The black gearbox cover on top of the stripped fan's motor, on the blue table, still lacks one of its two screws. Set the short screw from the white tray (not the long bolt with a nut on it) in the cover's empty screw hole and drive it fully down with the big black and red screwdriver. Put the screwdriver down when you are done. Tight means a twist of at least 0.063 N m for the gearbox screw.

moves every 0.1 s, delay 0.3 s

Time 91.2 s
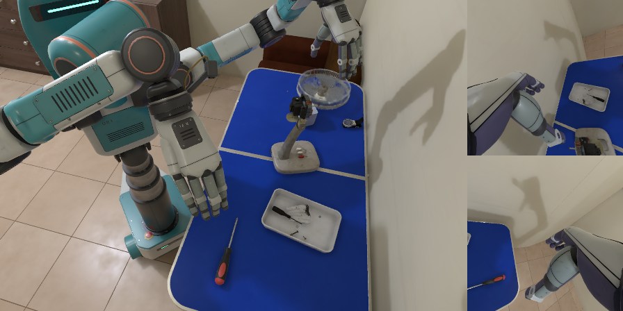C551 R487606323500600500551500414093t515490622i521603619m504605623r487605619l472601598e399589328 L560607415500600500449500586093t515510622i521397619m504395623r487394619l472398598e527621484

hold
R499497501 L499497501
R499492501e499493502 L499492501e498491503
R499485501e499485503 L499485501e496482505
R499479502e498480504 L499479502e495475506
R499475501e499477506 L499475501e494470507
R500473500e499476506 L500473500e493467506
R500475500e499477505 L500475500e494469506
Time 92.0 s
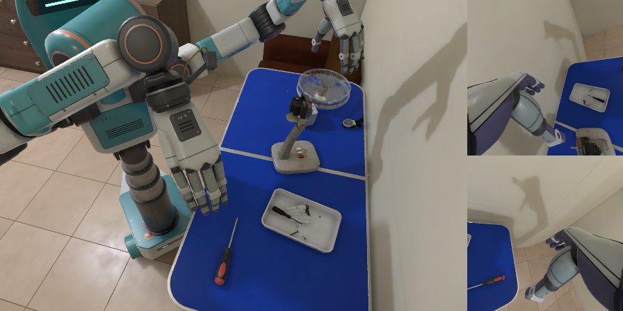C551 R486598324500600500551500414093t515490622i521603619m504605623r487605619l472601598e399583329 L559599415500600500449500586093t515510622i521397619m504395623r487394619l472399598e525613486

R499478500e499479504 L499479500e496474505
R500480500e498480503 L500480500e497477504
R500479500e499479503 L500479500e496475504
R500478500e499478504 L500477500e496473504
R500478500e499479503 L499478500e496474504
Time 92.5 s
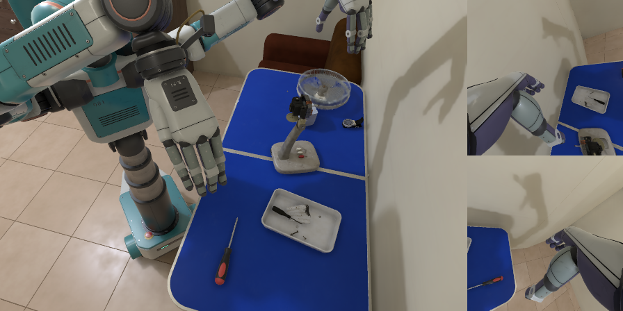C551 R486586324500600500551500414093t515490622i521603619m504605623r487605619l472601598e398571332 L559588415500600500449500586093t515510622i521397619m504395623r487394619l472399598e522596489

R500478500e499479503 L499478500e496474504
R500480500e499479503 L500479500e497476503
R499481500e499480502 L500481500e498477502
R500484499e499482500 L500484499e499480503
R500489499e498486499 L500489499e500486503
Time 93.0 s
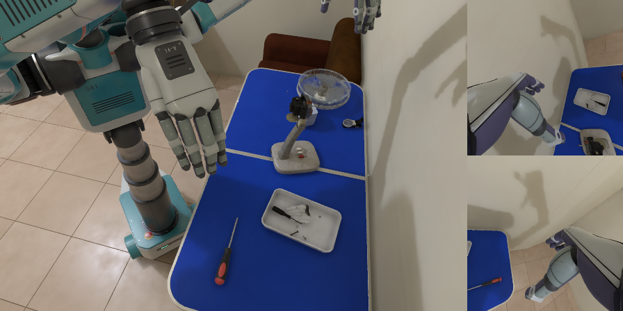C551 R487574323500600500551500414093t515490622i521603619m504605623r487605619l472601598e398559334 L559576415500600500449500586093t515510622i521397619m504395623r487394619l472399598e520581491

hold
R500500500 L500499500
hold
hold
hold
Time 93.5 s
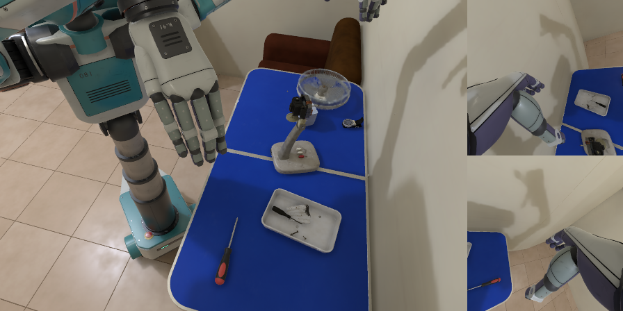C551 R487570323500600500551500414093t515490622i521603619m504605623r487605619l472601598e398553334 L560571415500600500449500586093t515510622i521397619m504395623r487394619l472399598e520575492

R498498501 L499499501
R498498502 Li499500500m500505501r500501500
L499499502i497500500m500526499r500518503l500506503
Li496500500m501554484r501548496l501526507
R501500500 Li495500500m502559468r502563476l507555495
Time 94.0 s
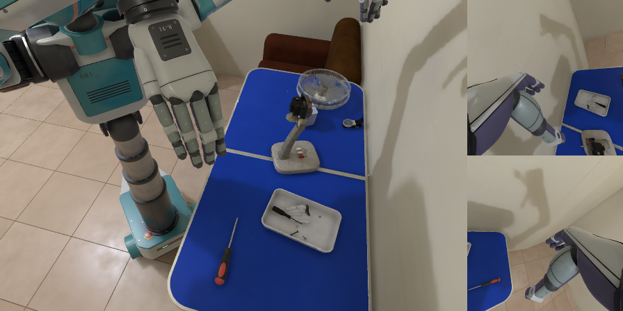C551 R486570323500600500551500414093t515490622i521603619m504605623r487605619l472601598e397553334 L560571415500600500449500586093t515510622i521397619m504396623r487395619l472399598e520575491

Lm502541466r503553462l509559475
Lr503529463l508541467
R499499500 Lm501505490r501509482l504516477
R499500498 L500500498r501503494l503504489
L500501499t500498500i500501501r500501495l502502495
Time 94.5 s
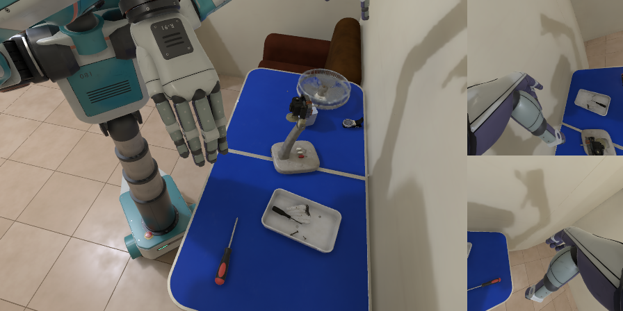C551 R487570324500600500551500414093t515490622i521603619m504605623r487605619l472601598e398553334 L560571416500600500449500586065t515510622i515397619m506463589r491467584l480465578e520575492

L499508495500497500500t500495500i500504501l501501497
L499518488500494501500t500491500i500507502
L500529479500492502500t500490500i500509503
L500537473500489502500t500490499i500508502
L499540471500488502500t500489493i500508499
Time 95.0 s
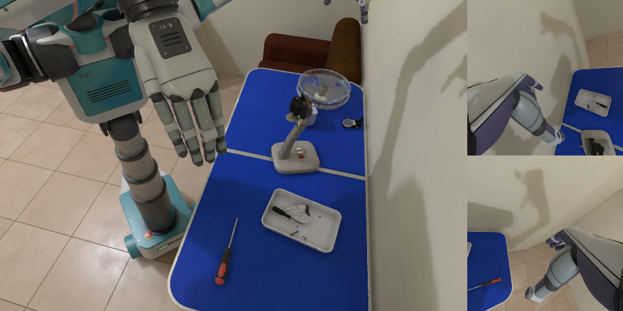C551 R487570323500600500551500414093t515490622i521603619m504605623r487605619l472601598e397553334 L559575412499600500445499584058t515505622i515401620m506463587r491468579l482468571e521577491

L498540472500488503500t500489487i500509492
R499499500 L499540472500488503500t500491487i500510487
L499540471500488502500t501491490i501510485
L499540471500488502500t501491494i501510490
L499540471500488502500t502490496i502510496
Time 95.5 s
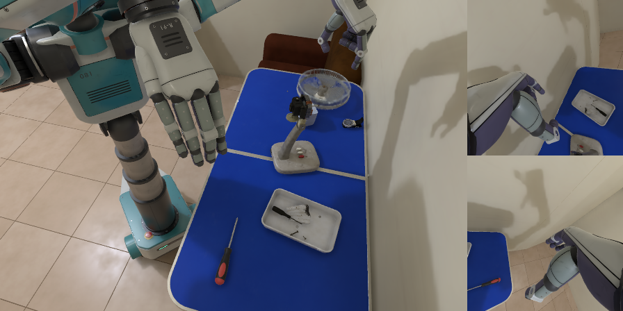C551 R487570323500600500551500414093t515490622i521603619m504605623r487605619l472601598e398553334 L559599395494600500427495568032t515487609i515417612m506463587r491468579l482468570e523577488

L499540472500488502500t501490497i501510499
L499540472500488502500t501489499i501510500
L499539471499488502500i500505499
L499539471499487502500t500499500i501505499
L500540472500487502500
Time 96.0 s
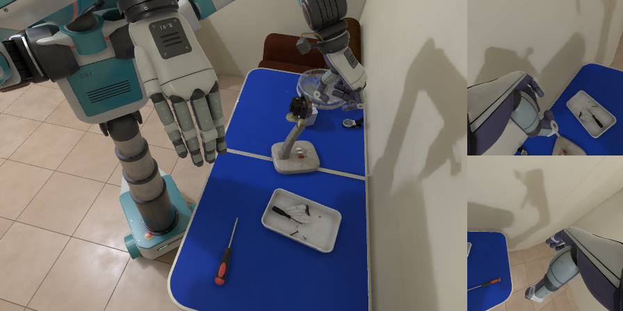C551 R487570323500600500551500414093t515490622i521603619m504605623r487605619l472601598e397553334 L558622379489599500414491549009t517472604i517432606m506463587r491468579l482468570e524566474

L500541472500489502500t500501500
L500542475499492502500t500498500
L500543479499495501500
L501545483t501495497i501507497m500501498r500501498l501500499
L500546485t500499500i500501500m499500500r500500499l501500500
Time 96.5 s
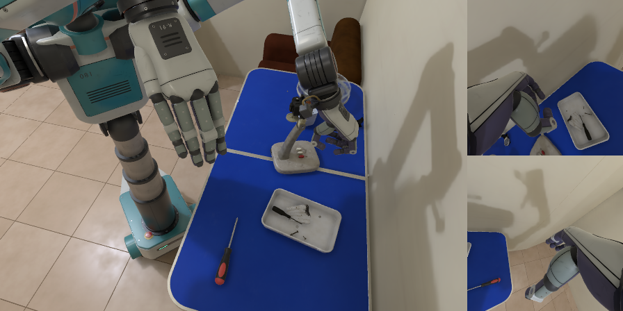C551 R487570323500600500551500414093t515490622i521603619m504605623r487605619l472601598e397553334 L558646364485599498406487531005t517470604i518436605m506463587r491468579l482468570e527562450

R500500500 L501546485t500497499i500503499m500500499
L501546484t499501501i499497501m500500501l500500501
L501547485
L501545485t500501501
L500536488i500499501
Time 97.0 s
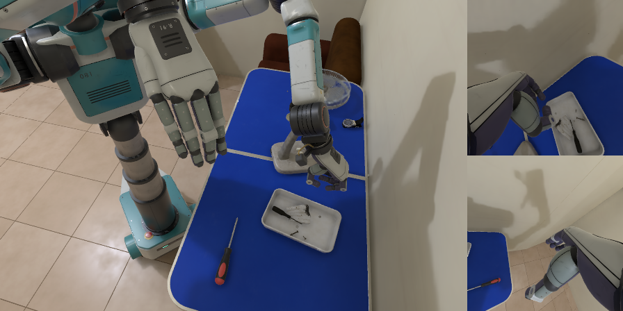C551 R487570323500600500551500414093t515490622i521603619m504605623r487605619l472601598e398553334 L558673355485599498406486531001t517467603i518438604m506464586r491468578l482468570e529572432

L500525492
R499499501 L500512496
hold
hold
hold
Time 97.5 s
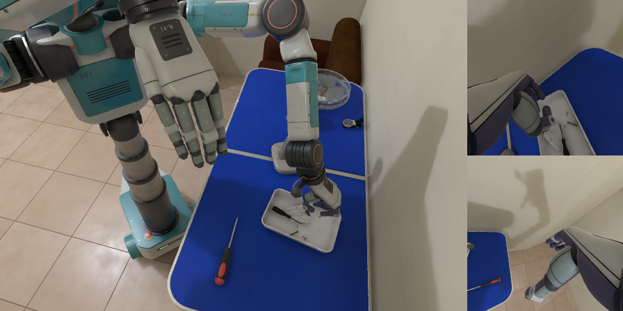C551 R487570323500600500551500414093t515490622i521603619m504605623r487605619l472601598e398553334 L558687350485599497406487531002t517468604i518437605m506464587r491468578l482468570e529582420

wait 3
L500498501
hold
hold
L500500500
hold
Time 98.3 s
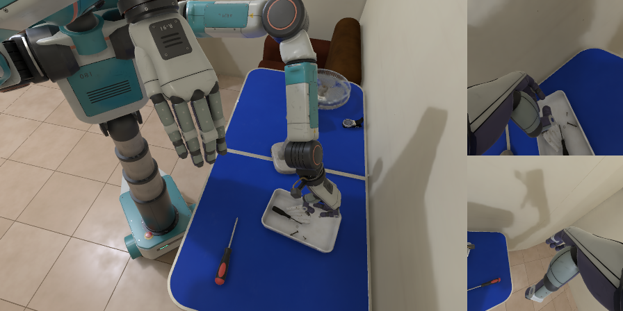C551 R487570323500600500551500414093t515490622i521603619m504605623r487605619l472601598e398553334 L558687350485599497406487531002t517468604i518437605m506464587r491468578l482468570e529582421

R500501500 L500501500
R500506500e500506500 L500506500e501507501
R500513500e500513499 L500513500e502515502
R500518500e501519498 L500519501e503521502
R500522500e500522497 L500522500e503523501
R500527500e500524495 L499527500e503527499
R500526500e500523495 L499526500e503526499
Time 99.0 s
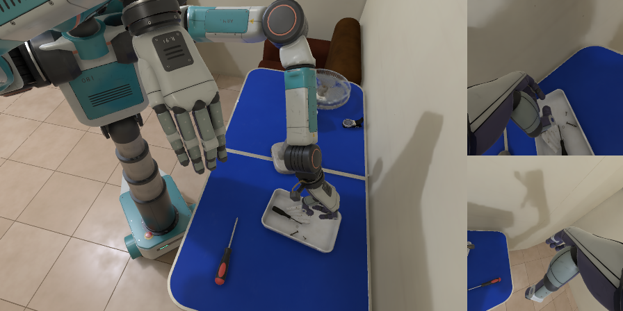C551 R487576323500600500551500414093t515490622i521603619m504605623r487605619l472601598e398558334 L559693350485599497406487531002t517468604i518437605m506464587r491468578l482468570e530588421

R500522500e501521496 L500522500e503522500
R499519501e501520497 L500518500500500500500e503520501
R499519501e501520497 L500519501e503521501
R500520500e502521497 L500520501e503521501
R500520500e502521496 L500520500e503521501
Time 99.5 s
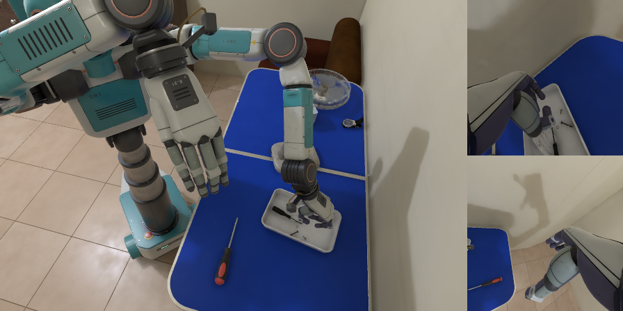C551 R487589323500600500551500414093t515490622i521603619m504605623r487605619l472601598e398571331 L558706350485599497406487531002t517468604i518437605m506464587r491468578l482468570e532602421

R499519500e501520496 L500519500e503520501
R499518501e501519497 L499518500e503520501
R499520501e501521496 L499520501e504521501
R500520501e501521496 L500520500e504521501
R499516501e502519497 L500516500e504519503
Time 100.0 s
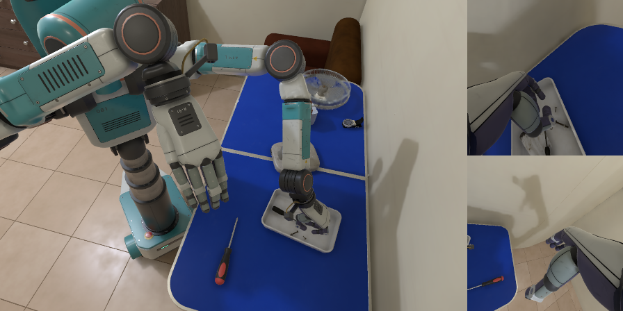C551 R487602323500600500551500414093t515490622i521603619m504605623r487605619l472601598e398582329 L558719350485599497406487531002t517468604i518437605m506464587r491468578l482468570e533613421

R499509501e502515499 L500509500e503515504
R499503502
hold
R499499501
hold
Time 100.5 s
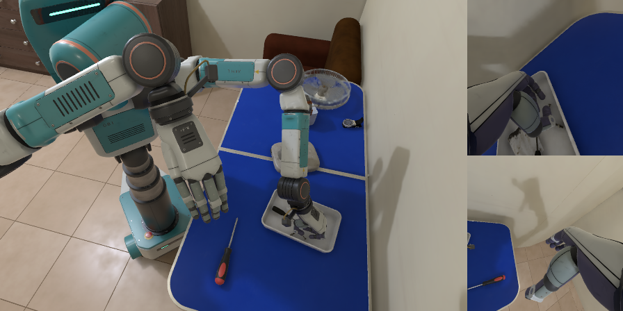C551 R487608323500600500551500414093t515490622i521603619m504605623r487605619l472601598e399591328 L559725350485599497406487531002t517468604i518437605m506464587r491468578l482468570e535622423

hold
L500505501
L499509503
L500512503
L500512502
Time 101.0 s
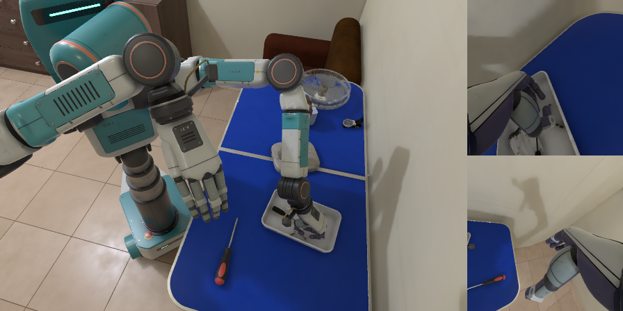C551 R487608323500600500551500414093t515490622i521603619m504605623r487605619l472601598e399591328 L559726350485599497406487531002t517468604i518437605m506464587r491468578l482468570e535622423

L500510501
L500507500
L499506500
L498506501
L498506501i499497502
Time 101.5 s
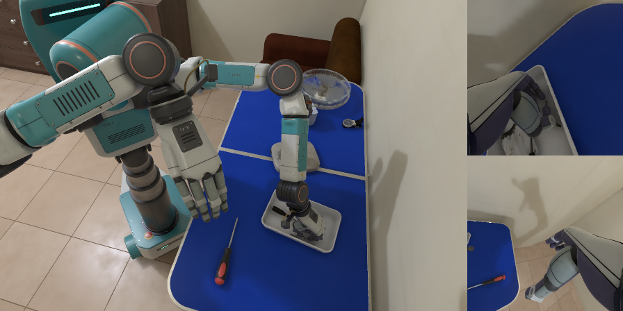C551 R487608323500600500551500414093t515490622i521603619m504605623r487605619l472601598e399591328 L559731351486599497406487531001t517468604i519438603m506464587r491468578l482468570e535625421

Li499496503
hold
Li498495505
hold
Li498494506
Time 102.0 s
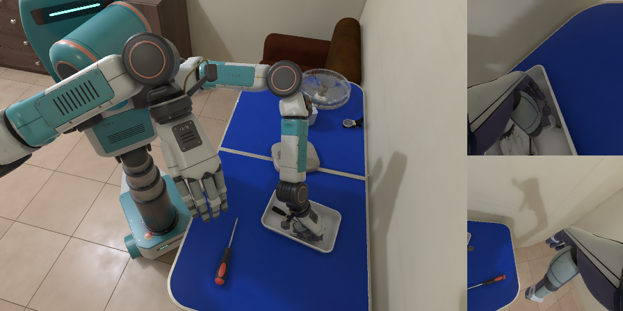C551 R487608323500600500551500414093t515490622i521603619m504605623r487605619l472601598e399591328 L559731351486599497406488531001t517468604i519439602m506464587r491468578l482468570e535625421

Lt500498500i499497504
L498504501t500495500i500502502
L498503501i500503501
Lt500496500i500503501
L498503502501500500500t500497499i500503500
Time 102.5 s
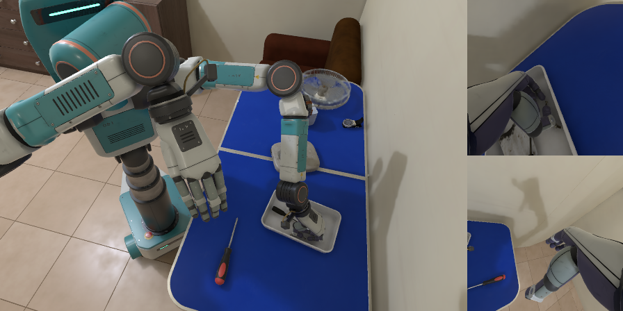C551 R487608323500600500551500414093t515490622i521603619m504605623r487605619l472601598e399591328 L559731351486599496406488531000t518466604i519440603m506464587r491468578l482468570e535625421

Lt500498500i500504500
Lt500498500
L500502501i500499501
Lt500500499i500501499m500500499r500501498l501500500
Lt500498498i500502498m500502496r500501496l501501496
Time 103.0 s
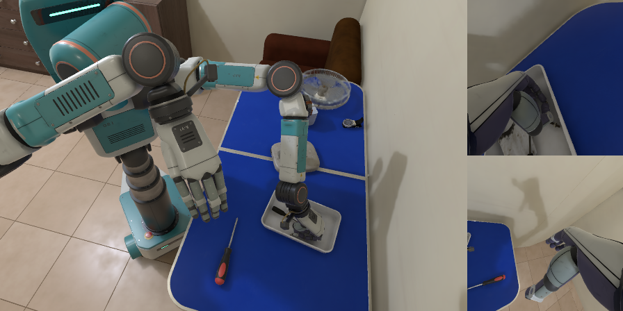C551 R487608323500600500551500414093t515490622i521603619m504605623r487605619l472601598e399591328 L559731351486599497406488531000t518461603i520446603m506464587r491468578l482468570e535625421

Ll502501496
Lt500497499i500503499m500502496r500501496l502501496
Lm500502496r500501496l502500496
Lm500502496r500501496l501501496
Lt500497500i500502499m500501496r500501496l501500497
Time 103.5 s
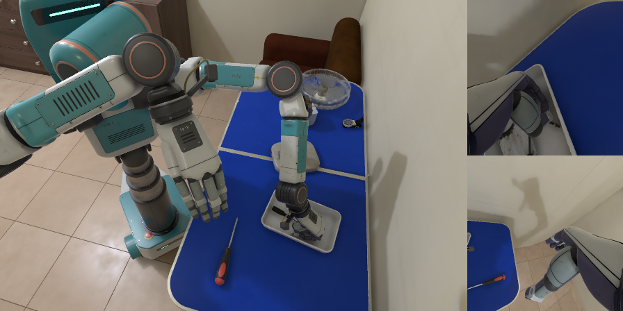C551 R487608323500600500551500414093t515490622i521603619m504605623r487605619l472601598e399591328 L559732351486599497406487531000t518460602i520448601m506466583r491470575l483469565e535626421

Lm500501496r500501496l500500497
hold
Lt500499500i500501500m500500501r500499500l500500501
Lt500501500i500499500r500499502
hold
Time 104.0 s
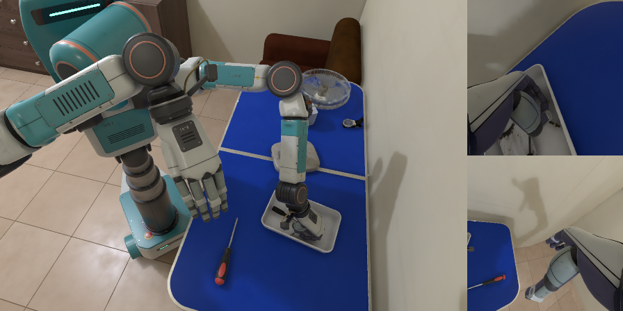C551 R487608323500600500551500414093t515490622i521603619m504605623r487605619l472601598e399591328 L559732351486599497406487531000t517459602i520448602m507468577r491471570l483469560e535625421

Lt500502500m500500501r500500501
Lt500502501i500498501
Lt500504501i499496502
Lt499509502i498490503m500499502r500500502l500500502
Lt499512502i497487504m500499503r500499503l499499505
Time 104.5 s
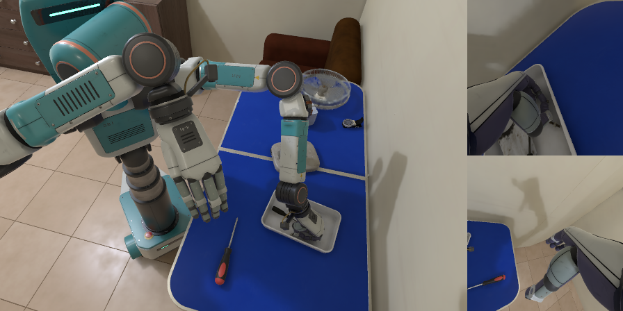C551 R487608323500600500551500414093t515490622i521603619m504605623r487605619l472601598e399591328 L559732351486599497406487531000t517461602i520447601m507468579r491470572l483470562e535626421

Lt499511502i497486504m500499503r500499503l499499505
L500501501t501504501i498487505m500499503r500499503l500499505
Lt501498501i497488505m500499503r500499503
Lt501495499m500499503
Lt500496499i497490505m500499502l500499502
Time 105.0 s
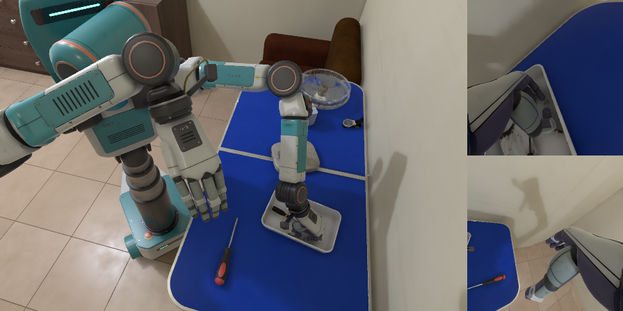C551 R487608323500600500551500414093t515490622i521603619m504605623r487605619l472601598e399591328 L558731351486599497406488531006t517473604i519438602m507466583r492469576l482469567e535625421

Lm499499502
Lt500499500i498491505m499498501l500499502
Li498491506
hold
hold
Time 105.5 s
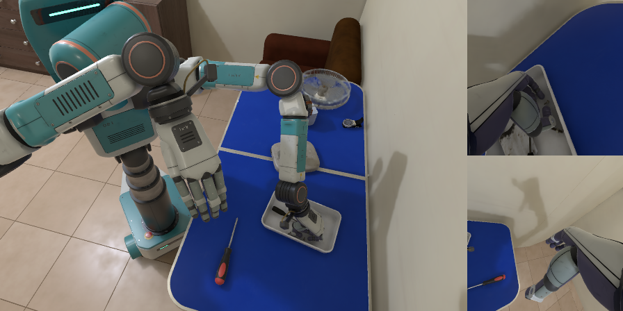C551 R487608323500600500551500414093t515490622i521603619m504605623r487605619l472601598e399591328 L558731351486599497406488531003t517468604i518436603m506464586r491468578l482468570e535625421

hold
Li497491506
hold
hold
hold
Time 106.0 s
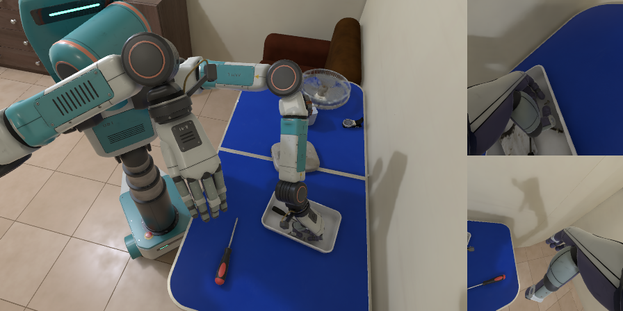C551 R487608323500600500551500414093t515490622i521603619m504605623r487605619l472601598e399591328 L558731351486599497406488531003t517468604i518436604m506464586r491468579l482468570e535625421

hold
hold
hold
hold
hold
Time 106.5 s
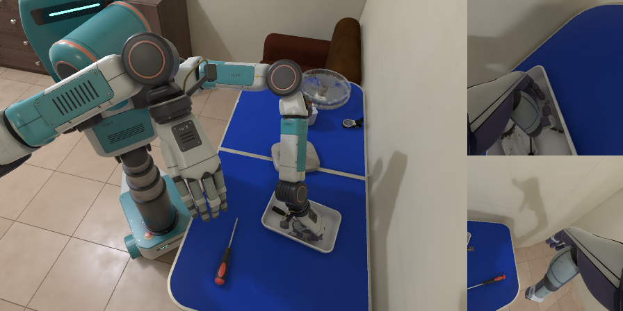C551 R486608323500600500551500414093t515490622i521603619m504605623r487605619l472601598e399591328 L558731351487599497406488531003t517468604i518437605m506464586r491468579l482468570e535625421

hold
hold
hold
hold
hold
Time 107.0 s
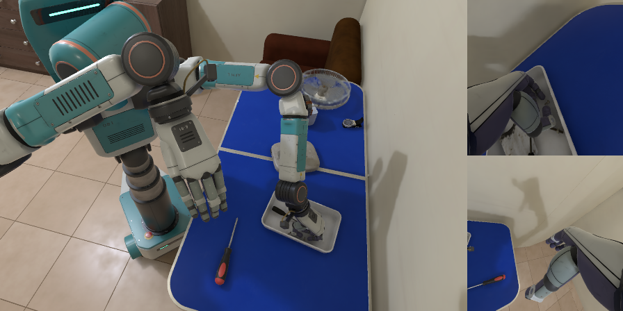C551 R486608323500600500551500414093t515490622i521603619m504605623r487605619l472601598e399591328 L558731351487599497406488531003t517468604i518437605m506464586r491468579l482468570e535625421

hold
Li498490505
hold
hold
hold
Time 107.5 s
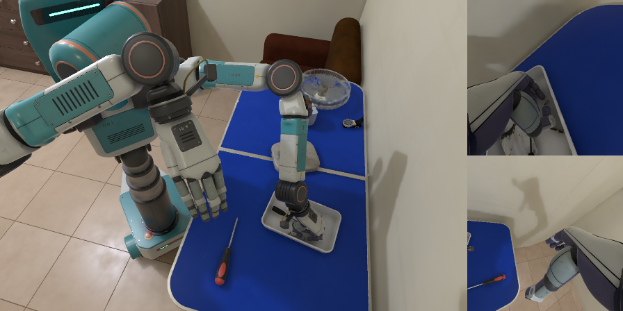C551 R486608323500600500551500414093t515490622i521603619m504605623r487605619l472601598e399591328 L558731351487599497406488531003t517468604i518437605m506464586r491468579l482468570e535625421

hold
hold
hold
hold
hold
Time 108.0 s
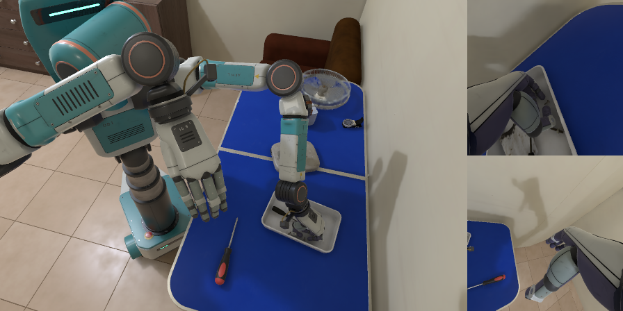C551 R486608323500600500551500414093t515490622i521603619m504605623r487605619l472601598e399591328 L558731351487599497406488531003t517468604i518437605m506464586r491468579l482468570e535625421

hold
L500502501
L499499500
L499499497
L498502495i498493502
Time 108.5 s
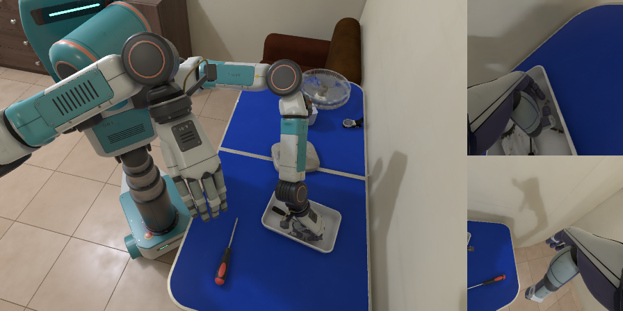C551 R487608323500600500551500414093t515490622i521603619m504605623r487605619l472601598e399591328 L558730351486599497406488531003t517468604i518435606m506463586r491468579l482468570e535625421

L498506496
L498509498i499497501
Li499498501
Li499498502
Li499498502
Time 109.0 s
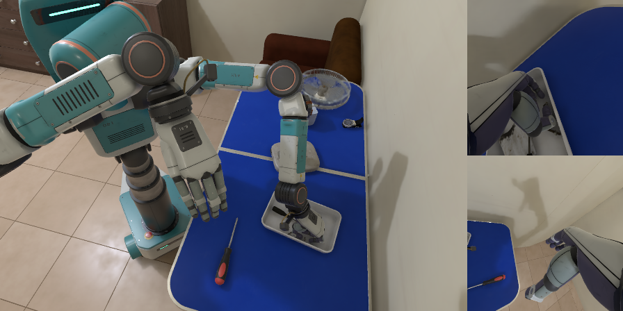C551 R487608323500600500551500414093t515490622i521603619m504605623r487605619l472601598e399591328 L558730349487599497405489530005t518468604i517433606m506463586r491468579l482468570e535625420

L497507500i499499502
hold
Li499500502
hold
Li499500502
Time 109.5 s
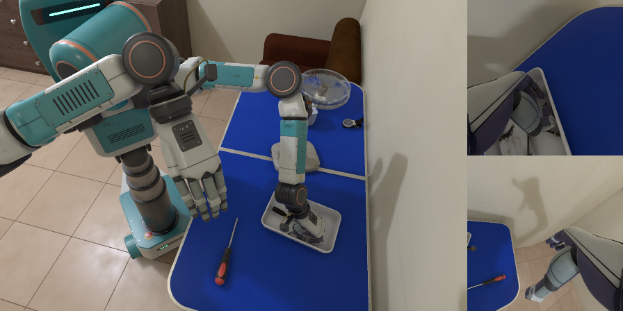C551 R487608323500600500551500414093t515490622i521603619m504605623r487605619l472601598e399591328 L558730349487599497405489530004t518468604i518434605m506463586r491468579l482468570e535625419

hold
hold
Li499500503
hold
hold
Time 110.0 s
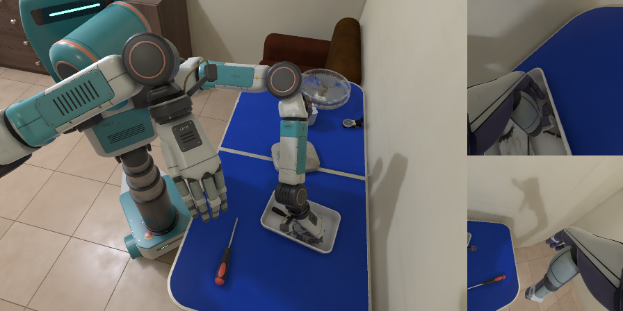C551 R487608323500600500551500414093t515490622i521603619m504605623r487605619l472601598e399591328 L558731349487599497405488530003t517468604i518436605m506464586r491468579l482468570e535625419

hold
hold
hold
Li499497502
hold
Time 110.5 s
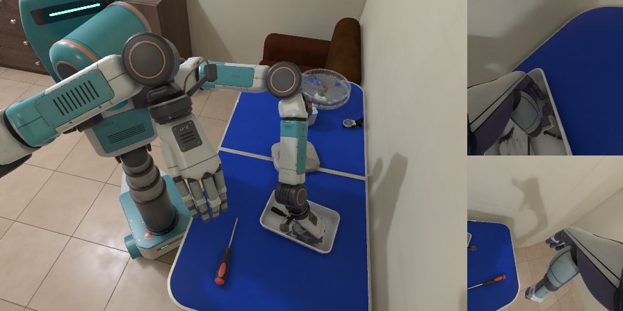C551 R487608323500600500551500414093t515490622i521603619m504605623r487605619l472601598e399591328 L558731349487599497405488531002t517468604i518438605m506464586r491468579l482468570e535625419

hold
Li499497503
hold
Li499496503
hold
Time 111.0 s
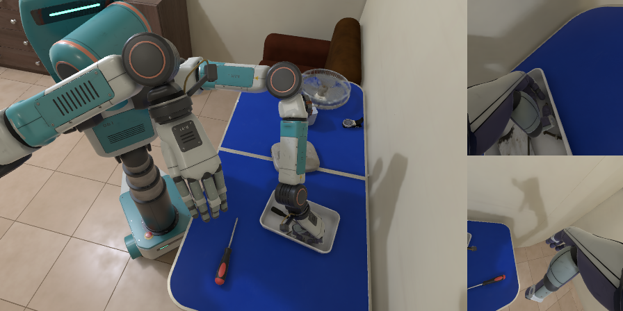C551 R487608323500600500551500414093t515490622i521603619m504605623r487605619l472601598e399591328 L558731349487599497406488531002t517468604i518437604m506464586r491468579l482468570e535625419

hold
hold
hold
hold
hold
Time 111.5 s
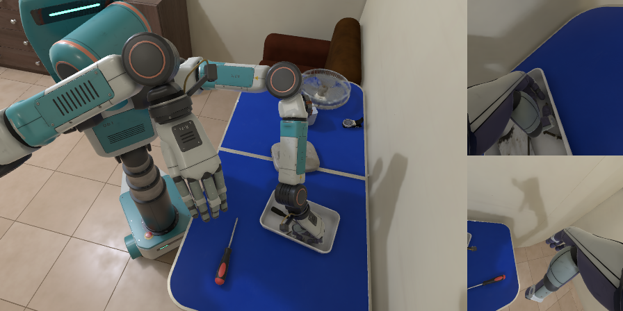C551 R487608323500600500551500414093t515490622i521603619m504605623r487605619l472601598e399591328 L558731349487599497406488531002t517468604i518437604m506463586r491468579l482468570e535625419

hold
Li498496503
hold
hold
hold
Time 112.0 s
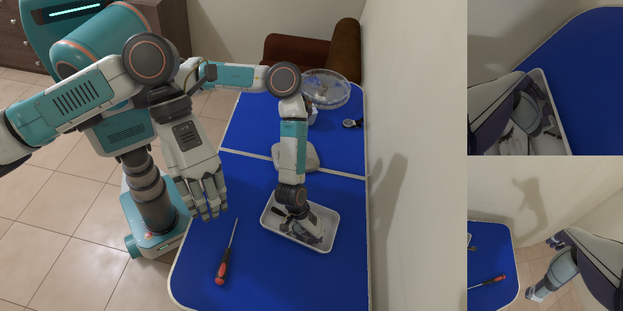C551 R487608323500600500551500414093t515490622i521603619m504605623r487605619l472601598e399591328 L558731349487599497406488531002t517468604i518437604m506463586r491468579l482468570e535625419

Li498495504
hold
hold
hold
hold
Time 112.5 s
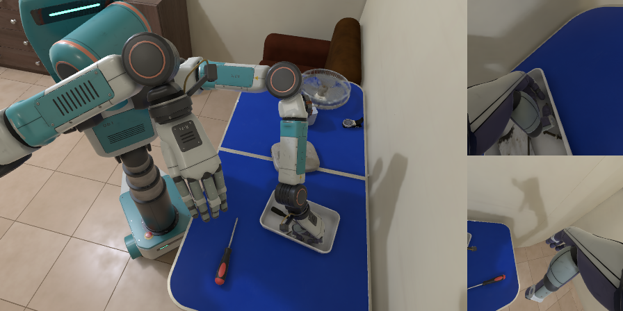C551 R487608323500600500551500414093t515490622i521603619m504605623r487605619l472601598e399591328 L558731349487599497406488531003t517468604i518437605m506463586r491468579l482468570e535625419

hold
hold
hold
hold
hold
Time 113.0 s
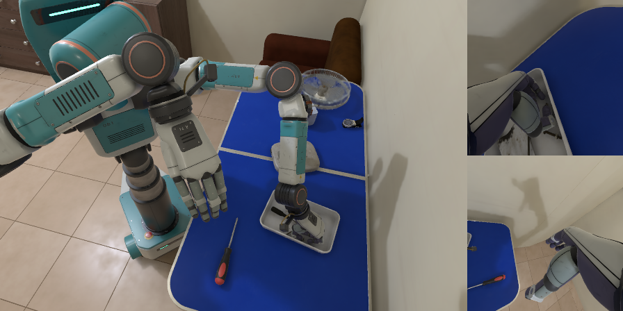C551 R487608323500600500551500414093t515490622i521603619m504605623r487605619l472601598e399591328 L558731349487599497406488531003t517468604i518437605m506463586r491468579l482468570e535625419

hold
Li499497503
Lt500496500i500503500
Lt500495500i501504499
Li501505499
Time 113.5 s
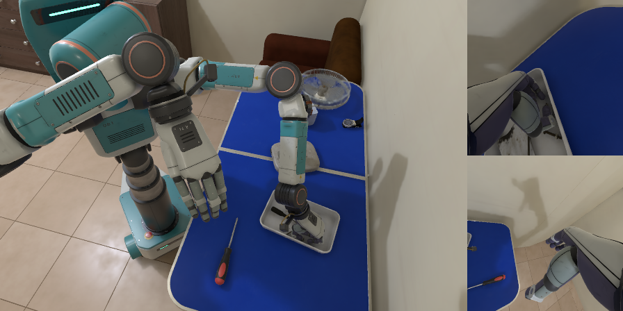C551 R487608323500600500551500414093t515490622i521603619m504605623r487605619l472601598e399591328 L558731349487599497406488531002t517468604i518437605m506463586r491468579l482468570e535625419

Li500504500
Li500503500
Lt500498500i500503500
Lt500497500i500503500
Lt500500501i500499501
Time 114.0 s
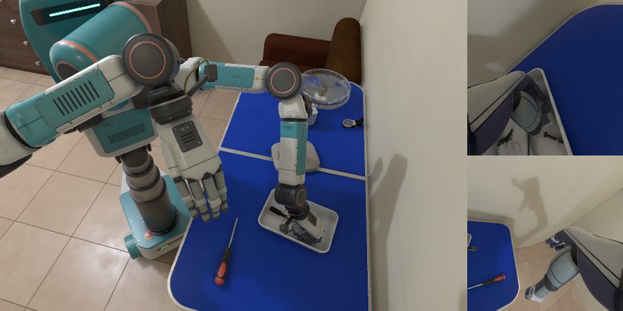C551 R487608323500600500551500414093t515490622i521603619m504605623r487605619l472601598e399591328 L558732349486599497406488531000t518462603i519445602m506464586r491468579l482468570e535626419

Lt500501500i500500501m500501499r500501497l500500499
Lt500501500m501501497r500501496l500500498
L500502501t500499500i500501500m501502496l501501497
Lr500501496
hold
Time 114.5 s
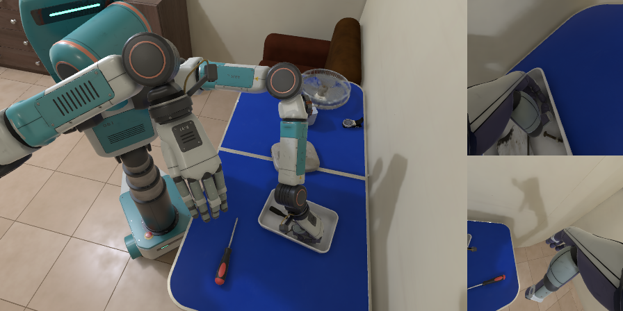C551 R487608323500600500551500414093t515490622i521603619m504605623r487605619l472601598e399591328 L558732349486599497406487531000t518462603i520446602m506464585r492469576l482468568e535626419

hold
L500498501
L500494501
L500491500i500501500m500500499r500500498
L499490500t500499500
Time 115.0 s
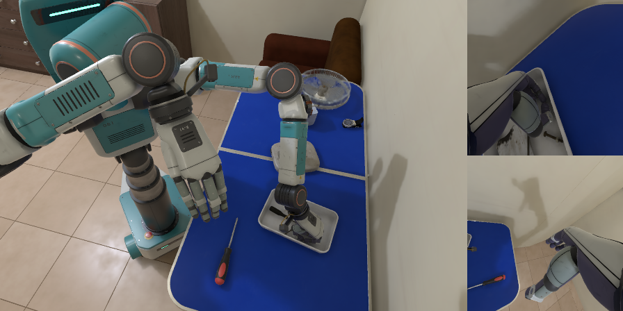C551 R487608323500600500551500414093t515490622i521603619m504605623r487605619l472601598e399591328 L558731349486599498406487531000t518461603i520446602m507466582r492470574l483469566e535625419

L499489500i500501500l500499500
L500488500t500499500
L500485500
L500483500t500499500l501500500
L500483500
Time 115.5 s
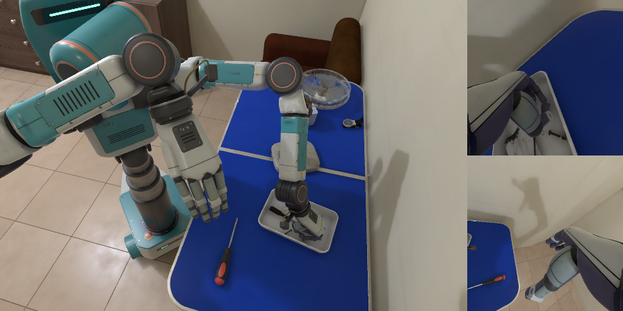C551 R487608323500600500551500414093t515490622i521603619m504605623r487605619l472601598e399591328 L558726349486599497406487531000t518461603i520447602m507466582r492469574l482468566e535622421

L499490500
L500496500
hold
hold
L499504500500500499500
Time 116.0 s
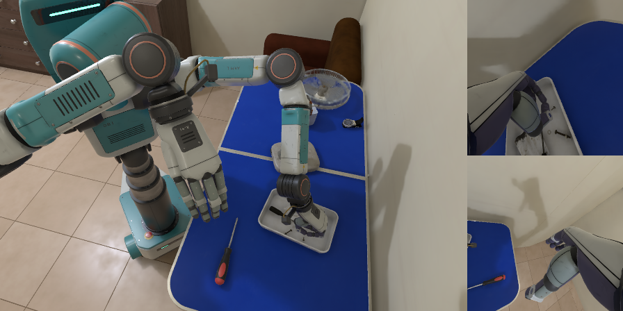C551 R487608323500600500551500414093t515490622i521603619m504605623r487605619l472601598e399591328 L558720349486599498406487531000t518460604i520447602m507466581r492470573l483469565e535619424

L498509500t500501500i500499500m500500501r499500500l500500502
L498511500499501498500t500504500i499495501m499499503r500500502
L499510499t500506501i499492502r500499503l500499502
L499511500499500498500t500506501i499492502m500499503r500499503l500499502
L499510500499500498500m500499503r500499503l500499502
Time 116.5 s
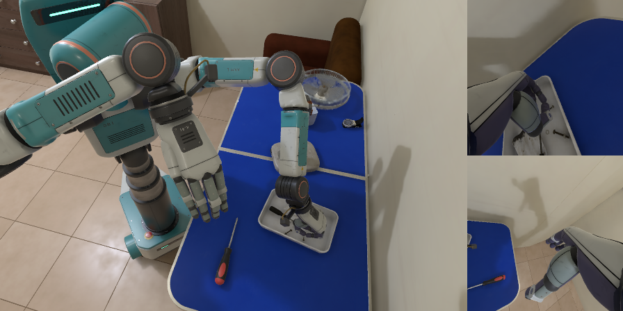C551 R487608323500600500551500414093t515490622i521603619m504605623r487605619l472601598e399591328 L557723349488599497406490532000t518462604i519444603m506465583r492470575l482469567e535620422

L499510500l500499503
L499509500499501499500l500500503
L499507500
L500507500
L500506500
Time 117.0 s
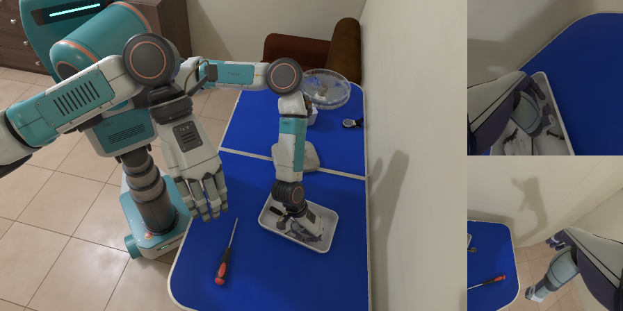C551 R487608323500600500551500414093t515490622i521603619m504605623r487605619l472601598e399591328 L557729349490599496406492532001t518467604i519438605m506464587r492468578l482468570e535624420

L499506500
L499504501
L499503501501500500500
Li499499502
hold
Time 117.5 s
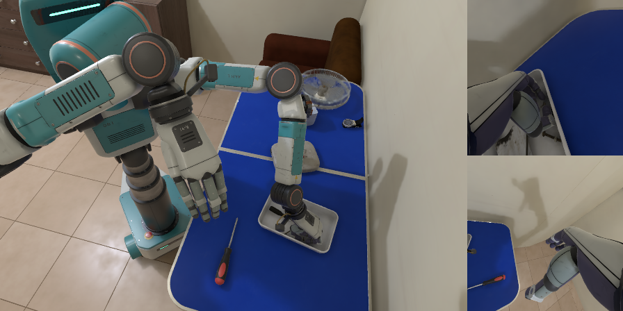C551 R487608323500600500551500414093t515490622i521603619m504605623r487605619l472601598e399591328 L557731349491599495406493532001t518467604i519439603m506464587r492468579l482468571e535626419

hold
Lt500496499i500502501
Lt500495499i500504500
hold
Lt500497500i501504500
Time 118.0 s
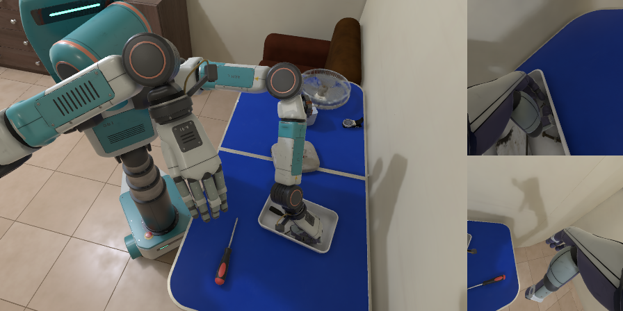C551 R487608323500600500551500414093t515490622i521603619m504605623r487605619l472601598e399591328 L557731348491599495406493532000t518466604i519439603m506464587r492468579l482468571e535626419

Li501503500
Lt500498501i501504500
Lt500498501i500503500
Lt500497501
hold
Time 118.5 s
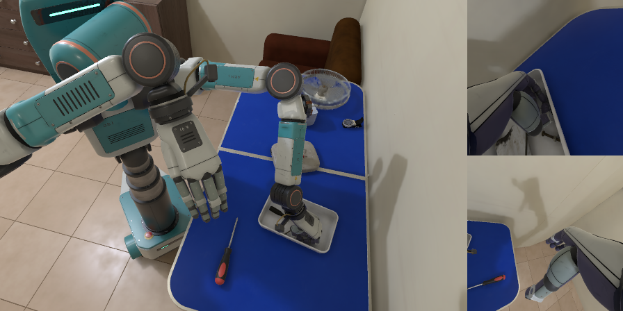C551 R487608323500600500551500414093t515490622i521603619m504605623r487605619l472601598e399591328 L557732349491599496406493532000t518461603i520446603m506464587r492468579l482468571e535626419

Lt500498501
Lt500498501
hold
Lt500503501
Lt500503500i500502499m500501498r500501497l501500498
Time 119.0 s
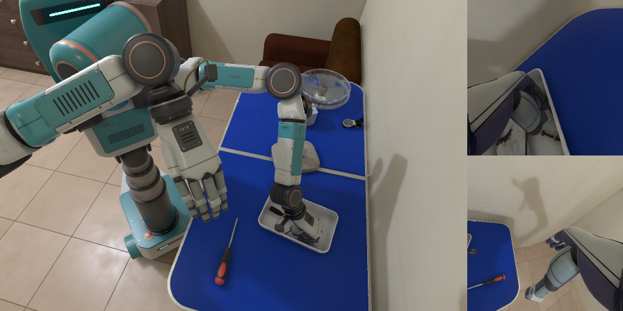C551 R487608323500600500551500414093t515490622i521603619m504605623r487605619l472601598e399591328 L557731349491599496406493532000t518457603i520448603m506464587r492468579l482468571e535626419

Lm500501497r500501496l501500497
Lm500501496
Lm500501497r500501496l501500498
Lt500500501
hold
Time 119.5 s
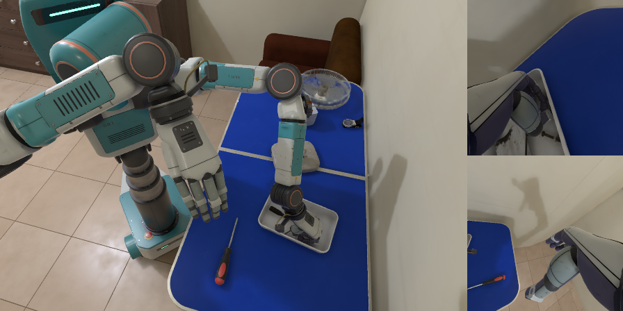C551 R487608323500600500551500414093t515490622i521603619m504605623r487605619l472601598e399591328 L557732349491599496406493532000t517459602i520448602m506465584r492469576l482468568e535626419

L500500501t500500501i500499500
L500498501t500503502i499495501m500499502r500500501l500500502
L500496501t500507503i498491502m500499503r499499503l500500504
L500494501t500507501i499491502
L500495502m500499503r499499502
L500497504r500500501l500499502
L501498504l500499501
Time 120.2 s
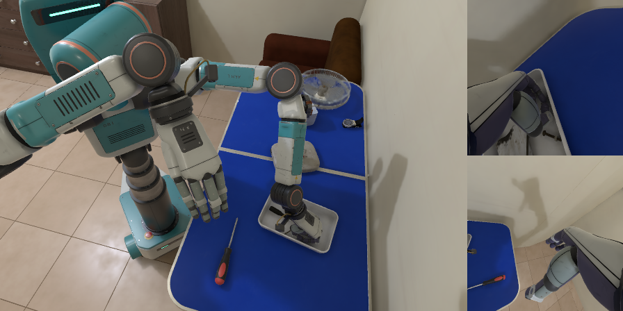C551 R487608323500600500551500414093t515490622i521603619m504605623r487605619l472601598e399591328 L557731349491599496406492532000t517464605i519442604m506465585r491469576l482469569e535625420

hold
hold
hold
L500501502
L501503503
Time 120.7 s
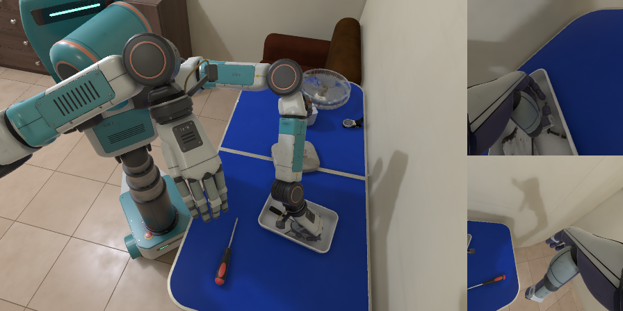C551 R487608323500600500551500414093t515490622i521603619m504605623r487605619l472601598e399591328 L557730350491599496406492532001t517467604i519438605m506464587r491469578l481468570e535624421

L501504503
L501504501
L500503501
hold
L499502501i499498501
Li499498502
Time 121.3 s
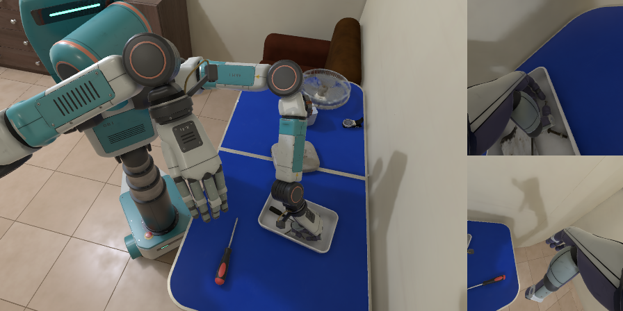C551 R487608323500600500551500414093t515490622i521603619m504605623r487605619l472601598e399591328 L558731351491599496406493532001t517467604i519439604m506464587r491469578l481468570e536625421

hold
Lt500496500i500502501
Lt500495500i500504500
L499502501
Lt500497500i500504500
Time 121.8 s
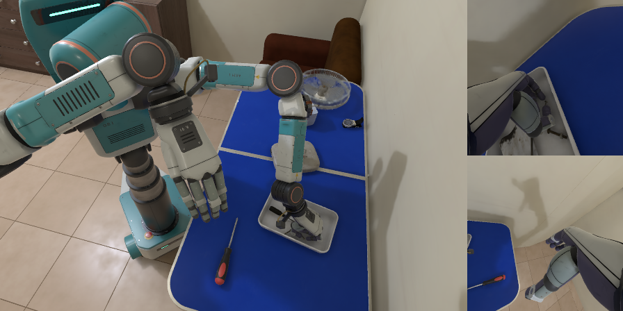C551 R487608323500600500551500414093t515490622i521603619m504605623r487605619l472601598e399591328 L558731351491599496406493532001t517467604i519439604m507464587r491469578l481468570e536625422

Li500504500
Lt500498500
Lt500498500i500503499
Lt500501499i500501499
Lt501499498i501503498m500501497r500501496l501500498
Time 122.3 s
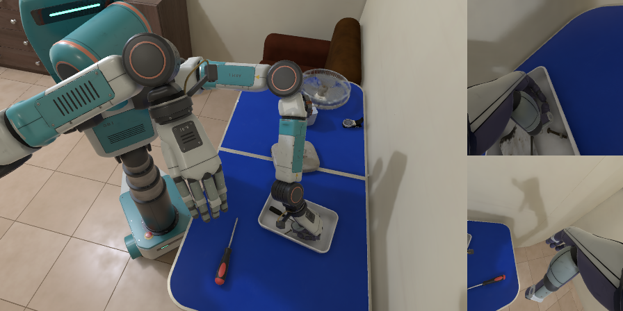C551 R487608323500600500551500414093t515490622i521603619m504605623r487605619l472601598e399591328 L558731351491599496406493532000t517461604i519445603m507464587r491469578l481468570e536626421

Lm500502496l502501496
Lt500499500m500502496r500501496
Lt500499501m500502496r500501496l501501496
Li500501500m500501496r500501496l501500497
Lt500499500r500501496
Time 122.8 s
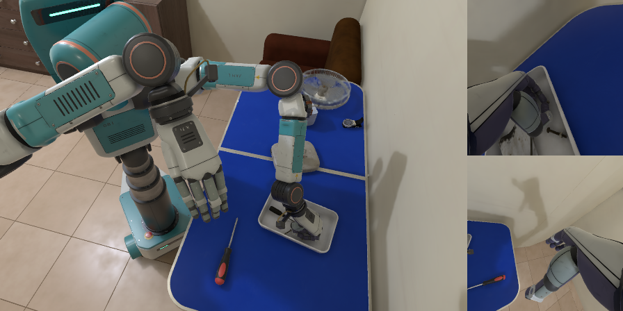C551 R487608323500600500551500414093t515490622i521603619m504605623r487605619l472601598e399591328 L558732351491599496406492532000t518460602i520448602m507465583r491470575l482469567e536626421

Lm500500497l501500499
L500499500m500500499r500500499
L500497500t500501500i500500499m500500502r500500501l500500501
L500496500i500499500
L500495500t500502500i500498500r500500501
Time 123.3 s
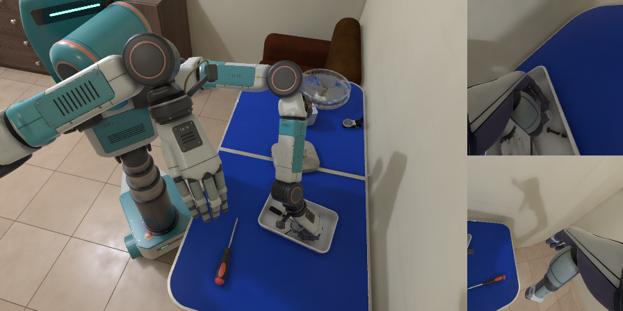C551 R487608323500600500551500414093t515490622i521603619m504605623r487605619l472601598e399591328 L558731351491599496406492532000t518460603i520448602m507466579r492471572l483469563e536626421

L500496500t500505501i499493503m500499503r500499503l500499502
Lt500509502i498490503m500498504l500500504
Lt500507502m500498504r500499503l500500504
Lt500503500r500499503l500499504
Lt500499500m500499502
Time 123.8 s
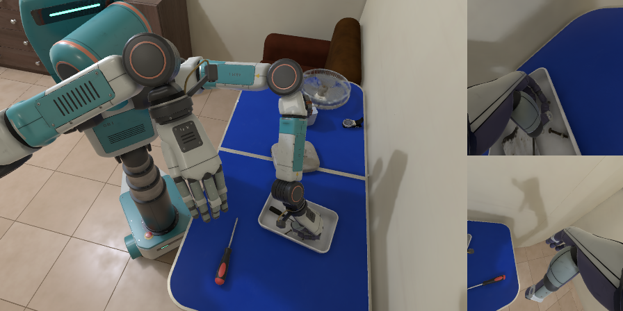C551 R487608323500600500551500414093t515490622i521603619m504605623r487605619l472601598e399591328 L558730351491599496406492532000t518465603i519442604m507466583r492470575l482469566e536625422

L499499499l500499502
L497500498
L497501497
L498503498
L500504500
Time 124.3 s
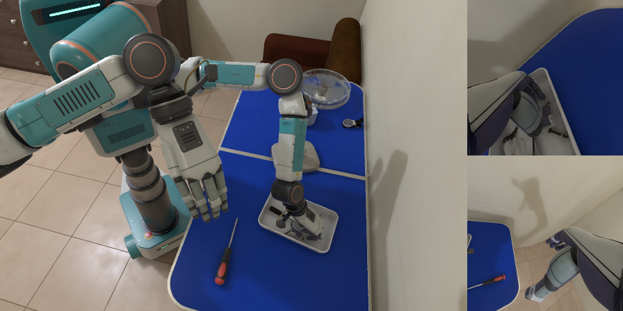C551 R487608323500600500551500414093t515490622i521603619m504605623r487605619l472601598e399591328 L557730351491599496406492532001t518467604i518437605m507464586r492469578l482468570e535625421

L500504500
L499504501
hold
L499503501i499498502
hold
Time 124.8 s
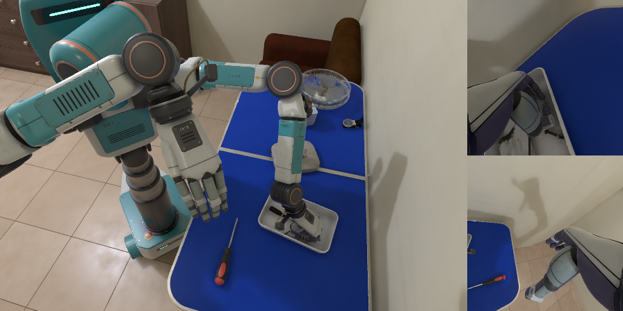C551 R487608323500600500551500414093t515490622i521603619m504605623r487605619l472601598e399591328 L557731350491600496406493532001t518467604i519439603m507464586r492469578l482468570e535626420

hold
Lt500497500i500502501
Lt500495500i500503501
Li500503501
Lt500496500i500503500
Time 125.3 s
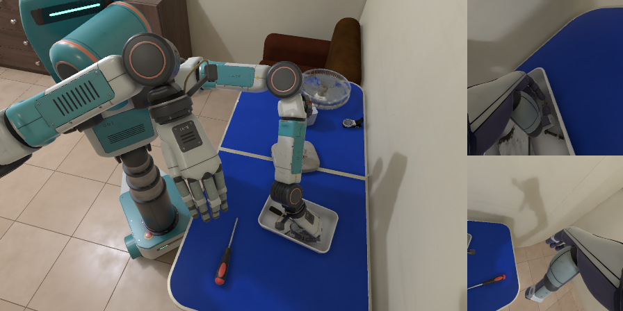C551 R487608323500600500551500414093t515490622i521603619m504605623r487605619l472601598e399591328 L557731350491600496406493532000t518466604i519439603m507464586r492469578l482468570e535626420

Li500504500
hold
Lt500502500i500500501
Li500499500m500501498r500500498l501500499
Lm500501497r500501497l501500498
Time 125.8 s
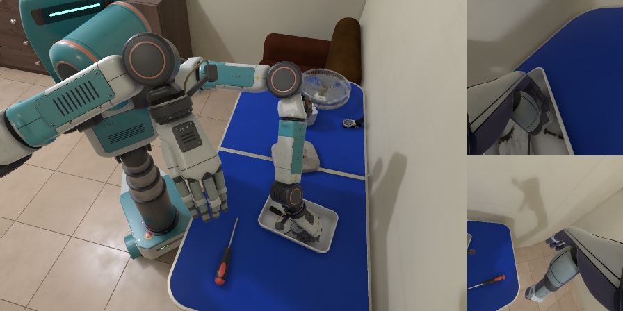C551 R487608323500600500551500414093t515490622i521603619m504605623r487605619l472601598e399591328 L557731350491599496406493532000t517461604i519445603m507464586r492469578l482468570e535626420

Lt500499500i500501500m500501496r500501496
Lm500501497r500501496l501500498
hold
hold
L499499501
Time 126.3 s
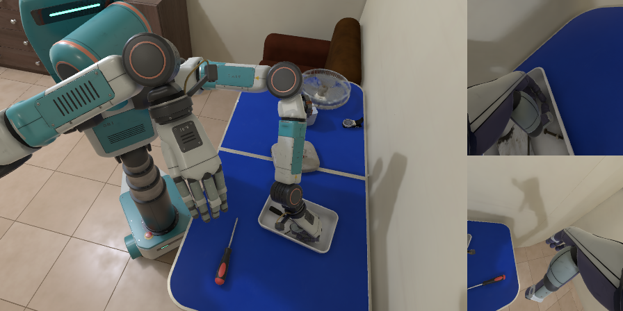C551 R487608323500600500551500414093t515490622i521603619m504605623r487605619l472601598e399591328 L557731350491599496406493532000t517462603i519445602m507465583r492470575l483468567e535626420

L499496501
L500492501t500499500i500501500m500500499
L500490501t500499500
L500490500t500499500r500500498
L500491500i500501499
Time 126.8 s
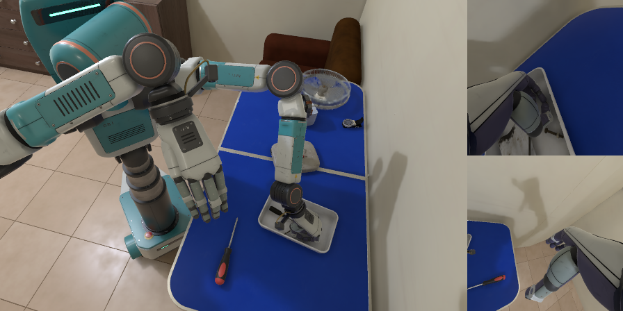C551 R487608323500600500551500414093t515490622i521603619m504605623r487605619l472601598e399591328 L557730350491599496406492532000t517461603i520446603m507465582r492470574l483468566e535625421

L500490500t500499499
L499490500
L499491500t500499500
L500491500
L500491501
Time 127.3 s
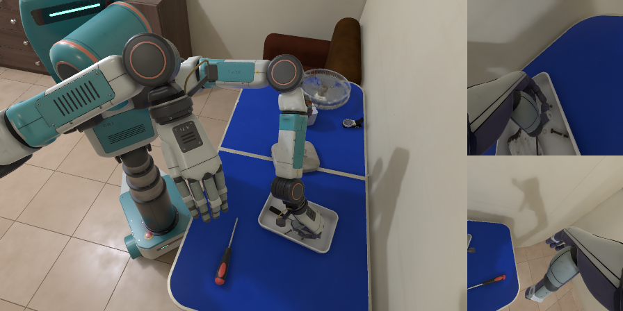C551 R487608323500600500551500414093t515490622i521603619m504605623r487605619l472601598e399591328 L557725350491599496406492532000t517460603i520447602m507465581r492470574l483468566e535622423

L500491501
L500493500
hold
hold
hold
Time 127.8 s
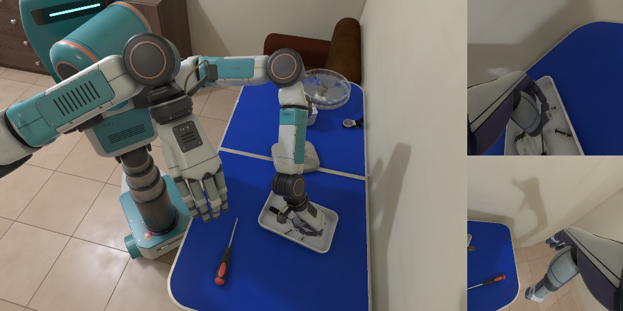C551 R487608323500600500551500414093t515490622i521603619m504605623r487605619l472601598e399591328 L557720350491599496406493532000t518460603i520447602m507465581r492470574l483468566e535619425

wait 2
L500499500
hold
L500501500
L500506501t500502500i500498501m500500502r499500500l500500501
L500510502t500505501i499494502m500499503r499500503l500499502
L500511502t500507502i499491503r499499503
L500511501i499493502m499499503r500499503l500499502
L500511501t500503500m499499503l500500502
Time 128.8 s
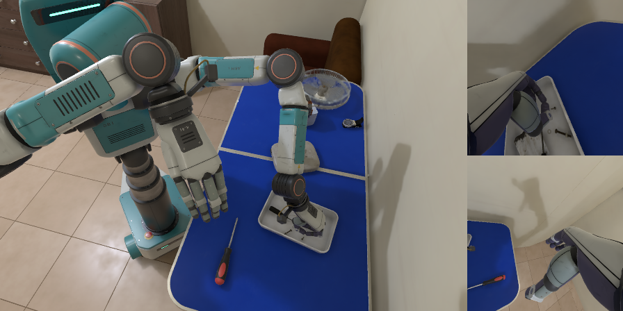C551 R487608323500600500551500414093t515490622i521603619m504605623r487605619l472601598e399591328 L557722350491599496406492532000t517461603i520446602m507465582r492470574l482468566e535620424

L501510501r500500501
L500509501
L500508501l500500502
L500507500
L500506500
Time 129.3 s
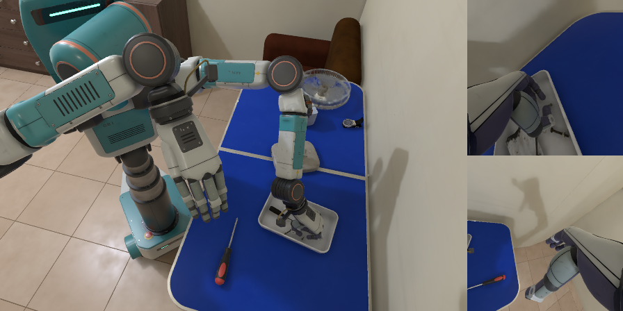C551 R487608323500600500551500414093t515490622i521603619m504605623r487605619l472601598e399591328 L558728351491599496406492532001t518467604i519438605m506464586r491469578l482468569e536624422

L500503500
hold
Li499498501
hold
Lt500499500i499499502
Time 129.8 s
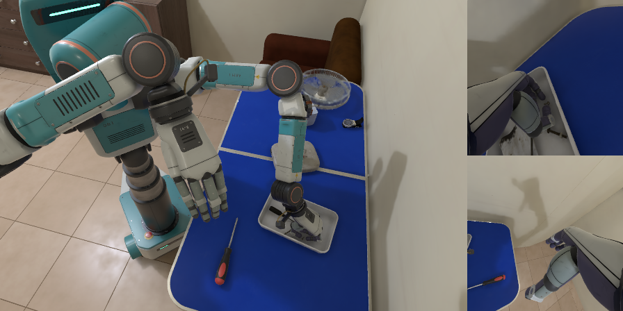C551 R487608323500600500551500414093t515490622i521603619m504605623r487605619l472601598e399591328 L558731351491599496406493532000t518467604i519439604m506464587r491469578l482468570e536626421

Lt500496500i500503501
Lt500495500
L499502501t500495500i501504500
Li501504500
Li501504500
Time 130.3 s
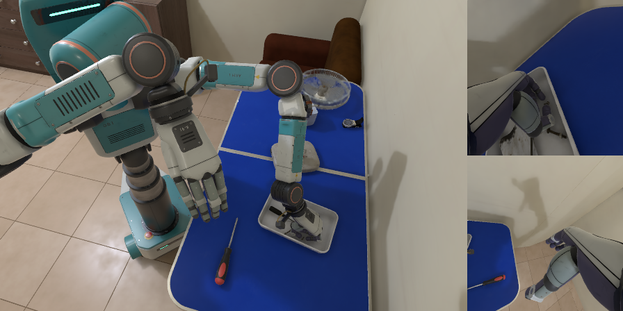C551 R487608323500600500551500414093t515490622i521603619m504605623r487605619l472601598e399591328 L558731351491599496406493532000t518465604i519440604m506464587r491469578l482468570e536626421

Lt500499500i500504499
Lt500498500
Lt500498500
Lt500497501
hold
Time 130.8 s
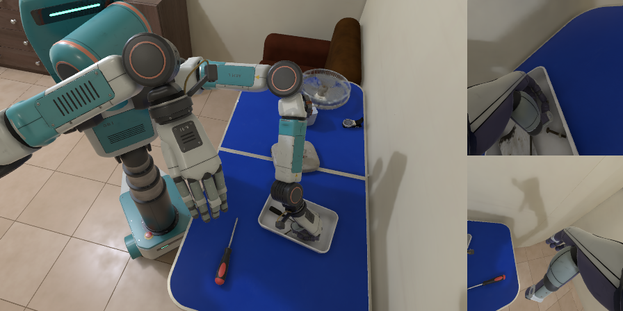C551 R487608323500600500551500414093t515490622i521603619m504605623r487605619l472601598e399591328 L558731351491599496406493532000t517460603i520446603m506464587r491469578l482468570e536626421

Lt500501500i500502499
Lt501500498i501504497m500501497r500501496l501500498
Lt501499498m501502496l502501496
Lm501502496r500501496
Li500503499m500502496r500501496l502501496
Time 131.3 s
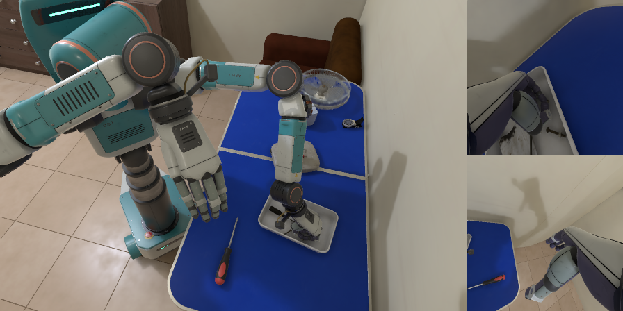C551 R487608323500600500551500414093t515490622i521603619m504605623r487605619l472601598e399591328 L558731351491599496406493532000t518459603i520447602m506464586r491469578l482468570e536626421

Lm500502496r500501496l501501496
Lm500501496r500501496l501501496
Lt500497499m500501496r500501496l501500497
Lm500501496r500501496
L501499501
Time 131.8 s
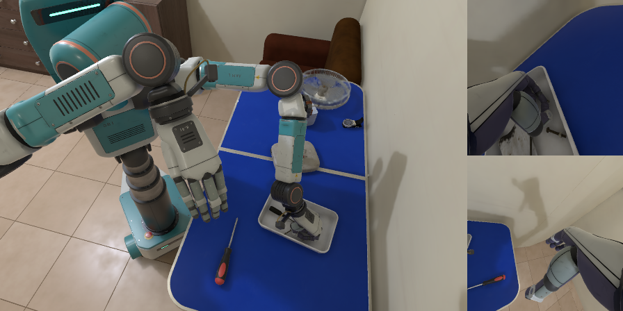C551 R487608323500600500551500414093t515490622i521603619m504605623r487605619l472601598e399591328 L558731351491599496406492532000t518459603i520448602m507467579r492470572l483470563e536626421

L502498503m500500497r500501496l500499498
L504497504
L505498504
L505499504t500496498m500500498r500500498
L505499505
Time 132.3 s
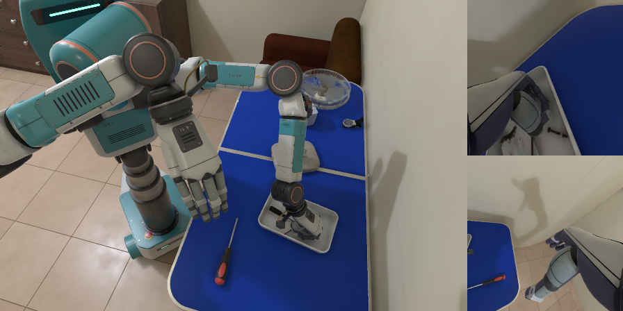C551 R487608323500600500551500414093t515490622i521603619m504605623r487605619l472601598e399591328 L559731352491599496406492532000t518459603i520449602m507467575r492472568l483469559e536625423

L505500505i501503498r500499498
L505501504
L503502503r500499498
Lr500499498
hold
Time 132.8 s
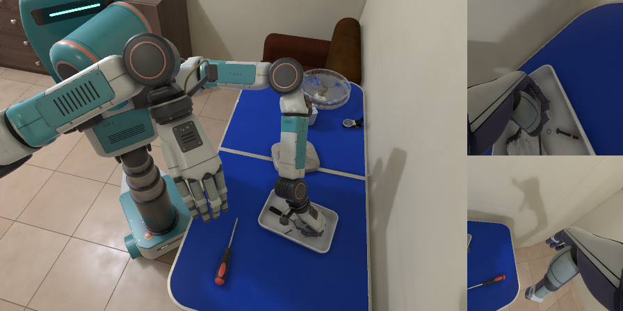C551 R487608323500600500551500414093t515490622i521603619m504605623r487605619l472601598e399591328 L562731354491599496406492532000t518459603i520448602m507467573r492471567l483469558e536626425

Lr500500498
Lt500497498m500500501r500500499l501500502
L500499500t500499500i499499500m500499507r500500504l500500502
L500497500t500502501i499497501m500498509r499499507l500501506
L500496500t500506502i499494502m500497509l499499509
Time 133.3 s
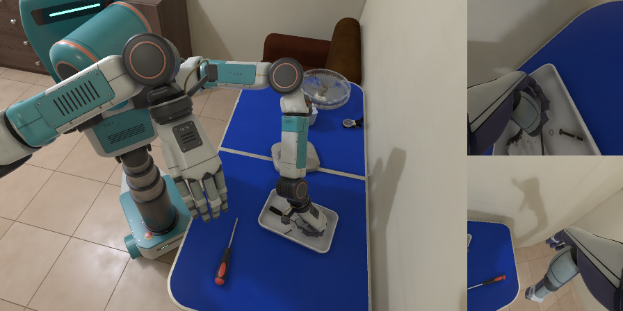C551 R487608323500600500551500414093t515490622i521603619m504605623r487605619l472601598e399591328 L562731355491599496406492532000t518459603i521448602m507467573r492471566l483469558e536626425

L499495500t500508501i499492502m500499503r499498505
Lt500508500i499492502m499498505r500499503l500499505
Lr500499503l500499504
Lt500501499
Li499499500r500500502
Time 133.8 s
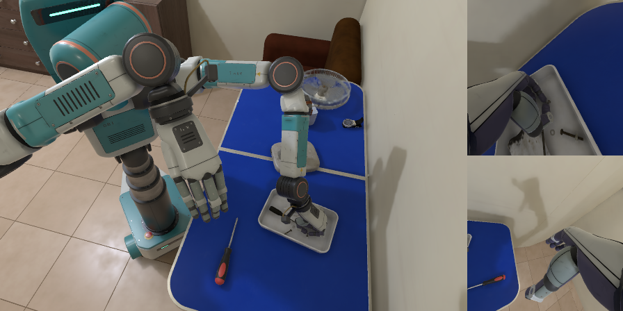C551 R487608323500600500551500414093t515490622i521603619m504605623r487605619l472601598e399591328 L562730355491599496406492532000t517467605i519440604m507465583r491469575l482468567e536625425

Lm500500501l500500502
L499499499500499500500
L499500497500497500500
L498501496499496500500
L498502497500497499500r500500499
L499503499500498499500
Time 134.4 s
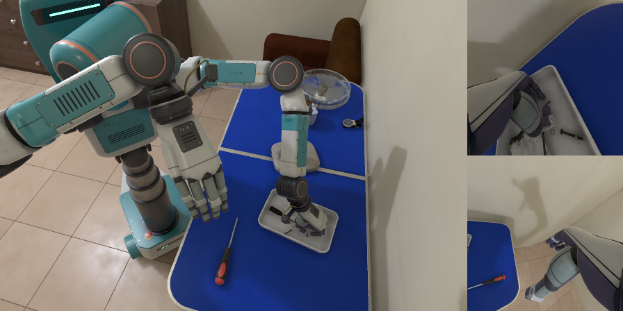C551 R487608323500600500551500414093t515490622i521603619m504605623r487605619l472601598e399591328 L561730354491599496405492530002t518468604i518437605m506464587r491469579l482468571e536625424

L500503500
L500503500
hold
hold
hold
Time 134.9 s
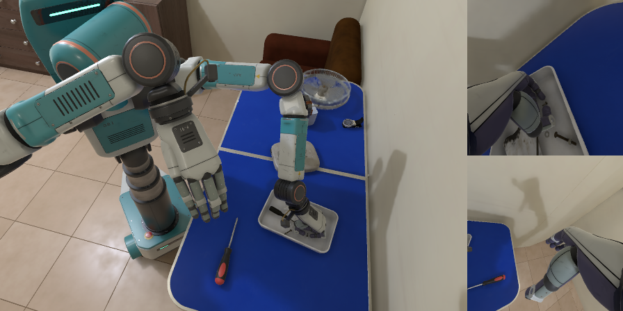C551 R487608323500600500551500414093t515490622i521603619m504605623r487605619l472601598e399591328 L561731353492600495404494527001t518468604i518438604m506464587r491469578l482468571e536626423

hold
Lt500496500i500503500
Lt500495500i500504500
hold
Lt500497500i500504500
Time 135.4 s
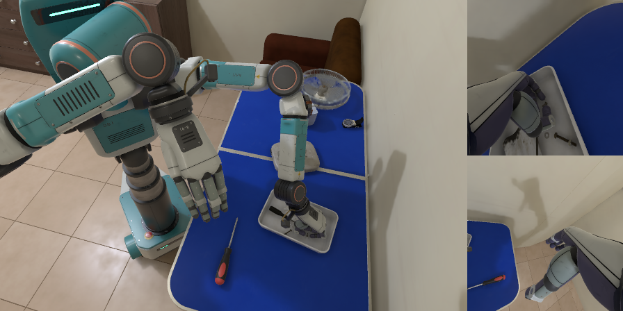C551 R487608323500600500551500414093t515490622i521603619m504605623r487605619l472601598e399591328 L561731353492600495404494527001t518467604i519439603m506464587r491469578l482468571e536626423

L499501501t500498500i501504500
Lt500498500
Li500500501
Lt500501500i500501500m500500499r500501498l501500499
Li500501499m500501497r500501496l501500498
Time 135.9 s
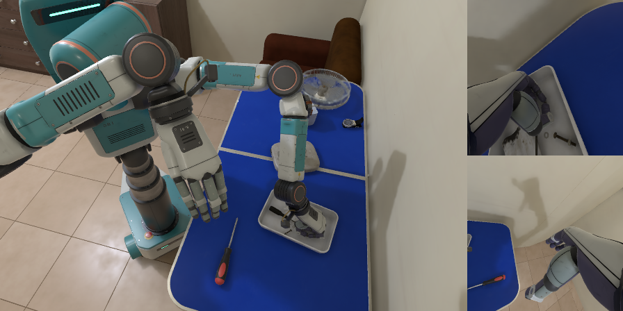C551 R487608323500600500551500414093t515490622i521603619m504605623r487605619l472601598e399591328 L561731353492600495404493527000t518462604i520445603m506464587r491469578l482468571e536626423

Lm500501496l501500497
Lt500499500i500501499r500501496
hold
Li500501500m500501498l501500499
L500499500m500500499r500500499
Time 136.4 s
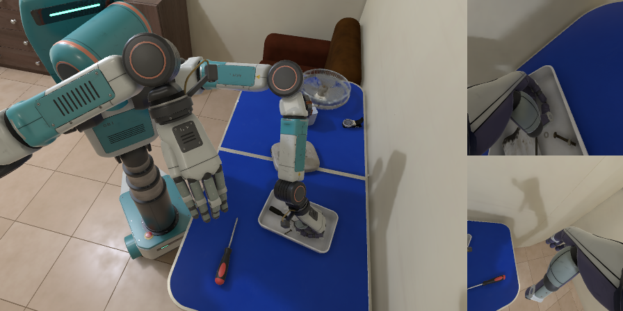C551 R487608323500600500551500414093t515490622i521603619m504605623r487605619l472601598e399591328 L561731353492600495404493527000t518462603i520446602m506465583r492469575l482468567e536626423

L500498500t500501500i500499500m500500501r500500501l500500501
L500497500i500499500
L500496500t500502500
Lt500504500i499496501m500500501
Lt500507502i499492502m500499502r500499501l500499502
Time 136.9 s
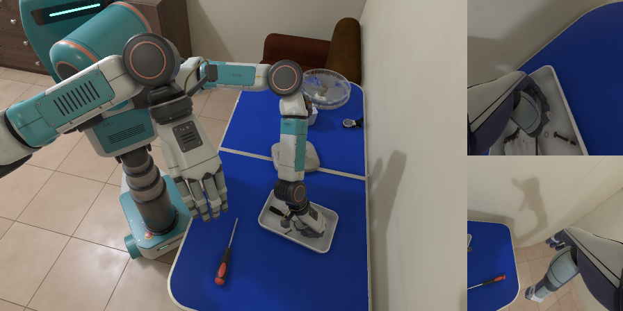C551 R487608323500600500551500414093t515490622i521603619m504605623r487605619l472601598e399591328 L561731353492600495404493527000t518462603i520445602m506465583r492470575l482469567e536626423

Lt500505501i499493502m500499503r500499502
Lt500502500l500499502
Lt500499500
L499499500500505500500l500500501
L499499500500512500500t500499500
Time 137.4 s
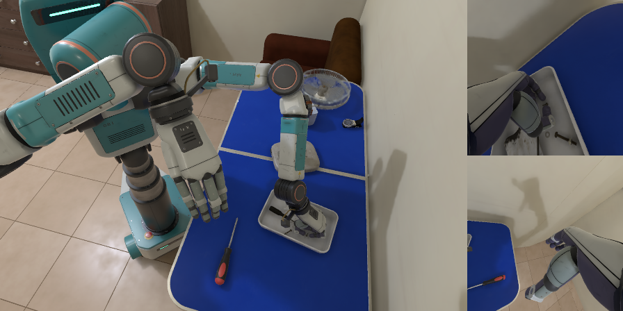C551 R487608323500600500551500414093t515490622i521603619m504605623r487605619l472601598e399591328 L561730353492600495404493527002t517469604i519438604m506464586r492469577l482468569e536625423

L499499500500516500500l501500501
L499499500500517500500
L499499500500516500500
L500500500500514500500
L500502500500510500500
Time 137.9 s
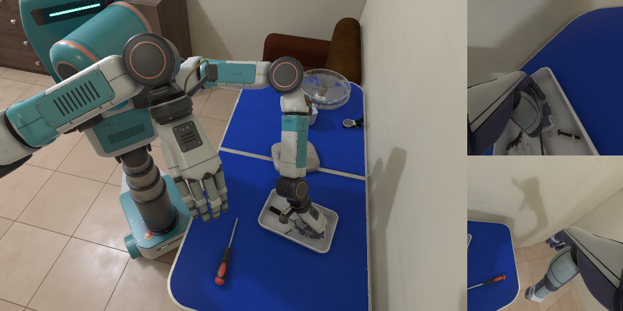C551 R487608323500600500551500414093t515490622i521603619m504605623r487605619l472601598e399591328 L561730353491600497411493544001t518467604i519438604m506464586r492469578l482468570e536625426

L500504500
L500504500
Li499499501
hold
Li499498502
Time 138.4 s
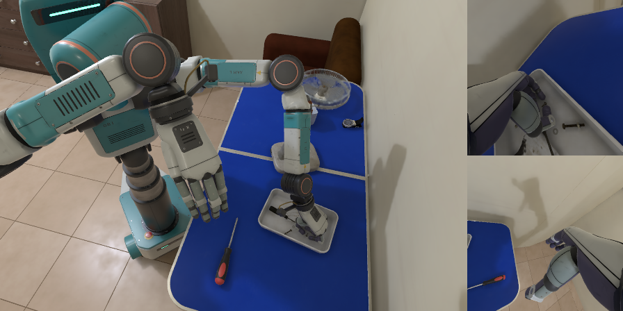C551 R487608323500600500551500414093t515490622i521603619m504605623r487605619l472601598e399591328 L561731353491600499420493560001t518467604i519439604m506464586r492469578l482468570e537625427

Li499497502
hold
hold
Lt500499500i499498502
Lt500496500i500503501
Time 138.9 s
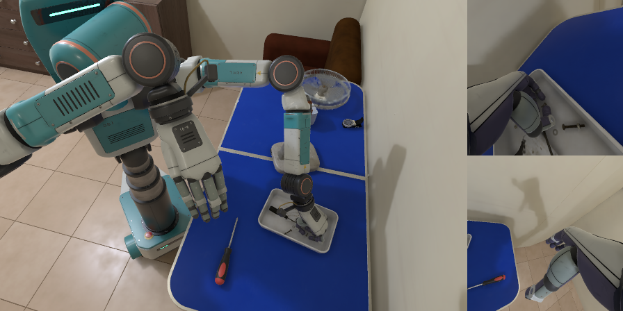C551 R487608323500600500551500414093t515490622i521603619m504605623r487605619l472601598e399591328 L561731352491600498420494560001t517467604i519439603m506464586r492469578l482468570e537625427

Lt500495500
Lt500495500i500504500
Li501504500
Li501504500
Lt500498500i501504499
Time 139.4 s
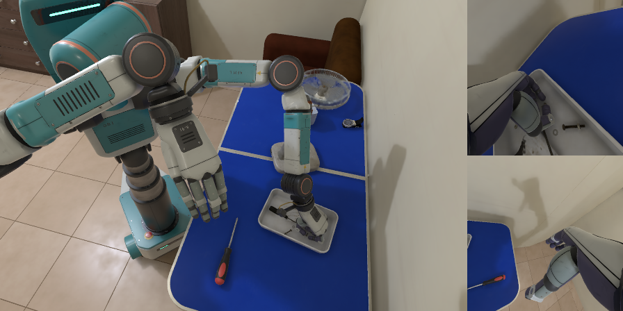C551 R487608323500600500551500414093t515490622i521603619m504605623r487605619l472601598e399591328 L561731352491600498420494560000t517463604i519442603m506464586r492469578l482468570e537625427

Lt500502499i500501499
Lm500501498r500501498l501500499
Lm500501497r500501496l501500498
Lt501499500i500501500m500501496l501500497
hold
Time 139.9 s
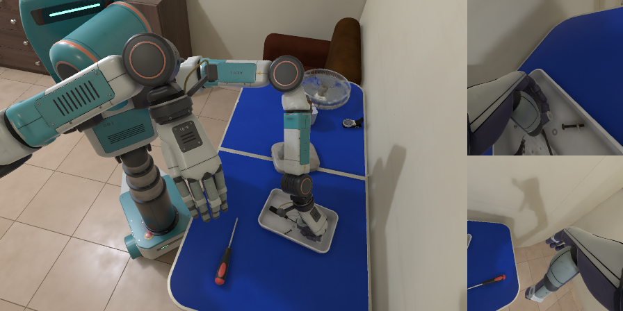C551 R487608323500600500551500414093t515490622i521603619m504605623r487605619l472601598e399591328 L561731353490600499420493560000t517462603i520445603m506464586r492469578l482468570e537625427

Lt500498500m500501498r500501497
hold
hold
Lm500500499l501500500
hold
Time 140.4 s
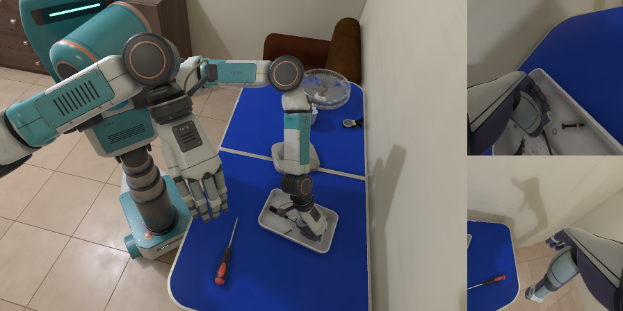C551 R487608323500600500551500414093t515490622i521603619m504605623r487605619l472601598e399591328 L561731353490600499420493560000t518461603i520446602m506465582r492470574l482468566e537625427

L500499501
hold
L500499500
hold
hold
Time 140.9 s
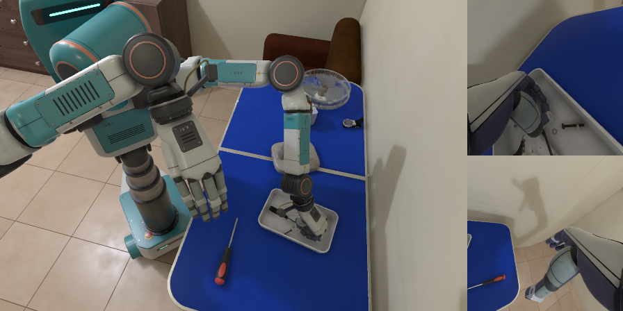C551 R487608323500600500551500414093t515490622i521603619m504605623r487605619l472601598e399591328 L561731353490600499420493560000t518461603i520446603m506466581r492470573l483468566e537625427

L500499500
hold
L500499500t500499500
L499498500i500501499
hold
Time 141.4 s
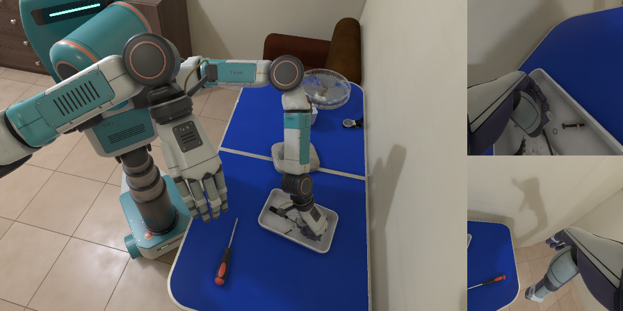C551 R487608323500600500551500414093t515490622i521603619m504605623r487605619l472601598e399591328 L561731353490600499420493560000t518461603i520446603m506466581r492470573l483468566e537625427

hold
Li500501500
L500499500
L500498500
L500497500
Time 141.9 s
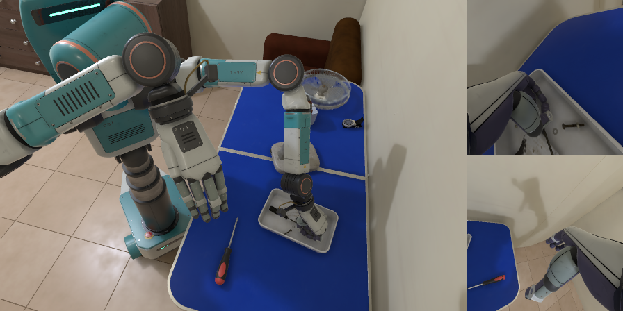C551 R487608323500600500551500414093t515490622i521603619m504605623r487605619l472601598e399591328 L561731353490600499420493560000t518461604i520446602m506466581r492470573l483468566e537625427

hold
L500497501
L500495501
L499494500
L499493500
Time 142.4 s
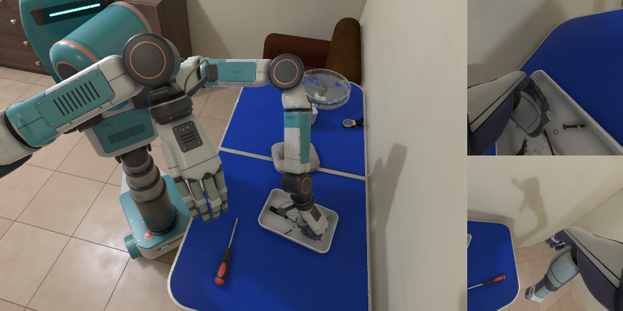C551 R487608323500600500551500414093t515490622i521603619m504605623r487605619l472601598e399591328 L561730353490600499420493560000t518461604i520446602m506466581r492470573l483468566e537624427

L500491500
L500490500
L500489500
L500489500
L500490501t500498499
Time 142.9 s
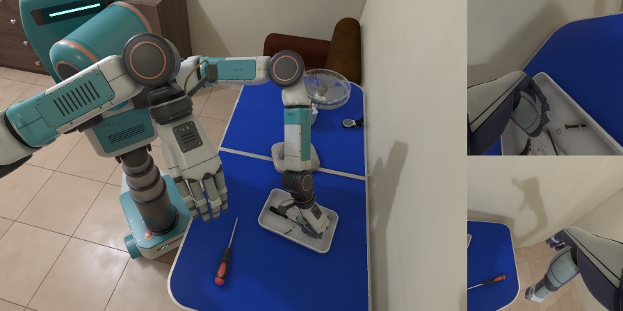C551 R487608323500600500551500414093t515490622i521603619m504605623r487605619l472601598e399591328 L561726353490600499420493560000t518461604i520446602m506466581r492470573l483468566e536621429

L499490501
L499491500
L500494500
L500498500
hold
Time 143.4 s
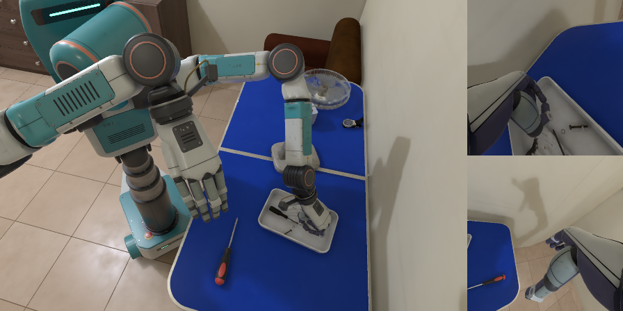C551 R487608323500600500551500414093t515490622i521603619m504605623r487605619l472601598e399591328 L561721353490600499420493560000t518461604i520446603m506466581r492470573l483468566e536617430

hold
R499498501 L500498500
R499494501e499495501 L500494500e499495501
R499488501e499489502 L500488500e499491502
R499484502e499484503 L499483500e499487502
R499480501e499481504 L499480501e498483502
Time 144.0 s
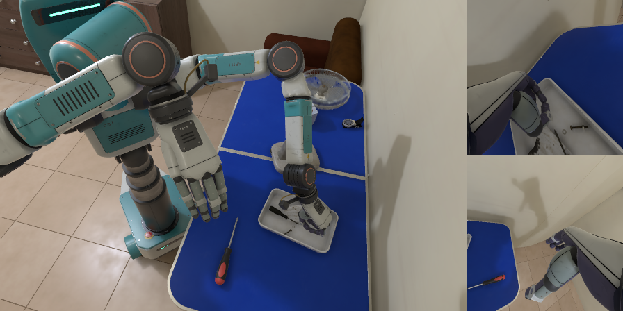C551 R487607323500600500551500414093t515490622i521603619m504605623r487605619l472601598e399590328 L561719353490600499420493560000t518461604i520446603m506466581r492470573l483468566e536616431

R500477500e499478505 L500477501e497479502
R500473501e500476507 L500473500499500500500e497476503
R499474501e500477506 L499474500e497477502
R499478501e499479504 L500478500e498480501
R500479500e499479504 L500478500e498480500
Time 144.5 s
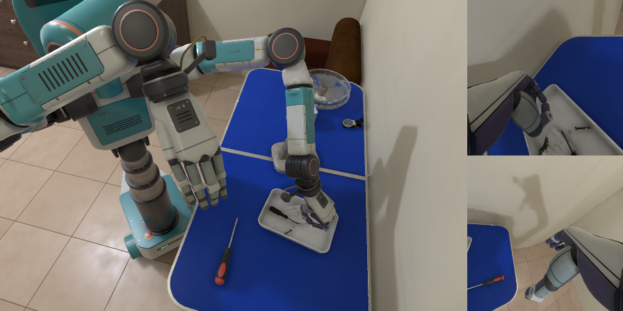C551 R487594323500600500551500414093t515490622i521603619m504605623r487605619l472601598e398578331 L561706353490600498420494560000t518461604i520446603m506466581r492470573l483468566e534606432

R500479500e499480503 L500479500e498480500
R500479501e499480503 L499480501e498480499
R500479500e499479503 L500479501e498480499
R500479499e499479503 L500478500e498479500
R500478500e499479503 L500479500e498480500
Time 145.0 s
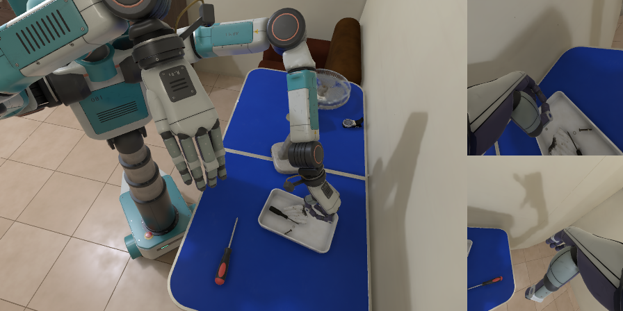C551 R486582324500600500551500414093t515490622i521603619m504605623r487605619l472601598e398567333 L561694353490600498420494560000t518461604i520446603m506466581r492470573l483468566e533594432

R499479500e499479503 L499479501e498480500
R499479500e499480503 L500479501e498480500
R500481500e499481502 L500481500e499482499
R500480500e500480502 L500480500e499481499
R500479500e499480502 L500479500e499480500
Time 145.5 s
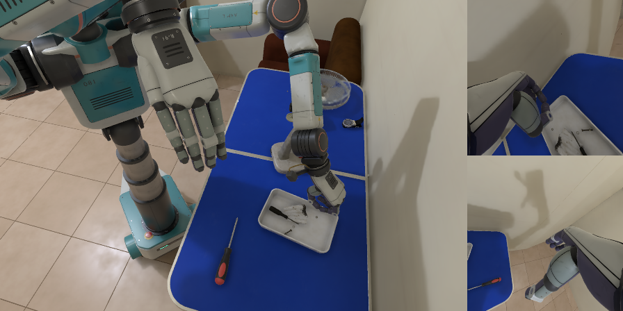C551 R486571323500600500551500414093t515490622i521603619m504605623r487605619l472601598e398555335 L561683353490600498420494560000t518461604i520446603m506466581r492470573l483468566e532583433

R500479500e499480502 L499479500501500500500e499481500
R500480500e499480502 L499479500e499481500
R500480500e499480502 L500480500e499480500
R500481501e499481501 L500481501e499481500
R500484501e499482500 L500484501e499483499
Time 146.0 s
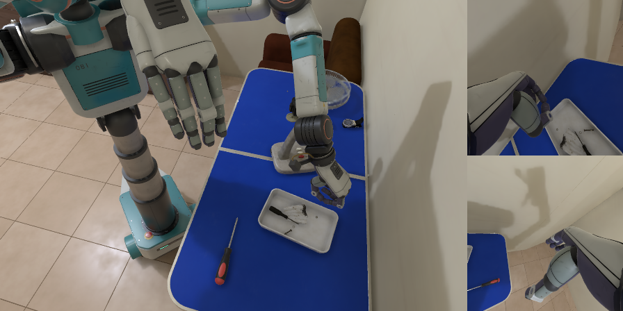C551 R487560323500600500551500414093t515490622i521603619m504605623r487605619l472601598e398544336 L561671353490600499420493560000t518461604i520446603m506466581r492470573l483468566e531572432

R500489500e498485498 L500489500e500487498
R499494499 L500494500e500493499
hold
hold
hold
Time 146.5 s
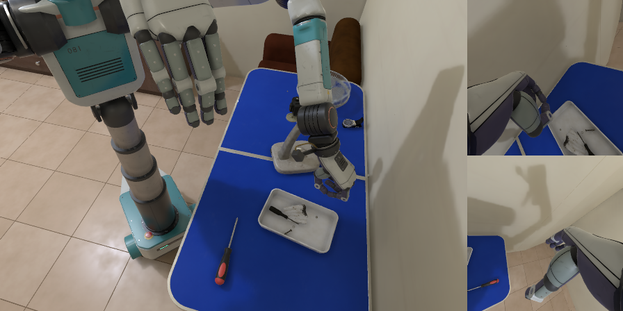C551 R487552323500600500551500414093t515490622i521603619m504605623r487605619l472601598e397535336 L561664353490600499420493560000t518461604i520446603m506466581r492470573l483468566e531564432

hold
hold
L498494510496498501500e502496514
R500499501 L497488522492496501500e504493534
L495482535488494501500e506501559
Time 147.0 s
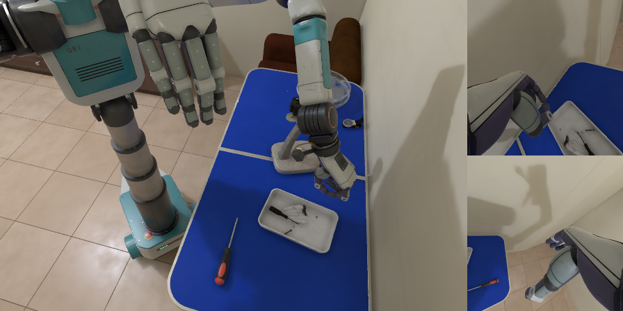C551 R487552323500600500551500414093t515490622i521603619m504605623r487605619l472601598e397535336 L561664353490600499420493560000t518461604i520446603m506466581r492470573l483468566e531564432

L493478544485493502500
L493478546485493502500
R498498503 L493479542486493502500
R501503498501500500500 L493482534487493502500
R505510498502499500500 L492484529487494502500e472567565
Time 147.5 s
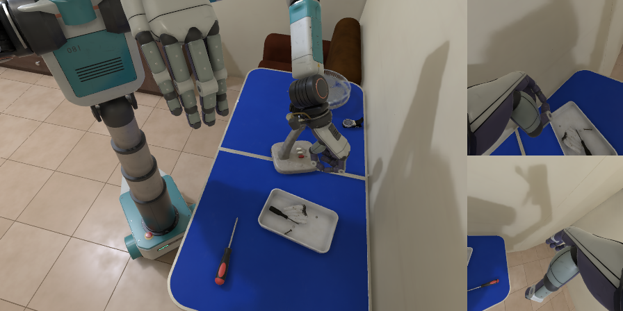C551 R487552324500600500551500414093t515490622i521603619m504605623r487605619l472601598e397535336 L559655371490596475414504550000t518461604i520446603m506466581r492470573l483468566e532569467

R509514500503499499500 L495485529488495502500
R515523501505498499500 L497483537488494501500
R521534503508497499500 L494479542485493501500e447553546
R523541505509496499500 L493480544484491502500e444541540
R525542506510496499500 L494482542484491502500e446528534
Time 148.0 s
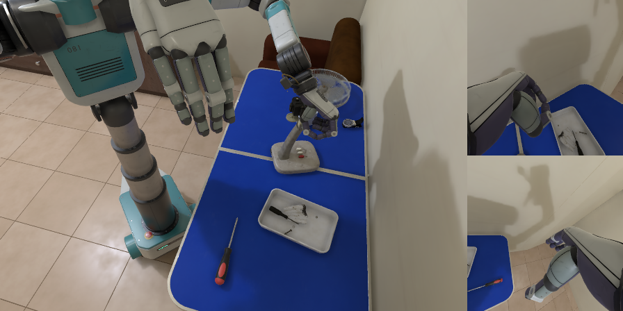C551 R492561324500600507553506415093t515490622i521603619m504605623r487605619l472601598e400539335 L555643390492585448408513536000t518461604i520446603m506466581r492470573l483468566e515602501

R525543507510497499500 L495488532486489500500e455524521
R523543508509497498500 L495495520489486499500
R522542510509497498500 L496498511491484499500
R520543511510498498500 L496500508491484499500
R520543513510498498500 L496500507491484498500
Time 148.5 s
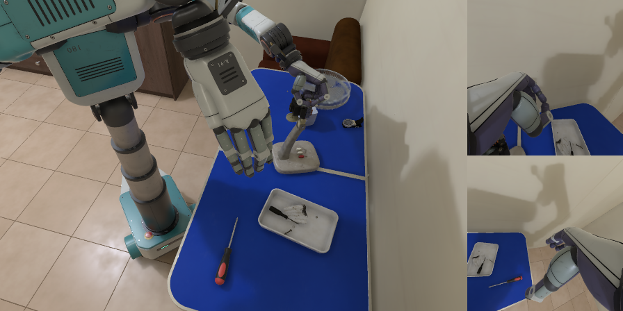C551 R506585328501597525559520422093t515490622i521603619m504605623r487605619l472601598e409554332 L552636407506568427402519510000t518461604i520446603m506466581r492470573l483468566e488621516

R519543514510498498500 L496501507491484498500
R518543516510498498500e511521503 L496501507491484499500
R517542517510499497500e510519503 L496501507491484499500
R516541519510500497500e509526503 L496501507491484498500
R515542521510500498500 L496500506491484498500
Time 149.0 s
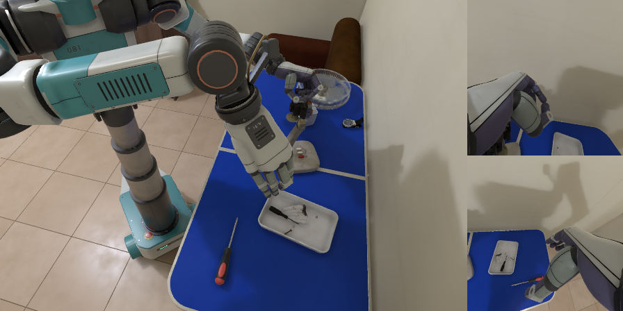C551 R516607336502591542562532429093t515490622i521603619m504605623r487605619l472601598e417568333 L551636411529556422404521479000t518461604i520446603m506466581r492470573l483468566e469645506

R515541522510500498500 L496500505491484498500e470526464
R514541522511500497500 L496501506491484499500e476518471
R513540525511500497500 L496501507491483499500e482512478
R512540526510501498500 L497501506491483498500e486509481
R511539529510501498500 L497501506491484498500e490507483
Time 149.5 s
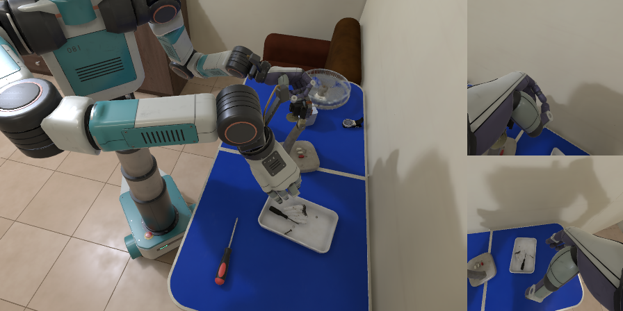C551 R525630348506580560565543437093t515490622i521603619m504605623r487605619l472601598e422584336 L550636414554541427416517448000t518461604i520446603m506466581r492470573l483468566e452660488

R509538530510502498500 L497500506491484498500e494506484
R508537531510502497500 L497500505491484498500e498506485
R508537531511502497500 L497501505491484498500e502505486
R508536533511503498500 L497501506491484498500e506504488
R507534535510504498500 L497500506491484499500e511503489
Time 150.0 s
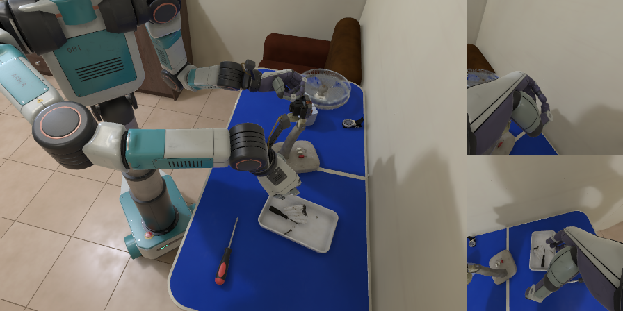C551 R531652365511566574565552445093t515490622i521603619m504605623r487605619l472601598e426601343 L549636418576527441438508422000t518461604i520446603m506466581r492470573l483468566e447664479

R505533536510504498500 L497500505491484499500e515503488
R504533536511504498500 L497500505492484498500e517502489
R504528531509503498500 L498505509493486498500e514500497
R503520524506502499500 L499513515494489499500e508497508
R501511514504502500500 L499519518496493500500e505493520
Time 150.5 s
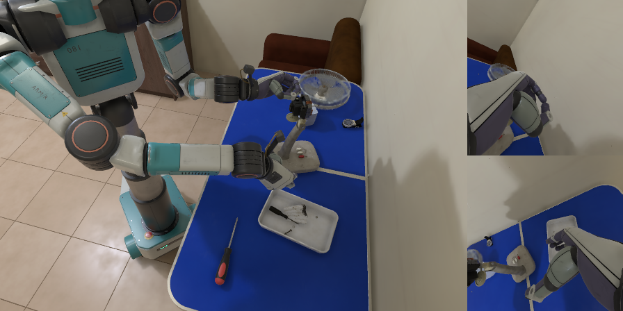C551 R535672386519547586564561453093t515490622i521603619m504605623r487605619l472601598e428618354 L548636422593515466467493406000t518461604i520446603m506466581r492470573l483468566e453666473

L499520517e499491524
R500500500 L500514512
hold
hold
hold
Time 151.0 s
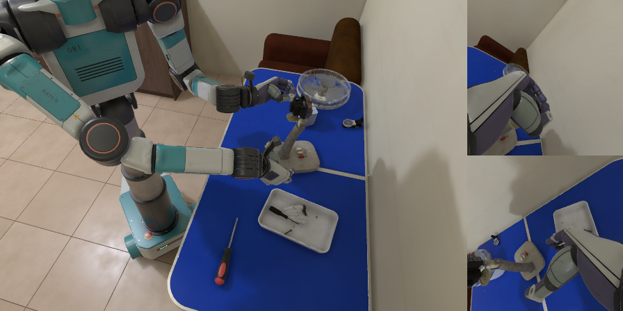C551 R536676391521542588563563455093t515490622i521603619m504605623r487605619l472601598e429622359 L548645430596513474475489404000t518461604i520446603m506466581r492470573l483468566e454662481

L495503501
L489507502
L483511503
L481514504
L483514503e485496508
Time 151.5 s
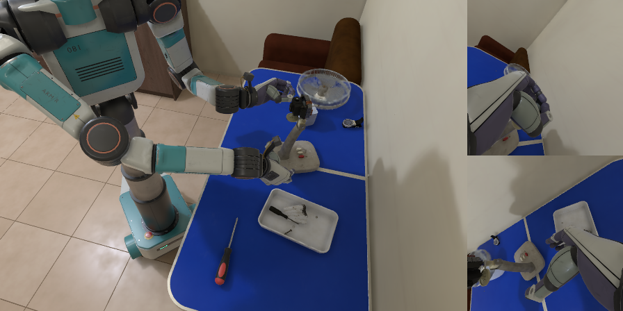C551 R536676391521542588563563455093t515490622i521603619m504605623r487605619l472601598e429622359 L546646431595514474475489404000t518461604i520446603m506466581r492470573l483468566e452662482

L488513500e491497506
R500500500 L493510499
L496507499
L498504500
L499501500
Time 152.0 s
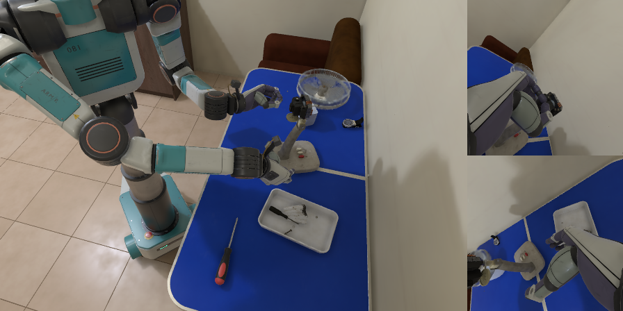C551 R536676391521542588563563455093t515490622i521603619m504605623r487605619l472601598e429622359 L538654431596514474475489404000t518461604i520446603m506466581r492470573l483468566e444661486

hold
hold
L503501499501498493500e510501500
L506503498502496488500
L505503499502497491500
hold
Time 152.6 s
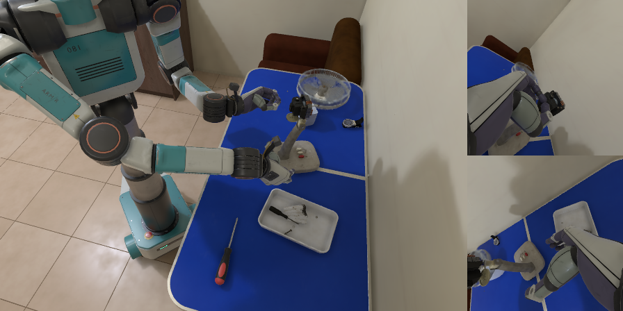C551 R536676391521542588564563455093t515490622i521603619m504605623r487605619l472601598e429622359 L538655431596510475476490403000t518461604i520446603m506466581r492470573l483468566e445661486

hold
hold
hold
R500499500 L499499500
Re499503495 Le503505500
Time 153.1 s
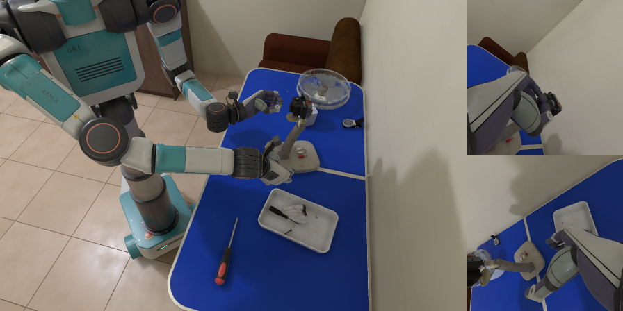C551 R536676391521542588563563455093t515490622i521603619m504605623r487605619l472601598e429622359 L540655431597502478478494403000t518461604i520446603m506466581r492470573l483468566e447661485

Re498506492 L500499500e504510500
Re498508490 Le504513499
R500498500e498508490 Le503515499
Re498510489 Le503518498
Re499511488 Le504519498
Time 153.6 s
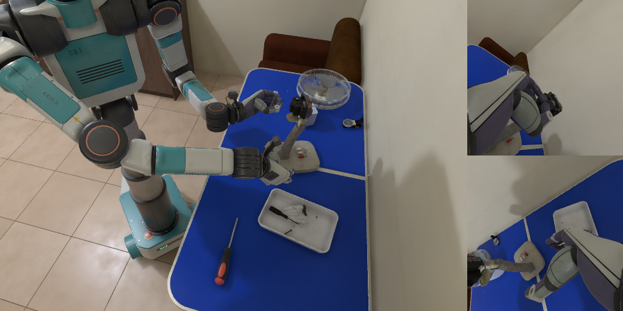C551 R536676391521542588563563455093t515490622i521603619m504605623r487605619l472601598e429624356 L540655431597503478478494403000t518461604i520446603m506466581r492470573l483468566e448665485

Re499510489 Le505520498
Re499510490 Le505519497
Re499510491 Le505518497
R500500500e500508492 Le505516497
Re500507494 L500500500e504514497
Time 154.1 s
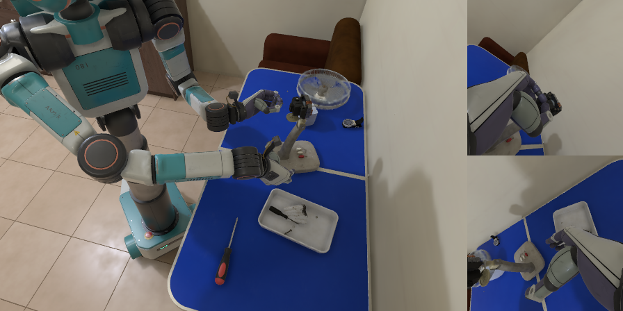C551 R536676391521543588563563455093t515490622i521603619m504605623r487605619l472601598e428630351 L540655431597503478478494403000t518461604i520446603m506466581r492470573l483468566e450676484

Re500506495 Le503510498
hold
hold
hold
hold
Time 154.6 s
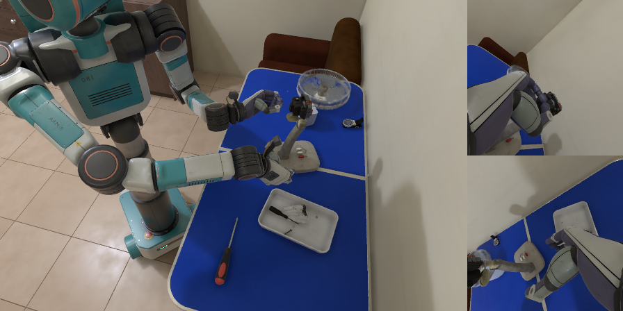C551 R536676391521543588563563455093t515490622i521603619m504605623r487605619l472601598e428633348 L540655431597503478478494403000t518461604i520446603m506466581r492470573l483468566e452682483

L499504500501498496500
L499506500502496491500
L499507500502496489500
L499507499501496490500
L500504500501498494500
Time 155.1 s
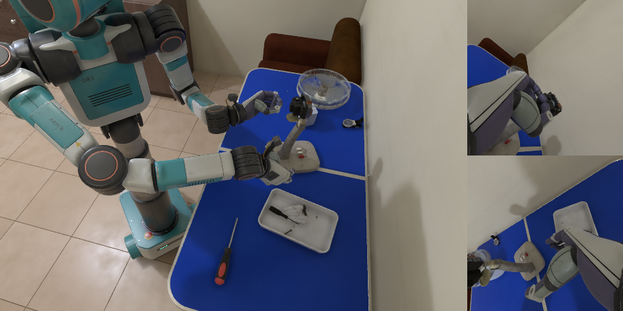C551 R536676391521542588563563455093t515490622i521603619m504605623r487605619l472601598e428633348 L539656431598496481481497402000t518461604i520446603m506466581r492470573l483468566e451682482

L500501500
hold
hold
R503503500502498500500 L503496502500502500500
R506506500504496500500 L507493504500506500500
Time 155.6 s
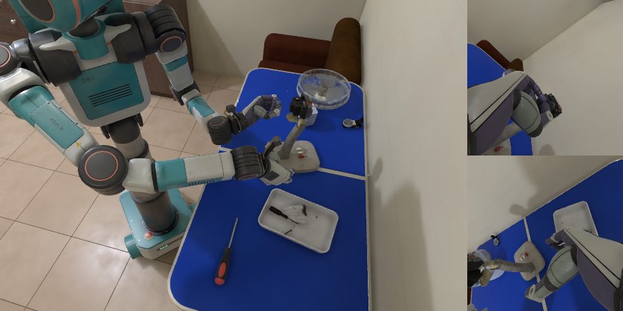C551 R536676391521542588563563455093t515490622i521603619m504605623r487605619l472601598e428633348 L539658431598487484483500401000t518461604i520446603m506466581r492470573l483468566e451682482

R507508501504495500500 L510490506500510500500e510489524
R506506502504496500500 L512488506500511500500e512486528
R503504501503498500500 L512492505500507500500
R501501500 L511497505
L510499504500501500500
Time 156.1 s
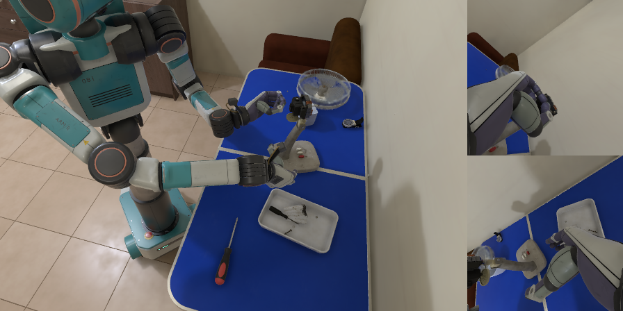C551 R538679392515537592566565463093t515490622i521603619m504605623r487605619l472601598e432636355 L544654432595487471471500404000t518461604i520446603m506466581r492470573l483468566e455678491

L508501504
L505502502
hold
L500500500
hold
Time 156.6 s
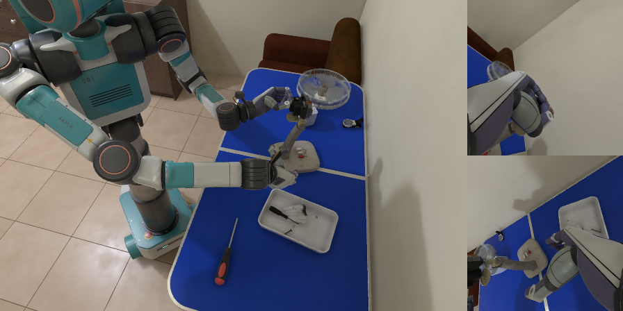C551 R539679392514536592566566464093t515490622i521603619m504605623r487605619l472601598e433636356 L549654434594487469468500405000t518461604i520446603m506466581r492470573l483468566e457677493

hold
L499500500
hold
L499501500
L499501500
L499502500
hold
L500501500
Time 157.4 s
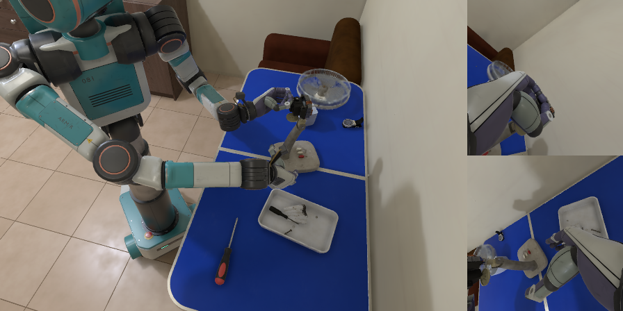C551 R539679392514536592566566464093t515490622i521603619m504605623r487605619l472601598e433636356 L548654434594487469468500405000t518461604i520446603m506466581r492470573l483468566e457677493

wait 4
L500500500
hold
L500501500
hold
hold
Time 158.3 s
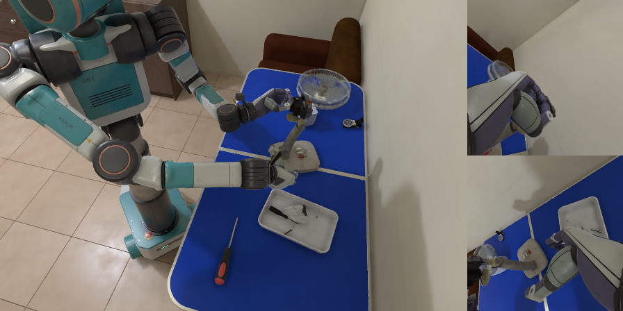C551 R539679392514536592566566464093t515490622i521603619m504605623r487605619l472601598e433636356 L549655434594487469468500405000t518461604i520446603m506466581r492470573l483468566e457677493

L499500500
L499501500
hold
hold
hold
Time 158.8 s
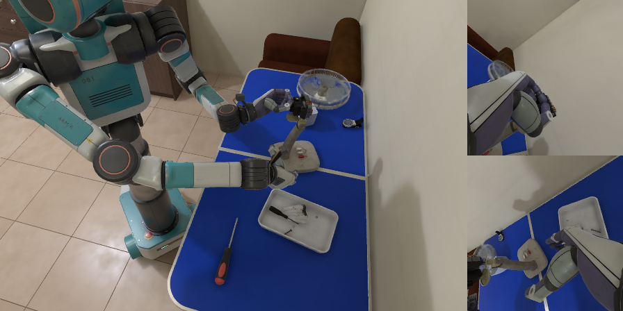C551 R539679392514536592566566464093t515490622i521603619m504605623r487605619l472601598e433636356 L548655434594487469468500405000t518461604i520446603m506466581r492470573l483468566e457677493

L500500501
L501500501
hold
L500501500
hold
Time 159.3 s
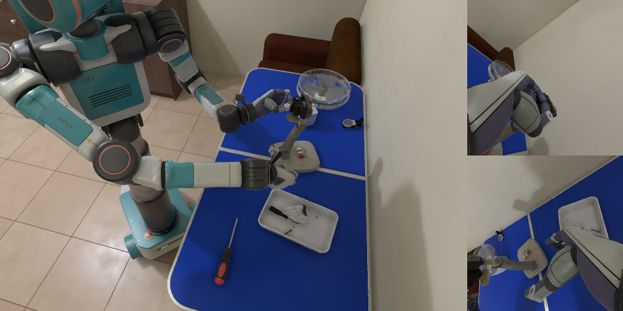C551 R539679392514536592566566464093t515490622i521603619m504605623r487605619l472601598e433636356 L549656434594487469468500405000t518461604i520446603m506466581r492470573l483468566e457677493

hold
hold
L499500501
hold
L499500500
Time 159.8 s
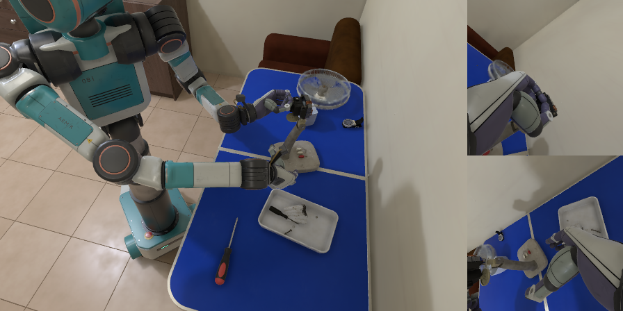C551 R539679392514536592566566464093t515490622i521603619m504605623r487605619l472601598e433636356 L549656434594487469468500405000t518461604i520446603m506466581r492470573l483468566e457677493

L499500500
hold
hold
hold
Lt500499500
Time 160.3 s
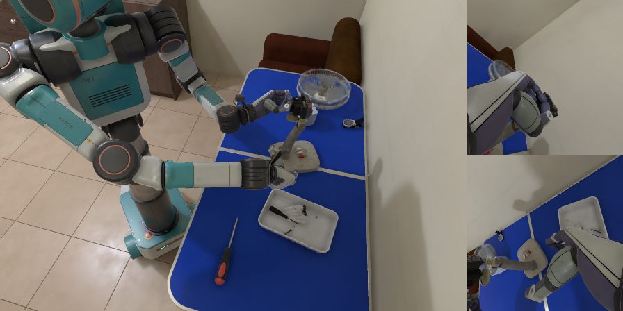C551 R539679392514536592566566464093t515490622i521603619m504605623r487605619l472601598e433636356 L548656434594487469468500405000t518461604i520446603m506466581r492470573l483468566e456677493

Lt499500500i500499500r500500499l500500499
Lt500501500r500500499l501500500
Lr500500501l500500501
Lt500503500i499496501m500500502l500500502
Lt501507502i499493502m500499503r499499503l500499502
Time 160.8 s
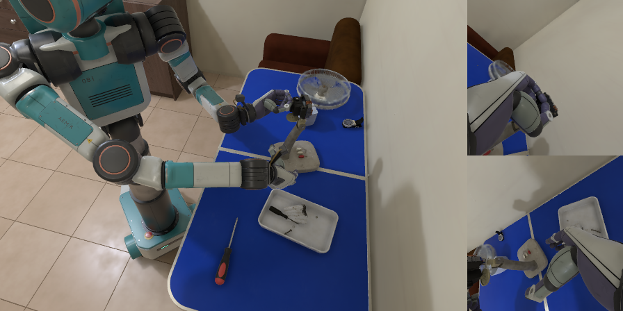C551 R539679392514536592566566464093t515490622i521603619m504605623r487605619l472601598e433636356 L548656434594487469468500405000t517461604i520446603m506466581r492470573l483469565e456677493

Lt500506502i499493502m500499503l500499502
Lt500503500m500499503r499499502l500499502
Lm500499503r500499502
Ll500500502
hold
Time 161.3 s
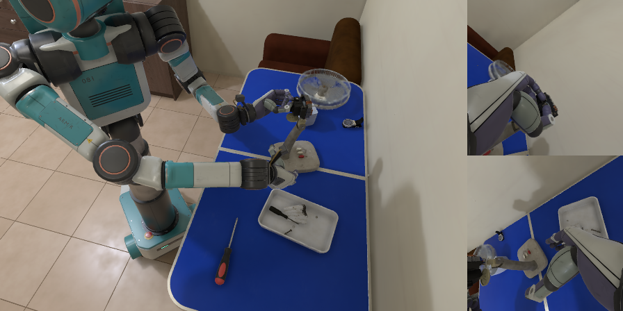C551 R539679392514536592566566464093t515490622i521603619m504605623r487605619l472601598e433636356 L548656434594487469468500405001t518467605i519438605m506464585r491469577l482468568e456677493

hold
L497499501l500500501
L493498502
L489497504
L486495504
L482493503
L480494502
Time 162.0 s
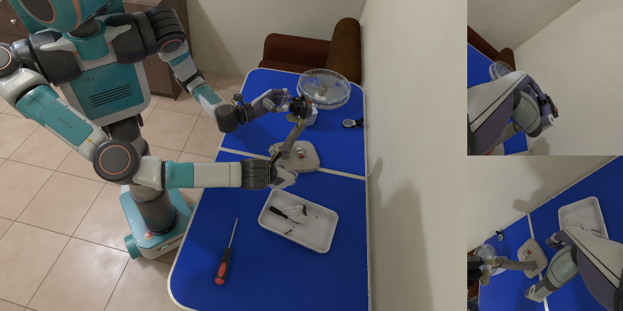C551 R539679392514536592566566464093t515490622i521603619m504605623r487605619l472601598e433636356 L545655436594487469468500405001t518467604i519438605m506464587r491468578l481468570e454676494

L487496501
L496498500
hold
hold
hold
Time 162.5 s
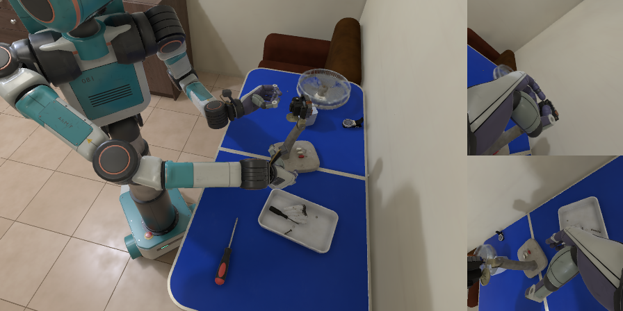C551 R539679392514536592566566464093t515490622i521603619m504605623r487605619l472601598e433636356 L538653436594487469468500405001t518467604i519438605m506464587r491468578l481468570e449675496

hold
hold
L499500500
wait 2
L500500500
hold
R497498495498500499500 Lt500503500i499497500
R493496485495500498500e491494482 Lt500507500i499493501
R488493472492501497500 L497501495501501501500t499510500i498490500e503501500
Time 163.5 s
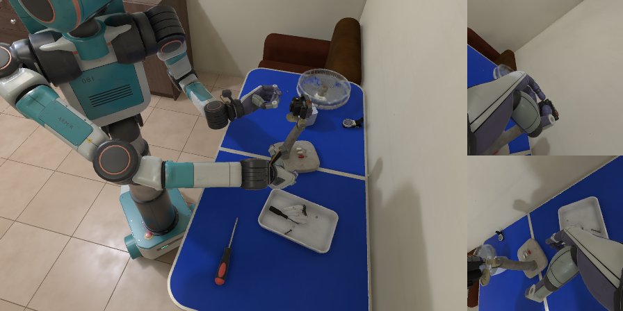C551 R539679392514536592566566464093t515490622i521603619m504605623r487605619l472601598e433636356 L538654436594487469468500405001t518467604i519438605m506464587r491468578l481468570e449675496

R482491460490501497500 L493503486504503502500t499511502i499489500e504501498
R479490453488501496500 L489505476508505504500t499510503i499489500e502503495
R479490452487501495500 L485508467512507506500t498511505i498489505e502505491
R479490453487501495500 L482511461513509508500t498511508i498489510e502507489
R479490453487501496500 L482513459514510508500t499512513i499489514e503508487
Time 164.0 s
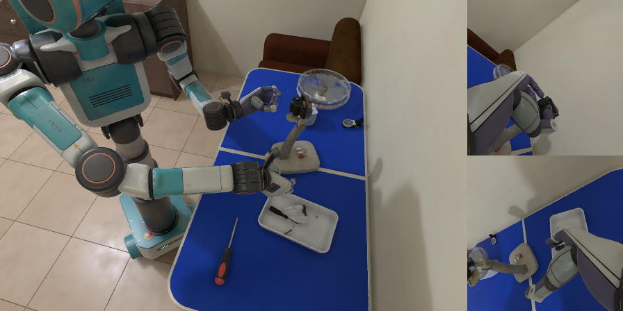C551 R532676374518550585569555453093t515490622i521603619m504605623r487605619l472601598e423631340 L536655430593493464464505407020t517479606i517425605m506464587r491468578l481468570e450676494

R478490453487501496500 L482513459514510507500t500510512i500493512e502509485
R478490454487501496500 L483514459514510508500t502510507i501493506e502509483
R474490458487502496500 L483515460513510508500t502511503i500490500e502509481
R467490464486502495500 L483515460513510508500t501512501i500489497e501509480
R459492471485501495500 L483516461514510508500t501511501i500490497e501509478
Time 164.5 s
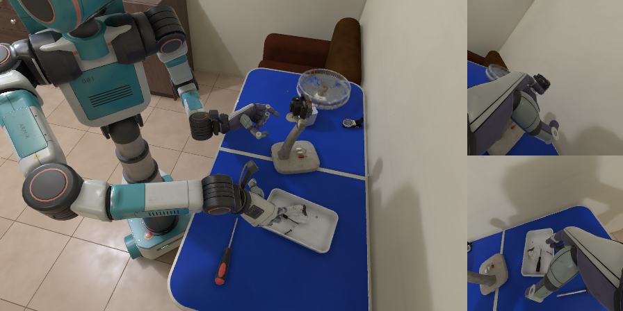C551 R520671347525568569572535440093t515490622i521603619m504605623r487605619l472601598e407624326 L526664407585518450447522418045t516496621i515409622m506464587r491468578l481468570e451681486

R455491475485501495500 L483517461514510507500t499507500e508508478
R453492478485501495500 L484517461513510507500t498503500e518507479
R453492478485501495500 L485517463514510508500e515506477
R452493478485502495500 L484518464514510508500e509506475
R452493478485502495500 L484518463513510508500e517505474
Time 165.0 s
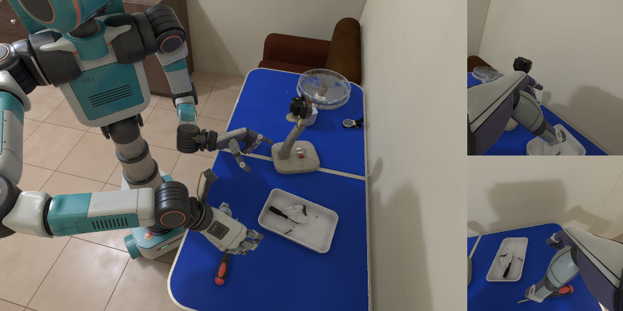C551 R498667330535581546572509431093t515490622i521603619m504605623r487605619l472602598e381617315 L516674384570543443430532437064t516510622i515397619m506464587r491468578l481468570e455686473

R453493478485501495500 L485518464514510508500e517503472
R454494478485501495500 L487518466514510508500e510503471
R452494478485501495500 L486517467513510508500e515501471
R452493478485501495500 L486517467513509508500e516500470
R453493478485502495500 L488517468514509508500e507499470
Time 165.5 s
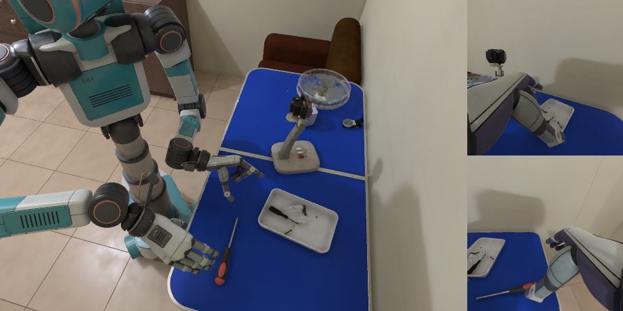C551 R474664318544587522569483430093t515490622i521603619m504605623r487605619l472602598e351617314 L508684366554565446416535458065t515510622i515397618m506464587r491468578l481468570e461688458

R453494478485502495500e449507523 L488517469514510509500e501499470
R458495480487501495500e454516526 L489515473512509508500
R466496484489501496500e464523527 L492511479510507506500
R472497487491501497500e471526527 L495509483508506505500
R474497487491501497500e476526527 L495509484508506505500
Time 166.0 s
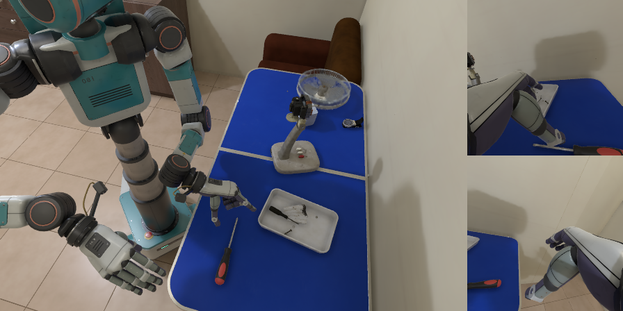C551 R448660305553585495564457436093t515490622i521603619m504605623r487605619l472602598e323621325 L500695348534584458406529482065t515510622i515397618m506464587r491468578l481468570e465688441

R475497487492501497500e479521525 L493511480510507505500
R477497489493501498500e482516523 L493512475512509507500
R486498493496501499500 L494513474513510508500
L494512475514510508500
L495511476514509508500
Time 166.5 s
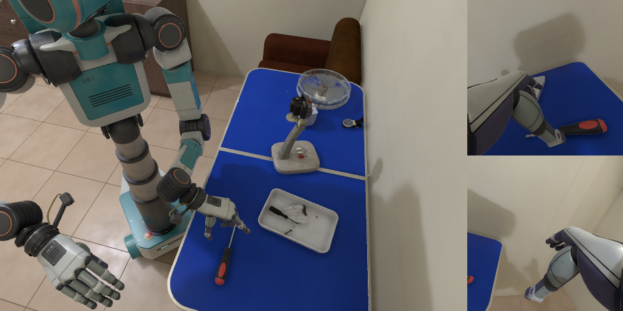C551 R433658297557580480560443444093t515490622i521603619m504605623r487605619l472602598e309633339 L495701338520594472402521500065t515510622i515397618m506464587r491468578l481468570e466686429

L496510477513509507500
L497508482510508506500
R500500501 L498505487507505504500
L500502493503502502500
L500500498501501501500
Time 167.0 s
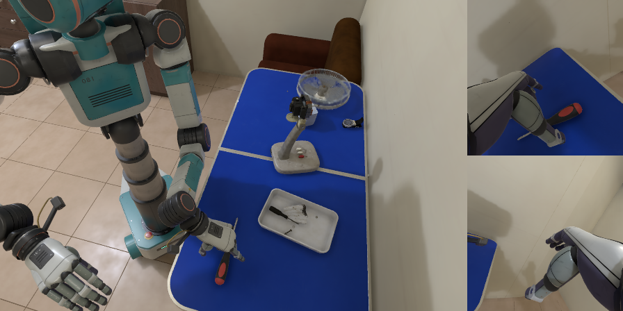C551 R430658295558579478559441445093t515490622i521603619m504605623r487605619l472602598e309633340 L492708325503600495402504521065t515510622i515397618m506464587r491468578l481468570e467680413

hold
hold
hold
Li501500500m499498504r500500501
Li503500500m498487520r499497514l500499505
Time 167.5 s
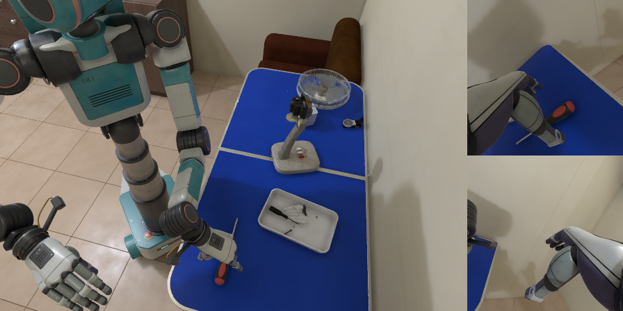C551 R430658295558579478559441445093t515490622i521603619m504605623r487605619l472602598e309633340 L492709323500600500403500524065t515510622i515397618m506464587r491468578l481468570e467679410

Li505500500m498464533r497482534l497487524
Lm498444531r496450542l492464534
Li503500500m499451517r496437528l491437523
Lm500468504r499445508
Lm500482499r501473498l497469496
Lr501487497l500488495
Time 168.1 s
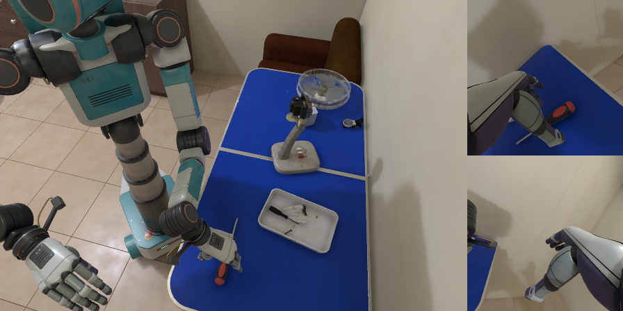C551 R430658295558579478559441445093t515490622i521603619m504605623r487605619l472602598e309633340 L492709323500600500403500524086t515510622i520397619m504421622r488438619l477447600e467679410

L500500501l500493496
L500505501
L500512500
L499518500
L499522501
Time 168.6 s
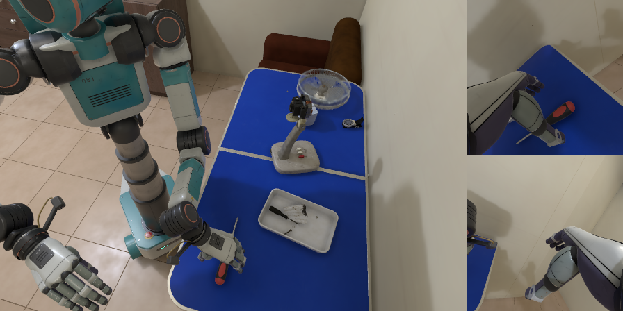C551 R430658295558579478559441445093t515490622i521603619m504605623r487605619l472602598e309633340 L492710323500600500403500524093t515510622i521397619m504395623r488395620l472400599e467679411

L500522501
L500520501
L499516500e504501502
L499513500e508499502
L501510500e508499501
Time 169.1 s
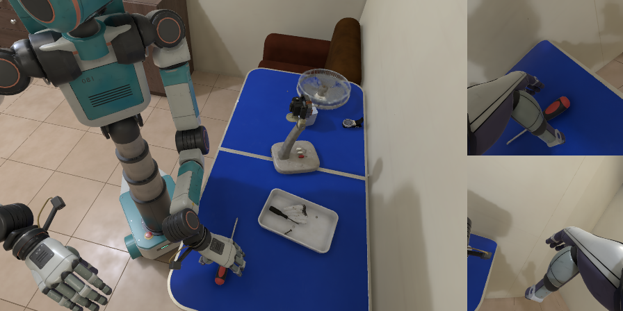C551 R430658295558579478559441445093t515490622i521603619m504605623r487605619l472602598e309633340 L492721323500600500403500524093t515510622i521397619m504395623r488395620l472398598e466680412

L500507501e506499501
L500503501
hold
hold
Lt500498500i500501501m500502500r500501500l500501501
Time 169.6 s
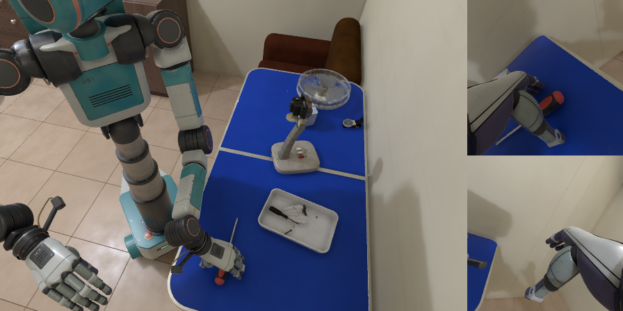C551 R430658295558579478559441445093t515490622i521603619m504605623r487605619l472602598e309633340 L492727323500600500403500524093t515510622i521397619m504395623r488395620l472398598e469680413

Lt500495500i500504502m500506500r500505500l500503502
Lt500495500
Lt500495500m500506500r500504500l500503502
Lt500495500i500504501m500506500r500504500l500503502
Lt500495500i500504501m500506500r500504500l500504502
Lt500495500m500505500r500504500l500504502
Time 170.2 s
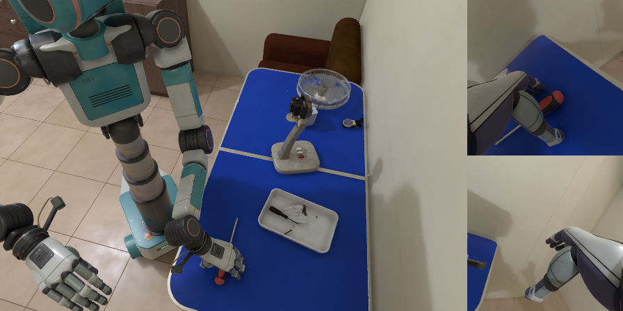C551 R430658295558579478559441445093t515490622i521603619m504605623r487605619l472602598e309633340 L492727323500600500403500524090t515505622i521400620m504400623r488399620l472401600e469680413

Lt500495500m500505500r500504500l500504502
Lt500496500m500505500r500504500l500504502
Lt500496500i500501500m500505500r500504500l500504502
Lt500497500m500505500r500504500l501504501
Lt500497500i500502501m500505500r500504500l501504501
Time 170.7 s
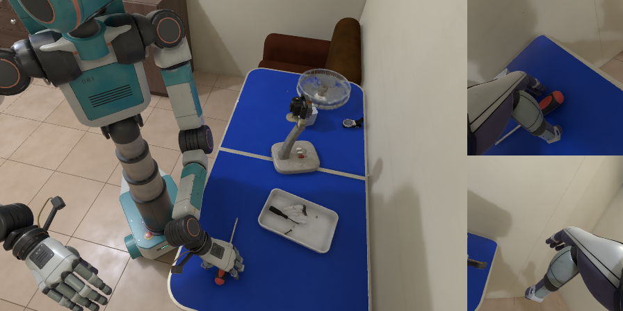C551 R430658295558579478559441445093t515490622i521603619m504605623r487605619l472602598e309633340 L492727323500600500403500524076t515497622i521404621m504409623r488406620l472408603e469680413

Lt500497500i500505501m500505500r500504500
Lt500497500i500508501m500505500r500504500l500499500
Lt500497500i500510501m500505500r500504500
Lt500497500i500510501m500505500r499504500l500499500
Lt500497500i500508500m500505500r499504500l500503501
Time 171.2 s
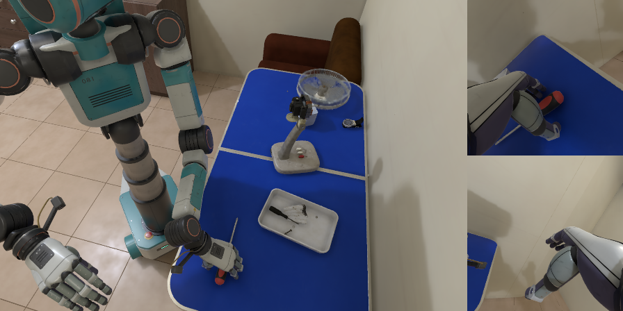C551 R430658295558579478559441445093t515490622i521603619m504605623r487605619l472602598e309633340 L492727323500600500403500524065t515493622i521410622m504417623r488412620l473412605e469680413

Lt500497500i500506500m500505500r500504500l500504501
Lt500497500i500504500m500505500r500505500l500504501
Lt500497500i500505500m500505500r500505500l500503501
Lt500496500i500505500m500505500r500505500l500501500
Lt500496500i500505500m500505500r500505500
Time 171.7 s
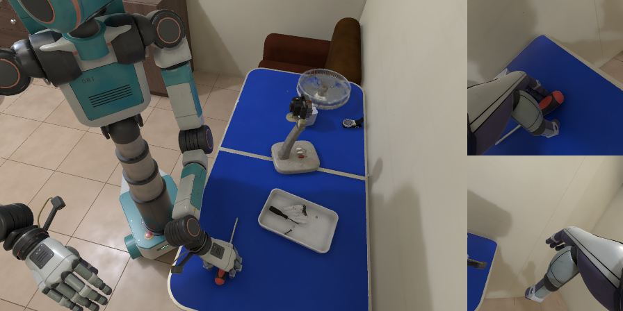C551 R430658295558579478559441445093t515490622i521603619m504605623r487605619l472602598e309633340 L492727323500600500403500524051t515489622i521421623m504424623r487418620l472414605e469680413

Lt500496500i500505500m500505500r500505500l500502501
Lt500496500i500505500m500505500r500506500l500500501
Lt500496500i500505500m500505500r500506500
Lt499495500i500505500m500505500r500506500l500503501
Lt499495500i500505500m500505500r500506500l500504501
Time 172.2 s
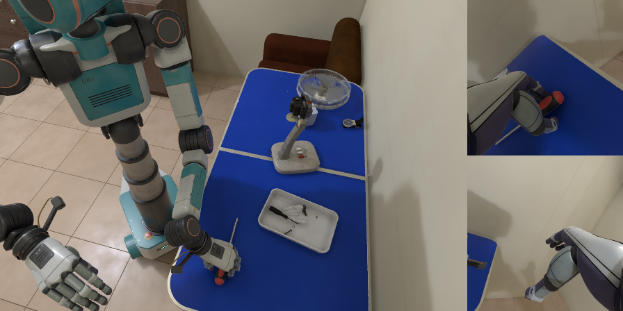C551 R430658295558579478559441445093t515490622i521603619m504605623r487605619l472602598e309633340 L492727323500600500403500524037t516483622i521429623m504432623r487426620l472417606e469680413

Lt500495500i500505500m500505500r500506500l500505501
Lt500499500i500505500m500501500r500506500l500505501
Li500505499m500500499r500506500l500505501
Lt500497499i500501500m500502499r500507500l501506501
Lt502475492i500510497m501508497l501508500
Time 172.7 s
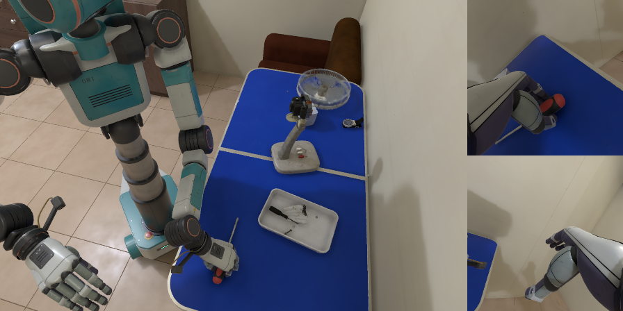C551 R430658295558579478559441445093t515490622i521603619m504605623r487605619l472602598e309633340 L492727323500600500403500524027t515479622i521436623m504437623r487435620l472421607e469680413

Lt505456479i499521493m501514495r501507498l500510500
Lt507447467i499530487m501517492r501510496l500510500
Lt507449469r501511496l500510500
Li499532487m501518492r501509496
Lt505451470i500533486
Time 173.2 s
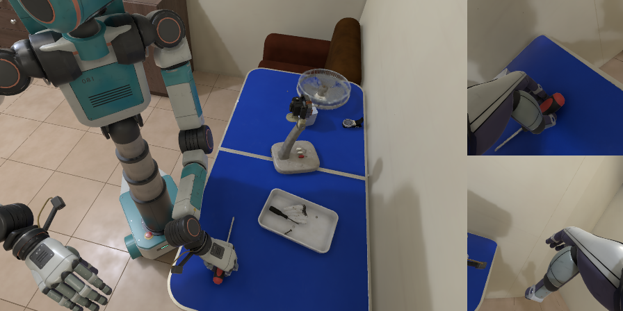C551 R430658295558579478559441445093t515490622i521603619m504605623r487605619l472602598e309633340 L492727323500600500403500524022t516475621i521437623m504438623r487440620l472433608e469680413

L500499500t503451469m500517492r501507497
Lr501505498l500501500
L500498500
L500490500
L500480500
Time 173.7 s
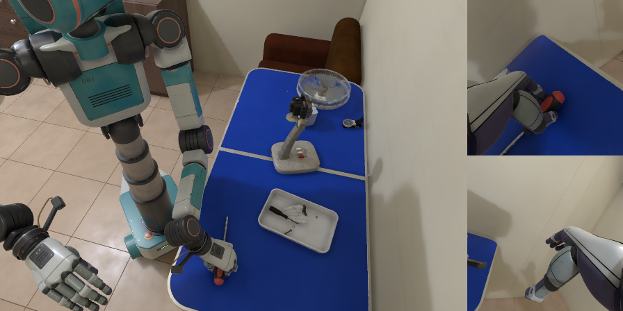C551 R430658295558579478559441445093t515490622i521603619m504605623r487605619l472602598e309633340 L492727323500600500403500524021t519475621i520437623m505440623r487443619l472441608e469680412

L500476500
L500478500t501451469
L500487500
L500496501
hold
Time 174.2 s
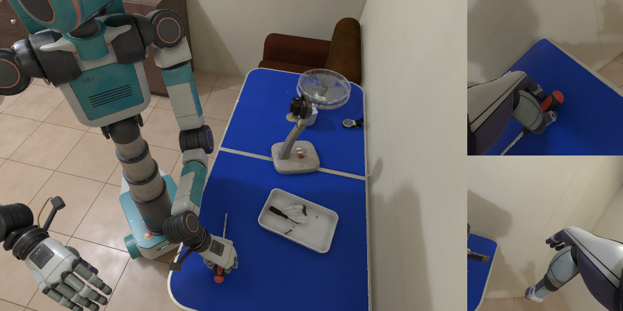C551 R430658295558579478559441445093t515490622i521603619m504605623r487605619l472602598e309633340 L492718323500600500403500524021t519474621i520437623m504440623r488443619l472442608e470679412

hold
L500499500t490487498i501515496m500513496r500507499l501502500
Lt490488499m500514496r501511498
Lr501513497
Lt498481497i500507498m501509497r502516494
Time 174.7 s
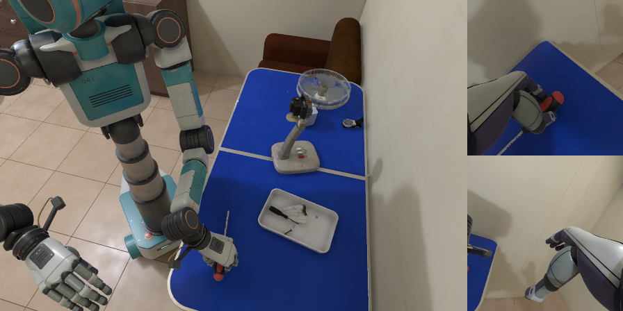C551 R430658295558579478559441445093t515490622i521603619m504605623r487605619l472602598e309633340 L492717323500600500403500524022t517475622i520438623m504440623r487442619l472442608e470679412

Lt500481498m501507498r502516492
Lt500483498i500505498r503512493
hold
hold
hold
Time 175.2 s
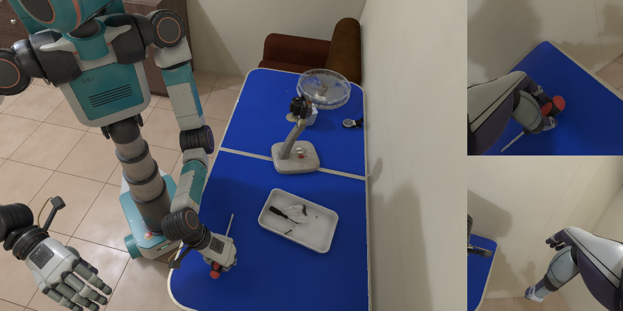C551 R430658295558579478559441445093t515490622i521603619m504605623r487605619l472602598e309633340 L492717323500600500403500524023t514484625i522445621m503446623r485451618l472444607e470679412

L505490507498501501500
L510480514495502502500
L516470522492504503500e527503530
R502499501 L520463528490505505500e537500536
R511499505499499500500e508512499 L522459530490506505500e532499537
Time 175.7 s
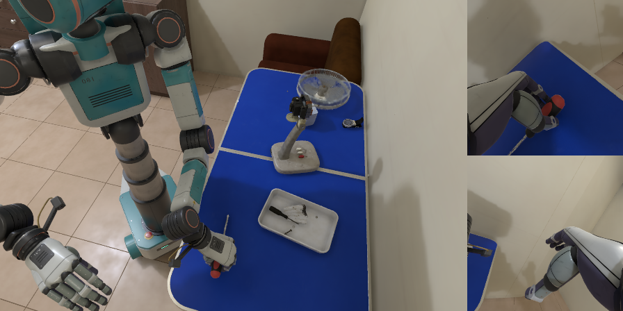C551 R430658295558579478559441445093t515490622i521603619m504605623r487605619l472602598e309633340 L493714325499600498403499525023t515485625i522445621m503447623r490451617l473444607e472680416

R521499510499497500500e517522497 L521459530490506505500e525499535
R534499516500496500500e529533495 L521458529490506505500e522497533
R544498520500495500500e540540494 L522458529490505505500e520495532
R548497522500494500500e545534493 L523459529490505505500
R548497522500493500500e545525490 L522460530490506505500
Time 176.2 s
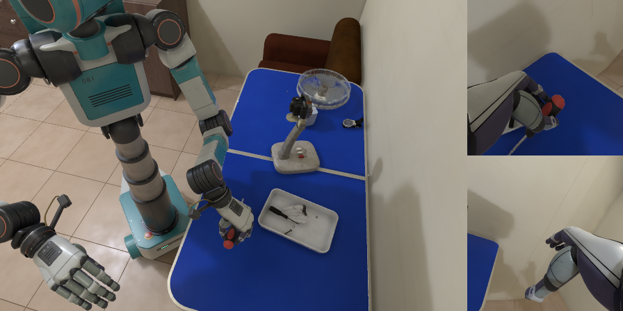C551 R440658300559579480561441448093t515490622i521603619m504605623r487605619l472602598e316642339 L505691341488597478407497537023t515485625i522445621m503447623r490451617l473444607e488680436

R548497522500493500500e546519490 L521459530490506504500
R548498522500494500500e547515492 L521459529490505504500
R548497522500494499500e547512493 L522459529489505505500
R548498522499494499500e547509495 L521460529490506505500
R548498522500494500500e547506497 L521460528490506505500
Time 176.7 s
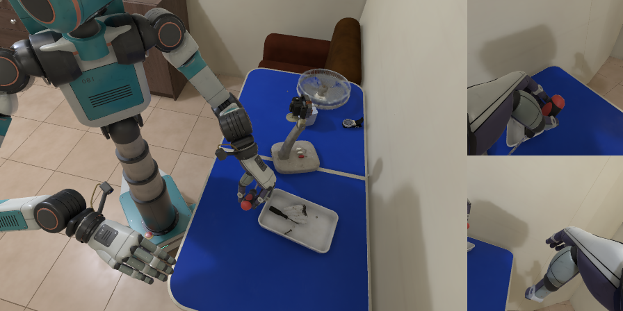C551 R467657312560579488568441456093t515490622i521603619m504605623r487605619l472602598e342656334 L516667356477589461412498547023t515485625i522445621m503447623r490452617l473444607e497675452

R547497522500494500500 L521460529490505505500
R547497522500494500500 L522460529490505505500
R547498523500494500500 L521460529489506505500
R545498525500494499500 L521461529489506505500e509493502
R542497528500494499500 L519461530490506505500e510492499
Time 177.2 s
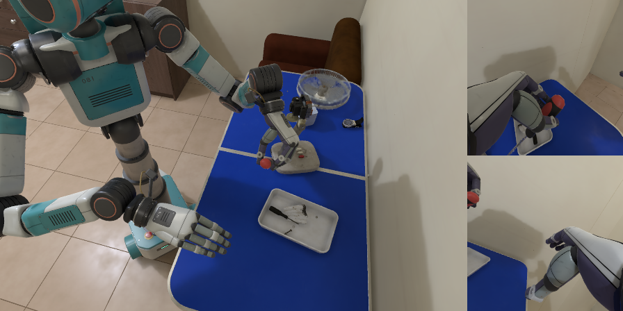C551 R491656323561579494572441463093t515490622i521603619m504605623r487605619l472602598e369659332 L527647370465578448417499555023t515485625i522445621m503447623r490452617l473444607e503670462

R538496532500493500500 L516462533490506505500e510491500
R536496536499493500500e535492505 L513464537489506505500
R534497538500493500500 L510467539489506505500
R532497540500493500500 L508470541489506505500e505491513
R530496543500493499500 L505471544489506505500e504490520
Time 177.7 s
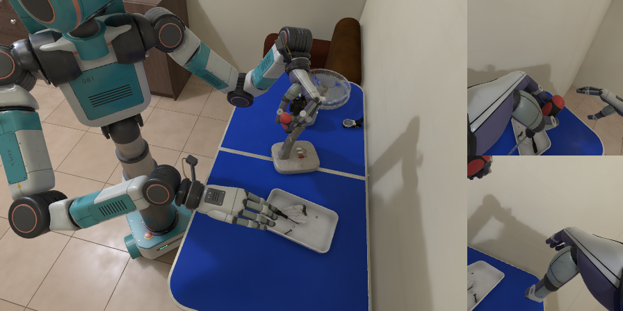C551 R515654339562579502576441473093t515490622i521603619m504605623r487605619l472602598e391656335 L537625387452563438423504564023t515485625i522445621m503447623r490452617l473444607e508665462

R529495545500492499500 L503471546489506505500e504489523
R529496543500492500500e532488512 L504472544489506505500e504488522
R529496542500493500500e532477506 L504474541490506505500e503488521
R529496543500493500500e532469503 L503482536492505504500e500491519
R529496543500493500500e533465506 L502491530494504503500e497496513
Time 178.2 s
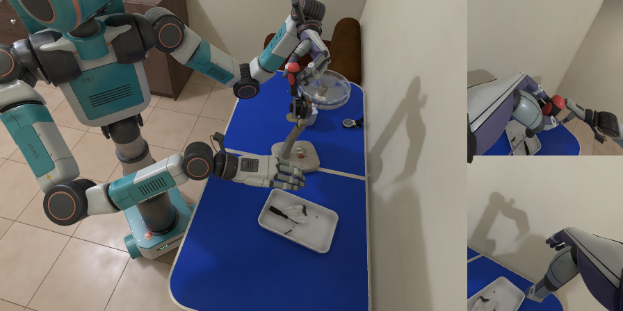C551 R533653362561579510579441484093t515490622i521603619m504605623r487605619l472602598e410652342 L540608411440543433430512570023t515485625i522446621m503447623r490452617l473444607e510660472

R529497543500493500500e534464511 L502502523496502502500e493500512
R528497541500493500500e532472518 L502510518e490502515
R522496534500494499500e525483521 L501511513e491503511
R515497525500496499500 L500508508
R507498512 L499504503
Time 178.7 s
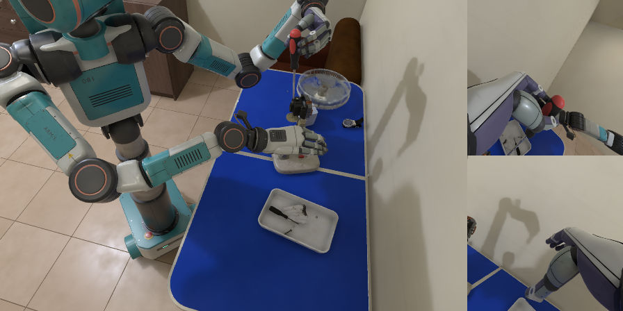C551 R551651389558579519581441496093t515490622i521603619m504605623r487605619l472602598e428634348 L542603429433531432434517573023t515485625i522446621m503447623r490452617l473444607e508658481

R502499503
hold
hold
L500500500
hold
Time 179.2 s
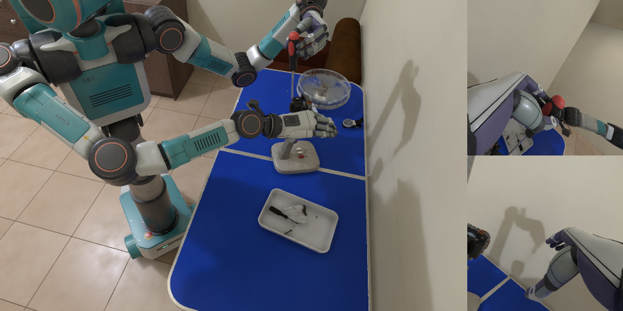C551 R556651395558578521580441499093t515490622i521603619m504605623r487605619l472602598e433631353 L542605431433531432434517573023t515485625i522446621m503447623r490452617l473444607e506659482

L500499501500496500500
L499499502499490499500
L498500503498483499500
L498499505497478499500
L498499504497475500500
L498500502497473500500
L497500503496473500500
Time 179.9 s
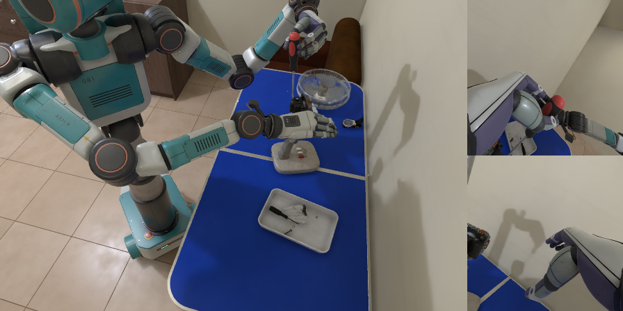C551 R556651396558578521580441499093t515490622i521603619m504605623r487605619l472602598e433632353 L542605432452530418419520555023t515485625i522446621m503447623r490452617l473444607e500665482

R499499501 L497500504496474500500
L497500503497477500500
L497499503497481499500
R500499501500499500500 L498500503498487499500
L499502502499494500500
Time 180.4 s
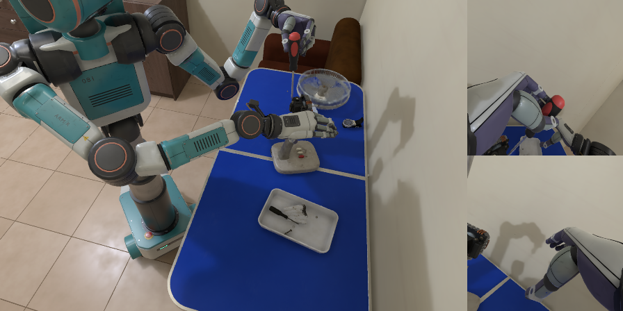C551 R556651395558578521580441499093t515490622i521603619m504605623r487605619l472602598e433632353 L543606433494525403403522512023t515485625i522446621m503447623r490452617l473444607e486675479

L500503500
hold
R499500500
hold
hold
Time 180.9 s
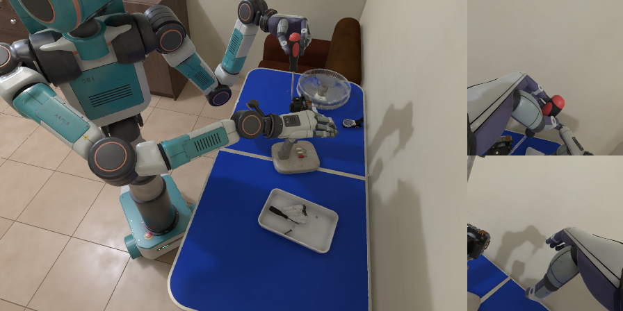C551 R556650395558578522580441500093t515490622i521603619m504605623r487605619l472602598e433631352 L543606434510522403403522495023t515485625i522446621m503447623r490452617l473444607e482678476

L500500502
L500500503499500499500
L500500502
L500500501
L499500501
hold
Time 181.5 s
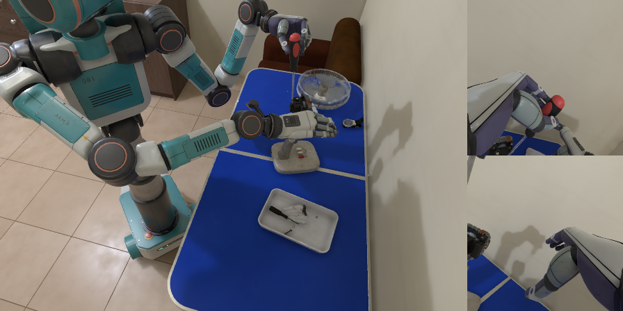C551 R556651395558579522581441499093t515490622i521603619m504605623r487605619l472602598e433631352 L544607434510521403403523495023t515485625i522446621m503447623r490452617l473444607e482679476

hold
hold
hold
hold
L500500500
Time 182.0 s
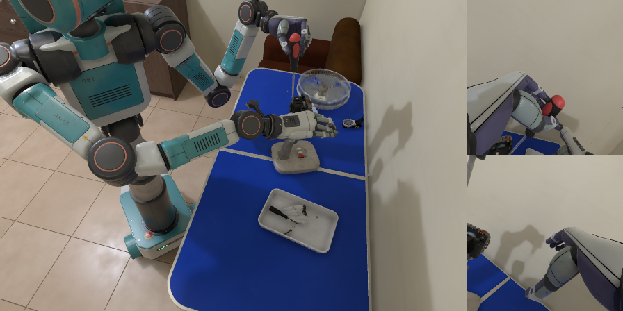C551 R555651395558579522580441500093t515490622i521603619m504605623r487605619l472602598e433631352 L543607434510521403403523495023t515485625i522446621m503447623r490452617l473444607e481679476

L500501500
L500502500
L500502500
L500501500e501502496
L500501500
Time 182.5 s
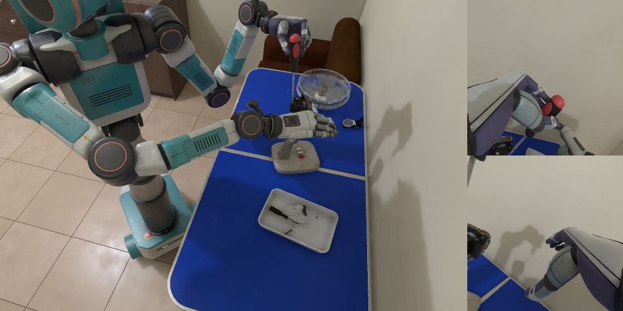C551 R556651396558578522580441500093t515490622i521603619m504605623r487605619l472602598e433631352 L544607434510521403403523495023t515485625i522446621m503447623r490452617l473444607e481679475

hold
hold
hold
L500501500500502500500
L501501500501508500500
L502501499502514500500
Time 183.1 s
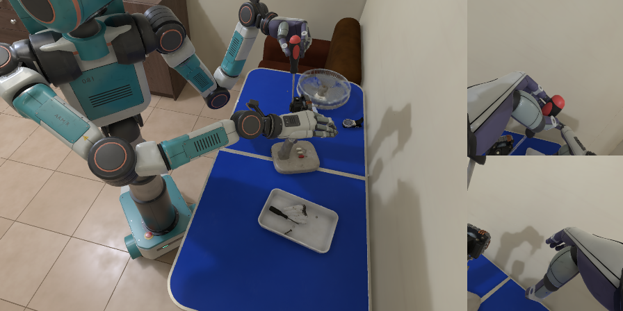C551 R556651395558578522580441500093t515490622i521603619m504605623r487605619l472602598e433631352 L544608434510521403403523495023t515485625i522446621m503447623r490452616l473444607e481680474

L503501498503519501500
L503500497503523501500
L503500497504526500500
L503500497504529500500
L503500496504531501500
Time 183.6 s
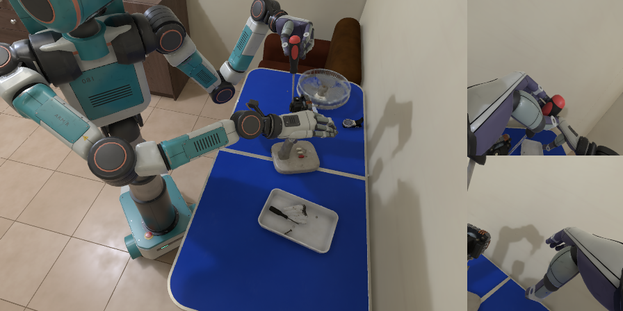C551 R555651395558578522580441500093t515490622i521603619m504605623r487605619l472602598e433631352 L544608433477525406407522529023t515485625i522446621m504447623r490452616l473444607e488674479

L502500495505532501500
L501500495505533500500e530468508
L500500495504533500500e526462517
R499499501 L499501496504531500500e524460517
L499501495504529500500e525463505
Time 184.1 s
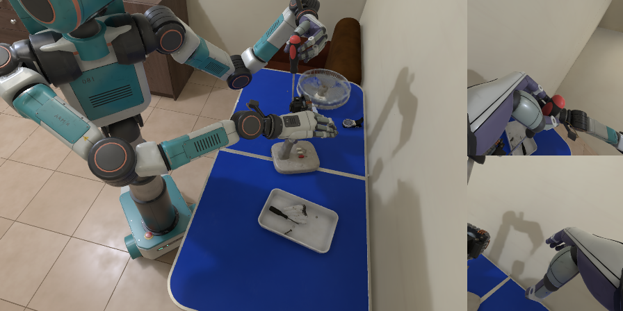C551 R556651396558578522580441500093t515490622i521603619m504605623r487605619l472602598e433631352 L543608432428532438440517578023t515485625i522446621m504447623r490452616l473444607e505659484

L499501493504527500500
L499501494504525500500
L499500496504521500500
L498500498503517500500e512473501
L498501499501509500500
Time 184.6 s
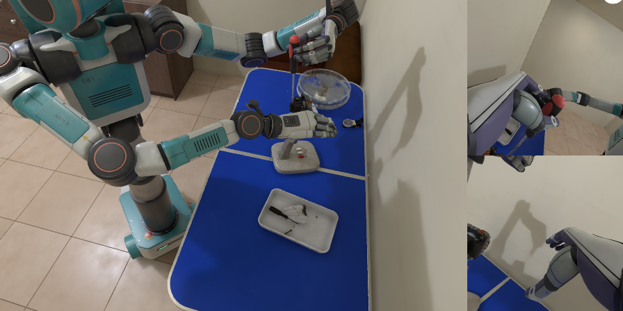C551 R555651395558578522580441499093t515490622i521603619m504605623r487605619l472602598e433631352 L542609431407534485488510599023t515485625i522446621m504447623r490452616l473444607e518639487

L499500501
L500500501500500500500
hold
hold
L499499500
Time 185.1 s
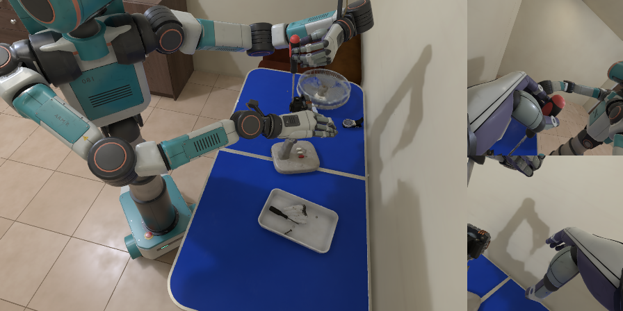C551 R555651396558578522580441500093t515490622i521603619m504605623r487605619l472602598e433631352 L541609431406534497500509600023t515485625i522446621m504447623r490452616l473444607e521632487

L499498500500498500500
R500500500 L500498501499490500500
L501499503497480500500
L501499506496471499500e475533512
L501499507495465499500e467538514
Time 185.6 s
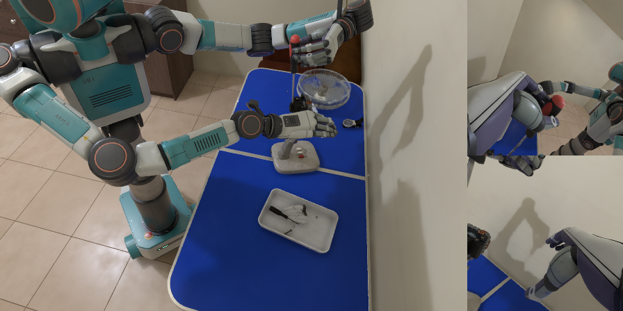C551 R556651395558579522581441500093t515490622i521603619m504605623r487605619l472602598e433631352 L541608431406534491493509599023t515485625i522446621m504447623r490452616l473444607e520635487

L500499507495461500500
L499499507494459500500
L498499507494458499500
L497500507494458500500
L496500506494461500500
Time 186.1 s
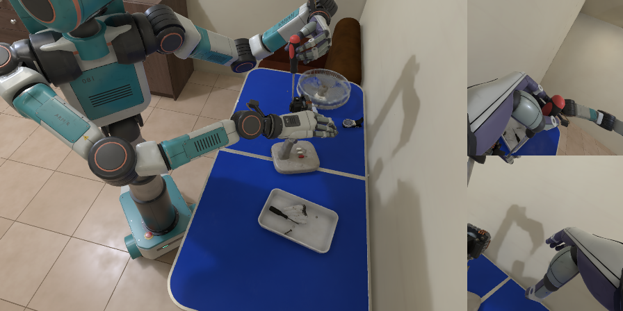C551 R556651395558579522581441500093t515490622i521603619m504605623r487605619l472602598e433631352 L543608432441531426427519566023t515485625i522446621m504447623r490452616l473444607e501656493

L496500505495464499500
L496500504496469499500
L495499503496476500500
L497499501498487500500
L500500500500496500500
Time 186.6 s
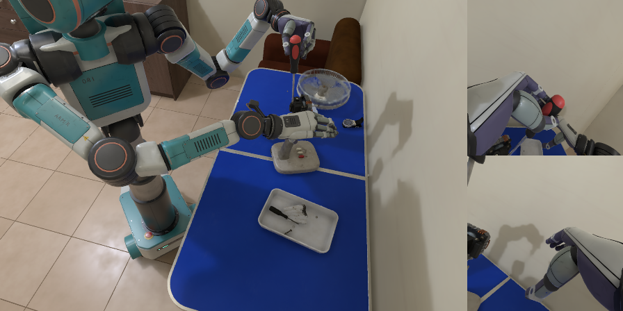C551 R555651395558579522581441499093t515490622i521603619m504605623r487605619l472602598e433631352 L544608434498523403403523508023t515485625i522446621m504447623r490452616l473444607e476672493

hold
hold
L499498500
L499497499
hold
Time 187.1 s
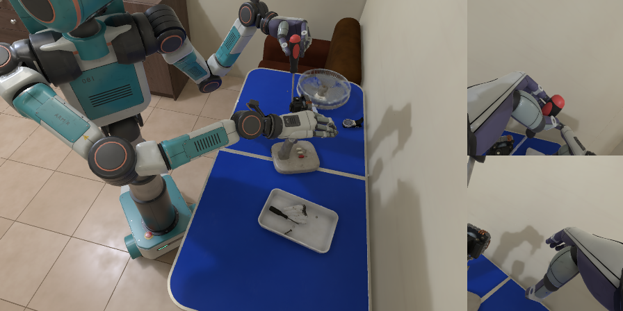C551 R556651396558578522580441500093t515490622i521603619m504605623r487605619l472602598e433631353 L544608435510521403403523495023t515485625i522446621m504447623r490452616l473444607e473674491

hold
hold
L501499500
L501499501
L501501501
L500502501
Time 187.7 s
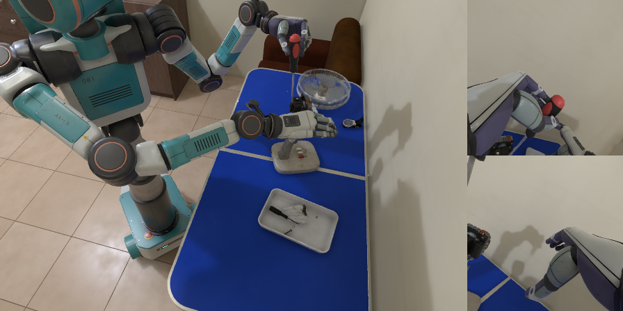C551 R556651395558579522580441500093t515490622i521603619m504605623r487605619l472602598e433631352 L544607434509522403403523496023t515485625i522446621m504447623r490452616l473444607e473674492

L500502500
L500502500500501500500
L501501499501508500500
L502500498502516500500
L504500498503522501500
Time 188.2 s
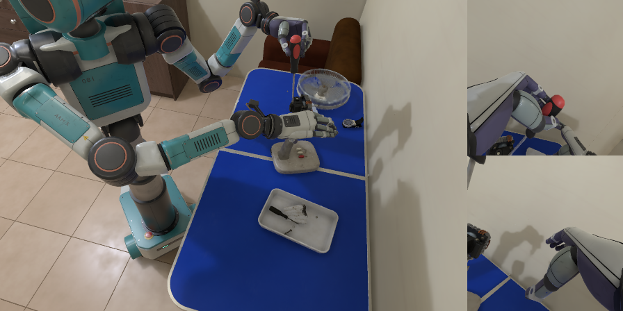C551 R555651395558578522580441500093t515490622i521603619m504605623r487605619l472602598e433631352 L544608434507522403403523498023t515485625i522446621m504447623r490452616l473444607e473674491

L504500497504527501500
L503501495504531500500
L503501494504533500500
L502500494505535501500
L501500493506536500500
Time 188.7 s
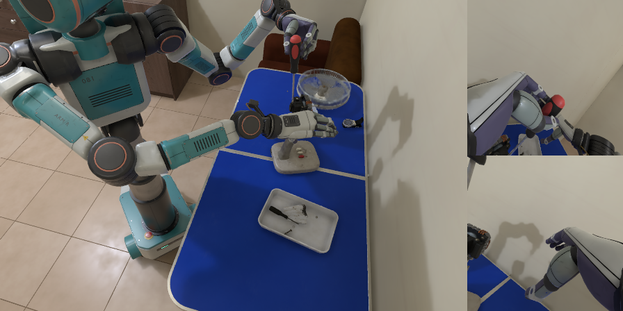C551 R555651395558578522580441500093t515490622i521603619m504605623r487605619l472602598e433631352 L544608433466527410411522540023t515485625i522446621m504447623r490452616l473444607e487665495

L500501493505535500500
L500501493505534500500
L499501494505531500500
L499501495504528500500
L498501496504524500500
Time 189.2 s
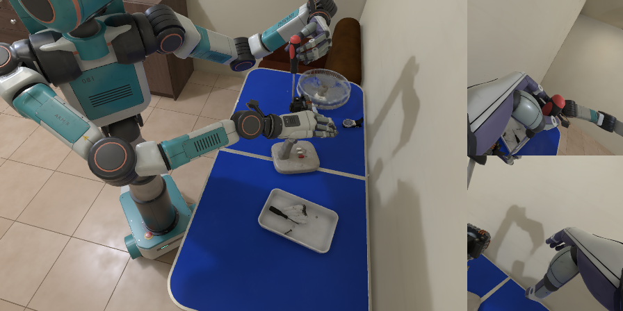C551 R555651395558578522580441500093t515490622i521603619m504605623r487605619l472602598e433631352 L543609431418533454456515589023t515485625i522446621m504447623r490452616l473444607e509647493

R499499501 L497500498503519500500
L498500499502511500500
L500501498
hold
hold
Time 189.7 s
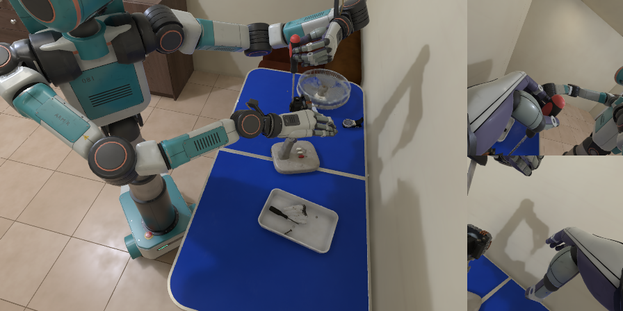C551 R556651395558578522580441500093t515490622i521603619m504605623r487605619l472602598e433631353 L541609431406534492495509599023t515485625i522446621m504447623r490452616l473444607e520633489

L500498499
L499495499
hold
hold
L499499501
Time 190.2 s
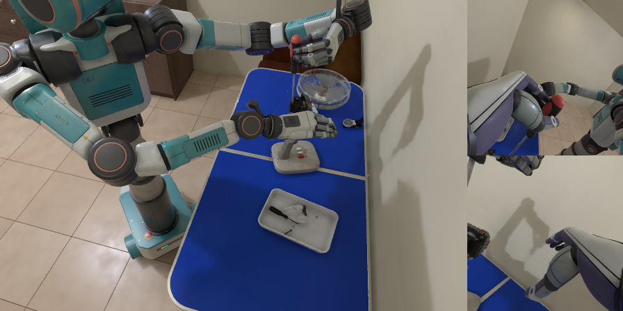C551 R556651395558579522580441500093t515490622i521603619m504605623r487605619l472602598e433631352 L542608430406534492495509599023t515485625i522446621m504447623r490452616l473444607e520632488

hold
hold
hold
L500499501498490500500
L501499503497480500500
L501499506496472500500
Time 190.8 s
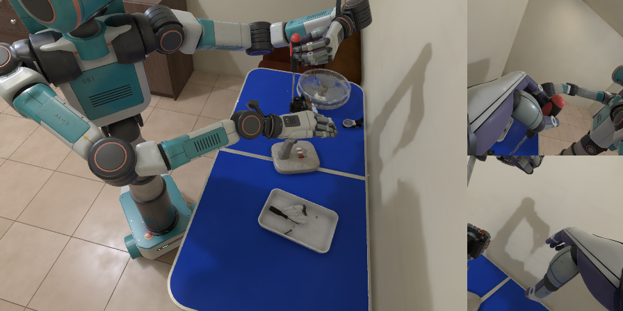C551 R556651395558578522580441500093t515490622i521603619m504605623r487605619l472602598e433631352 L541608431406534492495509599023t515485625i522446621m504447623r490452616l473444607e520632488

L501498506496467500500
L501499507495463500500
L500499508494460499500e456540511
L498499509494459499500
L496499508494459500500
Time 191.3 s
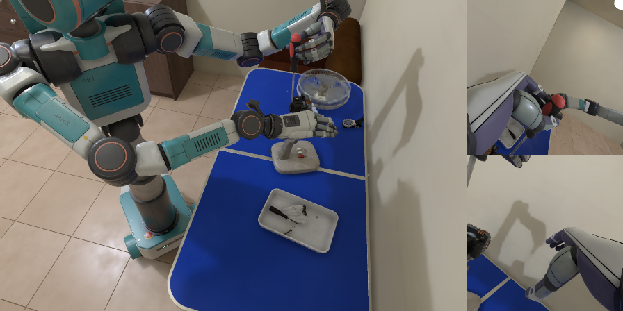C551 R556651395558579522581441500093t515490622i521603619m504605623r487605619l472602598e433631352 L543607431421533448450515585023t515485625i522446621m504447623r490452616l473444607e506651493

L496500506495462500500
L495500505495465499500
L495500504496470499500
L496500503497477500500
L498500502498487500500
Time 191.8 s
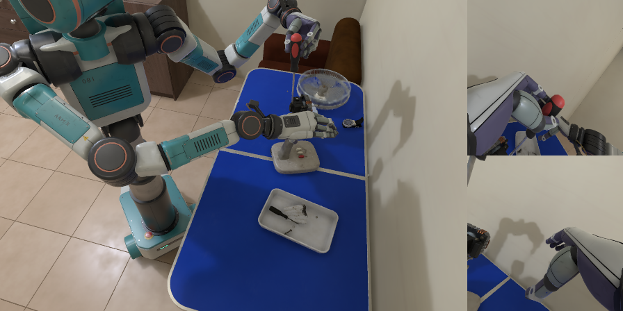C551 R555651395558579522580441500093t515490622i521603619m504605623r487605619l472602598e433631352 L544607434488524404404523518023t515485625i522446621m504447623r490452616l473444607e480669495

hold
hold
hold
hold
hold
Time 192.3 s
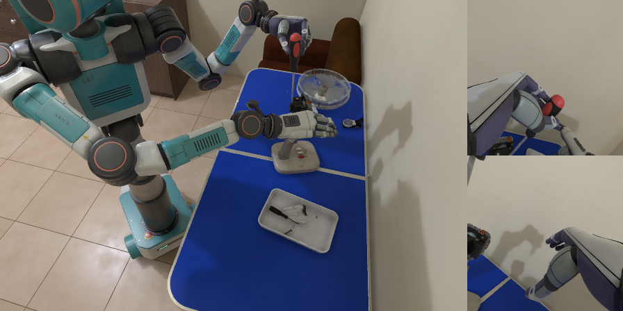C551 R556651396558579522580441500093t515490622i521603619m504605623r487605619l472602598e433631352 L544607435510521403403523495023t515485625i522446621m504447623r490452616l473444607e473673494

L500500500
hold
L500501501
hold
hold
hold
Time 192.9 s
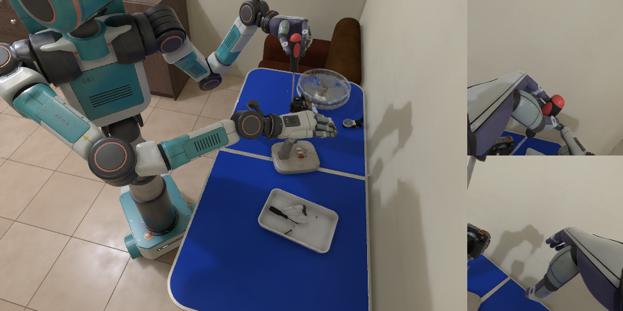C551 R556651395558578522580441500093t515490622i521603619m504605623r487605619l472602598e433631352 L544607435509521403403523496023t515485625i522446621m504447623r490452616l473444607e472673493

L500499500
hold
L500500500
L500501501
L500502501
hold
R500499501 L500501501
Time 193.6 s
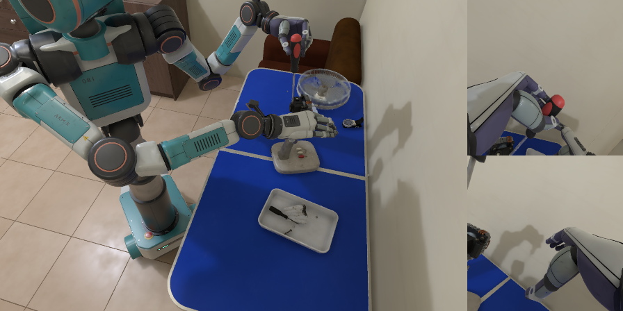C551 R556651395558579522580441500093t515490622i521603619m504605623r487605619l472602598e433631352 L545608435509521403403523496023t515485625i522446621m504447623r490452616l473444607e472673493

hold
R500500498
L500501499
hold
hold
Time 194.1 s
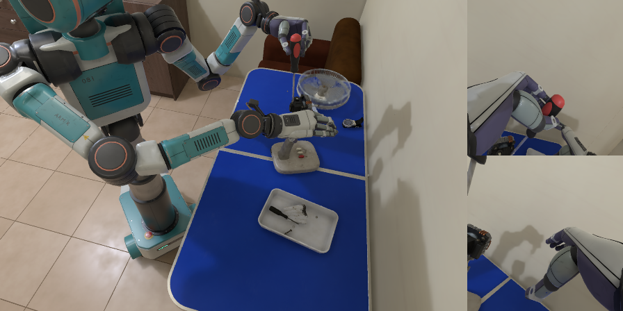C551 R556651396558578522580441500093t515490622i521603619m504605623r487605619l472602598e433631352 L544608435509521403403523496023t515485625i522446621m504447623r490452616l473444607e472673493

L500500501
L499500502
L499500502
L499500502
R500499500
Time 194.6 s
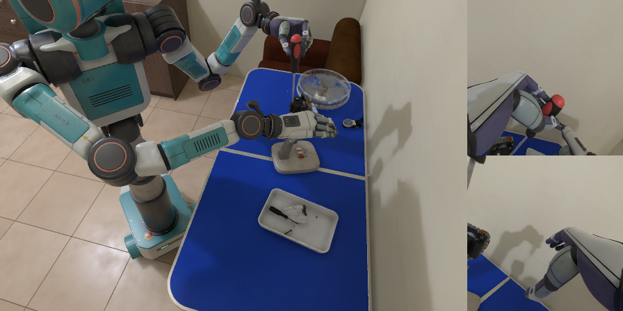C551 R556651395558578522580441500093t515490622i521603619m504605623r487605619l472602598e433631352 L544608435509521403403523496023t515485625i522446621m504447623r490452616l473444607e472673493

hold
hold
hold
L500499500
L499497500
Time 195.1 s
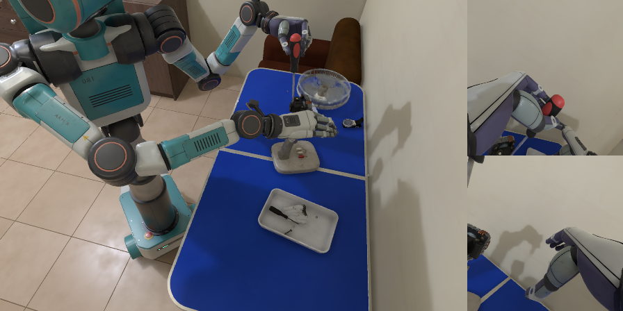C551 R556650395558578522580441500093t515490622i521603619m504605623r487605619l472602598e433631352 L544608436509521403403523496023t515485625i522446621m504447623r490452616l473444607e472673493

L499496500
hold
hold
L500501501
hold
L499501500
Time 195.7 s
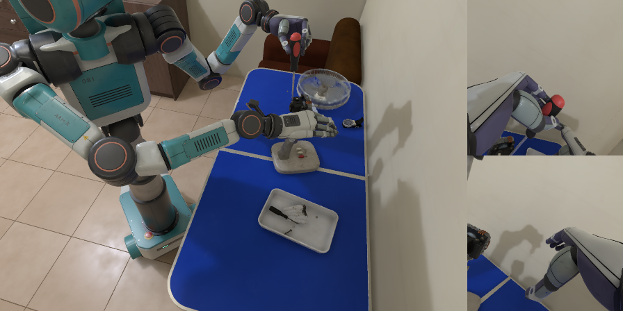C551 R556650396558578522580441500093t515490622i521603619m504605623r487605619l472602598e433631352 L544607436509521403403523496023t515485625i522446621m504447623r490452616l473444607e473673494

hold
R500500500
hold
hold
L499499501
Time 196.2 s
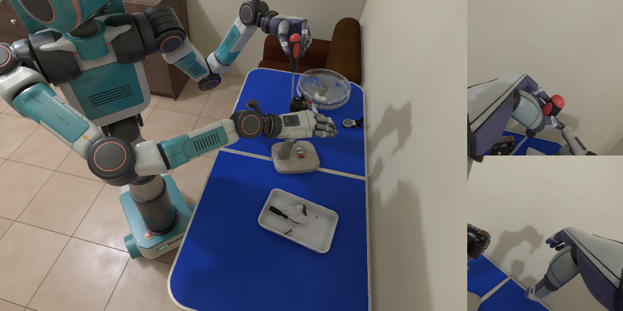C551 R556651395558578522580441499093t515490622i521603619m504605623r487605619l472602598e433631352 L544608435509521403403523496023t515485625i522446621m504447623r490452616l473444607e472673494

hold
hold
L499497498
hold
L500498499
L500500500
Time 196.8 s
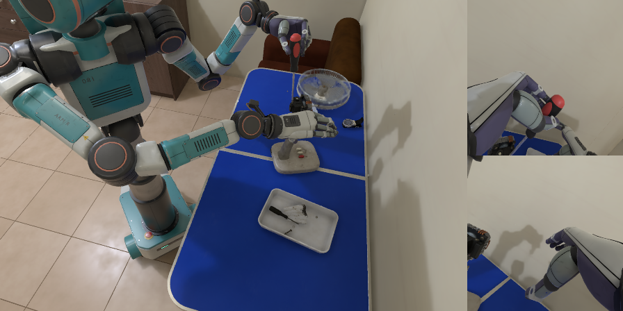C551 R556651395558578522580441500093t515490622i521603619m504605623r487605619l472602598e433631352 L544607435509521403403523496023t515485625i522446621m504447623r490452616l473444607e472673494

L500501500
L500502500
L500502500
hold
hold
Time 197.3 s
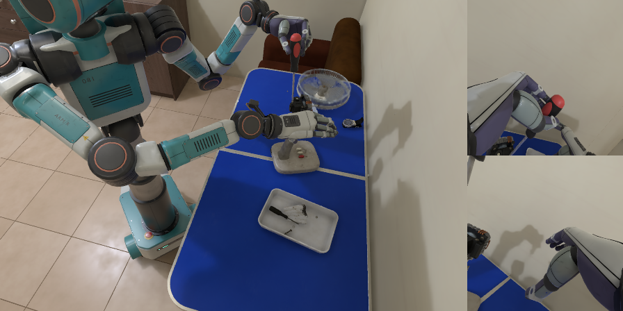C551 R556651395558578522580441500093t515490622i521603619m504605623r487605619l472602598e433631352 L544608435509521403403523496023t515485625i522446621m504447623r490452616l473444607e472673493

hold
L499500501
L499501501
L500501500
L500501500500501500500
L501500500501506500500
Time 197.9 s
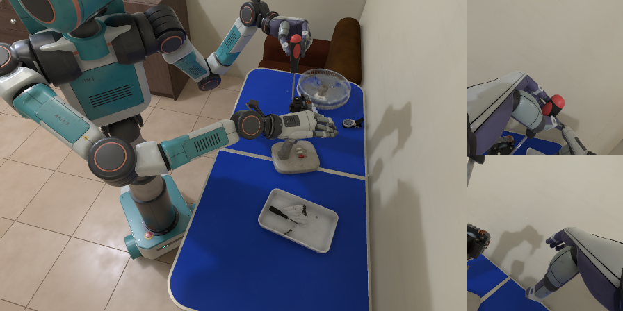C551 R556651395558578522580441500093t515490622i521603619m504605623r487605619l472602598e433631352 L544608435509521403403523496023t515485625i522446621m504447623r490452616l473444607e472674493

L502500499502512500500
L502500499502516500500
R500500500 L503500497502519501500
R500500498 L504500495503522501500
L503500495504524500500
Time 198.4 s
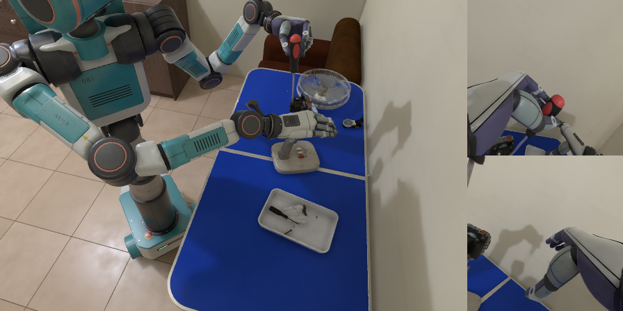C551 R555650396558578522580441500093t515490622i521603619m504605623r487605619l472602598e433631352 L544608435494523403403523511023t515485625i522446621m504447623r490452616l473444607e476671496

L502500496504526500500
R500500500 L502500496504527500500
L502500495504527500500
R500500501 L501500495504528501500
L501500495504528501500
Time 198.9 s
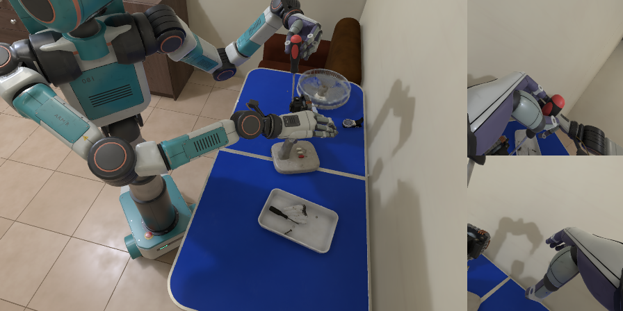C551 R555651395558578522580441500093t515490622i521603619m504605623r487605619l472602598e433631352 L544608433451529418419520555023t515485625i522446621m504447623r490452616l473444607e493660497

L500500495504527500500
R500499500 L499501495504526500500
L499501495503524500500
L499500496503522500500
L499500496503520500500
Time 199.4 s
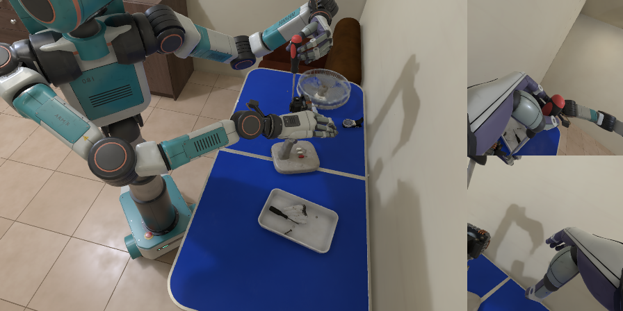C551 R556651395558578522580441500093t515490622i521603619m504605623r487605619l472602598e433631352 L543609432419533452454515587023t515485625i522446621m504447623r490452616l473444607e510645493

L498501496503517500500
L498501497502514500500
L499500499501508500500
hold
hold
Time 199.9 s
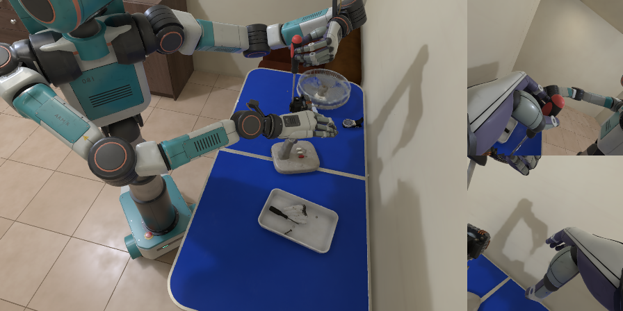C551 R556651395558578522580441500093t515490622i521603619m504605623r487605619l472602598e433631352 L542609431407534488490510599023t515485625i522446621m504447623r490452616l473444607e520632489

hold
L499498500
L499495500500498500500
L500495501499490500500
L501497503497481500500
L501499506496472500500
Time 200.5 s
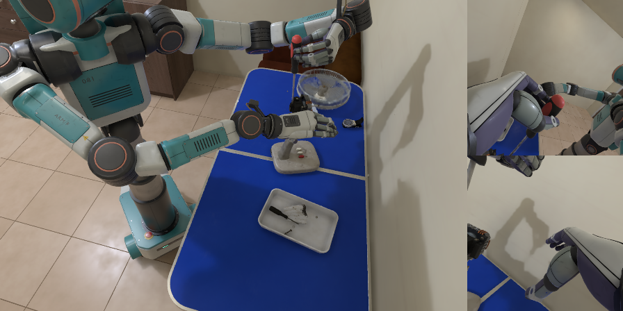C551 R556651395558579522580441500093t515490622i521603619m504605623r487605619l472602598e433631352 L542608431406534491494509599023t515485625i522446621m504447623r490452616l473444607e520632489

L501499508496467499500e467538514
L499498509495463499500e461539514
L498498509494460500500e455541511
L498500508494459500500
L497500508494459499500
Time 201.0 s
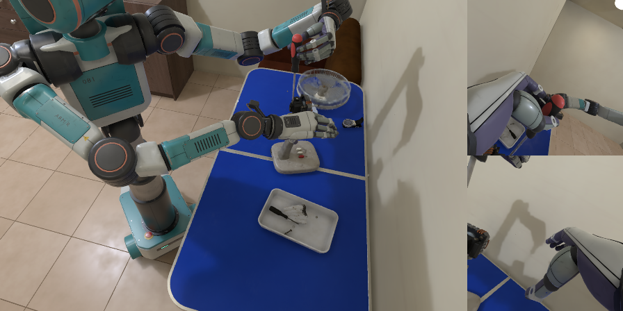C551 R555651395558579522580441499093t515490622i521603619m504605623r487605619l472602598e433631352 L543607432426533442444516581023t515485625i522446621m504447623r490452616l473444607e506650495

L496500507495461499500
L495499505495465500500
L495499503495471500500
L496500503496477499500
L497502501498487499500
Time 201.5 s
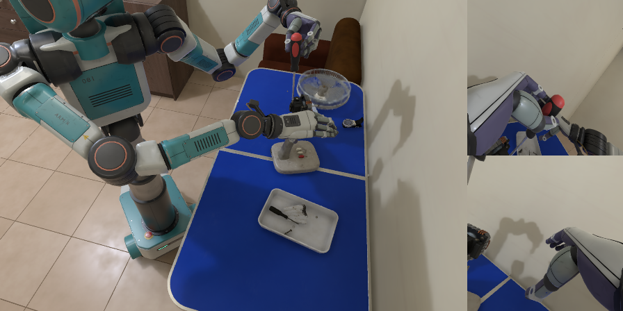C551 R556650396558579522580441500093t515490622i521603619m504605623r487605619l472602598e433631352 L544607435488524404404522518023t515485625i522446621m504447623r490452616l473444607e479668497

L499503499
hold
hold
hold
L499498502500499500500
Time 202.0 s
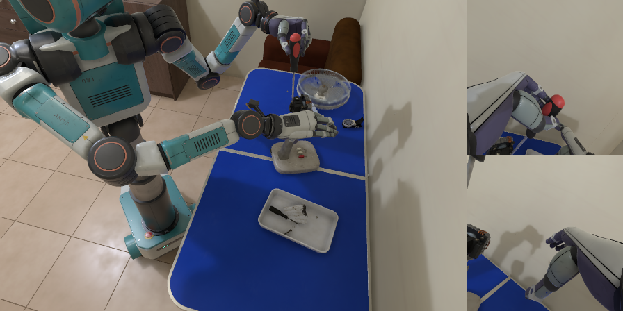C551 R556651395558579522580441500093t515490622i521603619m504605623r487605619l472602598e433631352 L544608435510521403403524495023t515485625i522446621m504447623r490452616l473444607e471673495

L498497503500498500500
L498498502500497500500
L498499500500497500500
L499500500500499500500
L501500500500503500500
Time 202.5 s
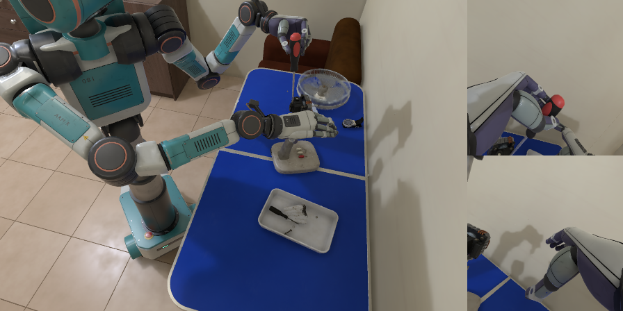C551 R556651395558578522580441500093t515490622i521603619m504605623r487605619l472602598e433631352 L544607436512521403403523493023t515485625i522446621m504447623r490452616l473444607e471673495

L501501500500504500500
L501501500501504500500
hold
L499499500500501500500
L499499500
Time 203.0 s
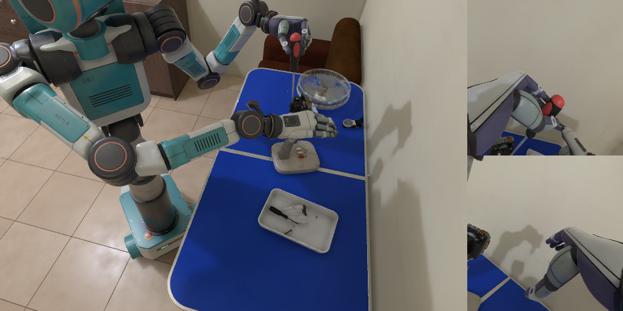C551 R556651395558578522580441500093t515490622i521603619m504605623r487605619l472602598e433631352 L544608436508521403403524497023t515485625i522446621m504447623r490452616l473444607e471672495

hold
hold
R499499501 L499499501500501500500
L500500499500503500500
L501501497501504500500
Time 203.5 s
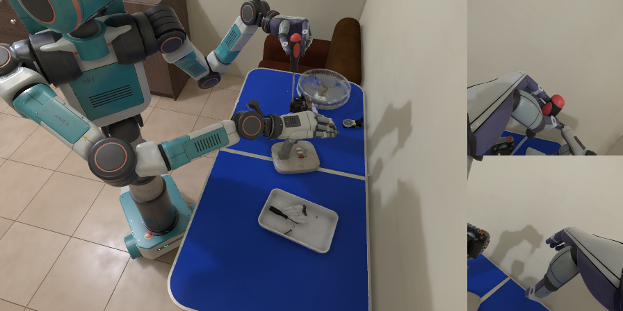C551 R556651396558578522580441500093t515490622i521603619m504605623r487605619l472602598e433631352 L544608436508521403403524497023t515485625i522446621m504447623r490452616l473444607e471672495

L501501498501504500500
R499499501 L501502499500504501500
L500502500500504500500
hold
R500500501
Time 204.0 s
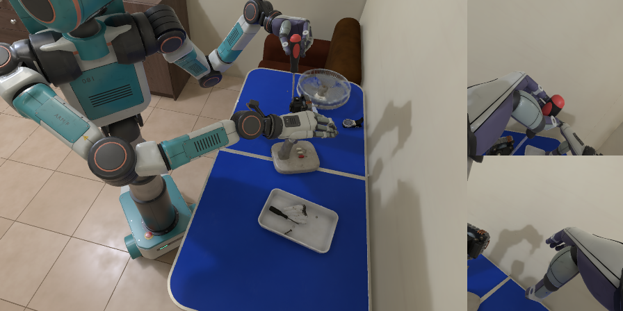C551 R556650395558578522580441500093t515490622i521603619m504605623r487605619l472602598e433631352 L544608435501522402403523505023t515485625i522446621m504447623r490452616l473444607e473671496

hold
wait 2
L500501500501501501500
L501501500501505501500
L502501499501511500500
L503501498502515500500
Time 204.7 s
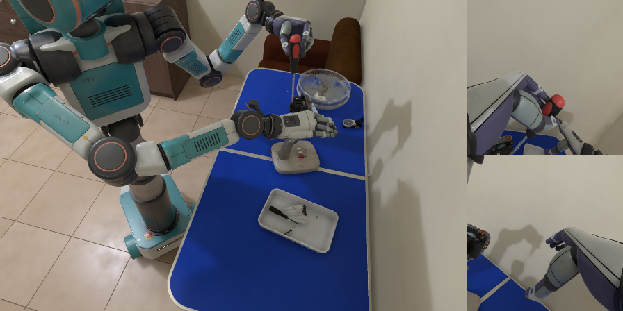C551 R556651395558578522580441500093t515490622i521603619m504605623r487605619l472602598e433631352 L544608435499522403403523506023t515485625i522446621m504447623r490452616l473444607e474671496

L503500497503518500500
L503501497503520500500
L503501497503522501500
L503501496504524501500
L502501495504525500500
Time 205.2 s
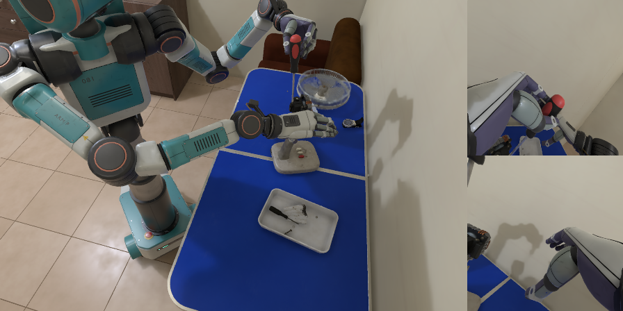C551 R556651396558578522580441500093t515490622i521603619m504605623r487605619l472602598e433631352 L544608434474526407408522531023t515485625i522446621m504447623r490452616l473444607e484665498

L501501495504526500500
L501501495504527500500
L501501495504526500500
L501501496504525500500
L500501496504524500500
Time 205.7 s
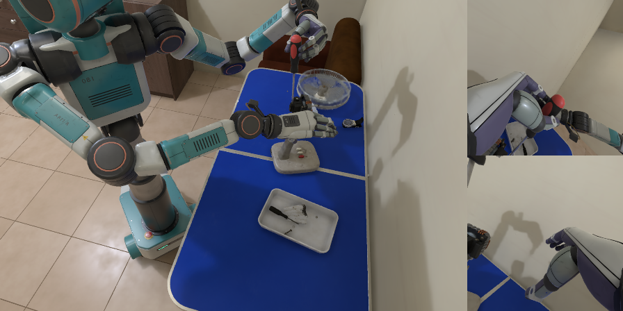C551 R555651395558578522580441499093t515490622i521603619m504605623r487605619l472602598e433631353 L544609432431531434436518575023t515485625i522446621m504447623r490452616l473444607e502653496

L499501495503523500500
L499501496503522501500
L499501497503520501500
L498501497503516500500
L498501497502513500500
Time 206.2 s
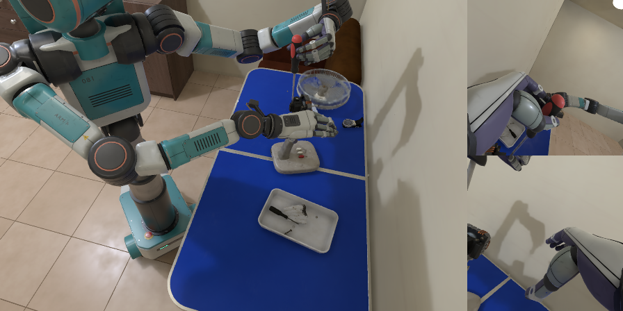C551 R556651396558578522580441500093t515490622i521603619m504605623r487605619l472602598e433631352 L543609431411534469471513595023t515485625i522446621m504447623r490452616l473444607e515639492

L499501498501508500500
hold
hold
hold
L499497500
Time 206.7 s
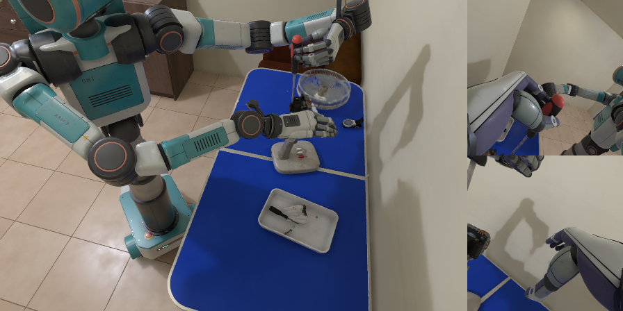C551 R556651395558578522580441500093t515490622i521603619m504605623r487605619l472602598e433631352 L542609431406534492494510599023t515485625i522446621m504447623r490452616l473444607e520631489

L499494500500498500500
L499495502499487499500e490513508
R499499500 L500498504497475499500e477531513
L501499508495464500500e466544514
R499499502 L500498511494456500500e455550514
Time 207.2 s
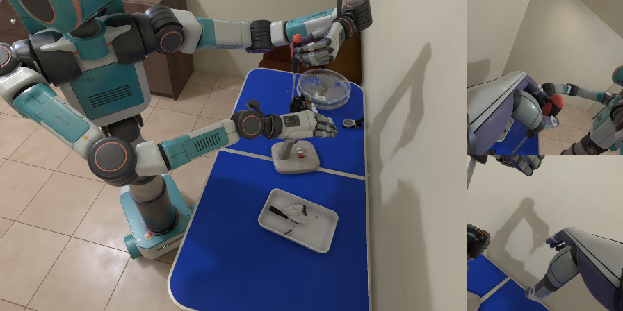C551 R556651395558579522581441499093t515490622i521603619m504605623r487605619l472602598e433631352 L542607430408534484486510599023t515485625i522446621m504447623r490452616l473444607e519633490

L499499511493451500500e445552513
L497499508493449499500
L495499508493451499500
L494499507493454499500
L494500505494461499500
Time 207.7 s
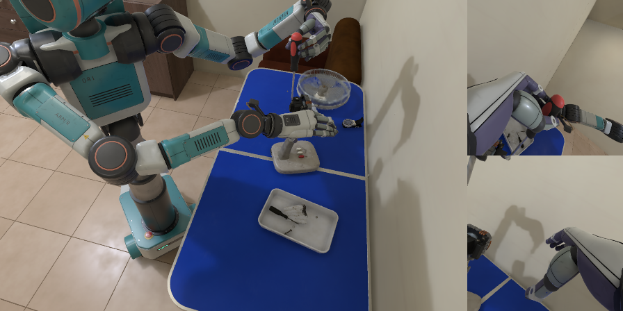C551 R556651395558579522581441500093t515490622i521603619m504605623r487605619l472602598e433631352 L544607433453529417418520553023t515485625i522446621m504447623r490452616l473444607e492660498

L494500503496470499500
L496500502498484500500
L499501501499498500500
L502501501500504500500
L502501500501505500500
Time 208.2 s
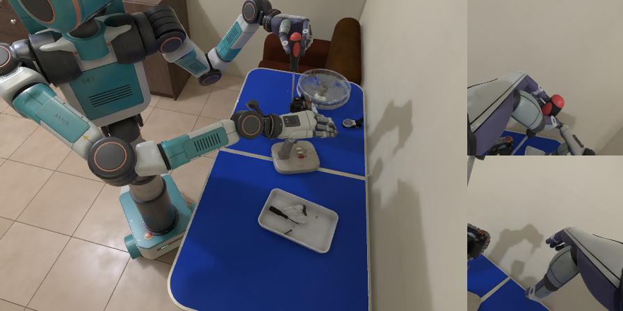C551 R556651395558578522580441500093t515490622i521603619m504605623r487605619l472602598e433631352 L544607435513521403403523492023t515485625i522446621m504447623r490452616l473444607e470672497

hold
L499500500500501500500
hold
hold
L500499500500502500500
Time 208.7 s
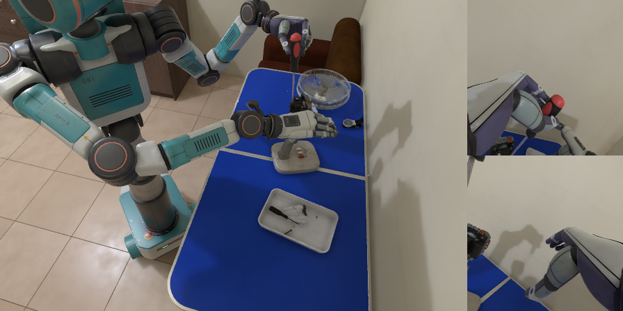C551 R556651396558578522580441500093t515490622i521603619m504605623r487605619l472602598e433631352 L544608435508521403403523497023t515485625i522446621m504447623r490452616l473444607e471671497

L501500501500503500500
L501501501501503500500
L501502500501503500500
L500502500500504500500
L500502500501504500500
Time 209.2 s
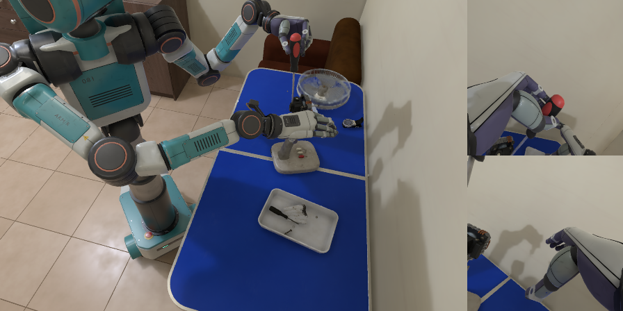C551 R556651396558578522580441500093t515490622i521603619m504605623r487605619l472602598e433631352 L544608436505522403403523500023t515485625i522446621m504447623r490452616l473444607e471671498

hold
R500500499 L501502500500501501500
R501500500
L500501500500500500500
hold
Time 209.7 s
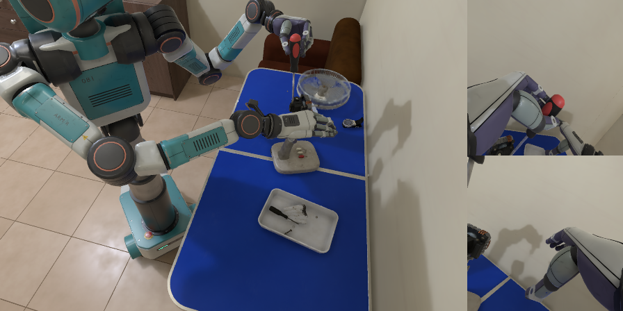C551 R555651395558578522580441500093t515490622i521603619m504605623r487605619l472602598e433631352 L544608435499522402403523506023t515485625i522446621m504447623r490452616l473444607e473670498

L500499500
L499497500
R499499499 L498497500500496500500
L497497500499492500500
R499499500 L497498501498490500500
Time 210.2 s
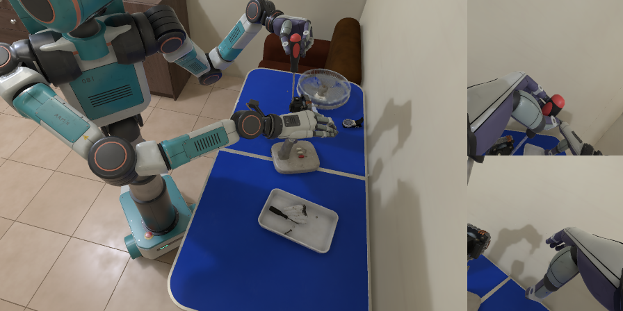C551 R556651396558579522580441500093t515490622i521603619m504605623r487605619l472602598e433631352 L544608435499522403403523506023t515485625i522446621m504447623r490452616l473444607e473670498

L498499501498491500500
hold
L500500500501501500500
L501501500501504500500
L501501500500505500500
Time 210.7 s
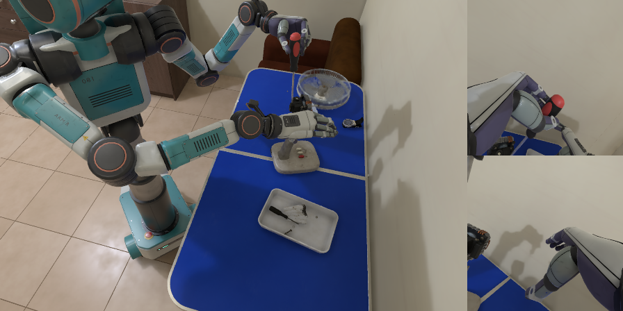C551 R556651395558578522580441500093t515490622i521603619m504605623r487605619l472602598e433631352 L544607436513520403403523492023t515485625i522446621m504447623r490452616l473444607e469672497

hold
hold
L499499500
hold
hold
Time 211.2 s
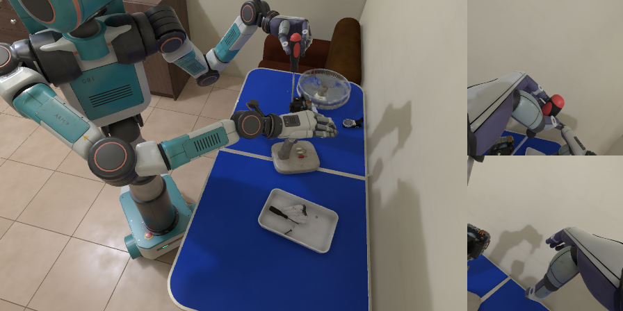C551 R556651395558578522580441500093t515490622i521603619m504605623r487605619l472602598e433631352 L544608436508521402403523497023t515485625i522446621m504447623r490452616l473444607e470671497

R499499501 L499499502501501500500
L500499502501502500500
L502500500500502500500
L501501499500502500500
hold
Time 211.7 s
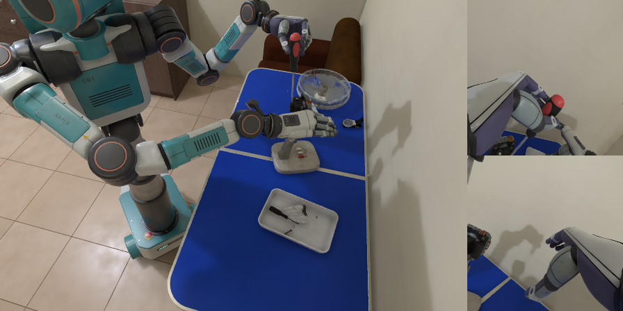C551 R555650396558578522580441500093t515490622i521603619m504605623r487605619l472602598e433631352 L544608436507522403403523498023t515485625i522446621m504447623r490452616l473444607e471670498

hold
hold
hold
L499499502
L499499503
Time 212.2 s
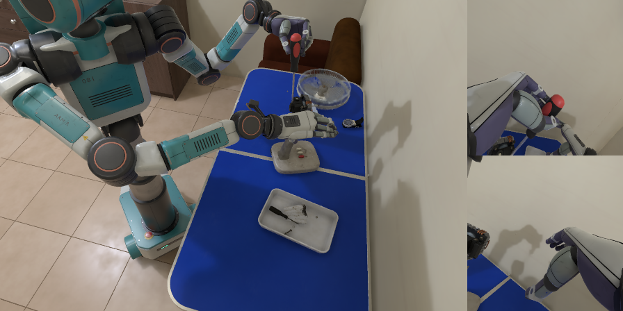C551 R556651395558578522580441499093t515490622i521603619m504605623r487605619l472602598e433631352 L544608436505522402403523500023t515485625i522446621m504447623r490452616l473444607e471670498

hold
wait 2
L499498499
L499496498
hold
hold
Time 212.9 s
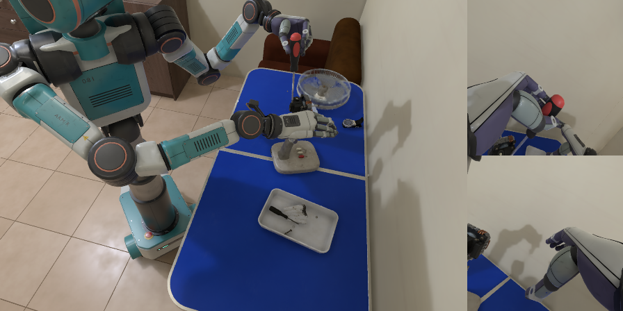C551 R556651395558578522580441500093t515490622i521603619m504605623r487605619l472602598e433631352 L544608436505522402403523500023t515485625i522446621m504447623r490452616l473444607e471670498

L500501500
L500502500
hold
L499501501
hold
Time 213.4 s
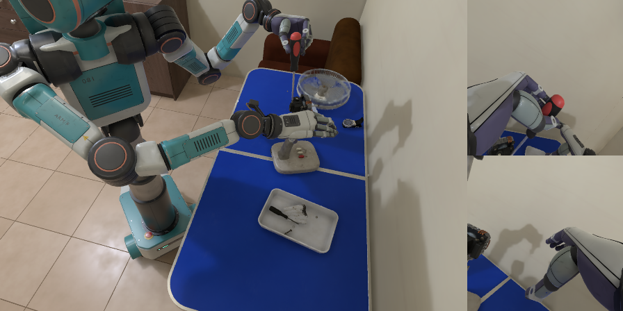C551 R556651395558579522580441500093t515490622i521603619m504605623r487605619l472602598e433631352 L545608436505522403403523500023t515485625i522446621m504447623r490452616l473444607e471670498

hold
hold
hold
hold
hold
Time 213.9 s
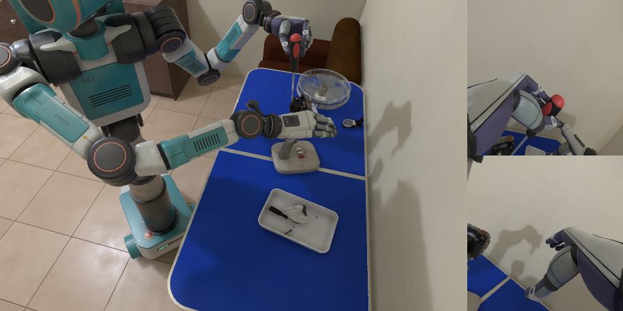C551 R555651395558578522580441499093t515490622i521603619m504605623r487605619l472602598e433631352 L544608436505522402403523500023t515485625i522446621m504447623r490452616l473444607e471670498

hold
L500499499
hold
hold
hold
L500498501
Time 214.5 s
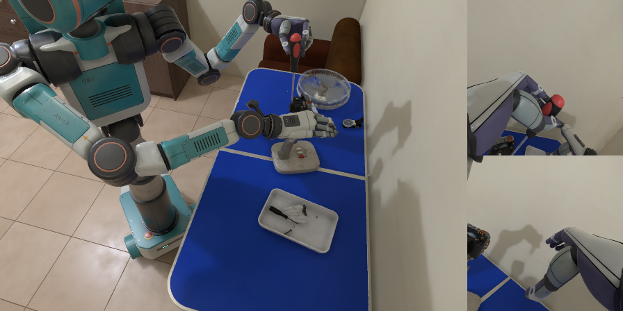C551 R556651395558578522580441500093t515490622i521603619m504605623r487605619l472602598e433631352 L544608435505522403403523500023t515485625i522446621m504447623r490452616l473444607e471670498

L500496501
hold
hold
L499501500
L499502500
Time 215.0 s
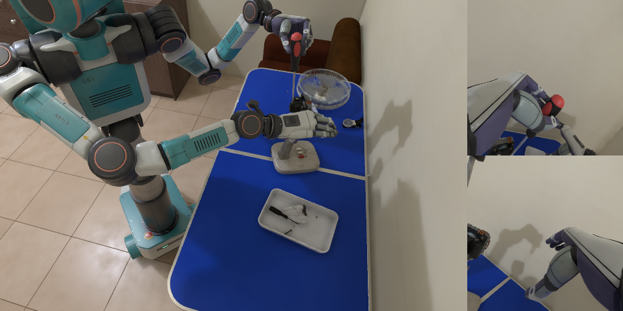C551 R556651395558578522580441500093t515490622i521603619m504605623r487605619l472602598e433631352 L545607436505522402403523500023t515485625i522446621m504447623r490452616l473444607e472670498

L500502500
L500502500
hold
L500501501
R500499501
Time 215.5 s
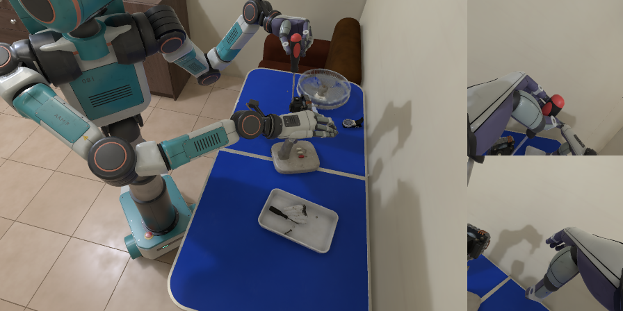C551 R556651395558578522580441500093t515490622i521603619m504605623r487605619l472602598e433631352 L545608435505522402403523500023t515485625i522446621m504447623r490452616l473444607e471671498

R500500500
R500500498 L500501498
L500501500500501500500
R500499500 L501501500501503500500
L502501500501505500500
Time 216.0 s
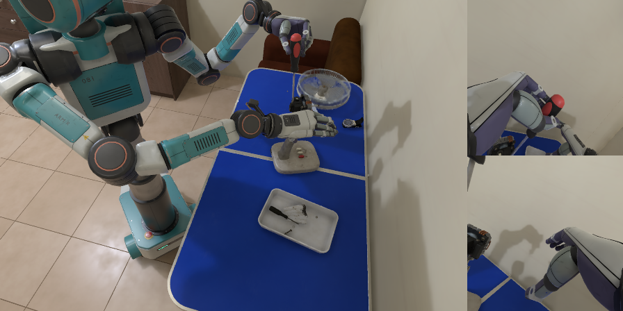C551 R555651395558578522580441500093t515490622i521603619m504605623r487605619l472602598e433631352 L544608436505521402403523500023t515485625i522446621m504447623r490452616l473444607e471671498

L502501500501507500500
R500500501 L501501501501507500500
L501501500501506500500
L501501499502507500500
L502501499502507500500
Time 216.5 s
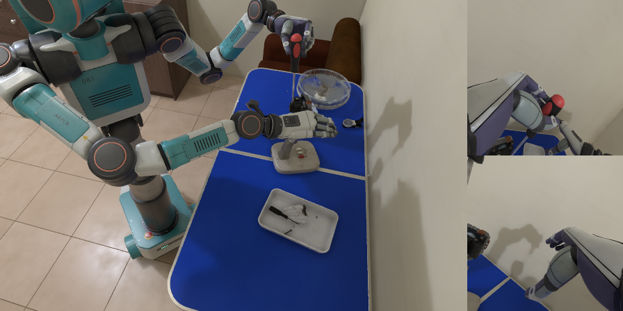C551 R556651395558578522580441500093t515490622i521603619m504605623r487605619l472602598e433631352 L545608435494523403403523511023t515485625i522446621m504447623r490452616l473444607e474669499

L502501500501506500500
hold
L500501500500501500500
hold
hold
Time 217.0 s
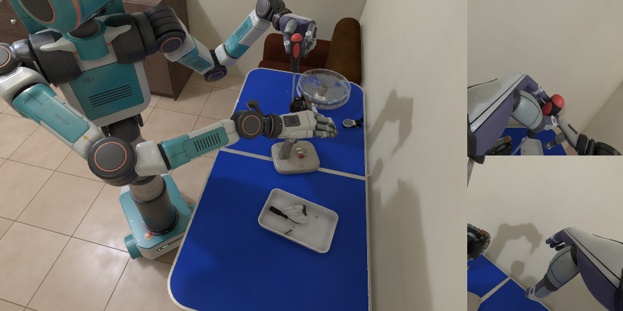C551 R556651395558578522580441500093t515490622i521603619m504605623r487605619l472602598e433631352 L545608435485524404405523521023t515485625i522446621m504447623r490452616l473444607e478667499

L499498500
L498496499
L498496499
hold
L499500500
L500502501
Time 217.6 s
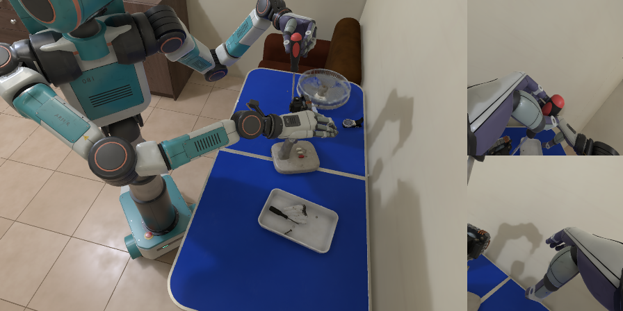C551 R556651395558578522580441500093t515490622i521603619m504605623r487605619l472602598e433631352 L544607435485524404405523521023t515485625i522446621m504447623r490452616l473444607e479666499

hold
L499501501
R500500500
hold
L500499501
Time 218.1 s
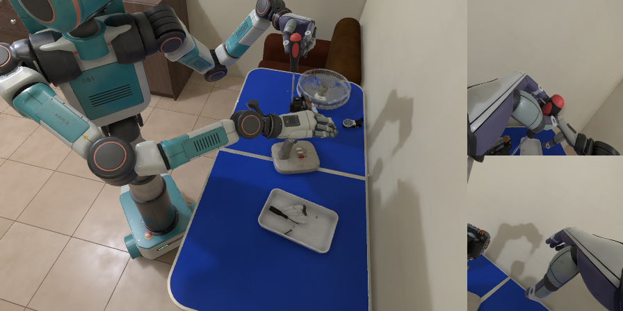C551 R555650395558578522580441499093t515490622i521603619m504605623r487605619l472602598e433631352 L544608435485524404405523521023t515485625i522446621m504447623r490452616l473444607e478667499

hold
hold
L500498500
L500496500
hold
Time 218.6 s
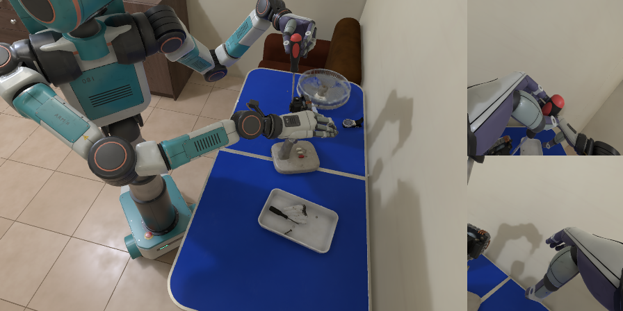C551 R556651395558579522580441500093t515490622i521603619m504605623r487605619l472602598e433631352 L545608435485524404405523521023t515485625i522446621m504447623r490452616l473444607e478667499

hold
L499501501
L500502501
L500502500
L500502500
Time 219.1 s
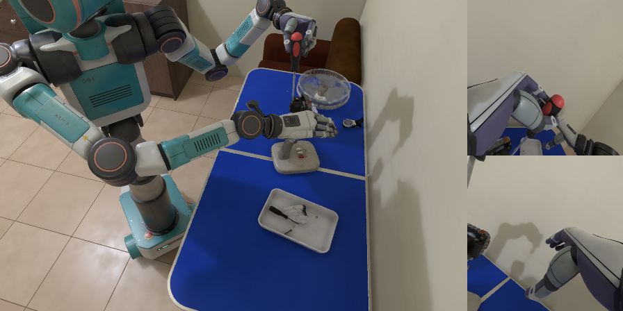C551 R556651395558578522580441500093t515490622i521603619m504605623r487605619l472602598e433631352 L545608435485524404405523521023t515485625i522446621m504447623r490452616l473444607e478667499

hold
hold
L499498500
L498496500
L498496500
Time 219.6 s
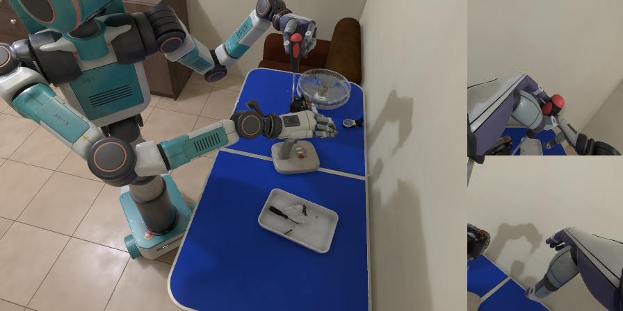C551 R555651395558578522580441500093t515490622i521603619m504605623r487605619l472602598e433631352 L545608435485524404405523521023t515485625i522446621m504447623r490452616l473444607e478667499

hold
L500500501
L500502501
R500500499 L500503500
R500500499 L500502499
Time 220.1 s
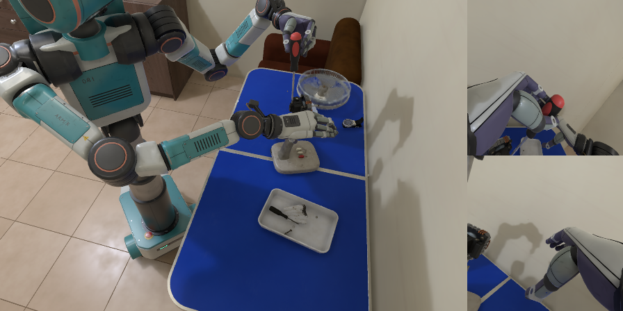C551 R555650396558578522580441500093t515490622i521603619m504605623r487605619l472602598e433631352 L544607436485524404405523521023t515485625i522446621m504447623r490452616l473444607e478667500

R500499500 L500501499
R500499500
hold
hold
R500500501 L499499501
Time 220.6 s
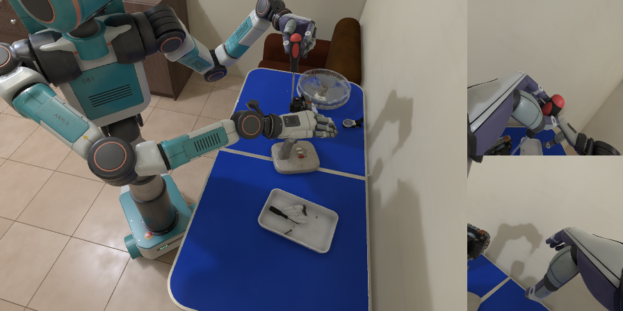C551 R556650395558578522580441500093t515490622i521603619m504605623r487605619l472602598e433631352 L544608435485524404405523521023t515485625i522446621m504447623r490452616l473444607e478667499

L499497501
hold
L500498500
L500499500
L500500500
hold
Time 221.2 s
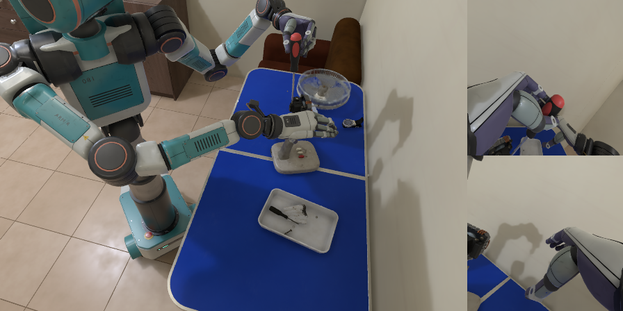C551 R556651395558578522580441500093t515490622i521603619m504605623r487605619l472602598e433631352 L544607435485524404405523521023t515485625i522446621m504447623r490452616l473444607e478667499

L499500501
hold
L500500500
hold
hold
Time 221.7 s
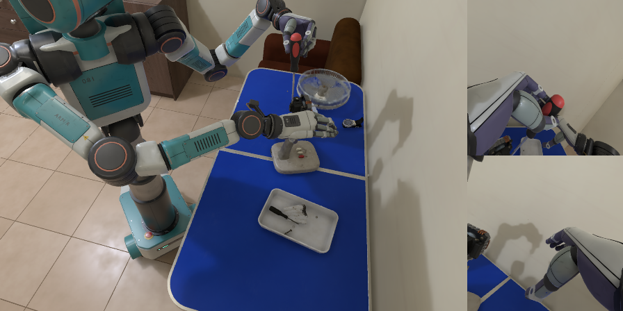C551 R556651395558578522580441500093t515490622i521603619m504605623r487605619l472602598e433631352 L544608435485524404405523521023t515485625i522446621m504447623r490452616l473444607e478667499

hold
R499499500
R500500500 L500499501
hold
hold
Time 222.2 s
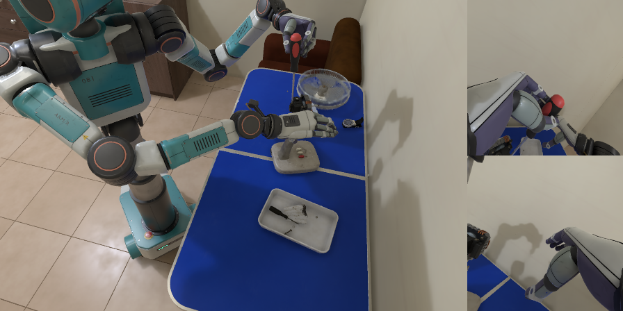C551 R555651395558578522580441500093t515490622i521603619m504605623r487605619l472602598e433631352 L545608435485524404405523521023t515485625i522446621m504447623r490452616l473444607e478667499

hold
hold
hold
L499500500
hold
hold
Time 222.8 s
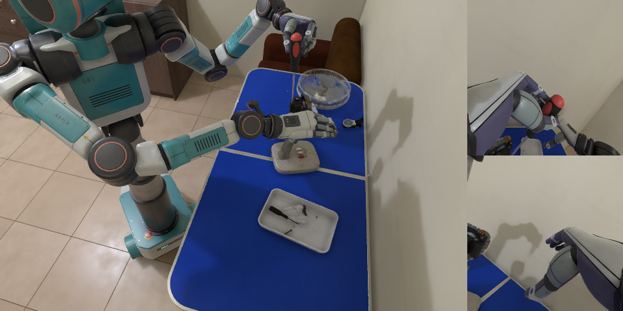C551 R556651396558578522580441500093t515490622i521603619m504605623r487605619l472602598e433631352 L545608435485524404405523521023t515485625i522446621m504447623r490452616l473444607e478667499

L499500500
hold
L500500500
hold
L500500500
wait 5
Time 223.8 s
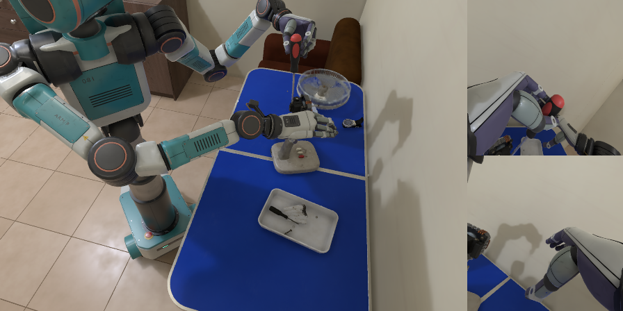C551 R556651395558578522580441500093t515490622i521603619m504605623r487605619l472602598e433631352 L545608435485524404405523521023t515485625i522446621m504447623r490452616l473444607e478667499

L498499501
R500499500
R500499498 L500500498
hold
hold
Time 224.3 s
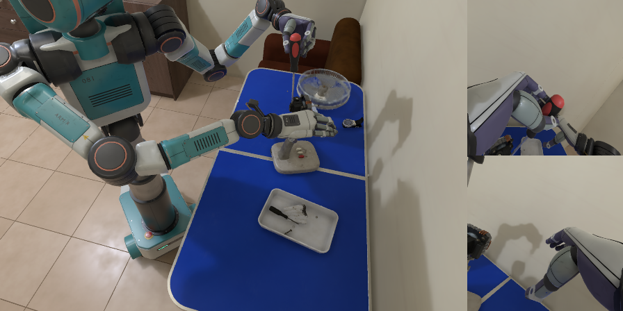C551 R555651396558579522580441500093t515490622i521603619m504605623r487605619l472602598e433631352 L544608436485524404405523521023t515485625i522446621m504447623r490452616l473444607e478667499

L500500500
L501500501
L501501502501501500500
R500500501 L501501501501503500500
L501501500501506500500
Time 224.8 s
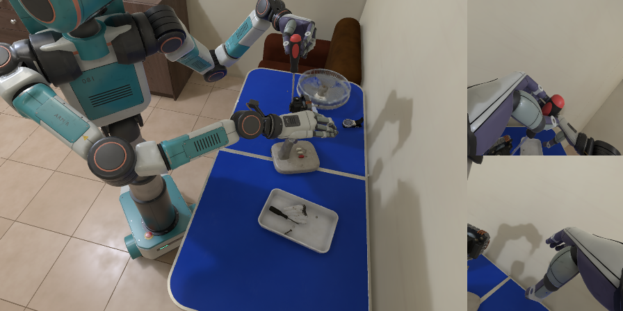C551 R556650395558578522580441500093t515490622i521603619m504605623r487605619l472602598e433631352 L544608435485524404405523521023t515485625i522446621m504447623r490452616l473444607e478667499

L502501499501510500500
L502501498502512500500
L502501497502513500500
L502501497502515500500
L502501497502516500500
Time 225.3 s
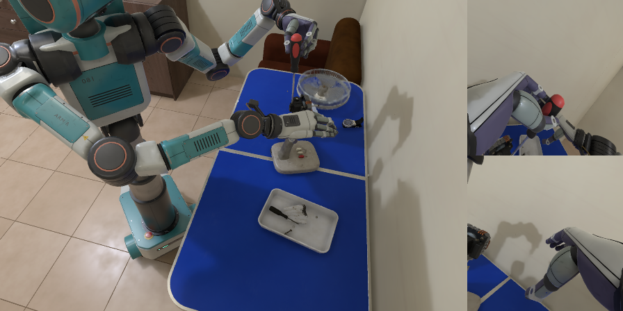C551 R556650395558578522580441500093t515490622i521603619m504605623r487605619l472602598e433631352 L545608435474526407408522532023t515485625i522446621m504447623r490452616l473444607e483664499

L502501497503516500500
L501501497503516500500
L501501496502515500500
L501501497502514500500
L500501497502513500500
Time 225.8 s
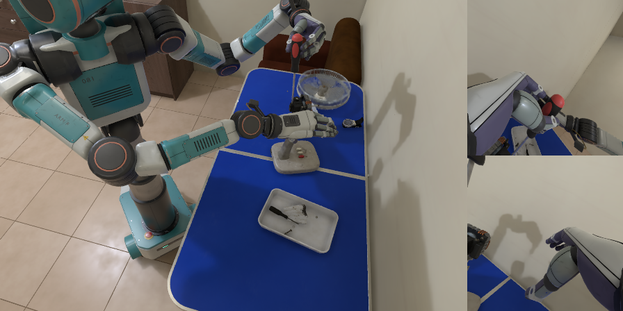C551 R556650396558578522580441500093t515490622i521603619m504605623r487605619l472602598e433631352 L545608434449529419421520558023t515485625i522446621m504447623r490452616l473444607e494657499

L500501497502511500500
L500501499501506500500
hold
R500500500 L500501500500501500500
R501500500
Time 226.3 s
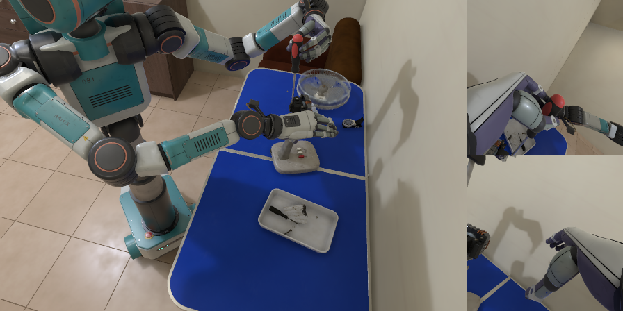C551 R555651395558578522580441499093t515490622i521603619m504605623r487605619l472602598e433631352 L544608433431531435436518575023t515485625i522446621m504447623r490452616l473444607e502652497

hold
hold
L500501499501504500500
L500501498502509500500
L500501497502513500500
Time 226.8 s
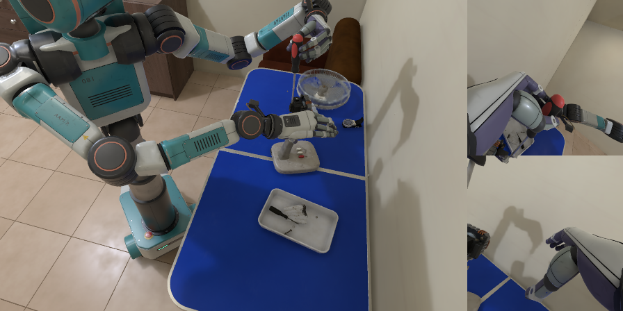C551 R556651396558578522580441500093t515490622i521603619m504605623r487605619l472602598e433631352 L545608433431531435437518576023t515485625i522446621m504447623r490452616l473444607e502651497

L500501496502515500500
L500501496503516500500
L500501496503516500500
L499501497502516500500
L499501497502516500500e514479496
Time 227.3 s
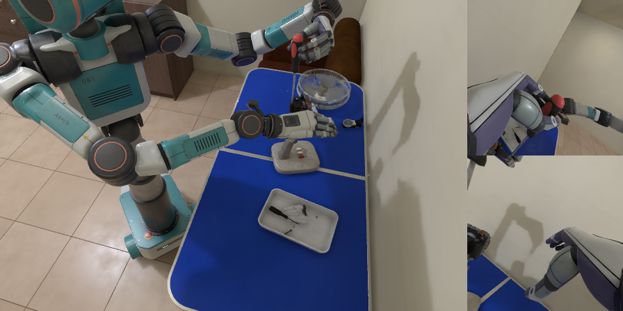C551 R556650395558578522580441500093t515490622i521603619m504605623r487605619l472602598e433631352 L544609432417533455457514589023t515485625i522446621m504447623r490452616l473444607e510644495

L499501497502515500500
L499501497502514500500
L499501498502513500500
L499501498502511500500
L499501499501507500500
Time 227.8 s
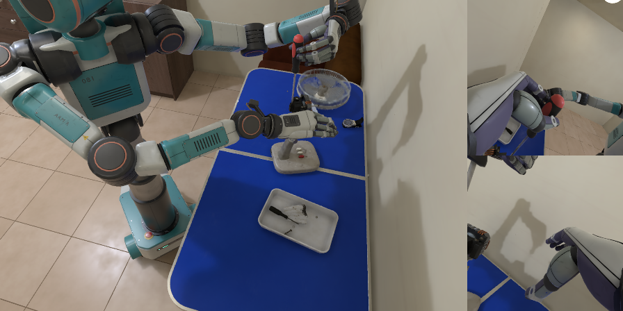C551 R556651395558578522580441500093t515490622i521603619m504605623r487605619l472602598e433631352 L543609431408534481484511598023t515485625i522446621m504447623r490452616l473444607e518633492

hold
hold
R499499501
hold
R500500499 L499500499
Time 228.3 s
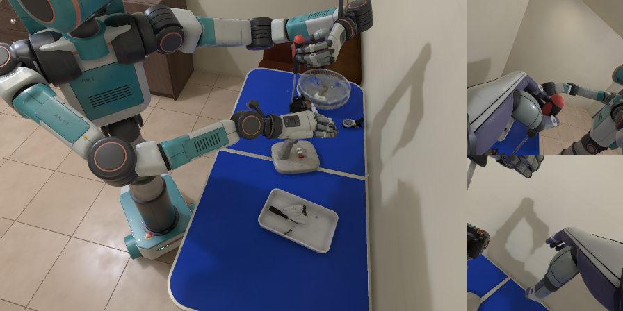C551 R556651396558578522580441500093t515490622i521603619m504605623r487605619l472602598e433631352 L543609431406534492495509599023t515485625i522446621m504447623r490452616l473444607e520629490

R500500498 L498499498
L498498498
L499498499
L499497500
hold
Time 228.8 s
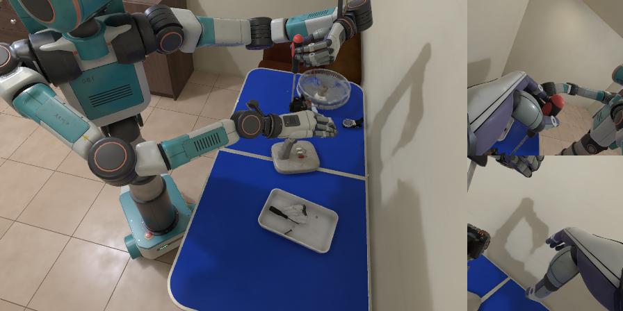C551 R556651395558578522580441500093t515490622i521603619m504605623r487605619l472602598e433631352 L543609431406534492495509599023t515485625i522446621m504447623r490452616l473444607e520629490

hold
L500499501
hold
hold
L499499500
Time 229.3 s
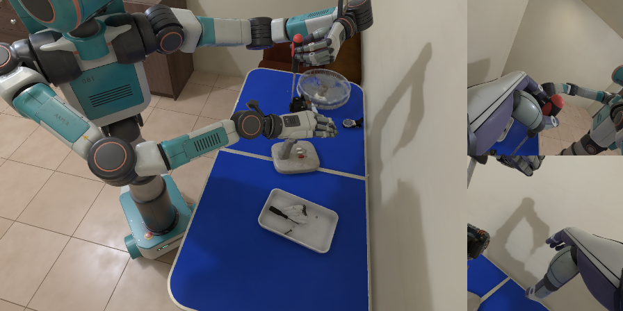C551 R556651395558578522580441500093t515490622i521603619m504605623r487605619l472602598e433631352 L543608431406534492495509599023t515485625i522446621m504447623r490452616l473444607e521629490

L500498500500498500500
L501498501499490500500
L501498504497480499500
L500499508495468499500
L500499510494458500500e457549518
L499500511494452500500
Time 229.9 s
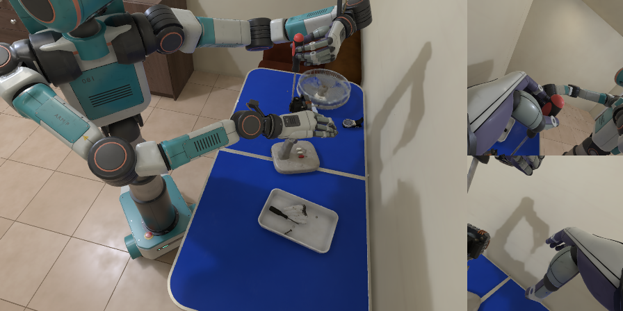C551 R556651395558579522581441500093t515490622i521603619m504605623r487605619l472602598e433631352 L543607431409534477479511597023t515485625i522446621m504447623r490452616l473444607e517635492

L496499512493449500500
L494498512492450499500
L493499509494455499500
L494500505495464499500
L495500504496475499500
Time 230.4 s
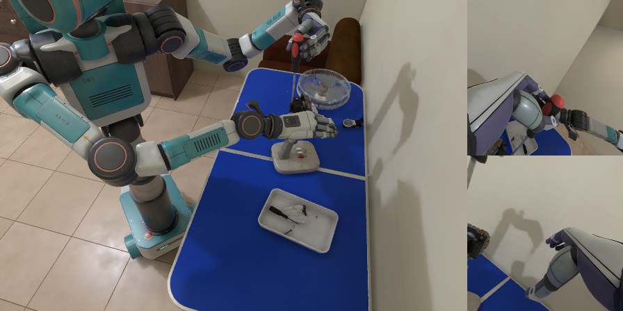C551 R555651395558579522581441499093t515490622i521603619m504605623r487605619l472602598e433631352 L545607434456528415416520550023t515485625i522446621m504447623r490452616l473444607e487662499

L497500502498487500500
hold
L501501499
L500501500
L499501499
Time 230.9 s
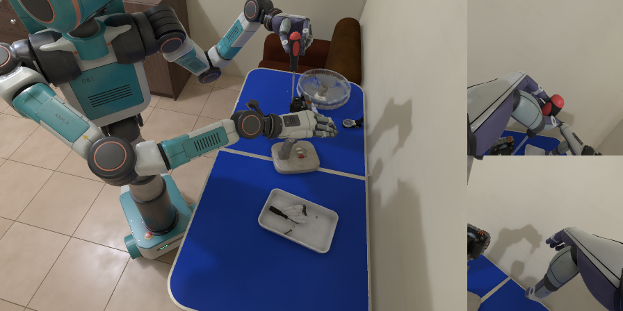C551 R556650396558578522580441500093t515490622i521603619m504605623r487605619l472602598e433631352 L544607436504522403403523502023t515485625i522446621m504447623r490452616l473444607e472669499

hold
hold
hold
R499499501
L500500500
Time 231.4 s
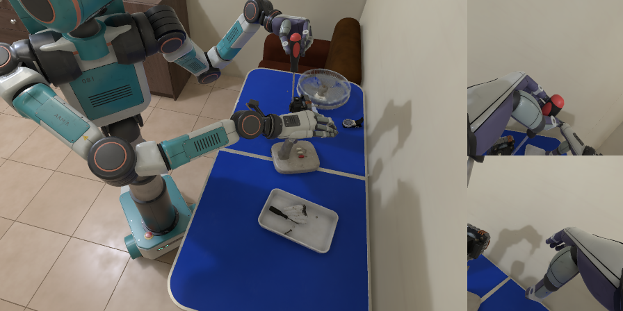C551 R556651395558578522580441500093t515490622i521603619m504605623r487605619l472602598e433631352 L544608435503522403403523502023t515485625i522446621m504447623r490452616l473444607e471669499

L500500499
hold
L499499500
hold
L499498501
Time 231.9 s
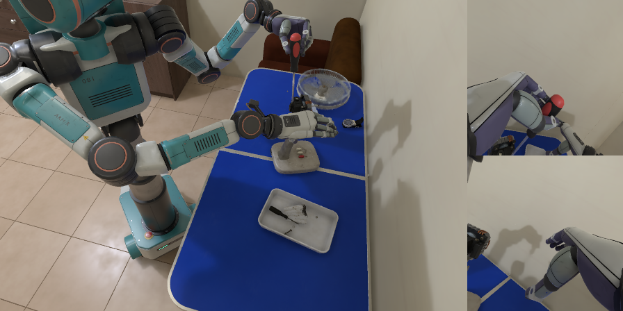C551 R556651395558578522580441500093t515490622i521603619m504605623r487605619l472602598e433631352 L544608436503522403403523503023t515485625i522446621m504447623r490452616l473444607e471669499

L499498503
hold
hold
hold
L499501500
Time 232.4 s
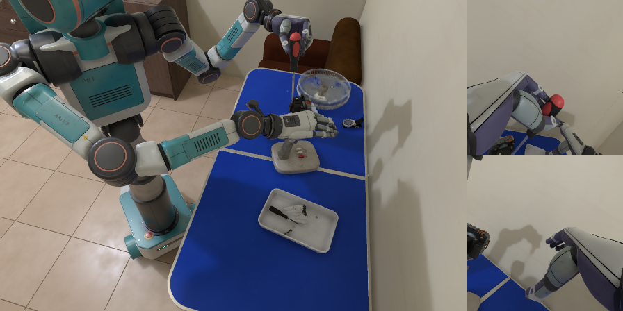C551 R556651395558578522580441500093t515490622i521603619m504605623r487605619l472602598e433631352 L544608436503522403403523503023t515485625i522446621m504447623r490452616l473444607e472669499

hold
L500501501
hold
L499500501
R500500500
L500500500
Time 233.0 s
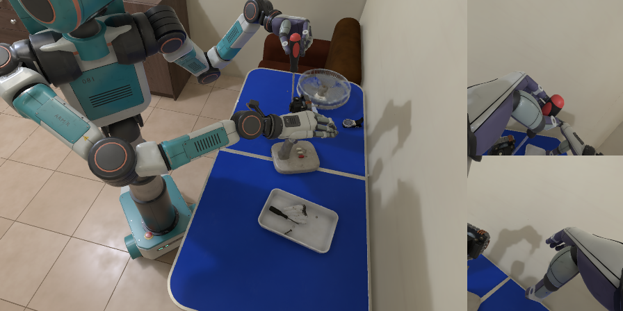C551 R555651395558578522580441499093t515490622i521603619m504605623r487605619l472602598e433631352 L544608436503522403403523503023t515485625i522446621m504447623r490452616l473444607e471670499

R500499500 L500500501
hold
L500499500
L499497501
L499497501
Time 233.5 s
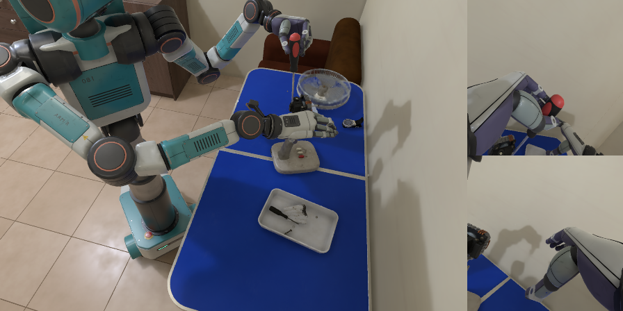C551 R556650396558578522580441500093t515490622i521603619m504605623r487605619l472602598e433631352 L544608436503522403403523502023t515485625i522446621m504447623r490452616l473444607e471670499

hold
L499499500
hold
hold
L500500500
hold
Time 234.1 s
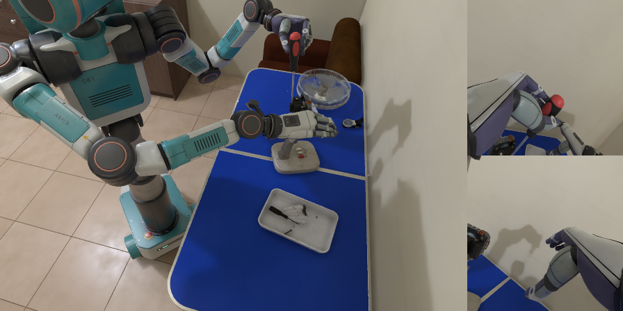C551 R556650395558578522580441500093t515490622i521603619m504605623r487605619l472602598e433631352 L544608437503522403403523503023t515485625i522446621m504447623r490452616l473444607e471669499

hold
L499500501
hold
R499499501 L499499501
hold
R500500498
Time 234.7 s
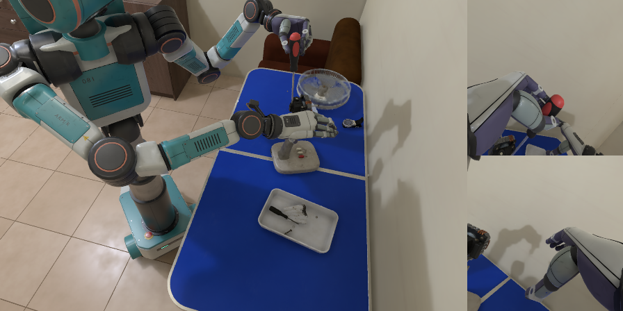C551 R555650396558578522580441500093t515490622i521603619m504605623r487605619l472602598e433631352 L544608437503522403403523502023t515485625i522446621m504447623r490452616l473444607e471669499

hold
L499500501
hold
L500500501
L500500501
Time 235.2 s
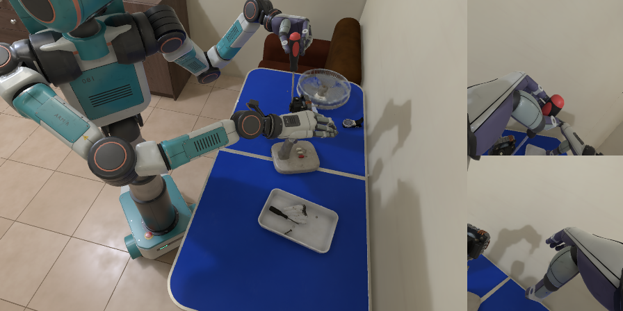C551 R556651395558578522580441500093t515490622i521603619m504605623r487605619l472602598e433631352 L544608437503522403403523503023t515485625i522446621m504447623r490452616l473444607e471669499

L499501501
hold
L500500500
R500500500
hold
hold
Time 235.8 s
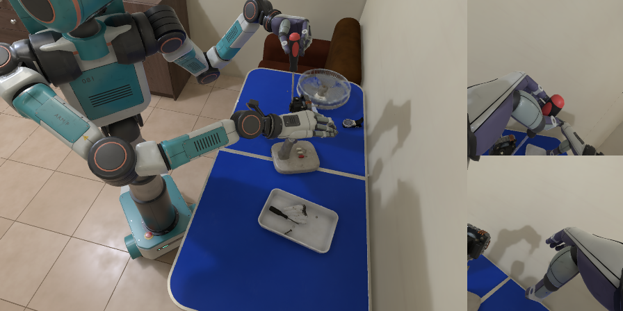C551 R555650396558578522580441500093t515490622i521603619m504605623r487605619l472602598e433631352 L544608437503522403403523503023t515485625i522446621m504447623r490452616l473444607e471670499

L500500500500502500500
L500500499500504500500
L501500498501506500500
L501500498501508500500
R500500499 L502500498501509500500
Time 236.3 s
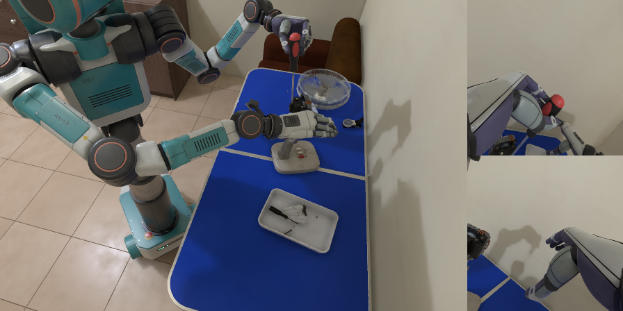C551 R556651395558578522580441499093t515490622i521603619m504605623r487605619l472602598e433631352 L544608436500522403403523506023t515485625i522446621m504447623r490452616l473444607e472669499

R501500500 L502500499501509500500
L502499499501508500500
R500499501 L501499500501507500500
L501500500501505500500
hold
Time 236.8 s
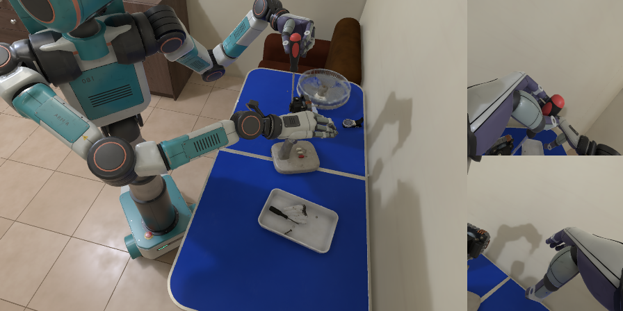C551 R556651396558578522580441500093t515490622i521603619m504605623r487605619l472602598e433631352 L544608436486524404405522520023t515485625i522446621m504447623r490452616l473444607e478666500

L500500499500501500500
hold
hold
hold
L499499501
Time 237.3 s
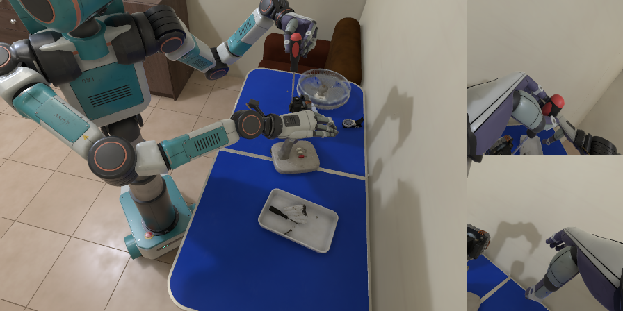C551 R556650396558578522580441500093t515490622i521603619m504605623r487605619l472602598e433631352 L545608436479525405406522526023t515485625i522446621m504447623r490452616l473444607e480665500

L499498501
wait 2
R499499500
L499499501
R500500499 L500500499
R500500499 L501500498
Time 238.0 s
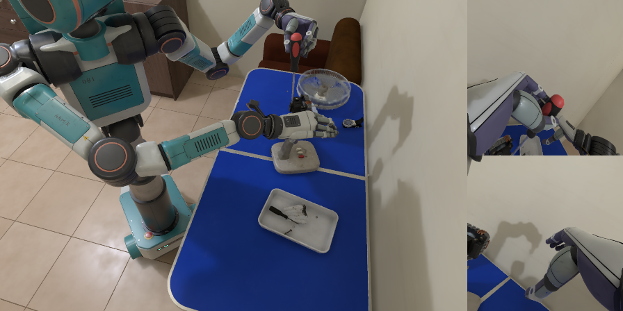C551 R556650396558578522580441500093t515490622i521603619m504605623r487605619l472602598e433631352 L544608436480525405406522526023t515485625i522446621m504447623r490452616l473444607e479665500

L500500499
L500501500
hold
R500500500
R500500501 L499499502
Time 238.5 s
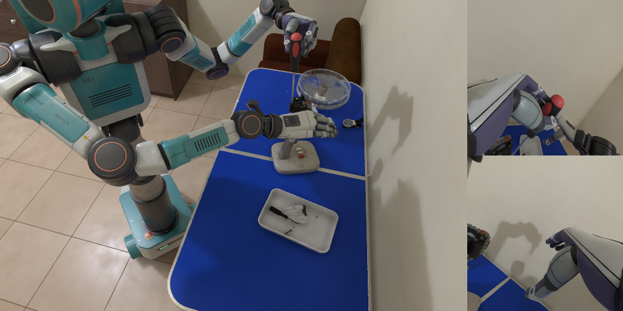C551 R556650395558578522580441500093t515490622i521603619m504605623r487605619l472602598e433631352 L545608435479525405406522526023t515485625i522446621m504447623r490452616l473444607e480665500

hold
L499500500
L500500500
L501501500500501500500
L502501500501504500500
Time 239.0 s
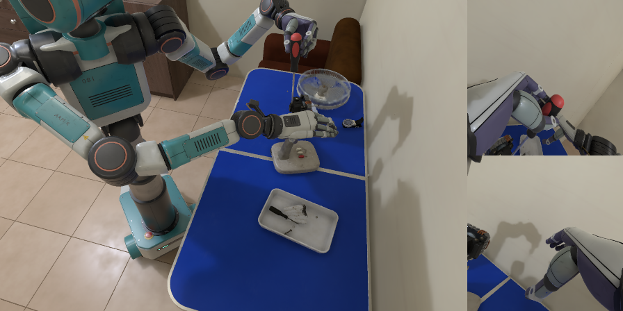C551 R556651395558579522580441500093t515490622i521603619m504605623r487605619l472602598e433631352 L545608436479525405406522526023t515485625i522446621m504447623r490452616l473444607e479665500

L502501499501508500500
L502501498502513500500
L503501497503517500500
L503501496503519500500
L502501497503519500500
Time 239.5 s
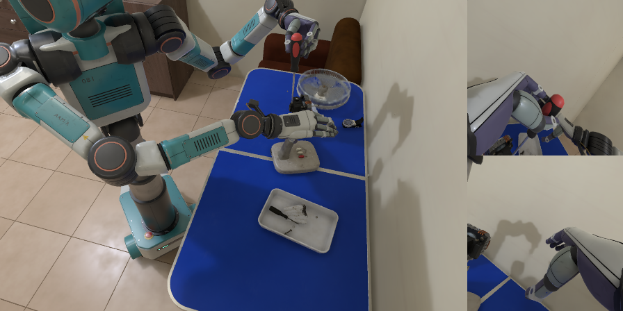C551 R556651395558578522580441500093t515490622i521603619m504605623r487605619l472602598e433631352 L545608435465527410411521541023t515485625i522446621m504447623r490452616l473444607e484663500

R500499500 L502501496503519500500
L502501495503519501500
R500500500 L502501496503519501500
L501501496503519500500
L501501496503519500500
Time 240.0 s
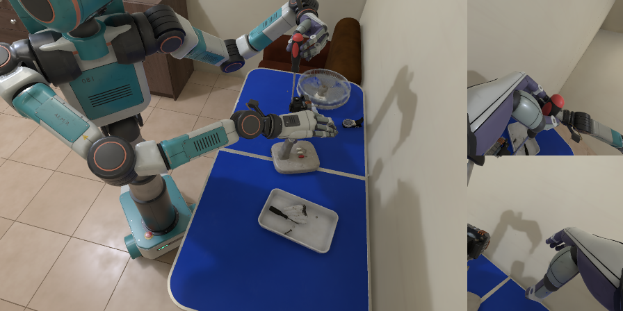C551 R555650395558578522580441500093t515490622i521603619m504605623r487605619l472602598e433631352 L545609434438530427429518568023t515485625i522446621m504447623r490452616l473444607e498654499

L501501495503519500500
L500501495503519500500
L500501495503519500500
L500501495503519500500e519475494
L499501495503519500500e518473494
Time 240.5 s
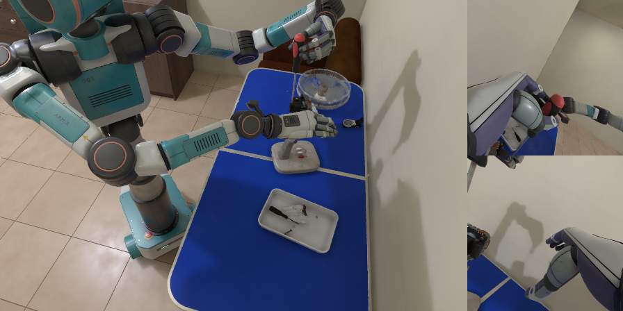C551 R555651395558578522580441500093t515490622i521603619m504605623r487605619l472602598e433631352 L545609432415533459461514591023t515485625i522446621m504447623r490452616l473444607e510643495

L498502496503519500500
L498501497502518500500
L499501498501511500500
hold
hold
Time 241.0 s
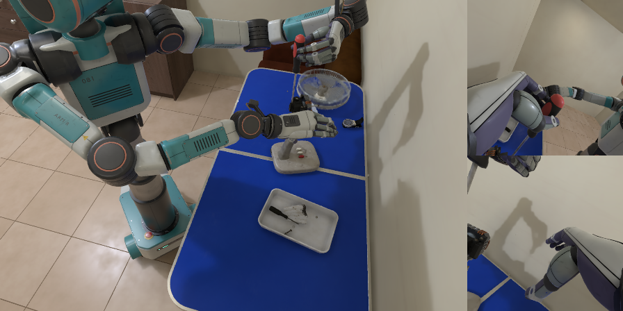C551 R555650395558578522580441500093t515490622i521603619m504605623r487605619l472602598e433631352 L544609431407534489491510599023t515485625i522446621m504447623r490452616l473444607e520629491

R500499502 L499501502
L500501500
R500500498 L500501498
L499500498
L498499499
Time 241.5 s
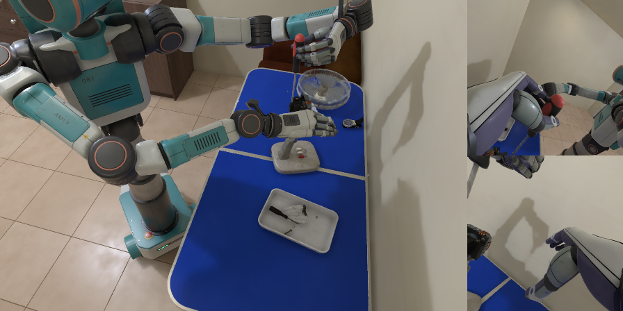C551 R556651396558578522580441500093t515490622i521603619m504605623r487605619l472602598e433631353 L544609432407534491494510599023t515485625i522446621m504447623r490452616l473444607e521628491

R500500500
L499499500
L500498501500495500500
R499499501 L500498504499488500500
L500499506497483500500
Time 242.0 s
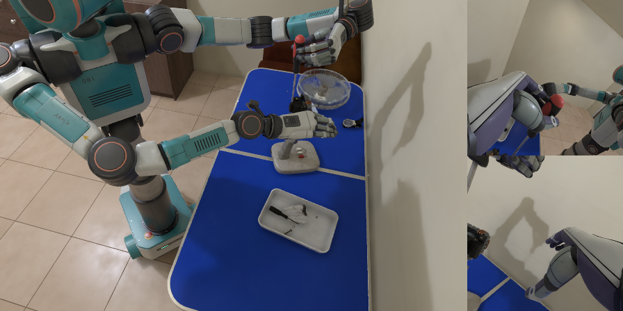C551 R556651395558578522580441500093t515490622i521603619m504605623r487605619l472602598e433631352 L544609431406534492495510599023t515485625i522446621m504447623r490452616l473444607e521628490

L500499506497479500500
L500500506497477500500
L500500506497476500500e474527512
L499499506497477500500e474524511
L499499505497480500500e476522508
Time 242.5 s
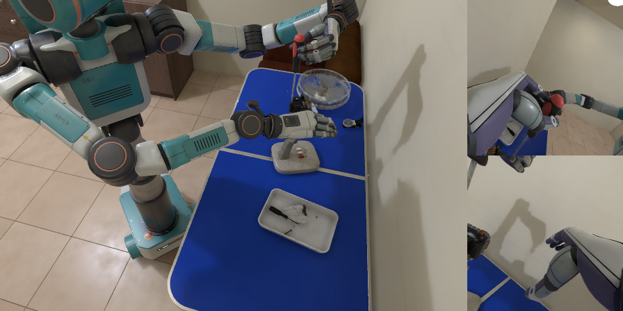C551 R556651395558579522581441500093t515490622i521603619m504605623r487605619l472602598e433631352 L545608432417533455458514589023t515485625i522446621m504447623r490452616l473444607e512641494

L499500504497483500500
L498499504498487499500
L498499503499493499500
hold
hold
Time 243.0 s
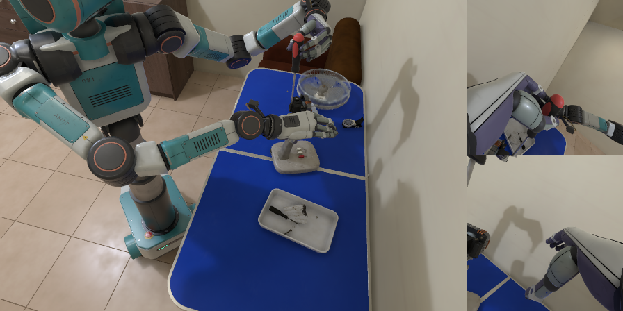C551 R555650395558578522580441499093t515490622i521603619m504605623r487605619l472602598e433631352 L545608433435531430432518571023t515485625i522446621m504447623r490452616l473444607e500652499

L500500501500500500500
hold
L499499500
L499499499500499500500
L499499500499495500500
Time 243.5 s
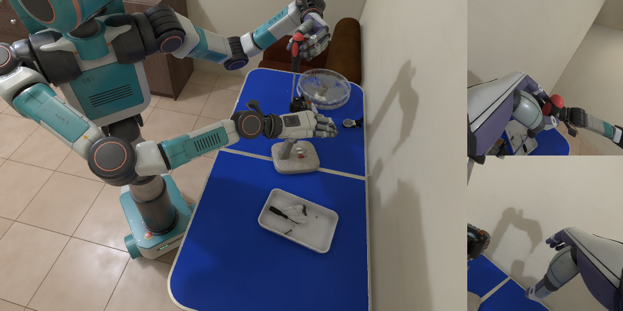C551 R556651395558578522580441500093t515490622i521603619m504605623r487605619l472602598e433631352 L545608434437531429431519570023t515485625i522446621m504447623r490452616l473444607e499653499

L498499502498490500500
L497499504498485500500
L497500505497480500500
L497500505497477500500
L496500505497476500500
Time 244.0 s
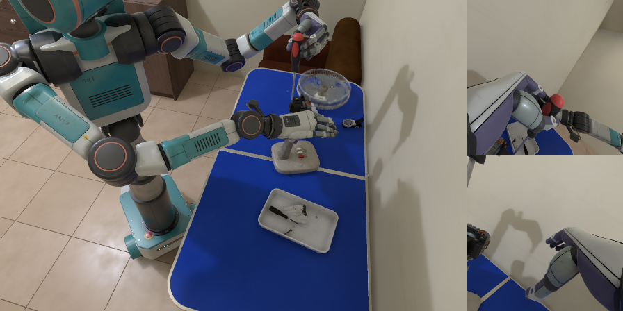C551 R556651395558579522580441500093t515490622i521603619m504605623r487605619l472602598e433631352 L545608434451529418419520555023t515485625i522446621m504447623r490452616l473444607e493657499

L495500504497477500500
L495500504496478500500
R499499501 L495499504497480499500
L496500502498485499500
L498500499499493500500
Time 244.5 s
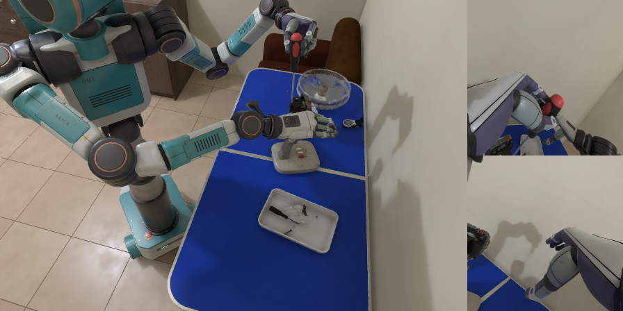C551 R555650396558578522580441500093t515490622i521603619m504605623r487605619l472602598e433631352 L544608437492523403403523513023t515485625i522446621m504447623r490452616l473444607e476667500

L500500499
L501501500500502500500
L501501500500503500500
hold
L499499501
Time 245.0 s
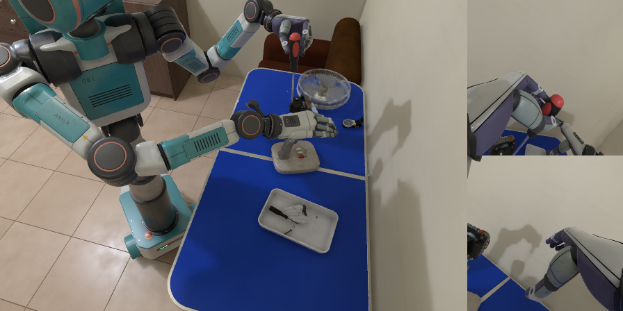C551 R556651395558579522580441500093t515490622i521603619m504605623r487605619l472602598e433631352 L544608436501522402403523504023t515485625i522446621m504447623r490452616l473444607e471669500

hold
hold
L499498500
R500499500 L499497500
L499497502
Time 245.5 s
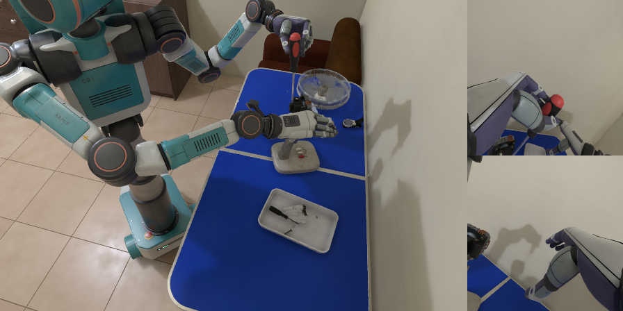C551 R556651395558578522580441500093t515490622i521603619m504605623r487605619l472602598e433631352 L544608436499522403403523506023t515485625i522446621m504447623r490452616l473444607e472669500

L499498504
hold
L499499502
hold
L500500500
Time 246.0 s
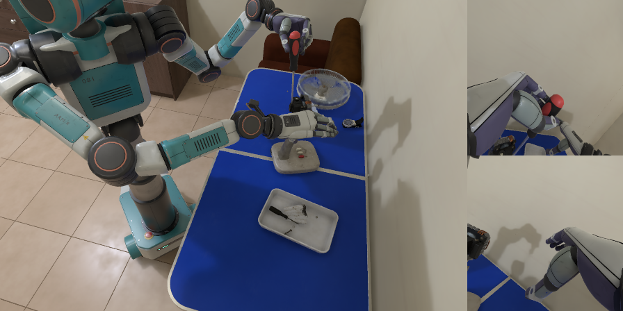C551 R556650395558579522580441500093t515490622i521603619m504605623r487605619l472602598e433631352 L544607437499522403403523506023t515485625i522446621m504447623r490452616l473444607e472669500

L500501500
hold
hold
hold
hold
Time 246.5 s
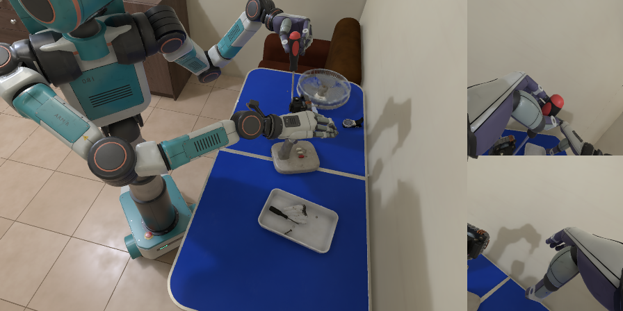C551 R555650395558578522580441499093t515490622i521603619m504605623r487605619l472602598e433631352 L544608437499522402403523506023t515485625i522446621m504447623r490452616l473444607e472669500

hold
hold
hold
L500500501
hold
hold
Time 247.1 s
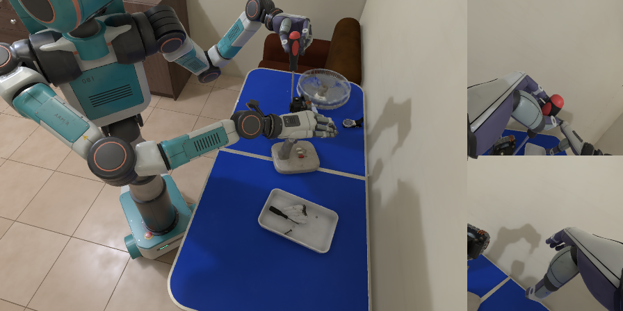C551 R556651395558578522580441499093t515490622i521603619m504605623r487605619l472602598e433631352 L544608437499522403403523506023t515485625i522446621m504447623r490452616l473444607e472669500

L500500500
hold
L500500500
hold
L500500500
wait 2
L499500501
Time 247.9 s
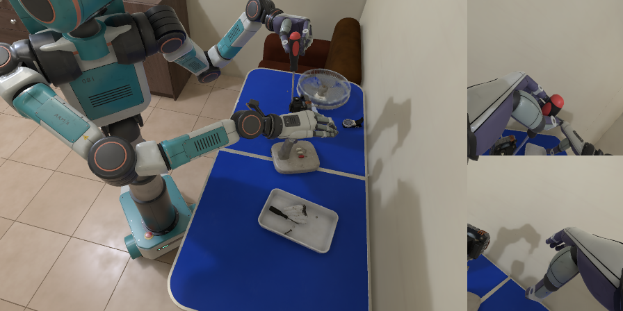C551 R556650395558578522580441500093t515490622i521603619m504605623r487605619l472602598e433631352 L544608438499522403403523506023t515485625i522446621m504447623r490452616l473444607e471669500

R499499501
L499500500
L500500499
L500501499
L501502499501504500500
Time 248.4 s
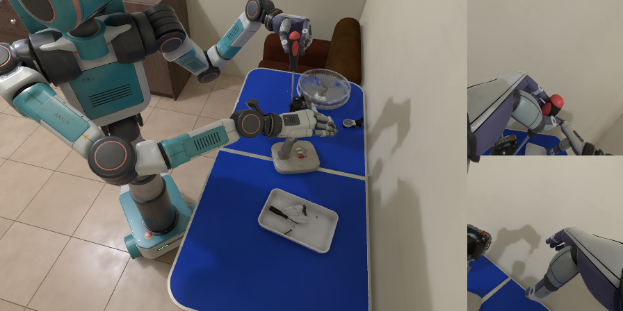C551 R556651395558579522581441500093t515490622i521603619m504605623r487605619l472602598e433631352 L544609438499522402403523506023t515485625i522446621m504447623r490452616l473444607e471669500

L502502499502508500500
L504501498502513501500
L504501499502516501500
R500500501 L504501498503518500500
L503501496503518500500
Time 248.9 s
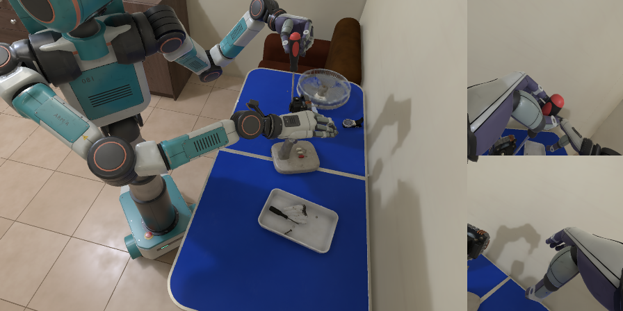C551 R555650395558578522580441500093t515490622i521603619m504605623r487605619l472602598e433631352 L545609437488524404404523517023t516485625i522446621m504448623r490453616l473444607e475667500

L503501496503518500500
L504501496503518500500
L503501496502518500500
L502501495502518501500
L502501495503519501500e523481500
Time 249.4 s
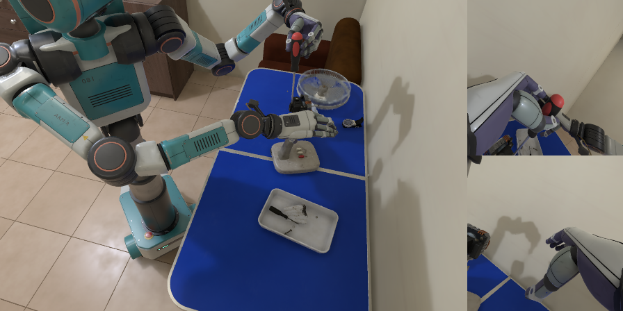C551 R555651396558578522580441500093t515490622i521603619m504605623r487605619l472602598e433631352 L546609436455529416417521552023t516485625i522446621m504448623r490453616l473444607e489660501

L502501495503519500500
L502501495503518500500
L501501495503518500500
L500501496503518500500
L500501496502518500500
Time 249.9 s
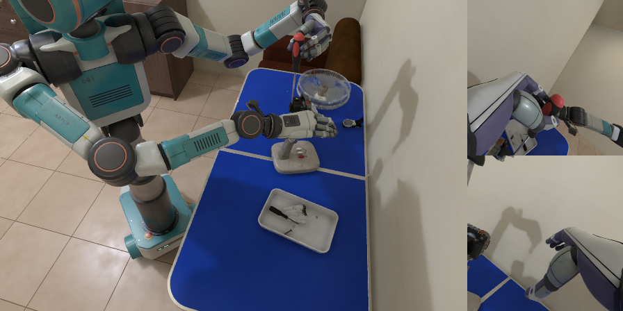C551 R556651395558578522580441499093t515490622i521603619m504605623r487605619l472602598e433631352 L546609433429532438439517578023t516485625i522446621m504448623r490453616l473444607e502650499

L501501495502518500500
L500501495503518500500
L499501495503518500500
L499501495503518500500
L499501495503518500500
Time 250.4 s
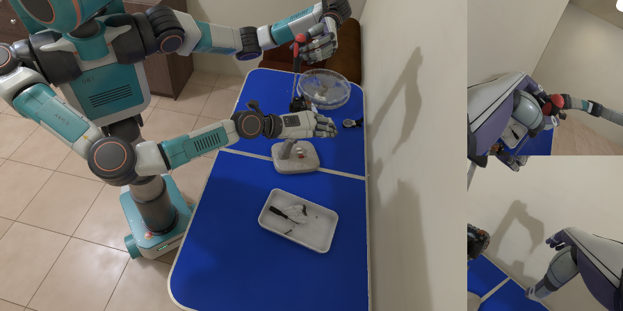C551 R556651395558578522580441500093t515490622i521603619m504605623r487605619l472602598e433631352 L545609432413534463466513593023t516485625i522446621m504448623r490453616l473444607e513639495

L498501496502517500500e515473493
L499501498501511500500
hold
hold
hold
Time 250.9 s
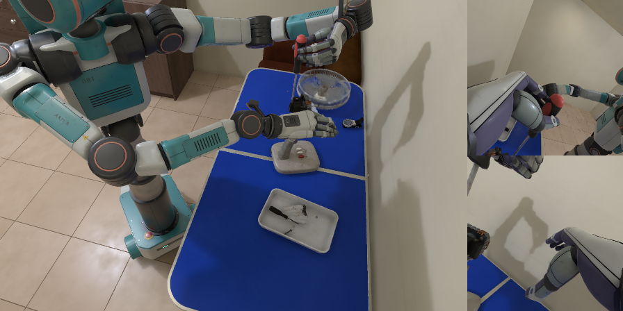C551 R556650395558578522580441500093t515490622i521603619m504605623r487605619l472602598e433631352 L545609431407534491494510599023t516485625i522446621m504448623r490453616l473444607e521626491

L499499500
L499498500
L499497500
L499496500500499500500
L499496502499491500500
L500497505498480500500
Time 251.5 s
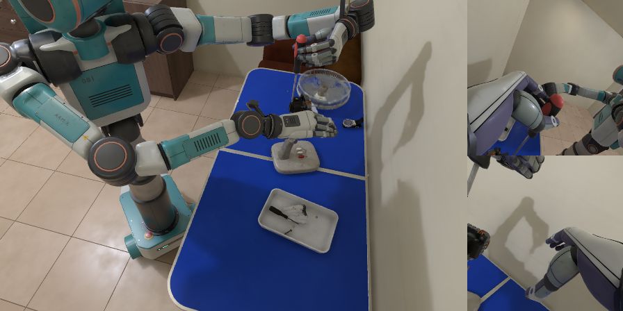C551 R556651395558579522580441500093t515490622i521603619m504605623r487605619l472602598e433631352 L545608431406534492495509599023t515485625i522446621m504447623r490453616l473444607e521626491

L500498510496469500500
R499499501 L499499514494459500500e457551519
R499499500 L497500514493452499500e445554519
R499499498 L495500512493450499500e437551515
R499499498 L493499511493452499500
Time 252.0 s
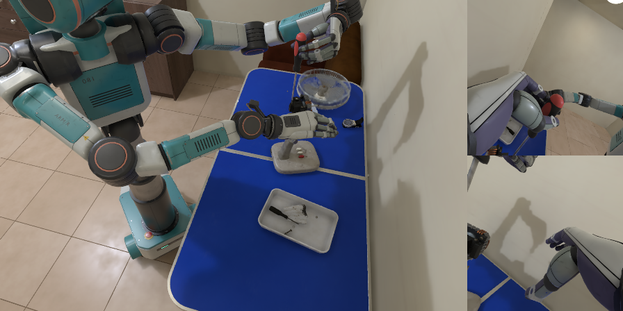C551 R556651396558579522581441500093t515490622i521603619m504605623r487605619l472602598e433631353 L545607434421533449451515586023t515485625i522446621m504447623r490453616l473444607e508644497

L491499509494456499500
L492499506495465500500
L494499504496476500500
R500500501 L496500503497488499500
L498501501
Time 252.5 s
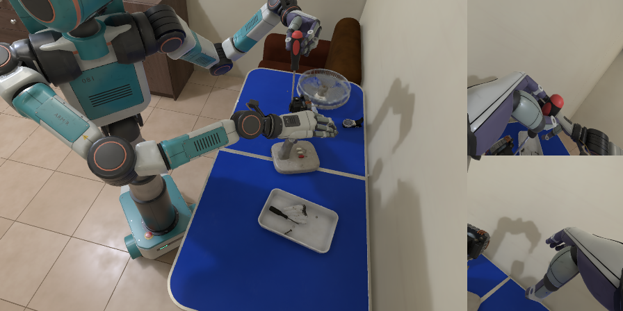C551 R555650395558578522580441500093t515490622i521603619m504605623r487605619l472602598e433631352 L544607437489525404404522517023t515485625i522446621m504447623r490453616l473444607e476665502

L500501500500500500500
L501501499
hold
hold
hold
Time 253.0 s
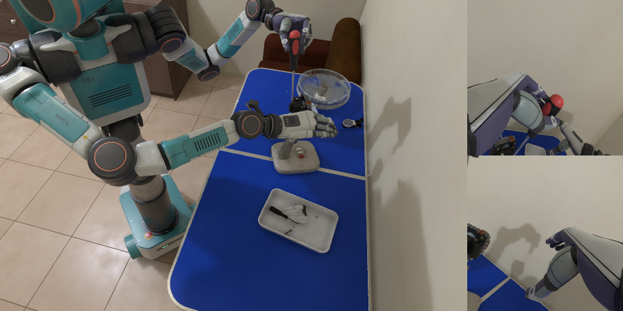C551 R556651395558579522580441500093t515490622i521603619m504605623r487605619l472602598e433631352 L544608438500522403403523506023t515485625i522446621m504447623r490453616l473444607e471668501

L499500502
L499500503
hold
hold
L499500500
L499501500
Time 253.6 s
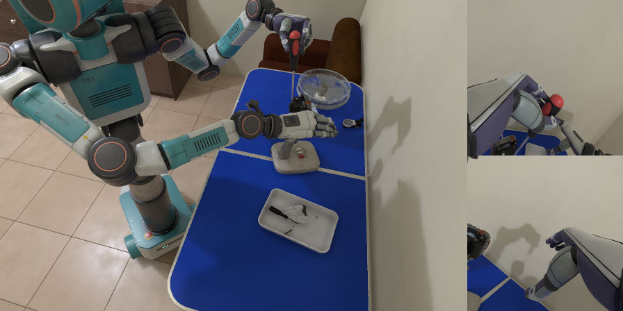C551 R556651396558578522580441500093t515490622i521603619m504605623r487605619l472602598e433631352 L544608438499522403403523506023t515485625i522446621m504447623r490453616l473444607e471668501

hold
L500500500
L500501500
hold
hold
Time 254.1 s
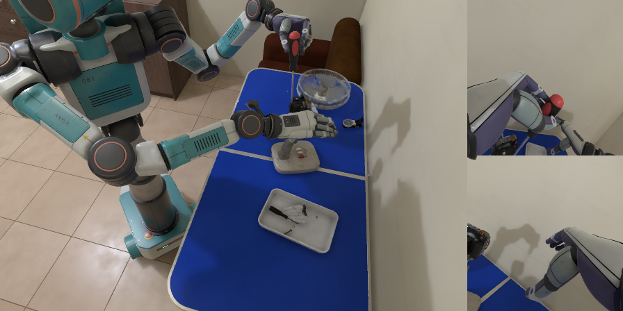C551 R556651395558578522580441500093t515490622i521603619m504605623r487605619l472602598e433631352 L544608438499522403403523506023t515485625i522446621m504447623r490453616l473444607e470668501

hold
hold
hold
L500499501
hold
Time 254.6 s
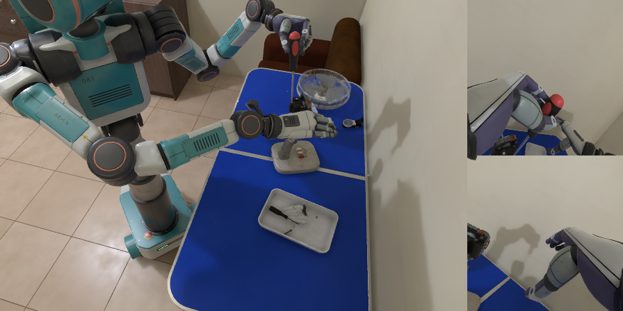C551 R555651395558578522580441499093t515490622i521603619m504605623r487605619l472602598e433631352 L544608438499522403403523506023t515485625i522446621m504448623r490453616l473444607e470668501

L500499500
hold
hold
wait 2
L500500500
hold
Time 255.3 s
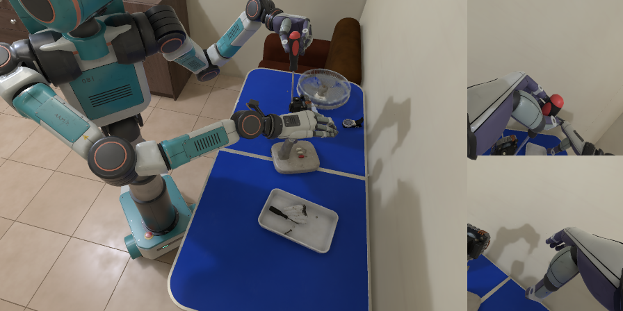C551 R556651395558578522580441500093t515490622i521603619m504605623r487605619l472602598e433631352 L544608438499522403403523506023t515485625i522446621m504447623r490453616l473444607e470668501

L499501500
hold
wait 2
L500500500
L500501499
L501501498501504500500
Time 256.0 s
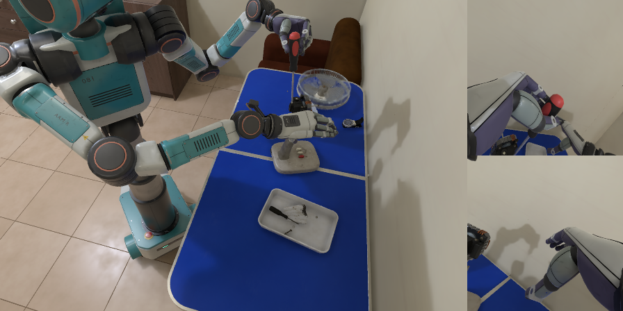C551 R556651395558578522580441500093t515490622i521603619m504605623r487605619l472602598e433631352 L544609438499522403403523506023t515485625i522446621m504447623r490453616l473444607e470668501

L502501498501508500500
L503501498502512500500
R501500499 L504501496503516501500
R500500498 L504501494503518501500
L504501495502519500500
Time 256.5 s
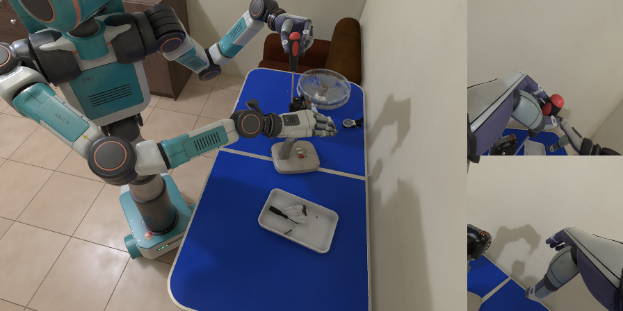C551 R555651396558578522580441500093t515490622i521603619m504605623r487605619l472602598e433631352 L544609438486525404405523520023t516485625i522446621m504448623r490453616l473444607e474666502

L504501496502518500500
L504501496503518500500
L503501496503518500500
L502501497503518500500
L502501496503518500500
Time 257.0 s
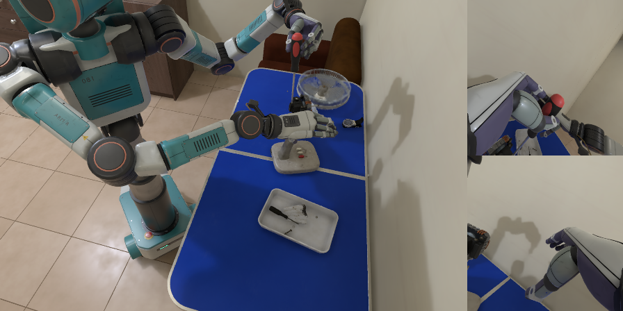C551 R555651395558578522580441500093t515490622i521603619m504605623r487605619l472602598e433631352 L546609435454528416417521552023t516485625i522446621m504448623r490453616l473444607e488659501

L502501495503518500500
L502501495503518500500
L501501495502518501500
L501501495502518501500
L501501495503518500500
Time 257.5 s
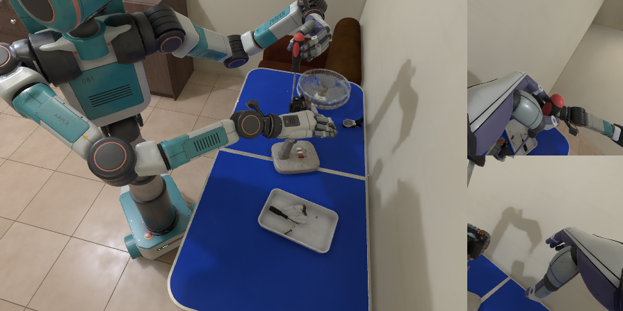C551 R555651396558578522580441500093t515490622i521603619m504605623r487605619l472602598e433631352 L546609434431532435437518575023t516485625i522446621m504448623r490453616l473444607e501650499

L500501495503518500500
L499501495503518500500e519477494
L500501495503518500500e519474494
L499501495503519500500
L499501495502519500500
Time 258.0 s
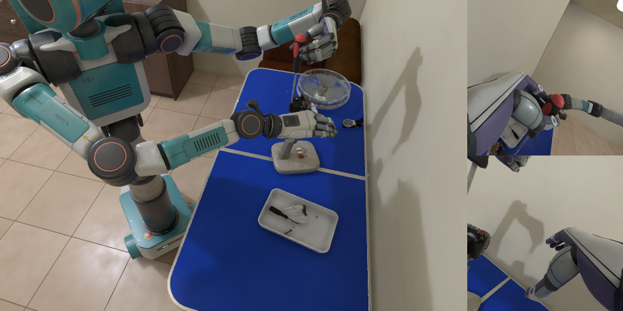C551 R555651396558578522580441500093t515490622i521603619m504605623r487605619l472602598e433631352 L545609432412533466469513594023t516485625i522446621m504448623r490453616l473444607e513638495

L499501496502517500500
L499501498502510500500
R500499500
hold
hold
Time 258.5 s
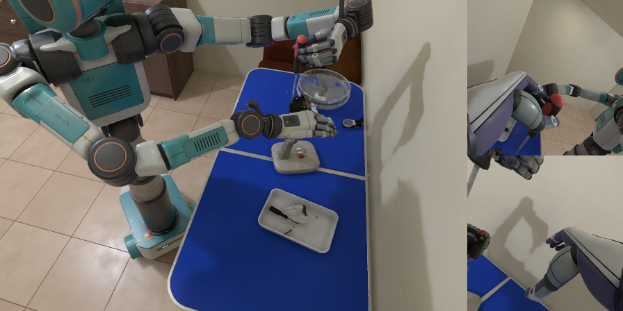C551 R555651395558578522580441500093t515490622i521603619m504605623r487605619l472602598e433631352 L545609431406534492494509599023t516485625i522446621m504448623r490453616l473444607e521626491

L500500501
L501499501
R500500500 L502499500
R501500500 L501498500
L499497501
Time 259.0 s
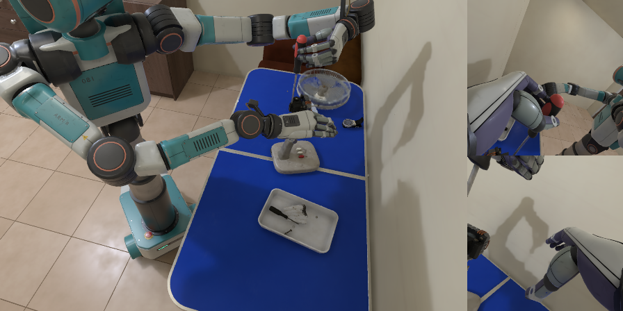C551 R555650395558578522580441500093t515490622i521603619m504605623r487605619l472602598e433631352 L545609431406534492495509599023t515485625i522446621m504448623r490453616l473444607e521626491

L499496501500499500500
L500497503499491500500
L500498505497481499500
L499499509495469499500e469544517
L498499512494459500500e456552520
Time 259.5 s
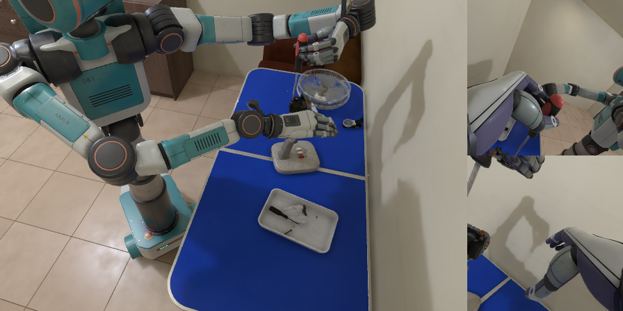C551 R556651395558579522581441500093t515490622i521603619m504605623r487605619l472602598e433630352 L546608431408534482485510598023t515485625i522446621m504448623r490453616l473444607e520628491

L496499515494453500500e444555519
L494499515493450499500e436552516
L492500513493451499500e433546511
L490500510494456500500e437537505
L490499506495465499500e450525501
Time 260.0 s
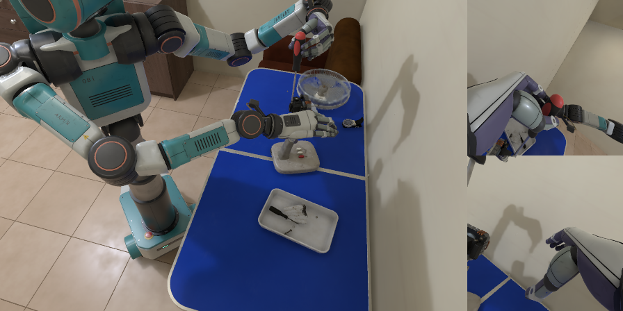C551 R556651396558579522581441500093t515490622i521603619m504605623r487605619l472602598e433631352 L546608435446530421423519560023t515485625i522446621m504448623r490453616l473444607e494655501

L492499503496475499500
L496500502497488500500
L499501500499497500500
R500500500 L501501500
L500501500
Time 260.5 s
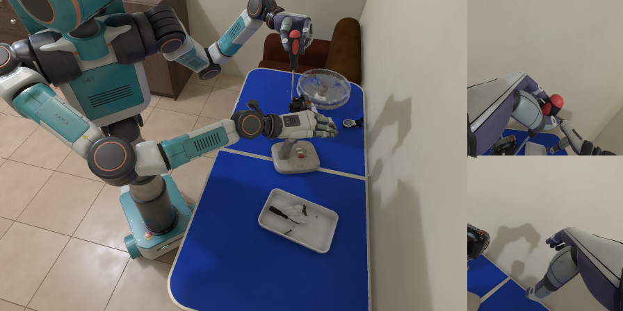C551 R556650395558578522580441500093t515490622i521603619m504605623r487605619l472602598e433631352 L544608438499522403403523506023t515485625i522446621m504448623r490453616l473444607e471668502

hold
hold
hold
hold
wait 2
L499500501
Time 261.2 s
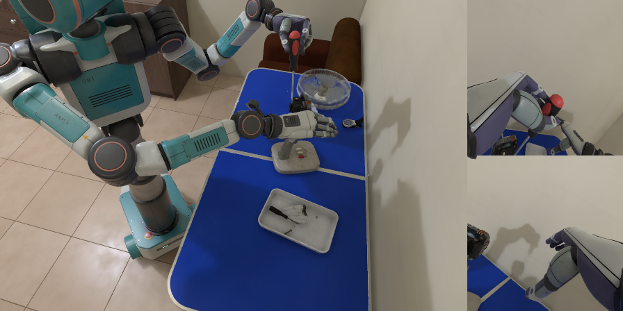C551 R556651395558578522580441500093t515490622i521603619m504605623r487605619l472602598e433631352 L544608438499522403403523506023t515485625i522446621m504448623r490453616l473444607e470668502

L499500501
hold
L500500500
R500500498 L501501498
hold
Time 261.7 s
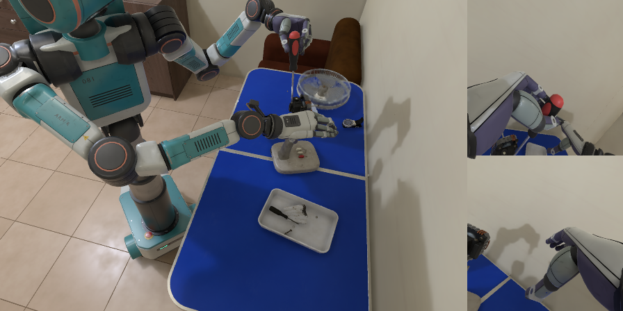C551 R555650396558578522580441500093t515490622i521603619m504605623r487605619l472602598e433631352 L544608439500522403403523506023t515485625i522446621m504448623r490453616l473444607e470668502

hold
R500500500
hold
R499499501 L499501501
hold
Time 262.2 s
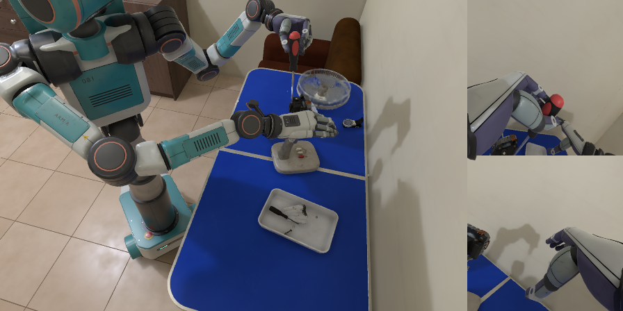C551 R556651395558578522580441500093t515490622i521603619m504605623r487605619l472602598e433631352 L544609438499522403403523506023t515485625i522446621m504448623r490453616l473444607e470668502

L500500500
L500499499
R500500500 L500498499
hold
hold
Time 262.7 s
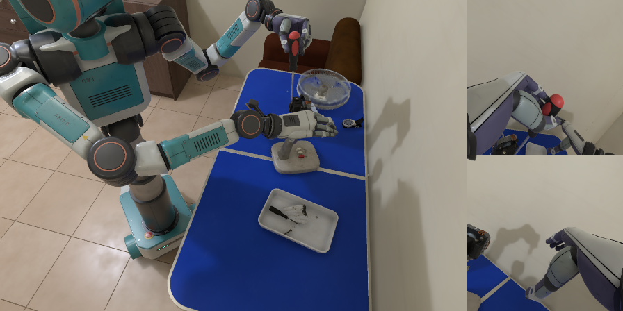C551 R555650395558578522580441500093t515490622i521603619m504605623r487605619l472602598e433631352 L544609438499522403403523506023t515485625i522446621m504448623r490453616l473444607e470668501

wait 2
L499500500
hold
L500500500
L500501500
hold
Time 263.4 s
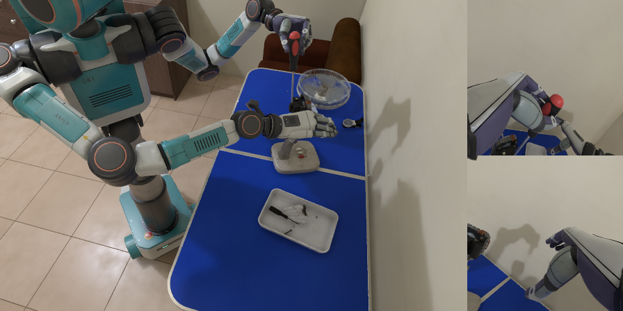C551 R555651395558578522580441500093t515490622i521603619m504605623r487605619l472602598e433631352 L544609438499522403403523506023t515485625i522446621m504448623r490453616l473444607e470668501

L499500501
hold
hold
L500499500
L500498502
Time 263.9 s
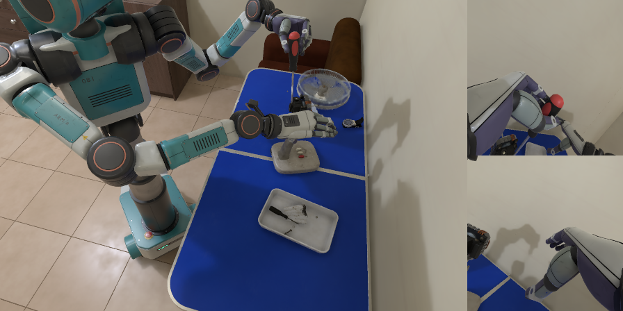C551 R555651395558578522580441499093t515490622i521603619m504605623r487605619l472602598e433631352 L544609438499522403403523506023t515485625i522446621m504448623r490453616l473444607e470668501

hold
L499499500
hold
hold
L500500500
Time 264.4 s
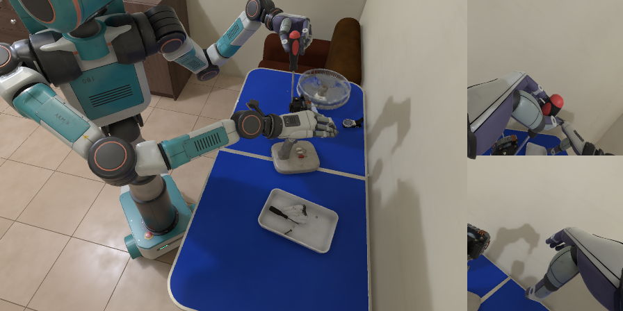C551 R556651396558579522580441500093t515490622i521603619m504605623r487605619l472602598e433631352 L544608439499522403403523506023t515485625i522446621m504448623r490453616l473444607e470668502

hold
L500500500
L499501500
hold
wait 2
L500500500
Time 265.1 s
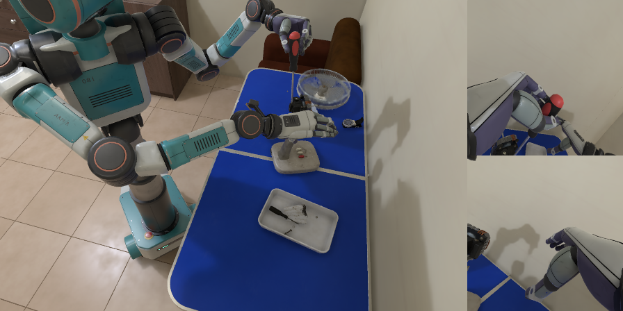C551 R556651395558578522580441500093t515490622i521603619m504605623r487605619l472602598e433631352 L544609438499522403403523506023t515485625i522446621m504448623r490453616l473444607e470668501

L500501499
L501501498501504500500
L502501498501508500500
L504501498502513500500
R500499501 L504501498503516501500
L504501495503518501500
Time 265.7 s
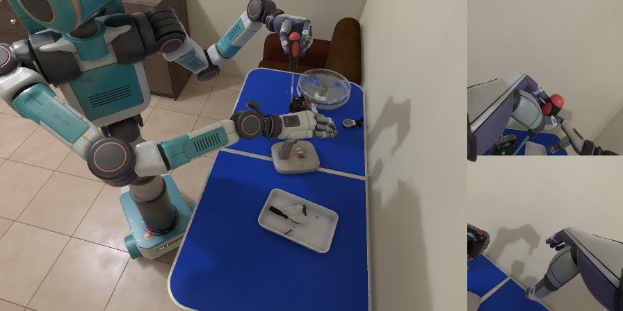C551 R555651396558578522580441500093t515490622i521603619m504605623r487605619l472602598e433631352 L544609438492523403404523514023t516485625i522446621m504448623r490453616l473444607e472667502

L504500494502519500500
R500500499 L504500495502519500500
L504501496503518500500
L503501496503518500500
L502500496503519500500
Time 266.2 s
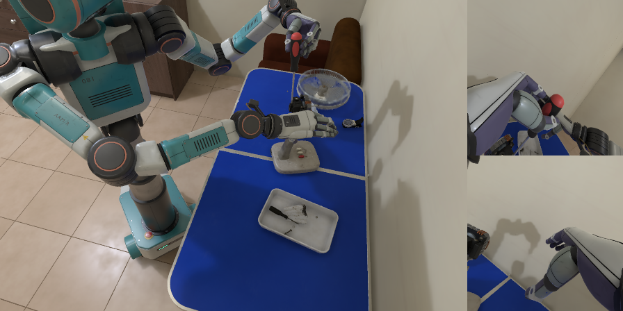C551 R556651395558578522580441500093t515490622i521603619m504605623r487605619l472602598e433631352 L545609436460527413414521546023t516485625i522446621m504448623r490453616l473444607e485661502

L502500497503518500500
L502501496503518500500
L501501495503518500500
L501501495503518500500
L502501495502519500500
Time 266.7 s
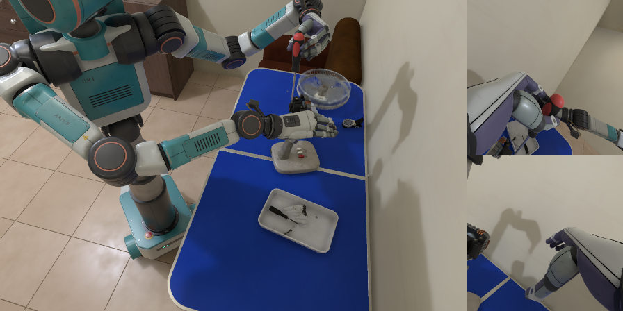C551 R556651395558578522580441500093t515490622i521603619m504605623r487605619l472602598e433631352 L546609435435531431432518571023t516485625i522446621m504448623r490453616l473444607e499651500

L501501495502519500500
L500501495503518501500e520476495
L500501495503518500500
L499501495503518500500
L499501494503518500500
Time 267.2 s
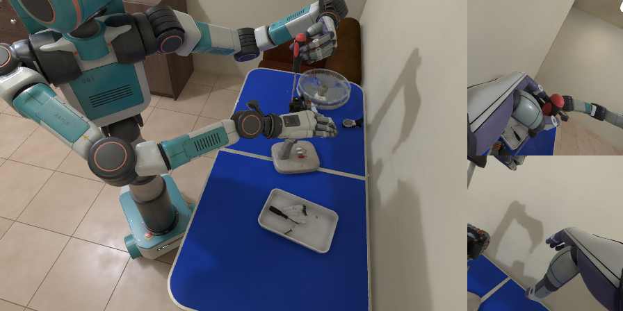C551 R556651395558578522580441500093t515490622i521603619m504605623r487605619l472602598e433631352 L546609433415533458461514591023t516485625i522446621m504448623r490453616l473444607e511640496

L499501495503518500500
L499501496502517500500
L499500498501511500500
L500500499
L501499500
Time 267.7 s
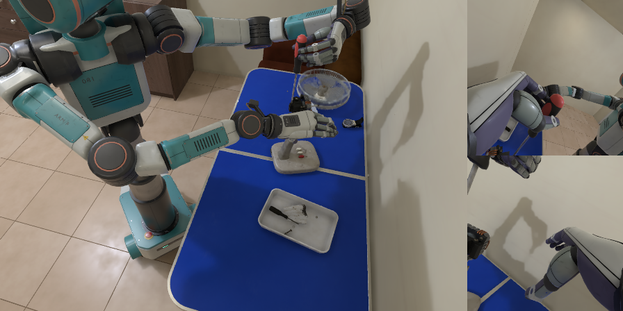C551 R556651395558578522580441500093t515490622i521603619m504605623r487605619l472602598e433631352 L545609431406534492495509599023t516485625i522446621m504448623r490453616l473444607e521627491

L501498501
L500497501
L499496501500498500500
L499496503499490500500
L501498506498480500500
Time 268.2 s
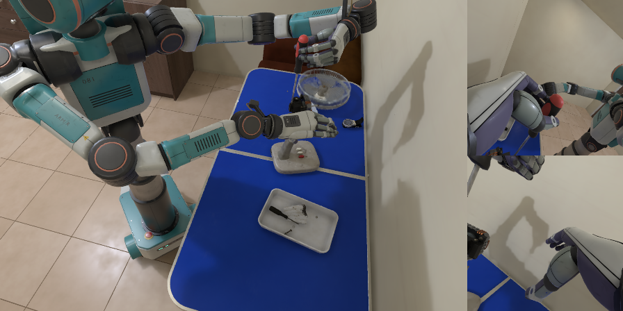C551 R556651395558579522581441499093t515490622i521603619m504605623r487605619l472602598e433631352 L546608431406534493496509600023t515485625i522446621m504448623r490453616l473444607e522624490

L500499511496467500500e467546518
L498499514494456499500e452555522
L495499517493450499500e439558521
L492499516492447499500
L490500512492449499500
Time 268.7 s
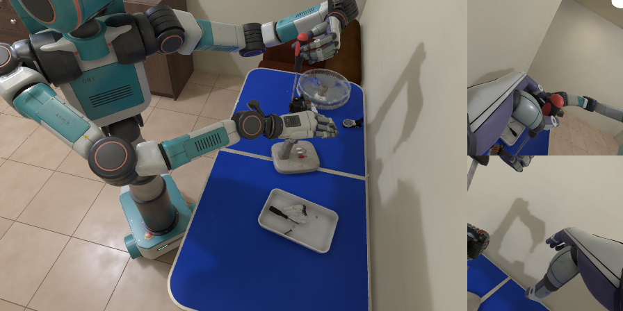C551 R556651396558579522581441500093t515490622i521603619m504605623r487605619l472602598e433630352 L546608434421533448450515585023t515485625i522446621m504448623r490453616l473444607e508643497

R499499499 L489500509493453499500
L489500506495463500500
L491499503496474500500
L496500501498487499500
L499501500
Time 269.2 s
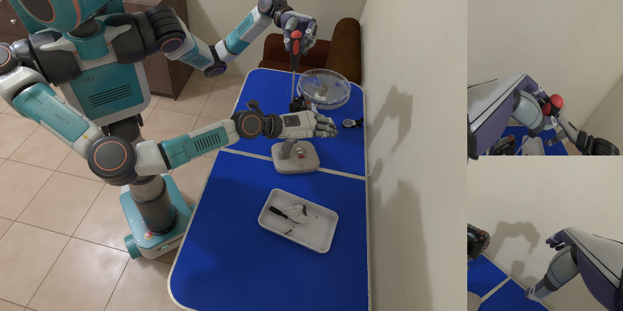C551 R555650395558578522580441500093t515490622i521603619m504605623r487605619l472602598e433630352 L544608439499523403403523506023t515485625i522446621m504448623r490453616l473444607e472666502

L500501500499500500500
L500501500
hold
hold
hold
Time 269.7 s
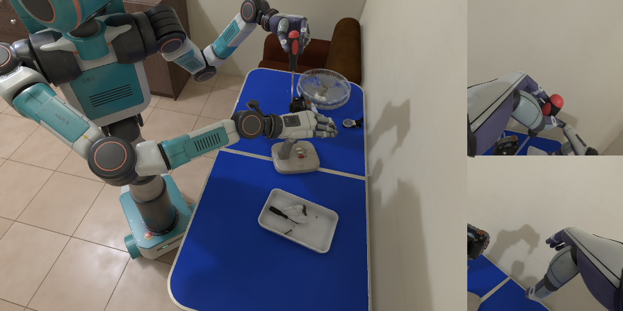C551 R556650395558578522580441500093t515490622i521603619m504605623r487605619l472602598e433631352 L544608439506521402403523499023t515485625i522446621m504448623r490453616l473444607e467669501

hold
L499499501
hold
L499500501
hold
L500500500
L500501500
hold
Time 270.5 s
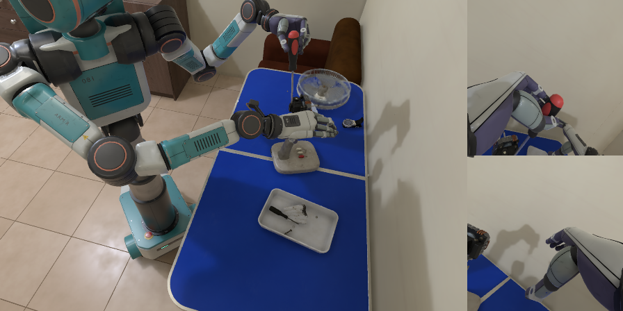C551 R556651395558578522580441500093t515490622i521603619m504605623r487605619l472602598e433631352 L543608439506521402403523499023t515485625i522446621m504448623r490453616l473444607e467669501

hold
hold
hold
L499499500
L499498500
hold
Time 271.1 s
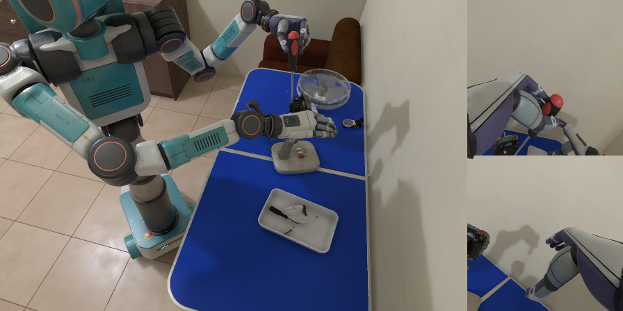C551 R556651395558578522580441500093t515490622i521603619m504605623r487605619l472602598e433631352 L544609439506521402403523499023t515485625i522446621m504448623r490453616l473444607e467669501

R499499501
hold
L500500499
R500500498 L500500499
L500500500
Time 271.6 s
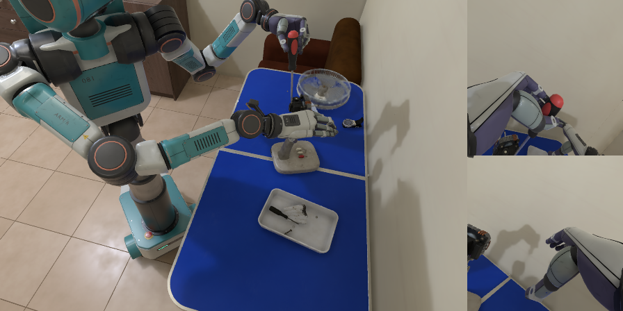C551 R556650396558578522580441500093t515490622i521603619m504605623r487605619l472602598e433631352 L543608440506521402403523499023t515485625i522446621m504448623r490453616l473444607e466669502

L500500500
L500501500
L499500501
hold
hold
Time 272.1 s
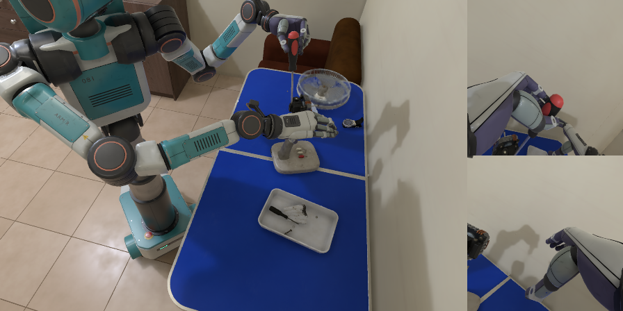C551 R556651395558579522580441500093t515490622i521603619m504605623r487605619l472602598e433631352 L544609439506521402403523499023t515485625i522446621m504448623r490453616l473444607e467669501

hold
L499499501
L499498501
hold
hold
hold
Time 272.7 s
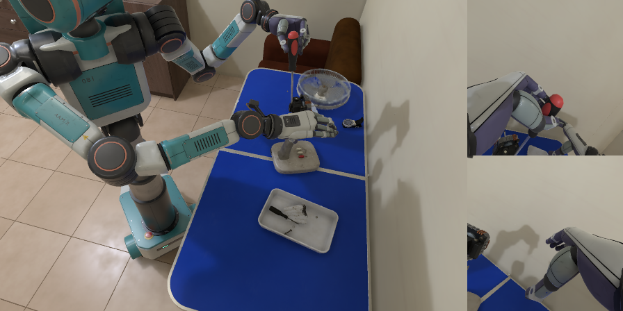C551 R556651395558578522580441500093t515490622i521603619m504605623r487605619l472602598e433631352 L543609439506521402403523499023t515485625i522446621m504448623r490453616l473444607e466669501

hold
L500500500
hold
hold
L499501500
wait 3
L500499500
L500498500
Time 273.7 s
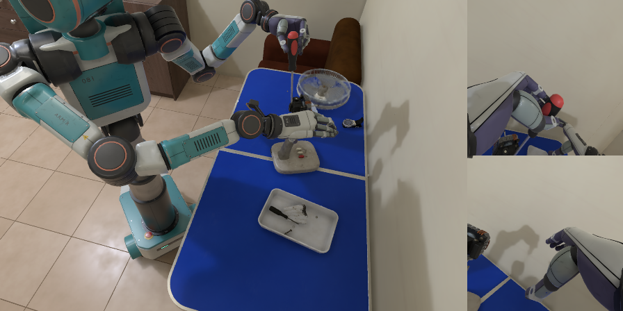C551 R556651395558578522580441500093t515490622i521603619m504605623r487605619l472602598e433631352 L543609439506521402403523499023t515485625i522446621m504448623r490453616l473444607e466669501

L500498500
hold
hold
hold
L500500501
hold
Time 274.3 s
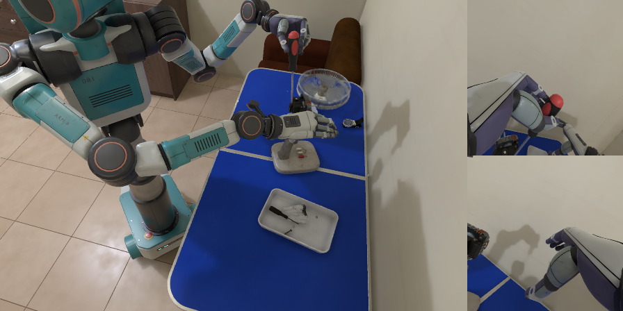C551 R556651395558579522580441499093t515490622i521603619m504605623r487605619l472602598e433631352 L543608439506521402403523499023t515485625i522446621m504448623r490453616l473444607e467669501

L500500501
L499500501
hold
hold
hold
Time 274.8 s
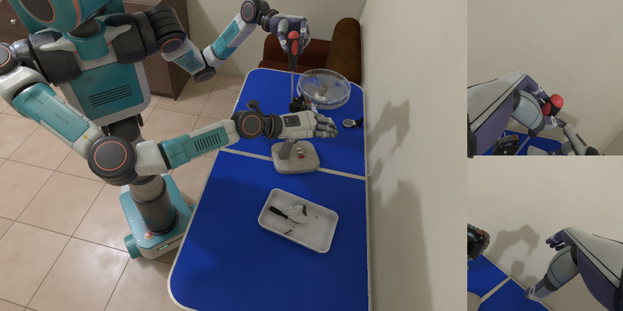C551 R556651396558579522580441500093t515490622i521603619m504605623r487605619l472602598e433630352 L544609439506521402403523499023t515485625i522446621m504448623r490453616l473444607e466669501

hold
L500500499
L500501498501501500500
L501501497501504500500
L503501497501508500500
L505500497502513500500
L505500496503517501500
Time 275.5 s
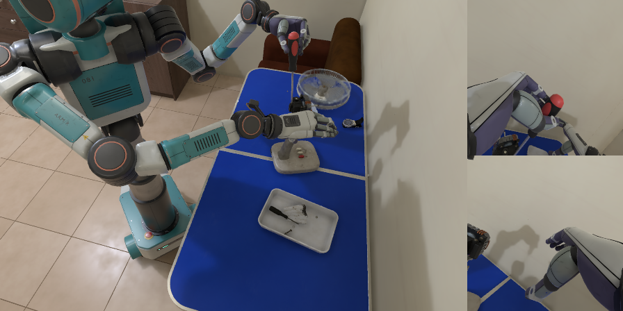C551 R556650395558578522580441500093t515490622i521603619m504605623r487605619l472602598e433631352 L544609438504522402403523502023t515485625i522446621m504448623r490453616l473444607e467669501

L505500496503519501500
L504501497502519500500
L504501497502519500500
L504500497503519500500
R500499501 L503500497503519500500
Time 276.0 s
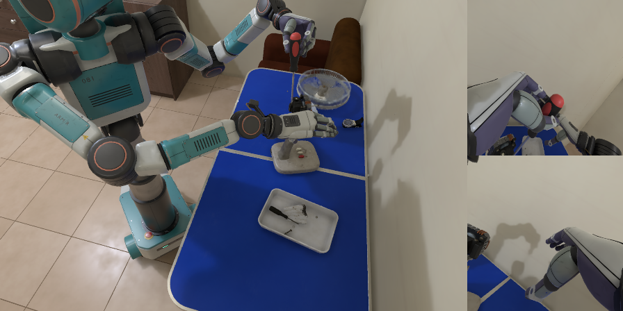C551 R556651395558578522580441500093t515490622i521603619m504605623r487605619l472602598e433631352 L545609437474526407408522532023t516485625i522446621m504448623r490453616l473444607e480663502

R500500499 L503500495503519500500
R500500498 L503500493503519501500
L503501494503519501500
R500499500 L503501495503518500500
L502500495503518500500
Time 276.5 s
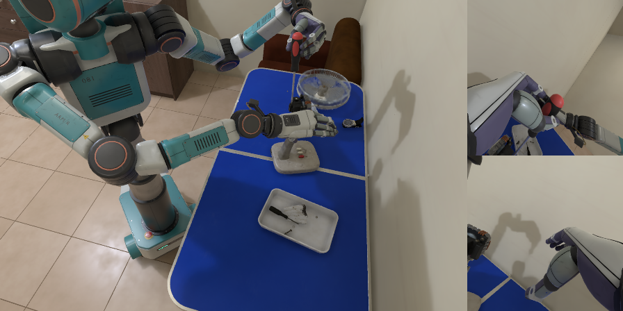C551 R556651396558578522580441499093t515490622i521603619m504605623r487605619l472602598e433631352 L545609435442530424426519564023t515485625i522446621m504448623r490453616l473444607e495654501

L501500495503519500500
L501501496503519500500
L500501495502518500500
L500501495503518500500
L500501495503519500500
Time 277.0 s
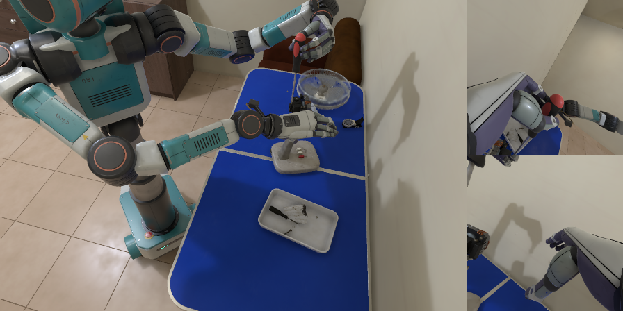C551 R556650395558578522580441500093t515490622i521603619m504605623r487605619l472602598e433631352 L546609433419533451453515587023t515485625i522446621m504448623r490453616l473444607e508643497

R500500500 L499501494503519501500e519472493
L499501494503519501500
L498501495503518500500
L499501497502511500500
L500500499
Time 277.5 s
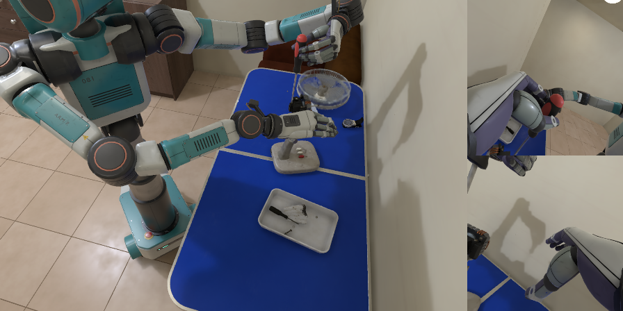C551 R556651396558578522580441500093t515490622i521603619m504605623r487605619l472602598e433631352 L545609432407534484487510599023t515485625i522446621m504448623r490453616l473444607e519629493

L501499501500500500500
L502498501
L502497501
L500496501500498500500
L500496503499490500500
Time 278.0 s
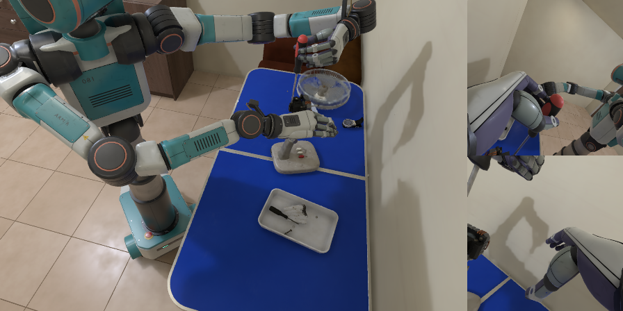C551 R556651396558578522580441500093t515490622i521603619m504605623r487605619l472602598e433631352 L546609432406534493496509600023t515485625i522446621m504447623r490452616l473444607e522624491

L500498506497480499500
L499499511495467499500
L497499514494456500500e452556522
L494499517493450500500
L491499517493447499500
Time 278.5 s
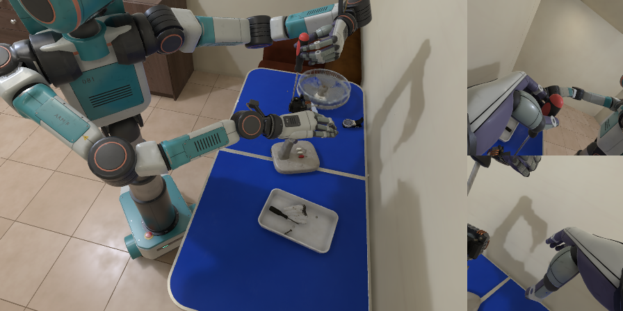C551 R556651395558579522581441500093t515490622i521603619m504605623r487605619l472602598e433631352 L546608433413534464467513593023t515485625i522446621m504447623r490452616l473444607e514637495

L489500514493448499500
R499499500 L488500510493453499500
R500500500 L489500506494463499500
L491500504496474499500
L495500502498487500500
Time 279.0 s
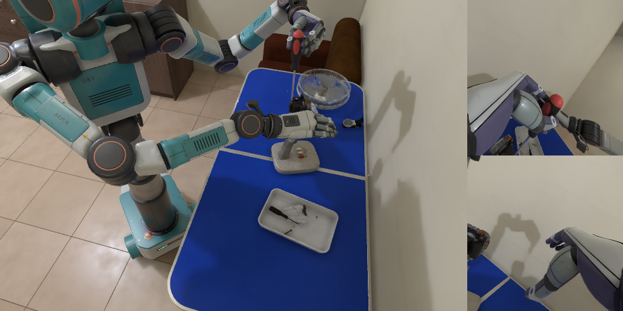C551 R555650395558579522581441500093t515490622i521603619m504605623r487605619l472602598e433630352 L545608438482526405405522523023t515485625i522446621m504447623r490452616l473444607e477664502

L499500500
L501501499
hold
L499500500
R499499500 L498500500
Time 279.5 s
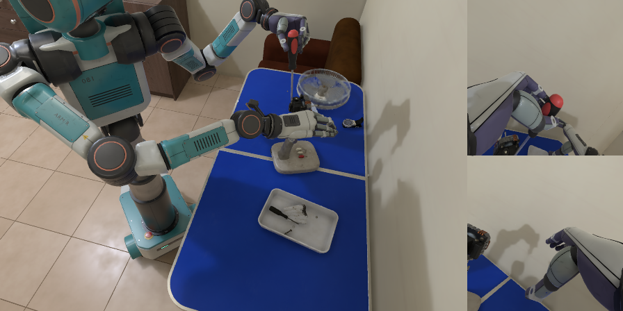C551 R556651396558579522580441500093t515490622i521603619m504605623r487605619l472602598e433631352 L544608439506522403403523499023t515485625i522446621m504447623r490452616l473444607e467669502

hold
R500500498 L500500499500500500500
R500500498 L500499499
L500499499
hold
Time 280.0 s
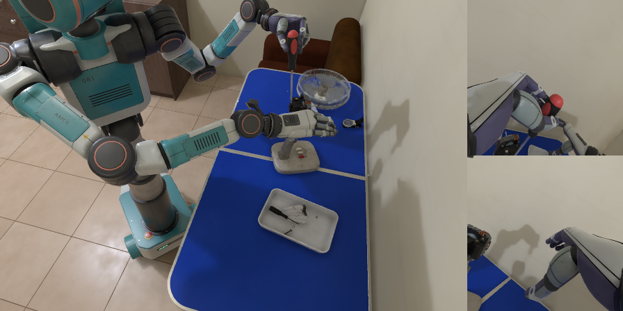C551 R556651396558579522580441500093t515490622i521603619m504605623r487605619l472602598e433631352 L543609440506522403403523499023t515485625i522446621m504447623r490452616l473444607e467669502

hold
hold
hold
hold
L499500501
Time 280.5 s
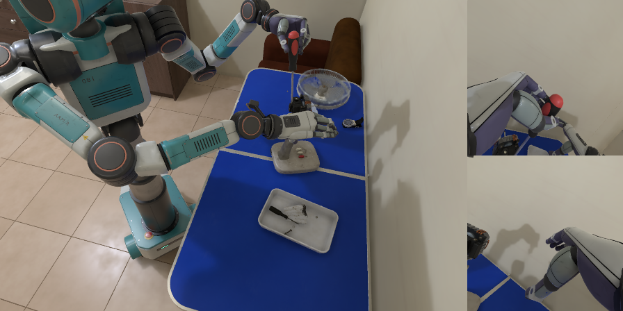C551 R556651395558579522580441499093t515490622i521603619m504605623r487605619l472602598e433631352 L544608439506522403403523499023t515485625i522446621m504447623r490452616l473444607e467669501

hold
hold
L500500500
L500501500
hold
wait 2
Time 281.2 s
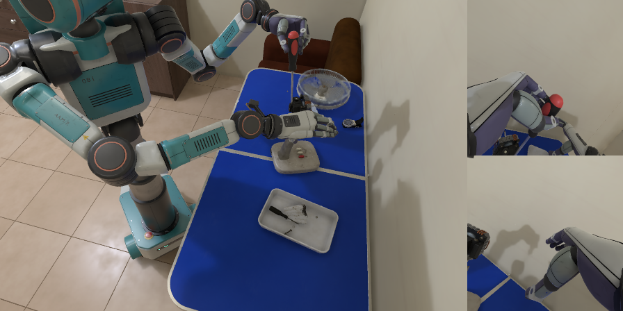C551 R556651395558578522580441500093t515490622i521603619m504605623r487605619l472602598e433631352 L544609439506522403403523499023t515485625i522446621m504447623r490452616l473444607e467669501

hold
hold
hold
L500499502
L499498502
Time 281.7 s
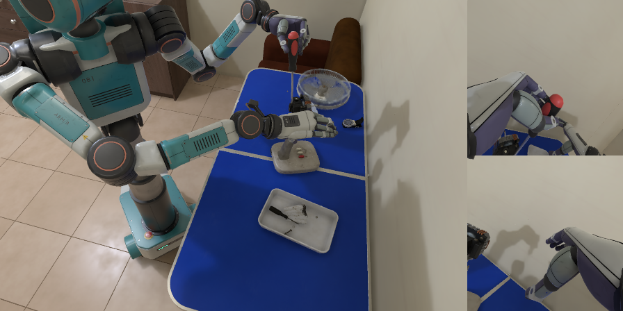C551 R555651395558578522580441499093t515490622i521603619m504605623r487605619l472602598e433631352 L543609439506522403403523499023t515485625i522446621m504447623r490452616l473444607e467669501

hold
hold
R499499499 L500499499
hold
L500500500
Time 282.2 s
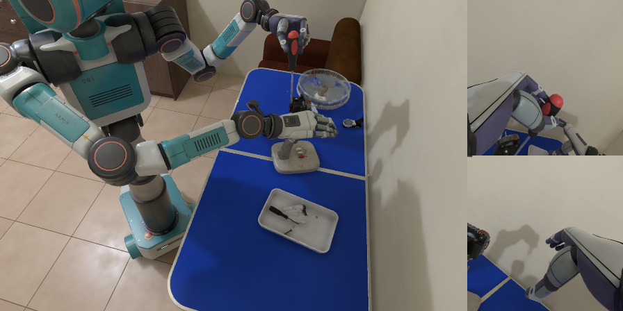C551 R556651396558578522580441500093t515490622i521603619m504605623r487605619l472602598e433631352 L543609440506522403403523499023t515485625i522446621m504447623r490452616l473444607e467669501

hold
L499501501
hold
R500500500 L499500500
R500500498 L500500498
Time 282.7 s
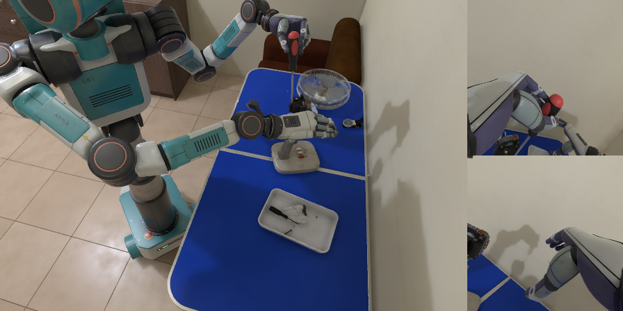C551 R555650396558578522580441500093t515490622i521603619m504605623r487605619l472602598e433630352 L543609440507522403403523499023t515485625i522446621m504447623r490452616l473444607e466669502

hold
hold
L500500500
L500500499
L501501498500504500500
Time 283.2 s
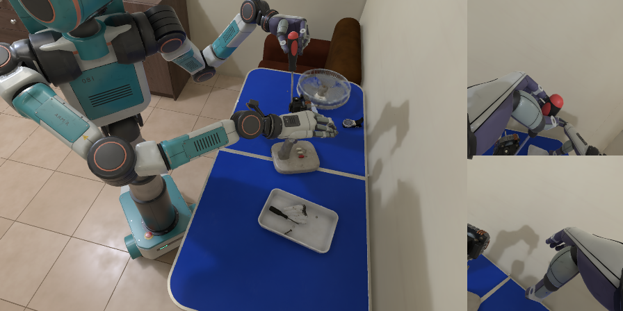C551 R555651395558578522580441500093t515490622i521603619m504605623r487605619l472602598e433631352 L544609439506522403403523499023t515485625i522446621m504447623r490453616l473444607e466669501

L503501497501508500500
L504500497502513500500
L505500496503517500500
L505500496503519500500
L504500497502519501500
L504500497502519501500
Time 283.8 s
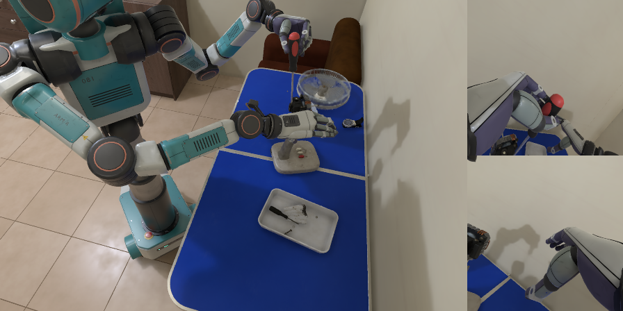C551 R555651396558578522580441500093t515490622i521603619m504605623r487605619l472602598e433631352 L544609438492524403404523514023t515485625i522446621m504448623r490453616l473444607e474666502

R500499501 L503500497503520500500
L504501496503520500500
L504500496503519500500
L502500496503519500500
L502501495503519500500
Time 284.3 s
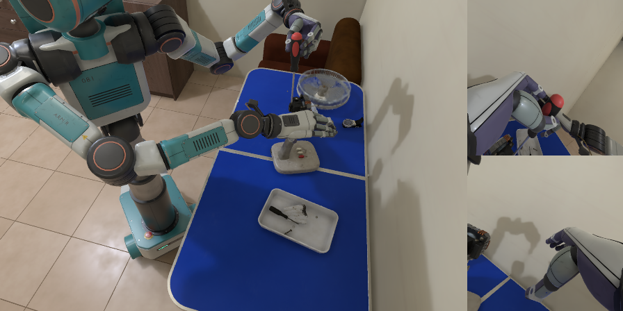C551 R556651395558578522580441499093t515490622i521603619m504605623r487605619l472602598e433630352 L545609436454528416417521552023t515485625i522446621m504448623r490453616l473444607e489658502

L503500495503518501500
L502500495503519501500
L501501495502519500500
L501501494502519500500
L500501494503519500500
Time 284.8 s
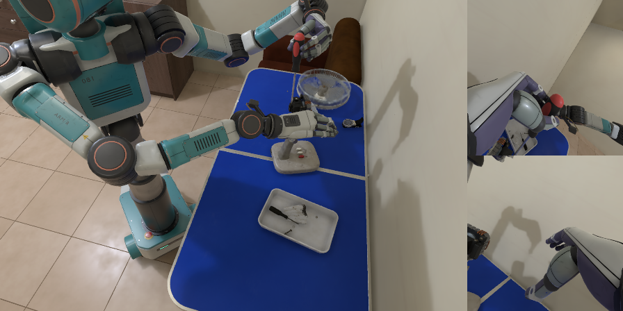C551 R556651395558578522580441500093t515490622i521603619m504605623r487605619l472602598e433630352 L546609434427532439441517579023t515485625i522446621m504448623r490453616l473444607e503648499

L500501494503518500500
L500501494503518500500e519474494
L499501495503519500500
L499501495503519501500
L499501495503517500500
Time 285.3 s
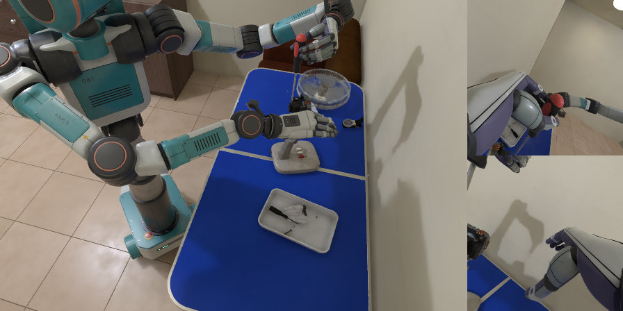C551 R556651395558578522580441500093t515490622i521603619m504605623r487605619l472602598e433631352 L546609432411534470473513595023t515485625i522446621m504448623r490453616l473444607e515635495

L499501498502510500500
R500500499 L500500499
R500500499 L502499499500501500500
L503498500
L502497500
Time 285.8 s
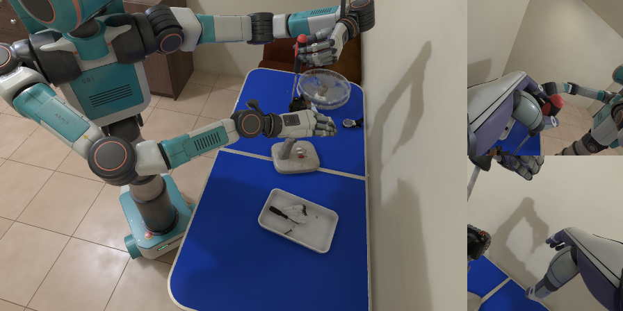C551 R556651396558578522580441500093t515490622i521603619m504605623r487605619l472602598e433631352 L545609432406534493496509600023t514485625i522446621m504447623r490452616l473444607e521624491

R499499500 L500496501500498500500
R499499500 L499496504499490500500
R499500501 L499498508497479500500
L499499512495466500500e466549519
R500499501 L497499514494456500500
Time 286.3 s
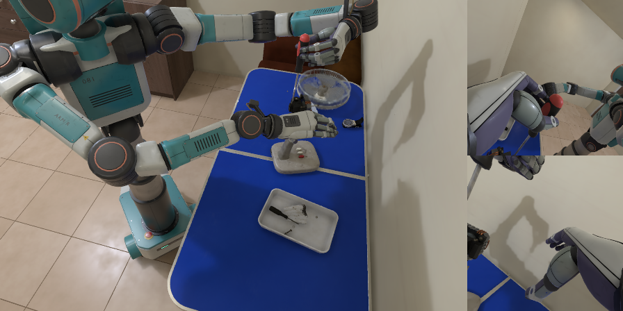C551 R556650395558578522580441500093t515490622i521603619m504605623r487605619l472602598e433631352 L546608432406534491494509599023t514485625i522446621m504447623r490452616l473444607e521626491

L494499516494450499500
L491500516493447499500
L489500514493449499500
L487500510493453499500
L488500505494463499500
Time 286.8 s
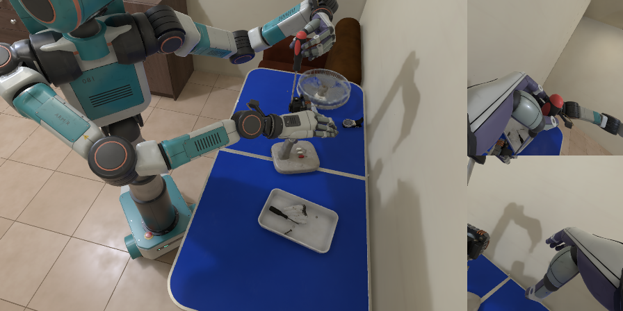C551 R556651395558579522581441500093t515490622i521603619m504605623r487605619l472602598e433630352 L546608437449530419420519557023t514485625i522446621m504447623r490452616l473444607e493656501

L491500503496474499500
L496500501498487500500
L498500501
R500500500 L500501500
R500500500
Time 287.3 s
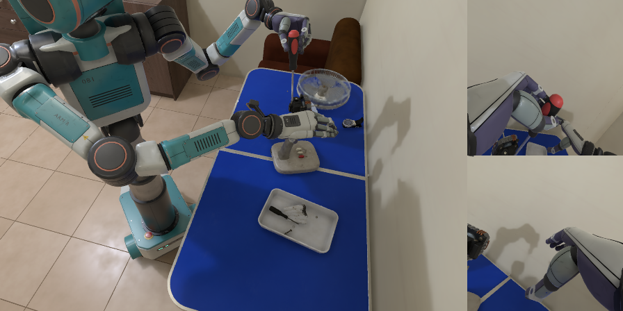C551 R555650395558578522580441499093t515490622i521603619m504605623r487605619l472602598e433631352 L543608439506522403403523499023t514485625i522446621m504447623r490452616l473444607e467669502

L500500500
hold
hold
hold
hold
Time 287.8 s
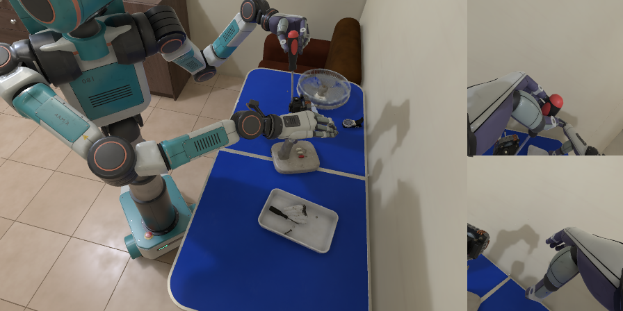C551 R556651395558578522580441500093t515490622i521603619m504605623r487605619l472602598e433630352 L543608439506522403403523499023t514485625i522446621m504447623r490452616l473444607e467669501

L499500500
L498500501
hold
hold
L500500500
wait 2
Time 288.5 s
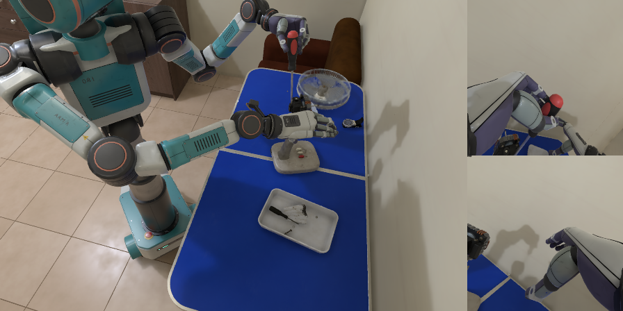C551 R556651395558578522580441500093t515490622i521603619m504605623r487605619l472602598e433631352 L543609440506522403403523499023t514485625i522446621m504447623r490452616l473444607e467669501

L499500501
L499501501
L500501500
hold
L500500500
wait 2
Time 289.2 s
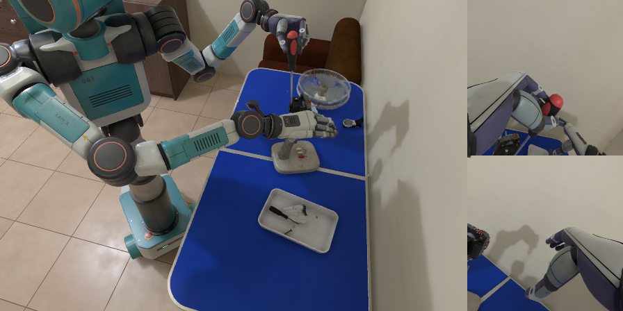C551 R555650395558578522580441500093t515490622i521603619m504605623r487605619l472602598e433631352 L543609440506522403403523499023t514485625i522446621m504447623r490452616l473444607e467669501

L499499501
R500500500 L500498499
R500500498 L501498498
L500498499
hold
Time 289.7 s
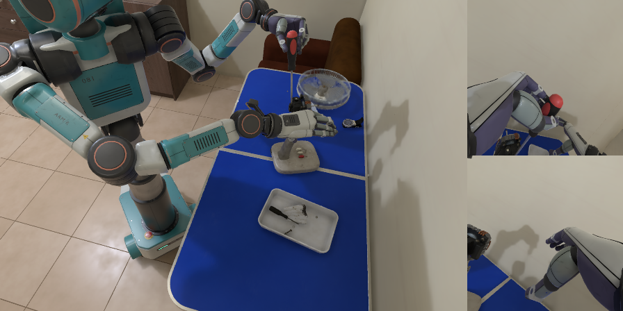C551 R556651396558579522580441500093t515490622i521603619m504605623r487605619l472602598e433631352 L543609440506522403403523499023t514485625i522446621m504447623r490452616l473444607e467669502

L499500500
L499500501
L500500501
L500501501
hold
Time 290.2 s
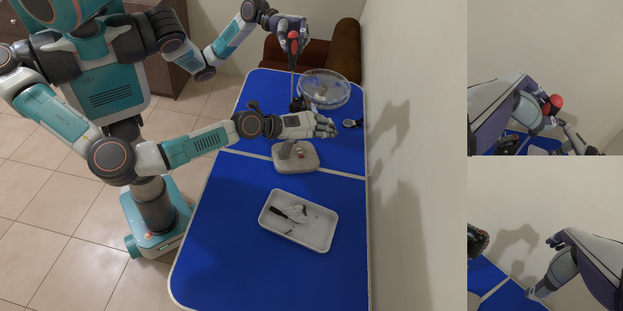C551 R556651395558578522580441500093t515490622i521603619m504605623r487605619l472602598e433631352 L543609439506522403403523499023t514485625i522446621m504447623r490452616l473444607e467669501

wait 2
L500501500
L500502499
L501502498500503500500
L503502497501508500500
L505502497502513500500
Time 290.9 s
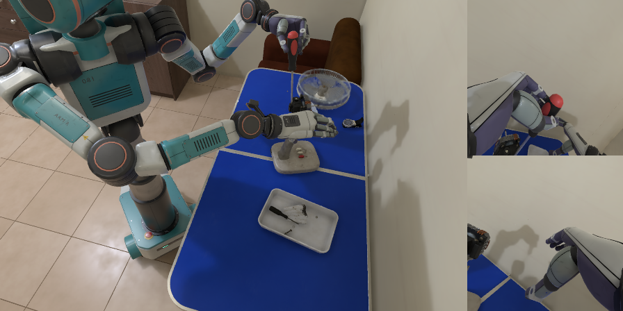C551 R555651396558578522580441500093t515490622i521603619m504605623r487605619l472602598e433631352 L543609440506522403403523499023t515485625i522446621m504447623r490452616l473444607e467669501

L506501496503517500500
L506501496503519501500
L506502496503519501500
L505502496503519500500
L504501496503519500500
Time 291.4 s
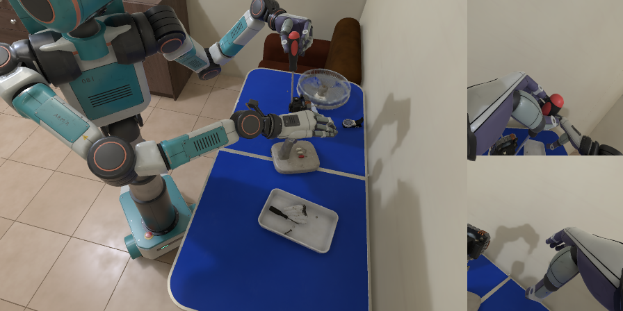C551 R555651396558578522580441500093t515490622i521603619m504605623r487605619l472602598e433631352 L544609438481525405406522525023t515485625i522446621m504447623r490452616l473444607e477665502

L504501496503519500500
L504502495503519500500
L504501495503519500500
L504501495503519501500
L503501495503519501500
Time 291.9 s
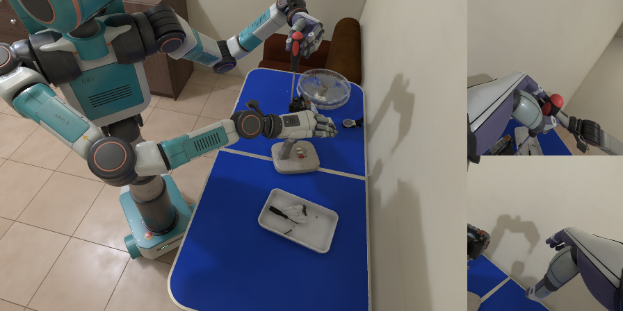C551 R555651396558578522580441500093t515490622i521603619m504605623r487605619l472602598e433631352 L546609436449529419421520557023t515484625i522446621m504447623r490452616l473444607e492656502

L502501494503520500500
L502501494503519500500
L502501494503519500500e522476495
L501501495503519500500
L500501495503519500500
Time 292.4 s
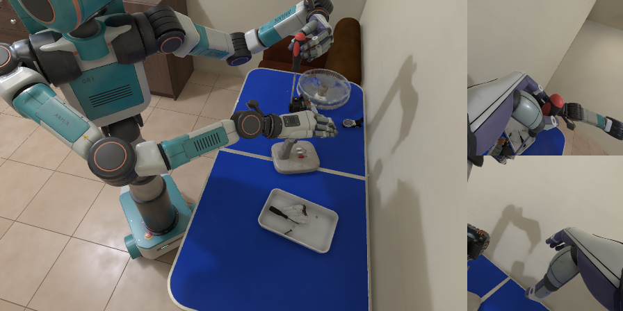C551 R555651395558578522580441500093t515490622i521603619m504605623r487605619l472602598e433631352 L546609434423532444447516583023t515485625i522446621m504447623r490452616l473444607e506646498

L500501494503519500500
L500501494503519500500
L499501494503519500500
L499501495502517500500
L499501497502510500500
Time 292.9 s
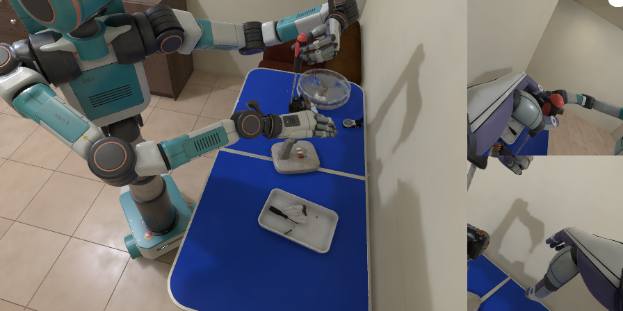C551 R555651395558578522580441500093t515490622i521603619m504605623r487605619l472602598e433631352 L546609433409534477480511597023t515484625i522446621m504447623r490452616l473444607e517632494

hold
hold
L500501500500500500500
hold
hold
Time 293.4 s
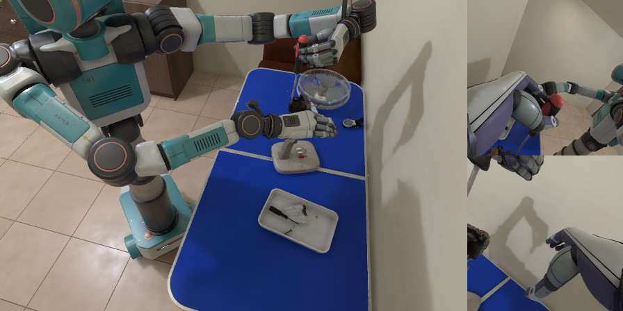C551 R555651396558578522580441500093t515490622i521603619m504605623r487605619l472602598e433631352 L545609432406534494496509600023t514484625i522446621m504447623r490452616l473444607e522624491

L501500501
L502500501
L502499501
L501497501
L500497500
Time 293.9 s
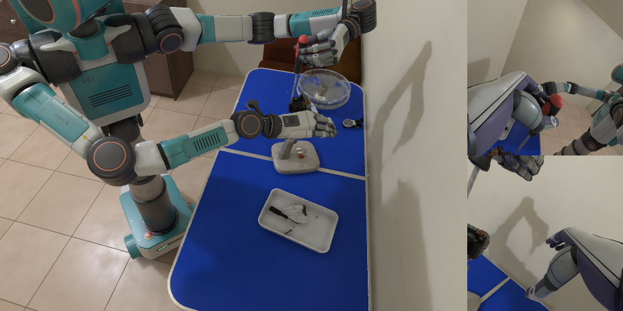C551 R556651395558579522580441500093t515490622i521603619m504605623r487605619l472602598e433631352 L546609432406534494497509600023t514484625i522446621m504447623r490452616l473444607e522624490

L499496500500498500500
L497496503499490499500
L496498506497480498500e481532513
R499499500 L495499508496468497500e467546519
L493499510496457496500e453555521
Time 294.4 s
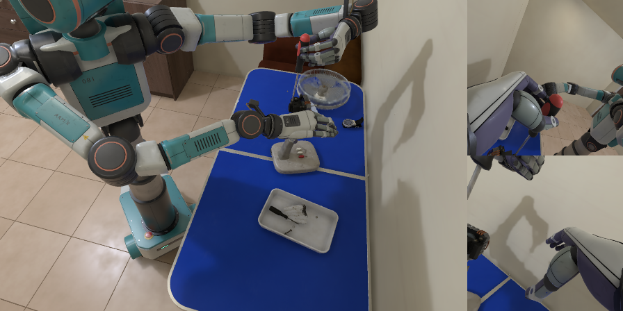C551 R556651395558578522580441500093t515490622i521603619m504605623r487605619l472602598e433631352 L546608432407535487490509599023t514484625i522446621m504447623r490452616l473444607e521627491

L490499510495450496500e441557520
L489499508495447496500
L490499505496449497500
L491499501497454498500
L492499499497464498500
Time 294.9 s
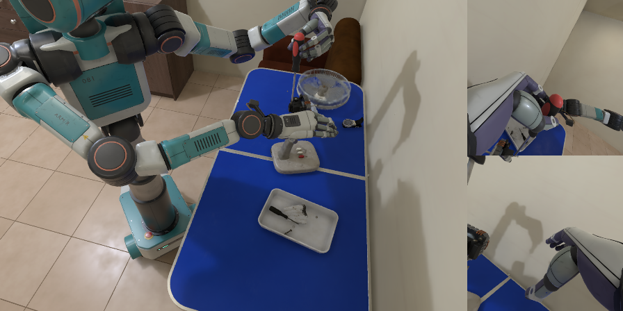C551 R556651395558579522581441500093t515490622i521603619m504605623r487605619l472602598e433630352 L544608434442537427428518567023t514484625i522446621m504447623r490452616l473444607e493655502

L494499498498474498500
L498500499499486500500
hold
L501501500500500500500
L500501500
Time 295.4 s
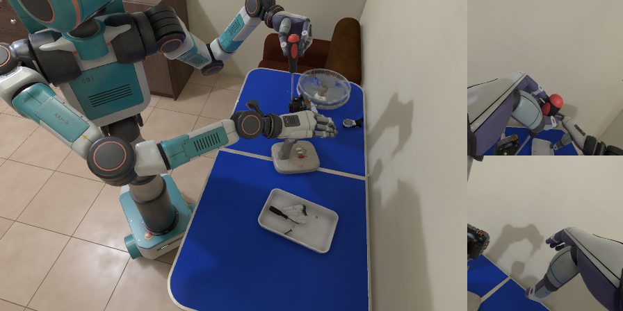C551 R555650395558579522580441500093t515490622i521603619m504605623r487605619l472602598e433630352 L543608434505534406403524503023t514484625i522446621m504447623r490452616l473444607e473664504

hold
hold
hold
hold
R499499501 L499499501
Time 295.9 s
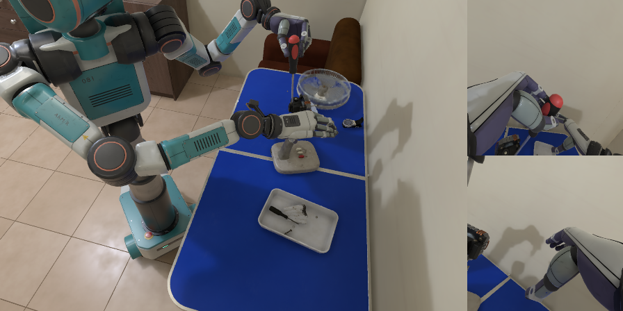C551 R556651395558578522580441500093t515490622i521603619m504605623r487605619l472602598e433630352 L543608433506533406403523502023t514484625i522446621m504447623r490452616l473444607e472665504

hold
hold
L501499496
hold
L500500498
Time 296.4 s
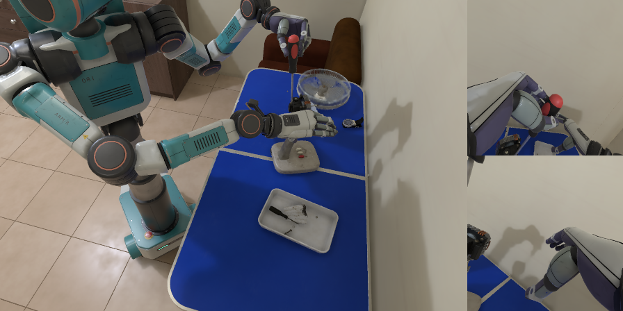C551 R556651396558579522580441500093t515490622i521603619m504605623r487605619l472602598e433630352 L543608434506533406403523502023t514484625i522446621m504447623r490452616l473444607e472665504

L499500500
R499499502 L499499502
hold
L499499501500501500500
R500500500 L497498502500502500500
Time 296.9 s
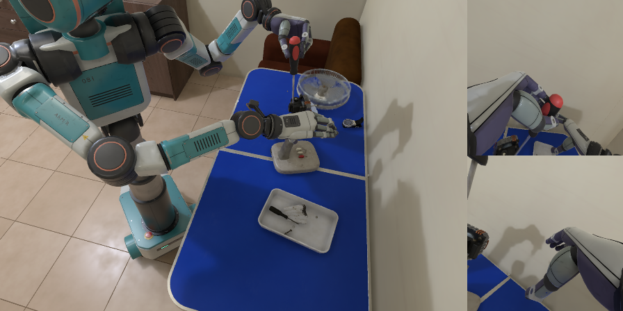C551 R555651395558579522580441500093t515490622i521603619m504605623r487605619l472602598e433630352 L543608433506533406403524502023t514484625i522446621m504447623r490452616l473444607e473664504

L498498503500503500500
L499499501501503500500
L500499500501503500500
L500500500500503500500
L500500500500502500500
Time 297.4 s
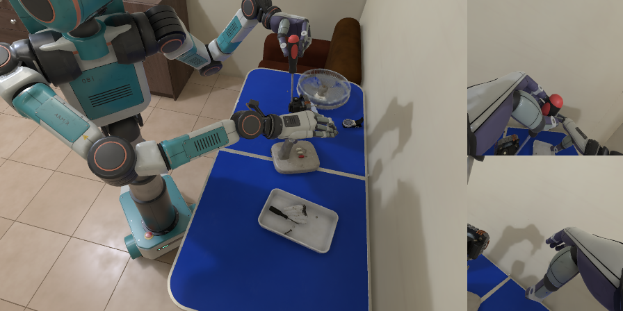C551 R556651395558579522580441500093t515490622i521603619m504605623r487605619l472602598e433630352 L543608434502534406403523506023t514484625i522446621m504447623r490452616l473444607e474664505

L500501500
hold
hold
hold
L499499500
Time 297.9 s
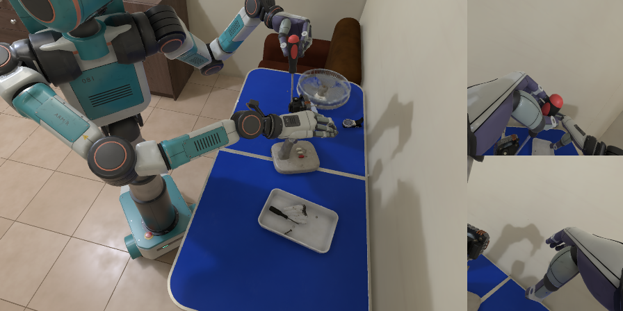C551 R556651395558578522580441500093t515490622i521603619m504605623r487605619l472602598e433630352 L543608433499534406403523509023t514484625i522446621m504447623r490452616l473444607e474664505

L499499501
L498499502
L498499503
R499499501
L499499501
hold
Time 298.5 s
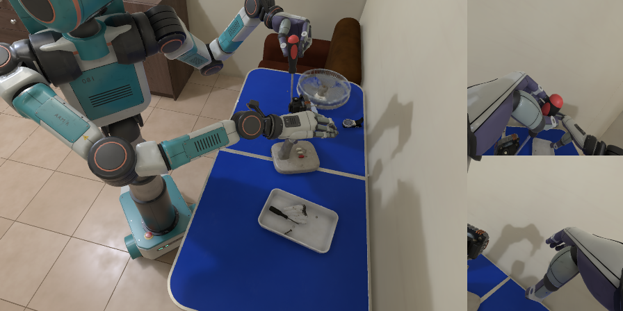C551 R556651395558579522581441499093t515490622i521603619m504605623r487605619l472602598e433630352 L542608434499534406403523509023t514484625i522446621m504447623r490452616l473444607e474664505

L500500500
hold
L500499500
hold
L500500500
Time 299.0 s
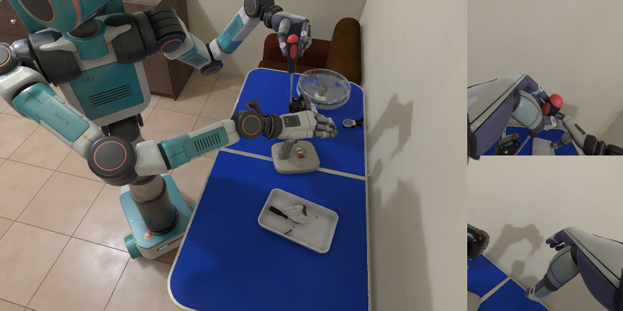C551 R556651396558579522580441500093t515490622i521603619m504605623r487605619l472602598e433630352 L542608434499534406403523509023t514484625i522446621m504447623r490452616l473444607e474664505

L500500500
L500500500
L500500500
hold
L499500500
L499501500
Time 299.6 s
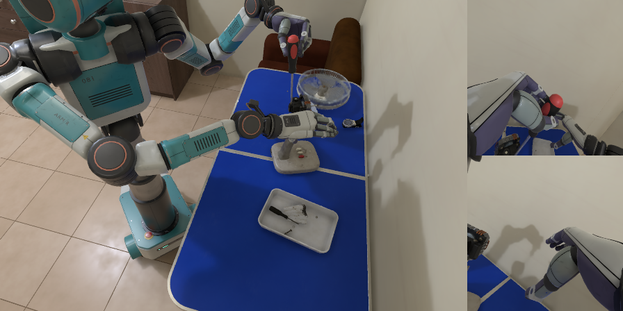C551 R556651395558578522580441500093t515490622i521603619m504605623r487605619l472602598e433630352 L543609434499534406403523509023t514484625i522446621m504447623r490452616l473444607e474664504

hold
hold
L500499501
L500498501
L499498501
R499499501
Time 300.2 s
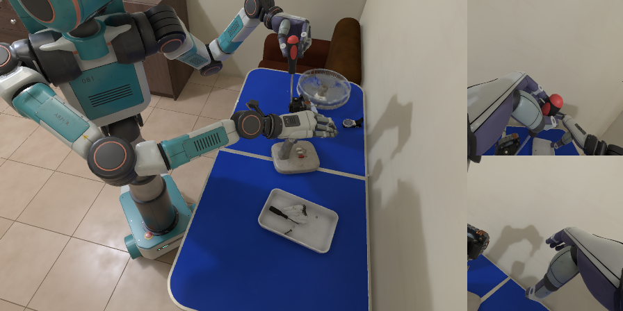C551 R556651395558578522580441500093t515490622i521603619m504605623r487605619l472602598e433630352 L543609434499534406403523509023t514484625i522446621m504447623r490452616l473444607e474664504

L499499500
R500500498 L500500498
L500500499
L500500500
R500499500
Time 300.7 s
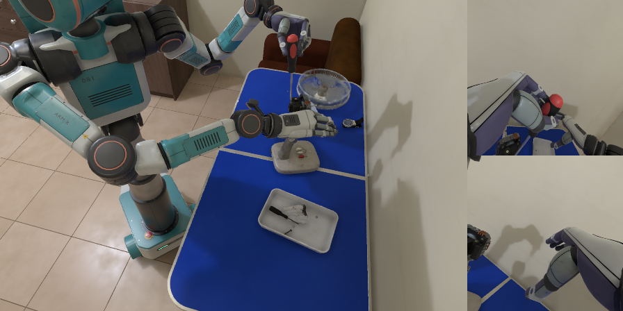C551 R556651395558579522581441500093t515490622i521603619m504605623r487605619l472602598e433630352 L542609434499534406403523509023t514484625i522446621m504447623r490452616l473444607e473664505

L500501501
R499500501 L499500502
hold
hold
R500499500 L500500500
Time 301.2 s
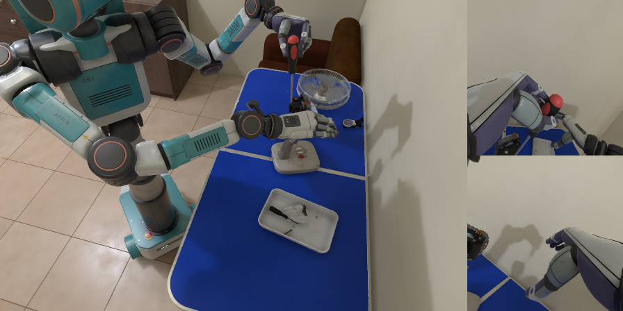C551 R556651395558578522580441500093t515490622i521603619m504605623r487605619l472602598e433630352 L543609434499534406403523509023t514484625i522446621m504447623r490452616l473444607e473664504

hold
hold
L499498500
L498497500
hold
L499498500
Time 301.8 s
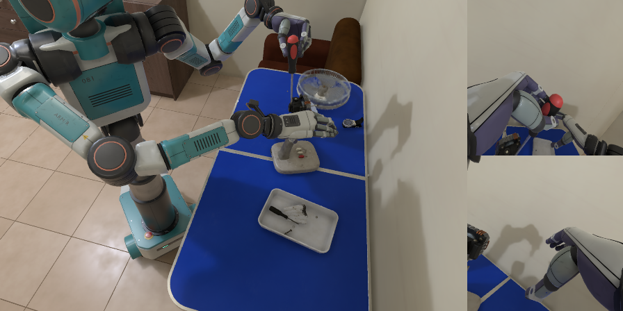C551 R556651395558579522580441500093t515490622i521603619m504605623r487605619l472602598e433630352 L542609434499534406403523509023t514484625i522446621m504447623r490452616l473444607e473664505

hold
L500500500
hold
L500501501
hold
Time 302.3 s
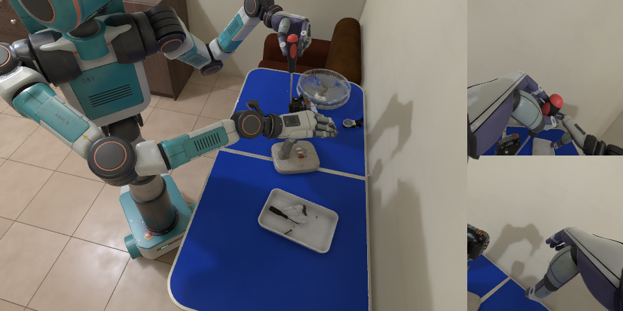C551 R556651395558578522580441500093t515490622i521603619m504605623r487605619l472602598e433630352 L542608434499534406403523509023t514484625i522446621m504447623r490452616l473444607e474664505

hold
L499500500
L499501500
hold
L500500500
hold
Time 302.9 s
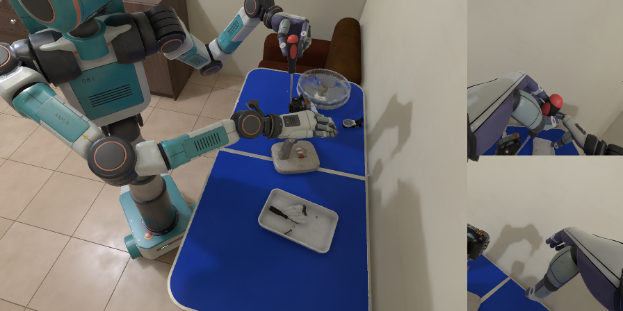C551 R556651395558578522580441500093t515490622i521603619m504605623r487605619l472602598e433630352 L542609435499534406403523509023t514484625i522446621m504447623r490452616l473444607e473664504

hold
L500498500
L500497500
L499497500
hold
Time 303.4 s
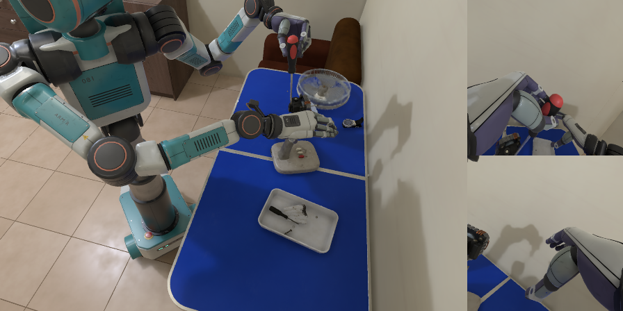C551 R556651395558579522580441499093t515490622i521603619m504605623r487605619l472602598e433630352 L543609434499534406403523509023t514484625i522446621m504447623r490452616l473444607e473664504

L500499500
L500500501
hold
L499500500
L499501500
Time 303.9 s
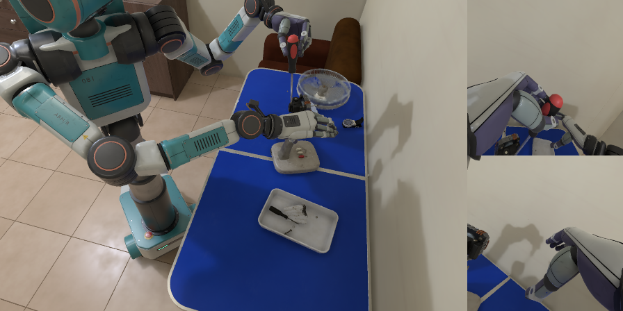C551 R556651396558579522580441500093t515490622i521603619m504605623r487605619l472602598e433630352 L543608434499534406403523509023t514484625i522446621m504447623r490452616l473444607e474664505

hold
L500500500
hold
L500500500
hold
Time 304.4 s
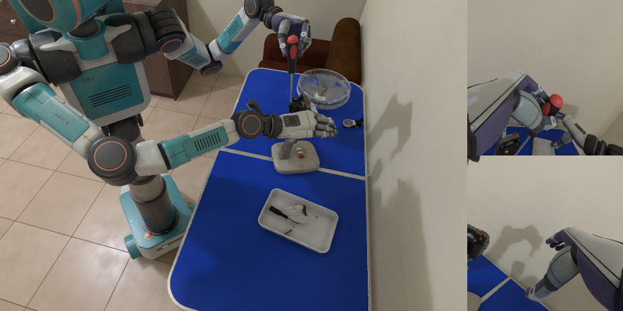C551 R556650396558578522580441500093t515490622i521603619m504605623r487605619l472602598e433630352 L542609434499534406403523509023t514484625i522446621m504447623r490452616l473444607e473664504

hold
hold
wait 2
L500500501
R499499501
L499500500
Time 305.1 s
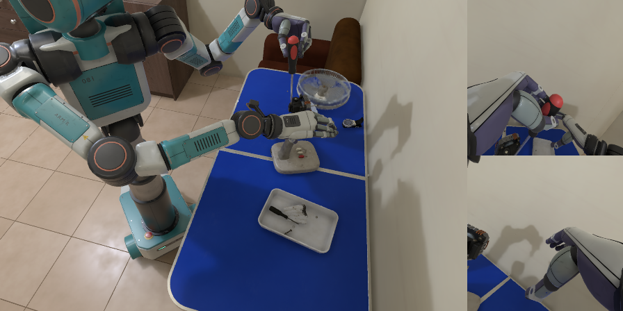C551 R556651396558579522581441500093t515490622i521603619m504605623r487605619l472602598e433630352 L543609434499534406403523509023t514484625i522446621m504447623r490452616l473444607e473664504

L500500499
hold
L500500500
L500501499
L499501499500502499500
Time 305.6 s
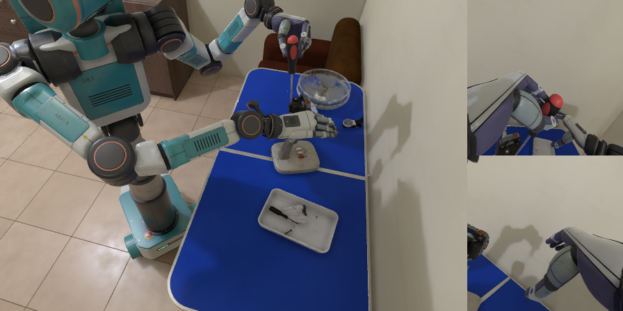C551 R556651395558578522580441500093t515490622i521603619m504605623r487605619l472602598e433630352 L543609434499534406403523509023t514484625i522446621m504447623r490452616l473444607e473664504

L498502500501505499500
L497502499502510498500
L495502497503515497500
L494503497504518496500
L494503498504519496500
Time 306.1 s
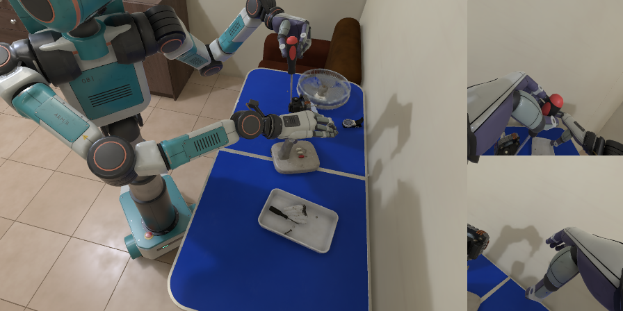C551 R555650395558578522580441500093t515490622i521603619m504605623r487605619l472602598e433630352 L541610434490536407406526521023t515484625i522446621m504447623r490452616l473444607e475664504

L494502498505520496500
L495502497505519496500
L496502497505519497500
L499502498505519499500
L501502498505519500500
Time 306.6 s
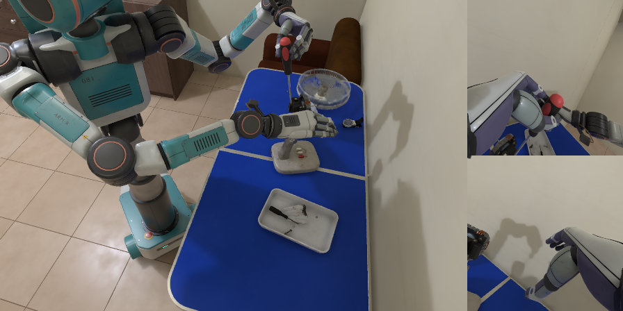C551 R555651395558578522580441500093t515490622i521603619m504605623r487605619l472602598e433630352 L537610433464544418419529551023t515485625i522446621m504448623r490453616l473444607e484659504

L501501498505519501500
L501501498505519501500
L501502498505519501500
L501502498505519501500
L501501498505519500500
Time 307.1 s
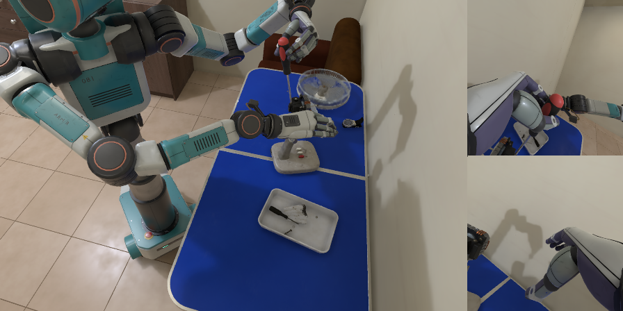C551 R555651395558578522580441500093t515490622i521603619m504605623r487605619l472602598e433630352 L536611432439551440442524578023t515485625i522446621m504448623r490453616l473444607e498650503

L501501497505519500500
L500502498506518501500
L499502499506518501500
L500502498505519501500
L500502498505519501500
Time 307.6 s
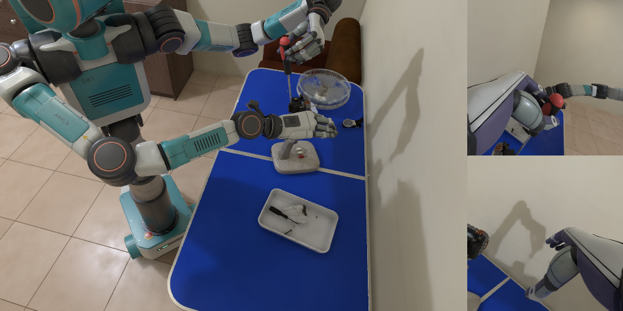C551 R555651395558578522580441499093t515490622i521603619m504605623r487605619l472602598e433630352 L536611432422555469473515595023t516485625i522446620m504448623r490453616l473444607e510638499

L500502498505518501500
L499502498505518501500e515472493
L499502498505519500500
L499501499505515500500
L500501500
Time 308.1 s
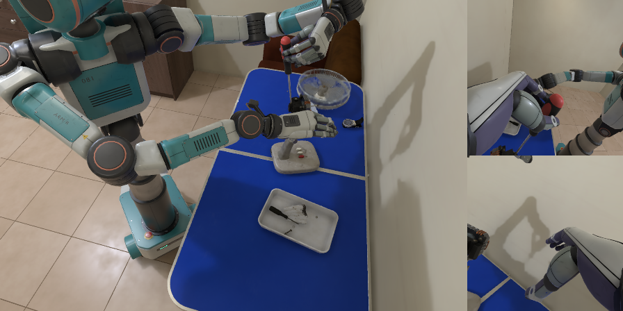C551 R556651396558578522580441500093t515490622i521603619m504605623r487605619l472602598e433630352 L535611432417556506511505599022t516485625i522446620m504448623r490453616l473444607e519624495

L500502500501502501500
hold
hold
L500501500
R500500500 L500500501
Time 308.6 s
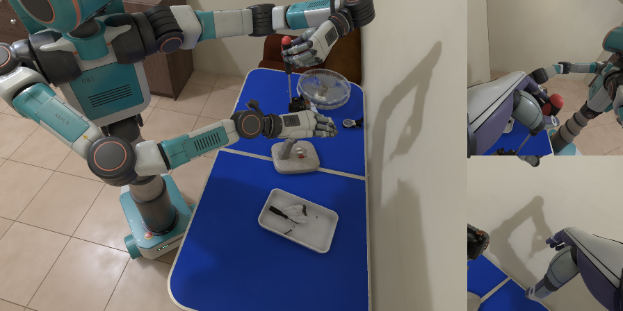C551 R555650395558578522580441500093t515490622i521603619m504605623r487605619l472602598e433630352 L535611432418555516521502598022t516485625i522447620m504448623r490453616l473444607e522618493

L499498501
L499497500500500500500
L499497500499498500500
L499496501499495500500
L499497502497488500500
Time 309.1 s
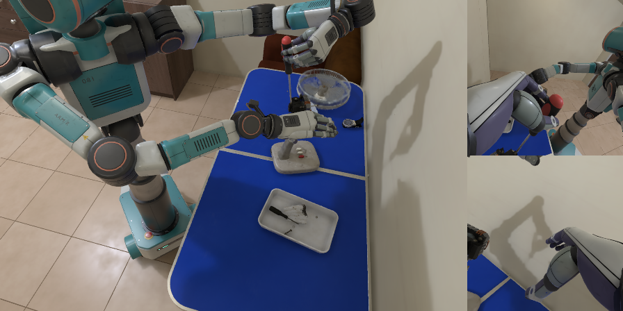C551 R556651395558579522581441500093t515490622i521603619m504605623r487605619l472602598e433630352 L535610432418555516521503598022t515485625i522447620m504447623r490453616l473444607e522618493

R499499501 L500498504495479500500
L503498505492469500500e474541516
R500500498 L505498505490462501500e465547518
L506498506489456503500e457550516
L506498507489453503500e449550514
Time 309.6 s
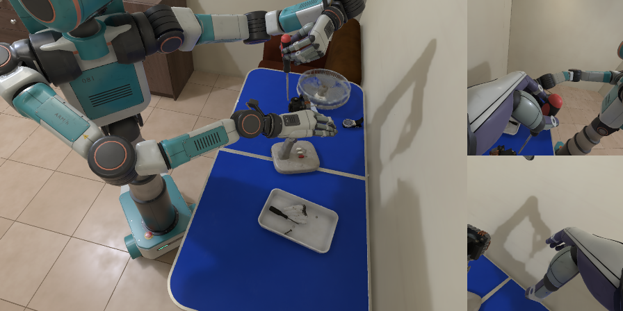C551 R556651396558579522581441500093t515490622i521603619m504605623r487605619l472602598e433630352 L535609432418555484488511599022t515484625i522447620m504447623r490452616l473444607e514631498

R499499500 L505499508490452503500e445545512
L504499508490454503500
R499499501 L502499507492460503500
L501499504494467503500
L500499502495475502500
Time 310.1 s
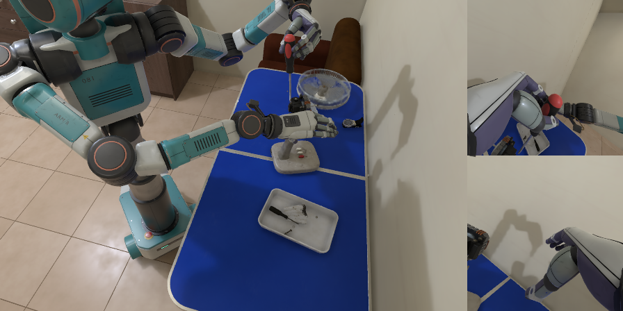C551 R556651395558579522581441500093t515490622i521603619m504605623r487605619l472602598e433630352 L541608433462542417417524550022t515484625i522447620m504447623r490453616l473444607e487656505

R500500500 L500499501497483501500
L500501501499491501500
hold
L500501500
L500501499500501500500
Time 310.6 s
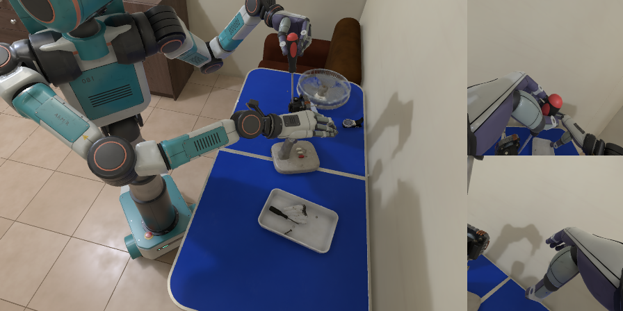C551 R556651396558578522580441500093t515490622i521603619m504605623r487605619l472602598e433630352 L542608435500534406403523509022t515484625i522447620m504447623r490453616l473444607e473663506

hold
hold
hold
L500497500
L501496500501499501500
L503497500502498503500
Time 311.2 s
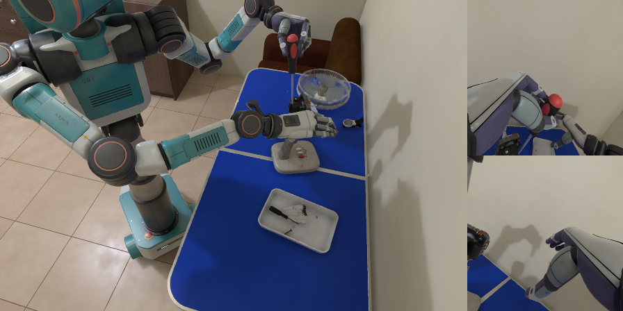C551 R556651396558578522580441500093t515490622i521603619m504605623r487605619l472602598e433630352 L542609434499534406403523509022t515484625i522447620m504447623r490453616l473444607e473663506

L505497499502497504500
L506498499503497504500
L506499499504497504500
L505499500503497504500
L503499500
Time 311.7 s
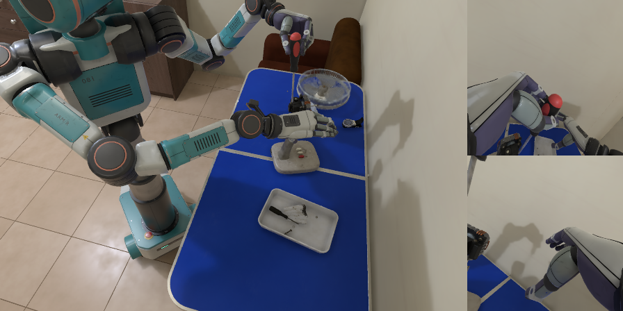C551 R556651396558578522580441500093t515490622i521603619m504605623r487605619l472602598e433630352 L545607434501538407402518506022t515484625i522447620m504447623r490453616l473444607e476659508

L501501500500499501500
hold
L499500501
L499500501
hold
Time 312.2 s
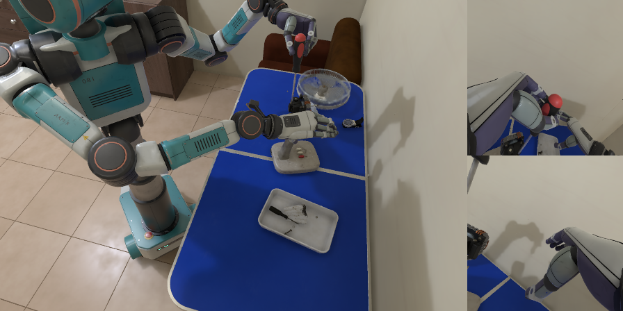C551 R556651395558579522581441499093t515490622i521603619m504605623r487605619l472602598e433630352 L547608434502540408401514504022t515484625i522447620m504447623r490453616l473444607e478657510

L500500501
hold
hold
L499500500
hold
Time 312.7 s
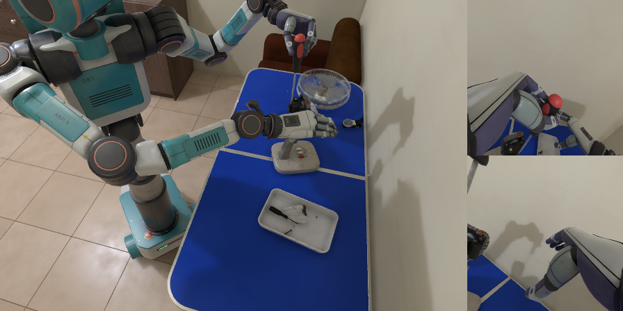C551 R556651396558579522580441500093t515490622i521603619m504605623r487605619l472602598e433630352 L547608434502540408401514504022t515484625i522447620m504447623r490453616l473444607e478657510

R499500499 L498500500
L499500500
hold
L500501500
hold
hold
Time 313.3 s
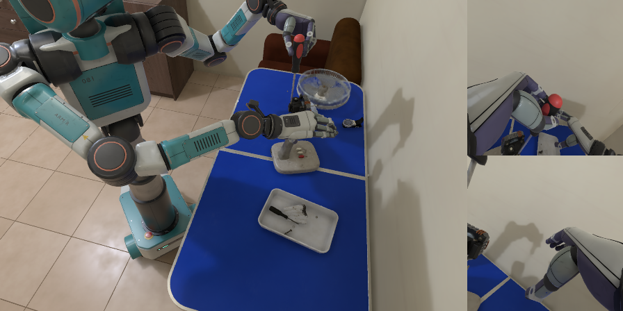C551 R556651395558578522580441500093t515490622i521603619m504605623r487605619l472602598e433630352 L546608434502540408401514504022t515484625i522447620m504447623r490453616l473444607e477657509

R500499500 L499500501
hold
hold
L500500500
hold
hold
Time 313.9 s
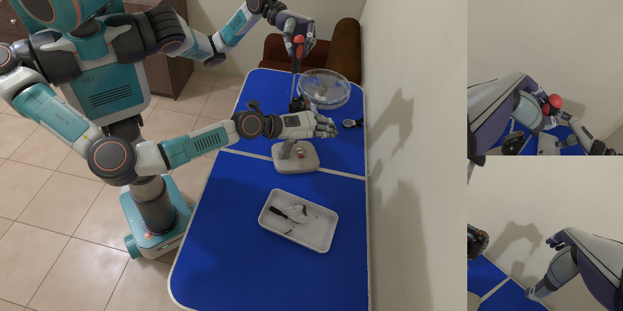C551 R556651395558579522580441500093t515490622i521603619m504605623r487605619l472602598e433630352 L546609434502540408401514504022t515484625i522447620m504447623r490453616l473444607e477658509

L499499501
hold
R500500499 L500499498
R500500498 L500499496
hold
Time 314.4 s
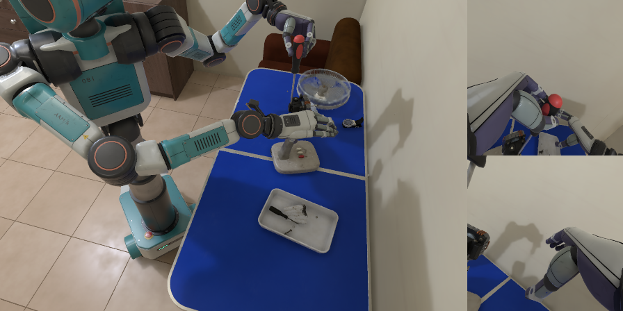C551 R555650396558578522580441500093t515490622i521603619m504605623r487605619l472602598e433630352 L546609435502540408401514503022t515484625i522447620m504447623r490452616l473444607e477658510

hold
hold
L499498501
L500496502
L502496501500502501500
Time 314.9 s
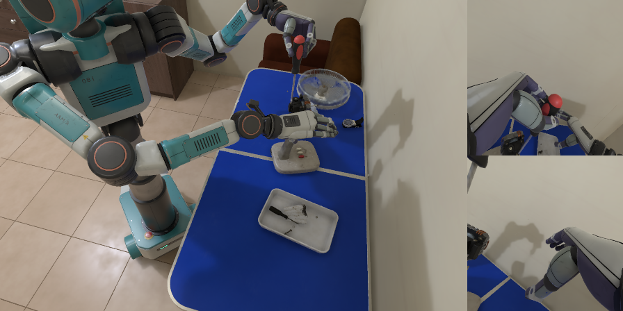C551 R556651395558578522580441499093t515490622i521603619m504605623r487605619l472602598e433630352 L546609433502540408401514504022t515484625i522447620m504447623r490452616l473444607e477657509

L504497501500503503500
L505499501500503503500
L504499501500503502500
L502500500500502502500
hold
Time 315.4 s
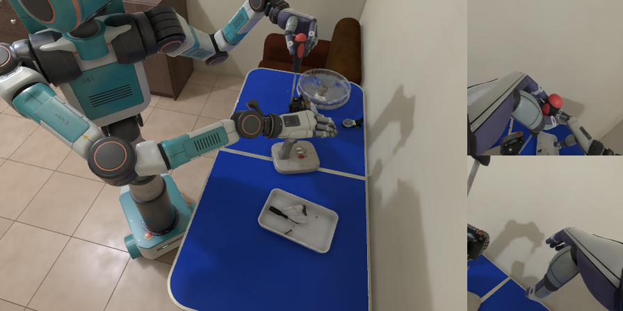C551 R556651396558579522580441500093t515490622i521603619m504605623r487605619l472602598e433630352 L548608434498540408401511507022t515484625i522447620m504447623r490452616l473444607e480655510

L499501500
L499501500
hold
hold
hold
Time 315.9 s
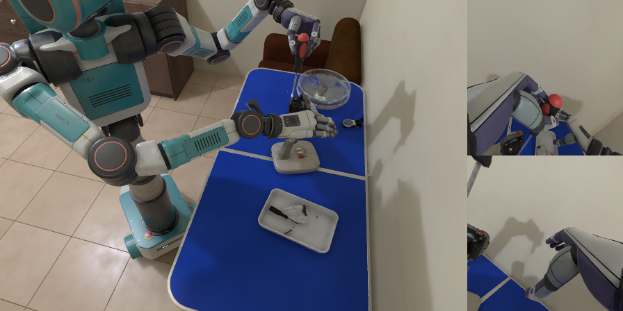C551 R556651396558578522580441500093t515490622i521603619m504605623r487605619l472602598e433631352 L548608434495540408401509509022t515484625i522447620m504447623r490452616l473444607e481655510

hold
L500499501
hold
L499500501
hold
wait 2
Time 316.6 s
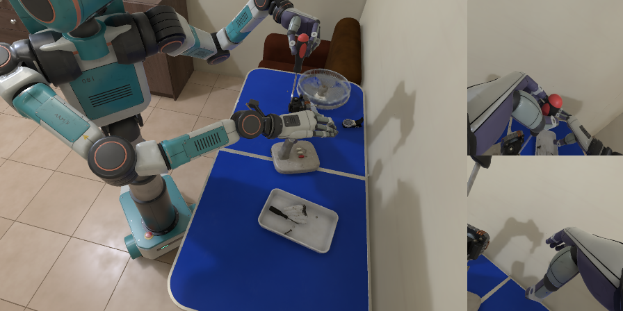C551 R556651396558578522580441500093t515490622i521603619m504605623r487605619l472602598e433630352 L548609434495540408401509509022t515484625i522447620m504447623r490452616l473444607e481655510

L500499501
L501499501
R499499500
hold
R499499500 L499500501
hold
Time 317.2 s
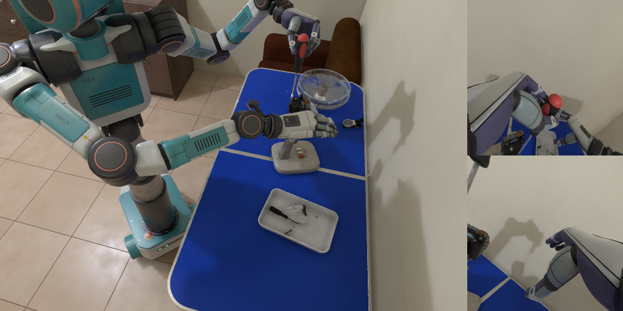C551 R556651395558579522581441499093t515490622i521603619m504605623r487605619l472602598e433630352 L549609434495540409401509509022t515484625i522447620m504447623r490452616l473444607e481655510

R501500500
L499500501
hold
L499500500
hold
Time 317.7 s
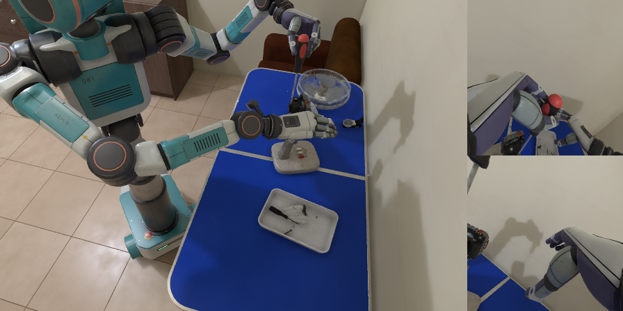C551 R556651395558579522581441500093t515490622i521603619m504605623r487605619l472602598e433630352 L549609434495540408401509509022t515484625i522447620m504447623r490452616l473444607e480655510

L500500499
hold
hold
hold
L499499501
L499500501
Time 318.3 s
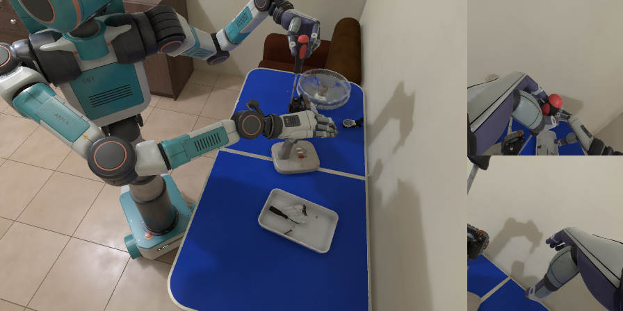C551 R556651395558578522580441500093t515490622i521603619m504605623r487605619l472602598e433630352 L549609434495540408401509509022t515484625i522447620m504447623r490452616l473444607e480655510

hold
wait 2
L499500500500501500500
L499500500500502500500
L500500500500504500500
L500500498500507499500
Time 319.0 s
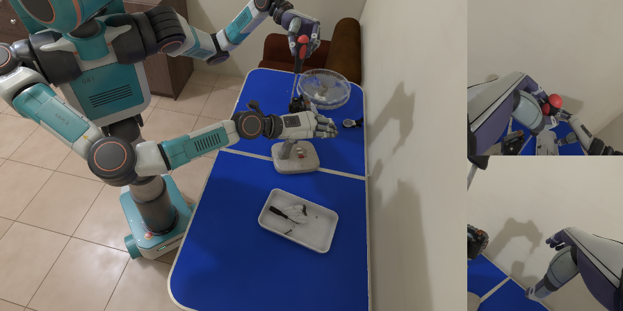C551 R556651395558578522581441500093t515490622i521603619m504605623r487605619l472602598e433630352 L548609434494540408401509510022t515484625i522447620m504447623r490453616l473444607e480656510

R500500498 L500500497500510499500
L499500497500513499500
L498500498501516498500
R500500500 L496500498501519497500
L495500498501520497500
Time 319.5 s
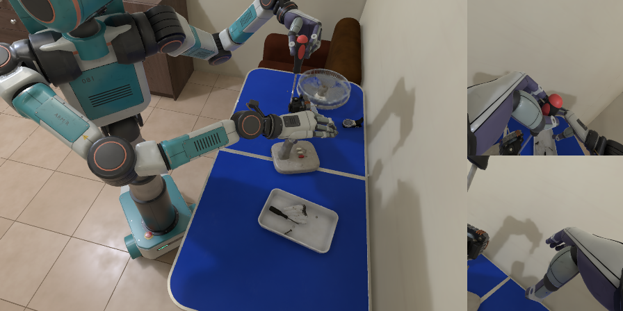C551 R555650395558578522580441500093t515490622i521603619m504605623r487605619l472602598e433630352 L548610433478540411405511528022t515484625i522447620m504447623r490453616l473444607e484655509

R500500501 L494500499502520497500
L494500499502520496500
L494501498502520496500
L494501497502520497500
R500499500 L494501497503520497500e518484497
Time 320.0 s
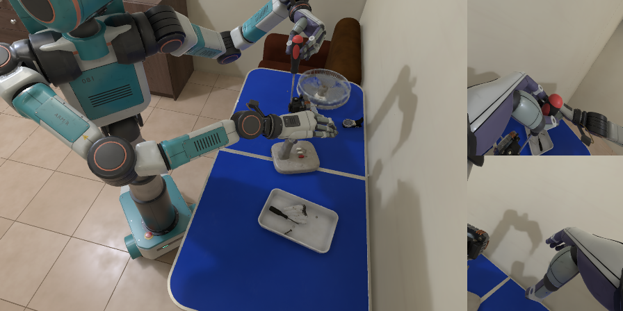C551 R556651395558578522580441500093t515490622i521603619m504605623r487605619l472602598e433630352 L544610433452545424421515559022t515484625i522447620m504447623r490453616l473444607e494651505

L495501498503520497500
L494501498503519497500
L494501497504519497500t496483498i499505498m501505498r497492503
L494502497505520497500t495485498i499507497m501507497r495486505
L494502497505520497500t495486499i499509496m501509496r493482505
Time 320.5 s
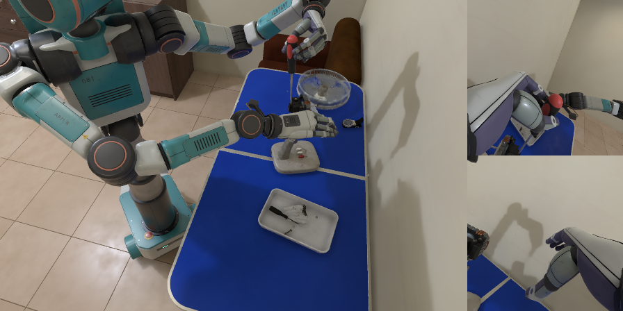C551 R556651395558578522580441500093t515490622i521603619m504605623r487605619l472602598e433630352 L540610433429552452453515587022t515484625i522447620m504447623r490452616l473444607e504642502

L493502497504519496500t496489499i499511495m501511495r496491502
L493501497504519496500t500492500m501511496r501503499
L493501497505520497500i499506498m501510496r504509498
L494501497505520498500
L495501498505519498500
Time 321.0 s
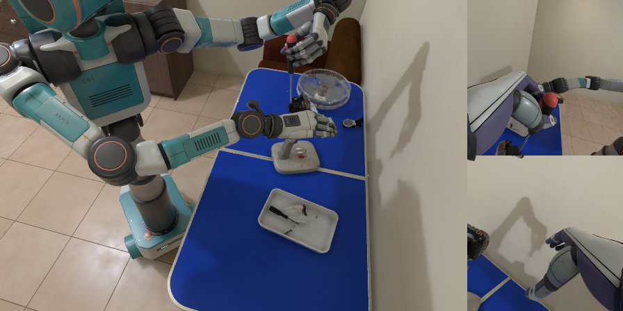C551 R556650396558578522580441500093t515490622i521603619m504605623r487605619l472602598e433630352 L536611432421560486490509599016t512482625i522451618m505451622r485440620l473444607e514632498

L496501499505519499500e513472493
L498500499505518500500e511467495
L499500498503511500500
hold
hold
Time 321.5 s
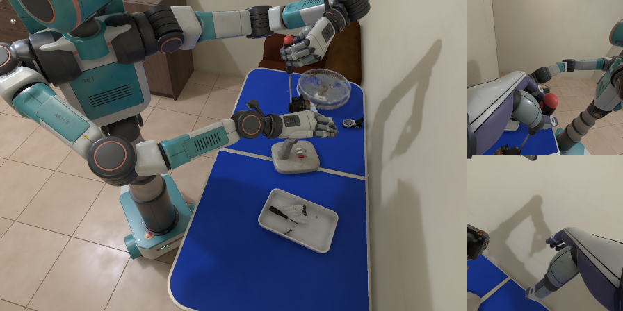C551 R556651395558578522580441500093t515490622i521603619m504605623r487605619l472602598e433630352 L534612433423561520525500597016t512483626i522451619m507452622r488445619l473444607e521617494

L500500501
hold
L499499501
R499500500
R500500500 L500497500
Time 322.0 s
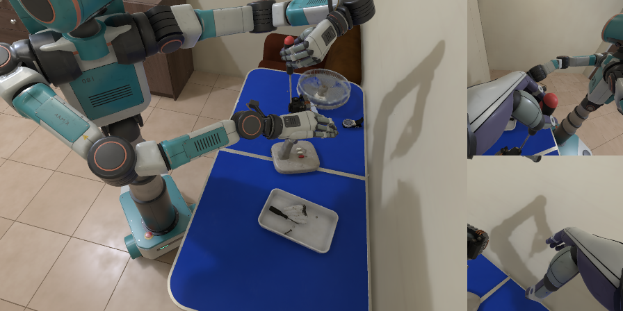C551 R555650395558578522580441499093t515490622i521603619m504605623r487605619l472602598e433630352 L534612432424561521526500597016t512483626i522451619m507452622r488445619l473444607e522615493

L499496500
L498495501e500497501
L498494500e499496502
R499499500 L498493499e501494500
L497491499
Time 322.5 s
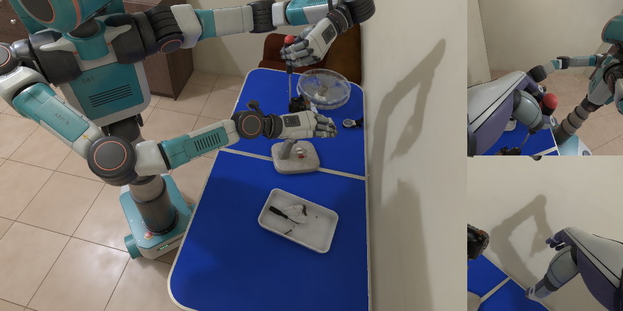C551 R556651395558579522581441500093t515490622i521603619m504605623r487605619l472602598e433630352 L534610433423561520525500597016t511483626i522451619m507452623r488445619l473444607e522615494

L497490500
L497491500
L498495500
L499498500
hold
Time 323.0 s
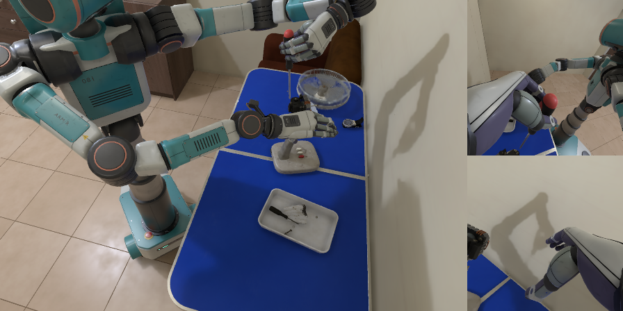C551 R556651395558578522580441500093t515490622i521603619m504605623r487605619l472602598e433630352 L532606432424561520526500597016t511483626i522451619m507452623r488445619l473444607e522613493

hold
L494491503e498496504
L490485505500499499500e497495506
L489491507501496497500
R499499501 L490500509502491494500
L494508508502488492500
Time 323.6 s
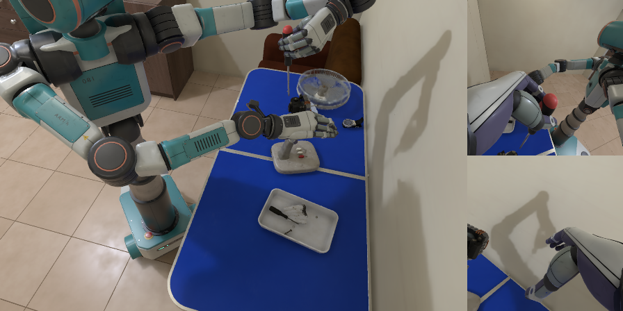C551 R556651395558579522581441500093t515490622i521603619m504605623r487605619l472602598e433630352 L530603433424562520525499597016t511483626i522451619m507452623r488445619l473444607e522612495

R500500499 L497515506502487492500
R500499499 L499517505503486491500
R499499500 L500516508503486491500
L501515510502486491500
L502515511502486490500e483514513
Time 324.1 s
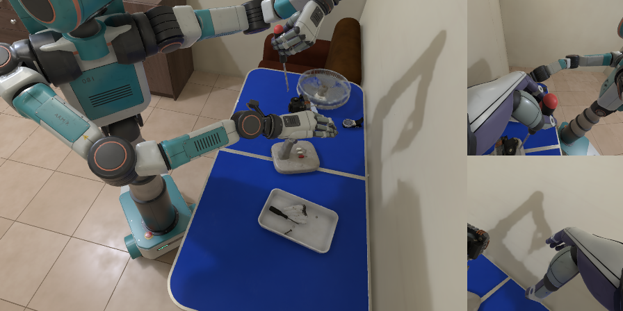C551 R556650395558578522580441500093t515490622i521603619m504605623r487605619l472602598e433630352 L528609437432573505499493600016t511483626i522451619m507452623r488445619l473444607e515621502

R500499501 L503514514503486490500e480511516
L503513516503486491500e479509516
L504512516503486491500e480509514
L505511517503487491500e481511511
L506510519503487491500e481514509
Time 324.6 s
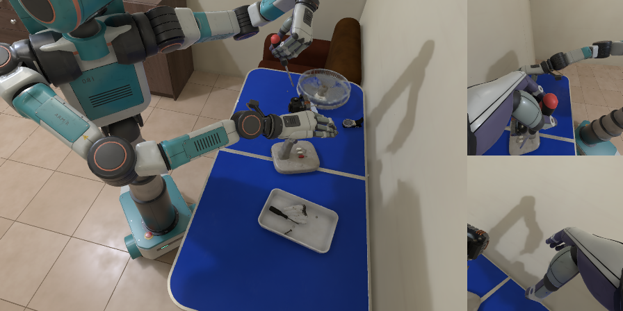C551 R556650395558579522580441500093t515490622i521603619m504605623r487605619l472602598e433630352 L530618444446584492471491595016t511483626i522451619m507452623r488445619l473444607e505629509

L506509520503486490500e480513509
L506509522503486490500
L506507523502486491500
L506506524502486491500e478509509
L506506526503487491500e473502514
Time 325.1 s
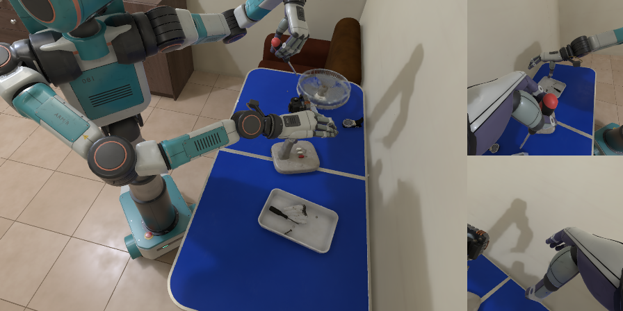C551 R556651395558579522580441500093t515490622i521603619m504605623r487605619l472602598e433630352 L534624454464592485448493585016t511483626i522451619m507452623r488445619l473444607e494636515

L505507527503487491500e471502513
L505510525503487491500
L503520518505489492500
L501530511507492494500
L498539506508493495500
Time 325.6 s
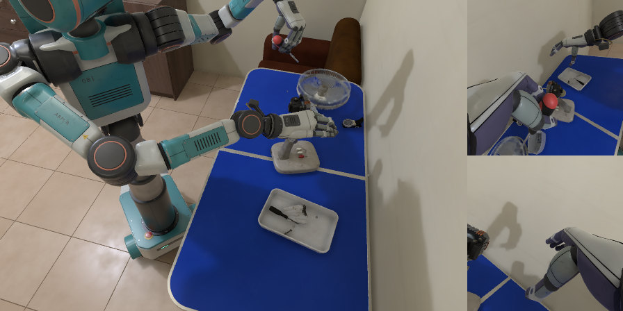C551 R556650396558578522580441500093t515490622i521603619m504605623r487605619l472602598e433630352 L539629469486598483425501566016t511483626i522451619m507452623r488445619l473444607e479640520

L497544503508494496500e473524494
L497545502508494496500e473525491
L497545502509494496500e471521491
L495545503509494495500e469518491
L495545503509494495500
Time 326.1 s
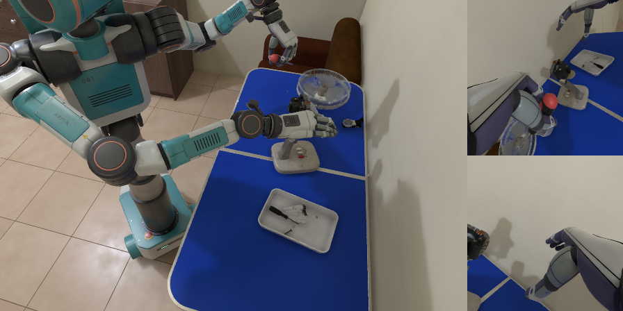C551 R556651395558579522581441500093t515490622i521603619m504605623r487605619l472602598e433630352 L538650472496600495418499557016t511483626i522451619m507451623r488445619l473444607e464652518

L495545503509494496500
L494545504509494496500
L493545505509493495500e467511488
L493545505509493495500e468510487
L493545505510493495500e470513482
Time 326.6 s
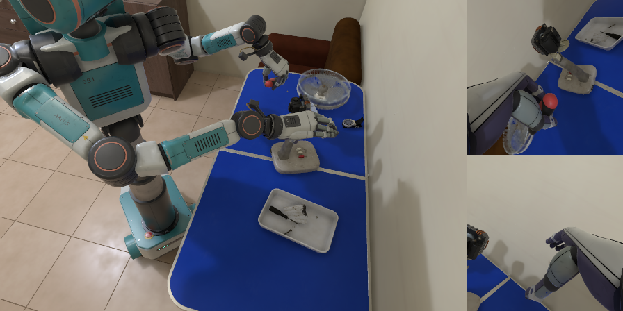C551 R556651395558579522581441499093t515490622i521603619m504605623r487605619l472602598e433630352 L536676474503599513412497547016t511483626i522451619m507451623r488445619l473444607e447661512

L492545506510493495500
L491545506510493495500
L491543506510493495500e477507483
L492535504508494496500e485499496
R499500500 L494524503506496497500e492498500
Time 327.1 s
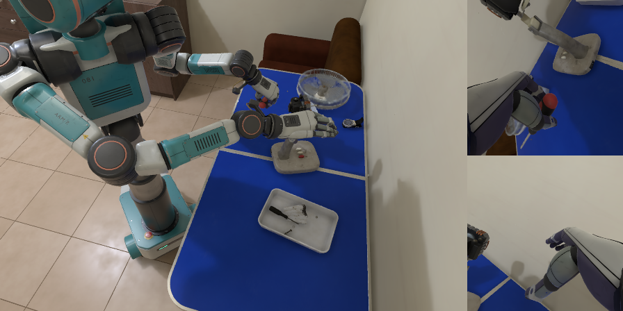C551 R556650396558579522580441500093t515490622i521603619m504605623r487605619l472602598e433630352 L532702478509594531406498534016t511483626i522451619m507451623r488445619l473444607e430668501

L497512502503498498500e496499500
Le499499501
hold
hold
hold
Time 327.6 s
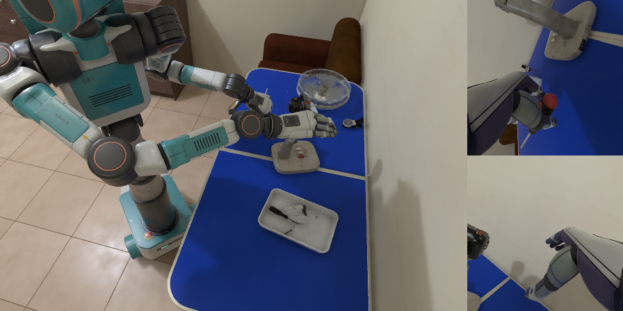C551 R555651395558578522580441500093t515490622i521603619m504605623r487605619l472602598e433630352 L530713479512591540404500528016t511483626i522451619m507451623r488445619l473444607e426668500

L500504500499500500500e501498503
L500510500e502496506
L499516501498500501500e504495508
L500518500497500501500e503497505
L500517500497500501500
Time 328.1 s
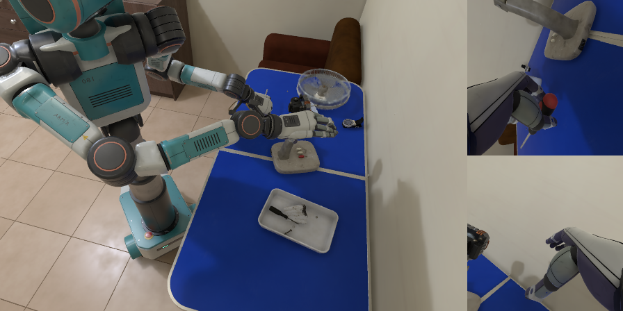C551 R555651395558578522580441500093t515490622i521603619m504605623r487605619l472602598e433630352 L530715479512591540404500528016t511483626i522451619m507451623r488445619l473444607e426667501

L499515500
L499512500499500500500
L500509499
L500506500e502500501
L500504500e503497505
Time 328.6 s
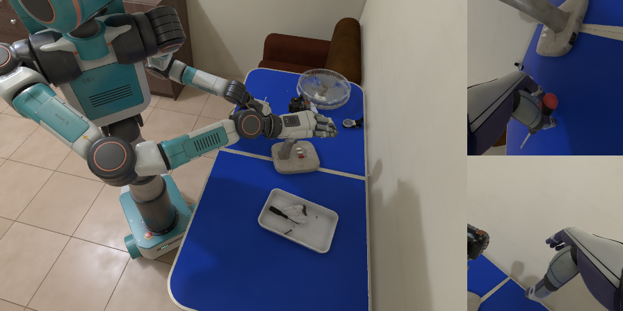C551 R555651395558578522580441500093t515490622i521603619m504605623r487605619l472602598e433630352 L530725479510593536404500528016t511483626i522451619m507451623r488445619l473444607e427667501

hold
hold
hold
Lt500494500i500503499m499504498
Lt499500500i500501500m500501500
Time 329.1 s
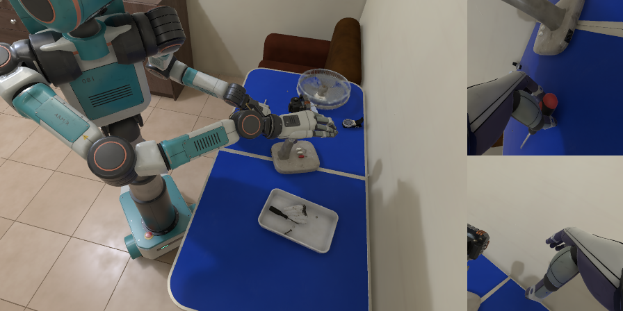C551 R555651395558578522580441500093t515490622i521603619m504605623r487605619l472602598e433630352 L530727479510593536404500528016t511483626i522451619m507451623r488445619l473444607e428667502

Lt500501500i500499500m500499500r500499500l500499500
hold
Lt501500500i500499500m500499499r500498500l500498500
Lt501499499i500498500m500499499r500498500l500498500
Li500493502m501493499r500495500l499493501
Lt503495497i500488503m500486499r500491500l500494500
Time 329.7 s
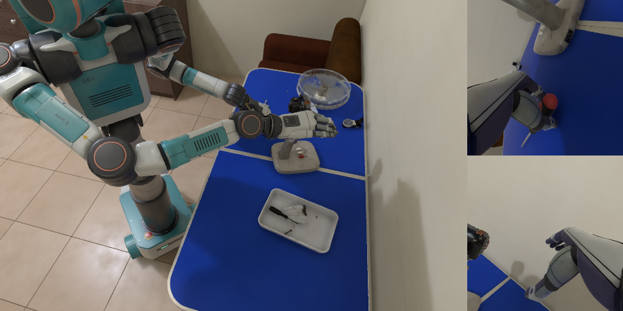C551 R555651395558578522580441500093t515490622i521603619m504605623r487605619l472602598e433630352 L530727479510593536404500528021t511485626i522450619m507449623r488444619l473443607e428667502

R499499501 Lt503494496i500486503m497481499r500490500l500489500
L500500500t503496496i500485502m497485499r500488500l500489500
L500500499t502503499i499487501m497488501r500488500l500488500
Lt501508500i499486500m498491501r500488500l500489499
L500500500t500510501i499484500m499491501r500488500l500489498
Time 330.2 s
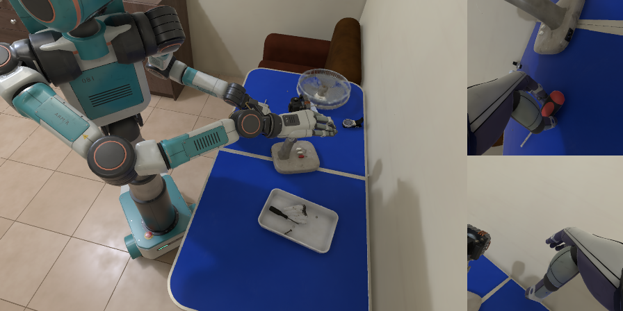C551 R555651396558578522580441500093t515490622i521603619m504605623r487605619l472602598e433630352 L530727479511593536404500528032t514480622i522434623m506430622r487432619l473431608e428667502

Li499490499m499493500l500491498
Lt500503500i500496500r500496500
Lt500499500i500501500m500498500
hold
L499499501
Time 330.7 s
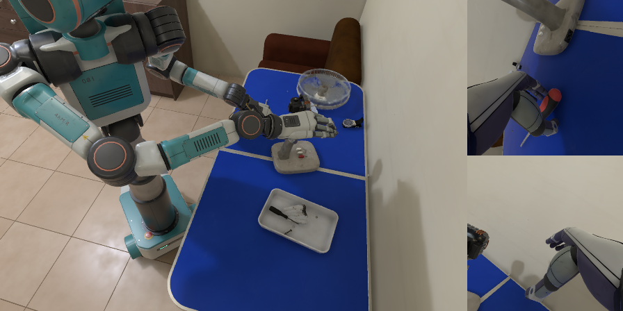C551 R555651395558578522580441500093t515490622i521603619m504605623r487605619l472602598e433630352 L530727479510593536404500528057t515490622i521416623m504418623r487417619l473416606e428667502

hold
hold
L500499500
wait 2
L500499500
hold
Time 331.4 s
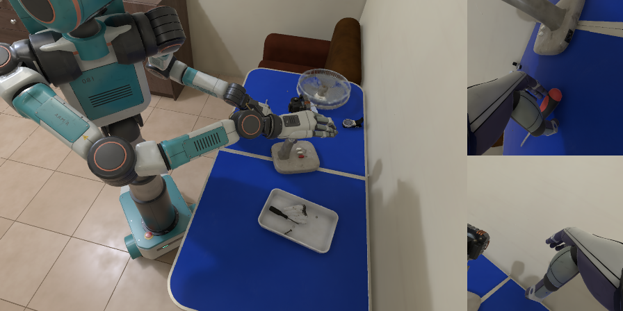C551 R555651396558578522580441500093t515490622i521603619m504605623r487605619l472602598e433631352 L530726479510593536404500528055t515488622i521417623m504418623r487417619l473415606e428667502

L500499500
hold
L499499500
hold
L500499500
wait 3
L500499501497500501500
L500499501493499502500
L500499501489498502500
L499498501487498503500
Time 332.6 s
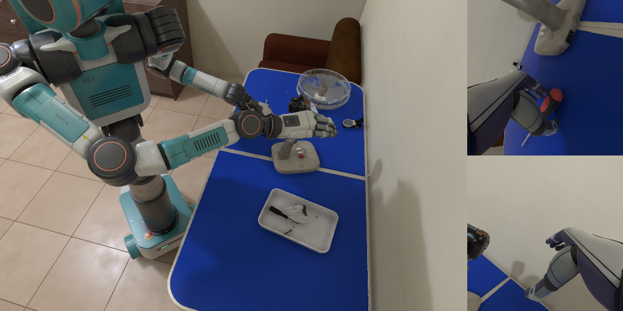C551 R555651395558578522580441500093t515490622i521603619m504605623r487605619l472602598e433630352 L530726479510593534404500528055t515488622i521417623m504418623r487417619l473415606e428666503

R500499500 L499498501486498504500
L500500500485498504500
L500500500485497504500
L500500501486497504500
L500500501488498502500
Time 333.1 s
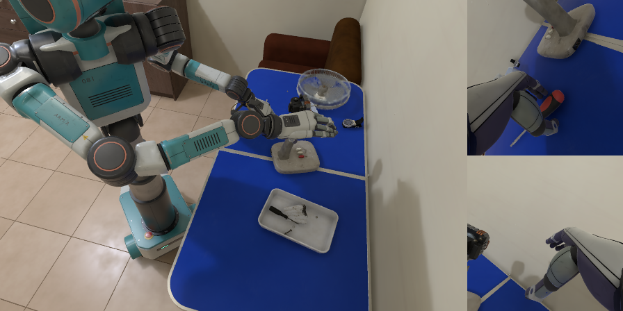C551 R556650395558578522580441500093t515490622i521603619m504605623r487605619l472602598e433630352 L530726478503599510403500524055t515488622i521417623m504418623r487417619l473415606e430660510

L500501501491499501500
hold
R500500499 L499500500499500501500
R501500500
hold
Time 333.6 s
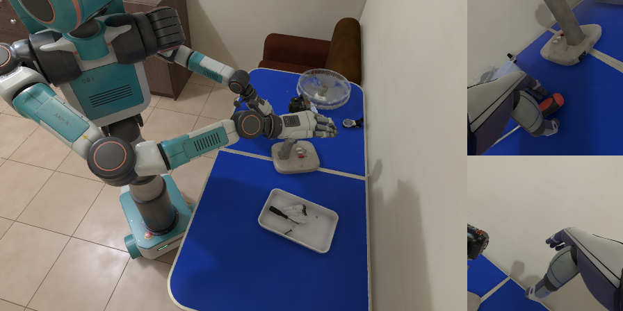C551 R555650395558578522580441500093t515490622i521603619m504605623r487605619l472602598e433630352 L529726478499600492402500521055t515488622i521417623m504418623r487417619l473415606e433655515

L500500501t500498500i500502500m500502500r500502500l500501500
Lt500495500i500505500m500505500r500505500l500504501
L500499500r500505500
L500499499i500505500m500505500r500505500l500501500
Lt500498500i500505500m500505500r500505500l500503501
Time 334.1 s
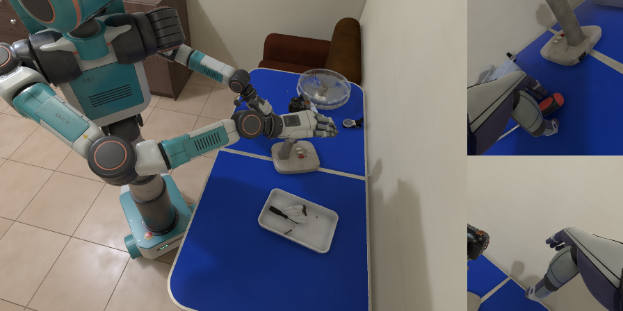C551 R556650396558579522580441500093t515490622i521603619m504605623r487605619l472602598e433630352 L529726478498600491402500521054t515487622i521418623m504418623r487418619l473416606e433655515

Li500505500m500505500r500505500
Lt500498500i500505500m500505500r500504500l500501500
Lt500497500i500505500m500505500r500504500l500503501
Lt500496500i500505500m500505500r500504500l500505501
Lt500495500i500505500m500505500r500504500
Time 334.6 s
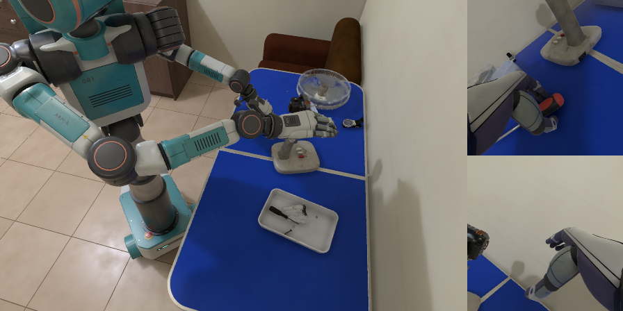C551 R556650395558578522580441500093t515490622i521603619m504605623r487605619l472602598e433630352 L529726478498600492402500521040t515482622i521427623m504427623r487427619l473421607e433655515

Lt500495500i500505500m500505500r500504500l500505500
Lt500495500i500505500m500505500r500504500l500505500
Lt500499500i500506500m500503500r500504500l500505500
Lt500489497i500506499m500503499r500506500l500506500
R499499501 Lt503467487i500517495m500508496r500506500l500508500
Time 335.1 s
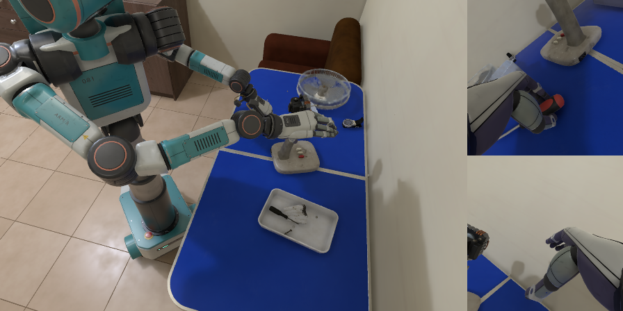C551 R556651395558578522580441500093t515490622i521603619m504605623r487605619l472602598e433630352 L530726478498600492402500521028t515477622i521434623m504434623r488433619l473428608e433655515

L500500500t507451472i499526490m500514494l500507500
R500500498 L500500499t508449468i499531488m501516493r501508497
Lt507450468i497533487m501517493r501510497l500502500
Lm501518492l500502500
R500500500 L500499500t504452469i498536486r501508498
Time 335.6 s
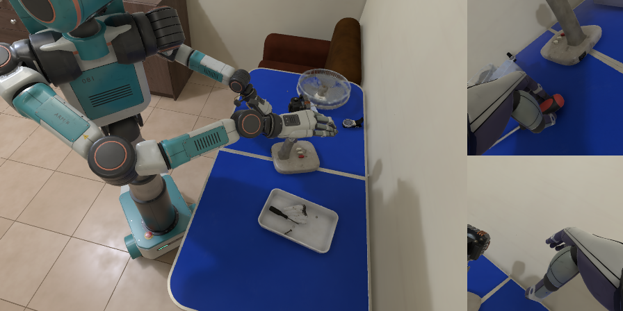C551 R556651396558579522580441500093t515490622i521603619m504605623r487605619l472602598e433630352 L529726478498600492402500521024t517474622i523435623m504435623r487436620l472437608e433655515

hold
R499499501 L499499502t501460480i498527491m500513495r500505498
Lt500484495i499509498m500504498r500501499
L500500500t500500499i501499500m500499500r500499500l500499500
Li505499500m501498500r500497501l500498500
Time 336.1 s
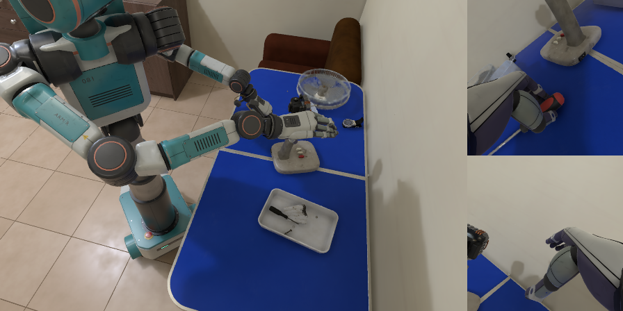C551 R556651395558579522580441500093t515490622i521603619m504605623r487605619l472602598e433630352 L529726478498600491402500521023t519474622i520435623m504437623r488439619l472440608e433655515

Lt500500499i502499500m500498500
Li501499500r500498500l500498500
Lt500501500i500497500m500497500r500497500l500496500
Lt499505500i500494500m500494500r500492500l500491500
Lt497507500i500492500m500491500r500489500l500488500
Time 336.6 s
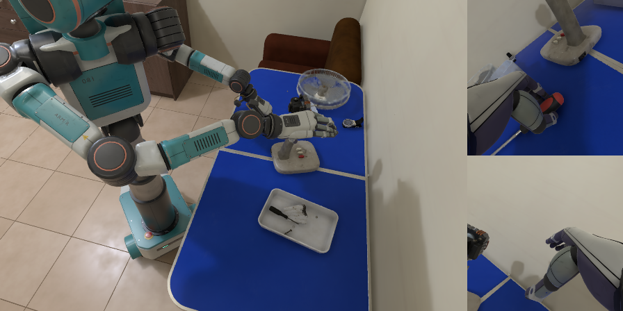C551 R556650395558578522580441500093t515490622i521603619m504605623r487605619l472602598e433630352 L529726478498600492402500521028t519476621i521432623m504434623r488437619l472438608e433655515

Lt497507501i500492500m500489500r500488500l500487499
Lt497506501i500493500m500490500r500489500l500489499
Li500496500m500495500l500493499
hold
Lt499500500r500499500
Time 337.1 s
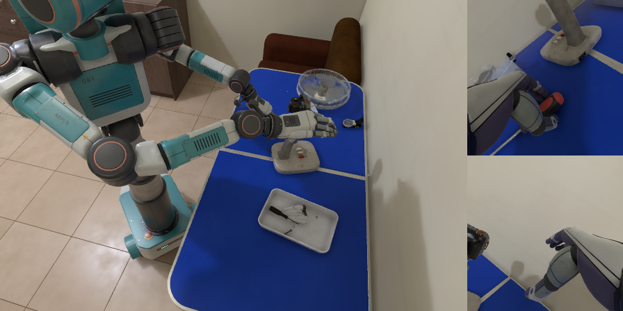C551 R556650395558578522580441500093t515490622i521603619m504605623r487605619l472602598e433630352 L529726478498600491402500521047t516484622i521421623m504421623r488423619l472422607e433655515

R500500500
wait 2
L499499501500501500500
L499499501499503500500
L500500500499505500500
L500500501498507500500
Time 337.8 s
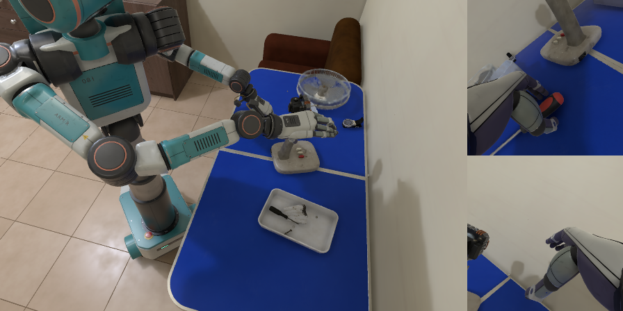C551 R556651395558578522580441500093t515490622i521603619m504605623r487605619l472602598e433630352 L529726478498600491402500522050t515485622i521420623m504419623r487419619l472419606e433655515

L499500501498509500500e510486511
L498500502498510500500e508490508
L499500501498510500500e507493506
L500499501498509500500e505495504
L500499501499506500500
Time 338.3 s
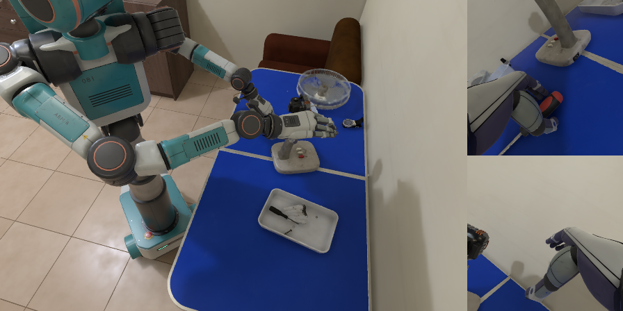C551 R555651395558578522580441500093t515490622i521603619m504605623r487605619l472602598e433630352 L529726478496599488407501537050t515485622i521420623m504419623r487419619l472419606e438649520

hold
hold
hold
hold
Lt500498500i500498500m500502500r500502500l500502500
Lt500495500i500501500m500505500r500505500l500505501
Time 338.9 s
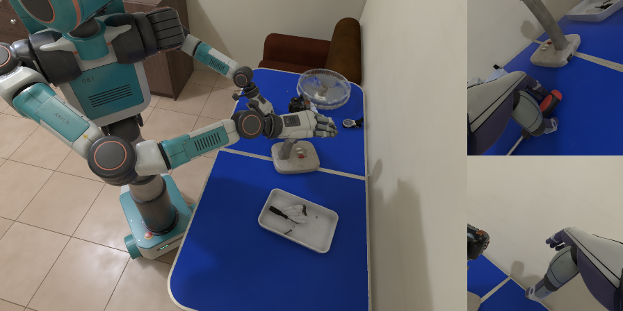C551 R556651396558578522580441500093t515490622i521603619m504605623r487605619l472602598e433630352 L529726478495599488410501544050t515485622i521420623m504419623r487419619l472419606e440647522

Lm500505500l500504501
Lm500505500r500505500
Lm500505500r500505500l501504500
Li500501500m500505500r500505500l501505500
Lt500496500m500505500r500505500
Lt500495500m500505500r500505500l500505500
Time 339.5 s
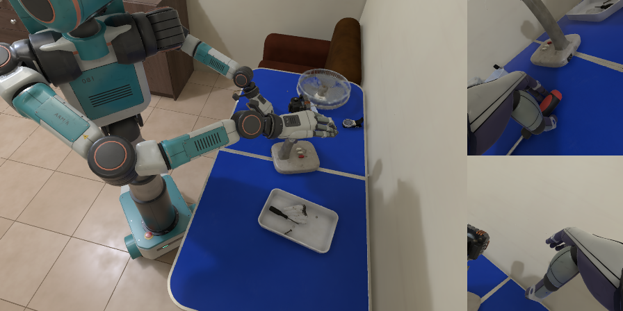C551 R556651396558578522580441500093t515490622i521603619m504605623r487605619l472602598e433630352 L529726478495599488410501544042t515480622i521420623m504426623r488426620l472424607e440647522

Lt500495500m500505500r500505500l500508500
Lt500495500i500501500m500505500r500505500
Lt500495500m500505500r500505500l500506500
Lt500499500m500501500r500505500l500504500
Lm500500499r500505500
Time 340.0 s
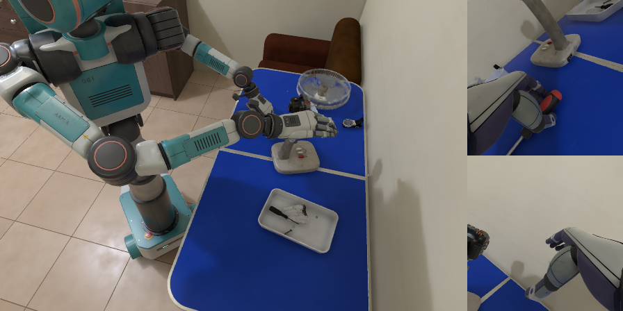C551 R556651396558578522580441500093t515490622i521603619m504605623r487605619l472602598e433630352 L529726478495599488410501544033t515475622i521421623m504433623r488434619l473434607e440647522

Lt500500499m500500499r500505500l500503500
Lr500505500
Lt501487497i500502500m500504499r500491500l500492500
Lt503467486i499514498m501510496
Lt507453473i499525495m501516494
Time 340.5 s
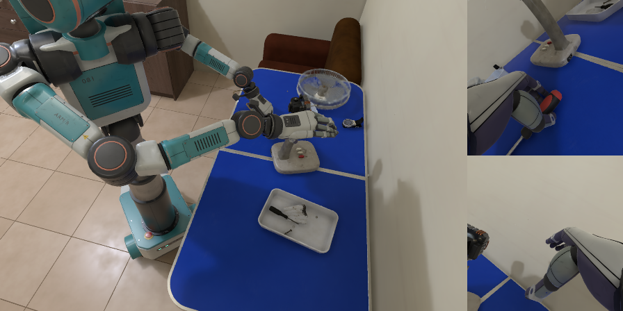C551 R556651395558579522581441500093t515490622i521603619m504605623r487605619l472602598e433630352 L529726478495599488410501544033t515475622i521422623m504433623r487441620l473439607e440647521

R499500499 L500499499t507454469i499528493m501521491
R499500498 L500499498t506456471i499530492m501525489r501509498
Lt506457472i499531492m501527489r501508498l500502500
R500499499 Lm501527488r500507498
L500500500t506456471r500504499
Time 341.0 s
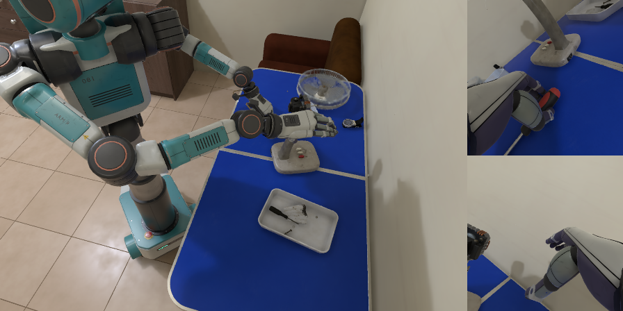C551 R555651395558578522580441500093t515490622i521603619m504605623r487605619l472602598e433630352 L529726478495599488410501544024t516466620i521424623m505431624r488436619l473430607e440647522

R500500501 L500500501t500475490i501509499m500507498r499508501
Lt495490502i502511500m504508499r500510500l500499500
Lm504508498r500510500
Lr501511499
Lt498483497i500506500m501505499r502512498
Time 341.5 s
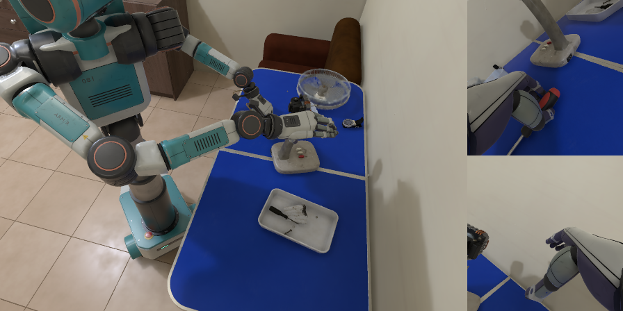C551 R556651395558579522580441500093t515490622i521603619m504605623r487605619l472602598e433630352 L529726478495599488410501544025t516468622i521423623m503432624r487439620l472432607e440647521

Lt499481496r502512496
Lt500481496r502509495
hold
hold
hold
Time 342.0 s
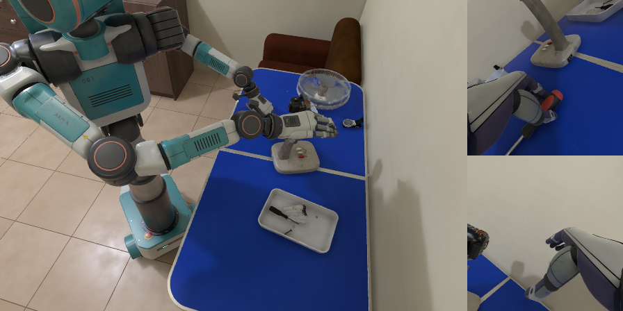C551 R556651395558578522580441500093t515490622i521603619m504605623r487605619l472602598e433630352 L529726478495599488410501544026t517473627i522428624m505435624r487445621l472431607e440647522

L499494500e493505496
L499487500e488508493
R499499500 L500484500e492503497
R499499500 L500484500e496497501
L500484500e494500499
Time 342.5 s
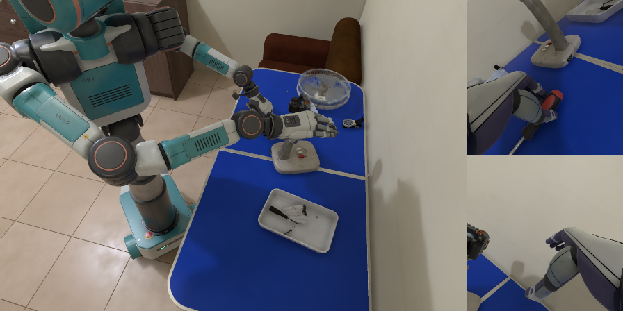C551 R556651395558578522580441500093t515490622i521603619m504605623r487605619l472602598e433630352 L529723478495599487410501544026t518473627i522428624m505436624r488445619l472431607e437649520

L500486500e492506495
L500491500e495506495
Le498502498
hold
hold
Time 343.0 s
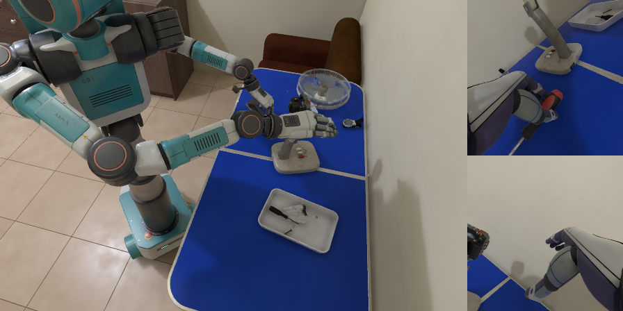C551 R555650395558578522580441500093t515490622i521603619m504605623r487605619l472602598e433630352 L529716478495599488410501544026t518473627i522428624m505436624r488445619l472431607e434650519

hold
R500495500e500497501 L500495500e501492503
R500488500e500486501 L500488500e503483506
R499480501e500475500 L500481500e503476507
R499475500e500470499 L500476501e502472507
R499473500e500469499 L500473500e502471507
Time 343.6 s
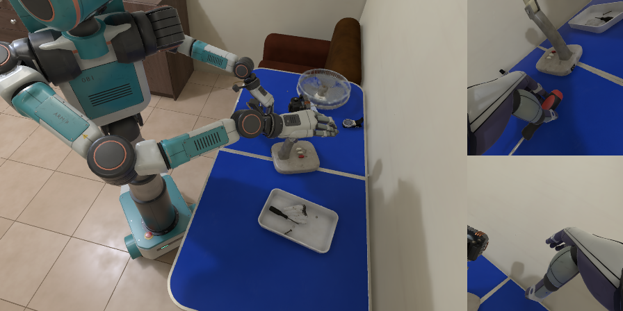C551 R556647396558578522580441500093t515490622i521603619m504605623r487605619l472602598e433628352 L529713478495599487410501544026t518473627i522428624m505436624r488445619l472431607e435647520

R500476500e500472500 L499475500e501473506
R500478500e500475501 L499478500e501476504
R499479501e500476501 L499479501e502477504
R500481500e500477501 L500480500e502477504
R500482500e500478501 L500481500e502477504
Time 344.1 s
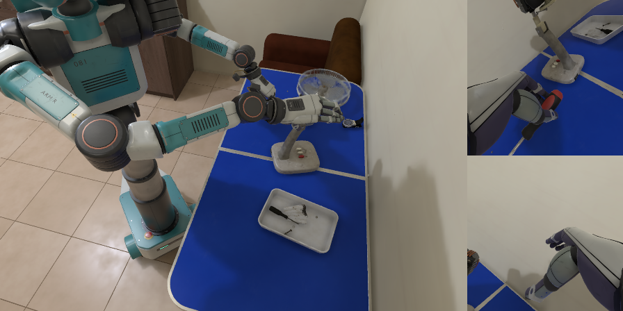C551 R555633395558578522580441499093t515490622i521603619m504605623r487605619l472602598e433612352 L529699478495599487410501544026t518473627i522428624m505436624r488445619l472431607e436632523

R500482501e500479502 L500482501e502477503
R500486501e500482503 L500486501e503479502
Re500491501 Le503487502
hold
R499501499
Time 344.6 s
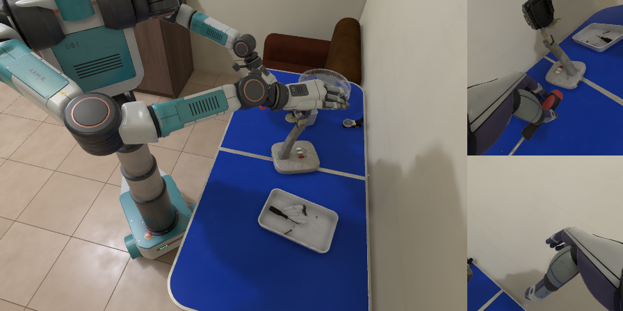C551 R556624396558578522580440500093t515490622i521603619m504605623r487605619l472602598e433600353 L529690478495599488410501544026t518473627i522428624m505436624r488445619l472431607e438619525

R499498499
hold
R499500500 L500498499499500500500
R498505502502501502500 L501494494496500499500e495507495
R495511503504503505500 L501489488493499498500e489515489
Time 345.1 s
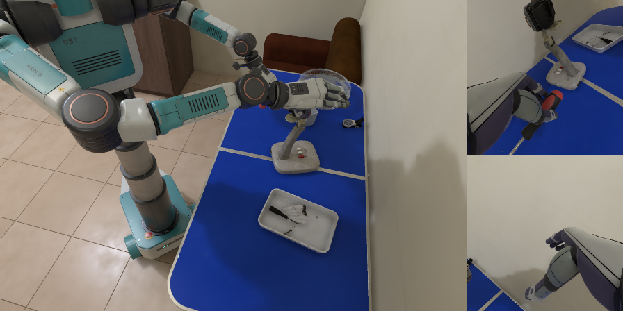C551 R556625395558578522580441500093t515490622i521603619m504605623r487605619l472602598e433599353 L529690478495599487410501544026t518473627i522428624m505436624r488445619l472431607e438618525

R492519505505504507500 L502483480488499497500e486522484
R490524506506505508500 L504478475484499496500e488521484
R489526507507505509500 L504474473483499495500e492513489
R488526507507505510500 L503472475483499496500e494509492
R488527506506506510500 L503470477483500496500
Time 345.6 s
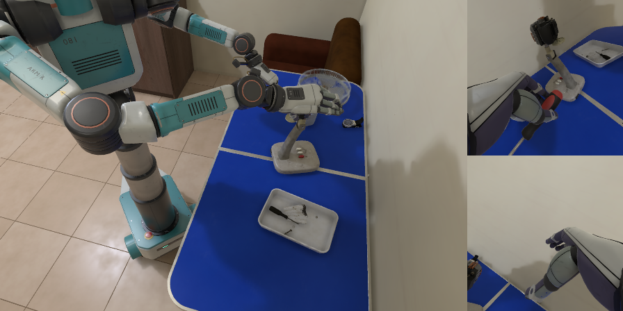C551 R552635398550583525586451489093t515490622i521603619m504605623r487605619l472602598e432604354 L531682467501594467410515541026t518473627i522428624m505436624r488445619l472431607e433627519

R488527505506506509500 L503470479483499495500
R487526506506506509500 L503468481483499495500
R485525506506507509500 L502466483483499496500
R485525506505507509500 L501466485483499496500e496509490
R485526504505507509500 L502465486483499496500e496508491
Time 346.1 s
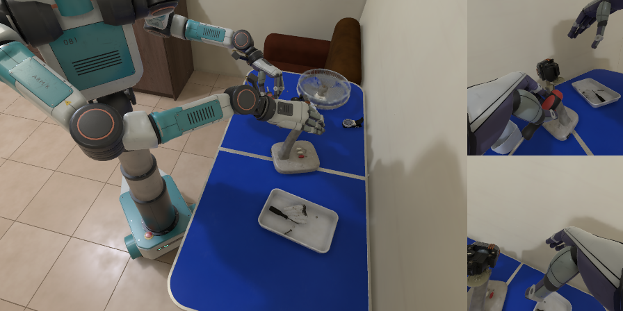C551 R545649401539587531591467475093t515490622i521603619m504605623r487605619l472602598e430612356 L533666456508580441411533533026t518473627i522428624m505436624r488446619l472431607e430632514

R484526503505508509500 L502464487482499496500e497511488
R484525503505508508500 L501463490482499495500e497514485
R483525503504508508500 L499462493483500495500e496514484
R482526502504509509500 L499461495483499496500
R481525504504509508500 L498461498483499496500
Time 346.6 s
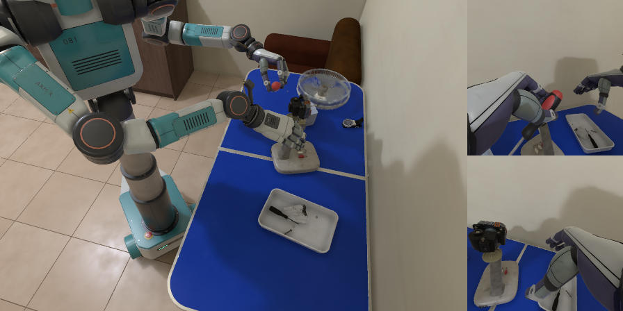C551 R535665404529589535590488458093t515490622i521603619m504605623r487605619l472602598e427620358 L534644447516553417415550516026t517473627i522428624m505436624r488446619l472431607e428638508

R482523504503509508500 L498461500483499496500
R485519502503507507500 L498460502483499496500
R490513501502505505500 L498461504483499496500
R494507500 L497461506482499495500e501508490
L496461507482499495500e501503496
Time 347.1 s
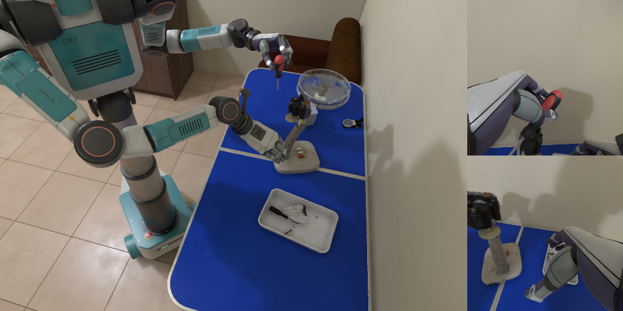C551 R526677405521590537583504444093t515490622i521603619m504605623r487605619l472602598e423627361 L533620446520523405419558497026t517473627i522428624m505436624r488446619l472431607e426645499

L496464508483499496500e501502497
L496468506484499496500e501503496
L498479496489500497500e503505494
L500491485494500499500e504506492
L501501476e504507490
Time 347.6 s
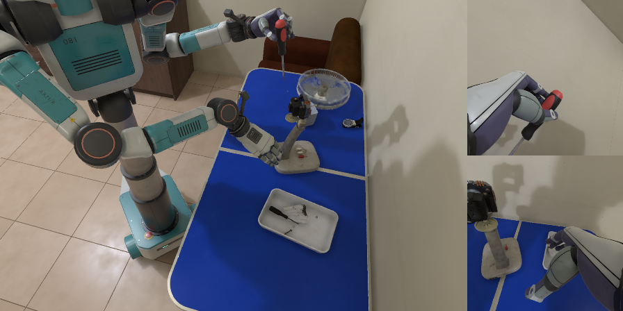C551 R525678405521591537582505443093t515490622i521603619m504605623r487605619l472602598e422628361 L531601450522493403423560478026t517473627i522428624m505436624r488446619l472431607e427647496

L502507472e504507490
L501509474e504505494
L501509480e502502499
L500508490e501500501
L500507498e499499501
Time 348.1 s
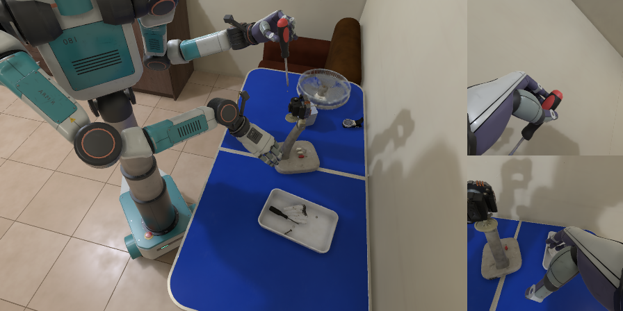C551 R525678405521591537582505443093t515490622i521603619m504605623r487605619l472602598e422628361 L532601437522487403424560475026t517473627i522428624m505436624r488446619l472431607e429650492

Le499498501
hold
hold
hold
L501504501499501499500e502503497
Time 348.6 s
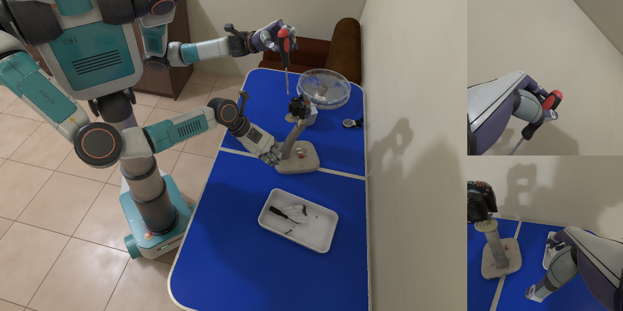C551 R525678405521591537582505443093t515490622i521603619m504605623r487605619l472602598e422627361 L532604435522487403424560475026t517473627i522428624m505436624r488446619l472431607e429650492

L503509501498502497500e503505494
L503510501e503504494
L502508501499501498500e502503496
L501507501499501499500e502502497
L501505500e501501498
L501503500e500501499
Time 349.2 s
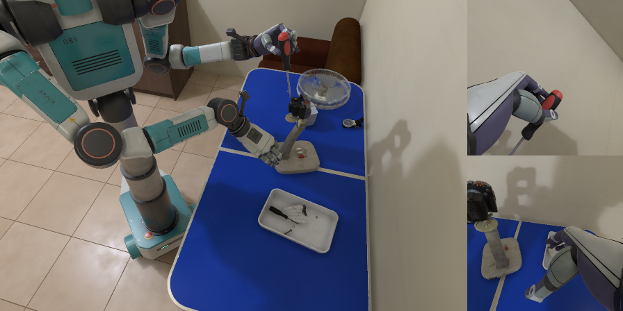C551 R525678405521591537582505443093t515490622i521603619m504605623r487605619l472602598e422628361 L533608435520484403425562475026t517473627i522428624m505436624r488446619l472431607e430652489

hold
hold
hold
L499500500
Le499498504
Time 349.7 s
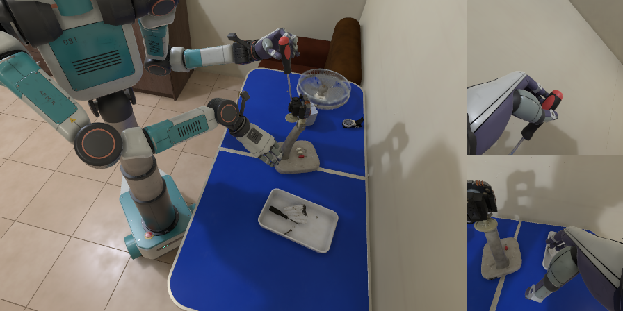C551 R525678405521591537582505443093t515490622i521603619m504605623r487605619l472602598e422628361 L534610435519484403425562475026t517473627i522428624m505436624r488446619l472431607e430652489

L499501500
hold
hold
L500500500
hold
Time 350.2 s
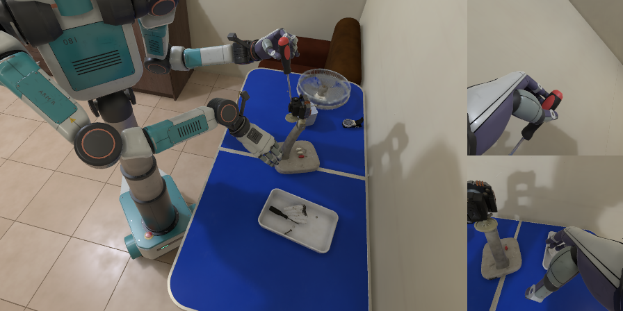C551 R525678405521591537582505443093t515490622i521603619m504605623r487605619l472602598e422628361 L534611435519484403425562475026t517473627i522428624m505436624r488446619l472431607e430652490

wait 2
L500500500
hold
L500500500
L499501500
hold
L500500500
L500500500
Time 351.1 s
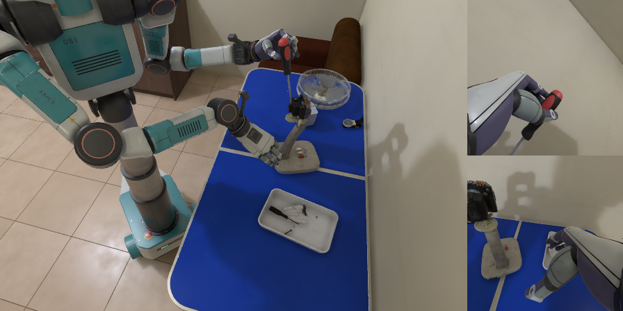C551 R525678405521591537582505443093t515490622i521603619m504605623r487605619l472602598e422628361 L534611435519484403425562475026t517473627i522428624m505436624r488446619l472431607e430652489

L500501500
hold
hold
hold
hold
hold
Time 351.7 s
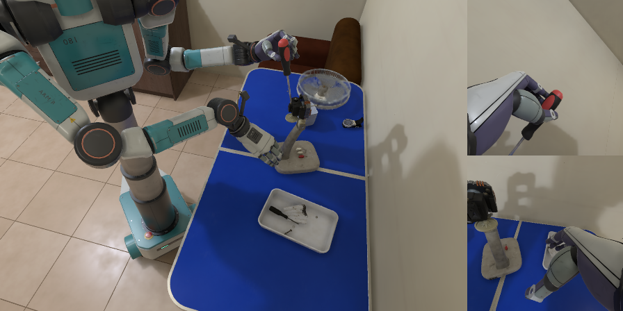C551 R525678405521591537582505443093t515490622i521603619m504605623r487605619l472602598e422628361 L534612435519484403425562475026t518473627i522428624m505436624r488446619l472431607e430652489

hold
L501501500
hold
hold
L500501501
hold
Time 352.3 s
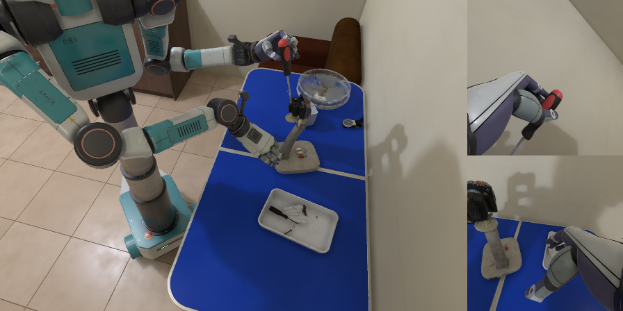C551 R525678405521591537582505443093t515490622i521603619m504605623r487605619l472602598e422628361 L534612435519484403425562475026t518473627i522428624m505436624r488446619l472431607e430652489

hold
L502501501502507500500
L503501501504515501500
L504500501504518501500
L504500502504518501500e530491520
L504500500505518500500e531493514
L504500499505518500500e531496507
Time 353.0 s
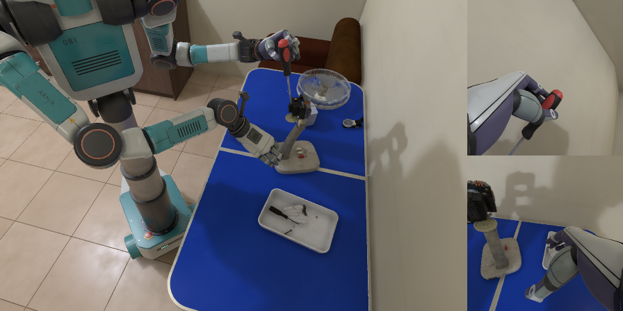C551 R525678405521591537582505443093t515490622i521603619m504605623r487605619l472602598e422628361 L534612435497489401422562495026t518473627i522428624m505436624r488445619l472431607e439649497

L504500500505518501500e531500500
L504500500505518501500e531502495
L504500499505518501500e532499496
L503500499505518501500
L503500499505518500500
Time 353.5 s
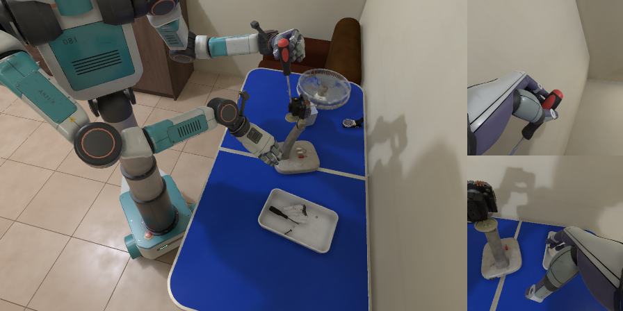C551 R525678405521591537582505443093t515490622i521603619m504605623r487605619l472602598e422628361 L535612435464497407425561527025t518472627i522428624m505436624r488446619l472431607e456648500

L503500498504517500500e532495496
L502500499503511500500
hold
hold
hold
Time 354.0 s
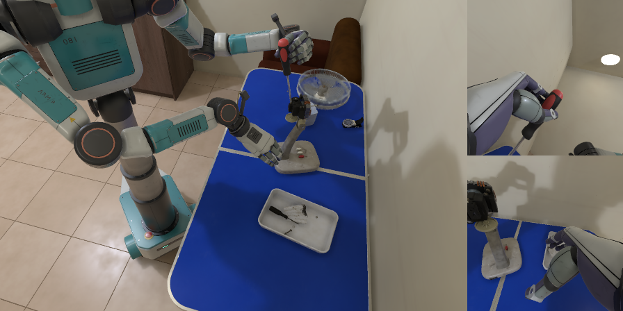C551 R525678405521591537582505443093t515490622i521603619m504605623r487605619l472602598e422628361 L535612435441503419435558549025t519472627i522428624m505436624r488446619l472431607e471645499

L502501499502507500500
L502501498503514501500
L503500498504516501500
L503500498504516500500
L502500497504516500500
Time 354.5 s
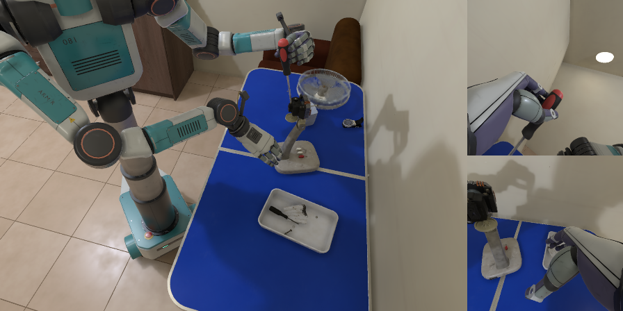C551 R525678405521591537582505443093t515490622i521603619m504605623r487605619l472602598e422628361 L535612435433505426441556558025t519472627i522428624m505436624r488446619l472431607e477642500

L502500497505516500500
L502500498505516500500
L501500499504516500500
L501500498504517500500
R500500499 L501500496504517500500
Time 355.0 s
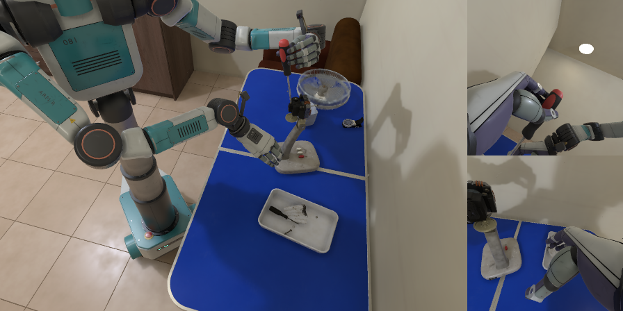C551 R525678405521591537582505443093t515490622i521603619m504605623r487605619l472602598e422628361 L536612435414509450461550577025t519472627i522428624m505436624r488446619l472431607e492635498

R500500499 L501500495504516500500
R500500500 L501500496505516500500
L501500497505516500500
L501501498504515501500e519486489
R500499501 L500501500502509500500
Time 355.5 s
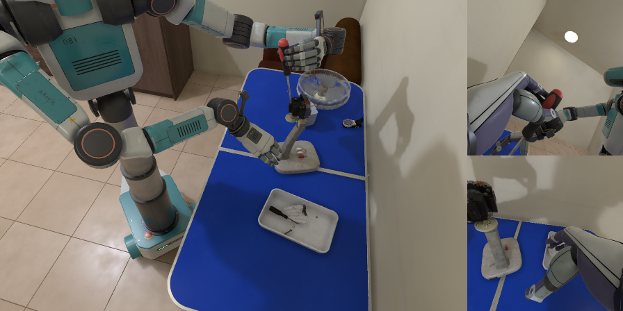C551 R525678405521591537582505443093t515490622i521603619m504605623r487605619l472602598e422628361 L536612434403512480487544589025t519472627i522428624m505436624r488446619l472431607e505627492

hold
hold
L500500500
R500500500
hold
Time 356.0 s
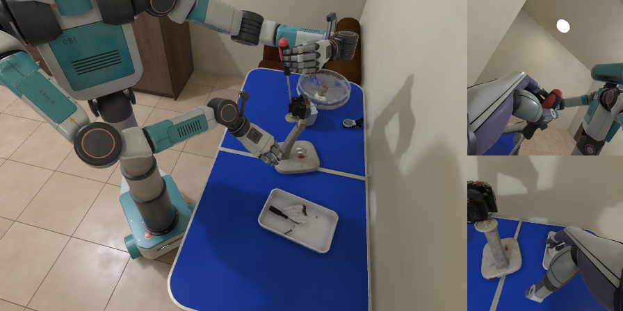C551 R525678405521591537582505443093t515490622i521603619m504605623r487605619l472602598e423627361 L536612434401512495500541591025t519472627i522428624m505436624r488446619l472431607e510624489

L500500500
L500499500500499500500
L500499500499497500500
L499500501498492500500
L499500503497487500500
L499499504496484500500
L499499503496484500500
L498500502496484500500
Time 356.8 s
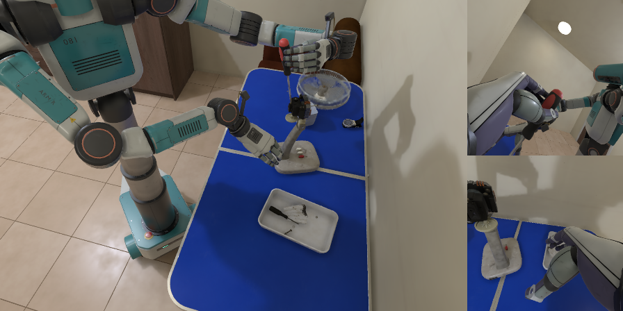C551 R525678405521591537582505443093t515490622i521603619m504605623r487605619l472602598e422628361 L536612434402512486492542590025t519472627i522428624m505436624r488446619l472431607e506626492

L498500503496484500500e477512511
L498500503496485499500
L498500503496485499500
L498499503496484500500
L498499503496484500500e473519499
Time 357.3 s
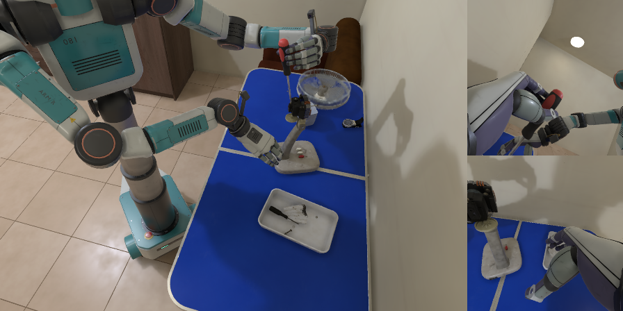C551 R525678405521591537582505443093t515490622i521603619m504605623r487605619l472602598e422627361 L536612434411510456466549580025t519472627i522428624m505436624r488446619l472431607e493633498

L498500503496485500500e473522492
L498500502496485500500
L497500502496484500500
L497500502496486500500
L498499501497492500500
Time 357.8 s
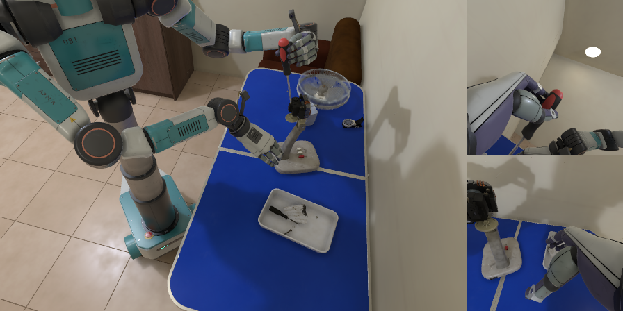C551 R525678405521591537582505443093t515490622i521603619m504605623r487605619l472602598e423628361 L535612435428506431445555563025t519472627i522428624m505436624r488446619l472431607e479643497

L500500500499497500500
hold
hold
L498500501498493500500
L497500501496485500500
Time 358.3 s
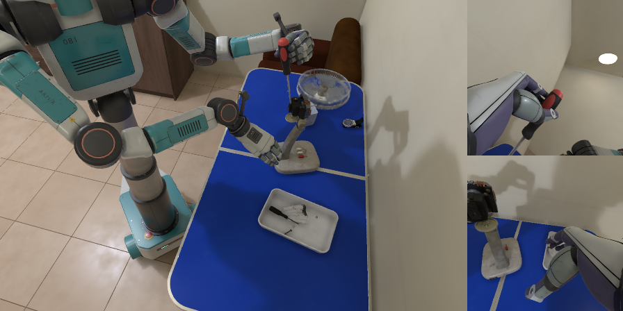C551 R525678405521591537582505443093t515490622i521603619m504605623r487605619l472602598e423628361 L535612435441503419435558550025t519472627i522428624m505436624r488446619l472431607e471647496

L496500502496482499500
L496501502496482499500
L497501501495482500500
L497500501495482500500
L497500501496482500500
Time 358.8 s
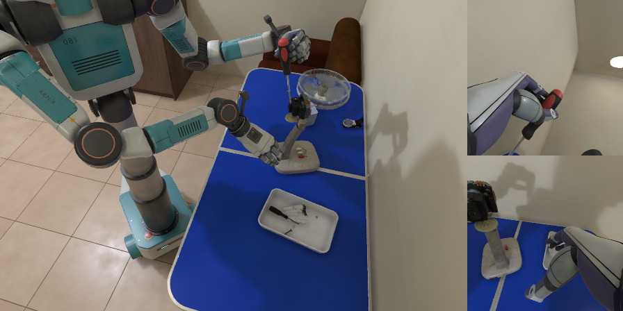C551 R525678405521591537582505443093t515490622i521603619m504605623r487605619l472602598e423628361 L535612435463498407426560528025t519472627i522428624m505436624r488446619l472431607e458653491

L496501500496483500500
L496500500495483499500e470507477
L496500500495482499500e470504482
L496500500495482500500e470500488
L496500500496484500500e473498491
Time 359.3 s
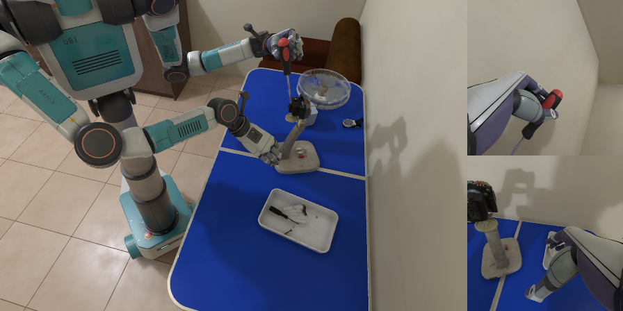C551 R525678405521591537582505443093t515490622i521603619m504605623r487605619l472602598e423627361 L534612435497490401422562496025t519472627i522428624m505436624r488446619l472431607e441658480

L498500500498490500500e484498495
L500500499499497500500
L500500500
hold
hold
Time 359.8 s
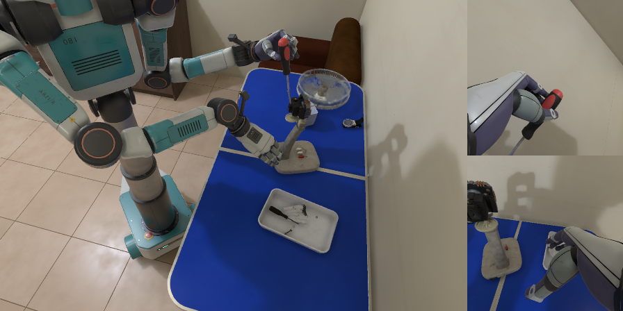C551 R525678405521591537582505443093t515490622i521603619m504605623r487605619l472602598e422628361 L534612435519484403425561475025t519472627i522428624m505436624r488446619l472431607e430658476

L500499500e500498505
L500498501e500497508
L499497501e500497508
L500497499e500497508
Le501497508
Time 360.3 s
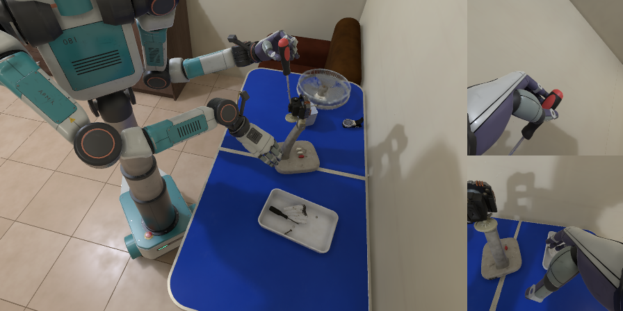C551 R525678405521591537582505443093t515490622i521603619m504605623r487605619l472602598e422627361 L534612435519484403425561475025t519472627i522428624m505436624r488446619l472431607e430657477

Le500498507
L500499500e500498507
L500499499e500498506
Le500498504
hold
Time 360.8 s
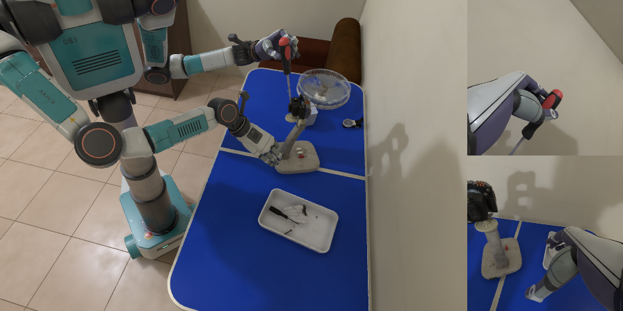C551 R525678405521591537582505443093t515490622i521603619m504605623r487605619l472602598e423628361 L534611435519484403425561475025t519472627i522428624m505436624r488446619l472431607e430656481

hold
L499500501e500499502
Le500498505
L500500501e500498507
L500500500e500497507
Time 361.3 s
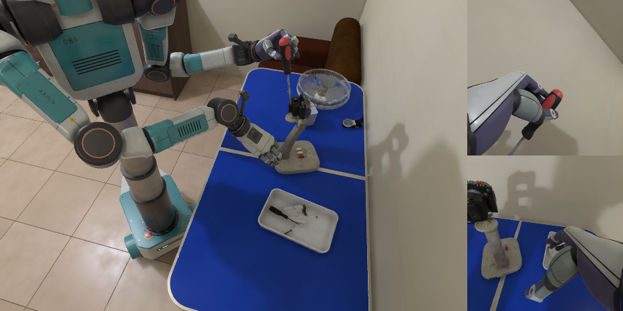C551 R525678405521591537582505443093t515490622i521603619m504605623r487605619l472602598e422627361 L534611435519484403425561475025t519472627i522428624m505436624r488446619l472431607e430655483

L500501500e500497506
R499499501 Le500497505
L500500500e500498506
Le501498506
L500500499
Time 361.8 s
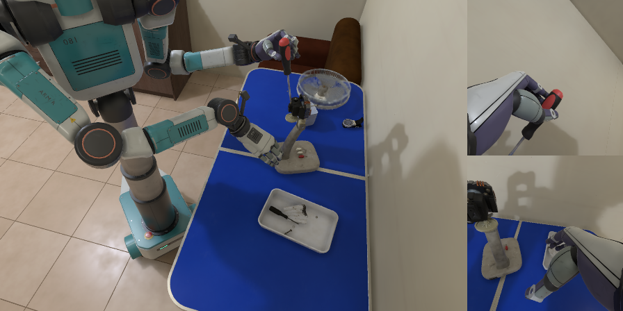C551 R525678406521591537582505443093t515490622i521603619m504605623r487605619l472602598e422627361 L534611436519484403425561475025t519472627i522428624m505436624r488446619l472431607e430653486

hold
hold
hold
hold
L499500502
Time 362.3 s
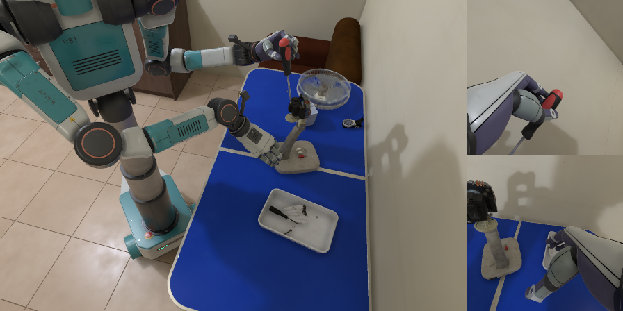C551 R525678405521591537582505443093t515490622i521603619m504605623r487605619l472602598e422627361 L534612435519484403425561475025t519472627i522428624m505436624r488446619l472431607e431653488

L499500503
hold
hold
hold
L500500500e501499503
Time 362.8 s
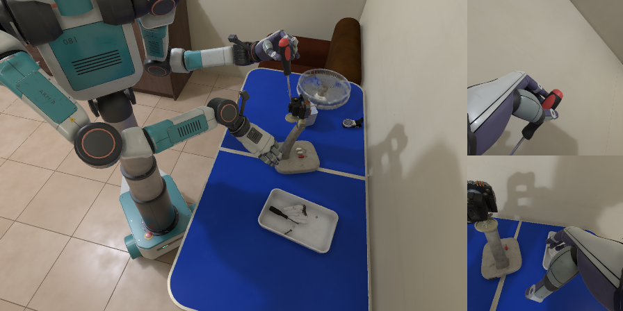C551 R525678405521591537582505443093t515490622i521603619m504605623r487605619l472602598e423628361 L534612435519484403425561475025t519472627i522428624m505436624r488446619l472431607e430653488

Le501497506
L501501500501501500500
L501501500501504500500
L502501501502510500500
L503500501504515500500
L504500501505517500500
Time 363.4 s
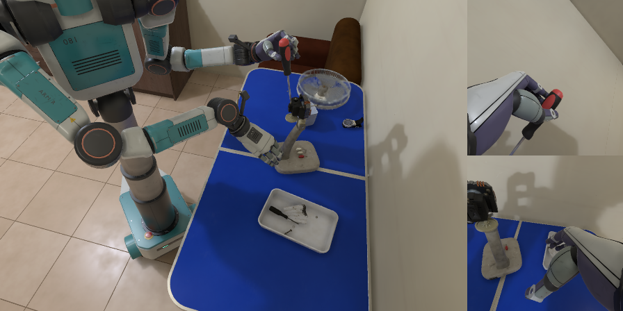C551 R525678405521591537582505443093t515490622i521603619m504605623r487605619l472602598e423627361 L534612435517484403425562477025t519472627i522428624m505436624r488446619l472431607e432652490

L504500501505518501500
L503500500505518501500e531493512
L504500500505518500500e530500501
L504500499504518500500e531502496
L504500499505518501500e531502494
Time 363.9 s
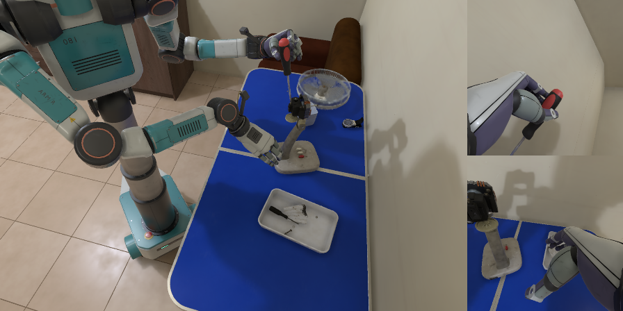C551 R525678405521591537582505443093t515490622i521603619m504605623r487605619l472602598e422628361 L535612435484493402422562508025t519472627i522428624m505436624r488446619l472431607e447646502

L503500499505517501500e531502491
L503500499505517500500
L503500498505518500500
L503500498505518501500
L503500498505517501500e532491497
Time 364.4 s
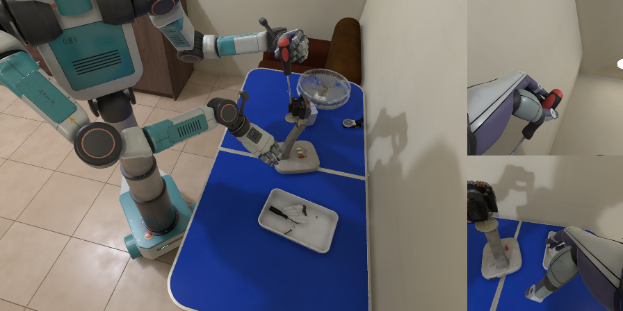C551 R525678405521591537582505443093t515490622i521603619m504605623r487605619l472602598e422627361 L535612435452500412429559539025t519472627i522428624m505436624r488446619l472431607e465646499

L503500498504517500500e531496489
L503501498504518500500
L502501498505518500500
L502500498505518500500
L503500497505518500500
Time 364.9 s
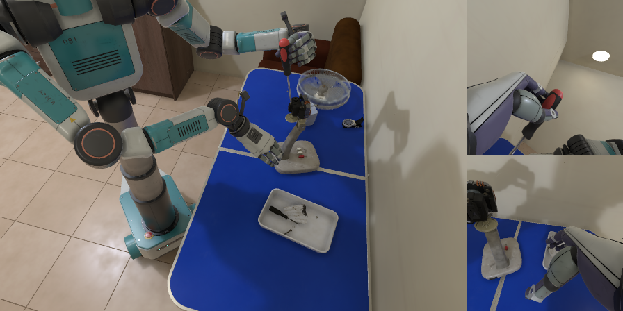C551 R525678405521591537582505443093t515490622i521603619m504605623r487605619l472602598e422628361 L536612435428506431445555562025t519472627i522428624m505436624r488446619l472431607e482641498

L502501497505518500500
L501501497505518500500
L501501497505518500500
L501501497504518500500
R500500499 L501501496504518501500
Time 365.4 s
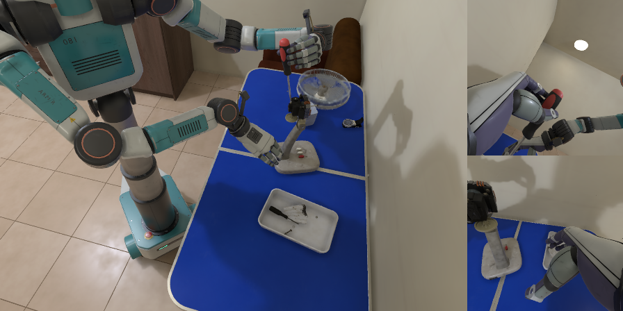C551 R525678405521591537582505443093t515490622i521603619m504605623r487605619l472602598e423627361 L536612435409510460470548582025t519472627i522428624m505436624r488446619l472431607e498632495

L501501496505516500500e522484488
L501501498503510500500e514488494
hold
L499501500
hold
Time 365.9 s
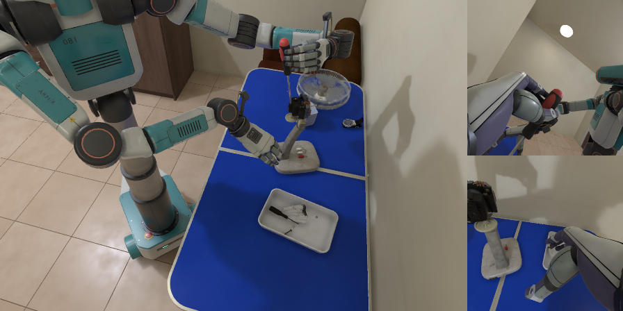C551 R525678405521591537582505443093t515490622i521603619m504605623r487605619l472602598e423627361 L536612434401512491496541591025t519472627i522428624m505436624r488446619l472431607e509625489

hold
L499500499
L499499499
L499498500
L499496500
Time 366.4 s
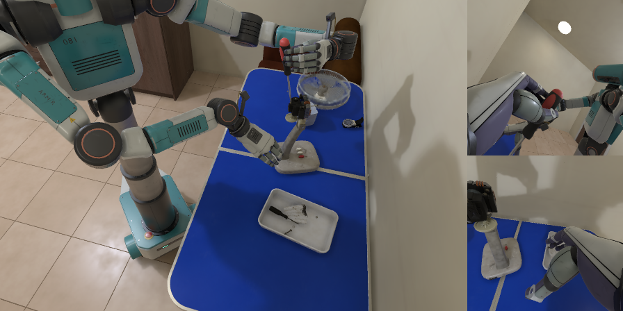C551 R525678405521591537582505443093t515490622i521603619m504605623r487605619l472602598e422627361 L536612434401511492498541591025t519472627i522428624m505436624r488446619l472431607e509625489

L498496500499498500500
L498497501498494499500
L498498503496485499500
L498498505494476500500
L496500507492467500500
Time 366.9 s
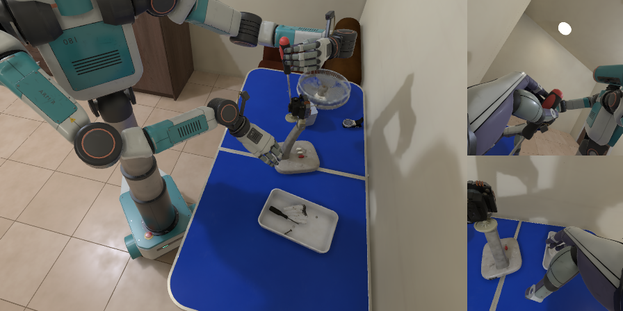C551 R525678405521591537582505443093t515490622i521603619m504605623r487605619l472602598e422627361 L536610434402512485491543590025t519472627i522428624m505436624r488446619l472431607e508626490

L495500508490460499500e437535517
R500500499 L495500506489455499500e425538509
R500500499 L494501504488453499500e418539495
R499499500 L493501504487453499500e415538479
L492501503487454499500
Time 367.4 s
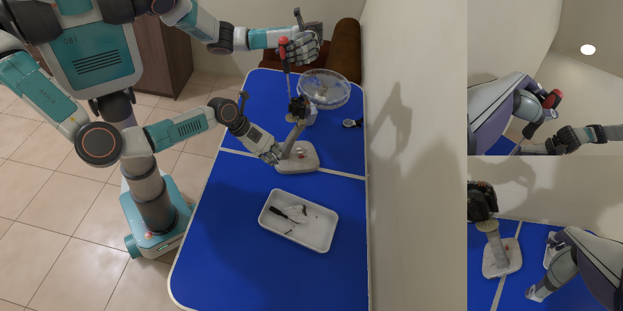C551 R525678405521591537582505443093t515490622i521603619m504605623r487605619l472602598e423627361 L535610435431506428442555560025t519472627i522428624m505436624r488446619l472431607e478642499

L492501501489459500500
L493501501491466500500e441514459
L495501501493475499500e459504474
L497501500496484500500e475500487
L499501500498493500500e488499497
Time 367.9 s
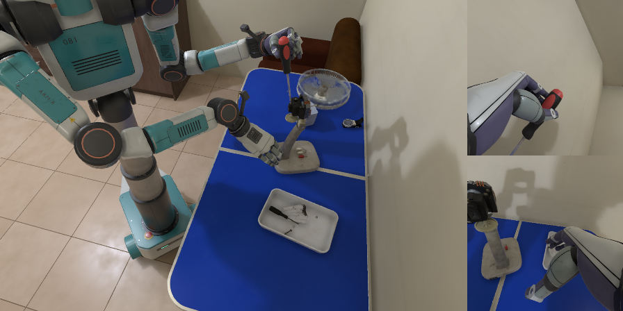C551 R525678405521591537582505443093t515490622i521603619m504605623r487605619l472602598e423627361 L534610435505488401422562489025t519472627i522428624m505436624r488446619l472431607e437657481

R500500500
L501501500e500497507
Le500497509
hold
hold
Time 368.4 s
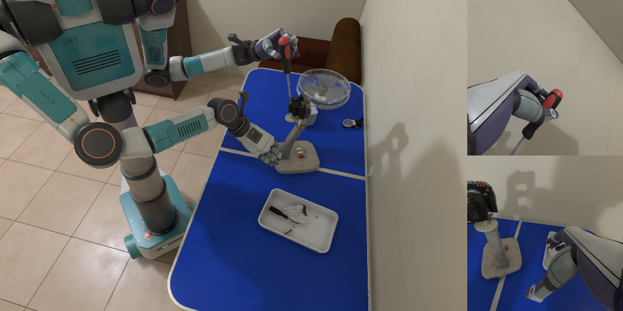C551 R525678405521591537582505443093t515490622i521603619m504605623r487605619l472602598e423627361 L534611435519484403425562475025t519472627i522428624m505436624r488446619l472431607e430657479

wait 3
L499499499
hold
hold
L500500500
hold
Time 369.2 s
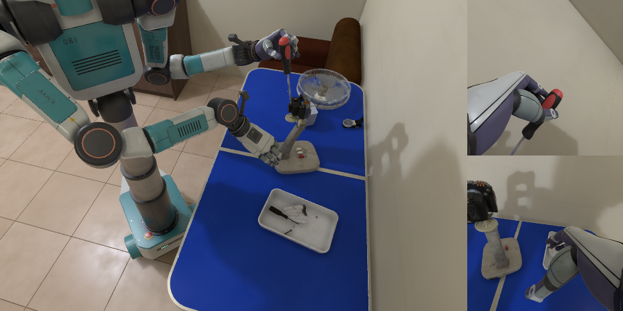C551 R525678405521591537582505443093t515490622i521603619m504605623r487605619l472602598e423627361 L534611435519484403425562475025t519472627i522428624m505436624r488446619l472431607e430656480

hold
Le500499504
hold
Le499497507
L500500500
Le500497507
R500500500 L500501500e499497508
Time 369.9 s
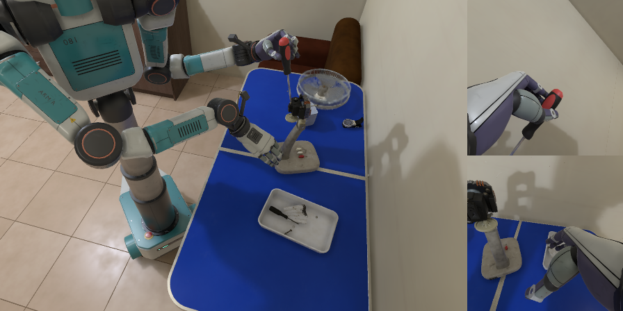C551 R525679405521591537582505443093t515490622i521603619m504605623r487605619l472602598e422628361 L534611435519484403425562475025t519472627i522428624m505436624r488446619l472431607e430656482

L500501500e499497507
R500499500 Le499497506
hold
hold
hold
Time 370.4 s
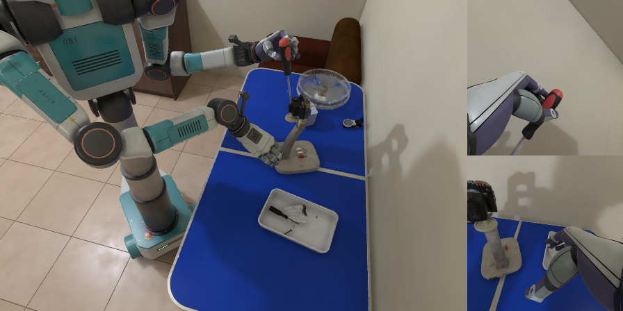C551 R525678405521591537582505443093t515490622i521603619m504605623r487605619l472602598e422627361 L534612435519484403425562475025t519472627i522428624m505436624r488446619l472431607e430654485

L500500500
L500501500e501498505
L500501500500502500500
L501501501501504500500
L503501501503510501500
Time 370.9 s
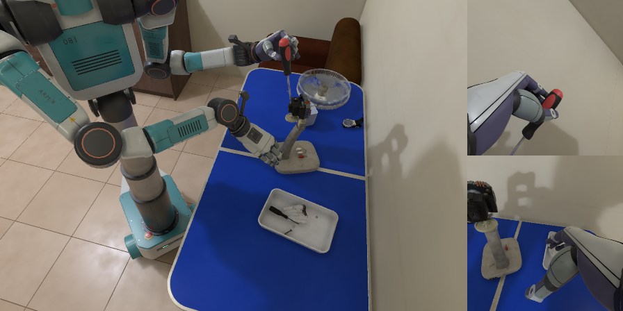C551 R525678405521591537582505443093t515490622i521603619m504605623r487605619l472602598e423627361 L534612435518484403425562476025t519472627i522428624m505436624r488446619l472431607e431654486

L503501501504515501500
L504500501504517501500
L504499500505518500500
L503500500505518500500e532491517
L503500500504518501500e530497506
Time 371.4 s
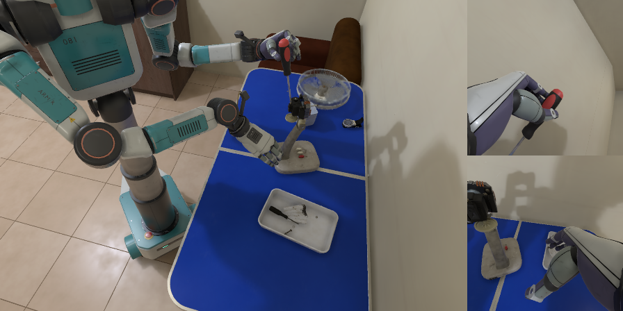C551 R525678405521591537582505443093t515490622i521603619m504605623r487605619l472602598e422627361 L535612435498489401422562494025t519472627i522428624m505436624r488446619l472431607e440650496

L504499499504518501500e531501497
L504499499505518500500e532502493
L503500499505518500500e532499495
L503500499505517500500
L503500499505517501500
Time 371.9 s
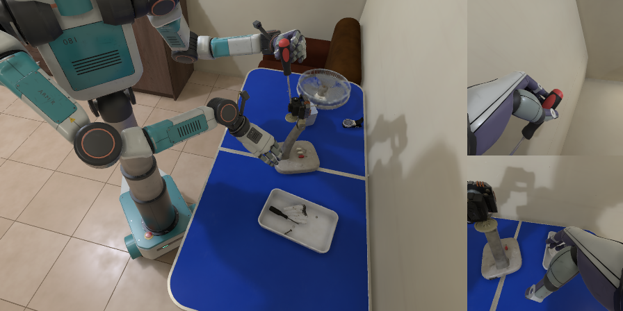C551 R525678405521591537582505443093t515490622i521603619m504605623r487605619l472602598e422627361 L535612435461498408426560530025t519472627i522428624m505436624r488446619l472431607e458648499

L502500500504518501500
L503500499504518500500e532493495
R500500499 L503500496505518500500
R500500498 L503500495505518500500
L503500497505517500500
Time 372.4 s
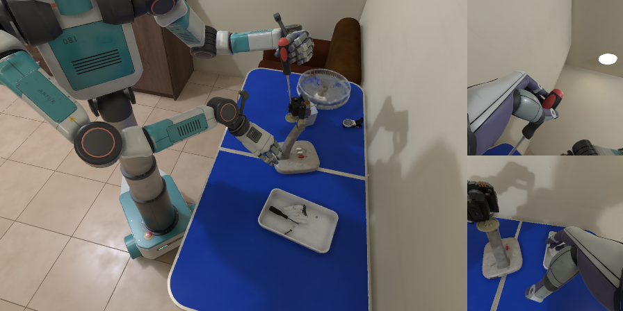C551 R525678406521591537582505443093t515490622i521603619m504605623r487605619l472602598e422628361 L536612435433505426441556558025t520472627i522428624m505436624r488446619l472431607e475643500

L503500498505517500500
L502500497505518501500
R500500501 L501501498504518501500
L501501498504517500500
L501500497505517500500
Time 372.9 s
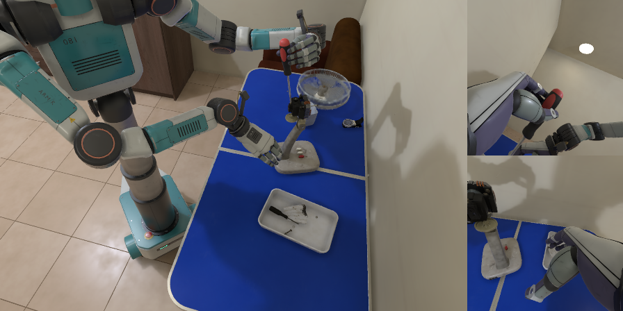C551 R525678405521591537582505443093t515490622i521603619m504605623r487605619l472602598e422628361 L536612434412509454464549579025t520472627i522428624m505436624r488446619l472431607e493635497

L501501496505517500500
L501501496504517500500
L501501497504516500500
L500501498503510500500
L500501499
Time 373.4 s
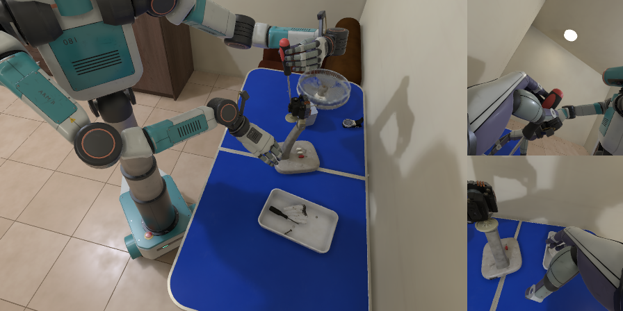C551 R525678405521591537582505443093t515490622i521603619m504605623r487605619l472602598e423628361 L536612434402511487493542590025t520472627i522428624m505435624r488446619l472431607e506627491

R500499500
hold
hold
L499500499
R500500500 L499499499
L499497499
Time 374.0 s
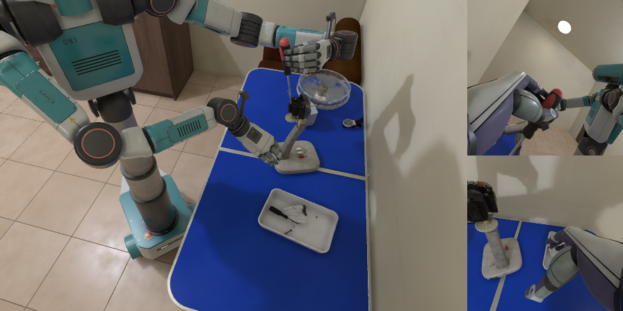C551 R525678405521591537582505443093t515490622i521603619m504605623r487605619l472602598e423628361 L536612434401512493498540591025t520472627i522428624m505435624r488446619l472431607e510625489

L499496500
L498496500499498500500
L498497501498493500500
L498498503496485500500
L498499504494477499500
L497500506492467499500e453527521
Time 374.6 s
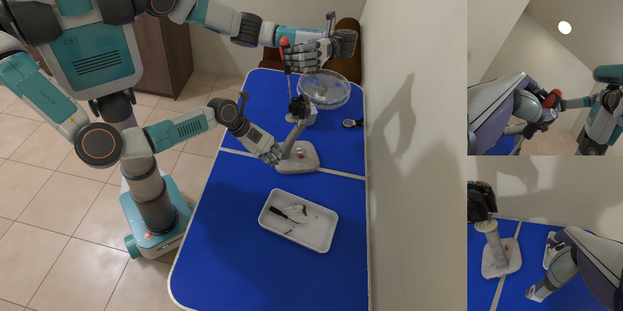C551 R525678405521591537582505443093t515490622i521603619m504605623r487605619l472602598e423628361 L536611434401512490495541591025t519472627i522428624m505436624r488446619l472431607e508626490

L496500507490460500500e436534519
L494500508488455499500e424539508
R499499501 L492500507488453499500e416540495
L492501505488452499500e414538480
L492501503488453499500e416533464
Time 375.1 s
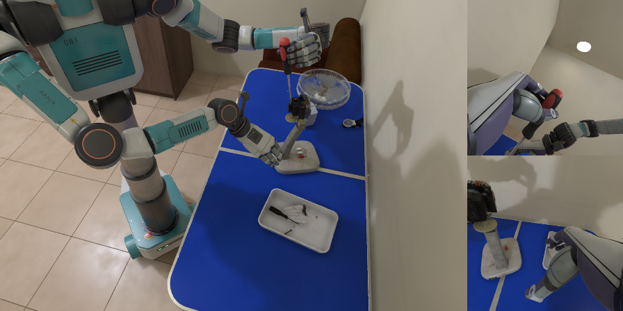C551 R525678405521591537582505443093t515490622i521603619m504605623r487605619l472602598e422627361 L536611434424507435448554567025t519472627i522428624m505436624r488446619l472431607e479642498

L493501502489459499500e427525454
L493501501490466499500e442514458
L496501499493476500500e459505473
L498500499495485500500e475501487
R500500501 L499501500497493500500
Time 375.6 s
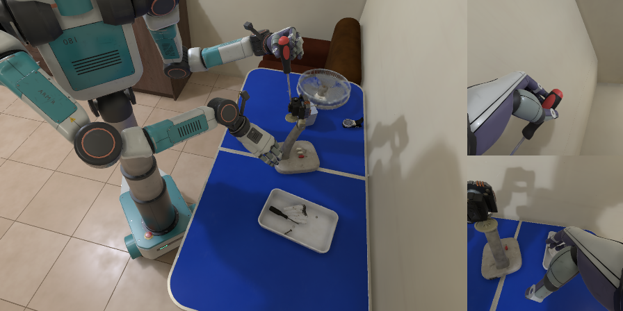C551 R525678405521591537582505443093t515490622i521603619m504605623r487605619l472602598e423627361 L534611435505488401423563488025t519472627i522428624m505436624r488446619l472431607e437657481

R500500500 L499501500e496498503
L500500499e500497508
L500500499e501497508
hold
hold
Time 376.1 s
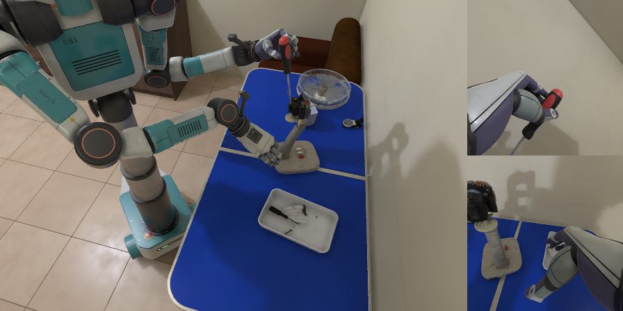C551 R525678405521591537582505443093t515490622i521603619m504605623r487605619l472602598e423627361 L534611435519484403425561475025t519472627i522428624m505436624r488446619l472431607e430657479

L500500500
R500500499
R500499499
hold
Le500498506
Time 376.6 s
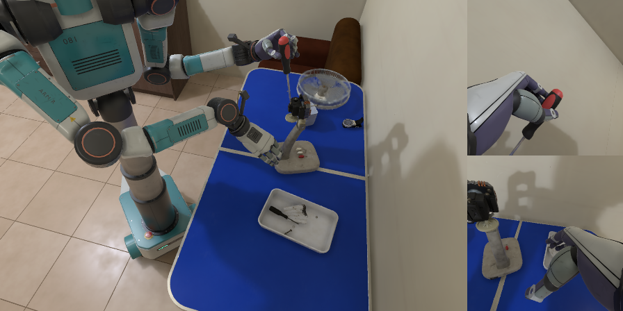C551 R525679405521591537582505443093t515490622i521603619m504605623r487605619l472602598e423627361 L534611435519484403425561475025t519472627i522428624m505436624r488446619l472431607e430656480

L500500500e500497509
L500500500e500497508
Le499497507
L499501501
Le500497506
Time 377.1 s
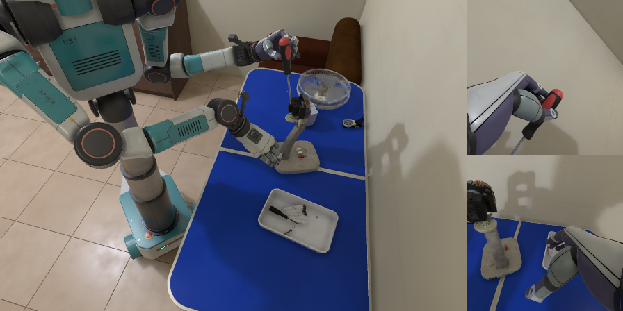C551 R525678405521591537582505443093t515490622i521603619m504605623r487605619l472602598e423627361 L534611435519484403425561475025t519472627i522428624m505436624r488446619l472431607e431655483

L500500500
hold
hold
Le500497506
L499498500
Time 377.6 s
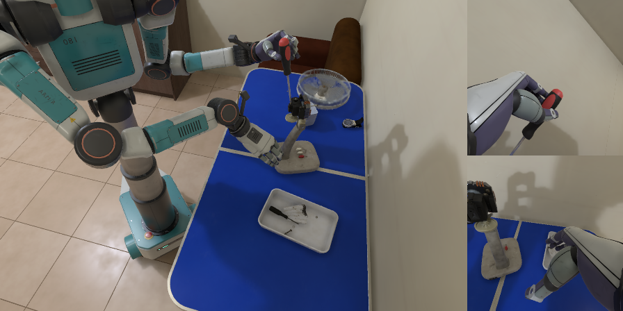C551 R525678405521591537582505443093t515490622i521603619m504605623r487605619l472602598e423627361 L534612435519483403425561475025t519472627i522428624m505436624r488446619l472431607e430654485

L499497501e500496508
Le501496508
L499499500
L500500499
R500500500
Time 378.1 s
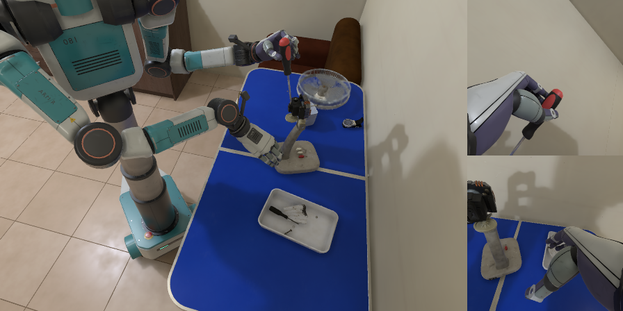C551 R525678405521591537582505443093t515490622i521603619m504605623r487605619l472602598e422627361 L534611435519484403425561475025t519472627i522428624m505436624r488446619l472431607e431652488

hold
hold
hold
L500500501
hold
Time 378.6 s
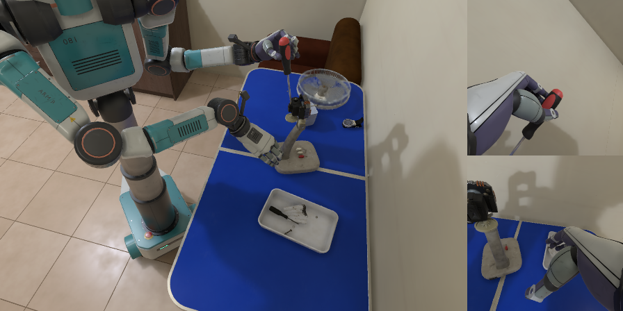C551 R525678405521591537582505443093t515490622i521603619m504605623r487605619l472602598e423627361 L534611435519484403425561475025t519472627i522428624m505436624r488446619l472431607e431652488

hold
hold
L499500501
R499499500 L499500502
L500501500
L501501498
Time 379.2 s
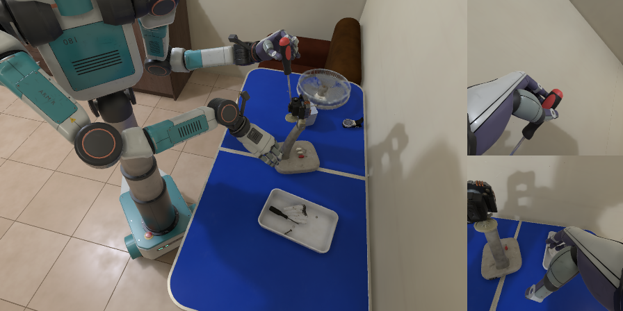C551 R525678405521591537582505443093t515490622i521603619m504605623r487605619l472602598e423627361 L534611435519484403425561475025t519472627i522428624m505436624r488446619l472431607e430652488

hold
hold
hold
hold
hold
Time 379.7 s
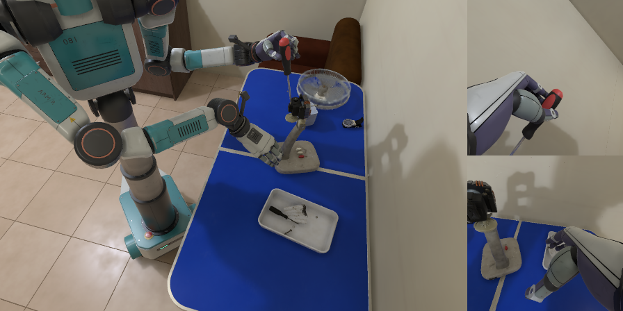C551 R525678405521591537582505443093t515490622i521603619m504605623r487605619l472602598e422627361 L534612435519483403425561475025t519472627i522428624m505436624r488446619l472431607e431653488

L499499502
hold
L499500501
hold
hold
L500498500
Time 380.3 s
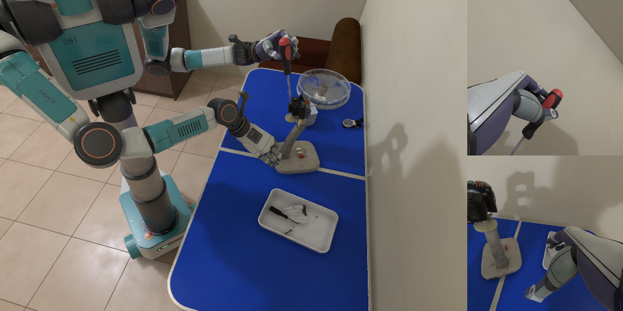C551 R525678405521591537582505443093t515490622i521603619m504605623r487605619l472602598e423627361 L534612436519484403425561475025t519472627i522428624m505436624r488446619l472431607e430653488

L499498500
L499498500
L499498500
hold
hold
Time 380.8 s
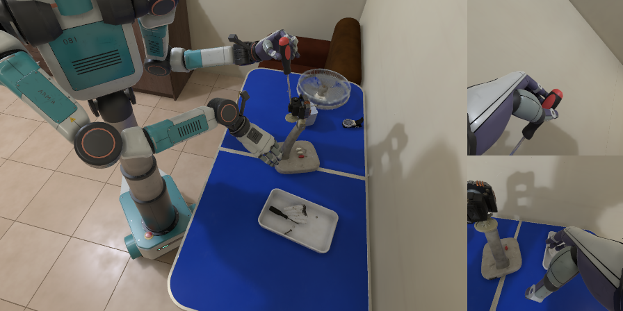C551 R525678405521591537582505443093t515490622i521603619m504605623r487605619l472602598e423627361 L534611436519483403425561475025t519472627i522428624m505436624r488446619l472431607e430652488

hold
hold
hold
hold
hold
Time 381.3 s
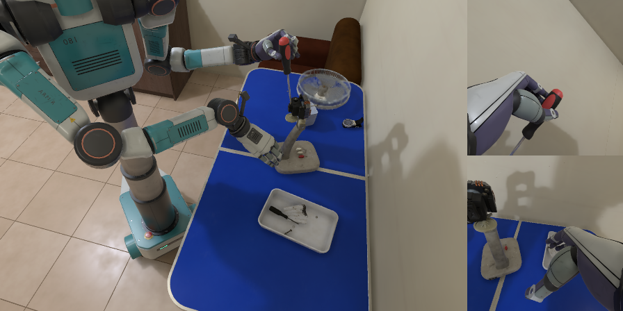C551 R525678405521591537582505443093t515490622i521603619m504605623r487605619l472602598e422627361 L534611436519483403425561475025t519472627i522428624m505436624r488446619l472431607e430652488

hold
hold
hold
L501500500
hold
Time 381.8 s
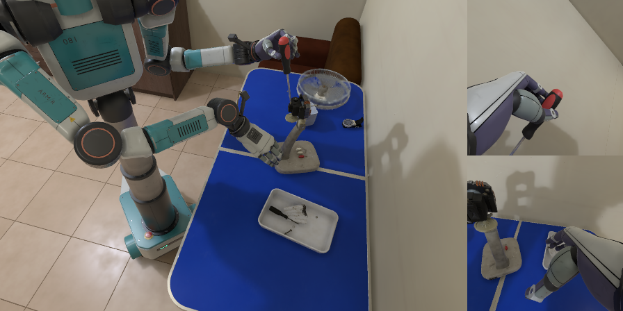C551 R525678405521591537582505443093t515490622i521603619m504605623r487605619l472602598e422627361 L534611435519484403425561475025t519472627i522428624m505436624r488446619l472431607e430652488

L500501500
hold
hold
hold
hold
hold
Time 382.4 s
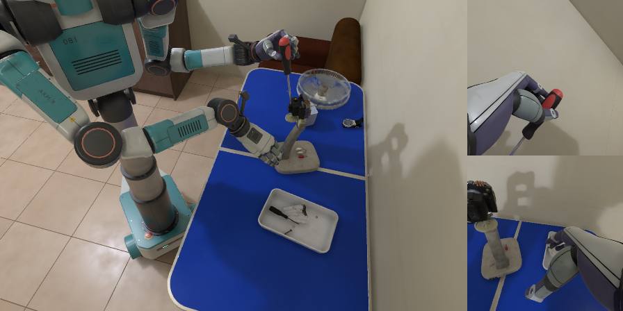C551 R525678405521591537582505443093t515490622i521603619m504605623r487605619l472602598e423627361 L534612435519483403425561475025t519472627i522428624m505436624r488446619l472431607e431653488

L499499500
L499498500
L499497501
R499499501
hold
L500500498
hold
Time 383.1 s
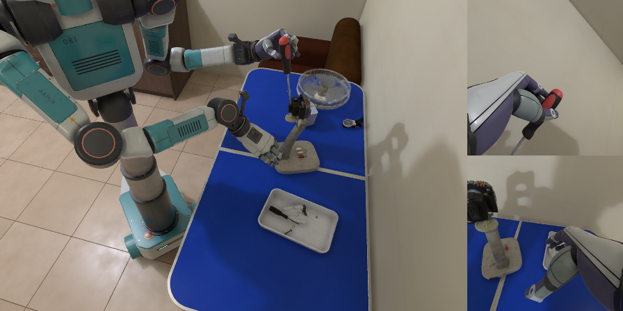C551 R525678406521591537582505443093t515490622i521603619m504605623r487605619l472602598e423627361 L534611436519483403425561475025t519472627i522428624m505436624r488446619l472431607e430652489

L500500500
hold
hold
hold
hold
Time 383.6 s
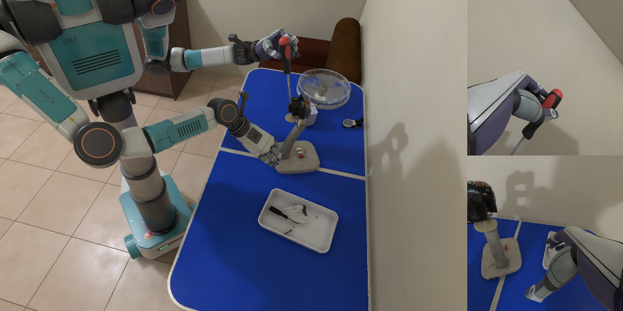C551 R525678405521591537582505443093t515490622i521603619m504605623r487605619l472602598e422627361 L534611435519483403425561475025t519472627i522428624m505436624r488446619l472431607e431653488

L499500501
L499501501
hold
L500501500
hold
L500501500
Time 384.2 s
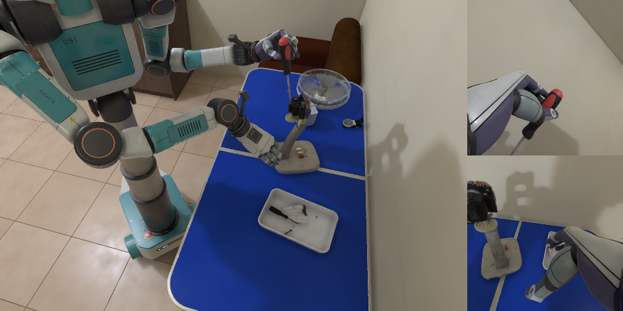C551 R525678405521591537582505443093t515490622i521603619m504605623r487605619l472602598e423627361 L534612436519483403425561475025t519472627i522428624m505436624r488446619l472431607e430653488

L500501500
hold
hold
hold
hold
L500501501
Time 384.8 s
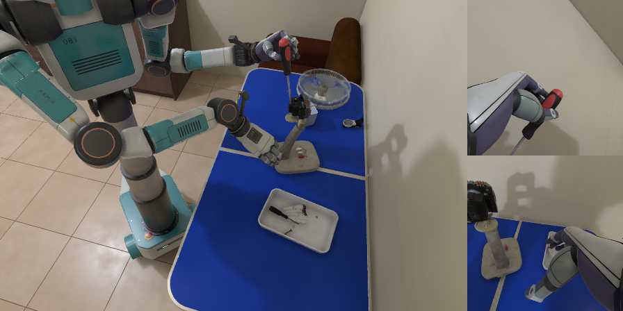C551 R525678405521591537582505443093t515490622i521603619m504605623r487605619l472602598e423627361 L534612435519483403425561475025t519472627i522428624m505436624r488446619l472431607e430653487

hold
L501502500501501500500
L502502500502504500500
L503502501503510501500
L504501502504515501500e525488529
L504501502504517501500e530486531
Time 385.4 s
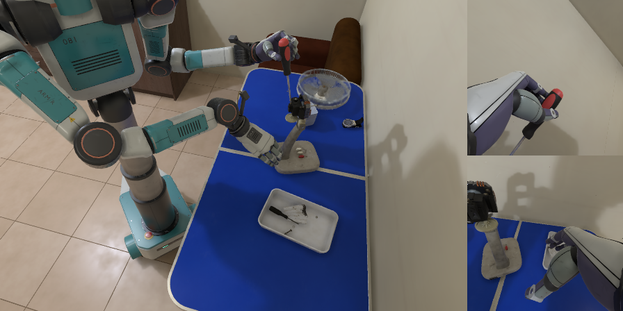C551 R525678405521591537582505443093t515490622i521603619m504605623r487605619l472602598e423627361 L534612435514485402424562480025t520472627i522428624m505435624r488446619l472431607e432652489

L504501501505518501500e531486525
L505501500505518500500e531491514
L504501500505518500500e531497504
L504501500505518501500e531501498
L504501500505518501500e532502494
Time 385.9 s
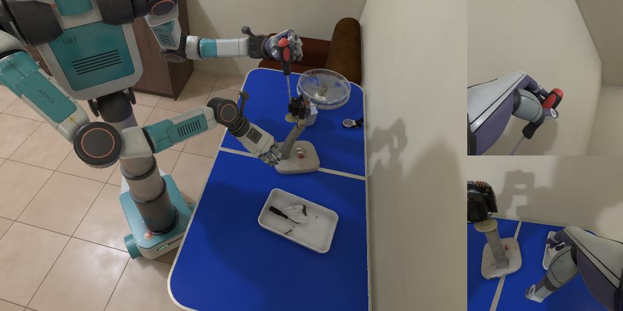C551 R525678405521591537582505443093t515490622i521603619m504605623r487605619l472602598e422627361 L535612435484492402422562508025t520471627i522428624m505435624r488446619l472431607e447646502

L504501499505518501500e532502492
L504501498505518501500e533497496
L504501498505518500500
L504501499505518500500
L504501499505518501500e533491496
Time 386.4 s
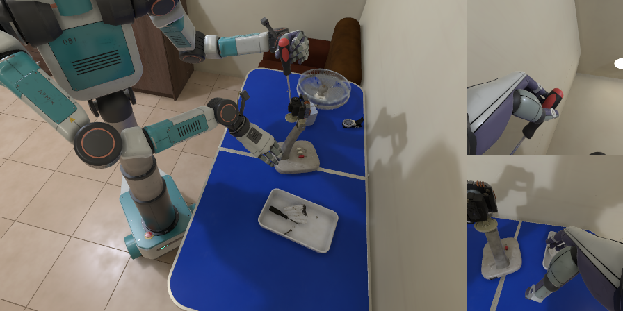C551 R525678405521591537582505443093t515490622i521603619m504605623r487605619l472602598e423627361 L535612435449500414431559541024t520471627i522428624m505435624r488446619l472431607e464647499

L503501498505518501500e532493491
L503501497505518500500
L503501498506518500500
L503501498506518500500i500506500m500504499r500496501
L502501497505519500500i500508499m501505498r499493501
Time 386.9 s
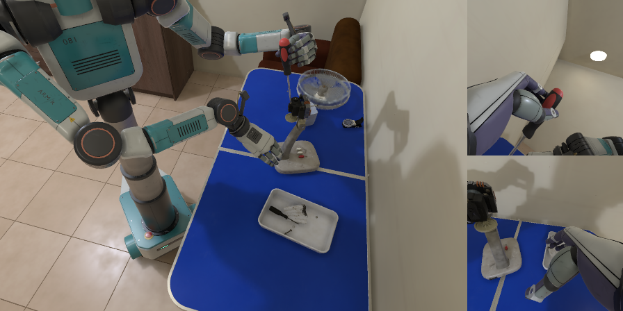C551 R525678405521591537582505443093t515490622i521603619m504605623r487605619l472602598e423627361 L536612435426506433447555564024t521471627i522428624m505435624r488446619l472431607e482641498

L502501497505519500500i500510499m501506498r499491501
L502501497505518500500i500512499m501507498r499495500
L502501497505518500500m501508498r500501500
L501501498504518500500t493484496i500512499r501505500
L501501497504518500500
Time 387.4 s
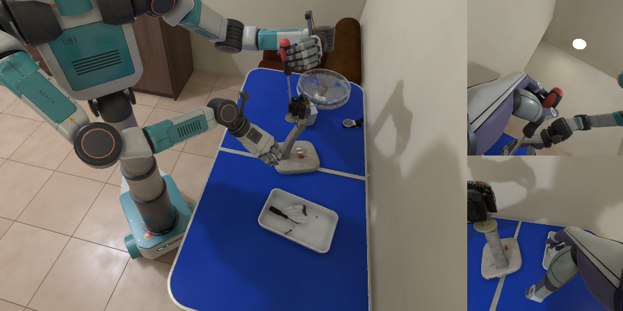C551 R525678405521591537582505443093t515490622i521603619m504605623r487605619l472602598e423627361 L536613434408510463472547583024t521470627i523428624m506435624r487438620l472431607e498632494

L502501495505517500500e523481490
L502501497503511500500e516485495
L501501500
hold
hold
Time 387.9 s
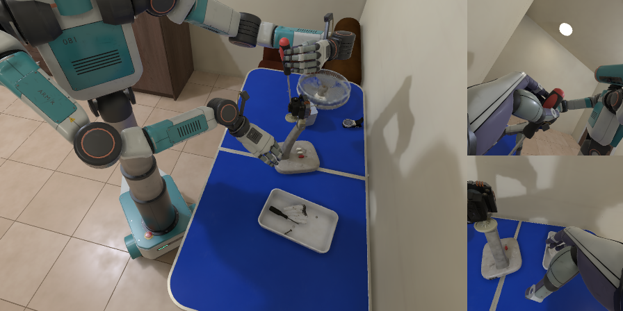C551 R525678405521591537582505443093t515490622i521603619m504605623r487605619l472602598e423627361 L536613434401511492497541591024t521472627i523430624m507437624r488443620l472431607e510624489

L500501500
L500500501
hold
L500500500
hold
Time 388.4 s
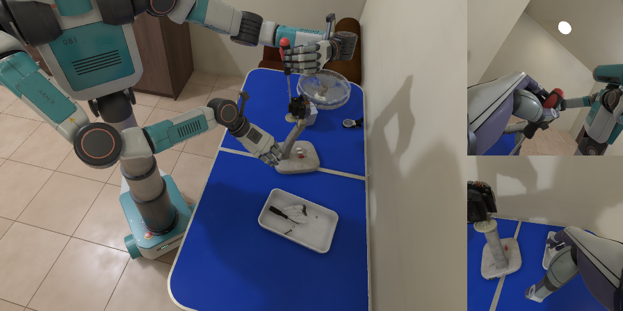C551 R525678405521591537582505443093t515490622i521603619m504605623r487605619l472602598e423627361 L536612434401511492497541591024t521473627i523430624m507437624r488443620l472431607e510624489

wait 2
L500500501498493499500
L499500503496485499500
L498501504495482499500
L499501504495482499500
L500500503495482500500
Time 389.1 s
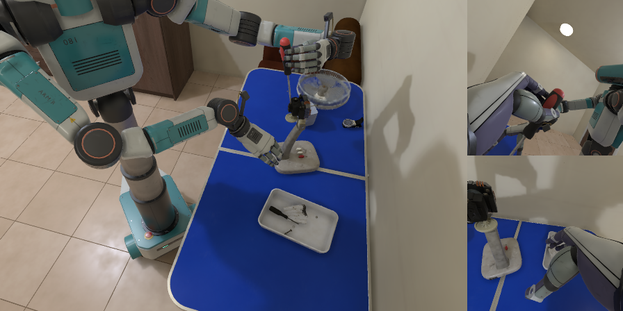C551 R525678405521591537582505443093t515490622i521603619m504605623r487605619l472602598e423627361 L536612435403511478485544589024t521473627i523431624m507438624r488443620l472431607e506627492

L499500503495481500500
L498501503495481499500
L498501503495482499500e470515507
L498501503495482499500
L498501503495481499500
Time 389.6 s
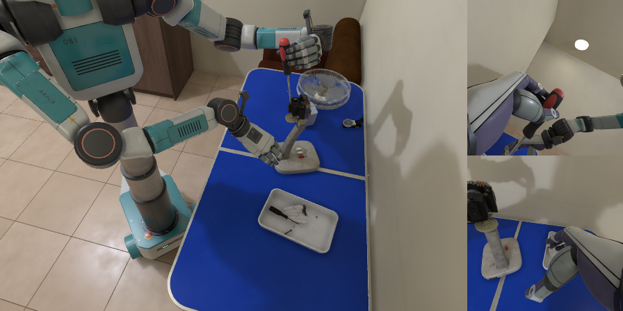C551 R525678405521591537582505443093t515490622i521603619m504605623r487605619l472602598e423627361 L536612435417509445456551574024t521473627i523430624m507437624r488443620l472431607e491636498

L498501502495481499500
L498501502495482500500
L498501502495482500500e467515496
L497501502495481499500
L497501502495481499500
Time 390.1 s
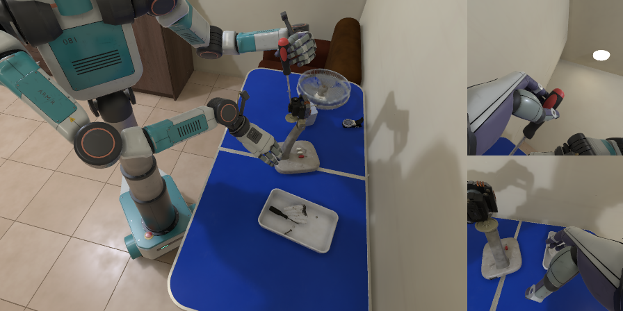C551 R525678405521591537582505443093t515490622i521603619m504605623r487605619l472602598e423627361 L536612435441503420435557550024t521473627i523430624m507437624r488443620l472431607e474644499

L497501502495482499500
L497501502495482499500
L497501502495481499500e467512484
L497501501495481499500
L497501500495481499500
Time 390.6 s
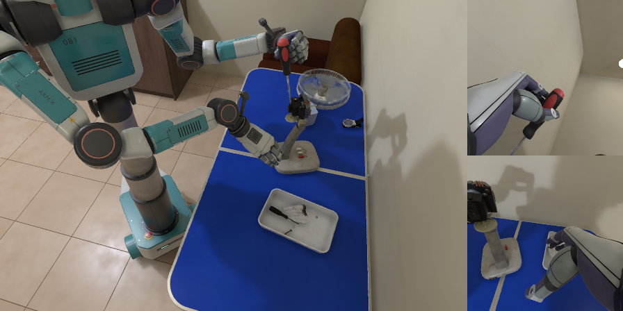C551 R525678405521591537582505443093t515490622i521603619m504605623r487605619l472602598e422627361 L535613435468497405424560524024t521473627i523431624m507438624r488443620l472431607e455652493

L497501501495482499500
L497501501496482499500e471507475
L497500500496482499500e471503481
L497501499496483499500e474500487
L498501499497490499500
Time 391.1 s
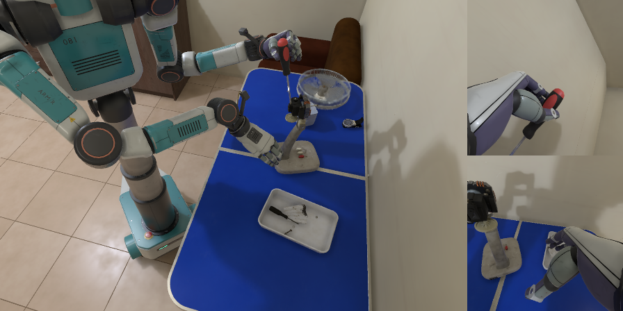C551 R525678405521591537582505443093t515490622i521603619m504605623r487605619l472602598e423627361 L535613436507487401422562487024t521473627i523431624m507438624r488443620l472431607e438657481

hold
hold
Le500498505
L500501501
L501502501501501500500e503497511
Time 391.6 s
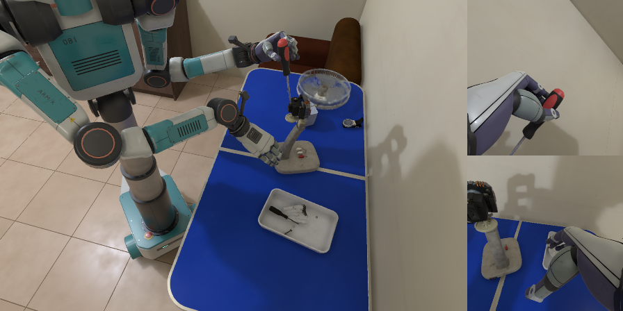C551 R525678405521591537582505443093t515490622i521603619m504605623r487605619l472602598e423627361 L534613435519483403425561475024t521473627i523431624m507438624r488443620l472431607e430657477

L502502501502504500500e507496517
L503501501503510500500
L504501501504515500500
L505501501505517500500
L505501501505518500500
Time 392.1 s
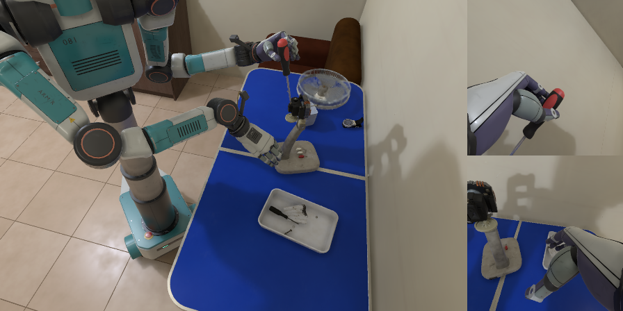C551 R525678405521591537582505443093t515490622i521603619m504605623r487605619l472602598e423627361 L534613435508486401423562485024t521473627i523431624m507438624r488443620l472431607e434655485

L504501501505518500500
L504501500505518500500
L504501500505518500500e533490514
L504501499505518500500e534491509
L505501499505518500500e534492505
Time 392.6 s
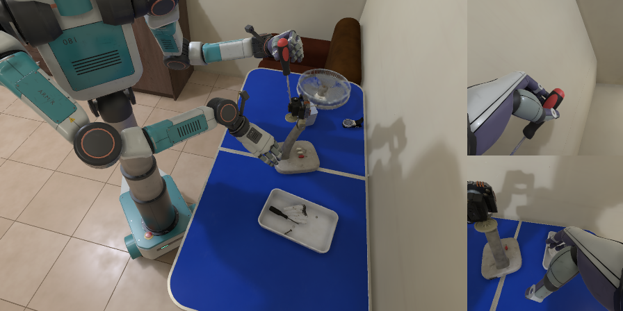C551 R525678405521591537582505443093t515490622i521603619m504605623r487605619l472602598e423627361 L535613435475494403423561517024t521473627i523431624m507438624r488443620l472431607e450650497

L504501500505518500500e535494499
L504501500505518500500e534493499
R501500499 L504501498506519500500
R501500499 L504501496506519500500
L504501497505518500500
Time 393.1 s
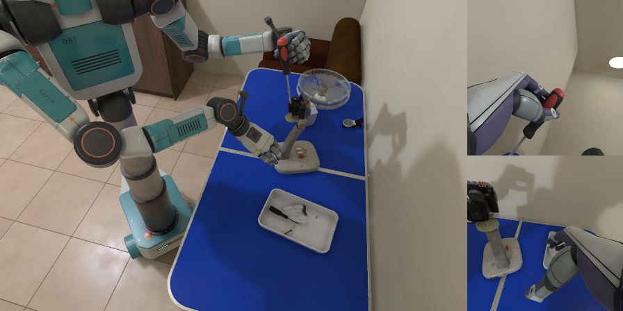C551 R525678406521591537582504443093t515490622i521603619m504605623r487605619l472602598e423627361 L535613436447501415431559543024t521473627i523431624m507438624r488443620l472431607e468646499

R500500500 L503501498505518500500e532491491
L503501498505518500500
L503501498505518500500
L502501498505519500500
L502501498505519499500
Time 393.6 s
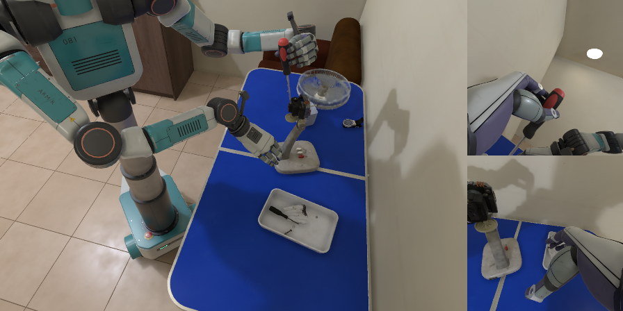C551 R525678405521591537582505443093t515490622i521603619m504605623r487605619l472602598e423627361 L536613435420507441453552571024t521473627i523431624m507438624r488443620l472431607e485639498

L503501497505518499500
L502501497505518500500
L501502497504519500500
L501502497504519500500
L502501496505517500500e524481490
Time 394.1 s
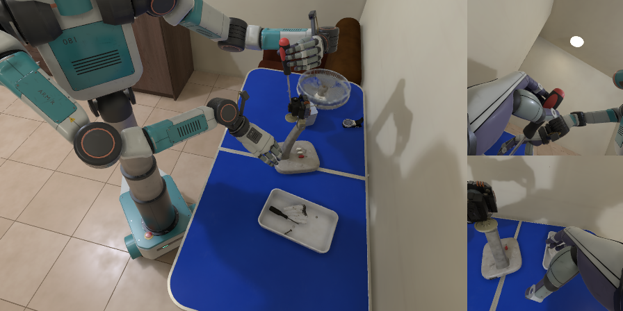C551 R525678405521591537582505443093t515490622i521603619m504605623r487605619l472602598e423627361 L536613435405510469477546586023t521473627i523431624m507438624r488443620l472431607e501631493

L501501498503511499500e516484496
hold
L500502501
hold
hold
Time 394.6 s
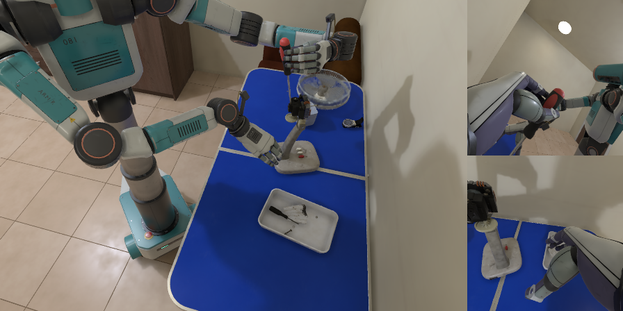C551 R525678405521591537582505443093t515490622i521603619m504605623r487605619l472602598e423627361 L536613434401511493498541591023t521473627i523431624m507438624r488443620l472431607e510624489

L501501500
L500500500500500500500
L500500500499498500500
L500500501499496500500
L500500502498491499500
L499500503496485499500
L499501504495483499500
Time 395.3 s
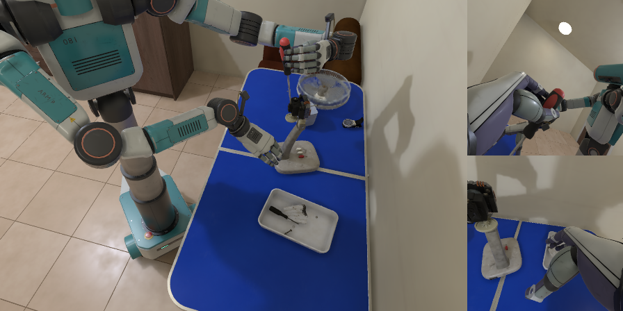C551 R525678405521591537582505443093t515490622i521603619m504605623r487605619l472602598e423627361 L536612434401511487493541591024t521473627i523431624m507438624r488443620l472431607e508625490

L499501504495482499500
L499500503495482500500e473515512
L498501503495482500500
L498501503495482499500
L498500503495482499500
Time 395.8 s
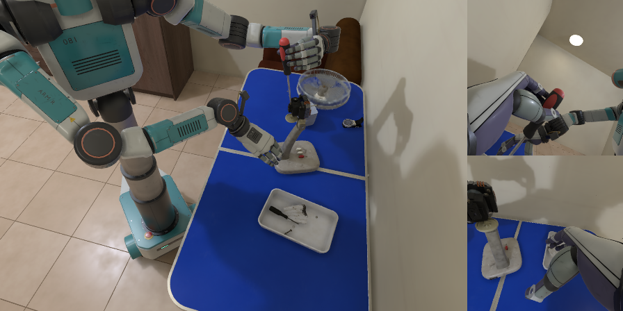C551 R525678405521591537582505443093t515490622i521603619m504605623r487605619l472602598e423627361 L536612435411510455465549580024t521473627i523431624m507438624r488443620l472431607e496632497

L498501503495482500500e469523495
L498501503495482500500
L498501502495482499500e469521491
L497501502495482499500
L497501502495482499500
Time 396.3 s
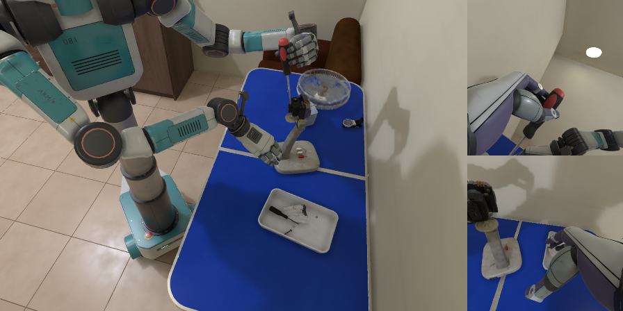C551 R525678405521591537582505443093t515490622i521603619m504605623r487605619l472602598e423627361 L536613435429506429443555561024t521473627i523431624m507438624r488443620l472431607e479643498

L498501502495482499500
L498501502495482499500
L497501501496482500500
L497501501496482500500e468509490
L497501501495483499500e468507490
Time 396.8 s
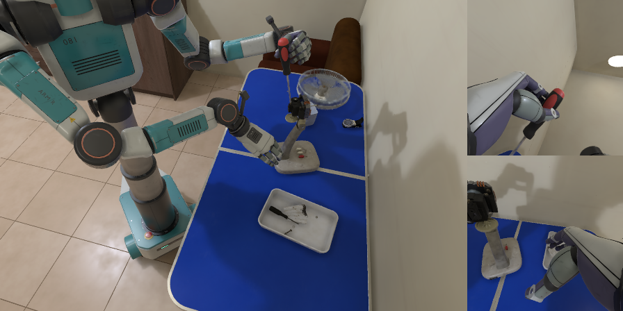C551 R525678405521591537582505443093t515490622i521603619m504605623r487605619l472602598e423627361 L535613436457499410427560534024t521473627i523431624m507438624r488443620l472431607e462652492

L497501501495482499500
L497501500495482499500
L497501500496482499500
L497501500496482499500e471505481
L496501501495482499500e471501488
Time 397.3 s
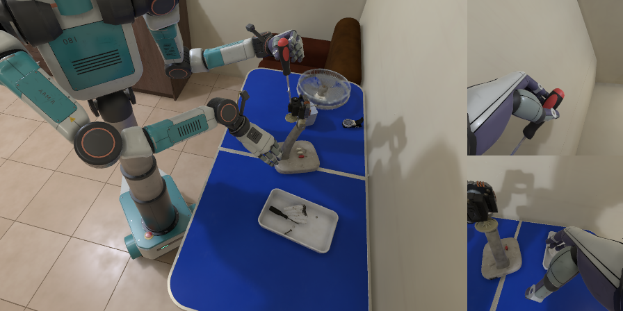C551 R525678405521591537582505443093t515490622i521603619m504605623r487605619l472602598e423627361 L535613435490491401421561502024t521473627i523431624m507438624r488443620l472431607e444656484

L497501501496484499500e473499490
L499501500498490499500
Le495500498
L500500501
hold
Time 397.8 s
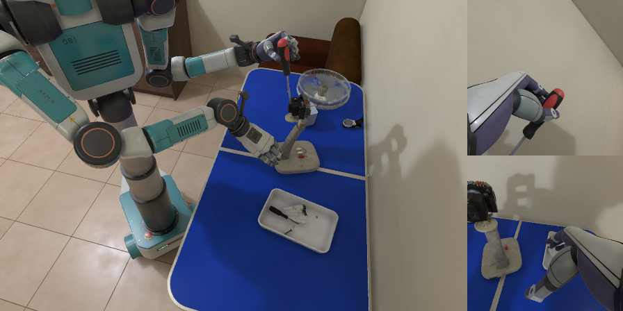C551 R525678405521591537582505443093t515490622i521603619m504605623r487605619l472602598e423627361 L534613435519484403425561475024t521473627i523431624m507438624r488443620l472431607e431657477

hold
L500501499
L501501500e501498505
R500500500 L501502500501502500500e503496512
L502502501501504500500e507496516
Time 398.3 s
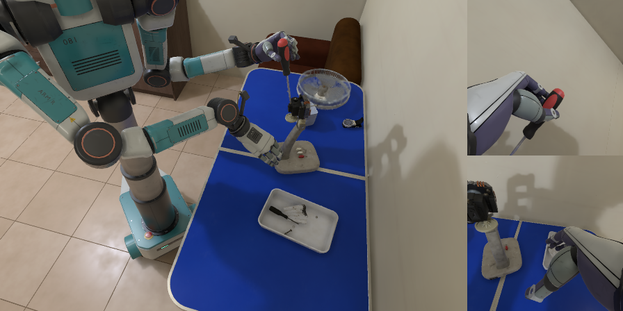C551 R525678405521591537582505443093t515490622i521603619m504605623r487605619l472602598e423627361 L534613435519484403425561475024t521473627i523431624m507438624r488443620l472431607e430657477

L503501501503509500500e516496519
L504501501505515500500
L505501501505518500500
L505501501505518500500
L504501501505518500500
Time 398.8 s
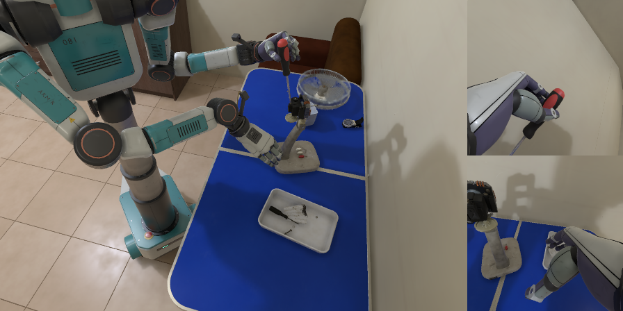C551 R525678405521591537582505443093t515490622i521603619m504605623r487605619l472602598e423627361 L535613435505487401422562488023t521473627i523431624m507438624r488443620l472431607e437655487

L504501500505518500500
L504501500505518500500
L504501500505518500500e533490511
L504501499505518500500e534489508
L504501499505518500500e534491503
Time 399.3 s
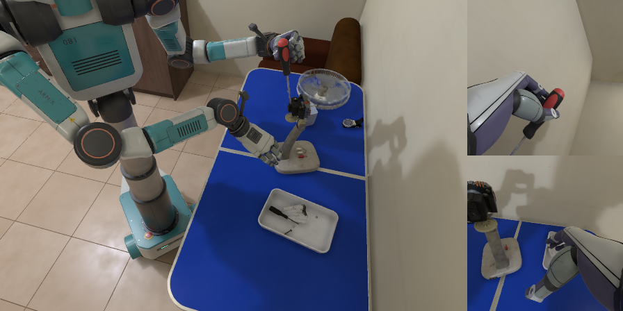C551 R525678405521591537582505443093t515490622i521603619m504605623r487605619l472602598e423627361 L535613435468496405424561523023t521473627i523431624m507438624r488443620l472431607e454649498

L504501499505518500500e535494497
L504501498506519500500e535491498
L504501498506519500500e535486502
L504501498505518500500e534486501
L503501498505518500500e532492491
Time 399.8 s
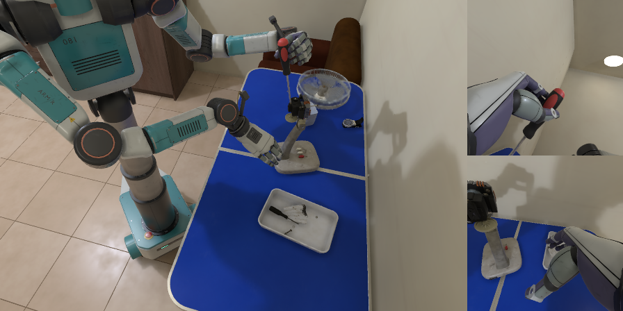C551 R525678405521591537582505443093t515490622i521603619m504605623r487605619l472602598e423627361 L536613435438503422437557553023t521473627i523431624m507438624r488443620l472431607e472644499

R500499501 L502501499505518500500
L503501498505518499500
L504501496505519499500
L503501496505519500500
L502502496505519500500
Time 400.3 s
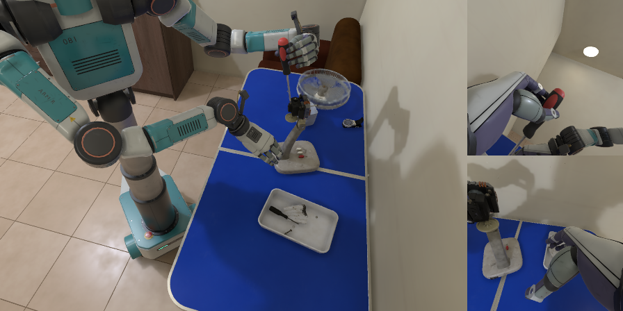C551 R525678405521591537582505443093t515490622i521603619m504605623r487605619l472602598e423627361 L536613435416509447458551575023t521473627i524431624m507438624r488443620l472431607e488638497

L502502497505518500500
L502501497505518500500
L501501498504519500500
L501501498504517500500e523480492
L501501499503511499500i499511498
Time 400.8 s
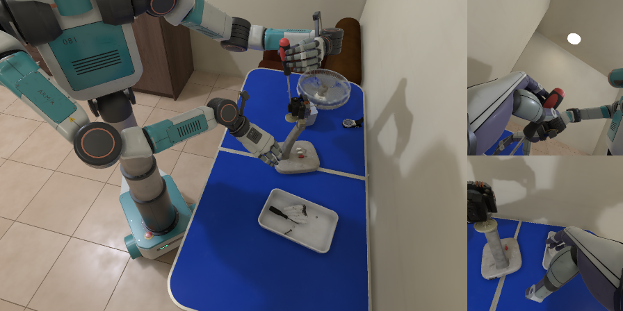C551 R525678405521591537582505443093t515490622i521603619m504605623r487605619l472602598e423627361 L536613434403511480486543589022t521472627i523431624m507439624r488443620l472431607e503630491

hold
Li500512498
hold
hold
hold
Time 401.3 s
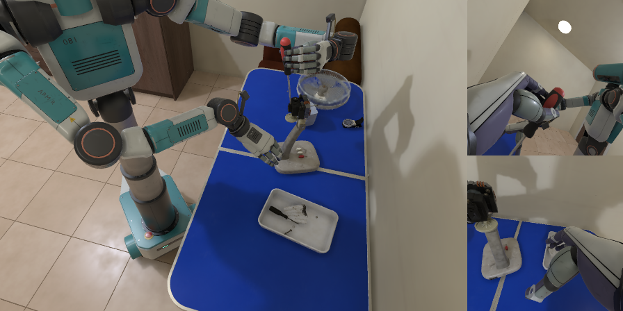C551 R525678405521591537582505443093t515490622i521603619m504605623r487605619l472602598e423627361 L536613434401512493498540591022t522472627i523431624m507439624r488443620l472431607e510624489

L500500500499500500500
L500500500499498500500
L500500500498496500500e496501505
L499500502497491499500
L499500503496485499500
L499500504495483500500
L499500504495483499500
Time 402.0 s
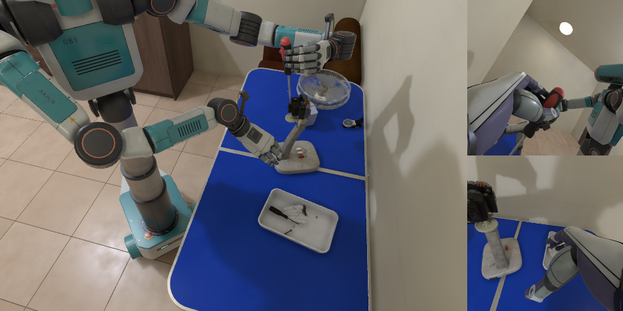C551 R525678405521591537582505443093t515490622i521603619m504605623r487605619l472602598e423627361 L536613434402512484491542590022t522472627i524431624m507439624r488443620l472431607e507625492

L499500503495482499500
L498500503495482500500
L498500503495482500500
L498500503495482499500
L498500502495483499500e470523493
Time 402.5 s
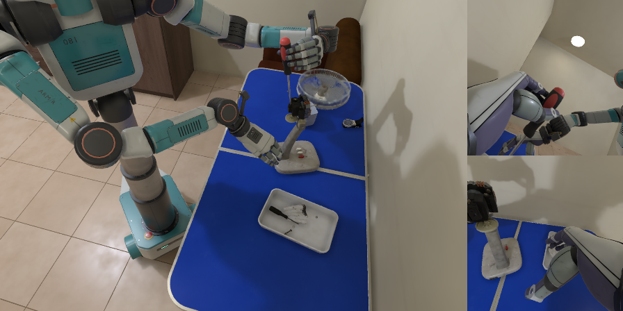C551 R525678405521591537582505443093t515490622i521603619m504605623r487605619l472602598e423627361 L536613435411510455465549580022t521472627i524431624m507439624r488443620l472431607e493634498

L497500502494483499500
L497501502494482499500
L497501502495482499500
L497500502495483499500
L498500502495483499500
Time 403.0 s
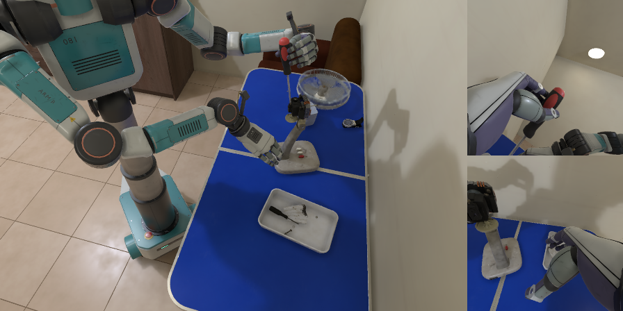C551 R525678405521591537582505443093t515490622i521603619m504605623r487605619l472602598e423627361 L536613435432505427441555559022t521472627i524431624m507439624r488443620l472431607e476645496

L498500501495483499500
L497501501496483499500
L497501502495482499500e468509490
L496501502495482499500
R500500500 L496500500495483499500
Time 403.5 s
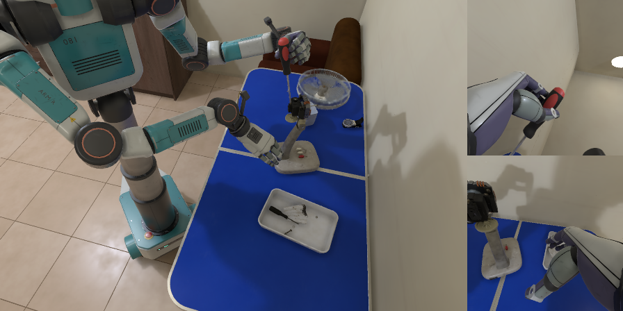C551 R525678405521591537582505443093t515490622i521603619m504605623r487605619l472602598e423627361 L536613435460498408426560531022t521472627i524431624m507439624r488443620l472431607e458653491

L497500500496483499500e471509480
L497500501496482499500
R500499501 L497501501495482499500e471505481
L497501500495483498500e472501488
L497500499496484499500e475499491
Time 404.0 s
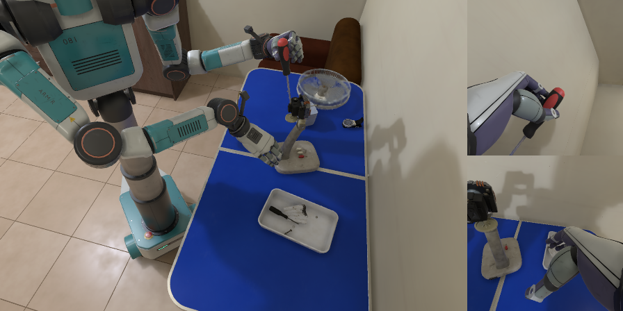C551 R525678405521591537582505443093t515490622i521603619m504605623r487605619l472602598e423627361 L535613436497490401421561496022t521472627i524431624m507439624r488443620l472431607e441657482

L498500499498490499500
hold
hold
R500500500
hold
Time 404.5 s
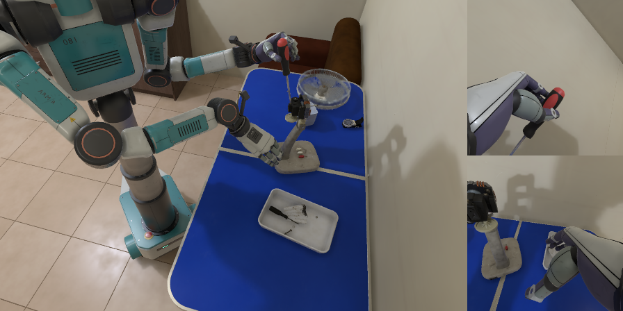C551 R525678405521591537582505443093t515490622i521603619m504605623r487605619l472602598e423627361 L534613435519484403425561475022t521473627i524431624m507439624r488443620l472431607e430657477

L500500500e501498505
L501501500e501497508
L501502501501502500500e503497510
L501502501501504500500e507496514
L503501501503510500500e516496519
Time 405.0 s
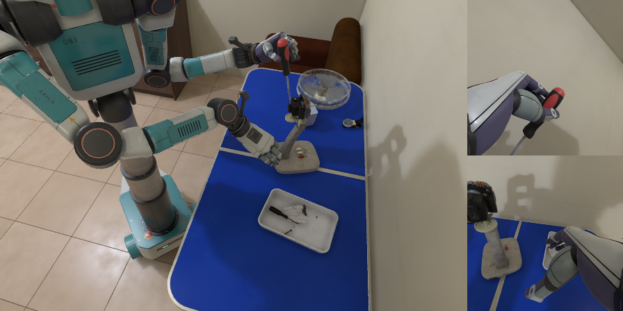C551 R525678405521591537582505443093t515490622i521603619m504605623r487605619l472602598e423627361 L535613435519484403425561475022t521472627i524431624m507439624r488443620l472431607e430657479

L504501501504515500500
L505501502505517500500
L504500501505518500500
L504500501505518500500
R500499501 L503500501505518500500
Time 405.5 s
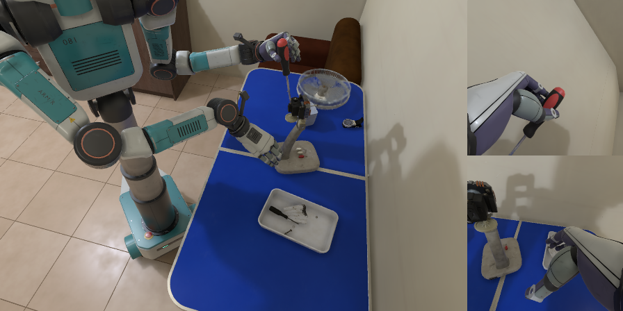C551 R525678405521591537582505443093t515490622i521603619m504605623r487605619l472602598e423627361 L535614435498489401421562494022t521472627i525431624m507440624r488443620l472431607e440654489

R500500500 L504500499505518500500
R500500498 L504500497505518500500
L504500498505518499500e535492504
L504500499505518499500e535496495
R501500500 L504500499505518500500e534494497
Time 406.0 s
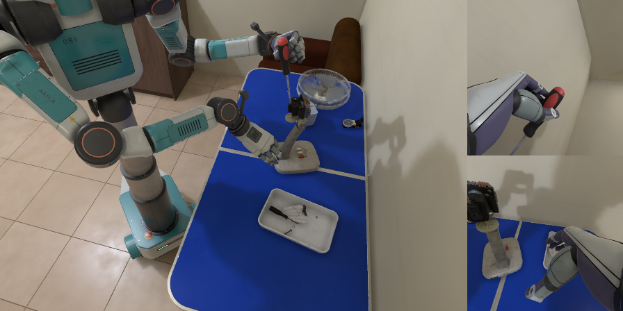C551 R525678405521591537582505443093t515490622i521603619m504605623r487605619l472602598e423627361 L535614436468496405424560523022t521472627i525431624m507440624r488443620l472431607e457648500

L503501499505518500500e534489503
R500500501 L503501500504518500500
L503500499504518500500
L503500498505518500500e532490491
Re498503502 L503501497505518499500
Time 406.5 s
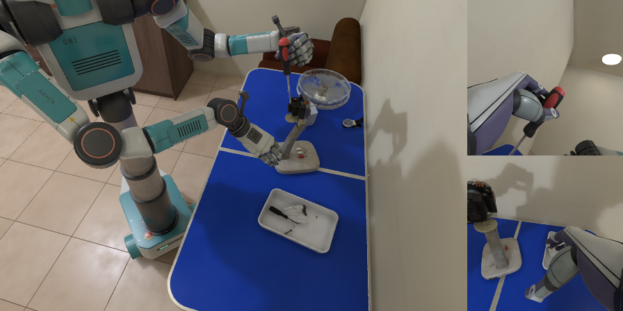C551 R525678405521591537582505443093t515490622i521603619m504605623r487605619l472602598e423627361 L536614435436504424438556555022t521472627i525431624m507440624r488443620l472431607e475643500

L503501497505518499500
R500500500 L502501497505518500500
L502501497504518500500
L502501497504518500500
L502501497504518500500
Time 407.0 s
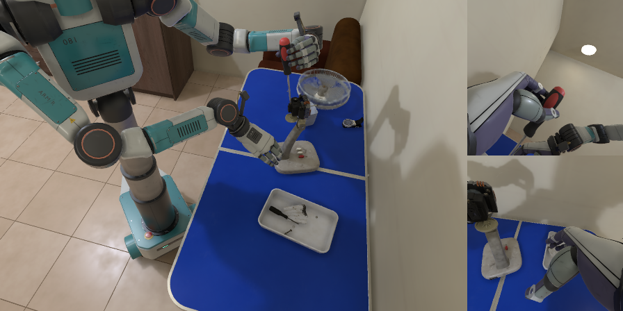C551 R525678405521591537582504443093t515490622i521603619m504605623r487605619l472602598e422628361 L536613435416509447458551575022t521472627i525430624m507439624r488443620l472431607e492636496

L502501496505518500500
L501501496505518500500
L501501497504517500500e523480491
L501501498502511500500
hold
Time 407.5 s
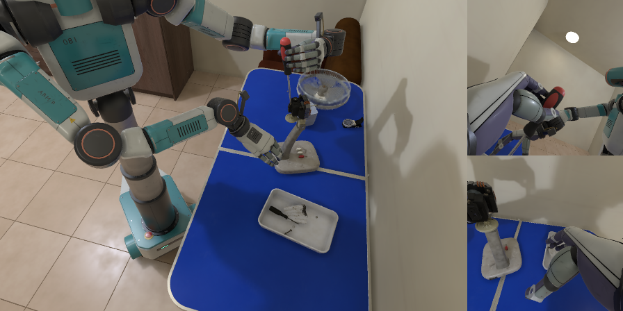C551 R525678405521591537582505443093t515490622i521603619m504605623r487605619l472602598e422628361 L536613434402511483489542590022t521472627i525430624m507439624r488443620l472431607e506628490

hold
hold
L500500500
L500500500499498499500e499499504
L500500501498496499500
L499500502497491499500
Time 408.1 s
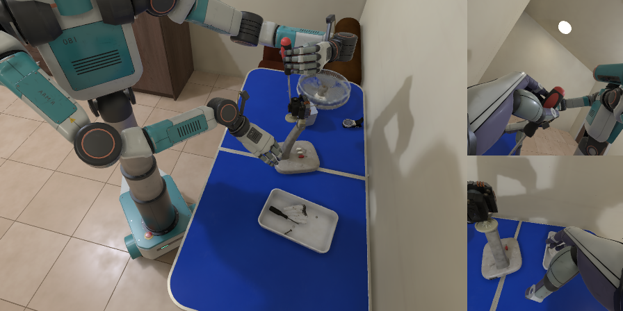C551 R525678405521591537582505443093t515490622i521603619m504605623r487605619l472602598e422628361 L536613434401511492498540591022t521472627i525430624m507439624r488443620l472431607e510624489

L499501503496485500500
L499501504495482500500
L499500503495482499500
L499501503495482499500
L498501503495482500500
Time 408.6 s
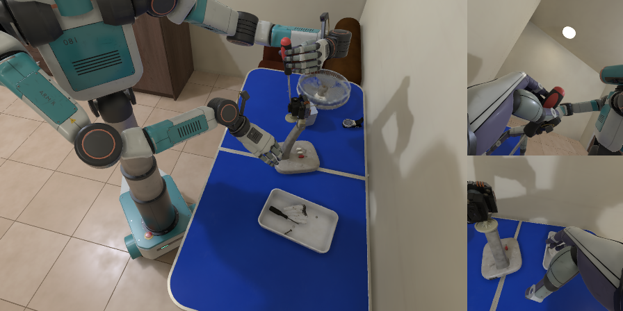C551 R525678405521591537582505443093t515490622i521603619m504605623r487605619l472602598e422628361 L536613435405511471479545587022t521472627i525430624m507439624r488443620l472431607e502628495

L498501503495482500500e471515508
L498501503495482499500e470519501
L498501502495482499500e469525492
L498501502494482500500
L498501502495482500500
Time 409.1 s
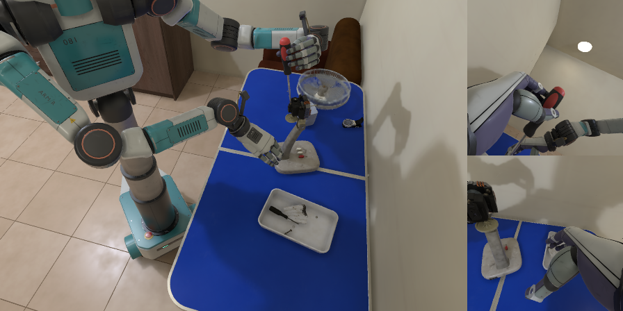C551 R525678405521591537582505443093t515490622i521603619m504605623r487605619l472602598e422628361 L536613435418509443454551573022t521472627i525430624m507439624r488443620l472431607e486638499

L497501502495482499500
L497501502495482499500
L498501502495482499500
L497501501495482499500
L497501501495482499500
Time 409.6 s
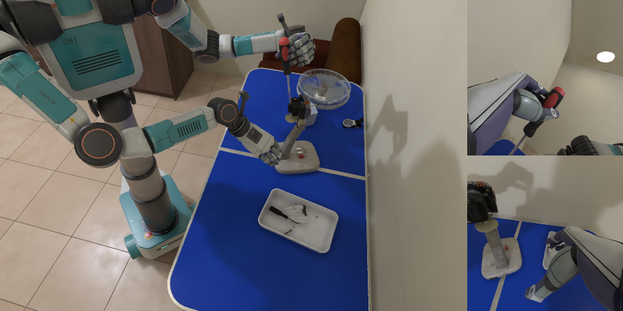C551 R525678405521591537582505443093t515490622i521603619m504605623r487605619l472602598e422628361 L536613435445502416432558546022t521472627i525430624m507439624r488443620l472431607e469648496

L497501501495483499500e469510489
L497501501495483499500e469507490
L497501502495482499500
R500500500 L497501501495482499500
L497501500496482499500
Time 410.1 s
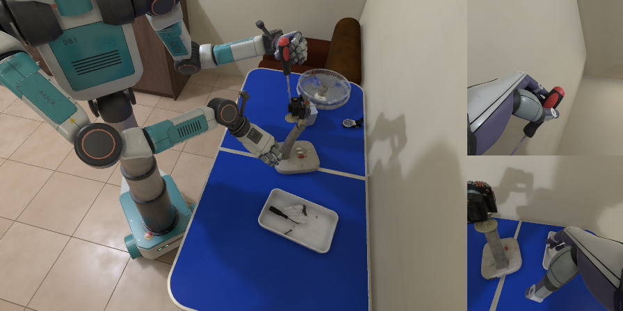C551 R525678405521591537582505443093t515490622i521603619m504605623r487605619l472602598e422628361 L535614435476495403422561516022t521472627i525430624m507439624r488443620l472431607e451654490

R500500500 L497501500496482499500e471506481
L497501500495482499500e471501488
L497501500496484499500e474499490
L498500500498490499500
L500500499e496500497
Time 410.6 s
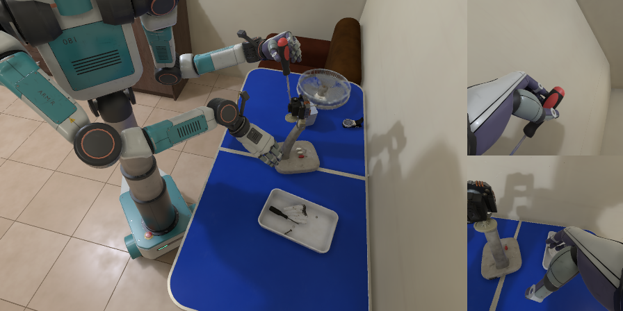C551 R525678405521591537582505443093t515490622i521603619m504605623r487605619l472602598e422628361 L535614436507487401422561486022t521472627i525430624m507439624r488443620l472431607e434657480

Le501500501
hold
Lt495479492
Lt495472486
hold
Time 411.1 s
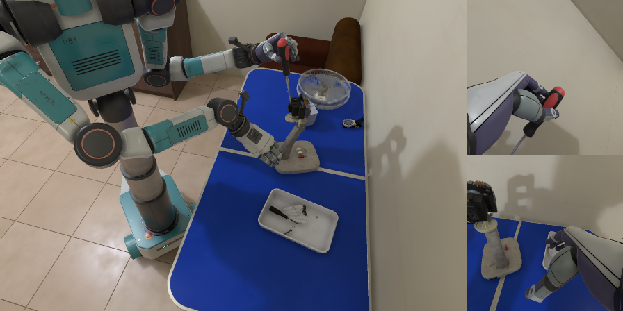C551 R525678405521591537582505443093t515490622i521603619m504605623r487605619l472602598e422628361 L535614435519484403425561475022t521472627i525430624m507439624r488443620l472431607e430657478

L500500501i499512498
Lt495474489
Lm500505498
Li499514498
hold
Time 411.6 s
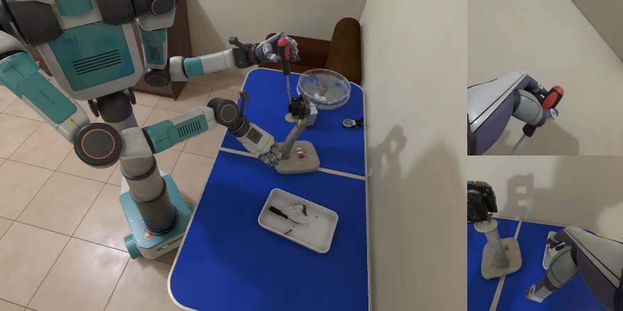C551 R525678405521591537582505443093t515490622i521603619m504605623r487605619l472602598e422628361 L535614435519484403425561475021t521470624i525429624m507439624r488443620l472431607e430657478

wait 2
Le501499502
L501501500e501498506
L501502501501502499500e504497510
L501502502501505499500e508497513
R501500500 L503502501503510499500
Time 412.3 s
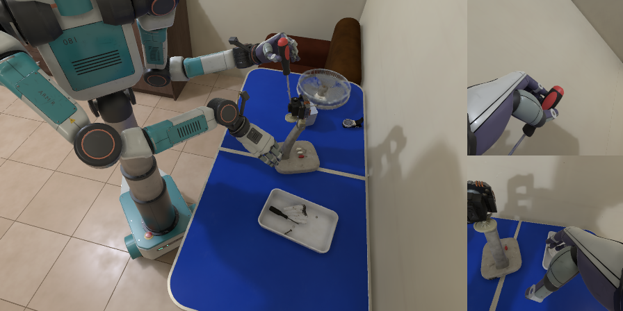C551 R525678405521591537582505443093t515490622i521603619m504605623r487605619l472602598e422628361 L535614435519484403425561475021t522470624i525429624m507439624r488443620l472431607e430656479

R501500499 L505501499505515500500
L505501500505517500500
R501500500 L505501501505518500500
L504501501505518500500
R500500500 L504501501505518500500e532492513
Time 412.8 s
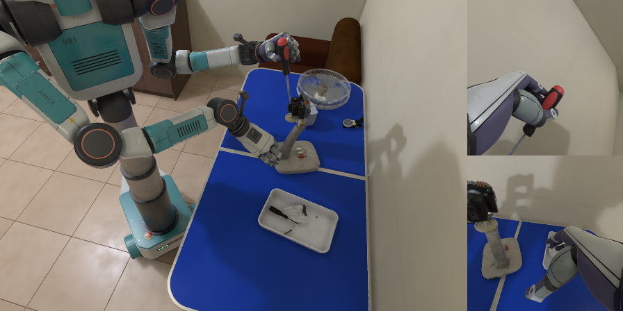C551 R525678405521591537582505443093t515490622i521603619m504605623r487605619l472602598e422628361 L535614435501488401422562491021t522470624i525429624m507439624r488443620l472431607e440653491

R500500501 L504501501505518500500e533492510
L505501500505518499500e534490511
L504501499505518499500e534494504
L504501499506518500500e534495499
L504501499506518500500e535490502
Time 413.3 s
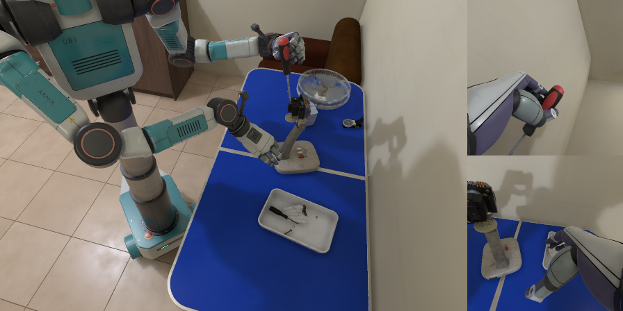C551 R525678405521591537582505443093t515490622i521603619m504605623r487605619l472602598e422628361 L535614435465496406425560526021t522470624i525429624m507439624r488443620l472431607e457648499

L504501499505518500500e535486505
R500500500 L504501498504518500500e535488500
L504501497505519499500e534493491
L504501497505519499500e533492490
L503501498505518500500
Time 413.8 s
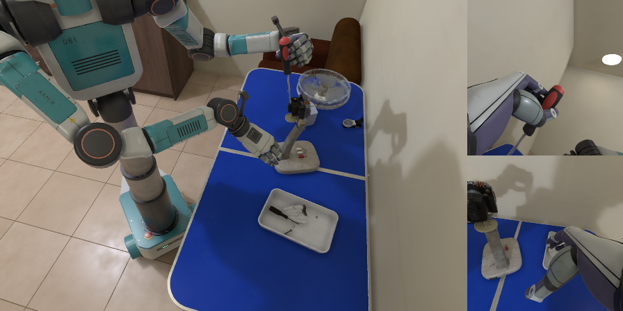C551 R525678405521591537582505443093t515490622i521603619m504605623r487605619l472602598e422628361 L536614435438503421436556552020t522470624i525429624m507439624r488443620l472431607e475643500

L503501498505518499500
L503501497504519499500
L503501497504519500500
L502501497505518500500
L501501497505518499500
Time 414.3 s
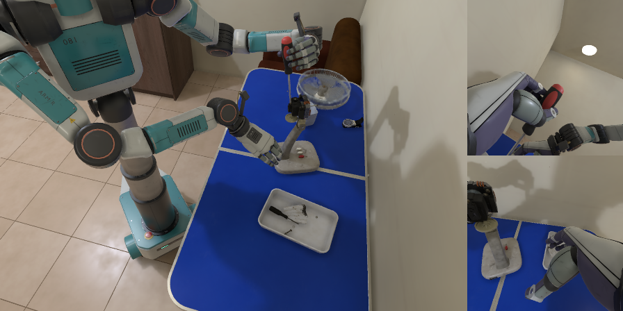C551 R525678405521591537582504443093t515490622i521603619m504605623r487605619l472602598e422628361 L536614435416509447458551575018t522468623i525430624m507440623r488443620l472431607e492636496

L501501497504518499500
L502501496504518500500e526483487
L502501496504518500500i499513498e525476492
L501501498503511499500e517481497
L500501500501504499500
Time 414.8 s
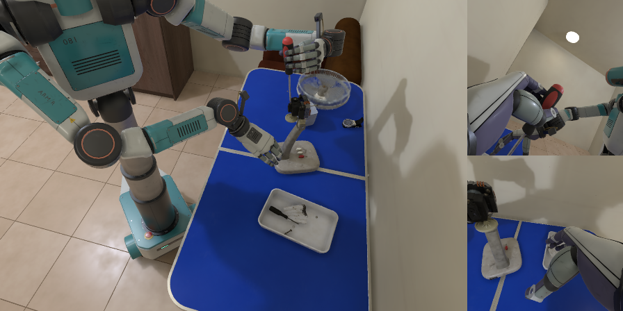C551 R525678405521591537582505443093t515490622i521603619m504605623r487605619l472602598e422628361 L536614434402511482489543590018t522468623i525430624m507441623r488443620l472431607e506628490

hold
hold
hold
hold
L500500500499499499500
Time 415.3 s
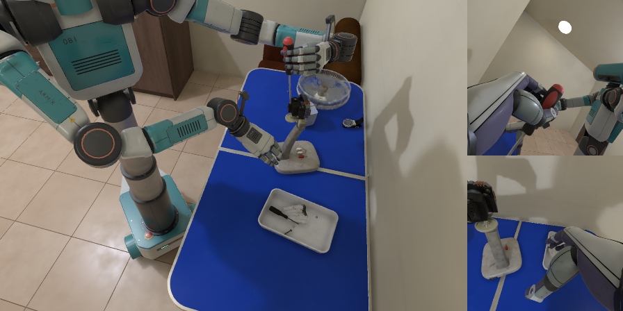C551 R525678405521591537582505443093t515490622i521603619m504605623r487605619l472602598e422628361 L536614434401511492498540591018t522468623i526430624m507441623r488443620l472431607e510623490

L500500500498496499500
L500500502497490500500
L499500503496485500500
L499500504495483499500
L499500503494482499500
L499500502494482499500e474515512
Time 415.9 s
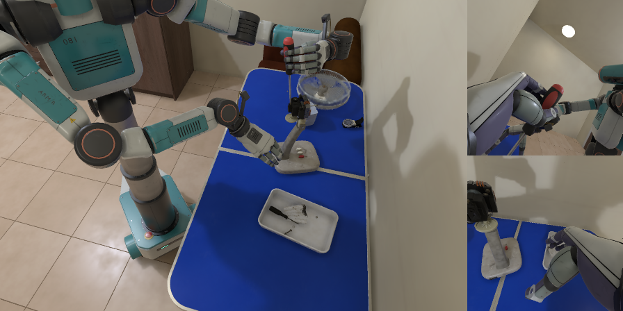C551 R525678405521591537582505443093t515490622i521603619m504605623r487605619l472602598e422628361 L536614435403511478484543589018t522468624i526430624m507441623r488443620l472431607e505626494

L498500503495483499500
L498500504495483499500
L498501503495482499500e469525495
L498501502495482499500
L498500502495483499500
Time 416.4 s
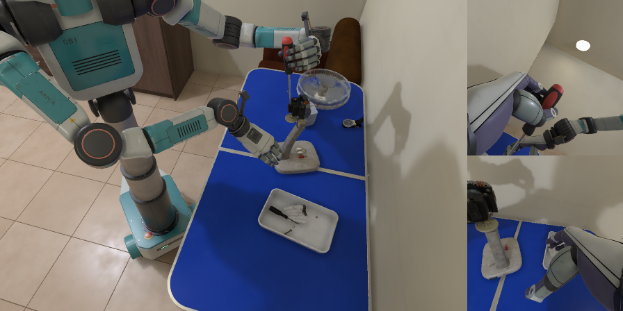C551 R525678405521591537582505443093t515490622i521603619m504605623r487605619l472602598e422628361 L536614435418508443454551573018t522468624i525430624m507441623r488443620l472431607e490635500

L498500502495483499500
L498501502495482499500
L497501502495482499500
L497501502495483499500
L498501502495483498500
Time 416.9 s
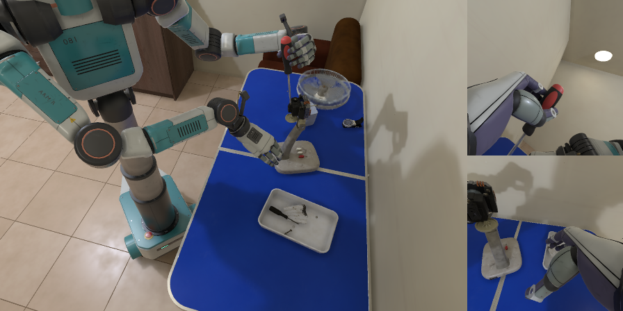C551 R525678405521591537582505443093t515490622i521603619m504605623r487605619l472602598e422628361 L536614435443503418433557548018t522468624i525430624m507441623r488443620l472431607e472646497

L497500502495483498500
L497501501495483499500e469510489
L498501501495482499500
L497501502496482499500e469509485
L497501501496482498500
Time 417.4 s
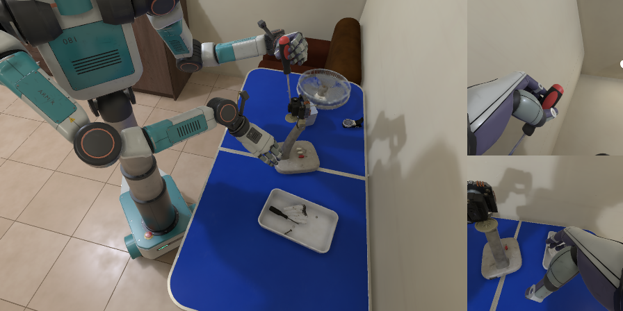C551 R525678405521591537582505443093t515490622i521603619m504605623r487605619l472602598e422628361 L535614435470496405423560522018t522468624i525430624m507441623r488443620l472431607e454653492

L497501500496483498500
L497501499495483499500e473508474
L497501500495483499500e472503480
L497501499496484498500e475500487
L499500500498490499500
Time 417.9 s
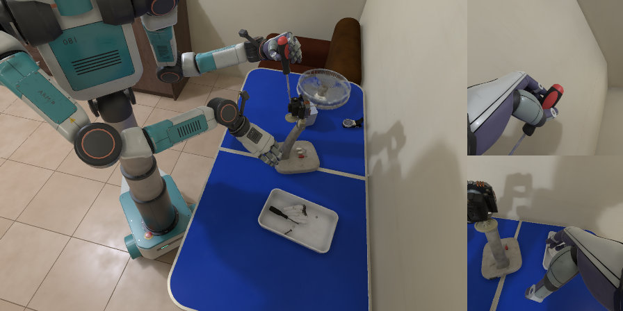C551 R525678405521591537582505443093t515490622i521603619m504605623r487605619l472602598e422628361 L535614435507486401422561486018t522468624i525430624m507441623r488443620l472431607e437657480

R500500500
hold
hold
L499497500e501499504
L498494500e500497509
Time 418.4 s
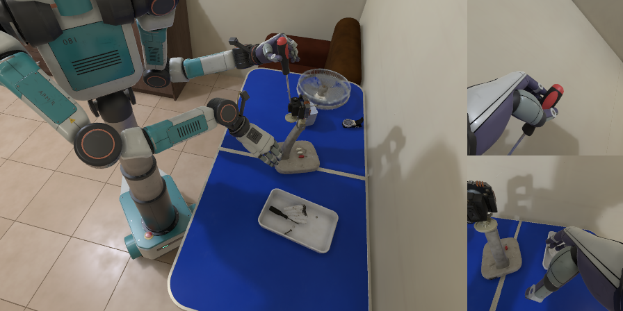C551 R525678405521591537582505443093t515490622i521603619m504605623r487605619l472602598e422628361 L535614435519483403424560475018t522468624i525430624m507441623r488443620l472431607e430657477

L498490502e500495512
L497488505t506479491m499505498e500494515
L497487512500500499500t509480492m499505498r499501499e500492520
L498487520t510483492i498511498m500505498e500489524
L498487528i498513498e499489522
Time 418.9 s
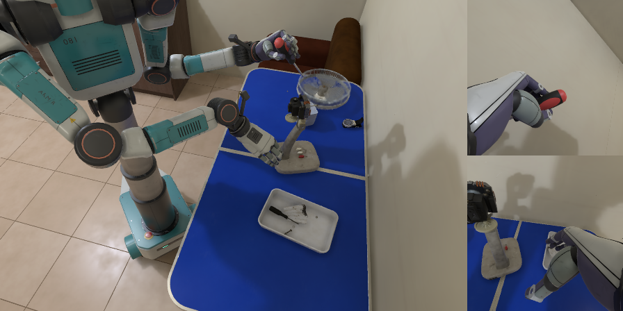C551 R525678405521591537582505443093t515490622i521603619m504605623r487605619l472602598e422628361 L534610437519484403425561475010t512462621i526433623m507441623r488443620l472431607e430655482

L499489530501500500500e500492513
R500500499 L501498521504500501500t507483492i497514497r501500500
R500500499 L502508509508501501500
R500500500 L502519500512501502500
L502528494515501503500
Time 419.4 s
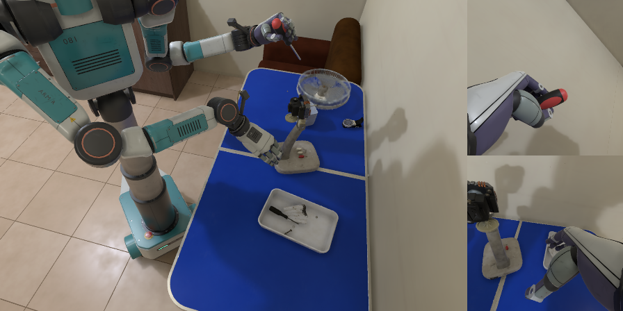C551 R525678405521591537582505443093t515490622i521603619m504605623r487605619l472602598e422628362 L534606449519487403425562477010t515464621i527434623m507443622r487444619l472431607e430650493

L501532491516502503500
L500533493517502503500e500487519
L500534496517501503500e500485519
L500535498517501502500e501486517
L499536499517502502500
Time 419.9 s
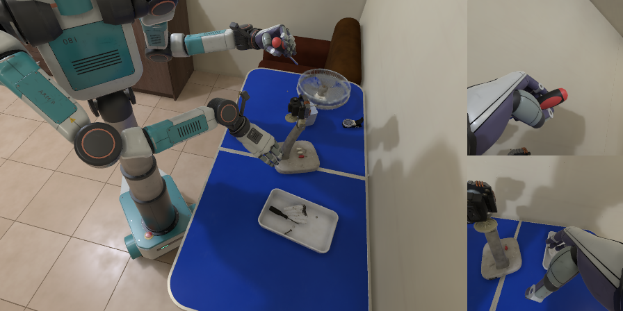C551 R525678405521591537582505443093t515490622i521603619m504605623r487605619l472602598e422628361 L535622447516515402421562497010t516464621i527434623m507443622r488444619l472431607e430644501

L499536500517502503500
L499536503516501503500
L498537505516501503500
L497538507517502503500e505484517
L498537509517502503500
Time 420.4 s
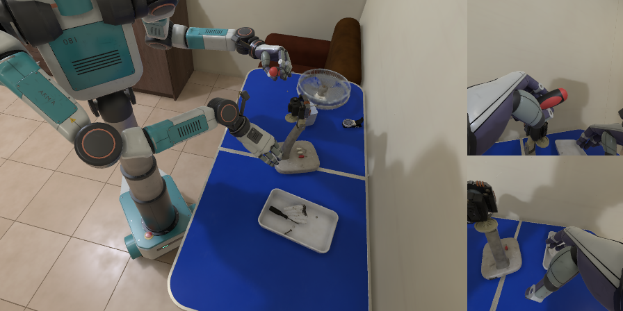C551 R525678405521591537582505443093t515490622i521603619m504605623r487605619l472602598e422628361 L534646447512548413419555519010t516464621i527434623m507443622r488444619l472431607e431638509

L498537511517501503500
L497538513517501503500
L496537515517501503500
L496536517516502503500
L496537519516502503500
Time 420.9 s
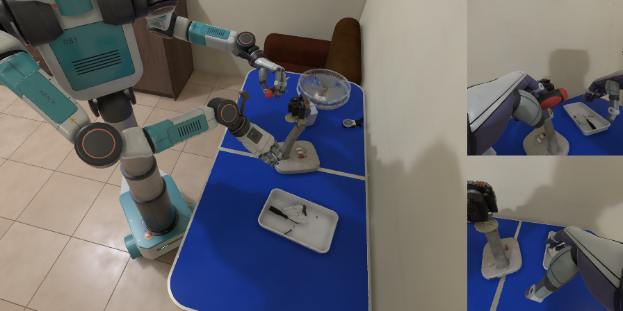C551 R525678405521591537582505443093t515490622i521603619m504605623r487605619l472602598e422628361 L533668454506574433416541537010t516464621i527434623m507443622r488444619l472431607e434630516

L496536520517501503500e505496503
L495535522517501503500e502501499
L494535523517502502500e500506496
L495535525517502503500e501507495
L495534526516501503500e504503499
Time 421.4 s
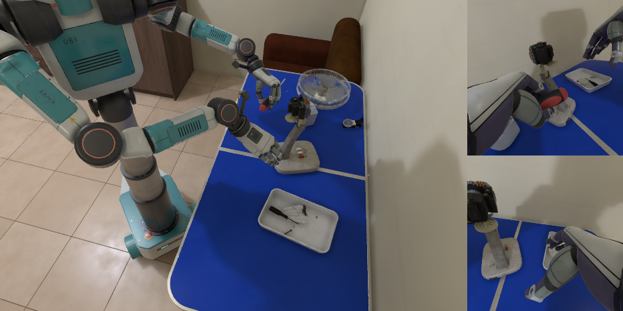C551 R525678405521591537582505443093t515490622i521603619m504605623r487605619l472602598e422628361 L530688464500590456416524549010t517464621i527434623m507443622r488444619l472431607e437628519

L495532524515501502500e506499502
L496532520513501502500e507501500
L498531512507501501500
L500530505
L500524501501500500500
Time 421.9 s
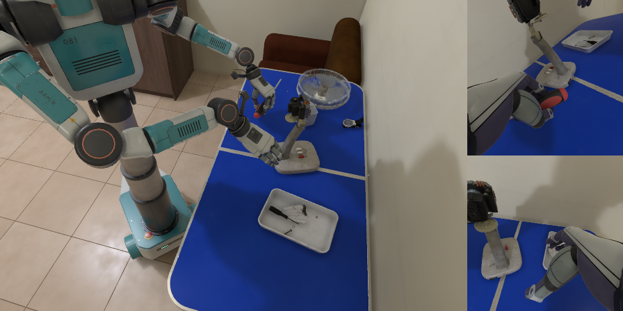C551 R525678405521591537582505443093t515490622i521603619m504605623r487605619l472602598e422628361 L528707478495598483417505555010t517464621i527434623m507443622r488444619l472431607e439630518

L499517500
L499508500
hold
L500499500
hold
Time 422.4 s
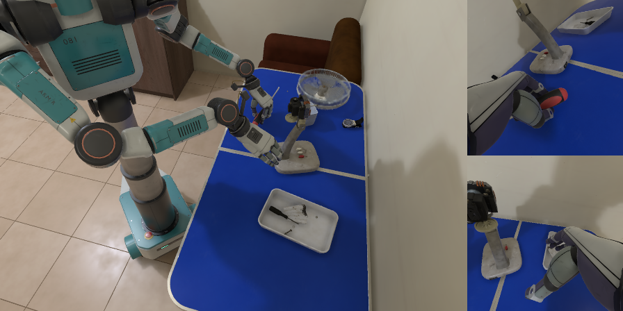C551 R525678405521591537582505443093t515490622i521603619m504605623r487605619l472602598e422628361 L527719480494599486417503556010t517464621i527434623m507443622r488444619l472431607e441635514

hold
hold
L500499500
L500499500
R499499500
R500500500
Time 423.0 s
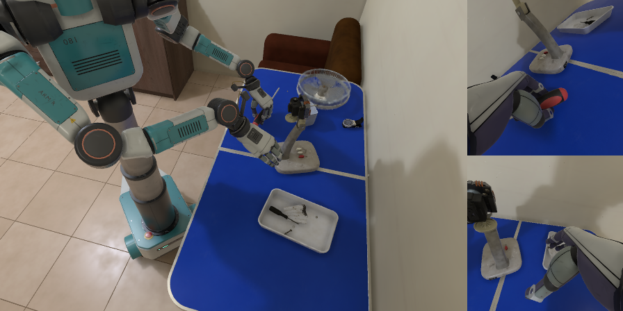C551 R525678405521591537582505443093t515490622i521603619m504605623r487605619l472602598e422628361 L528719480494599486417503556010t517464621i527434623m507443622r488444619l472431607e441635514

hold
hold
L500503501495500504500
L501505502491500508500
L502506502489500509500
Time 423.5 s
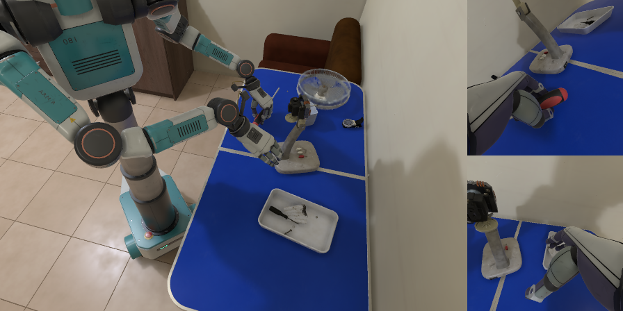C551 R525678405521591537582505443093t515490622i521603619m504605623r487605619l472602598e422628361 L528719479493599485417503556010t517464621i527434623m507443622r488444619l472431607e441635514

R500499499 L501506501489500508500
L500506501490500508500
L501506501491500507500
L501507501495499504500
L500507500
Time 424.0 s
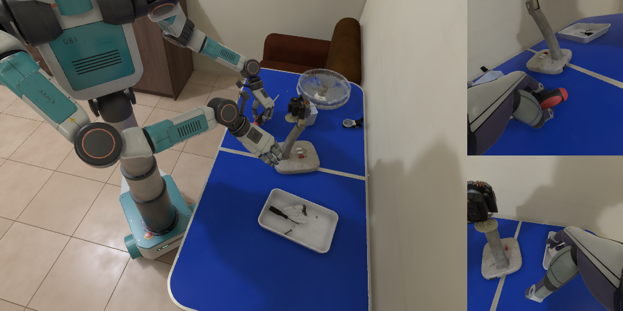C551 R525678405521591537582505443093t515490622i521603619m504605623r487605619l472602598e422628361 L528723480478591465417501555010t517464621i527434623m507443622r488444619l472431607e449638511

hold
hold
L500500501
hold
L500500500t504487494i497510498m500502499
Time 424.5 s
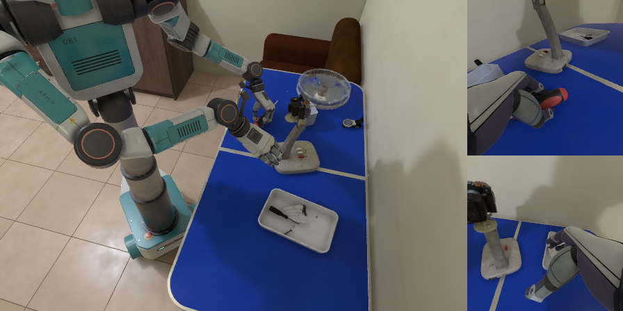C551 R525678405521591537582505443093t515490622i521603619m504605623r487605619l472602598e422628361 L528725479476590463416500554010t517464621i527434623m507443622r488444619l472431607e452640509

R500500498 L500499498t501495499i499503500m500501500
L500499499t500501500i500499500m500499500
Lr500499500l500499500
Lm500499500r500498500l500498500
R500500500 L500499500t501500500i500499500m500499500
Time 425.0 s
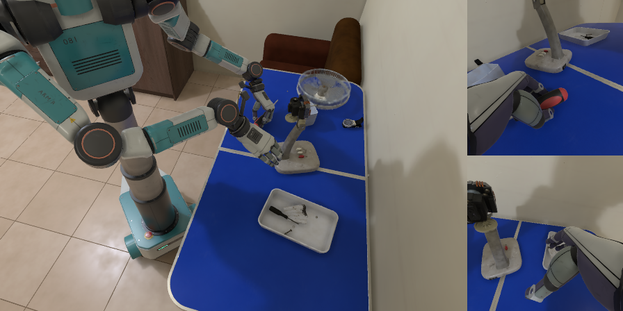C551 R525678405521591537582505443093t515490622i521603619m504605623r487605619l472602598e422628361 L528725480476590463416500554013t516466622i528432624m507442623r488444619l472431607e452640509

R500500501 L499499501t501501500i501498500m500497500r500497500l500497500
Lt501501499i501498499l500499500
hold
L500500500l500502500
Lm500501500l500503500
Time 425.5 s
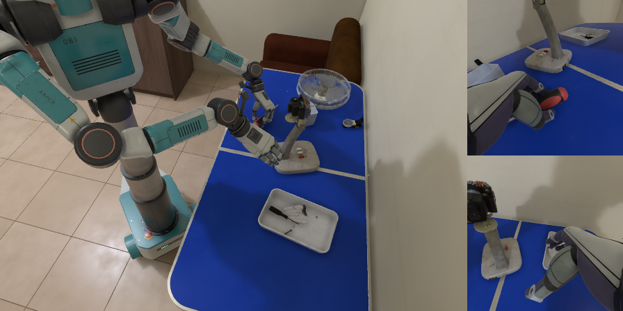C551 R525678405521591537582505443093t515490622i521603619m504605623r487605619l472602598e422628361 L528725480476590463416501554018t517468621i528430624m507439623r488440619l472428607e452640509

L500499500501500499500
L500499499503500498500
L499500499505500497500t500499500
L499501499507500496500m501501499
L499502499509500495500i499501500
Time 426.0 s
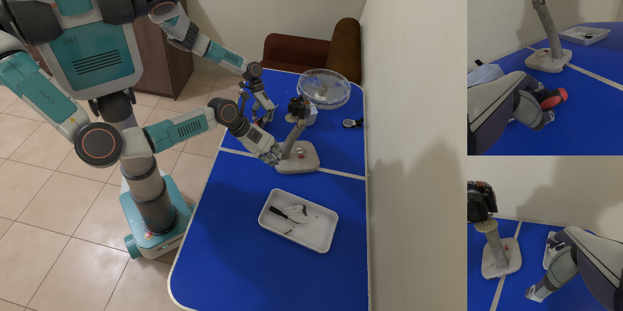C551 R525678405521591537582505443093t515490622i521603619m504605623r487605619l472602598e422628361 L528725479478591466416501554019t517468621i529430624m508439623r488440619l472431607e451640509

L499502499510500494500i499502500
L499501499509500494500
L499501499508500495500t500498500i500502500
L499500499506500496500
L499499499504500497500m499501500
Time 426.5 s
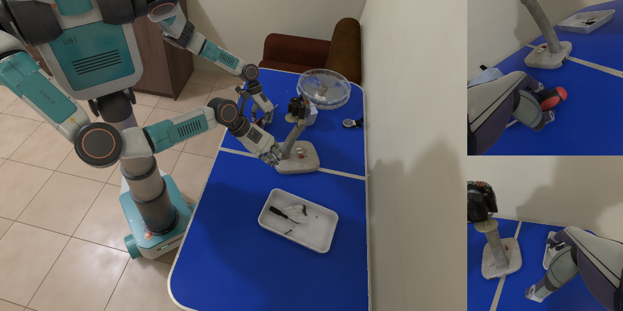C551 R525678405521591537582505443093t515490622i521603619m504605623r487605619l472602598e422628361 L528726480487597480416500554018t517468621i528432624m509439622r488440619l472431607e447638511

hold
hold
hold
L500499500t499500499i499499499m500499499r500497500l500498500
L500497500t499505500i498496499m498491500r500490500l500496500
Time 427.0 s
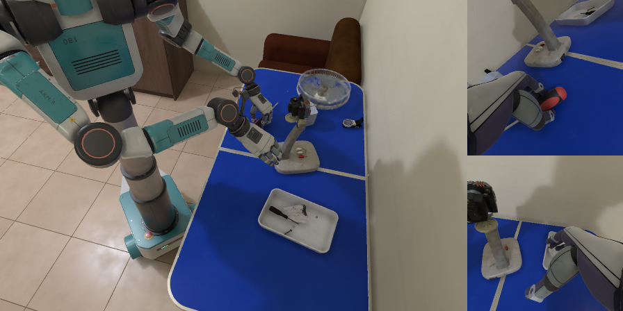C551 R525678405521591537582505443093t515490622i521603619m504605623r487605619l472602598e422628361 L528727479491599487416500554017t517468621i528432624m508439623r488440619l472431607e445637512

Lt498511500i496492498m498485499r500489500l500492500
Lt498516500i495490499m497484500r500487500l500491499
Lt499515500i496490499m497486500r500487500l501491499
Lt500509500m498493501l500493499
Li499497500l500496499
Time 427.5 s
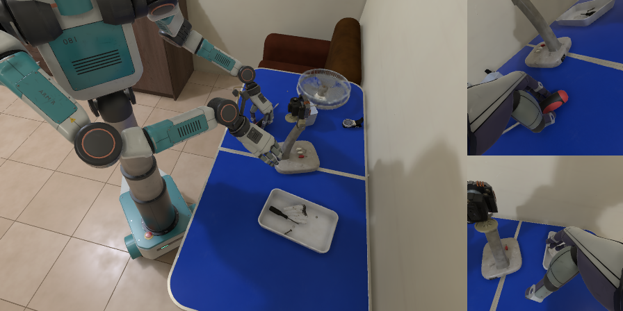C551 R525678405521591537582505443093t515490622i521603619m504605623r487605619l472602598e422628361 L528726479491599486416500554042t515480621i523424623m505423622r488426619l472422607e445637512

Li499499500
hold
Lt500499500
hold
hold
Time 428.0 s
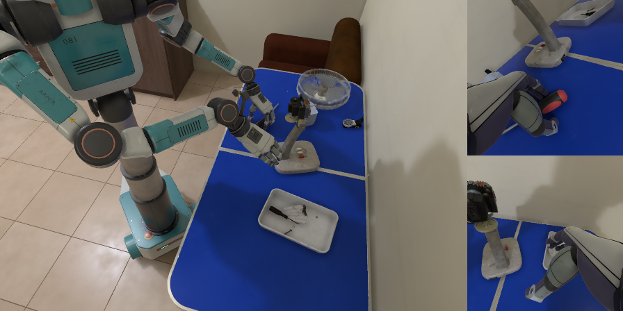C551 R525678405521591537582505443093t515490622i521603619m504605623r487605619l472602598e422628361 L528726479491599486416500554053t515487622i521419623m504419623r488419619l472417606e445637512

L499500498500504500500
L499500497500508499500
L498500496500511499500
L497500495500512499500
L497500494499513499500
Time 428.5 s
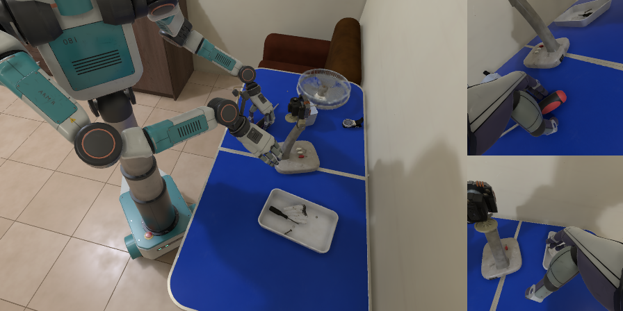C551 R525678405521591537582505443093t515490622i521603619m504605623r487605619l472602598e422628361 L527726478491599487421500561052t515485622i521419623m504419623r488419619l472417606e446637512

L498500495499513499500
L498500496500511500500
L498500496500508500500
L499500498500505500500
hold
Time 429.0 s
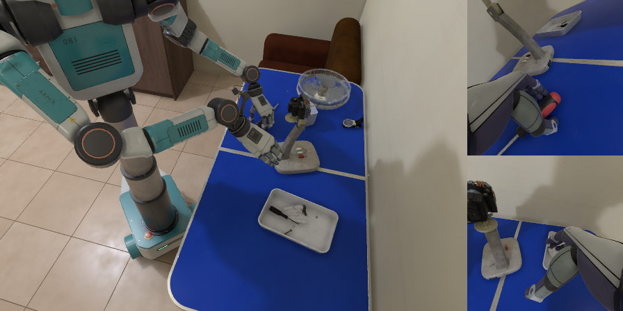C551 R525678405521591537582505443093t515490622i521603619m504605623r487605619l472602598e422628361 L526726476489599489437502577052t515485622i521419623m504419623r488419619l472417606e450637512

hold
L499499499i500503500m500502500r500502500l500498500
Lt500497500i500507500m500505500r500505500l500501500
L500499500m500505500
Li500505500m500505500r500505500
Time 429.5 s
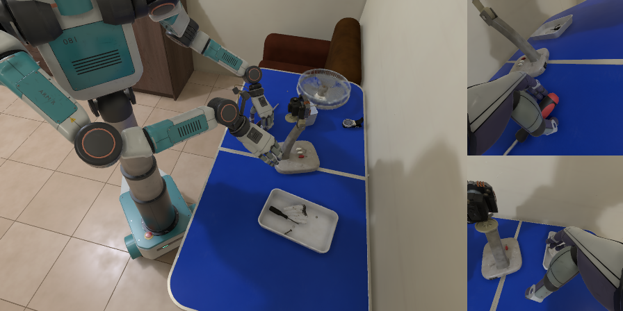C551 R525678405521591537582505443093t515490622i521603619m504605623r487605619l472602598e422628361 L526726475489599489439502579051t515485622i521419623m504419623r488419619l472417606e451637512

Lt500498500i500504500m500505500r500505500l500499500
Li500504500m500505500l500501500
Lt500497500m500505500r500504500l500499500
Lt500497500i500503500m500505500r500504500l500501500
Lt500496500i500503500m500505500r500504500
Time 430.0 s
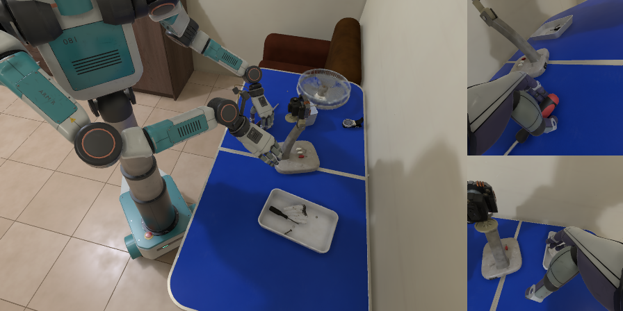C551 R525678405521591537582505443093t515490622i521603619m504605623r487605619l472602598e422628361 L526726475489599489439502579040t515482622i521428623m504427623r488427619l472417606e451637512

Lt500496500i500503500m500505500r500504500l500502500
Lt500496500i500504500m500505500r500504500l500499500
Lt500496500m500505500r500504500l500502501
Lt500496500i500504500m500505500r500504500l500506501
Lt500501500i500499500m500505500r500504500l500502501
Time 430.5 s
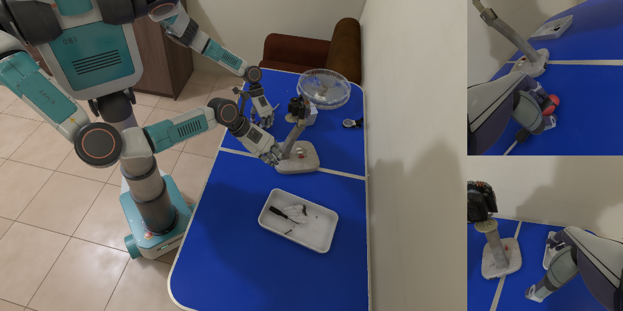C551 R525678405521591537582505443093t515490622i521603619m504605623r487605619l472602598e422628361 L526726475489599489439502579028t515477622i521433623m504435623r488434619l472418606e451637512

Lm500505500r500504500l500503501
Lt501489498i500506499m500503499r500505500l501505501
Lt503466487i499518495m501507496l501509501
Lt507451473i499528490m501512493l500511500
Lt508451469i499531488m501517491l500511500
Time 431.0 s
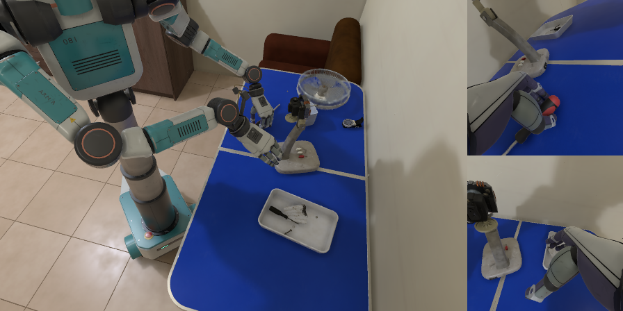C551 R525678405521591537582505443093t515490622i521603619m504605623r487605619l472602598e422628361 L526726475489599489439502579024t515476622i521434623m504440623r488440619l472425608e451637512

R499499500 Li500533487m501519491r501508497l500510500
Lt507454470i503534486m501520490l500507500
R500500499 L500499500
L501499498i499533487r500506498
hold
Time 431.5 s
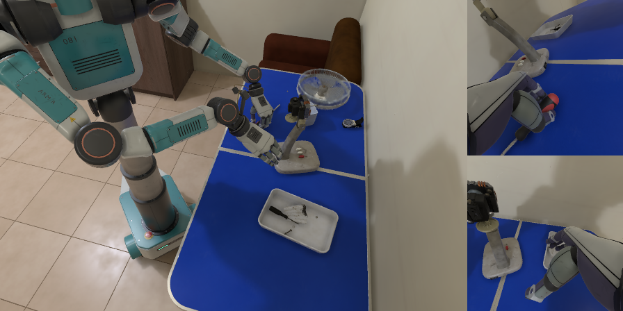C551 R525678406521591537582505443093t515490622i521603619m504605623r487605619l472602598e422628362 L525726476489599489439502579020t518471621i521435623m508438623r488442619l472439608e451637512

R500499500
L500500500t505452468m496520490
R499500501 L499500501
R499500501
Li498530488m495520490
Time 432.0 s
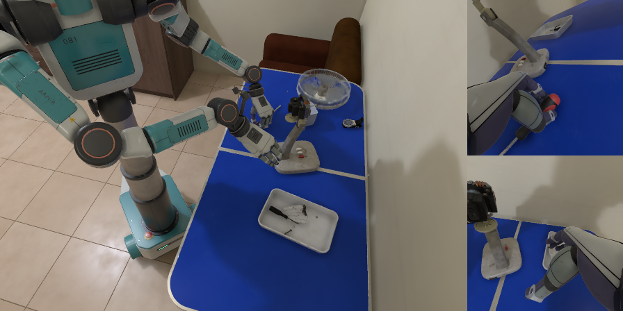C551 R525678405521591537582505443093t515490622i521603619m504605623r487605619l472602598e422628361 L526726475489599489439502579020t518472622i521436623m509439623r488444619l472441608e451637512

L500499500
hold
Lt504452469i498532487m504515493
hold
hold
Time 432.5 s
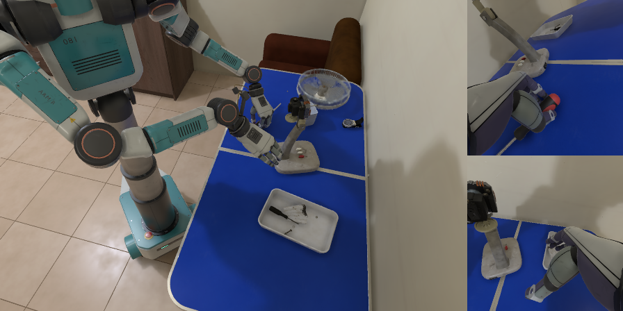C551 R525678405521591537582505443093t515490622i521603619m504605623r487605619l472602598e422628361 L526726475489599489439502579018t518472621i521435623m500441622r488444618l472441608e451637512

L500499500t504453469m502517491r501506498
L500497500
L499496500
L499495500
L500494500
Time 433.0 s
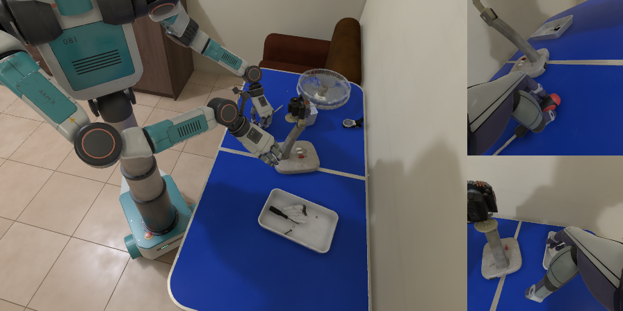C551 R525678405521591537582505443093t515490622i521603619m504605623r487605619l472602598e422628361 L526726475489599489439502579019t517472621i523435623m502440623r488443619l472441608e451637512

L500493500
L500493500
L500493500t503453469
L500494500
hold
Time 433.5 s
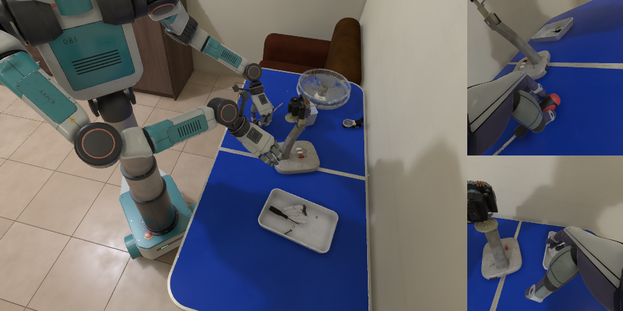C551 R525678405521591537582505443093t515490622i521603619m504605623r487605619l472602598e422628361 L526722475489599489439502579019t517472621i522435623m502440623r488443619l472441608e450635514

L500498500
hold
hold
hold
L499489500
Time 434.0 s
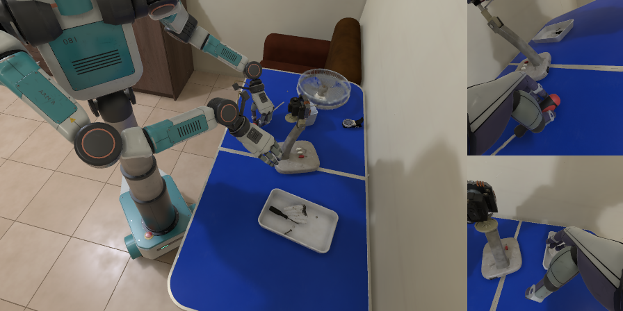C551 R525678405521591537582505443093t515490622i521603619m504605623r487605619l472602598e422628361 L526721475489599489439502579019t516472621i522436623m502440623r488443619l472441608e450635514

L499477500t503453470m503518491r501508497
L499467496498499500500
L500461491494498500500
L499462483489496501500
L499465477485495502500m505519490
L500466475484494501500e490502498
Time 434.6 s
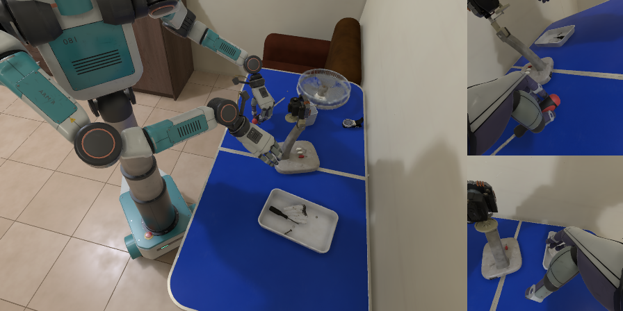C551 R525678405521591537582505443093t515490622i521603619m504605623r487605619l472602598e422628361 L526710474489599487438504579019t515472621i522436623m500440623r488443619l472441608e447629519

L500468477485494501500e490502498
L500480486490497501500
R500499500
hold
hold
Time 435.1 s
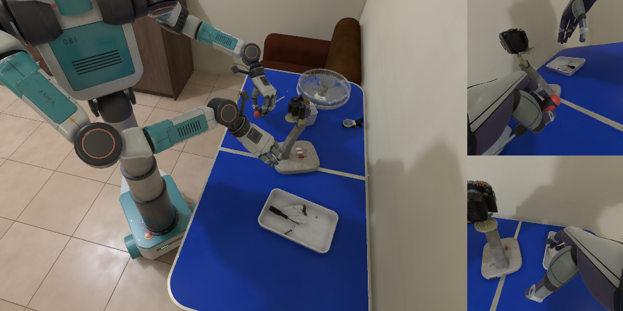C551 R525678405521591537582505443093t515490622i521603619m504605623r487605619l472602598e422628361 L525691461489591460431522569019t515472621i522436623m502440623r488443619l472441608e442629519

hold
hold
L500491496497499501500
L500481491493497501500
L501471486489496501500
L502464482486496502500
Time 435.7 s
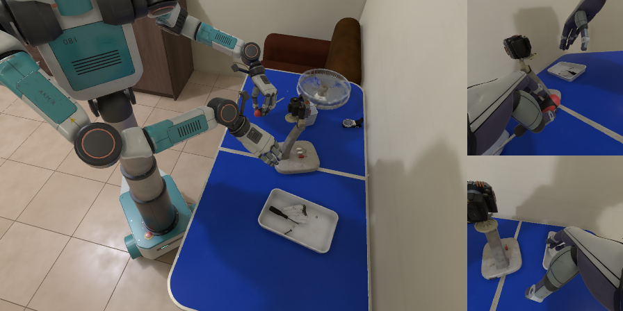C551 R525678405521591537582505443093t515490622i521603619m504605623r487605619l472602598e422628361 L526690460489590458430523568019t515472621i522436623m502440623r488443619l472441608e442630518

L502460482484495502500
L502459483484495502500
L502459485484495502500e493503496
L502459488484495502500t503453470i497532486m503520489e493503496
L503459490484494503500e492505494
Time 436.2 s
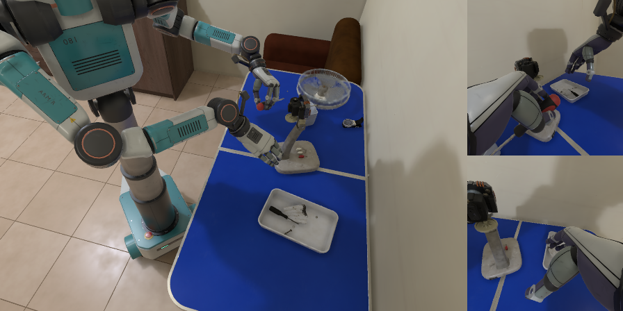C551 R525678405521591537582505443093t515490622i521603619m504605623r487605619l472602598e422628361 L527670450490576435424536554019t515472621i522436623m502440623r488443619l472441608e437631516

L503459491483494503500e493506493
L502459493483495502500i498529488m498517492e493506493
L502460496484495502500
L502460498484495502500
L503460500484495502500t507452470m502519489
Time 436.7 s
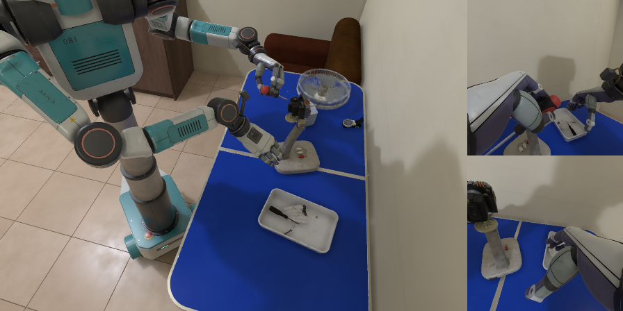C551 R525678405521591537582505443093t515490622i521603619m504605623r487605619l472602598e422628361 L528648444495554416418545534019t514473621i522439622m508440623r488442620l472441608e433634513

L502461502484495502500
L502461503484495502500e494506494
L502462506484495502500e495505494
L502463508484495502500e495506492
L501464510484494502500e495506491
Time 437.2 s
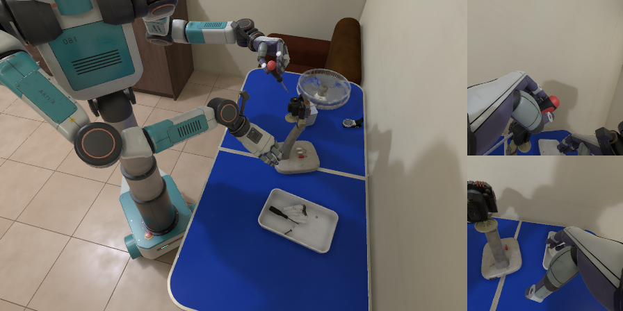C551 R525678405521591537582505443093t515490622i521603619m504605623r487605619l472602598e422628361 L530623444503524403413549510019t512473621i519438622m503440623r488442620l472441608e430637510

L501466511484494502500e495507491
L501469510484495502500e496508490
L501473507485496502500e497508489
L501484497490497501500e500507492
L501494485495498500500t509452470m502519490r501509496e503506495
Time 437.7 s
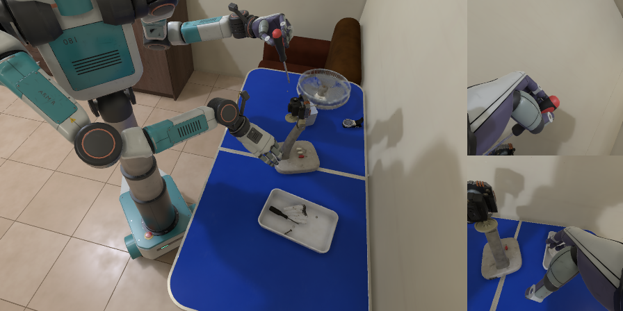C551 R525678405521591537582505443093t515490622i521603619m504605623r487605619l472602598e422628361 L531604448512497401412545488019t512473621i519438622m503440623r488442620l472441608e428640505

L502502476
L501507473
L501509476
L501509481r500506498
L501508490
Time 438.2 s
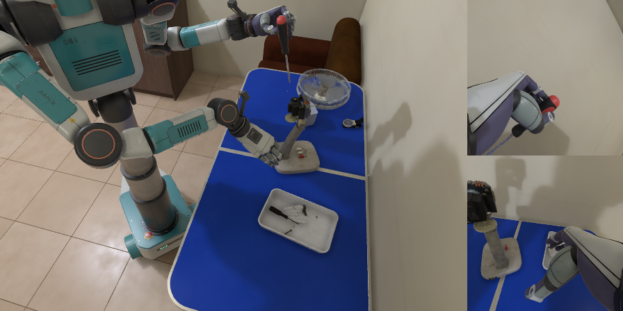C551 R525678405521591537582505443093t515490622i521603619m504605623r487605619l472602598e422628361 L532600440516484403412542479019t514473621i519437622m501441622r488444619l472441608e430644501

L500507498
hold
hold
hold
L500502503499501499500
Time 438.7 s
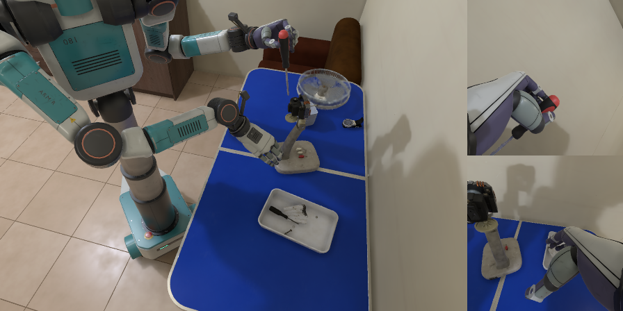C551 R525678405521591537582505443093t515490622i521603619m504605623r487605619l472602598e422628361 L533604435516484403412542479019t514473621i519437622m501441622r487444619l472441608e430647498

L500504506498501498500
L500505507498501498500
L500505507498501498500
L501505507498501498500
L501504506498502498500
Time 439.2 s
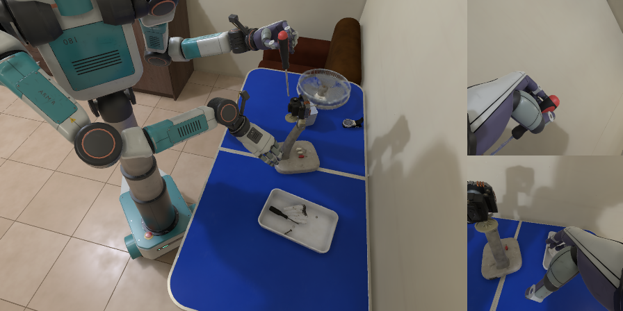C551 R525678405521591537582505443093t515490622i521603619m504605623r487605619l472602598e422628361 L533605437514482403412543479019t514473621i519437622m501441622r487444619l472441608e429649494

L500503504
hold
hold
hold
L500499497
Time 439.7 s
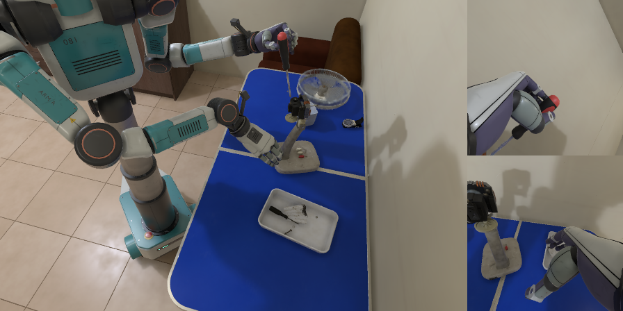C551 R525678405521591537582505443093t515490622i521603619m504605623r487605619l472602598e422628361 L533607440512479403413545480019t514473621i519437622m501441622r487444619l472441608e430651490

L499499495
R499499501 L498500494
R500500499 L499501492
R500500498 L500501492
L500501495t506452470m504519490e501499502
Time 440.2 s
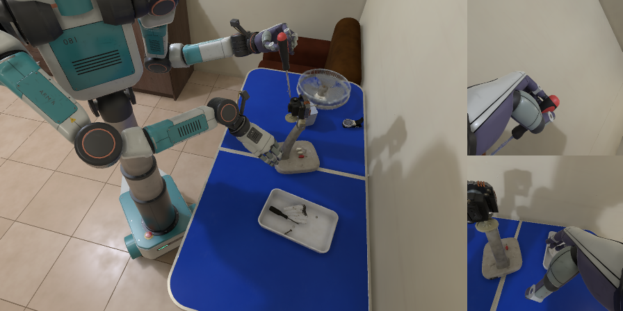C551 R525678406521591537582505443093t515490622i521603619m504605623r487605619l472602598e422628362 L533607439512479403413545479019t514473621i519437622m501441622r487444619l472441608e430652490

R500499500 L500501497e500498504
L500502499e500498504
L500501500
hold
hold
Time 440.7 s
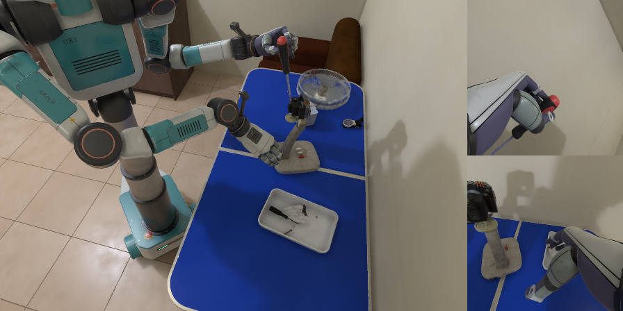C551 R525678405521591537582505443093t515490622i521603619m504605623r487605619l472602598e422628361 L533608435512479403413545480019t514473621i519437622m502441622r487444619l472441608e430651491

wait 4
L500500499501499501500
L500500498
L500500498501499501500
L500501499
L500501500
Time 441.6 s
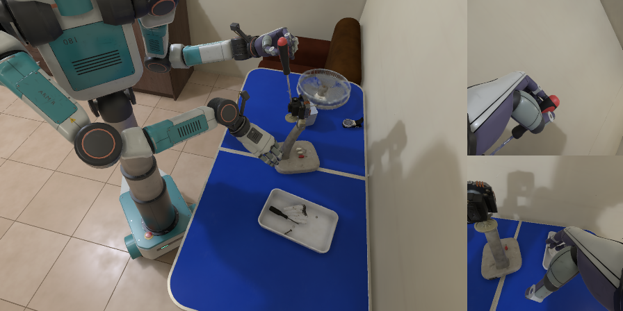C551 R525678405521591537582505443093t515490622i521603619m504605623r487605619l472602598e422628361 L533608435513480403413544479019t514473621i519437622m502441622r487444619l472441608e430651491

hold
L500501501
L501502501
hold
L501502500
L501503500
hold
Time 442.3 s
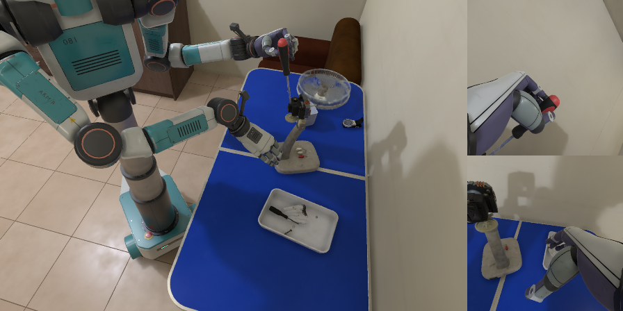C551 R525678405521591537582505443093t515490622i521603619m504605623r487605619l472602598e422628361 L533609435513480403413544479019t514473621i519437623m502441622r487444619l472441608e430651491

L501503501
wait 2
L501502501
hold
L501501501
L501501501501501500500
L502501500502506500500
L503501500503511501500t505452470i501530487m503518490
L503501501503513501500
L503501501503514500500
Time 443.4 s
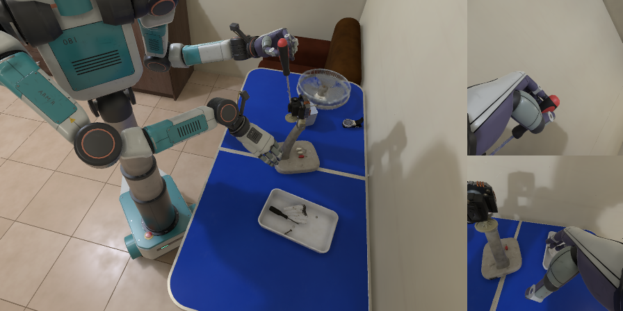C551 R525678405521591537582505443093t515490622i521603619m504605623r487605619l472602598e422628361 L533609435511481402412544481019t514473621i519437622m502441622r487444619l472441608e432650493

L503501500504514500500
L503500500504513500500
L502500500504513500500
R500500500 L502501500503513500500e522496505
L502501500502508500500
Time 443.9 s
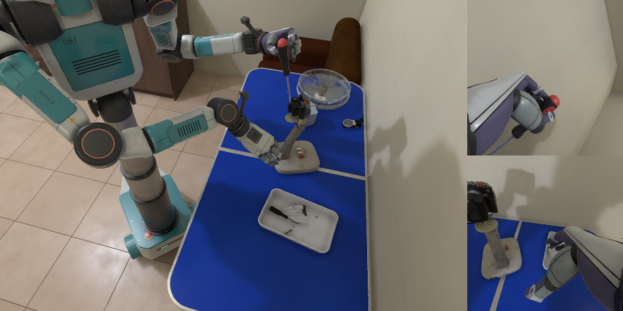C551 R525678405521591537582505443093t515490622i521603619m504605623r487605619l472602598e422628361 L534609434484488402411544509019t514473621i520438622m503441622r487444619l472441608e444646503

hold
hold
hold
L502501500502506500500
L502501500503512500500
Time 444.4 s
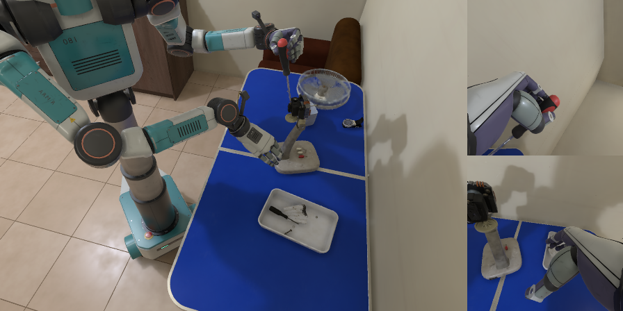C551 R525678405521591537582505443093t515490622i521603619m504605623r487605619l472602598e422628361 L533609434472491404412543521019t514473621i520438622m503441622r487444619l472441608e450644505

L503501500503514500500e525497501
L503501499503514500500e525501496
L502501498504514500500
L502501498504514500500
L502501499504514500500
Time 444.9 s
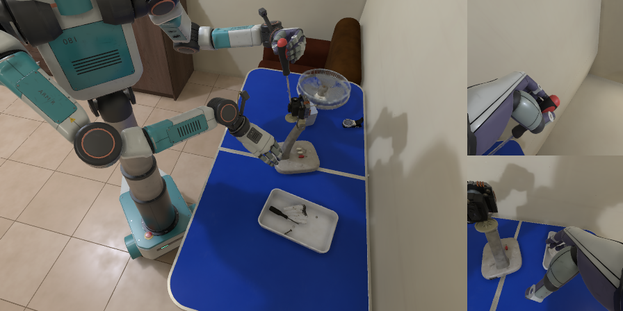C551 R525678405521591537582505443093t515490622i521603619m504605623r487605619l472602598e422628361 L534609434454495411418541540019t514473621i520438622m503441622r487444619l472441608e460642506

L502500499503513500500
L502501499502508500500m502517491
L501501500
hold
Lm505519490
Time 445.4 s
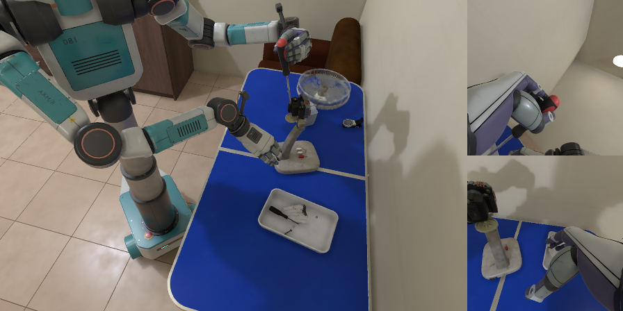C551 R525678405521591537582505443093t515490622i521603619m504605623r487605619l472602598e422628361 L534609434435500424429538560019t514473621i520438622m502441622r487444619l472441608e472638507

L501501500500501500500
L501501499501506500500e510502494
L501501498503511500500m502517492e519502489
L502501498504513500500
L501501499503514500500
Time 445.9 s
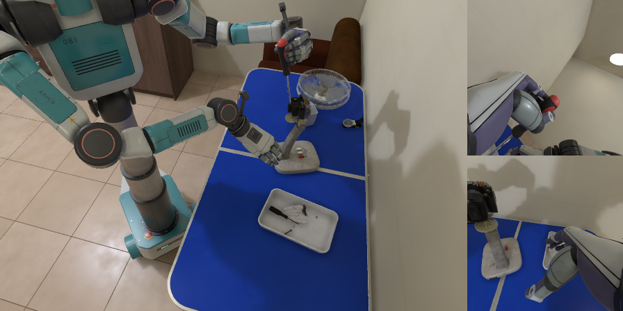C551 R525678405521591537582505443093t515490622i521603619m504605623r487605619l472602598e422628361 L533609434432500427432537563018t514473621i520438622m503441622r487444619l472441608e474638506

R500500500 L501501499503514500500m505519489
R501500500 L502501499504513500500
L502501499504513500500
L501500499503513500500m503517491
L500499499502508500500
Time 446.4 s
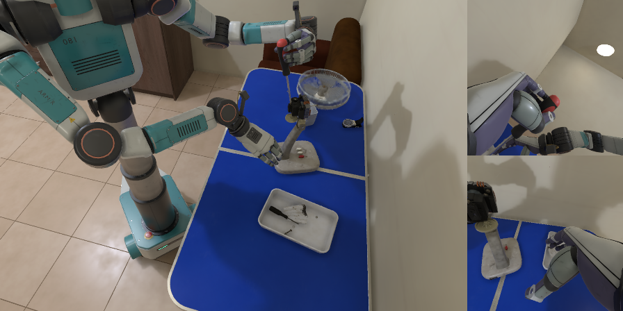C551 R525678405521591537582505443093t515490622i521603619m504605623r487605619l472602598e422628361 L533609434416505446450532581018t514473621i520438622m502442622r487444619l472441608e487633503

R499500500 L499498499500503500500
R499500500
hold
hold
L498496499
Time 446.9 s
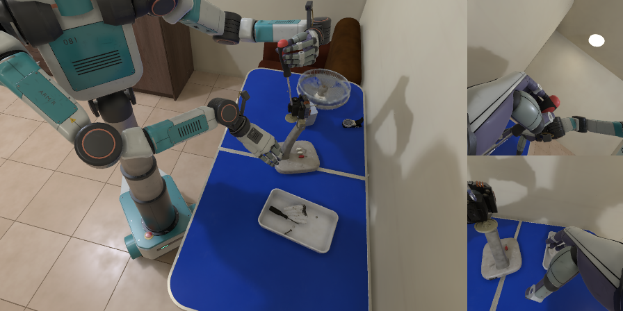C551 R525678405521591537582505443093t515490622i521603619m504605623r487605619l472602598e422628361 L534609434410505458461530587018t513473621i520438622m502441623r487443619l472441608e493630502

L497492499501499500500
L500493496502492501500
L502497493502485502500
L500499497500483502500e474509509
L498499502497483501500
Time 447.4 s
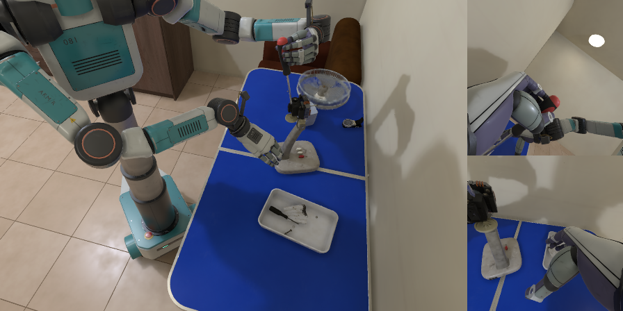C551 R525678405521591537582505443093t515490622i521603619m504605623r487605619l472602598e422628361 L534607432413506450453528584018t513473621i520438622m502441623r487443619l472441608e491631503

L498499504496483500500
L498500504496483499500
L497500504496484499500
L497500504495484500500
L497500504495484500500e468512498
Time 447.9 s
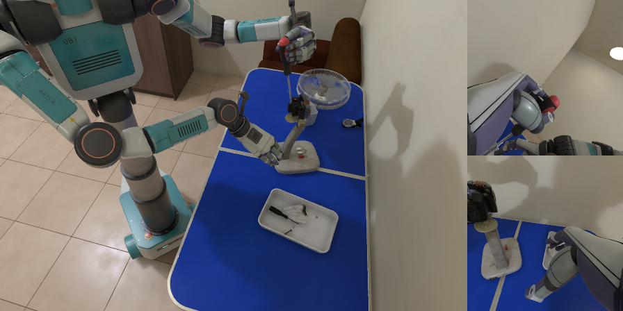C551 R525678405521591537582505443093t515490622i521603619m504605623r487605619l472602598e422628361 L534607432434502425429531563018t513473621i520438622m502441623r487443619l472441608e476637506

L497500504496484500500
L497500504496484500500t507452471i499529488
L497500503496484500500
L497500503496484499500
L497500503496483499500
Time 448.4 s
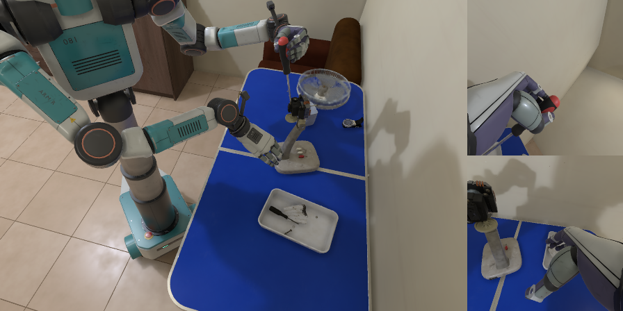C551 R525678405521591537582505443093t515490622i521603619m504605623r487605619l472602598e422628361 L534607433458495410415535538018t513473621i521438622m502441623r487443619l472441608e458644504

L496500503495483500500
R499499501 L495500503495484500500
L497500501496484500500e473507484
L499500499496484499500t508451471i498528488
L498500499496484499500
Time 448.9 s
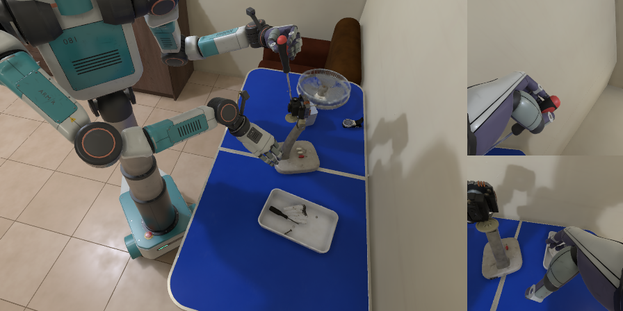C551 R525678406521591537582505443093t515490622i521603619m504605623r487605619l472602598e422628362 L533607435492487401407538503018t513473621i522438623m502441623r487443619l472441608e441650496

L497500500496485500500e477503485
L498501500497491500500e486498496
L500502500
R500500502 L500502501500500500500
hold
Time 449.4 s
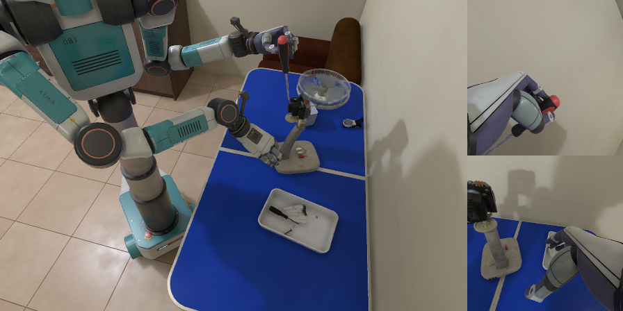C551 R525678405521591537582505443093t515490622i521603619m504605623r487605619l472602598e422628361 L533607434515481403410538479018t514473621i520438622m502441623r487443619l472441608e429652488

R499499500
hold
R500500500501501500500
R501500498503503501500
R502499496506505501500
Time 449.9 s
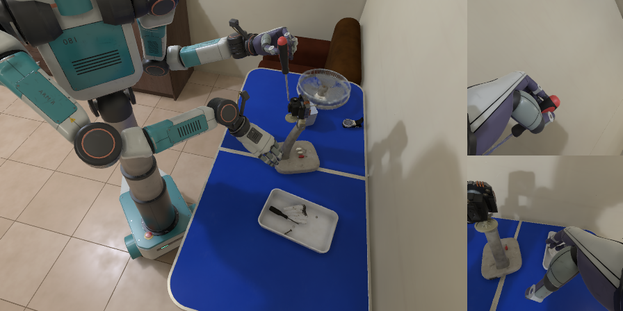C551 R525678405521591537582505443093t515490622i521603619m504605623r487605619l472602598e422628361 L533608435515481403410538479018t514473621i520438622m502441623r487443619l472441608e428652488

R504498494509507502500
R506499492512510503500
R507498492513511502500e501500501
R506499492513511502500e503495497
R506498491513511503500e504492495
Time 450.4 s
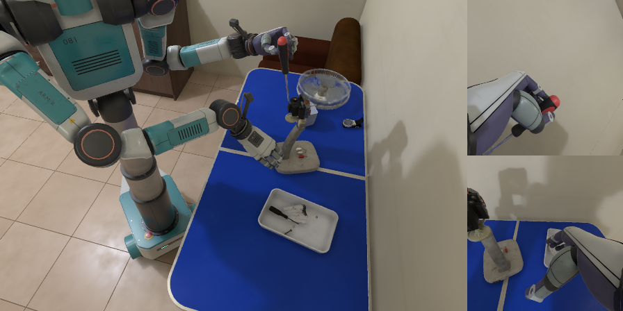C551 R527678403523584549573518434093t515490622i521603619m504605623r487605619l472602598e422629362 L533608435515481403410538479018t514473621i520438622m502441623r487443619l472441608e428652488

R506498492513511503500e504492496
R506498492513511503500e502495499
R505499492512511503500e502496499
R505499493512511503500e503495498
R506499493512511502500e502497499
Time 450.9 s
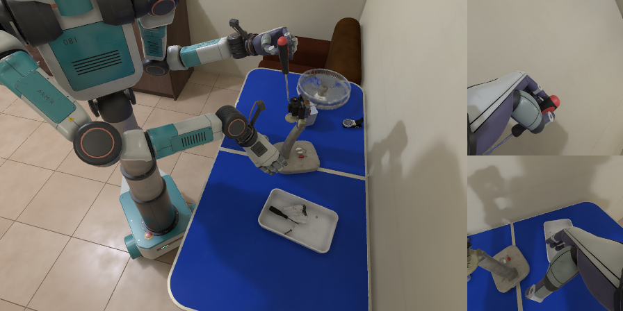C551 R531677399530573561558537428093t515490622i521603619m504605623r487605619l472602598e424625361 L533608435515481403410538479018t514473621i520438622m502441623r487443619l472441608e428652488

R505499494510509502500e501498500
R503499495507506502500e501498500
R501499498504503500500e501498499
R500500499
R500499499500500500500
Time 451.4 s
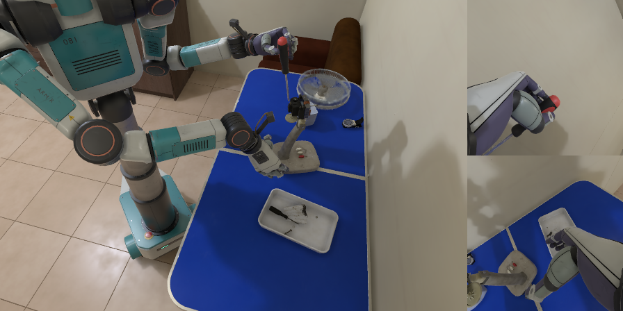C551 R534676396539561569543555428093t515490622i521603619m504605623r487605619l472602598e425624360 L533608435515481403410538479018t514473621i520438622m502441623r487443619l472441608e428652488

R500499500
hold
L502499499e503499505
L503500498e505498507
Le503498506
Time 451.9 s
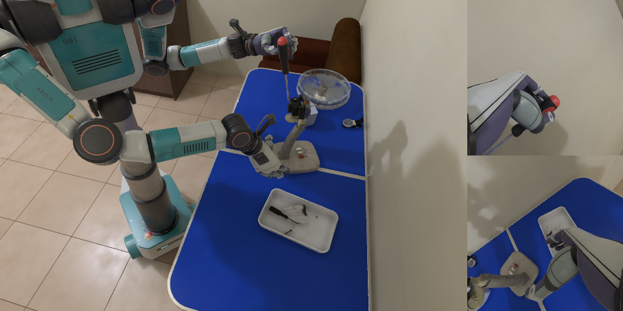C551 R534676395539560569543555428093t515490622i521603619m504605623r487605619l472602598e425623360 L533608435515481403410538479018t514473621i520438622m502441623r487443619l472441608e428652488

L500501500e501498505
Le500498503
Lt508451470
hold
hold
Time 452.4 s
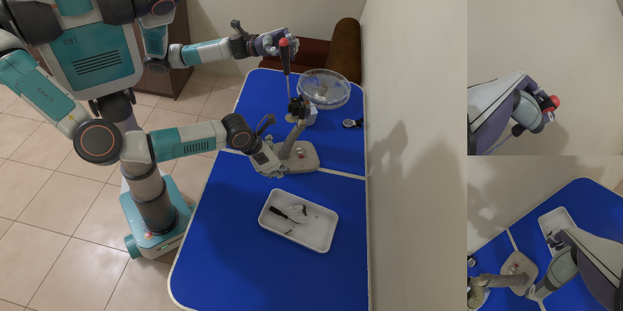C551 R534676395539560569543555428093t515490622i521603619m504605623r487605619l472602598e425623360 L534608434515481403410538479018t514473621i520438622m502441623r487443619l472441608e429651490

L500499499
L501499499
L501499499
hold
hold
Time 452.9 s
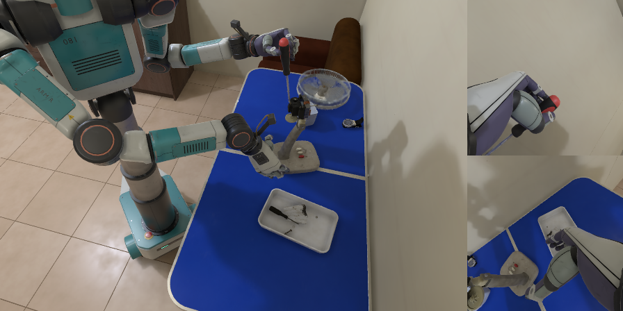C551 R534676395539560569543555428093t515490622i521603619m504605623r487605619l472602598e425623360 L534608434515481403410538479018t514473621i520438622m502441623r487444619l472441608e430651490

hold
L500499500
hold
L500500500
L500501500
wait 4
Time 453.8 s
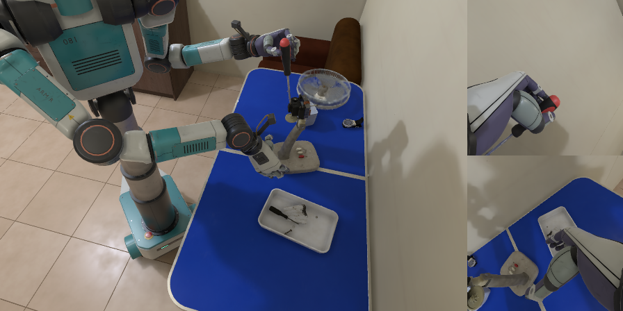C551 R534676395539560569543555428093t515490622i521603619m504605623r487605619l472602598e425623360 L535608434515481403410538479018t514473621i520438622m502441623r487444619l472441608e430651490

L500501500
hold
hold
L500501501
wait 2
R499500502497498500500
R497500504494495499500
R495500506491492498500
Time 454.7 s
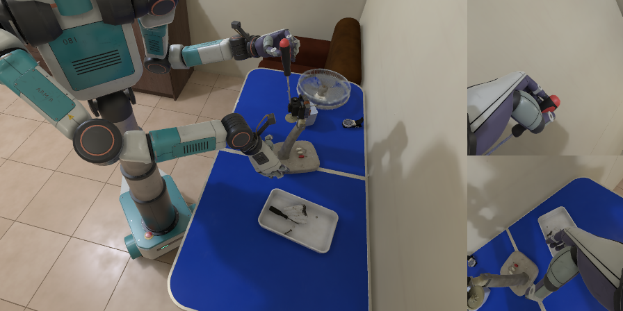C551 R534676395539561569543554428093t515490622i521603619m504605623r487605619l472602598e425623360 L535609434515481403410538479018t514473621i520438622m502441623r487444619l472441608e430652490

R494501507488490497500
R494500508487489497500
R494500508487489497500
R494501508487489497500
R494501509487489498500e499502501
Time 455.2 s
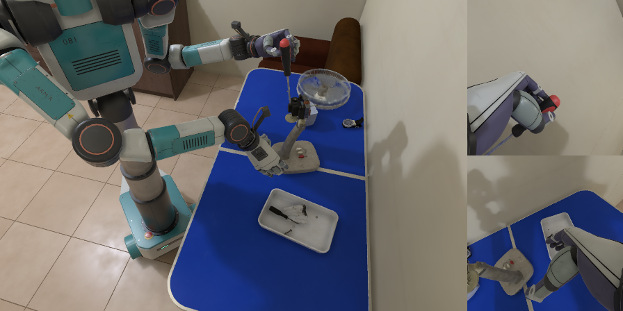C551 R531677398532571563556539427093t515490622i521603619m504605623r487605619l472602598e425622358 L535609434515481403410538479018t514473621i520438622m502441623r487444619l472441608e430652490

R494500509487489498500e497507504
R494501509487489497500e496509504
R494501509487489497500e496508503
R494501508488489497500e498504501
R495501507490491498500e499502501
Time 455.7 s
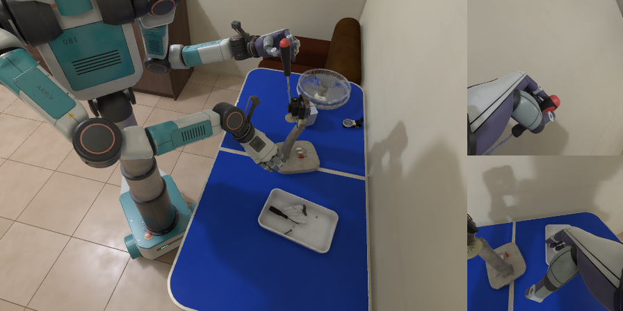C551 R527678403523585547574516435093t515490622i521603619m504605623r487605619l472602598e424623359 L535609434515481403410538479018t514473621i520438622m502441623r487444619l472441608e430652490

R496501505493494499500e499503502
R498500503496497499500e499502501
hold
hold
L500501500500503500500
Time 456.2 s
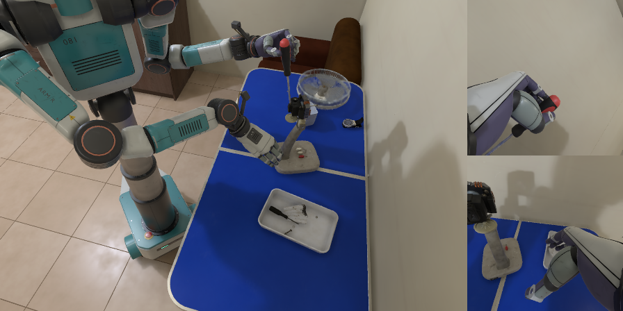C551 R525678405521590537582504443093t515490622i521603619m504605623r487605619l472602598e424625360 L535609434515481403410538479018t514473621i520438622m502441623r487444619l472441608e430652490

L501501501501506500500
L502501502503510500500
L502501501504514501500
L503501501504516501500e526488524
R500500500 L503501501504517501500
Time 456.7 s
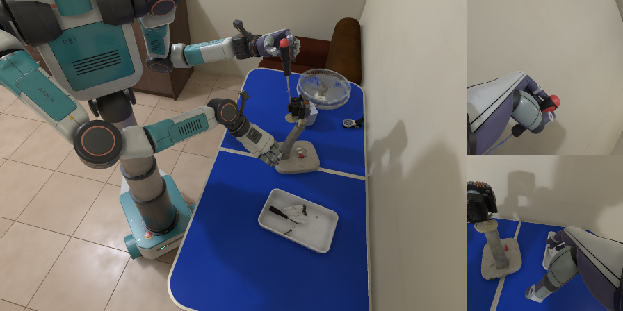C551 R525678405521590537582504443093t515490622i521603619m504605623r487605619l472602598e424625360 L534609434503483401408539491018t514473621i520438622m502441623r487444619l472441608e434651493

L503501500505518501500
L503501499505517500500
L502501500503510500500
hold
hold
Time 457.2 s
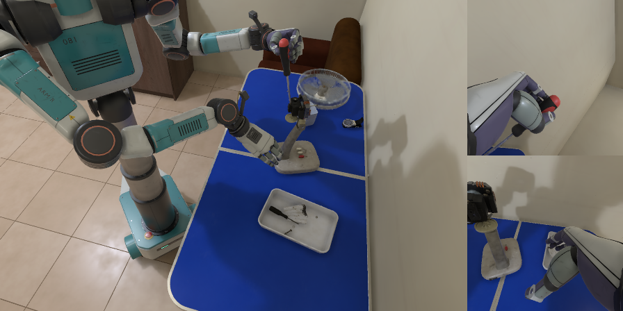C551 R525678405521591537582504443093t515490622i521603619m504605623r487605619l472602598e424625360 L534609434474490404410538520018t514473621i520438622m502441623r487443619l472441608e449645504

hold
L501501500
L500500500
L500499500
L500499500
hold
L500499501
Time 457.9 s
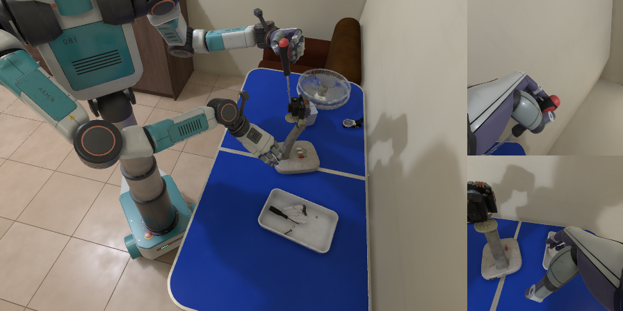C551 R525678405521591537582504443093t515490622i521603619m504605623r487605619l472602598e424625360 L534609434472491404410537523018t514473621i520438622m502441623r487444619l472441608e450644505

hold
hold
hold
L500499498
L501498497
hold
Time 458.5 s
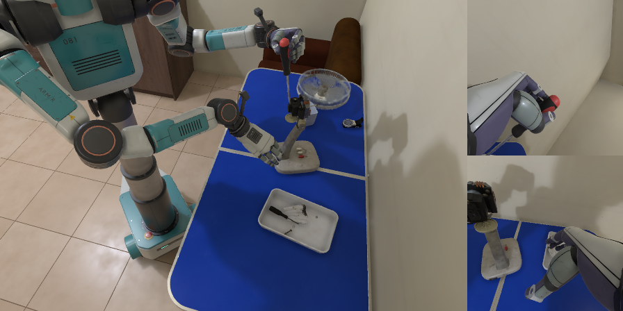C551 R525678405521591537582504443093t515490622i521603619m504605623r487605619l472602598e424625360 L535608434472491404410537523018t514473621i520438622m502441623r487444619l472441608e451644505

hold
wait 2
L500500501
hold
hold
L500500500
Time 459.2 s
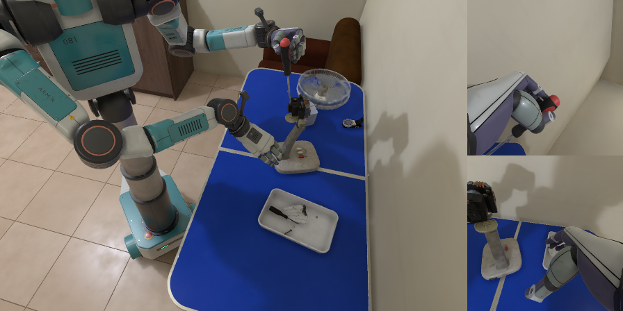C551 R525678405521591537582504443093t515490622i521603619m504605623r487605619l472602598e424625360 L535608433472491404410537523018t514473621i520438622m502441623r487444619l472441608e451644505

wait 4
Lt507452471i500530487
L500500500
L500501500
hold
hold
hold
L500501501
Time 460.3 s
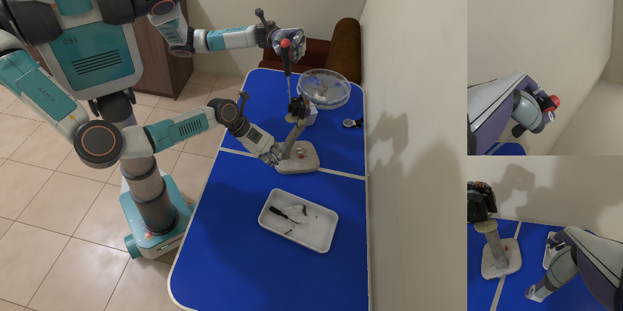C551 R525678405521591537582504443093t515490622i521603619m504605623r487605619l472602598e424625360 L535609433472491404410537523018t514473621i520438622m502441622r487444619l472441608e451644504

hold
L500501500
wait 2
L501502500501502500500
L501502500501505500500
L502502499502510501500
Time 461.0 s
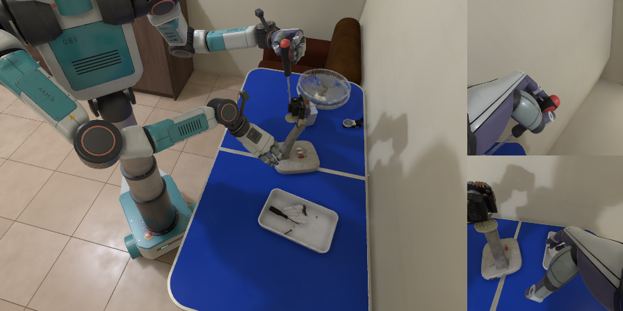C551 R525678405521590537582504443093t515490622i521603619m504605623r487605619l472602598e424625360 L535609433472491404410537523018t514473621i520438622m502441623r487444619l472441608e451644504

L503502498504515501500
L503502498505518501500e533484512
L502502498505519501500
L502502498505518500500
L502502498505518500500e533494493
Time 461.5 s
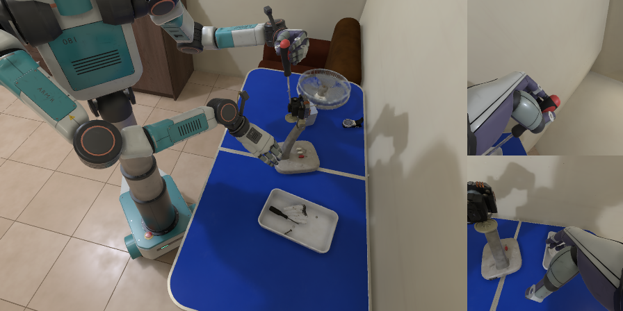C551 R525678405521590537582504443093t515490622i521603619m504605623r487605619l472602598e424625360 L535609433452496413417535544018t515473621i520438622m502442622r487444619l472441608e463640508

L502502498506519501500
L502502498505517501500
L501502499503511500500
hold
hold
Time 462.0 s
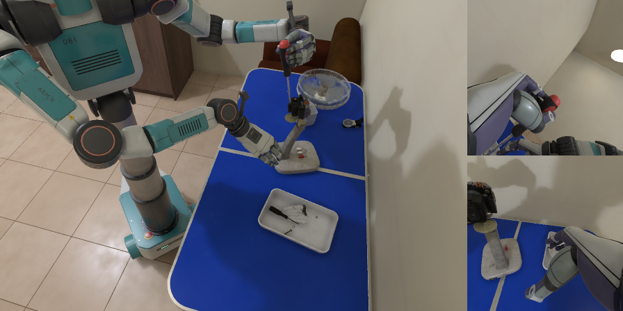C551 R525678405521590537582504443093t515490622i521603619m504605623r487605619l472602598e424625360 L535609432424502435438529573018t515473621i520438622m502442622r487444619l472441608e480634507

L501502499503508501500
L501502498504515501500e526494490
L502502498505518501500e529496484
L501502498505518500500
L500502497505519500500t505452471
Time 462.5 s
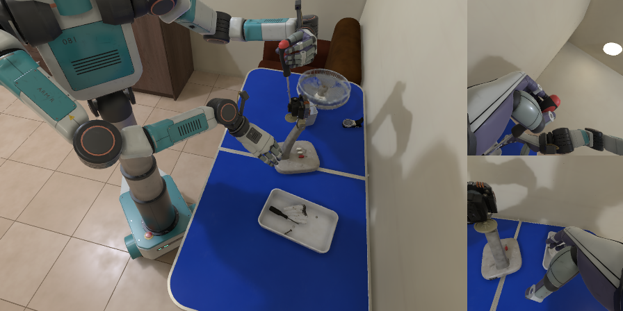C551 R525678405521590537582504442093t515490622i521603619m504605623r487605619l472602598e423625360 L534609432416504446448527581018t515473621i520438622m502442622r487445619l472441608e487632504

L500502498505519500500
L500502499505518500500
L500502498505518501500
L500502498505518501500
L500502498505517500500
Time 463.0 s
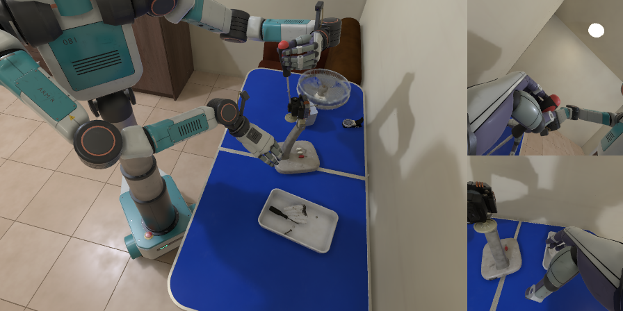C551 R525678405521590537582504443093t515490622i521603619m504605623r487605619l472602598e424625360 L533610432403507478479519596018t515473621i520438622m502442622r487445619l472441608e502625498

L500502499504511500500
hold
hold
L500501500
hold
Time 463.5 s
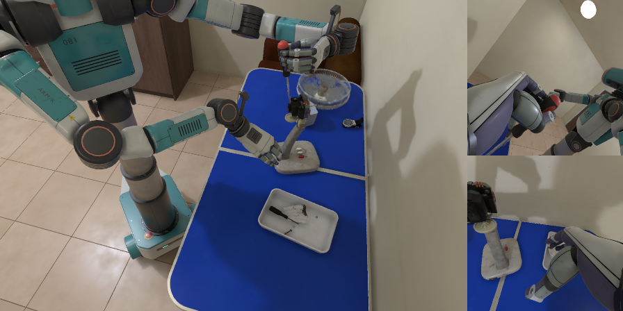C551 R525678405521590537582504443093t515490622i521603619m504605623r487605619l472602598e424625360 L533610432400507501502512599018t515473621i520438622m502442622r487445619l472441608e511619493

L500500500499499500500
L501500501499496499500
L501500502498490499500t504452471
L501500503496485500500e481511514
L501500503496482500500
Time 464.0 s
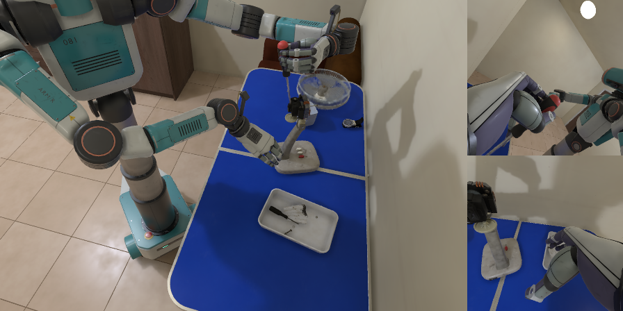C551 R525678405521590537582504443093t515490622i521603619m504605623r487605619l472602598e424625360 L533610431400508496497514599018t515473621i520438622m502442622r487445619l472441608e510620493

L501500503496482500500
L501500503495482500500
L501500503495482500500
L500500503496482499500
L500500503496481499500
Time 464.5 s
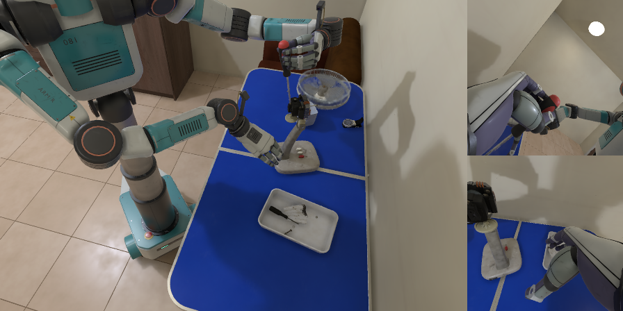C551 R525678405521590537582504443093t515490622i521603619m504605623r487605619l472602598e424625360 L534609432406506466468521592018t514473621i520438622m502442622r487444619l472441608e498628500

L500500503495481500500e469515506
L500500503495482500500
L499501503495482500500
L499501503495482500500
L499500503496482500500
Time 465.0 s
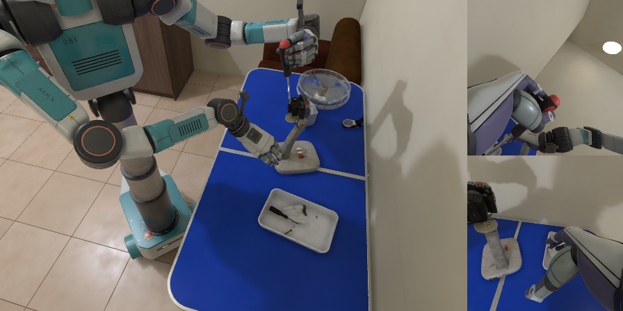C551 R525678405521590537582504443093t515490622i521603619m504605623r487605619l472602598e424625360 L535609432423503436439529574018t514473621i520438622m502442622r487444619l472441608e482636503

L499500503496482500500
L499501503495482499500
L499501503495482499500e467513493
L499501503495482500500
L498501503495482500500
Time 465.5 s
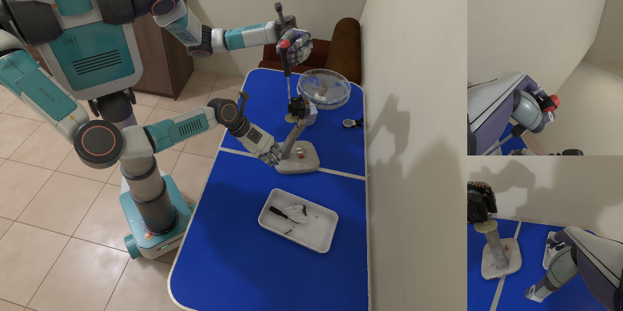C551 R525678405521590537582504443093t515490622i521603619m504605623r487605619l472602598e424625360 L535609433452496412417535544018t514473621i520438622m502442622r487444619l472441608e464645501

R499499501 L497501504495481499500
L498500503496482499500
L499500500496482500500
R501500499 L499501500495482500500
L498501501495482499500
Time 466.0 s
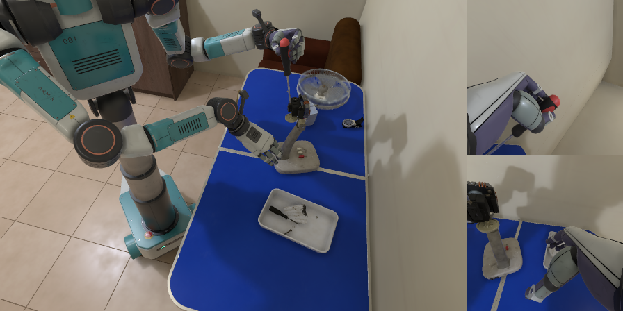C551 R525678406521591537582504443093t515490622i521603619m504605623r487605619l472602598e423625360 L535609434482489402408538513018t514473621i520438622m502442622r487444619l472441608e446651495

L498501501496482499500e472504484
L497501501496483500500e473498492
L497501503495484500500e475498491
L498501502497490500500
hold
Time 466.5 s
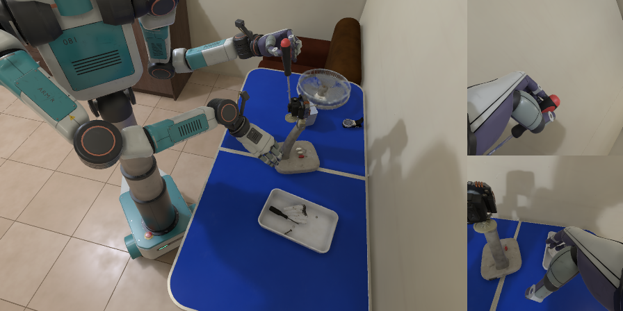C551 R525678405521590537582504443093t515490622i521603619m504605623r487605619l472602598e424625360 L535609434518480404411538475018t514473621i520438622m502442622r487444619l472441608e430654485

L501500500500499500500
hold
hold
L500501500e501499502
Le501498505
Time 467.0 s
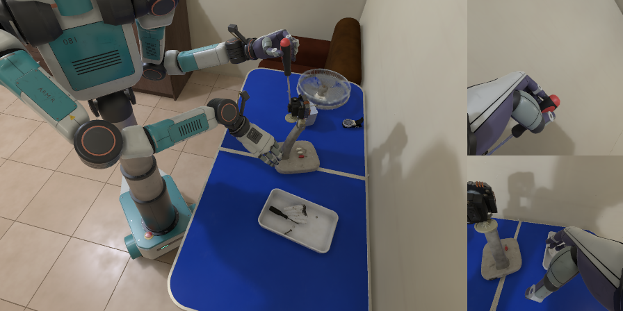C551 R525678405521591537582504443093t515490622i521603619m504605623r487605619l472602598e424625360 L535609435525478406413537469018t514473621i520438622m502442622r487444619l472441608e426654483

L501502501501502500500
L501502500501505500500e507496513
L502502500503510500500
L504502500504515500500
L504501500505518501500
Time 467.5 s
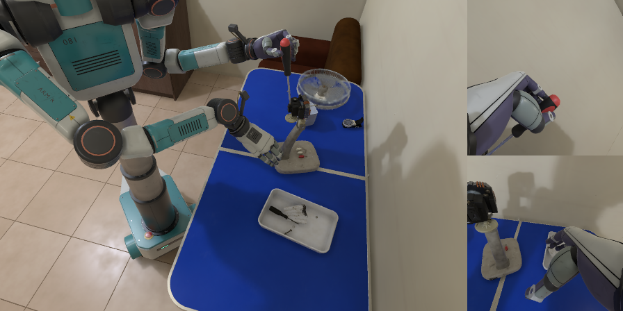C551 R525678405521590537582504443093t515490622i521603619m504605623r487605619l472602598e424625360 L535609434521478405412538472018t514473621i520438622m502442622r487444619l472441608e428653487

L504501499505518501500
R500500500 L503502499505518500500
L503502499505518500500
L503502499505518501500
L503502499505518501500
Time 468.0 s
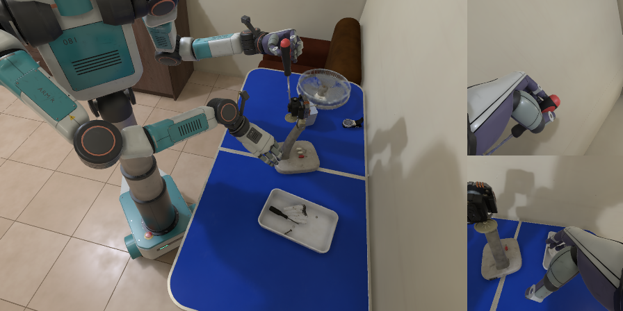C551 R525678405521590537582504443093t515490622i521603619m504605623r487605619l472602598e424625360 L535609433486487402408538508018t514473621i520438622m502442622r487444619l472441608e442648500

L503502499505519501500
L503502498505519500500
L503502498505518500500
L502502498505518501500
L502502498505519501500
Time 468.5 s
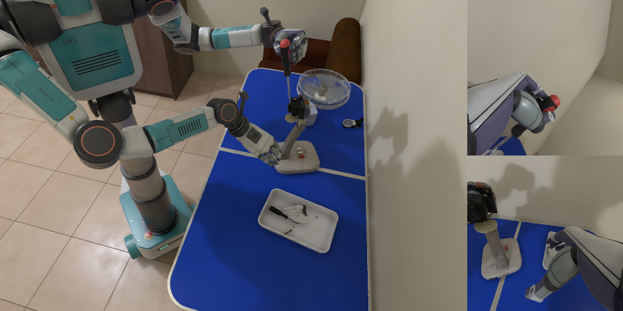C551 R525678405521590537582504443093t515490622i521603619m504605623r487605619l472602598e424625360 L535609433454495411416536541018t514473621i520438622m502442622r487445619l472441608e460641507

L502502498505519500500
L502502497505519500500e533488496
L502502497505518500500
L501502498505518500500e531494488
L501502498505519500500t503452471m503516492
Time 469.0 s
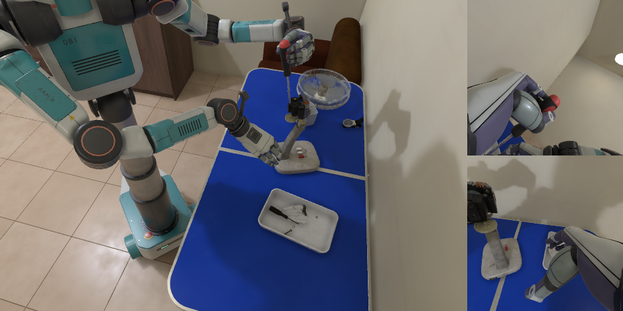C551 R525678405521590537582504443093t515490622i521603619m504605623r487605619l472602598e424625360 L535609432427501432435530570018t514473621i520438622m502442622r487445619l472441608e478635508

L501502497505519501500
L501502497505519501500m501514494
L500501498505519500500t503452471m496509496
L500501497505519499500
L500502497505518500500m498512494
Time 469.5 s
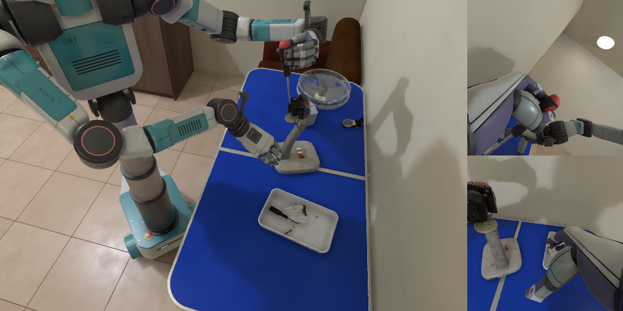C551 R525678405521590537582504443093t515490622i521603619m504605623r487605619l472602598e424625360 L534610432409505458460523589018t515473621i521439622m509441623r487445618l472441608e494629503

L500502498505518500500m499514493
L499502498504519500500
L499502498504518500500
L500502499503511500500t503453472m501515493
hold
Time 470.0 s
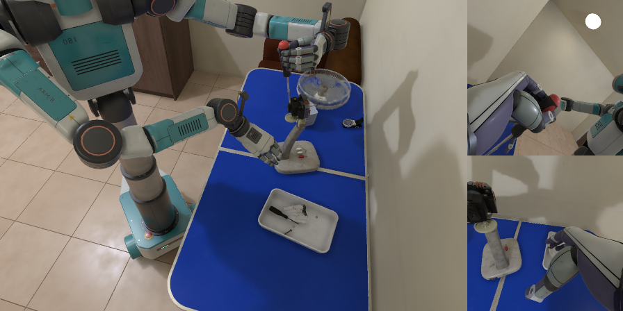C551 R525678405521590537582504443093t515490622i521603619m504605623r487605619l472602598e424625360 L533610431400507495496514599017t515472621i520438622m503441623r487445619l472441608e508620496

hold
Lm502516492
hold
L501501500
L500500501
L500500501499499500500
L500500501499496500500
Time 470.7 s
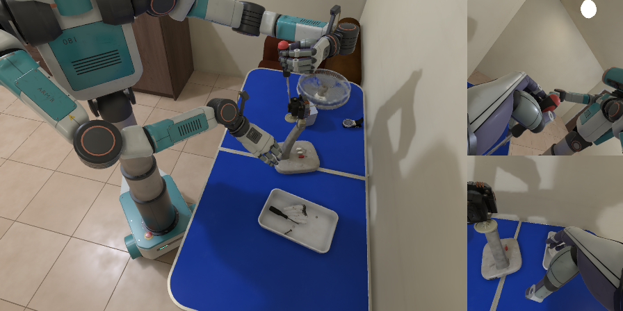C551 R525678405521590537582504443093t515490622i521603619m504605623r487605619l472602598e424625360 L533610431400507501502512599017t514472621i520438622m502442623r487445619l472441608e511618494

L501500502498490499500
L501500503496485499500
L501500503495483500500
L501500503495482500500
L501500503495482499500e475515512
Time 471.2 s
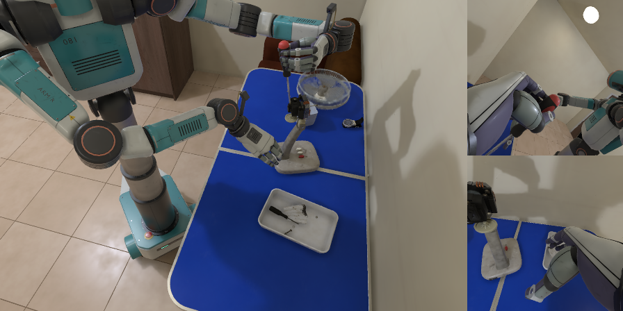C551 R525678405521590537582504443093t515490622i521603619m504605623r487605619l472602598e424625360 L533610432401507486487516598017t514472621i520439622m502442623r487444619l472441608e506622497

L500500503496482499500
L500500503495482500500
L501500503495482500500
L500500503495482499500
L500500503495482499500
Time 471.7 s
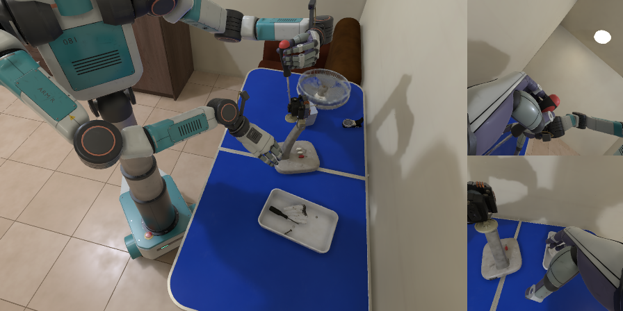C551 R525678405521591537582504443093t515490622i521603619m504605623r487605619l472602598e424625360 L534609432413504450453525584017t514472621i520439622m502442623r487445619l472441608e491630503

L500500503495482499500e469514503
L499501503496482499500
L499501503496482500500
L499501503495482500500
L499500503495482499500
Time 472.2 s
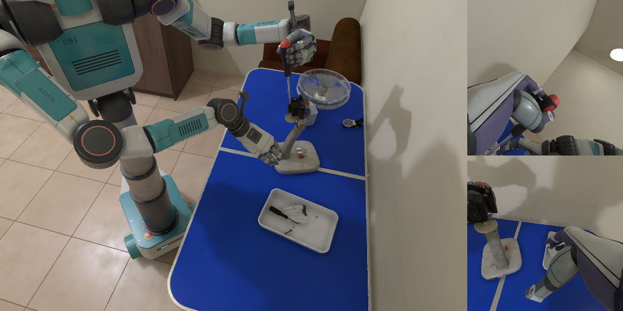C551 R525678405521591537582504443093t515490622i521603619m504605623r487605619l472602598e424625360 L535609432436500424427532561017t514472621i520439622m502442623r487445619l472441608e475639505

L499500503495482499500
L499501503495482499500
L498501502496482499500
L498501502496482499500e468510489
L498501502495483499500
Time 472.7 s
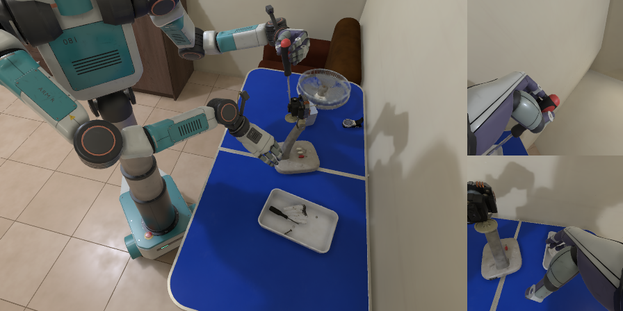C551 R525678405521591537582504443093t515490622i521603619m504605623r487605619l472602598e424625360 L535609433462493408413536533017t514472621i520439622m502442623r487445619l472441608e457647501

L498501502495483500500
L498501502496482500500
L498501501496482499500
L498501501495482499500e472505480
L498501501495482499500e473500487
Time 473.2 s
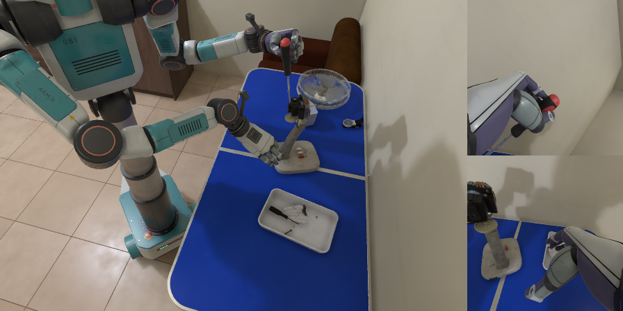C551 R525678405521591537582504443093t515490622i521603619m504605623r487605619l472602598e424625360 L535609434499485401408538495016t513472621i520439622m502442623r487445619l472441608e439652492

L497501501496484499500e477499489
L498501501498490500500
hold
hold
hold
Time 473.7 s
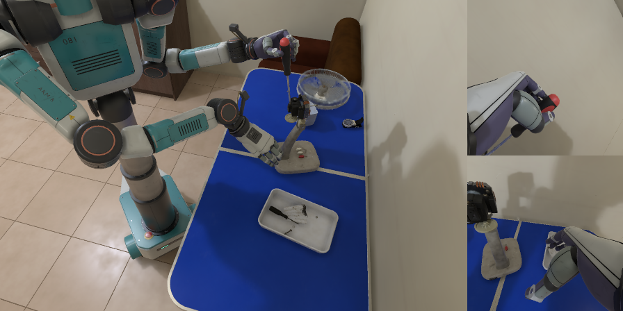C551 R525678405521590537582504443093t515490622i521603619m504605623r487605619l472602598e424625360 L535609435524478405413537469016t513472621i520439622m502443622r487445618l472441608e426653485

L500501500e502499504
L501502500501502499500e504497509
L502502500501505500500e507496513
L503502500503510500500
L503501500504515500500i500529487m503515492r500504499
L504501500505518501500
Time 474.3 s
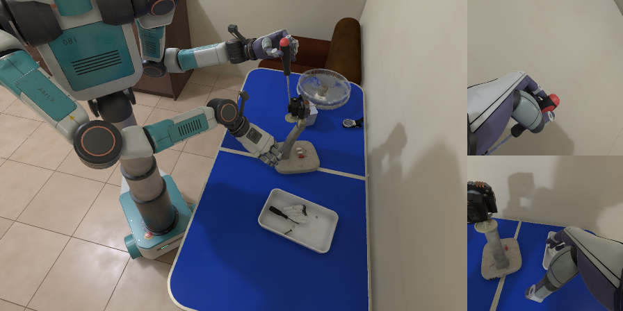C551 R525678405521590537582504443093t515490622i521603619m504605623r487605619l472602598e424625360 L535609434521478405412538472016t514472621i520439622m502443622r487445618l472441608e428652488

L504501500505518501500
L503501499505518500500m499511494r500503499
L503501498505518499500m498510495r500501499
L503500499505519499500
L503501499505519500500m499512494
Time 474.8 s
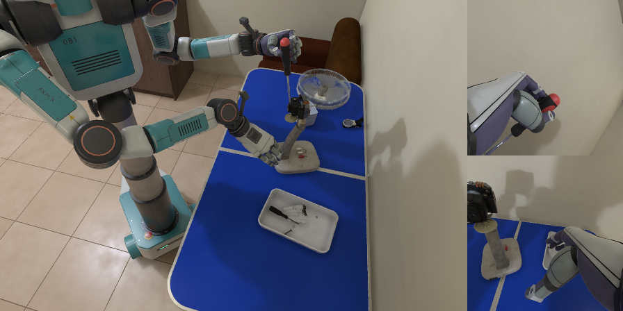C551 R525678405521590537582504443093t515490622i521603619m504605623r487605619l472602598e424625360 L535609434490486401407537504016t514472621i521439622m507442623r487446619l472441608e442647501

L503501499505518500500m499513494r501504499
L503501498505518500500
L503501498505519500500
L502501498505519499500i499530487m501514493r501502499e535490501
L502501498505519499500
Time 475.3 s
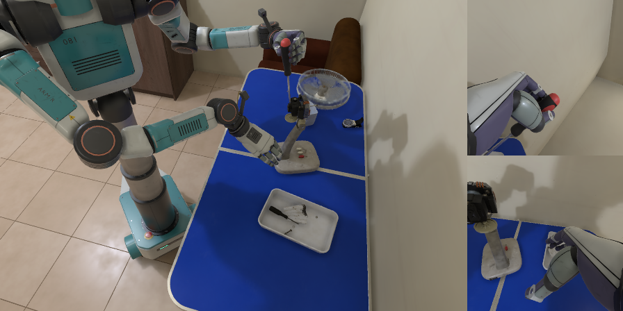C551 R525678405521590537582504443093t515490622i521603619m504605623r487605619l472602598e424625360 L535609433461493408413535534016t514471621i521438622m505442623r487445619l472441608e459640508

L502501497505519500500e534493495
L502501497505519500500m500513494r501505498e533496490
L502501498505519499500
L501501498505519499500
L501501497505519499500
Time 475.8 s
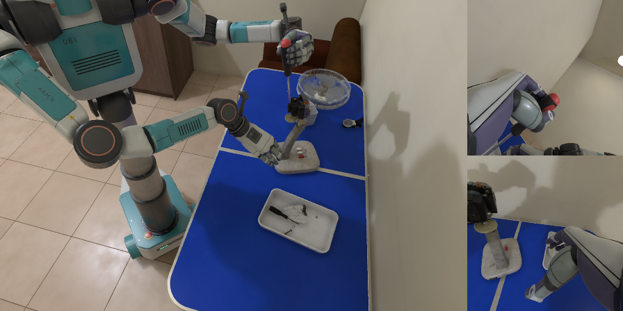C551 R525678405521590537582504443093t515490622i521603619m504605623r487605619l472602598e424625360 L535610432429500429433530568015t514471621i521438622m505442623r487445619l472441608e477636507

L501501497505519500500
L501501497505518500500
L500501498504518499500
L500501498504519499500
L500501498505519500500
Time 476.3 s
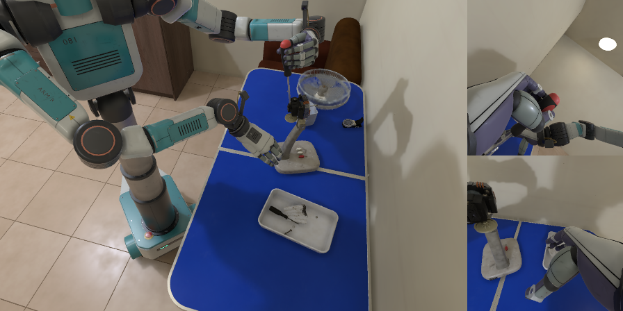C551 R525678405521590537582504443093t515490622i521603619m504605623r487605619l472602598e424625360 L534610432410505457459522589015t515471621i521438622m505442623r487445619l472441608e494628503

L500501497505519500500e528479488
L500501498504519500500t504455473m500513493
L500501499504518499500
L500501499502511499500
hold
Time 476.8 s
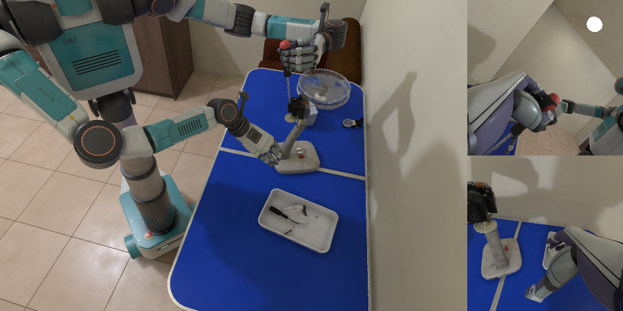C551 R525678405521591537582504443093t515490622i521603619m504605623r487605619l472602598e424625360 L533610432401506491492514599015t515471621i521438622m505442623r487445619l472441608e508619497

hold
hold
L501500500500501500500
L500500500
L500500501499499499500
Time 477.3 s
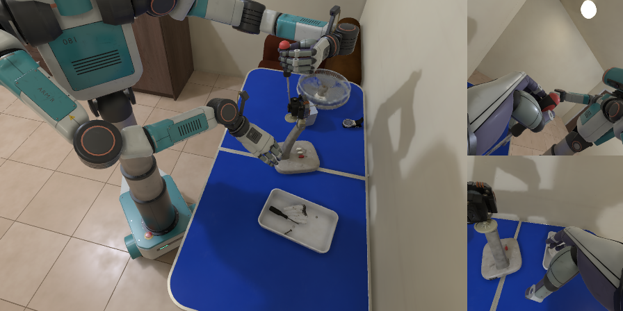C551 R525678405521590537582504443093t515490622i521603619m504605623r487605619l472602598e424625360 L533610432400507500501512599015t515471621i521438622m505442623r487445619l472441608e511616495

L501499501499496499500
L501499502497491499500
L501500503496485499500
L501500503495483500500
L501499503495483500500
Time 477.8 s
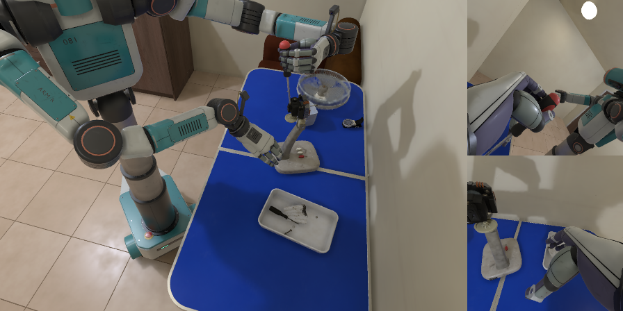C551 R525678405521590537582504443093t515490622i521603619m504605623r487605619l472602598e424625360 L533610431400507495496513599015t515471621i521438622m505442623r487445619l472441608e509618496

L501500503495482499500e474514513
L500500503495482499500
L500500503495482499500e472520506
L501500503495482499500e471527497
L501500503495483500500
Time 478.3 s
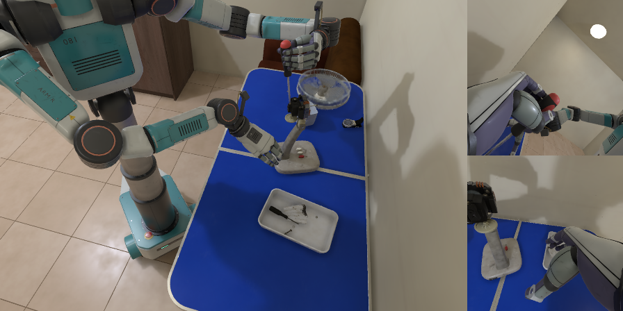C551 R525678405521591537582504443093t515490622i521603619m504605623r487605619l472602598e424625360 L534610432408506462464522591015t515471621i521438622m505442623r487445619l472441608e495627503

L500500503495483500500
L499500503496482499500
L499500503496482499500
L499500503495482499500
L499500503495482499500
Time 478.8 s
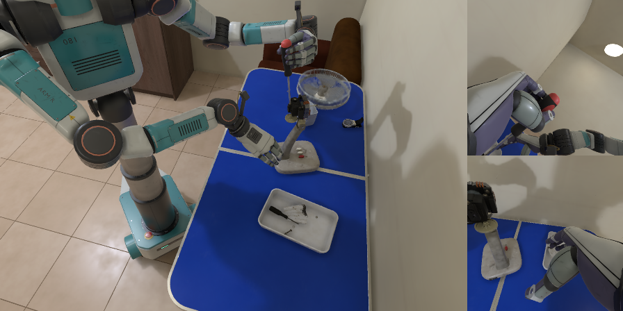C551 R525678405521591537582504443093t515490622i521603619m504605623r487605619l472602598e424625360 L535610432425502433437529572015t515471621i521438622m505442623r487445619l472441608e478638504

L499500503495482499500
L499500502495482499500
L499500502495483499500
L498500502496483499500e469510490
L498500502496482499500e468506493
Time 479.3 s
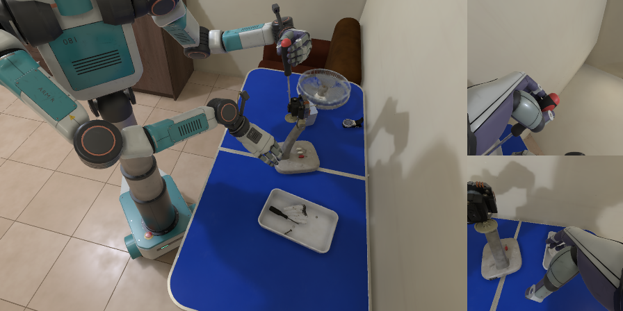C551 R525678405521591537582504443093t515490622i521603619m504605623r487605619l472602598e424625360 L535609433453496412416535543015t515471621i521438622m505442623r487445619l472441608e460647500

L498500503496482499500
L498501503495483499500
L498501502495483499500
L497500501496482499500
L497500501496482499500e472504483
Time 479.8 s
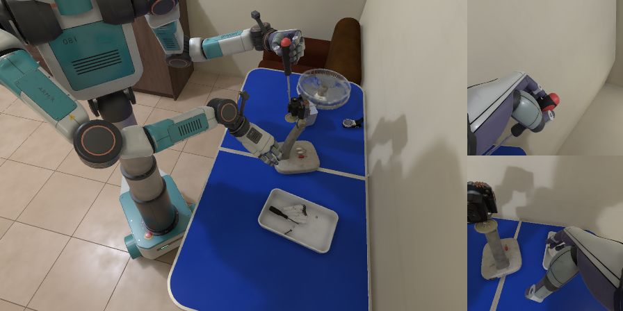C551 R525678405521591537582504443093t515490622i521603619m504605623r487605619l472602598e424625360 L536609434485488402408537509015t515471621i521438622m505442623r487445619l472441608e443652493

L497500501496482499500e474500489
L498500501496484499500e477499490
L499500501498490499500
hold
L500500501500500500500
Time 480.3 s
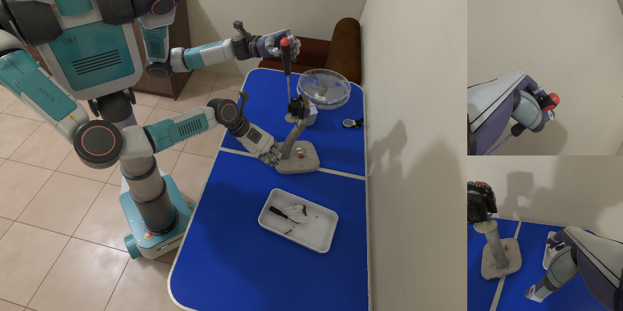C551 R525678405521591537582504443093t515490622i521603619m504605623r487605619l472602598e424625360 L535609435519479404411538474015t515471621i521438622m505442623r487445619l472441608e427653485

hold
L500500500
L500501500e501500503
Le501499506
L501502501501502499500e503497509
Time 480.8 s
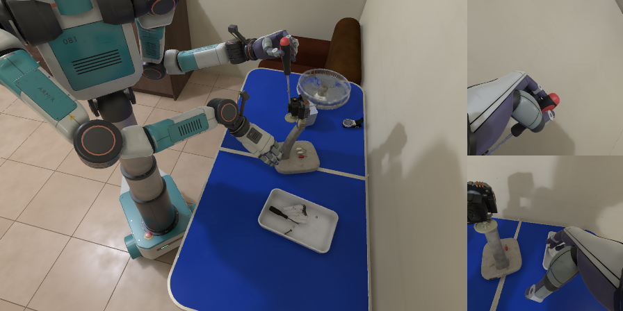C551 R525678405521590537582504443093t515490622i521603619m504605623r487605619l472602598e424625360 L535609435524478406412537469015t515471621i521438622m505442623r487445619l472441608e426653484

L502502500502505500500t505455473e507495512
L503502500503510500500e515493520
L503502500504515500500
L503501500505517500500e526492523
L504501500505518500500
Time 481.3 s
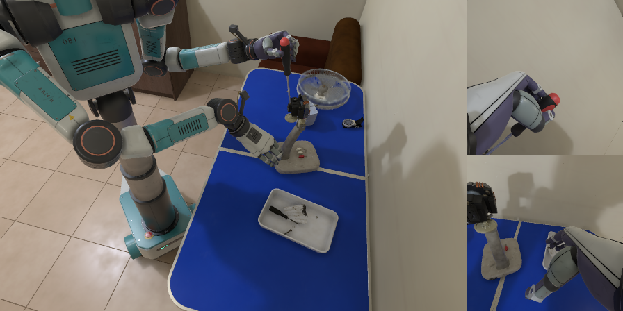C551 R525678405521590537582504443093t515490622i521603619m504605623r487605619l472602598e424625360 L535610434516479403410538477015t515471621i521438622m505443623r487445619l472441608e430651490

L504501499505518500500
L503501499505518501500
L503501499506518500500
L503501499506519500500
L503502499505519500500
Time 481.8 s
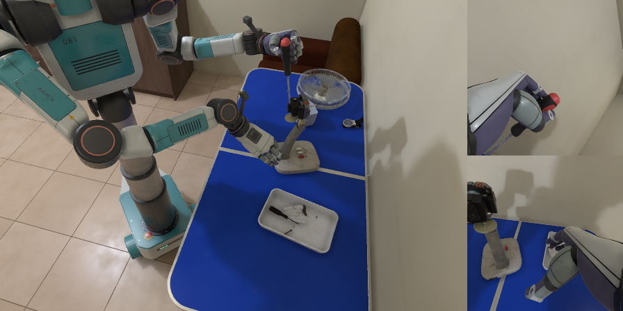C551 R525678405521590537582504443093t515490622i521603619m504605623r487605619l472602598e424625360 L536610433487487402408538507015t515471621i521438622m505443622r487446619l472441608e445646502

L502502499505518500500
L502501498505518500500
L503501498505519500500
L503501498505519500500
L502502497505518500500
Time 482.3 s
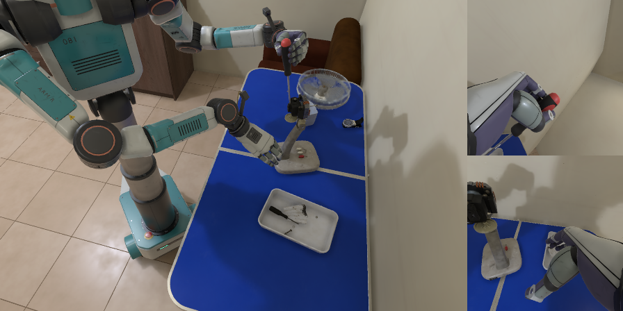C551 R525678405521590537582504443093t515490622i521603619m504605623r487605619l472602598e424625360 L535610433454495411416535541015t515471621i521438622m505443623r487446619l472441608e463640508

L501502497505518500500e532495491
L501502498505519500500e532497487
L501502498505519500500
L501502497506518500500
L501502497505518500500
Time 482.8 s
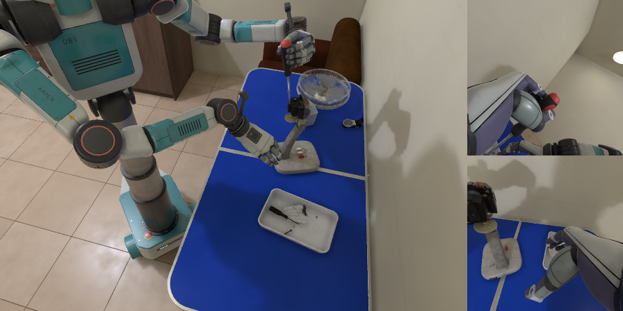C551 R525678405521590537582504443093t515490622i521603619m504605623r487605619l472602598e424625360 L535610432427501432435530570015t515471621i521438622m505443622r487446619l472441608e481635506

L501502498505519500500
L501502498505519500500
L500502498505519500500
L500502497505519499500
L500502497505518499500
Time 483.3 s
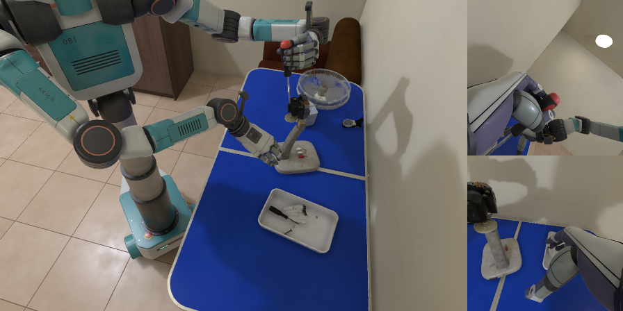C551 R525678405521590537582504443093t515490622i521603619m504605623r487605619l472602598e424625360 L534610432407505464466521592015t516470621i521438622m505443622r487446619l472441608e497627502

L500502498505518500500e525481488
L499502499504518500500
L500502500503511500500
hold
hold
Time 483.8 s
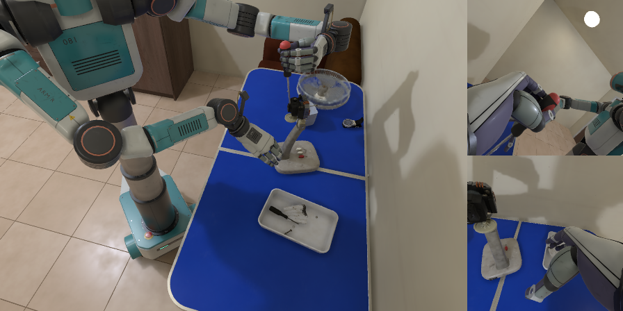C551 R525678405521590537582504443093t515490622i521603619m504605623r487605619l472602598e424625360 L533610432400507495496514599015t516470621i521438622m505443622r487446619l472441608e510618495

L500501500
Lr501506498
L500500500499499500500
L500500501499496499500
L501500502497490499500r500503499
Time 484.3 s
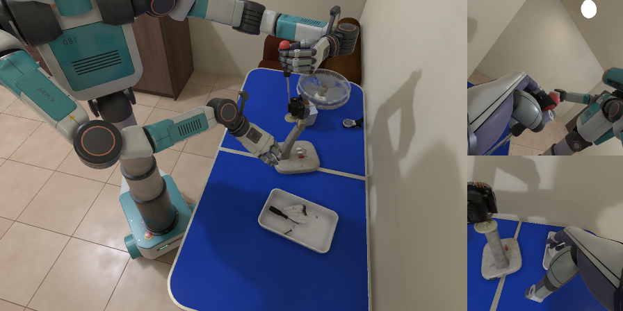C551 R525678405521590537582504443093t515490622i521603619m504605623r487605619l472602598e424625360 L533610431400507501501512599015t515470621i521438622m505443622r487446619l472441608e511617494

L501500503496485500500
L501500503496483500500r500502499
L501500503495483499500
L501500503495482499500e474514512
L501500503495482500500
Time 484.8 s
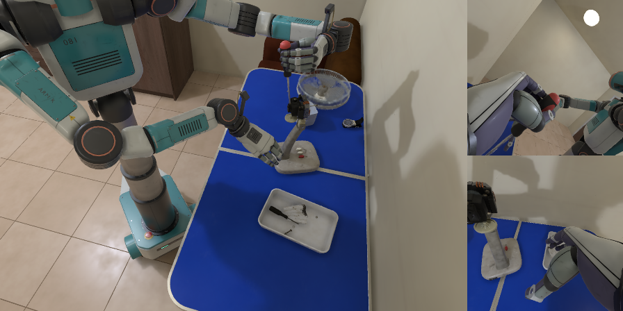C551 R525678405521590537582504443093t515490622i521603619m504605623r487605619l472602598e424625359 L533610432402507483484516597015t515470621i521438622m505443623r487446619l472441608e504623499

L500500503495482499500t504456473r501504498
L500500503495482499500
L500500503496482500500
L500500503495482500500r501506497
L500500503495482499500
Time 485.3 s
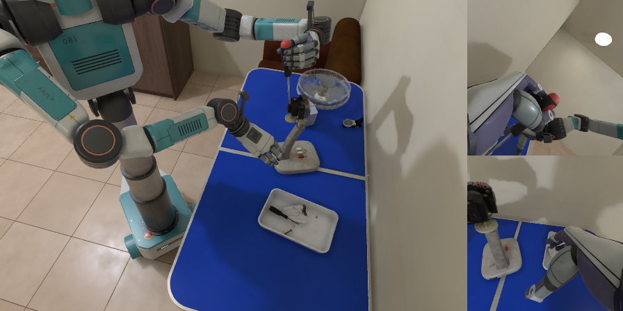C551 R525678405521591537582504443093t515490622i521603619m504605623r487605619l472602598e424625360 L534610432413505450453525585015t515470621i521438622m505443623r487445619l472441608e488631504

L499500503495482499500e468514503
L499500503496482499500
L499500504496482499500
L499500503495482499500
L499501502495482499500
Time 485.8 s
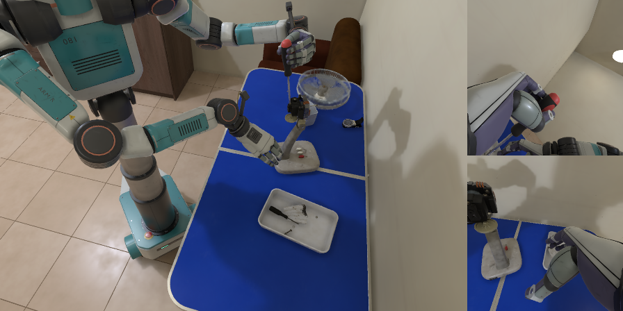C551 R525678405521591537582504443093t515490622i521603619m504605623r487605619l472602598e424625360 L535610432438499421425532558015t515470621i521438622m505443622r487446618l472441608e471639506

L499500502495483499500
L498500503496483499500
L498500503496482499500
L498501502496482499500
L498501502495482499500e469509484
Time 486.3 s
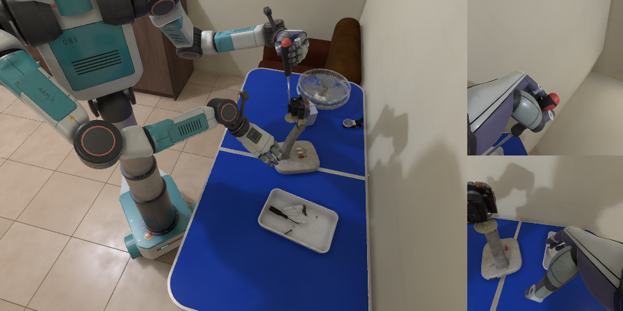C551 R525678405521591537582504443093t515490622i521603619m504605623r487605619l472602598e424625360 L535610433468492406411537527015t515470621i521438622m505443622r487446618l472441608e453647501

L498501502495482500500
L497500502496483500500
L497500501496483499500
L498501501496482499500e474505479
L498501501496484499500e477501486
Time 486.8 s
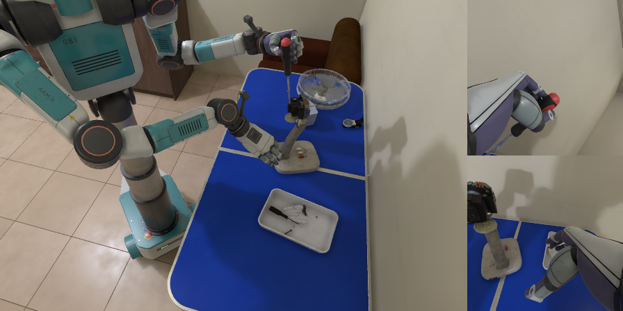C551 R525678405521591537582504443093t515490622i521603619m504605623r487605619l472602598e424625360 L536610434499484401407538495015t515470621i521438622m505443622r487446618l472441608e436652491

L498500502498490499500
L500500501
hold
hold
Le500498504
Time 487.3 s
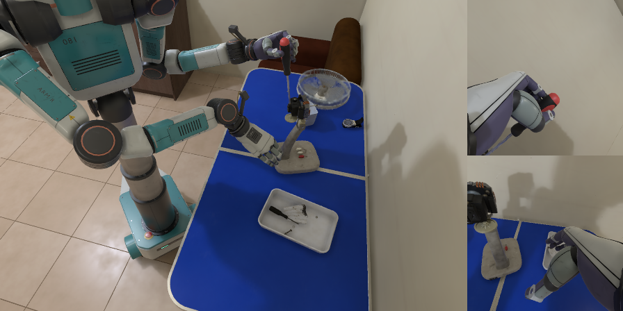C551 R525678405521590537582504443093t515490622i521603619m504605623r487605619l472602598e424625360 L535610435524478406413538469015t515470621i521438622m505443622r487446618l472441608e426654484

L500501501
L501502500501502500500e503497509
L501502500502504500500e507495515
L502502501503510500500
L503502500504515500500
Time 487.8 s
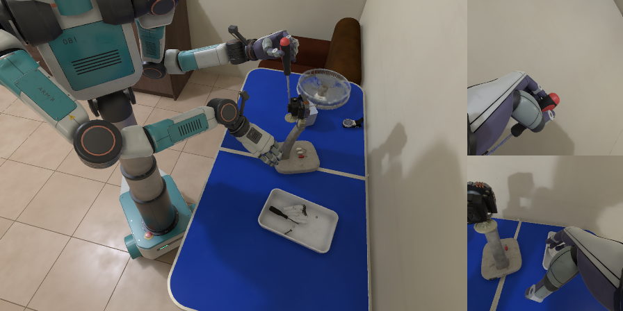C551 R525678405521590537582504443093t515490622i521603619m504605623r487605619l472602598e424625360 L535610434523478405412538470015t515470621i521438622m505443622r487446618l472441608e427653486

L504502500505517501500
L504501500505518501500
L504501500505518500500
L504502499505518500500
L503502499506519500500
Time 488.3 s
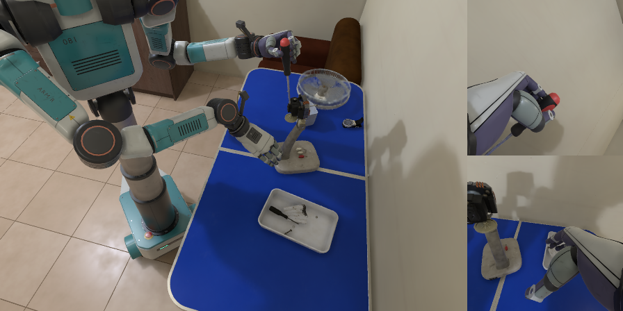C551 R525678405521590537582504443093t515490622i521603619m504605623r487605619l472602598e424625360 L535610434500484401408538494015t515470621i521438622m505443622r487446618l472441608e439648499

L503502499506519500500
L503502499505518501500
L503502498505518501500
L503502498505518500500
L503502498505518500500e534490502
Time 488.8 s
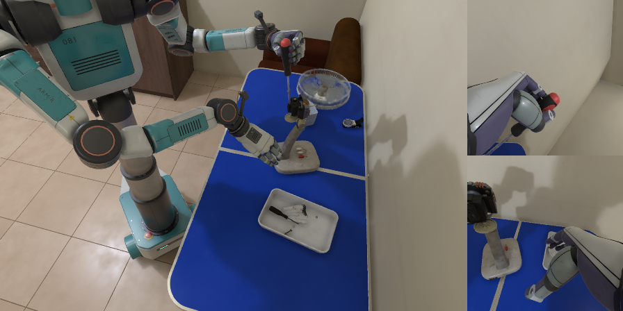C551 R525678405521590537582504443093t515490622i521603619m504605623r487605619l472602598e424625360 L535610433463493407412536532015t515470621i521438622m505443622r487446618l472441608e456642507

L502502498505519500500
L502502498505519500500e534492495
L502502498506518500500e533495490
L502502498506518500500
L501502497505519500500
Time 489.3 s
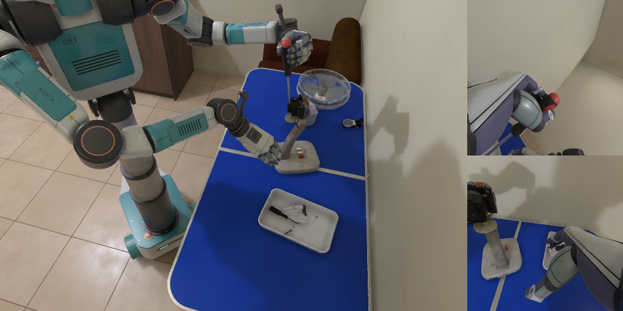C551 R525678405521590537582504443093t515490622i521603619m504605623r487605619l472602598e424625360 L535610432434499425428532562015t516470621i521438622m505443622r487446618l472441608e474636508

L501502497505519500500
L501502498505519500500
L501502498505519500500
L501502498505518499500
L500502498505518499500
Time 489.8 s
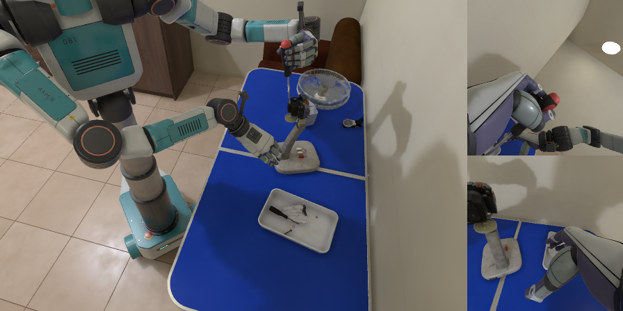C551 R525678405521590537582504443093t515490622i521603619m504605623r487605619l472602598e424625360 L534610432414504449451525583015t515470621i521438622m505443622r487446618l472441608e491630504

L500502497505519500500
L500502497505519500500e528480488
L500502498505519500500
L500502499504517500500
L500502499502511500500
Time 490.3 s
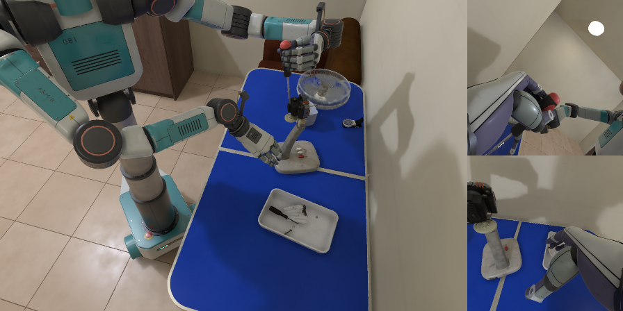C551 R525678405521590537582504443093t515490622i521603619m504605623r487605619l472602598e424625360 L533610431401507484486516598015t516470621i521438622m505443622r487446618l472441608e506621498

hold
hold
hold
Lt503456474i498531486m500512494r501505498
L500500500
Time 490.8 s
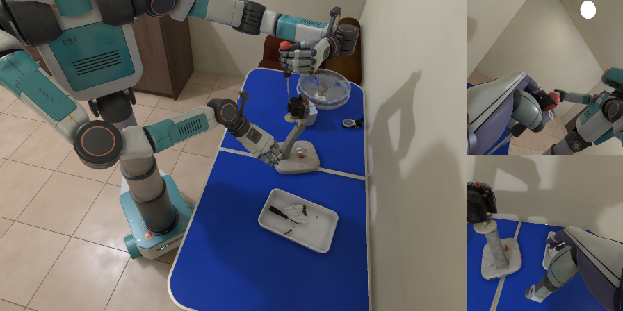C551 R525678405521590537582504443093t515490622i521603619m504605623r487605619l472602598e424625360 L533611432400506501502513599015t516470621i521438622m505443622r487446618l472441608e511617494

L500500501500499499500
L501500501499496499500
L501500502497490499500
L501500502496485499500
L501500503495483499500
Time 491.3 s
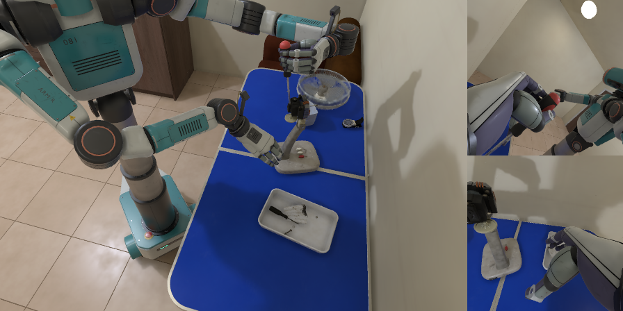C551 R525678405521590537582504443093t515490622i521603619m504605623r487605619l472602598e424625360 L533610431400507496496513599015t516470621i522439622m504443622r488446618l472441608e510617495

L501500503495482500500e475515513
L501500503495482500500
L501500504495482499500
L500500503495482499500
L500500503495482499500
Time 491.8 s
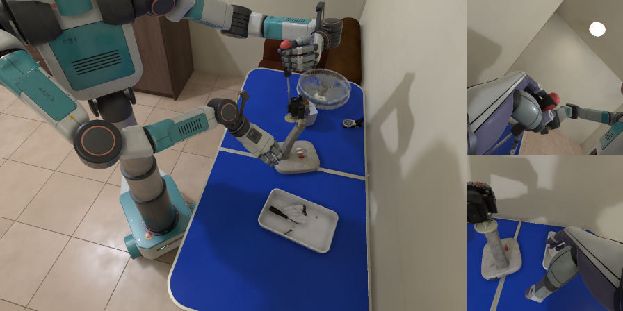C551 R525678405521590537582504443093t515490622i521603619m504605623r487605619l472602598e424625360 L534610432407506463465521591015t515470621i522439622m504443622r488446618l472441608e498625502

L500500503495482499500
L500500503495482499500e470514506
L500500503495482499500
L500500503495482499500
L499500503495482499500
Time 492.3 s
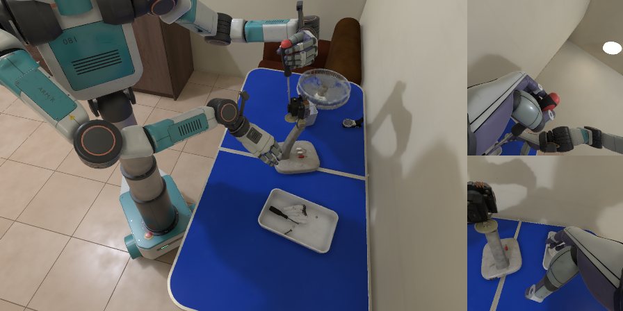C551 R525678405521591537582504443093t515490622i521603619m504605623r487605619l472602598e424625360 L535610432423503436439528574015t516470621i522439622m504443622r488446618l472441608e482634506

L499500503496482499500
L499500503496482499500
L499500503495482499500
L498500502495482499500
L498500502495483499500
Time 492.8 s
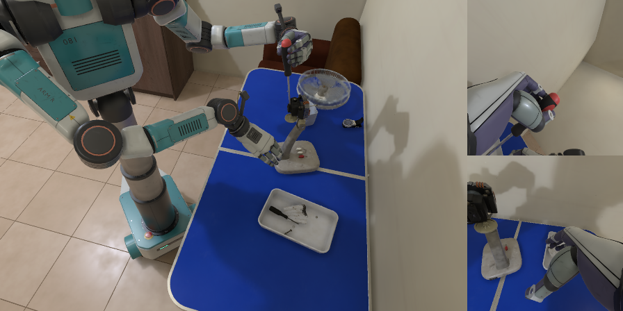C551 R525678405521591537582504443093t515490622i521603619m504605623r487605619l472602598e424625360 L535610433453496412417534543015t515470621i522439622m504443622r488446618l472441608e464642505

L498500503495483499500e469510488
L498500503496482499500
L498501502496482499500
L498501501495483499500
L498500501496483499500
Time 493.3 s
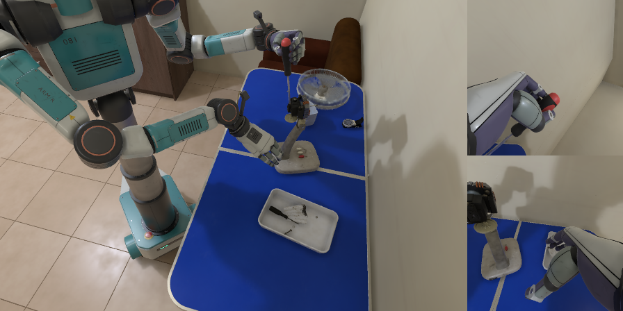C551 R525678405521591537582504443093t515490622i521603619m504605623r487605619l472602598e424625360 L536610434482489402408537513015t515470621i522439622m504443622r488446618l472441608e446649498

L498500502496482499500
L497501502496482499500e473504481
L497501501496484499500e477500488
L498500501498490499500
hold
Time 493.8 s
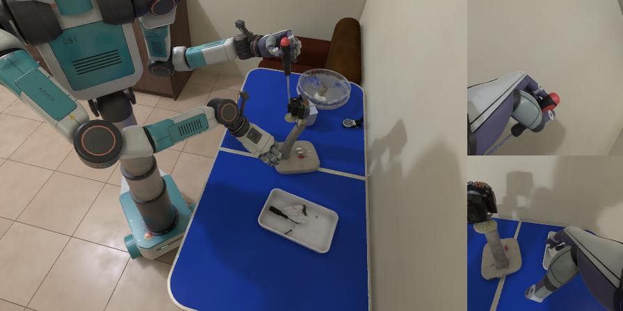C551 R525678405521590537582504443093t515490622i521603619m504605623r487605619l472602598e424625360 L535610434519479404411537475015t515470621i522439622m504443622r488446618l472441608e430653486

hold
Lm501511495
hold
L501501500e501499503
Le502498506
L501502501501502500500
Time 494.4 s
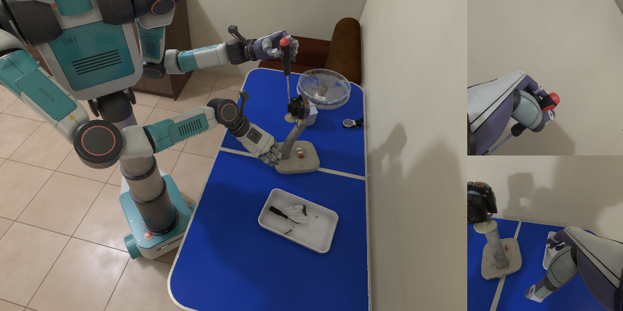C551 R525678405521590537582504443093t515490622i521603619m504605623r487605619l472602598e424625360 L535610435524478405413537469015t515470621i522439622m504443622r488446618l472441608e426653484

L501502501501504500500e506496512
L502502500503510500500e514494518
L503501500505515500500
L504501500505517500500
L504501500505518500500
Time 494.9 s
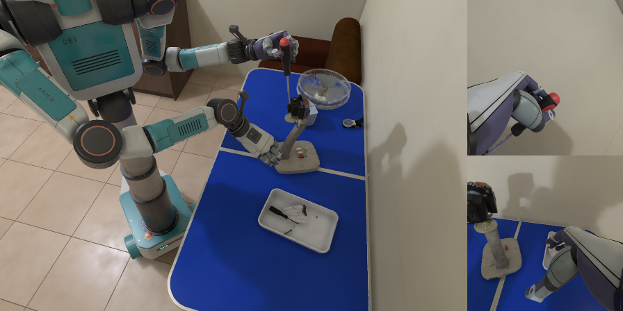C551 R525678405521590537582504443093t515490622i521603619m504605623r487605619l472602598e424625360 L535610434519479404411537474014t516470621i522439622m504443623r488446618l472441608e430651490

L504501500505518500500
L504501499505518500500
L503501499505518500500
L503502499505518500500
L503502498505519500500
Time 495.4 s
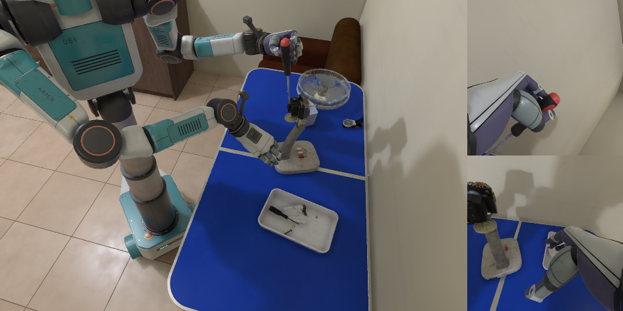C551 R525678405521590537582504443093t515490622i521603619m504605623r487605619l472602598e424625360 L536610434487487402408538508014t516470621i522438622m504443622r488446618l472441608e446646502

L503501498505519500500
L503501498505518500500
L502502498505518499500
L501502498505519499500e534491499
L502501498505519500500e534496491
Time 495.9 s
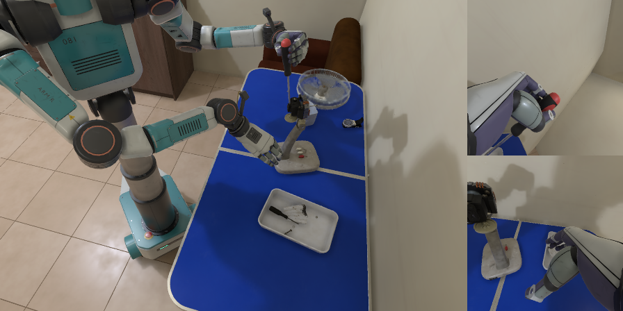C551 R525678405521590537582504443093t515490622i521603619m504605623r487605619l472602598e424625360 L535610433454494411416535541014t516470621i522438622m504443622r488446618l472441608e463639508

L503501498505518500500
L502502497505518499500
L501502497505519499500
L501502498505519500500
L501502498505519500500
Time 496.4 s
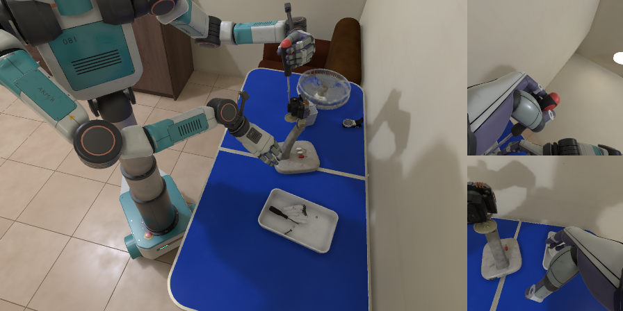C551 R525678405521590537582504443093t515490622i521603619m504605623r487605619l472602598e424625360 L535610432427501432435530570014t516470621i522438622m504443622r488446618l472441608e481634506

L500502497505519500500
L500502497505519500500
L501502497505518499500
L501502498504518499500
L500502498504519500500
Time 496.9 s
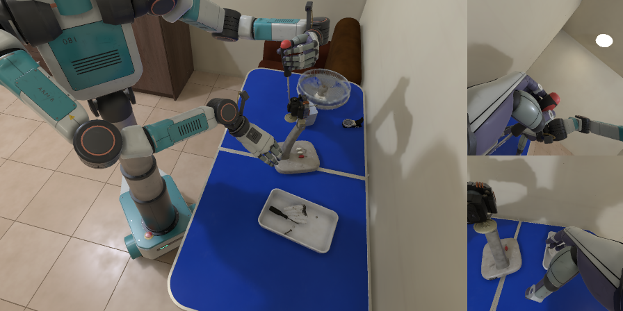C551 R525678405521590537582504443093t515490622i521603619m504605623r487605619l472602598e424625360 L534611432407505464466521592014t516470621i522439622m504443622r488446618l472441608e497626502

L499502498505519500500e526481487
L500502498505517500500t502456473i497532485
L500502499503511499500
hold
hold
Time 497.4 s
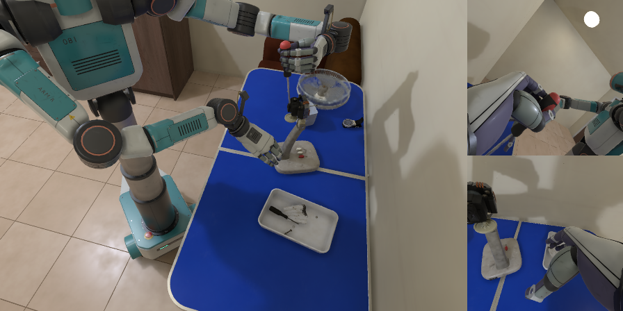C551 R525678405521590537582504443093t515490622i521603619m504605623r487605619l472602598e424625360 L533611432400506495495513599014t516470621i522439622m504443622r488446618l472441608e510617495

hold
L501501500
hold
L500500501499499500500
L500500501498496500500
L501500502497490499500
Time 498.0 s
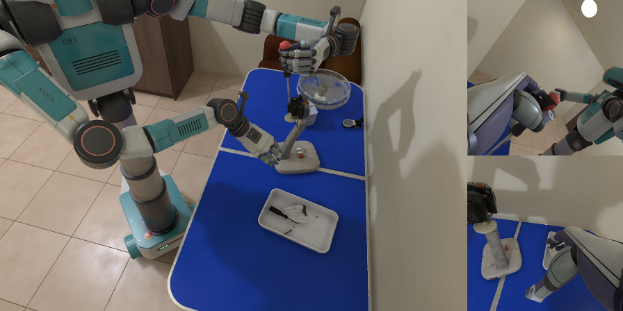C551 R525678405521590537582504443093t515490622i521603619m504605623r487605619l472602598e424625360 L533611432400507501501512599014t516470621i522439622m504443622r488446618l472441608e512616495

L501500502496485499500
L501500503495483499500
L501500503495483499500e476515513
L501500503495482500500
L501500503495482500500
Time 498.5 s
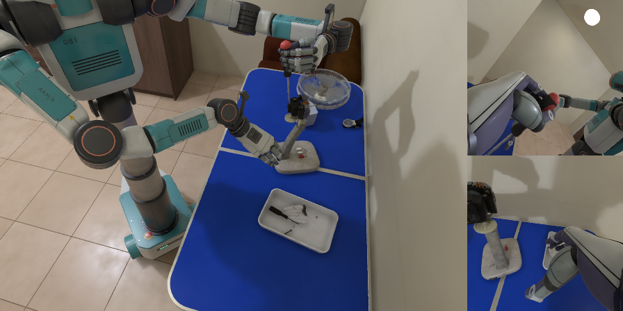C551 R525678405521590537582504443093t515490622i521603619m504605623r487605619l472602598e424625360 L533610432402507483484516597014t515470621i522439622m504443622r488446618l472441608e504622499

L501500503495482499500
L500500503495482499500e469525499
L500500503495482499500
L500500503495482499500
L500500503495482499500
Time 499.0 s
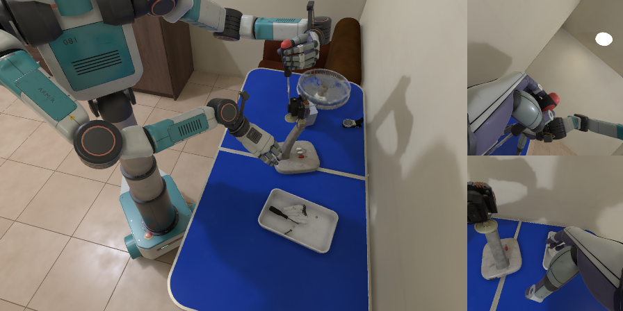C551 R525678405521591537582504443093t515490622i521603619m504605623r487605619l472602598e424625360 L534610432415504447450525583014t515470621i522439622m504443622r488446618l472441608e488632504

L500500503495482499500
L499500503495482499500
L499500503495482499500
L499501503495482499500
L498501503495483499500
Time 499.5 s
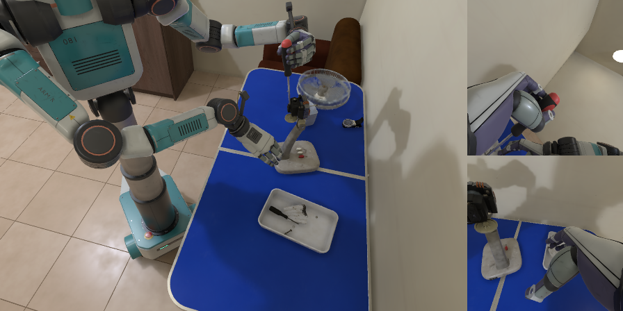C551 R525678405521591537582504443093t515490622i521603619m504605623r487605619l472602598e424625360 L535610432436500424427531561014t515470621i522439622m504443622r488446618l472441608e471642503

L498500502496483499500
L499500502496482499500e469511490
L499501503495482499500e468508492
L498501502495482499500
L498501502496482499500
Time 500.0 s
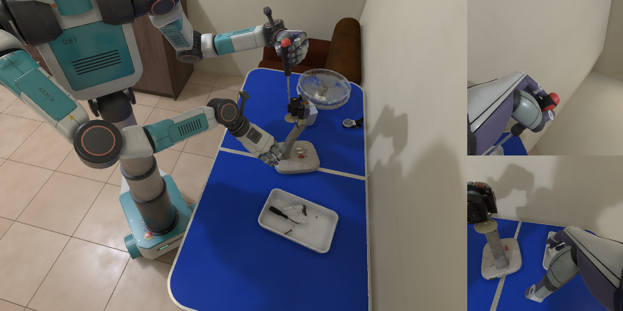C551 R525678405521591537582504443093t515490622i521603619m504605623r487605619l472602598e424625360 L536610433469492405411536527014t515470621i522439622m504443622r488446618l472441608e453649498

L498500502496483499500
L498501501496483499500
L498501501496482499500e473505480
L497500501496482499500e474501486
L497501501496484499500e477499489
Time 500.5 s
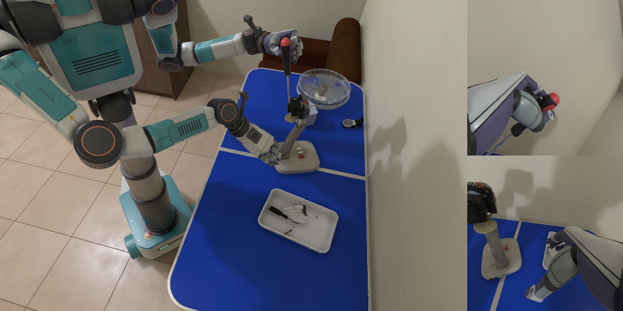C551 R525678405521591537582504443093t515490622i521603619m504605623r487605619l472602598e424625360 L536610434499485401407538495014t515470621i522439622m504443622r488446618l472441608e436653489

L499500501497490499500
hold
hold
hold
L500501500e501499504
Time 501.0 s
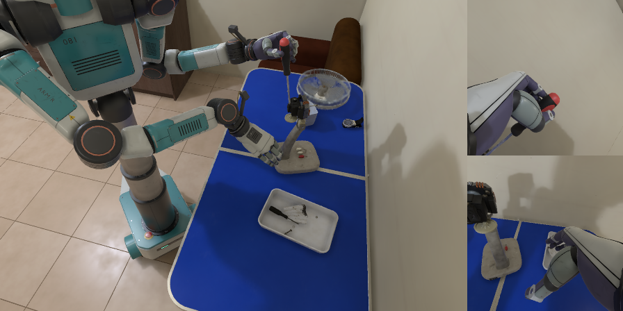C551 R525678405521590537582504443093t515490622i521603619m504605623r487605619l472602598e424625360 L536610435525478406413537468014t515470621i522439622m504443622r488446618l472441608e426654484

Le501498506
L501502501501502499500
L502502501502505499500e508496512
L503501500503510500500
L503501500504515500500
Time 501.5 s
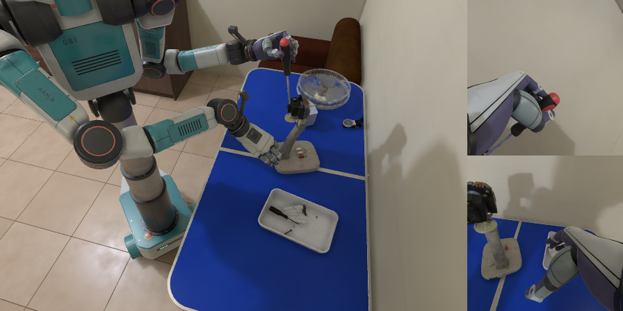C551 R525678405521590537582504443093t515490622i521603619m504605623r487605619l472602598e424625360 L535610435523478405412537470014t515470621i522439622m504443622r488446618l472441608e427653486

L503501500505517500500
L504501500505518500500
L504501500505518500500
L503502499506518500500
L503502499506518500500
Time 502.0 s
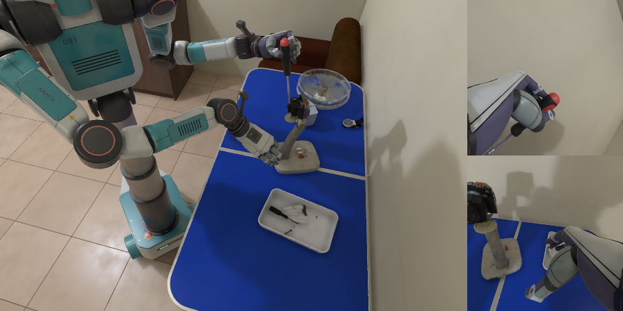C551 R525678405521590537582504443093t515490622i521603619m504605623r487605619l472602598e424625360 L535610434500484401408538494014t515470621i522439622m504443622r488446618l472441608e439648499

L503501499505518500500
L503501498505519500500
L503502498505519500500
L503502498505518500500
L503502498505518500500m501511494r501504499e534491501
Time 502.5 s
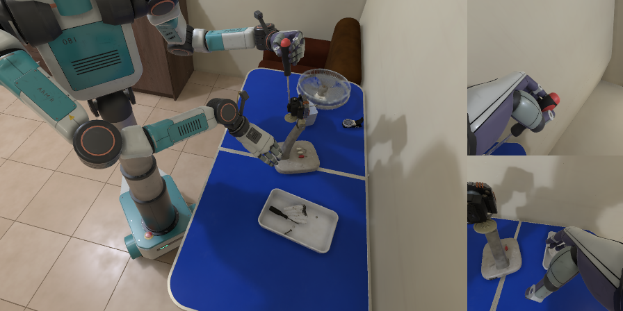C551 R525678405521590537582504443093t515490622i521603619m504605623r487605619l472602598e424625360 L535610433463493407412536532014t515470621i522439622m504444622r488446618l472441608e456642507

L502502498505519500500
L502502498505519500500e534493494
L502502498505519499500e533496489
L502502498505518499500r500502499
L502502497505518500500
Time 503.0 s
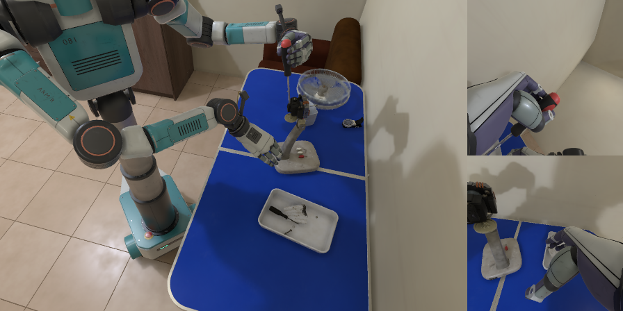C551 R525678405521590537582504443093t515490622i521603619m504605623r487605619l472602598e424625360 L535610432434499425428531562014t515470621i522439622m505444622r488446619l472441608e474636508

L501502497505519500500
L501502497505519500500
L501502498504519500500r500504498
L501502498504519499500
L501502497505519499500
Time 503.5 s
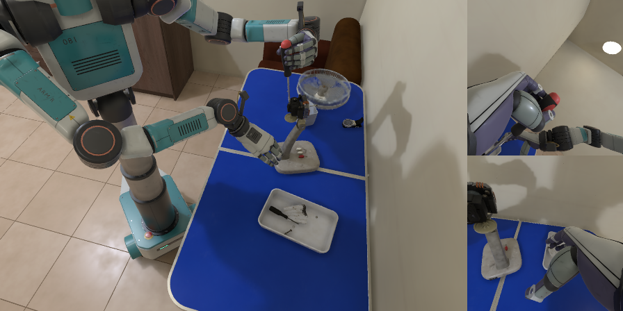C551 R525678405521590537582504443093t515490622i521603619m504605623r487605619l472602598e424625360 L534610432413504451454524585014t515470621i522439622m505443622r488446619l472441608e491630504

L500502497505519500500e528481489
L500502498504519500500
L500502498504518499500
L500502498504517499500
L500502499503511500500
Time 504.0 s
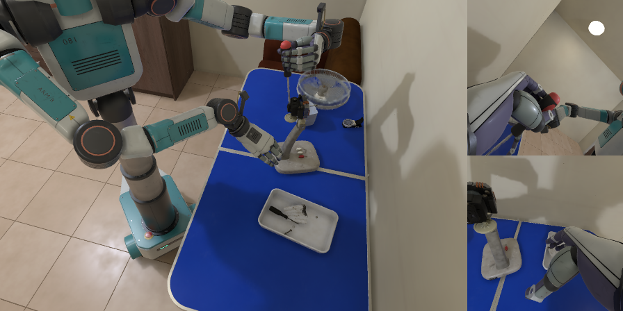C551 R525678405521590537582504443093t515490622i521603619m504605623r487605619l472602598e424625360 L533611432401506485486516598014t516470621i522439622m505444622r488446618l472441608e506621498

hold
hold
hold
L501501500
L500500500
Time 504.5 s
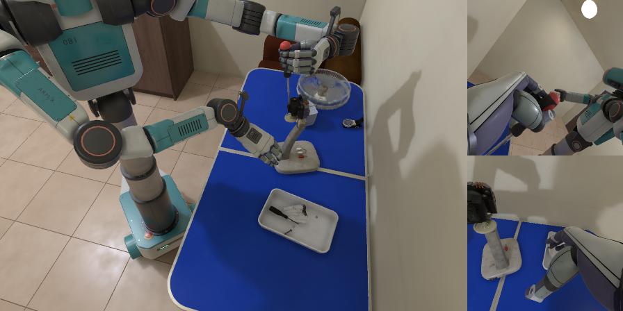C551 R525678405521590537582504443093t515490622i521603619m504605623r487605619l472602598e424625360 L533611432400507500501512599014t515470621i522439622m505443622r488446618l472441608e511617494

L500500500499499499500
L501500501498496499500
L501500502497491500500
L501500502496485500500
L501500503495483499500e477514514
L501500503495483499500
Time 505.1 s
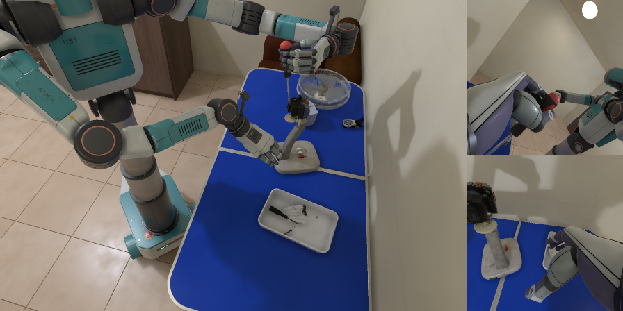C551 R525678405521590537582504443093t515490622i521603619m504605623r487605619l472602598e424625360 L533611432400507493494514599014t515470621i522439622m505443622r488446618l472441608e509619496

L501500503495482499500
L500500503495482499500
L500500503495482499500
L501500503495482499500
L500500503495482499500r501505498e470515507
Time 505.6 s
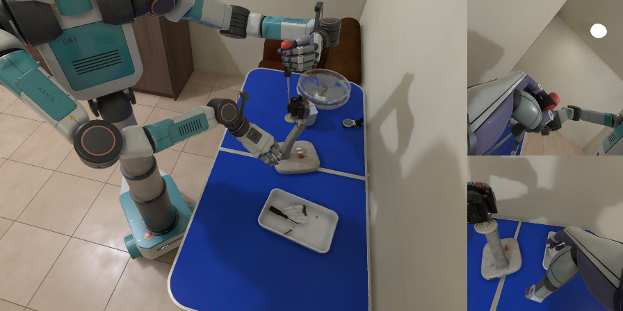C551 R525678405521591537582504443093t515490622i521603619m504605623r487605619l472602598e424625360 L534610432407506463465521591014t515470621i522439622m505443622r488446618l472441608e495627503

L500500503495482499500
L500500504495482499500
L500500503495482499500
L499500503495482499500
L499500503495482499500
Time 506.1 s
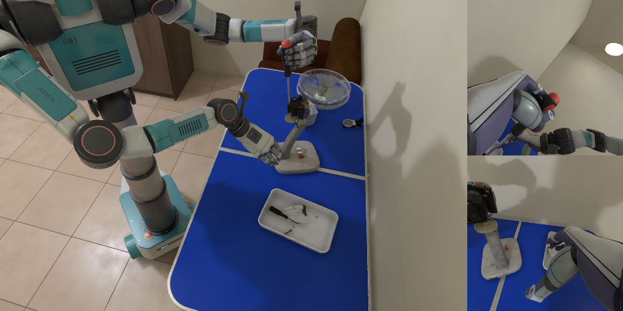C551 R525678405521591537582504443093t515490622i521603619m504605623r487605619l472602598e424625360 L535610432428502431434529569014t515470621i522439622m505443622r488446618l472441608e478636506

L499500503495482499500e468513496
L499500502495482499500
L498500502495483499500
L498500503495483499500
L499500503496482499500
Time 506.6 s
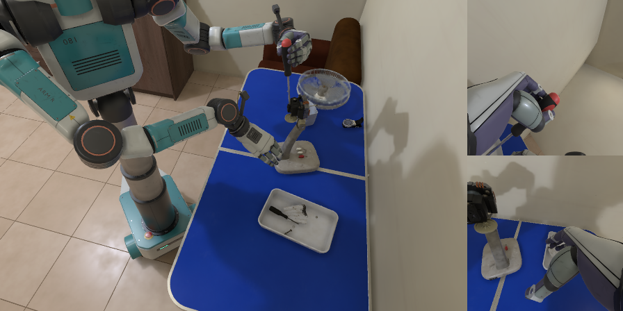C551 R525678405521591537582504443093t515490622i521603619m504605623r487605619l472602598e424625360 L535610433456495410415535540014t515470621i522439622m505443622r488446618l472441608e460644504

L498500502496482498500
L497500502496482498500
L498501501496483499500
L498501501495483499500e472508479
L498500502495482499500
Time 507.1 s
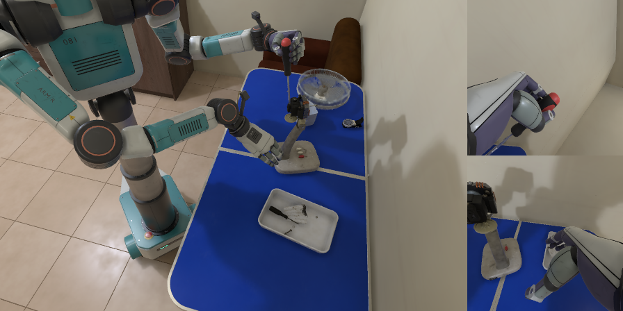C551 R525678405521591537582504443093t515490622i521603619m504605623r487605619l472602598e424625360 L536610434485488402408538509014t515470621i522439622m505444622r488446618l472441608e442651496

L497500502496482499500e473504481
L497500501497484499500e477501486
L499500501498490499500e487500492
hold
L500500500
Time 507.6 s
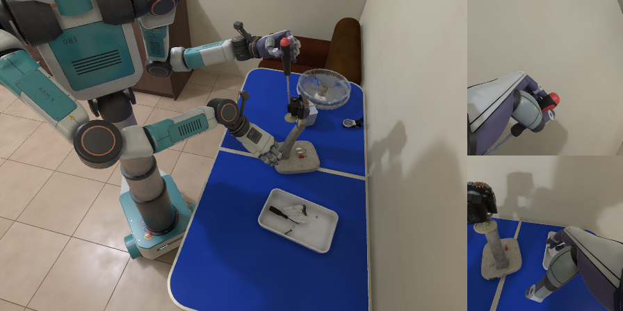C551 R525678405521590537582504443093t515490622i521603619m504605623r487605619l472602598e424625360 L535610435522479405411537472014t515470621i522439622m505444622r488446618l472441608e427653485

hold
hold
L500501501
L501501501e501499504
L501501500501502499500e504497510
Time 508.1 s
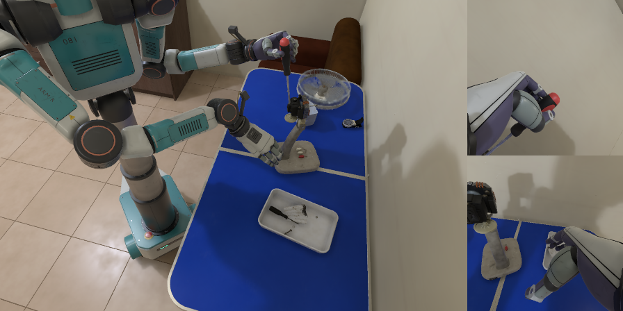C551 R525678405521590537582504443093t515490622i521603619m504605623r487605619l472602598e424625360 L535610435524478406412537469014t515470621i522439622m505444622r488446618l472441608e426653485

L501502500502505500500e507496513
L503501501503510500500
L504501501504515500500
L504501500505517500500
L503501499505518500500
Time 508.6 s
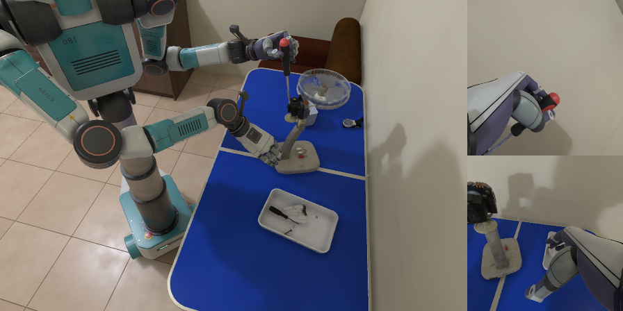C551 R525678405521590537582504443093t515490622i521603619m504605623r487605619l472602598e424625360 L535610434516480403410538477014t515470621i522439622m505444622r488446618l472441608e430651491

L503501499505518500500
L504501499505518500500
L504501499505518500500t504456474i498532485m500510495
L503501499506518500500
L503501499505519500500
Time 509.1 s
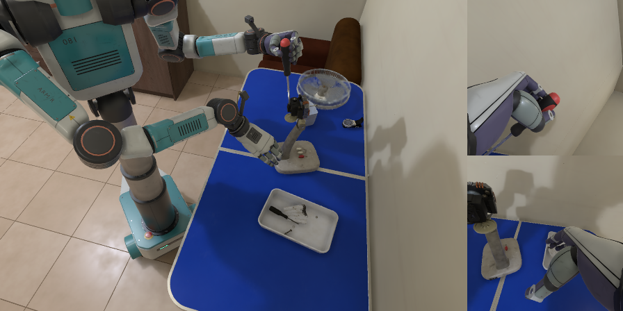C551 R525678405521590537582504443093t515490622i521603619m504605623r487605619l472602598e424625360 L536610433480488403408537514014t515470621i522439622m505444622r488446618l472441608e445646503

L503502498505519499500
L503502498505518500500
L502501498505518500500
L502502498505519500500e534491498
L502502498505519500500e533496491
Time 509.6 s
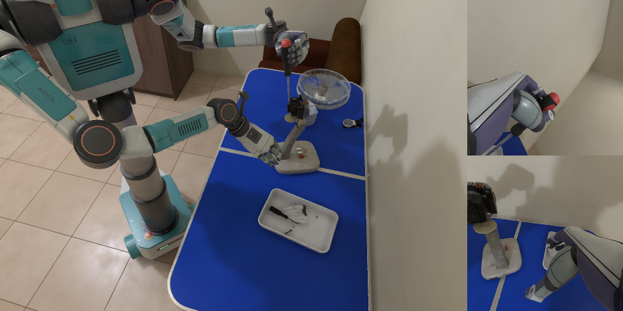C551 R525678405521590537582504443093t515490622i521603619m504605623r487605619l472602598e424625360 L535610433448496414419534547014t516470621i521439622m504444622r488446618l472441608e463639508

L502502497506518500500
L502502497506518500500
L501502498505519500500
L501502498505519500500
L501502497505519500500
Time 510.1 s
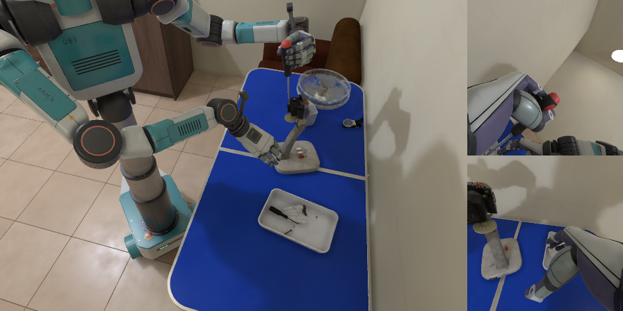C551 R525678405521590537582504443093t515490622i521603619m504605623r487605619l472602598e424625360 L535610432425502434437529573014t516470621i521439622m504444622r488446618l472441608e481634506

L501502497505519500500
L501502498505518500500
L501502498505518500500
L500502498505519500500
L500502497505519500500
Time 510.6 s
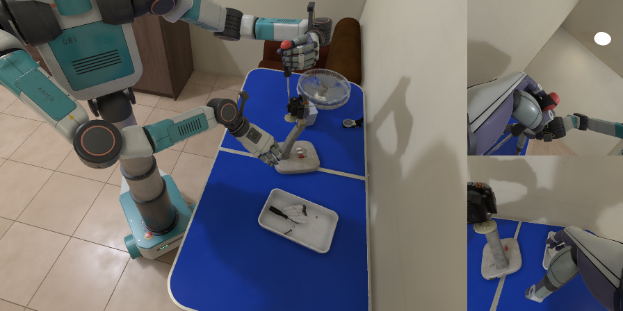C551 R525678405521590537582504443093t515490622i521603619m504605623r487605619l472602598e424625360 L534611432406506467469521593014t516470621i521439622m504444622r488446618l472441608e497626502

L500502497505519499500
L500502498504517499500e523482487
L500502500503511500500
hold
hold
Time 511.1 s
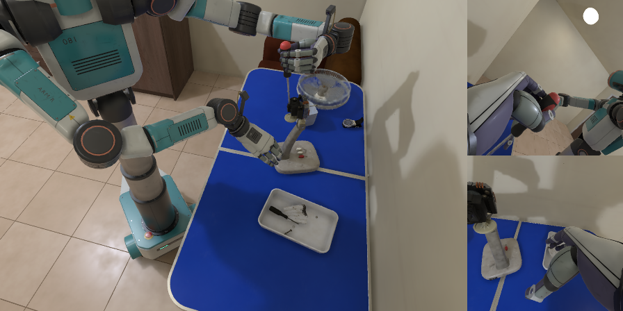C551 R525678405521590537582504443093t515490622i521603619m504605623r487605619l472602598e424625360 L533611431400507499500513599014t516470621i521439622m504444622r488446618l472441608e511617495

hold
L501501500
hold
L500500500499499499500
L500500501499496499500
L501500502497490500500
L502500502496485500500
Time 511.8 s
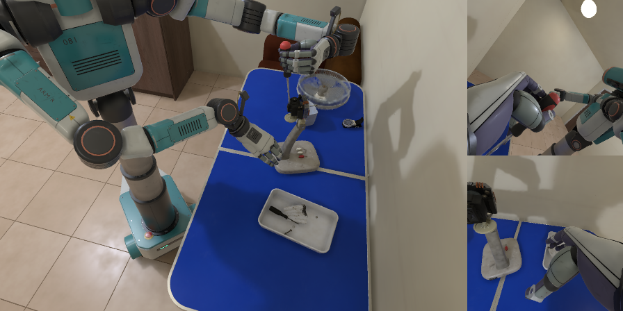C551 R525678405521590537582504443093t515490622i521603619m504605623r487605619l472602598e424625360 L533611432400507499500513599014t516470621i521439622m504444622r488446618l472441608e511616495

L501499503496482499500
L501500503495482499500
L501500503495482499500
L501500503496482499500e473514512
L500500503495482500500
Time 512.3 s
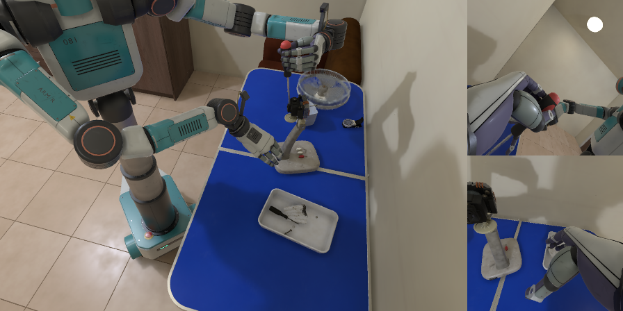C551 R525678405521590537582504443093t515490622i521603619m504605623r487605619l472602598e424625360 L534611432405506469471520594014t515470621i521439622m504444622r488446618l472441608e501624501

L500500503495482499500e470525499
L500500503495482499500
L500500503495482500500
L500500503496482500500
L500500503496482499500
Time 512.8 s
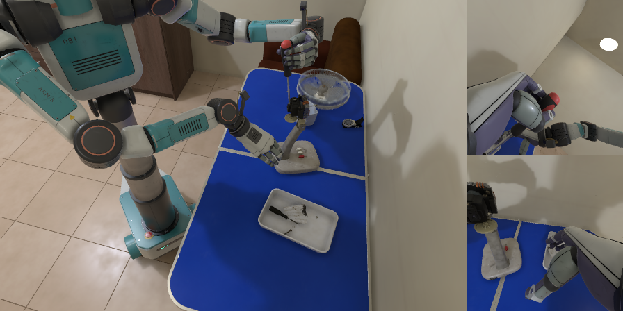C551 R525678405521590537582504443093t515490622i521603619m504605623r487605619l472602598e424625360 L535610432419503441444527578014t515470621i521439622m504444622r488446618l472441608e485635503

L499500503495483499500
L499500503495483499500
L499500503496482499500
L498500503496482499500
L498500503495482499500
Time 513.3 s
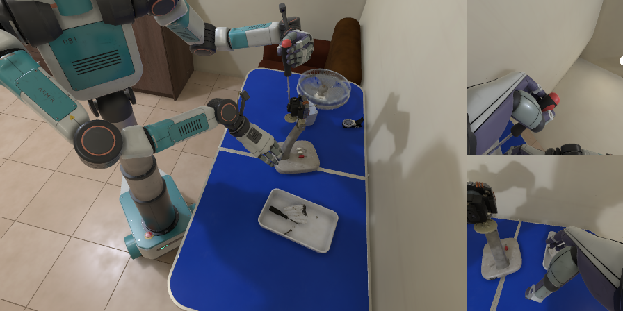C551 R525678405521591537582504443093t515490622i521603619m504605623r487605619l472602598e424625360 L535610433444498417422533553014t515470621i521439622m504444622r488446618l472441608e467643502

L499500502495482499500
L498500502496483499500e469507492
L498500502496483499500t503456473m500509495
L498501502495482499500
L498501502495482499500
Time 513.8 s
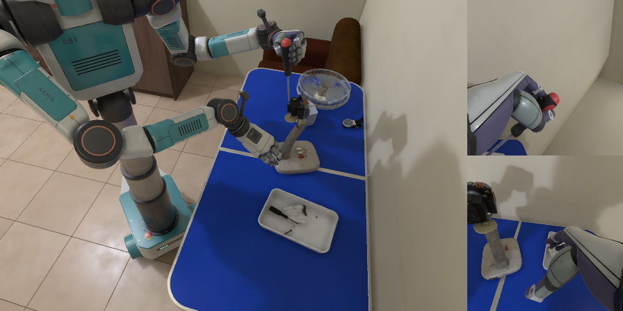C551 R525678405521591537582504443093t515490622i521603619m504605623r487605619l472602598e424625360 L536610434478490403409537517014t515470621i521439622m504444622r488446618l472441608e449650497

L497501501496482499500e471507480
L498501501496483499500e473503485
L498500502496483499500m501508497e474500488
L498501501496484499500e477500489
L498501501498490500500
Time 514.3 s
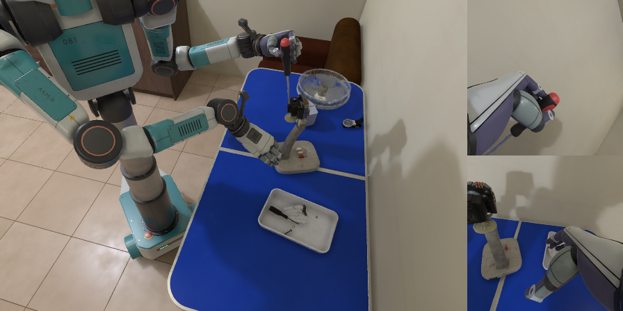C551 R525678405521591537582504443093t515490622i521603619m504605623r487605619l472602598e424625360 L536610434512481403409538481014t515470621i521439622m503444622r488446618l472441608e433654487

hold
L501500501
L501500500500500499500
hold
hold
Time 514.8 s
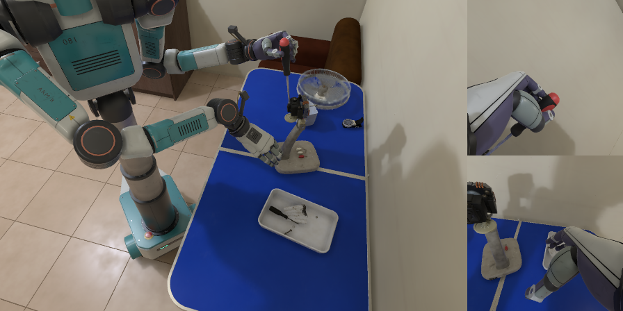C551 R525678405521591537582504443093t515490622i521603619m504605623r487605619l472602598e424625360 L536610435524478405412537469014t515470621i521439622m503443623r488446618l472441608e426653485

hold
L501501501e501498505
L501502500501502500500e503496510
L501502500502505500500e507496514
L502502501503510500500
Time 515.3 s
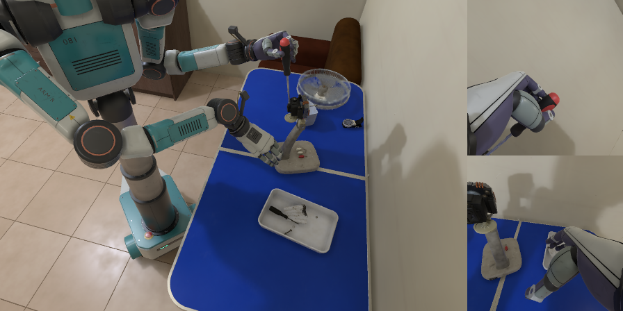C551 R525678405521590537582504443093t515490622i521603619m504605623r487605619l472602598e424625360 L536610435524478405412537469014t515470621i521439622m503443623r488446618l472441608e427653485

L504501501504515500500m501509496
L504501500505518500500
L504501499505518500500
L504501499505518500500
L503501499505518500500
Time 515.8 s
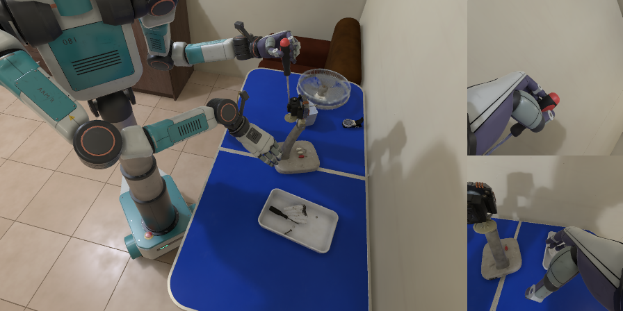C551 R525678405521590537582504443093t515490622i521603619m504605623r487605619l472602598e424625360 L536610434500484401408538494014t515470621i521439622m503444622r488446618l472441608e436649496

L503501499505518500500
L503501499505518500500
L503501499505519500500
L503502498505519499500
L503502498505518499500
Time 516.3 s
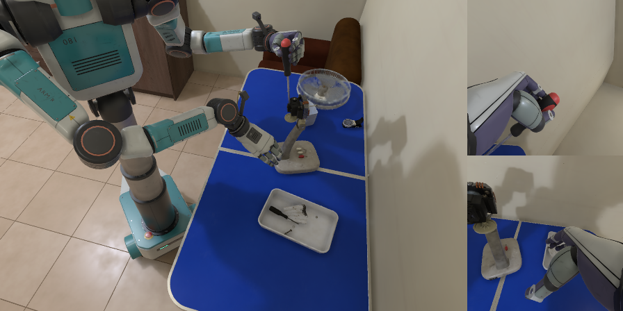C551 R525678405521590537582504443093t515490622i521603619m504605623r487605619l472602598e424625360 L535610433470491405410536525014t515470621i521439622m503444622r488446618l472441608e452643506

L502501498505518500500
L502502498505519500500
L502502498505519500500e534493493
L502501497505518500500m501508495r501503499e533497488
L502502497505518499500
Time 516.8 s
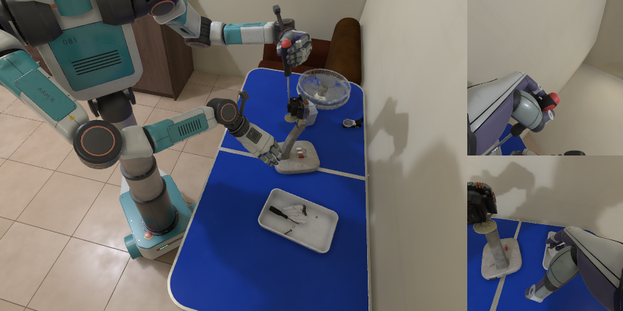C551 R525678405521590537582504443093t515490622i521603619m504605623r487605619l472602598e424625360 L535610433437499423426532560014t515470621i521439622m503444622r488446618l472441608e470637509

L501502497505519499500
L501502498505519500500
L502502498505519500500
L501502497505519499500
L500502497505519499500
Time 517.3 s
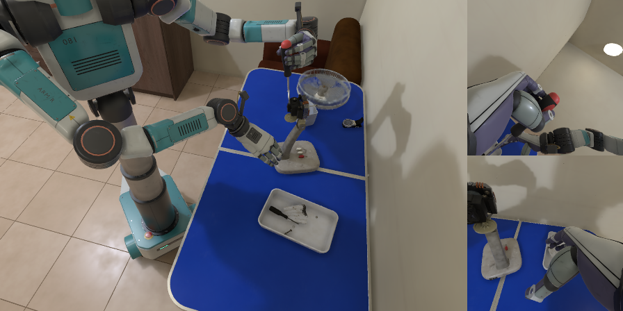C551 R525678405521590537582504443093t515490622i521603619m504605623r487605619l472602598e424625360 L534611432416503445448526581014t515470621i521439622m503444622r489446618l472441608e487632505

L500502497505519500500
L501502498504518500500
L501502498504518499500
L500502497505519499500e526480486
L500502498504518500500
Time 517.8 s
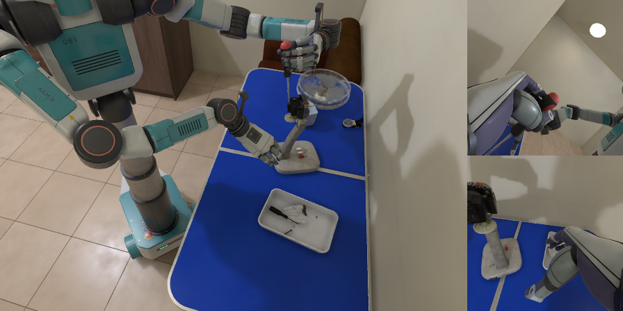C551 R525678405521590537582504443093t515490622i521603619m504605623r487605619l472602598e424625360 L534611432402506481482517597014t515470621i521439622m503444622r489446619l472441608e503623499

L500502499502511500500
hold
hold
L501502501500501499500
hold
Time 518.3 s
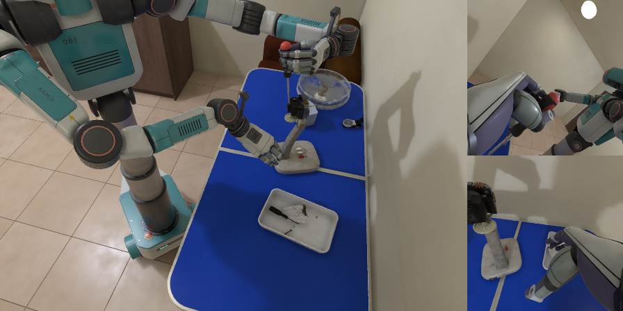C551 R525678405521590537582504443093t515490622i521603619m504605623r487605619l472602598e424625360 L533611432400506500501512599014t515470621i521439622m503444622r489446619l472441608e511617494

hold
L500501500
hold
L501500500499499500500
L501500501498496500500
L501500502497490499500
L501500502496485499500
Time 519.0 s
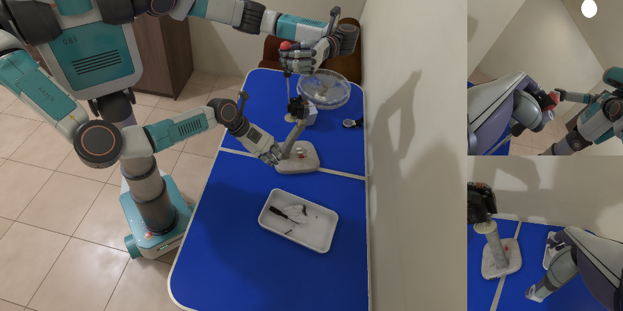C551 R525678405521590537582504443093t515490622i521603619m504605623r487605619l472602598e424625360 L533611432400507500501512599014t515470621i521439622m503444622r489446619l472441608e511617494

L501500503495483499500
L501500503495482499500e475515514
L501500503495482499500
L500500503495482499500
L500500503495482499500
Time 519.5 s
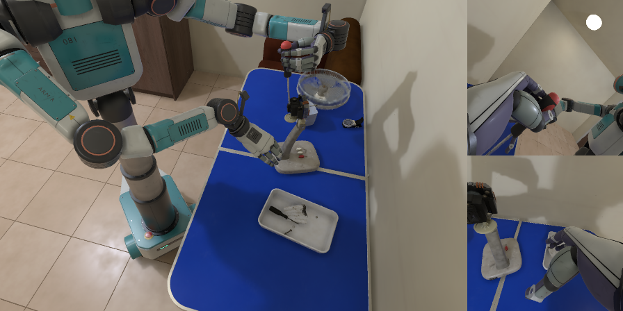C551 R525678405521590537582504443093t515490622i521603619m504605623r487605619l472602598e424625360 L534611432404506472474519595014t515470621i521439622m503444622r489446619l472441608e501624501

L501500503495482499500
L501500503495482499500
L500500503495482499500e469515505
L500500503495482499500
L499500503495482499500
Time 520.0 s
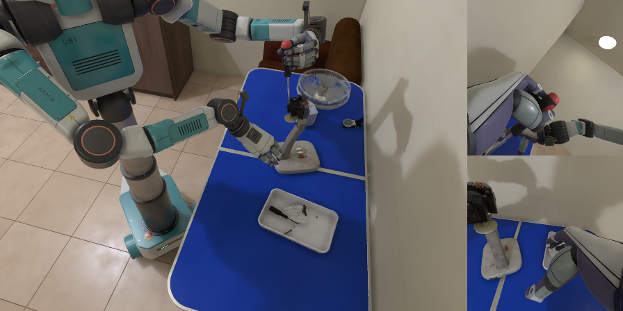C551 R525678405521591537582504443093t515490622i521603619m504605623r487605619l472602598e424625360 L535610432419503442444527579014t515470621i521439622m503444622r489446619l472441608e485633505

L499500503495482499500
L499500503495482499500
L499500503495482499500
L499500503495482498500e467513494
L499500502496482498500
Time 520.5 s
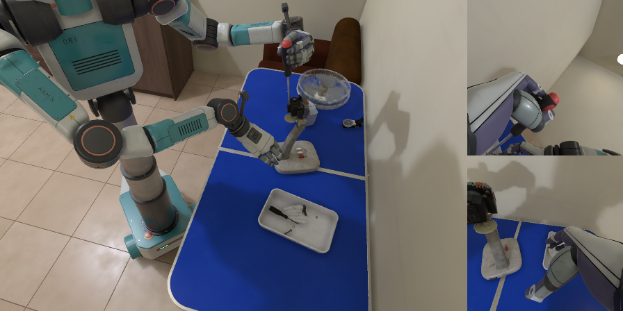C551 R525678405521591537582504443093t515490622i521603619m504605623r487605619l472602598e424625360 L535610433444497417422533553014t515470621i521439622m503444622r489446619l472441608e467641505

L498500502496482499500
L498501503495482499500
L498500503495482499500
L498500502496483499500
L498501501496483499500
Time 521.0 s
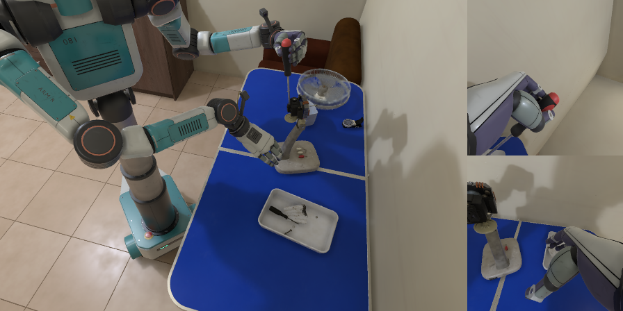C551 R525678405521591537582504443093t515490622i521603619m504605623r487605619l472602598e424625360 L535610433472491404410536523014t515470621i520439622m503444622r489446619l472441608e449648500

L498501501496482499500
L498500502496482499500e472508477
L498500502496483499500e474504482
L498501501496484498500e477501486
L498500501498490499500
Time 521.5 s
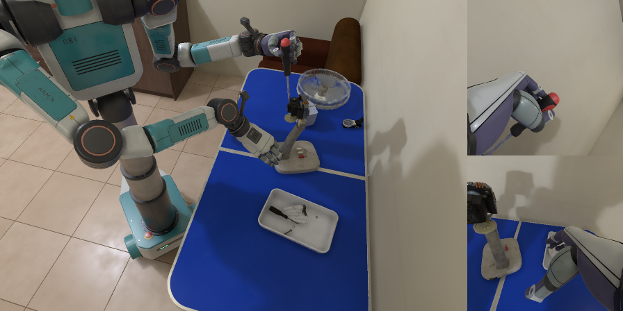C551 R525678405521590537582504443093t515490622i521603619m504605623r487605619l472602598e424625360 L536610434509482402409537484014t515470621i520439622m503444622r489446619l472441608e433653488

hold
L501500500500500499500m502508497
L501500500500500499500
hold
hold
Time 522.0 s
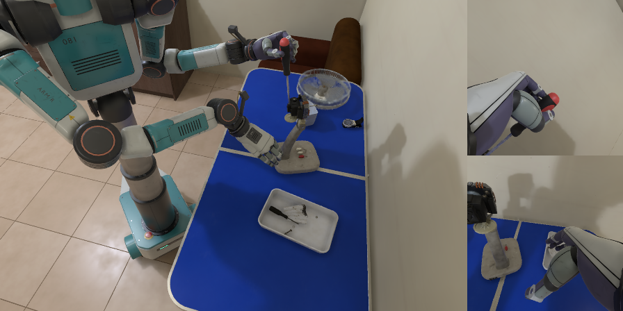C551 R525678405521591537582504443093t515490622i521603619m504605623r487605619l472602598e424625360 L536610435524478406412537469014t515470621i520439622m503444622r489446619l472441608e427653485

L500501501
Le501499504
L501502500501502499500
L502502500502505499500e507496513
L503501500503510500500
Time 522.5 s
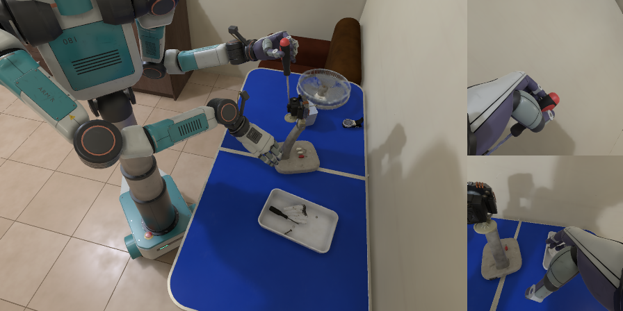C551 R525678405521590537582504443093t515490622i521603619m504605623r487605619l472602598e424625360 L536610435524478406412537469014t515470621i521439622m504443623r489446619l472441608e426653485

L504501500504515500500
L504501501505517500500
L503501500505518500500
L503501499505518500500
L504501499505518500500
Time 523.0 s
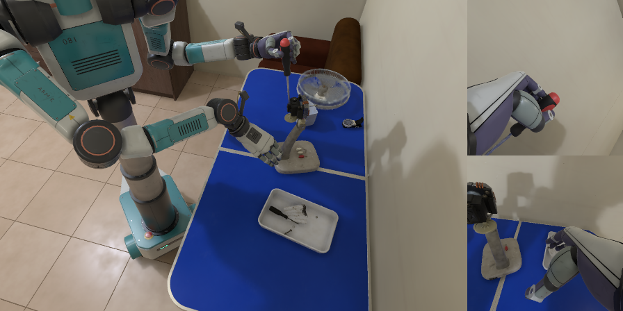C551 R525678405521590537582504443093t515490622i521603619m504605623r487605619l472602598e424625360 L536610434503483402408538490014t515470621i521439622m505444623r489446619l472441608e436649497

L504501499505518500500
L503501499505518500500
L503502499505518499500
L503502498505519499500
L503501498505519500500e535491504
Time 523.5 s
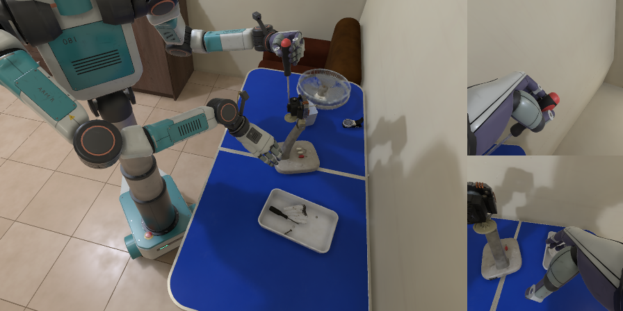C551 R525678405521590537582504443093t515490622i521603619m504605623r487605619l472602598e424625360 L535610433467492406411536528014t515470621i521439622m505444622r489446619l472441608e452643506

L503501498505518500500
L502501497505518499500e534491498
L502502497505519500500e534495491
L502502498505519500500
L502502498505519499500
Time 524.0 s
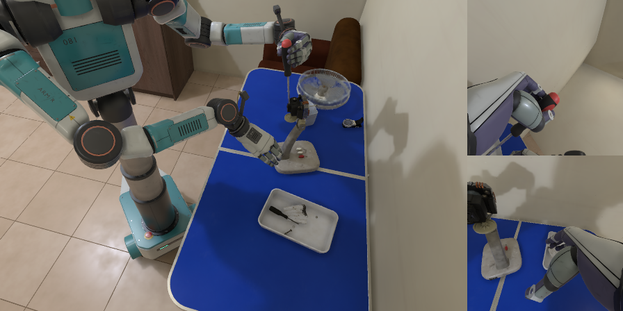C551 R525678405521590537582504443093t515490622i521603619m504605623r487605619l472602598e424625360 L535610432437499422426532559014t515470621i521439622m505444622r489446619l472441608e470637508

L502502497505519499500
L502502497505518500500
L501502497505518500500
L501502497504519500500
L501502498504519500500
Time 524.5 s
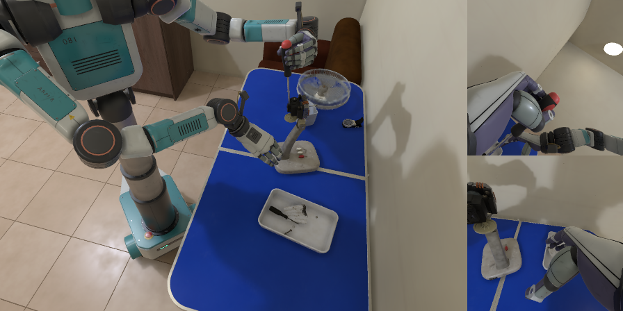C551 R525678405521590537582504443093t515490622i521603619m504605623r487605619l472602598e424625360 L535611432416504445448526581014t515470621i521439622m505444622r489446619l472441608e487631505

L500502498505519499500
L500502497505519499500
L500502497504519500500e527481487
L500502498504519500500
L500502498504517500500
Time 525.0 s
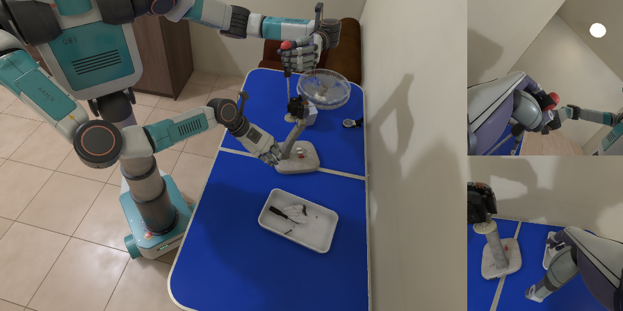C551 R525678405521590537582504443093t515490622i521603619m504605623r487605619l472602598e424625360 L534611432403507478479518596014t515470621i521439622m505444622r489446619l472441608e503623499

L500502499503511499500
hold
hold
L501501500
L501500500499500500500
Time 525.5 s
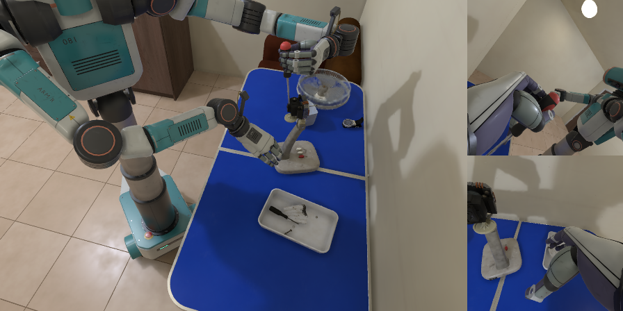C551 R525678405521590537582504443093t515490622i521603619m504605623r487605619l472602598e424625360 L533611432400507501502512599014t515470621i521439622m505444623r489446619l472441608e512616494

L501500500499499500500t505456473i499531485m500509495r499503498
L500500501498496500500
L500500502497490499500
L501500502496485499500
L502500503495483499500
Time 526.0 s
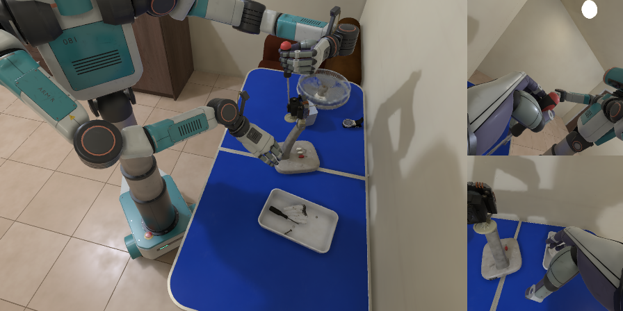C551 R525678405521590537582504443093t515490622i521603619m504605623r487605619l472602598e424625360 L533611432400507498498513599013t515470621i521439622m504444622r488446618l472441608e510617495

L501500503495482499500e476515514
L501500503495482500500
L501500503495482500500
L501500503495482499500
L500500503495482499500e470526498
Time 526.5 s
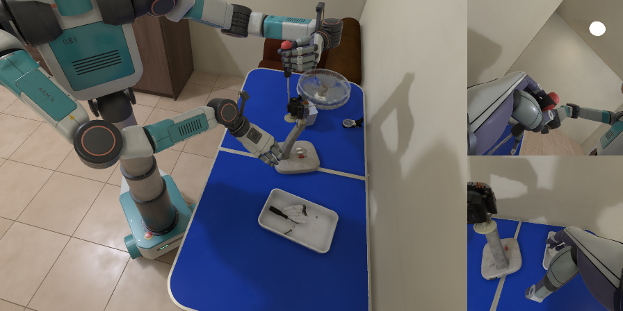C551 R525678405521591537582504443093t515490622i521603619m504605623r487605619l472602598e424625360 L534611432406506466468520592013t515470621i521439622m504444622r487446618l472441608e498625502

L500500503495482499500
L500500503495482499500
L500500503495482499500
L500500503495482499500
L499500503495482499500
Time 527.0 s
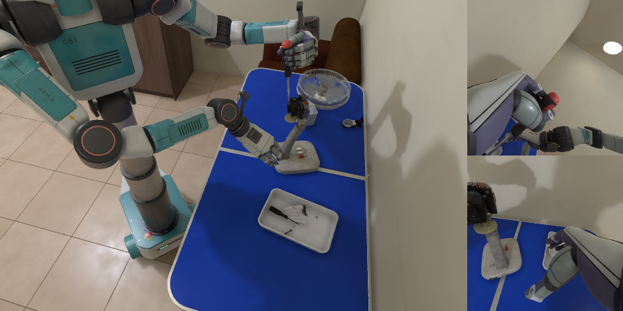C551 R525678405521591537582504443093t515490622i521603619m504605623r487605619l472602598e424625360 L535610432426502433437529572013t515470621i521439622m504444622r487446618l472441608e481636504

L499500503495482499500
L499500503495482499500
L499500502495482499500
L499500502496482499500
L498500502496483499500e469510491
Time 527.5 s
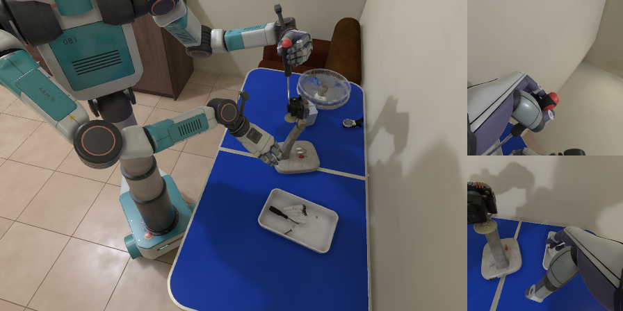C551 R525678405521591537582504443093t515490622i521603619m504605623r487605619l472602598e424625360 L535610433450496414418534546013t515470621i521439622m504444622r487446618l472441608e464645501

L498501503495483499500e469506493
L498501503495482499500
L498500502496482499500
L498500501496483499500
L498501501495483499500
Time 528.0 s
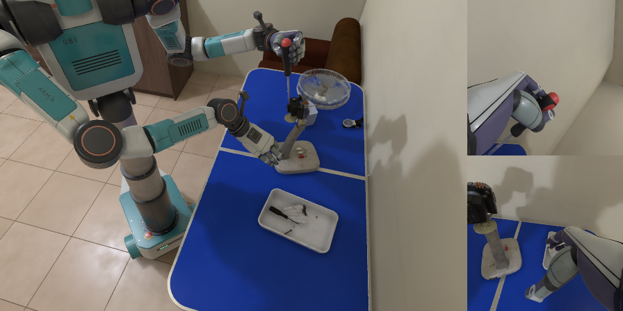C551 R525678405521591537582504443093t515490622i521603619m504605623r487605619l472602598e424625360 L536610434482489402408537512013t515470621i521439622m504444622r487446618l472441608e446650496

L497501501495482499500e472506480
L497500501496482499500t504457474m500508497e473501488
L498500502496484499500e477499489
L499500501498490499500
hold
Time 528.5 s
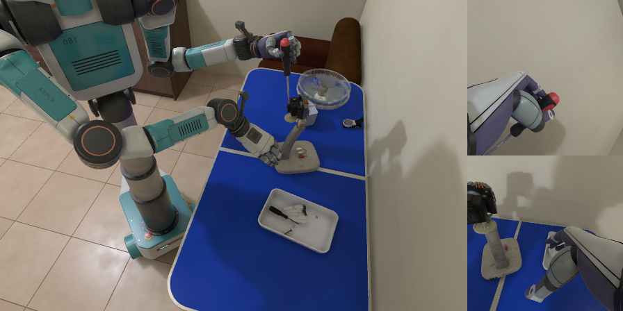C551 R525678405521590537582504443093t515490622i521603619m504605623r487605619l472602598e424625360 L536610434516480403410538478013t515470621i521439622m504444622r487446618l472441608e430654486

hold
L500500501
hold
L500501500e501500502
Le501499505
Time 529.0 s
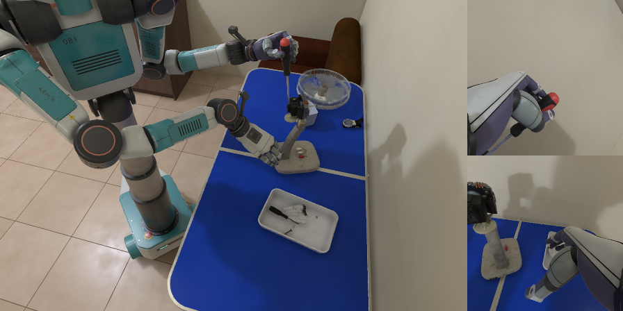C551 R525678405521591537582504443093t515490622i521603619m504605623r487605619l472602598e424625360 L536610435524478405413537469013t515470621i520439622m503444622r487446618l472441608e426653484

L501502501501502500500
L502502501501505500500e507496512
L503502500502509500500
L503502500504513500500
L503501500505515500500
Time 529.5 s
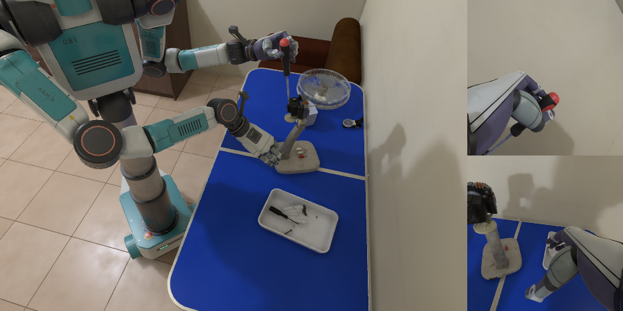C551 R525678405521590537582504443093t515490622i521603619m504605623r487605619l472602598e424625360 L535610434521478405411537472013t515470621i521439622m503444622r487446618l472441608e428652488

L504501500505516500500
L504501500504516500500
L503501500504516500500
L502502499505516500500
L503502499505516500500
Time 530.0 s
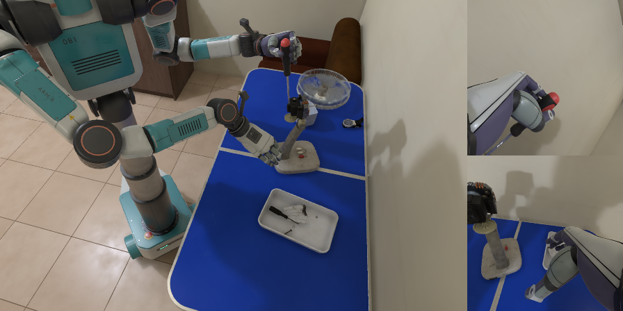C551 R525678405521590537582504443093t515490622i521603619m504605623r487605619l472602598e424625360 L536610434491486401407538503013t515469621i521439622m503444622r487446618l472441608e440648500

L503501499505516500500t503457474m502508496r501502500
L503501499504517500500
L503502499504517499500
L502502498504516499500
L502501498505516500500
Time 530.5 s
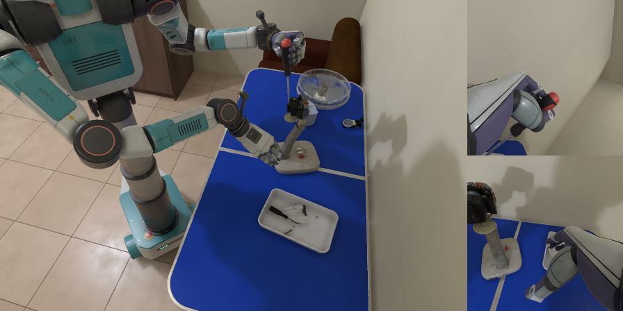C551 R525678405521590537582504443093t515490622i521603619m504605623r487605619l472602598e424625360 L535610433462493408413536533013t515469621i521439622m505444622r488446618l472441608e455642507

L502501499505515500500e528492501
L502502499503510499500
hold
hold
hold
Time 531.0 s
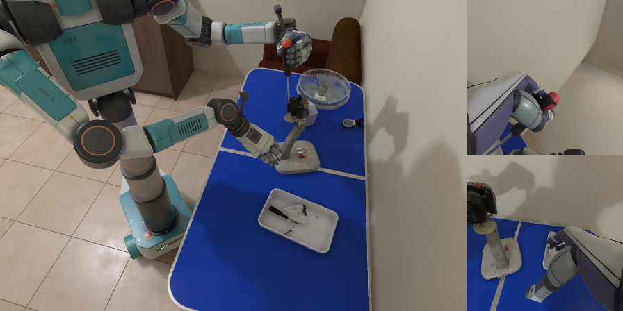C551 R525678405521590537582504443093t515490622i521603619m504605623r487605619l472602598e424625360 L535611432442498419423533555013t515469621i521439622m505444622r488446618l472441608e469638508

L502502500502508500500
L502502498503515500500e528493495
L502502497504518500500e532496490
L502502497505518500500
L501502497505518499500
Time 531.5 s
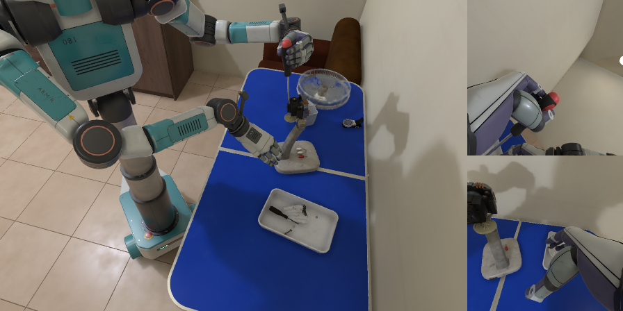C551 R525678405521590537582504443093t515490622i521603619m504605623r487605619l472602598e424625360 L535611432433500426429531564013t515469621i521439622m505444622r488446618l472441608e475636508

L501502497504519499500
L501502497504519500500
L501502497505518500500
L501502498505518500500
L501502498504518500500
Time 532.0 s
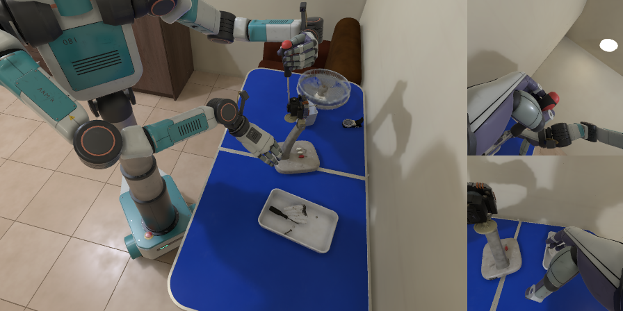C551 R525678405521590537582504443093t515490622i521603619m504605623r487605619l472602598e424625359 L534611432411505456458523588013t516469621i521439622m505444622r488446618l472441608e491630504

L500502497504518499500
L500502497504518499500e526481487
L500502498504518500500
L500502499504517500500
L500502499502511500500
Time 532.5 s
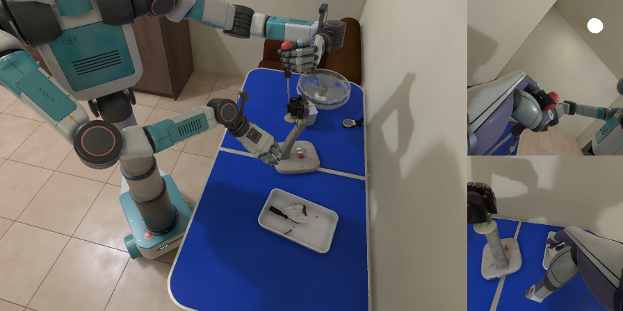C551 R525678405521590537582504443093t515490622i521603619m504605623r487605619l472602598e424625360 L533611431401507488489515598013t516469621i521439622m505444622r488446618l472441608e506621498

hold
L500502501500501499500
hold
Lm500509495r500501500
L501501500
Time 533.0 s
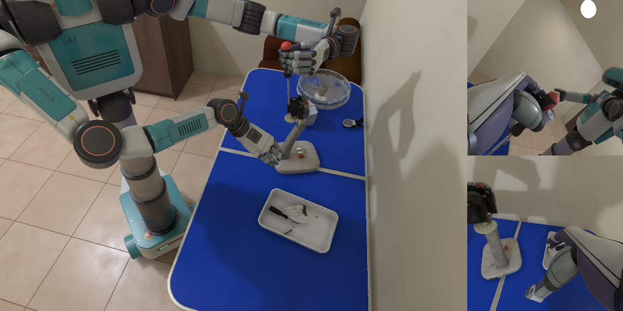C551 R525678405521590537582504443093t515490622i521603619m504605623r487605619l472602598e424625360 L533611432400507501502512599012t515469621i521439622m505444622r488446619l472441608e512616494

hold
L501500501499498500500r500499500
L501500501498495500500
L501500501497490500500
L501500502496485499500i499531486m500508496r500503499
L501500503495482499500r500504498
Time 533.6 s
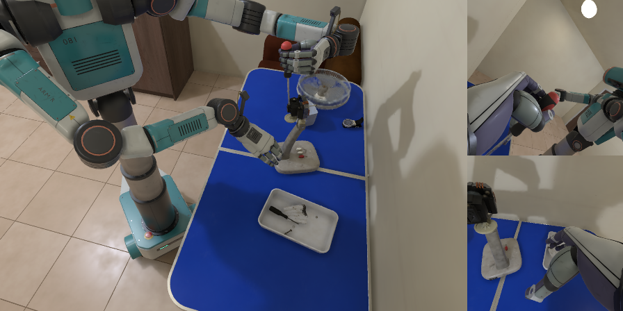C551 R525678405521590537582504443093t515490622i521603619m504605623r487605619l472602598e424625360 L533611432400507496497513599012t515469621i521439622m504444622r488445619l472441608e511617495

L501500503495482500500e474516514
L501500503495482500500
L501500503495482499500m501507496r501504498
L500500503495482499500
L500500503495482499500e469526499
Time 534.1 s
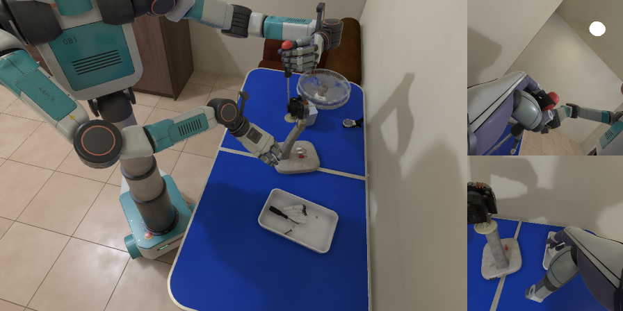C551 R525678405521590537582504443093t515490622i521603619m504605623r487605619l472602598e424625360 L534611432407506463465521591012t515469621i521439622m504444622r487446618l472441608e498625502

L500500503495482499500
L500500503495482499500
L500500503495482499500
L500500503495482499500
L499500503495482499500
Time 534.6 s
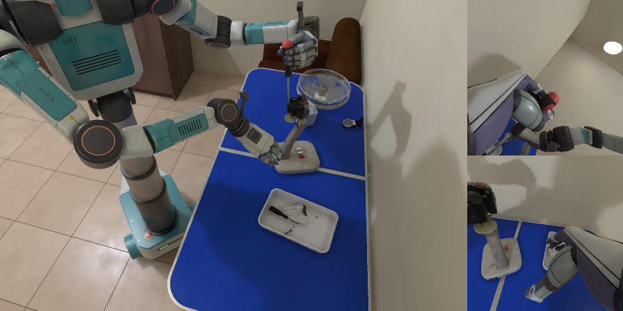C551 R525678405521591537582504443093t515490622i521603619m504605623r487605619l472602598e424625360 L535611432423503436439528574012t515469621i521439622m504444622r488447618l472441608e481637503

L499500503495482499500
L499500503495482499500
L499500503495483498500
L498501503495483498500
L498501502495482499500e468510490
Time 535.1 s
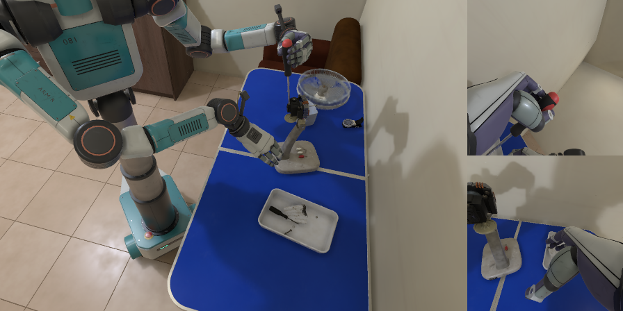C551 R525678405521591537582504443093t515490622i521603619m504605623r487605619l472602598e424625360 L535610433450496413418533546012t515469621i521439622m504444622r488447618l472441608e463645501

L499500502496482499500e469506493
L498500502496483499500
L498501502495483499500
L498501501495482499500
L498501501496482499500e471508479
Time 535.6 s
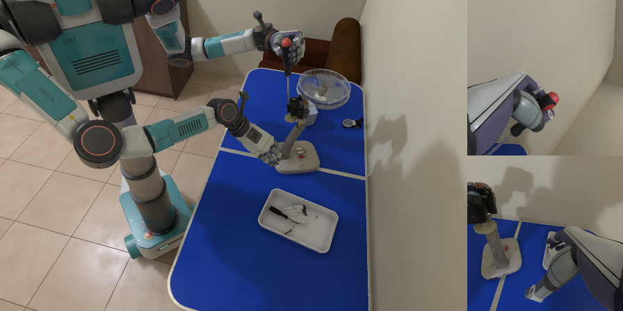C551 R525678405521591537582504443093t515490622i521603619m504605623r487605619l472602598e424625360 L536610434482489402408537513012t515469621i521439622m504444622r488447618l472441608e446650496

L498500502496482499500e473504483
L498500502496482499500e474501487
L497501501496484499500e477500488
L498500501498490499500
L500500501
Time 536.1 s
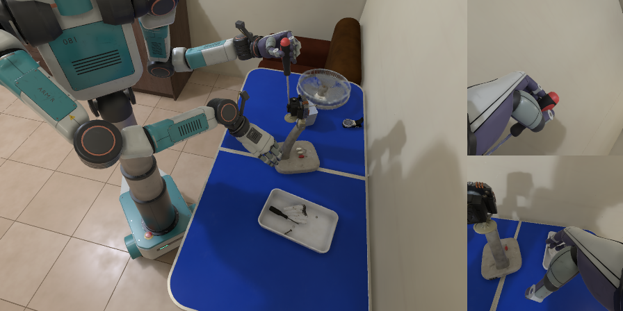C551 R525678405521591537582504443093t515490622i521603619m504605623r487605619l472602598e424625360 L536610434516480403410537478012t515469621i521439622m504444622r488447618l472441608e430654486

hold
hold
L500501500e501499502
L501502500e502498504
L501502500501502499500e504498508
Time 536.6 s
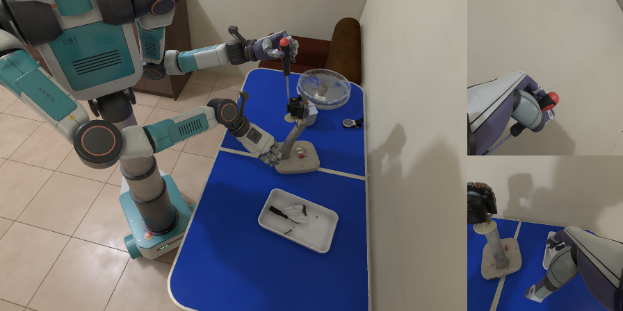C551 R525678405521590537582504443093t515490622i521603619m504605623r487605619l472602598e424625360 L536610435524478406412537469012t515469621i521439622m504444622r488447618l472441608e426654484

L502502501502504499500e507497512
L503502501503509500500
L503502500504514500500
L503502500504516500500
L504502500504516500500
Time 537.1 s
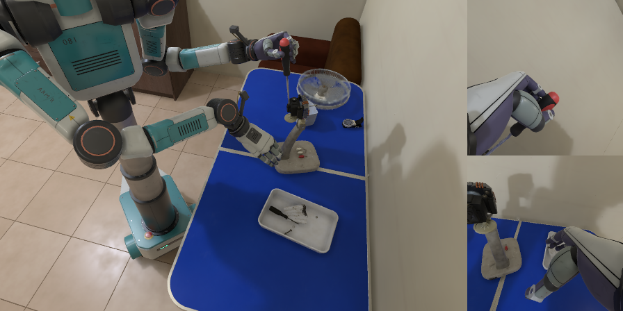C551 R525678405521590537582504443093t515490622i521603619m504605623r487605619l472602598e424625360 L536610434514480403410538479012t515469621i521439622m504444622r488447618l472441608e430652490

L504502500505516500500
L504502500505515500500
L503502500504515500500
L503502499504516500500
L503502499505516500500
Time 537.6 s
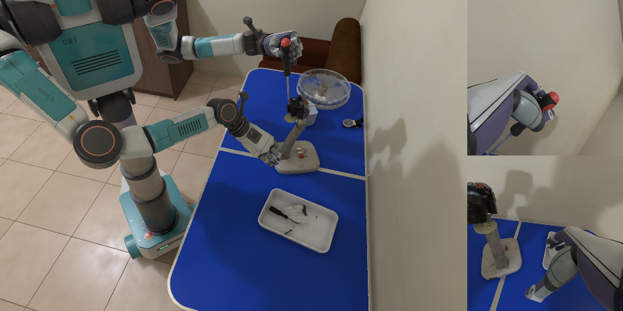C551 R525678405521590537582504443093t515490622i521603619m504605623r487605619l472602598e424625360 L536610434488487402408538507012t515469621i521439622m504444622r488447618l472441608e443647501

L503502499505516500500
L503502499504516500500
L503502498504516500500
L503502498504516499500
L502502499504515499500
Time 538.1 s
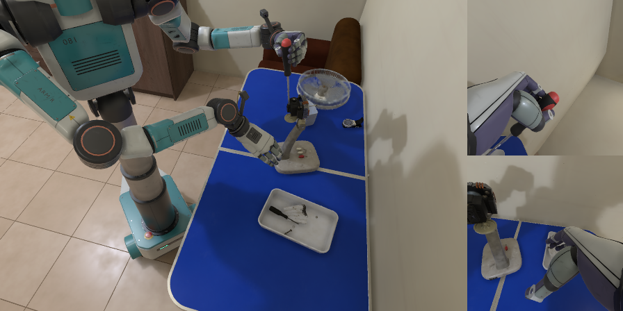C551 R525678405521590537582504443093t515490622i521603619m504605623r487605619l472602598e424625360 L535611433459494409414535537012t515469621i521439622m504444622r488447618l472441608e459641508

L502502499503509500500e516496498
hold
hold
hold
L501502500502508499500
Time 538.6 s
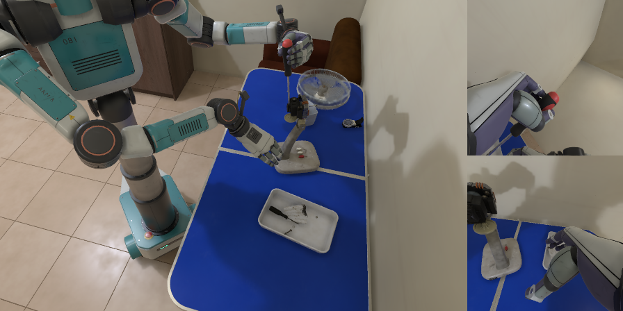C551 R525678405521590537582504443093t515490622i521603619m504605623r487605619l472602598e424625360 L535611432442498419423533554012t515469621i521439622m504444622r488447618l472441608e469638508

L502502498504516500500e528494495
L503503497505518500500e533496490
L502503497505518499500
L501502498504519500500
L501502498504519500500
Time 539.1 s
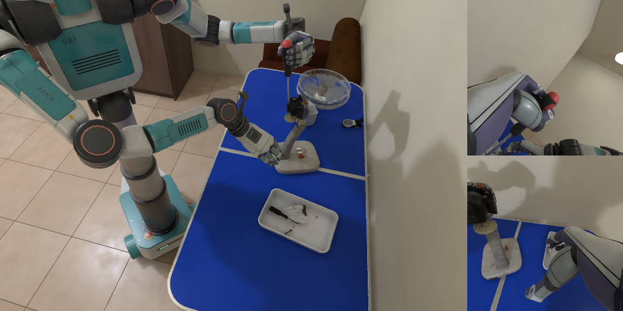C551 R525678405521590537582504443093t515490622i521603619m504605623r487605619l472602598e424625360 L535611432426502432436529571011t516468620i521438622m504444622r488447618l472441608e478636506

L501502497505519500500
L500502497505518500500
L500502498504518499500
L500502498504519500500
L501502497504518500500
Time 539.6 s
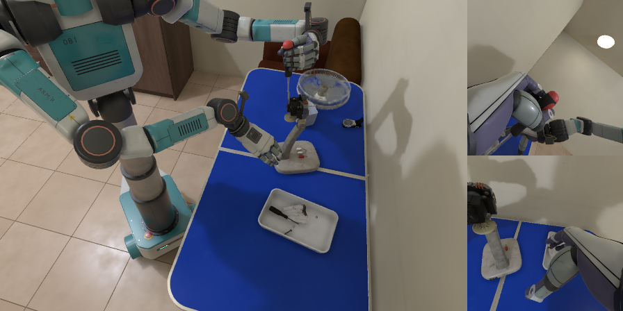C551 R525678405521590537582504443093t515490622i521603619m504605623r487605619l472602598e424625360 L534611432408505461463522591011t516468620i521438622m504444622r488447618l472441608e494628503

L500502497504518500500e526481488
L499503498504519500500
L500502499504517499500
L501502499503510499500
hold
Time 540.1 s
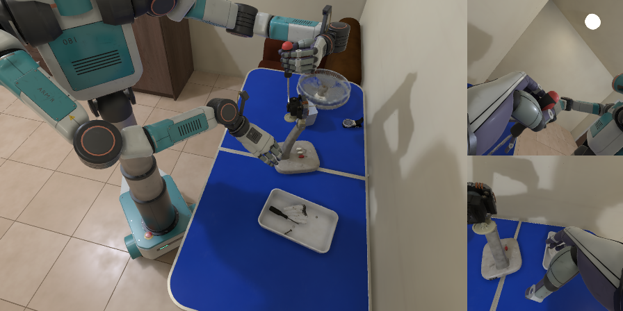C551 R525678405521590537582504443093t515490622i521603619m504605623r487605619l472602598e424625360 L533611431401506492493515599011t516468620i521438622m504444622r488447618l472441608e508619496

hold
L500501501
hold
L501500501499499500500
L500500501498496500500
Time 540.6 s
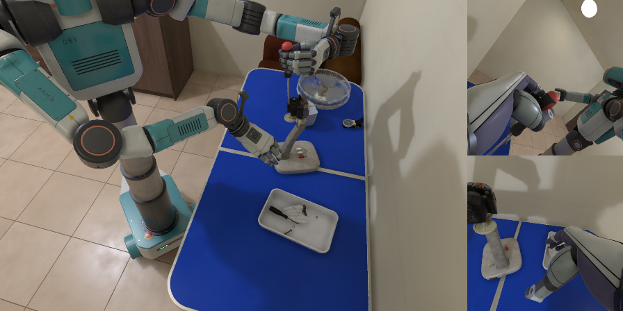C551 R525678405521590537582504443093t515490622i521603619m504605623r487605619l472602598e424625360 L533611432400507501502512599011t516468620i521439622m504444622r488447618l472441608e512617494

L501500502497490499500
L501500502496485499500
L501500503495482500500
L501500503495482500500
L501500503495482499500
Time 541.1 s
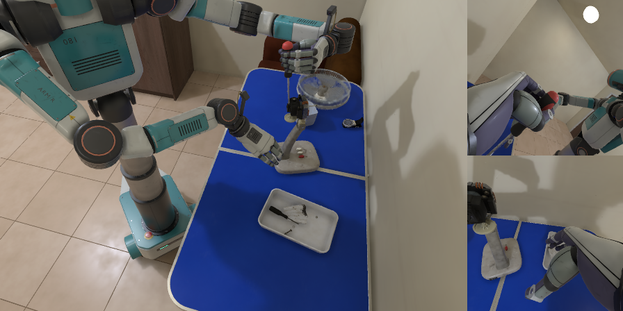C551 R525678405521590537582504443093t515490622i521603619m504605623r487605619l472602598e424625360 L534611432402507483484516597011t516468620i521439622m504444622r488447618l472441608e506620497

L500500503495482499500e473515512
L500500503495482499500
L500500504495482499500
L500500503495482499500
L500500503495482499500
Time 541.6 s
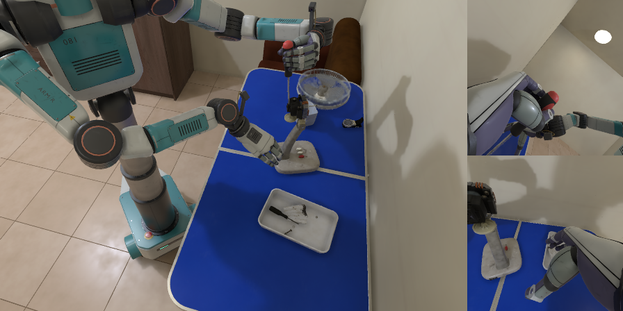C551 R525678405521591537582504443093t515490622i521603619m504605623r487605619l472602598e424625360 L534611432412505453456523586011t516468620i521439622m504445621r488447618l472441608e492629504

L500500503495482499500
L499500503495482499500e468514501
L499500503495482499500
L499500503495483499500
L499501503495483499500
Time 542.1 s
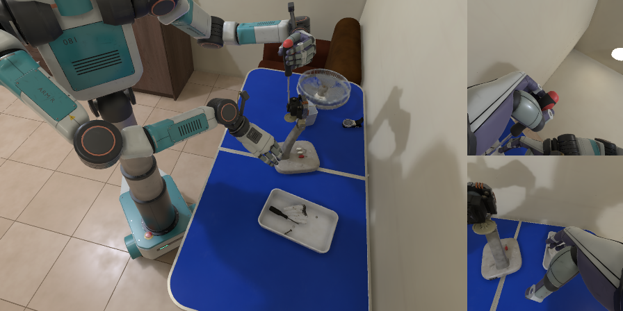C551 R525678405521591537582504443093t515490622i521603619m504605623r487605619l472602598e424625360 L535611432436500423427531561011t515468620i521439622m504445621r488447618l472441608e474638506

L499501503495482499500
L498500502495482499500
L498501502495482499500e468512489
L499501502495483499500
L498501502495483499500
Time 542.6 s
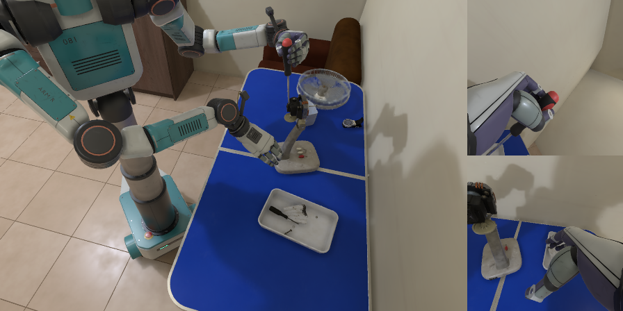C551 R525678405521591537582504443093t515490622i521603619m504605623r487605619l472602598e424625360 L535611433462494408413535533011t515468620i521439622m504445621r488447618l472441608e456646502

L498501502495482499500
L498501502496482499500
L498501502496482499500
L498501502495482499500e472508475
L498501501495482499500e474504480
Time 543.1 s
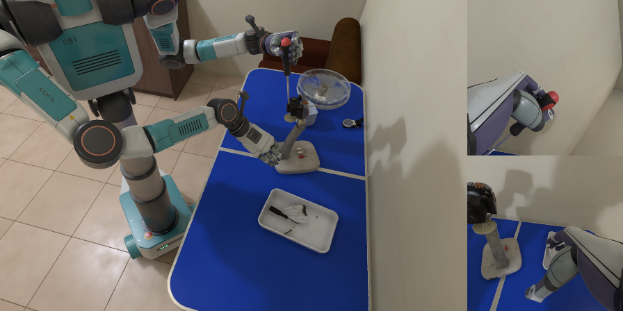C551 R525678405521590537582504443093t515490622i521603619m504605623r487605619l472602598e424625360 L535611434495485401407538499011t515468620i521439622m504445621r488447618l472441608e439651493

L498501500496484499500e477502485
L499501500498490499500
L500500501
hold
hold
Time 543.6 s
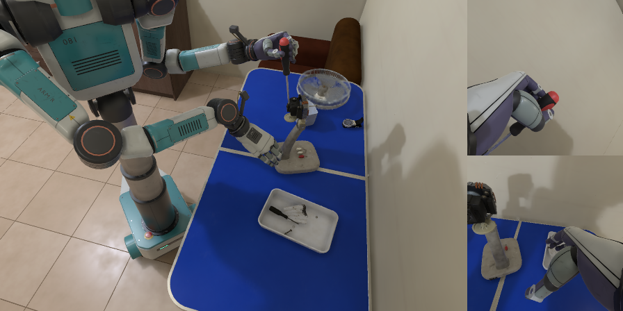C551 R525678405521590537582504443093t515490622i521603619m504605623r487605619l472602598e424625360 L535610435524478405412537469011t515468620i521439622m504445621r488447618l472441608e426654484

L500501500e500499502
L500502500e500498504
R500500500 L501503501e500498504
Le501499503
L502503501501502500500
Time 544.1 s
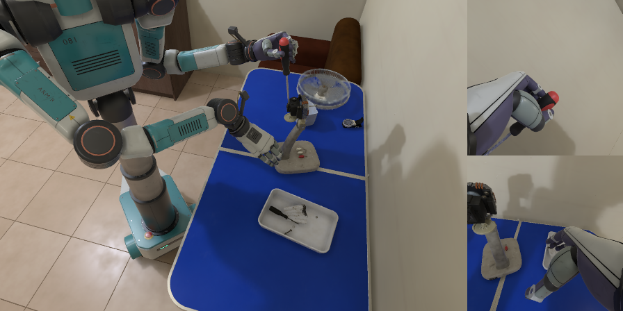C551 R525678405521590537582504443093t515490622i521603619m504605623r487605619l472602598e424625360 L535611435524478406412537469011t515468620i521439622m504445621r488447618l472441608e426653485

L502504500502504500500
L503504500503510500500
L504503501504515500500
L505503501505517500500
L505503500505518500500
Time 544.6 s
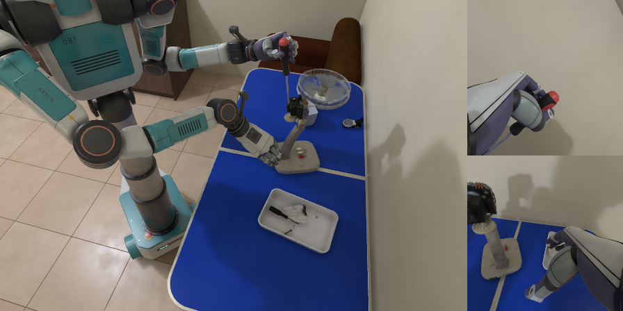C551 R525678405521590537582504443093t515490622i521603619m504605623r487605619l472602598e424625360 L535611434516480403410538477011t515467620i521439622m504445621r488447618l472441608e429651490

L504503499505518500500
L504502499505516500500
L503502500503510500500
L502503501
hold
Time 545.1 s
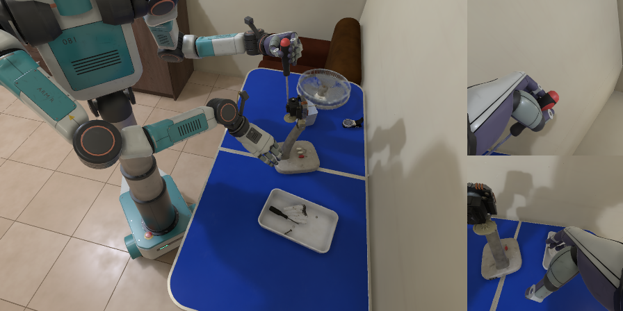C551 R525678405521590537582504443093t515490622i521603619m504605623r487605619l472602598e424625360 L535611434484488402408538510011t516467620i521439622m504445621r488448617l472441608e445646503

hold
L503503500502506500500
L503503499504513500500
L504503499504516499500
L503503499504516499500
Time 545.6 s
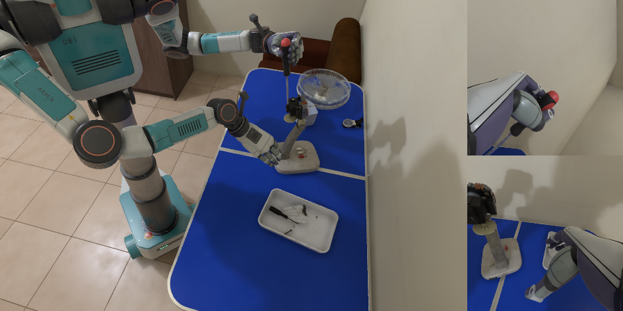C551 R525678405521590537582504443093t515490622i521603619m504605623r487605619l472602598e424625360 L535611433475490404409537520011t516467620i521439622m504445621r488448617l472441608e448644504

L503503499505515500500
L503503499505515500500e528493502
L503503498504516500500e529498495
L503503498504515500500
L502503499503509499500
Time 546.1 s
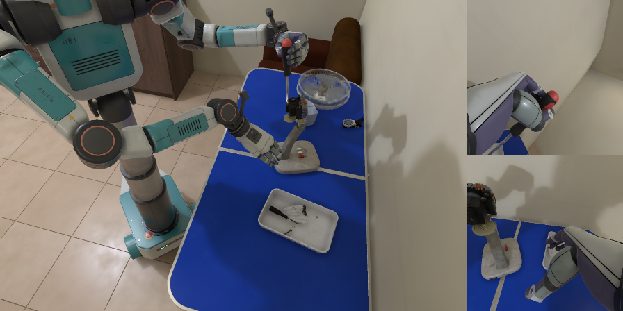C551 R525678405521590537582504443093t515490622i521603619m504605623r487605619l472602598e424625360 L535611433451496413418534545011t516467620i521439622m504445621r488448617l472441608e463639508

L501503501501504499500
hold
hold
hold
Le502492507
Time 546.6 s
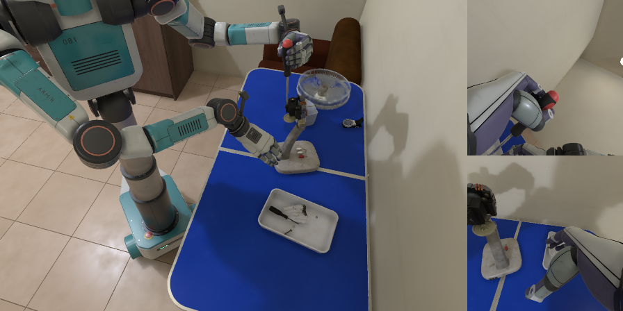C551 R525678405521590537582504443093t515490622i521603619m504605623r487605619l472602598e424625360 L535612433439498421425532557010t516467620i521439622m504445621r488448617l472441608e470638508

Le504483515
L501503500e505479517
Le505479516
L501502500e504485511
L501501500e502496503
L501500500500500499500e499505497
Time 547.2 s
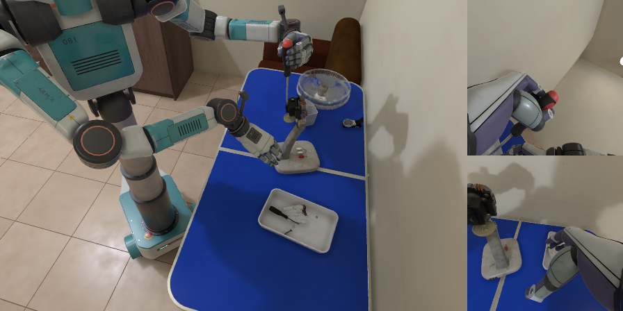C551 R525678405521590537582504443093t515490622i521603619m504605623r487605619l472602598e424625360 L535612433439498421425532558010t516467620i521439622m504445621r488448617l472441608e472629515

L500500501500499499500e497508495
L499500501499496498500e489513492
L496500502497491497500
L494501504496488497500
L494501504496488496500
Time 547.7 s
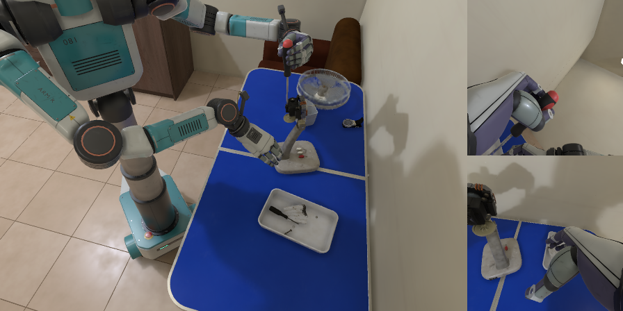C551 R525678405521590537582504443093t515490622i521603619m504605623r487605619l472602598e424625360 L535611433442499419423533555010t516467620i521439622m504445621r488448617l472441608e470631514

L494501503495488496500
L494501503495488496500
L494501503496488496500
L494502503496487497500
L494502503495487497500
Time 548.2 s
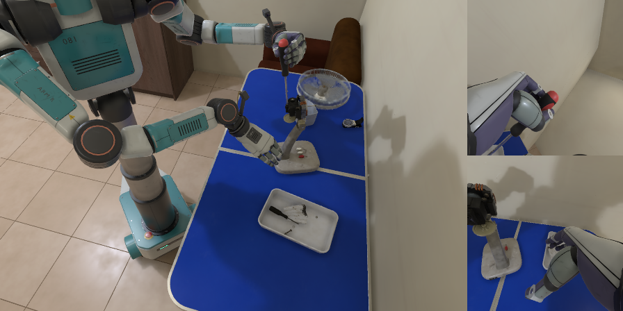C551 R525678405521591537582504443093t515490622i521603619m504605623r487605619l472602598e424625360 L532612434462494408415540532010t516467620i521439622m504445621r488448617l472441608e454639510

L493502502495488496500
L494502502496488496500
L494502502496487497500
L494502502495487497500
L494502502495488497500e476509479
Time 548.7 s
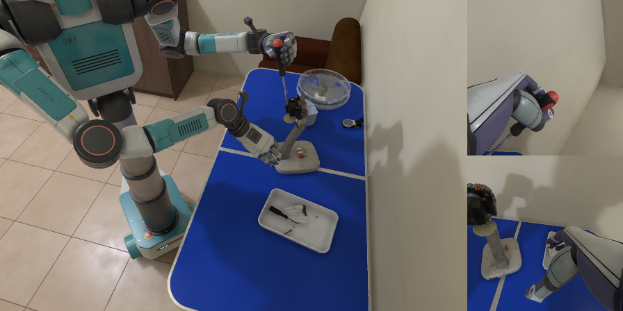C551 R525678405521591537582504443093t515490622i521603619m504605623r487605619l472602598e424625360 L530612435485487402412547508010t515467620i521439622m504445621r488448617l472441608e439647500

L494502501496488497500e477505483
L494502501496488497500e477503482
L494502502495487497500e478503480
L494502501495487497500e479504478
L494502501495488497500e481504476
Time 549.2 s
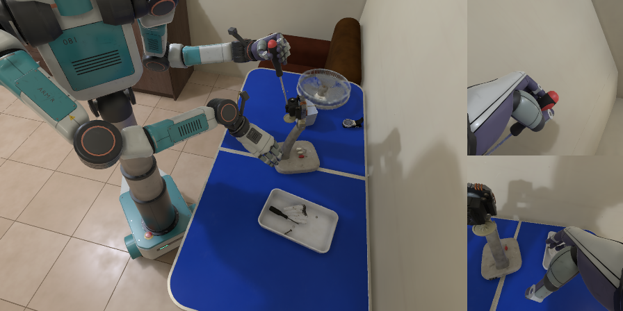C551 R525678405521591537582504443093t515490622i521603619m504605623r487605619l472602598e424625360 L527613436508479403415550482010t515467620i521439622m504445621r488447618l472441608e425651488

L494503501495488497500e482503474
L496502501496491498500e486502479
L498501500e494501490
L500500500500499499500e499500498
hold
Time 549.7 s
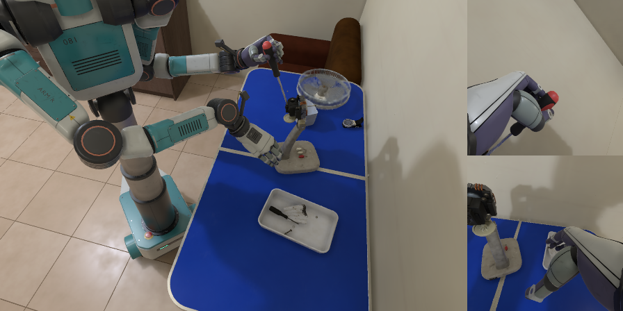C551 R525678405521590537582504443093t515490622i521603619m504605623r487605619l472602598e424625360 L525614437528469409424550459010t515467620i521439622m504445621r488447618l472441608e414652476

L500500501
L501500499502499500500
L503499495504498501500e501499506
L503499495504498501500e501498508
L502501498e501498507
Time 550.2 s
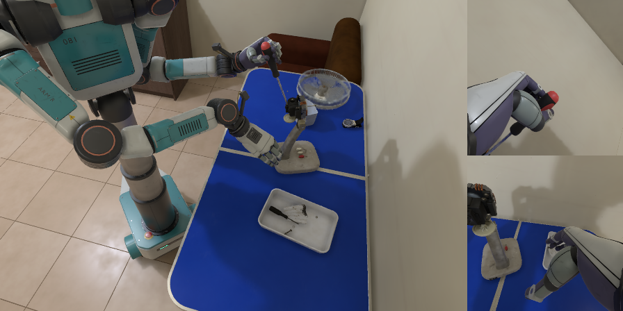C551 R525678405521590537582504443093t515490622i521603619m504605623r487605619l472602598e424625360 L525614437529468410425550458010t515467620i521439622m504445621r488447618l472441608e414652475

L502503500501500500500e503498508
L502504500502502500500e505497513
L502504501503507500500t504460475m500506498r500503499e511493527
L503504502506512500500e521486546
L504504502508515500500e527482550
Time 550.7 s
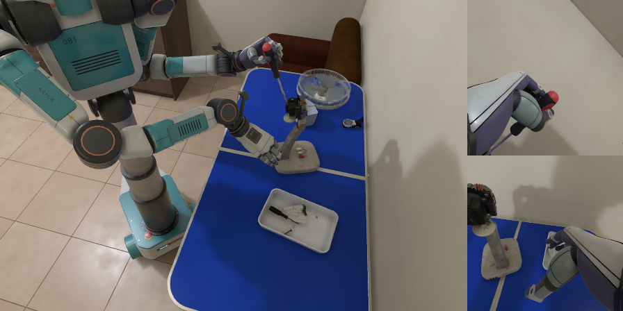C551 R525678405521590537582504443093t515490622i521603619m504605623r487605619l472602598e424625360 L525614435530472409424551459010t515467620i521439622m504445621r488447618l472441608e415651481

L504504501508517500500e528485539
L503504501507517499500e527490526
L503504501508517499500e526494518
L503503501508517500500e527496514
L504503502508517500500e528498510
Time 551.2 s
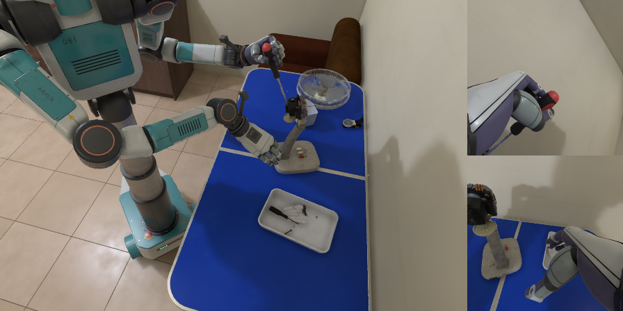C551 R525678405521590537582504443093t515490622i521603619m504605623r487605619l472602598e424625360 L524615434502484401417555489010t516467620i521439622m504445622r488447618l472441608e428644501

L504504502506513500500e523499506
L503504501503506500500e511500502
Le503501499
hold
hold
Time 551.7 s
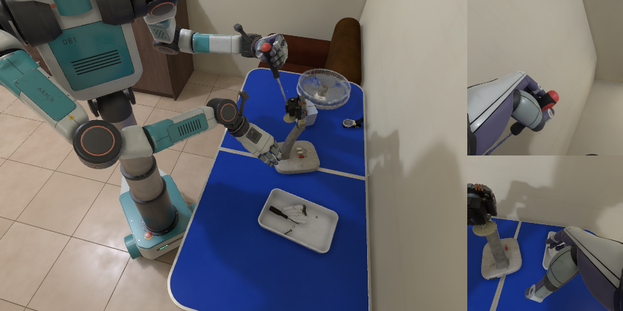C551 R525678405521590537582504443093t515490622i521603619m504605623r487605619l472602598e424625360 L524615434477494403418555516010t516467620i521439622m504445622r488447618l472441608e439642506

L503503502503507500500e514497505
L504503501507515500500e527497506
L504503501508517500500e532501501
L503504501507517500500e532499501
L503504501507517499500e533499499
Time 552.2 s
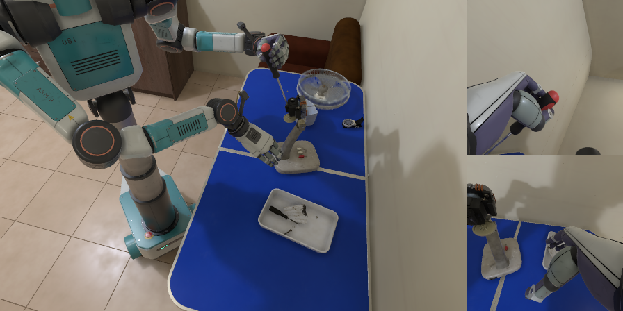C551 R525678405521590537582504443093t515490622i521603619m504605623r487605619l472602598e424625360 L523615434466499406421555528010t516467620i521439622m504445622r488447618l472441608e445641508

L504503501508518499500e534497499
L504503500508518500500e535491504
L503503500508517500500e535486507
L503504501508517499500
L503503501507517499500
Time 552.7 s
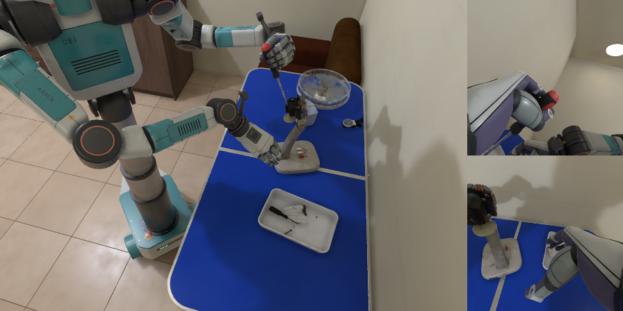C551 R525678405521590537582504443093t515490622i521603619m504605623r487605619l472602598e424625360 L523616435438511423436549559009t516466620i521439622m504446622r488448618l472441608e462639509

L503503500504511500500
L503503500502504500500
hold
hold
L503504500503507500500
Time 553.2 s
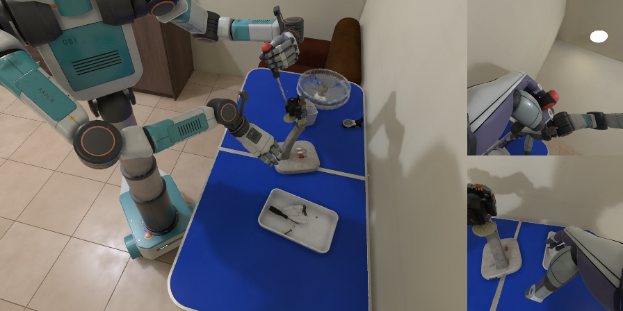C551 R525678405521590537582504443093t515490622i521603619m504605623r487605619l472602598e424625359 L522616435422518440451543576009t516466620i521439622m504446622r488448618l472441608e474634511

L503504500506514499500
L503503500507517499500
L503503500508518500500e532480497
L503504500508518500500
L503504500507518499500
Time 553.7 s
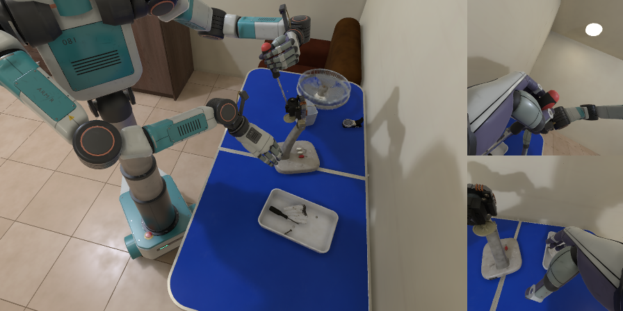C551 R525678405521590537582504443093t515490622i521603619m504605623r487605619l472602598e424625359 L522616436414523455465538586009t516466620i521439622m504446622r488448618l472441608e483629510

L503503500507517499500
L503503500508517500500
L503504500508518500500
L503503500507518500500e527479489
L503503500507517499500
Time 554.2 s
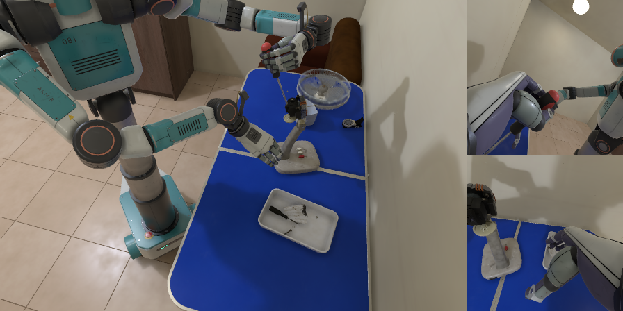C551 R525678405521590537582504443093t515490622i521603619m504605623r487605619l472602598e424625360 L521616437404527489496525597009t516466620i521439622m504446622r488448618l472441608e498619506

L503503500507516499500
L503503500505510500500
hold
L502504501500501500500
hold
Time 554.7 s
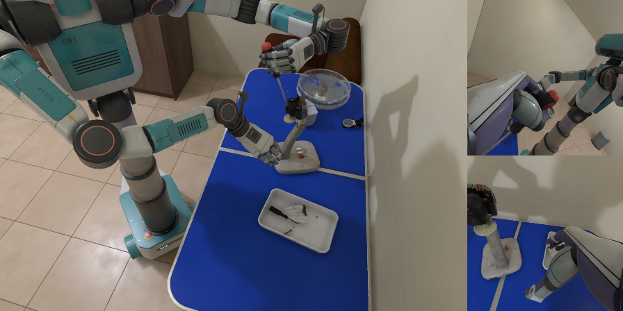C551 R525678405521590537582504443093t515490622i521603619m504605623r487605619l472602598e424625360 L521616438406528519524513596009t516466620i521439622m504446622r488448618l472441608e510610501

L503503500
L503502500
L502501500
L501500500
hold
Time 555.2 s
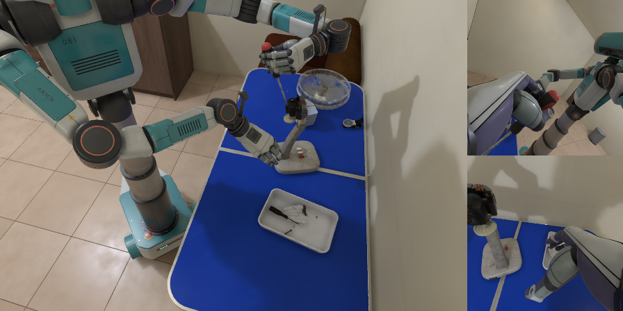C551 R525678405521590537582504443093t515490622i521603619m504605623r487605619l472602598e424625360 L521616438406528520524513596009t516466620i521439622m504446622r488448618l472441608e510610501

L500499500499498501500
L500499501498496501500t502461476
L501500501495491500500
L500500500493485500500
L500500501493483500500
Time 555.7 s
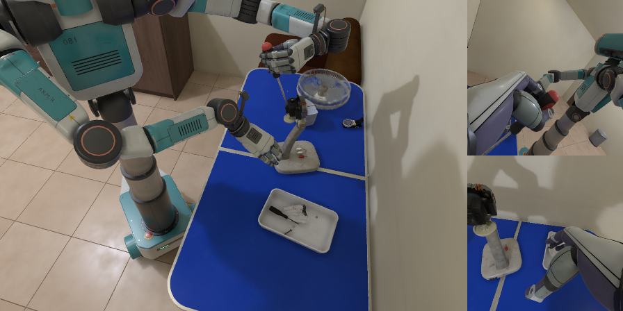C551 R525678405521591537582504443093t515490622i521603619m504605623r487605619l472602598e424625360 L521616438405527515519515597009t515466620i521439622m504446622r488448618l472441608e509611502

L500500501492483500500e476516512
L500500500492483501500
L500500500492483501500
L500500501492483500500
L500500501492483500500
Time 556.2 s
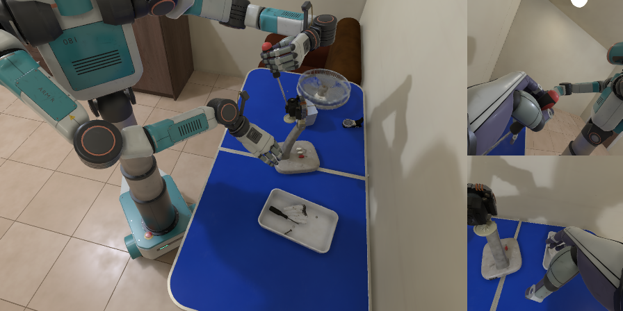C551 R525678405521591537582504443093t515490622i521603619m504605623r487605619l472602598e424625360 L521616437406526480487528595009t515466620i521439622m504446622r488448618l472441608e496620508

L500500500493484500500
L500500500493484500500
L500500501492483500500
L500500501492483500500e469515500
L500500500492483500500
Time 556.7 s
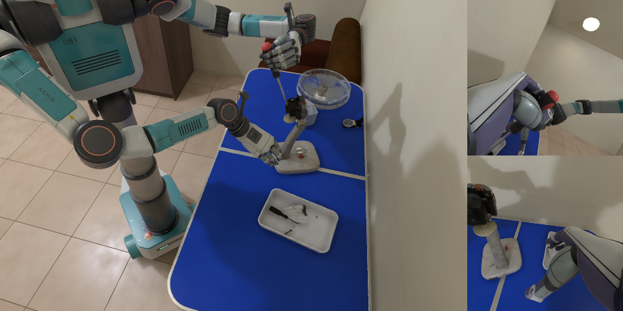C551 R525678405521591537582504443093t515490622i521603619m504605623r487605619l472602598e424625360 L522616436418521447458540582009t515466620i521439622m504446622r488448618l472441608e480630510

L500500500493483500500
L500500501493483500500
L500500501492483500500
L500500500492483499500
L500500500493484499500e470513488
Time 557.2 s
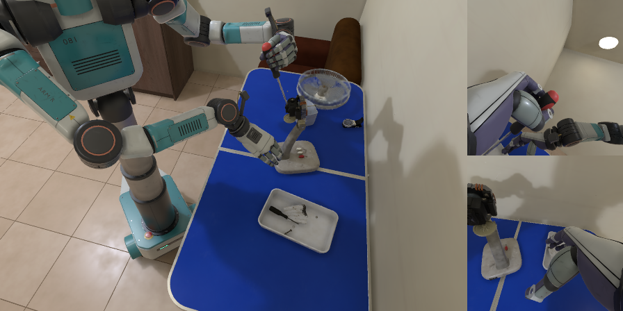C551 R525678405521591537582504443093t515490622i521603619m504605623r487605619l472602598e424625360 L522615435437512423436548560009t515466620i521439622m504446622r488448618l472441608e462639509

L500500500493484500500
L500500501493483500500
L500500501493483499500
L500500500493483499500
L500500500493483500500
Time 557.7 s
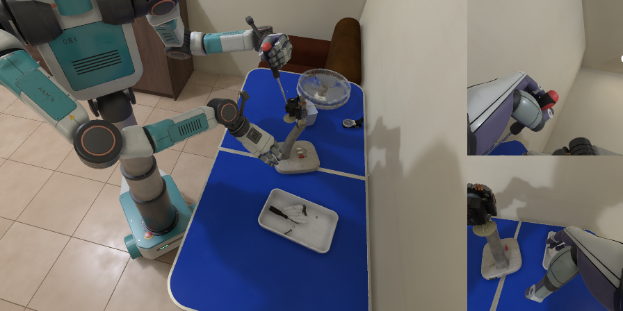C551 R525678405521591537582504443093t515490622i521603619m504605623r487605619l472602598e424625360 L524615435469498405420554526009t515466620i521439622m504446622r488448618l472441608e444647501

L500500501493483500500e472506480
L500500501493483499500e473501486
L499500500493483499500e474500487
L499500500493483499500e476500484
L500500500493483500500e477501481
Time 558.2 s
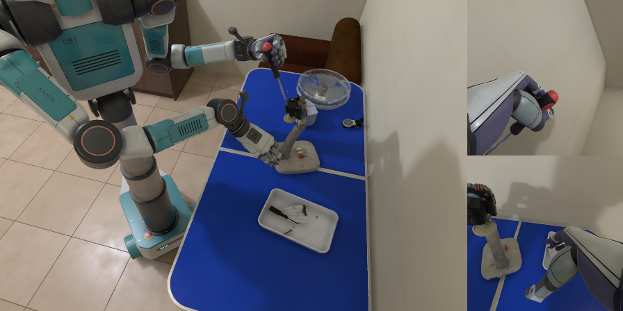C551 R525678405521591537582504443093t515490622i521603619m504605623r487605619l472602598e424625360 L525614435501485401417555491009t515466620i521439622m504446622r488448618l472441608e428651489

L500500500493483500500e479502476
L500500501494484499500e481503474
L500500501497490499500
L500500500
hold
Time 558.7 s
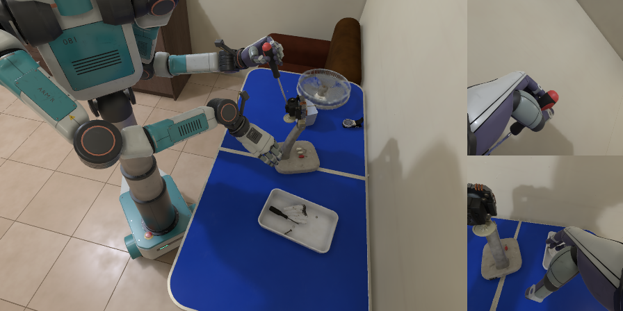C551 R525678405521591537582504443093t515490622i521603619m504605623r487605619l472602598e424625360 L525614435529473408423551460009t515466620i521439622m504446622r488448618l472441608e415652478

hold
L504498500501500502500
L508497500501500505500e506496518
L509497501501500505500e508495522
L508498500502500505500e507495518
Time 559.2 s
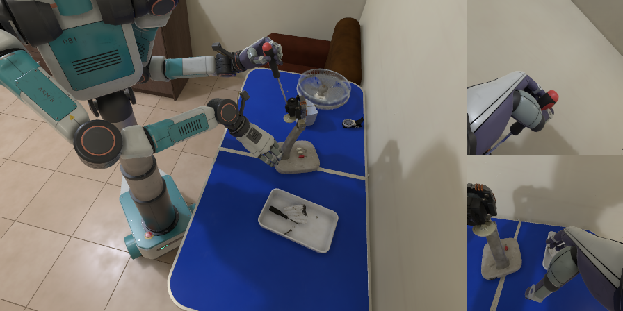C551 R525678405521590537582504443093t515490622i521603619m504605623r487605619l472602598e424625360 L527614434532473409423548458009t515466620i521439622m504446622r488448618l472441608e414652477

L506500500e505498509
L503502500e502501501
L502503501501501500500e503501502
L502504501502504500500
L503504501504509500500
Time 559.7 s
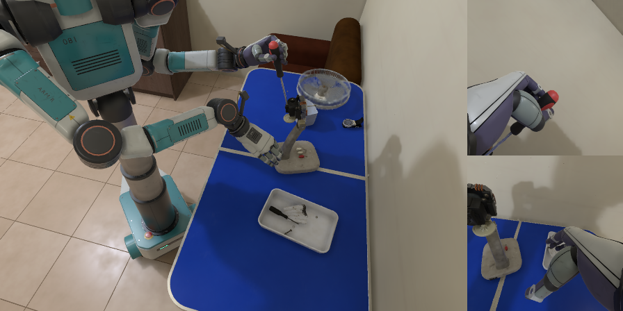C551 R525678405521590537582504443093t515490622i521603619m504605623r487605619l472602598e424625360 L529613434533476409420544459009t516466620i521439622m504446622r488448618l472441608e418650485

L503504501506513500500
L503505501506515500500
L503504501506516500500e524489526
L503504501506516499500e524492520
L503504501506516499500e525493517
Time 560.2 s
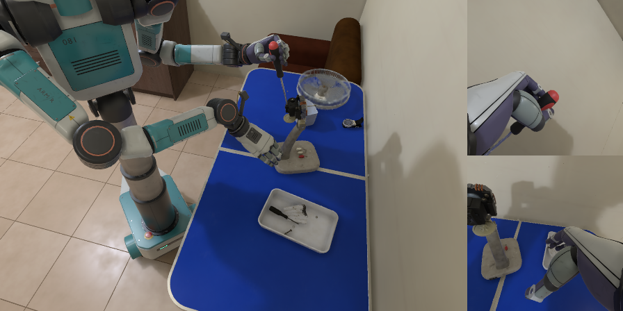C551 R525678405521590537582504443093t515490622i521603619m504605623r487605619l472602598e424625360 L529613433515482403414546478009t516466620i521439622m504446622r488448618l472441608e426645498

L503504501507516500500e525493515
L502504501506515500500e525492515
L502504501504509500500
hold
L502503501
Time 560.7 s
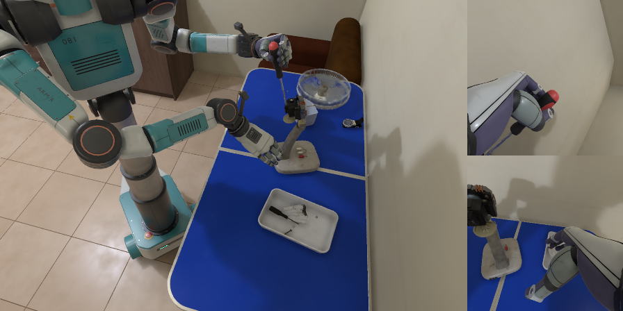C551 R525678405521590537582504443093t515490622i521603619m504605623r487605619l472602598e424625360 L528614433485492401412547510009t516466620i521439622m504446622r488448618l472441608e439641508

L502503501500500499500
hold
hold
L501503501503507499500e512499502
L502503500505515499500e524498504
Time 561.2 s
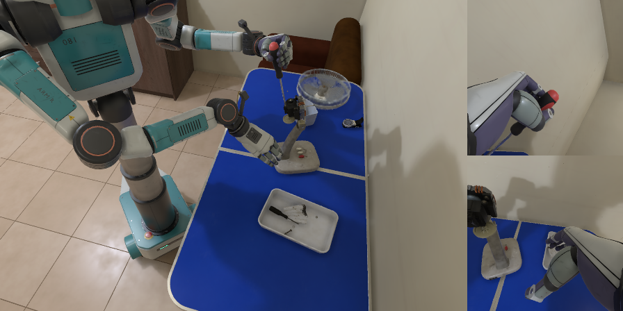C551 R525678405521590537582504443093t515490622i521603619m504605623r487605619l472602598e424625359 L528614433482493402412547512009t516466620i521439622m504446622r488448618l472441608e440640509

L503503500506517499500e530497504
L502503500507517499500i498532485m500504498e530498502
L501503500507518499500e531499499
L502503500506518500500e532498498
L503503500506517499500
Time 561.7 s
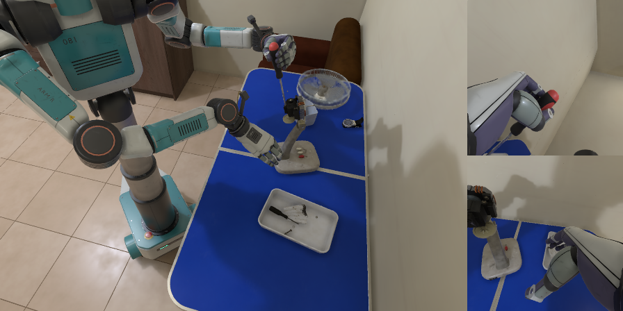C551 R525678405521590537582504443093t515490622i521603619m504605623r487605619l472602598e424625360 L527614433460501408418545536009t516466620i521439622m504446622r488448618l472441608e452639511

L502502500506516499500i497531485m501503498
L501502500504511499500
hold
hold
L501503501503508499500
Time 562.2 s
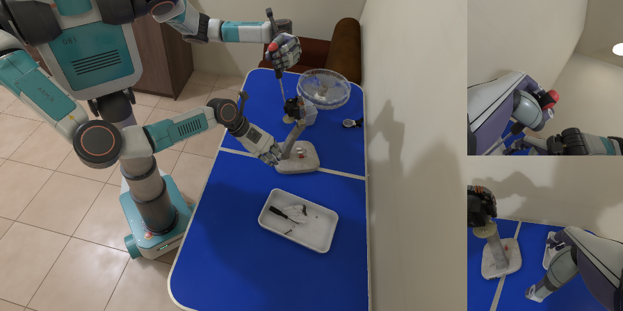C551 R525678405521590537582504443093t515490622i521603619m504605623r487605619l472602598e424625360 L526615433436509424432540562008t516466620i522440622m504446621r488448617l472441608e466635512

L501503500505515499500
L502503499505518499500
L502503499506518499500
L501503500506518499500
L501503500506518499500
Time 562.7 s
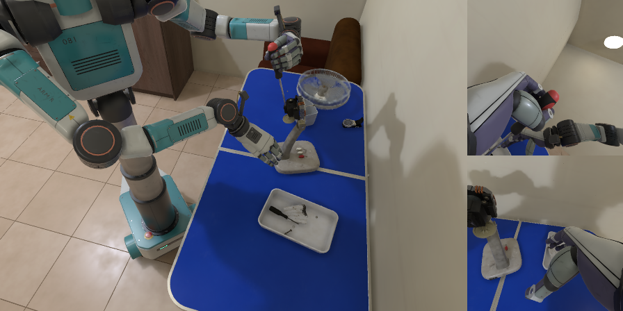C551 R525678405521590537582504443093t515490622i521603619m504605623r487605619l472602598e424625360 L526615433422514440447535577008t516466620i522440622m504446621r488448617l472441608e476631512

L501503500506518499500
L501503500505517499500e529483494
L501503500503511500500
hold
hold
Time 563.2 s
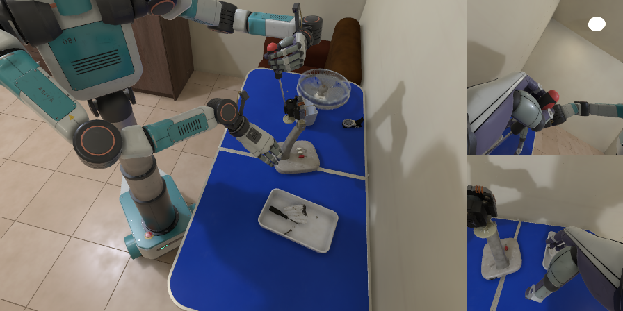C551 R525678405521590537582504443093t515490622i521603619m504605623r487605619l472602598e424625360 L525615434408519466472527592008t516466620i522440622m504446621r488448617l472441608e492623509

hold
L501501500
hold
L501500501
hold
L500500501499499499500
L500500500498496499500
L499500500496491499500
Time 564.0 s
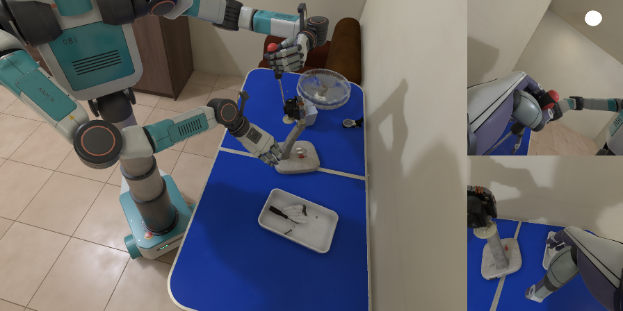C551 R525678405521591537582504443093t515490622i521603619m504605623r487605619l472602598e424625360 L525615434407519470475525593008t516466620i522440622m504446621r488448618l472441608e493621509

L499500500495486499500e474521501
L500500501494483499500e469527496
L500500500493483499500
L499500500494484499500
L499500500494484499500
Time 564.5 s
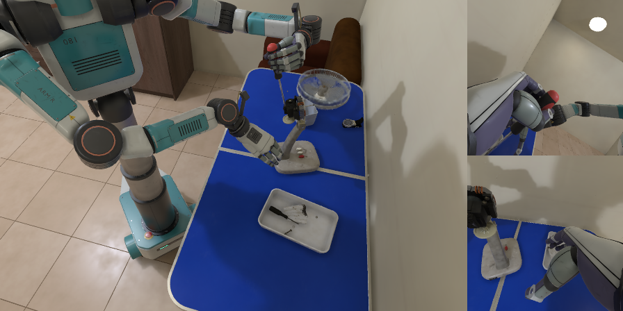C551 R525678405521591537582504443093t515490622i521603619m504605623r487605619l472602598e424625360 L525615434415517450456531584008t516466620i522440622m504446621r488448618l472441608e483629510

L499500500494484499500m500503499r501503499
L499500500494484499500
L499500500494483499500
L499500500494483498500
L498500500494484498500
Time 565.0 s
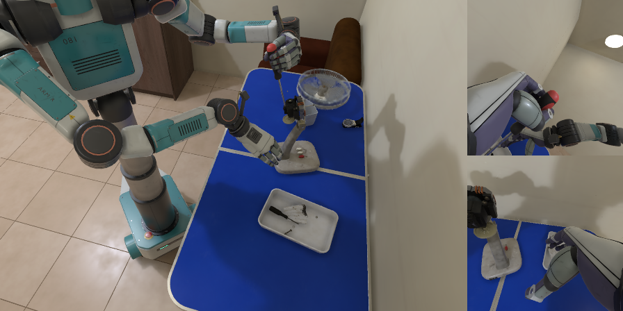C551 R525678405521591537582504443093t515490622i521603619m504605623r487605619l472602598e424625360 L525615433435511424433539563008t516466620i522440622m504446621r488448618l472441608e465638509

L499500500494484499500r500501499e469512489
L499500500494484499500e469508492
L498500500494484499500
L498500500494483498500r500504498
L499500500494483498500e470511479
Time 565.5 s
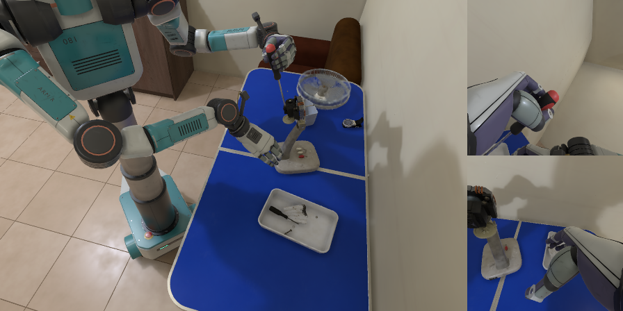C551 R525678405521591537582504443093t515490622i521603619m504605623r487605619l472602598e424625360 L525615432463502407417545534008t516466620i522440622m504446621r488448617l472441608e447645504

L499500500494484499500
L499500501494484499500
L499500501495484498500e474507477
L499500500495484498500e475503481
L499500501494483499500e476502479
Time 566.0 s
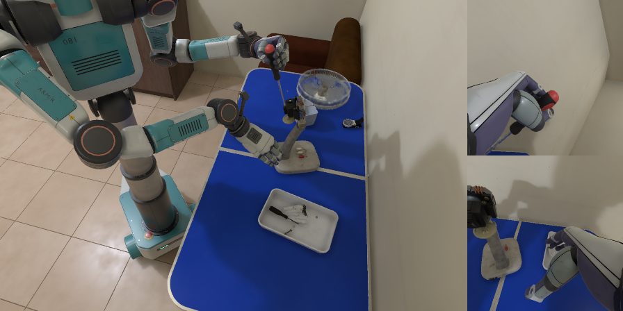C551 R525678405521591537582504443093t515490622i521603619m504605623r487605619l472602598e424625360 L526615432492492401412548504008t515466620i522440622m504446621r488448617l472441608e430651492

L499500501494483499500e477503475
L499500500495484499500e479504471
L500500500496485499500e482503470
L500500501497490499500
hold
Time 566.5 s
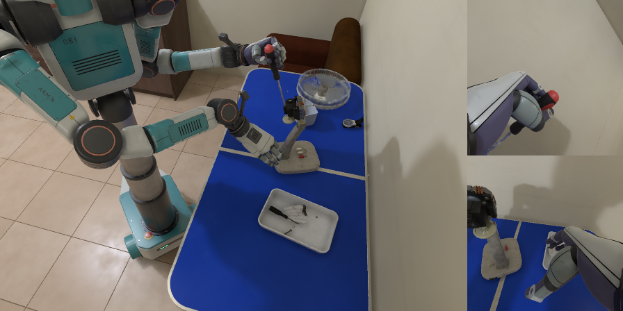C551 R525678405521591537582504443093t515490622i521603619m504605623r487605619l472602598e424625360 L527615432526480405418547468008t515466620i522440622m504446621r488448617l472441608e416652479

hold
L501501501e502500506
L501502501501500499500e502499507
L500503500e501499505
L500504500501500499500e500499504
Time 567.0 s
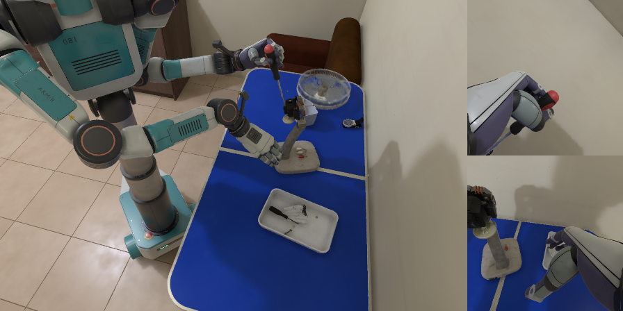C551 R525678405521590537582504443093t515490622i521603619m504605623r487605619l472602598e424625360 L527615432534477409421546459008t515466620i522440622m504446621r488448617l472441608e413652474

L500505501e500499503
L500505501e499498503
L500506501e498498503
L500506501e498498503
Le499499503
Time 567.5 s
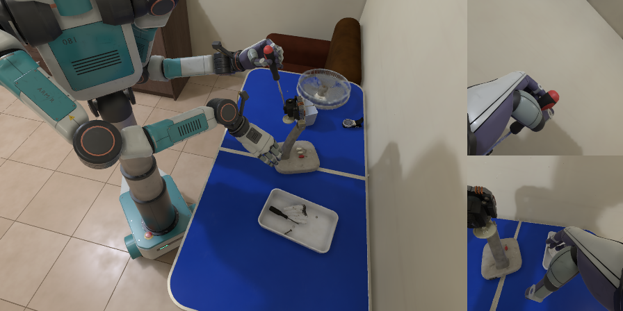C551 R525678405521590537582504443093t515490622i521603619m504605623r487605619l472602598e424625360 L526615432534477409421547459008t515466620i522440622m504446622r488448617l472441608e413652476

L501504501
hold
hold
hold
Le501499504
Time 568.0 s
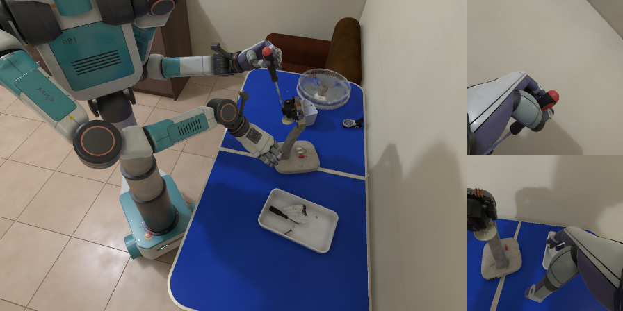C551 R525678405521590537582504443093t515490622i521603619m504605623r487605619l472602598e424625360 L525616432534477409421546459008t516466620i522440622m504446621r488449617l472441608e412651478

L502504501
Le502499505
L502504501
hold
hold
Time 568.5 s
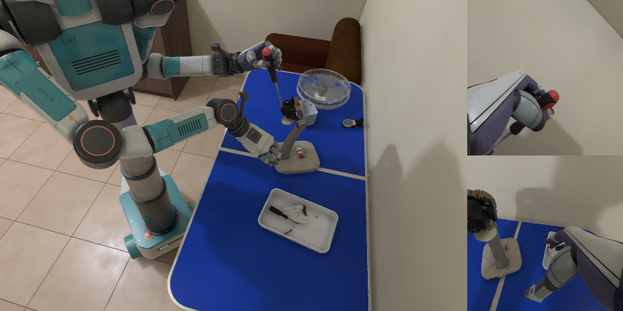C551 R525678405521590537582504443093t515490622i521603619m504605623r487605619l472602598e424625360 L525617432534477409421546459008t516466620i522440622m504446621r488449617l472441608e413650479

Le501499505
Le502497509
Le503496510
L500504501501500499500e501497507
L495505501501500496500e497498501
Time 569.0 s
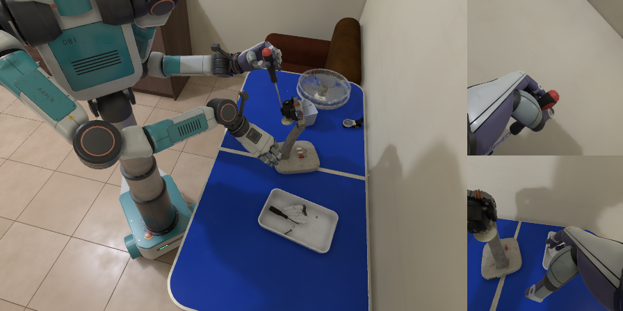C551 R525678405521590537582504443093t515490622i521603619m504605623r487605619l472602598e424625360 L525617432534477409421546459008t516466620i522440622m504446621r488449617l472441608e413649482

L492507501502499494500e494499497
L491507500502499494500e494499496
L491507500501500494500e495499495
L492508501501500494500e496500495
L494507501502500495500
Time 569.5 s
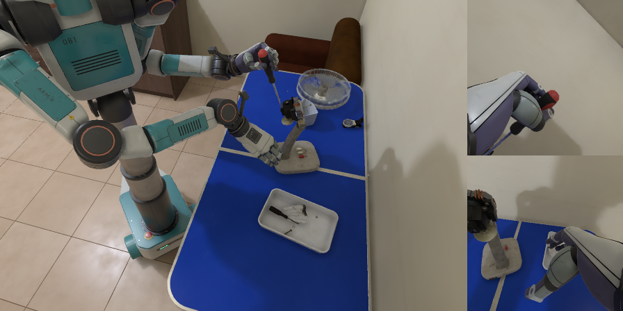C551 R525678405521590537582504443093t515490622i521603619m504605623r487605619l472602598e424625360 L521618431532476408425553460008t516466620i522440622m504446621r488449617l472441608e411648482

hold
L502504501502503499500
L503504501505509500500
L503504501508513501500
L503503502509514501500
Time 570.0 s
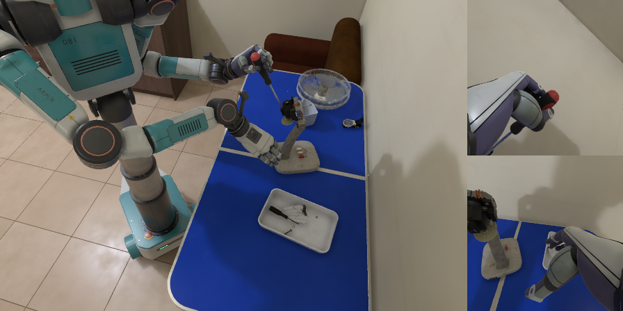C551 R525678405521590537582504443093t515490622i521603619m504605623r487605619l472602598e424625360 L518619431527476407427558464008t516466620i522440622m504446622r488449617l472441608e410648482

L503503501509515500500
L503504500509515500500
L503504501508515501500e527489526
L503503501508515501500e526492519
L504503501508512500500e522494514
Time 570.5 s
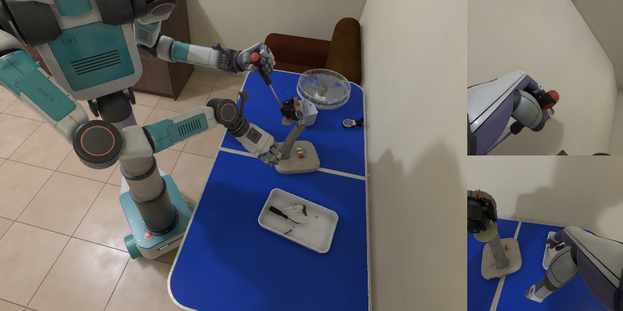C551 R525678405521590537582504443093t515490622i521603619m504605623r487605619l472602598e424625360 L517620430500491400420560495008t516466620i522440622m504446622r488449617l472441608e423641503

L503503501504506500500
Li497531485r501503499
L503504501501500500500
hold
hold
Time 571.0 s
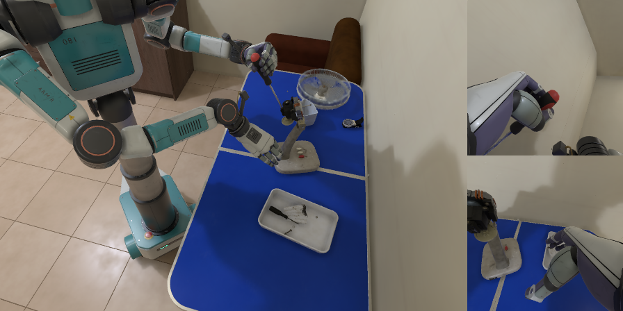C551 R525678405521590537582504443093t515490622i521603619m504605623r487605619l472602598e424625360 L517620430486498401420560511008t516466620i522440622m504446621r488449617l472441608e431638509

L503503502503505500500e511498505
L504504501506511500500e521496509
L504504501508514500500e526496509
L503504501508514501500e526497507
L504504501508514501500e526498505
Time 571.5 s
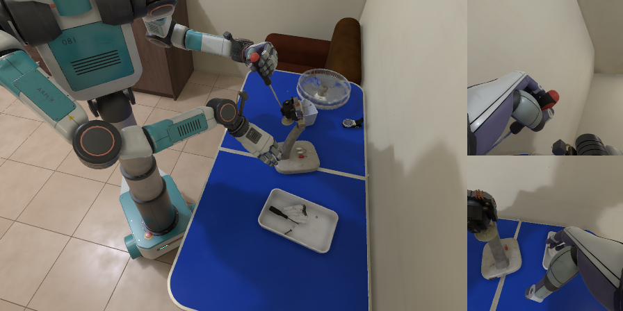C551 R525678405521590537582504443093t515490622i521603619m504605623r487605619l472602598e424625360 L516621430474504403422559523008t516466620i522440622m504446621r488449617l472441608e435637511

L504503500508514500500e527498503
L504504500508514500500e528499502
L503504501507514501500r500502499e526500500
L503504501505509500500e517500499
hold
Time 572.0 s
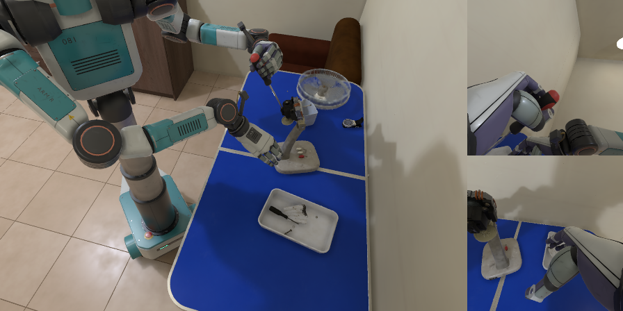C551 R525678405521590537582504443093t515490622i521603619m504605623r487605619l472602598e424625360 L515621430450517415431552551008t516466620i522440622m504446621r488449617l472441608e449635514

hold
L504504501504506500500e513501499
L504504501507512501500e524500498
L504504500508514501500e529495500
L503504500508515500500e531489503
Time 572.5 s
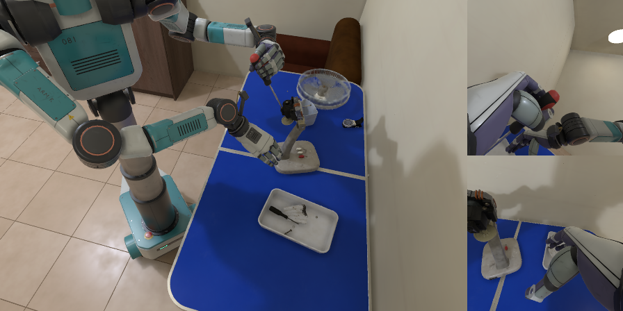C551 R525678405521590537582504443093t515490622i521603619m504605623r487605619l472602598e424625360 L515621430441522422437549561008t516466620i522440622m504446621r488449617l472441608e455635514

L503504501508515500500e532486504
L503504501508515500500e532486503
L503503500507515501500e532486501
L503503500507514501500
L503503500504509500500t503461476r500499500
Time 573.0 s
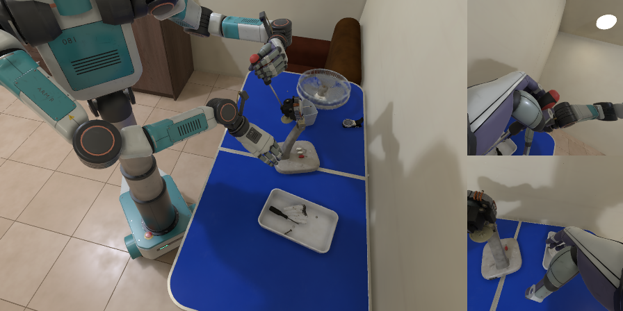C551 R525678405521590537582504443093t515490622i521603619m504605623r487605619l472602598e424625360 L514622431423530444456538582008t516466620i522440622m504447621r488450617l472441608e470629515

hold
L502502501500502499500
hold
L502502501
L502502504499501500500
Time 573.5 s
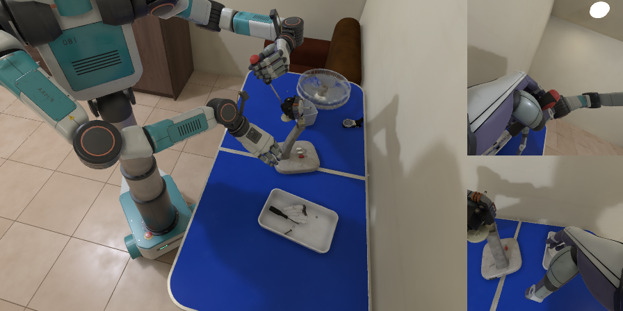C551 R525678405521590537582504443093t515490622i521603619m504605623r487605619l472602598e424625359 L514622431418533454464533587008t517466620i522440622m504447621r488449617l472441608e478626515

L502501508498502500500
L503501510497502500500
L503501510497501500500
L503501509497501500500
L503501509497502500500e499508494
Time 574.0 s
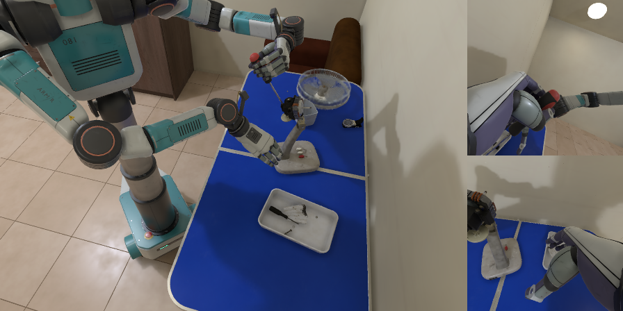C551 R525678405521590537582504443093t515490622i521603619m504605623r487605619l472602598e424625359 L514622434417531454465536587008t517466620i522440622m504447621r488449617l472441608e477626515

L503502510498502500500e498511492
L503502509498501500500e498509493
L503503505t501461476m500501499r500502499e500505495
L504504502
L504504500500501500500
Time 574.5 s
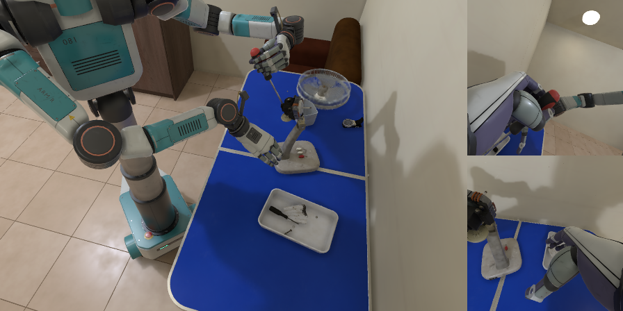C551 R525678405521590537582504443093t515490622i521603619m504605623r487605619l472602598e424625360 L515621439417529453465539585008t517466620i522440622m504447621r488449617l472441608e475630513

L504505500
hold
hold
L503504501504508500500
L503504500508514500500r501503499
L504504499509517499500
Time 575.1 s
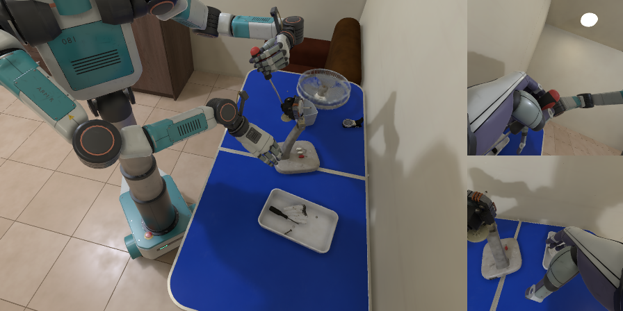C551 R525678405521590537582504443093t515490622i521603619m504605623r487605619l472602598e424625360 L515621439417529453466540585008t517466620i522440622m504446621r488449617l472441608e475630513

L503504500508516499500
L503504500505510500500
hold
hold
L503503501
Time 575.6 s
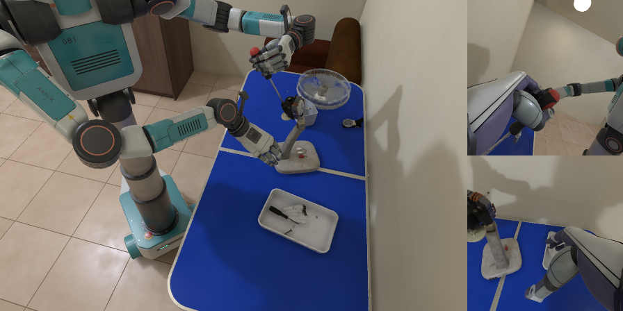C551 R525678405521590537582504443093t515490622i521603619m504605623r487605619l472602598e424625360 L514622439408534478488528595008t517466620i522440622m504446621r489450616l472441608e487624512

L504501501
L508498505498500503500
L513495509495498506500
L514495509494497507500
L512497507494497507500m500501501r500504498
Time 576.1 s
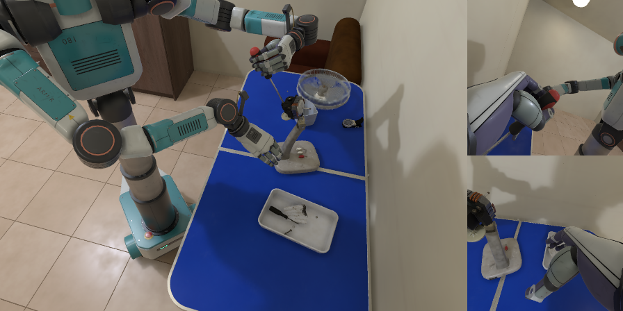C551 R525678405521590537582504443093t515490622i521603619m504605623r487605619l472602598e424625360 L515621440408532477487529595008t517466620i522440622m504446621r489450616l472441608e487624512

L507499502495495504500e496504500
L501501498496494501500
L498503497497493500500
L499503497497493499500
L499503497497493499500
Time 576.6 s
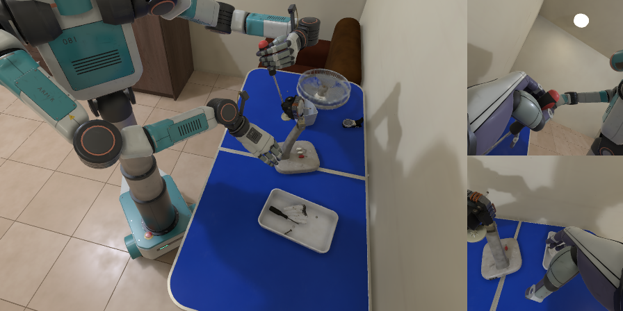C551 R525678405521590537582504443093t515490622i521603619m504605623r487605619l472602598e424625360 L520619442408521467476535590008t516466620i522440622m504446622r489450617l472441608e485626511

L499503496497493499500
L499503496497493499500
L499503496496493499500
L500503496496493499500
L500502496497493499500
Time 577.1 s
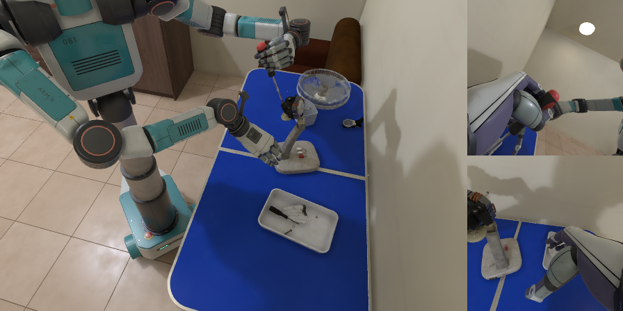C551 R525678405521590537582504443093t515490622i521603619m504605623r487605619l472602598e424625360 L518619440414520453464540584008t516466620i522440622m504447622r489451616l472441608e477631512

L500503496497493500500
L500503495497493500500
L500502492499492499500
L500502489500492499500e488503501
L501502487501492499500t501462477i498532484m501510493r500501500
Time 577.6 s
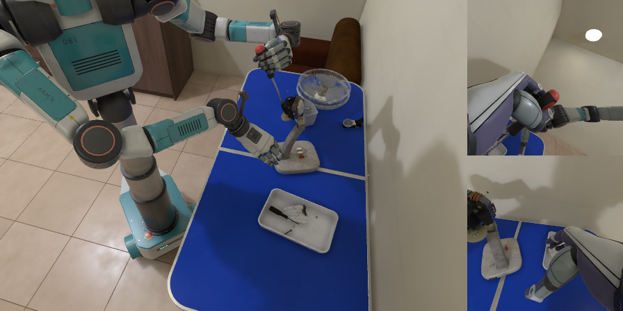C551 R525678405521590537582504443093t515490622i521603619m504605623r487605619l472602598e424625360 L518620437421517441452545576008t516466620i521440622m504447622r489452616l472441608e469635511

L501501487502492499500
L501501492501495499500m500507494
L501500498m499505496r499496502
hold
L501500500r499495502
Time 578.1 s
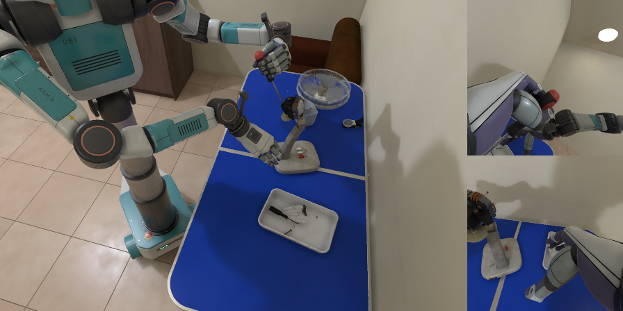C551 R525678405521590537582504443093t515490622i521603619m504605623r487605619l472602598e424625360 L518620431432520430441543569006t516466620i521441622m506449620r489452616l472441608e464636512

L501500501
L500500504499502499500
L499500509499503498500m500505497r501501499
L499500511499504498500
L500500511499504498500t501462477r501503499
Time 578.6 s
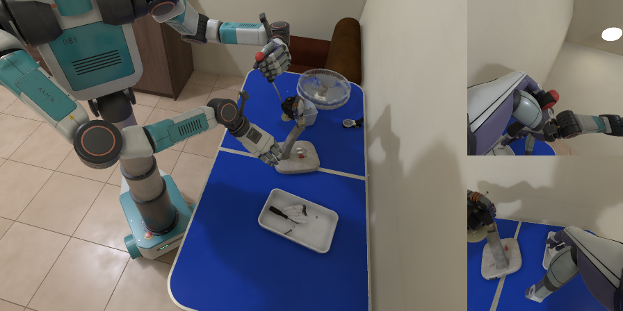C551 R525678405521590537582504443093t515490622i521603619m504605623r487605619l472602598e424625360 L518620431432519429441543569006t516466620i521441622m504449619r488447618l472441608e464636512

L500500511499504498500
L499501511499504498500
L500501511499504498500
L500502510499504498500r499499500
L501503506
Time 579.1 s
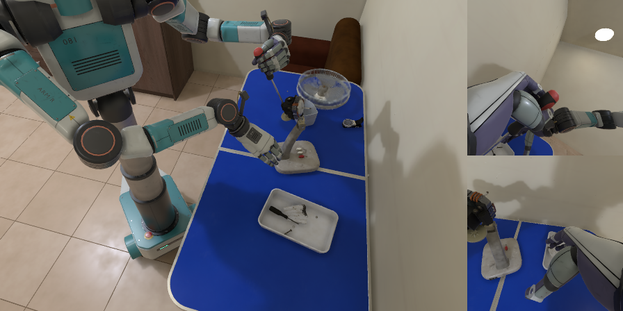C551 R525678405521590537582504443093t515490622i521603619m504605623r487605619l472602598e424625360 L517620437428520434447545571006t515466620i521441622m504448620r489450617l472441608e464635512

L502503502
L503504501500501499500r500501500
L504504500
L504504500503505499500
L504505500505510499500r500498501
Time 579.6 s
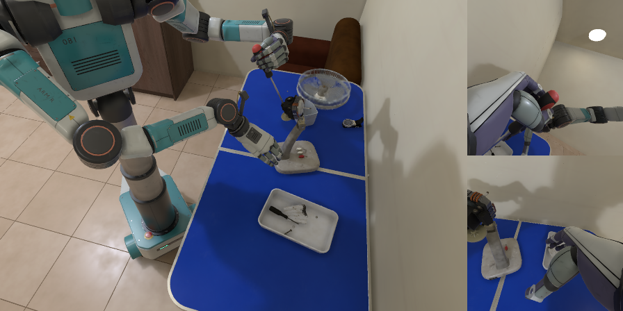C551 R525678405521590537582504443093t515490622i521603619m504605623r487605619l472602598e424625360 L516620440425520437451547573006t515466620i521441622m504448620r488449617l472441608e465635512

L504505500506511499500
L504504500506511499500e523487502
L504504500506512499500e524487501
L504504500505511499500e522489499
L504504500503507499500
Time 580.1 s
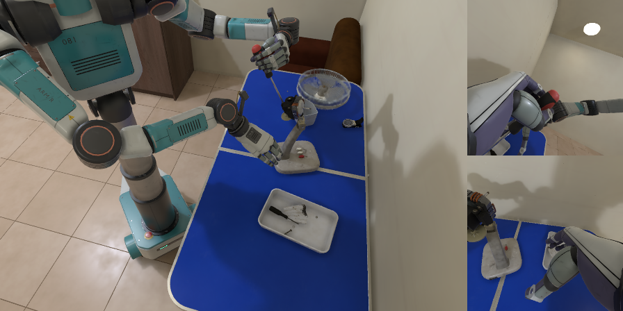C551 R525678405521590537582504443093t515490622i521603619m504605623r487605619l472602598e424625360 L516621440418525449461542582006t515466620i521441622m504448620r488448618l472441608e474630513

L503504501502503499500
hold
hold
L504504500503507499500
L503504499506513499500
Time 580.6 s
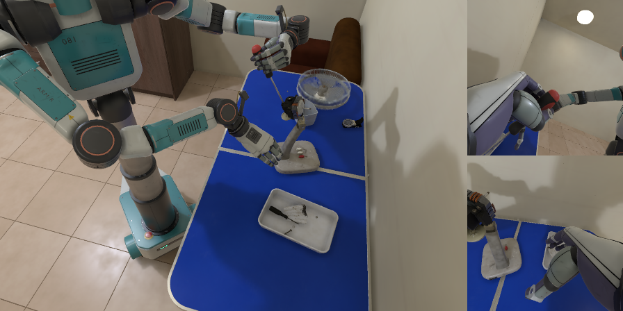C551 R525678405521590537582504443093t515490622i521603619m504605623r487605619l472602598e424625360 L515621441413529461472537589006t515466620i521441622m504448620r488448618l472441608e479627513

L504504499507515499500
L503504500507514499500
L503504501504509499500
hold
hold
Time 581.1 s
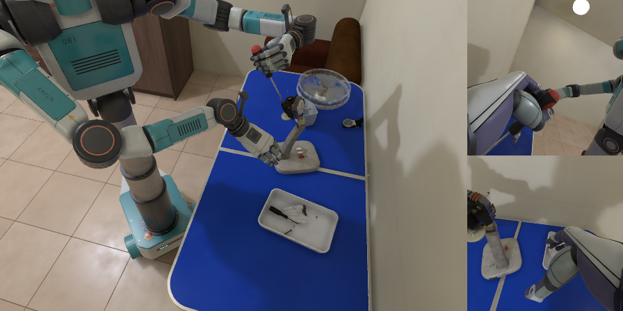C551 R525678405521590537582504443093t515490622i521603619m504605623r487605619l472602598e424625360 L515621441408532478488530595006t516466620i521441622m504448620r488448618l472441608e488622512

L503502500
L502500500
L501498500
L500496500
L498494500
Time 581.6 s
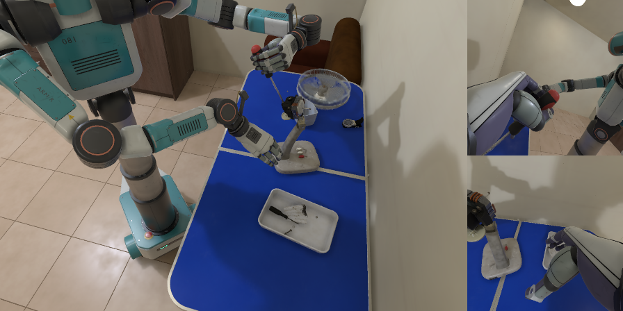C551 R525678405521590537582504443093t515490622i521603619m504605623r487605619l472602598e424625360 L515621441407533483492527596006t515466620i521441622m504448620r488448618l472441608e489622512

L495491500
L493488501500501500500t509464479l501504499
L493486501500501500500
L494488501t510464479m501506497r500501499l501506499
L495491501t510464479l500502500e498496504
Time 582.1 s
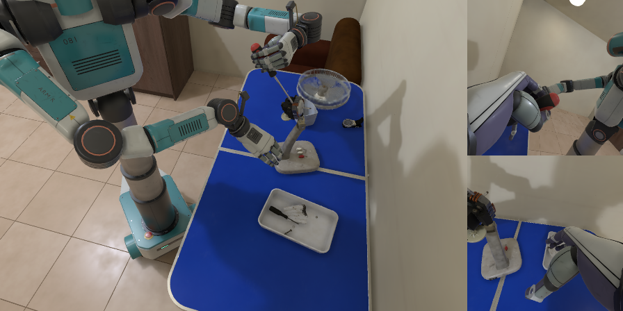C551 R525678405521591537582504443093t515490622i521603619m504605623r487605619l472602598e424625360 L513617441407533484493527596004t509465619i521443621m504448620r488447618l472439608e489621512

hold
L499498500t510463479r501503499l499502500
hold
hold
Lt511463478m501505497r500501500l499500500
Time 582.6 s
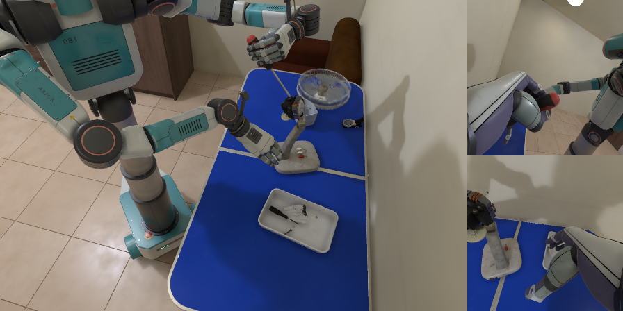C551 R525678405521591537582504443093t515490622i521603619m504605623r487605619l472602598e424625360 L511614442407533485494527596004t510465619i521443621m504448620r488448617l472441608e488620514

hold
L498497501m500505498r500499500
L495491504t511463478r500498500l500501500
L491485510
L486480517r500503499l501501500
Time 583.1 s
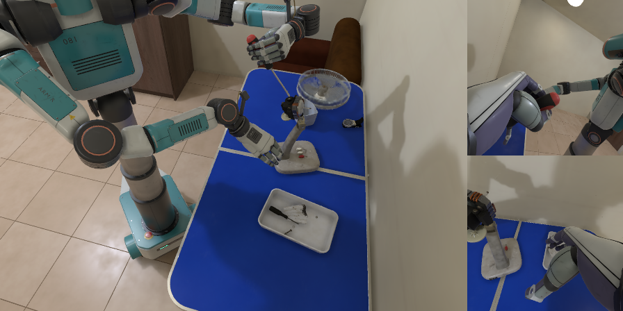C551 R525678405521591537582504443093t515490622i521603619m504605623r487605619l472602598e424625360 L511613442407533485494527596005t511465619i521443621m505448620r488449618l471441608e488620514

L483479524
L481481529e477497513
L481490527501498500500t512462477m501504497r500501500l500502500e475497513
L484502519503496499500r500499500
L489516508504493498500
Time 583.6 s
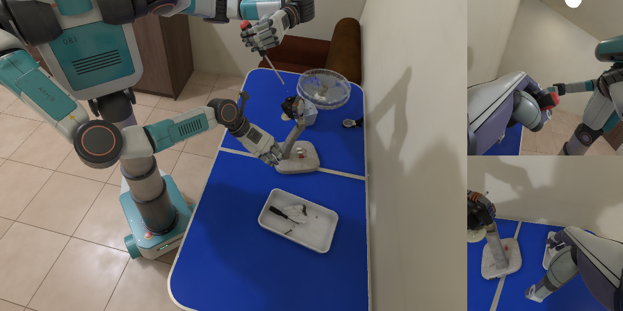C551 R525678405521591537582504443093t515490622i521603619m504605623r487605619l472602598e424625360 L505604451407533484494527596005t511465619i521443621m504448620r488449617l472441608e479619519

L494530497506490496500m500504498l499500500
L497538492508487496500r500502499
L499540492508487495500
L500540493508487495500e474508499
L502540494508486495500e474507499
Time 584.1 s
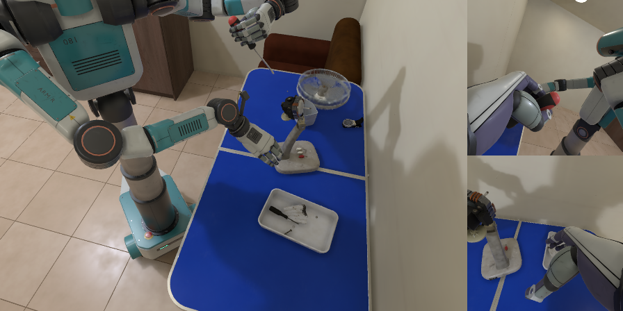C551 R525678405521591537582504443093t515490622i521603619m504605623r487605619l472602598e424625360 L498612456411539475482520596005t512465619i521443621m504448620r488448617l471442608e465623522

L503540497508486495500e475507498
L504539498508487495500e477507497
L506539500508487495500t512462476m500503498l501500500e477513491
L507538502508486494500e477521484
L508537503508486495500e478518485
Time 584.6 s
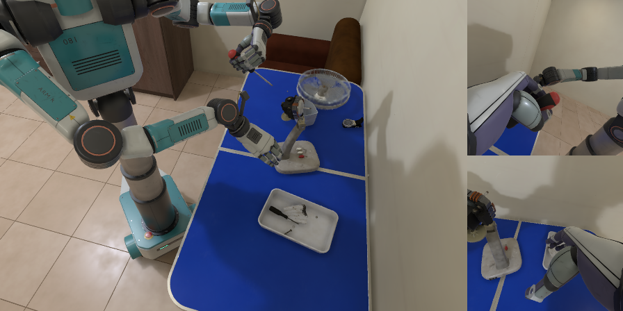C551 R525678405521591537582504443093t515490622i521603619m504605623r487605619l472602598e424625360 L500638452425552459456507589005t512465619i521443621m504448620r488449617l471442608e451627520

L510537504508486495500
L511537506508487495500e483502496
L511536508508487495500e484500498
L511535511508486495500
L512534512509486495500
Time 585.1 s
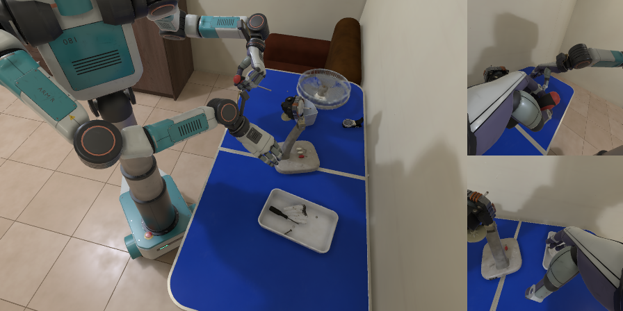C551 R525678405521591537582504443093t515490622i521603619m504605623r487605619l472602598e424625360 L505658453441564450436500577005t513465619i521443621m504448620r488450617l472442608e440634514

L513533513509487495500
L514532515508487495500t513462476m501503499r500502499l501501500
L514532517508486495500
L513531518508486495500
L514530520508487495500
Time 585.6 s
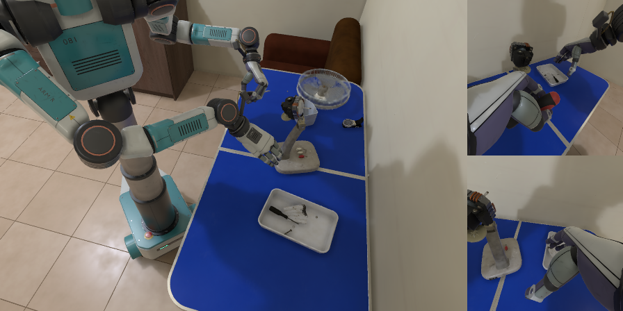C551 R525678405521591537582504443093t515490622i521603619m504605623r487605619l472602598e424625360 L514680460462577449417496556005t513465619i521443621m504448620r488450617l472442608e433637510

L515529521508487495500
L515527522508486495500
L513526523508486495500
L512526521508488496500
L510528517506491497500
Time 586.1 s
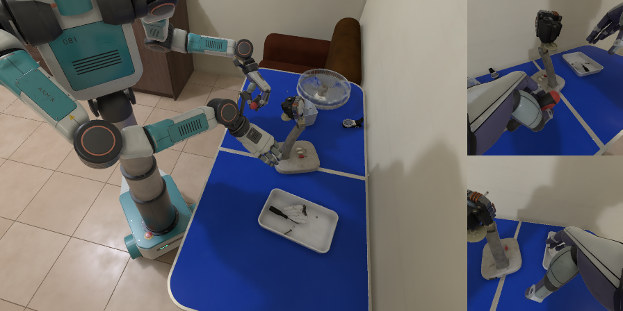C551 R525678405521591537582504443093t515490622i521603619m504605623r487605619l472602598e424625360 L523697472482587453405498531005t516466620i521442621m505448620r488451616l473443608e429642504

L506530510504494498500
L502531505
L500527501
L500520500
L500512500
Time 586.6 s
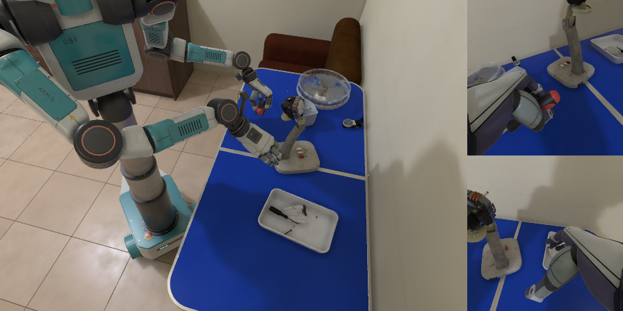C551 R525678405521591537582504443093t515490622i521603619m504605623r487605619l472602598e424625360 L528712479493591460401500517005t516466620i521442621m505448620r488451616l473443608e431646498

L500505500
hold
Lt509461476m500502499r501502499
hold
hold
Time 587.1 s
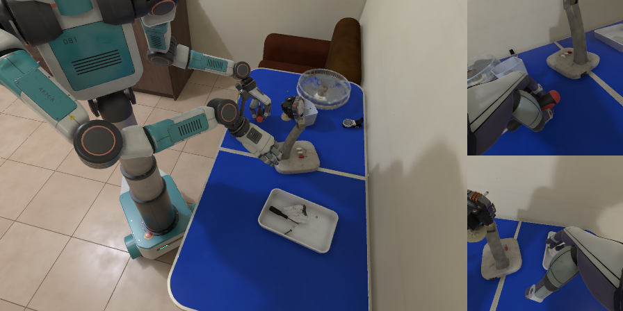C551 R525678405521591537582504443093t515490622i521603619m504605623r487605619l472602598e424625360 L528720480493591460401500517005t516466620i521442621m505448620r488451616l473443608e433648497

L499506500503500498500
L499512499505500497500
L499512499
L500508501
L500505501501500500500
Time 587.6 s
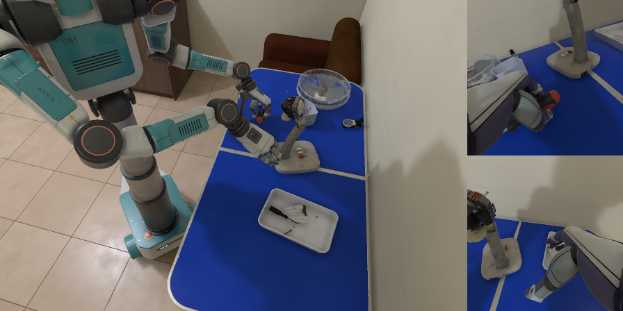C551 R525678405521591537582504443093t515490622i521603619m504605623r487605619l472602598e424625360 L528723480495593463402502517005t516466620i521442621m505448620r489451616l473443608e432649495

L500503500
L500502500
hold
hold
hold
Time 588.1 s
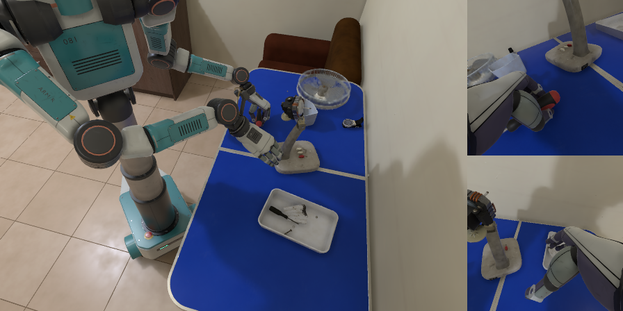C551 R525678405521590537582504443093t515490622i521603619m504605623r487605619l472602598e424625360 L528726480496593465402502517005t516466620i521442621m505448620r489451616l473443608e433650494

Lt505478491i499516494m500501500r500501499
Lt500499500i500499500m500499500r500499500
Lt500501500l500499500
Lr500499500
Lt500500499i500501500m500499500r500499500l500498500
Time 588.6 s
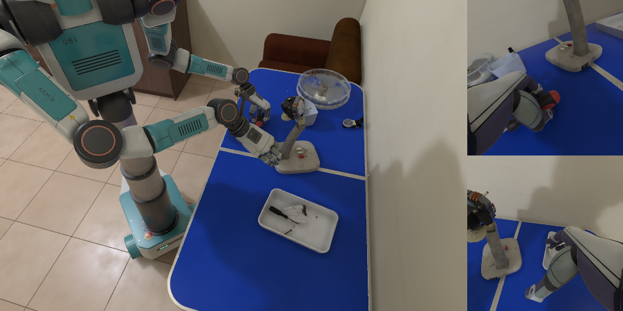C551 R525678405521591537582504443093t515490622i521603619m504605623r487605619l472602598e424625360 L528726480496593465402502517008t515467620i522440622m504447621r489450616l473443608e433650494

Lt501500499i500499500m500498500r500499500l500498500
Lt501504499i500495500m500494500r500495501l500494500
Lt500509501i500487501m500486502r500486502l499488500
Lt500513502i499481501m500482502r499481503l499486500
Lt500515502i500483501m500483502r499479502l500486499
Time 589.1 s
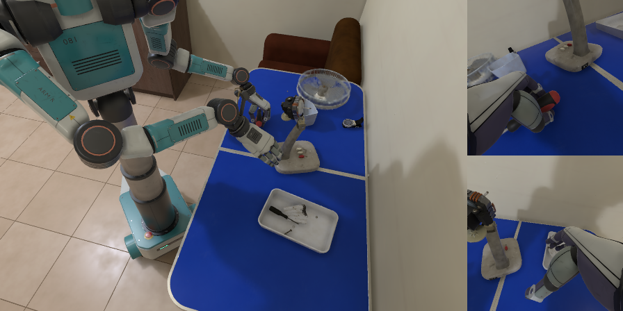C551 R525678405521591537582504443093t515490622i521603619m504605623r487605619l472602598e424625360 L528726480496593465402502517016t516471620i522437622m504443620r489446617l473438608e433650494

Lt500512501i500486500m500485501r499484501l500487498
Lt500507500i500491500m500489500r500486501l500490498
Lt499502500i500496500r500485500
Lr500487499l500497499
Li500502500r499491499
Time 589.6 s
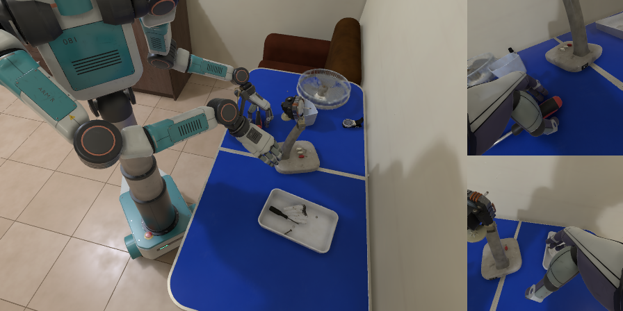C551 R525678405521590537582504443093t515490622i521603619m504605623r487605619l472602598e424625360 L528726480496593465402502517055t515488622i521415623m504420623r488422619l472419607e433650494

Li500503500r500502500
Li500503500r500506501
Lr500506501
Lr500504500
Lr500503500
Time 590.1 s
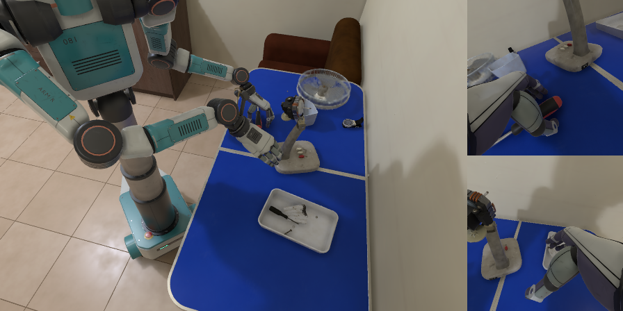C551 R525678405521591537582504443093t515490622i521603619m504605623r487605619l472602598e424625360 L528726480496593465402502517055t515488622i521417623m504417623r488414619l472416606e433650494

hold
L499501499
hold
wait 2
L500496500
L500490500
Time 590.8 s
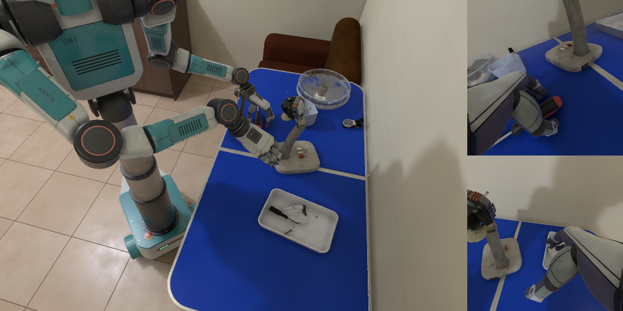C551 R525678405521591537582504443093t515490622i521603619m504605623r487605619l472602598e424625360 L528726480496594465402502517055t515487622i521417623m504417623r488417619l472416606e433650494

L500482500
L499475501500501500500r500499500e492495505
L499465502501504499500
L499458502502507497500
L499457502503511496500
L499459500504513496500
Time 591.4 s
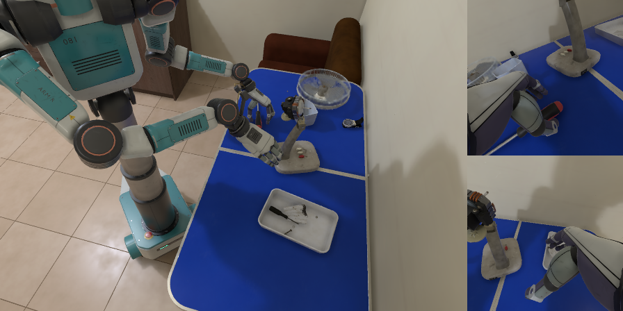C551 R525678405521591537582504443093t515490622i521603619m504605623r487605619l472602598e424625360 L528714480495594466402502520055t515487622i521417623m504417623r488417619l472416606e429647497

L500462498505515495500
L500465498505516495500
L501466498505516495500
L501466498505516495500
L501466498505517495500
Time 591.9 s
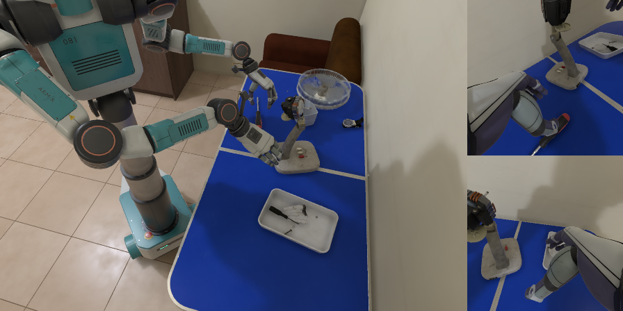C551 R525678405521590537582504443093t515490622i521603619m504605623r487605619l472602598e424625360 L527694480496597474409507541055t515487622i521417623m504417623r488417619l472416606e429637509

L500467498505517495500
L500467498505516495500e509486513
L500466498505516495500
L500467497505516495500e511488511
L501467496505516495500e512499503
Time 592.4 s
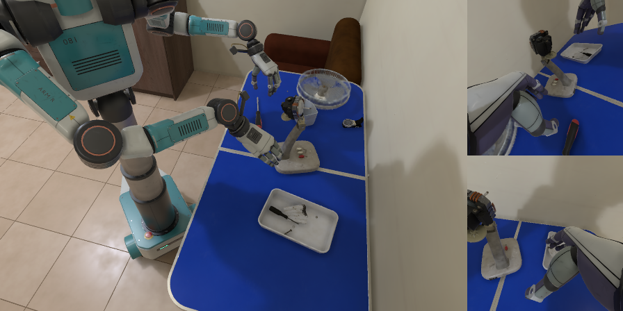C551 R525678405521591537582504443093t515490622i521603619m504605623r487605619l472602598e424625360 L528676479499599485428510569055t515487622i521417623m504417623r488417619l472416606e433628518

L501469494505516495500e515509496
L502471491505516495500e519513493
L503472487505516494500e522510495
L504474484506516494500e525502500
L503476482506517495500e528503498
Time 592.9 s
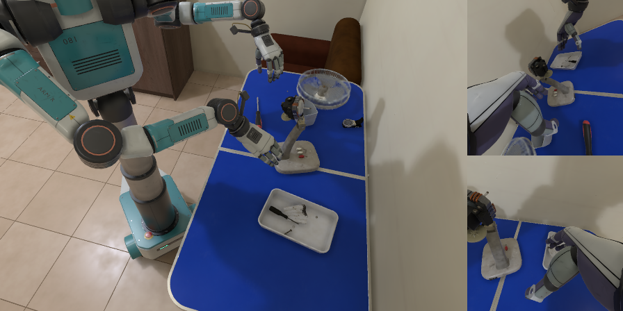C551 R525678405521591537582504443093t515490622i521603619m504605623r487605619l472602598e424625360 L529656476507600495456508590055t515487622i521417623m504417623r488417619l472416606e441629519

L504476481505516495500e530502498
L504476480505516495500e530495502
L504476480505516495500
L505480479505516495500
L506486476505516495500
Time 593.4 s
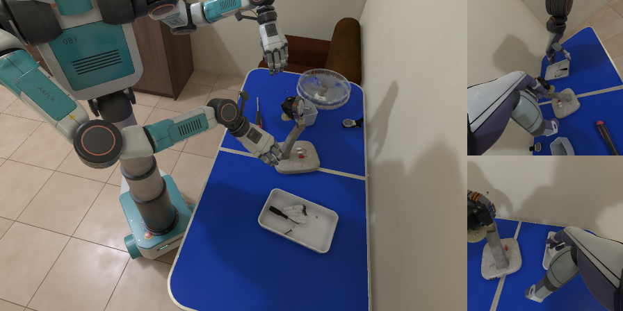C551 R525679405521591537582504443093t515490622i521603619m504605623r487605619l472602598e424625360 L531644468517599501484501599055t515487622i521417623m504417623r488417619l472416606e456629519

L508494471505516495500
L510501466505516494500
L511505464505516494500
L511507465505516495500
L510509469504514496500
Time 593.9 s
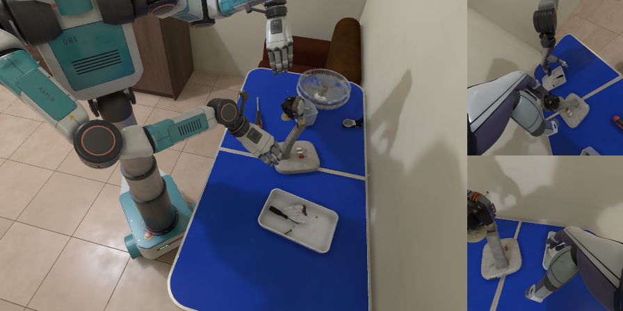C551 R525678405521591537582504443093t515490622i521603619m504605623r487605619l472602598e424625360 L536636452529596505518490598055t515487622i521417623m504417623r488417619l472416606e474623519

L508510475503510496500
L506510484
L503508492500501499500
L501505497
hold
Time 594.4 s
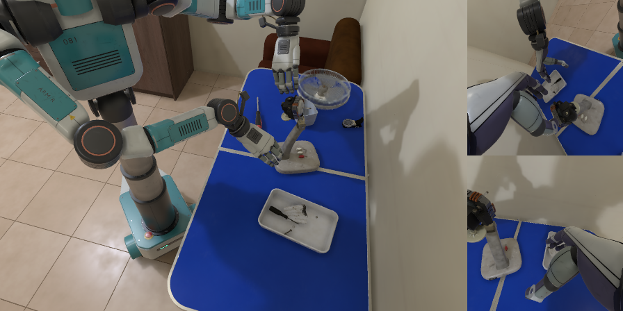C551 R525678405521591537582504443093t515490622i521603619m504605623r487605619l472602598e424625360 L541642437537593505537480591055t515487622i521417623m504417623r488417619l472416606e489619514

hold
hold
Lt500501500i500499500
Lt500505501i500494500m500496501r500505499l500501500
Lt500513501i501487498m501489501r500523494l502514501
Lt500519501i502483497m501482501r502540479l505536493
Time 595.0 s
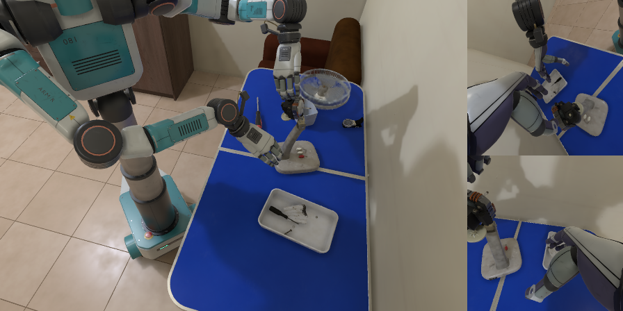C551 R525678405521591537582504443093t515490622i521603619m504605623r487605619l472602598e424625360 L542643436537593505537481591055t515487622i521417623m504417623r488417619l472416606e489619514

Lt501517499i502486496m502482499r503543466l507543479
Lm501488499l508536466
Lr502511483l505518475
Lt500502500r500503494l503506486
Lr500501497
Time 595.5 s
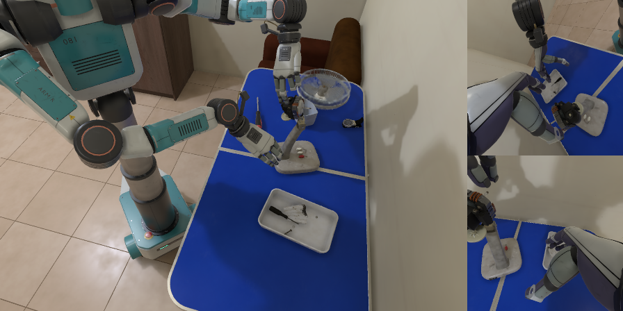C551 R525678405521591537582504443093t515490622i521603619m504605623r487605619l472602598e424625360 L542643436537593504537481591093t515508622i523398620m506397623r491464589l479461588e489619514

L502503501r500502494l501501495
L505511502r500501497l501501498
L508518503r500501497l501500498
L509523502r500501498l500500499
L509524501l500500499
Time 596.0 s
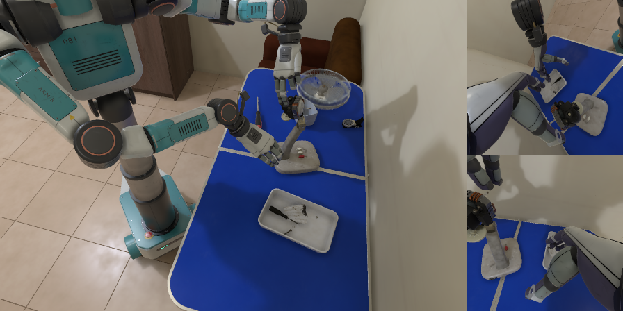C551 R525678405521591537582504443093t515490622i521603619m504605623r487605619l472602598e424625360 L543646436537593505537481591093t515510622i523397619m506395623r491468580l482468572e489619514

L509522501
L508518501
L505514501
L503509501
L502506501
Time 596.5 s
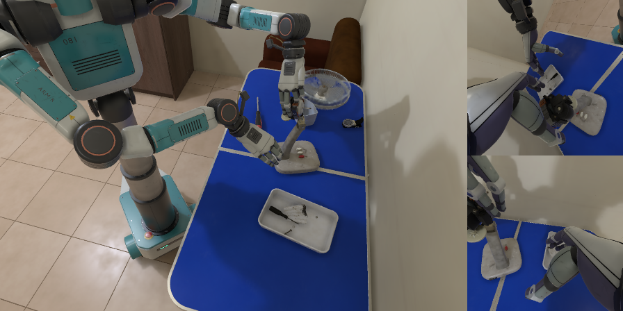C551 R525678405521591537582504443093t515490622i521603619m504605623r487605619l472602598e424625360 L548658437537593505537481591093t515510622i523397619m506395623r491469579l481468571e488622513

L501503500
hold
hold
hold
hold
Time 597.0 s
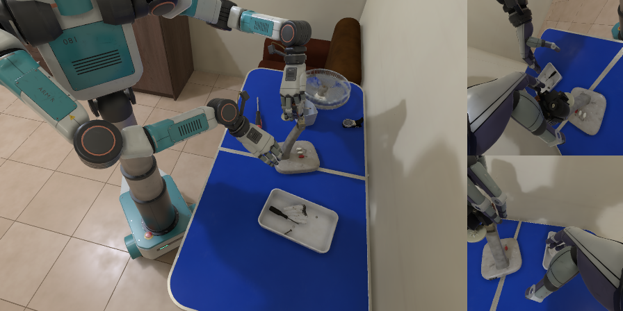C551 R525678405521591537582504443093t515490622i521603619m504605623r487605619l472602598e424625360 L549661437537593504537481591093t515510622i523397619m506395623r491469579l481468571e488623512

Lt500496500i500503501m500504500
Lt500495500i500504501m500505500
Li500504501m500505500
Lt500496500i500503501m500505500
Lt500496500i501500500m500505500
Lt500496500m500505500
Lt500496500i500502501m500505500
Lt500496500m500505500
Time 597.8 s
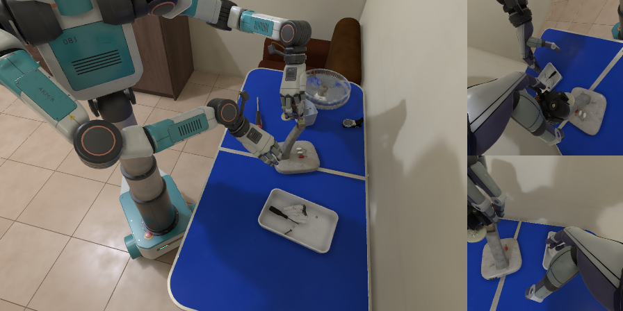C551 R525678405521591537582504443093t515490622i521603619m504605623r487605619l472602598e424625360 L549661437537593504537481591086t515503622i524401621m506404623r491469579l481468571e488622512

Lt500496500m500505500
Lt500496500i500504501m500505500
Lt500496500i500504501m500505500
Lt500496500i500505501m500505500
Li500505501m500505500
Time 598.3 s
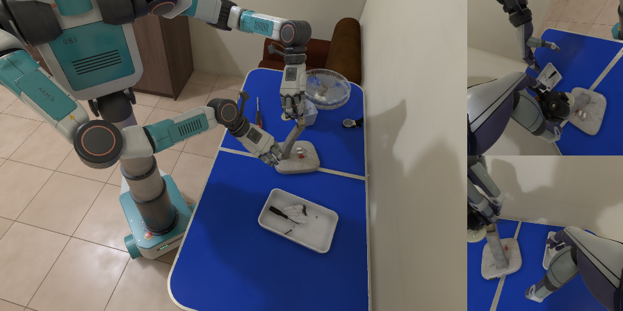C551 R525678405521591537582504443093t515490622i521603619m504605623r487605619l472602598e424625360 L549661437537593505537481591074t515497622i524405622m506411623r491469579l481468571e488622512

Lt500497500i500504501m500505500
Lt500497500i500505501m501500500
Lt500497500i500505500m500499500
Lt500497500i500503500m500499500
Lt500497500i500498500
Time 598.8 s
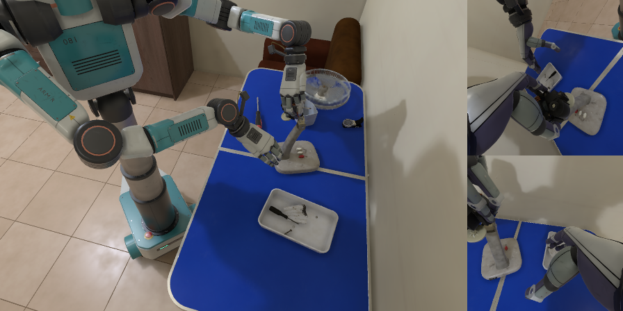C551 R525678405521590537582504443093t515490622i521603619m504605623r487605619l472602598e424625360 L549661437537593504537481591064t515492622i524412623m506414623r491469579l481468571e488623512

Lt500497500i500497500
Lt500497500
Lt500486498i499511501m500508499r500500497l501500499
Lt502469493i499520500m500517497r501501496l502501496
Lt504457486i498527499m499525494r501501496
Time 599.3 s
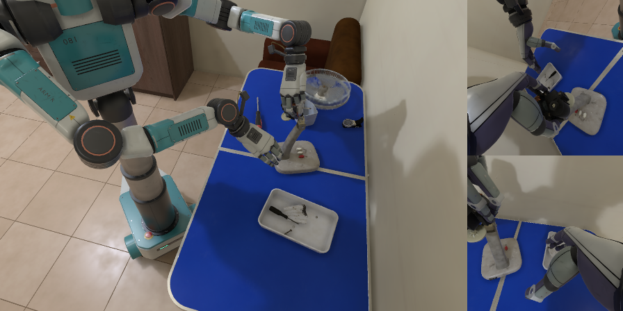C551 R525678405521591537582504443093t515490622i521603619m504605623r487605619l472602598e424625360 L549661437537593505537481591063t515490622i524410623m506413623r491469579l481468571e488622512

Lr500501496l502501496
Lt505457485r500501496l502501496
Lr500501496l501501496
Li499525498r500501496l501501496
Lr500501496l501500497
Lr500501496l501500497
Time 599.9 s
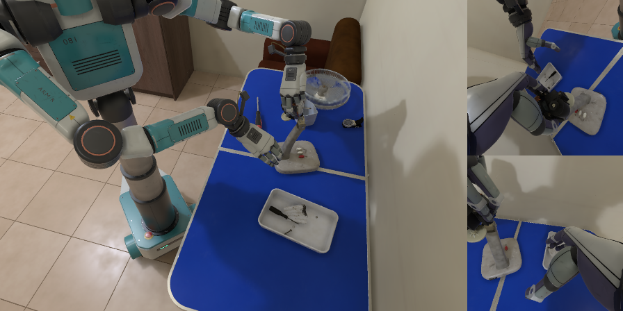C551 R525678405521591537582504443093t515490622i521603619m504605623r487605619l472602598e424625360 L549661437537593505537480591057t514487622i523413623m506416623r492470573l484470564e488622512

L500500501r500501496
L500502501
L500502501499499501500r500500496l500499499
L502502501498497503500
L504502501497495505500
L505502501497493505500r500500497l500499499
L507502501496491505500
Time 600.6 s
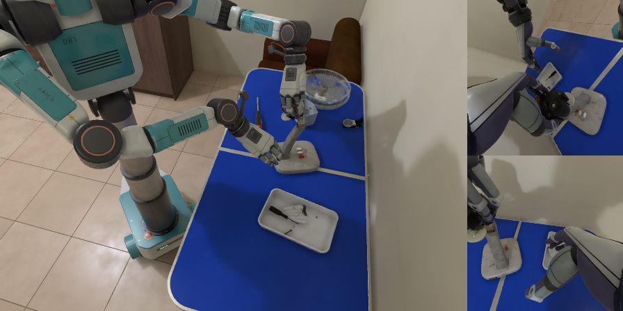C551 R525678405521590537582504443093t515490622i521603619m504605623r487605619l472602598e424625360 L549661437536593504536482592057t514487622i524414623m506416623r492472567l484470558e488623512

L507502501496491506500
L507502502496492506500t508458485i497525498m499524494r500499497
L506502502497493505500
L505503501497495504500e501500500
L503503501498497503500
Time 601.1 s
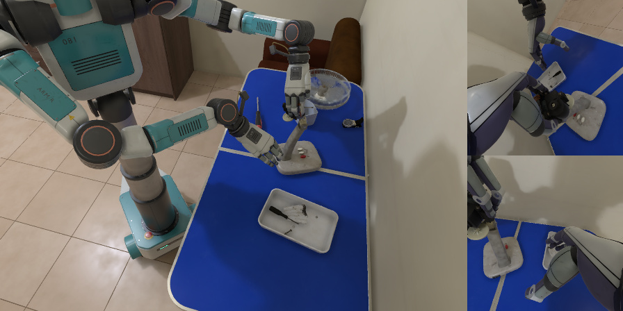C551 R525678405521590537582504443093t515490622i521603619m504605623r487605619l472602598e424625360 L551661437527596504525489596057t513486622i524414623m506415623r492472565l483469556e489624510

hold
hold
L499503502500501500500
L497503502501503500500
L497503502501506501500
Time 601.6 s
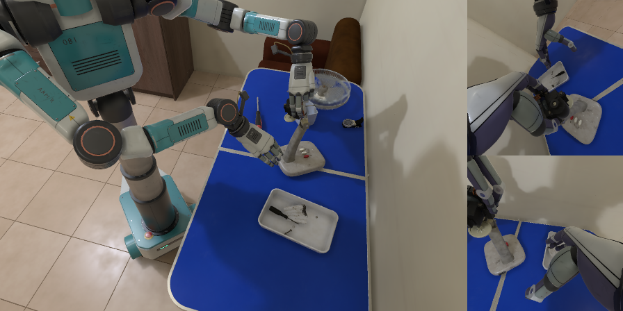C551 R525678405521590537582504443093t515490622i521603619m504605623r487605619l472602598e424625360 L552660437523597503520492598057t516487622i523413623m505416622r492471564l483469556e489624510

L496504502501507501500
L495504502501508501500t504457484m501522495
L494505503501508502500
L495506504501507502500
L496506504502505502500
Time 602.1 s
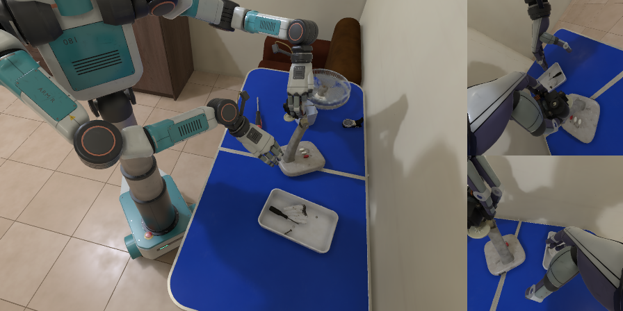C551 R525678405521590537582504443093t515490622i521603619m504605623r487605619l472602598e424625360 L551660437525597504528489595057t516487622i522414623m505417622r492471564l483469556e490622511

L497507503502504501500
Lt504457484
L498507502501501502500
L498507503501501502500
hold
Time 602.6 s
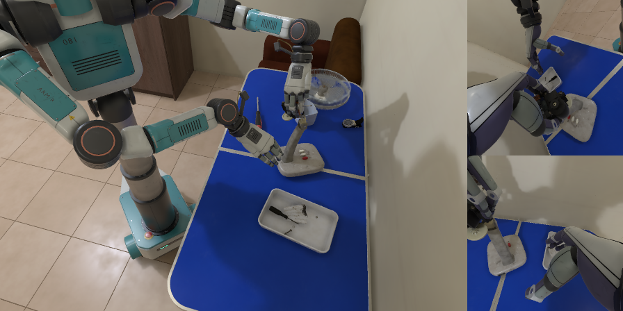C551 R525678405521590537582504443093t515490622i521603619m504605623r487605619l472602598e424625360 L550661438525597503538488592057t516487622i522414623m505417622r492471564l483469556e491621511

hold
L498504502500500500500
L499501501
L499498500
L499497500
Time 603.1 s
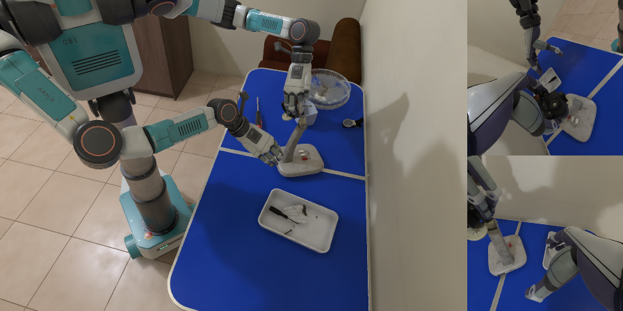C551 R525678405521590537582504443093t515490622i521603619m504605623r487605619l472602598e424625360 L550660438525597502538488592057t515487622i522414623m505416622r492471564l483469556e491621511

L499497500502502500500
L499497500504502501500
L499498499504502501500t503457484
L499499499504503501500
L498499500505503501500
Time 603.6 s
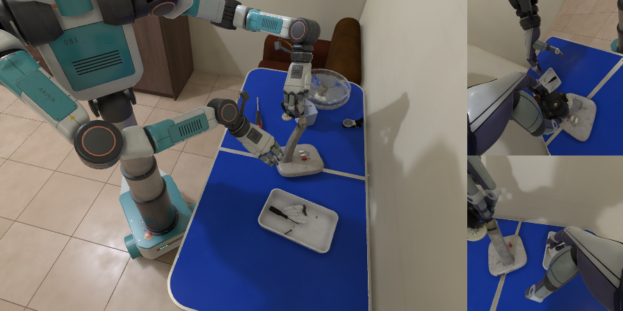C551 R525678405521591537582504443093t515490622i521603619m504605623r487605619l472602598e424625359 L549660438524597505540486591057t516487622i523414623m506416622r492471564l483469556e493620511

L498500500504502501500
L499501500
L499502501502501500500
L499503502
L499504502502500500500t502457484i500524499m500521496
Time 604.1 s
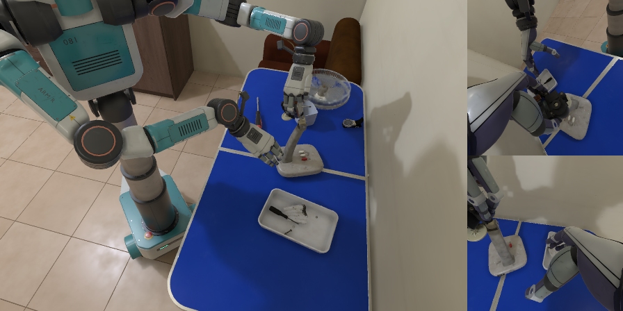C551 R525678405521590537582504443093t515490622i521603619m504605623r487605619l472602598e424625359 L549660437523597508543482588057t516487622i522414623m506417622r492471564l483469556e496618510

L499505502
hold
hold
L499503501501500500500
L499502498500500500500
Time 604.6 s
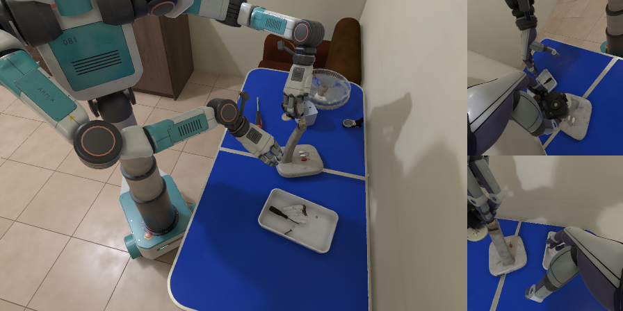C551 R525678405521590537582504443093t515490622i521603619m504605623r487605619l472602598e424625360 L549660437523597508544482588057t515487622i523414623m505416622r492471564l483469556e496618510

L500502495501500500500
L501502494
L501502493502500500500
L501502493502500500500
L501502494502500500500m500523495
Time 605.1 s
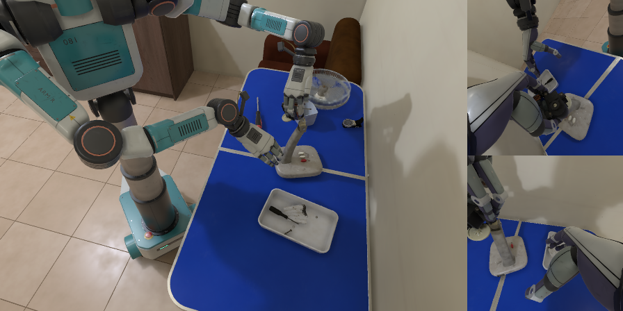C551 R525678405521590537582504443093t515490622i521603619m504605623r487605619l472602598e424625360 L550661434523597508544483588057t513487622i523414623m506416623r492471564l483469556e498618509

L500501496
L500501497
L501501498
Lt507458485
hold
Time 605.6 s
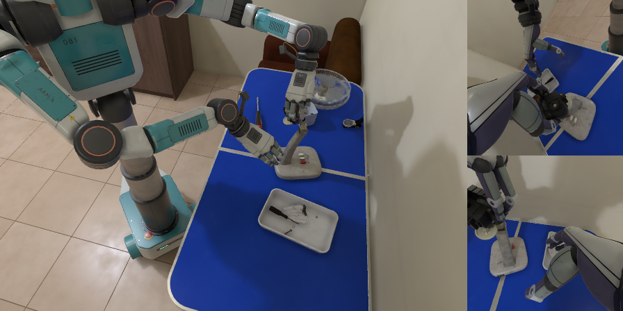C551 R525678405521590537582504443093t515490622i521603619m504605623r487605619l472602598e424625360 L550661431523597510543481588057t512487622i524414623m507415623r492471564l483469556e501616507

hold
Lt506459486i498523499
Lt503479496i499511501m499511499r500500499
Lt499500500i500499500m500499500r500500499l499500500
Lt499501500r499500500l499500500
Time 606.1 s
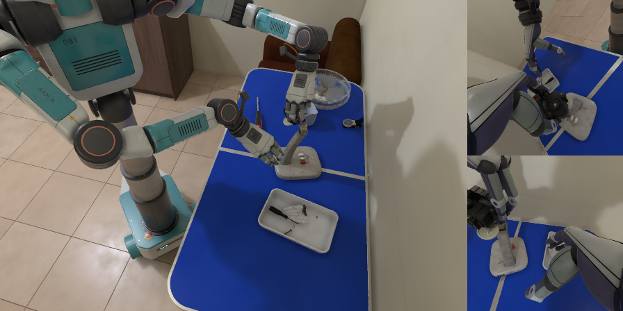C551 R525678405521590537582504443093t515490622i521603619m504605623r487605619l472602598e424625360 L550661431523597510543480588057t514487622i524413623m507416623r492471564l483469556e501616506

L500501501r499500500l501500500
Lt501500500i500501500m501500500r500500501l501500500
Lt500501500i499500500m500499500r501500500
Lt501505500i500496499m500495500r500500501l500500502
Lt501510500i500492499m499491500r499499505l500500508
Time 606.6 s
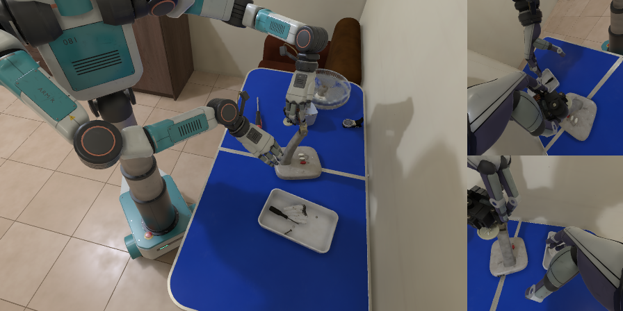C551 R525678405521590537582504443093t515490622i521603619m504605623r487605619l472602598e424625360 L550661431523597510544481588063t513489622i524410623m507413623r492471564l483469556e501616506

Lt501508500i500492498m500493500r499499506l500501508
Li500496499m500497500l500500506
Li500501500m500501500r500500506l500499507
Li500503501m500502500r500500505
Lt501500500i500504501r500500505l500499506
Lr500499503
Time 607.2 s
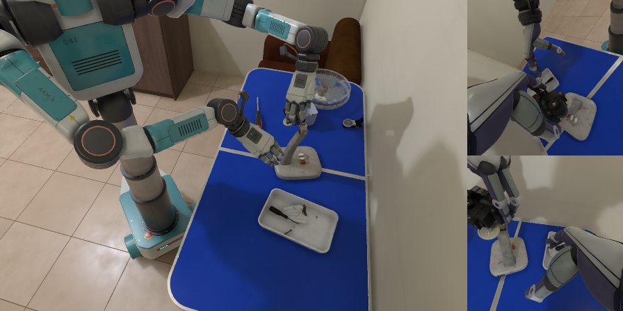C551 R525678405521591537582504443093t515490622i521603619m504605623r487605619l472602598e424625360 L550661431523597510543481588079t514498622i524403621m507405623r492470572l482469564e501616506

hold
Li500501500l500499502
hold
L499497499499500498500
L497494499498500495500
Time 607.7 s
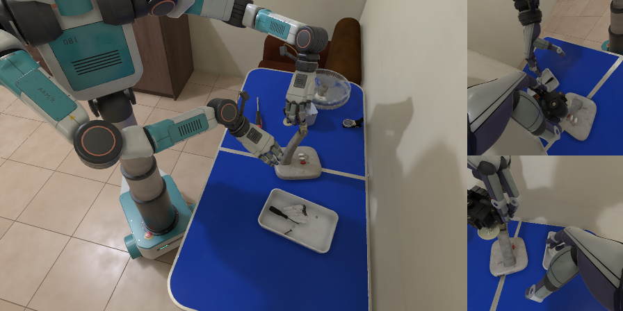C551 R525678405521591537582504443093t515490622i521603619m504605623r487605619l472602598e424625360 L550661431523597510543481588076t515498622i524407622m507407623r492469578l482468570e501616506

L497492498496501492500
L499490496495501490500
L504490495496501492500
L509491493
L512492492
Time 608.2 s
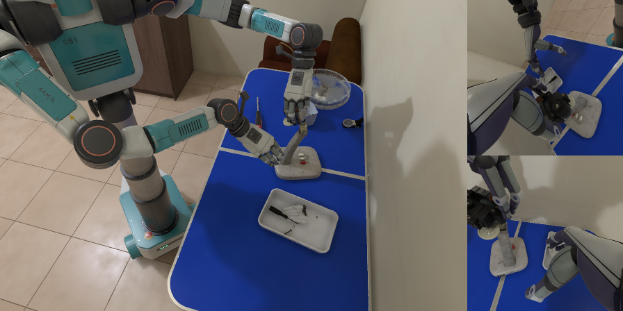C551 R525678405521591537582504443093t515490622i521603619m504605623r487605619l472602598e424625360 L550657429535594504542481589076t515498622i524407622m507407623r492469578l482468571e497619508

L513493492
L511493493
L508495495
L505497497
hold
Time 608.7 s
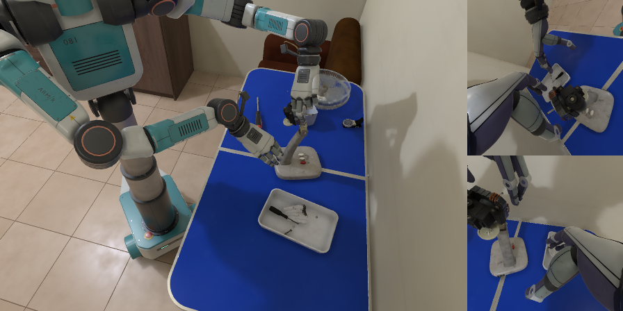C551 R525678405521591537582504443093t515490622i521603619m504605623r487605619l472602598e424625360 L556654425536593503542481589076t515498622i524407622m507407623r492469578l482468571e502616505

hold
Lt500501500i500503501
Lt500497500i500510501m500504500
Lt500496500i500510501m500505500
Lm500505500
Lt500497500i500505500m500505500
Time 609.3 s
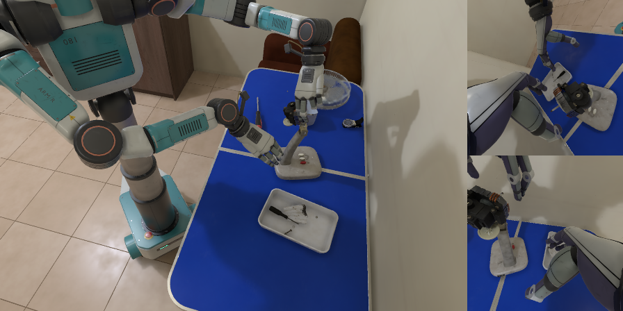C551 R525678405521591537582504443093t515490622i521603619m504605623r487605619l472602598e424625360 L558653425536593503542481589074t515498622i524410623m507407623r492469578l482468571e504616504

Lt500497500i500504500m500505500
Lt500497500i500504500m500505500
Lt500496500i500504500m500505500
Lt500495500i500505500m500505500
Lt500495500i500505500m500505500
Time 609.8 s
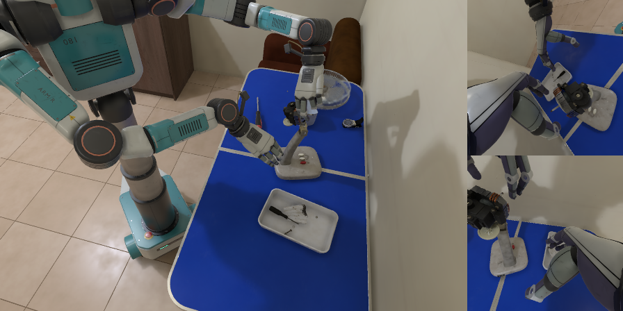C551 R525678405521591537582504443093t515490622i521603619m504605623r487605619l472602598e424625360 L558653425536593503542481589059t515492622i524420623m507416623r492469578l482468571e503616505

Lt500495500i500506500m500505500
Lt500496500i500506500m500505500
Lt500496500i500506500m500505500
Lt500496500i500506500m500505500
Lt500496500i500506500m500505500
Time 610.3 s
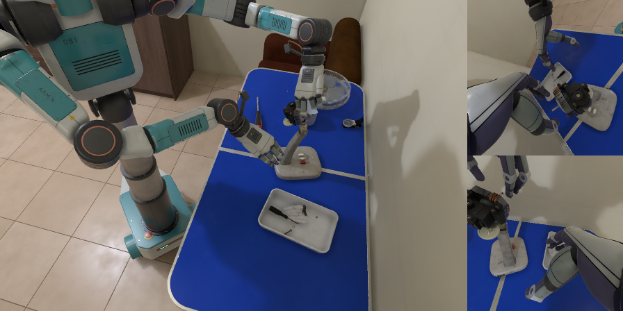C551 R525678405521591537582504443093t515490622i521603619m504605623r487605619l472602598e424625360 L558653425536593503542481589046t515486622i524427623m506422623r492469578l482468571e503616505

Lt500496500i500506500m500505500
Lt500494499i500506499m500505500
Lt499494500i500506499m500505500
Lt499494500m500505500
Lt500495500m500505500
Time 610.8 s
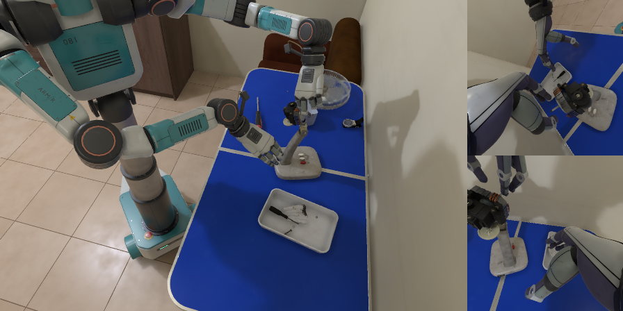C551 R525678405521591537582504443093t515490622i521603619m504605623r487605619l472602598e424625360 L558653425536593503542481589030t516479622i524438623m506431623r492469578l482468571e503616505

Lt500494500i500503500m500505500
Lt500494500i500505499m500505500
Lt500494500i500505499m500505500
Lt500494500i500505499m500505500
Lt500494500m500505500
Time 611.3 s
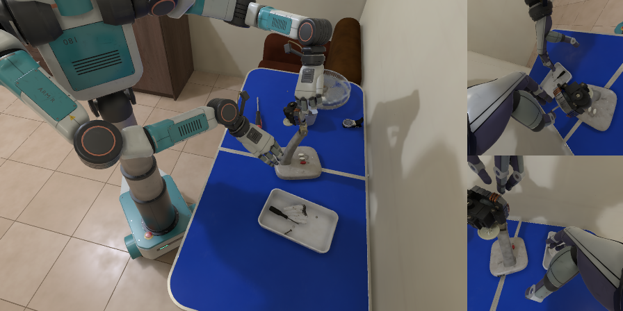C551 R525678405521591537582504443093t515490622i521603619m504605623r487605619l472602598e424625360 L558653425536593503542481589014t515471622i524444622m506439623r492469578l482468571e503616505

Lt500494500m500506500
Lt500494500m500506500
Lt500494500m500504500
Lt500494500
Lt501492497i499503499m499504498l501500500
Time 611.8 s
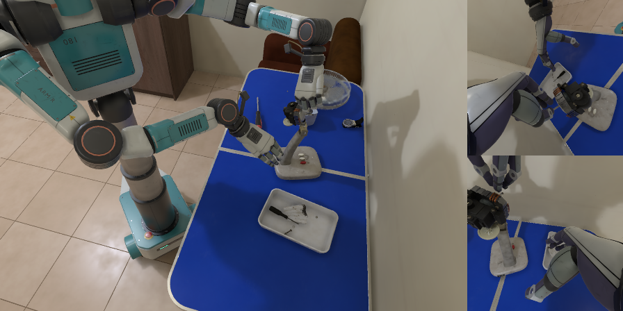C551 R525678405521591537582504443093t515490622i521603619m504605623r487605619l472602598e424625360 L558653425536593503542481589001t515463622i524448620m506446623r492469578l482468571e503616504

Lt502480490i497509496m499510494r500501497l501501497
Lr500501496l502501496
Lm499509495r500501496
Lt501491496i499504499m498504498r500501496l502501496
L501502500499499501500t500499499i500501500m498500500r500501496l501501496
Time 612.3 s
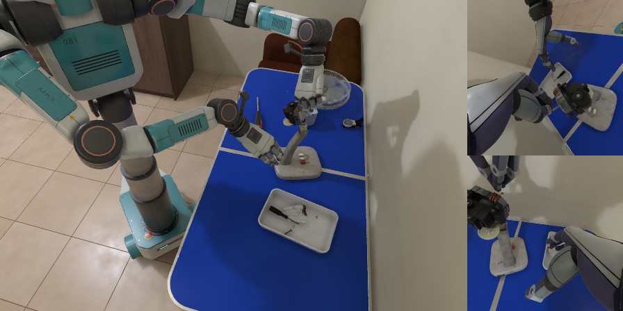C551 R525678405521591537582504443093t515490622i521603619m504605623r487605619l472602598e424625360 L558653425536593503542481589000t515456621i524449620m507450622r492470577l482468569e503616504

L502507500499498502500i500501500r500501496l501501496
L503509500499498502500r500501496
L503509501l500499499
L503507501r499499498l500499500
L502506500l500499501
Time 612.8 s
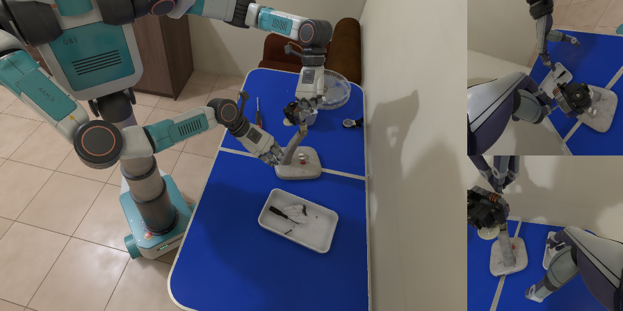C551 R525678405521591537582504443093t515490622i521603619m504605623r487605619l472602598e424625360 L558655425534594503541482590000t515458621i524449620m505450622r492471571l484470563e503616504

L502506500l500500502
L502507501t504477487i497511495m499511494
L503507502500498500500t507461472i494520490m498520487r500500498l501500501
L503507503499494501500t509454462i492523486m497524482r500500496l501500498
L502507505497491501500t509456464i490523486m495524483l501500497e491505505
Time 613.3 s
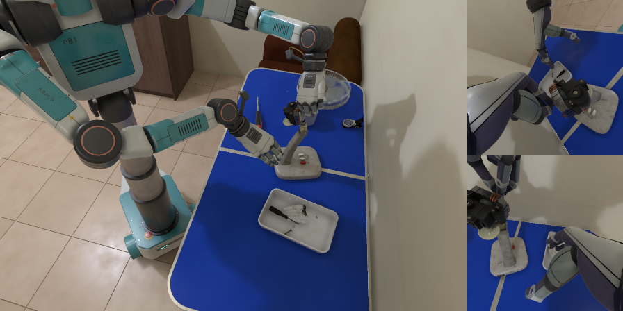C551 R525678405521590537582504443093t515490622i521603619m504605623r487605619l472602598e424625360 L560658424534594502540483590000t516457621i524450620m506451621r492470570l483469562e503617504

L503507505496488500500i491523485m496525483r500501496l501500497
L504507506496486500500r500500496l501500498
L503507507495485501500i491522486r500500496l500500498
L503507508495485501500r500500496
L502507508496484500500t510457463
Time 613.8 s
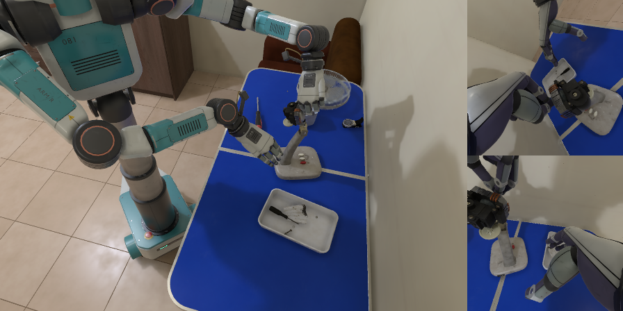C551 R525678405521590537582504443093t515490622i521603619m504605623r487605619l472602598e424625360 L560658425534594502527488596000t515454620i523453619m506451622r492471567l483469559e499620506

L502508507496485500500
L501508506497488501500
L501508506498491501500
L501508505498493501500m497525482
L501508504499495502500
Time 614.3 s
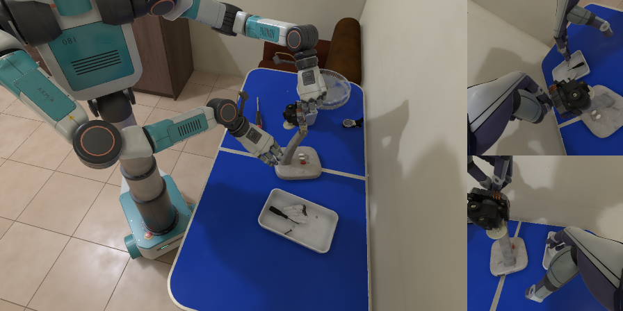C551 R525678405521590537582504443093t515490622i521603619m504605623r487605619l472602598e424625360 L561658427535594502500498600000t515454620i523453619m506452622r492471564l483469557e491626507

hold
hold
L501509504
L503511504500498502500
L504511504500497504500
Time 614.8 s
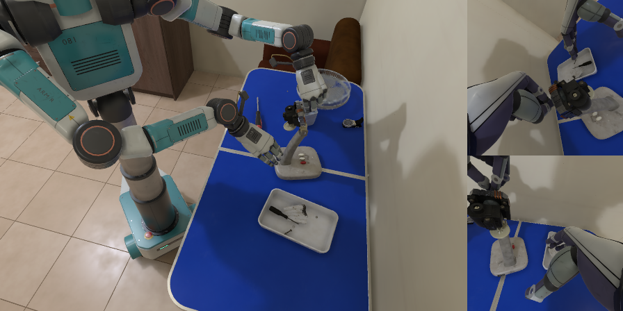C551 R525678405521590537582504443093t515490622i521603619m504605623r487605619l472602598e424625360 L561658428534594502492501600000t514454620i523453618m506452622r492471564l483469557e489628507

L505511504500497506500
L507511505499497507500
L507512505499497507500
L506512504500498507500
L505512504501499507500
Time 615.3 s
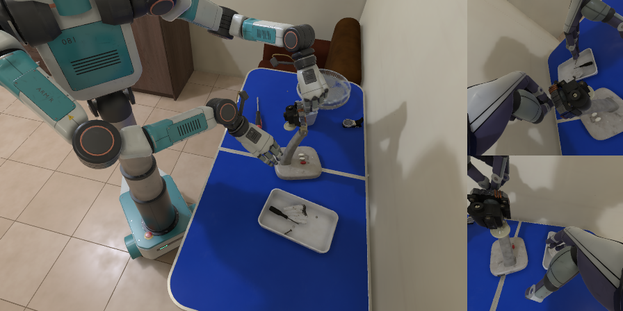C551 R525678405521590537582504443093t515490622i521603619m504605623r487605619l472602598e424625360 L562658428530595501489502599000t514454620i523453618m506452622r492471564l483469557e491628506

hold
L501512504501500503500
hold
hold
L502511503500499504500
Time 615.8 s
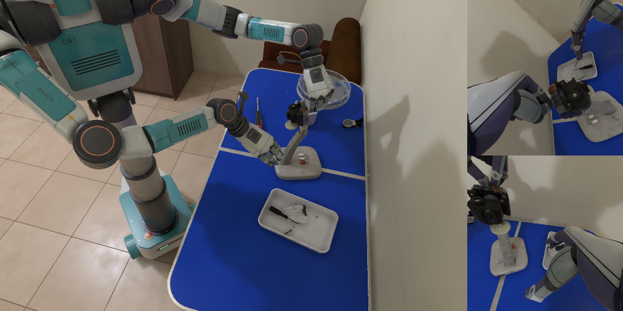C551 R525678405521590537582504443093t515490622i521603619m504605623r487605619l472602598e424625360 L564658428523597501487502599000t514454620i523453618m506452622r492471564l483469557e494626505

L503511504500498506500
L505511504500498507500
L505511504500498508500
L504511503501499508500
L504511503501500507500
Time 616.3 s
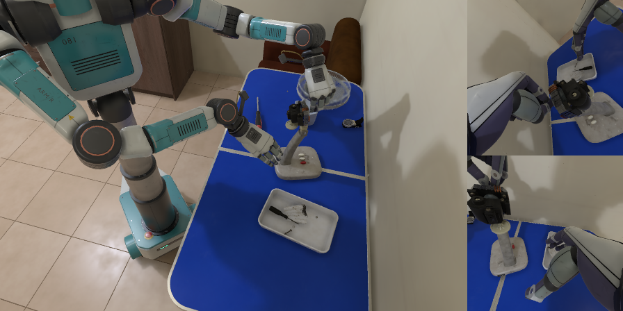C551 R525678405521590537582504443093t515490622i521603619m504605623r487605619l472602598e424625360 L565658429519598500486502599000t514454620i523453618m506452622r492471564l483469557e496626504

L504511503500500506500
L503510503500499506500
L502510503500499506500
L502510503501500505500
hold
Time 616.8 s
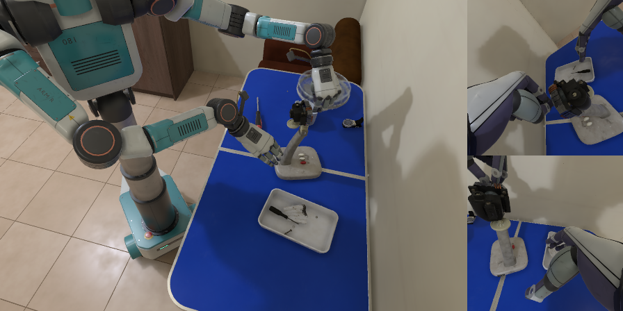C551 R525678405521590537582504443093t515490622i521603619m504605623r487605619l472602598e424625360 L567659429509600500485502599000t514454620i523453618m506452622r492471564l483469557e500624502

hold
L498509503
hold
hold
L498506503
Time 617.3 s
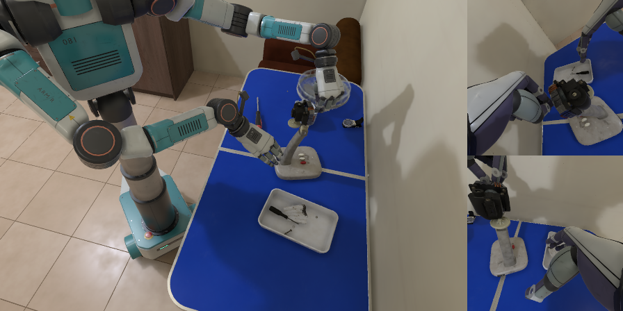C551 R525678405521590537582504443093t515490622i521603619m504605623r487605619l472602598e424625360 L568659429505600500485501599000t514454620i523453618m506452622r492471564l483469557e502623501

L498503503
L498499502
L498494501t510459464
L498485501m497526481
L499479500t510460465i491521487
L499487500t500505503i500495502m501496502r500499504l501500506
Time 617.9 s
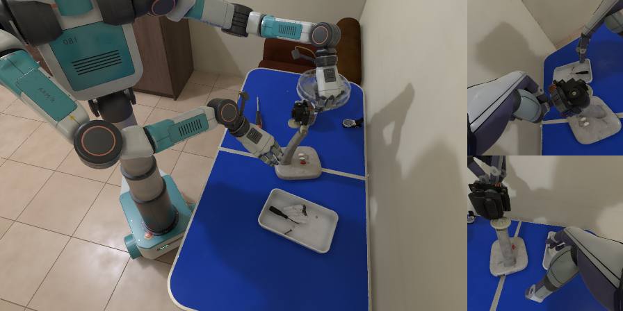C551 R525678405521591537582504443093t515490622i521603619m504605623r487605619l472602598e424625360 L568657429503600500485500599000t515452619i524453619m506453622r492471564l483469557e502622501

Lr499499508l500499509
Lt500504502m501496501r499499509l500499510
Lt500494498i499503499m500502498r499499507l500499508
Lt504470482i496515493m498515490r500500501l501499502
R497496495 L498493501t503478488i497508497m499508495r500500499l501499501
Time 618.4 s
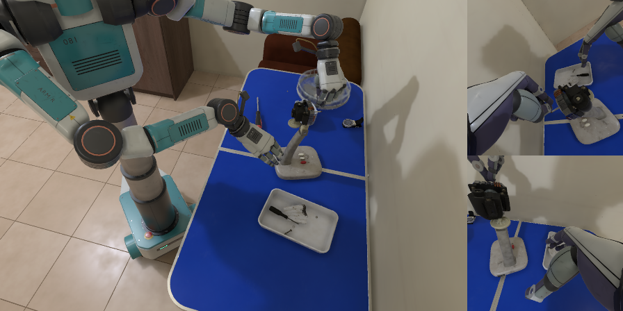C551 R525678405521591537582504443093t515490622i521603619m504605623r487605619l472602598e424625360 L568653430503600500485500599000t516456622i524448620m506450623r491470573l482469565e503621502

R494490486 L496483503t500511502i502483503m501480504r500500501l500499502
R489483474 L492471505t499547504i504458501m501453505r500499503
R485477465 L488460507t499557502i502453499m501451503
R482475460 L483458512500500501500t499546498i499467496m498465498l500499502
R481475459e476487467 L477463517t500522496i499484496m498481496
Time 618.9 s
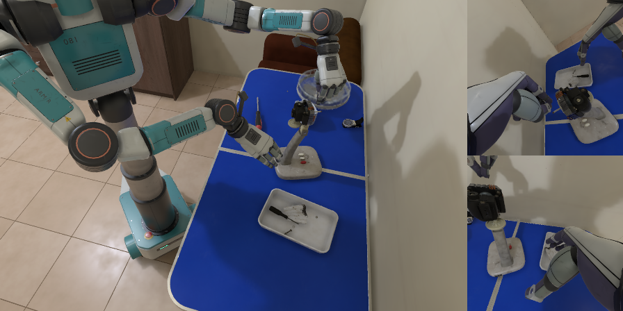C551 R523674399521591537582504442093t515490622i521603619m504605623r487605619l472602598e421623353 L566646431504600500485500599017t516465623i525431624m507433626r491469576l482468568e502620503

R479477459500503501500e474490471 L472470522t502507498i499494498l500500502
R476481459500509501500 L468473525m500496499
R474484459500513500500 L470478524t500500499
R472486459500513500500 L477484518t499500500e486502509
R476488464500511500500 L487491511
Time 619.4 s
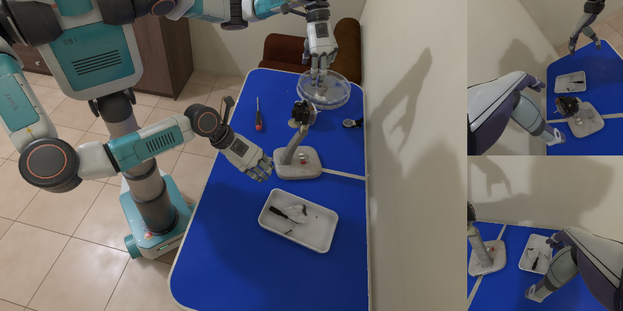C551 R511662376523591535578505437093t515490622i521603619m504605623r487605619l472602598e407617336 L553626441503600500485500599093t516510622i524396619m506394623r491469578l482468570e497620508

R482492473500509500500 L495496504t499500500
R490495484500506500500
R496498494 L501500500500500500500
hold
hold
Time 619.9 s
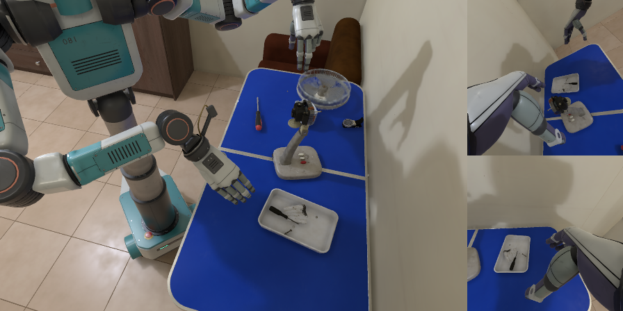C551 R500656359530590530564504424093t515490622i521603619m504605623r487605619l472602598e394614328 L546621446503600500485500599093t515510622i524396619m506394623r491469578l482468570e493621510

L499500500
hold
hold
hold
hold
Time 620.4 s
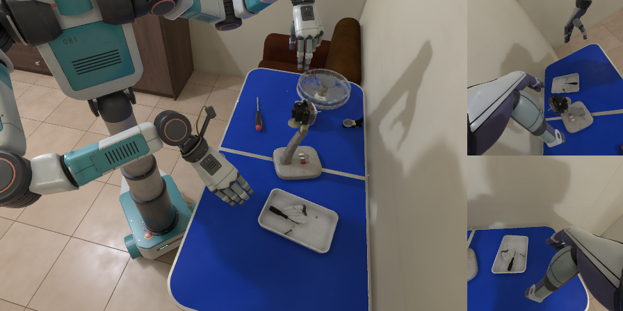C551 R500656359530591530564504423093t515490622i521603619m504605623r487605619l472602598e394614328 L546622446503600500485500599093t515510622i524396619m506394623r491469578l482468570e493621510

hold
hold
hold
hold
hold
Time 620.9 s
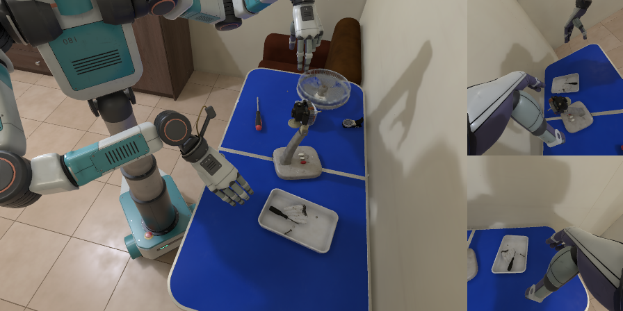C551 R500656359530591530564504423093t515490622i521603619m504605623r487605619l472602598e394614328 L546622446503600500485500599093t515510622i524396619m506394623r491469578l482468570e493621510

done
